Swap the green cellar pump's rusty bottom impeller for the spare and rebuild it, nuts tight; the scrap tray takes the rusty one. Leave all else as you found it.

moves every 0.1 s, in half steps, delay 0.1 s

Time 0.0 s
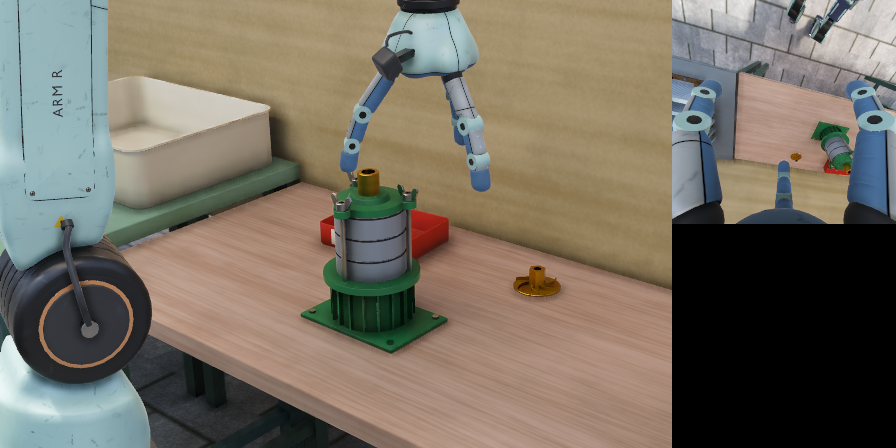C522 R522585504500600500450500586142t500418647i571541647m429541647e445508467

hold
B501501501
B503504503
B506509505
B508514507
B511519510
B514522513
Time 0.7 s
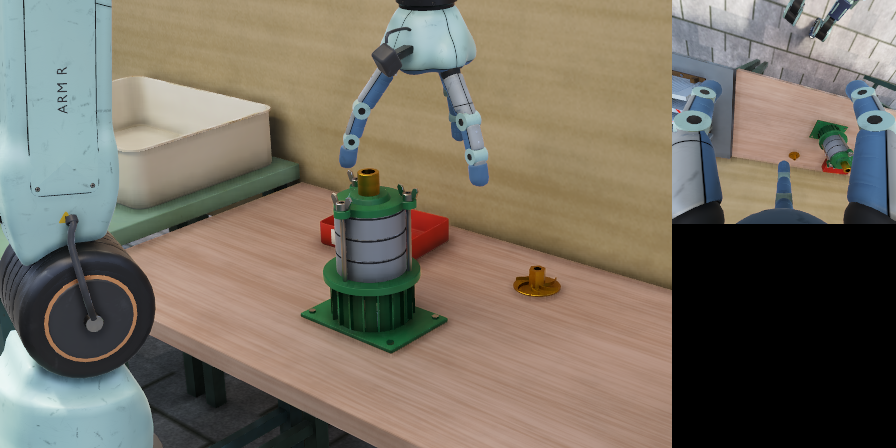C522 R522585511500600500448500585142t500418647i571541647m429541647e445508474

B516525515
B518529516
B520532518
B521534520
B522536521
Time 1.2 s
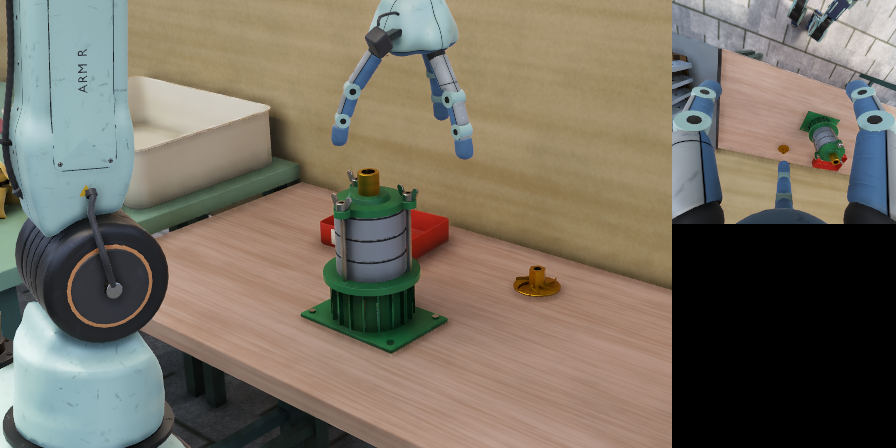C522 R519585533500600500443500582142t500418647i571541647m429541647e445508493

B523537521
B524539522
B524539522
B523538521
B523537521
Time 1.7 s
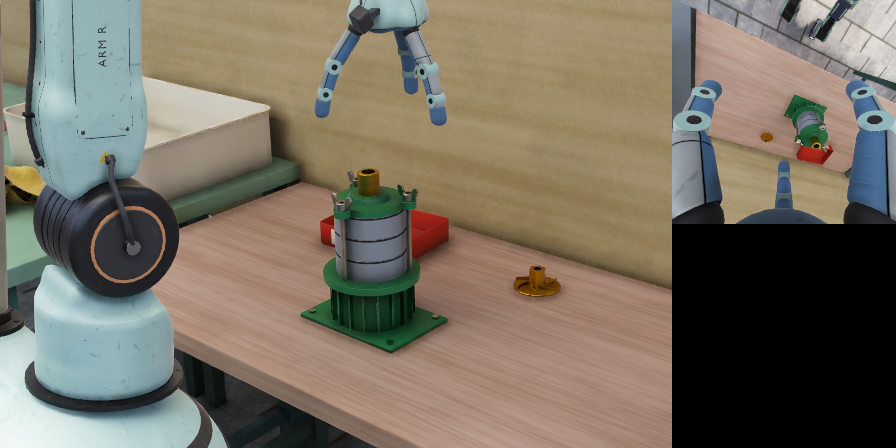C522 R513585564500600499436500577142t500418647i571541647m429541647e443508517

B522536521
B521533519
B519531518
B517528516
B516525514
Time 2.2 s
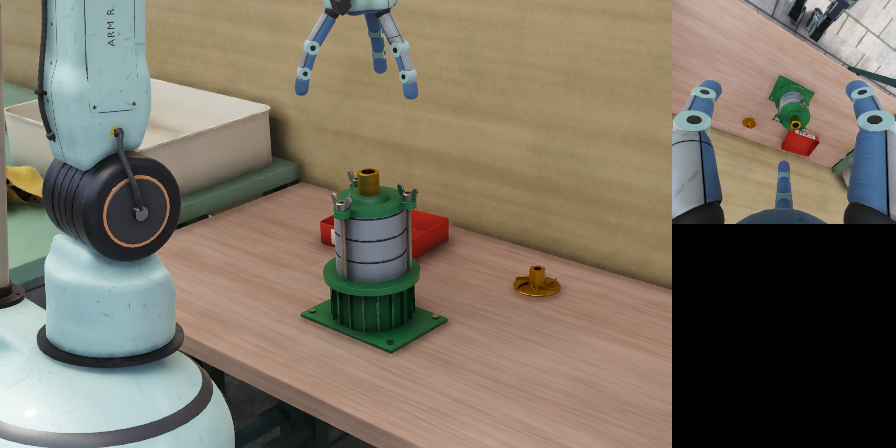C522 R506585590500600499431500572142t500418647i571541647m429541647e440508537

B514521512
B511517510
B508512507
B505508505
B502504502
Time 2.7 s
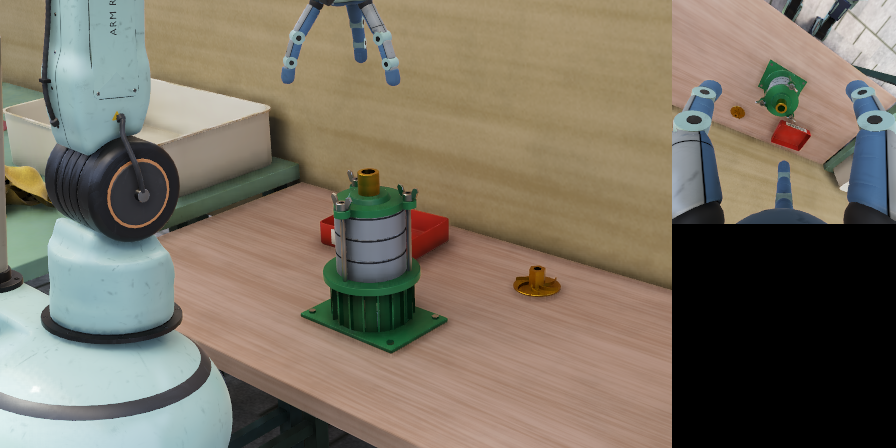C522 R502585603500600499428500570142t500418647i571541647m429541647e438508547

hold
hold
hold
hold
hold
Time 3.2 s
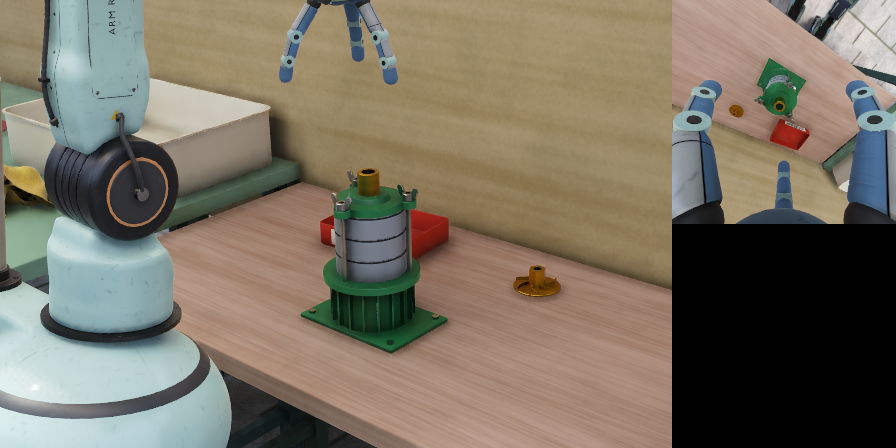C522 R502585604500600500428500570142t500418647i571541647m429541647e437508547

E495503
E474513
E442530
E409547
E388557
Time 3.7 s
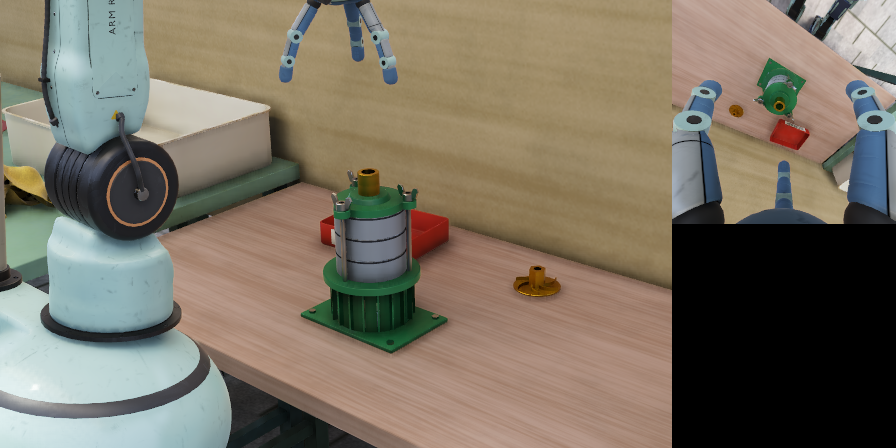C522 R501585604500600500428500570142t500418647i571541647m429541647e437508547

E385559
E403550
E436533
hold
hold
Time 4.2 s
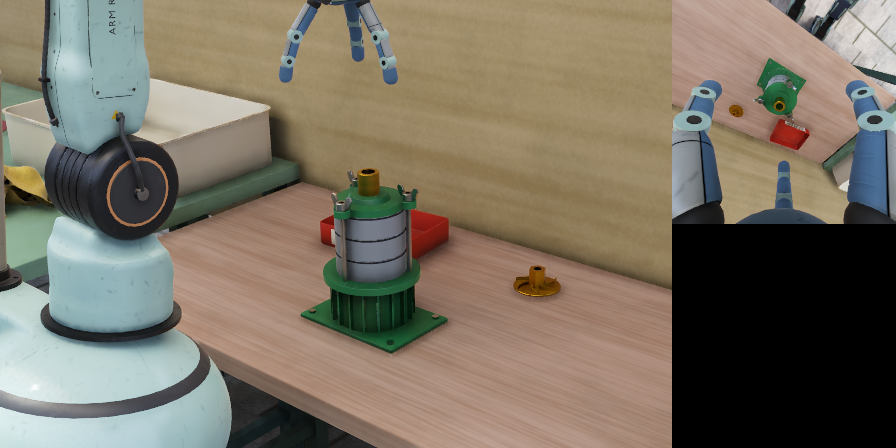C522 R501585604500600500428500570142t500418647i571541647m429541647e437508547

hold
hold
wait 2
R499502504500498500500t500503500i497498500m503498500
R498504506500496500500t500512500i490494500m510494500
R499506508500494500500i490494500m510494500
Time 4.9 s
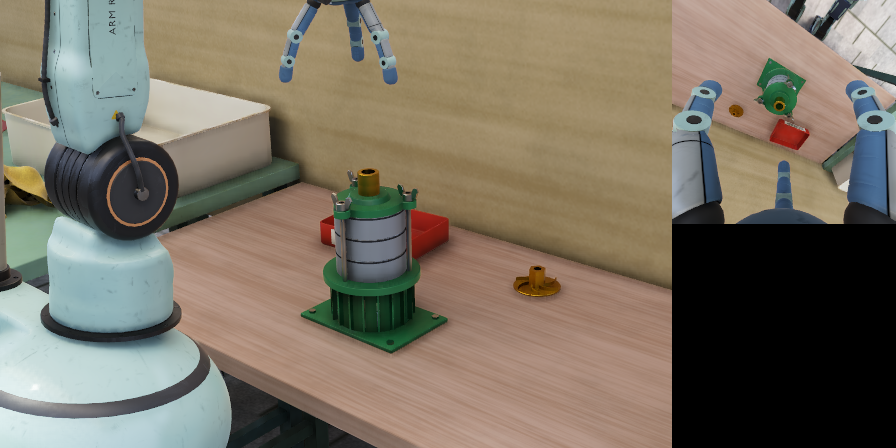C522 R501586604500600500428500569142t500420647i569540647m431540647e438508547

R499506508t500510499i491495499m509495499
R499504508500496500500t500507499i491495499m509495499
R496506509500494500500t500506500i490495500m510495500
R497510514500490500500t500505500i489494500m511494500
R495516517500488500500t500506500i489494500m511494500
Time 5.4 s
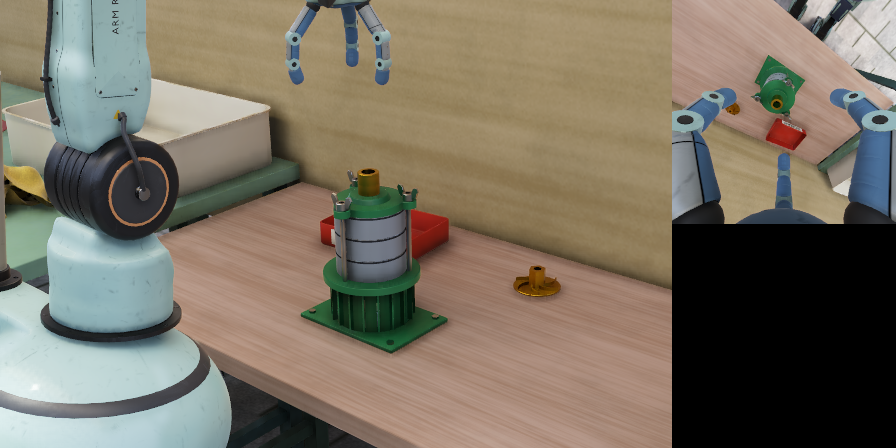C522 R501587607500600499424500565109t500435646i553531647m447531647e439508549

R495518522500488500500t500507500i490494500m510494500
R495520524500486500500t500508500i490494500m510494500
R495520524502486501500t500509500i490494500m510494500
R495522524502486501500t500509500i490494500m510494500
R495524524500484500500t500509500i490494500m510494500
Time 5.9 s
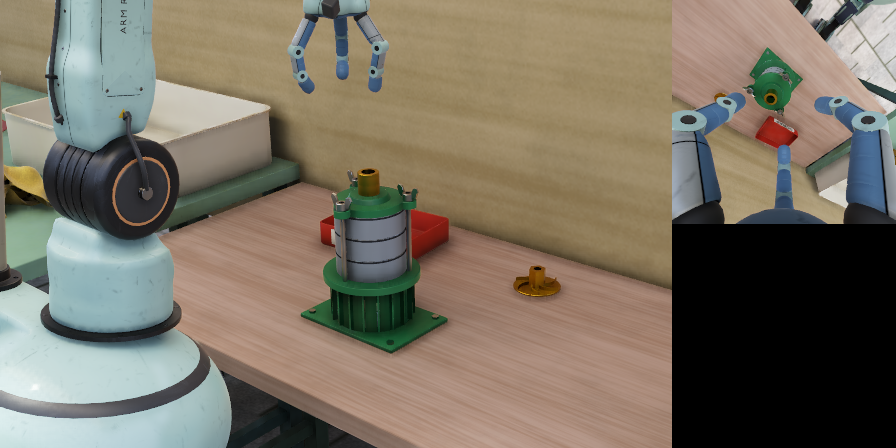C522 R499592613500600500416500555078t500447646i538522647m462522647e442509552

R494528526500484500500t500511500i491495500m509495500
R492532525500484500500t500512500i496497500m504497500
R492534525500484500500t500512500i497498500m503498500
R494534526502484501500t500505500
R496534526503484499500t500507498i487493496m513493496
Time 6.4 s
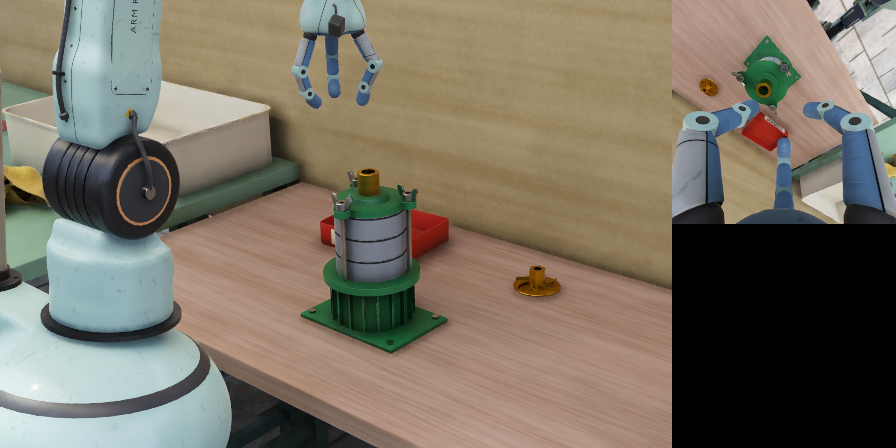C522 R498600619500600499410500543054t500462647i529517647m471517647e445510556

R495532524501484498500t500504500i499500500m501500500
R494530521500486500500t500509498i490494497m510494497
R496526516500490500500t500501501i505503502m495503502
R497524512500492500500
R498524510502494501500
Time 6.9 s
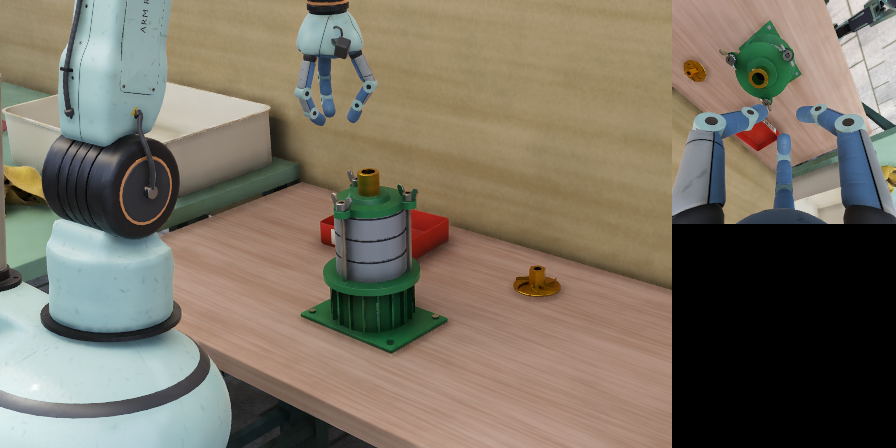C522 R497609625500600499405500530039t500470646i522513646m478513646e449512562

R496526509502494501500
R496524509500494500500
R499520508500494500500
R500514504
R499510502
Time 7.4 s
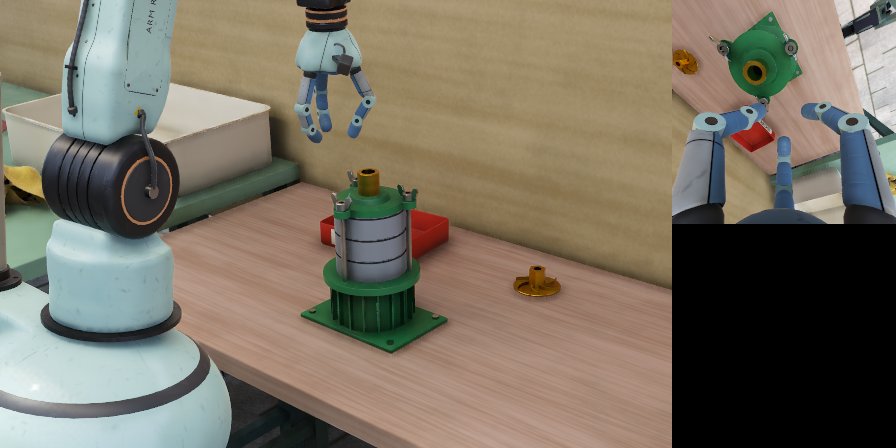C522 R496615628500600500403500524047t500468646i527516647m473516647e451513565

R499508502
R500508500
R500508500
R500508500
hold
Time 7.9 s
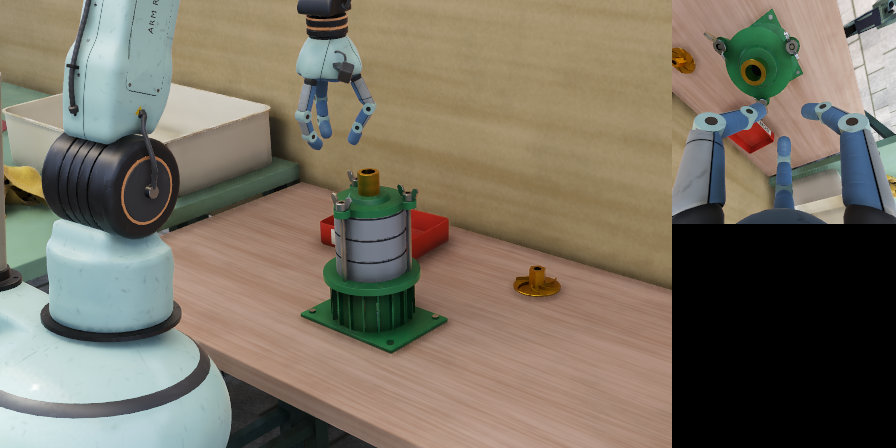C522 R496617628500600500403500524047t500468646i527516647m473516647e452513566

hold
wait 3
R503508503
R505516509500498500500
R505526509
R504532506
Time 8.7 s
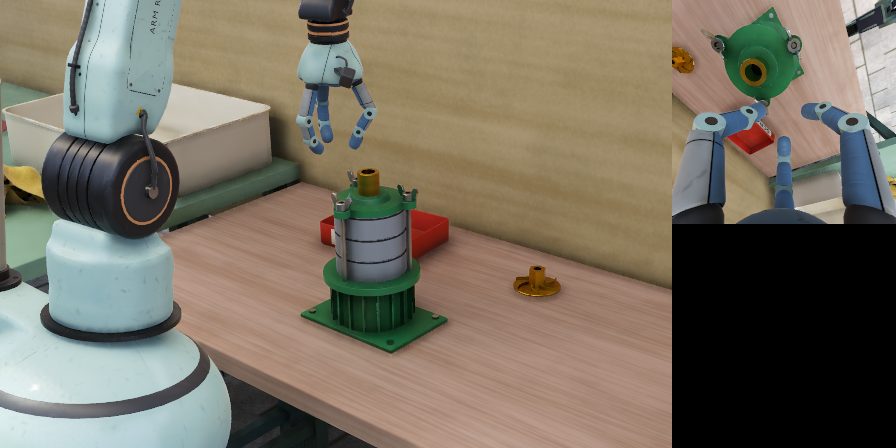C522 R497620629500600500403500524047t500468646i527516647m473516647e454514568

R503536503
R500542500
R500544500
R500542500
R500532500
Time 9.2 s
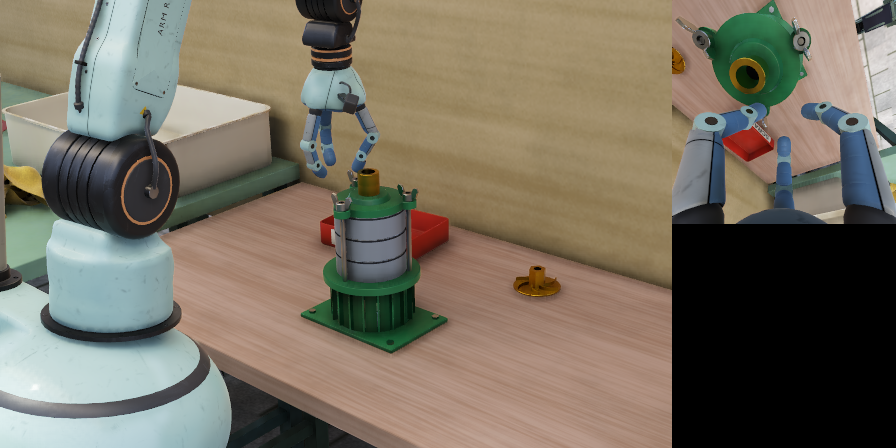C522 R497631630500600500403500523047t500468646i527516647m473516647e457517573

R500520500
R500510500
hold
hold
hold
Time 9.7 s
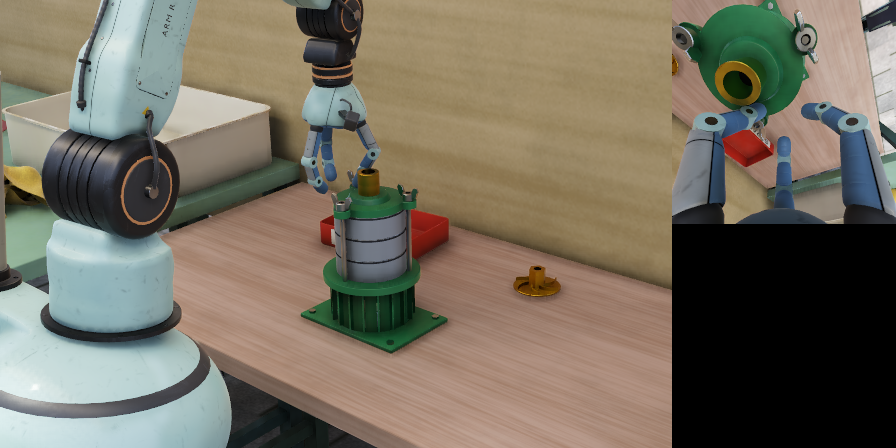C522 R497635630500600500403500523047t500468646i527516647m473516647e458518574

R504498501
R510498502
R515498506
R518498509
R520496519
R518496529
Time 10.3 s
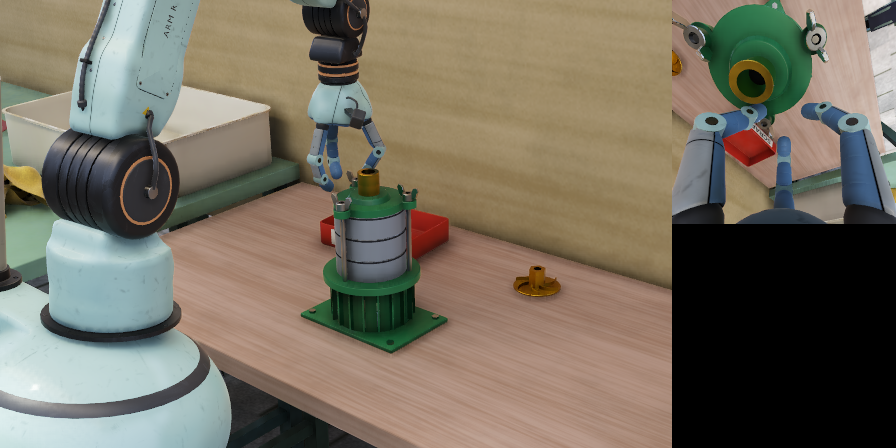C522 R500634631499600500403500524046t500469646i527516647m473516647e460519576

R505498536
R488500540
R470500531
R455500516t500501500
R454498492
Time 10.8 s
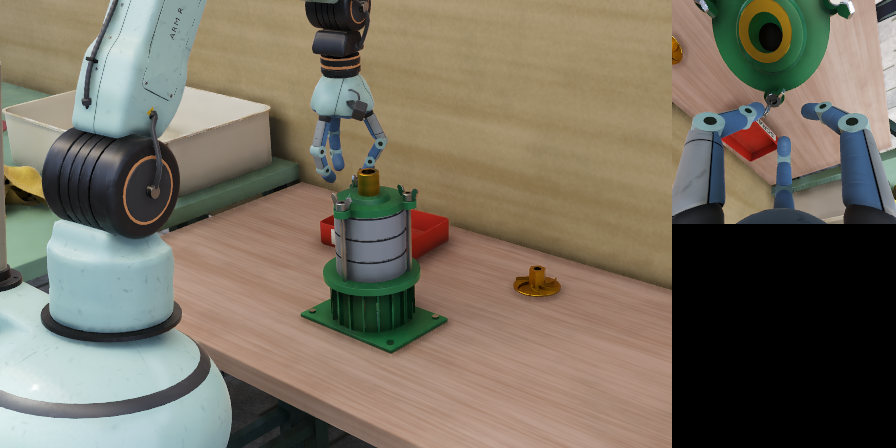C522 R498634640500600500403500524049t500465647i527516647m473516647e459520580

R460500471t500504500
R483500456t500505499
R505500450t500505499
R528500462
R543500479
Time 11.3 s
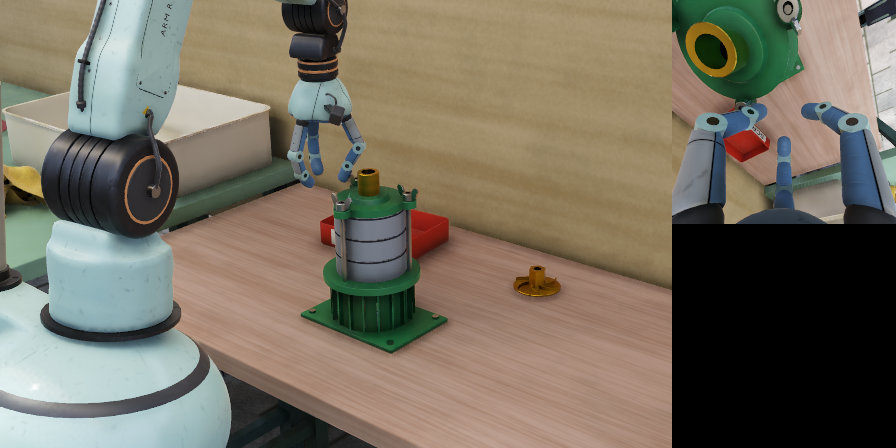C522 R493633631500600500403500523045t500472646i527516647m473516647e457517573

R546500504
R540500525498500499500t500496501
R523500539
R501500546t500495501
R480500539t500496501
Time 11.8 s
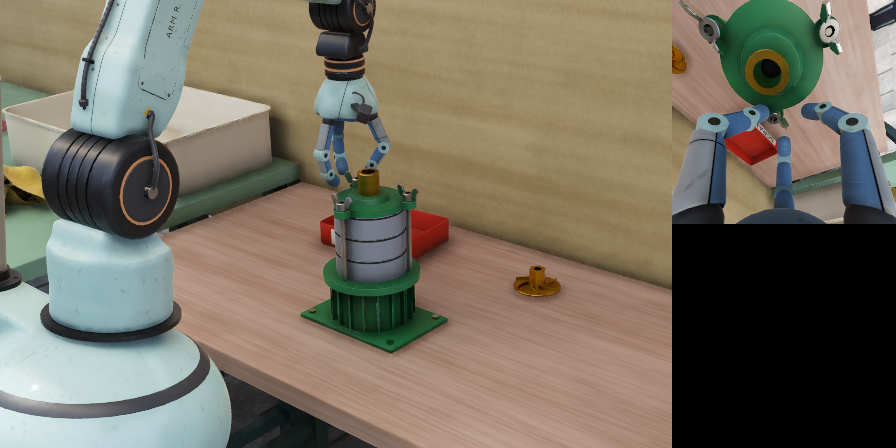C522 R502633635500600499403500524046t500470646i527516647m473516647e461520579

R463500528t500498500
R454500507
R455500484
R469500464t500505499
R489500452t500506499
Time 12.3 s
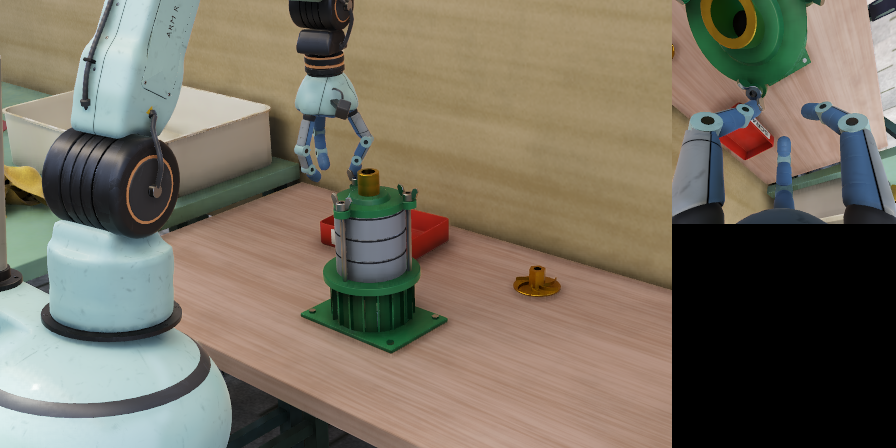C522 R492633638500600500403500523050t500463647i527516647m473516647e457518577

R515500452t500506499
R536500465
R545500490
R545500512t500497501
R535500531t500496501
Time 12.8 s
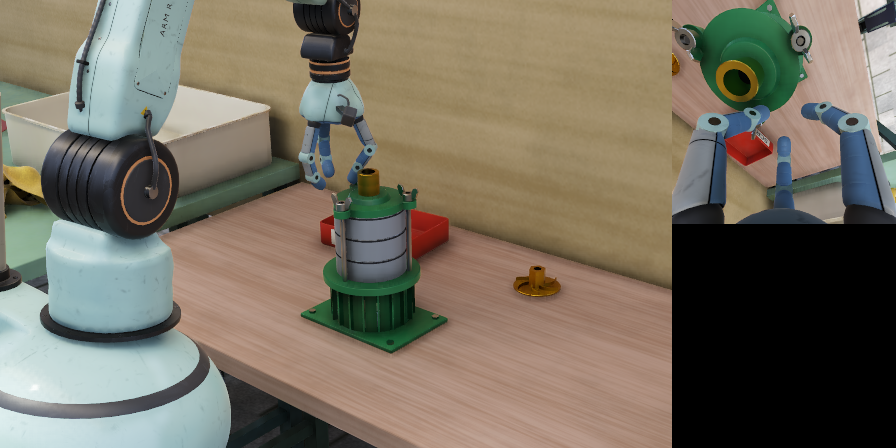C522 R499633630500600500403500523044t500473645i527516647m473516647e459518575

R517500544t500495502
R493500545t500495502
R472500536t500496501
R458500520
R452500500t500501499
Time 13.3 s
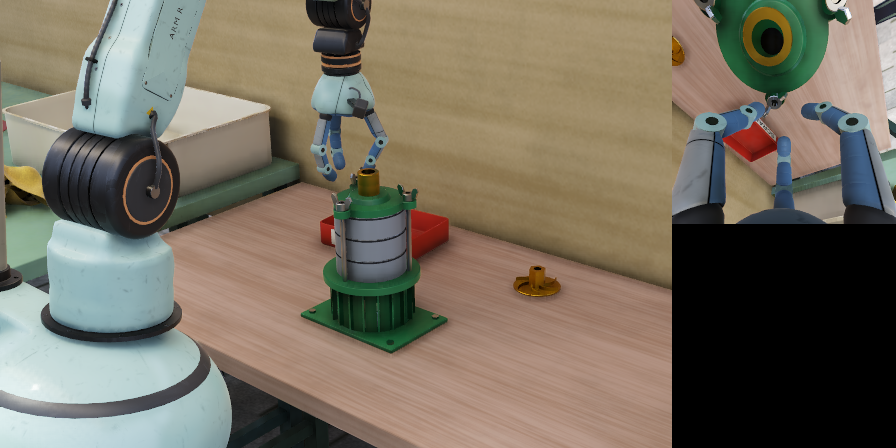C522 R498633639500600499403500524049t500465648i527516647m473516647e460520580

R460500475t500504499
R476500458t500506499
R500500452t500507498
R522500455t500504499
R540500475
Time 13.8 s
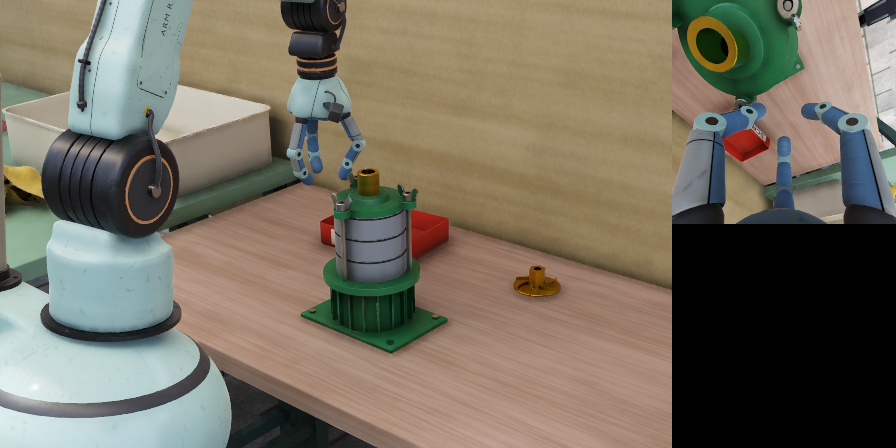C522 R493633632500600500403500523045t500471646i527516647m473516647e456517573

R546500497
R541502521t500497501
R529502535t500495501
R506500543
R485500543t500495501
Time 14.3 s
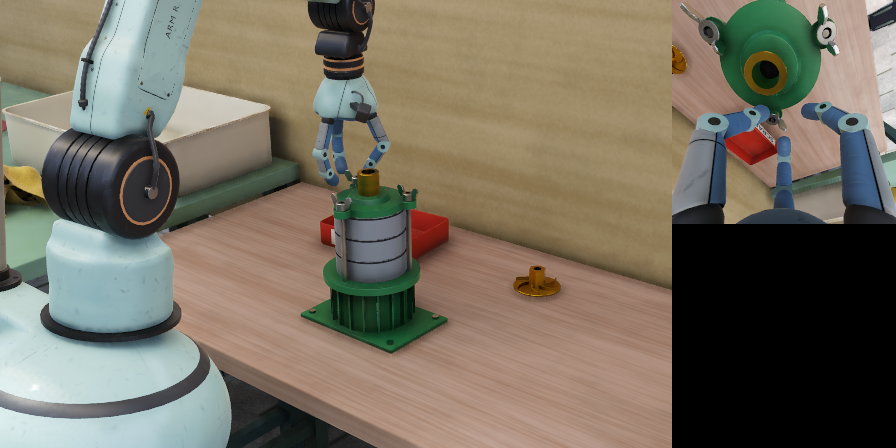C522 R502633635500600499403500524045t500470646i527516647m473516647e461520578

R464500531
R454498512
R455500488
R465500469t500504500
R486500455t500506499
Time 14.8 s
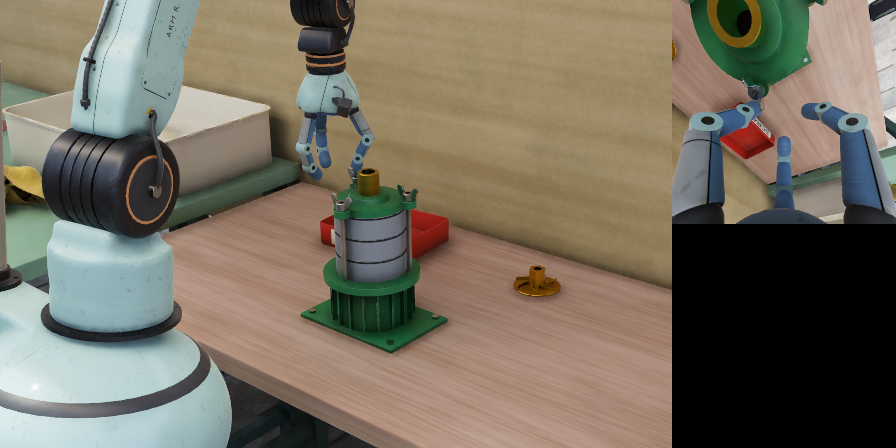C522 R493633638500600500403500523050t500463647i527516647m473516647e457518577

R507500451t500506499
R530500463
R546500482
R546500508
R538500528t500496501
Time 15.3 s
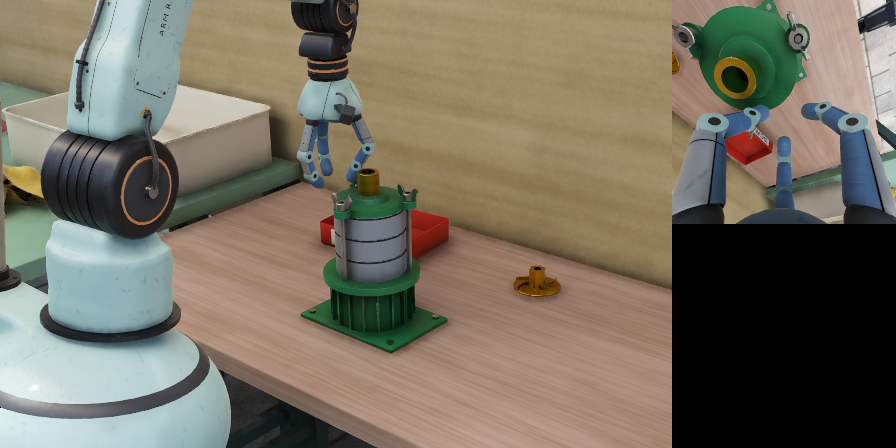C522 R498632630500600500403500523044t500473646i527516647m473516647e459518574

R518500540
R499500545t500495501
R478500539t500496501
R462500526
R454500503
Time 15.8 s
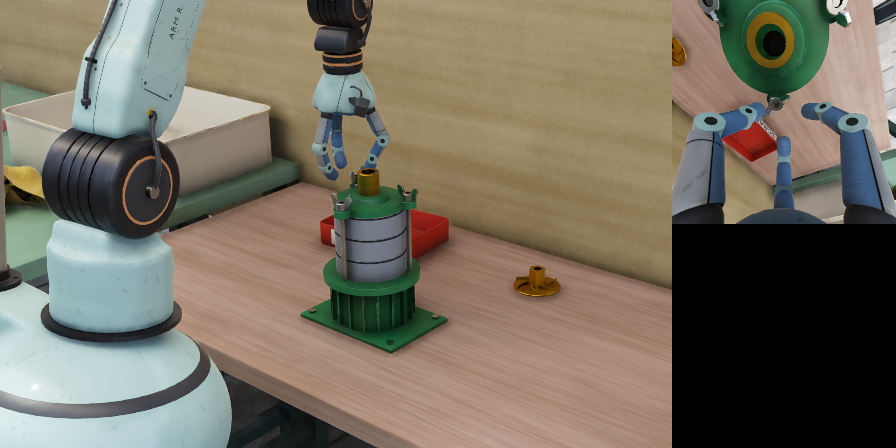C522 R499632639500600499403500524049t500465647i527516647m473516647e460520579

R455500482t500503500
R473500461t500503499
R495500453t500502499
R521500459
R536500474
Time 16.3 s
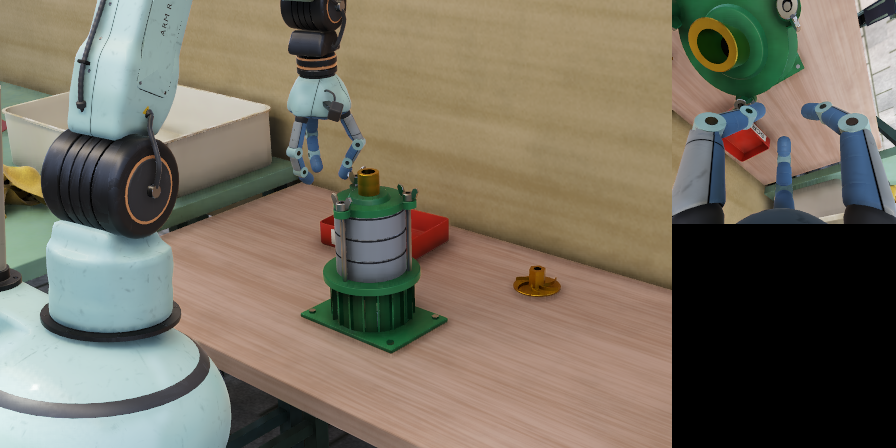C522 R492632632500600500403500523047t500468647i527516647m473516647e456517573

R539502494
R536506508
R525506512
R513502512
hold
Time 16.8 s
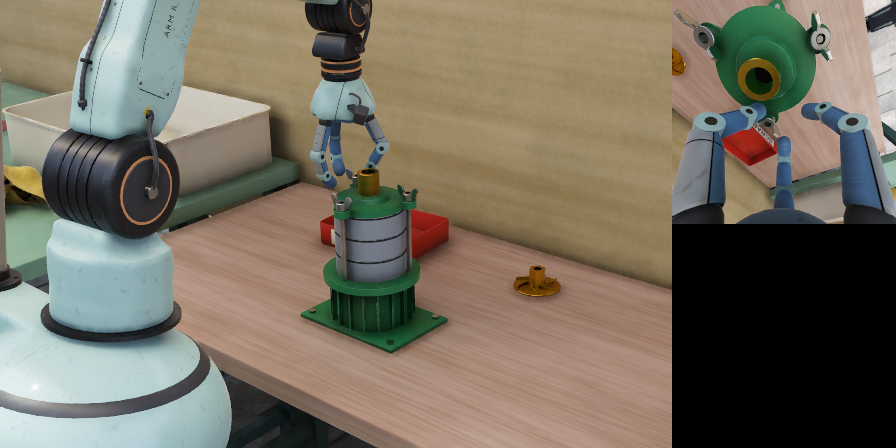C522 R501633632500600499403500524047t500468646i527516647m473516647e460519576

R501500503
hold
hold
R506502502500522500500
R514504503500542500500
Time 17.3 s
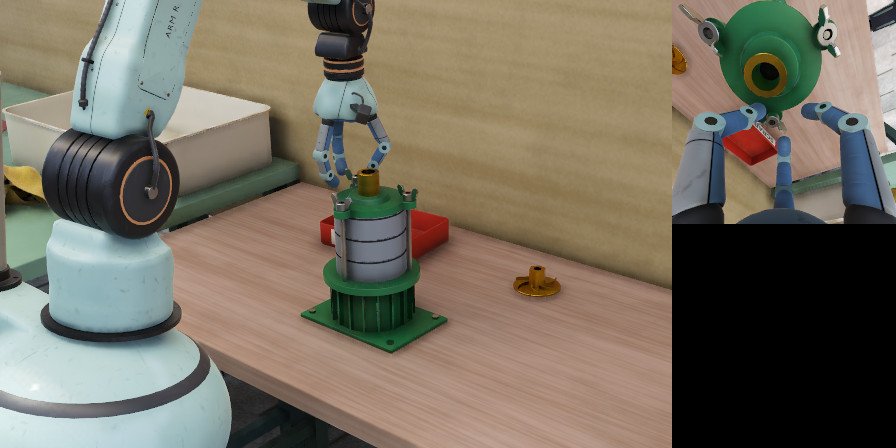C522 R501633632500600499403500525047t500468646i527516647m473516647e460519576

R516504504500544500500
R514502503500538500500
R508502501500524500500
R504502500500510500500
hold
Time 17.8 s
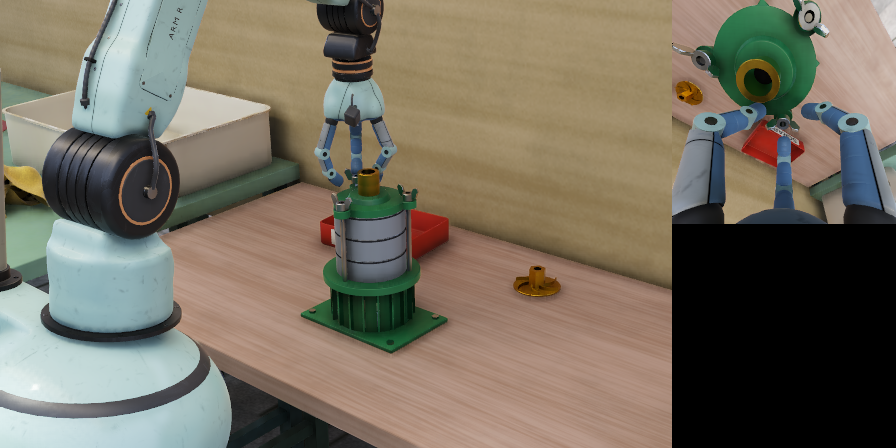C522 R505634633500600499416500555047t500468646i527516647m473516647e462520577

hold
hold
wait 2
R499500502500508500500t500511500i489494500m511494500
R499500502500516500500t500504500i495497500m505497500
R500500500500512500500t500505500i495497499m505497499
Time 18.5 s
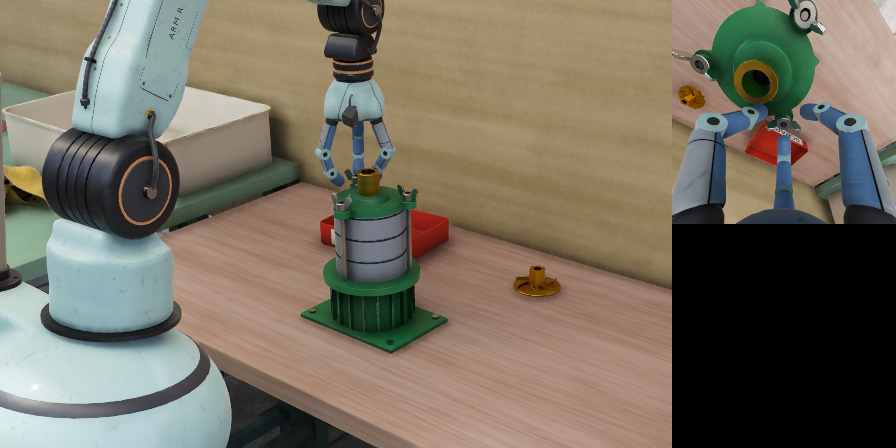C522 R505634633500600499420500560034t500475647i521512647m479512647e462520578

Rt500505500i495497499m505497499
R500500500t500505500
Rt500505500
Rt500505500i496498500m504498500
Rt500505500i497498500m503498500
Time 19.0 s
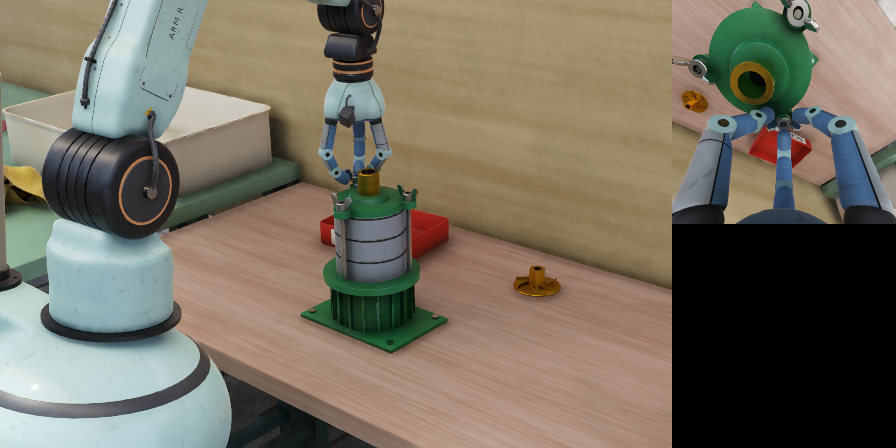C522 R505634633500600499421500561023t500480647i516510646m484510646e462520578

Rt500505500i497498500m503498500
Rt500505500i496498500m504498500
Rt500505500i496498500m499500500
Rt500501500i496498500m499500500
Ri495497500
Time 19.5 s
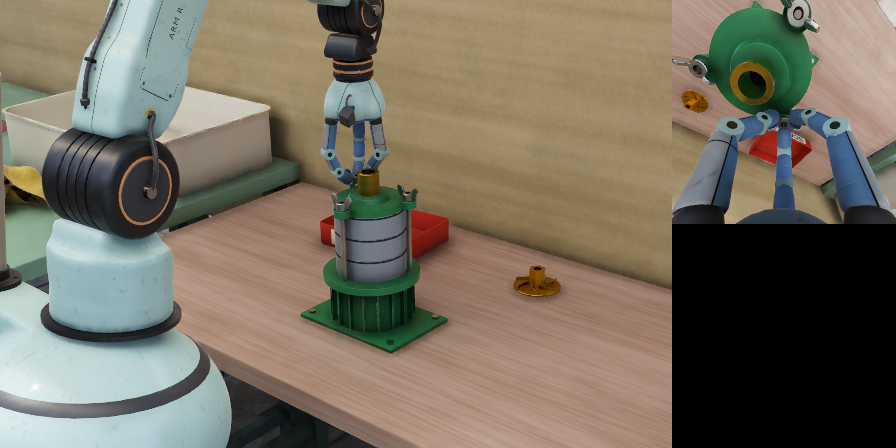C522 R505634633500600499421500561016t500485647i513507647m485509647e462520578

Ri495497500
Rt500505498i496497497m504498498
Rt500509496i491495494m510495495
Rt500513494i486492491m514492493
Rt500509496i490495494m509495496
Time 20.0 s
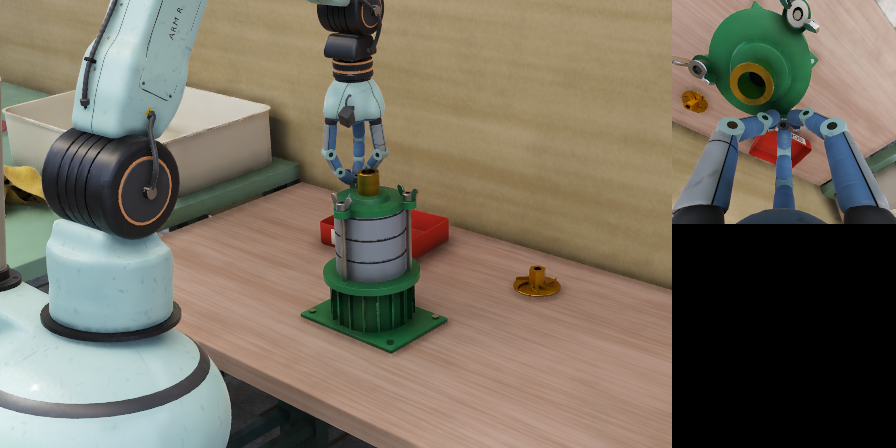C522 R505634633500600499421500561012t500486647i511506647m487508646e462520578

hold
hold
R500500500502480501500m508494496
R500500500502460501500
R499498502500448500500
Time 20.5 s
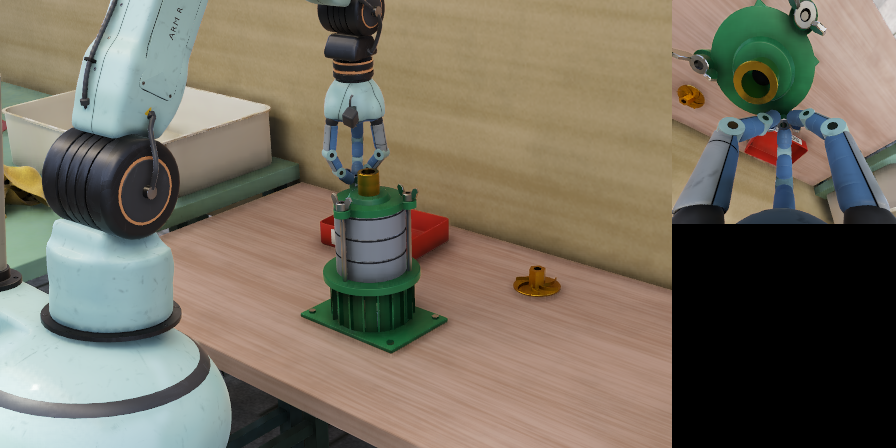C522 R505634633499600500413499549012t500487647i511506646m486508646e462520577

R499494502500448500500
R499486502500466500500t500509496i490494495m509494495
R500474500t500510495i489494494m511494494
R500458500t500508496i491495495m509495495
R501448498
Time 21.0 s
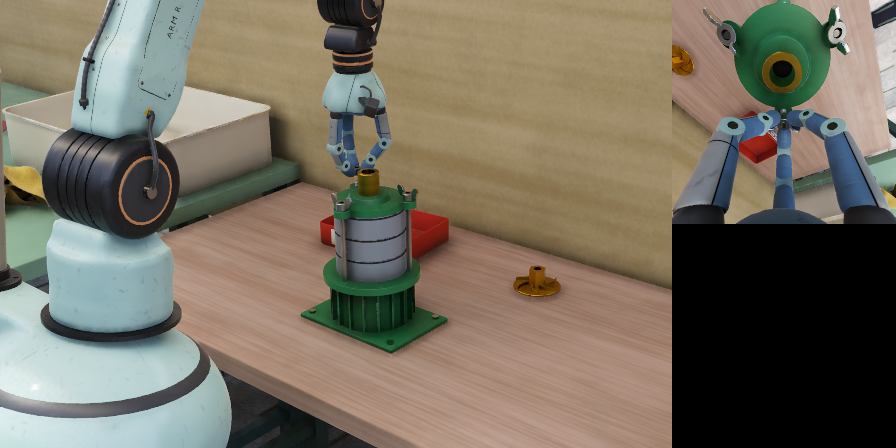C522 R505628633499600500403499526012t500487646i511506646m487508646e460519575

R507456492
R519474484500500500500
R535488471
R554496457
R572500440
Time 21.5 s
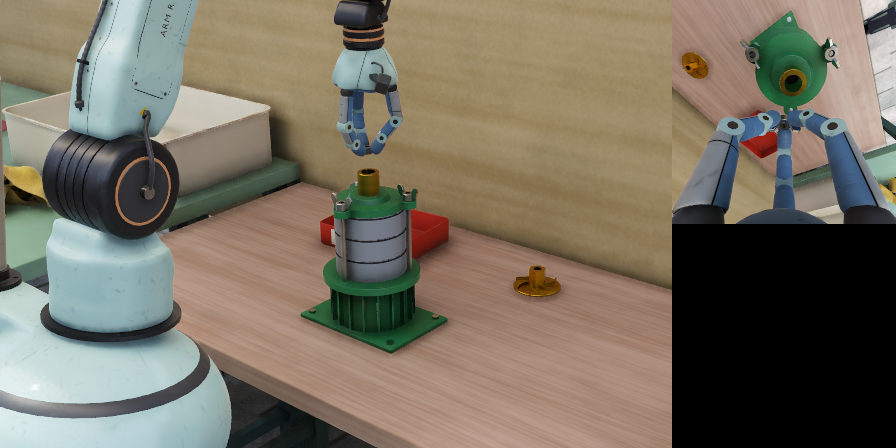C522 R512621627499600500403499526012t500487646i511507646m486508646e460517571

R584504430
R588512426
R591524425t500510495i490493494m511493494
R590548426t500511495i489492494m513492493
R588572427i488492493
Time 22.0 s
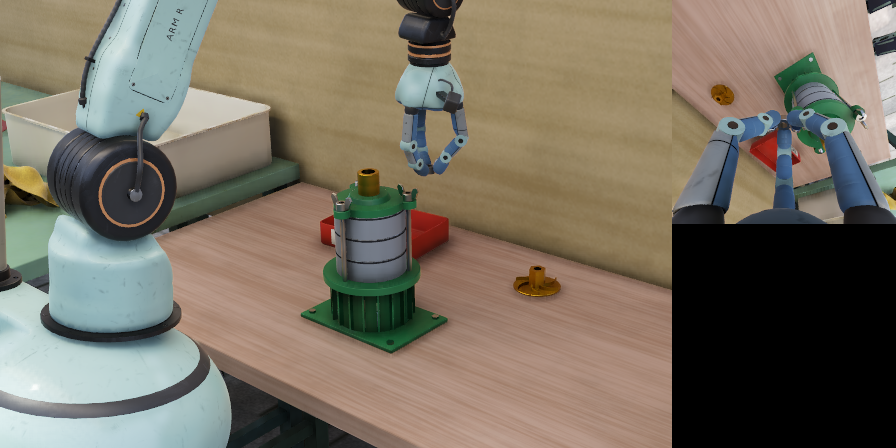C522 R535627607499600500403499526012t500487646i511506646m487508646e471521569

R575596437
R559610450499498497500
R537616467
R520618482
R509618493
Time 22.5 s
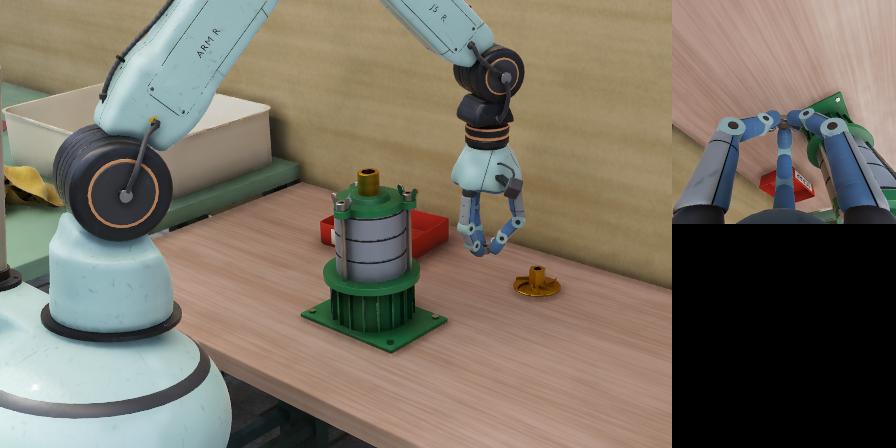C522 R550656595499600500403499525012t500487646i511506646m487508646e491534572

R503616499
R497600501
R497582501
R497556501
R500534500
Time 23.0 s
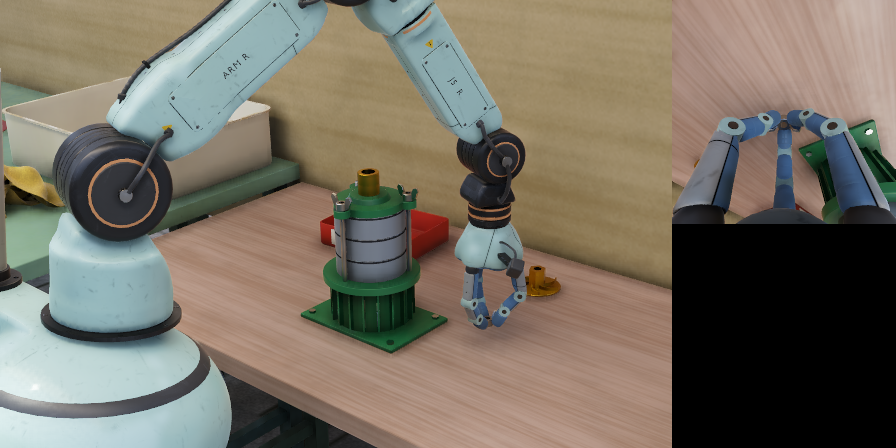C522 R550681595499600500403499525012t500487646i511506646m487508646e501549577

R500514500t501510495i490494495m511493494
Rt501508496i492495496m509494495
R500500500t501508496
Rt501508496
Rt501508496
R502504501
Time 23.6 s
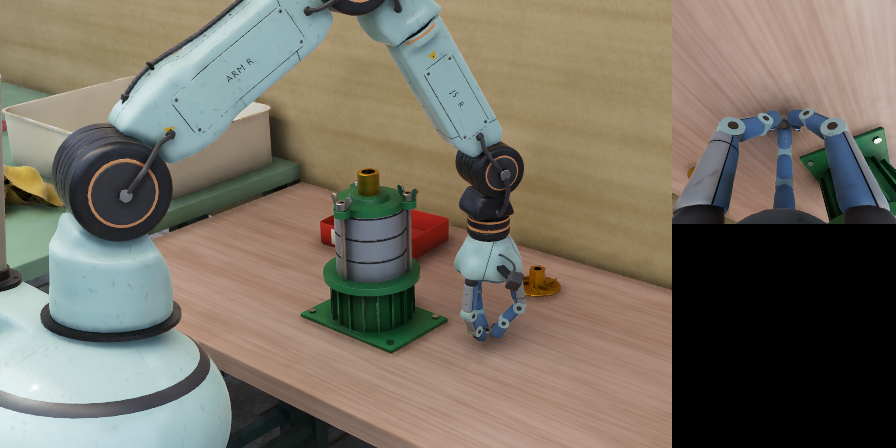C522 R550683595500600500403500525012t500487646i512506647m487509646e502550577

R502510501499500497500
R500512500
R500510500498500499500
R500506500
R500504500
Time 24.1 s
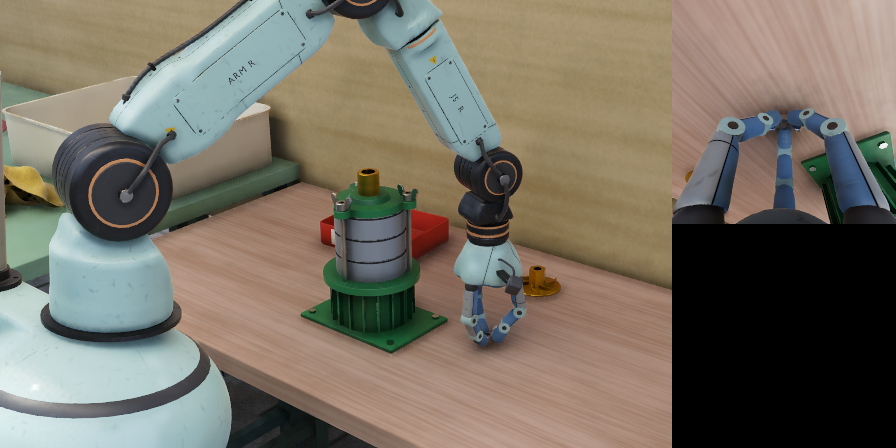C522 R550685595501600499403501525012t500487646i512506647m487509646e503552578

hold
hold
hold
Rt500504498i495498498m504497498
Rt500499500i499500500m501500500
Rt500498500i502501500m498501500
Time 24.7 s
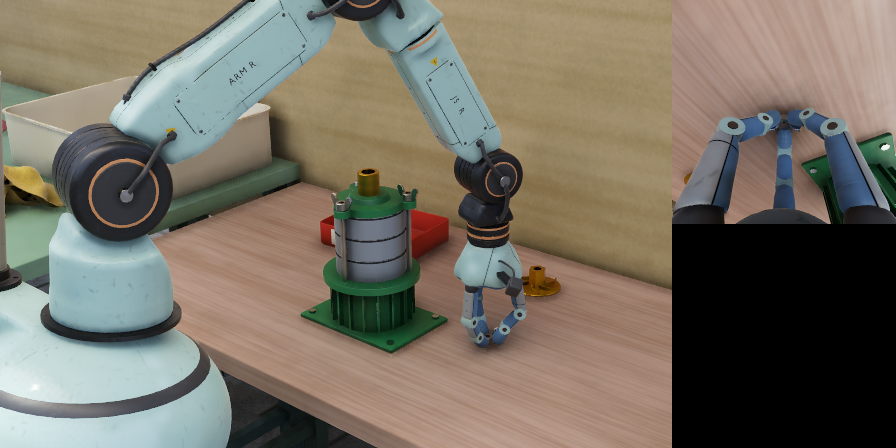C522 R550685595501600499403501525014t500486647i512507647m486509646e503552578

Rt500496500i504502500m497502500
Rt500491500i509505500m493504500
Ri508505500m492504500
Ri505503500m495502500
Rm500499500
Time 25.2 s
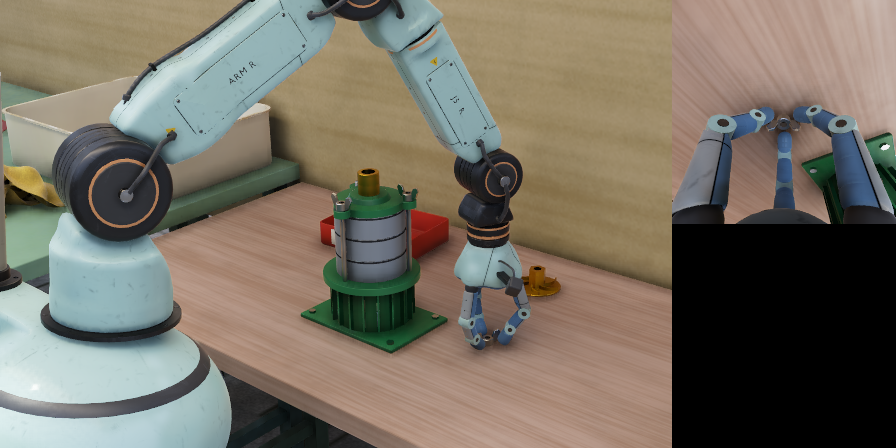C522 R550685595501600499403501525031t500477647i520511647m479513646e503552578

hold
hold
R500494500
R500484500
R500464500
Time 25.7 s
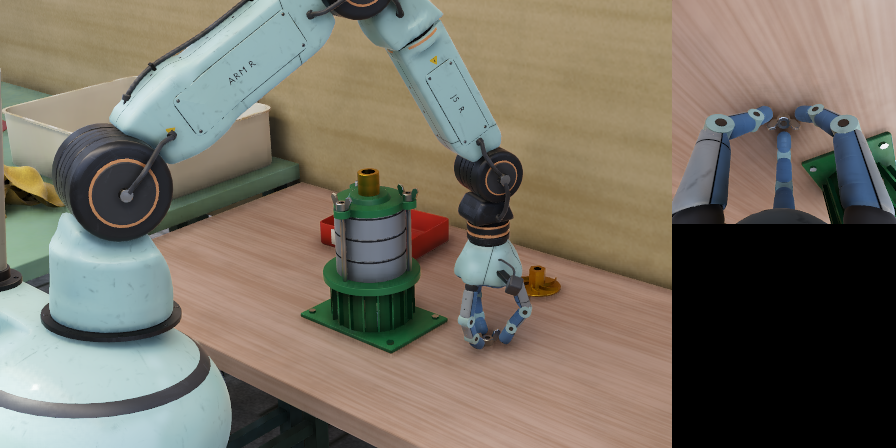C522 R550685595501600499403501525031t500476647i520511647m480511646e503551578

R500442500
R500422500t500492500i507504500m492504501
R500402500m492504501
R496392500m493504500
R488388502
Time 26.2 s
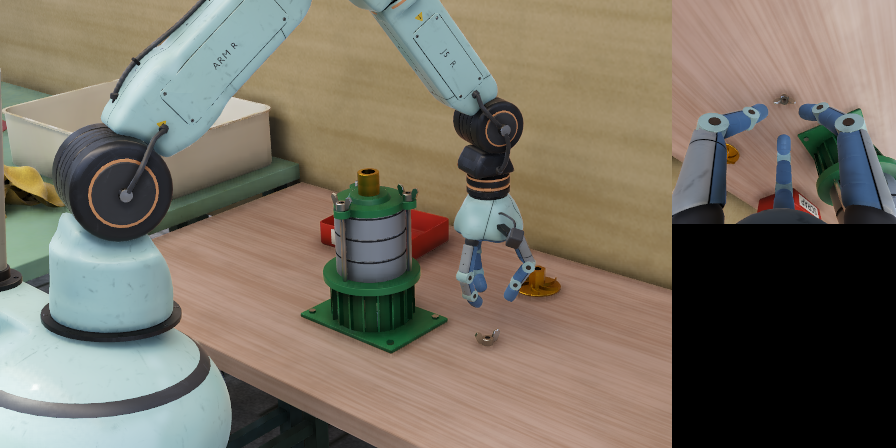C522 R550665595501600499403501525044t500470647i526514647m474514647e495540574

R474386505
R453388509
R430392513
R409398517
R393414519
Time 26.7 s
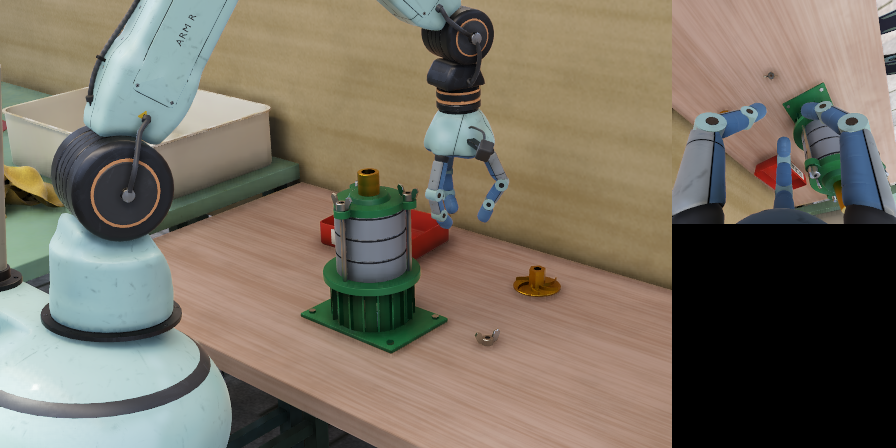C522 R535632598502600499403502525047t500468647i527515647m472516647e470519566

R389438520501500503500
R389462520
R389482520500498504500
R393494519
R400500518
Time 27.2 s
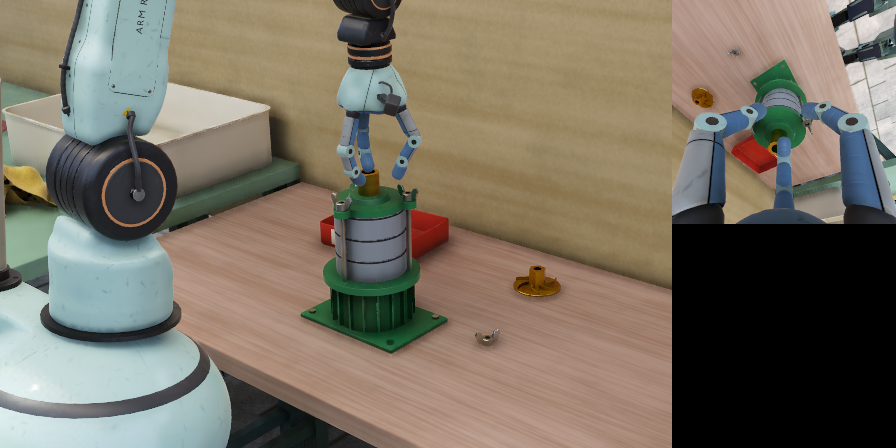C522 R505622603501600499403501524047t500468647i527515647m472516647e449511557

R420510515
R442524511501500503500
R465540507
R485552505
R495550502
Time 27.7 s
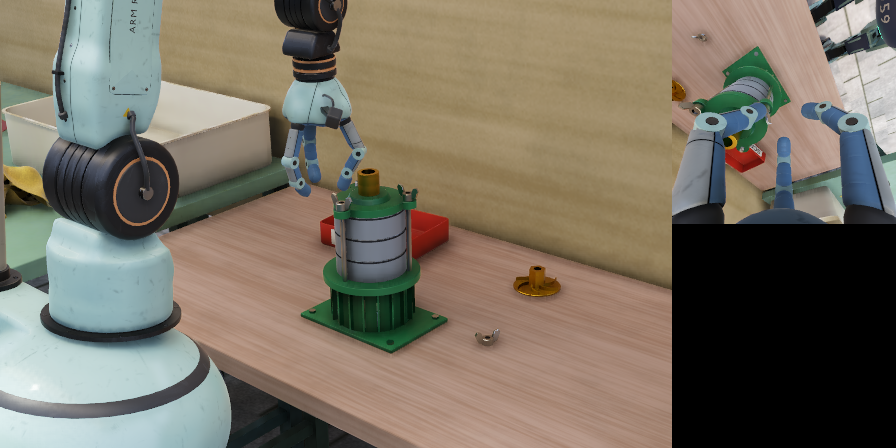C522 R491629606500600499403500524047t500468647i527515647m472516647e447510557

R498538499
R500522500
hold
hold
hold
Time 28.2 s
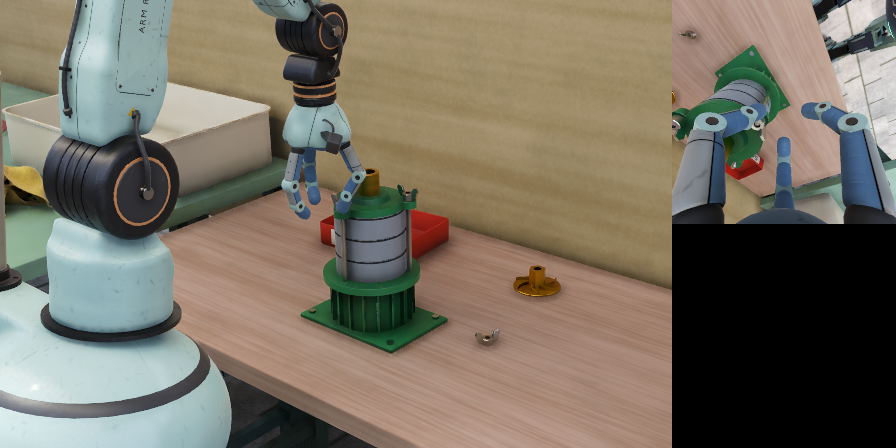C522 R491635606500600500403500524047t500468647i527515647m472516647e450511560

R504500500
R510500502
R515498506
R518496509
R520496519
R518496529
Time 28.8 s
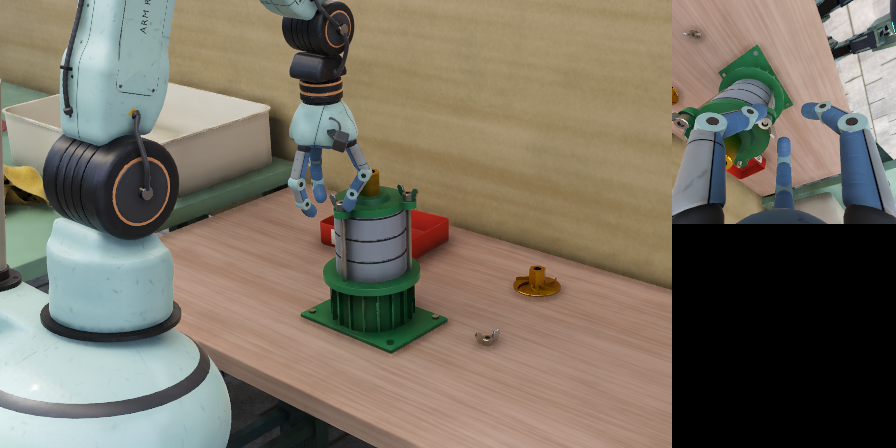C522 R494634607499600500403500524047t500469647i527515647m472516647e452512562

R505496536
R488498540t500499500
R468500530
R457500515
R456500491
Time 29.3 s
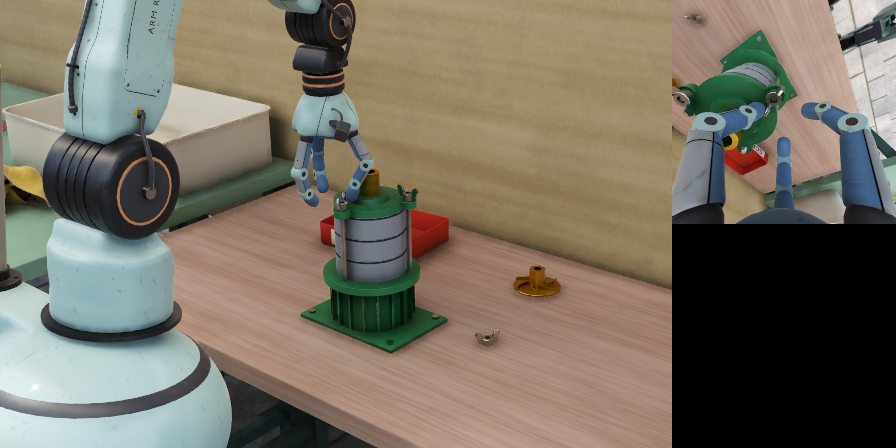C522 R493634615500600499403500524049t500466647i527515647m472516647e453513565

R463500470t500503499
R481498456t500504499
R504500452t500504499
R528500464
R542500480
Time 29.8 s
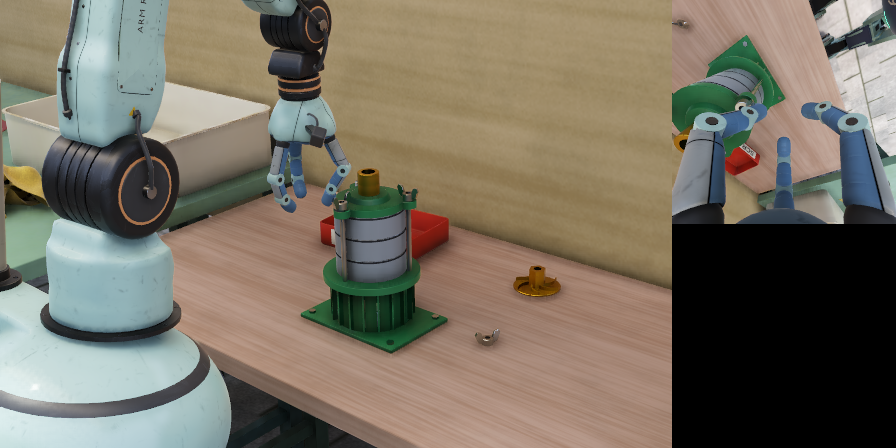C522 R487634607500600500403500524046t500471646i527515647m472516647e448511558

R545500505
R540500525t500497501
R523500539t500496501
R504500545
R480500539t500497501
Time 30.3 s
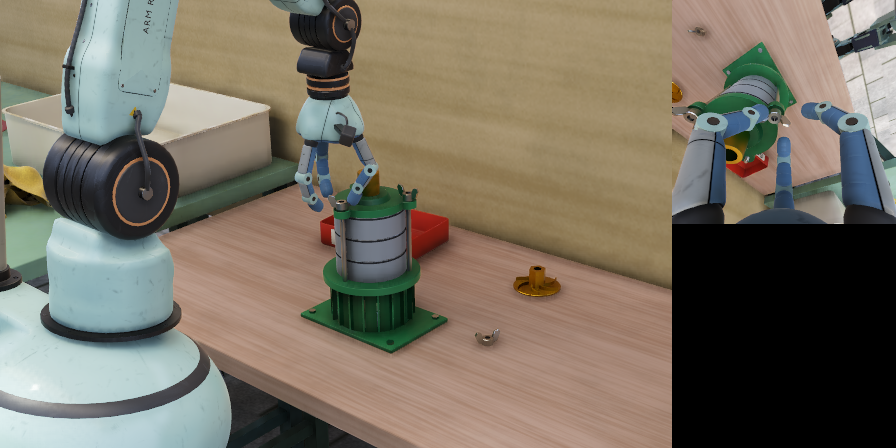C522 R496634611499600500403500524047t500469646i527515647m472516647e453513564

R463500528
R455500505
R455500484
R469500464t500504499
R489500452
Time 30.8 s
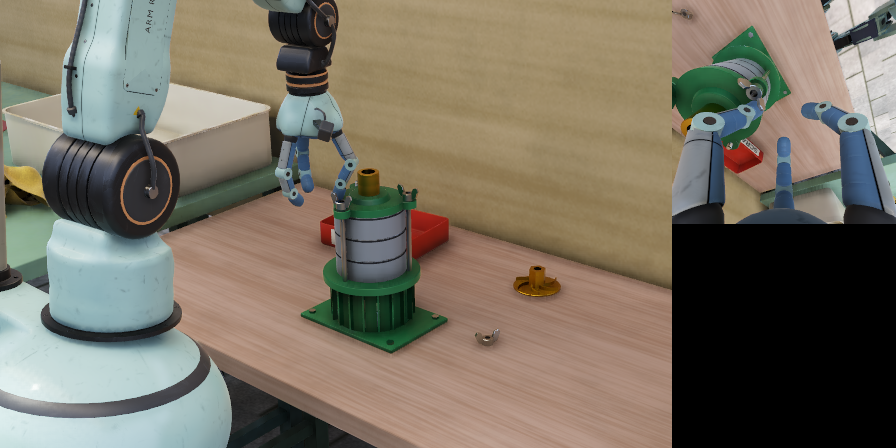C522 R486634613500600500403500524050t500465648i527515647m472516647e449511561

R515500457t500504499
R535500467
R545500490
R545500512
R533500531t500497501
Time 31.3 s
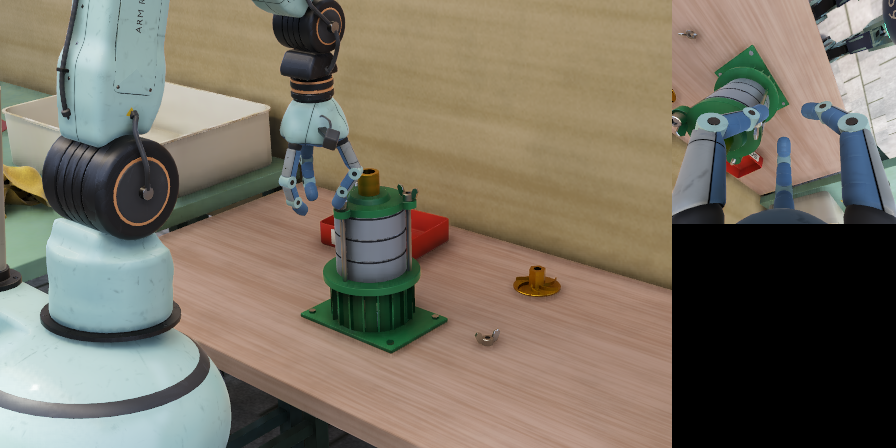C522 R493633606499600500403499524045t500472646i527515647m472516647e450512560

R517500544t500496501
R493500545
R472500536
R458498518
R453498498
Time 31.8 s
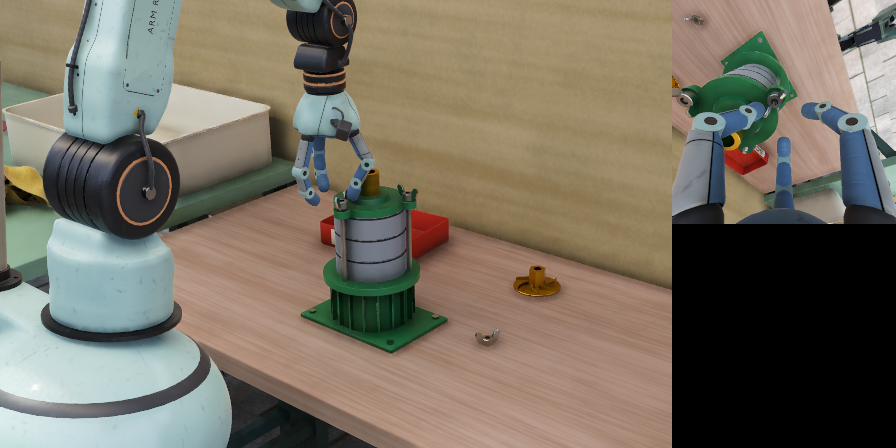C522 R492633615500600499403500524049t500466647i527515647m472516647e452513564

R462500476
R476500458t500504499
R500500452t500505499
R522500457
R540500475
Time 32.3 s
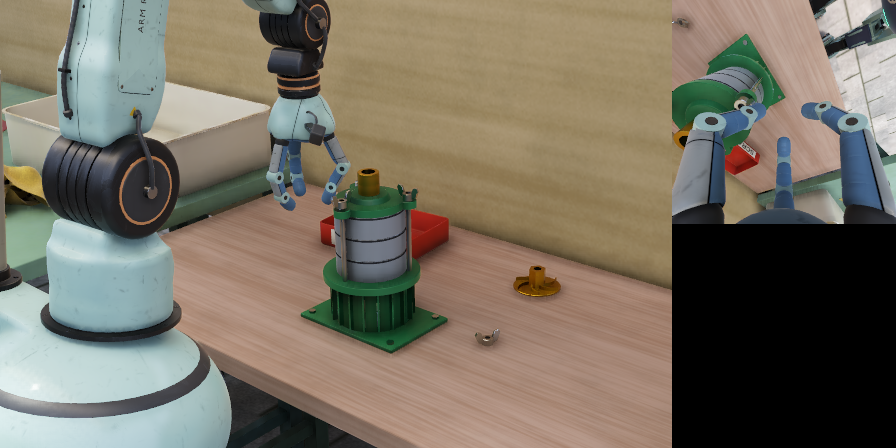C522 R487633608500600500403500524046t500470646i527515647m472516647e447511558

R546500497
R541500521t500497501
R528500537
R506500543t500496501
R486500544
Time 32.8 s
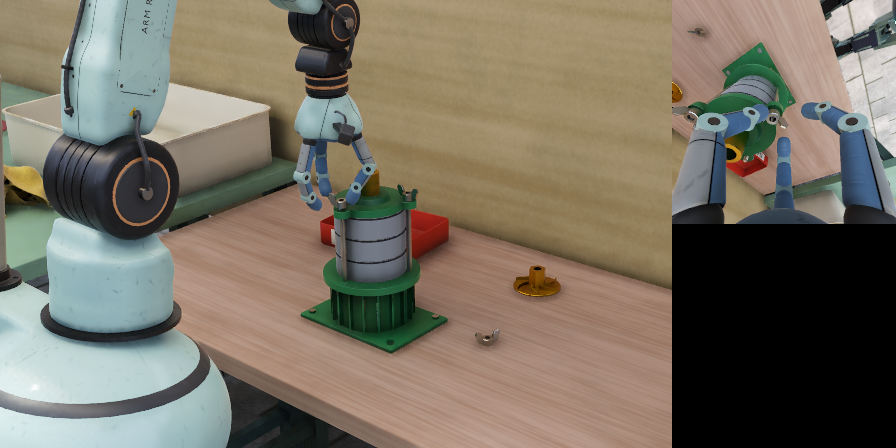C522 R496633610499600500403500524046t500470647i527515647m472516647e453513563

R466500530t500498500
R456500512
R455500488t500502499
R463500468t500504499
R486498455t500505499
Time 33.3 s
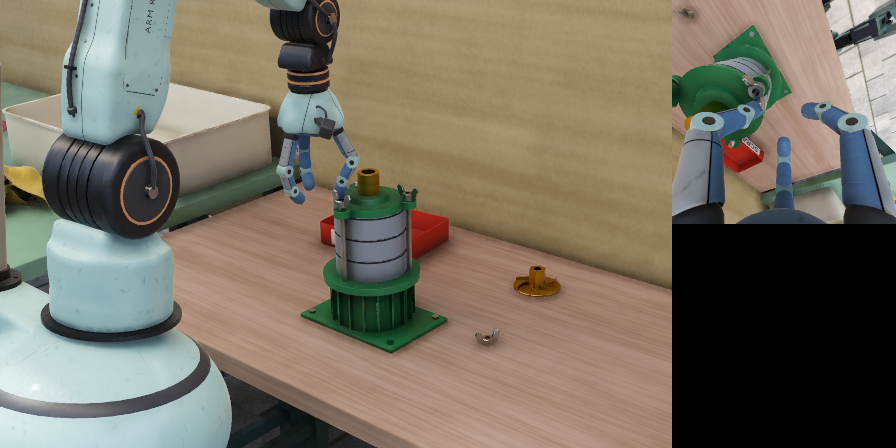C522 R487633614500600500403500524050t500464647i527515647m472516647e449511561

R509498452t500505499
R531500465
R544500483
R545502507t500498501
R539500526t500496501
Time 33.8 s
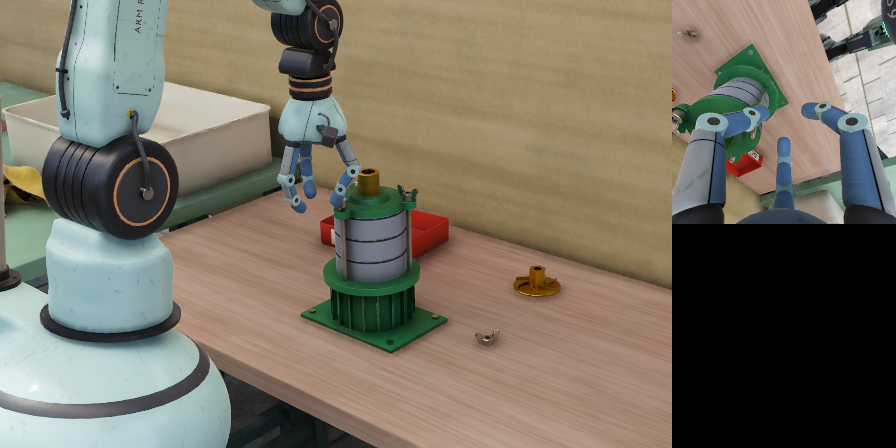C522 R492633605499600500403499524045t500472645i527515647m472516647e450511560

R520500541
R499500545t500496501
R476500538t500497501
R462500526
R454500503
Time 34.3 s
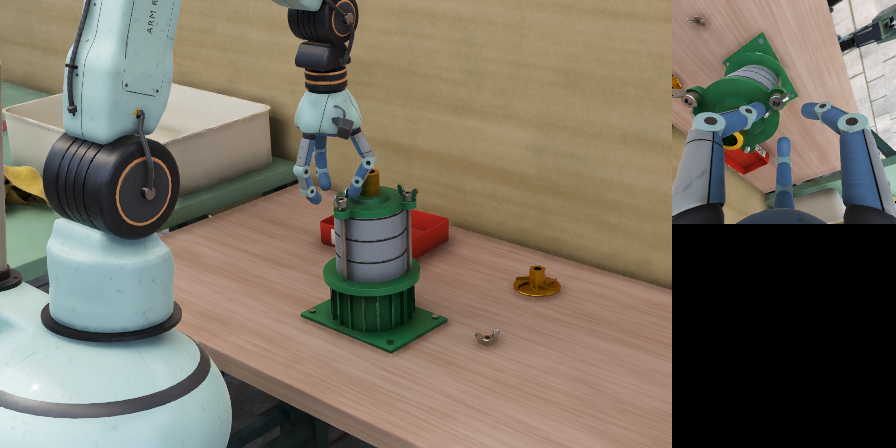C522 R493633615500600499403500524049t500466647i527515647m472516647e452513564

R456500480t500503500
R472500463t500503499
R495500453
R519500458
R536500474
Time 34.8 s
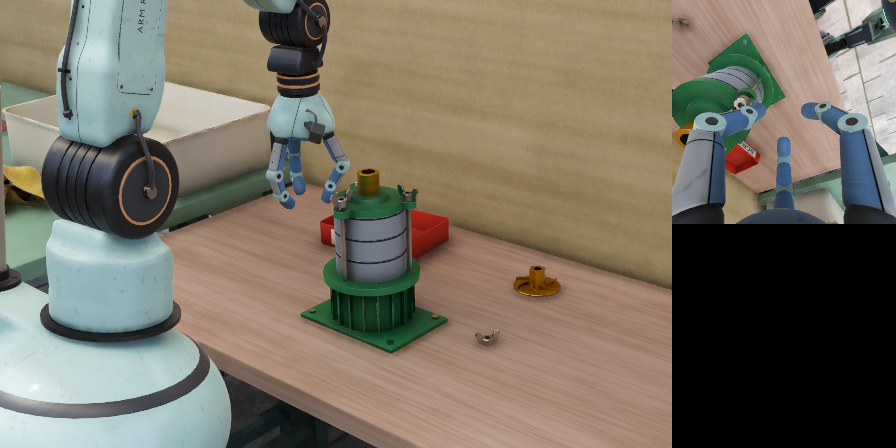C522 R486633608500600500403500524047t500468647i527515647m472516647e447510558

R542502493
R536504508
R524504514
R513504512
R504502506
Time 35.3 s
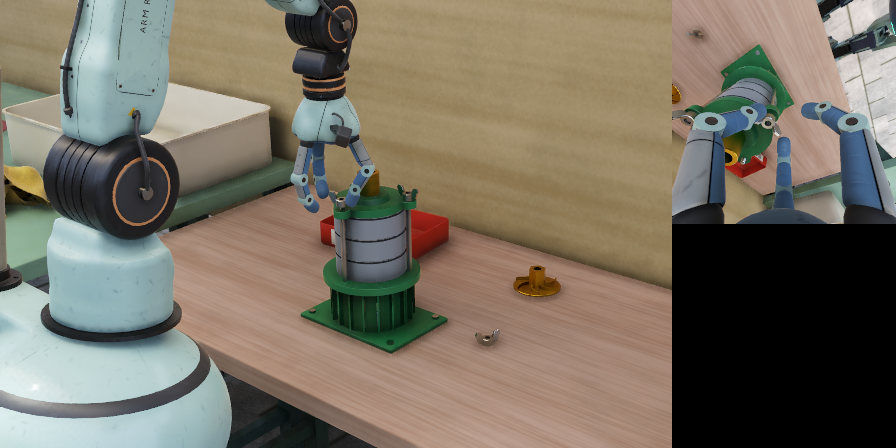C522 R495633607499600500403499524047t500468646i527515647m472516647e451512561

hold
hold
hold
R507502503500522500500
R514504503500542500500
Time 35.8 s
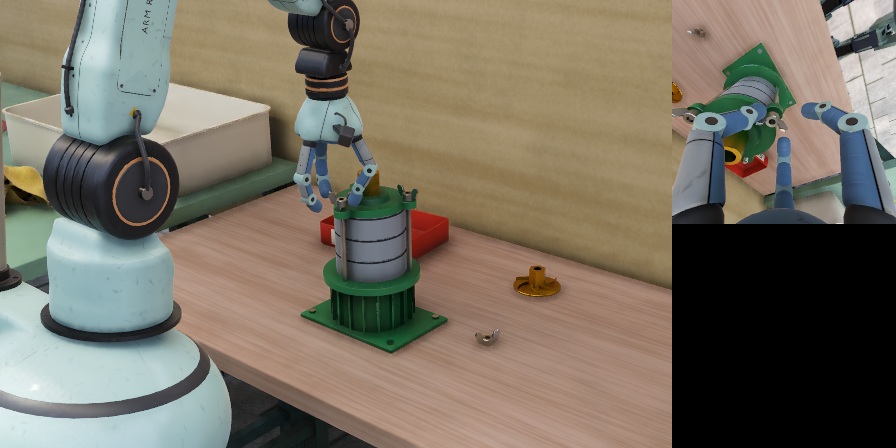C522 R496634608500600500405500530047t500468646i527515647m472516647e452512562

R516504502500544500500
R514502503500538500500
R508502501500524500500
R502502501500510500500
R500500500
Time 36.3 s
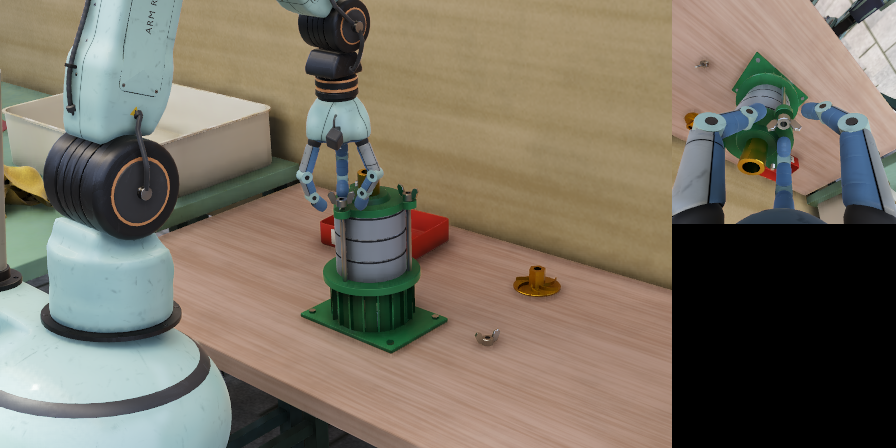C522 R498634609499600500417500555047t500468646i527515647m472516647e454513563

R500500500500502500500
hold
hold
hold
R494498498500484500500
R489496496500466500500
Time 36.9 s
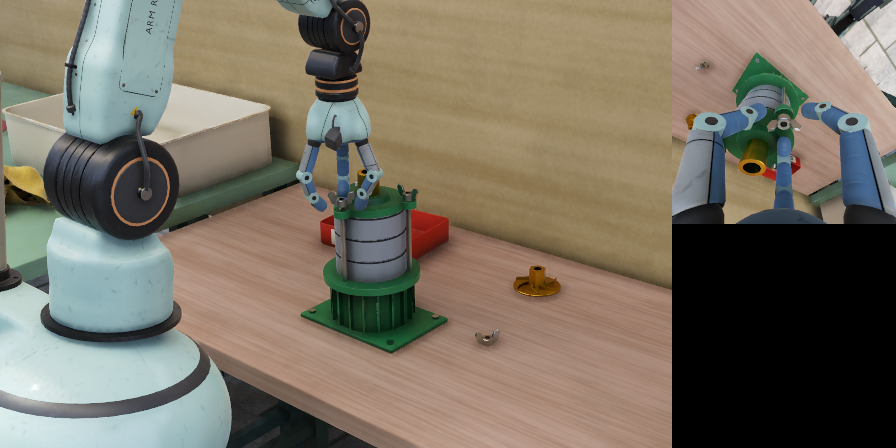C522 R498634609499600500417500555047t500468646i527515647m472516647e453513563

R485496494500458500500
R485498494500458500500
R491498501500468500500
R499496508500482500500
R503494519
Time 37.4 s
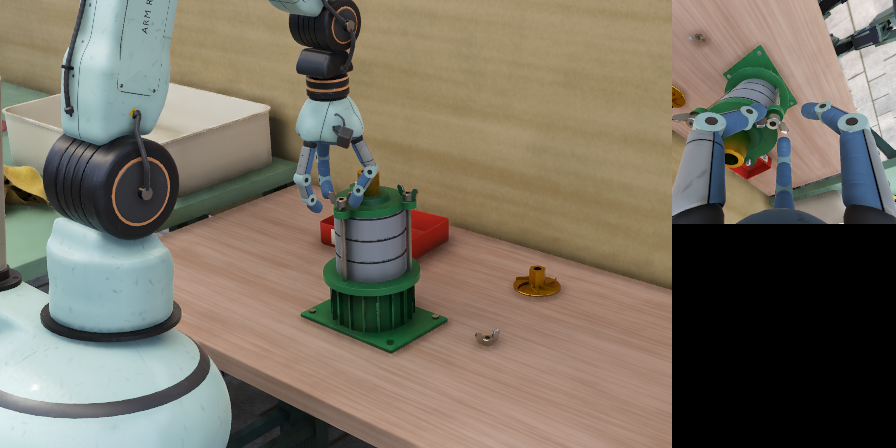C522 R495633608500600500403500525047t500468646i527515647m472516647e452512562

R502494527
R491496533
R477498531
R465500518
R460500503
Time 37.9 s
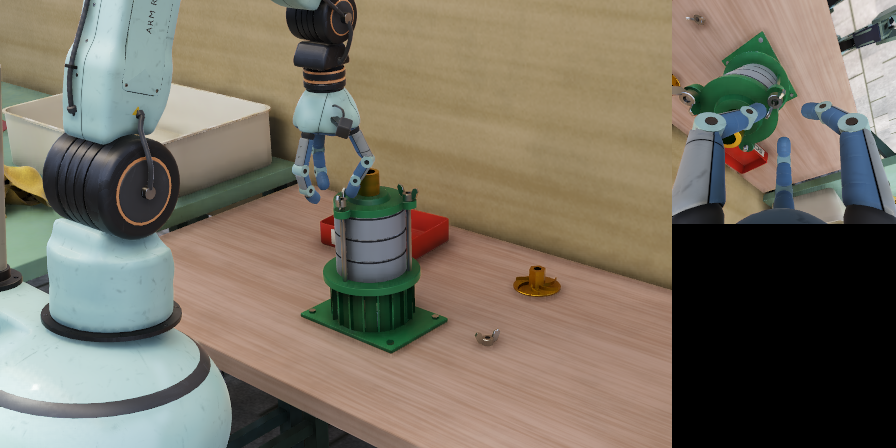C522 R492632615500600499403500523047t500468646i527515647m472516647e451512564

R464500483
R472500467
R490500459
R510500459
R528500468
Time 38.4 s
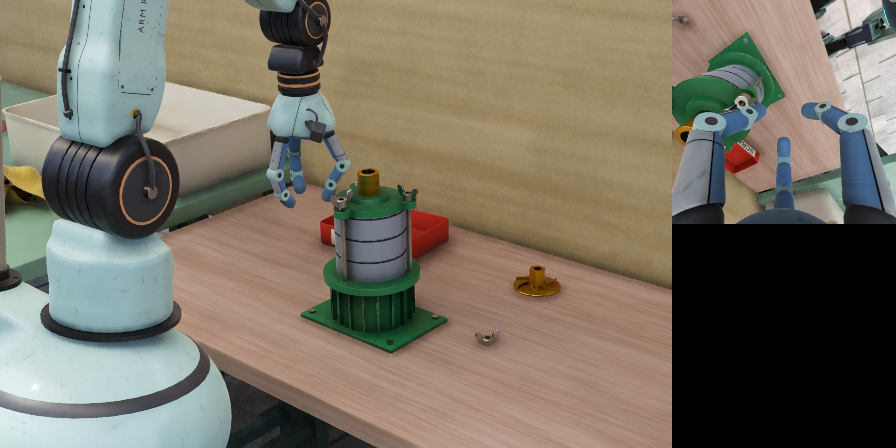C522 R486632609500600500403500523047t500468646i527515647m472516647e448511559

R537500483
R537502500
R530506512
R520506515
R511502511500504500500
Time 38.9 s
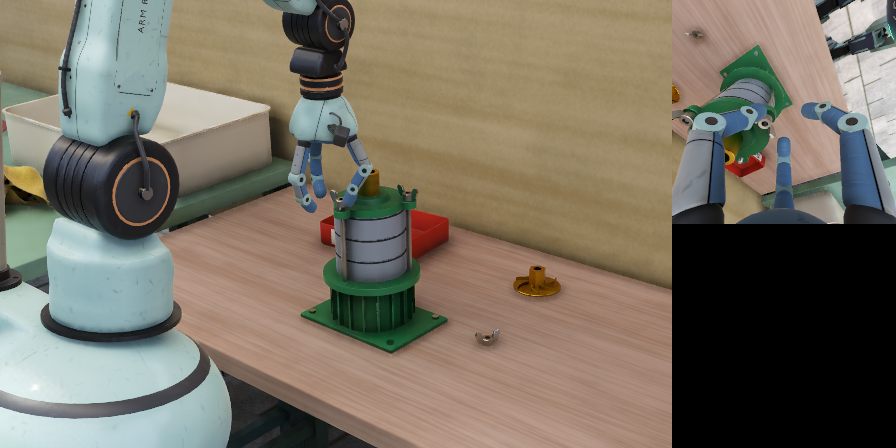C522 R494633607499600500403499523047t500468646i527515647m472516647e451512561

R510502506500522500500
R514502503500538500500
R516502504500544500500
R514502503500538500500
R508502501500524500500
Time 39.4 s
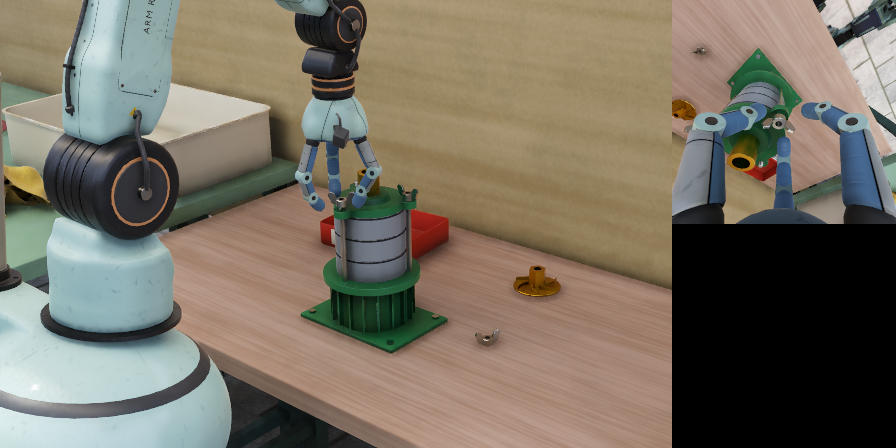C522 R498634608499600500413499548047t500468646i527515647m472516647e453513563

R504502501500510500500
hold
R500500500
hold
hold
hold
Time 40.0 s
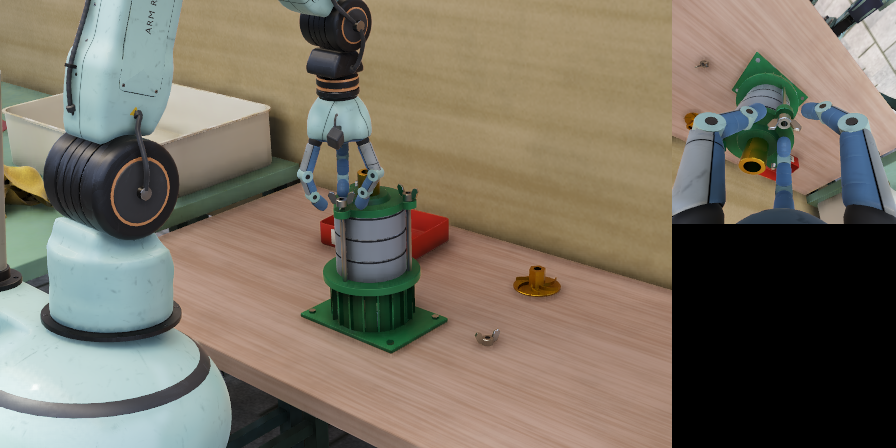C522 R499634608499600500416499555047t500468646i527515647m472516647e454513563

R498502499499508497500t500511500i489494499m510494500
R498502499499514497500t500505500i495497499m504498500
Rt500505500i495497500m505497500
Rt500505500i495498500m505497500
Rt500505500i496498500
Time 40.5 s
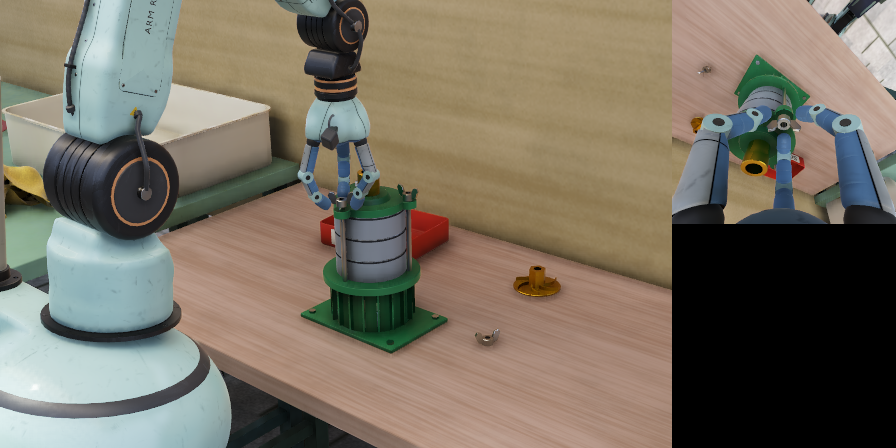C522 R498634608500600499420500560033t500476647i521512647m479512647e453513563

Rt500505500i495497500m505497500
Rt500505500i495497500m505497500
Rt500505500m505497500
Rt500505500i495497500m505497500
Rt500505500i495497500m505497500
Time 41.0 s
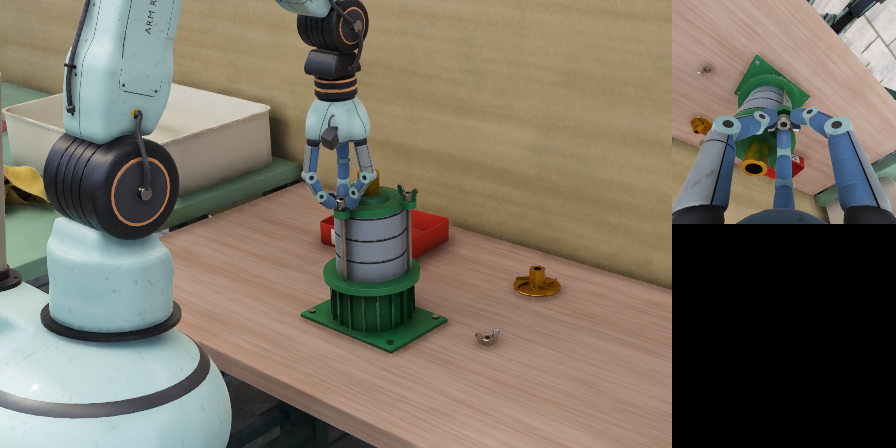C522 R498634608500600499420500560017t500484647i514508647m485508647e453513563

Rt500505500i495497500m501500500
Rt500506500i499500499m501500499
R500502500t500503498i495497497m507496497
Rt500506496i490494494m512492494
Rt500507495i488493493m514491493
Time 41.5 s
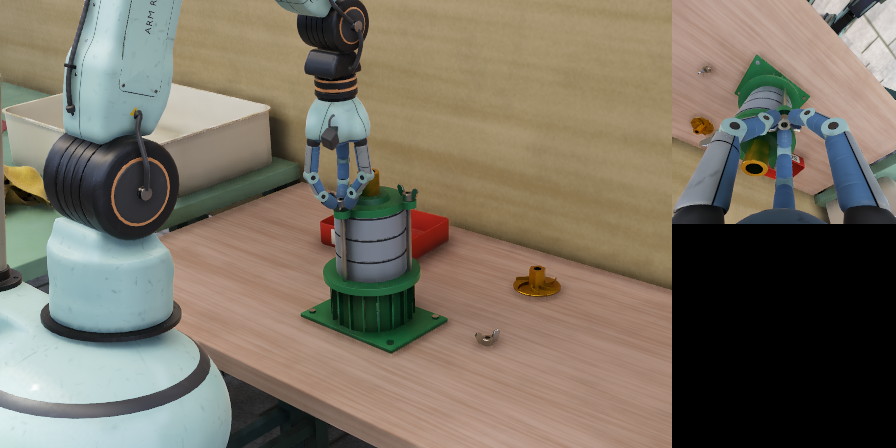C522 R499634608500600500420500560013t500486647i513506647m487508647e453513563

Rt500508496
Ri488495494m512493494
hold
Rt500509496m513493493
Ri488495494
R500500500500498500500i487495494m513492493
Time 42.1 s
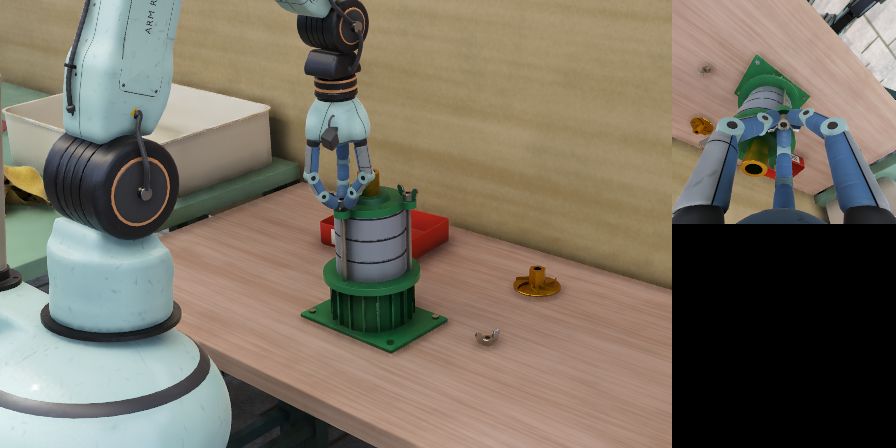C522 R498634608500600500420500560012t500486646i512506647m487508647e453513563

R500500500500480500500
R500500500500462500500i487495493m514491492
R500498500500450500500t500510495i487494493
R500494500500448500500i486494493
R500486500500466500500t500511495i486494492m515491491
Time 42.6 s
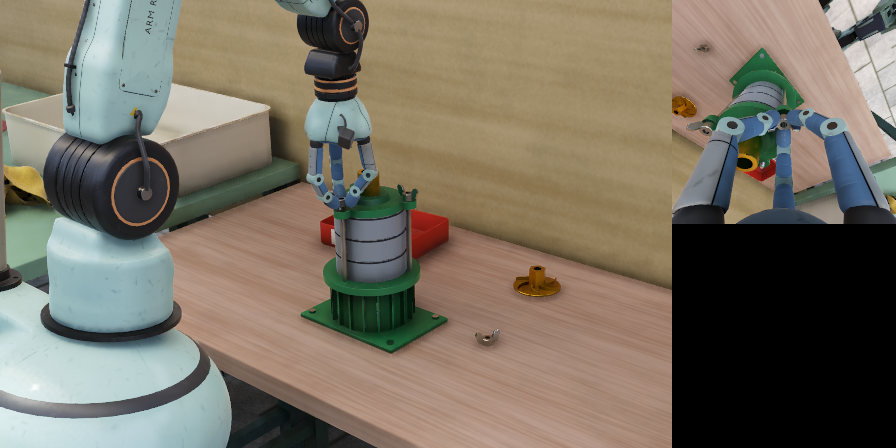C522 R498634608500600500406500534012t500486646i512506647m487507647e453513563

R500476500i485494492m516491491
R500460500500498500500
R502448501
R509456499
R520472499
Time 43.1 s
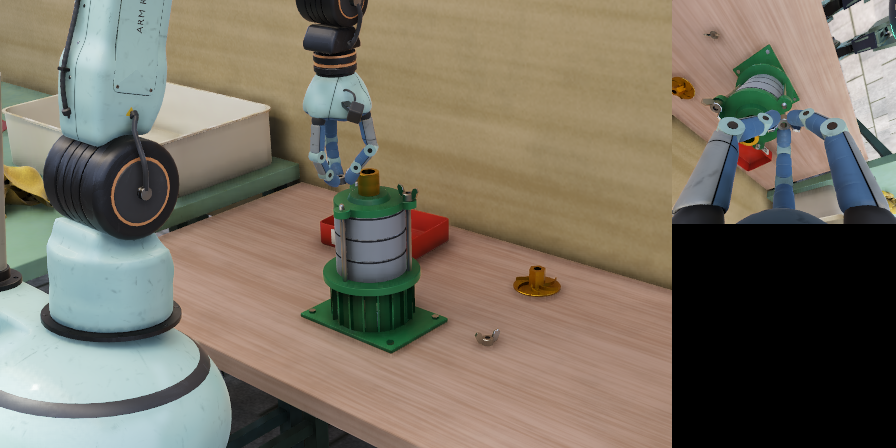C522 R499624608500600500403500524012t500487646i511506647m487507647e449511558

R542488498
R565496494
R590500491
R603504490
R614516490
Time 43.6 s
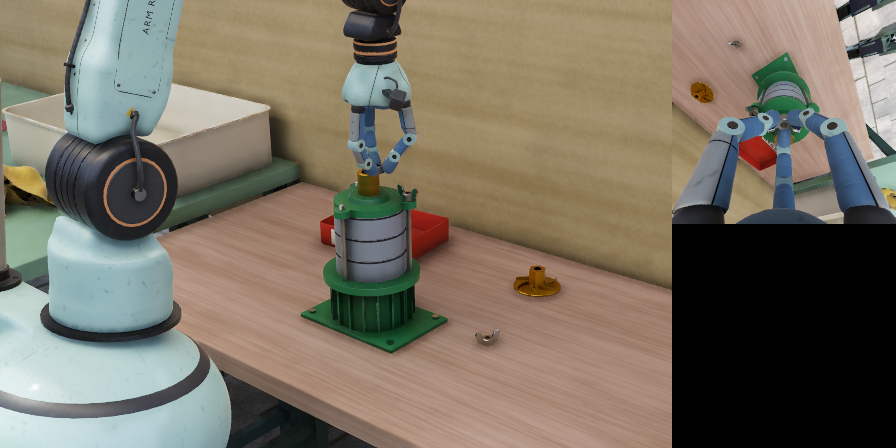C522 R518622606500600500403500524012t500487646i511506647m487507647e458514563

R615532488
R615556488
R615578488
R614598490
R608610490
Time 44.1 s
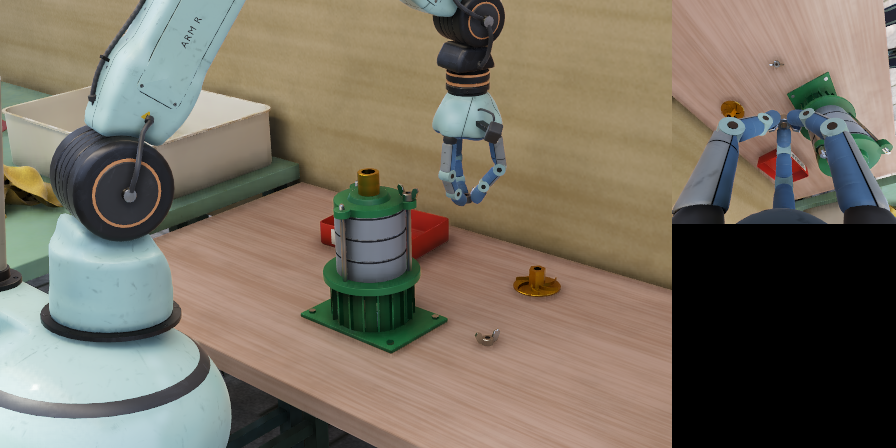C522 R549639603499600499403499524012t500487646i511506647m487507647e484529572

R592616492
R571618494
R545616496
R525612497
R511598500
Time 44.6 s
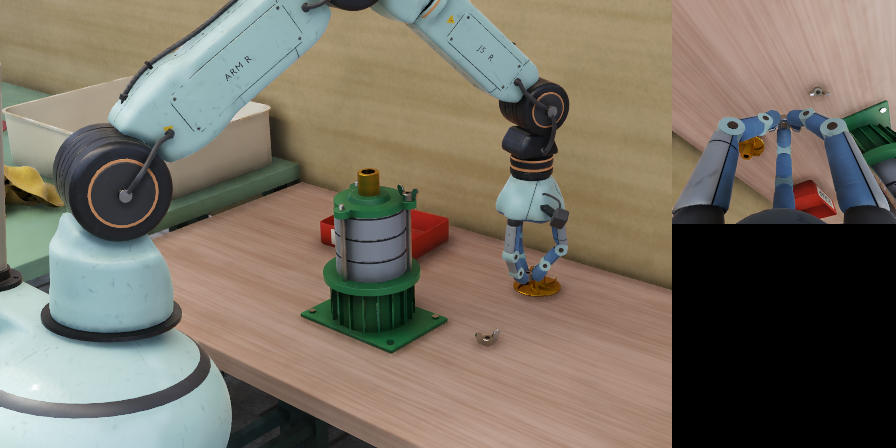C522 R566670601499600499403499524012t500487646i511506647m487507647e504552577

R502580501
R497558501
R497534501
R500516500
hold
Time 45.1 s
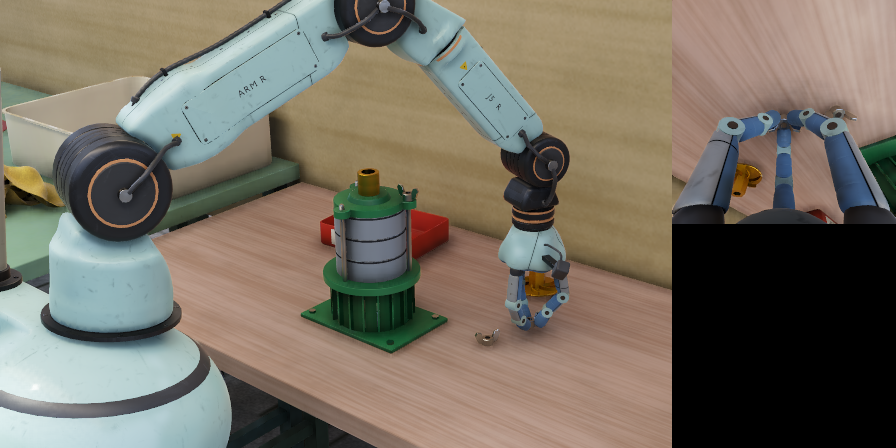C522 R566683601500600500403500524012t500487646i511506647m487507647e508560579

hold
hold
R499504502
R499510502
R499512502501500503500
R499510502
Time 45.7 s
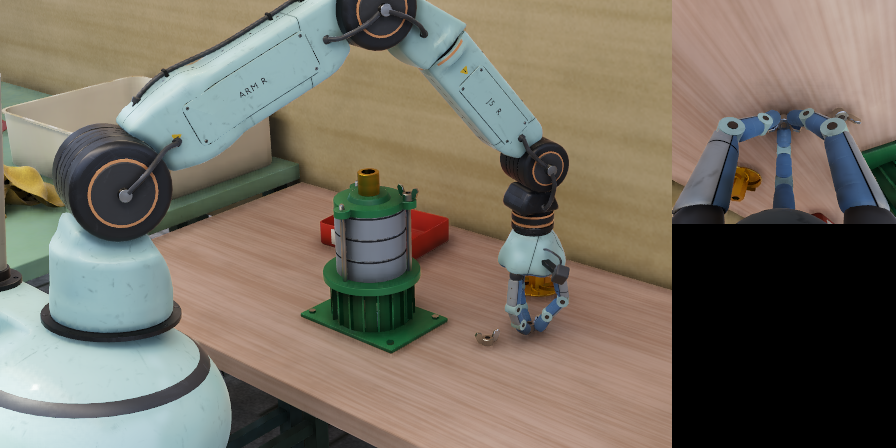C522 R566685602499600500403499524012t500487646i511506647m487507647e509562579

hold
hold
hold
R500502500t500505498i492497497m508495496
Rt500499500i499500500m501500500
R500500500t500498500i502501500m498501500
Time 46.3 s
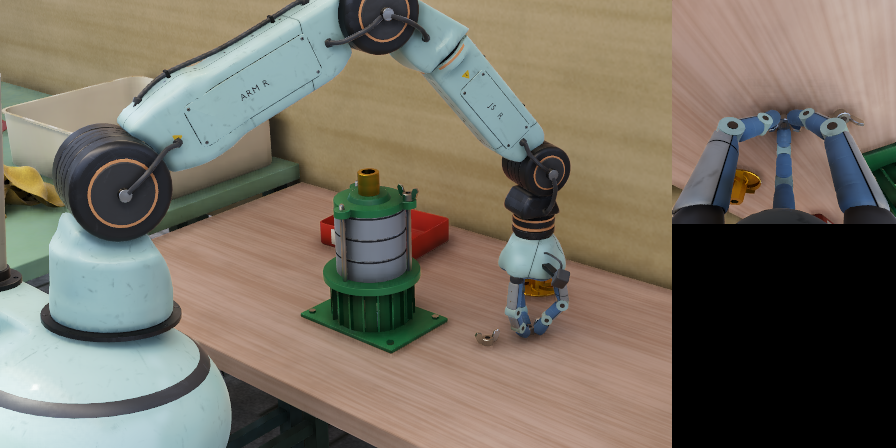C522 R566686602499600500403499524013t500486647i512507647m486508648e509563579

Rt500496500i503502500m497502500
Rt500491500i509505499m493504499
Rt500491500i508505500m493504499
Rt500495500i506504500m496503499
Ri502502500m499501500
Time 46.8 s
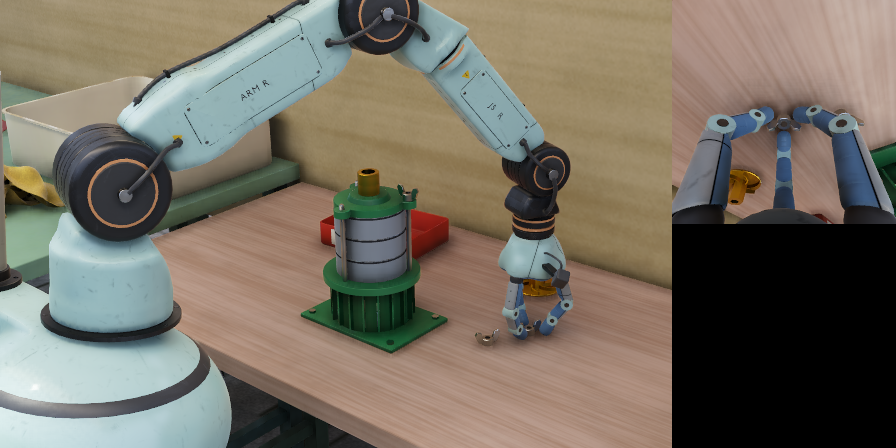C522 R566686602499600500403499524032t500476647i520511647m479512647e509562579

hold
hold
R500494500
R500484500
R500466500
R500446500
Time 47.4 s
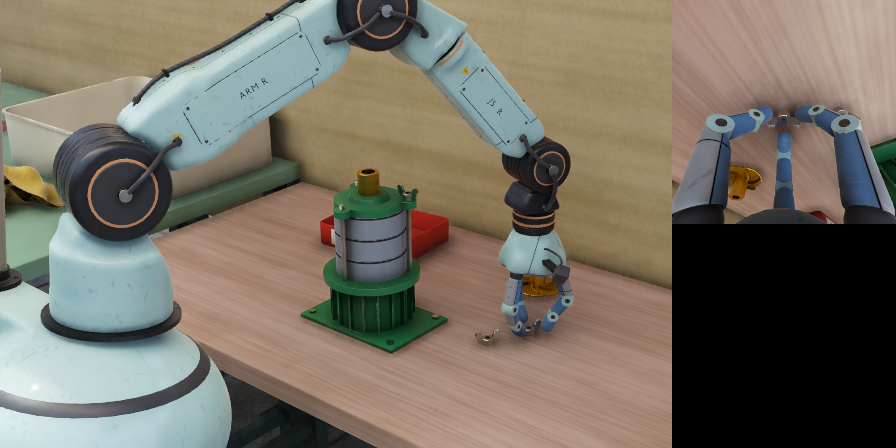C522 R566682602499600500403499524031t500476647i520512647m480512647e508560578

R497422503500506500500t500492500i507504500m493504500
R488404508500518500500
R474392517500540500500
R458388528499568502500
R445388536499588502500
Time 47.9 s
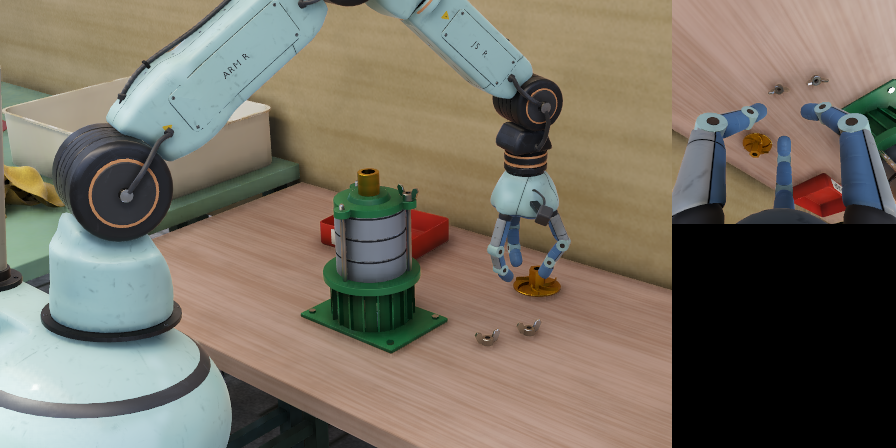C522 R561656606500600501414499552047t500469647i527516647m473516647e497543576

R439390540499596502500
R435394543499602502500
R436408541499602504500
R435424543499604504500
R437448544499602502500
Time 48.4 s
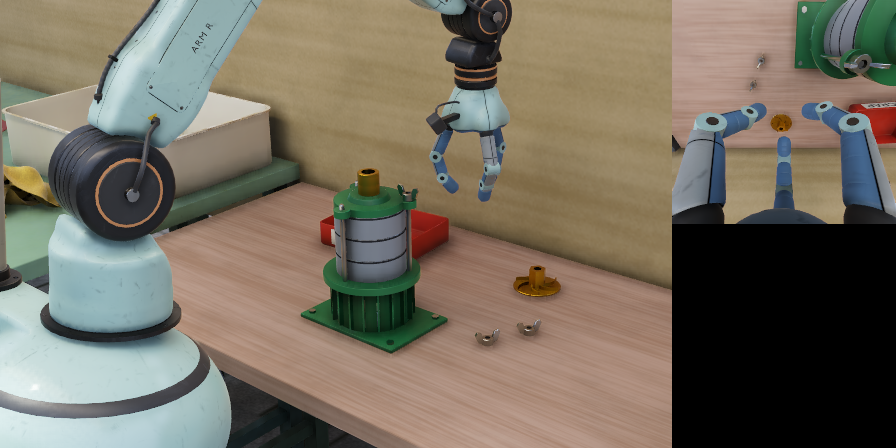C522 R544630616500600500490500600047t500469647i527516647m473516647e479527575

R438468542499600502500
R439486540499598502500
R447498535499584502500
R464506524499560502500
R480518513500536500500
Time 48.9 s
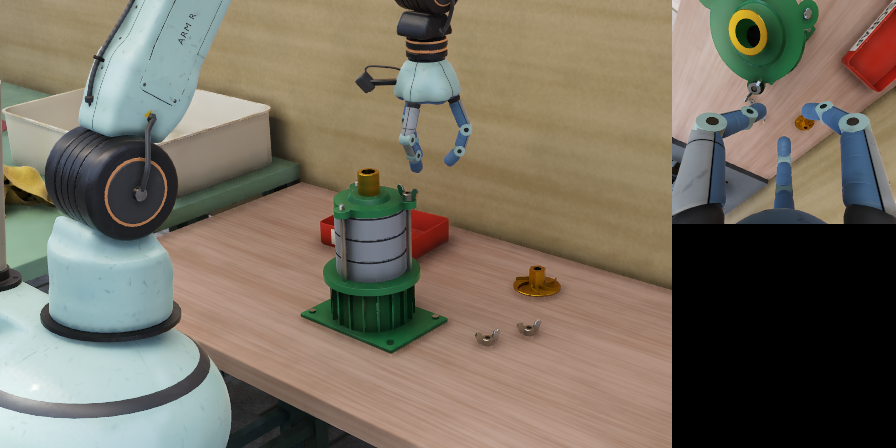C522 R530626626500600499561501579047t500469647i527516647m473516647e472524576

R491536505502514501500
R497540501
R500534500
R502520501500500500500
hold
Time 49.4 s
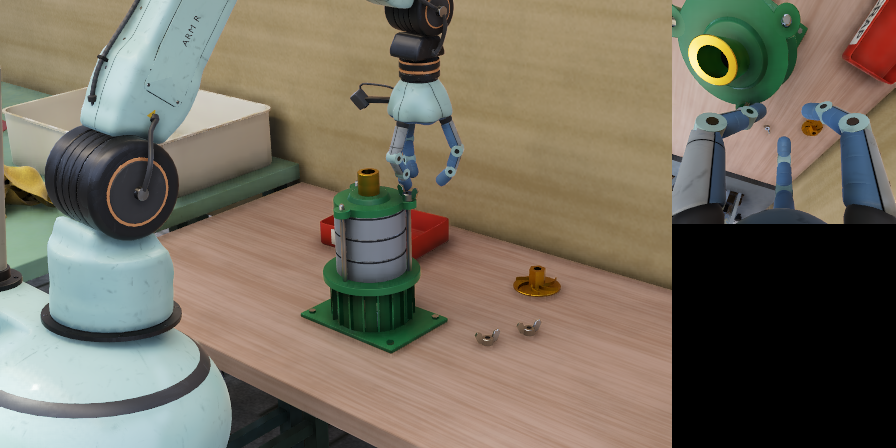C522 R528635627499600500569501572047t500469647i527516647m473516647e473526579

hold
hold
R494500498
R489500496
R486498492
R481498488
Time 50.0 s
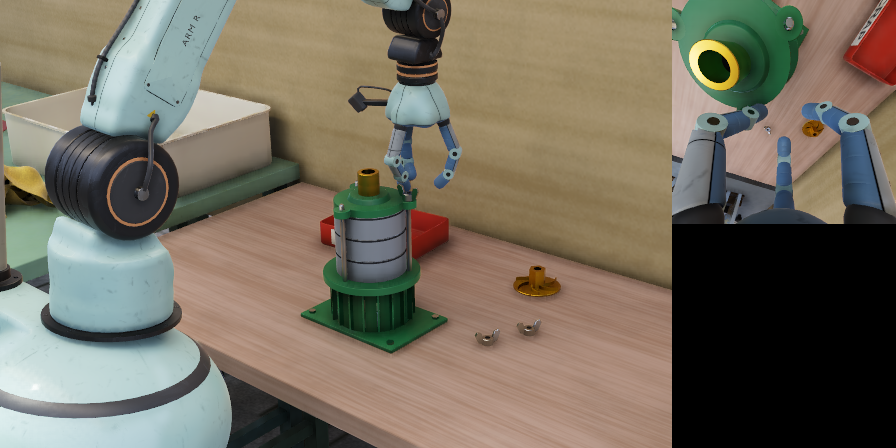C522 R527634626499600500569501572046t500471646i527516647m473516647e472525578

R480496481
R482496471t500496501
R496496462
R512498460t500495501
R530500469
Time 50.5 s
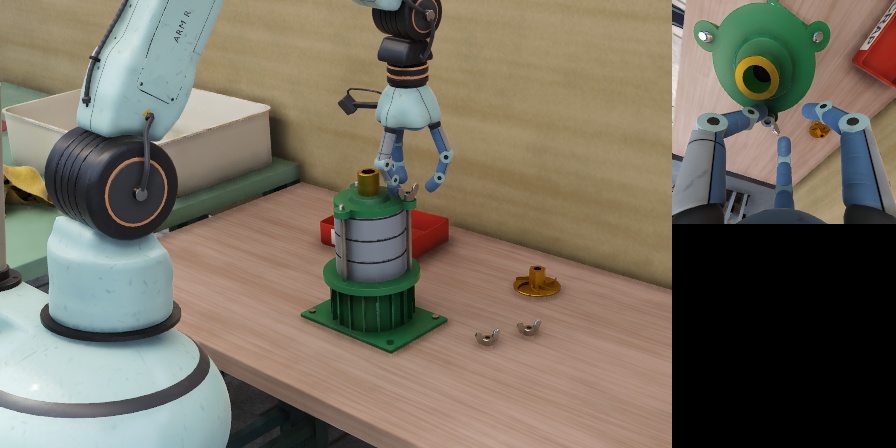C522 R525634618499600500569501572047t500469647i527516647m473516647e469522574

R543500485
R546500510
R538500528
R520500542t500503499
R498500549t500505499
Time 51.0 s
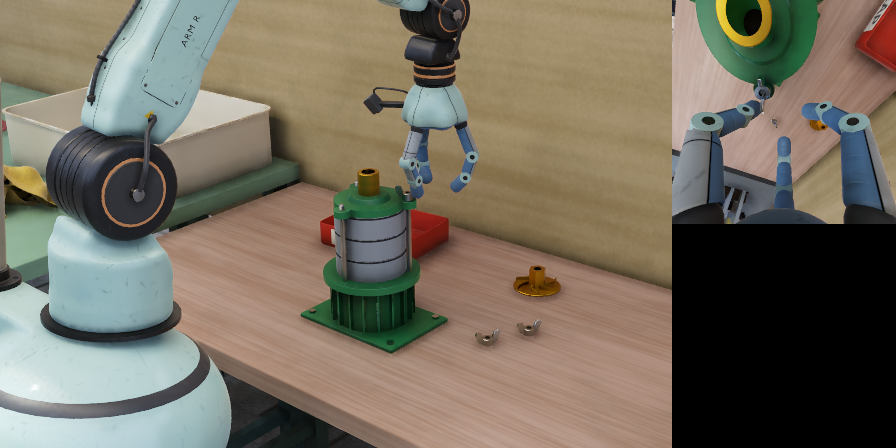C522 R534634621499600500569501572051t500462648i527516647m473516647e475526577

R474500539t500507498
R456500523t500507498
R451500498t500504499
R456500476
R475500460t500498501
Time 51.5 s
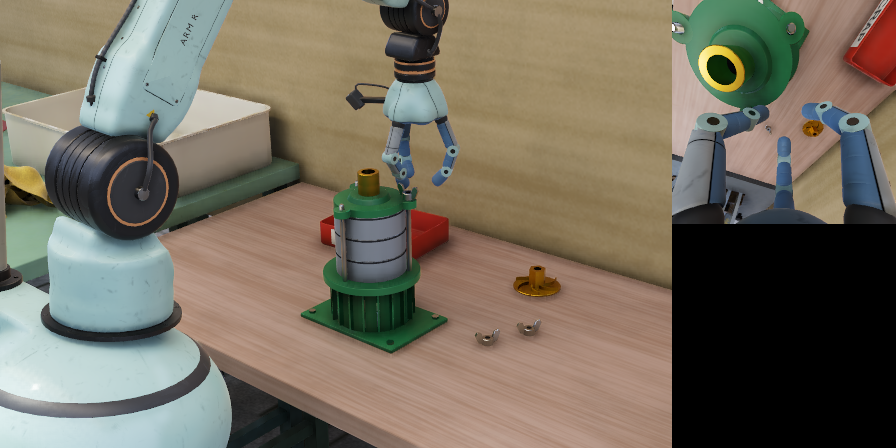C522 R524633625499600500569501572044t500474645i527516647m473516647e470523576

R497500454t500496502
R522500461t500494502
R538500475t500494502
R545500495t500495501
R543500515t500498500
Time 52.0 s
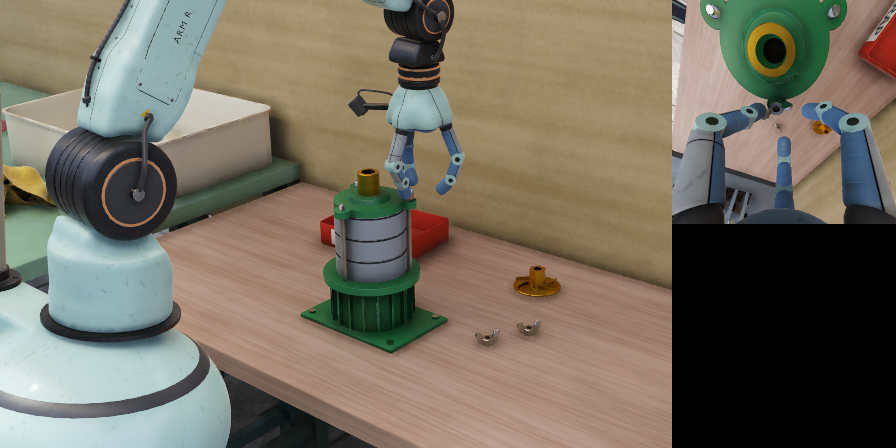C522 R530633617499600500569501572049t500466647i527516647m473516647e472523574

R531500536
R513500548t500503499
R486500544t500505499
R465500533t500507499
R454498514t500506499
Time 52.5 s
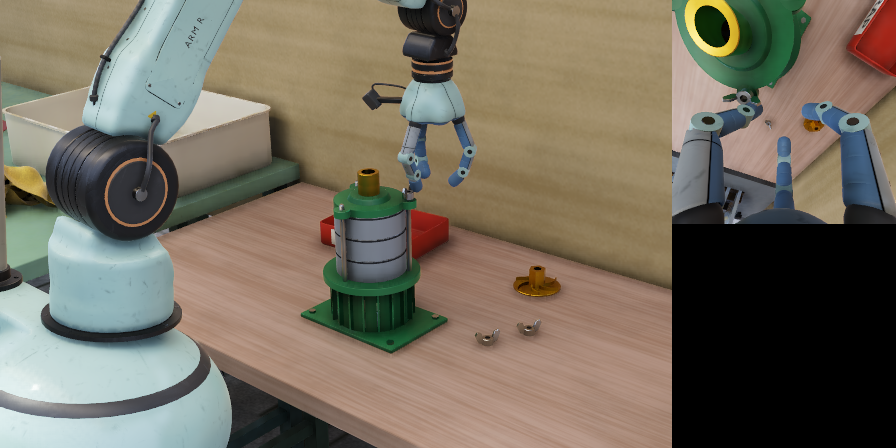C522 R531633626499600500569501572048t500468647i527516647m473516647e474526578

R452500491t500503500
R465500469
R484500455t500497501
R507500455
R528500464t500494501
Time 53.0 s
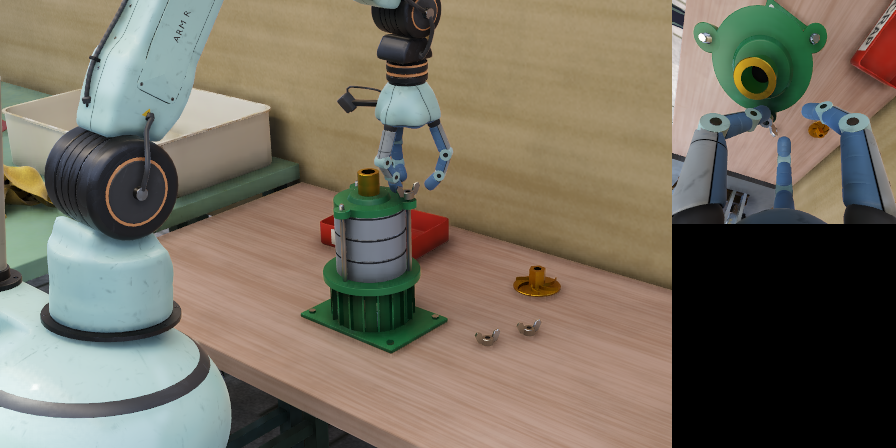C522 R524633619499600500569501572045t500473646i527516647m473516647e469521574

R542500482t500494501
R546500504
R540500525t500499500
R527500541
R502500548t500504499
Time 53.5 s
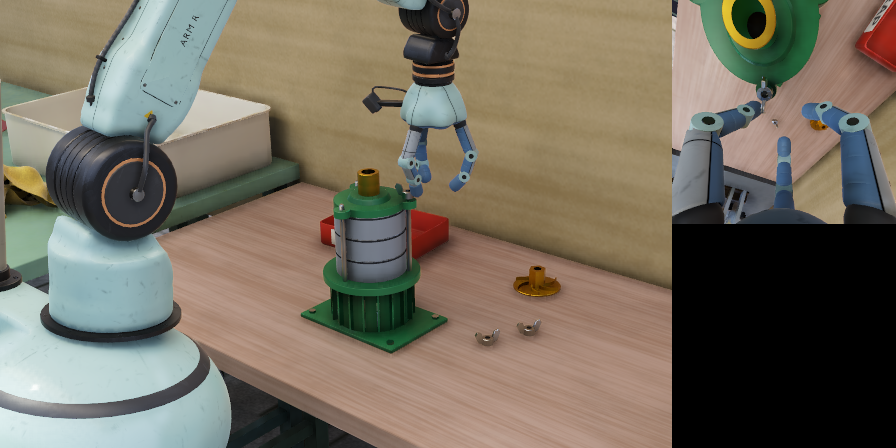C522 R533633621499600500569501572051t500463647i527516647m473516647e475526576

R479500546t500506499
R459500527t500507499
R449500503t500505499
R457500478
R473500461
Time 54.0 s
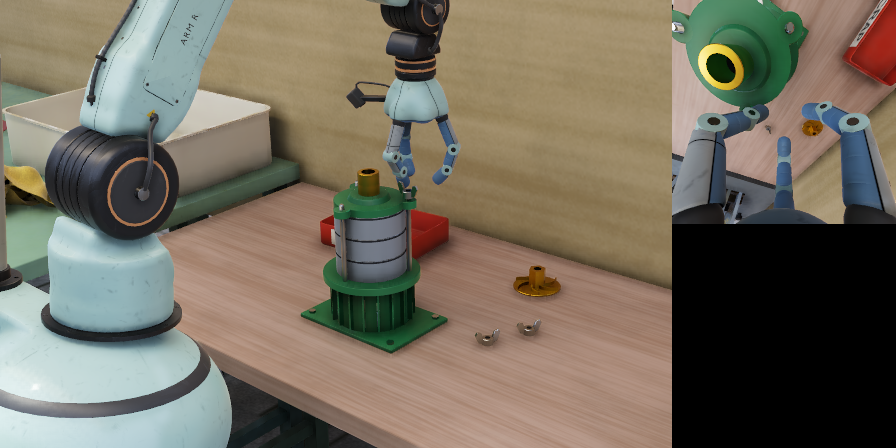C522 R525633625499600500569501572044t500473645i527516647m473516647e470523577

R495500455t500496501
R515500457t500494502
R533500472t500494502
R545500490t500494502
R546500514
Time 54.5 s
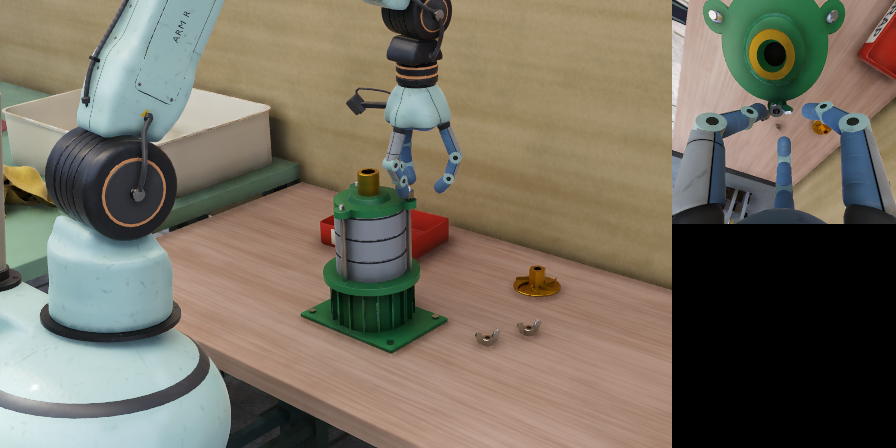C522 R529633617499600500569501572049t500466647i527516647m473516647e471523573

R537500532
R514500545t500503499
R492500546t500505499
R470500537t500507498
R455500521t500507498
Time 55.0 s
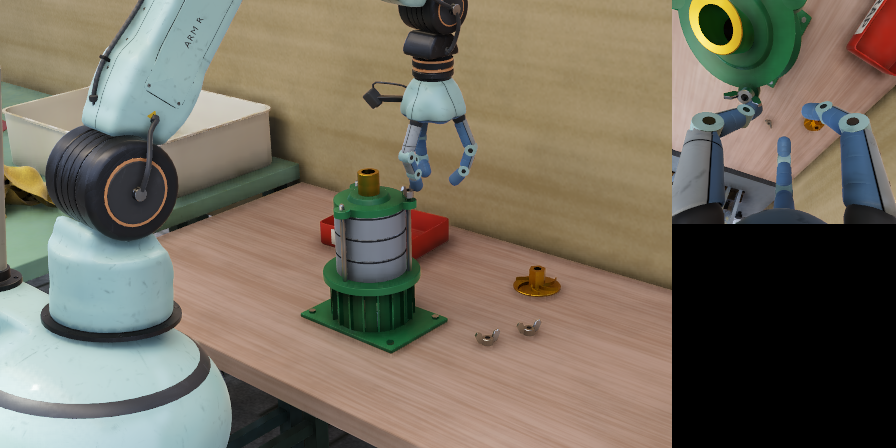C522 R531633626499600500569501572048t500467647i527516647m473516647e474526578

R453500494
R460498471
R480500458t500497501
R504500454t500496502
R524500462t500495502
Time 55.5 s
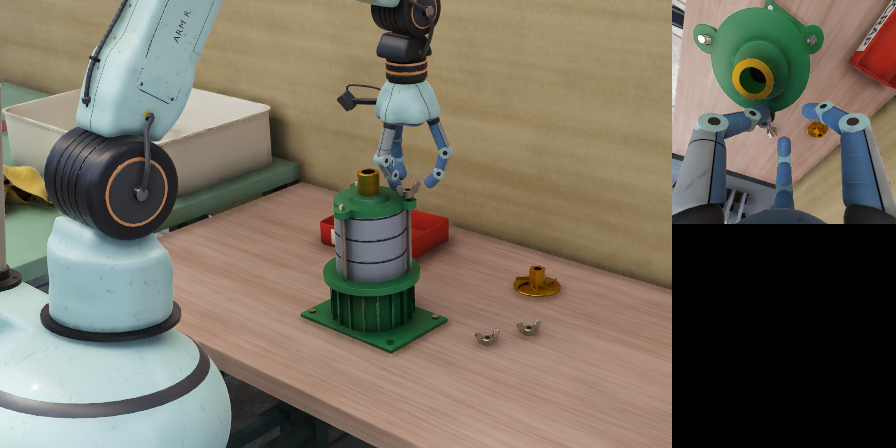C522 R524633621499600500569500572044t500473645i527516647m473516647e469522575

R539500477t500494502
R548500500
R544500520
R525500538t500501500
R505500547t500501499
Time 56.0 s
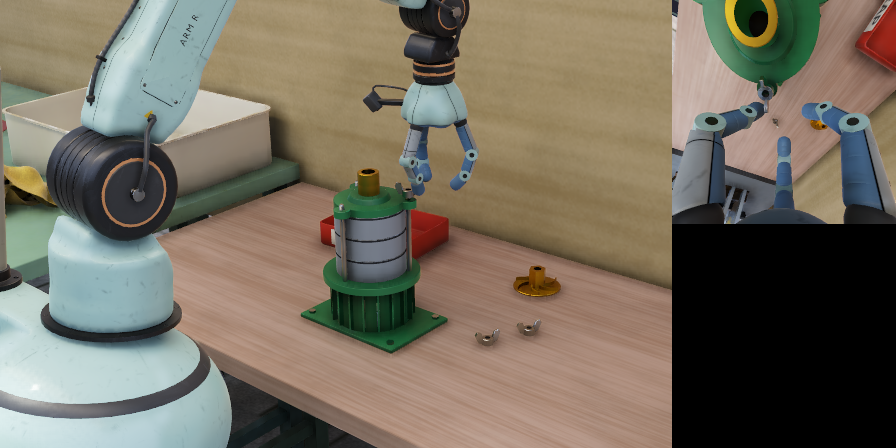C522 R534632621499600500569501572049t500467647i527516647m473516647e474525576

R481500542t500502499
R463500528
R455498504
R457498483
R472502469
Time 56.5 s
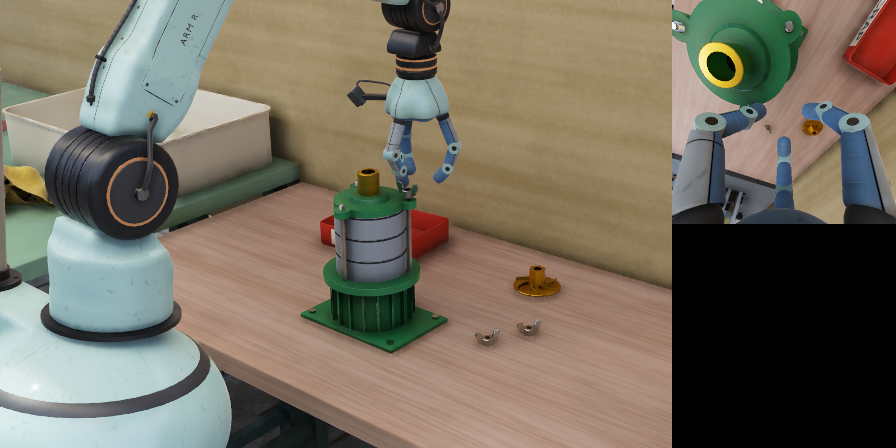C522 R525632625499600500569501572047t500469646i527516647m473516647e470523577

R488504465
R500504472
R505502483
R503502493
hold
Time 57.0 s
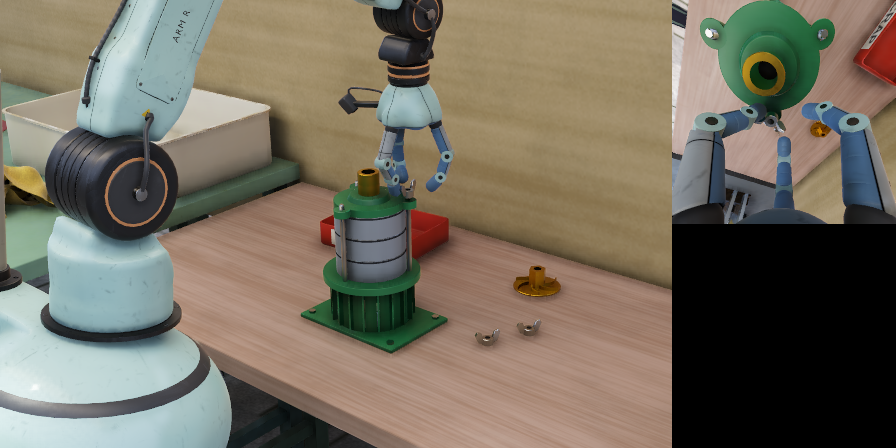C522 R524633619499600500569501572047t500469646i527516647m473516647e469521574

hold
R499502493500522500500
R497504486500542500500
R495504485500544500500
R494502487500538500500
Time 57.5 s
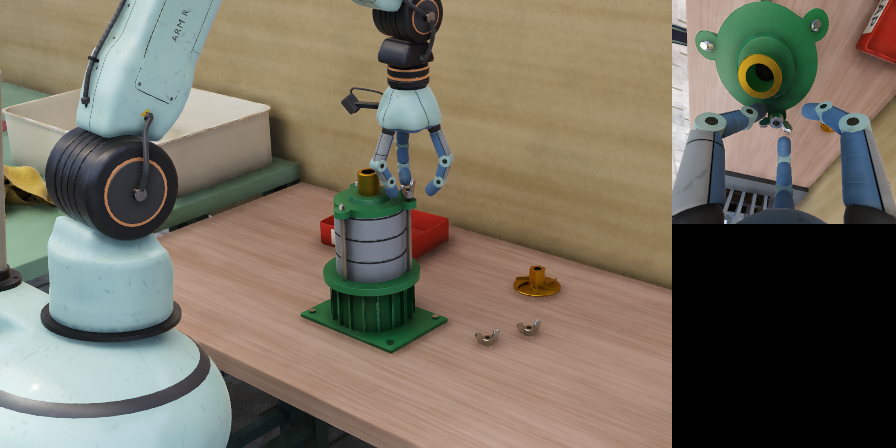C522 R524634617499600500582501557047t500469646i527516647m473516647e469521573

R497500492500524500500
R499500497498510499500
hold
R500502500500500500500
hold
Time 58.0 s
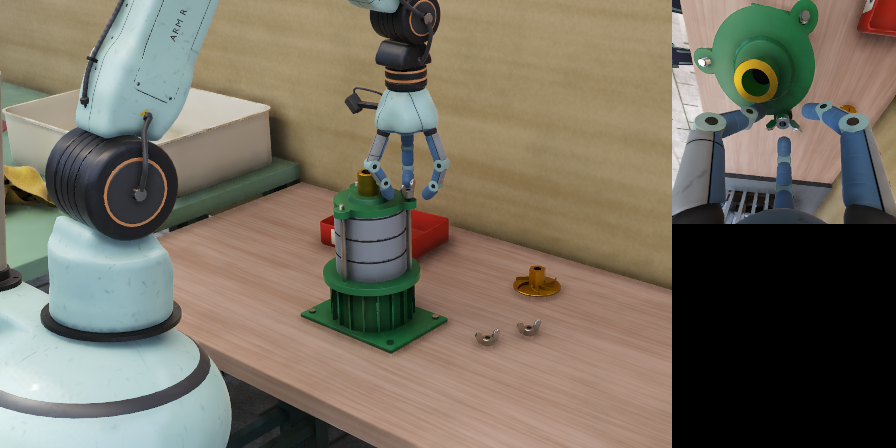C522 R523634616500600500590501544047t500469646i527516647m473516647e468520572

R500500500
hold
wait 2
R501500498500504500500t500511500i490494500m511493500
R499502497t500505500i496497500m505497500
R498502499500504500500t500505500i495497500m505497499
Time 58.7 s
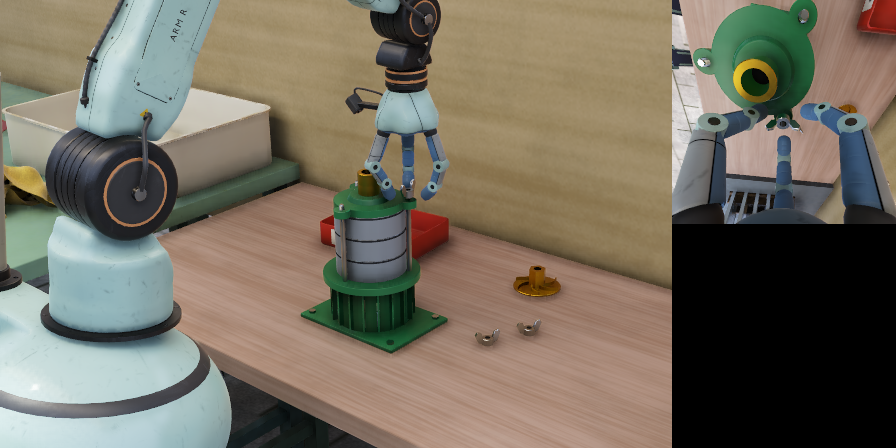C522 R523634616499600500590501543034t500475647i522513647m478512647e468520572

Rt500505500i495497500m506497499
Rt500505500m505497500
Rt500505500i495497500
Rt500505500i495497500m504497500
Rt500505500i495497500m505497500
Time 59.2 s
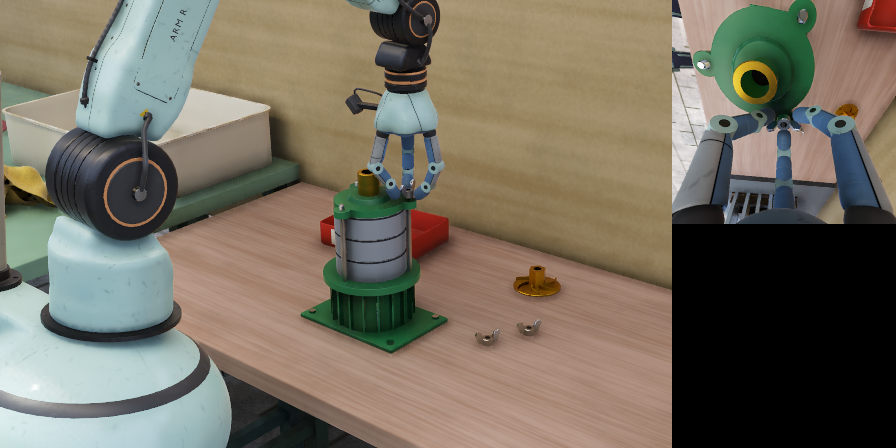C522 R523634616499600500591501542022t500481647i517509647m484509647e468520572

Rt500505500i495497500m505497500
Rt500505500i495497500m505497500
Rt500500499i494497499m500500499
Rt500499500i493497499m500500499
Rt500503499i496498498m504498498
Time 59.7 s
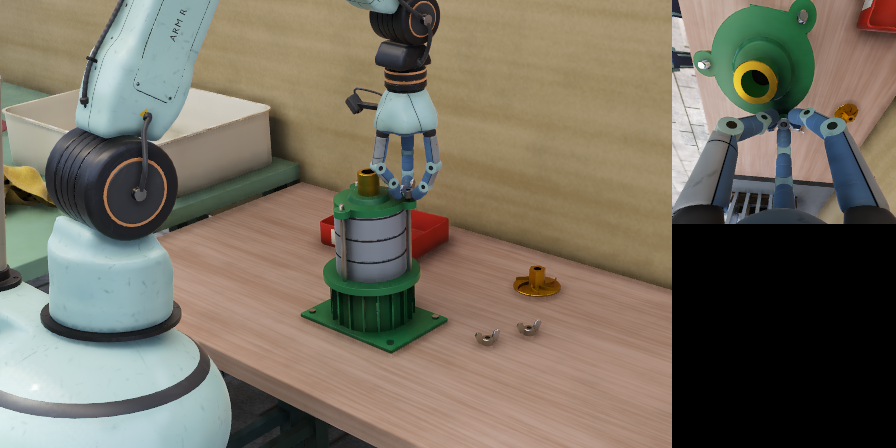C522 R523634616500600500591500542016t500484647i512507648m485508647e468520572

Rt500507498i491496495m510494496
R501500498t500511496i487493492m515492493
Rt500509496i488494493m513493494
hold
hold
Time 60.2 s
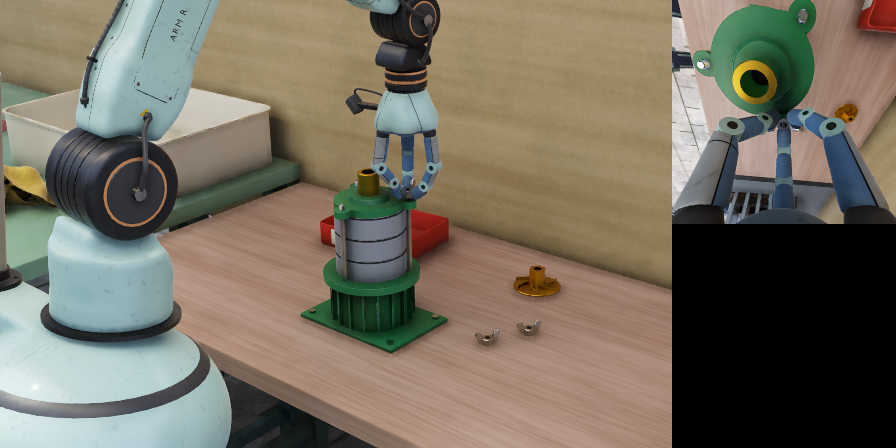C522 R523634616499600500591501542012t500486647i512506647m487508647e468520572

hold
R501500498500480500500
R501500498500458500500
R500498500500448500500t500509496i487494493m513493493
R500494500500448500500t500510495i486493492m514492492
R500486500500466500500t500511495i485493491m515491491
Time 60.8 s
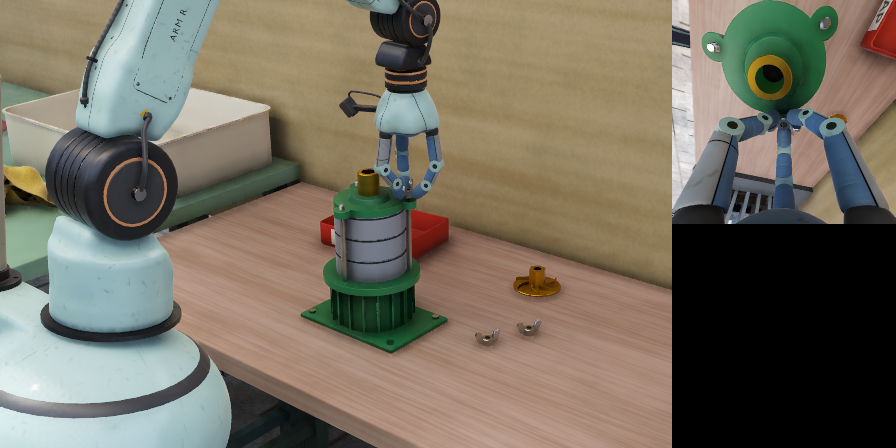C522 R523634616499600500578501563012t500486647i512506647m487508647e468520572

R500476500500488500500i484492491m516490491
R500460500500498500500t500510495i487494492m514491492
R503450499t500508496i489495494m512493493
R509458499
R519476501
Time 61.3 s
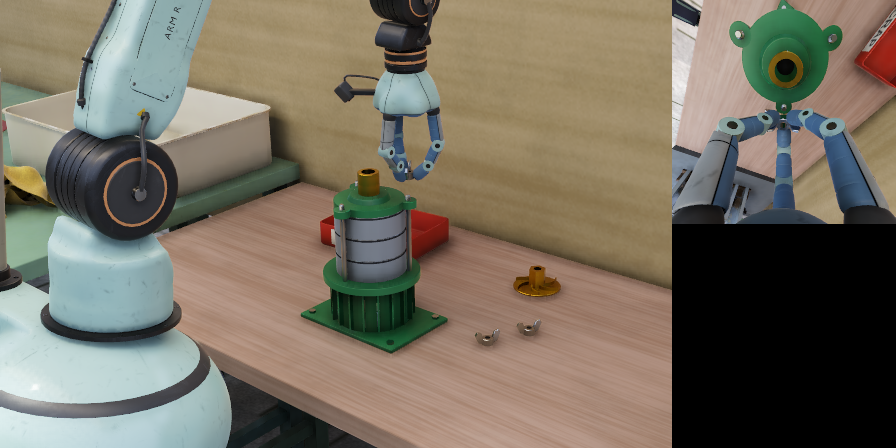C522 R523625615500600500567500574012t500486647i511506647m487507647e464518569

R542504502
R564530502
R586558500
R597580500
R595600500t500509496m513492493
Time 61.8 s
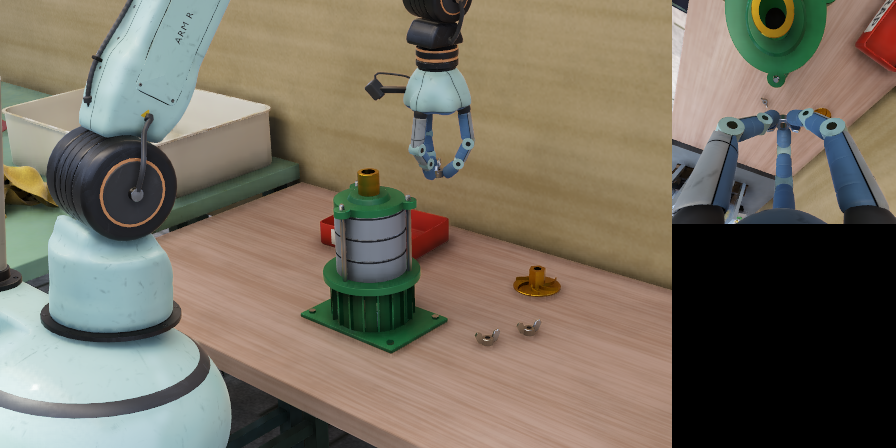C522 R539631616499600500567501574012t500486647i511506647m487507647e479528576

R578610499t500510495i487494493m515492492
R554616500t500511495i486493493m516491491
R532616500t500512494i485493492m517490490
R513616499
R503610499
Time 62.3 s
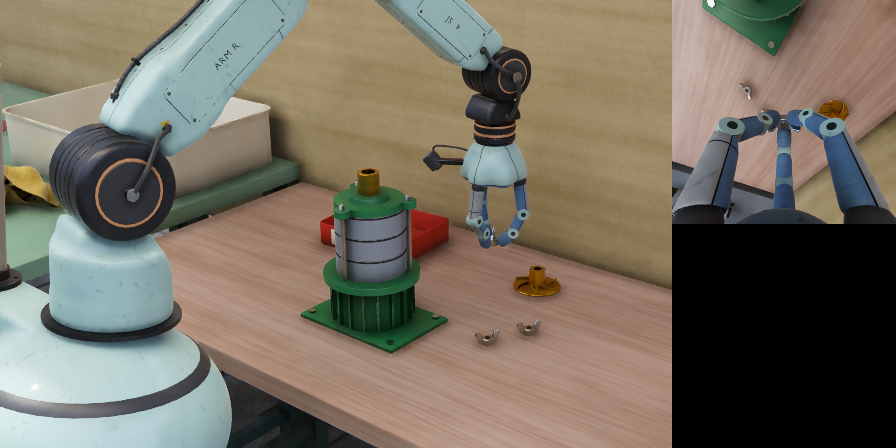C522 R555661616499600500567501574012t500486646i511506647m487508647e497547583

R498596499
R497578501
R497556501
R500532500t500509496i488494494m515491492
R500514500i489495494m514492492
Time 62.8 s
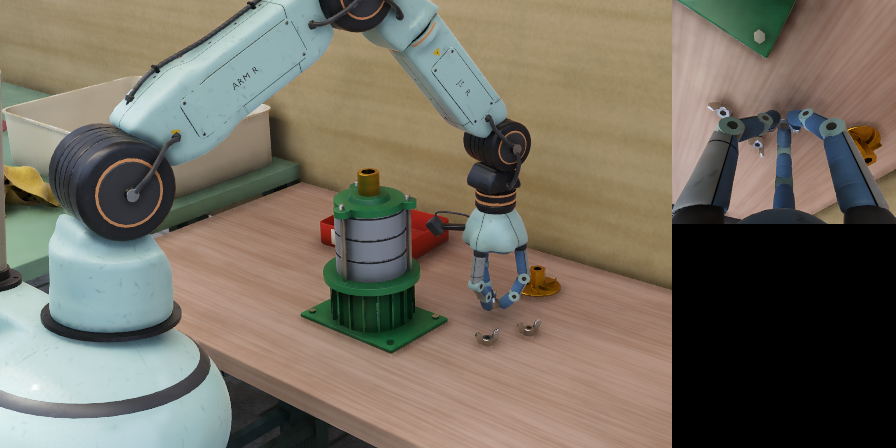C522 R555683616499600500567501574012t500486646i511506647m487508647e502558586

Rt500508496i490495495m513492493
hold
hold
R500504500
R502508501
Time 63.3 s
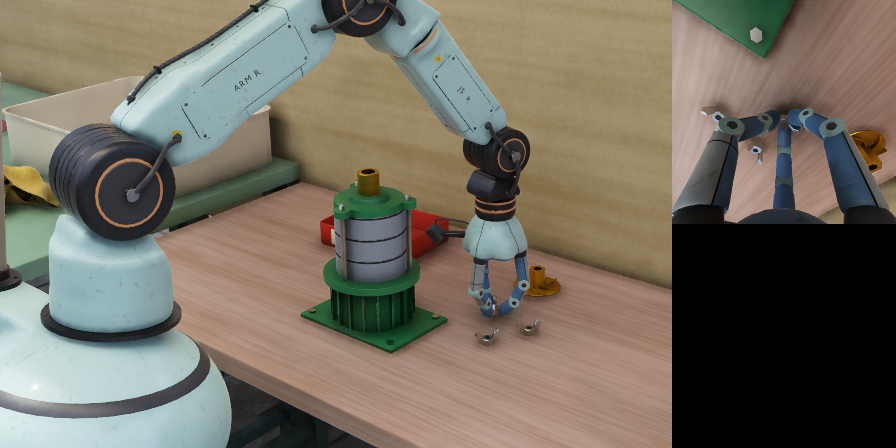C522 R555684616499600500567500574012t500486646i511506647m487508647e503558586

R501510503
R499508502498498499500
R500506500
hold
hold
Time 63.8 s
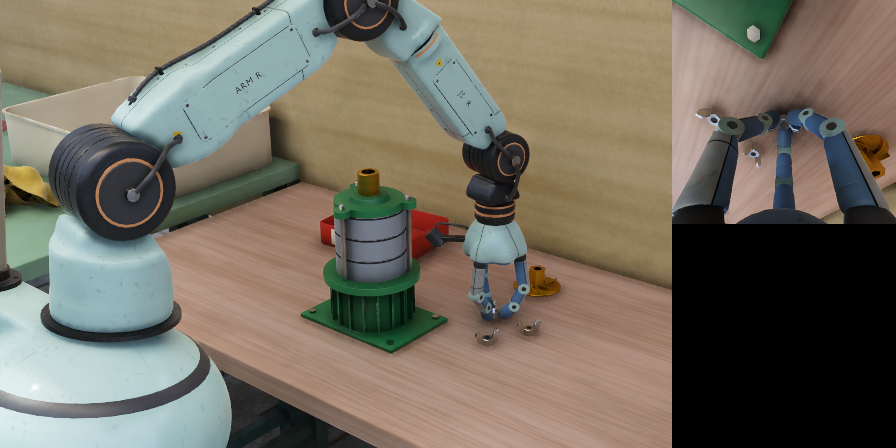C522 R555686616500600499566501575012t500486646i511506647m487508647e503560587

hold
Rt500504499i495498498m507496497
Rt500500501i499500500m501500500
Rt500498500i502501500m498501500
Rt500496499i504502499m497502499
Rt500491499i510506499m493504499
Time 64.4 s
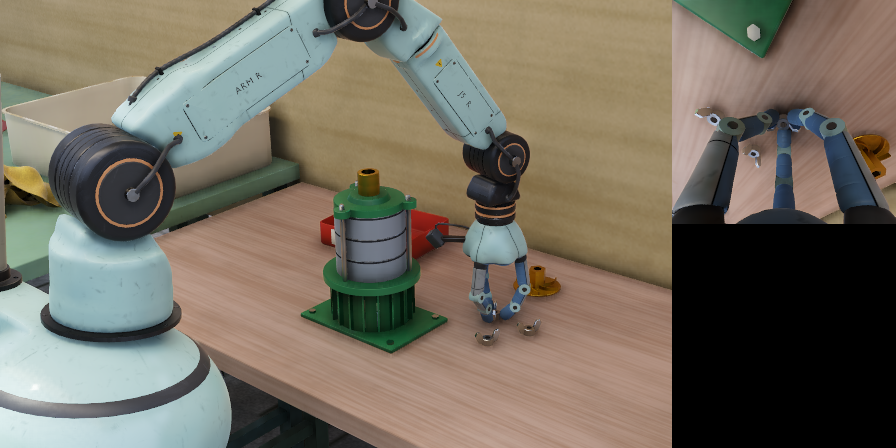C522 R555686616500600499566501575015t500485648i512507648m486509648e503560587

Rt500491499m493504499
Rt500495500i506504500m496502500
Ri501501500
hold
hold
R500494500
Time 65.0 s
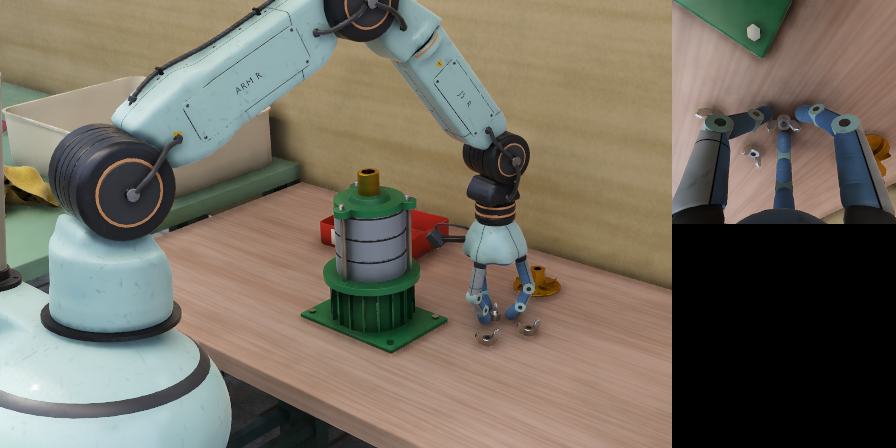C522 R555686616500600499566501575032t500476646i521512647m479512647e503560587

R500484500
R500464500
R500442500
R500418500t500495500i505503500m495503500
R500400500
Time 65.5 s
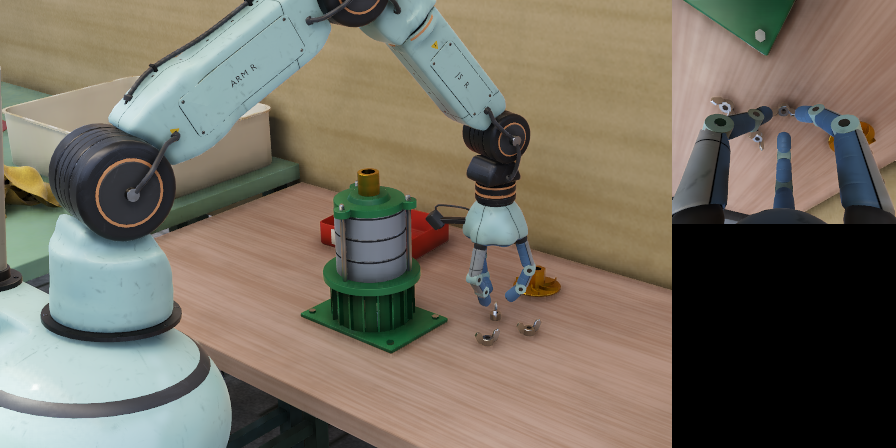C522 R555673616500600499566501575033t500475646i521512647m479512647e499552585

R496390500
R490386503500498500500t500498500
R475386503500492500500
R454388503499486502500
R429386506499478502500
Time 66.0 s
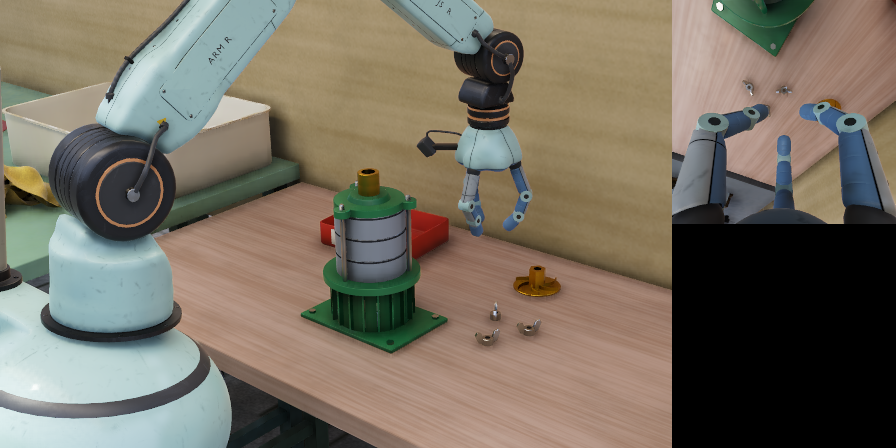C522 R549643616500600500562500578043t500471647i525514647m475515647e486534578

R406388507499472502500
R391398508499466502500
R385420507499466502500
R391444508499466502500
R403466506501470503500
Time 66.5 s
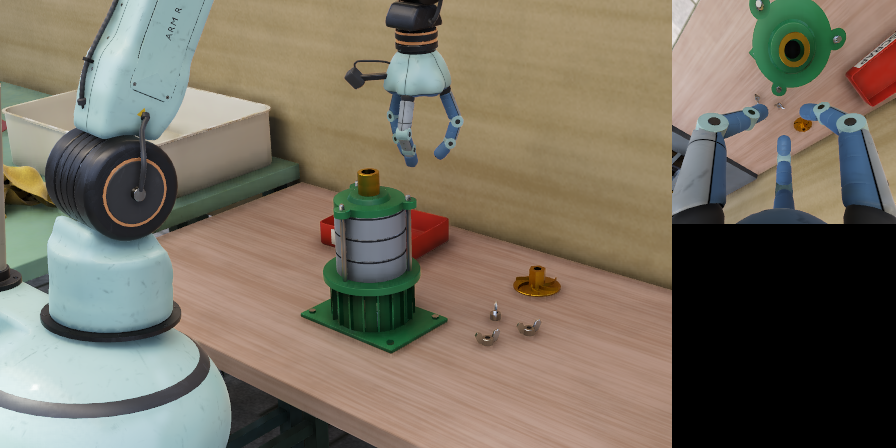C522 R522618618501600499537500593043t500471647i525514647m474515647e462517568

R424488506501476503500
R447504504499484502500
R469516502499490502500
R487522501
R497518501
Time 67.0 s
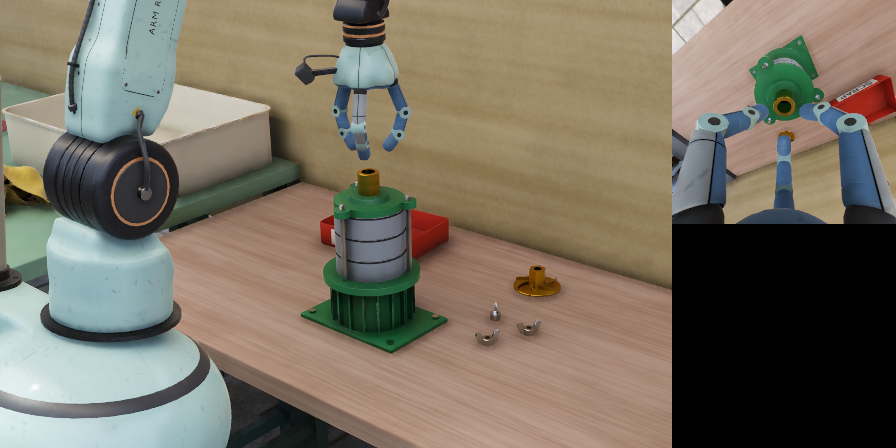C522 R509619619500600500524500597043t500471647i525514647m474515647e456514565

R500508500
R500502500
hold
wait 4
R500506500
R500514500
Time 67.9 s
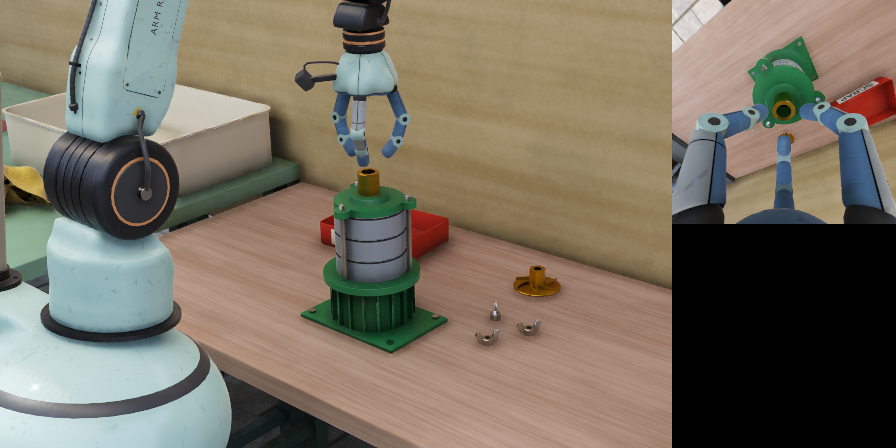C522 R509621619500600500524500597043t500471647i525514647m474515647e456514566

R500520500
R500524500
R498532499
R500538500
R500532500
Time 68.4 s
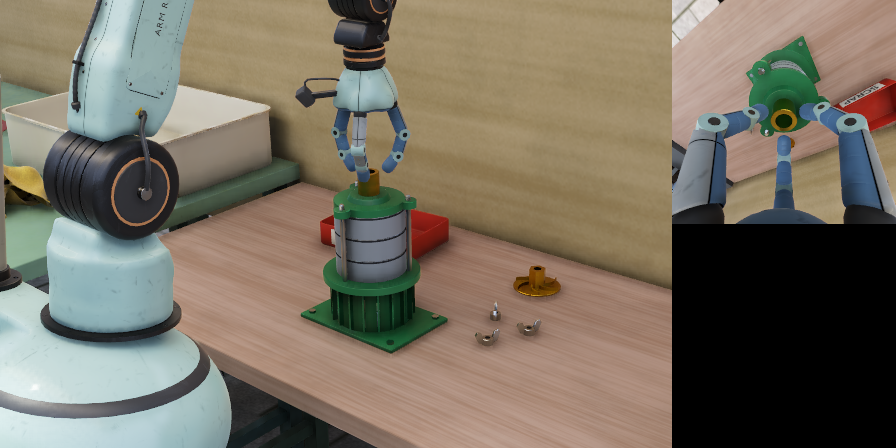C522 R509628619500600500524500597043t500471647i525514647m474515647e459516569

R500522500
R500510500
hold
hold
Rt500505500i495498500m505497500
hold
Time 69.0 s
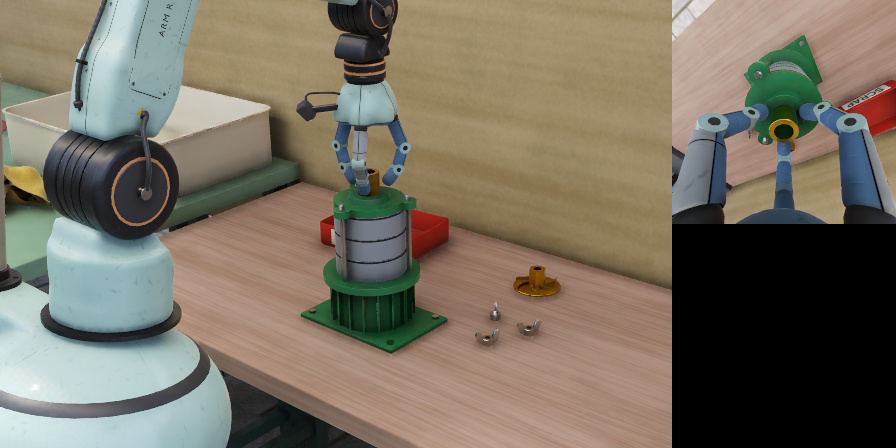C522 R509631619500600500524500597041t500472647i525514647m475514647e460517570

Rt500505500i495498500m505497500
Rt500505500i496497500m505497500
Rt500505500i496497500m505497500
Rt500499500i496497500m503498500
Rt500503498i495497497m505497497
Rt500509496i489493494m512493494
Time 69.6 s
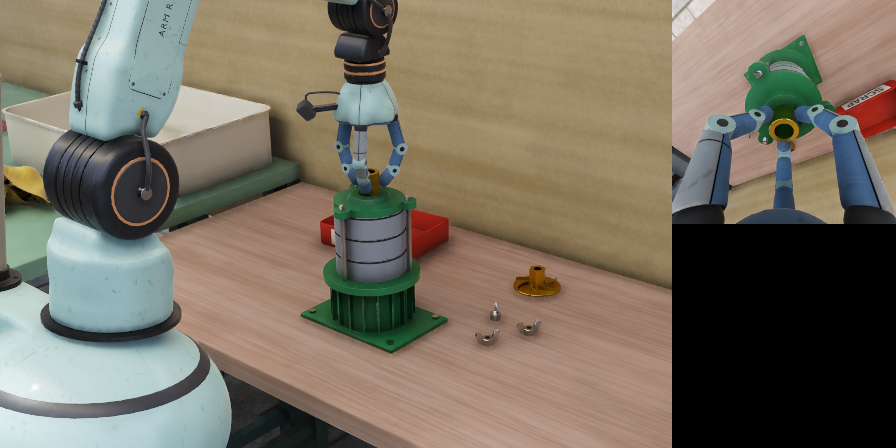C522 R509631619500600500524500597030t500476647i519511647m481511647e460517570

Rt500515494i483490491m518490490
Rt500515494i483490491m518490490
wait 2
R500490500
R500478500
R500460500
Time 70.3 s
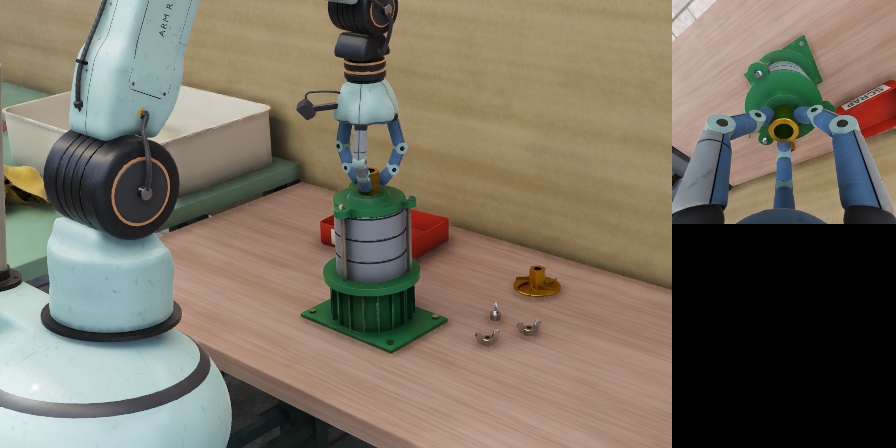C522 R509630619500600500524500597027t500478646i519511646m482511646e459516569

R499452502
R494460510
R488474523
R478490543
R471496562
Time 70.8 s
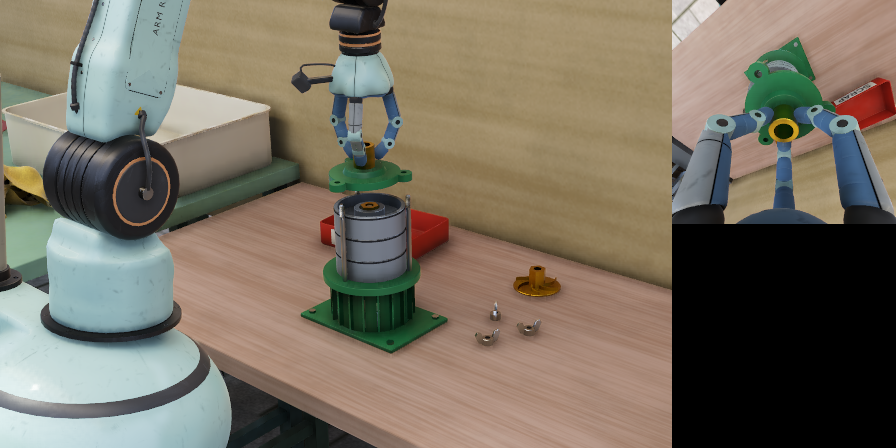C522 R506622624500600500524500597027t500478646i519511646m482511646e457515568

R461498581m516489491
R454498593
R451500599
R451504599
R457518584
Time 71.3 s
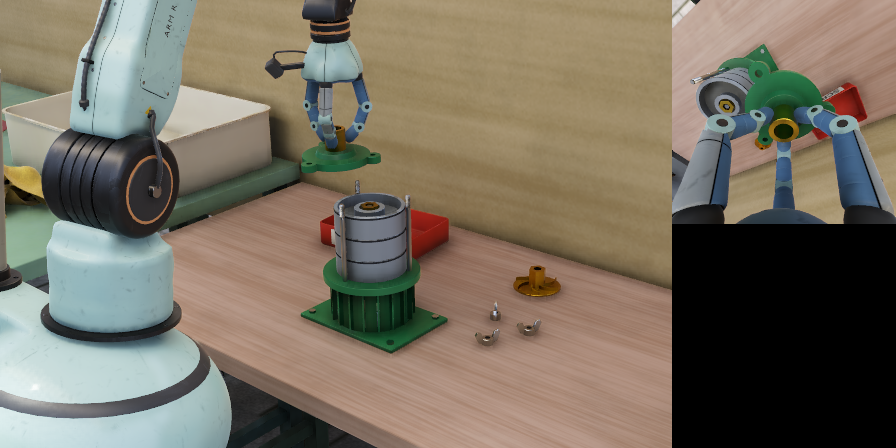C522 R496622646500600499524501597027t500478646i518511646m482510646e457519578

R465536570
R476560549
R486580529
R494596510
R499606502
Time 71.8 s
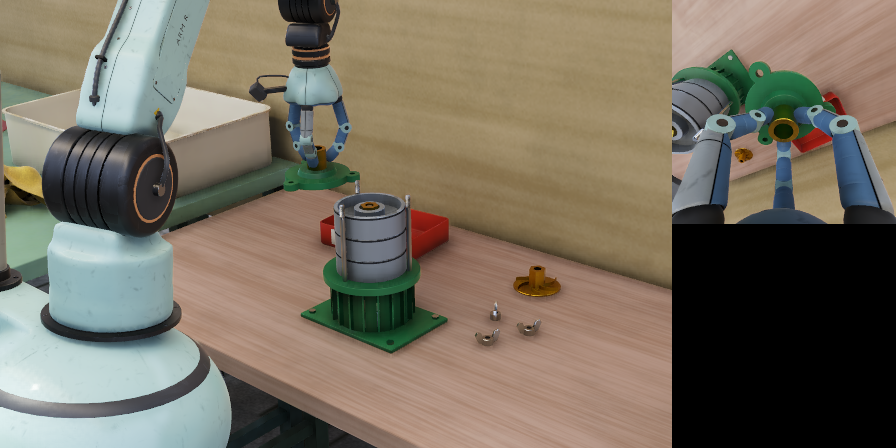C522 R488640661500600499524501597027t500478646i518511646m482510646e460529594

R500610500
R501606498
R499604497
R499596497
R501578498
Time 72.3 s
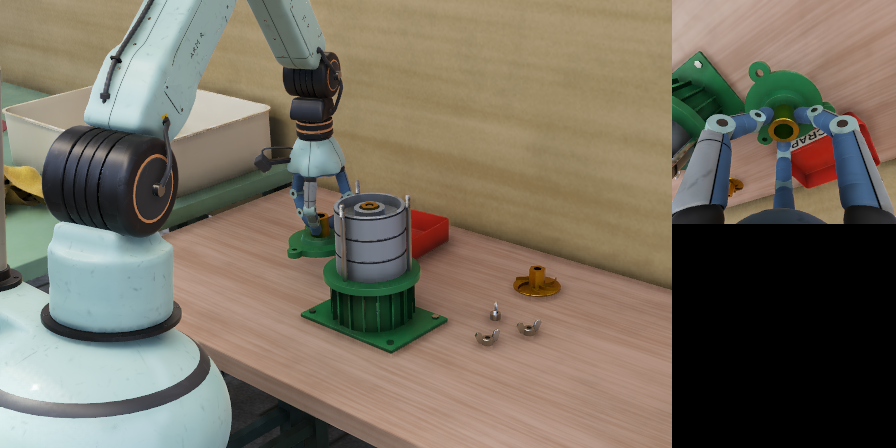C522 R488670661500600499524501597027t500478646i518511646m482510646e466543606

R501558498
R500536500
R500520500
R500506500
hold
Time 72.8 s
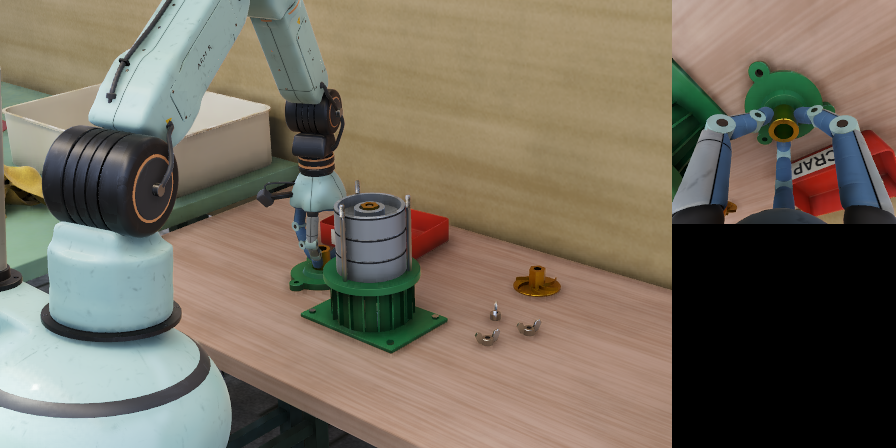C522 R488679661500600500524500597027t500478646i518511646m482510646e468549611

hold
R501502498t500507497i492494496m509495496
Rt500501500i499500500m501500500
Rt500498500i502501500m498501500
Rt500496500i503502500m496502500
Rt500493500i506503500m494503500
Rt500494500m494503500
Rt500497500m497502500
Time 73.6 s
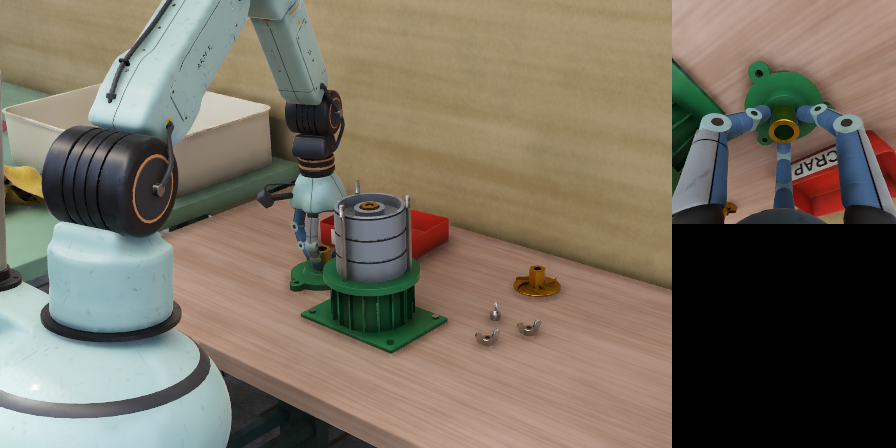C522 R489680660500600500524500597038t500472647i523514647m477513647e468549611

hold
R499494502
R499484502
R500466500
R500442500
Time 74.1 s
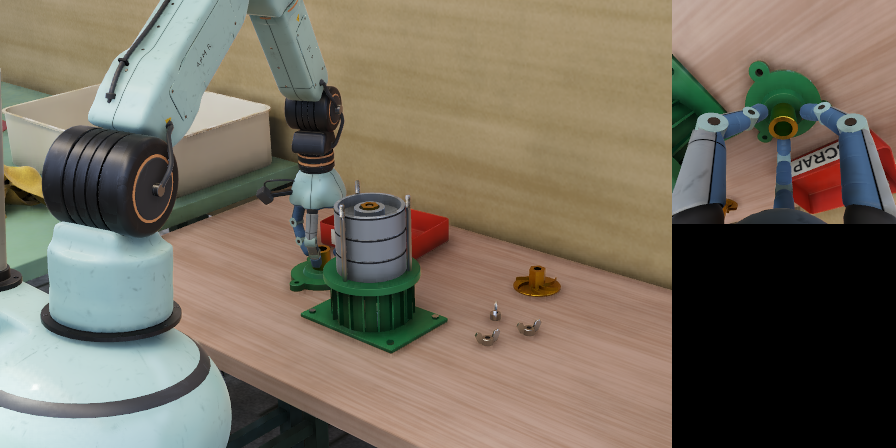C522 R488676661500600500524500597043t500471646i525515647m475514647e467547609

R500418500t500495500i504502500m496503500
R500400500
R501392496t500496500
R503388493m498501500
R511392478
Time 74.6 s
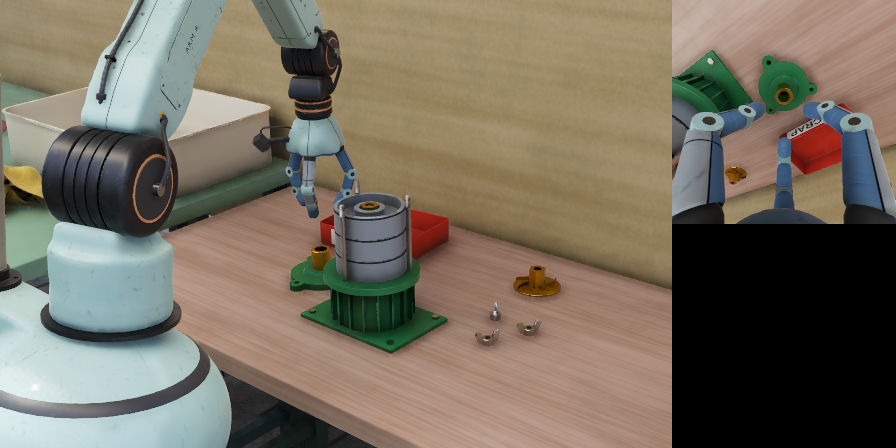C522 R489649660500600500524500597052t500466647i529517647m471517647e462532597

R521402459
R533420435
R542446418
R548468403
R549486399
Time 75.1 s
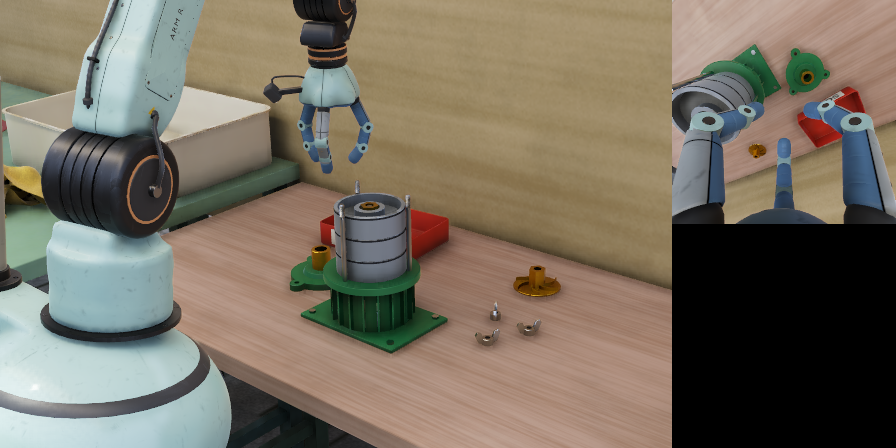C522 R498630641500600501524500597052t500466647i529517647m471517647e459520579

R547496405
R543500416
R533502434
R523508453
R513514473
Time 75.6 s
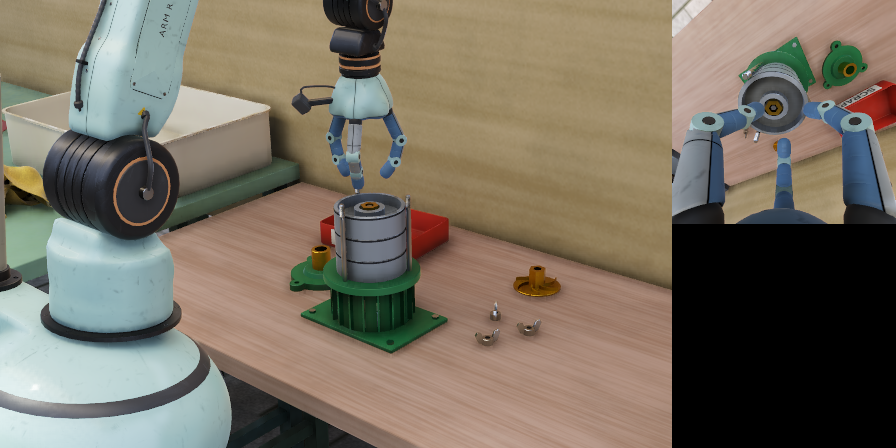C522 R507630622499600501524500597052t500466647i529517647m471517647e459517570

R505520487
R501518496
R502510501
hold
hold
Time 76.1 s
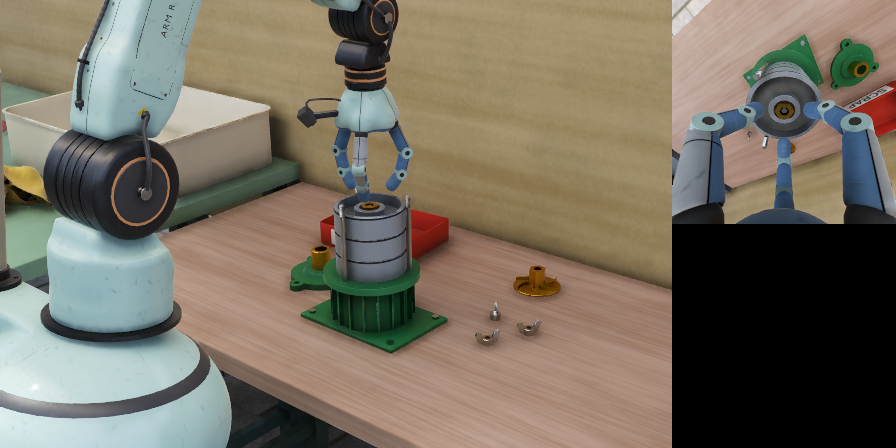C522 R509634619500600500524500597052t500466647i529517647m471517647e461517571

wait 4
R497506501
R497512501
R500518500
R500520500
R500522500
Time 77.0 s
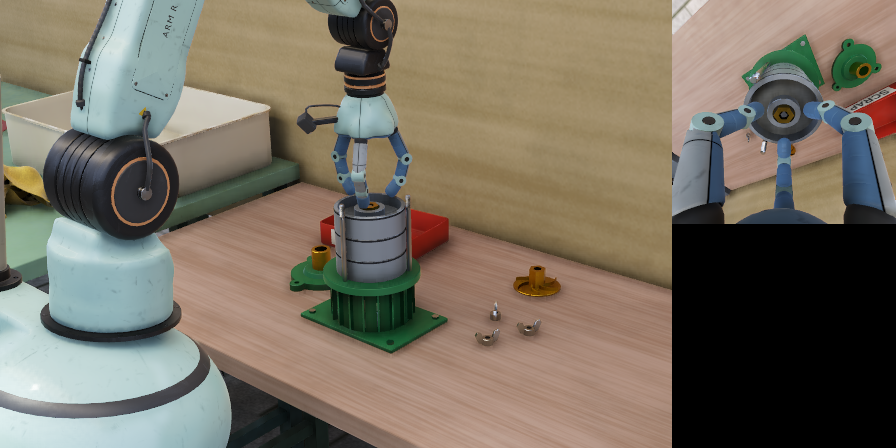C522 R509637619500600500524500597052t500466647i529517647m471517647e462518572

R498524499
R500522500
R500516500
R500508500
hold
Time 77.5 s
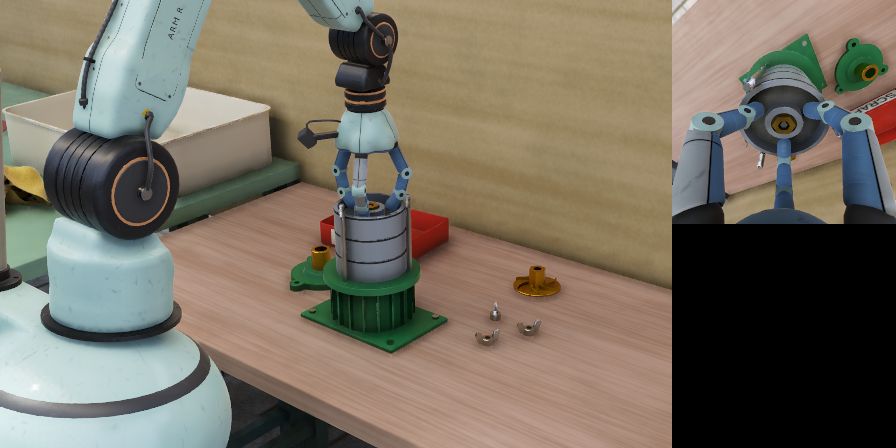C522 R508642619500600500524500597051t500466647i529517647m471517647e464520574

hold
Rt500505500i496497500m504497500
hold
Rt500505500m504497500
Rt500505500i496498500m501500500
Rt500502499i497498499m504498499
Rt500507497i491495496m510494496
Rt500511495i485491493m517490493
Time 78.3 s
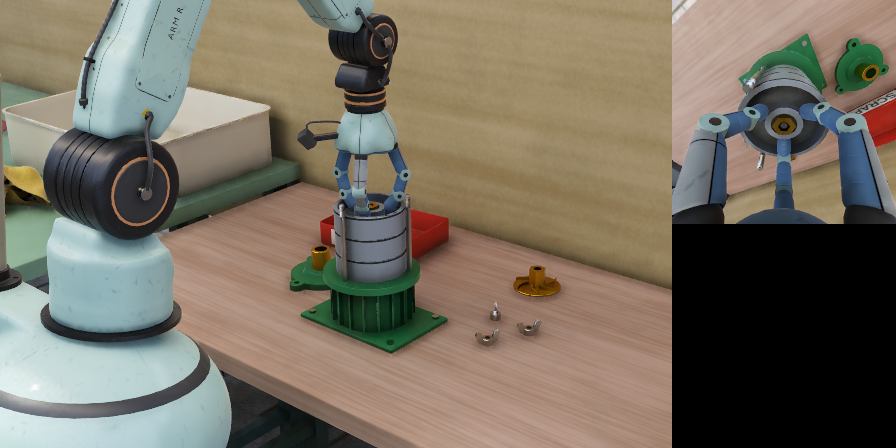C522 R508642619500600500524500597041t500472646i524513646m475514646e464520574

Rt500513495i483491492m518490492
Ri484491493
hold
Ri484492494
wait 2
R500488500
R500474500
R500450500
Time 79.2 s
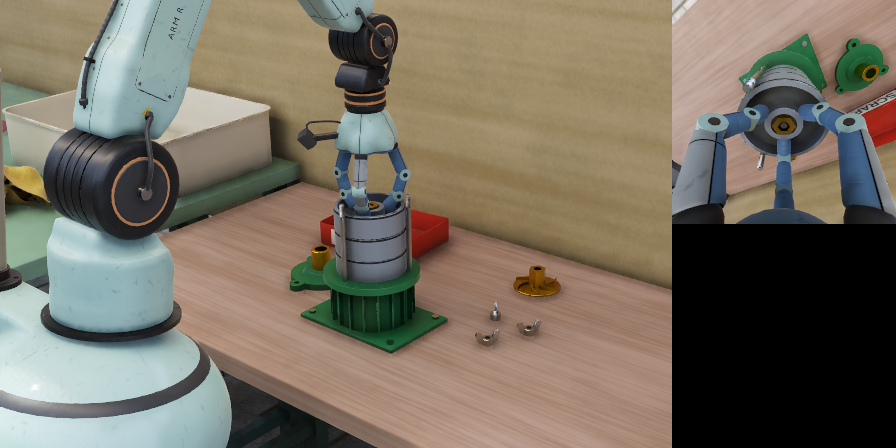C522 R508641619500600500524500597041t500472646i524513646m475514646e463519573

R500432500
R502430501
R503442503
R514462512
R527482524
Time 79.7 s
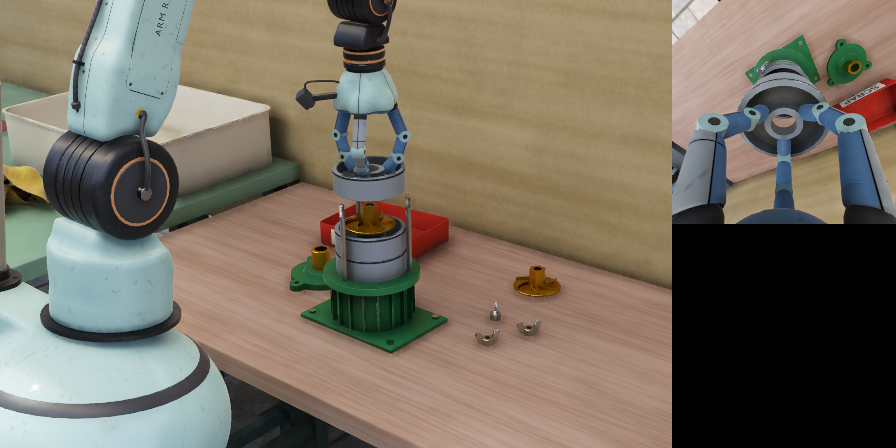C522 R509625620500600500524500597041t500472646i524513646m475514646e458515568

R546496540
R562500555
R576502567
R584502575
R586512576
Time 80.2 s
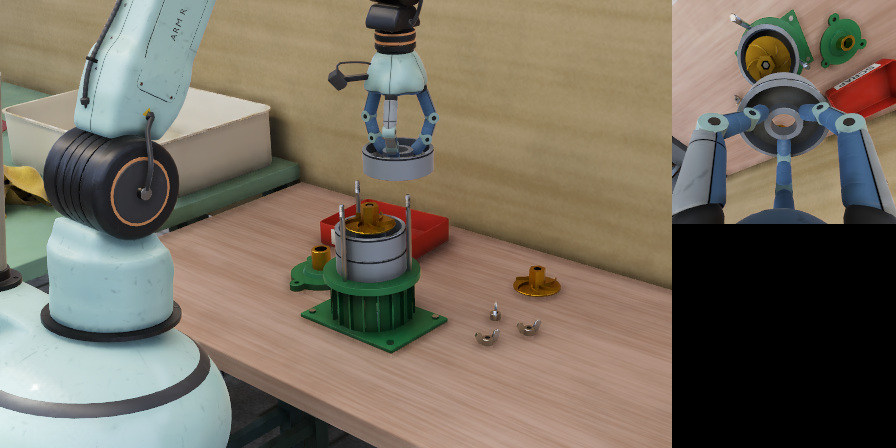C522 R525624633499600499524501597041t500472646i524513646m475514646e471525580

R582528570
R567552557
R549574544
R530596527
R514610512
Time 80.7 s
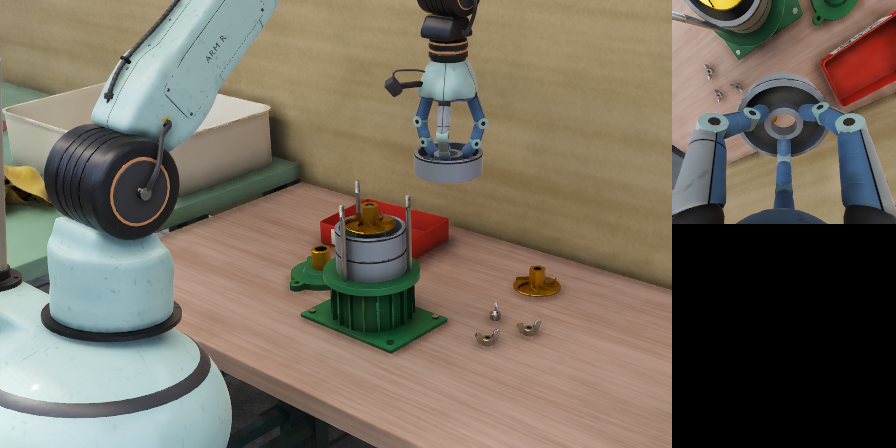C522 R543637649499600499524501597041t500472646i524513646m475514646e486545594

R505614504i483493493m516490493
R500616500
R498614499
R498606499
R499588497
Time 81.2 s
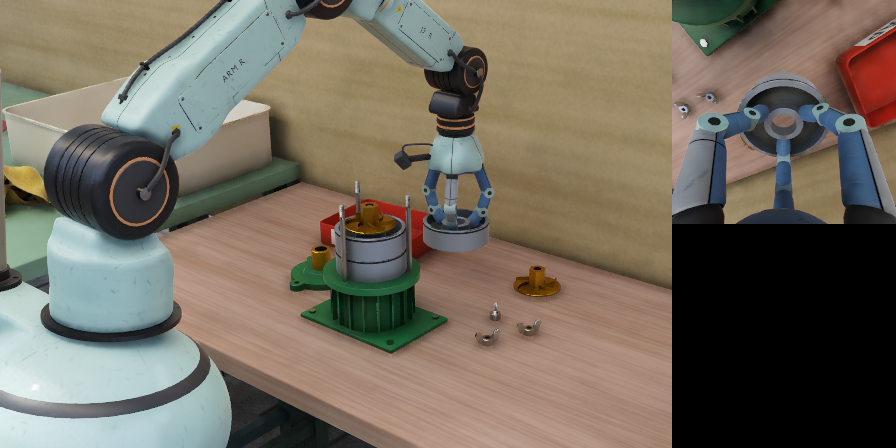C522 R544668650499600499524501597041t500472646i523514646m474514646e492559600

R499564497
R500540500
R500526500
R500512500
hold
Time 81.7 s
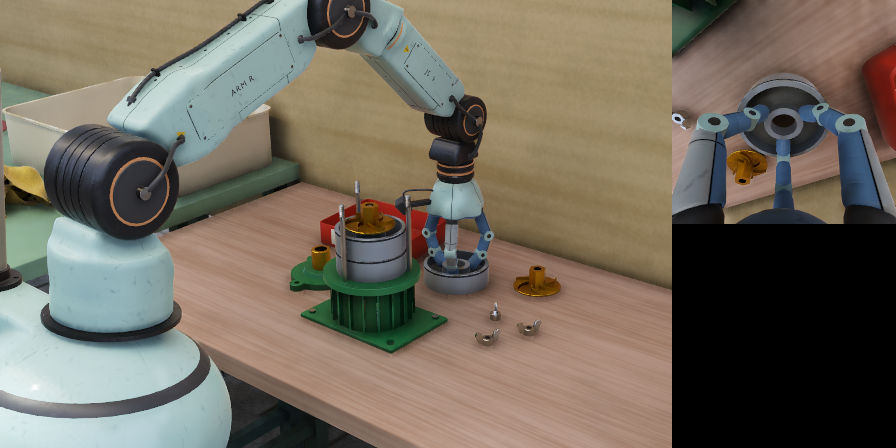C522 R544681650500600500524500597040t500472646i523514646m474514646e494566602

Ri485491493m517491493
hold
Rt500509497i489493495m513493495
Rt500503499i496498499m505498499
Rt500499500i501501500m499500500
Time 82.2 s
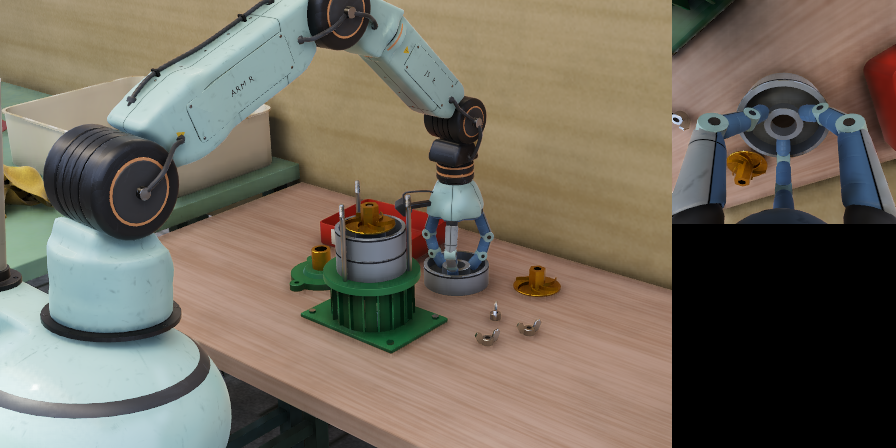C522 R544681650500600500524500597041t500472646i524514646m474514646e494566602

Rt500497500i502502500m497501500
Rt500497500i502502500m497501500
Rm498501500
Ri502501500m498501500
Ri503501500
R498500499m497501500
R498490499i503502501
R500476500m497501501
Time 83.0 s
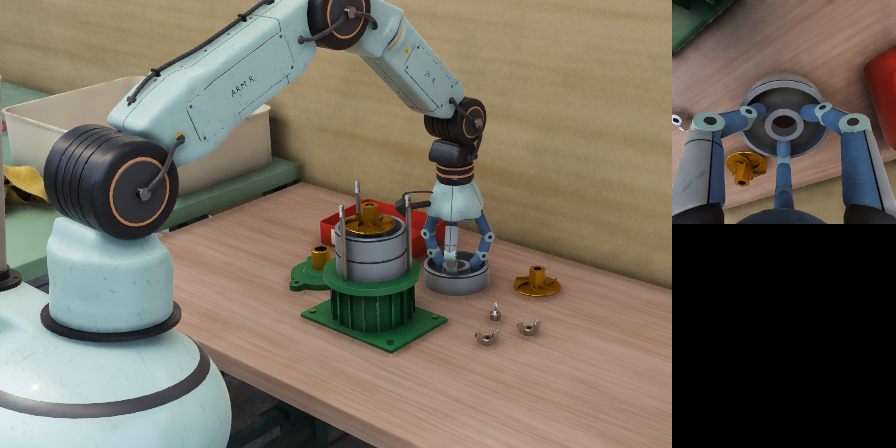C522 R544681650500600500524500597048t500468646i526516645m471516646e494565602

R502452501i502501501m499501501
R500430500t500503501i497497501m505498501
R500406500m505498500
R498392499t500504501i496497500m505498500
R497384497t500505500i495497500m505497500
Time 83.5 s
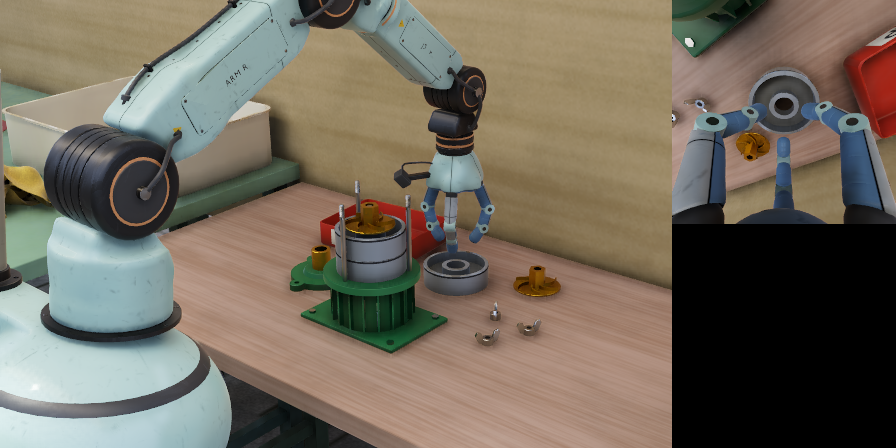C522 R544663650500600500524500597044t500471647i526515647m473515647e490553598

R489386491t500503499i496498499m504498499
R474394479t500507498i491495497m509495497
R457406463t500503499i497498499m503498499
R438426445t500506498i493496497m507496497
R424450433t500498501i503502501m498501501
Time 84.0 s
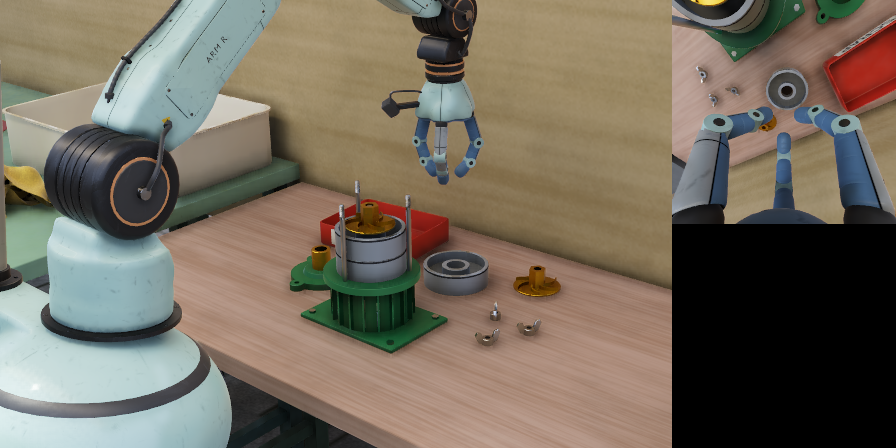C522 R537635644500600500524500597028t500478645i518511645m481511645e478533587

R416474425
R414492424
R420498431
R431500440m499501501
R449506456
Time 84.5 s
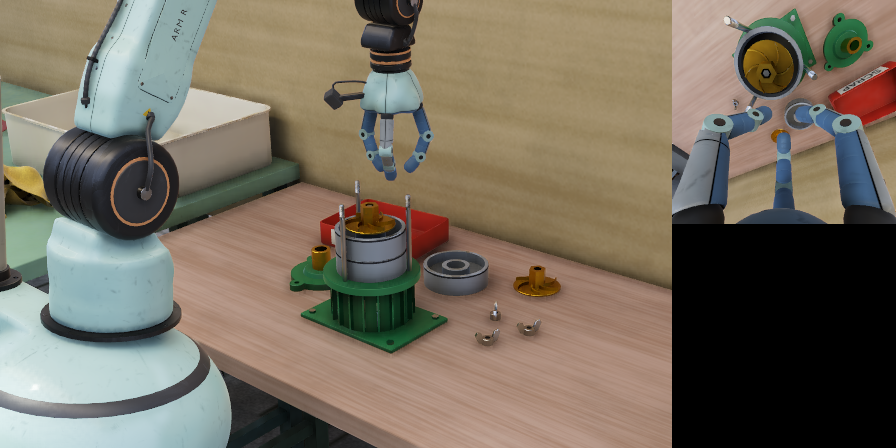C522 R515630625500600500524499597033t500476646i521512646m479512646e462518572

R466512471
R484518485
R495520496
R500514500
R500506500
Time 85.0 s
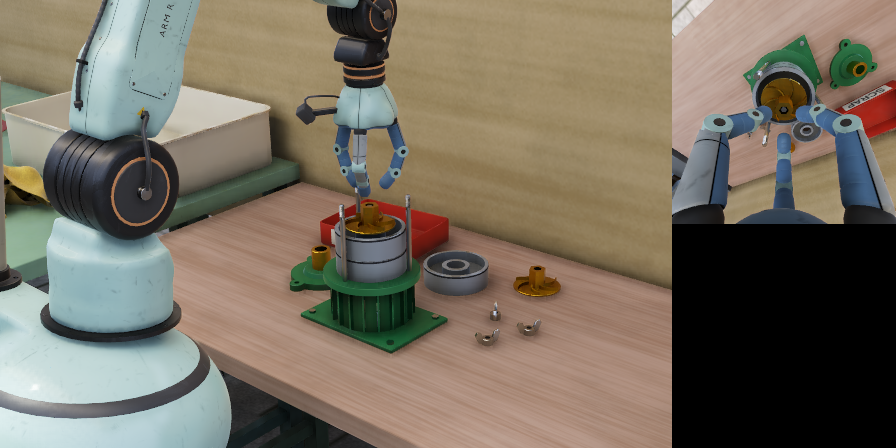C522 R509634619500600500524500597033t500476646i521512646m478513647e461517571

hold
hold
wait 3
R500506500
R500514500
R500520500
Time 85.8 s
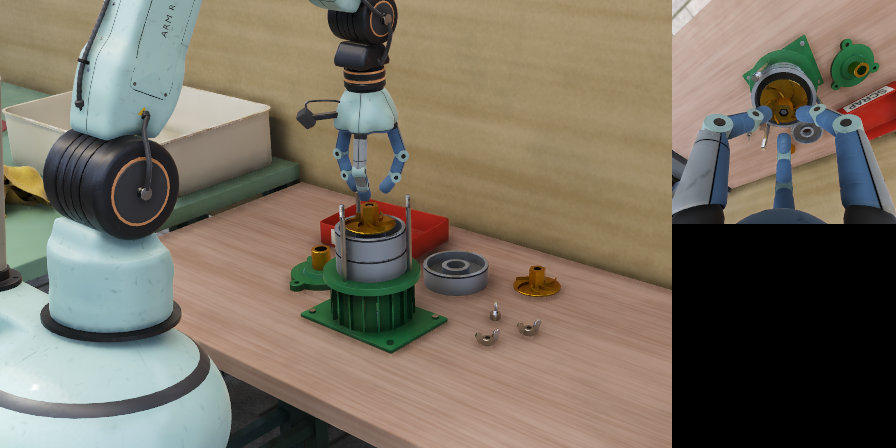C522 R509635619500600500524500597033t500476646i521512646m478513647e461518571

R502522501
R500526500
R500530500
R500526500
R500520500
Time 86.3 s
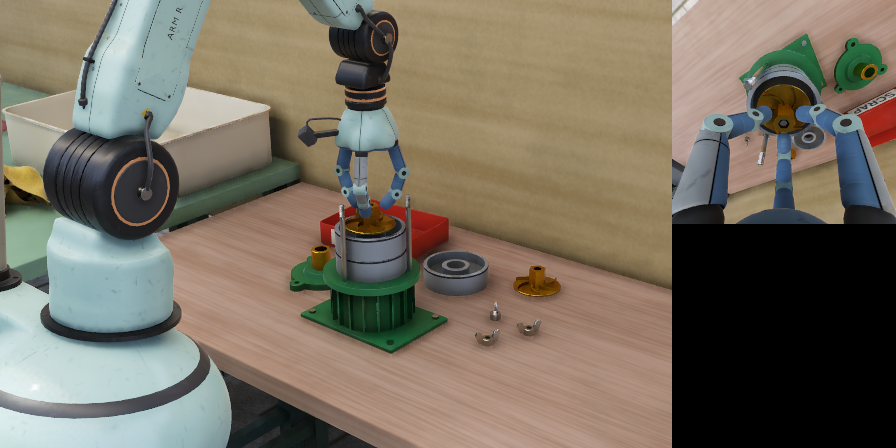C522 R509642619500600500524500597033t500476646i521512646m478513647e464520574

R500510500
hold
hold
Rt500505500i497498500m505497499
Rm505497499
Ri497498500m505497500
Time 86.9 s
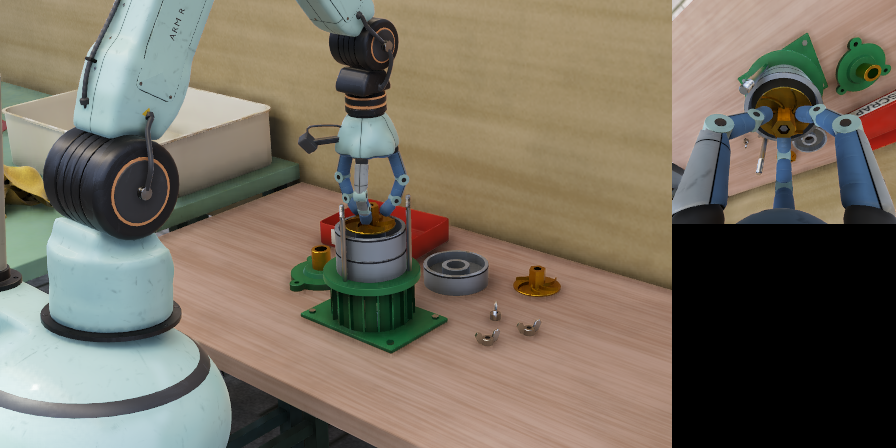C522 R509644619500600500524500597030t500478646i520512646m480511646e465520575

Rt500505500i497498500m504498500
Ri497498500m503498500
Rt500500501i496498500m501500500
Rt500499500m499500500
Rt500507497i494497497m507496497
Rt500519490i481489488m521488487
Rt500525487i474485482m528484481
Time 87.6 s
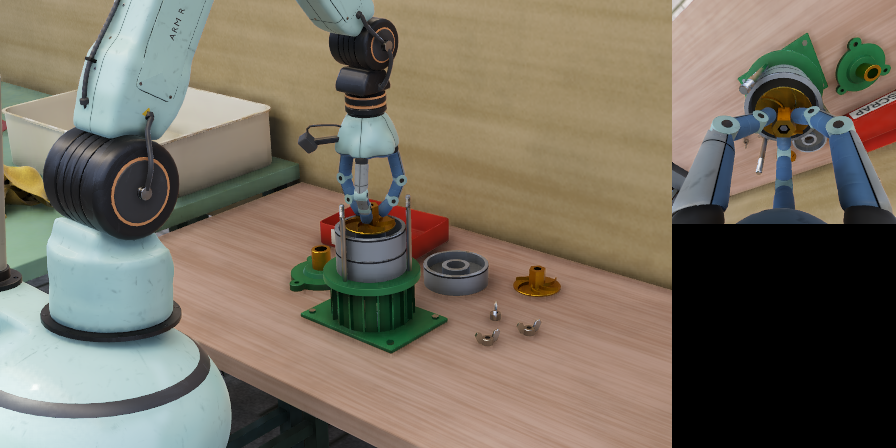C522 R509644619500600500524500597020t500482647i515509646m484509646e465520575

Rt500523487
Rt500522488
Rm526484482
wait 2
R500488500
R500474500
R500452500t500523487i474484481m527483480
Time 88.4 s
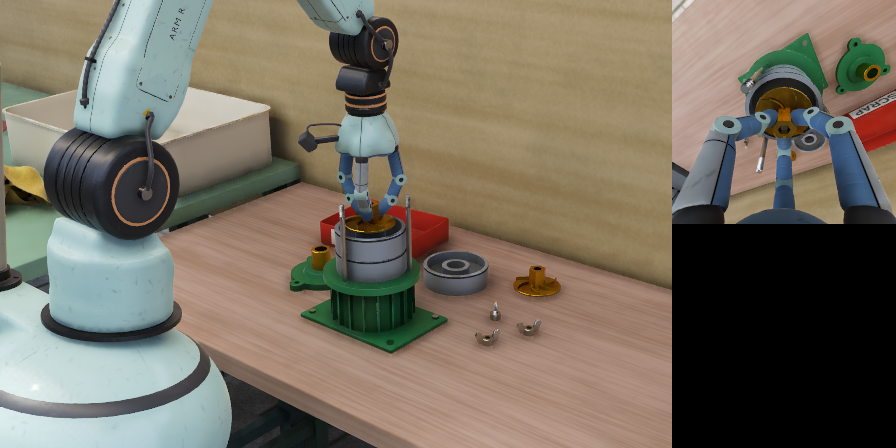C522 R509642619500600500524500597018t500484646i514509646m485509646e464519574

R500430500t500526484i471483477m531481476
R502424501t500528482i468481474m533480472
R503436499t500529481i467480472m534479471
R510460491
R520484478
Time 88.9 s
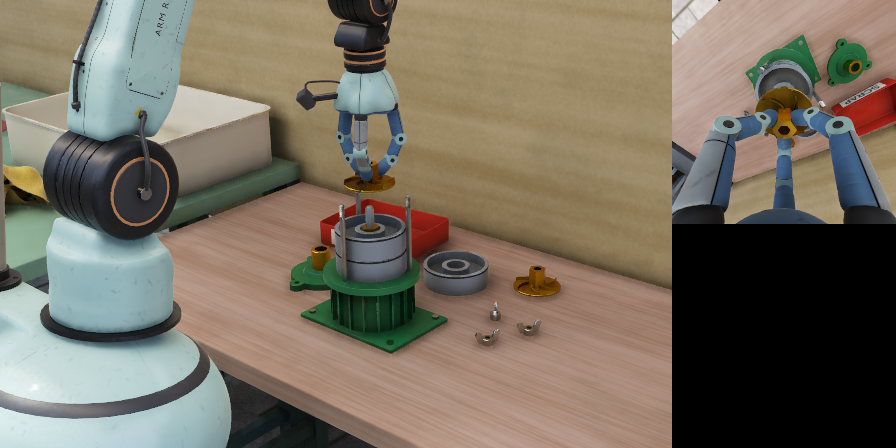C522 R509626618500600500524500597017t500484646i514508645m485509646e458515567

R536496459
R549498442
R563498429
R572502419498500499500
R575516416
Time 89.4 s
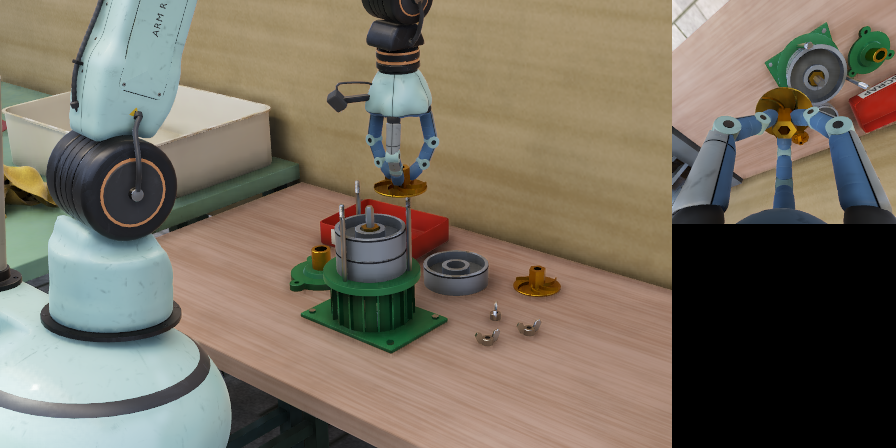C522 R524625602499600500524500597017t500484646i514508645m485509646e462515564

R575532416
R576558414
R578580415
R575598416
R572610419
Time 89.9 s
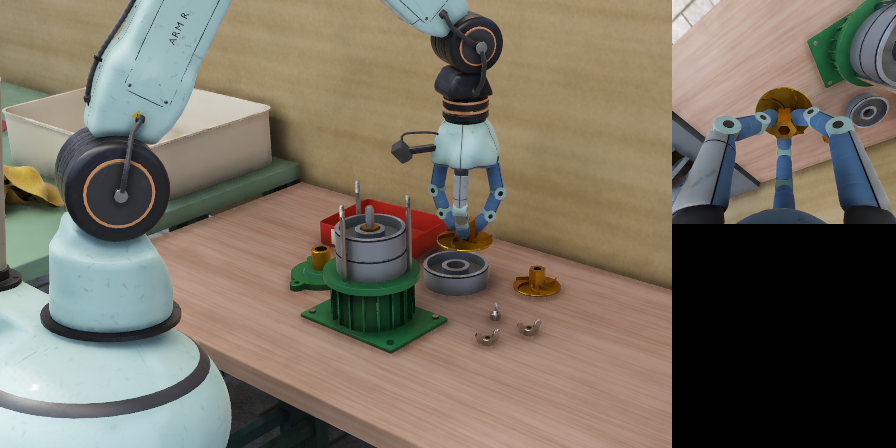C522 R544643579499600500524500597017t500484646i514508645m485509646e480524563

R560612431
R546614445
R529612466
R516604483
R505586493
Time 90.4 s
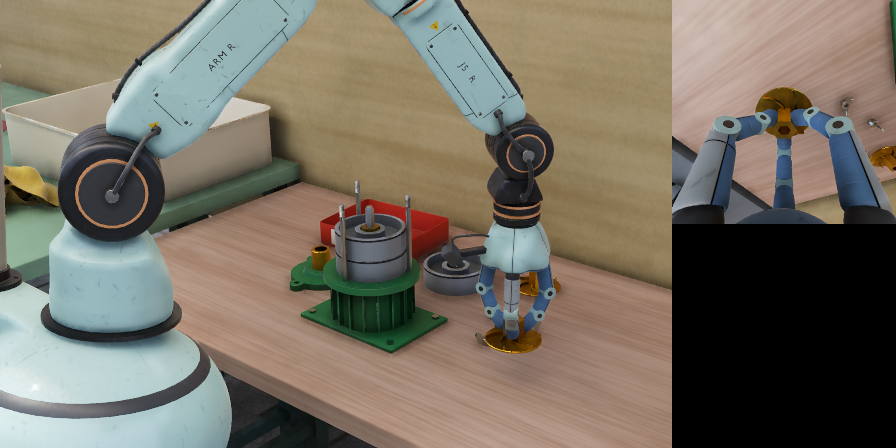C522 R555672566499600500524500597017t500484646i514508645m485509646e502541561

R501566498
R499542502
R499524502
R497510501
R498504499
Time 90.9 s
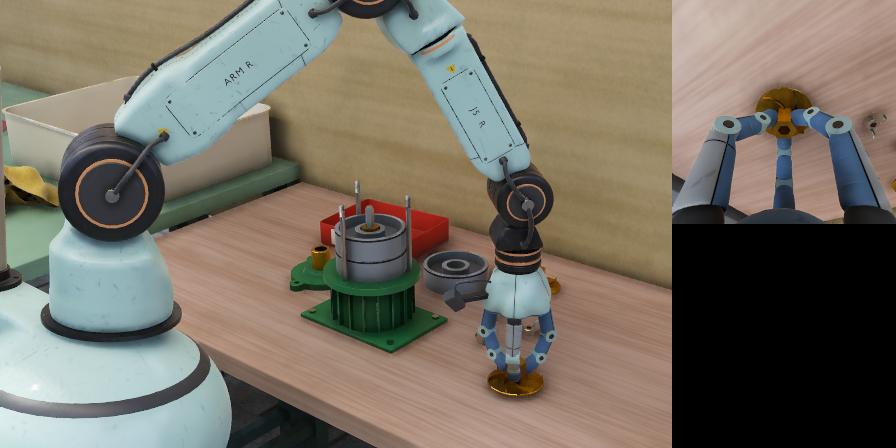C522 R555683566500600500524500597017t500484646i514508645m485509646e507548562

R500500500
hold
Rt500522487i474484481m527482480
R500500500t500508496i490494495m510493495
Rt500499500i501500500m499500500
Rt500497500i503502500m498502500
Rt500496500i504503500m496503500
Rt500494500i505503500m495503500
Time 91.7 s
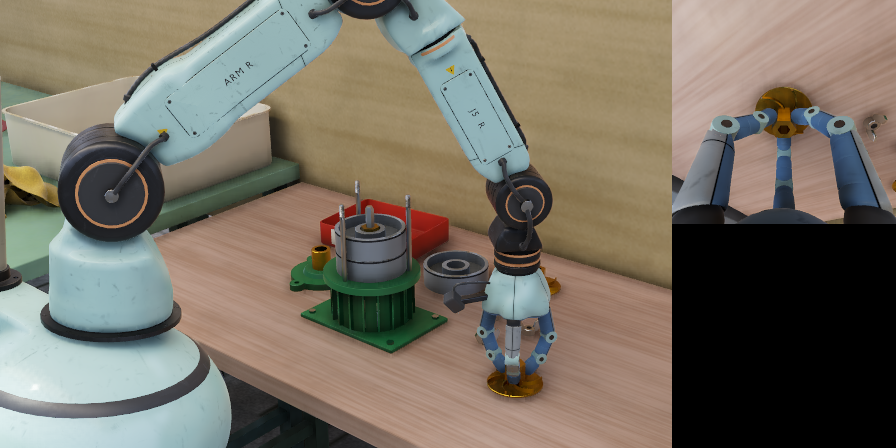C522 R555683566500600500524500597023t500481646i517510646m483510646e507548562

hold
Ri503501501
R500498500
R500490500
R500478500
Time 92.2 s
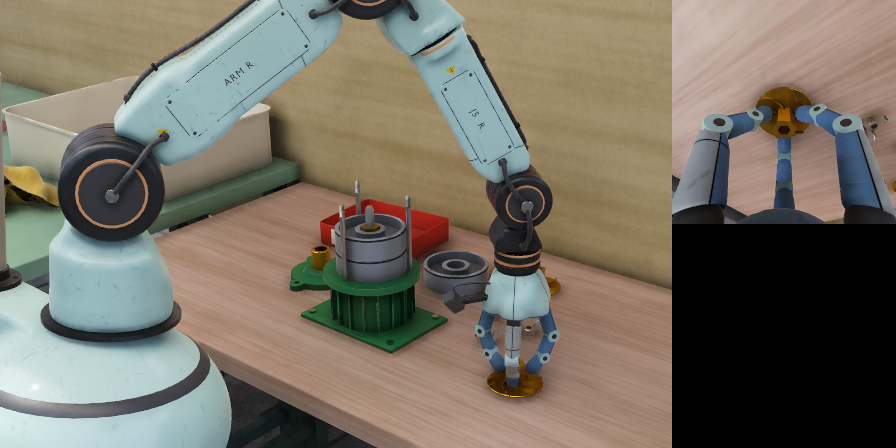C522 R555683566500600500524500597033t500476646i521512646m479513646e507548562

R499456502
R496434505t500493500i505503500m494503500
R488412514t500491500i508505500m492504500
R476398527t500492500
R460390544
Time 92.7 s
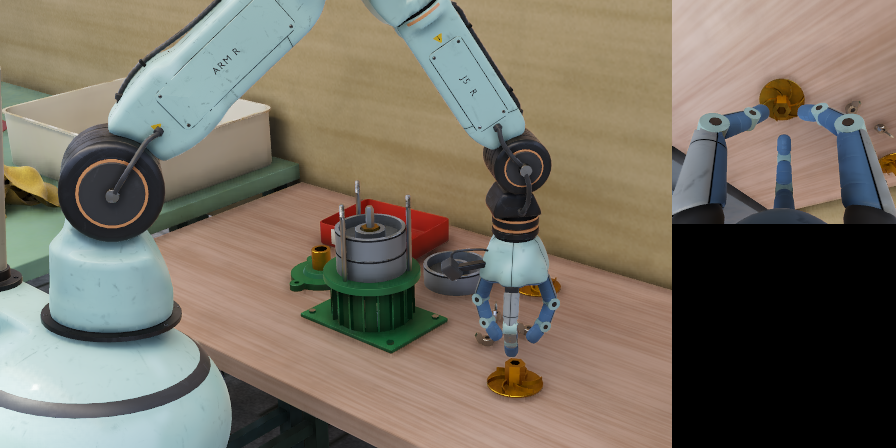C522 R554666569500600500524500597046t500469646i526515647m473515646e495535562

R448390559
R438392574
R428402581
R424418586
R425440584
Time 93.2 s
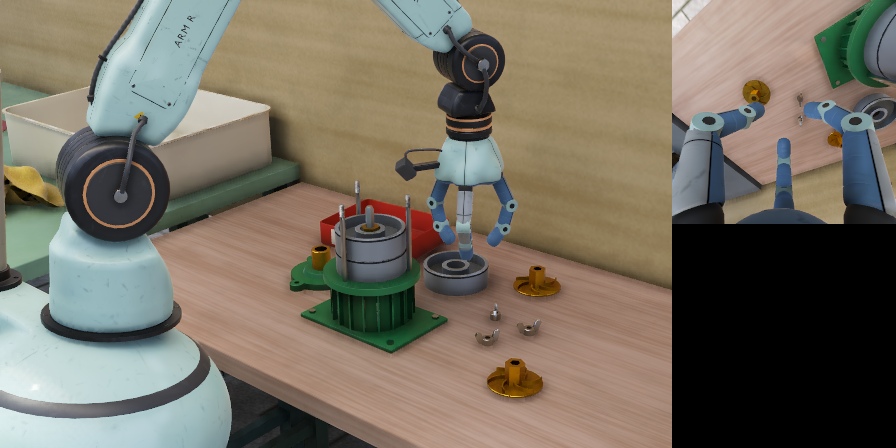C522 R537637587501600499524501597052t500466646i529517647m471517646e471519564

R425464584
R424482586
R427494585
R431500580
R443502567
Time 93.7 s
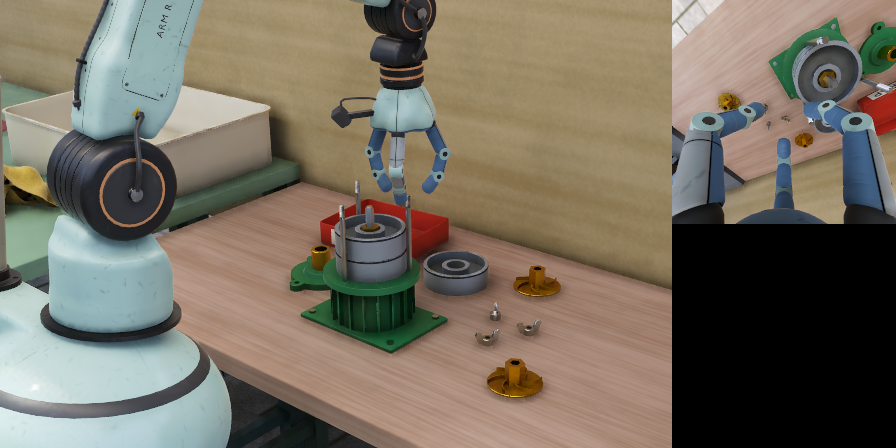C522 R518630609501600499524501597052t500466646i530517647m471517646e461516567

R455504553
R472512532
R484524517
R495540507
R499552502
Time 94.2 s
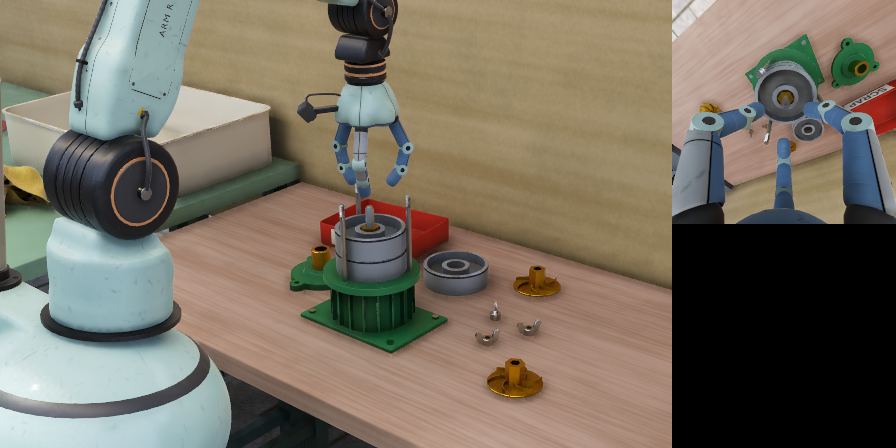C522 R509634619500600499524501597052t500466646i530517647m471517646e462518572

R501546498
R499532497
R498514499
hold
hold
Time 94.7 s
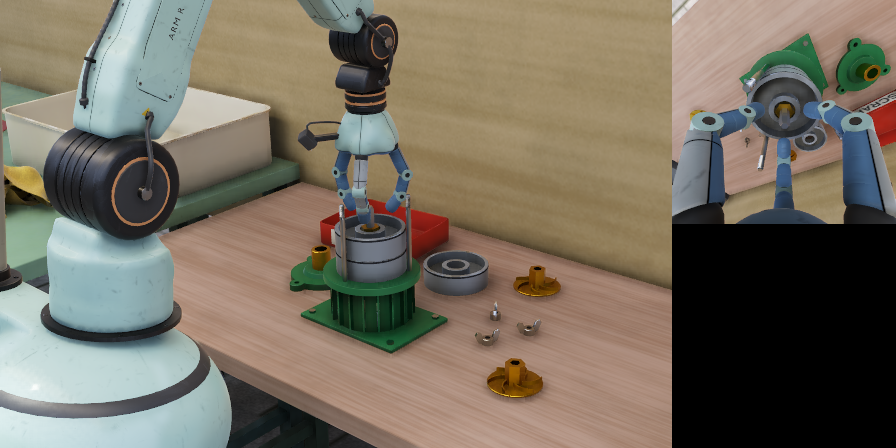C522 R509642619500600499524501597052t500466646i530517647m471517646e464520575

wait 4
R502506501
R502514501
R500518500
R500518500502500501500
R500522500
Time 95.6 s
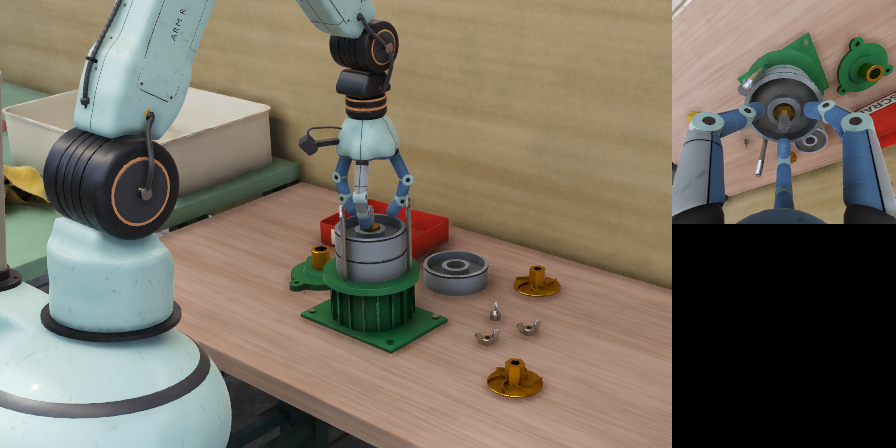C522 R509645619500600499524501597052t500466646i530517647m471517646e466521576

R500526500
R500522500
R500516500
hold
hold
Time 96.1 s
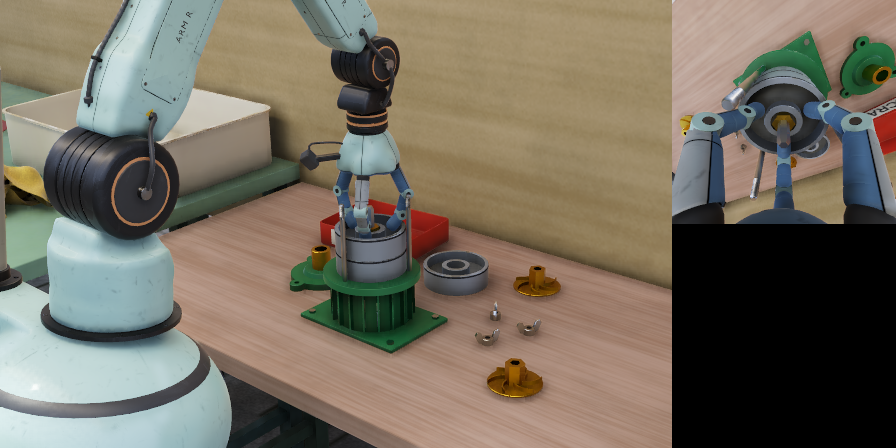C522 R509650619500600500524500597051t500466646i529517646m472516646e468523578

R500502500
Rt500504500i496497500m503498500
hold
Rt500504500
Rt500504500i496498500m503498500
Rt500501500i499500500m500500501
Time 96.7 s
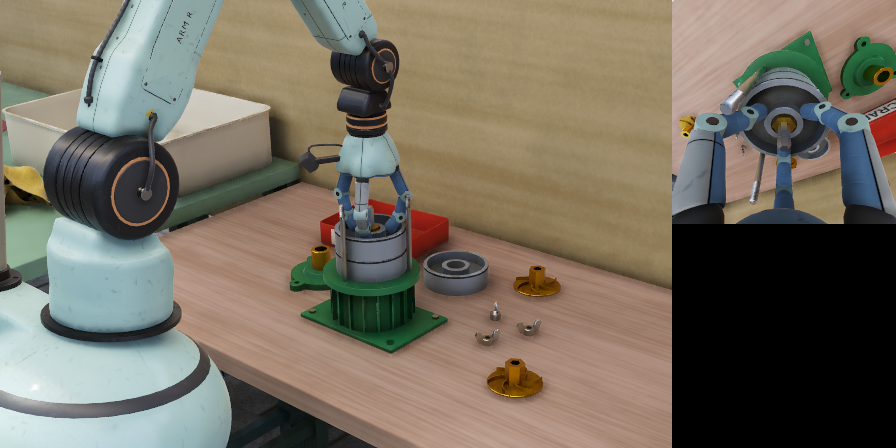C522 R509651619500600500524500597041t500472646i524514646m475514646e468523578

Rt500505498i493496497m506497498
Rt500510497i487493495m513493495
Rt500513495i483490492m517490492
Ri484491493m516491493
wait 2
R500488500t500511496
R500474500
R500452500
R500432500
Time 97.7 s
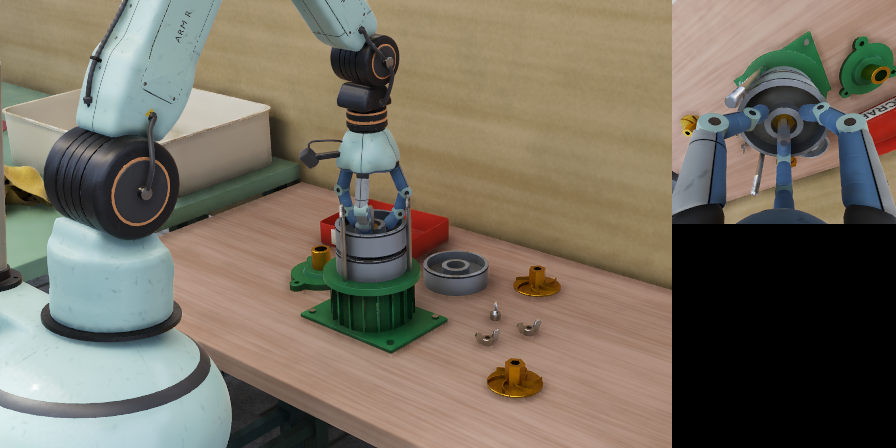C522 R509647619500600500524500597041t500472646i524514646m475514646e466521576

R500414500
R500410500
R500426500
R497448503
R484470513
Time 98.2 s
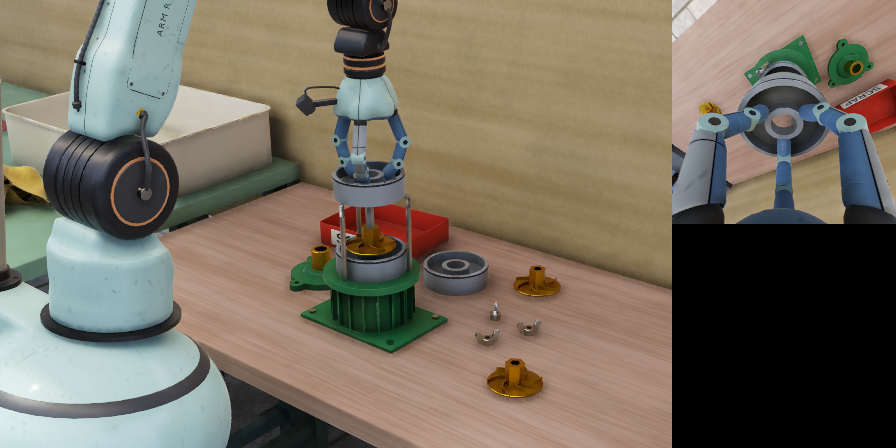C522 R509626619500600500524500597041t500472646i524514646m475514646e458515567

R469486524
R448496537
R430500550
R418500560
R409502565
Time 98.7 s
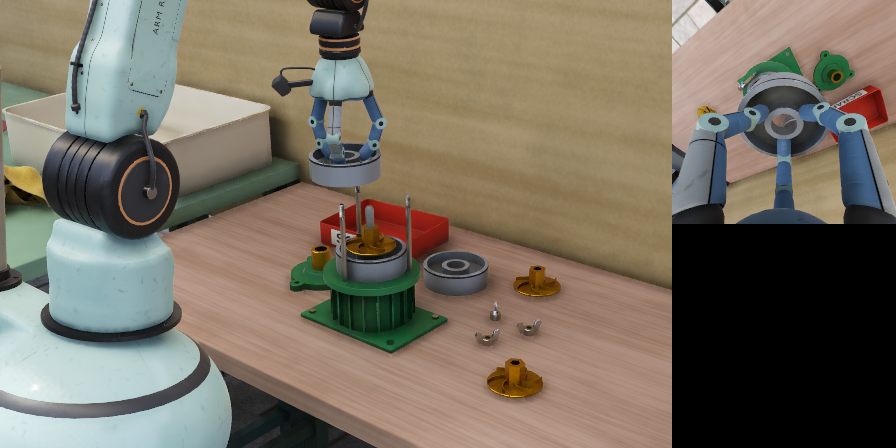C522 R496624629500600500524500597041t500472646i524514646m475514646e453514569

R407514566
R407532566
R406556568
R408578568
R408598567
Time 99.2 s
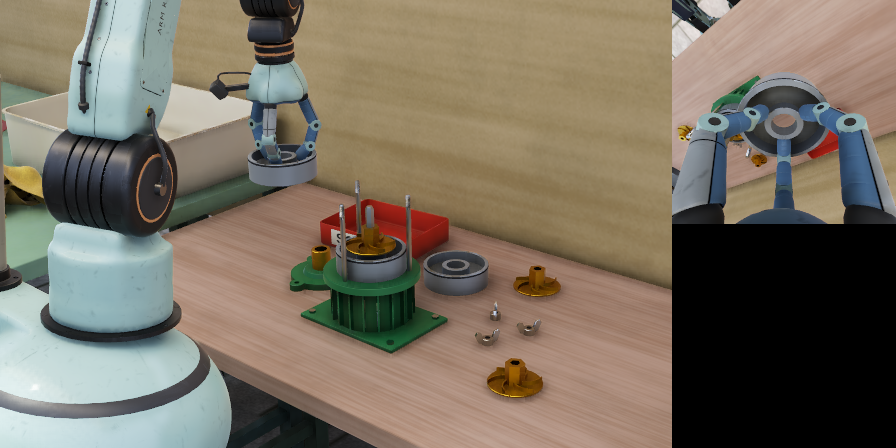C522 R471633647500600499524500597041t500472646i524514646m475514646e451519582

R413610562
R430614551
R446616538
R467612523
R485604511
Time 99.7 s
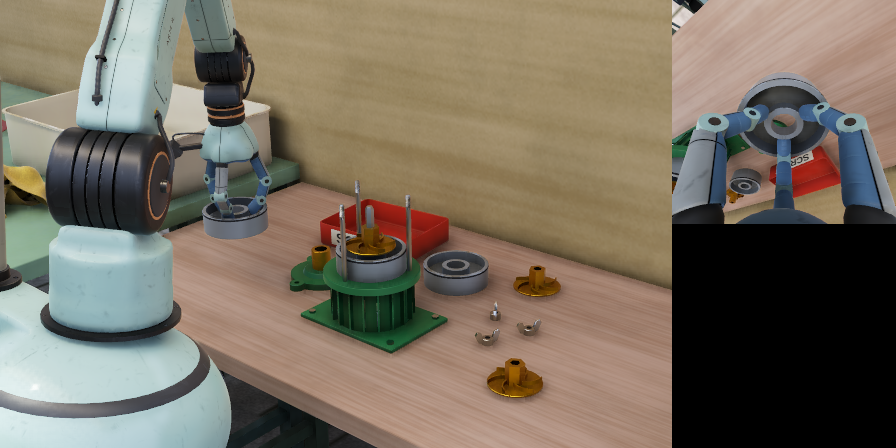C522 R451663660500600499524501597041t500472646i524514646m475514646e448535606

R495584502
R500564500
R501544498
R503524499
R502510501
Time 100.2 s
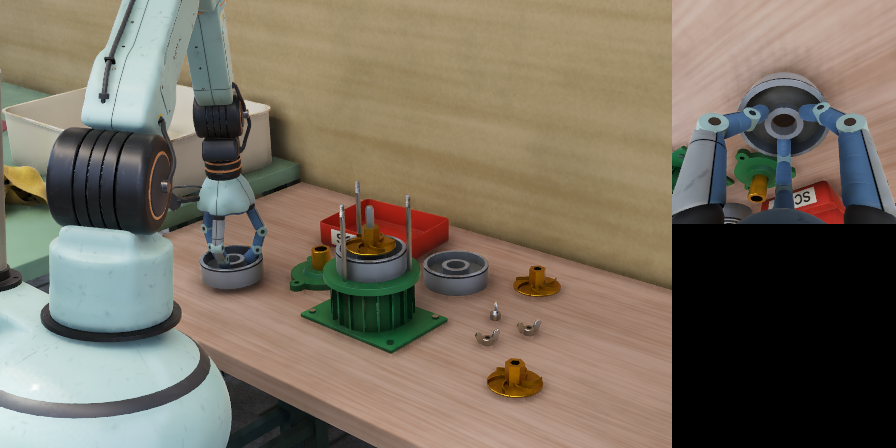C522 R450681661500600500524500597041t500472646i524514646m475514646e449545615

R500502500
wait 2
R500502500t500509497i488494496m512493496
Rt500503499i496498499m504498499
Rt500499500i501500500m499501500
Rt500497500i503501500m497502500
Rt500497500i503501500
Ri502501500
hold
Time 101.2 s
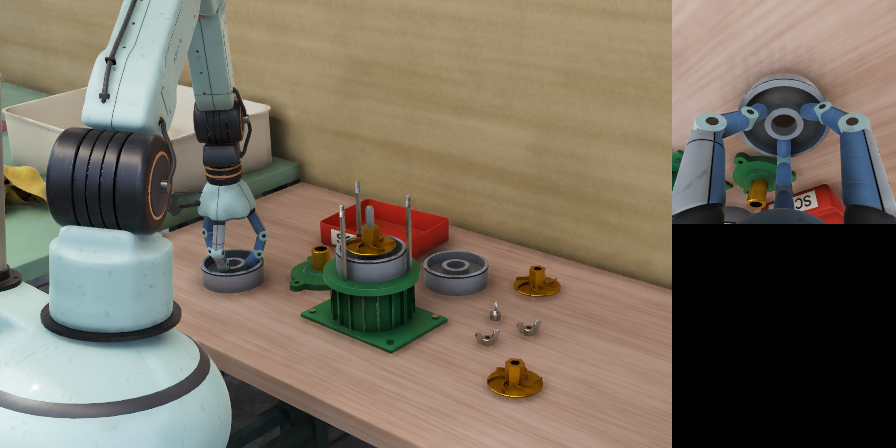C522 R450682661500600500524500597047t500468646i526515646m473516646e449545615

Rm498501500
R500500500i502501500
R500492500m497501500
R500478500
R503456499t500499500m499500500
R509434495t500504501i497498501m504498501
R522414483m508496501
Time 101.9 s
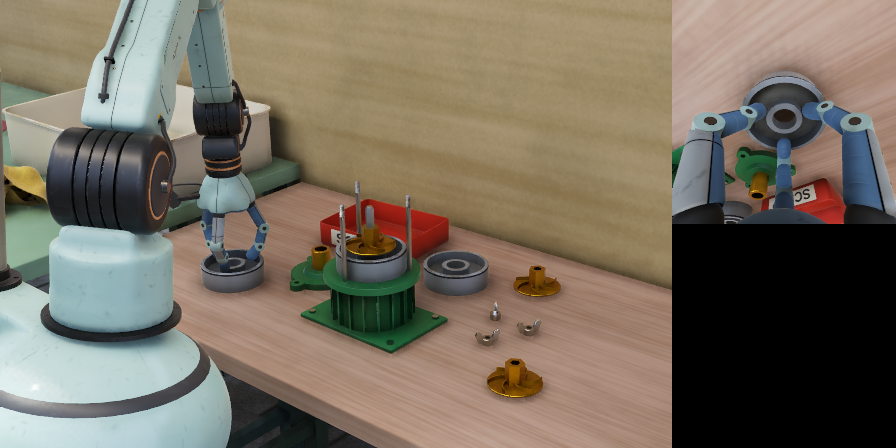C522 R451675661500600500524500597050t500468646i528516646m471517646e449539610

R539400473t500504500i496498500m504498500
R558392459t500504500i495497500m504497500
R573392448t500503499i496498499m502498499
R585394439t500507498i492495497m508495497
R588404436t500503499i497498499m503499499
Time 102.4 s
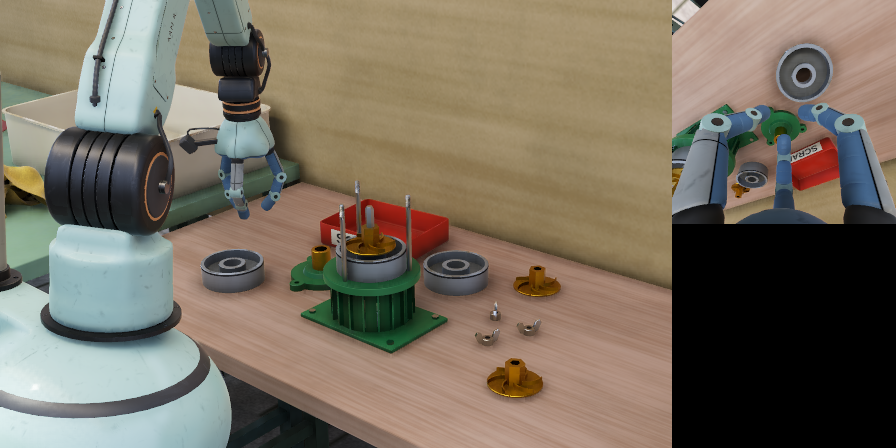C522 R465647651500600501524499597036t500474646i522513646m477513646e452522587

R591420435t500506498i492496497m507496497
R590442437t500500501i500500501m500500501
R593466436t500497501i503502502m497502502
R593484434
R588496436
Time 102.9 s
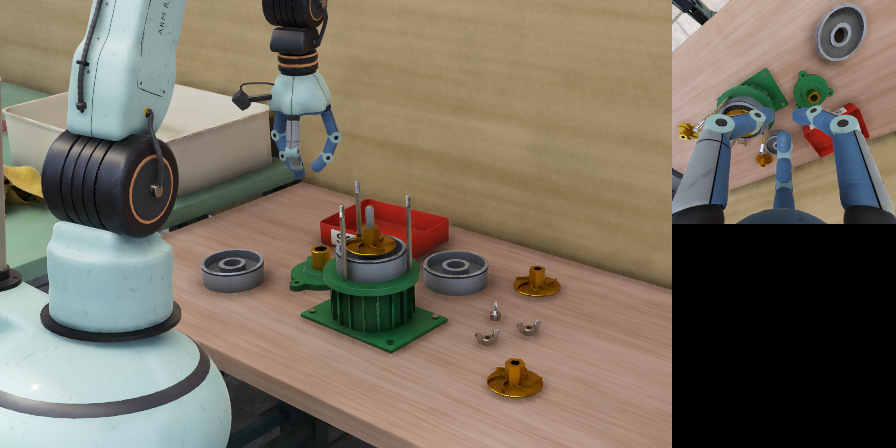C522 R487631635499600501524499597027t500478646i518510645m481511645e454516573

R582500440
R570502450
R554504463
R533514477
R517524490
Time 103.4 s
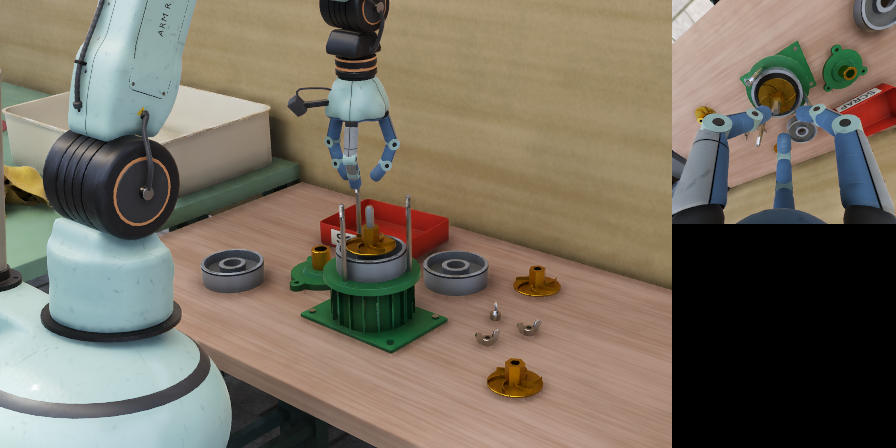C522 R507631620499600501524500597034t500475646i521512647m479513646e460516570

R506540496
R503552499
R500546500
R498528499
R498514499
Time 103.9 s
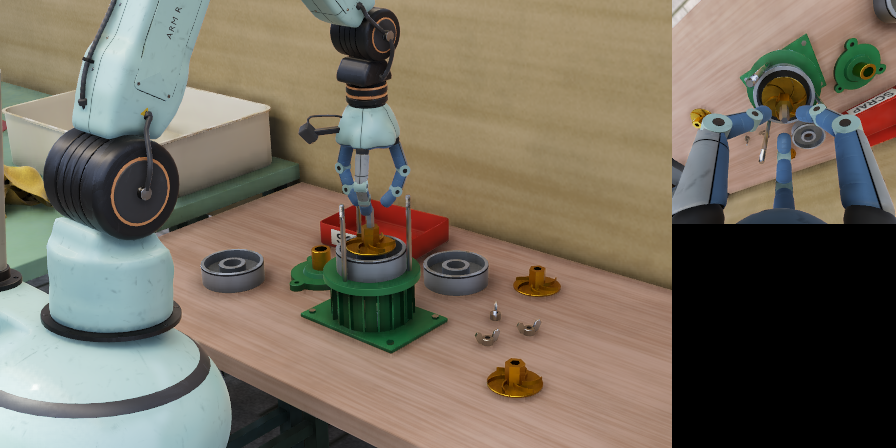C522 R509642619499600500524500597034t500475646i521512647m479513646e464520574

R500504500
hold
hold
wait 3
R500506500
R500514500
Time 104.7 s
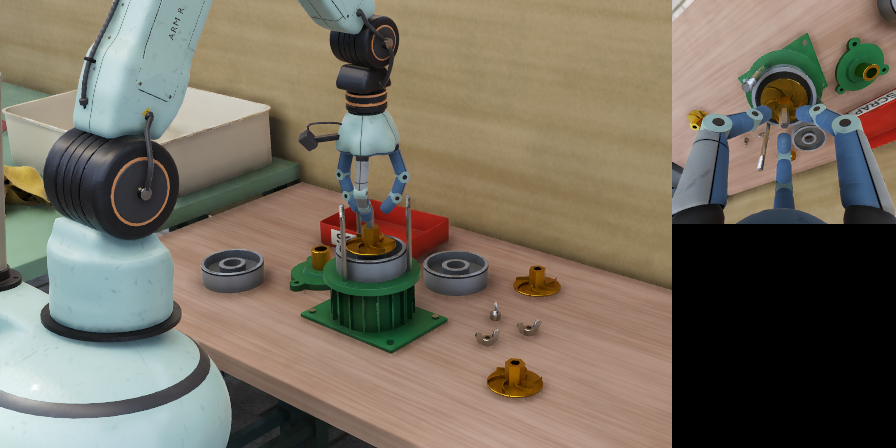C522 R509643619500600500524500597034t500475646i521512647m479513646e465520575

R499520502
R499522502499500497500
R500526500
R498530499500500500500
R500526500
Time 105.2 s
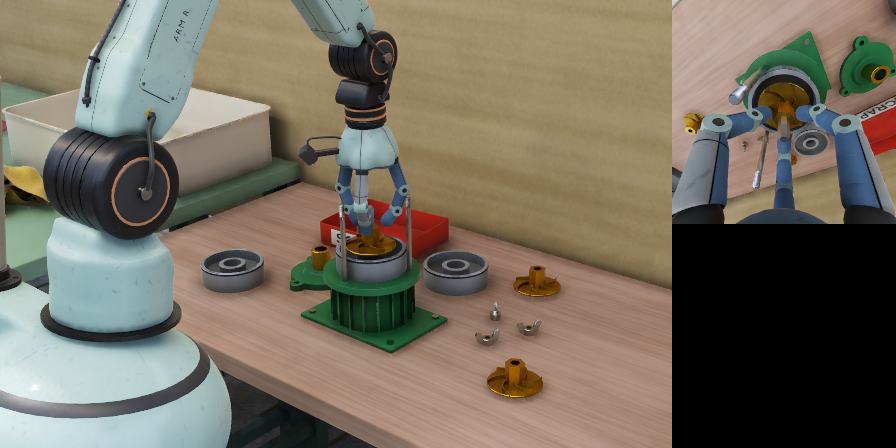C522 R509650619500600500524500597034t500475646i521512647m479513646e468523578

R500520500
R500510500
hold
hold
Rt500504500i495497500m504498500
hold
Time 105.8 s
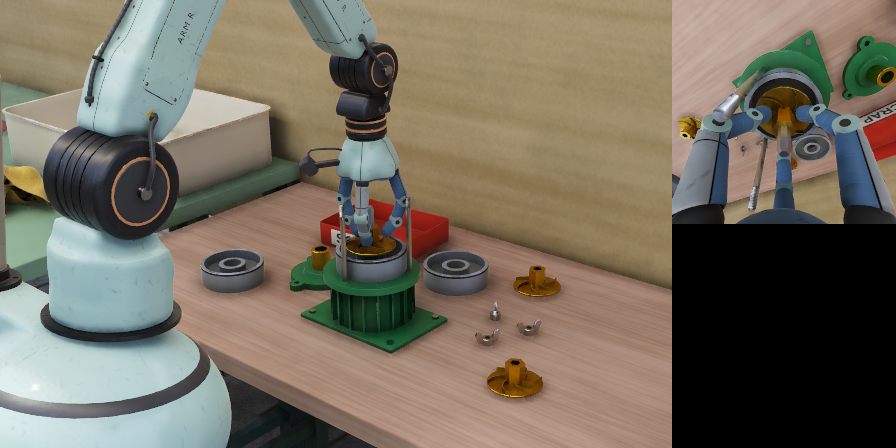C522 R509652619500600500524500597034t500475646i521512647m479513646e469524579

Rt500504500m504497500
Rt500504500i495497500m504497500
Rt500504500i495497500m504497500
Rt500504500i499500499m504498500
Rt500501500i497498499m502499500
Rt500511494i483490490m516491491
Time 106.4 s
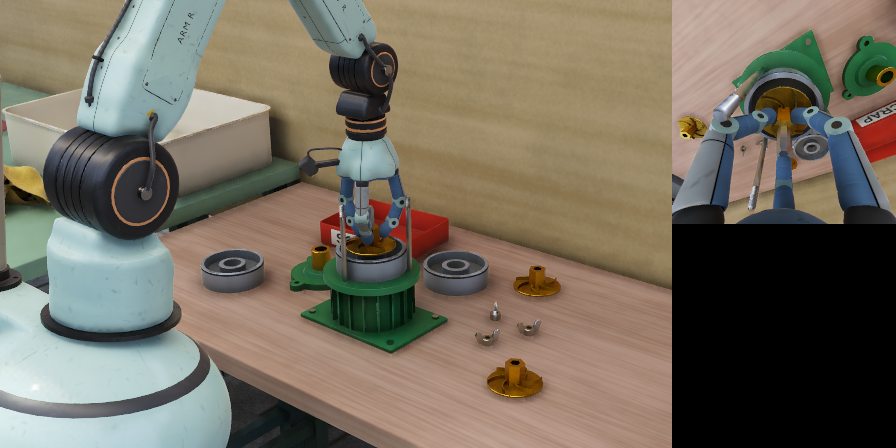C522 R509652619500600500524500597022t500481647i516509647m484509647e469524579

Rt500520489i472484481m526485482
Rt500521488i471483479m527484480
Ri472484480m526485481
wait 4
R501498498
hold
hold
R501486498t500522487i470482477m529484478
R500470500t500519489i473484480m526486481
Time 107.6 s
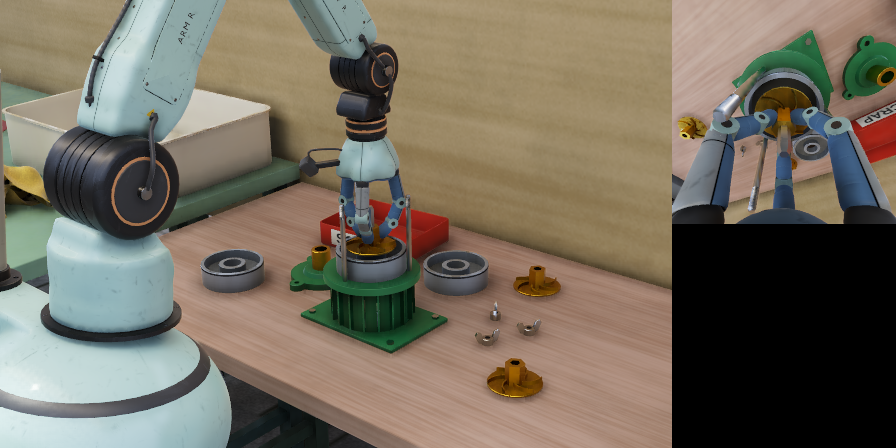C522 R509652619500600500524500597018t500483645i514508646m485508646e468523578

R500444500t500522487i470482477m529484478
R500424500t500525485i467481473m532482474
R500408500t500528482i464479468m535480470
R501398498
R501416496i464480469
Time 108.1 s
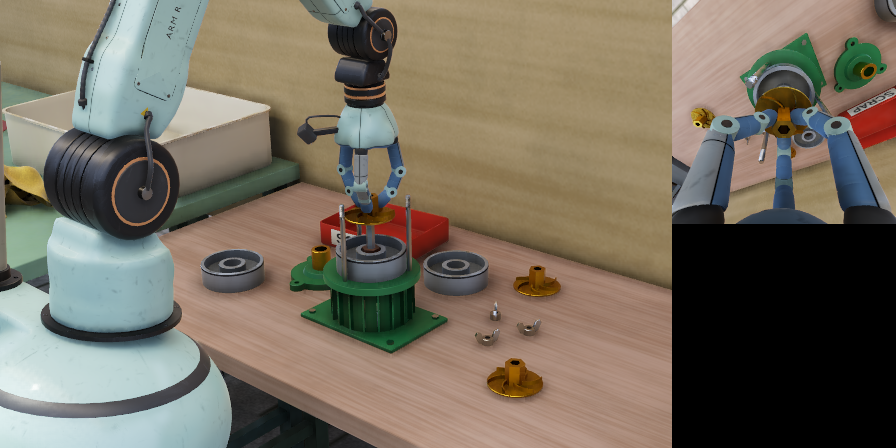C522 R509635619500600500524500597017t500483645i514508646m486508646e460516569

R504448489t500527483
R516482472
R526498452
R536502426
R544500408
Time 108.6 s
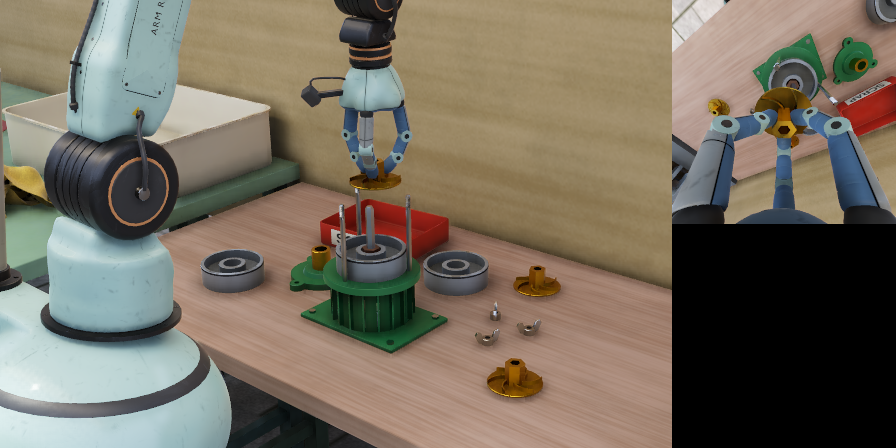C522 R513625611500600500524500597017t500484645i514508646m486508646e457514564

R548506397
R551518395
R549544399
R546568408
R535592430
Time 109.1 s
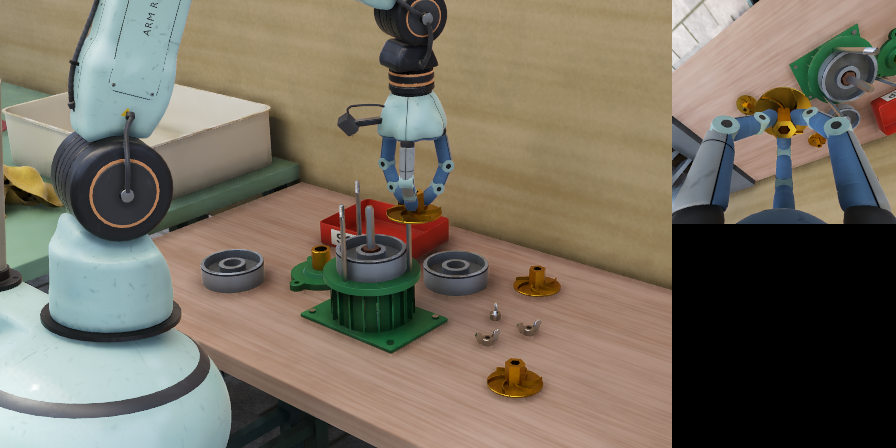C522 R526632584500600501524499597017t500484645i514508646m486508646e464515560

R524610451
R513618473
R504620489
R499618497
R498610499
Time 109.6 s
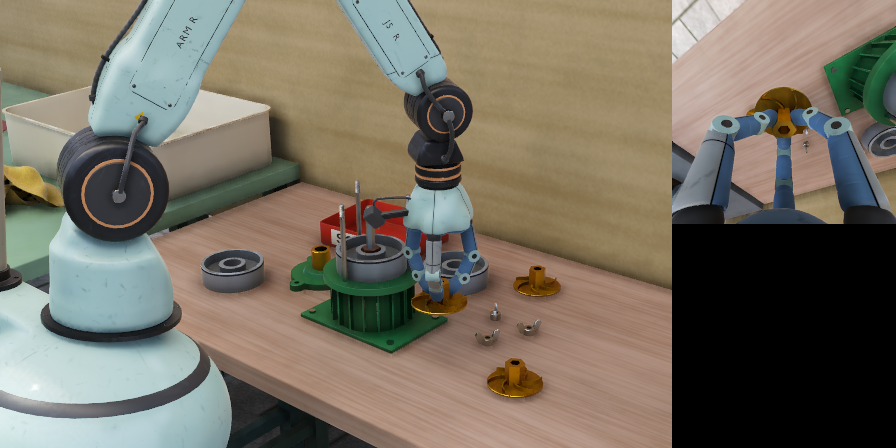C522 R531662575500600500524500597017t500484645i514508646m485508646e486528565

R497592501
R497572501
R499546502
R500526500
R500510500
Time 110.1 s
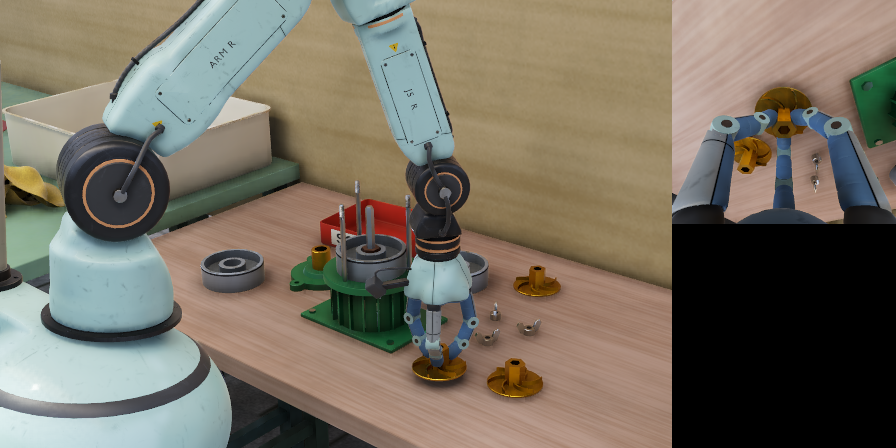C522 R530682575500600500524500597017t500484645i514508646m485508646e497540569

hold
hold
R500500500t500521488i471483479m528485479
Rt500507497i489494495m511494495
Rt500499500i501500500m499500500
Rt500497500i502502500m497501500
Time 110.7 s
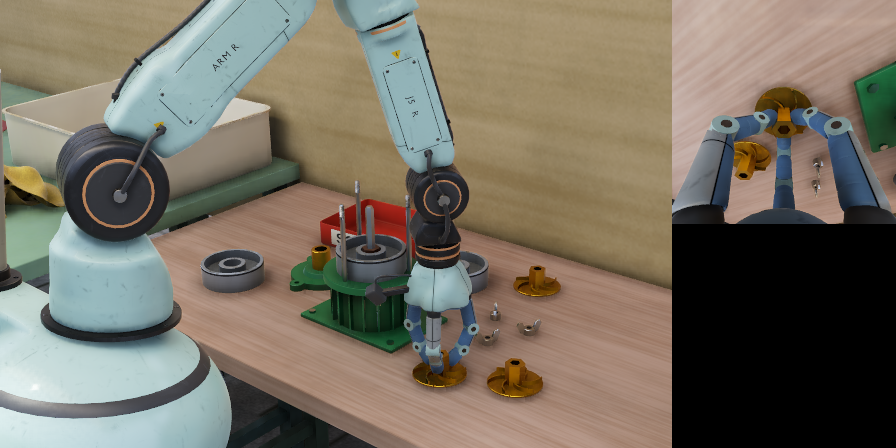C522 R530683575500600500524500597020t500482646i515509647m484509646e498540569

Rt500496500i504503500m496502500
Rt500494500i506504499m495504499
Rt500494501i506503500m496503500
Rt500497501i504502500
hold
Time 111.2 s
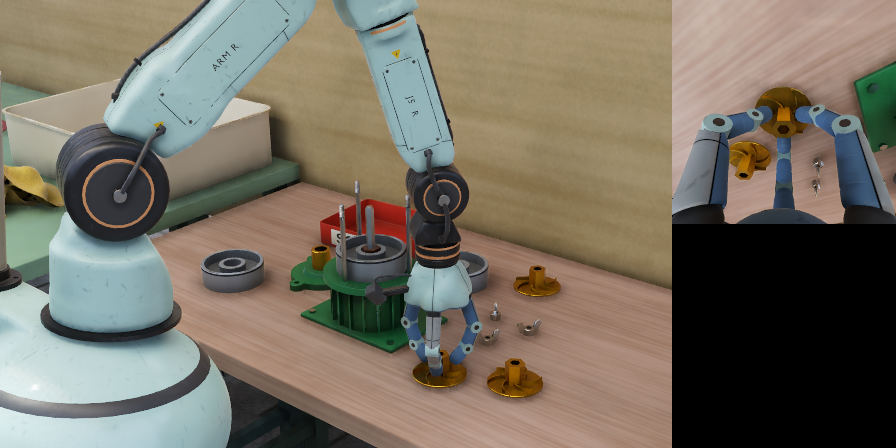C522 R530683575500600500524500597034t500475646i521513646m479512646e498540569

R500490500
R500478500
R500456500i500499500
R500436500t500494500i505503500m494503500
R498416499t500491500i508504500m492505500
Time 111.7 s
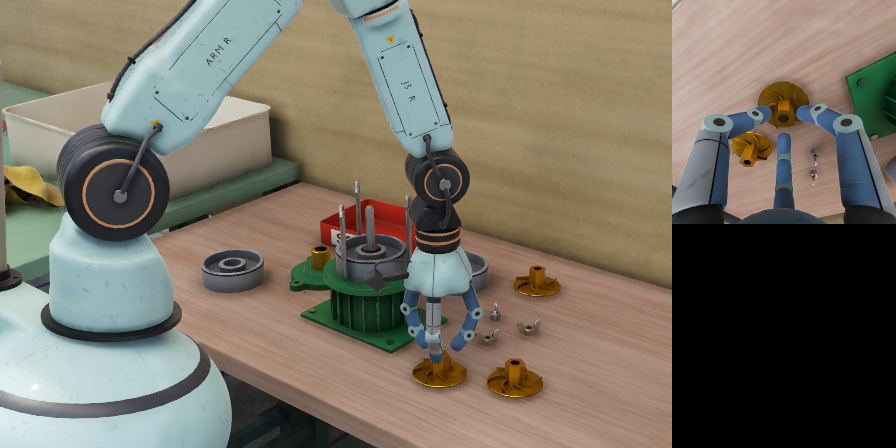C522 R530674575500600500524500597036t500474647i523513647m478513646e492533567

R499400502i507504500
R499392504
R496392509
R488396523
R482402540
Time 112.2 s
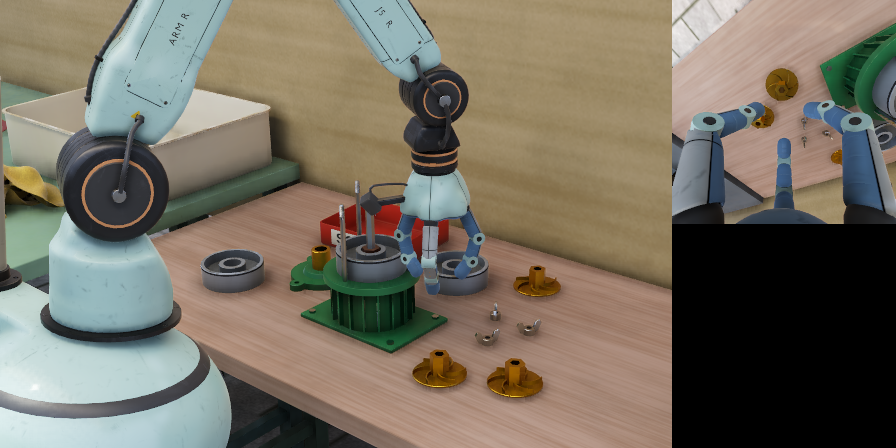C522 R530648576501600500524500597052t500466647i529517647m471517646e476521562

R471416562
R461438579
R456462592
R453480600
R454494598
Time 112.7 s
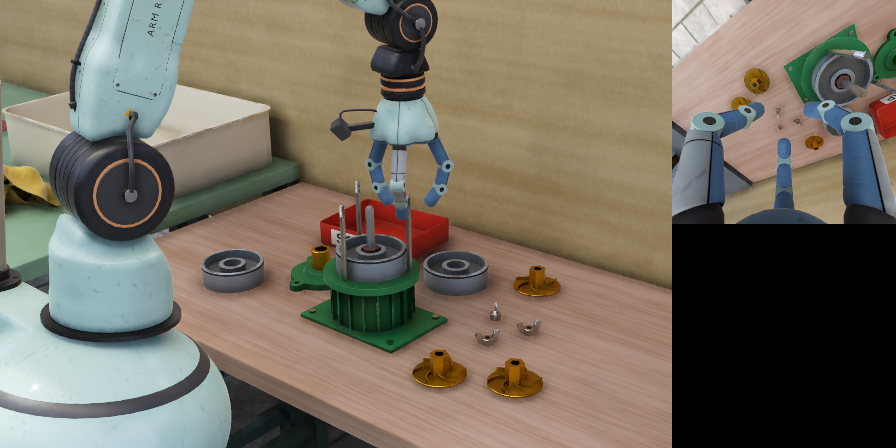C522 R519630599501600499524501597052t500466647i529517647m471517646e460514563

R455500594
R461504581
R467504565
R481512542
R489524522
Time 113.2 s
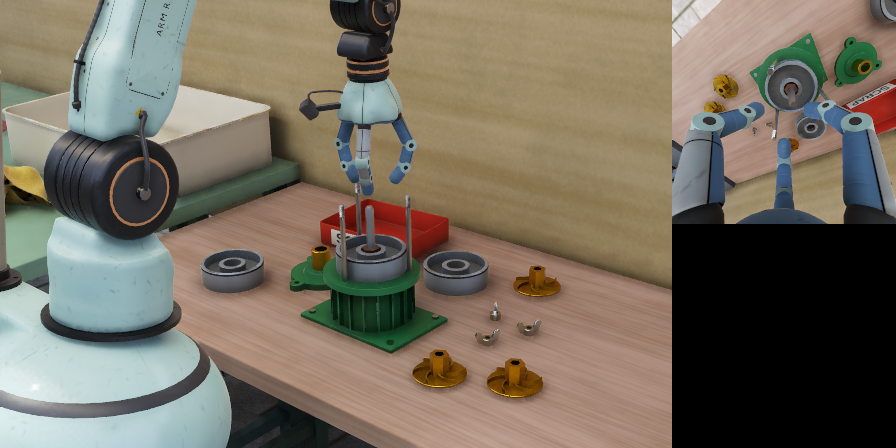C522 R509631618501600499524501597052t500466647i529517647m471517646e460516569

R496544509
R499562502
R500572500
R500568500
R500552500
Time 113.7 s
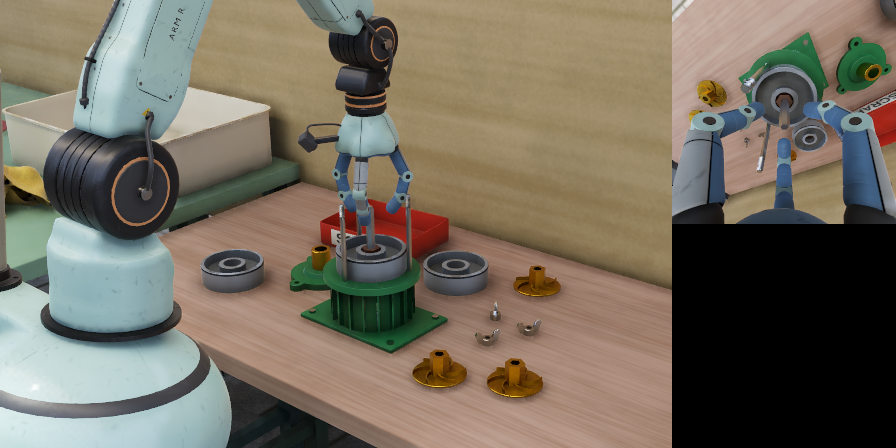C522 R509647619500600500524500597052t500466647i529517647m471517646e466521576

R498532499
R500512500
hold
R500500500
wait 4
R500506500
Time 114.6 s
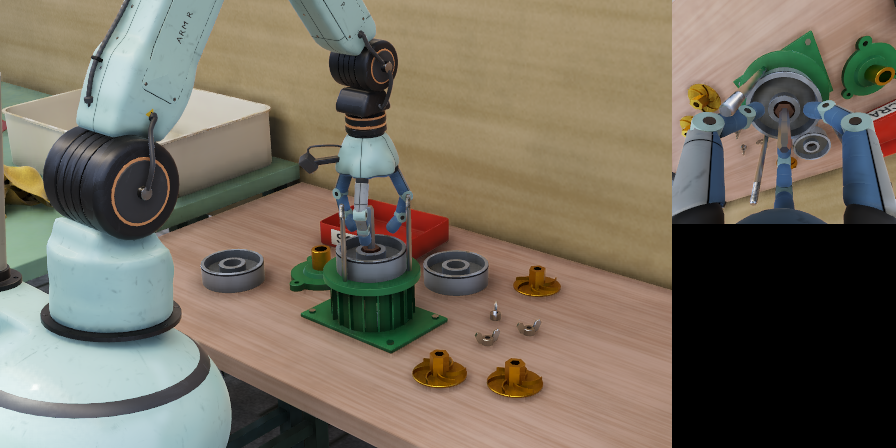C522 R509651619500600500524500597052t500466647i529517647m471517646e468523578

R500512500
R500516500
R500518500
R500524500
R500526500
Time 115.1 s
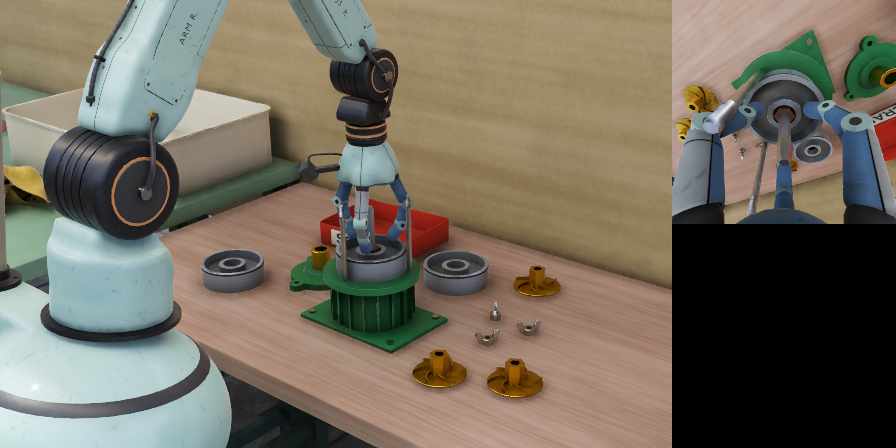C522 R509655619500600500524500597052t500466647i529517647m471517646e470524580

R500522500
R500516500
hold
R500502500
hold
Rt500505500i496498500m503498500
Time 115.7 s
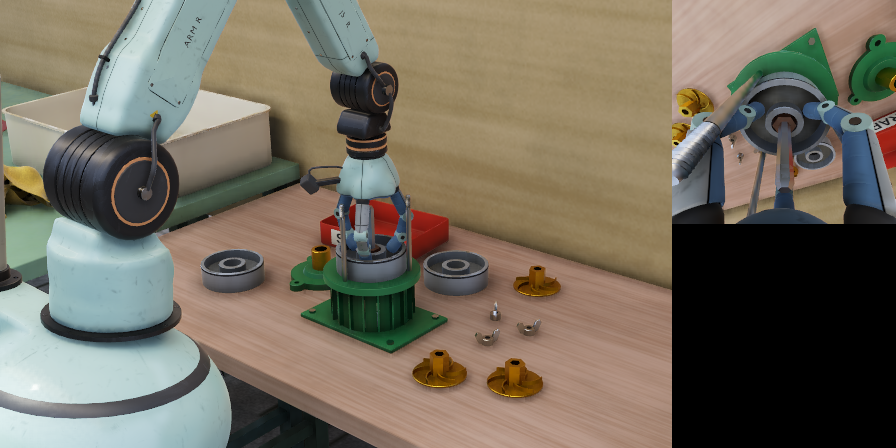C522 R509659619500600500524500597051t500466647i529517646m471517646e472527582

hold
Rt500505500i496498500
Rt500505500i496497500m503498500
Rt500501500i501500500m503498501
Rt500503499i496498499m503498499
Rt500508497i490494496m509494497
Rt500514495i483490493m515491493
Rt500514495i483490493m515491493
Rm515491493
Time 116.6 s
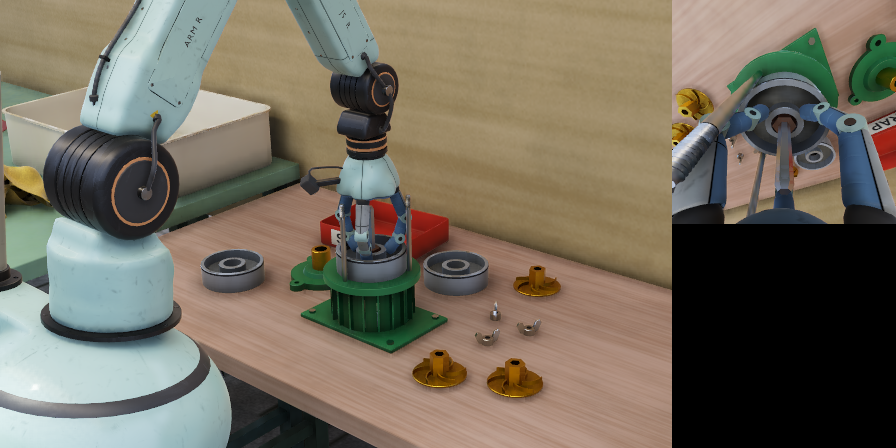C522 R509659619500600500524500597041t500472647i524514646m475514646e472527582

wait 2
R500488500i484491493
R500476500
R500454500
R500432500
R500410500
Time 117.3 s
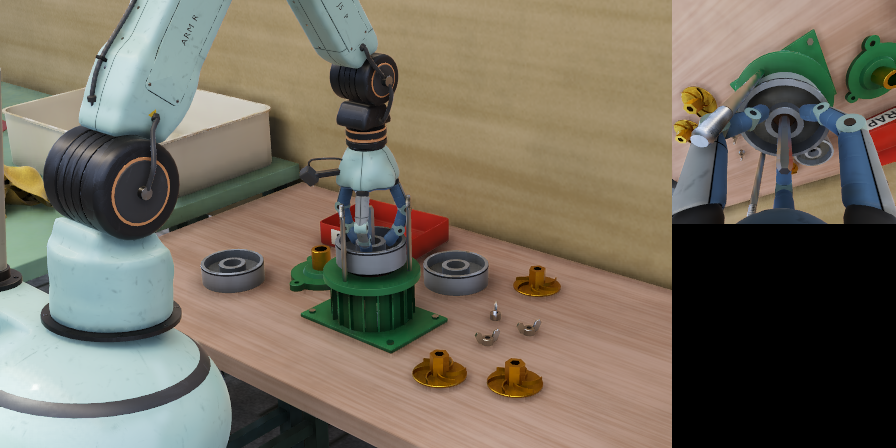C522 R509652619500600500524500597041t500472647i524514646m475514646e468523578

R500398500
R500402500499500502500
R500414500
R497438501
R492458503
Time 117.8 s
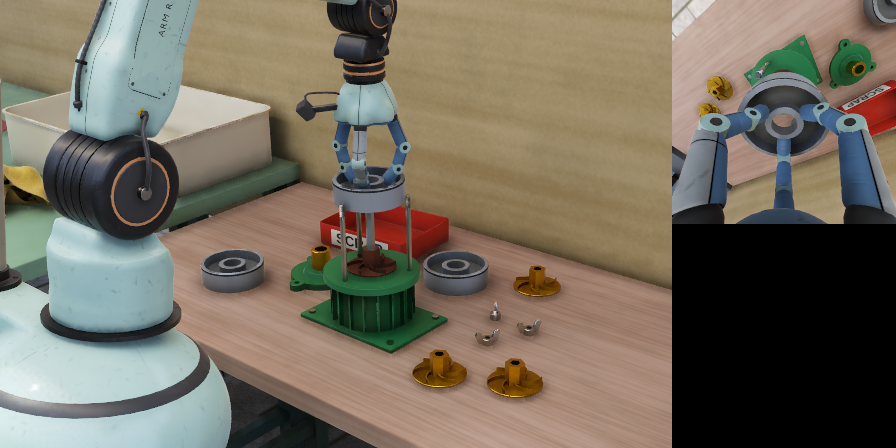C522 R509627619500600500524500597041t500472647i524514646m475514646e458515568

R473478508
R452492513m516492493
R426498518
R409500522
R397500525
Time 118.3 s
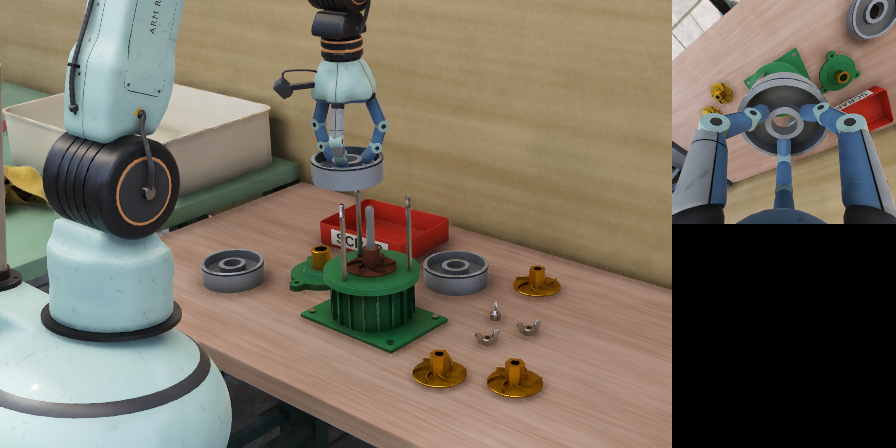C522 R496624622500600499524500597041t500473647i524514646m475515646e451513564

R393504526
R395518525
R405536522
R423560521
R445580514
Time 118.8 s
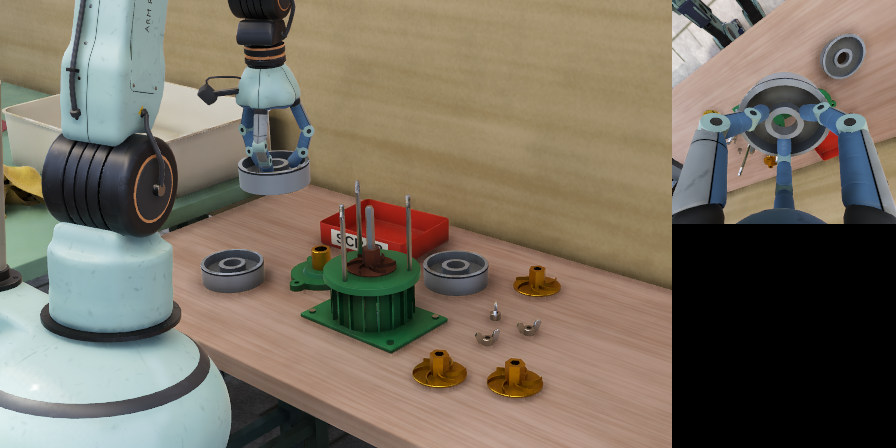C522 R471628628501600499524500597041t500473647i524514646m475515646e447512564

R467598508
R484608502
R496612500
R500610500
R500606500
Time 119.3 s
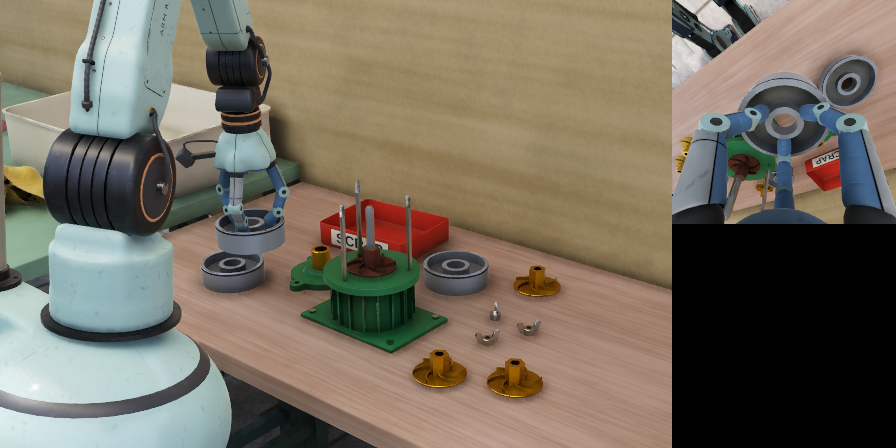C522 R462657631500600499524501597041t500473647i524514646m475515646e453523588

R501598498
R499582497
R498560499
R500538500
R500522500
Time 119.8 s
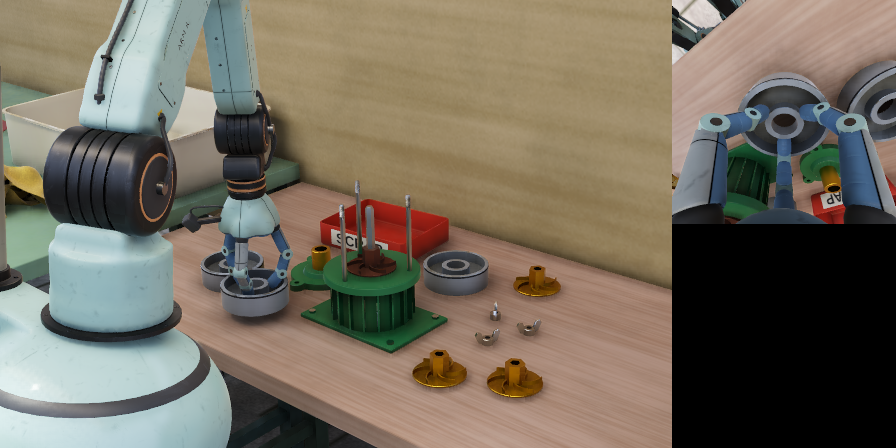C522 R462678631500600499524501597041t500473647i524514646m475515646e457534602

R500510500
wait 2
Rt500506498i492495497m508496497
Rt500499500i499500500m501500500
Rt500498500i502501500m498501500
Rt500496500i503502500m497502500
R500502500t500496500i503502500m497502500
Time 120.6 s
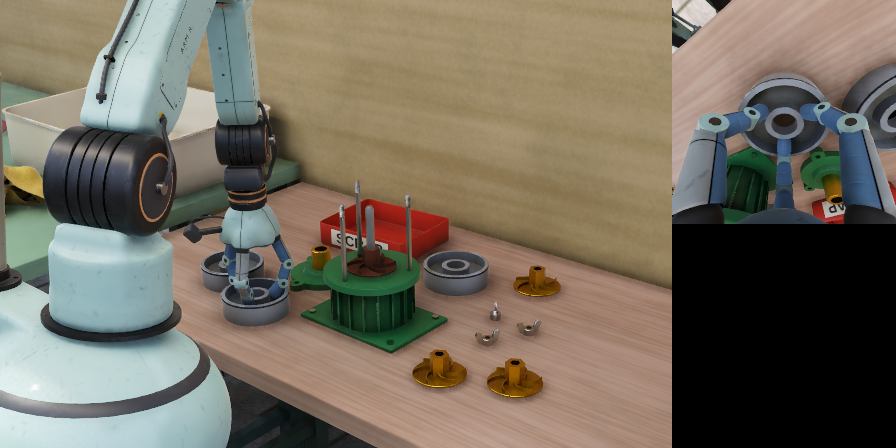C522 R462681631500600500524500597045t500470647i526515647m474516646e458536604

Rt500497500
Rt500498500
Ri502501500
R500494500
R500484500m498500500
R500462500
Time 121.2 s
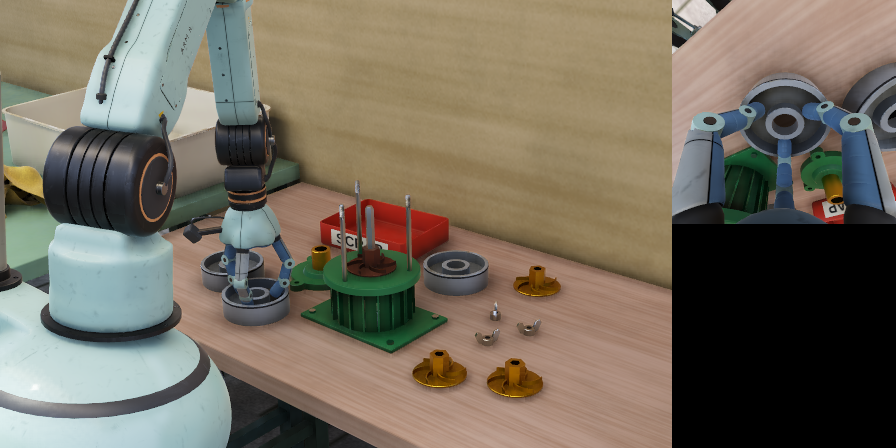C522 R462681631500600500524500597051t500467647i529517646m472517646e458535603

R500438500
R500414500t500505500i496498500m503498501
R500396500
R504386500t500505500i496498500m504498500
R512382498t500505500i496497500m505497500
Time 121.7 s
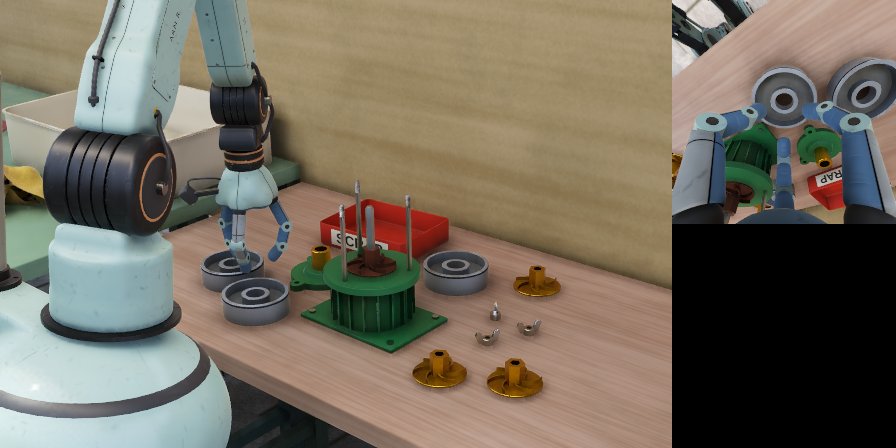C522 R463659631500600500524500597045t500471647i526516646m473515647e452520584

R528390494i496497500m505497500
R550402488t500502500i499499500m502499500
R574422482t500506498i493496498m507496497
R597446479t500501500i499499500m501499500
R612470474
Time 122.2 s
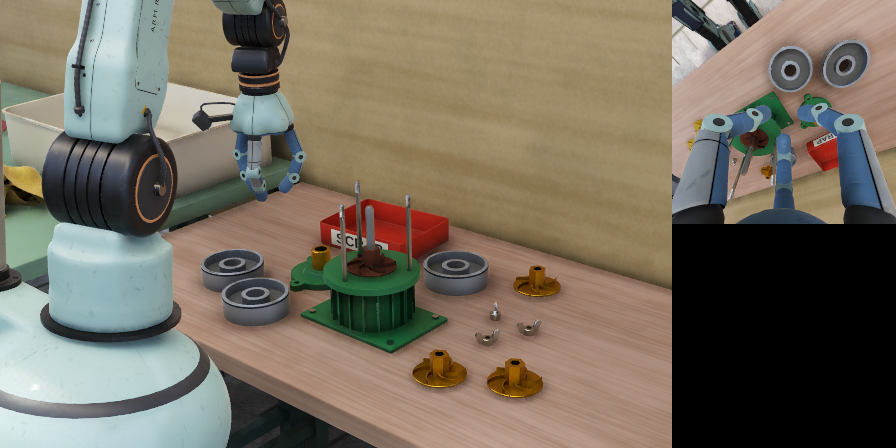C522 R475633627500600500524500597031t500477646i521512646m480512646e450513567

R617488472m498501501
R607498474
R598502477t500499500
R577506481
R553512487
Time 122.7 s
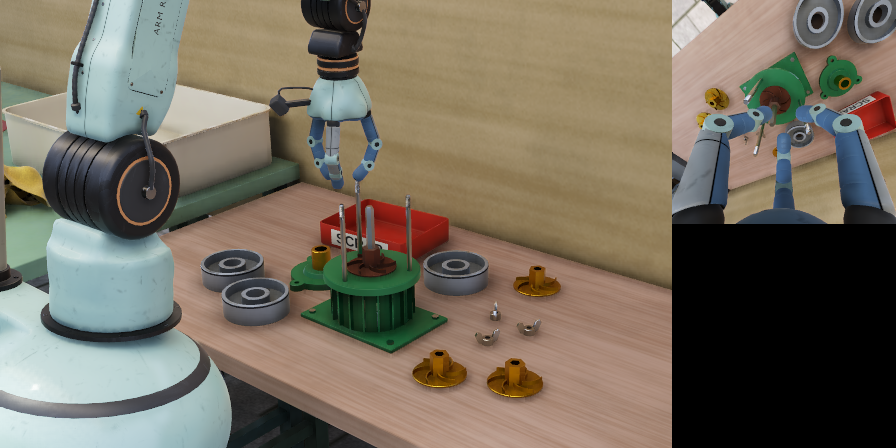C522 R503630620499600500524500597034t500475647i521512646m478512646e458516569

R528526494
R512548498
R503568499
R498578499
R498568499
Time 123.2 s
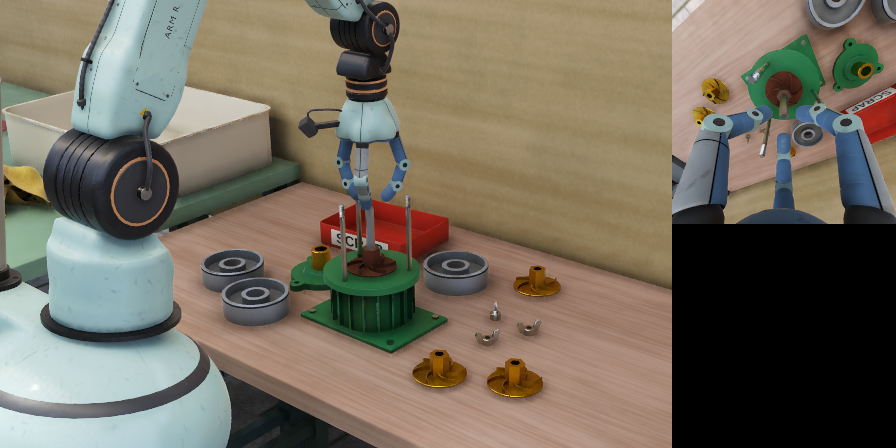C522 R509640619499600500524501597034t500475647i522512646m478512646e464519573

R500546500
R498526499
hold
hold
hold
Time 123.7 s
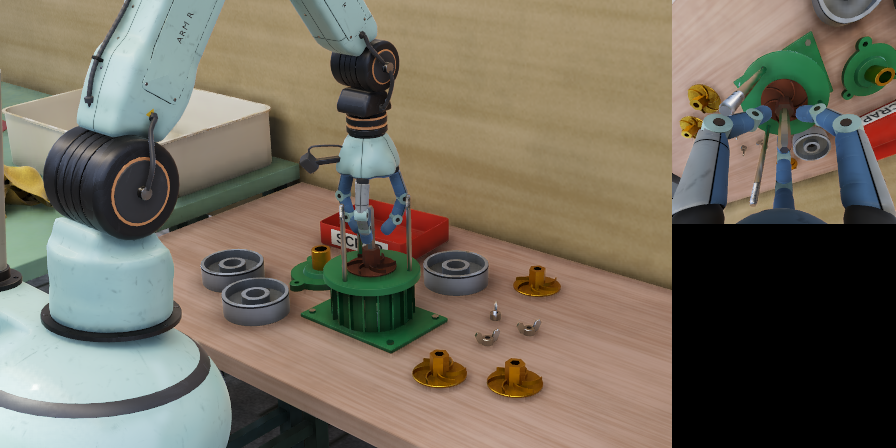C522 R509651619500600500524501597034t500475647i522512646m478512646e468523578

hold
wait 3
R502508501
R502514501
R502518501
R500522500
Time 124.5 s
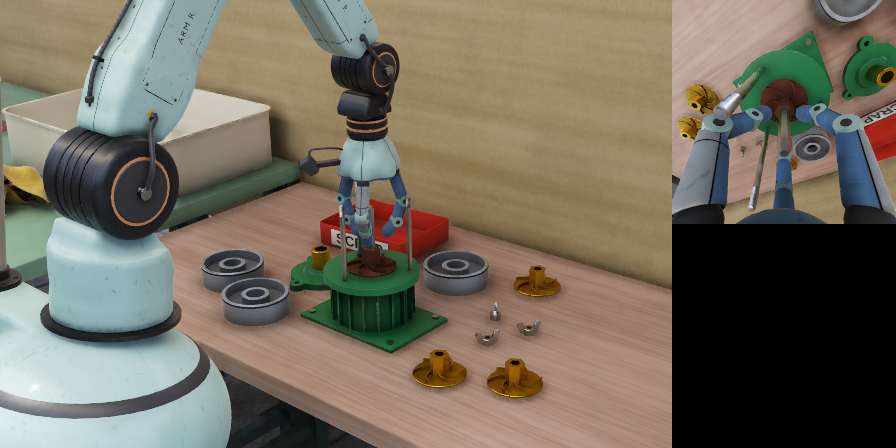C522 R509653619500600500524500597034t500475647i522512646m478512646e470524580

R500528500
R500532500
R500526500
R500520500
hold
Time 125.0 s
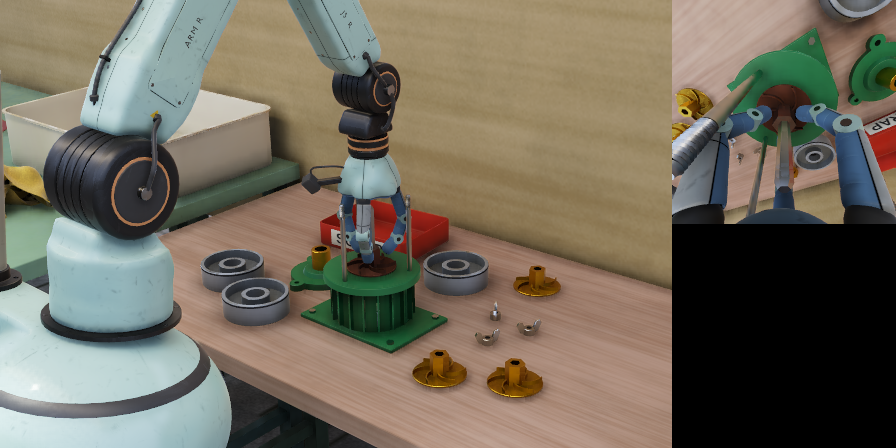C522 R509660619500600500524500597034t500475647i522512646m478512646e473528583

hold
R500500500
Rt500505500i496498500m504498500
hold
Rt500505500m504498500
Rt500505500i496498500m504498500
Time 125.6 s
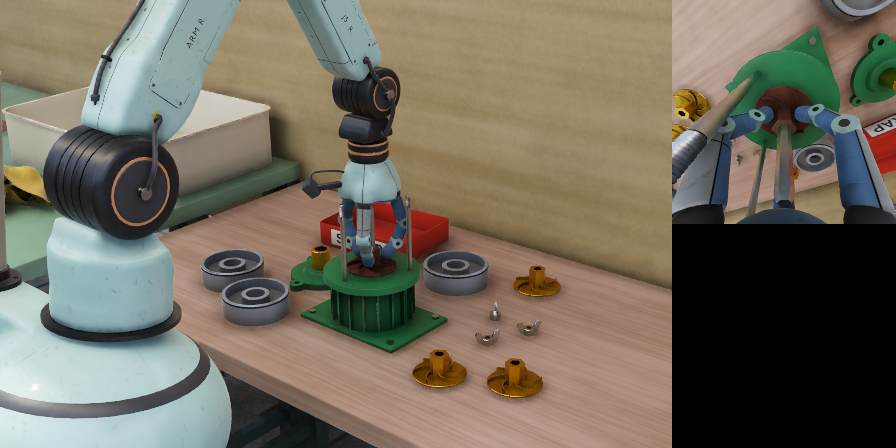C522 R509661619500600500524500597027t500479647i519511646m481511646e473528583

Rt500505500i496498500m504498500
Rt500501500i496498500m504498500
Rt500499500i501500500m504498500
Rt500508497i492495496m508496496
Rt500520490i478487486m521488486
Rt500525487i472484481m526485481
Rt500523487
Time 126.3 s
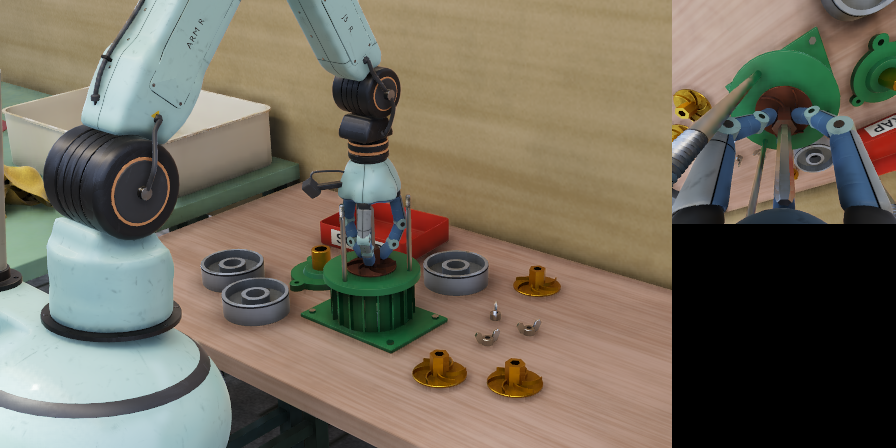C522 R509661619500600500524500597018t500483646i515509646m486508646e473528583

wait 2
R500488500
R500472500
R500444500t500525485i471483478m528483478
R500418500t500528482i468481474m531481474
R500398500t500530480i465479470m533480470
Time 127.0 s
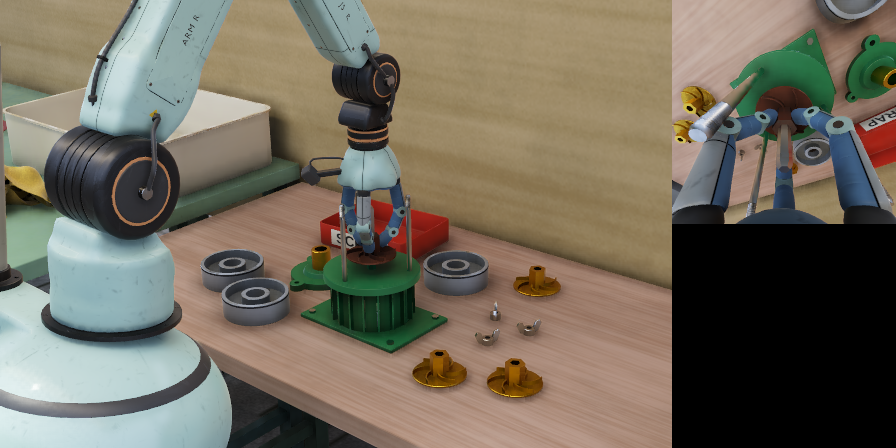C522 R509654619500600500524500597018t500484646i515509646m486508646e471525581

R500376500
R500386500m533480471
R501408503
R501444509
R502478522
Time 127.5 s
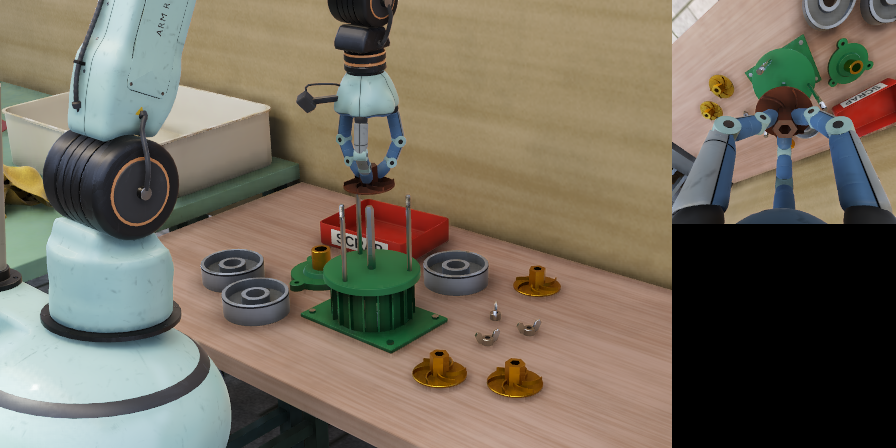C522 R509626620500600500524500597017t500484646i515509646m487508645e458515568

R505494545
R507498568
R510500593
R512500608
R511502617
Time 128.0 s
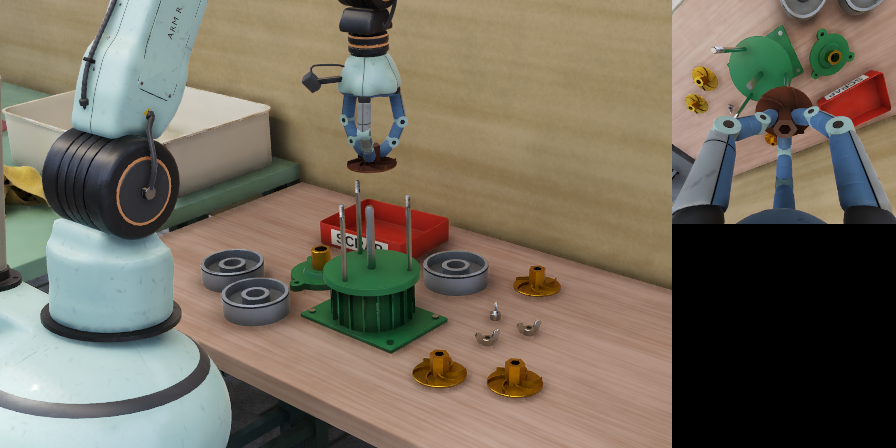C522 R511625640500600499524501597017t500484646i515509646m487508645e464522580

R511508621
R512524619
R512546619
R512574619
R511596617
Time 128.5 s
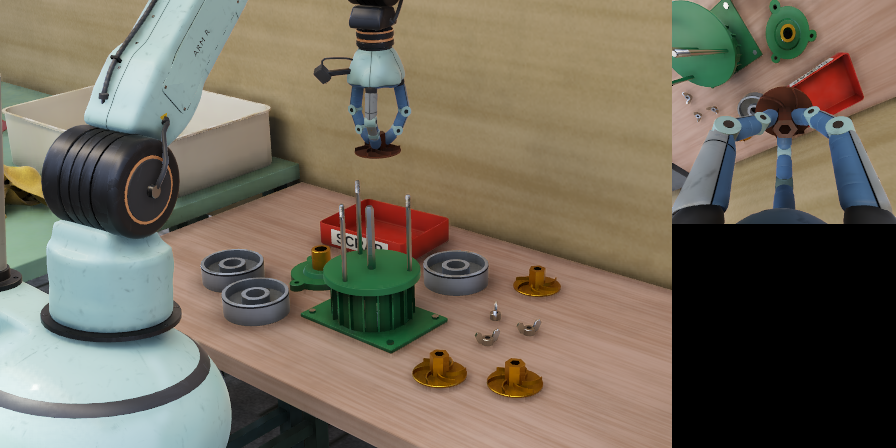C522 R514635672500600499524501597017t500484646i515509646m487508645e472543603

R511610606
R511616595
R508604570
R505586545
R504558523
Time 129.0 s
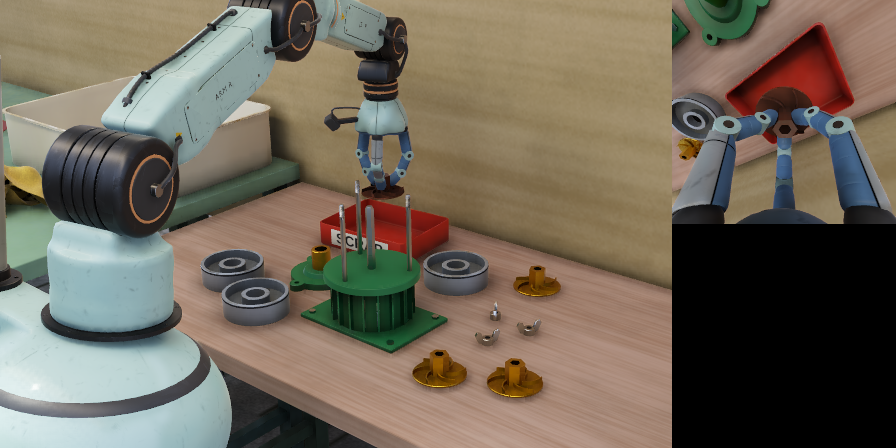C522 R517662694500600499524501597017t500484646i515509646m487508645e477578621

R503536508
R502514501
R502504501
hold
R500500500
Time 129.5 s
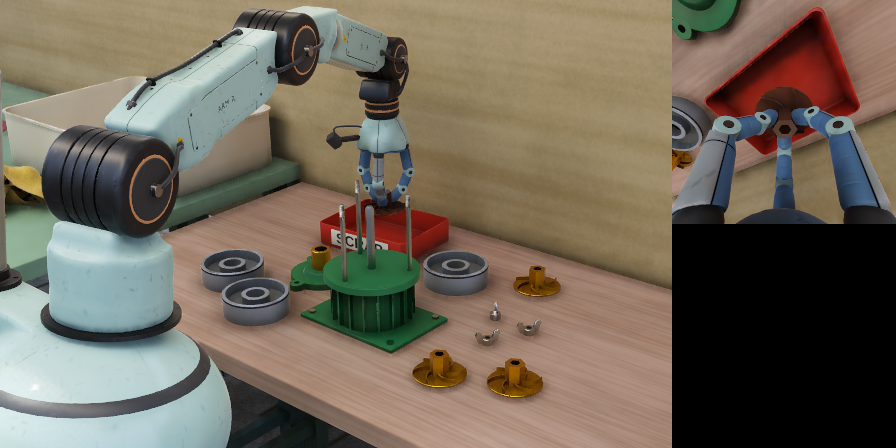C522 R517667696500600499524501597017t500484646i515509646m487508645e477582622

hold
hold
R501524498
R501548498502500501500
R501560498
R500556500
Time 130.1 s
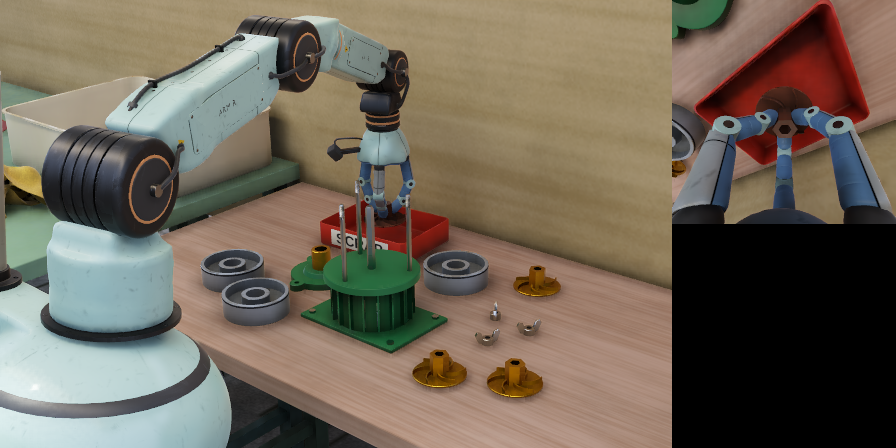C522 R517676695500600500524500597017t500484646i515509646m487508645e478586622

R500544500
R500526500
R500510500
hold
Rt501529482i466478470m533479471
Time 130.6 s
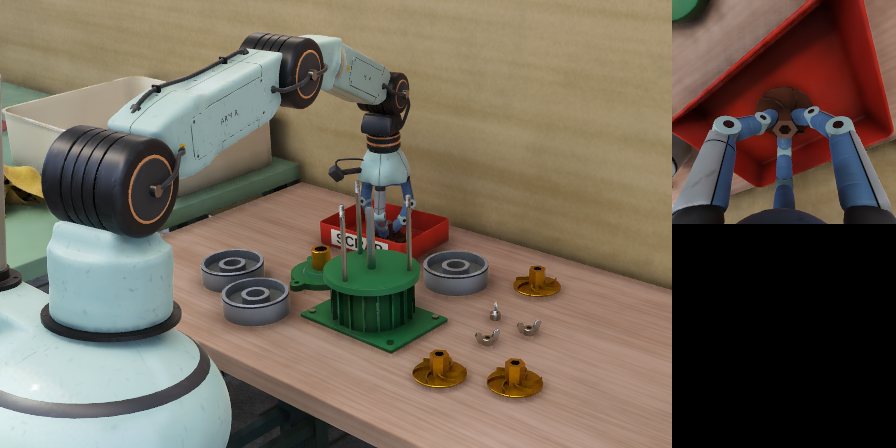C522 R517682695500600501524500597017t500484646i515509646m486508645e478591623

hold
R500504500t500522487i472482479m526483480
Rt500508497i489493495m510494495
Rt500499500i501501500m499500500
Rt500497500i503502500m498502500
Rt500495500i504502500m496502500
Rt500493500i505503500m494503500
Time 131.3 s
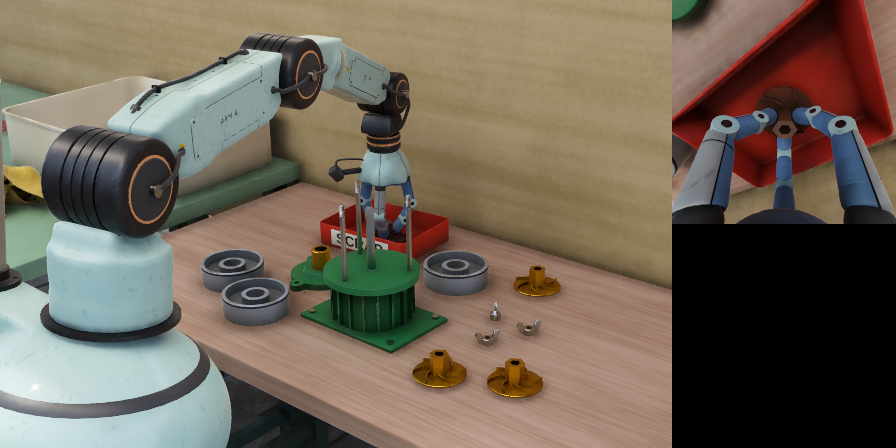C522 R517682695500600500524500597024t500481646i518511646m484510646e478591623

Ri505502500m494503500
Rt500497500m496502501
R500498500i501500500
R500488500
R500476500
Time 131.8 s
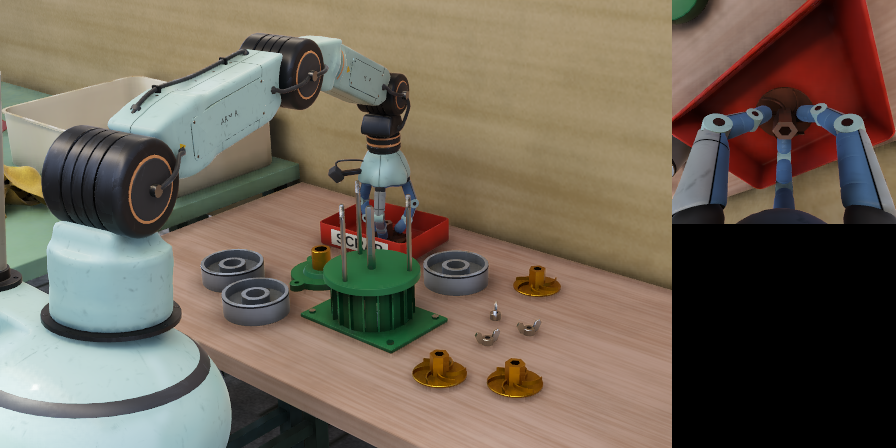C522 R517682695500600500524500597034t500475646i522512646m478513647e478591623

R501456498
R504440495500498500500
R515440484500496500500
R528456473500494500500
R550476456500490500500
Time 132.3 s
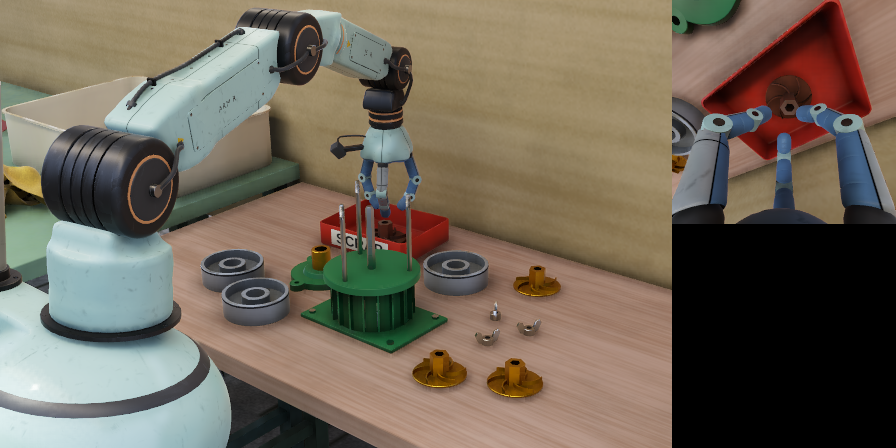C522 R520669692500600501521499598034t500475646i522512646m478513647e479579620

R565492440500488500500
R579500428498486499500
R585500422498484499500
R586500420500484500500
R586498420500484500500
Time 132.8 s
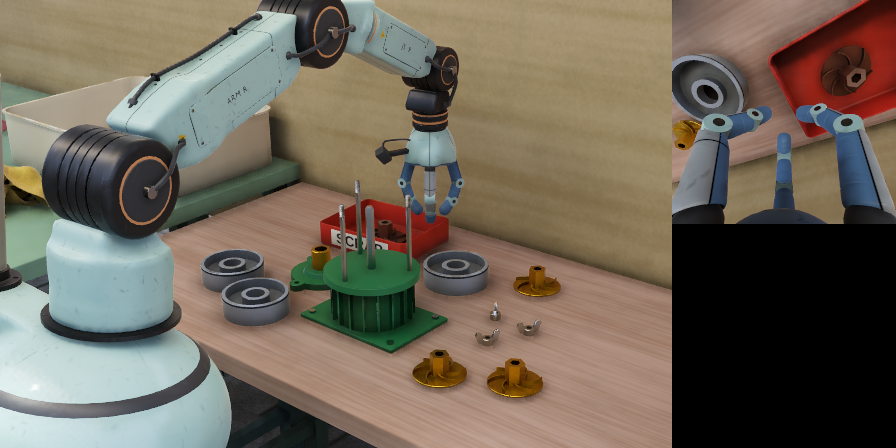C522 R541668673500600501508499600034t500475646i522512646m478513647e490573610

R586500420500484500500
R586502420498484499500
R583502422499484497500
R585500422501484498500
R578500430500484500500
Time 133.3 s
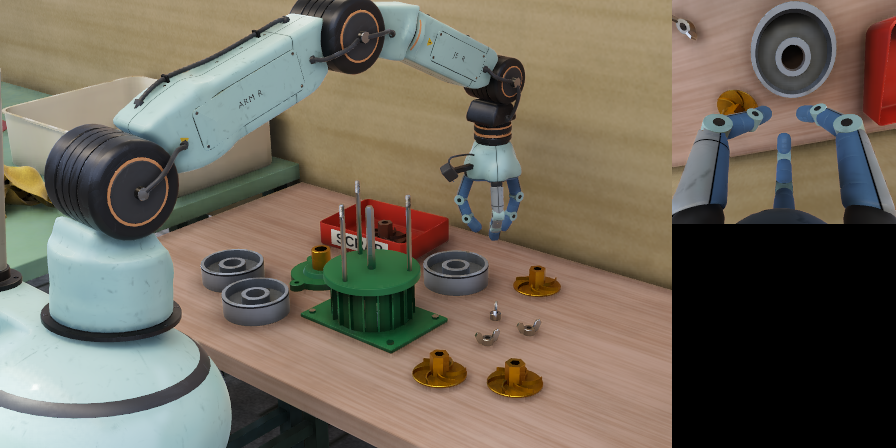C522 R562668654500600501494499600034t500475646i522512646m478513647e499574602

R565502440498488499500
R548506457498492499500
R530510473500494500500
R517518485
R505522493
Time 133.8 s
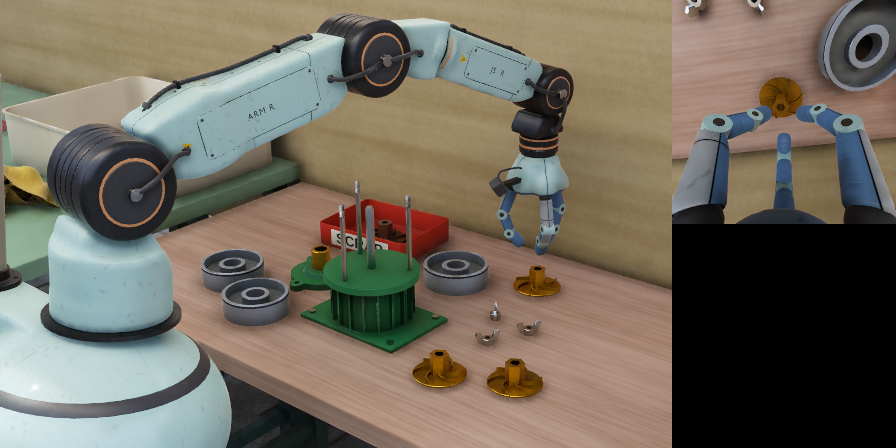C522 R575670641499600501485499599034t500475646i522512646m478513647e507581594

R500514500
hold
hold
R500500500
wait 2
R502508501
R502516501498500499500
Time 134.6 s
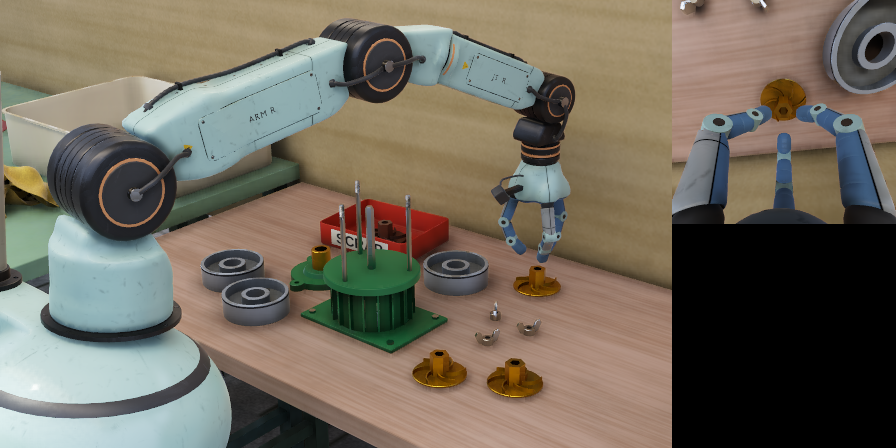C522 R576672641500600500485499599034t500475646i522512646m478513647e508583594

R502522501
R501526503
R500534500
R500536500
R500528500
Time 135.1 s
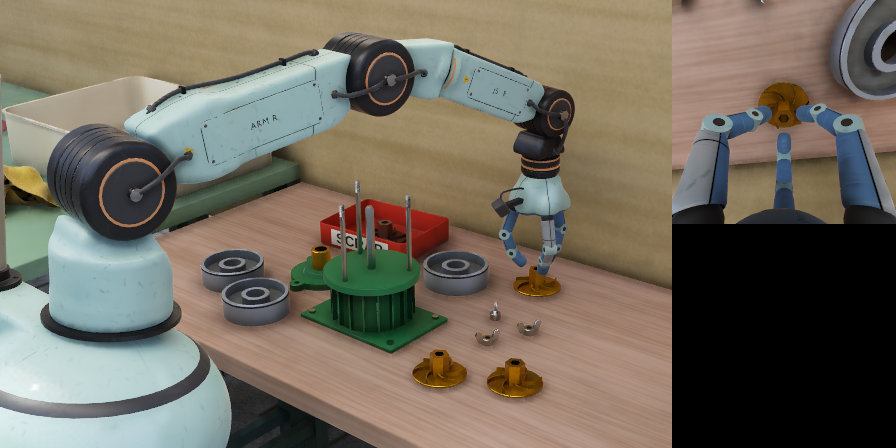C522 R576679641500600500485500599034t500475646i522512646m478513647e508588595

R500520500
hold
R500504500
Rt500504500i497498501m505497500
hold
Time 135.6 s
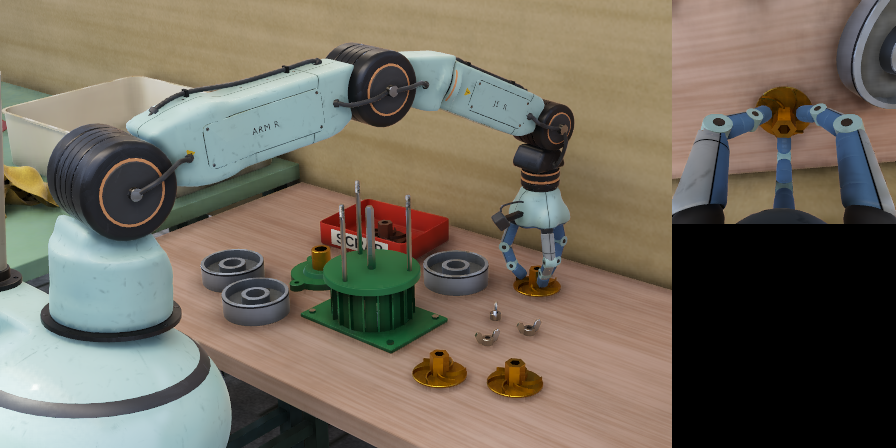C522 R576683641500600500485500599034t500475646i522512646m478513647e509590595

Rt500504500i496498500
Rt500504500i495497500m505497500
Rt500504500i495497500m505497500
Rt500504500i495498500m505497500
Rt500505498i493496496m507496496
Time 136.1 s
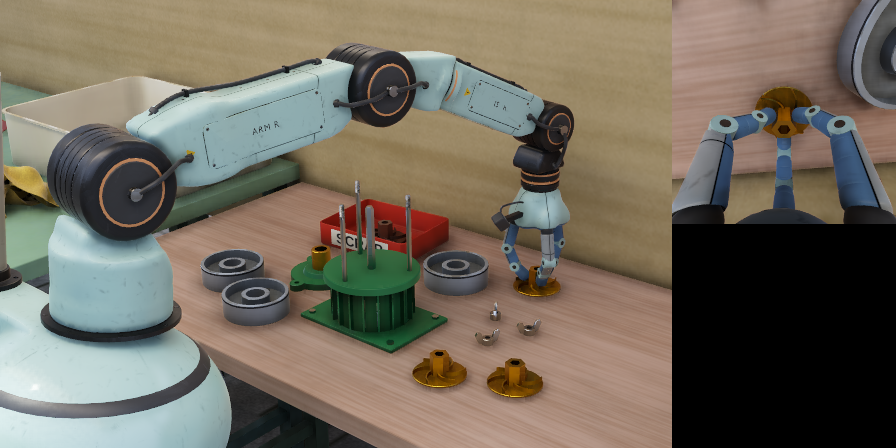C522 R576683641500600500485500599022t500481647i517509647m484509648e509590595

Rt500516491i479488486m521487485
Rt500526484i467481474m533481473
Rt500527483i467481473m533481472
Rt500521488i473485481m527484481
Rt500520489i474486482m526485482
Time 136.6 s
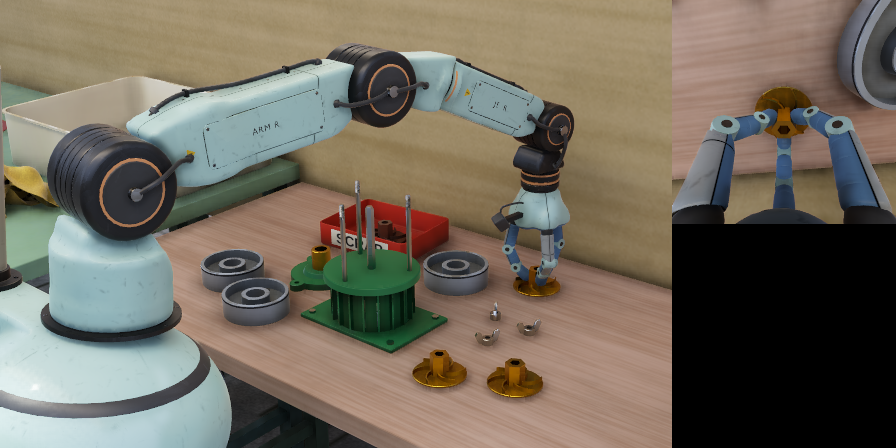C522 R576683641500600500485500599017t500483645i515508646m486508646e509590595

hold
hold
R500486500
R500472500
R498446499
R492422499
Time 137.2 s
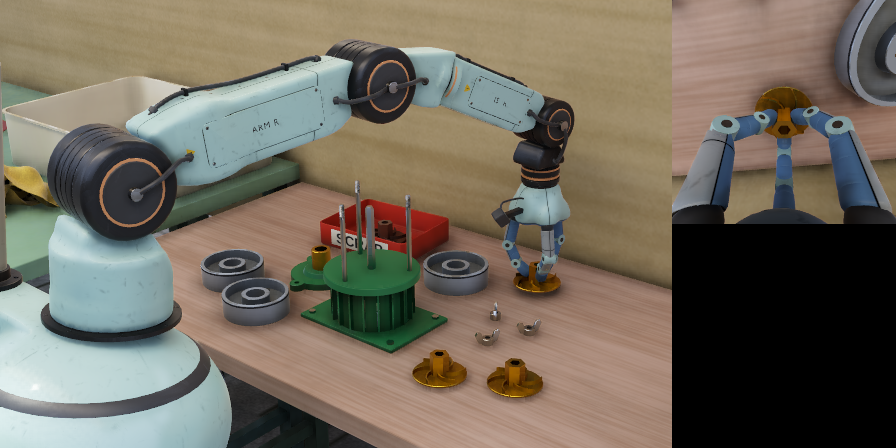C522 R576679641500600500485500599018t500483645i515508646m486508646e508586595

R473400491500504500500t500523487i471484478m529482478
R450386484500508500500t500525484i468482474m532481474
R425378476500512500500t500528482i465480470m535479470
R405378468500516500500i465480471
R392378463499518502500
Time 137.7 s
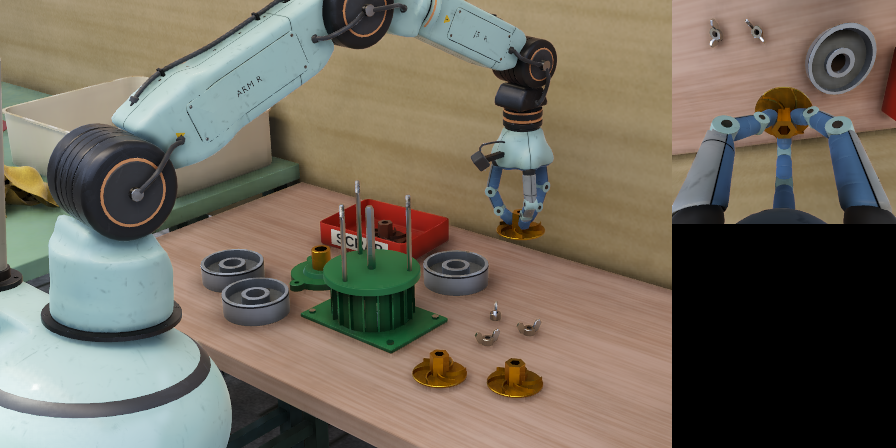C522 R566654638501600500490500600017t500483645i515508646m486508646e500559591

R386382461499520502500
R382400461499520502500
R384424462499518504500
R386450462497518503500
R388474461497520501500
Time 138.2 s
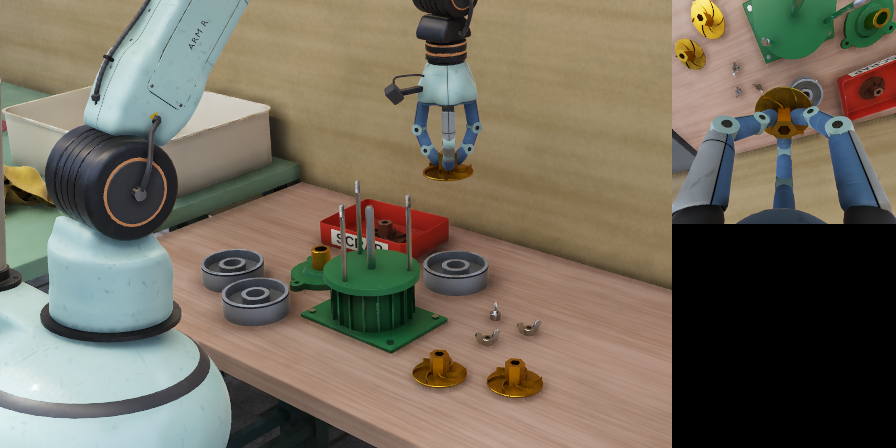C522 R533625627501600501509499600017t500483645i515508646m486508646e470523576

R398490465499518502500
R412496471499514502500
R437504479499512502500
R460510488
R481518494499504502500
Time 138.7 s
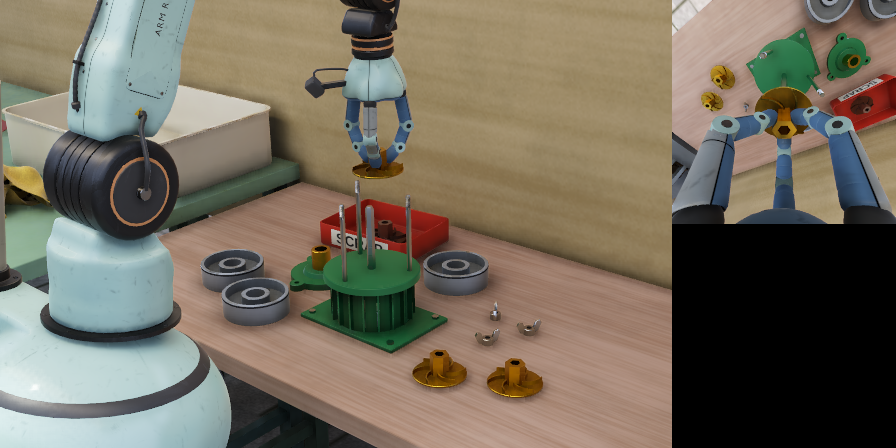C522 R510624619501600500523500597017t500483645i515508646m486508646e457515567

R494520498
R500512500499500502500
R500504500
hold
hold
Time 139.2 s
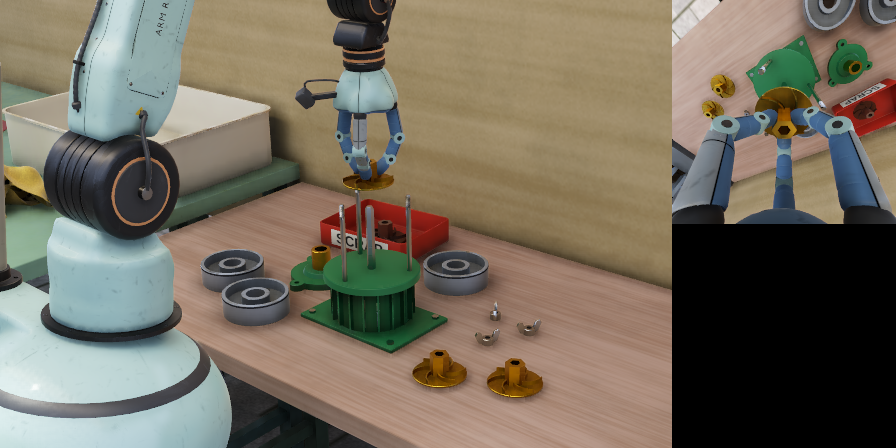C522 R509627619500600499524500597017t500483645i515508646m486508646e458515568

R500498500
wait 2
R500510500
R502520501502502501500
R502530501
R500532500
R500528500
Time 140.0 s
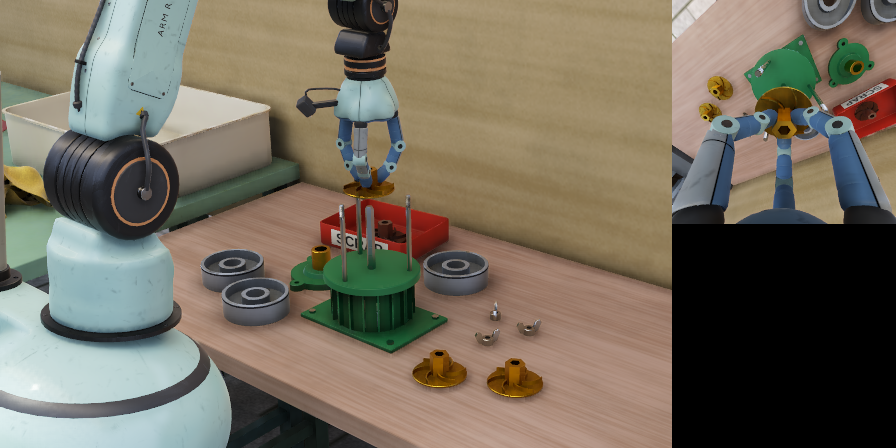C522 R509632619500600500524500597017t500483645i515508646m486508646e461517570

R500520500
R501518498
R501520498
R500534500
R500550500
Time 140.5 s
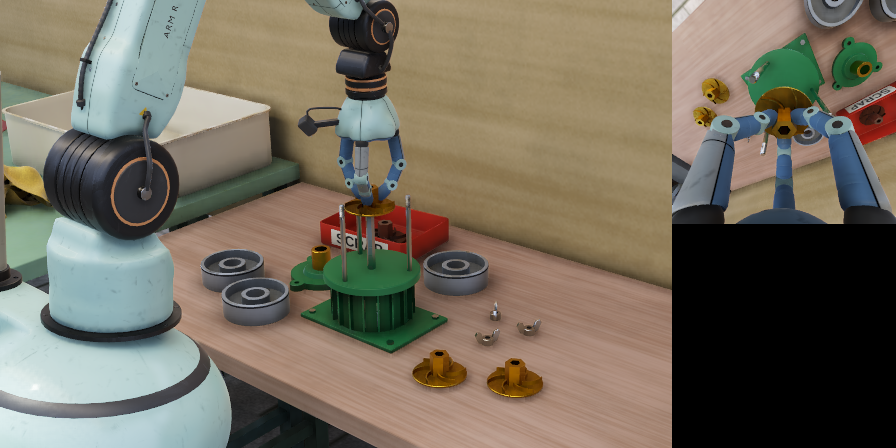C522 R509638619500600500524500597017t500484645i515508646m486508646e463519573

R500566500
R500572500500502500500
R500574500
R500570500
R500556500
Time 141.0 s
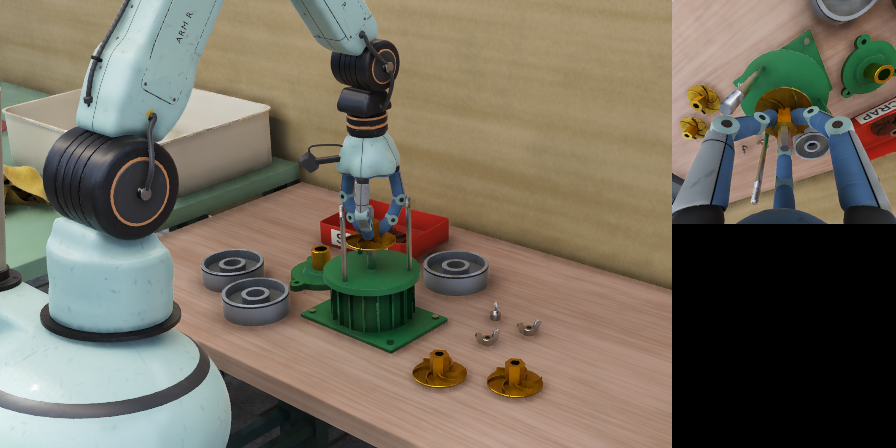C522 R509653619500600500525500597017t500484645i515508646m486508646e469524579

R500542500
R500530500
R500524500
R500518500
R500516500
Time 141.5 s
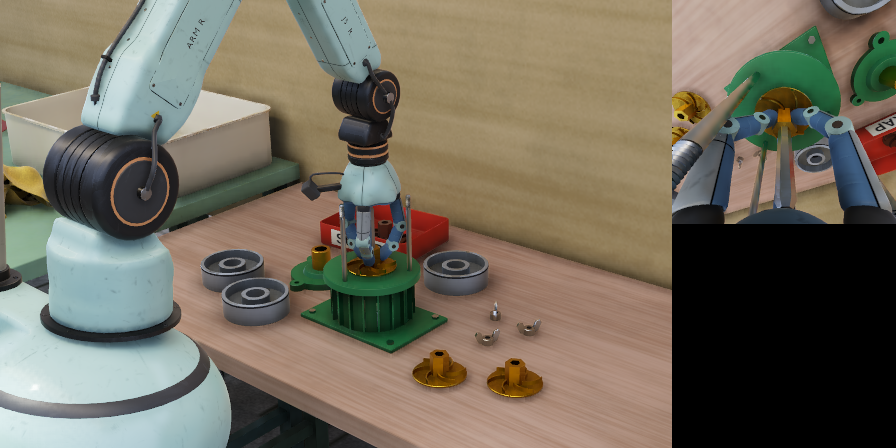C522 R509662619500600501525499597017t500484645i515508646m487508646e473528583

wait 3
R500508500
R500502500t500521488i472484480m528483480
R500500500t500508497i489494495m511494495
Rt500499500i501500500m499500500
Rt500497500i502501500m498501500
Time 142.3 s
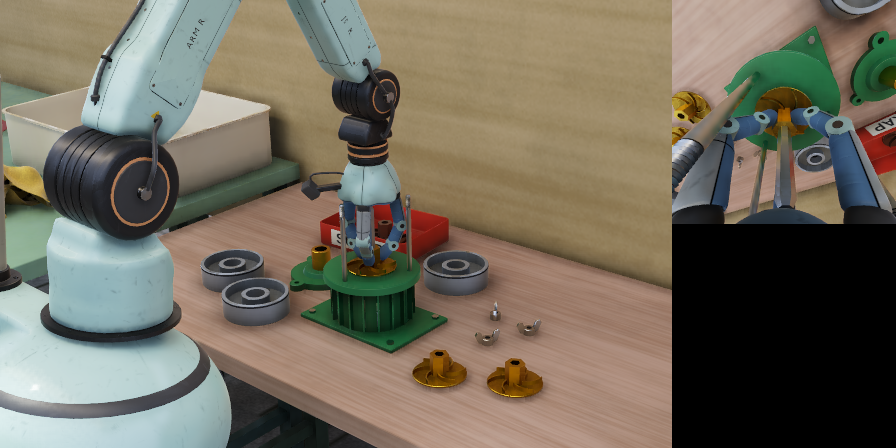C522 R509661619500600501525499597019t500483646i515509646m486509646e473528583

Rt500496499i504502499m496502499
hold
Rt500498500
Ri502502501m497502501
R500498500t500498501i502502501m497502501
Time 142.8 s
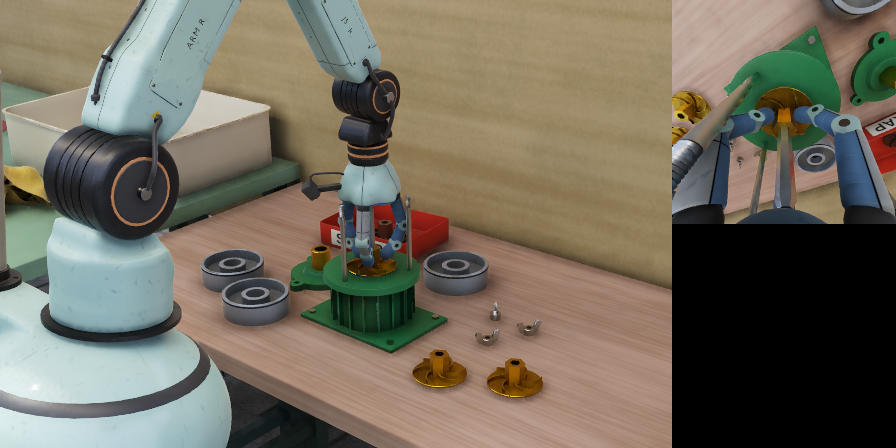C522 R509662619500600500525500597027t500478645i519511645m482511646e473528583

R500488500t500498501
R500474500t500498501m498501500
R500450500t500498501
R500426500t500493500i506503500m494503500
R500406500t500490500i508505500m492504500
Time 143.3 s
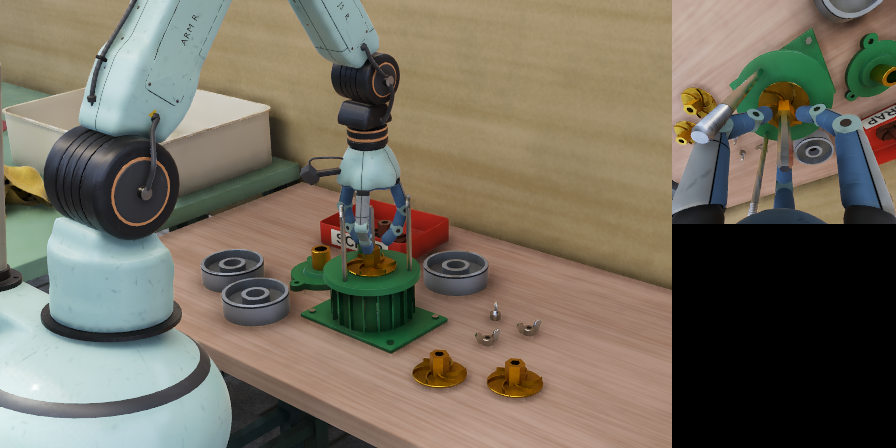C522 R509651619500600501525499597035t500475646i522513646m478513646e468523578

R500400500
R500416500
R497436501m498501500
R483462504
R466484510
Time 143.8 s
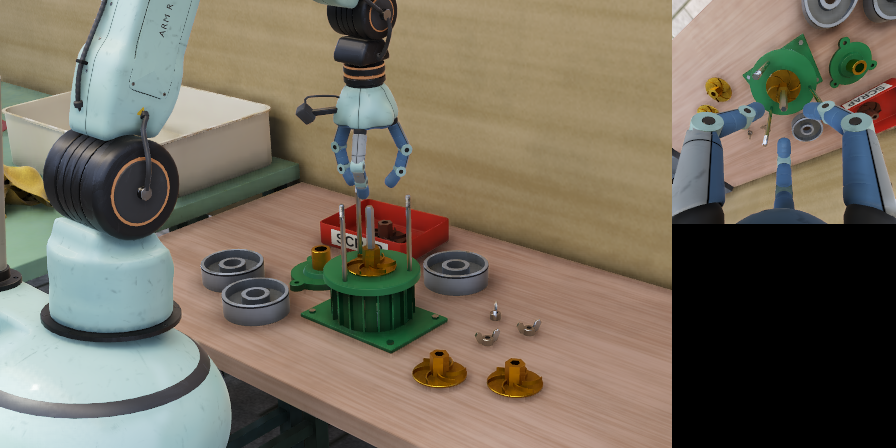C522 R507631619500600501525499597051t500466646i529517646m471517646e459516569

R439494517500498500500
R416498522
R397502525
R390506527
R385522529
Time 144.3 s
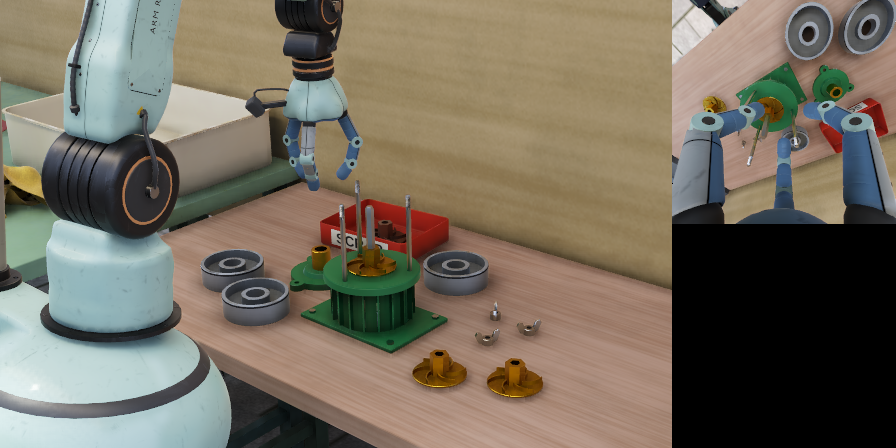C522 R485631625501600500524499597051t500466646i529517646m471517646e451513567

R392542527499498502500
R411568522
R433592516
R459608510
R481616505
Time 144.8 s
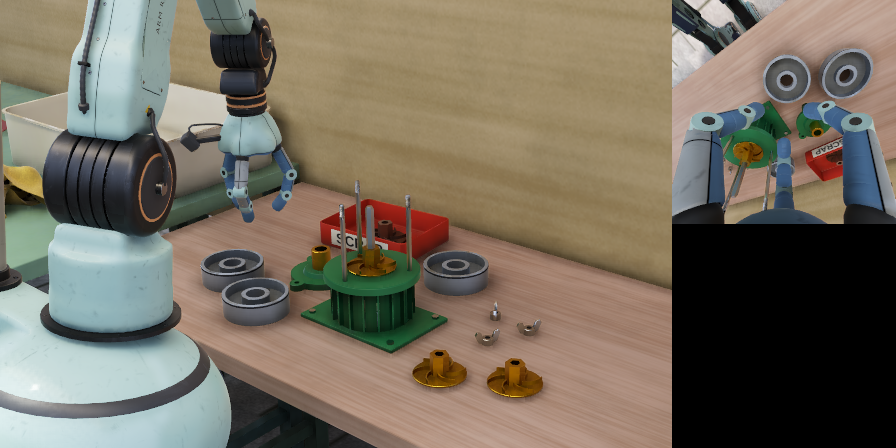C522 R463651631501600499524500597051t500466646i529517646m471517646e451518580

R495604502
R498586499
R498558499502500501500
R500536500
R500516500
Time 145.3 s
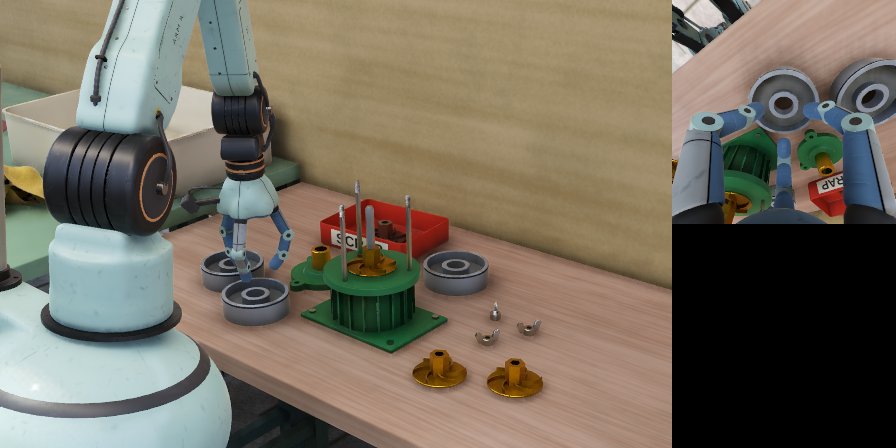C522 R462670631500600500524500597052t500466646i529517646m471517646e455528595

hold
hold
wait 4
R501508498
R503516499
R502522501
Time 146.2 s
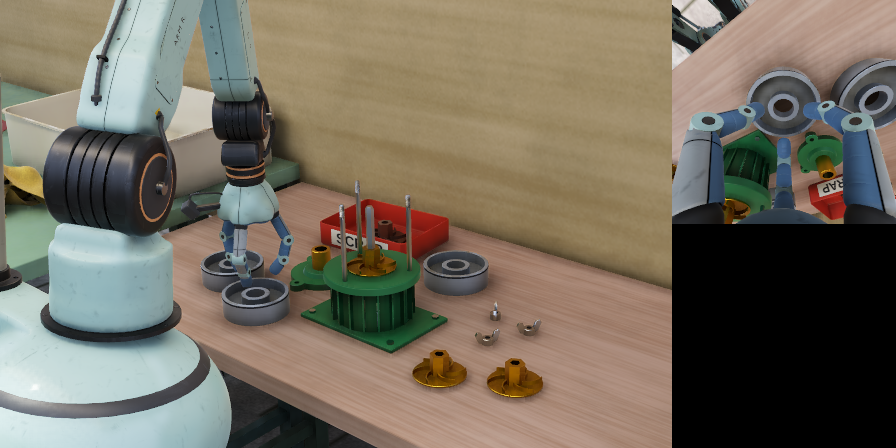C522 R463673631500600500524500597052t500466646i529517646m471517646e456530598

R500524500
R500528500
R500530500
R500526500
R499518502
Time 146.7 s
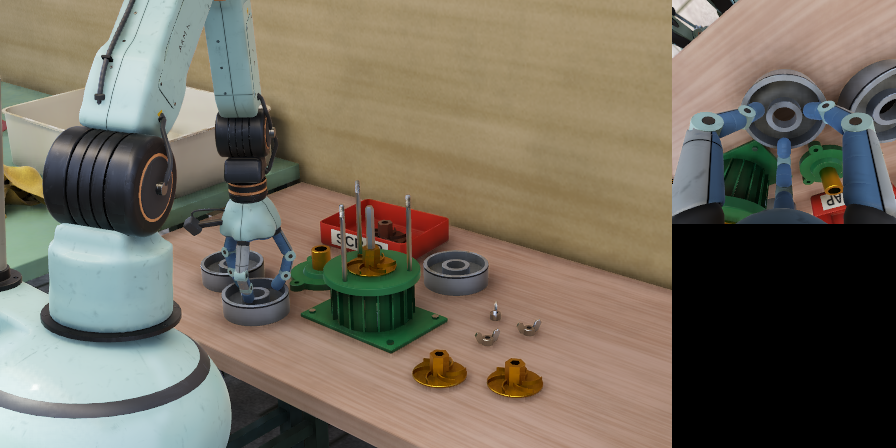C522 R463680631500600500524500597052t500466646i529517646m471517646e458536603

hold
R500502500
Ri502500501
Rt500504501i497498501m503498501
hold
Rt500505500i496497500m504498500
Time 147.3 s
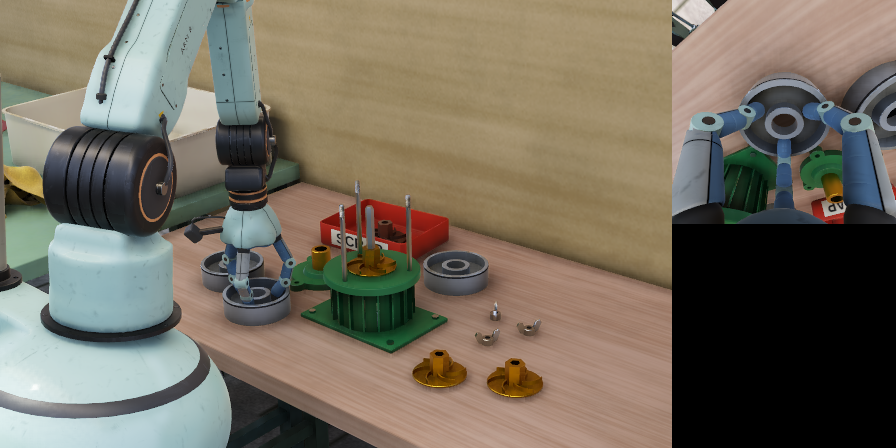C522 R463682631500600500524500597048t500468647i527516647m473516647e458536604

Rt500506500i495497500m502499500
Rt500506500i499499500m500500499
Rt500503498i496497498m505497498
Rt500508496i489493495m512493495
Rt500509496i487492494m514491495
Ri487492495m514492495
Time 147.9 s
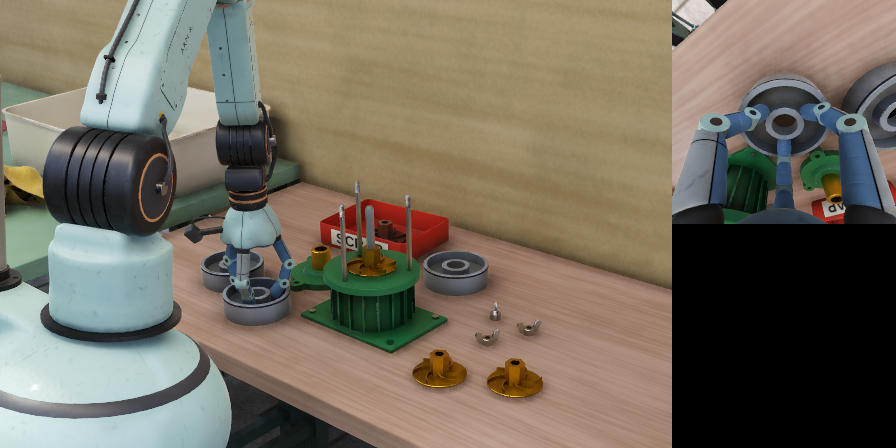C522 R463682631500600500524500597042t500472646i525514646m475515646e458536604

Rt500511496i485492494m515492494
Rt500512495i483491493m516491493
Rt500513495m517491493
hold
R500498500i483491493
R500490500
R500476500
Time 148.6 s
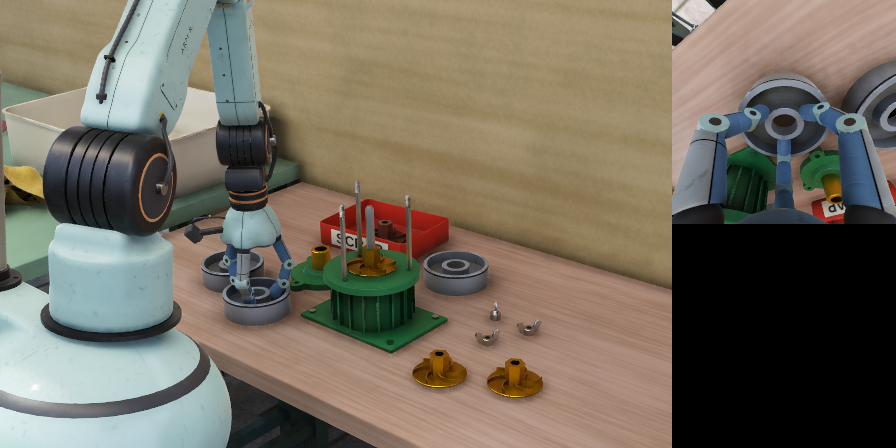C522 R463681631500600500524500597041t500473646i524514646m475514646e458536603

R500454500
R500432500
R500410500
R501396498
R501390498
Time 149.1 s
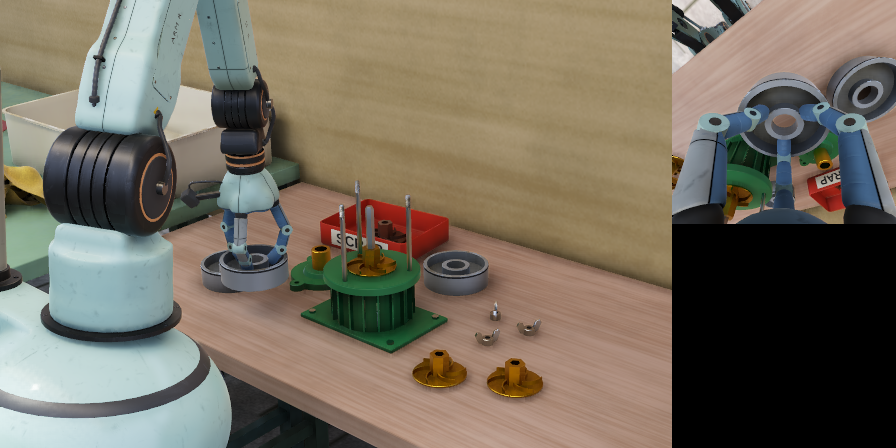C522 R463661631500600501524499597041t500473646i524514646m475514646e453523588

R503390499
R513390499
R530390495
R553400487
R574412482
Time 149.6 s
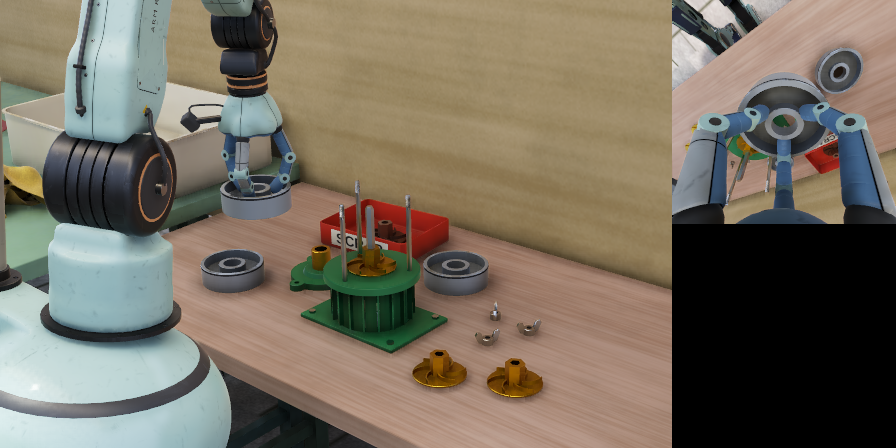C522 R469631629500600501524499597041t500473646i524514646m475514646e447512566

R591436478i482492493
R604456477
R609478475
R607494474
R596500476
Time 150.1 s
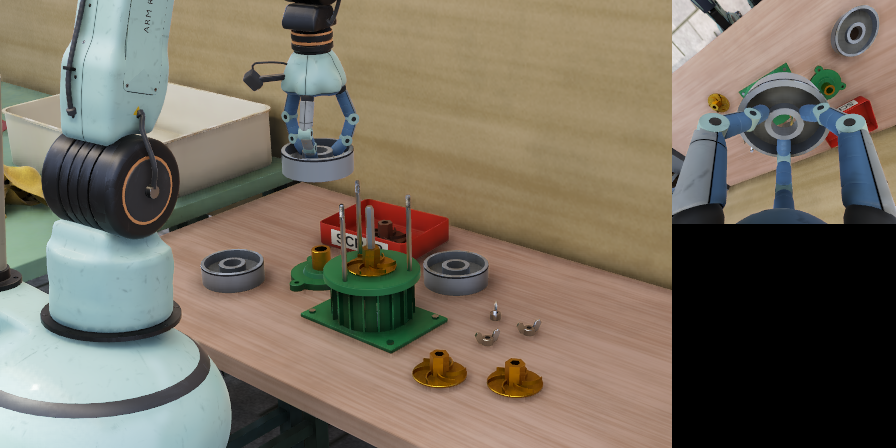C522 R493621623499600501524500597040t500473646i524515646m475514646e450512563

R581502481
R555508486
R533514492
R516518498
R504520500
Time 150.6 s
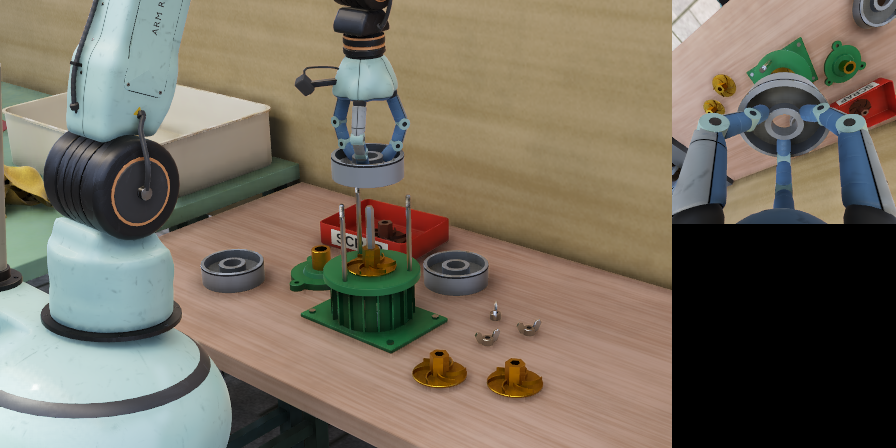C522 R509623619499600500524500597040t500473646i524515646m475514646e457515567

R501514498
hold
Rm518492493
hold
hold
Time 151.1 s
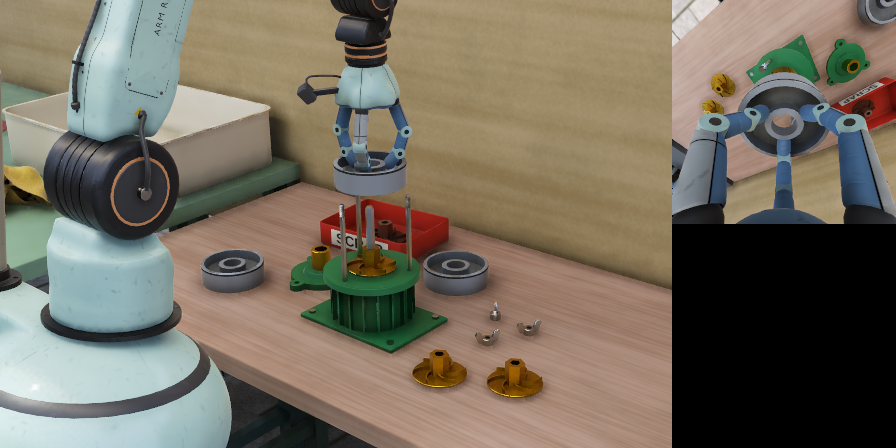C522 R509625619500600500524500597041t500473646i524515646m475515646e458515567

R497504501
R496510500501500498500
R496514499
R496516499
R498518499
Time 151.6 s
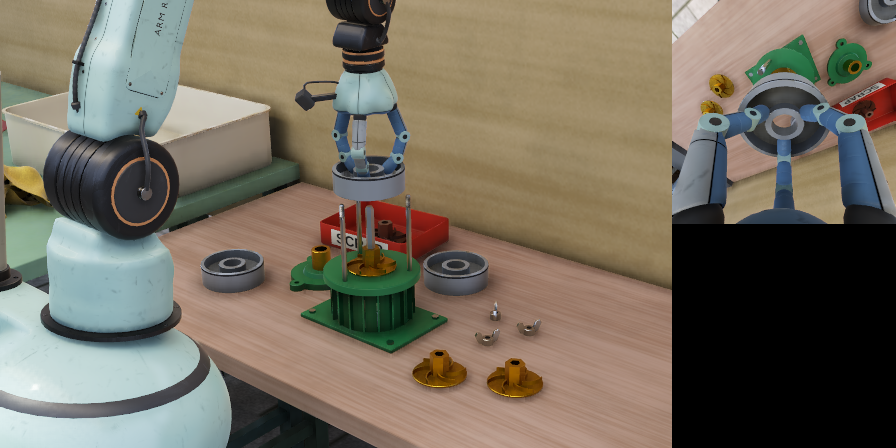C522 R508628619501600500524499597041t500473646i524515646m475515646e458515568

R500520500
R500530500
R500544500
R500558500
R501566498
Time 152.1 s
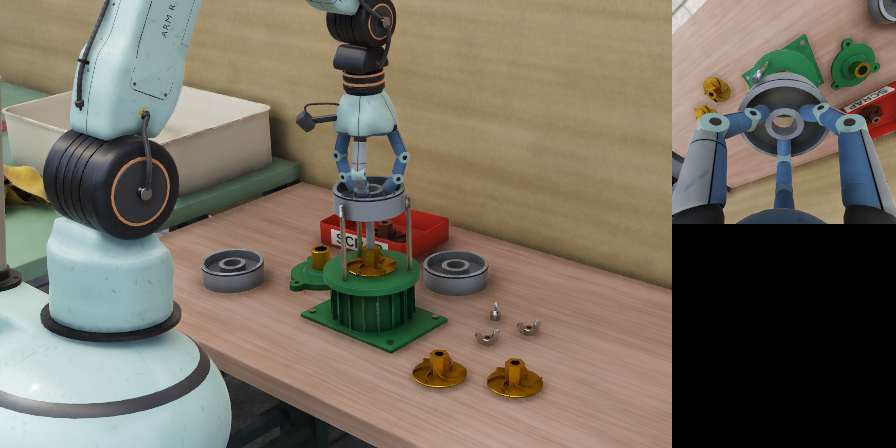C522 R508639619500600500524500597041t500473646i524515646m475515646e463518572

R501568498
R498566499
R500560500
R500552500
R500538500
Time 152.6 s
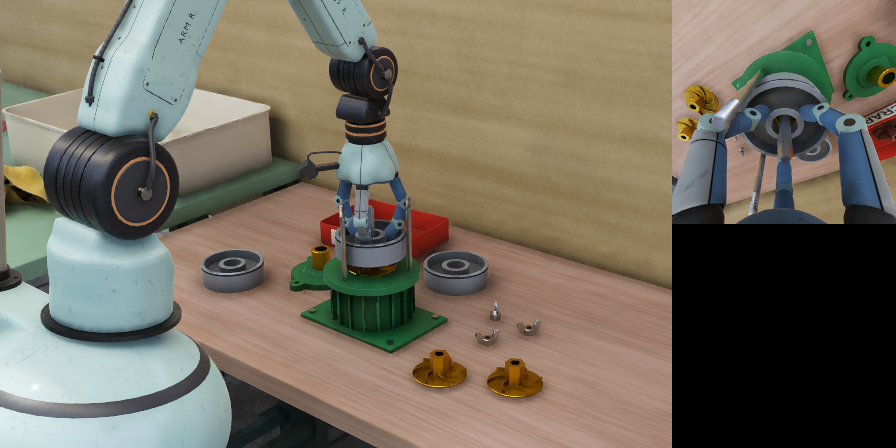C522 R509655619500600500524499597041t500473646i524515646m475515646e469524579

R498524499
R498512499
hold
R500500500
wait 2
R500502500t500506498i491495497m510496497
Rt500500499i499500500m501500500
Rt500498500i502501500m498501500
Rt500496500i503502500m497502500
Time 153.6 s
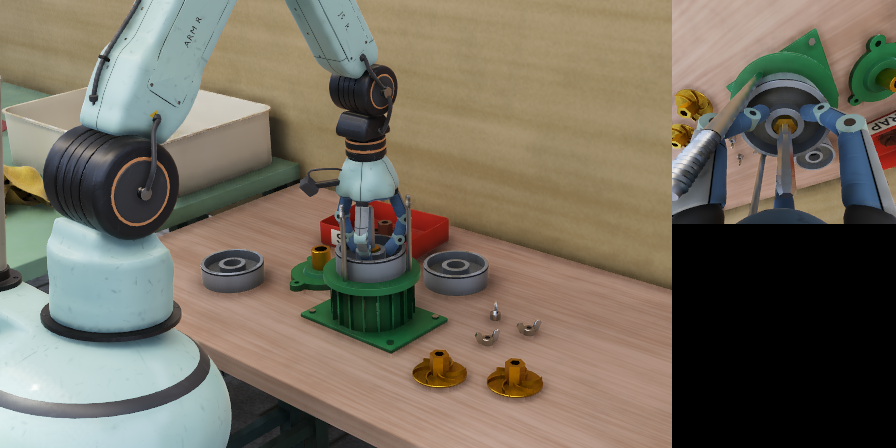C522 R508660619501600501524499597043t500471646i525515647m474515647e472527582

Ri503502500m497502500
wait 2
Ri503501500m497501500
R500494500i504501500
R500484500
R500464500t500499500m499500500
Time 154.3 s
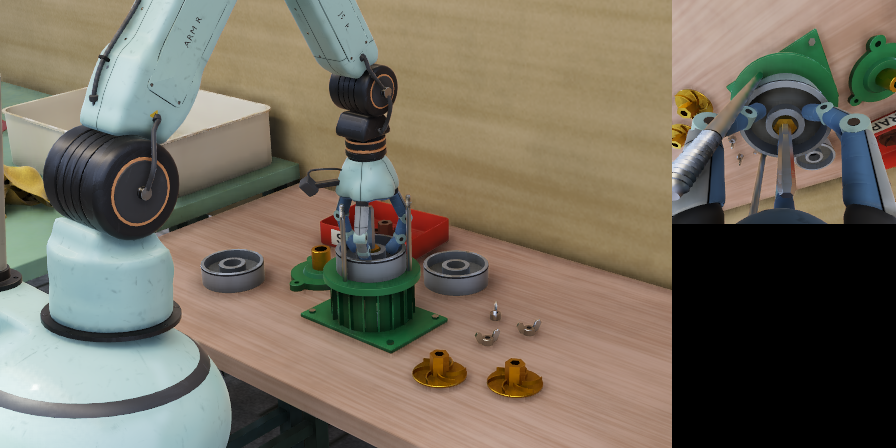C522 R508659619500600501524499597050t500468646i528517646m471517646e471526581

R500440500
R502418501t500504500i492495500m508495500
R502404501t500504500
R500408500i496498500m504498500
R501430498t500504500i497498500m503498500
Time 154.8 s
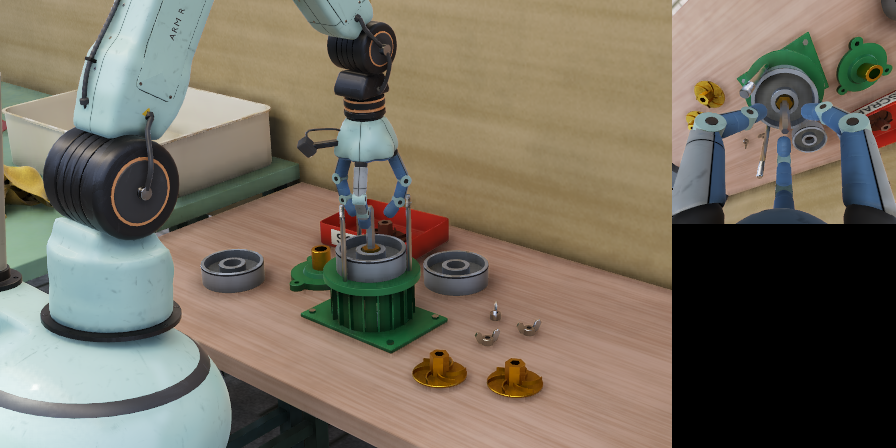C522 R509639619501600501524499597040t500471646i524514646m476514646e462518571

R506454490
R514478476t500501500i497498499m503498499
R524492451t500505498i492495497m508495497
R536498428t500501500i498499499m502499499
R547500411t500506499i493496498m507496498
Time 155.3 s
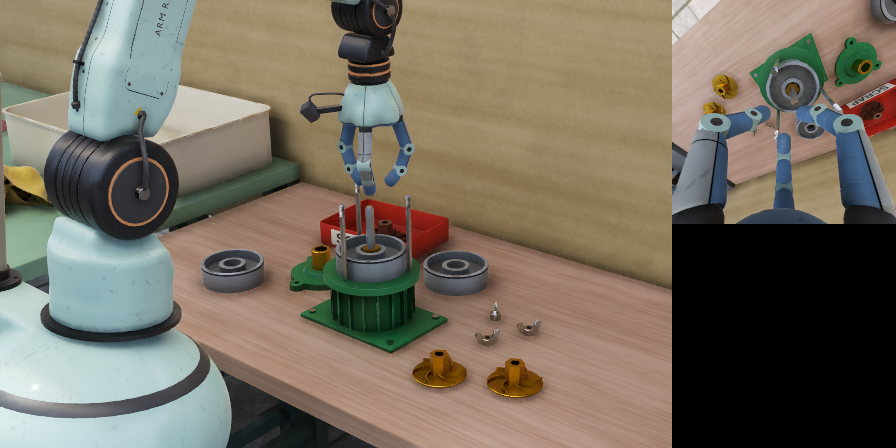C522 R512630611500600501524499597029t500476645i519511645m481511645e459515565

R550504402498502499500t500499502i504502502m496502502
R552514398t500501500i498499500m502499500
R550532397t500497501i505503502m495503502
R544558408497500501500
R536582426
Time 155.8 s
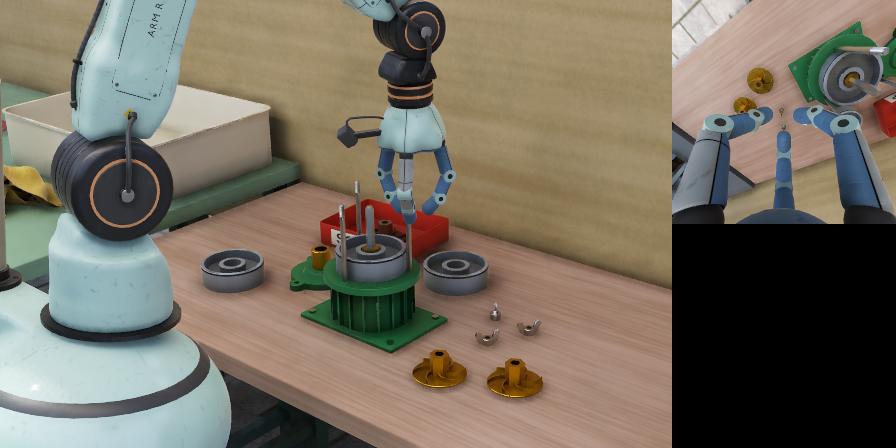C522 R526635584500600501524499597029t500476646i519511646m481511646e466516561

R525602450
R514612471
R504608489
R501594496
R500572500499500497500
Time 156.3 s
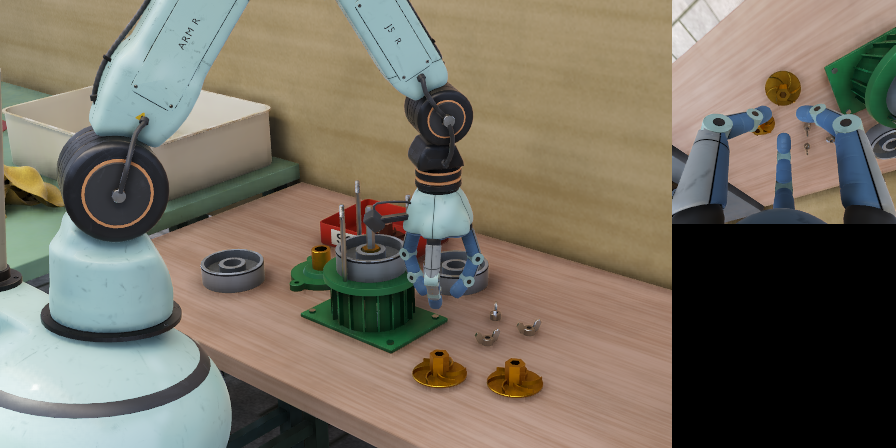C522 R530662575499600500524500597034t500475646i521512646m478512646e486528565

R500546500
R498526499
hold
hold
hold
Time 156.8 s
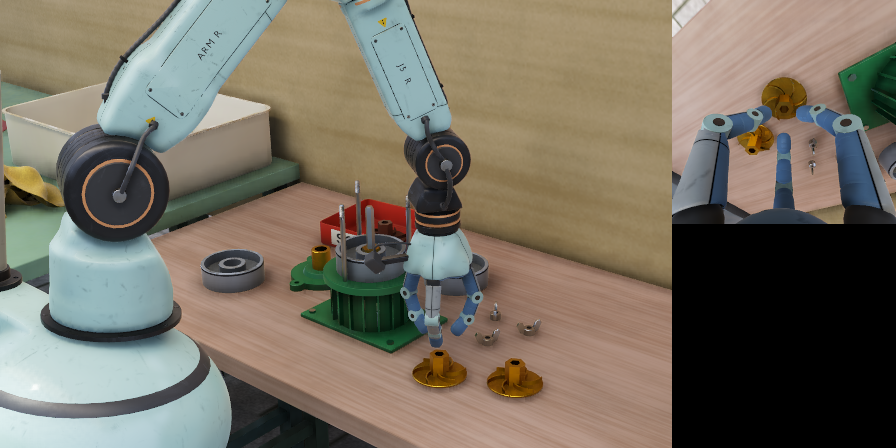C522 R530671575500600500524500597034t500475646i522512646m478512646e490532566

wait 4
R500508500
R500518500499502502500
R502524501
R502528501
R500534500
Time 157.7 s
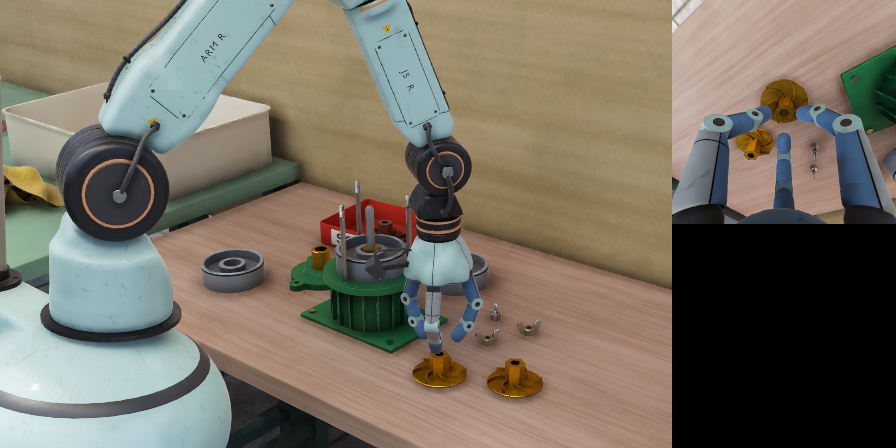C522 R531675575499600499525501597034t500475646i522512646m478512646e494535567

R498538499
R500530500
R500520500
R500510500
hold
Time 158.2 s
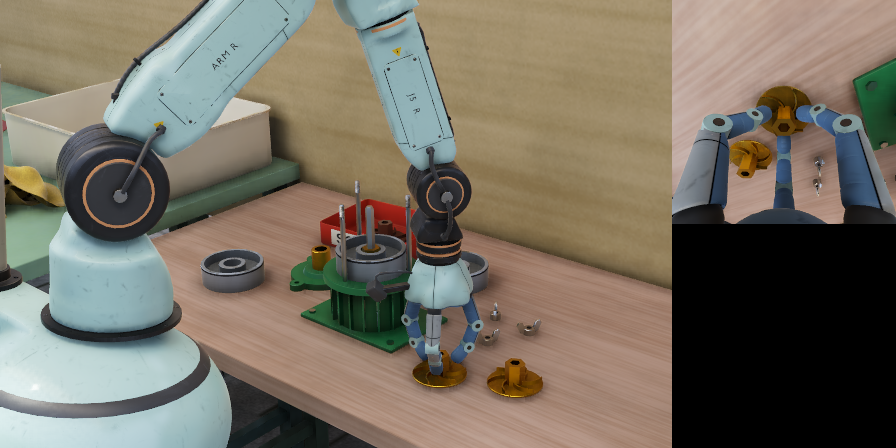C522 R530683575499600499525501597034t500475646i522512646m478512646e498540569

hold
Rt500504500i496498500m504498500
hold
Rt500505500i496498500m504498500
Rt500504500i496497500m504498500
Rt500504500i496497500m504498500
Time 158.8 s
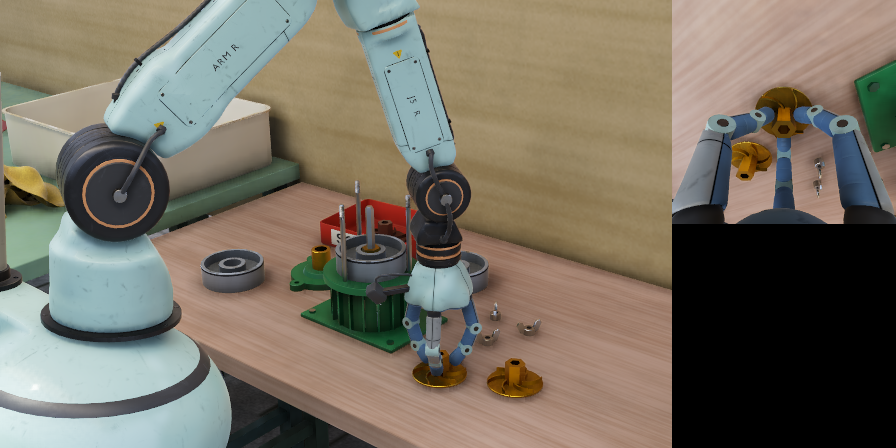C522 R530683575499600499525501597025t500480646i518511647m482510647e498540569

Rt500504500i496497500m504498500
Rt500501500i499499500m501499500
Rt500512494i485491491m515491491
Rt500523487i472484480m528484480
Rt500530480i464480469m536479469
Ri465480470m535480470
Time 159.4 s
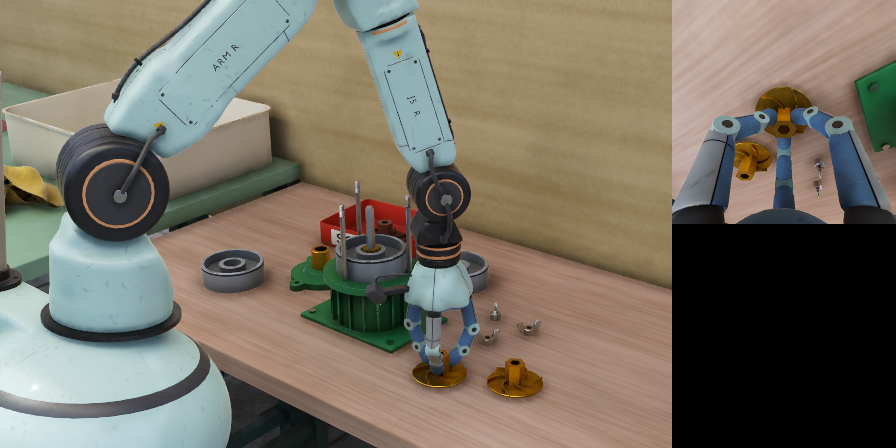C522 R530683575499600499525501597018t500483646i515508646m485509646e498540569

Rt500528482m534480471
hold
hold
R500490500
R500476500
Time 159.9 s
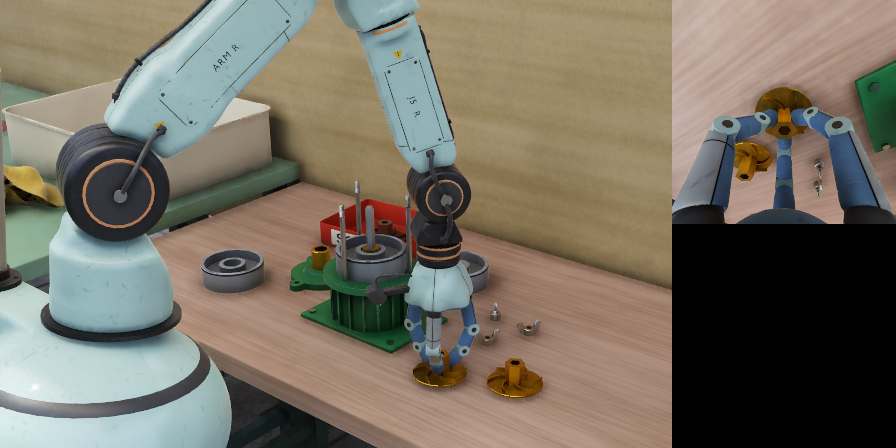C522 R530683575499600499525501597017t500484645i514509646m486509646e497540569

R500456500
R500436500
R500412500
R499398502
R499392504
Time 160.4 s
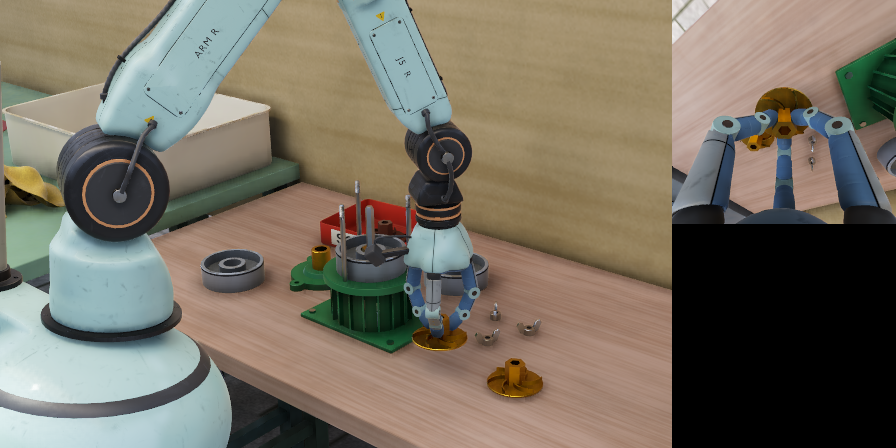C522 R530663575500600500525501597017t500484645i514509646m486509646e485527565

R497390507
R491390522
R484392539
R473398560
R463412576
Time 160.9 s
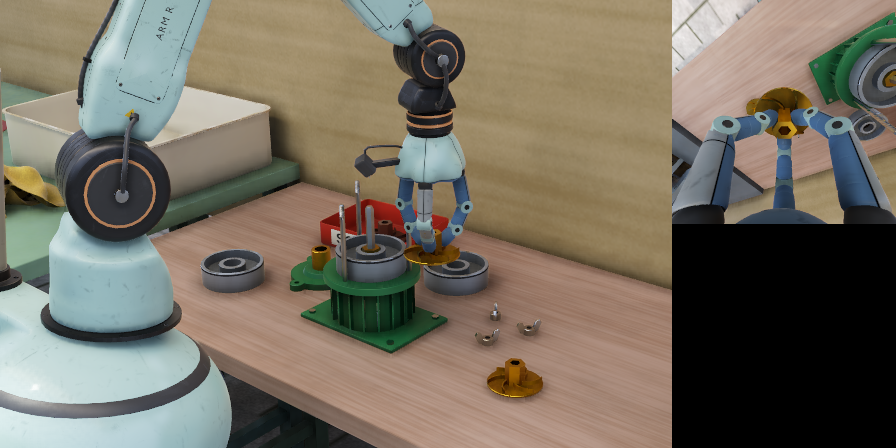C522 R527634583500600499525501597017t500484645i514509646m486509646e464515560

R458432589502498501500
R455452596
R453474600
R454490598
R460498583
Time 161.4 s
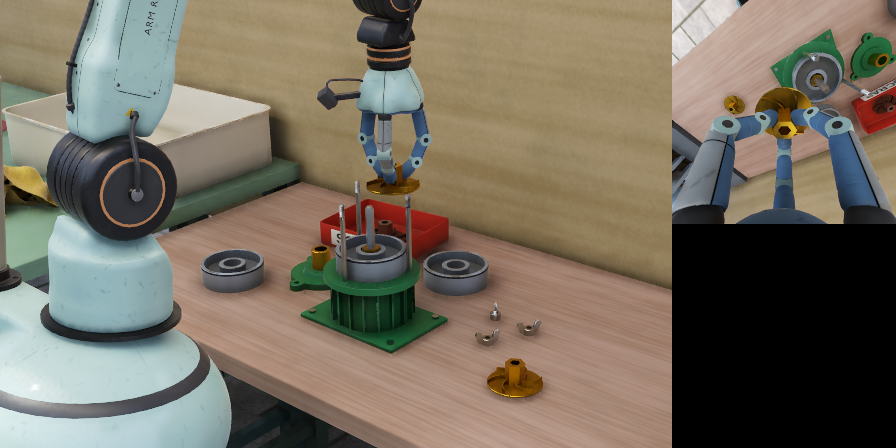C522 R514623608500600499525501597017t500484645i514509646m486509646e457514563

R468502569
R477508547
R486512529
R495518513
R499518504
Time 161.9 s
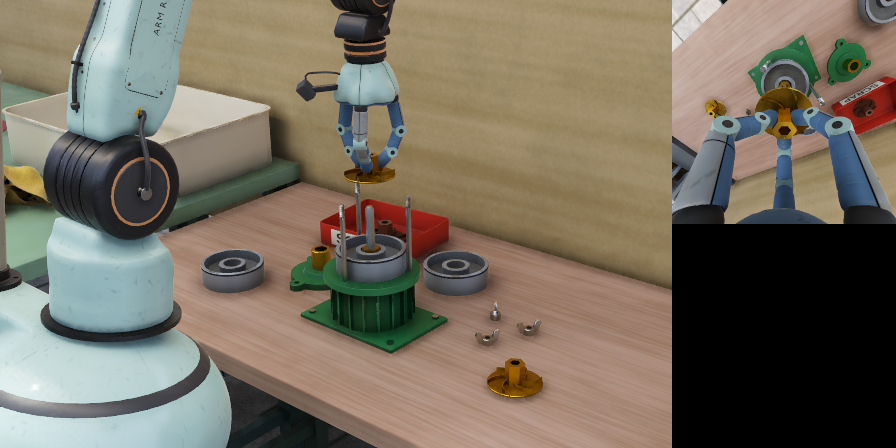C522 R509625619500600499525501597017t500484645i514509646m486509646e457515567

R500510500
R500502500
hold
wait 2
R498510499
R499520497503498499500
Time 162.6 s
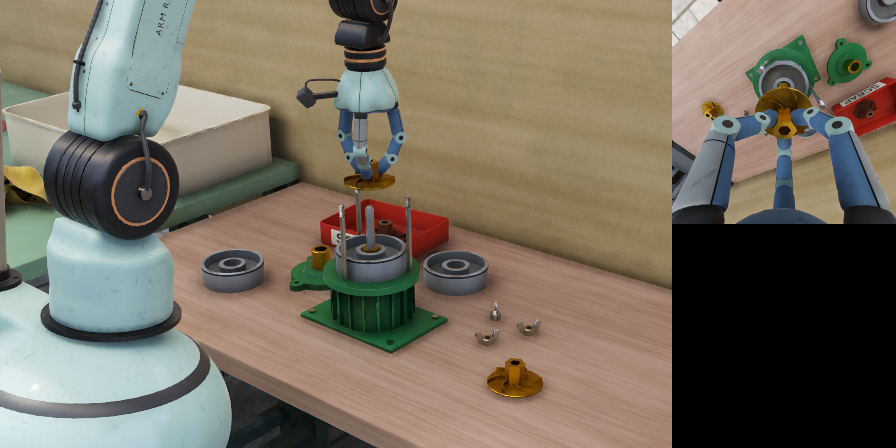C522 R509627619500600500524500597017t500484645i514509646m486509646e459516568

R499530497
R499532497
R498528499
R498520499
R500516500
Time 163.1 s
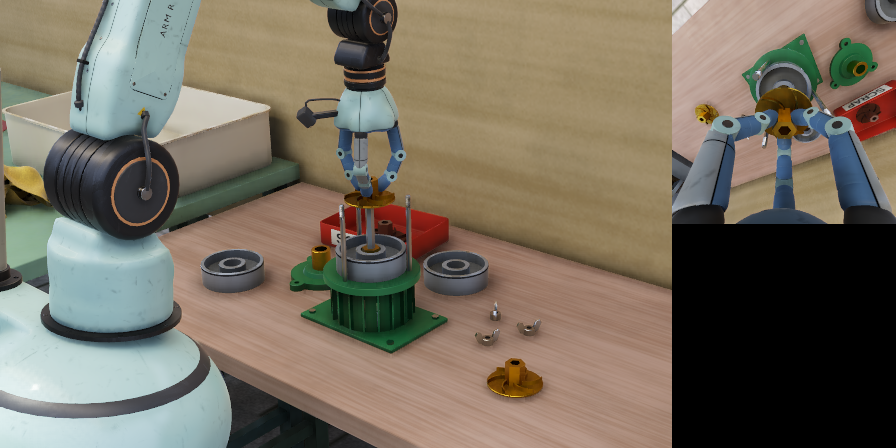C522 R509635619500600501524499597017t500484645i514509646m486509646e461517571

R501518498
R501530498
R500544500t500526483m534480470
R500558500
R500562500
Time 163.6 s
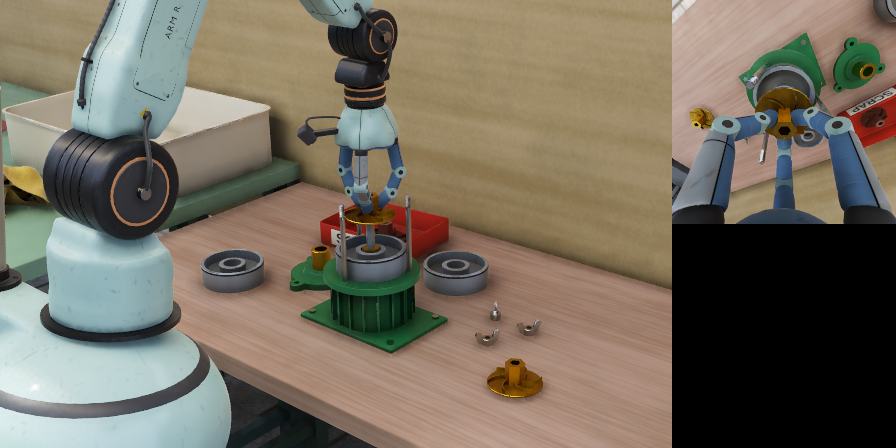C522 R509643619500600501524499597017t500484645i514508646m486509645e465520575

R498552499
R498538499
R500526500
R500520500
R498516499
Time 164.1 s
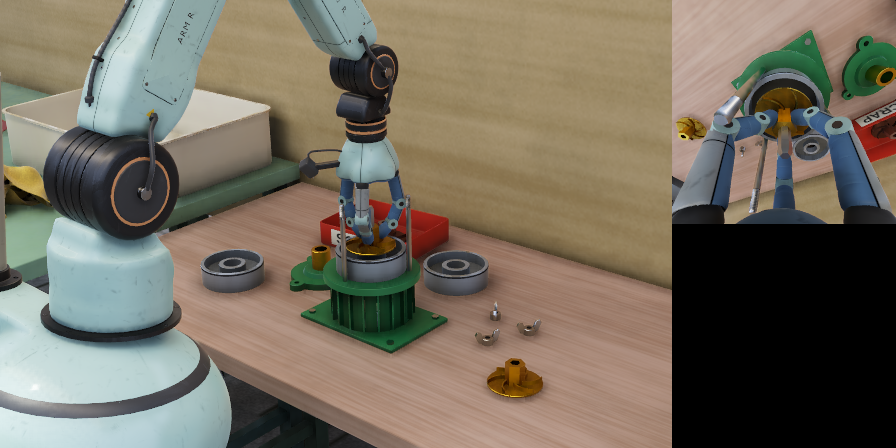C522 R509653619500600501524499597017t500484645i514508645m486509645e469524579

R498518499
hold
Rt500527483i466480472m534480472
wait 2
R498508499
R498502499t500521488i473484481m527484481
Rt500508497i490494495m510494495
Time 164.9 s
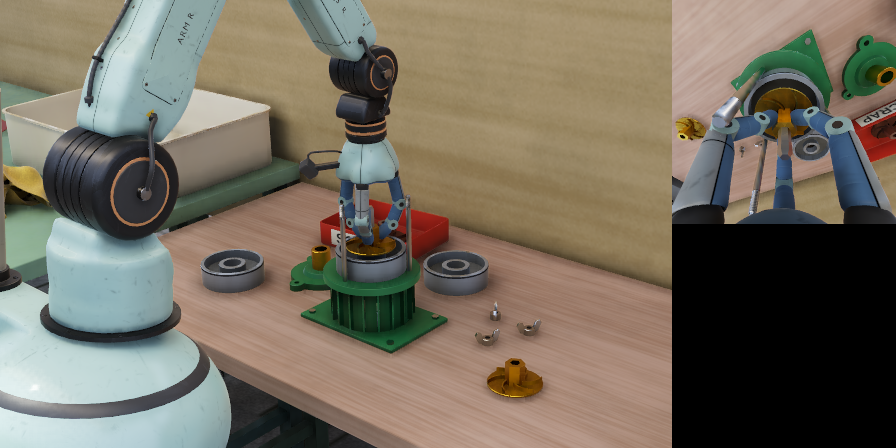C522 R509653619500600501524499597017t500484645i514508645m486509645e469524579

Rt500499500i501500500m499500500
Rt500497500i502501500m498501500
R500504500t500496500i503502500m497502500
hold
hold
Rt500500499i502501500
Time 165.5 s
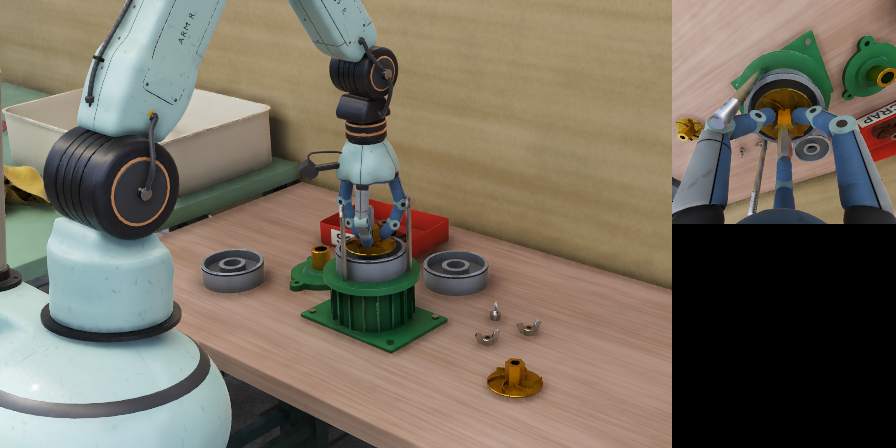C522 R509653619500600501524499597026t500479645i518511646m482511646e469524579

R500498500
R500490500
R500476500t500499501i502501500m499500500
R500452500t500497502i502501501m498501501
R500434500t500491502i507504501m493504501
R500422500t500488501i509505501m490506501
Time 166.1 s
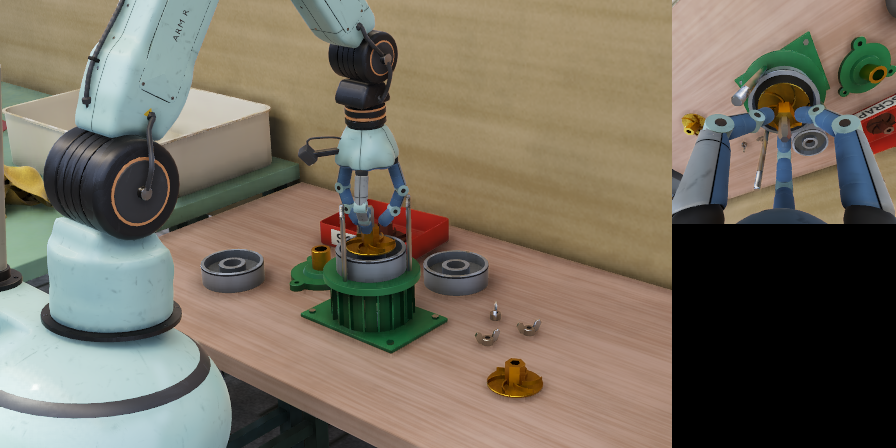C522 R509646619500600501524499597030t500478646i520512646m481512646e467521576

R500426500i508505500
R496444505i505503500
R487466510
R469484522m499500500
R451496536
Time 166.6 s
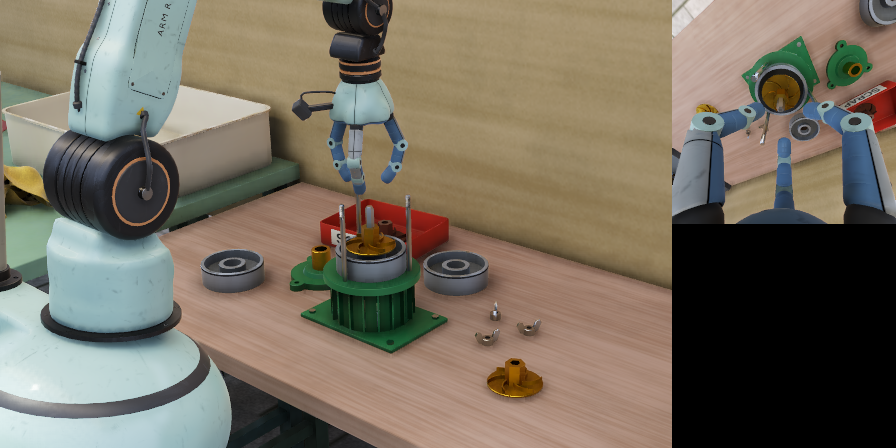C522 R507630621501600501524499597051t500467646i529517646m471517647e459516569

R430502550
R415502561499500502500
R408502567
R408508567
R407526566
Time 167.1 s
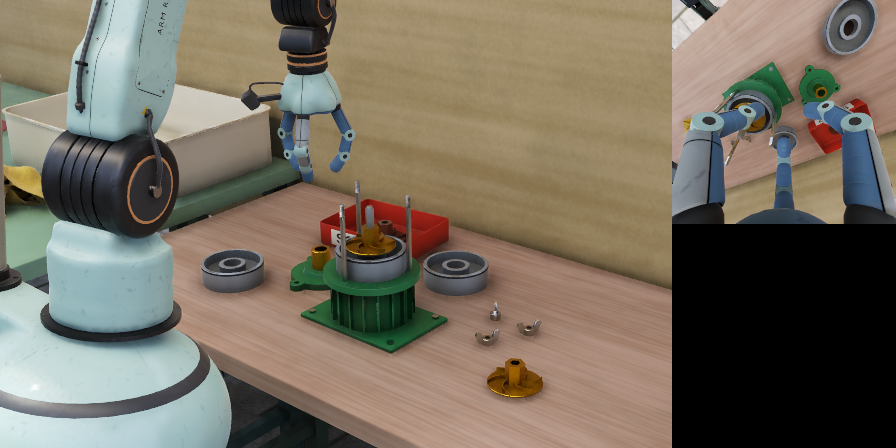C522 R483631637501600500524500597051t500467646i529517646m471517647e453516574

R406548568
R408574568
R406594568
R415608561
R427612553
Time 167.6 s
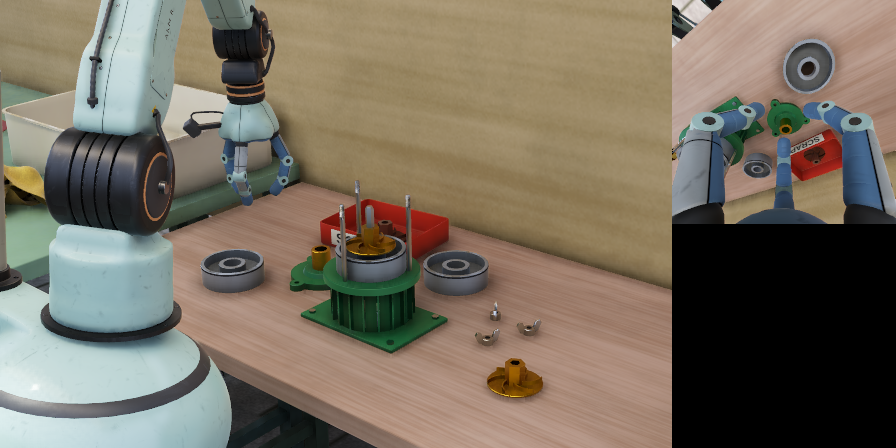C522 R459652655501600500524500597051t500466646i529517646m471517647e450527595

R448600537501500503500
R466584525
R484560513
R494536504
hold
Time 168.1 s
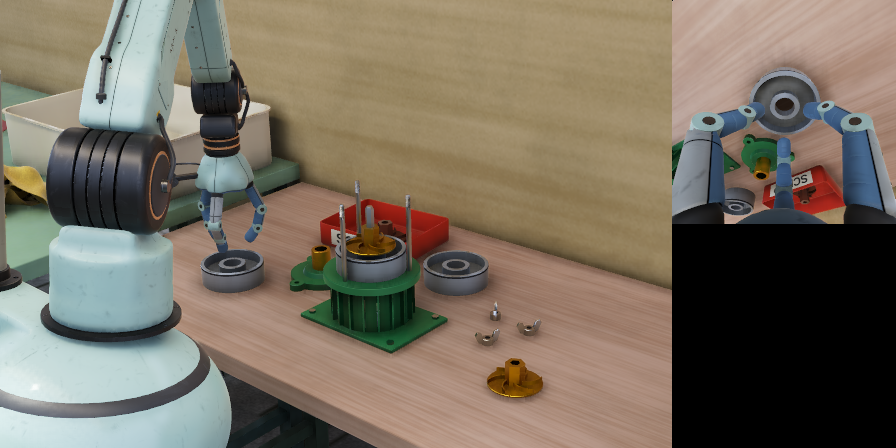C522 R450671661500600500524500597051t500466646i529517646m471517647e448539609

R501504498
hold
hold
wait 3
R500508500
R501516503498500499500
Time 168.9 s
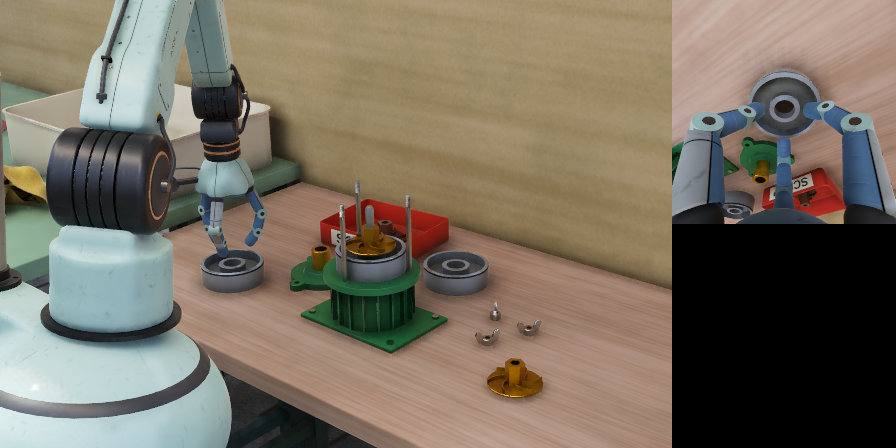C522 R450672661499600500524500597051t500466646i529517646m471517647e448539610

R503522503
R501524503
R500528500
R500530500
R500526500
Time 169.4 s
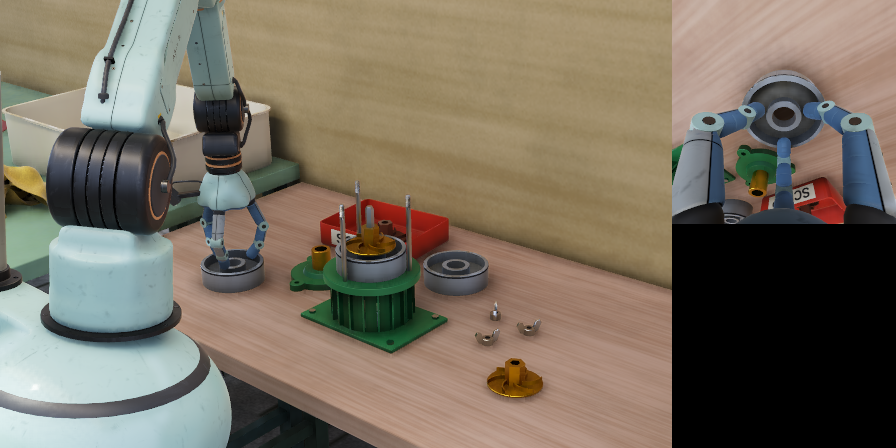C522 R450679662500600499524501597051t500466646i529517646m471517647e449544614

R502518501
R501508498
R501504498i501500500
Rm498501500
R500502500500500500500t500504500i497498500m504498500
hold
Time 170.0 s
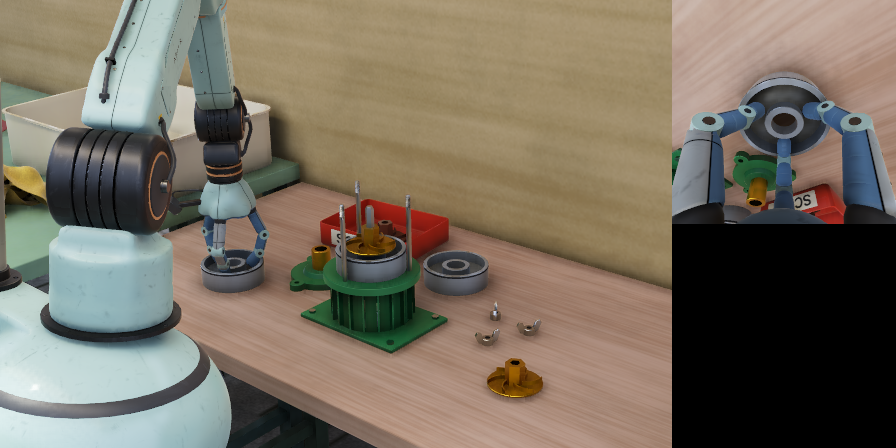C522 R451681662500600500524500597049t500467646i528516646m473516646e449545615

Rt500504500i496498500m504498500
Rt500504500i496498500m499500500
Rt500501500i499499500m501499500
Rt500505498i493496497m508495497
Rt500510497i487492495m515491494
Rt500513495i484490493m518490492
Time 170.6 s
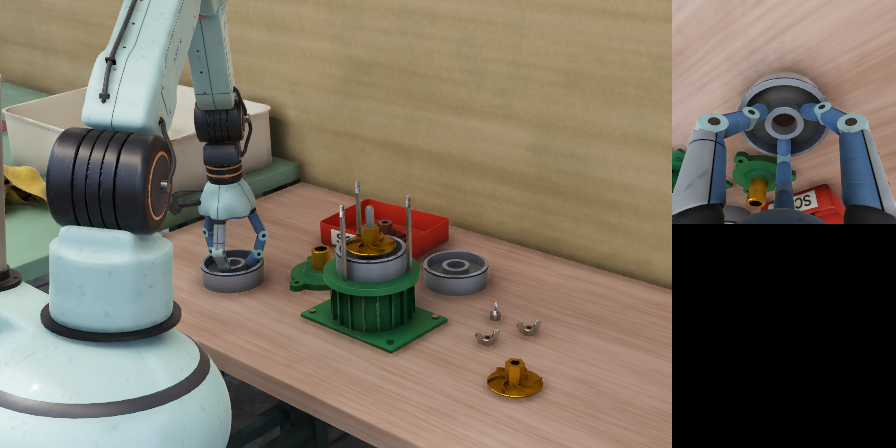C522 R451682662500600500524500597042t500471646i525515646m475514646e449546615

hold
Ri484491493m516491493
hold
hold
R500490500
R500476500
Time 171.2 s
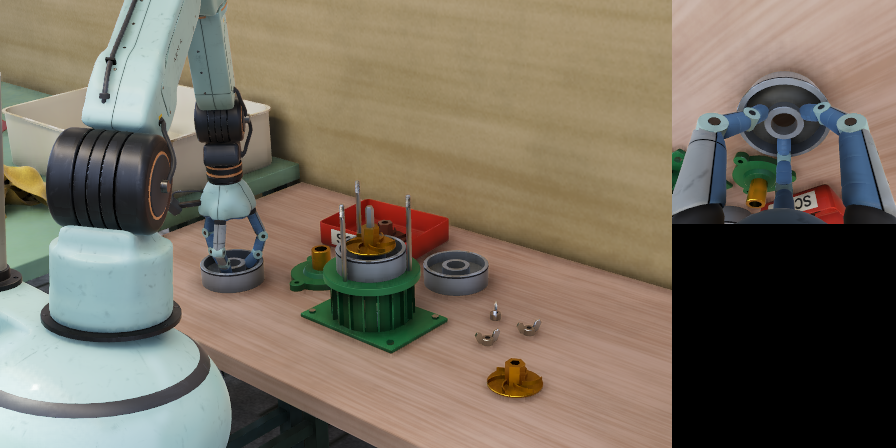C522 R451682662500600499524501597041t500472646i525514646m476514646e449545615

R500454500
R503432499
R512410492
R524396484
R542388470
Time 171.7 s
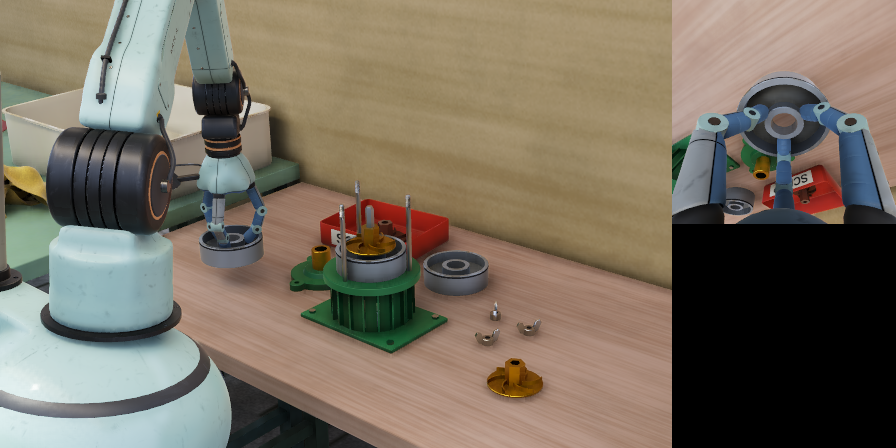C522 R452664660500600500524500597041t500472646i525514646m476514646e449533603

R561386456
R576386445
R587388440
R591398435
R592412433
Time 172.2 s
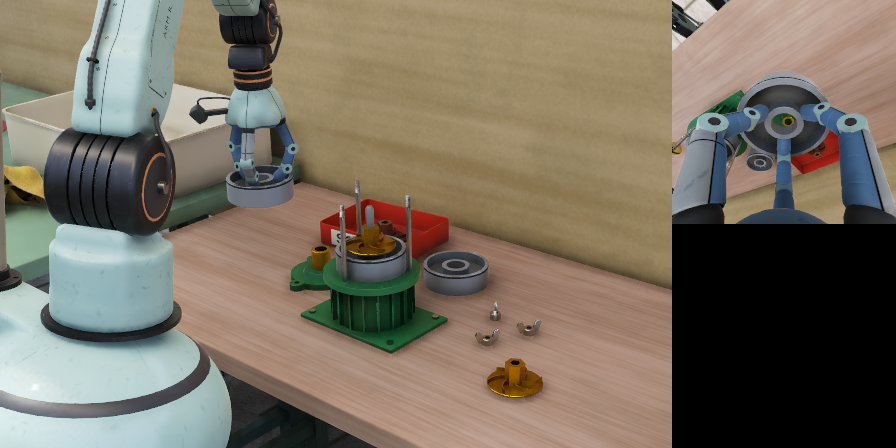C522 R471634647500600500524500597040t500472646i525514646m476514646e451517578

R592434433
R593454436
R593476436
R588492436499500497500
R579498443
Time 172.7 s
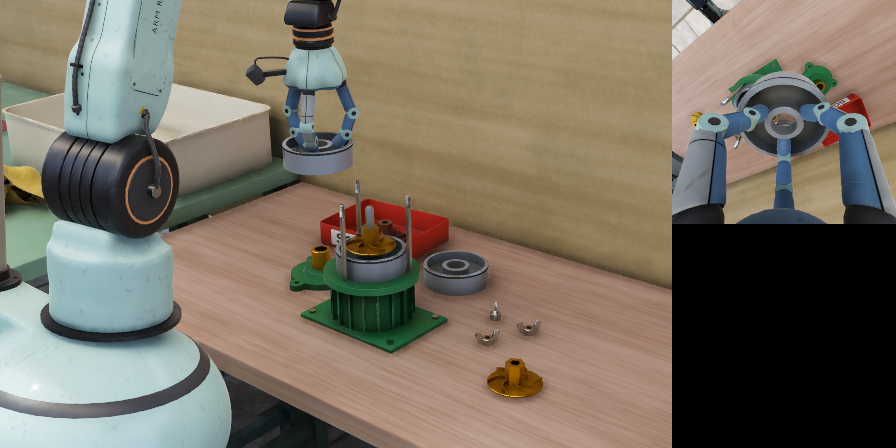C522 R495621629499600500524500597040t500472646i525514646m476514646e453514567

R566502453m517492494
R547508469
R530512480
R513516490
R503518497
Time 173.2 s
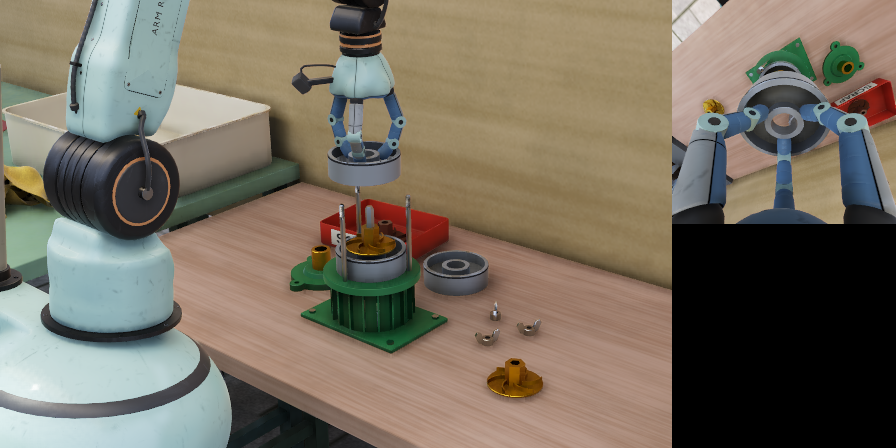C522 R509623619500600500523500597040t500472646i525514646m476514647e457515567

R500512500
R500504500
hold
hold
hold
R500504500
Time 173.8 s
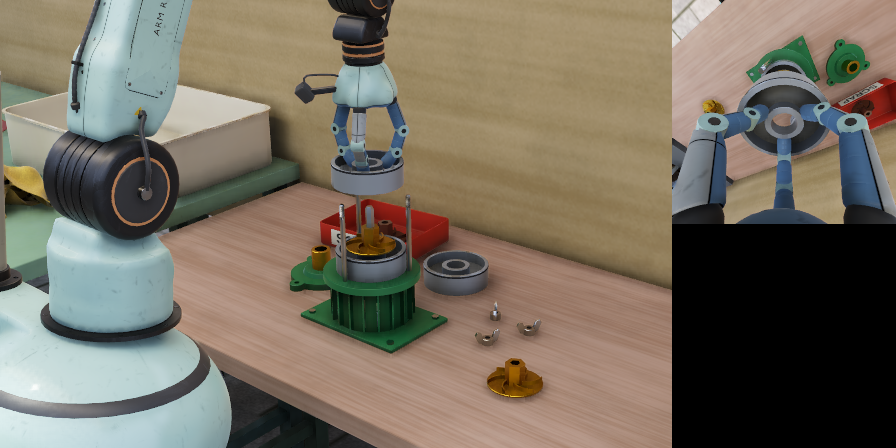C522 R509625619500600500523500597040t500472646i525514646m476514647e457515567

R501512498
R501516498501500498500
R501514498
R500514500
R500518500
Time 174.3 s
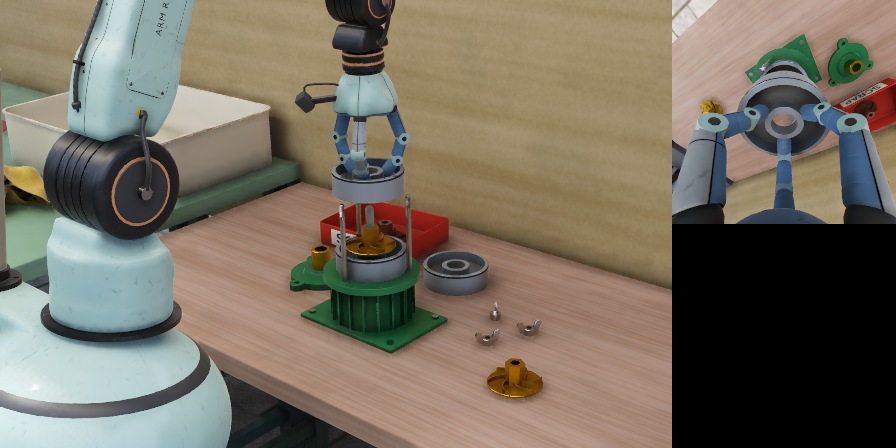C522 R509629619501600500524500597040t500472646i525514646m476514647e459516568

R500530500
R500542500
R500554500
R498562499
R500560500
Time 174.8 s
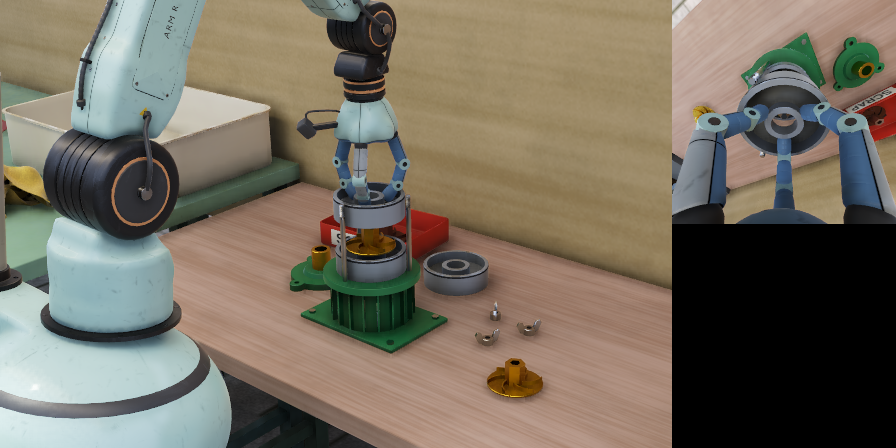C522 R509642619501600500523500597040t500472646i525514646m476514647e464519574

R500552500
R499540497
R501522498
R500510500
hold
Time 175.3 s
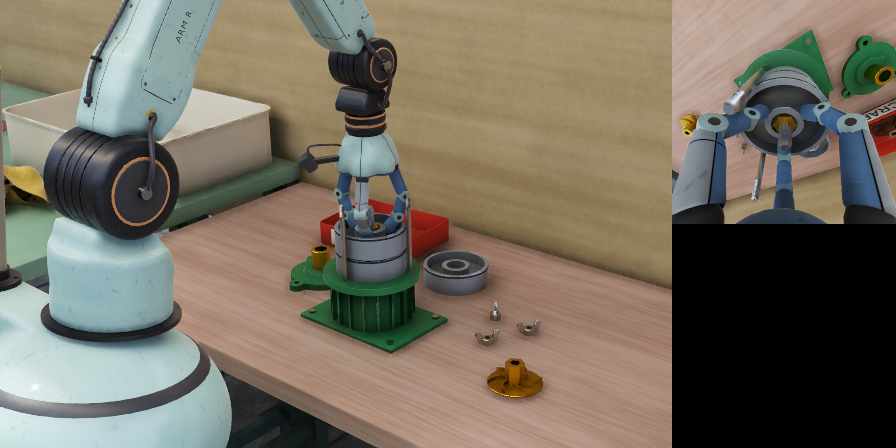C522 R509651619501600500523500597040t500472646i525514646m476514647e468523578

R500500500
hold
R500500500
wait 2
R500502500t500506498i492496497m509496496
Rt500499500i499500500m501500500
Rt500498500i502501500m498501500
Rt500496500i503502500m497502500
hold
Ri502501500m498501500
Ri503501500
Rm497501500
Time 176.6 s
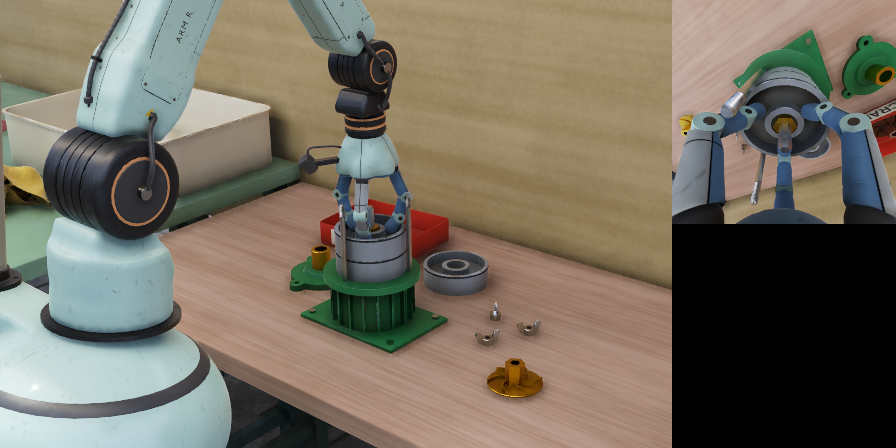C522 R509651619501600500523499597047t500467646i527516646m474516646e468523578

R500494500i504501501
R500486500i504502501
R500468500i501501500m497502500
R500444500m498501500
R500430500t500504500i492495500m504498500
R500430500m504498500
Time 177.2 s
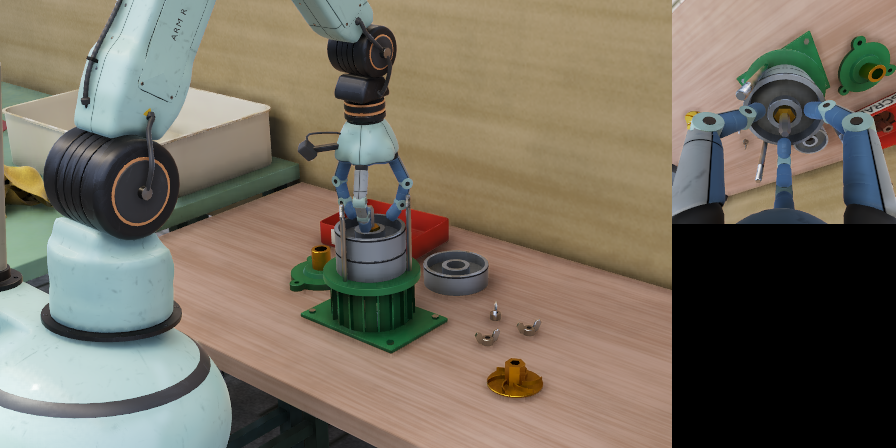C522 R509642619501600500523499597051t500467646i529517646m470517646e463519573

R503440499i497498500m504498500
R509460493t500503500i497498500m504497500
R522480479t500503500i498499500
R535494462t500501500i500501500m501499500
R548498444t500503499i495497498m504497498
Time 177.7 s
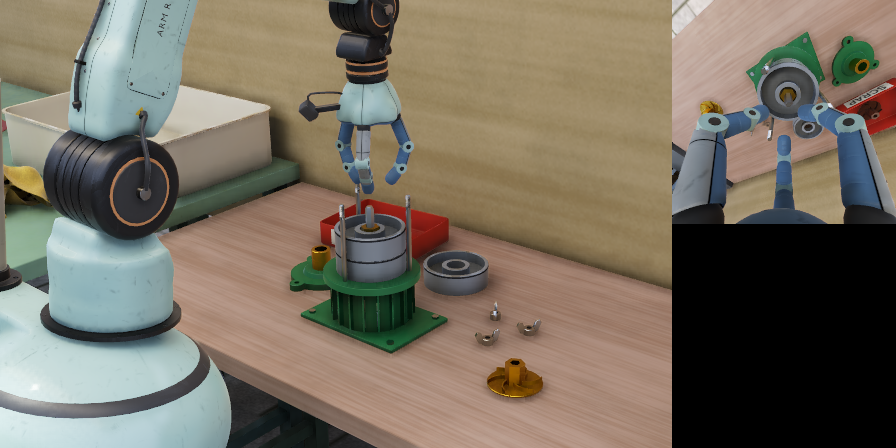C522 R511631617501600500523499597038t500473646i523513646m476514646e460516568

R563500429t500502500i499499500m502499500
R572504419t500503499i494497498m506497498
R574508418t500507498i490494496m510494496
R575520416498500499500t500498501i501501501m499501501
R574540418t500502500i498499500m502499500
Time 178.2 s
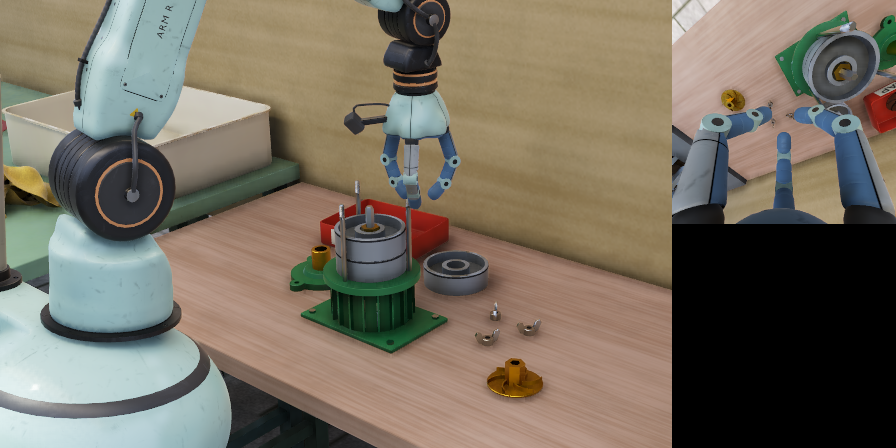C522 R530631596500600501523499597023t500478644i515509644m484509644e468518564

R575566416498500499500t500497502i507504503m494503503
R575588416
R571602421498500499500t500498501
R563610430
R548602446m499501500
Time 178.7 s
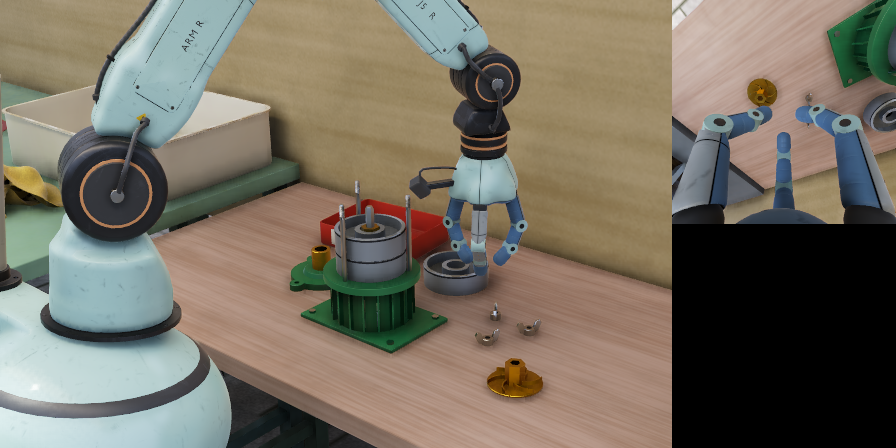C522 R549653574499600500523500597033t500476646i521512646m479512646e491531562

R532588463
R517568479
R507542492
R501522498
hold
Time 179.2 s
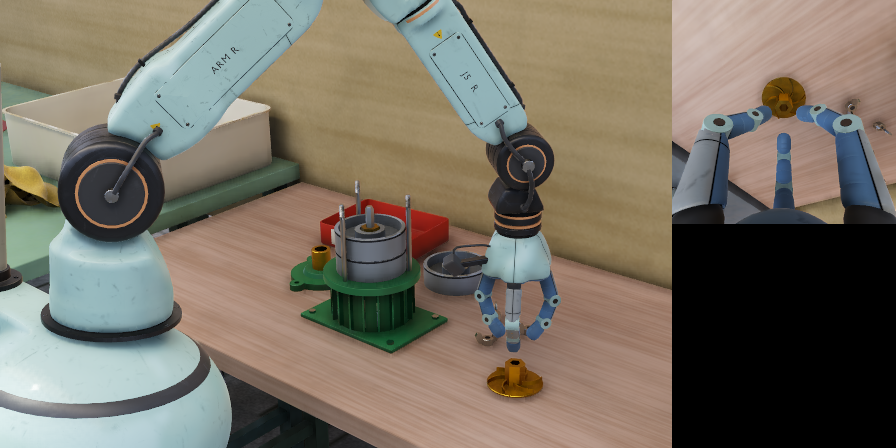C522 R555671566500600500523500597034t500475647i522513646m478512646e501541561

hold
R499500502
hold
hold
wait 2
R500508500
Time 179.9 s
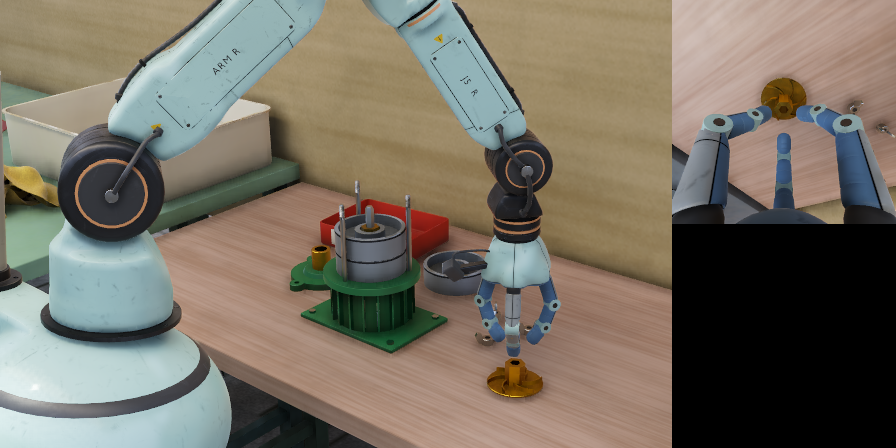C522 R555672566500600500523500597034t500475647i522513646m478513646e501541561

R502518501
R502524501499500502500
R502526501
R500532500
R500536500
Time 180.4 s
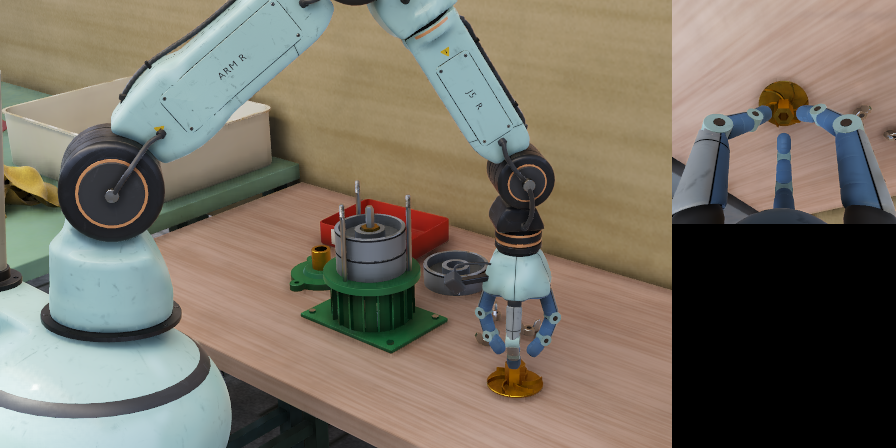C522 R555677567499600499523501597034t500475647i522513646m478513646e504544562

R500532500
R500522500
hold
hold
R500500500t500505500i496498500m504498500
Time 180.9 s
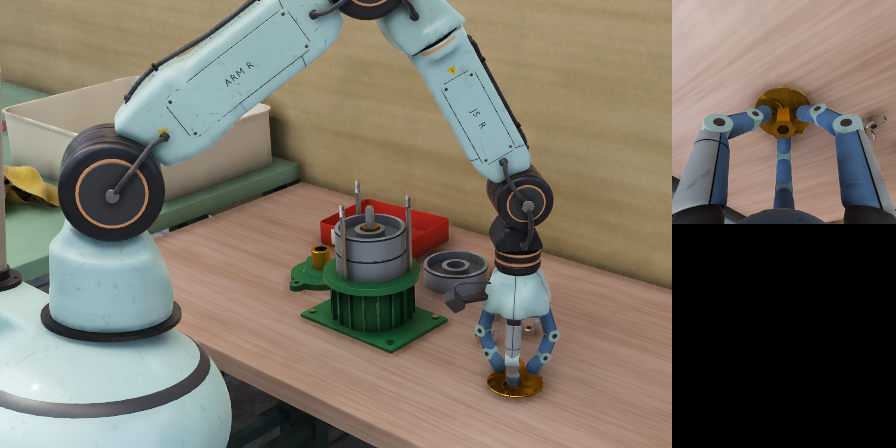C522 R555683567499600499523501597034t500475647i522513646m478513646e507549562

hold
Rt500505500i496497500m504498500
Rt500505500i496497500m504498500
Rt500505500i496497500m504498500
Rt500499500i496498500m504498500
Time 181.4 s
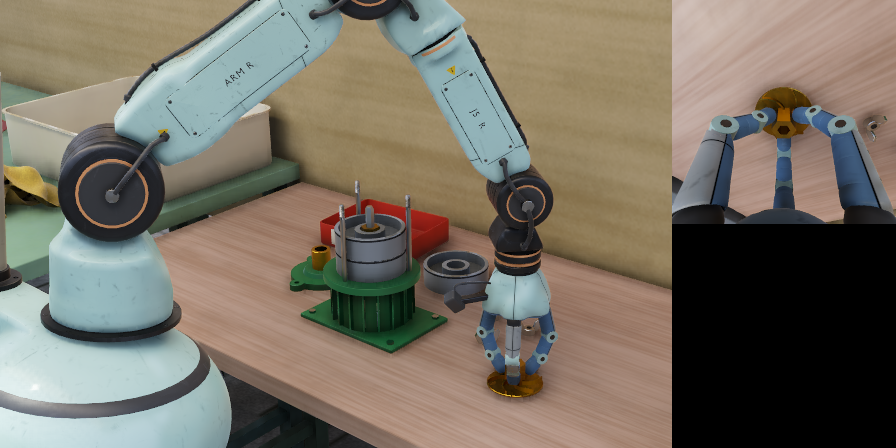C522 R555683567499600499523501597022t500482647i517509647m483510647e507549562

Rt500501499i498499499m501499499
Rt500513493i484491491m515491491
Rt500525487i472484480m528484480
Rt500531481i464480470m536480470
Rt500529481i465480470m535480471
Rt500528482
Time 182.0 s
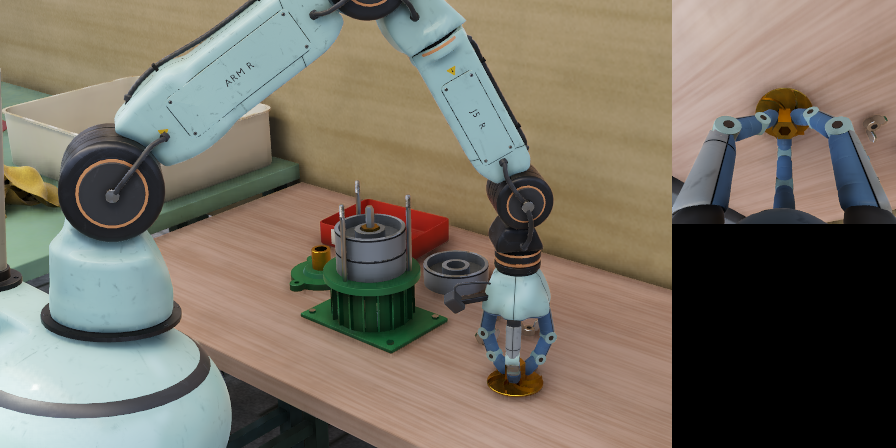C522 R555683567499600499523501597017t500485645i514509646m485510646e507549562

hold
hold
R500490500
R500476500
R500456500
R497436503
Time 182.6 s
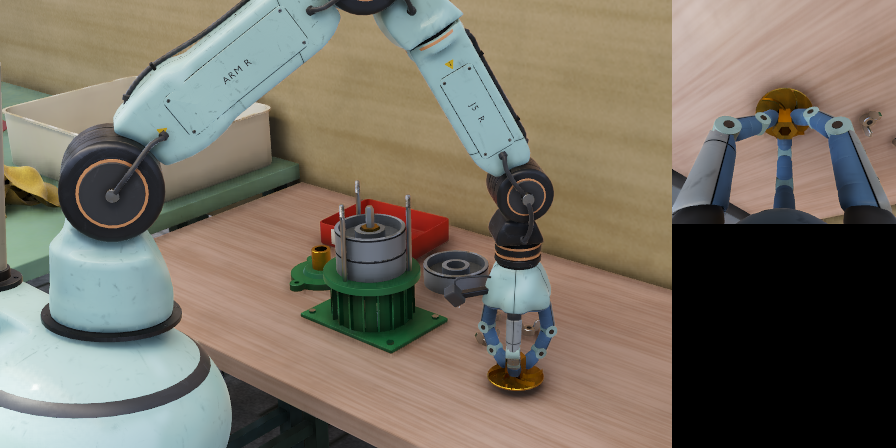C522 R555678567499600499523501597017t500485645i514509646m485510646e505545562

R491412511
R479400524
R464394541
R452390556
R440390569
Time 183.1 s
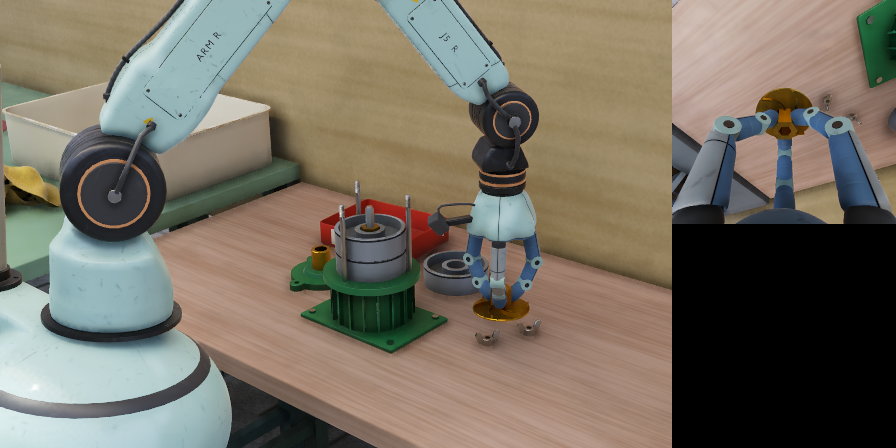C522 R548652575500600499523501597017t500485645i514509646m485510646e487528563

R432390578502500501500
R428400583
R428410583
R427428585
R427450585
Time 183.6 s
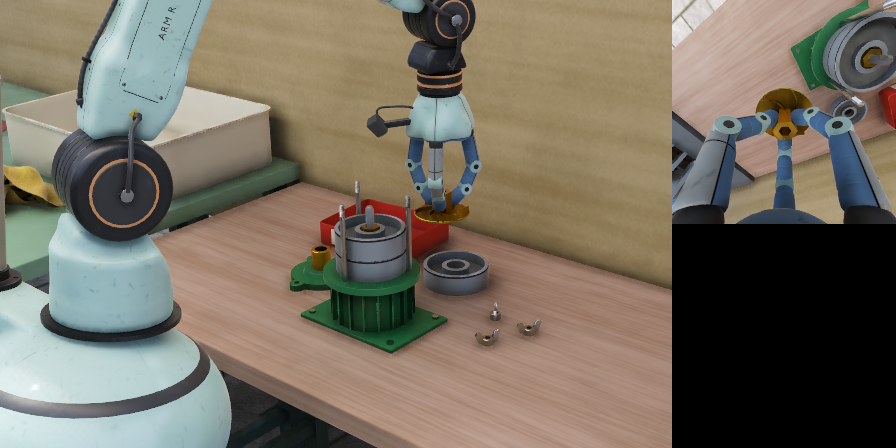C522 R529626596500600500524500597017t500485645i514509646m485510646e464516563

R427472585
R428488581
R437498570
R449502557
R466506540
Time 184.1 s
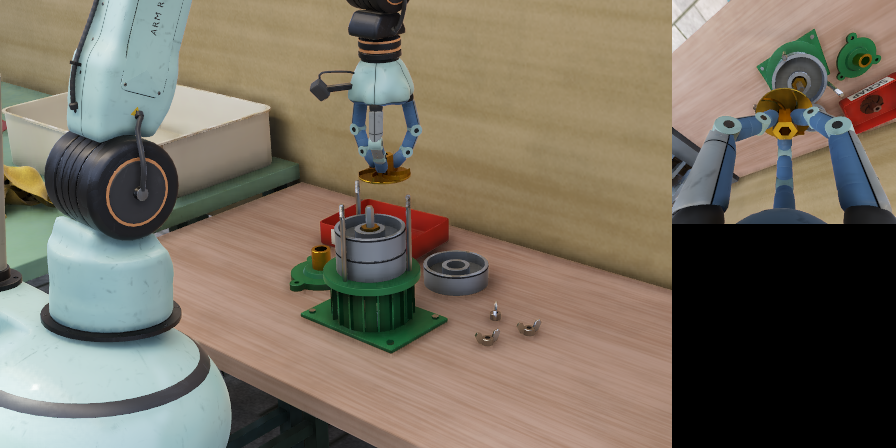C522 R512623616500600499524501597017t500485645i514509646m485510646e457514566

R479512524
R491518511
R497520503
R499512502i465481469
hold
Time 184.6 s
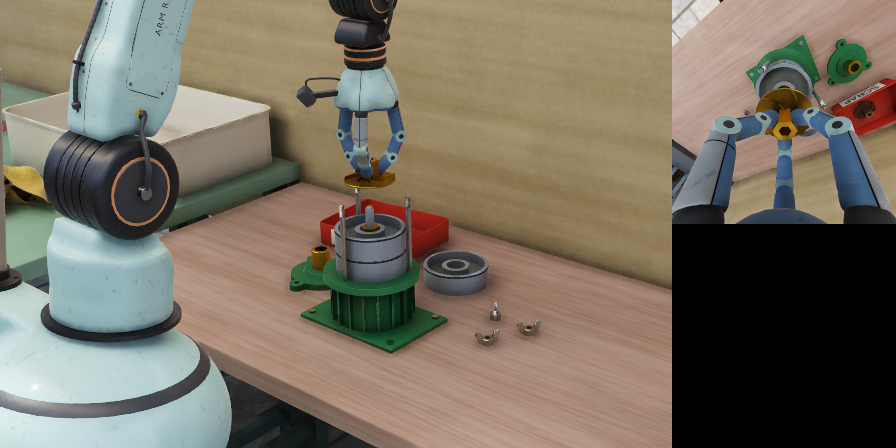C522 R509627619500600500524500597017t500485645i514509646m485510646e458516568

R500498500
hold
hold
R500508500499502502500
R499520497
R499530497500502500500
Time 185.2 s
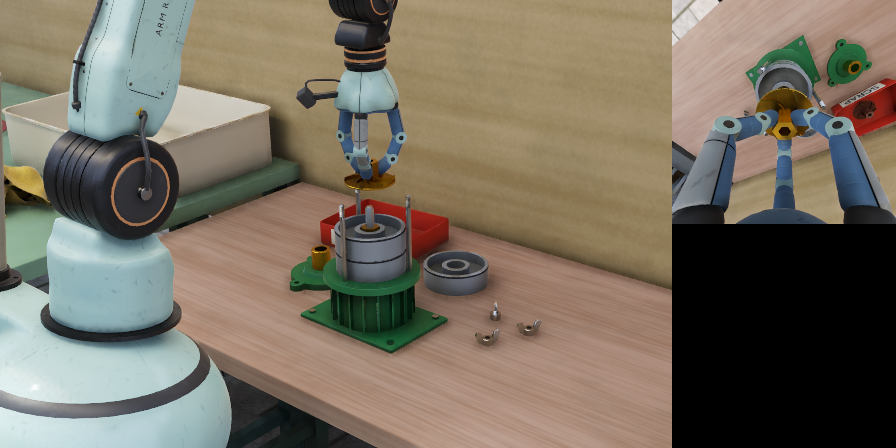C522 R509628619499600500524501597017t500485645i514509646m485509646e459516569

R499534497
R498528499
R498520499
R498516499
R500516500
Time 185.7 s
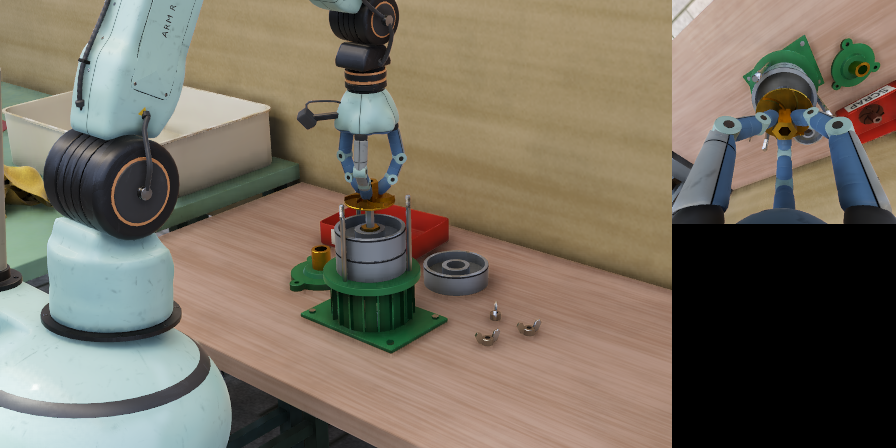C522 R509636619499600500525501597017t500485645i514509646m485509646e462518572

R500526500i465481471m535481471
R500534500
R500534500
R500528500
R500524500
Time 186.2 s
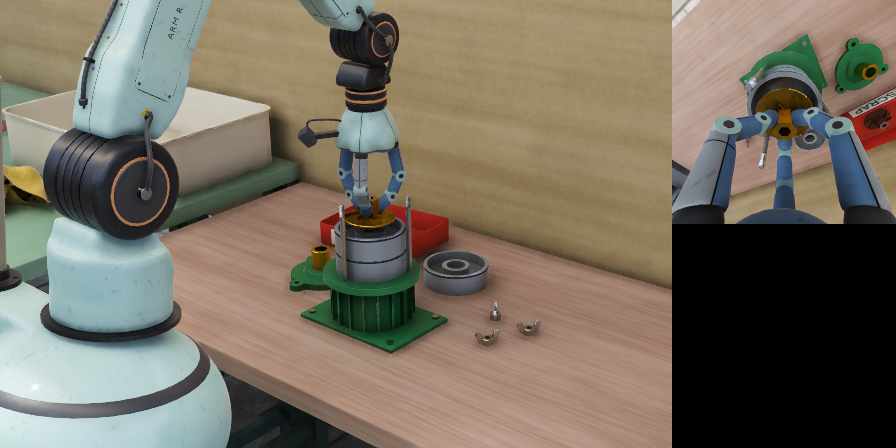C522 R509643619499600500525501597017t500485645i514509646m485510646e465520575

R500518500
R500516500
R500518500
Ri466479471m534479472
hold
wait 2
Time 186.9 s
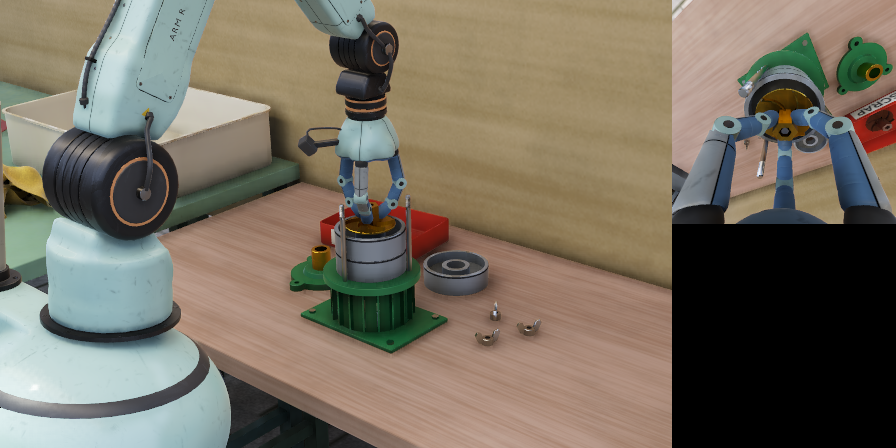C522 R509644619500600500525500597017t500485645i514509645m485510645e466521575

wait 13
R500508500
R500502500t500521488i473484481m527483481
R498502499t500508496i490494495m510494495
R499502497t500499500i501500500m499500500
Rt500497500i502501500m498502500
R500502500t500495500i504502500m496502500
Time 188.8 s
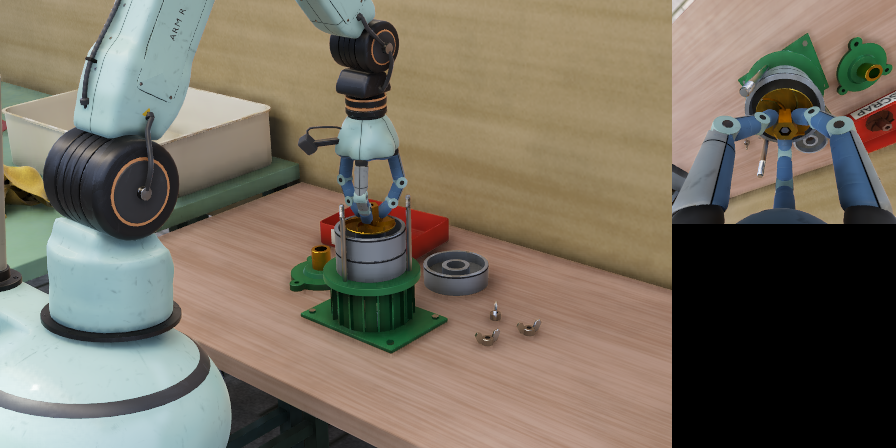C522 R509644619499600500525500597022t500483646i516510646m483511646e465520575

Rt500493500i505503500m495502500
Rt500494501i505503501m495502501
Ri503501501m497501501
R500498500
R500490500
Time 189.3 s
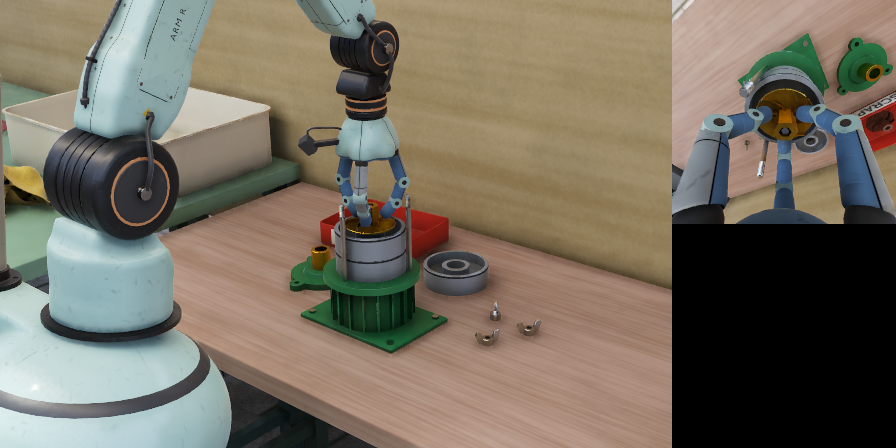C522 R509644619499600500525500597034t500476646i522512647m478513647e465521575

R500476500
R500458500
R500444500t500494500i505503500m495502500
R503446503t500490500i508505500m492504500
R508462507
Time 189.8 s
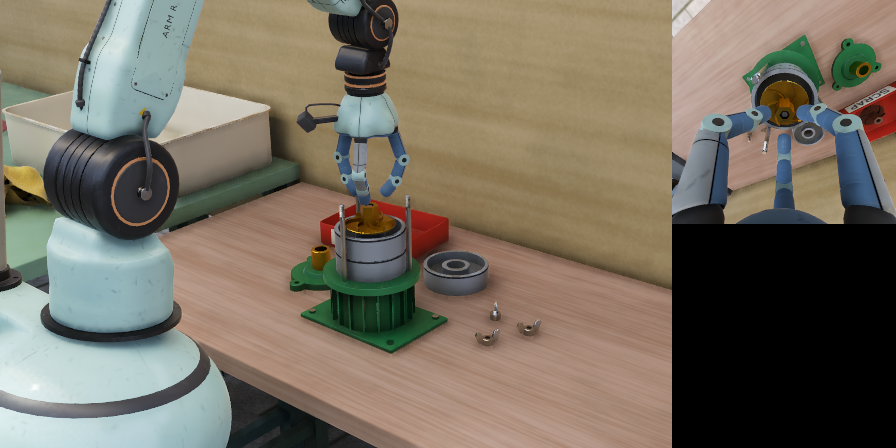C522 R509633619499600500525500597042t500471646i525514647m475515647e461517570

R524482521
R540494534
R559500552
R573502564
R583506572
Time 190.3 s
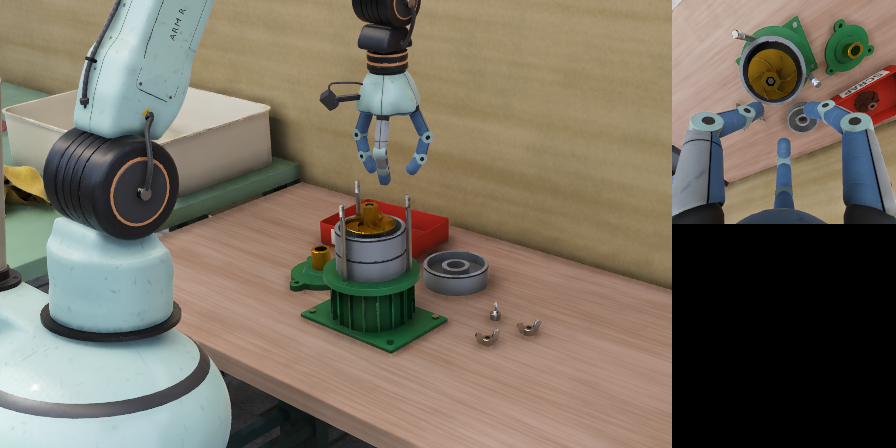C522 R521630630499600499525501597053t500466646i529517647m470517647e469523578

R587510574
R582528570501498498500
R573550564
R555574550
R540594535
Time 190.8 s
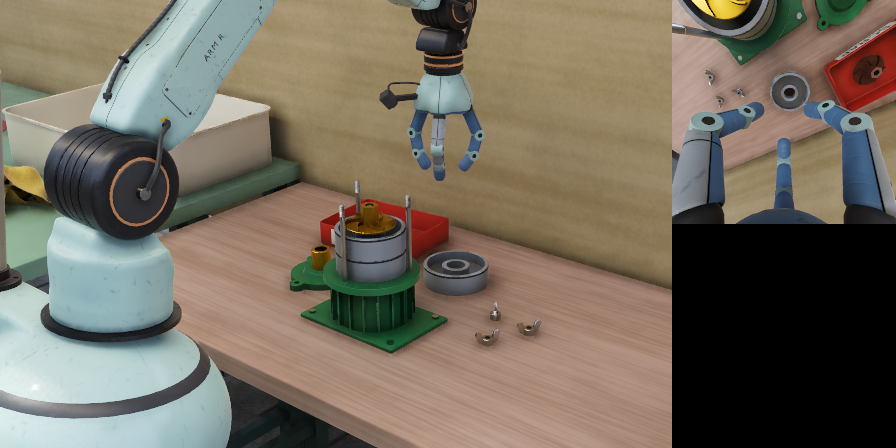C522 R541640647499600499524501597053t500466646i530517647m470517647e485543593

R522608520
R508612507
R499600502
R498580499
R498556499
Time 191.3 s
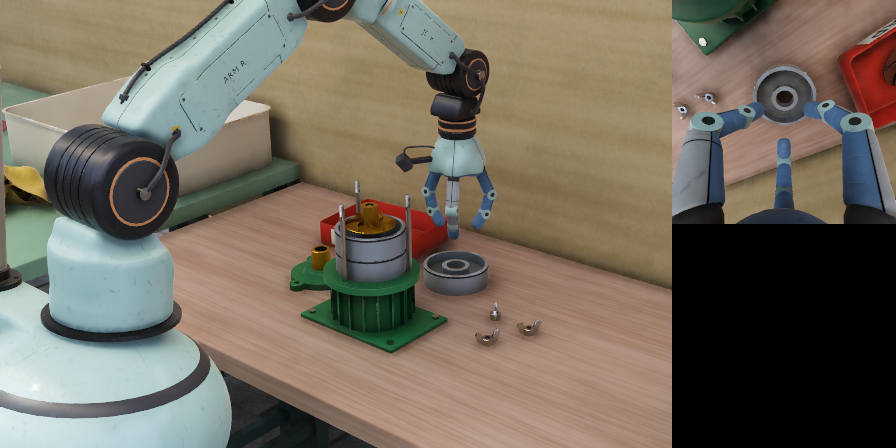C522 R544667650499600499524501597053t500466646i530517647m470517647e492558599

R498534499
R500514500
hold
hold
hold
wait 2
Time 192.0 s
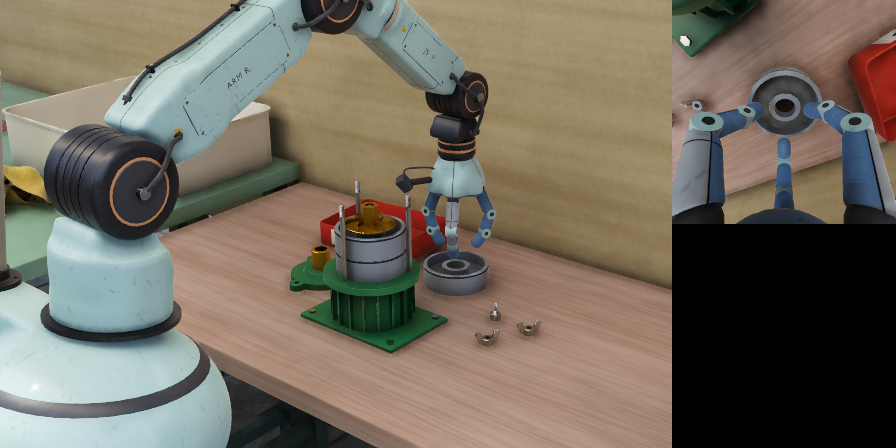C522 R544672650500600500524501597053t500466646i530517647m470517647e493560600

hold
R500508500
R499516502
R499522502
R499524502501500498500
R498528499
R498530499
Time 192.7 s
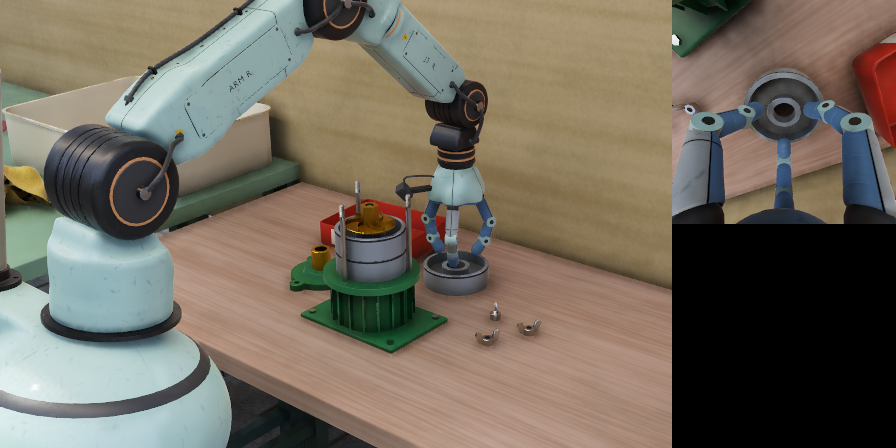C522 R544677650500600500524500597053t500466646i530517647m470517647e494563602

R500526500
R502516501
R500508500
hold
Ri501500500
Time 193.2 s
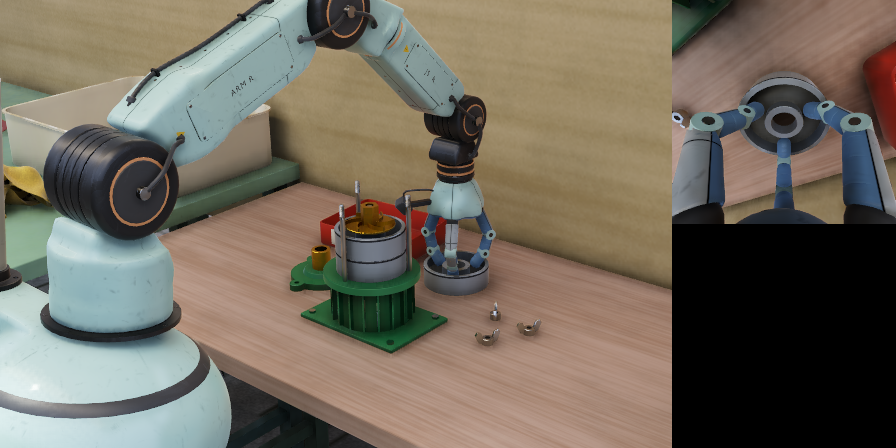C522 R544681650500600500524500597051t500466646i528517647m471517646e494565602

R500504500t500504500i496497500m504498500
hold
Rt500504500i496497500m504498500
Rt500504500i500499500m499500500
Rt500504500m499500500
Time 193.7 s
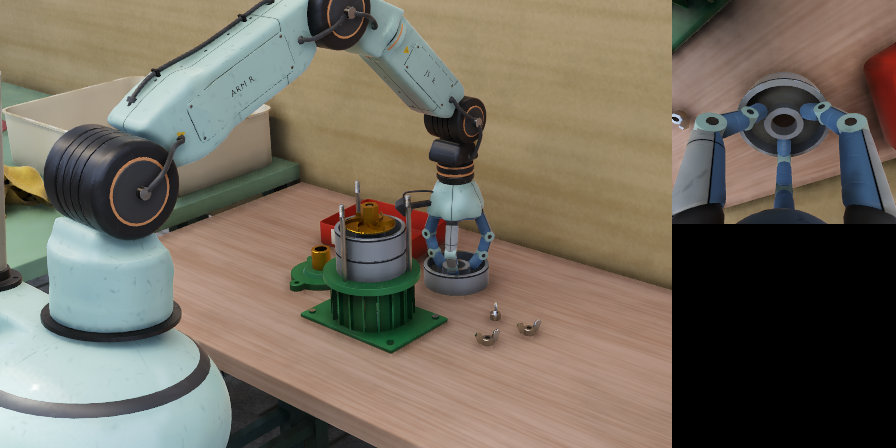C522 R544681650500600500524500597044t500470647i526515647m473515647e494566602

Rt500502500i496498499m503498499
Rt500506498i489494496m511494496
Rt500510496i483491493m517490493
Rt500512495i482490492m518490492
Ri483491493m517491493
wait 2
R500488500
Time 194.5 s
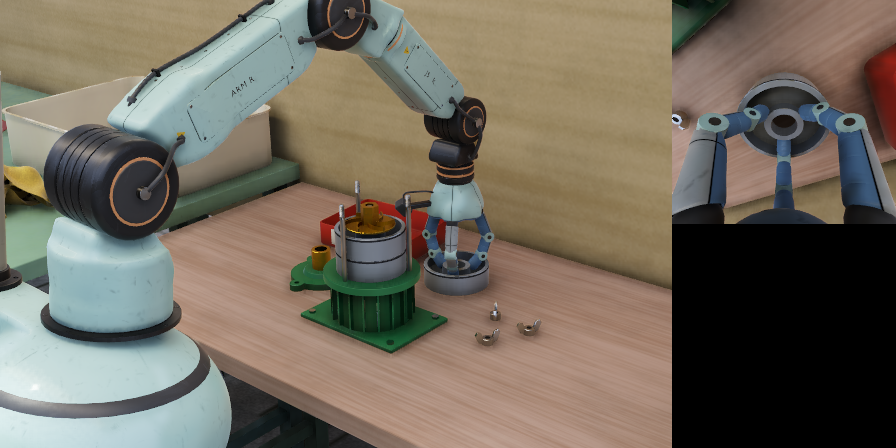C522 R544682650500600500524500597040t500472646i524514646m475514646e494566602

R500476500
R500454500
R500432500
R500410500
R500396500
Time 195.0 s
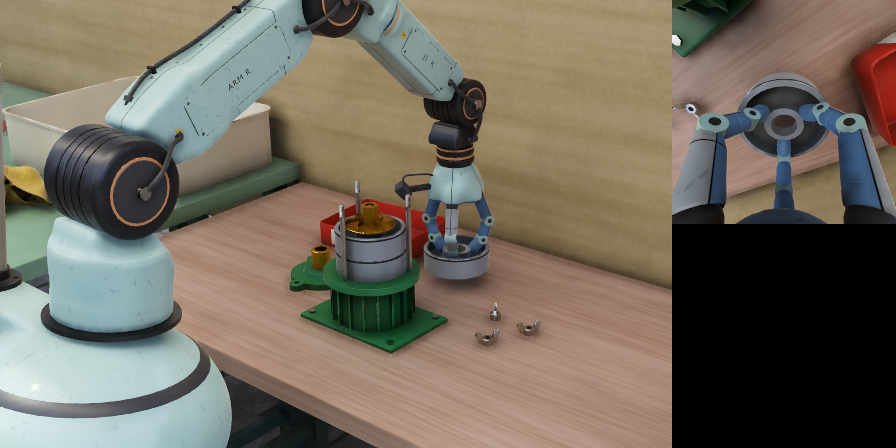C522 R544670650500600500524500597040t500472646i524514646m475514646e491557599

R500388500
R497390497
R490390492
R479390483
R461400467
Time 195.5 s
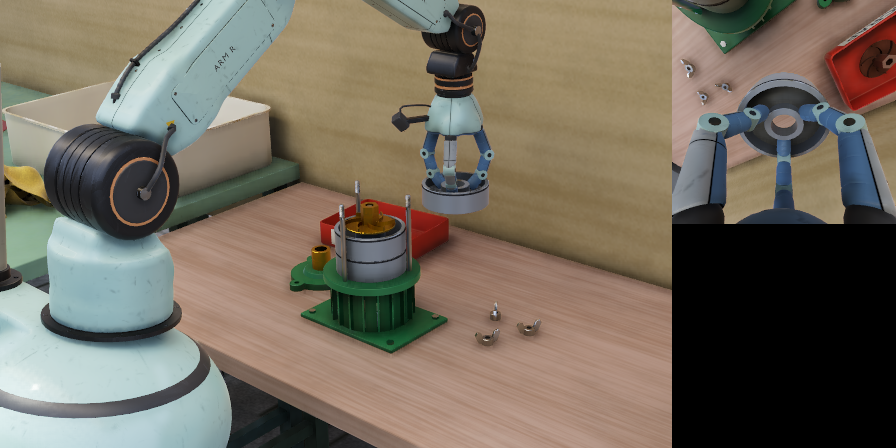C522 R543640649501600500524500597040t500472646i524514646m475514646e484541592

R446412452
R430434439
R418454430
R416476425i483492493m518492493
R420492427
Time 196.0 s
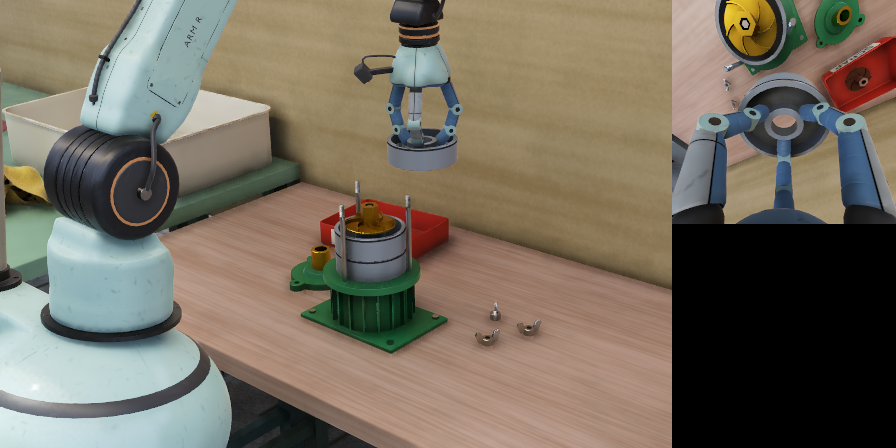C522 R525622634501600500524499597040t500472646i524514646m475514646e467521576

R429500437
R439502447
R459506464
R476512479
R489518491
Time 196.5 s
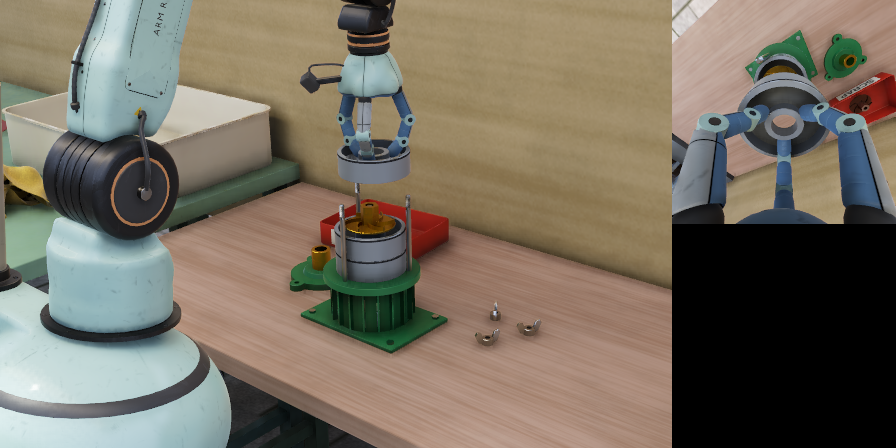C522 R509622620501600500524500597040t500472646i524514646m475515646e457515567

R495520496
R500512500
hold
hold
hold
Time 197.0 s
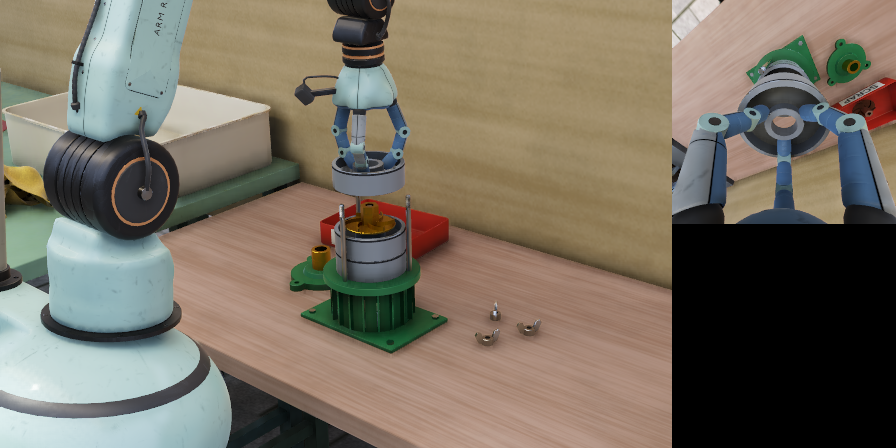C522 R509625619500600500524500597040t500473646i524514646m475515646e458515567

hold
R500504500
R498510499502500501500
R499514497
R501514498
R500514500
R500516500
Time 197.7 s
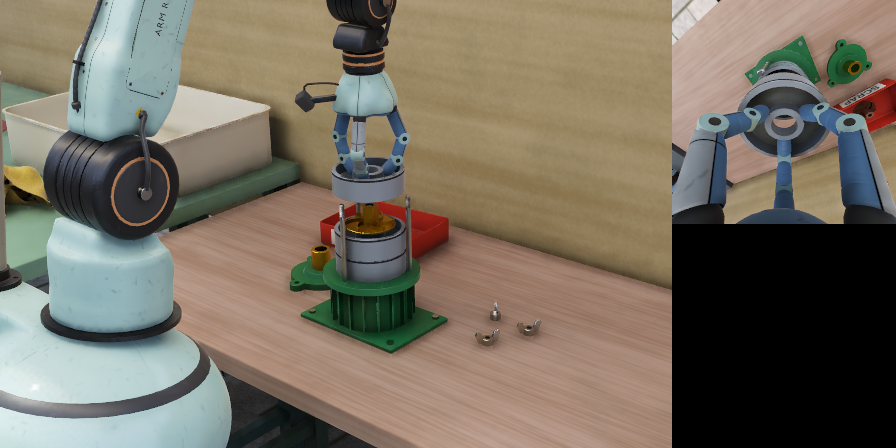C522 R508628619500600501524499597040t500473646i524514646m475515646e458516568

R500526500
R500538500
R500544500
R498546499
R500534500
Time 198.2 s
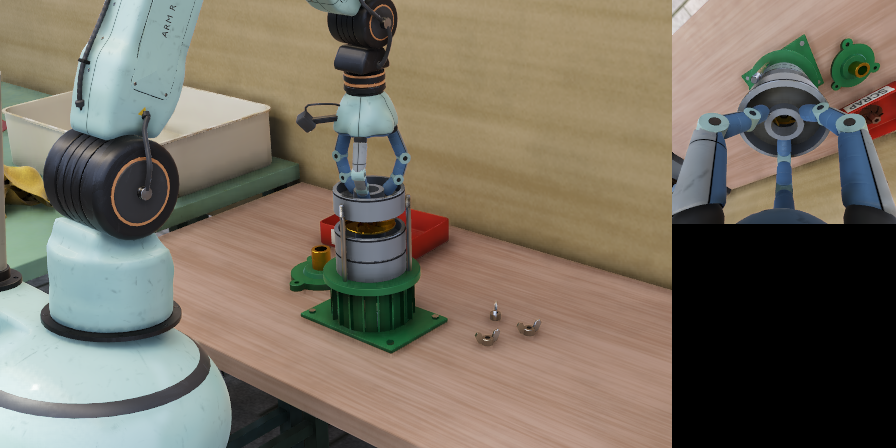C522 R508638619500600500524500597040t500473646i524514646m475515646e463519573

R500522500
R500510500
hold
Ri483492493m518493493
R500500500
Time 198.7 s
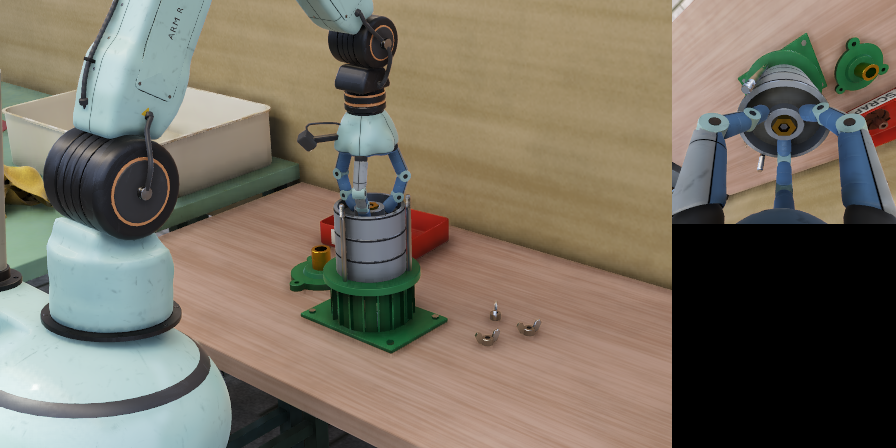C522 R508643619500600501524499597040t500473646i524514646m475515646e464520574

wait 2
R500502500t500505498i491496497m509496497
Rt500499500i499500500m500499500
Rt500498500i502501500m498501500
Rt500496500i503502500m497502500
hold
Rt500498500
Ri502501500
Ri503501500m498501500
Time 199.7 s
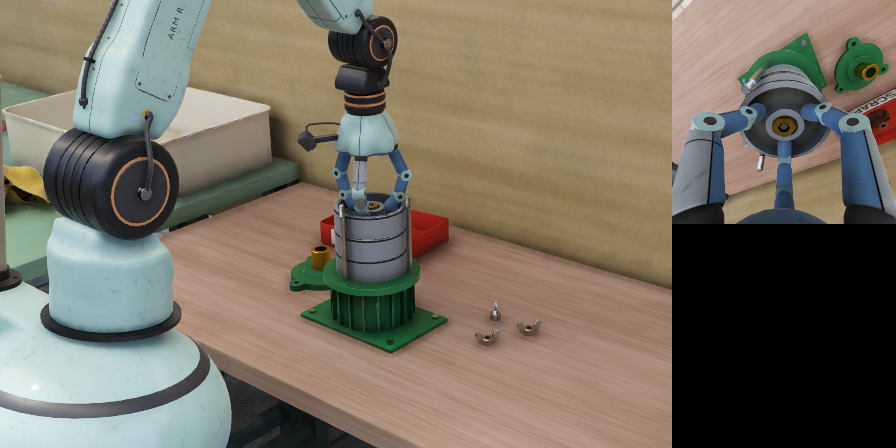C522 R508643619500600501524499597047t500468646i526516646m473517646e464520574

R500494500
R500484500m497501500
R500466500i503501500m499500500
R500448500t500499501i501500501m500500501
R499448504t500502501i497498501m503498501
R495462513500504500500
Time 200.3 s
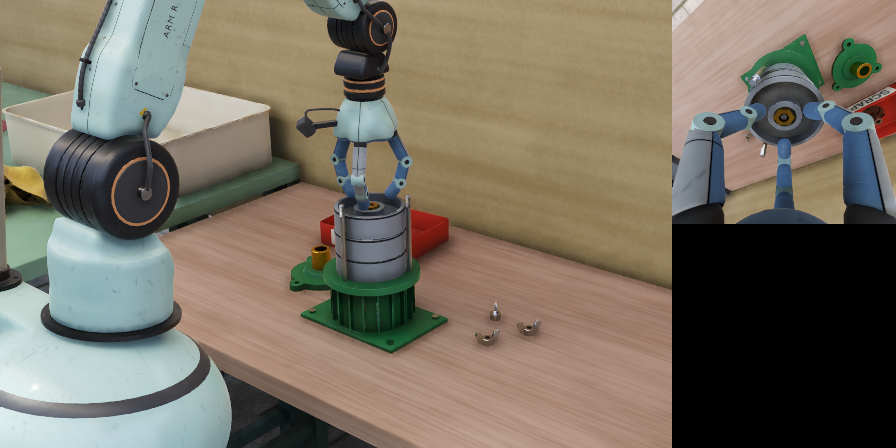C522 R508634619500600501524499597051t500468646i529517646m471517646e460517570

R485480531499512502500t500501500i499500500m500499500
R474492554499520502500t500505499i494497498m506496498
R463500576500528500500t500501500i499499500m502499500
R456502592500534500500
R450506603500538500500
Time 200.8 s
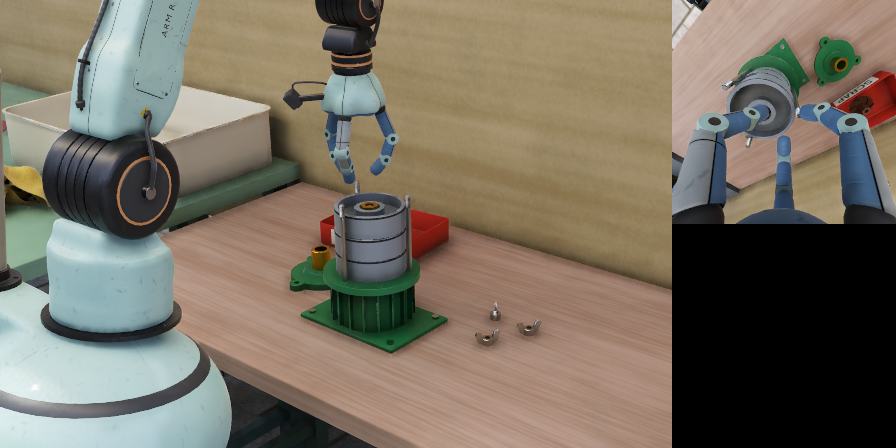C522 R502630633500600500541500591041t500472646i524514646m475514646e459519576

R449516605502538501500
R452536597501536503500
R461562581501530503500
R472586558502522501500
R483604532502512501500
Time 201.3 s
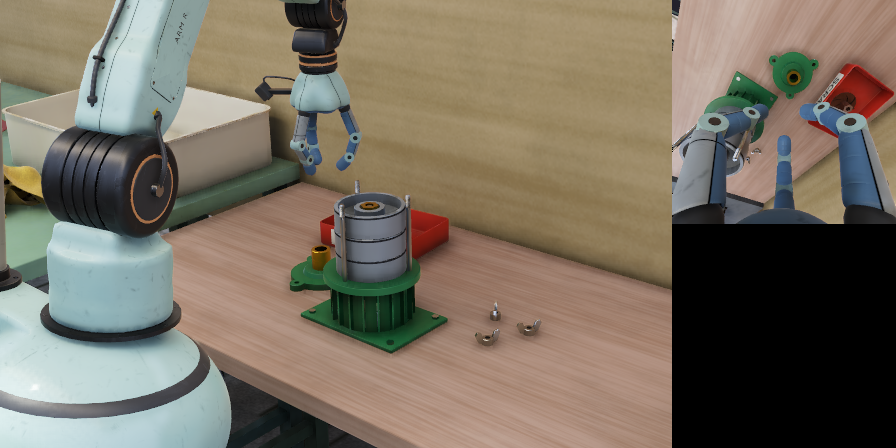C522 R490638656499600499566501575042t500471647i525514647m475515647e460527591

R492608514502506501500
R498598506
R500576500
R501548498501500498500
R501526498
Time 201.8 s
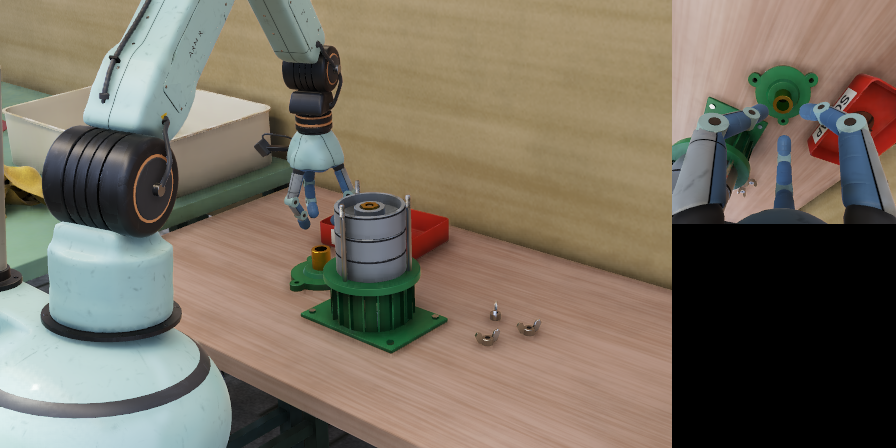C522 R488665661499600500570501571042t500471647i525514647m475515647e465541605

hold
hold
hold
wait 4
R501508498
R503518499
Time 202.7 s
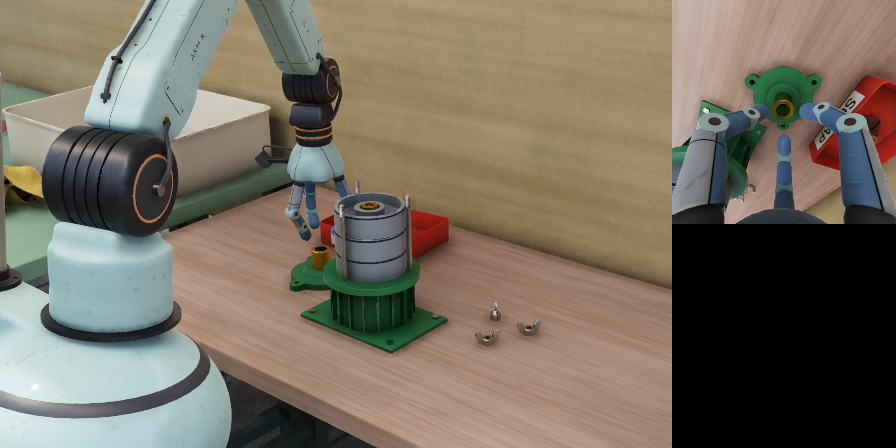C522 R488667661500600500570500571042t500471647i525514647m475515647e465541606

R503526499
R501530498
R501536498
R500540500
R500536500
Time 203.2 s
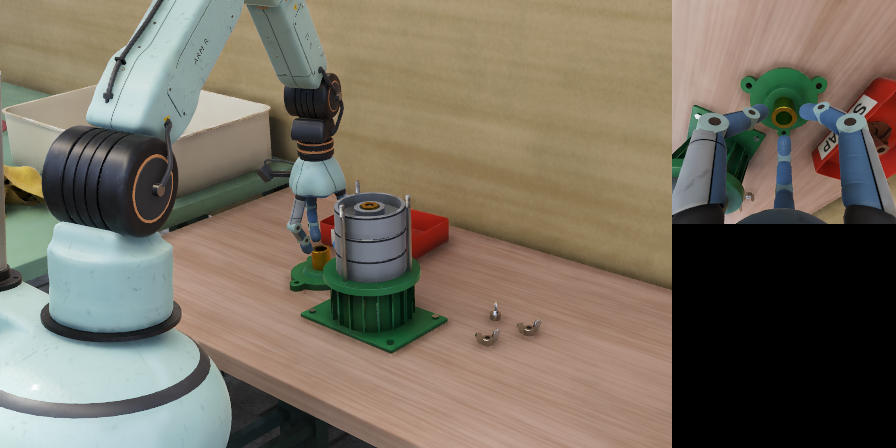C522 R488675660500600500570500571042t500471647i525514647m475515647e467547609

R500524500
R500510500
R500502500
Rt500505500i495497500m504497500
hold
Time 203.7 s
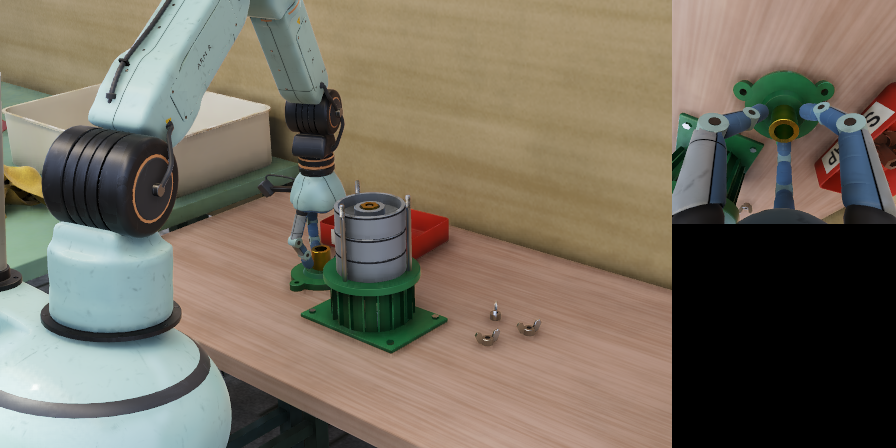C522 R488679660500600500570500571042t500471647i525514647m475515647e468549610

Rt500505500m504497500
Rt500505500i495497500m505497500
Rt500505500i495497500m505497500
Rt500501500i498499500m505497500
Rt500504498i495497497m505497497
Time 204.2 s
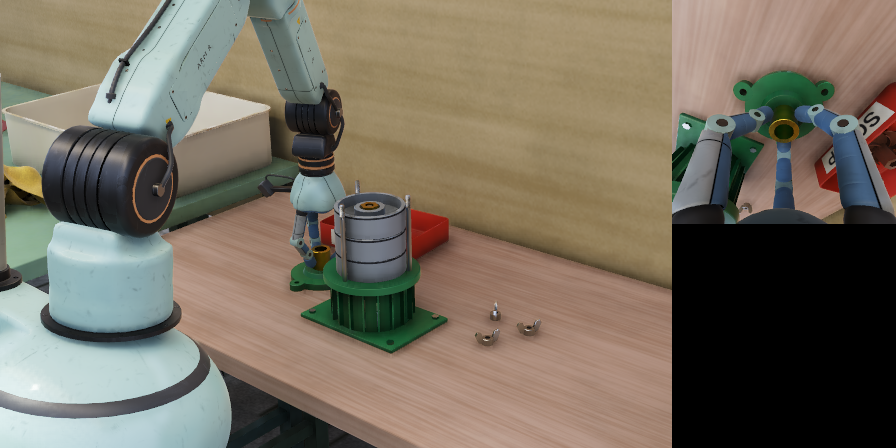C522 R488679660500600500570500571030t500477647i520511648m480511648e468549610

Rt500509496i488493494m511494494
Rt500515493i482490490m517490490
Ri482490490m518490490
Rm517490491
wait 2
R500488500
R500474500
R500448500
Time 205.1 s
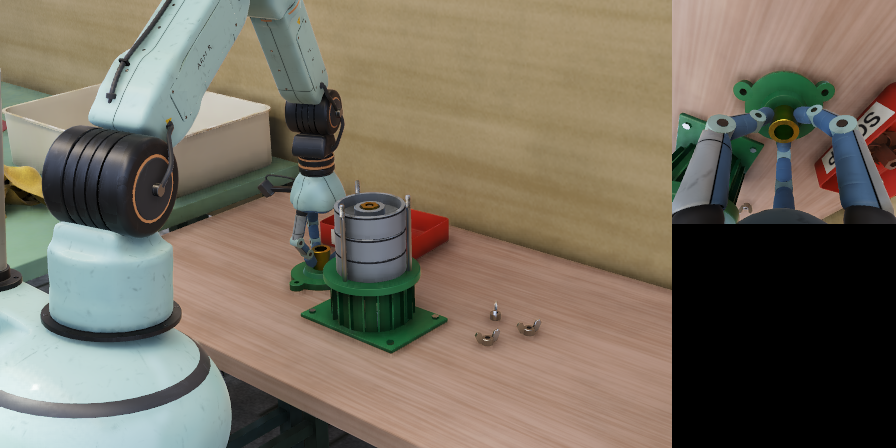C522 R488678660500600500570500571027t500479646i518510646m481511646e467547610

R500424500
R500402500
R500390500
R500382500
R501382498
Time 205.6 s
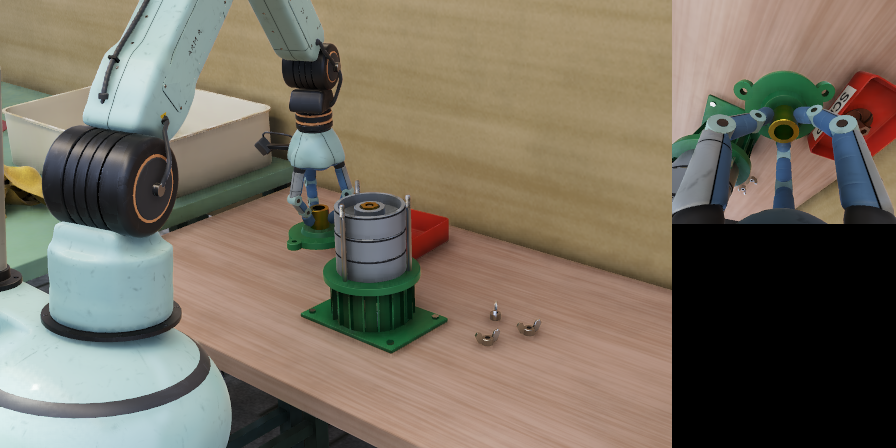C522 R489655660500600500570500571027t500479646i518511646m481510646e462533598

R504382495
R508386486
R518400466
R528416447
R537444424499498502500
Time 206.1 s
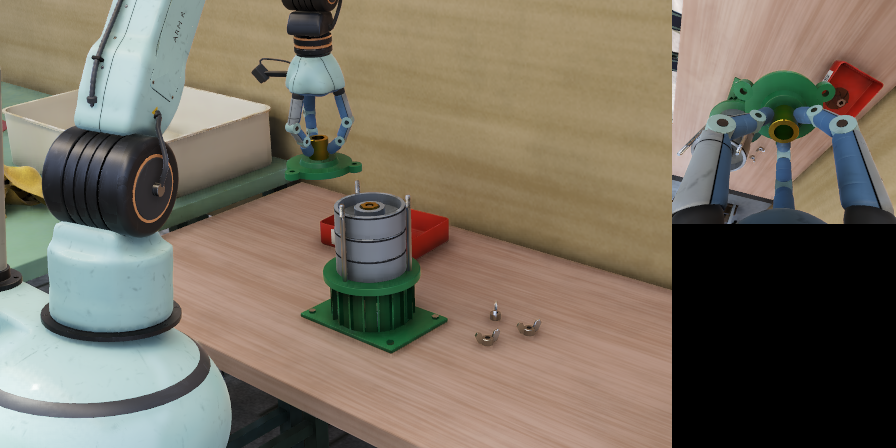C522 R490627657500600500570500571027t500479646i518511646m481510646e458524587

R546466408
R550484397
R550494397
R546498408499498497500
R537500424
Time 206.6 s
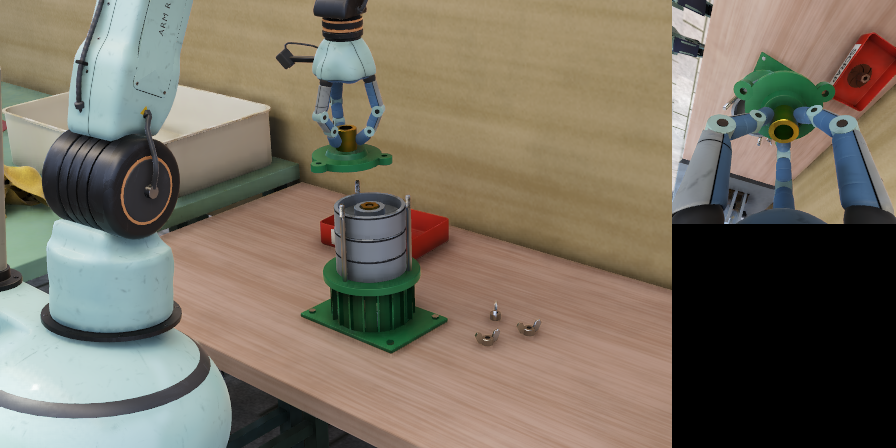C522 R504619630499600501570500572027t500479646i518511646m481510646e456515568

R526506446
R515510467
R509514484
R504518495i484489491m518491491
R500512500
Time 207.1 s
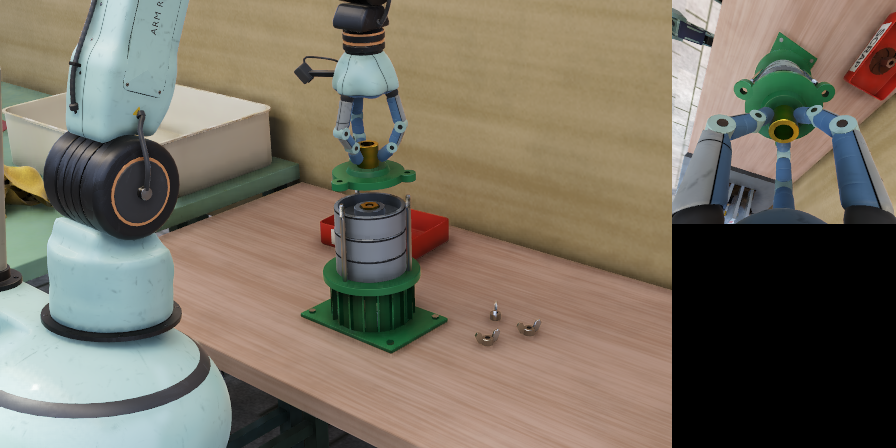C522 R509622619500600500569500572027t500479646i518511646m481510646e457514566

hold
hold
hold
R500498500
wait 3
R500504500499502502500i483491491m517490491
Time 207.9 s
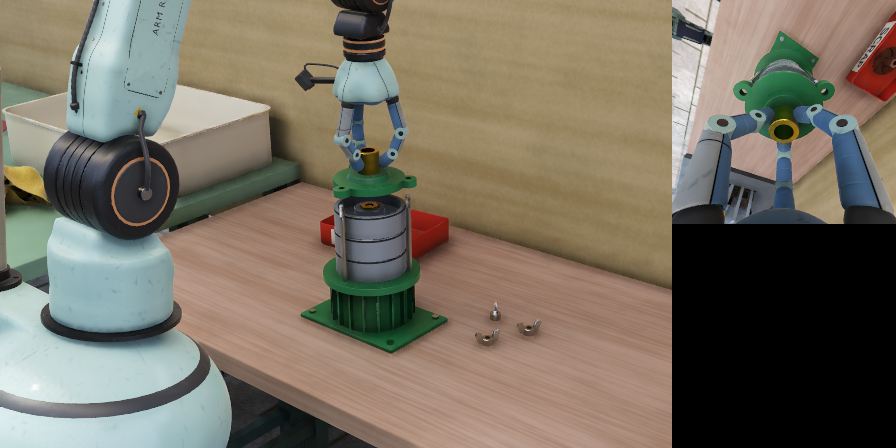C522 R509623619500600500569500572027t500479646i519510646m481511646e457515567

R500510500
R500514500498502499500
R498514499
R498516499
R500518500
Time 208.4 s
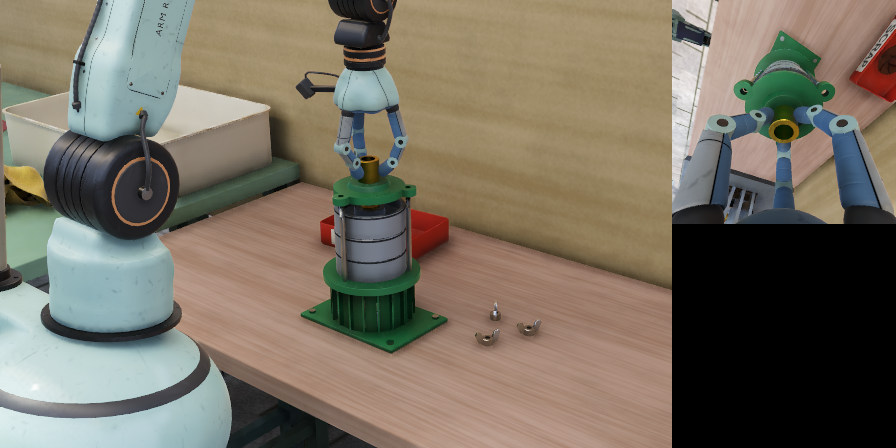C522 R509628619500600499570501571027t500479646i519510646m481511646e459516568

R500520500
R500518500
R500510500
R500504500
hold
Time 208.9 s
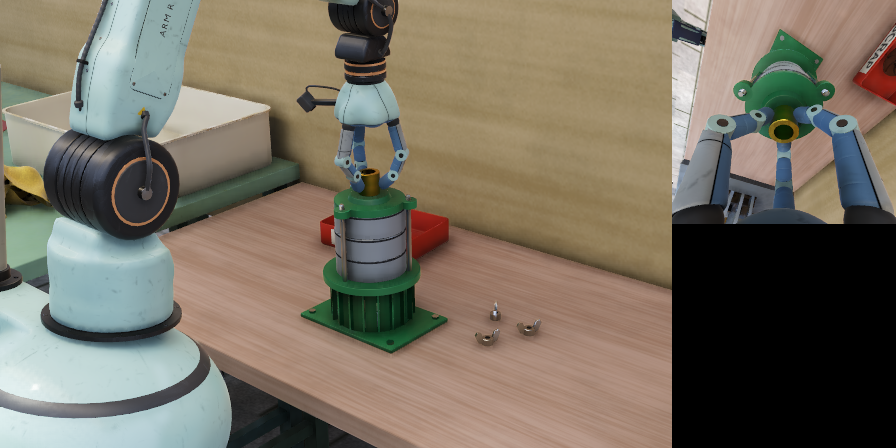C522 R509632619500600499570501571027t500479646i519510646m481511646e460517570

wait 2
R500502500t500507497i491495496m509495496
Rt500501500i499500500m501500500
Rt500498500i502501500m498501500
R500502500499500502500t500496500i503502500m496502500
Rt500494500i505503500m495503500
Rt500494500i506503500m495503500
Ri504502500m497502500
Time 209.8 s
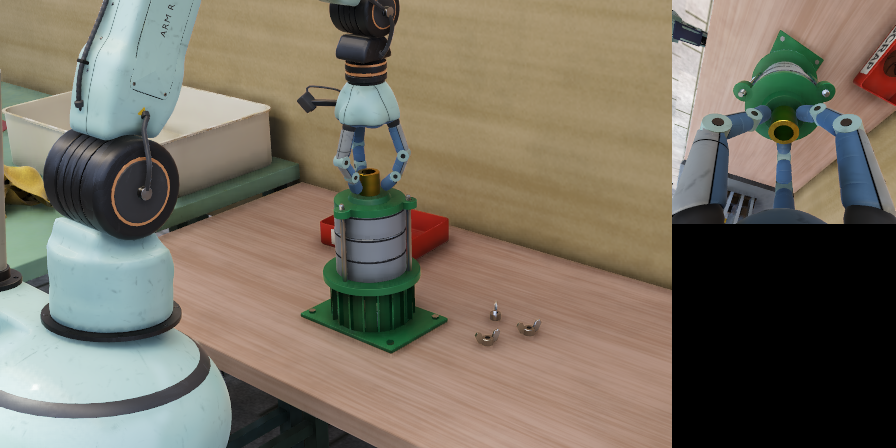C522 R509632619499600499570502571039t500472647i524513646m476514647e461517570

Rt500499500
R500494500
R500484500
R500470500
R500456500
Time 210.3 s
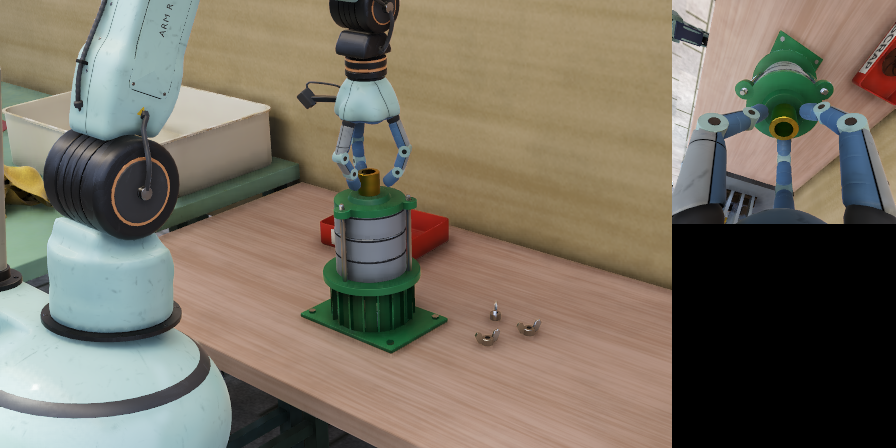C522 R509629619499600499570501571043t500471646i526514646m475515646e459516569

R506456496t500505500i496498500m504498500
R520472489
R539490479500500500500i496498500m504498500
R560500468i497499499m502498499
R576512455t500506498i492496497m508495497
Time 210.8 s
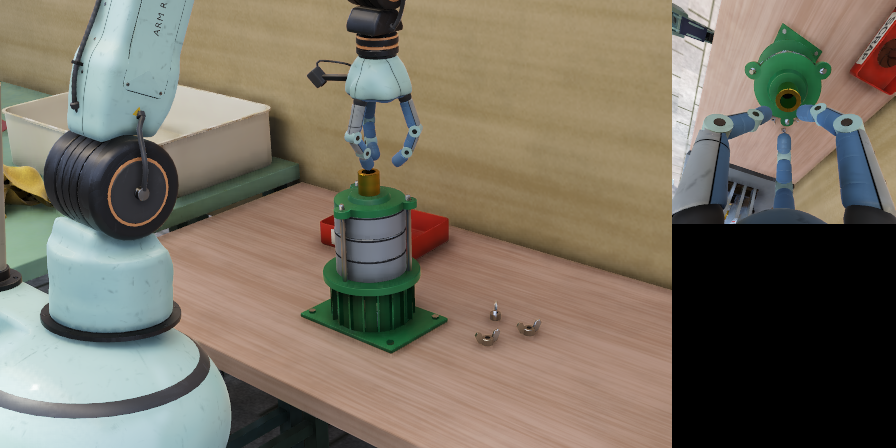C522 R516622615499600499570501571033t500476646i522512646m479513646e460516567

R592528444t500503499i497498499m503498499
R599552443501500498500t500507498i492496497m508496497
R600578444t500497501i503502502m497502502
R590598448
R576610455
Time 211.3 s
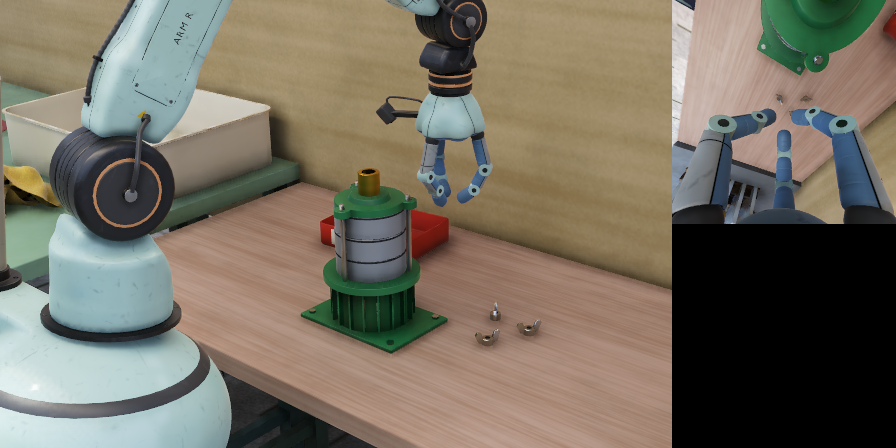C522 R542638600499600500570501572027t500478646i518511646m482511646e479525570

R553616470i502501501
R531618482
R515608491
R503592497
R498570499
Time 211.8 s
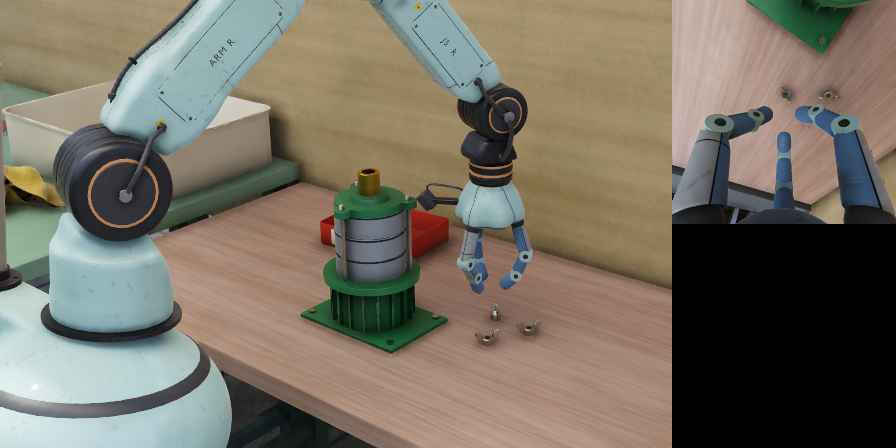C522 R550667595499600500570501572031t500477646i520512647m480512647e496541574

R497546501
R499524502
R500510500
hold
hold
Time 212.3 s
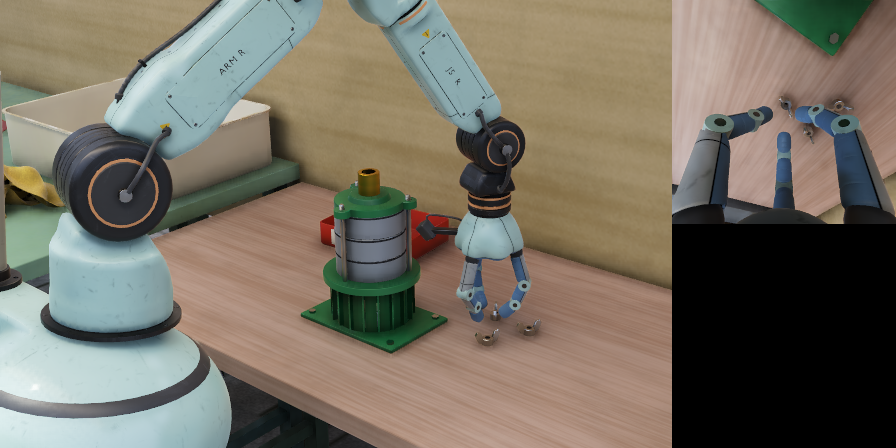C522 R550674595499600500570501572031t500477646i520512647m480512647e499544575

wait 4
R499508504
R500516506
R500524506501500498500
R500526504
R499534502
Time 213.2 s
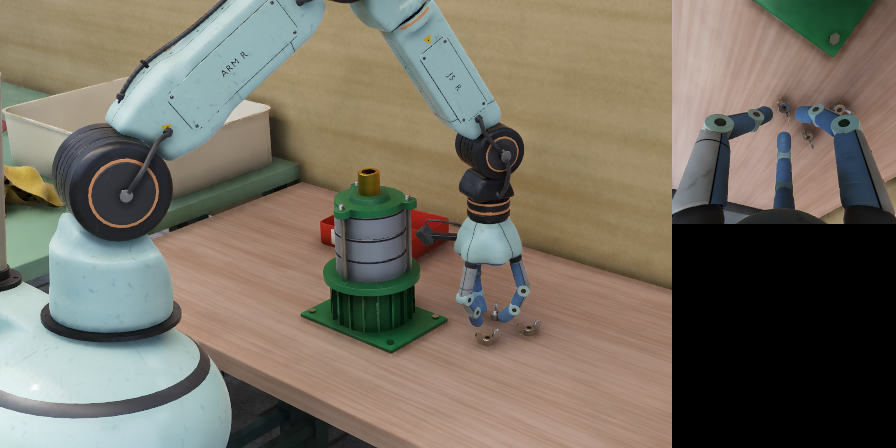C522 R550678596500600500570500572031t500477646i520512647m480512647e500547577

R500538500
R500532500
R500522500
R500510500
hold
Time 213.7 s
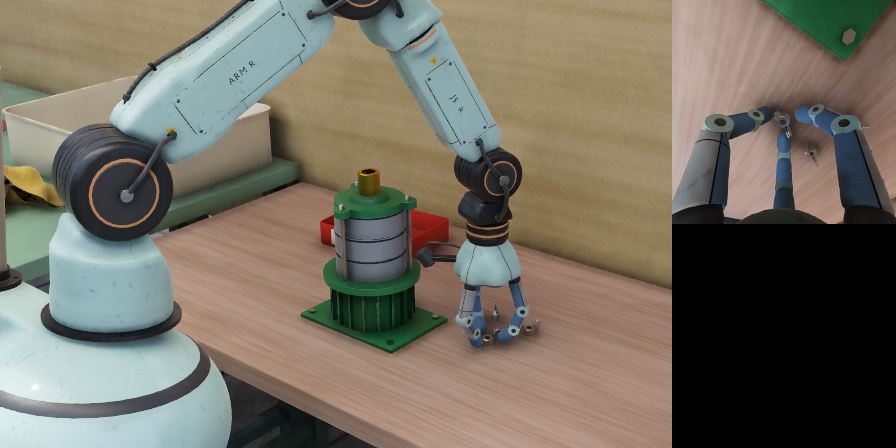C522 R550686596500600500570500572031t500477646i520512647m480512647e503552578

hold
Rt500504500i496497500m504497500
hold
Rt500504500i495497500m505497500
Rt500504500i495497500m505497500
Rt500504500i495498500m505498500
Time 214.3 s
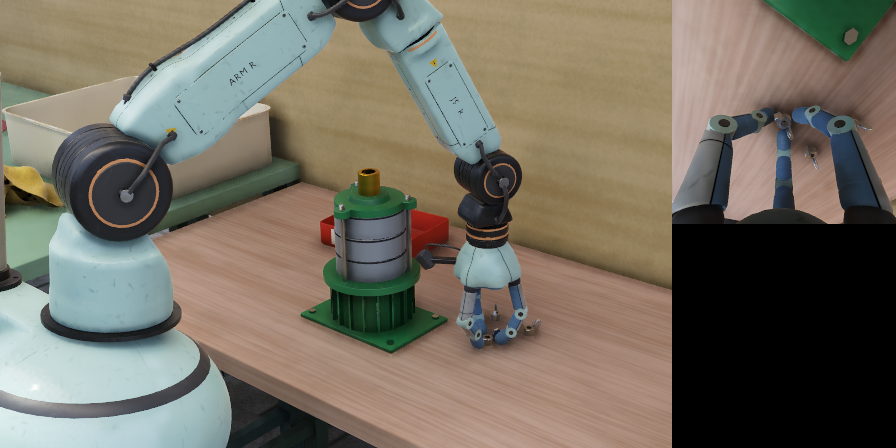C522 R550686596500600500570500572022t500481646i516509647m484509647e503552578

Rt500504501i495497500m505497500
Rt500504500i499500499m501500499
Rt500501500i498499499m502499499
Rt500504497i492496496m507497496
Rt500507496i487493493m513494494
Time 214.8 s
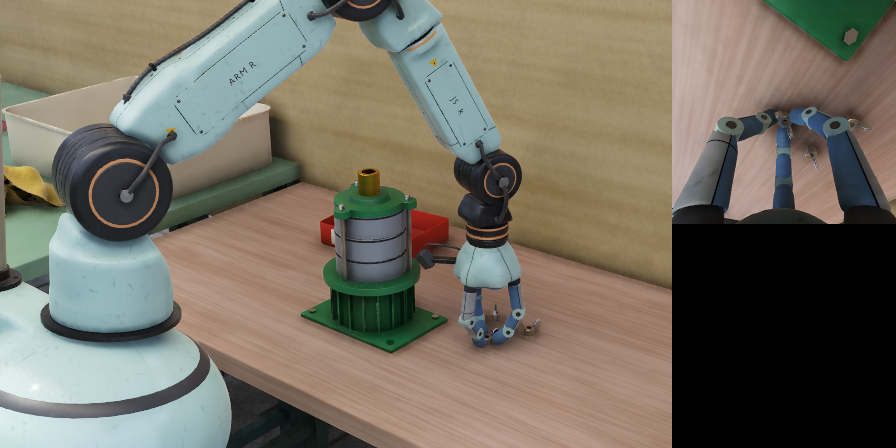C522 R550686596500600500570500572016t500485647i514508647m486507647e503552578

Rt500510495i484491491m516492492
Rm515493492
hold
hold
R500490500
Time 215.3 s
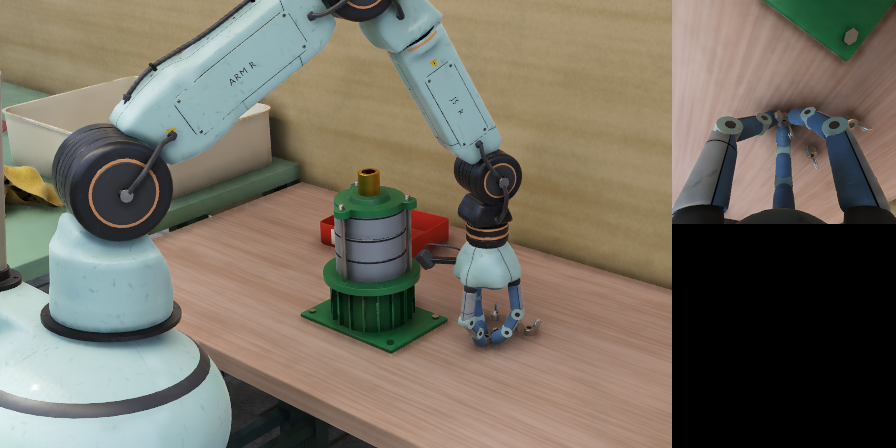C522 R550686596500600500570500572012t500486646i513507647m488506646e503552578

R500476500
R500454500
R500432500
R500412500
R498396499
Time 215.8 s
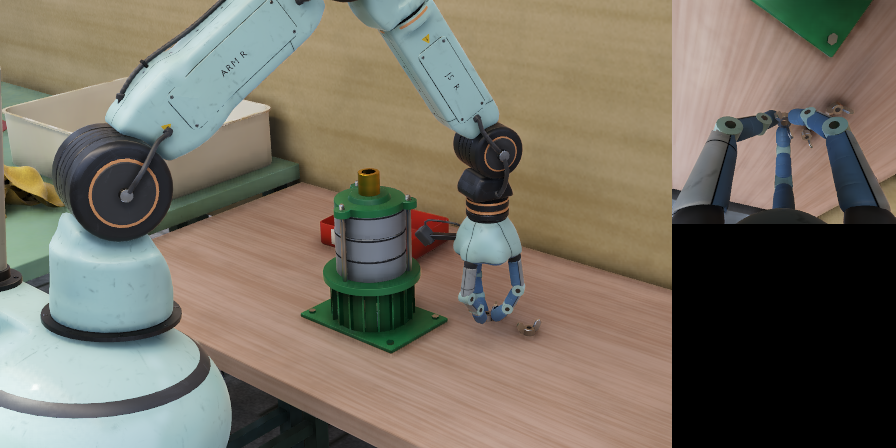C522 R550671596501600500570499572012t500486646i513507647m488506646e497542575

R494388504499498502500
R487388512499496502500i484493492m514495493
R472386526500492500500
R454388540500488500500
R434392555499484502500
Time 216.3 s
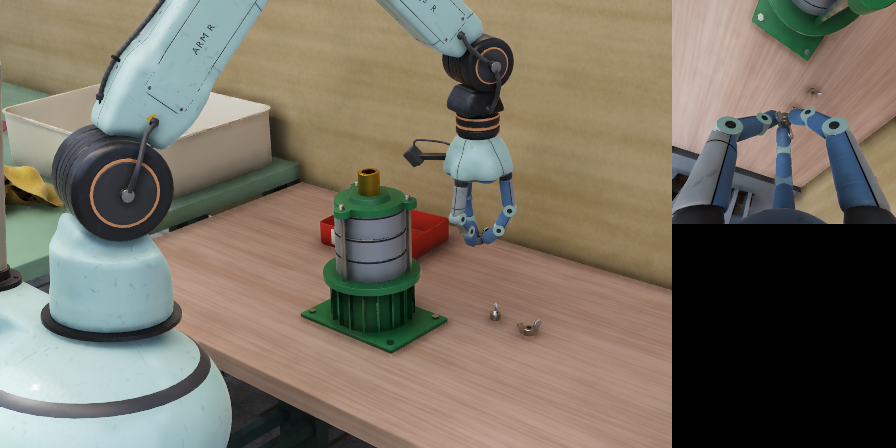C522 R544641601501600500566499575012t500486646i513507647m488506646e480526571

R422404565499480502500
R416426570499478502500
R412446573499478502500
R412470574499478502500
R412488573501476503500
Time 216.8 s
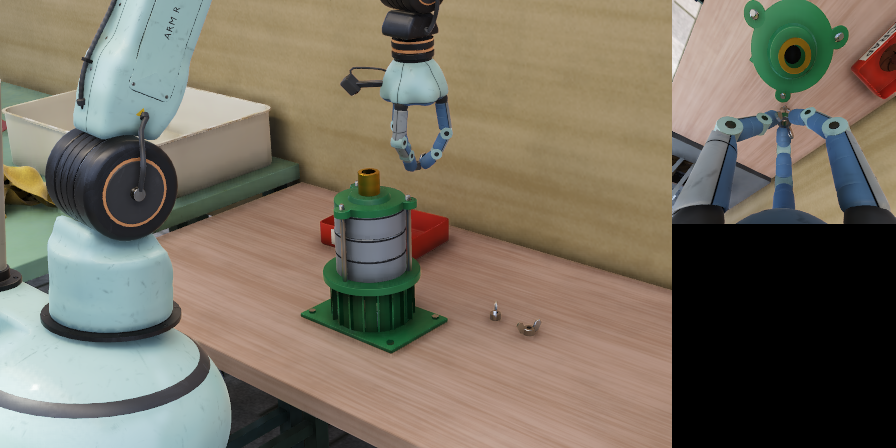C522 R521622620501600499550500587012t500486646i513507647m488506646e463518570

R422498565502478501500
R434502557502482501500
R451506541501488503500
R467512528499492502500
R484524513
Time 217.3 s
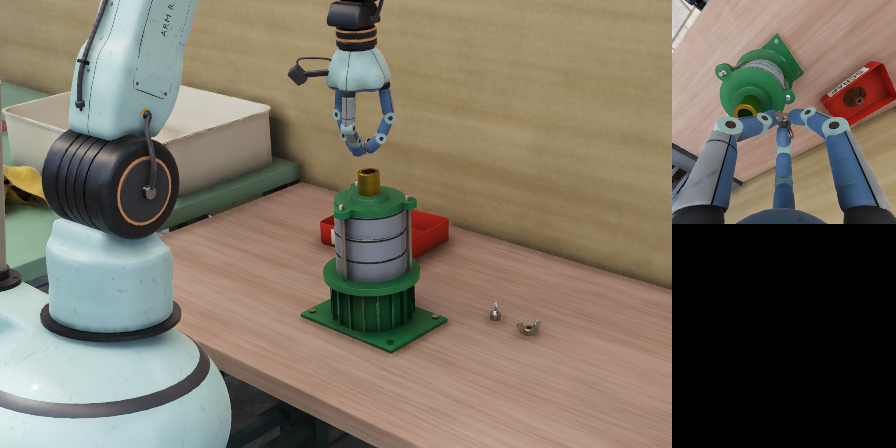C522 R505623633500600499536500593012t500486646i513507647m488506646e459518574

R494536504
R499536502502500501500
R500526500
R500512500
hold
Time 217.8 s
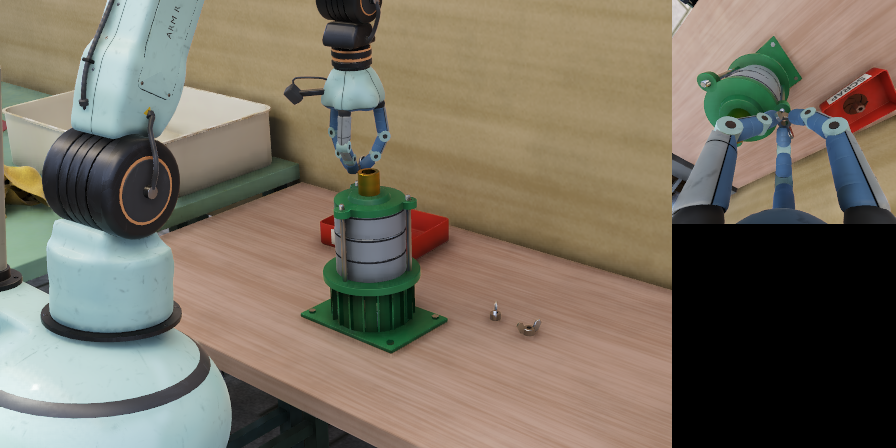C522 R504630634500600500536500593012t500486646i513507647m488506646e461519576

hold
Ri483493491m514496493
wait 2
R503504497502500501500
R504508495506500502500
R504510495
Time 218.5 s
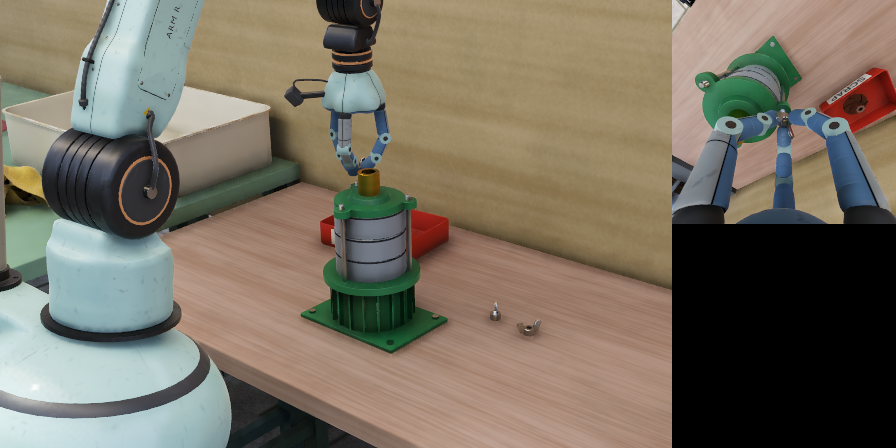C522 R505631633499600502536499593012t500486646i513508647m489507646e461519576

R503512497503500503500
R503514499
R500514500
R498508499500510500500
R500502500500522500500
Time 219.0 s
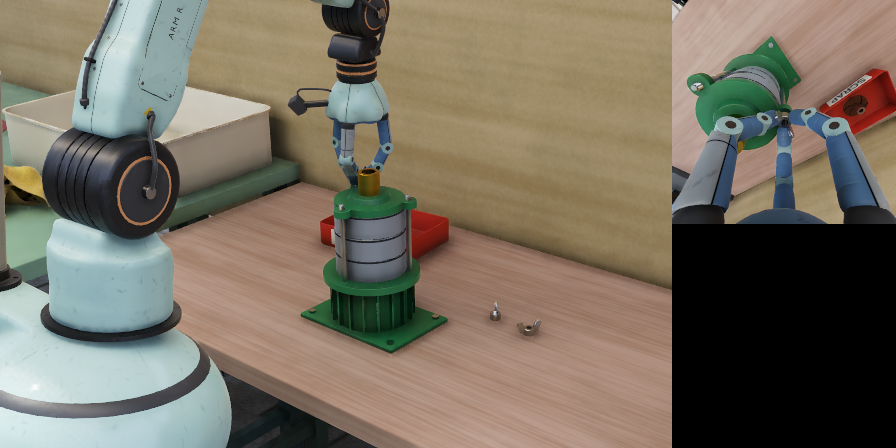C522 R505634633498600503537498593012t500486646i513508647m490507646e462520577

R500502500500538500500
R500502500500548500500
R500502500500544500500
R500502500500530500500
R500502500500516500500t501508496m511495494
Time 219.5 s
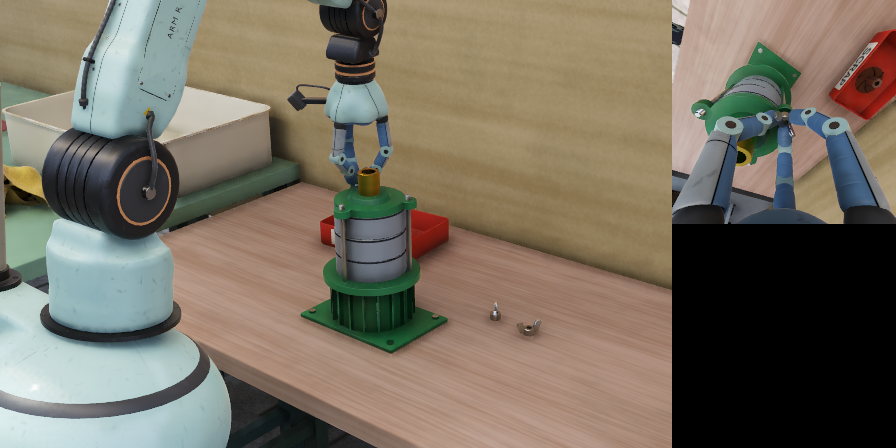C522 R505634633499600504568498574012t500486646i513507647m490507646e462520576

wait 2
Rt501506497i487494493m508497496
Rt500502499i495498498m503499499
Rt500499500i501501500m499501500
Rt500497500i502502500m497502500
Rt500495500i504503500m496503500
Rt500492500i505503499m492504500
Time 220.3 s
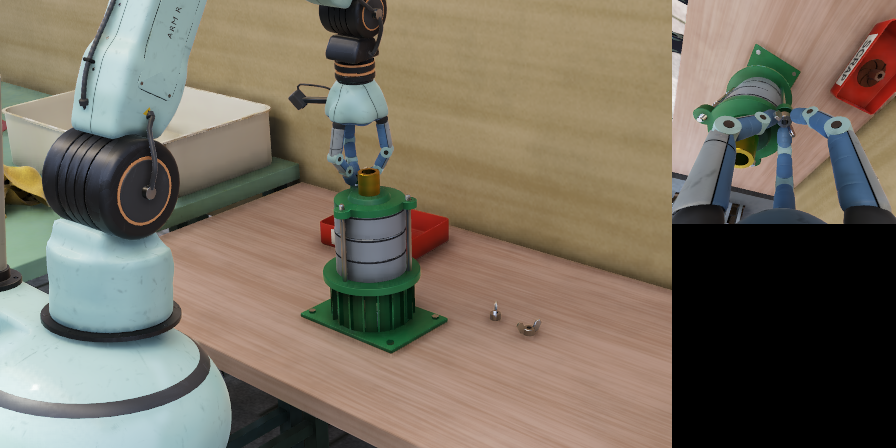C522 R505634633500600504569498572018t500483646i516509647m488508646e462520576

Rt500492501m493503501
Rt500497501i502501500
Rt500494501i505503500m493504501
R501500503498500499500t500492500i508505500m491505500
R504500506m492504500
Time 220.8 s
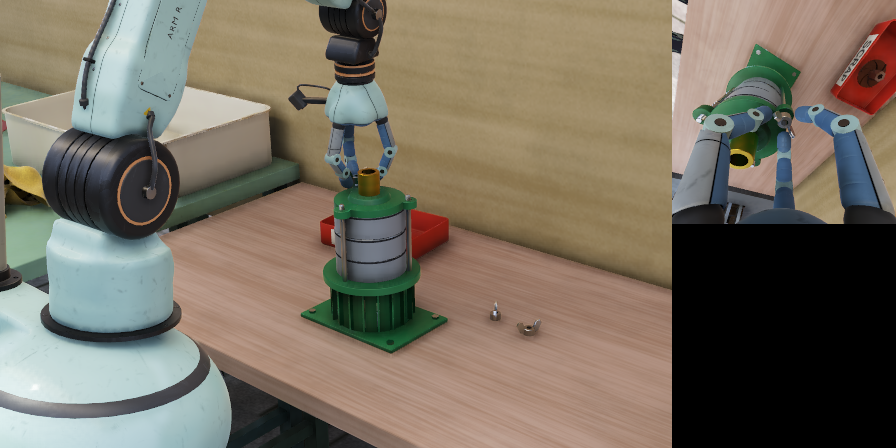C522 R505634633500600503569498572037t500473647i523513647m478513647e462520576

R505498509496500500500
R506498507i502501500
R504498506498500499500
R503498508498500499500
R498496510
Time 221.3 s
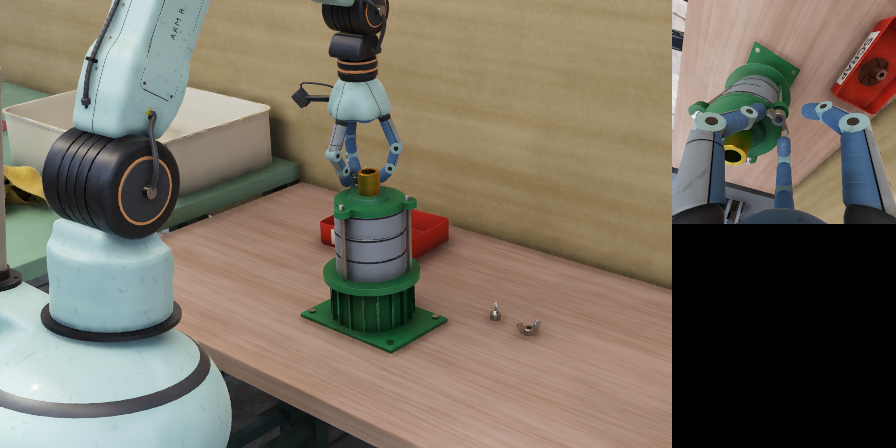C522 R506634635500600501569500572047t500468646i527516646m473516647e463521578

R495498513498500499500
R493496523
R495496535t500501500
R510496541
R527498535t500502500
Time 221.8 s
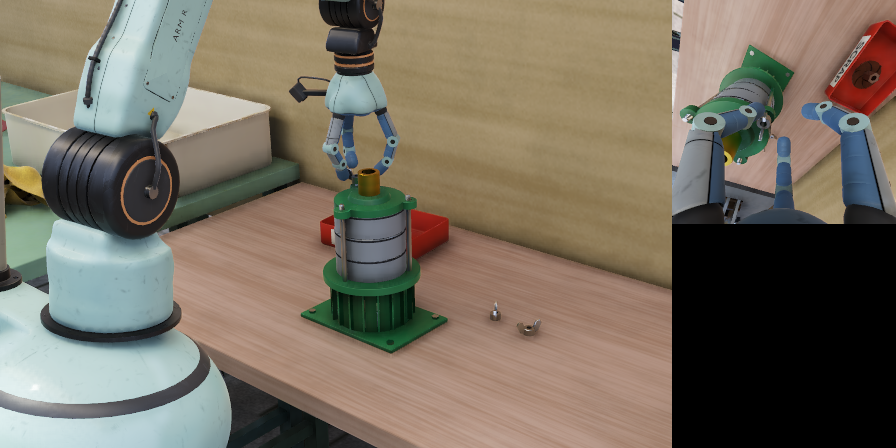C522 R506633642500600500569500572049t500466647i527516646m473516647e464523582

R542502519t500504499
R548502498
R538500475t500505499
R522500457t500504499
R498500452
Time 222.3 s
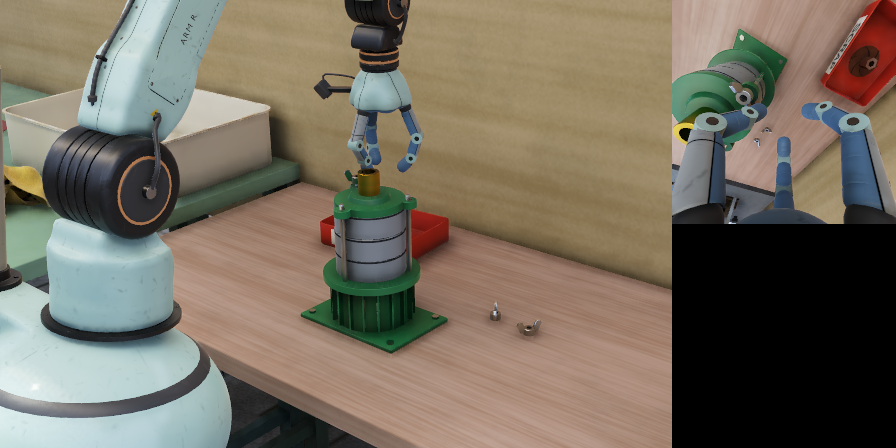C522 R515633639500600500570500572045t500471646i527516646m473516647e468525582

R476500458
R460502477t500497501
R451502498t500496501
R459500520t500495501
R472500536t500495501
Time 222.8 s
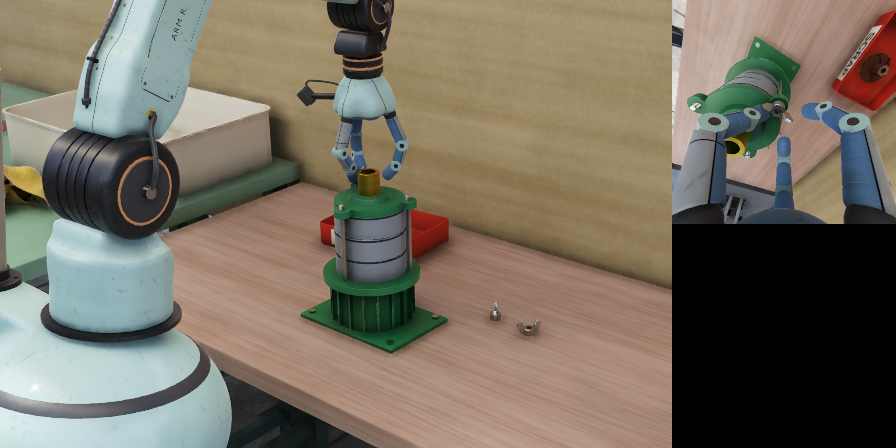C522 R507633636500600500569500572046t500471646i527516646m473516647e463521579

R495502545t500496501
R516502545
R535500531
R547500512
R545502486t500504499
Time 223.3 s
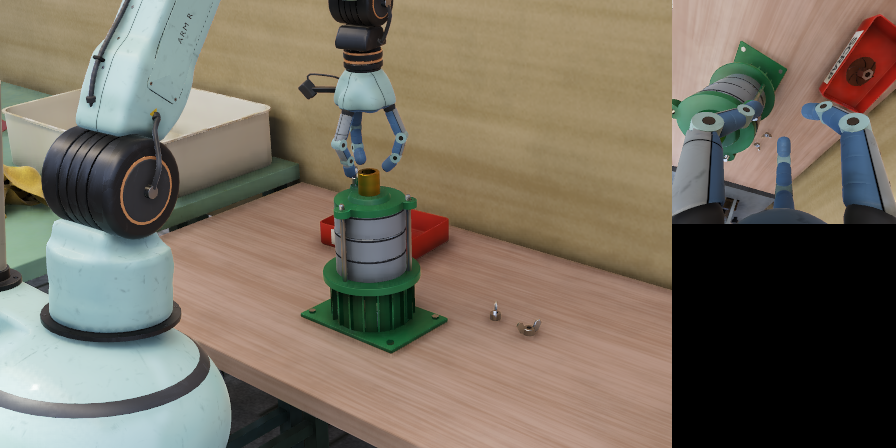C522 R511633644500600499569500572050t500464648i527516646m473516647e467526585

R535500467t500506499
R512500453
R489500452t500502500
R469500466
R455502482
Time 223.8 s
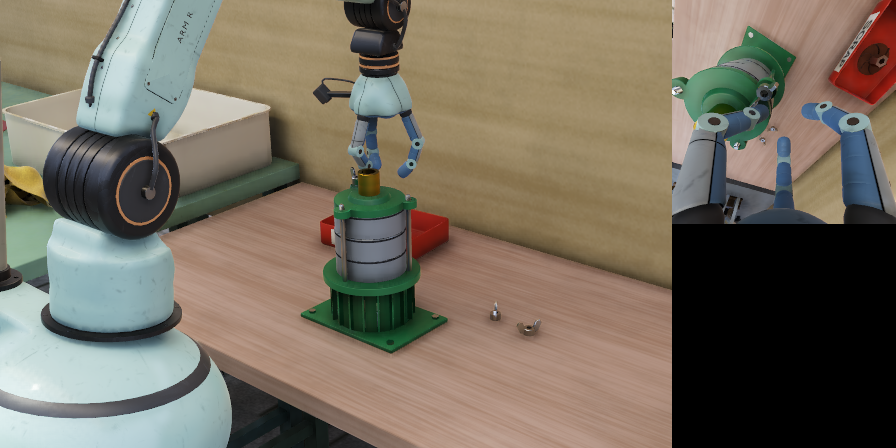C522 R513633635500600500570500572045t500472646i527516646m473516647e466522579

R454502507t500497500
R463500528t500496501
R483500543t500496501
R503500546t500497501
R526502538t500499500
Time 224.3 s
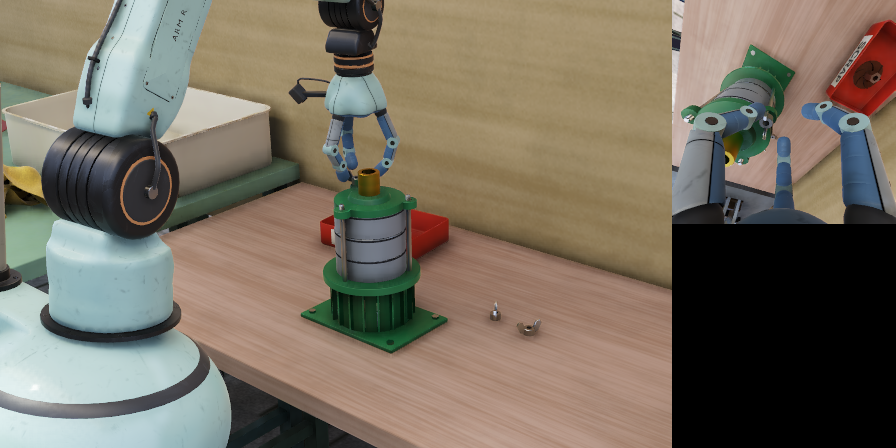C522 R506633641500600500569500572049t500466647i527516646m473516647e464523582

R542502524
R548502500t500503499
R543500479t500505499
R523500460t500506498
R502502451t500504499
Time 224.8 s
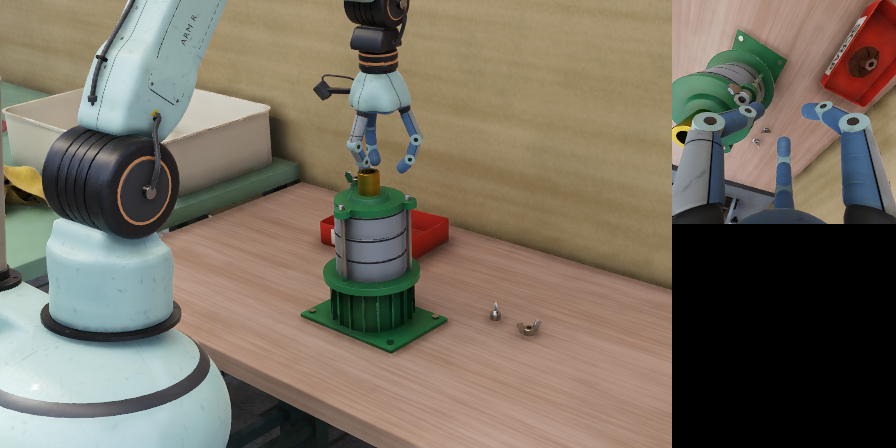C522 R515634640500600500570500572047t500469646i527516646m473516647e468525583

R482504458
R470504473
R472504489t500497501
R481504499t500496501
Rt500495502
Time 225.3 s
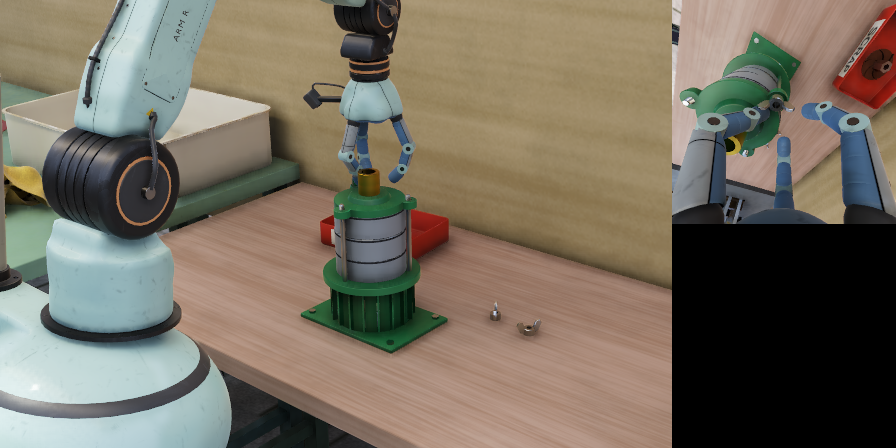C522 R510635634500600500569500572045t500472645i527516646m473516647e465522579

hold
Rt500496501
Rt500496501
hold
hold
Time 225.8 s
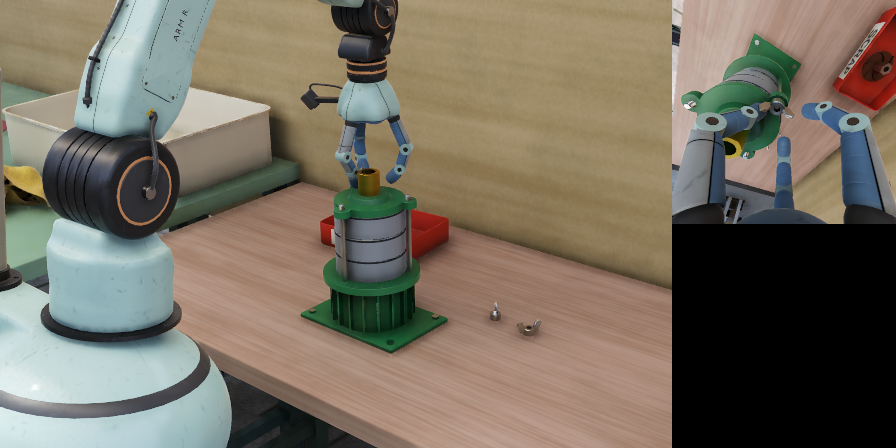C522 R510635634500600500569500572048t500467647i527516646m473516647e465522579

R494500500t500499500
R488498502t500501499
R480496511
R474496522
R481496536t500501500
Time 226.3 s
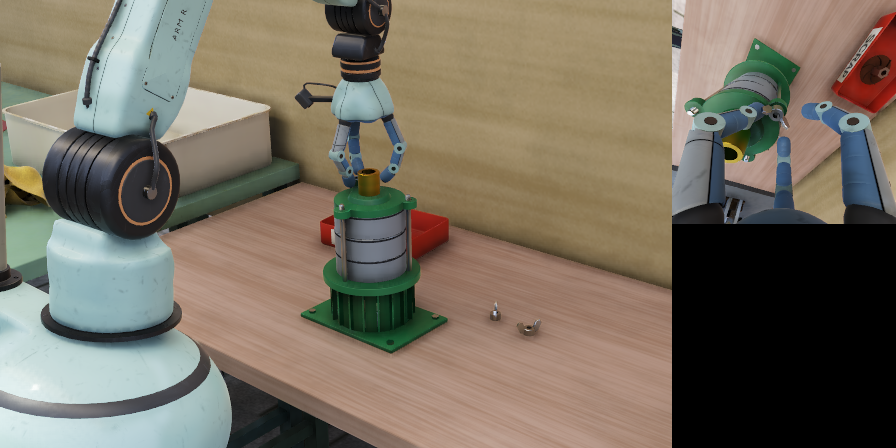C522 R506634636500600500569500572048t500467647i527516646m473516647e463522579

R498498542
R518500540t500502500
R535502531
R544502509t500504499
R546502488t500505499
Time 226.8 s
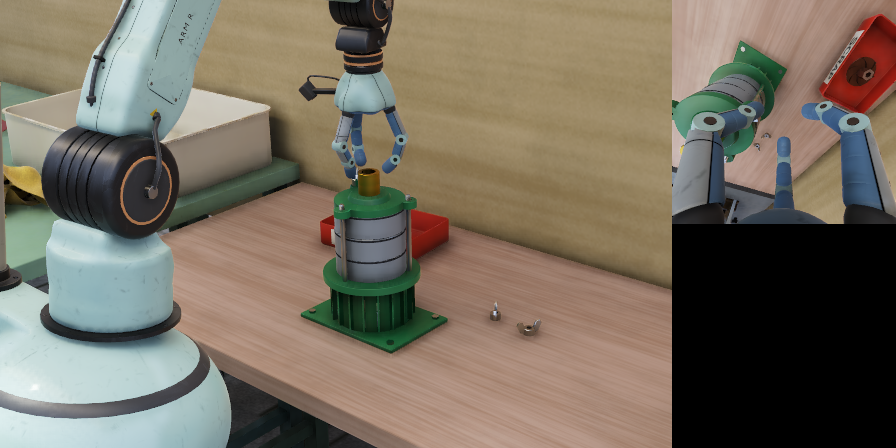C522 R510634644500600499569500572049t500466647i527516646m473516647e466525584

R532500468
R514500454t500504499
R491500453
R471500465t500499500
R457502483t500496501
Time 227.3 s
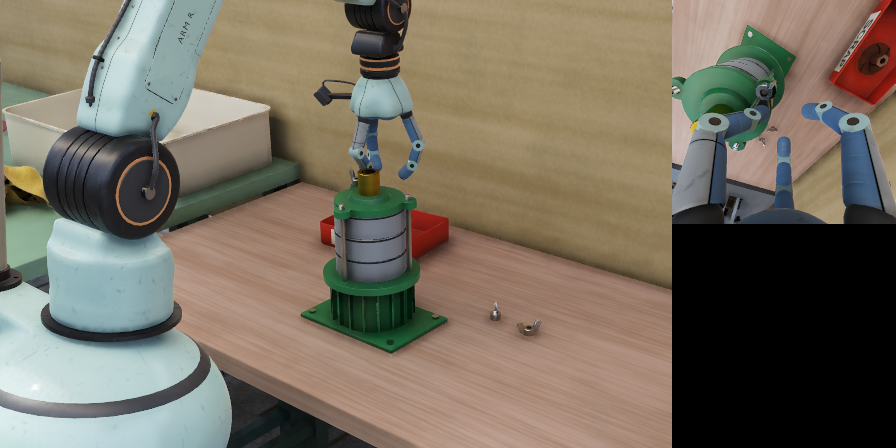C522 R514634635500600500569500572044t500474645i527516646m473516647e467524581

R454502503t500495501
R462500524t500494501
R478500539t500495501
R499502545t500496501
R517500544t500499501
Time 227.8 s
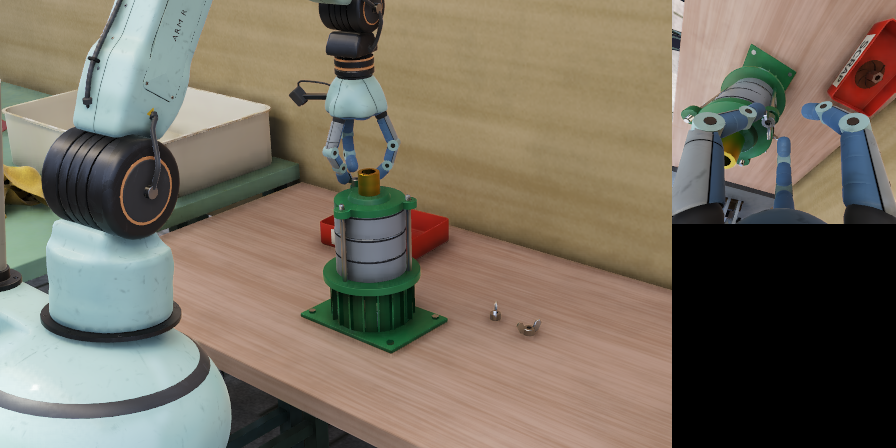C522 R506634640500600499569500572049t500466647i527516646m473516647e464523582

R534502529
R541502510t500504500
R538504496t500505499
R529506488t500506499
R519504480t500505499
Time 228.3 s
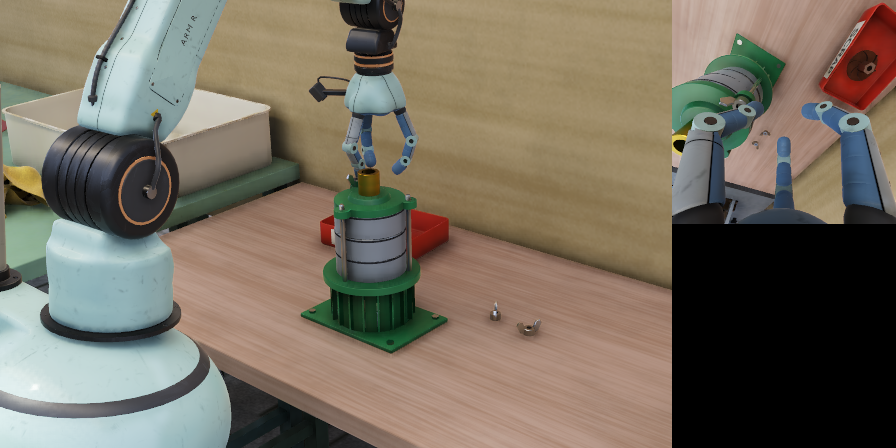C522 R513635644500600500570500572049t500466647i527516646m473516647e468526585

R513502477
R506502479500498500500
R503502482t500499500
Rt500497500
Rt500495501
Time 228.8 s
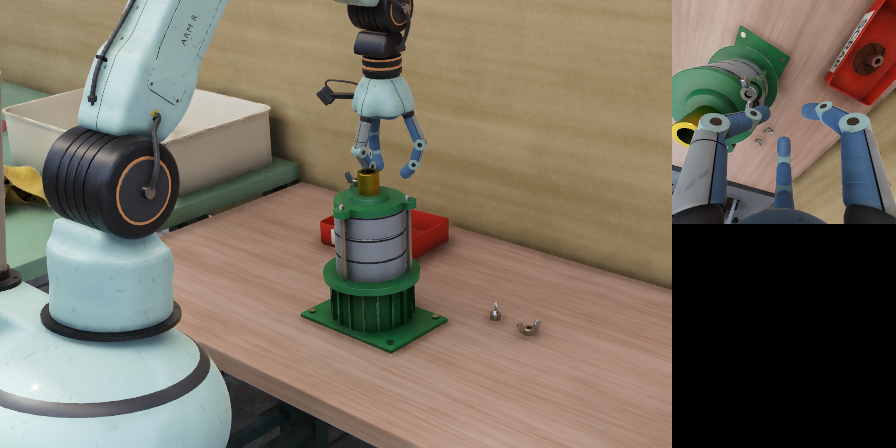C522 R516635640500600500570500572043t500474645i527516646m473516647e469526583

Rt500493501
R498502495t500492502
R497502497t500491502
R497502503t500490502
R497500512t500489502
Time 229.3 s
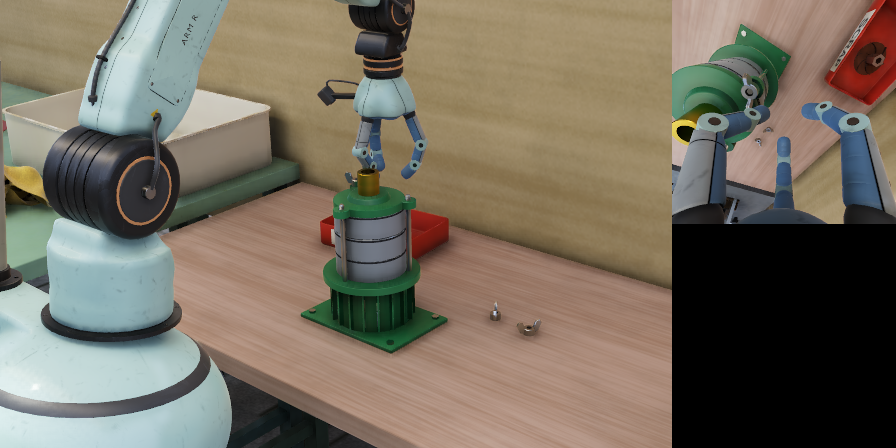C522 R516635640500600500569500572045t500472645i527516646m473516647e469526584

R496492509t500490502
R497480503t500493502
R499466497
R503460497500496500500t500505500i496498500m504498500
R517470490500486500500t500513499
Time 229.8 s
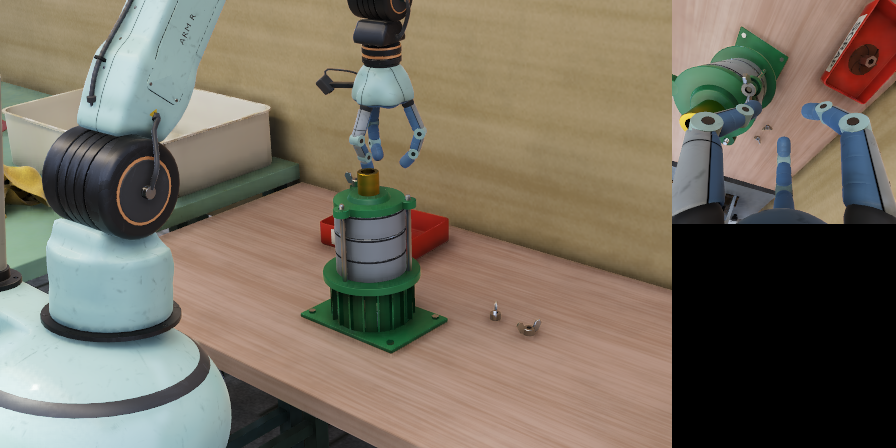C522 R516629641500600500568500573050t500463648i527515646m473515647e467525582

R533488481500476500500t500513499i496498500m504498500
R555498466500460500500t500507499i496498500m504498500
R572502456500446500500t500504499i495497499m505497499
R584514446500436500500t500511496i486492494m514492494
R593528441500430500500t500504499i496498499m504498499
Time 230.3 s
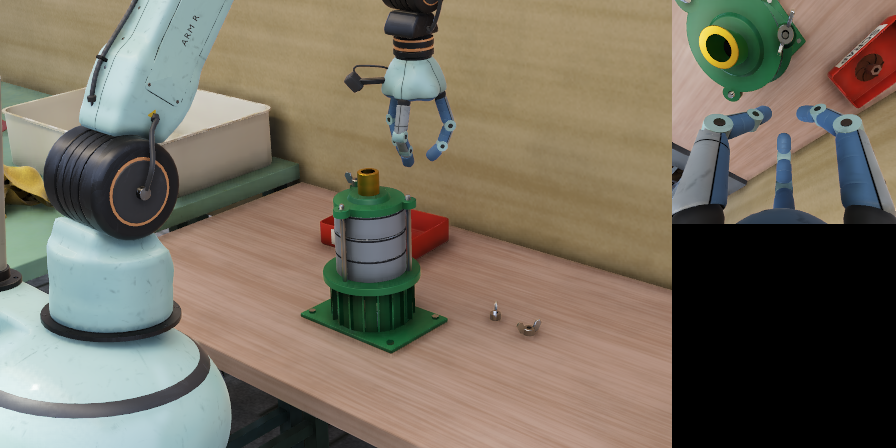C522 R531628631499600500534500594027t500478646i518511645m482511645e474526580

R596550439499426497500t500509497i491494496m509494496
R590572443499430497500t500495502i506503503m494503503
R573594454501442498500
R555608464501456498500
R535616477499472497500t500497501
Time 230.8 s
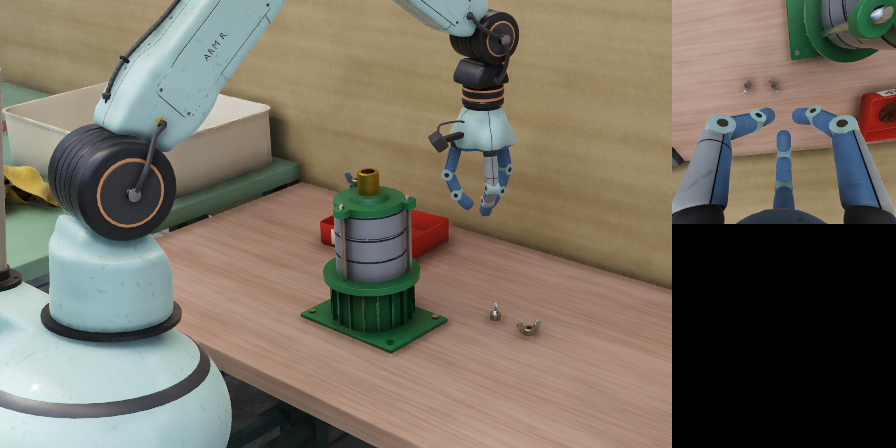C522 R553649617499600500477500597028t500478646i519511646m481511646e491539580

R517612490499486497500
R505598498501494498500
R501580498
R500554500
R497534501
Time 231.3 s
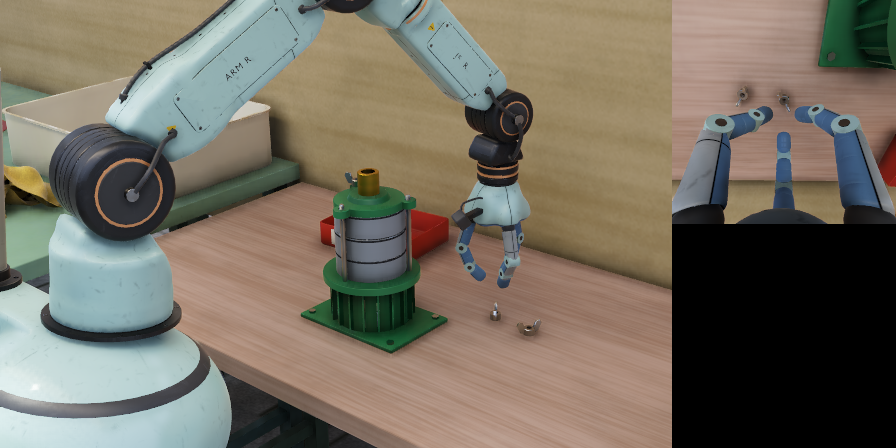C522 R556673616500600500470500596030t500477647i520511646m480511646e499552584

R497516501
hold
hold
hold
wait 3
R500508500499498502500
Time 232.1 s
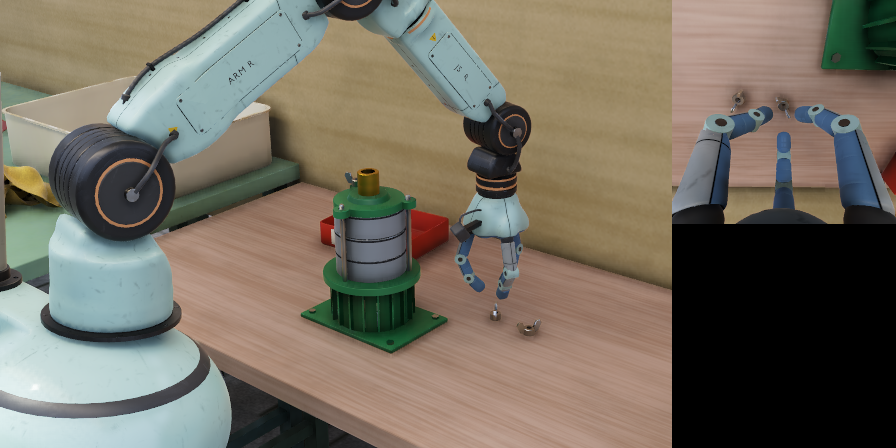C522 R555675616500600500471500596030t500477647i520511646m480511646e500553585

R502516501497496501500
R502524501498496499500
R500528500
R500534500500498500500
R500536500
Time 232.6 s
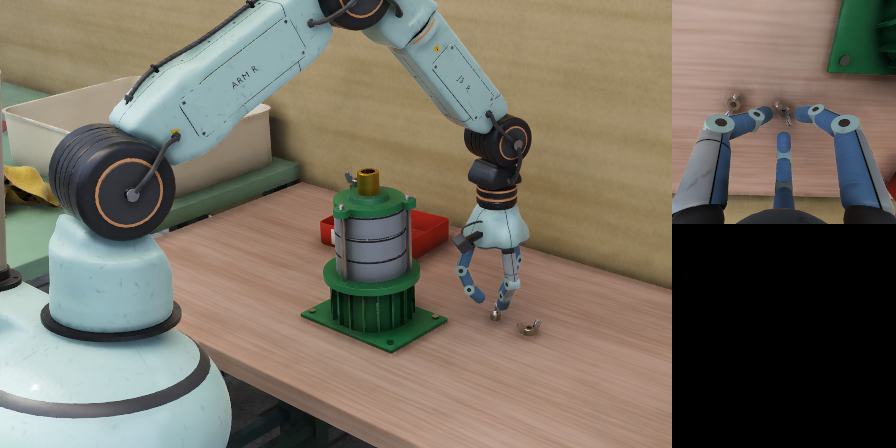C522 R556681616500600499468501595030t500477647i520511646m480511646e502557586

R500532500
R500520500
R498510499
hold
hold
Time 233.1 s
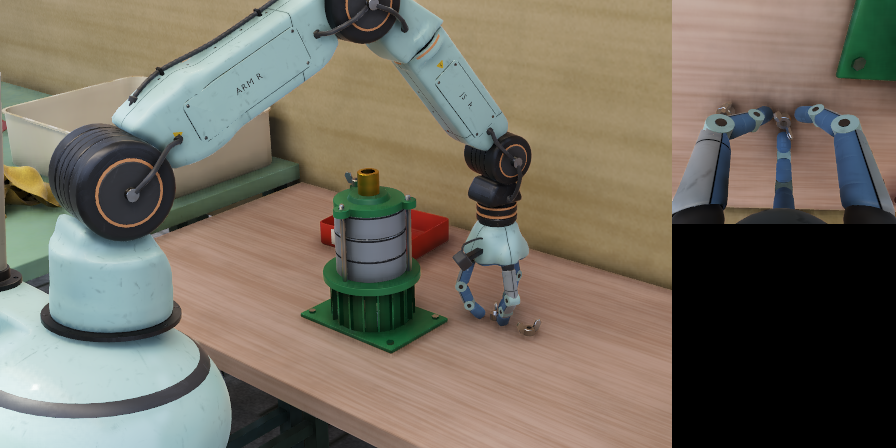C522 R556686616500600499468501595030t500477647i520511646m480511646e504561587

R501502498t500505500i496498500m504498500
hold
R500502500t500505500
Rt500505500i496498500m504498500
Rt500505500i496498500m504498500
Rt500505500
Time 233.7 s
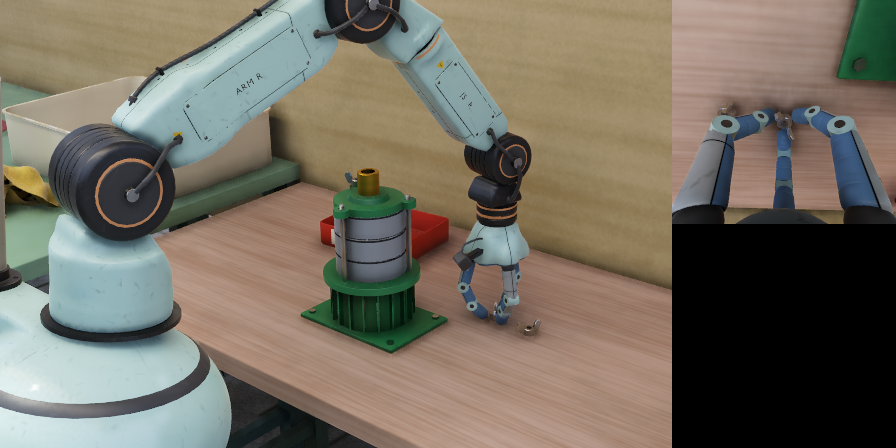C522 R556686616500600499468501595021t500482647i516509646m484509646e504561587

Rt500505500i496498500m504498500
Rt500501500i501500500m504498500
Rm505497500
Rm503498500
Rt500506497i492496497m505497497
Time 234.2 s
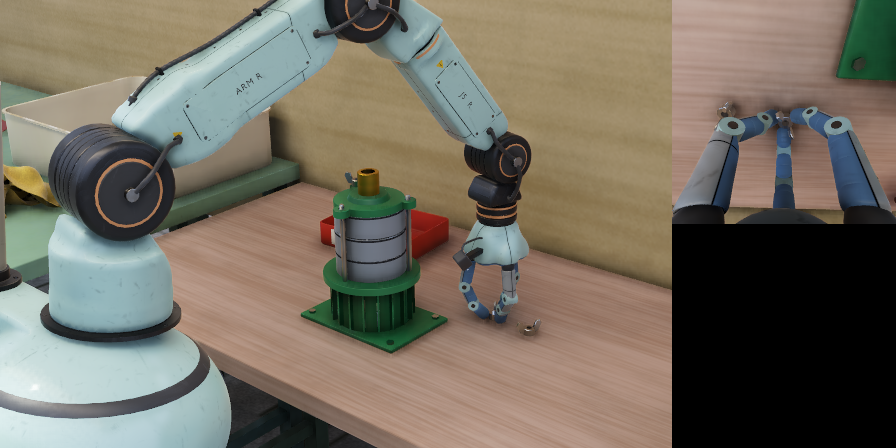C522 R556686616500600499468501595016t500485647i516508647m488507647e503560587

Rt500510496i486493494m509495495
Rt500513494i483491491m513493492
Ri485492492
hold
Rt500510495
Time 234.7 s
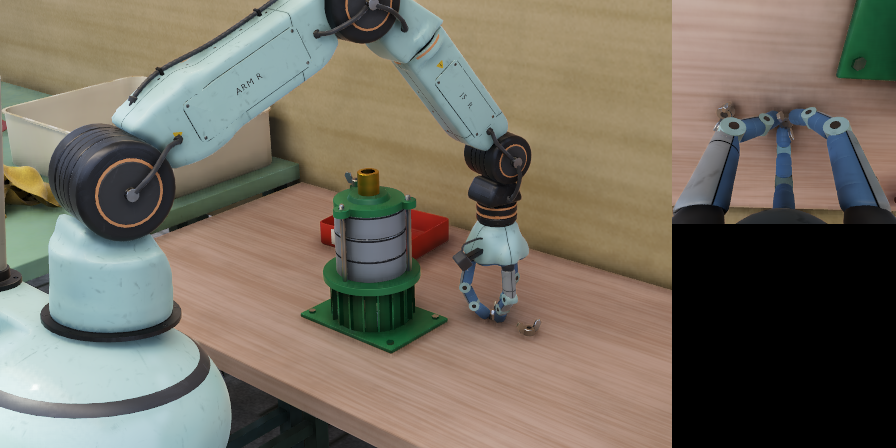C522 R556686616500600499468501595012t500488646i513507646m488507646e503560587

hold
R500500500
R500492500
R500478500
R500456500
R500436500
R502414501
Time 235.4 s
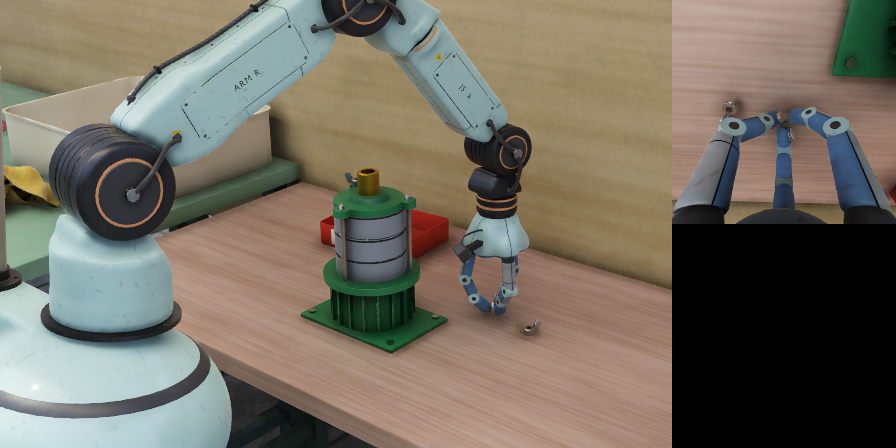C522 R556679616500600499468501595012t500488646i513507646m488507646e501555585

R500396500
R494390500500504500500
R485390500500510500500
R467392502499520502500
R447390502499532502500
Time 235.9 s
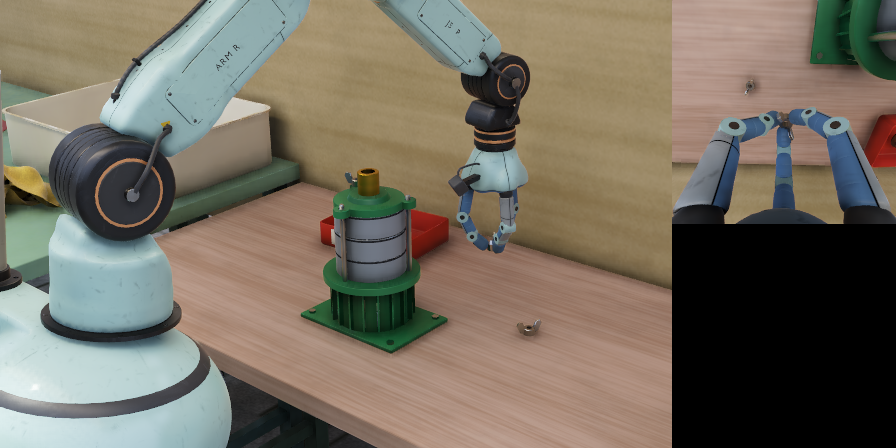C522 R553651616500600500473501596012t500488646i513507646m488507646e489538580

R422392501500548500500
R406400499500558500500m514493492
R406420499499556502500
R416440499499552502500
R437470501499540502500
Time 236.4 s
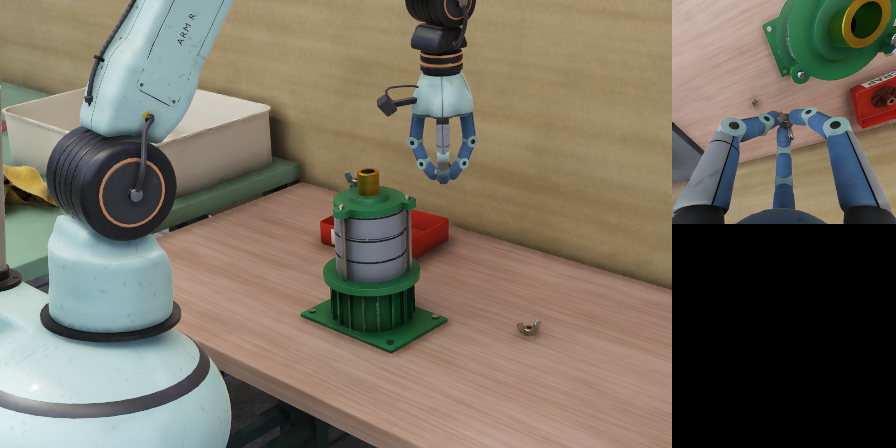C522 R531626616501600499518500598012t500488646i514507646m488507646e468520571

R456494502501528503500
R478518500501514503500
R492534499
R500534500499500502500
R500528500
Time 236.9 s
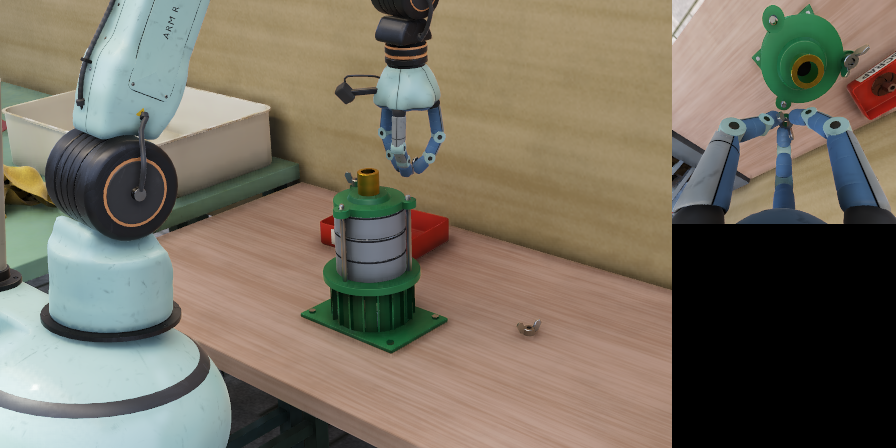C522 R523628616500600500535500594012t500488646i514507646m488507646e466519571

R500514500
hold
Ri485493492
hold
hold
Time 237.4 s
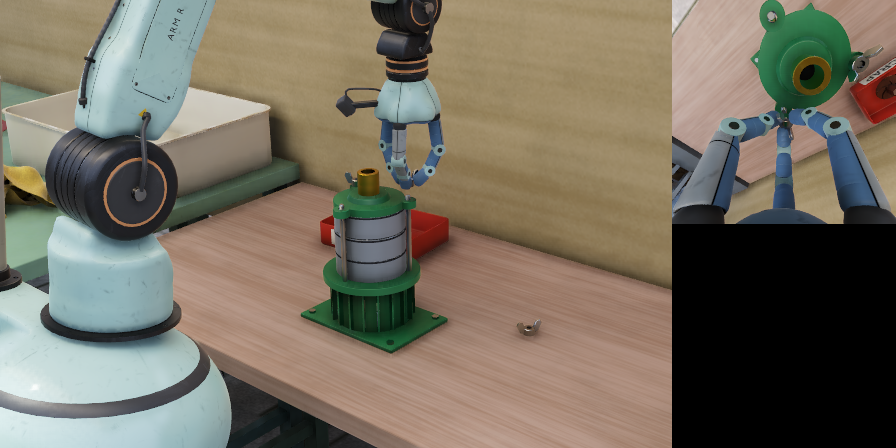C522 R523630616499600499535501594012t500488646i514507646m488507646e467520571

R498504499
R499508497
R499510497
R499512497502502501500
R499514497
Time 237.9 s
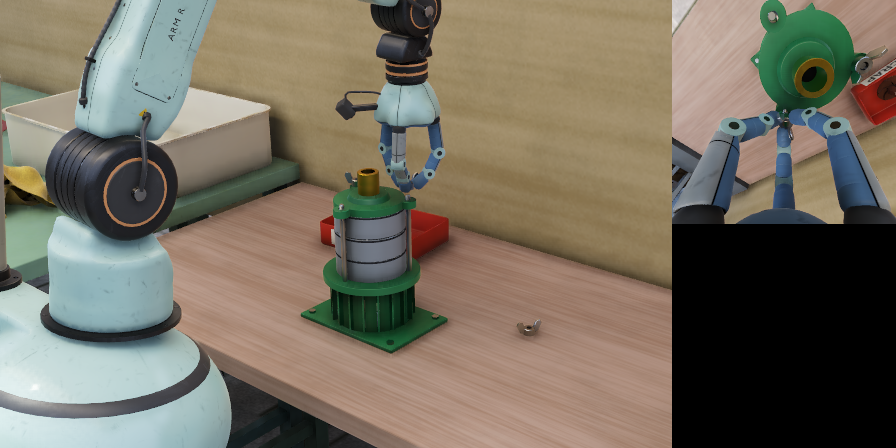C522 R523632615499600500535501594012t500488646i513508646m488507646e467520571

R501514498500502500500
R500508500500510500500
R499502502500520500500t501509496m515494492
R500500500500538500500
R498502499500550500500
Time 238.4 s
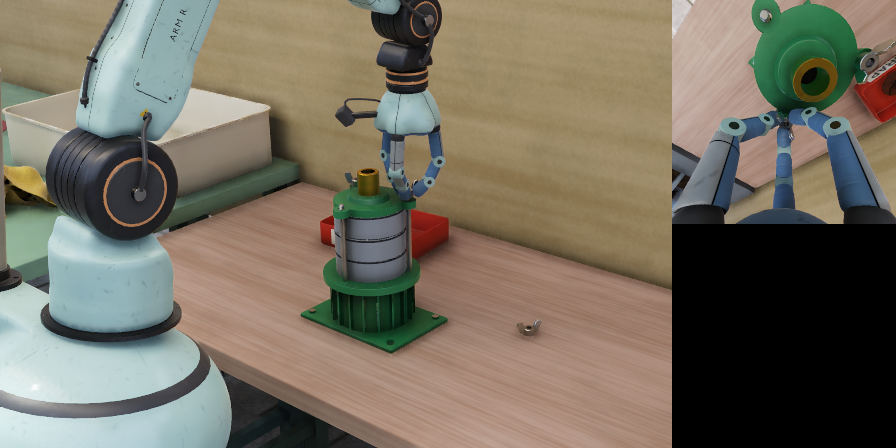C522 R523634615499600500546500589012t500488646i514507646m489507646e468520572

R498502499500544500500
R499500502500530500500
R499500502500514500500
Rt501509496i484495492m514492492
hold
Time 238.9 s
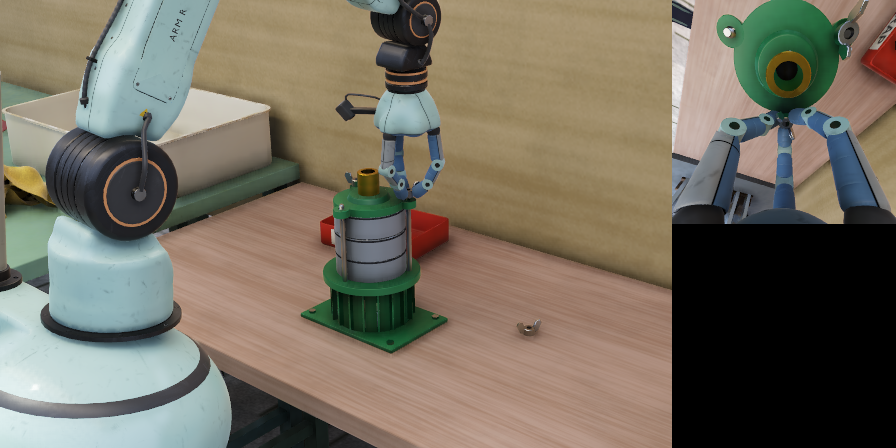C522 R523634615499600500569500572012t500488646i514507646m489508646e468520572

hold
R500502500t500505498i492497496m507496496
Rt500500499i500499500m501500500
Rt500498500i502501500m498501500
Rt500496500i504501500m497502500
Rt500491500i506504500m493504500
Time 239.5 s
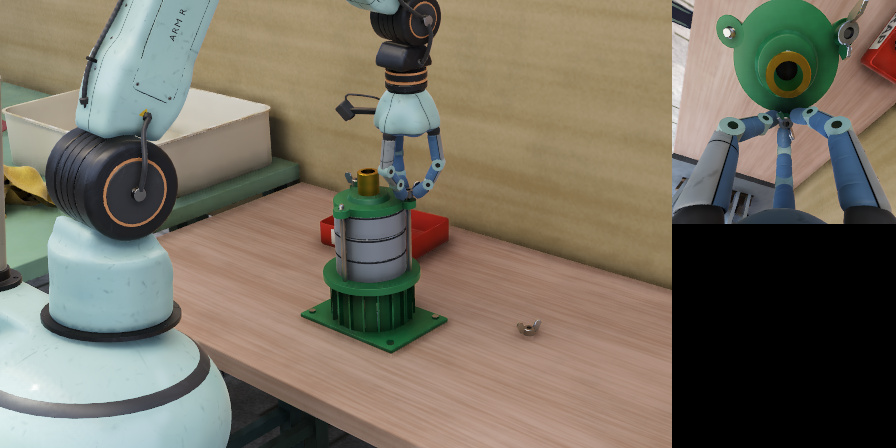C522 R523634615499600500569500572016t500486647i516509647m486508647e468520572

Rt500490500i506504500m493504500
Rt500494500i502502500m495503500
Rm498501500
R501498503t500491500i507504500m492504500
R504498506
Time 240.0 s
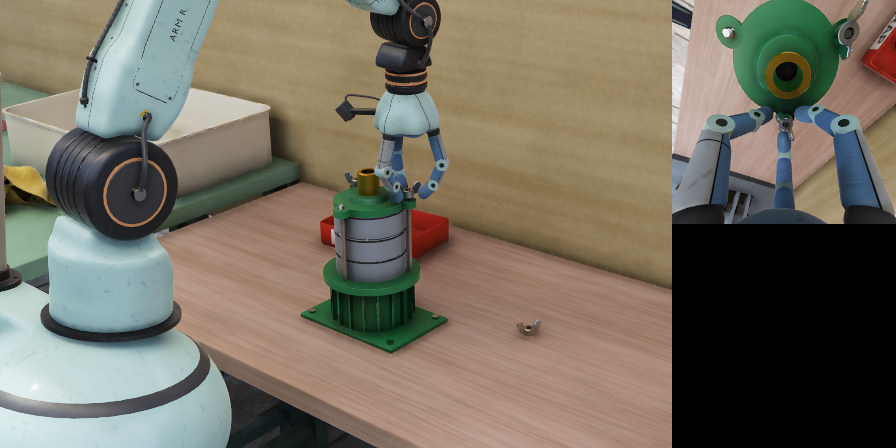C522 R523634615499600500569500572032t500476647i521512647m479512647e468520572

R506498507
R506498507m497502500
R506498507499500497500
R508498507
R503498510
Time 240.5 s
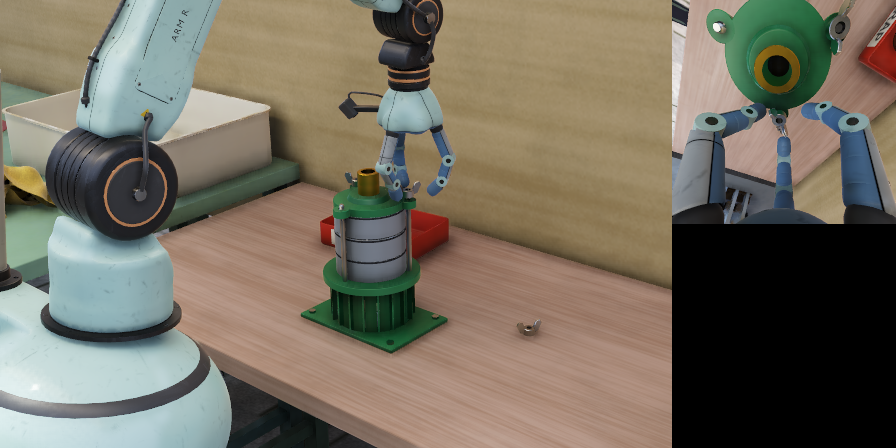C522 R525634617500600500569500572047t500468647i527516647m473516647e469521573

R498498510
R493498517
R492496529
R500496537t500501500
R518498542
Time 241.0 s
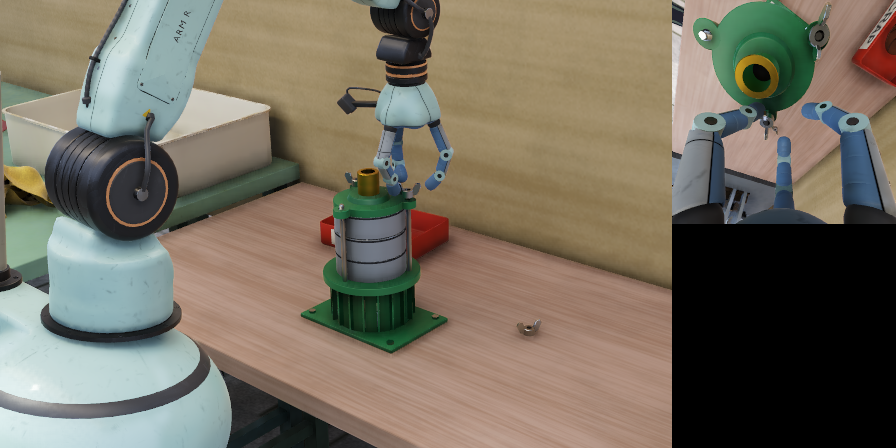C522 R524633623500600500569500572049t500466647i527516647m473516647e469522575

R536500529t500503499
R548502511t500504499
R545500486t500505499
R532500463t500505499
R510500454t500504499
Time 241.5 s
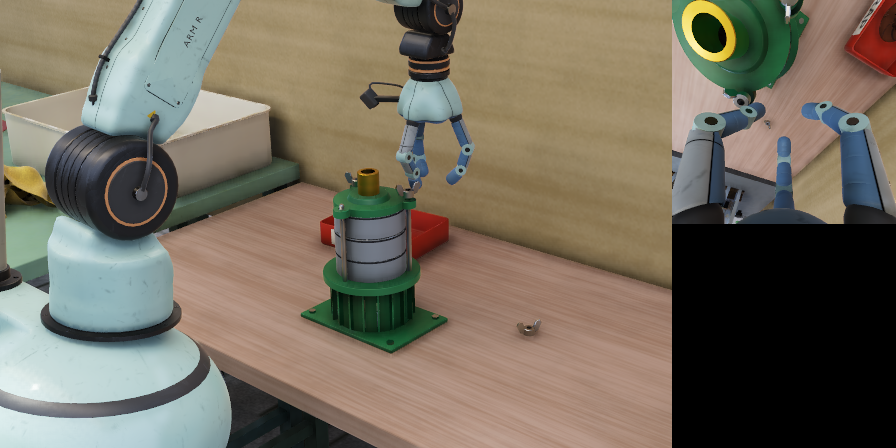C522 R534633623500600500569500572046t500470646i527516647m473516647e475526577

R486502454
R466500467
R456500486t500496501
R456502508t500495502
R465502529t500494502
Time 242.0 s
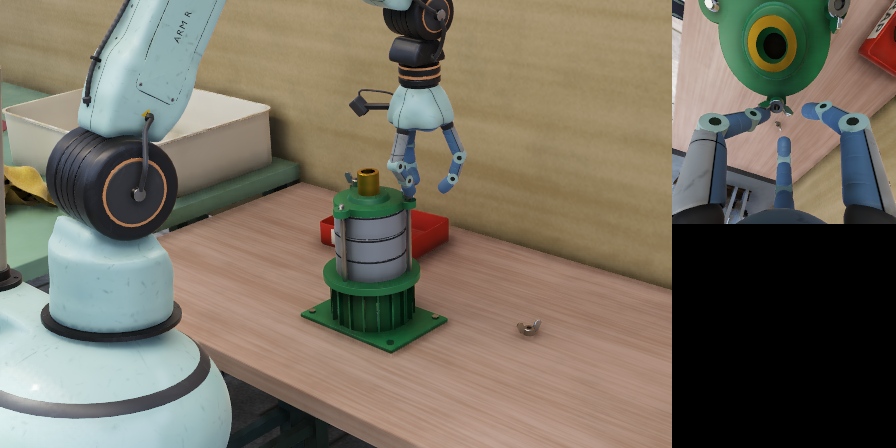C522 R527633617501600500569500572044t500473645i527516647m473516647e470522573

R483500543t500494502
R505500547t500496501
R525502540t500499500
R542502524t500502499
R548500500
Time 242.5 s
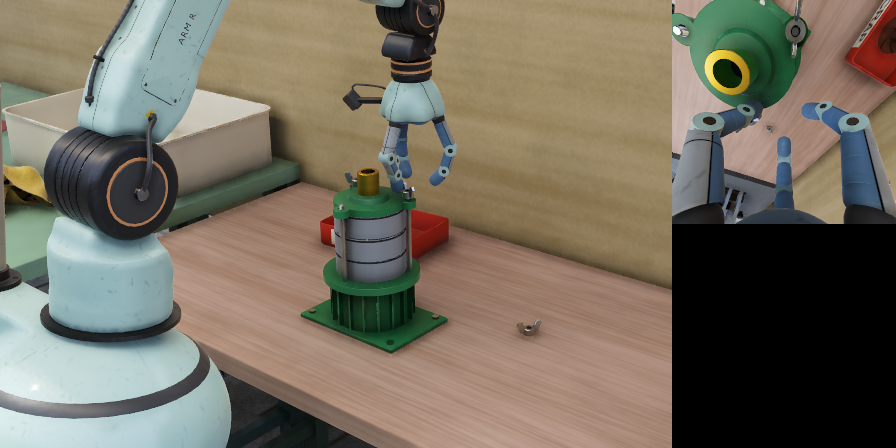C522 R528633627500600499569500572051t500463648i527516647m473516647e472525578

R542500476t500506498
R525500460t500506498
R501502451t500504499
R477502456
R462500472
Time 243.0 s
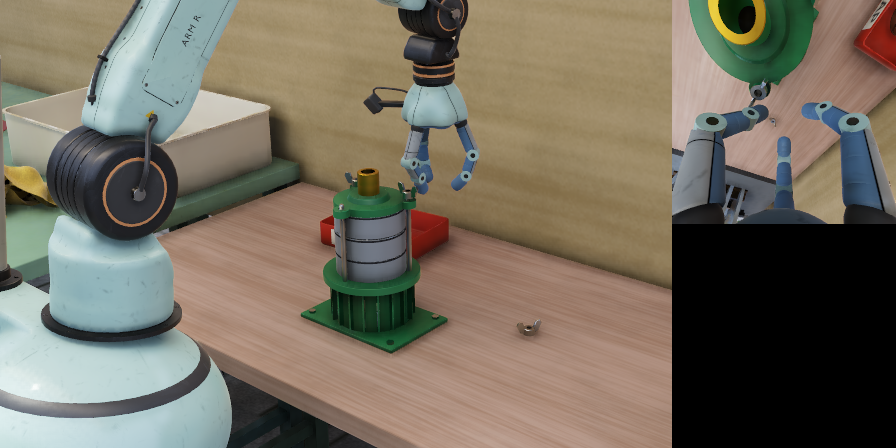C522 R532633618500600500569500572044t500473645i527516647m473516647e473524574

R455500495t500497501
R456502517t500496502
R473500534t500495502
R492500546
R514502545t500498500
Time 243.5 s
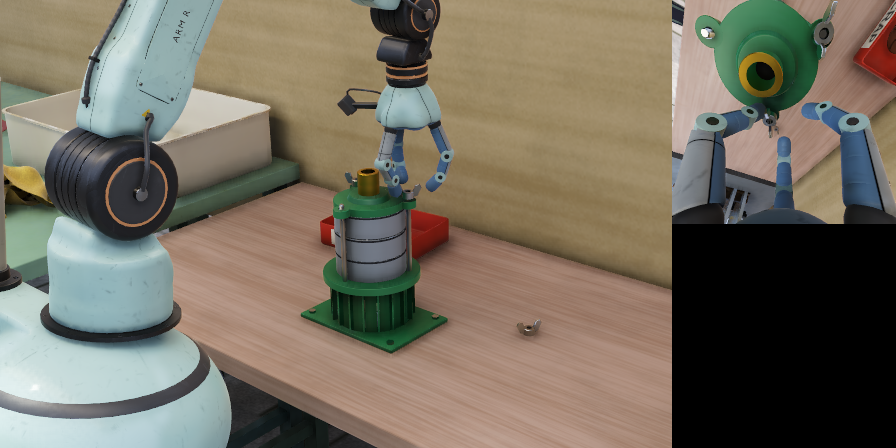C522 R524633621501600500569500572048t500467647i527516647m473516647e469521574

R533502535
R544500514t500503499
R547500491t500505499
R536500469t500506499
R514500454t500506499
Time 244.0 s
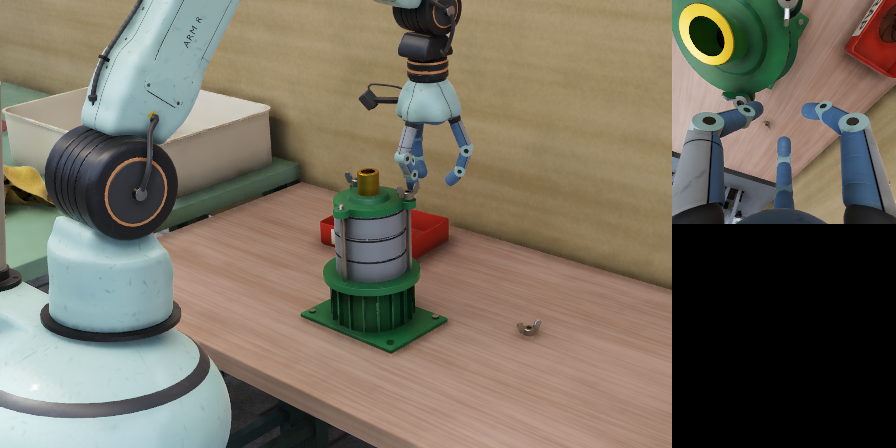C522 R533634624500600500569500572047t500468647i527516647m473516647e475526578

R492500451
R471502460
R458502481t500497501
R455500505t500495501
R464500526t500495501
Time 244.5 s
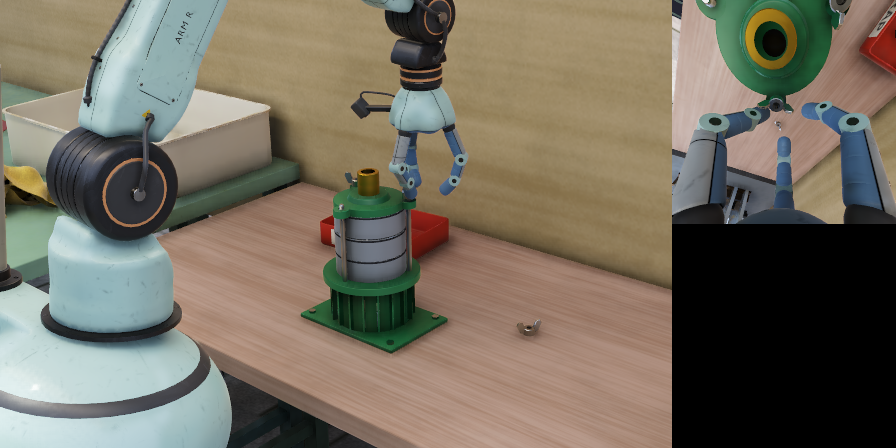C522 R526634617501600500569500572045t500472646i527516647m473516647e470522573

R479500541t500495501
R499502545t500497501
R522502541t500499500
R539500526
R548500504t500503499
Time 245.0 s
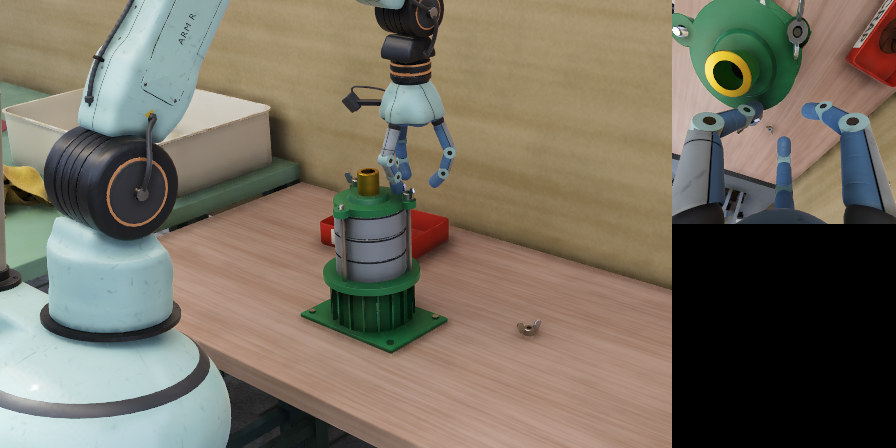C522 R528634626500600499569500572051t500463648i527516647m473516647e472525578

R544500481t500506499
R528500462t500507499
R506502453t500505499
R482502454
R465500469
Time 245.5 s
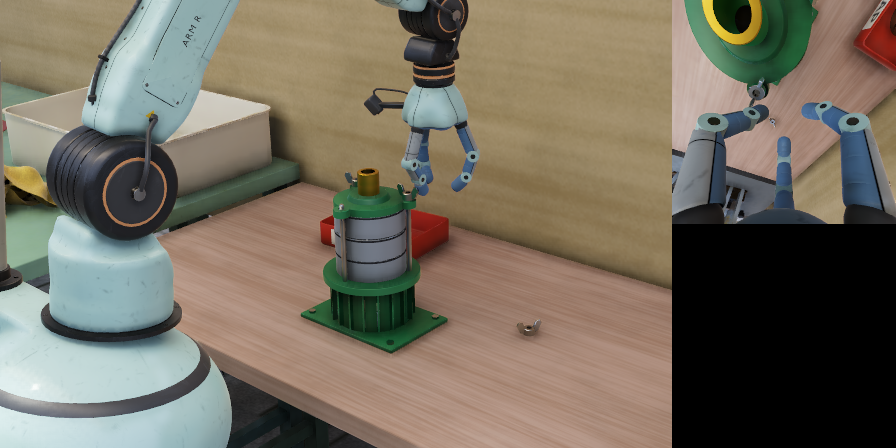C522 R532634618500600500569500572044t500473645i527516647m473516647e473524575

R454500490t500496501
R458502513t500495501
R469502533t500494501
R486500544t500495501
R509500547
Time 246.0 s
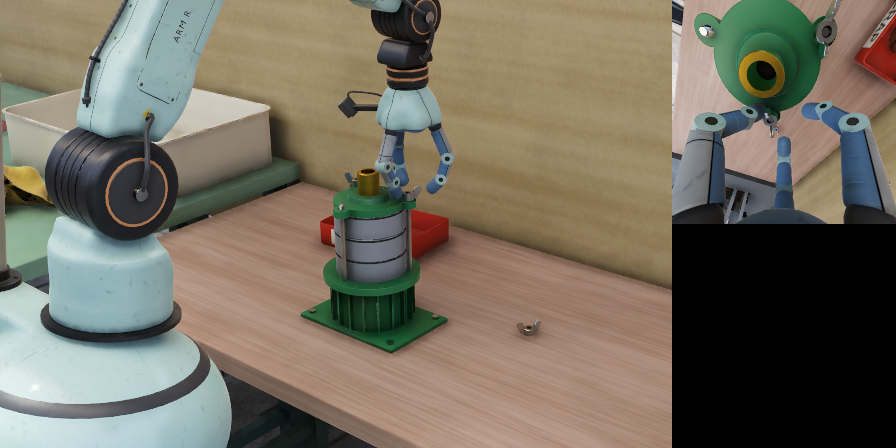C522 R524634622500600500569500572049t500466647i527516647m473516647e469522575

R529500535
R543502517t500503500
R543504500t500505500
R535506488t500506499
R523506479t500507499
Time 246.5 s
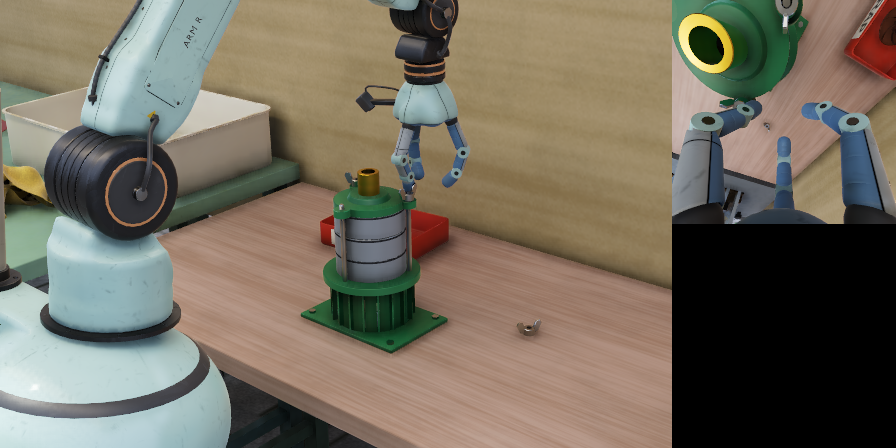C522 R532635626500600500569500572049t500465648i527516647m473516647e475527579

R514504476t500506499
R510502474
R505502476
R501502481t500497501
Rt500493502
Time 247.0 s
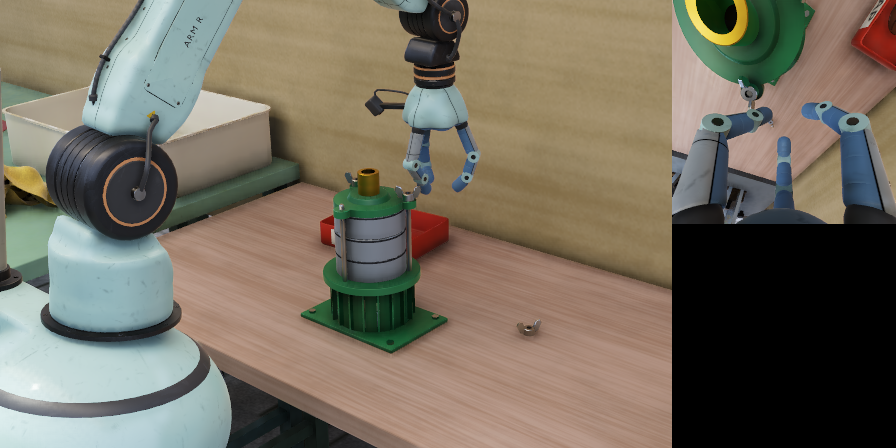C522 R534635622500600500570500572041t500477645i527516647m473516647e475526577

Rt500490502
Rt500488503
Rt500487503
R498502499t500486503
R500504506t500484503
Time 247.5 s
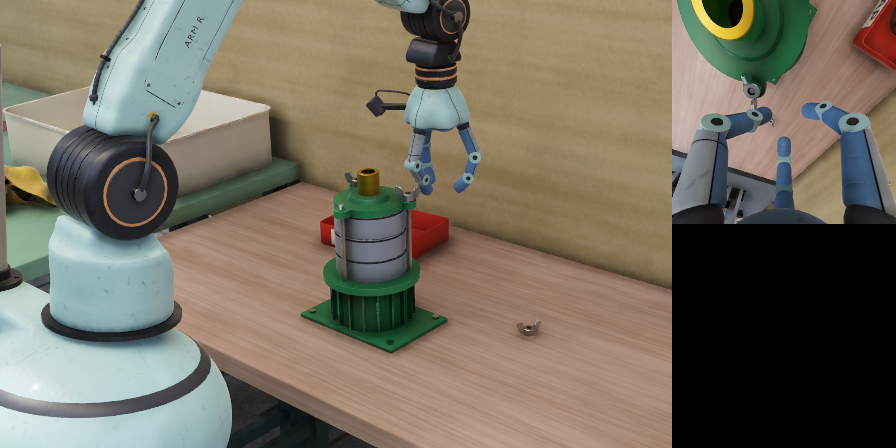C522 R534635622500600500569500572043t500475645i527516647m473516647e475526577

R496498509t500484503
R494486504t500486502
R494472500500500500500t500488502
R494460498500498500500
R508464490500480500500t500508501i495498500m504497500
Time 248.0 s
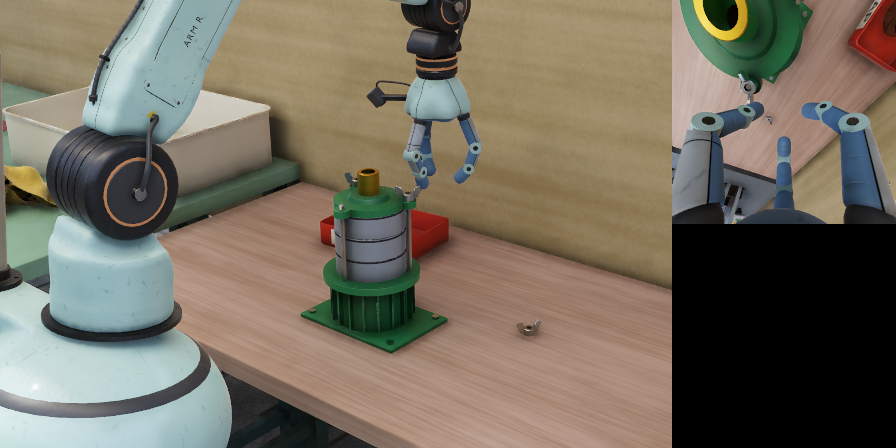C522 R534631623500600500569500573050t500464647i527516647m473516647e475526577

R526480483500452500500t500513499
R541500473500426500500t500515499i495497500m504497500
R551514469500408500500t500507499i496497500m504498500
R555532464500398500500t500508497i491495497m509495497
R558556463498392499500t500501500i498499500m502499500
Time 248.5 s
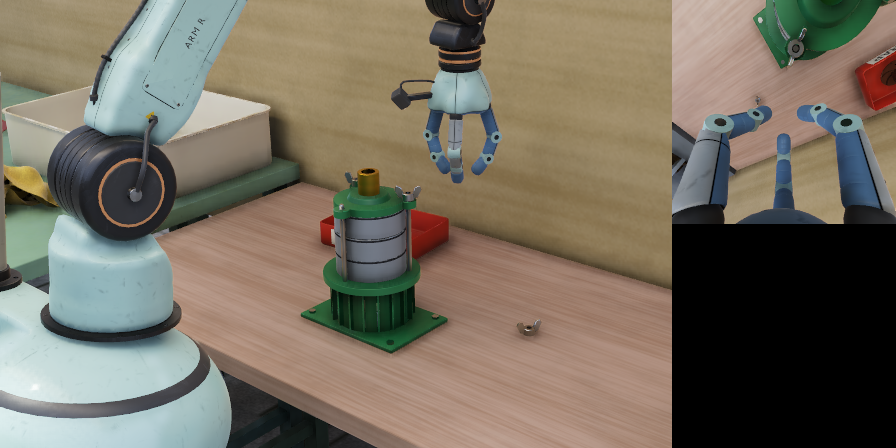C522 R545630616500600500504500600031t500477646i520512646m479512646e480528575

R558580463499392497500
R558600463501392498500
R556614462501392498500
R555616464499394497500
R550608468499406497500
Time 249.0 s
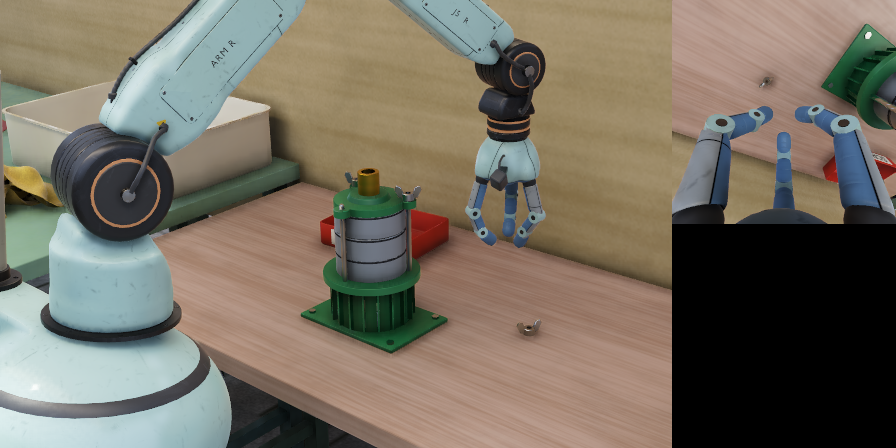C522 R561657606500600500418500557031t500477647i520512647m480512647e497543577

R538594476501428498500
R523572486501456498500
R509546493499482497500
R501524498
R497510501
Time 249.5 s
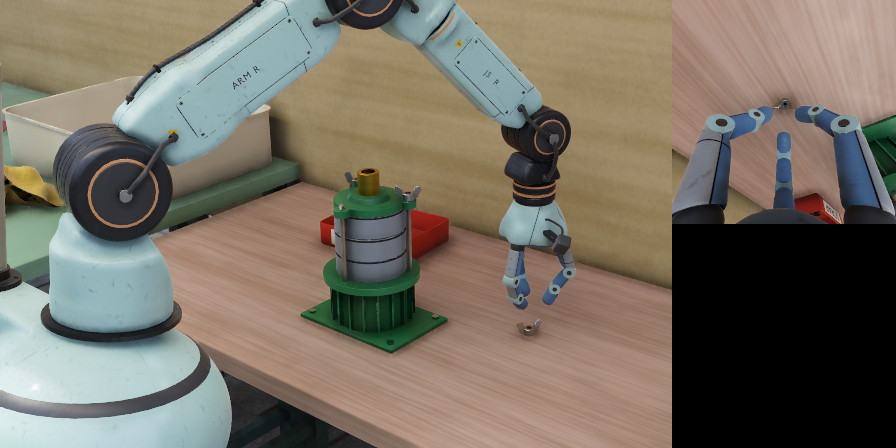C522 R567674602500600500403500524031t500477647i520512647m480512647e505555578

R499502502500500500500
hold
hold
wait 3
R500508500
R498518499500498500500
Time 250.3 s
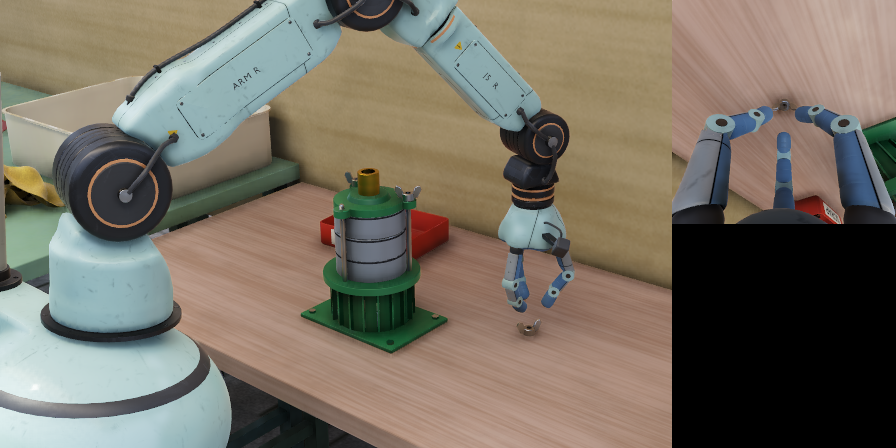C522 R566675602500600500403500524031t500477647i520512647m480512647e506555578

R498524499
R499528502
R499534502
R500538500
R501532498
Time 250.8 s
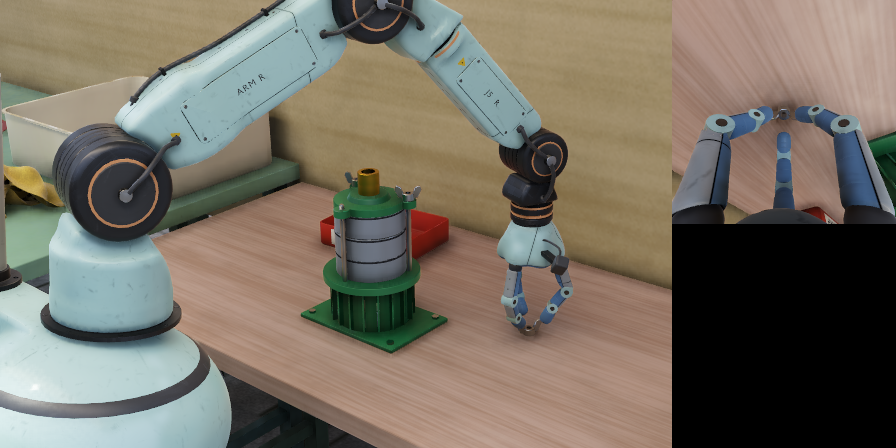C522 R566683602500600500403500523031t500477647i520512647m480512647e508560579

R500522500
R500512500
R500504500
Rt500505500i496497500m504498500
hold
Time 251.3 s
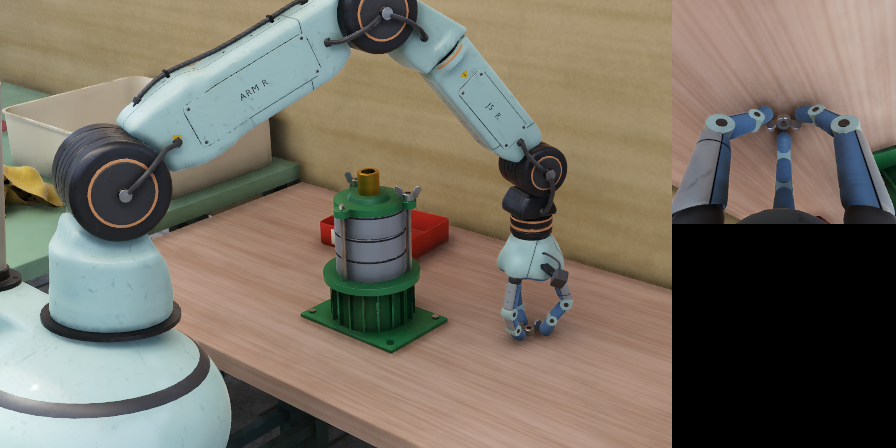C522 R566686602500600500403500523031t500477647i520512647m480512647e509562579

Rt500506500i496497500m504498500
Rt500506500i495497500m504498500
Rt500506500m504498500
Rt500506500i495498500m504497500
Rt500506500i495497500m505497500
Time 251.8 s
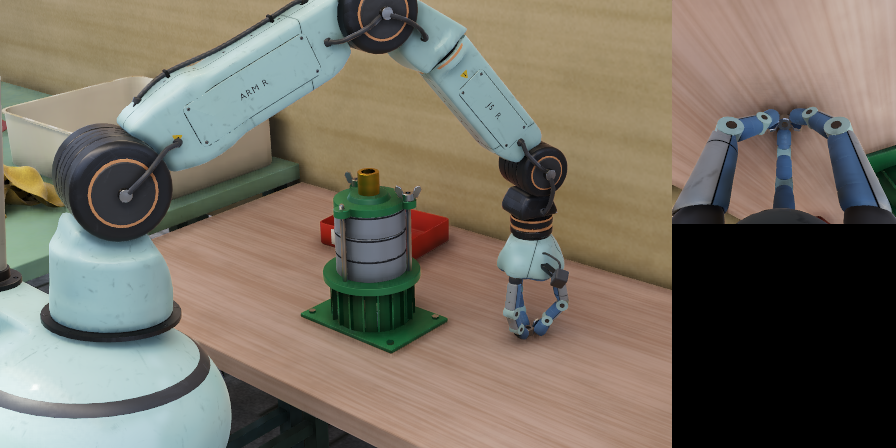C522 R566686602500600500403500523016t500486647i514508647m485509647e509562579

Rt500501500i495497500m500500499
Rt500504498i496498498m505497498
Rt500508495i491495494m510494494
Rt500512493i487493491m515491491
Ri486492492m515491492
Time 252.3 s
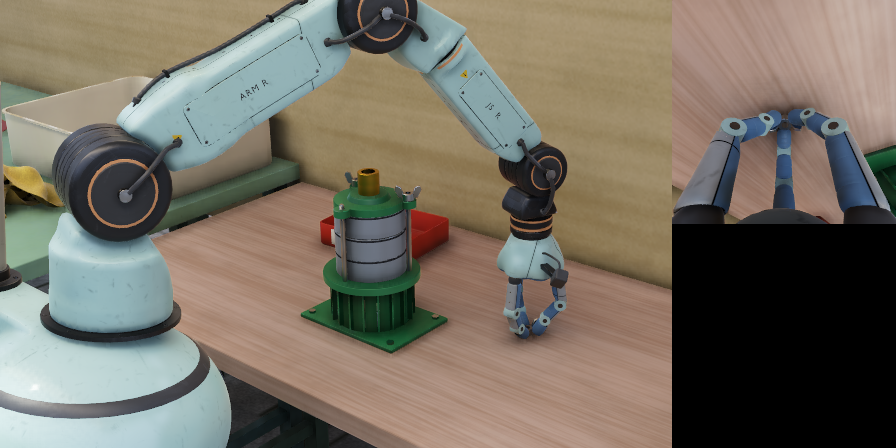C522 R566686602500600500403500523012t500489646i512507646m486508646e509562579

Rt500510495i486492492
hold
hold
R500490500i486493492m514492492
R500476500
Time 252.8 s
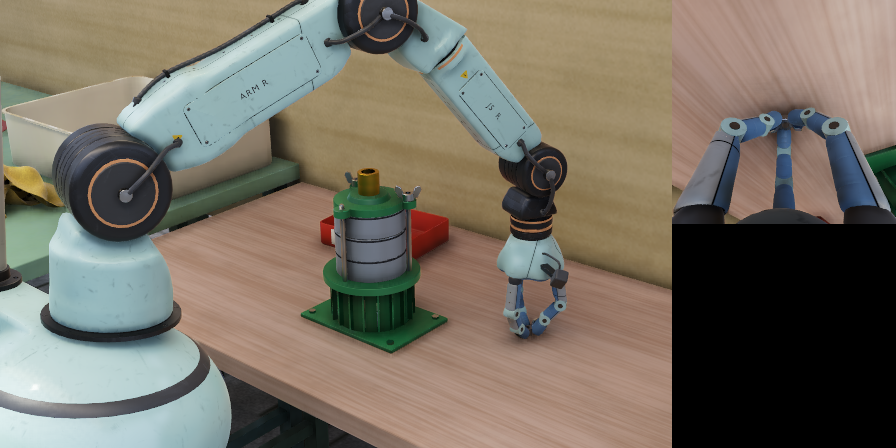C522 R566685602500600500403500523011t500489646i512507646m487508646e509562579

R500454500
R500432500
R498410499
R491394501502498501500
R475386503502496501500
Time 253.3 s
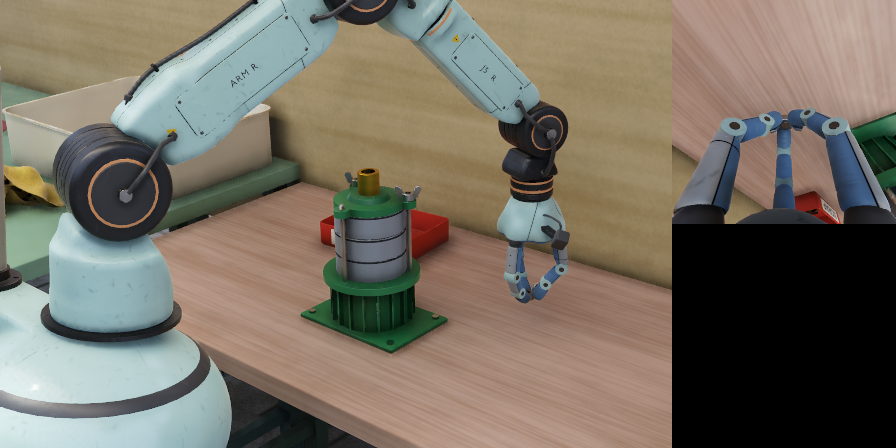C522 R566665602501600500403500523011t500489646i512507646m487508646e502549576

R454384503499492502500
R429386506499488502500
R408386508499484502500
R395392509499482502500
R388404511499480502500
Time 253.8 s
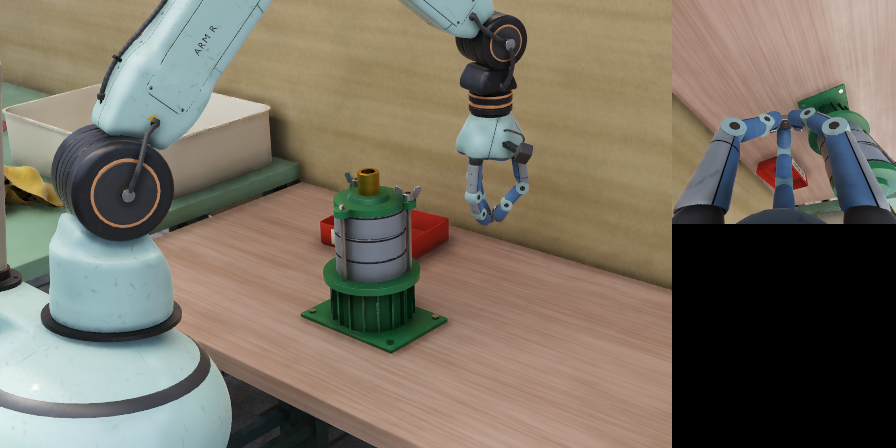C522 R546635604501600501401501511011t500489646i512507646m487508646e479526571

R383424511499480502500
R384446509499480502500
R386470510499482502500
R388490511499482502500i485493492m514493492
R395498509499482502500
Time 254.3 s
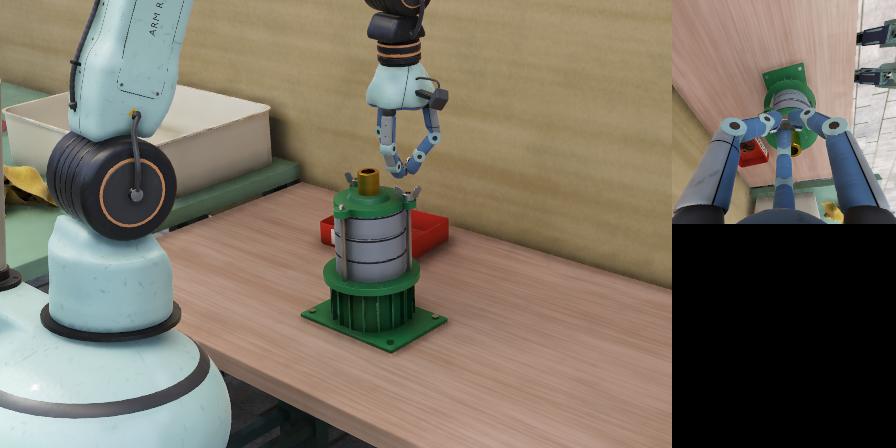C522 R515622607501600500400501494011t500489646i512507646m487508646e456513562

R408500508499484502500
R433506505501488503500
R457512504501492503500
R477526504
R492536503
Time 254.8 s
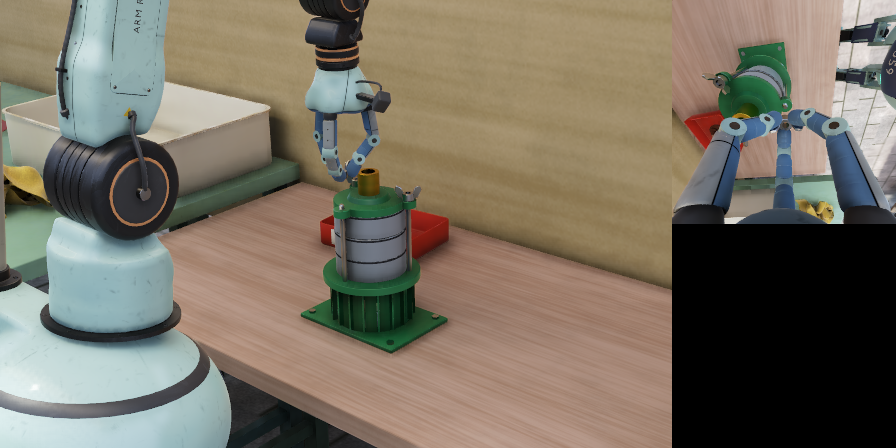C522 R499625608501600500401501484011t500489646i512507646m487508646e449511558

R500536500
R501526498
R500514500
hold
hold
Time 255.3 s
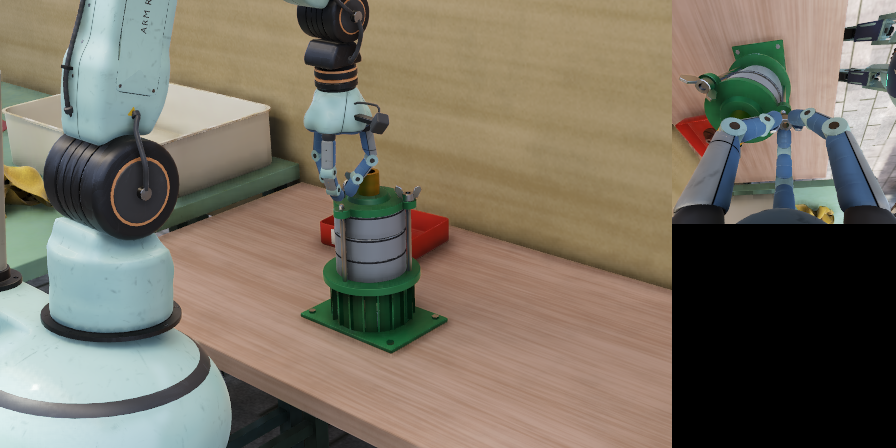C522 R499631608500600500401500484011t500489646i512507646m487508646e452512561

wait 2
R500504500
R502508501
R503510503497500501500
R503510503
R501512503
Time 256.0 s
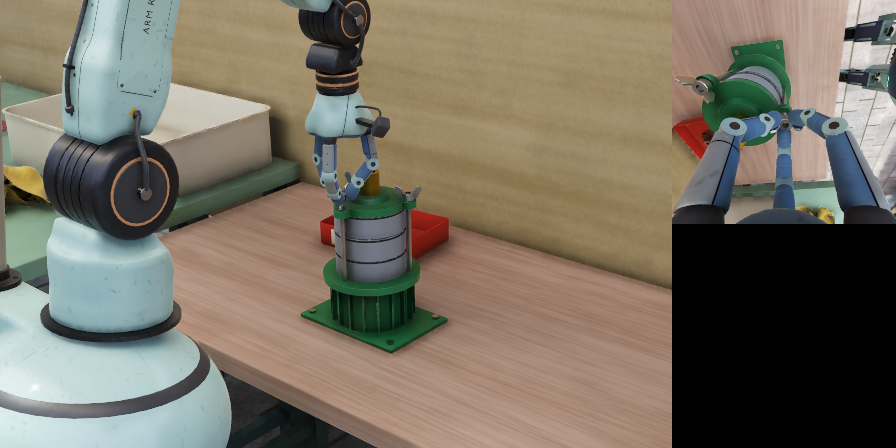C522 R499633608500600499401499484011t500489646i512507646m487508646e453513563

R500512500500502500500
R500508500500510500500
R500502500500520500500
R498500499500538500500
R499502497500550500500
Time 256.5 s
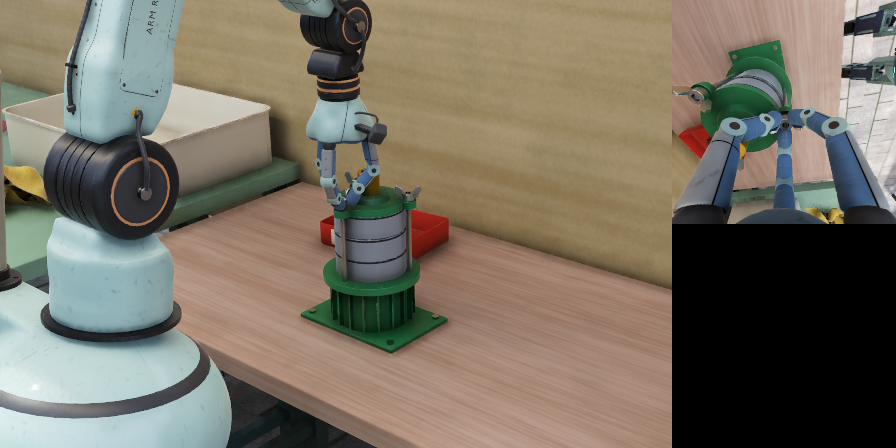C522 R499634608500600499400500500011t500489646i513506646m488509646e454513564

R499502497500544500500i484496492
R498500499500528500500
R498500499500514500500
hold
hold
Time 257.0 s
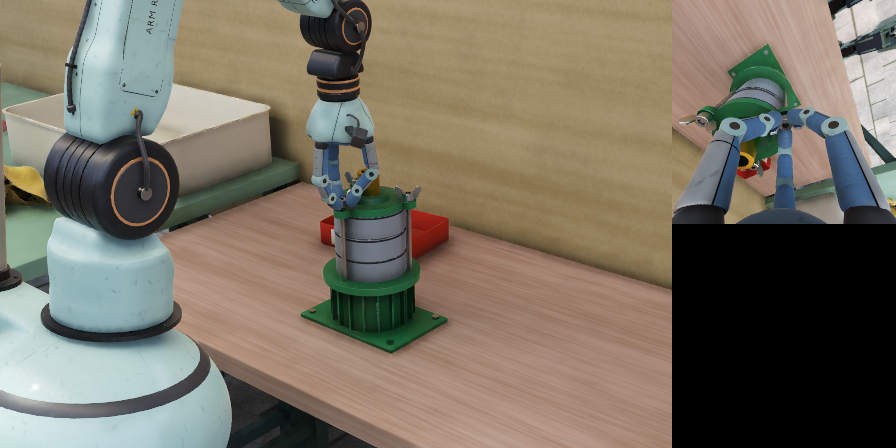C522 R499634608500600500403500523011t500489646i513505646m488509646e454513563

R500502500t500507497i488497495m510493495
Rt500502499i496499498m503498498
Rt500499500i501500500m499501500
Rt500497500i503502500m497502500
Rt500495500i504503500m496502500
Rt500490500i506506500m493503500
Rt500492500i506506500m495501500
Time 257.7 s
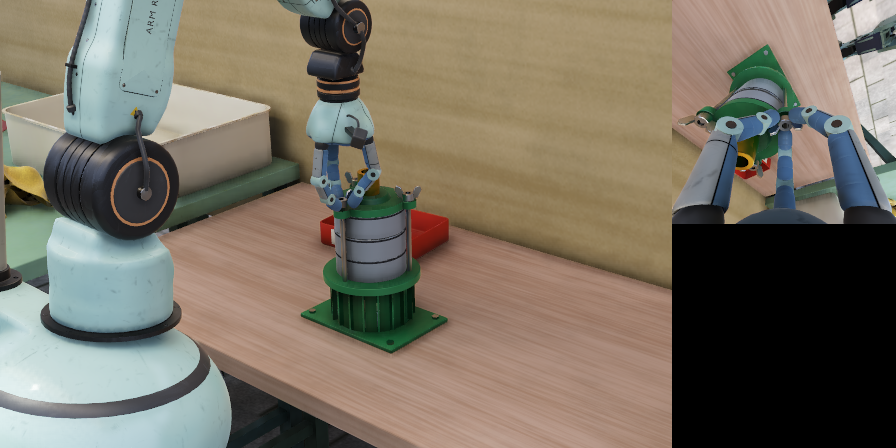C522 R499635608499600499403500523022t500482647i517508646m483511646e454513563

Rt500496500i503504500m498500500
Rt500494500i505504500m496502500
R496498500t500491500i507505500m492504500
R493496501
R490496503
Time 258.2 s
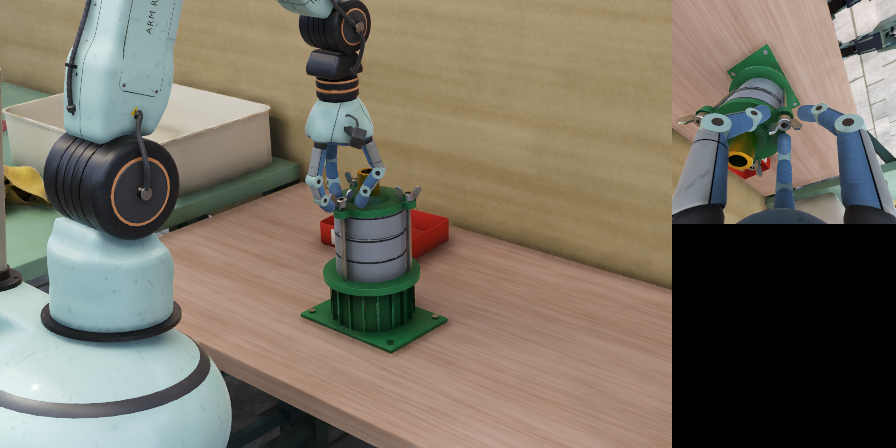C522 R498634608500600500403500523043t500471647i525515646m475515646e453513563

R490498503t500498500
R490498503
R491498501
R491498496
R491498490
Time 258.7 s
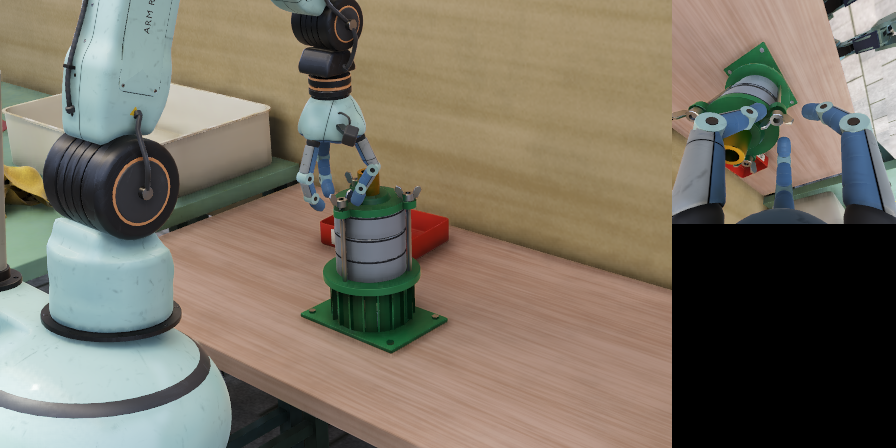C522 R496634608500600499403500523047t500469647i527516646m473516646e452512562

R485496483
R476494479
R463496489
R457500504
R464502524
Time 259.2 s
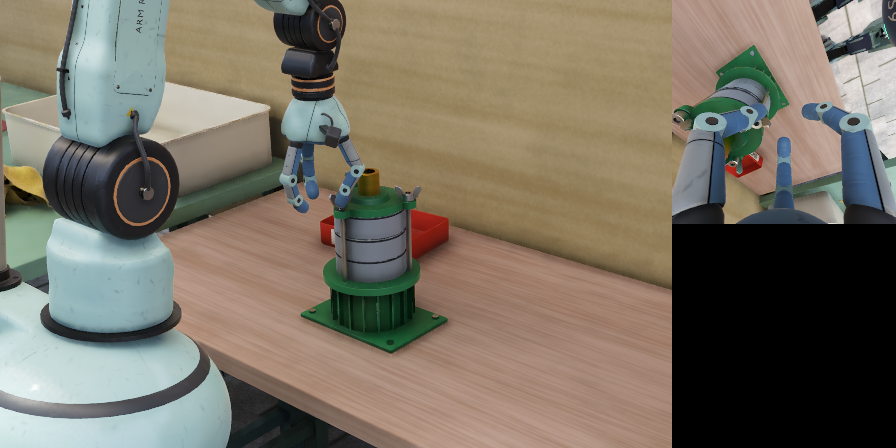C522 R488633606500600500403500523047t500469647i527516646m473516646e447510558

R478500539
R501500546
R521502543
R539502526
R546502503
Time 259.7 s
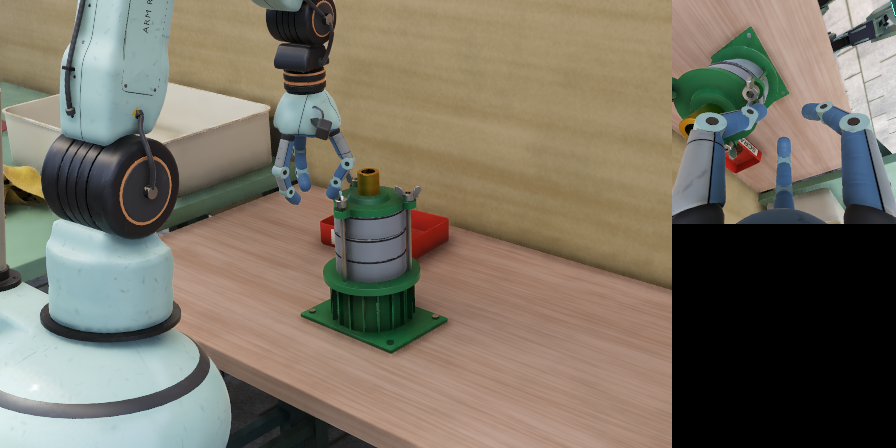C522 R490633615500600499403500523046t500470646i527516646m473516646e451512564

R541500480
R529500464
R507500455
R487500458t500497500
R467500469t500497500
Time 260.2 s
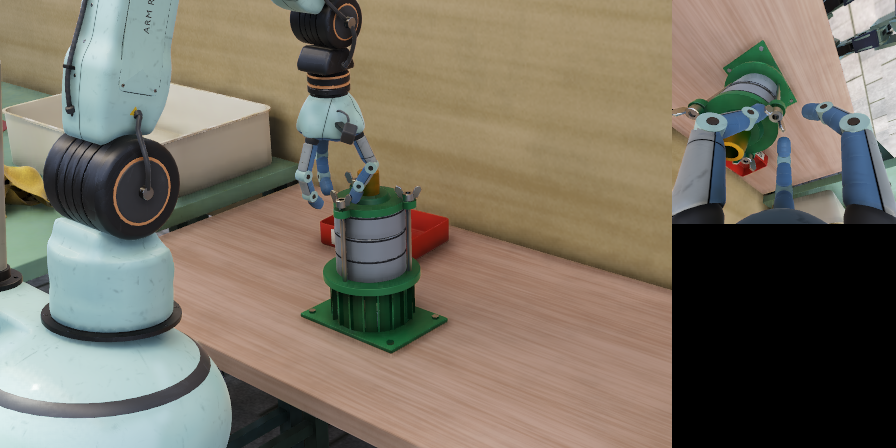C522 R495633607500600500403500523047t500468646i527516646m473516646e451512561

R457502485t500499500
R456500508
R463500528t500502500
R483500543t500503500
R505502547t500504500
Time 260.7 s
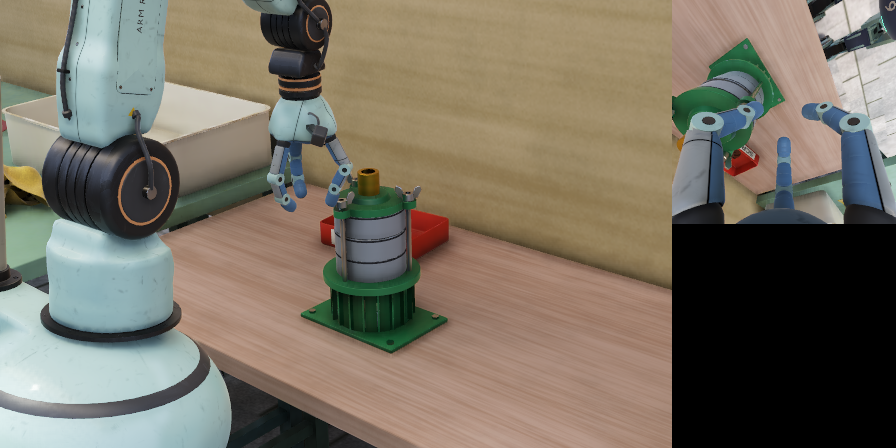C522 R486633610500600499403500523050t500465647i527516646m473516646e448511560

R526502536t500505499
R543500522
R546500499
R539502479t500498501
R524502462t500497501
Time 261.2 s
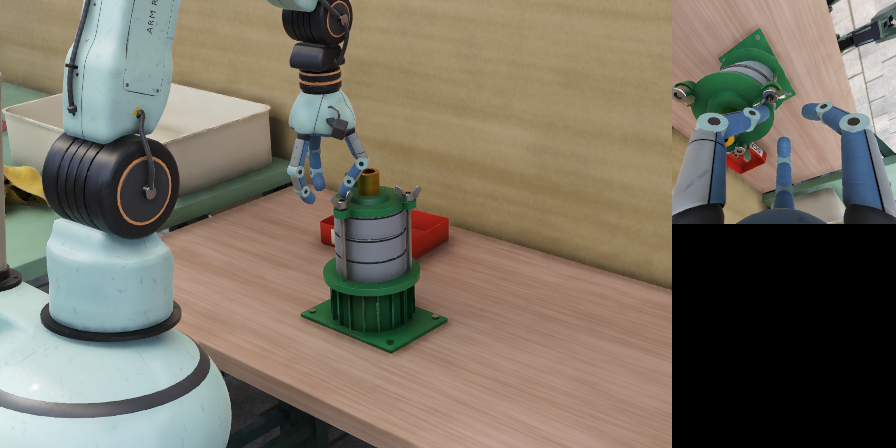C522 R495633613499600499403500523045t500472646i527516646m473516646e453513564

R505502455t500496501
R482500458t500496501
R464500471
R455500493t500499500
R456500512500502500500
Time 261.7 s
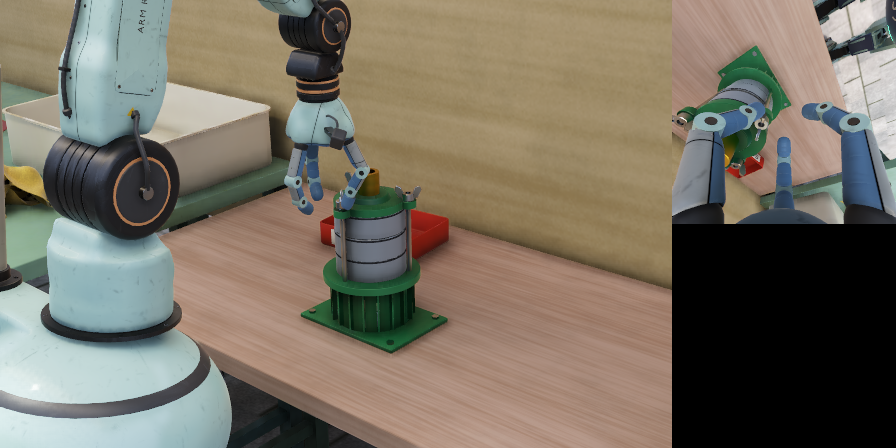C522 R490633605500600500403500523049t500466647i527516646m473516646e448511559

R466500531
R485500543t500504499
R510500545
R533502537t500505499
R545502518t500502500
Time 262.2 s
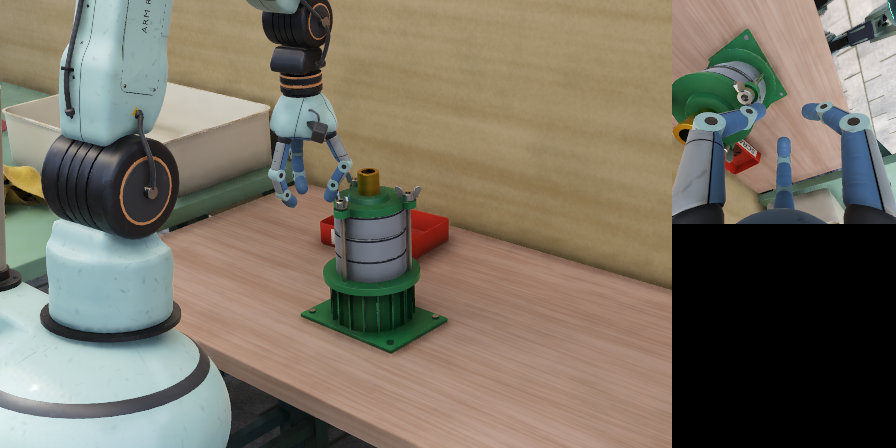C522 R488633615500600499403500524046t500470646i527516646m473516646e451512563

R545502495
R536500474t500498501
R520500461t500496501
R498500456t500496501
R478500459t500496501
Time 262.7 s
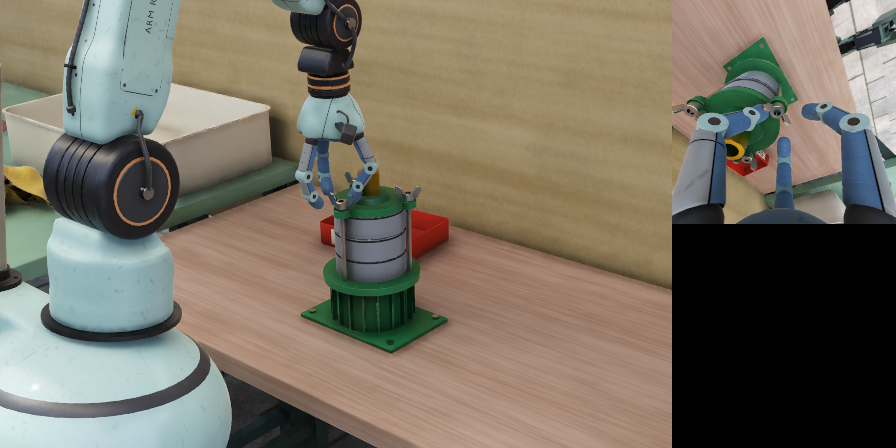C522 R495634609499600500403499524046t500470646i527516646m473516646e452512562

R463500474
R455500495t500499500
R458500518
R469502535t500502499
R493502545t500504499
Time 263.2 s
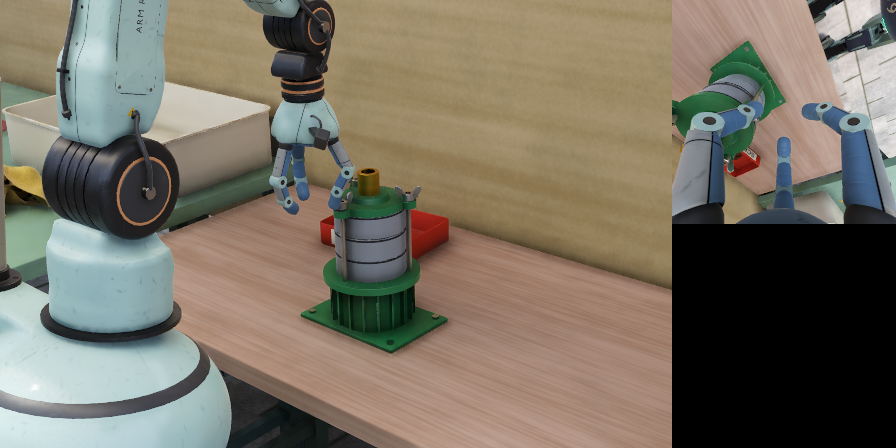C522 R486634609500600500403500524050t500464648i527516646m473516646e448511559

R514500545t500505499
R534500533t500505499
R546502514
R543502489
R534500469t500497501
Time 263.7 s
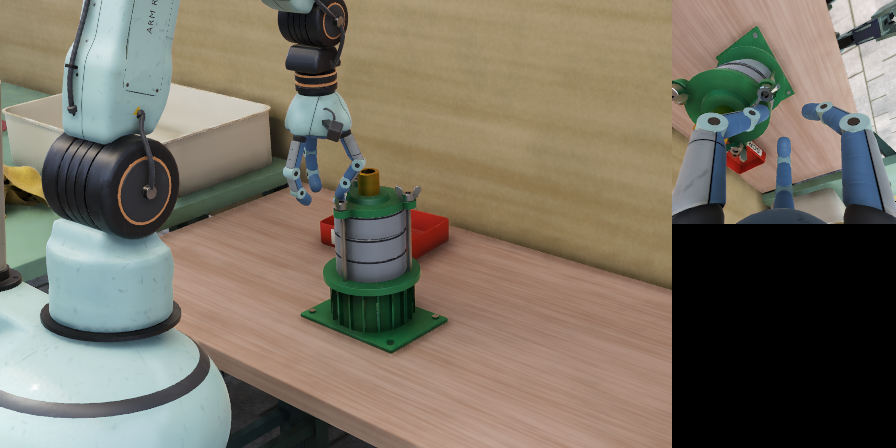C522 R493634614499600500403500524045t500472646i527516646m473516646e453513565

R515500458t500496501
R495500455t500496501
R474500464t500496501
R461500478
R457500500
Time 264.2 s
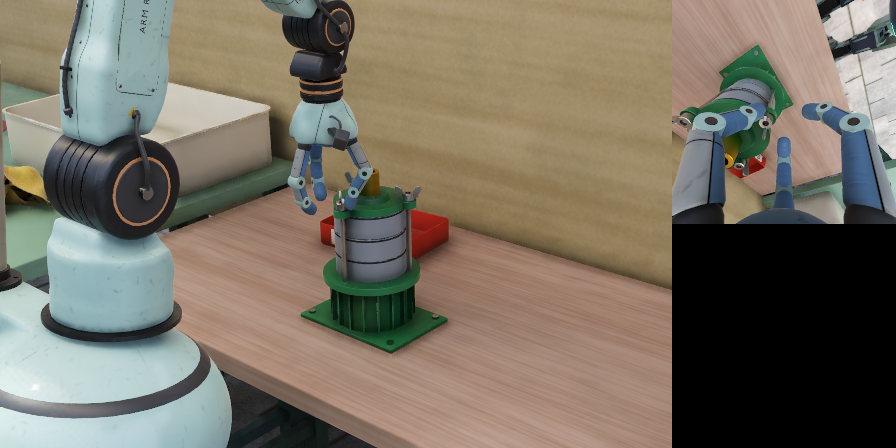C522 R492634606500600500403500524049t500467647i527516646m473516646e450511560

R458500520
R474502539
R496502548t500504499
R520500542
R537500530t500504499
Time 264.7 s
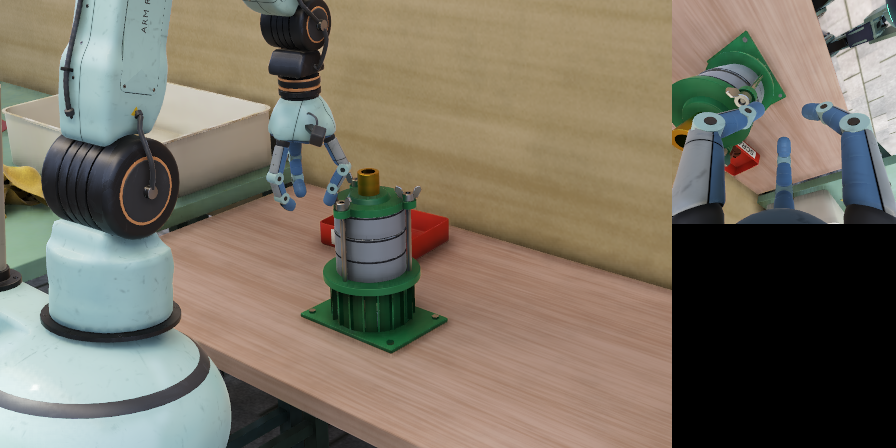C522 R487634614500600499403500524047t500469646i527516646m473516646e450512563

R544502509
R539502490
R524502488t500496501
Rt500493502
Rt500490503
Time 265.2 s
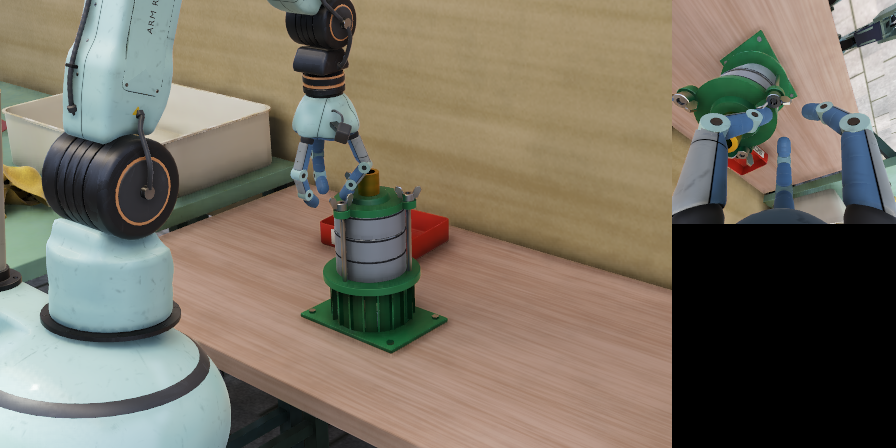C522 R494634614500600500403500524042t500476644i527516646m473516646e453513565

Rt500489503
R504502495t500487503
R507504488t500487503
R510506480t500487503
R508504475
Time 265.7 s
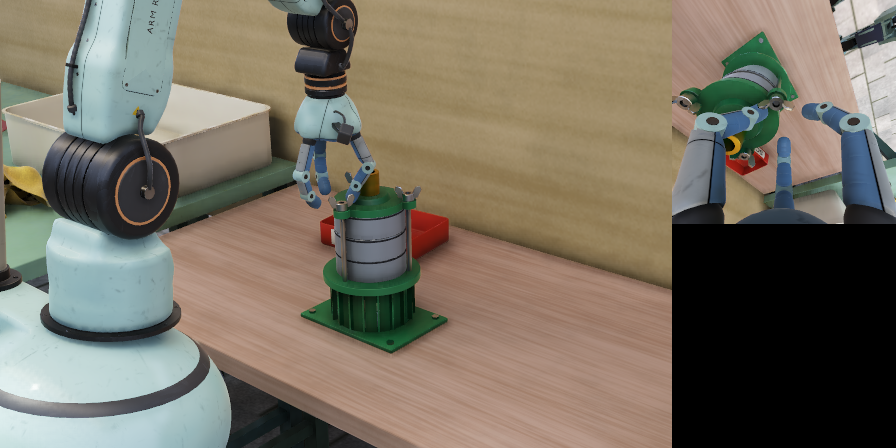C522 R495635613500600500403500523047t500470646i527516646m473516646e453513564

R504502474t500490502
R499502476
R496502479
Rt500503499
Rt500507498
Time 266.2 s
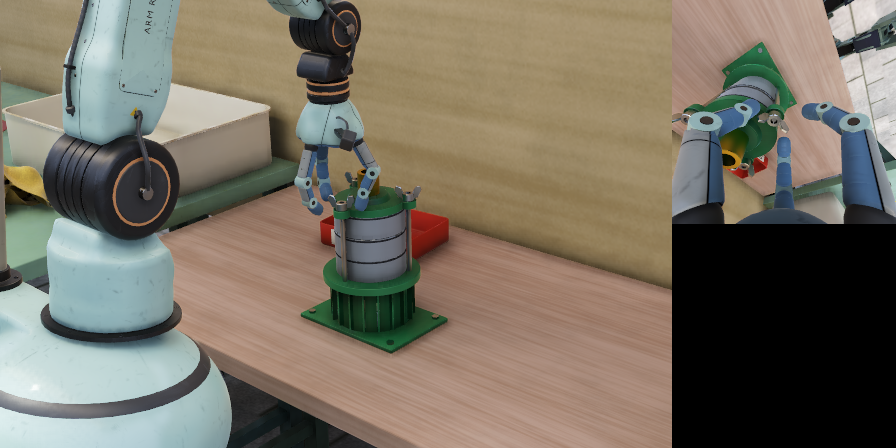C522 R495635608500600500403500524053t500461648i527516646m473516646e452512562

Rt500507498
Rt500505499
Rt500505499
Rt500506499
hold
Rt500506499
Rt500506499
Rt500507499
hold
Rt500507499
R496500499
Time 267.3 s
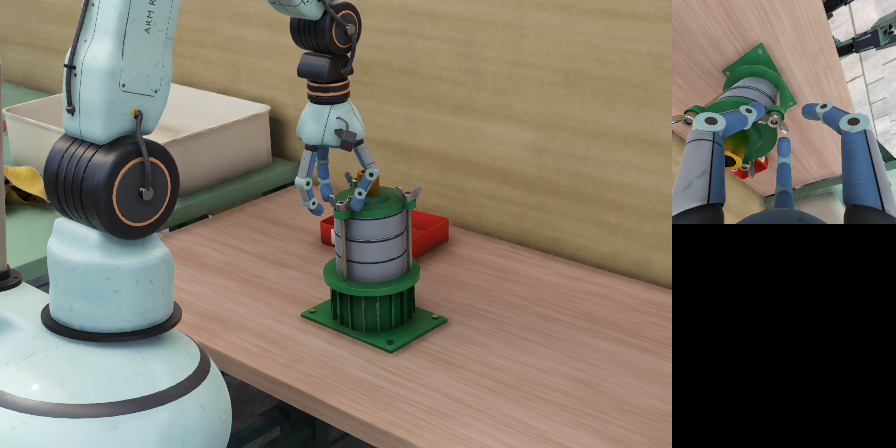C522 R496635608500600500403500524048t500467647i527516646m473516646e452512563

R494500498t500507498
R493500495t500507498
hold
R496498499t500504499
Rt500498500
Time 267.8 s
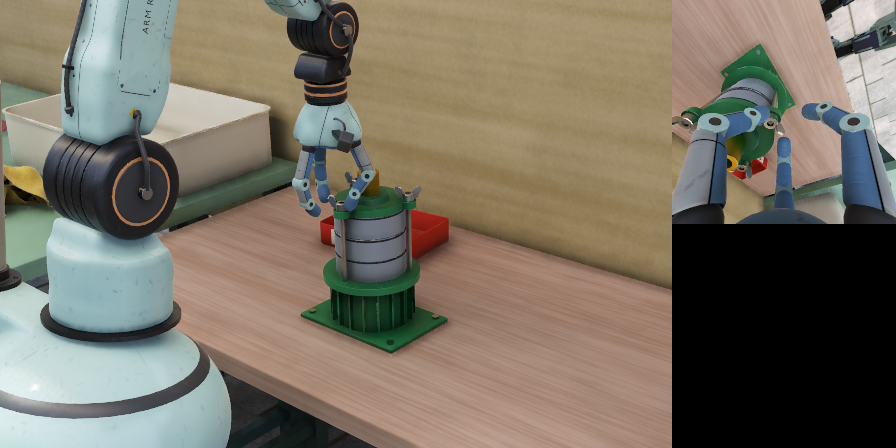C522 R495635607500600500403500524044t500473646i527516646m473516646e452512562

R500500500t500497500
Rt500496501
Rt500497501
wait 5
R498498495
R494494489
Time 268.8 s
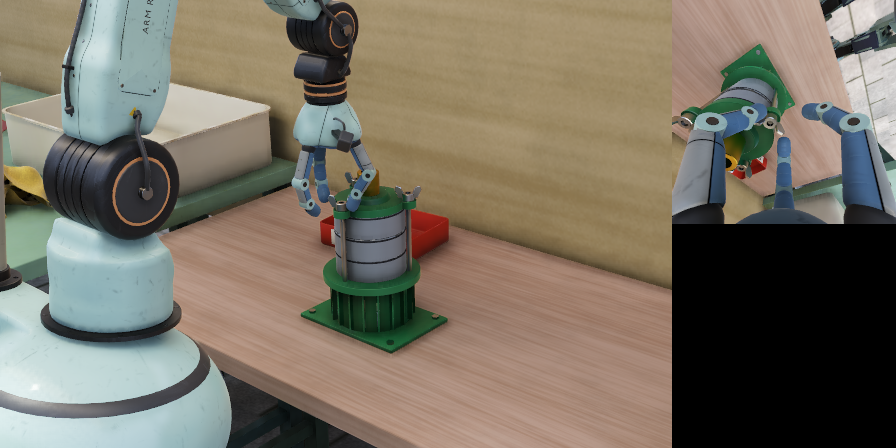C522 R495635607500600500403500524047t500469647i527516646m473516646e451512561

R495486491
R497474497
R500450500
R502424501t500493500i505503500m495503500
R505402504t500482500i516509500m485509500
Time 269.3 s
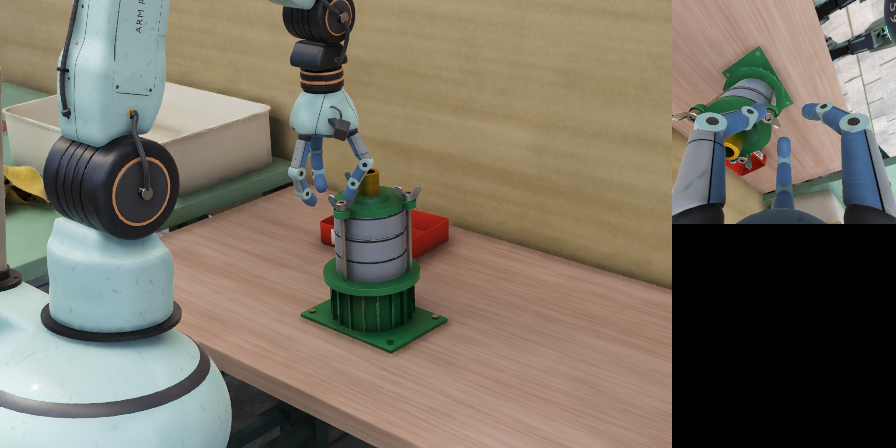C522 R494626606500600500403500524047t500469647i527516646m472516646e445510555

R510392508t500482500m485509500
R525402523
R541420538
R553448550
R556474553
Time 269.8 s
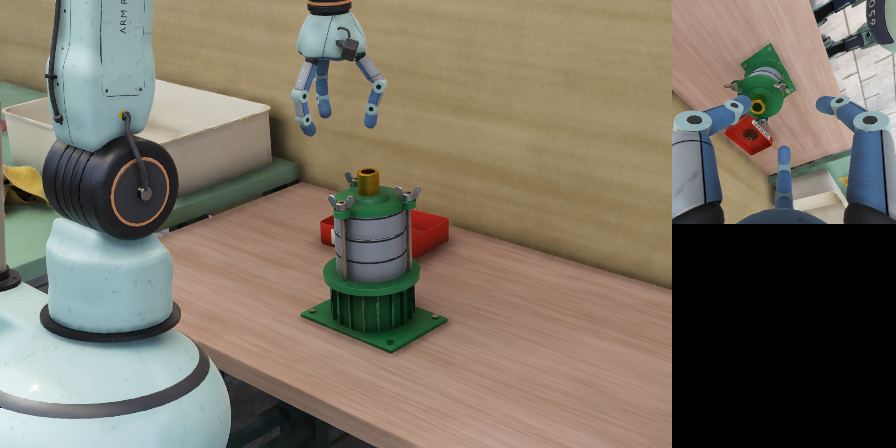C522 R499603610500600500403500524083t500450647i542525646m458525646e442509552

R546496542
R528508526
R513508512
hold
hold
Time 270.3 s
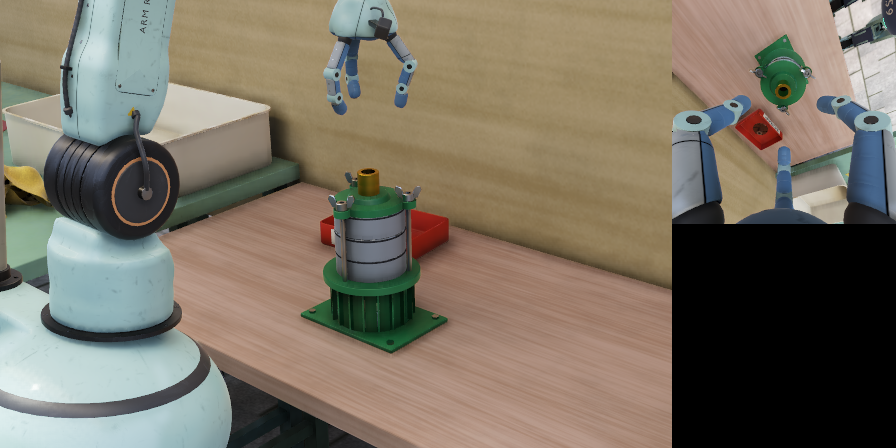C522 R509601619499600500403500524084t500450647i543525646m457525646e451512560

hold
hold
hold
hold
hold
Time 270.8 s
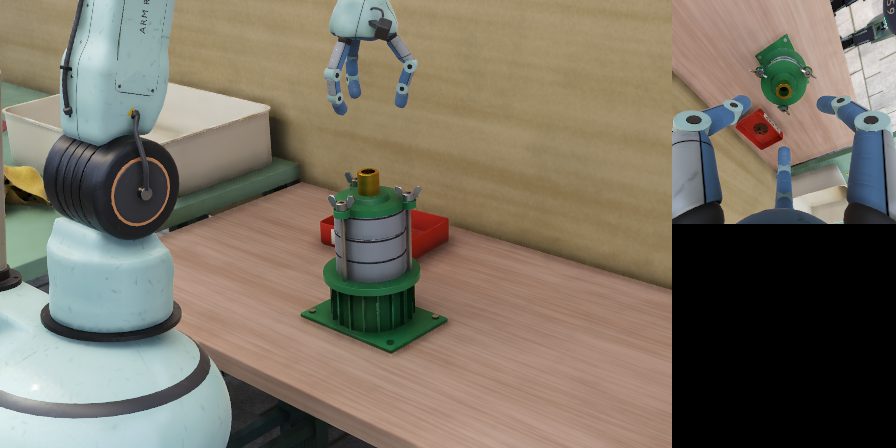C522 R509601619500600500403500524084t500450647i543525646m457525646e451512560

hold
hold
hold
hold
hold
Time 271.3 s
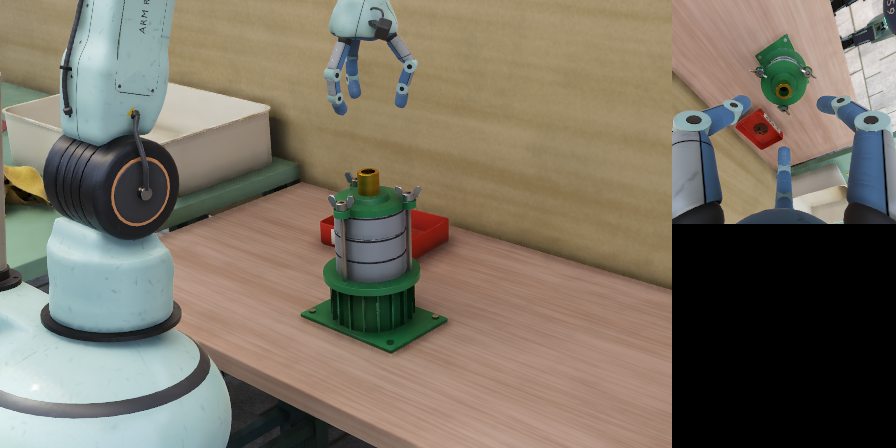C522 R509601619500600500403500524084t500450647i543525646m457525646e451512560

done
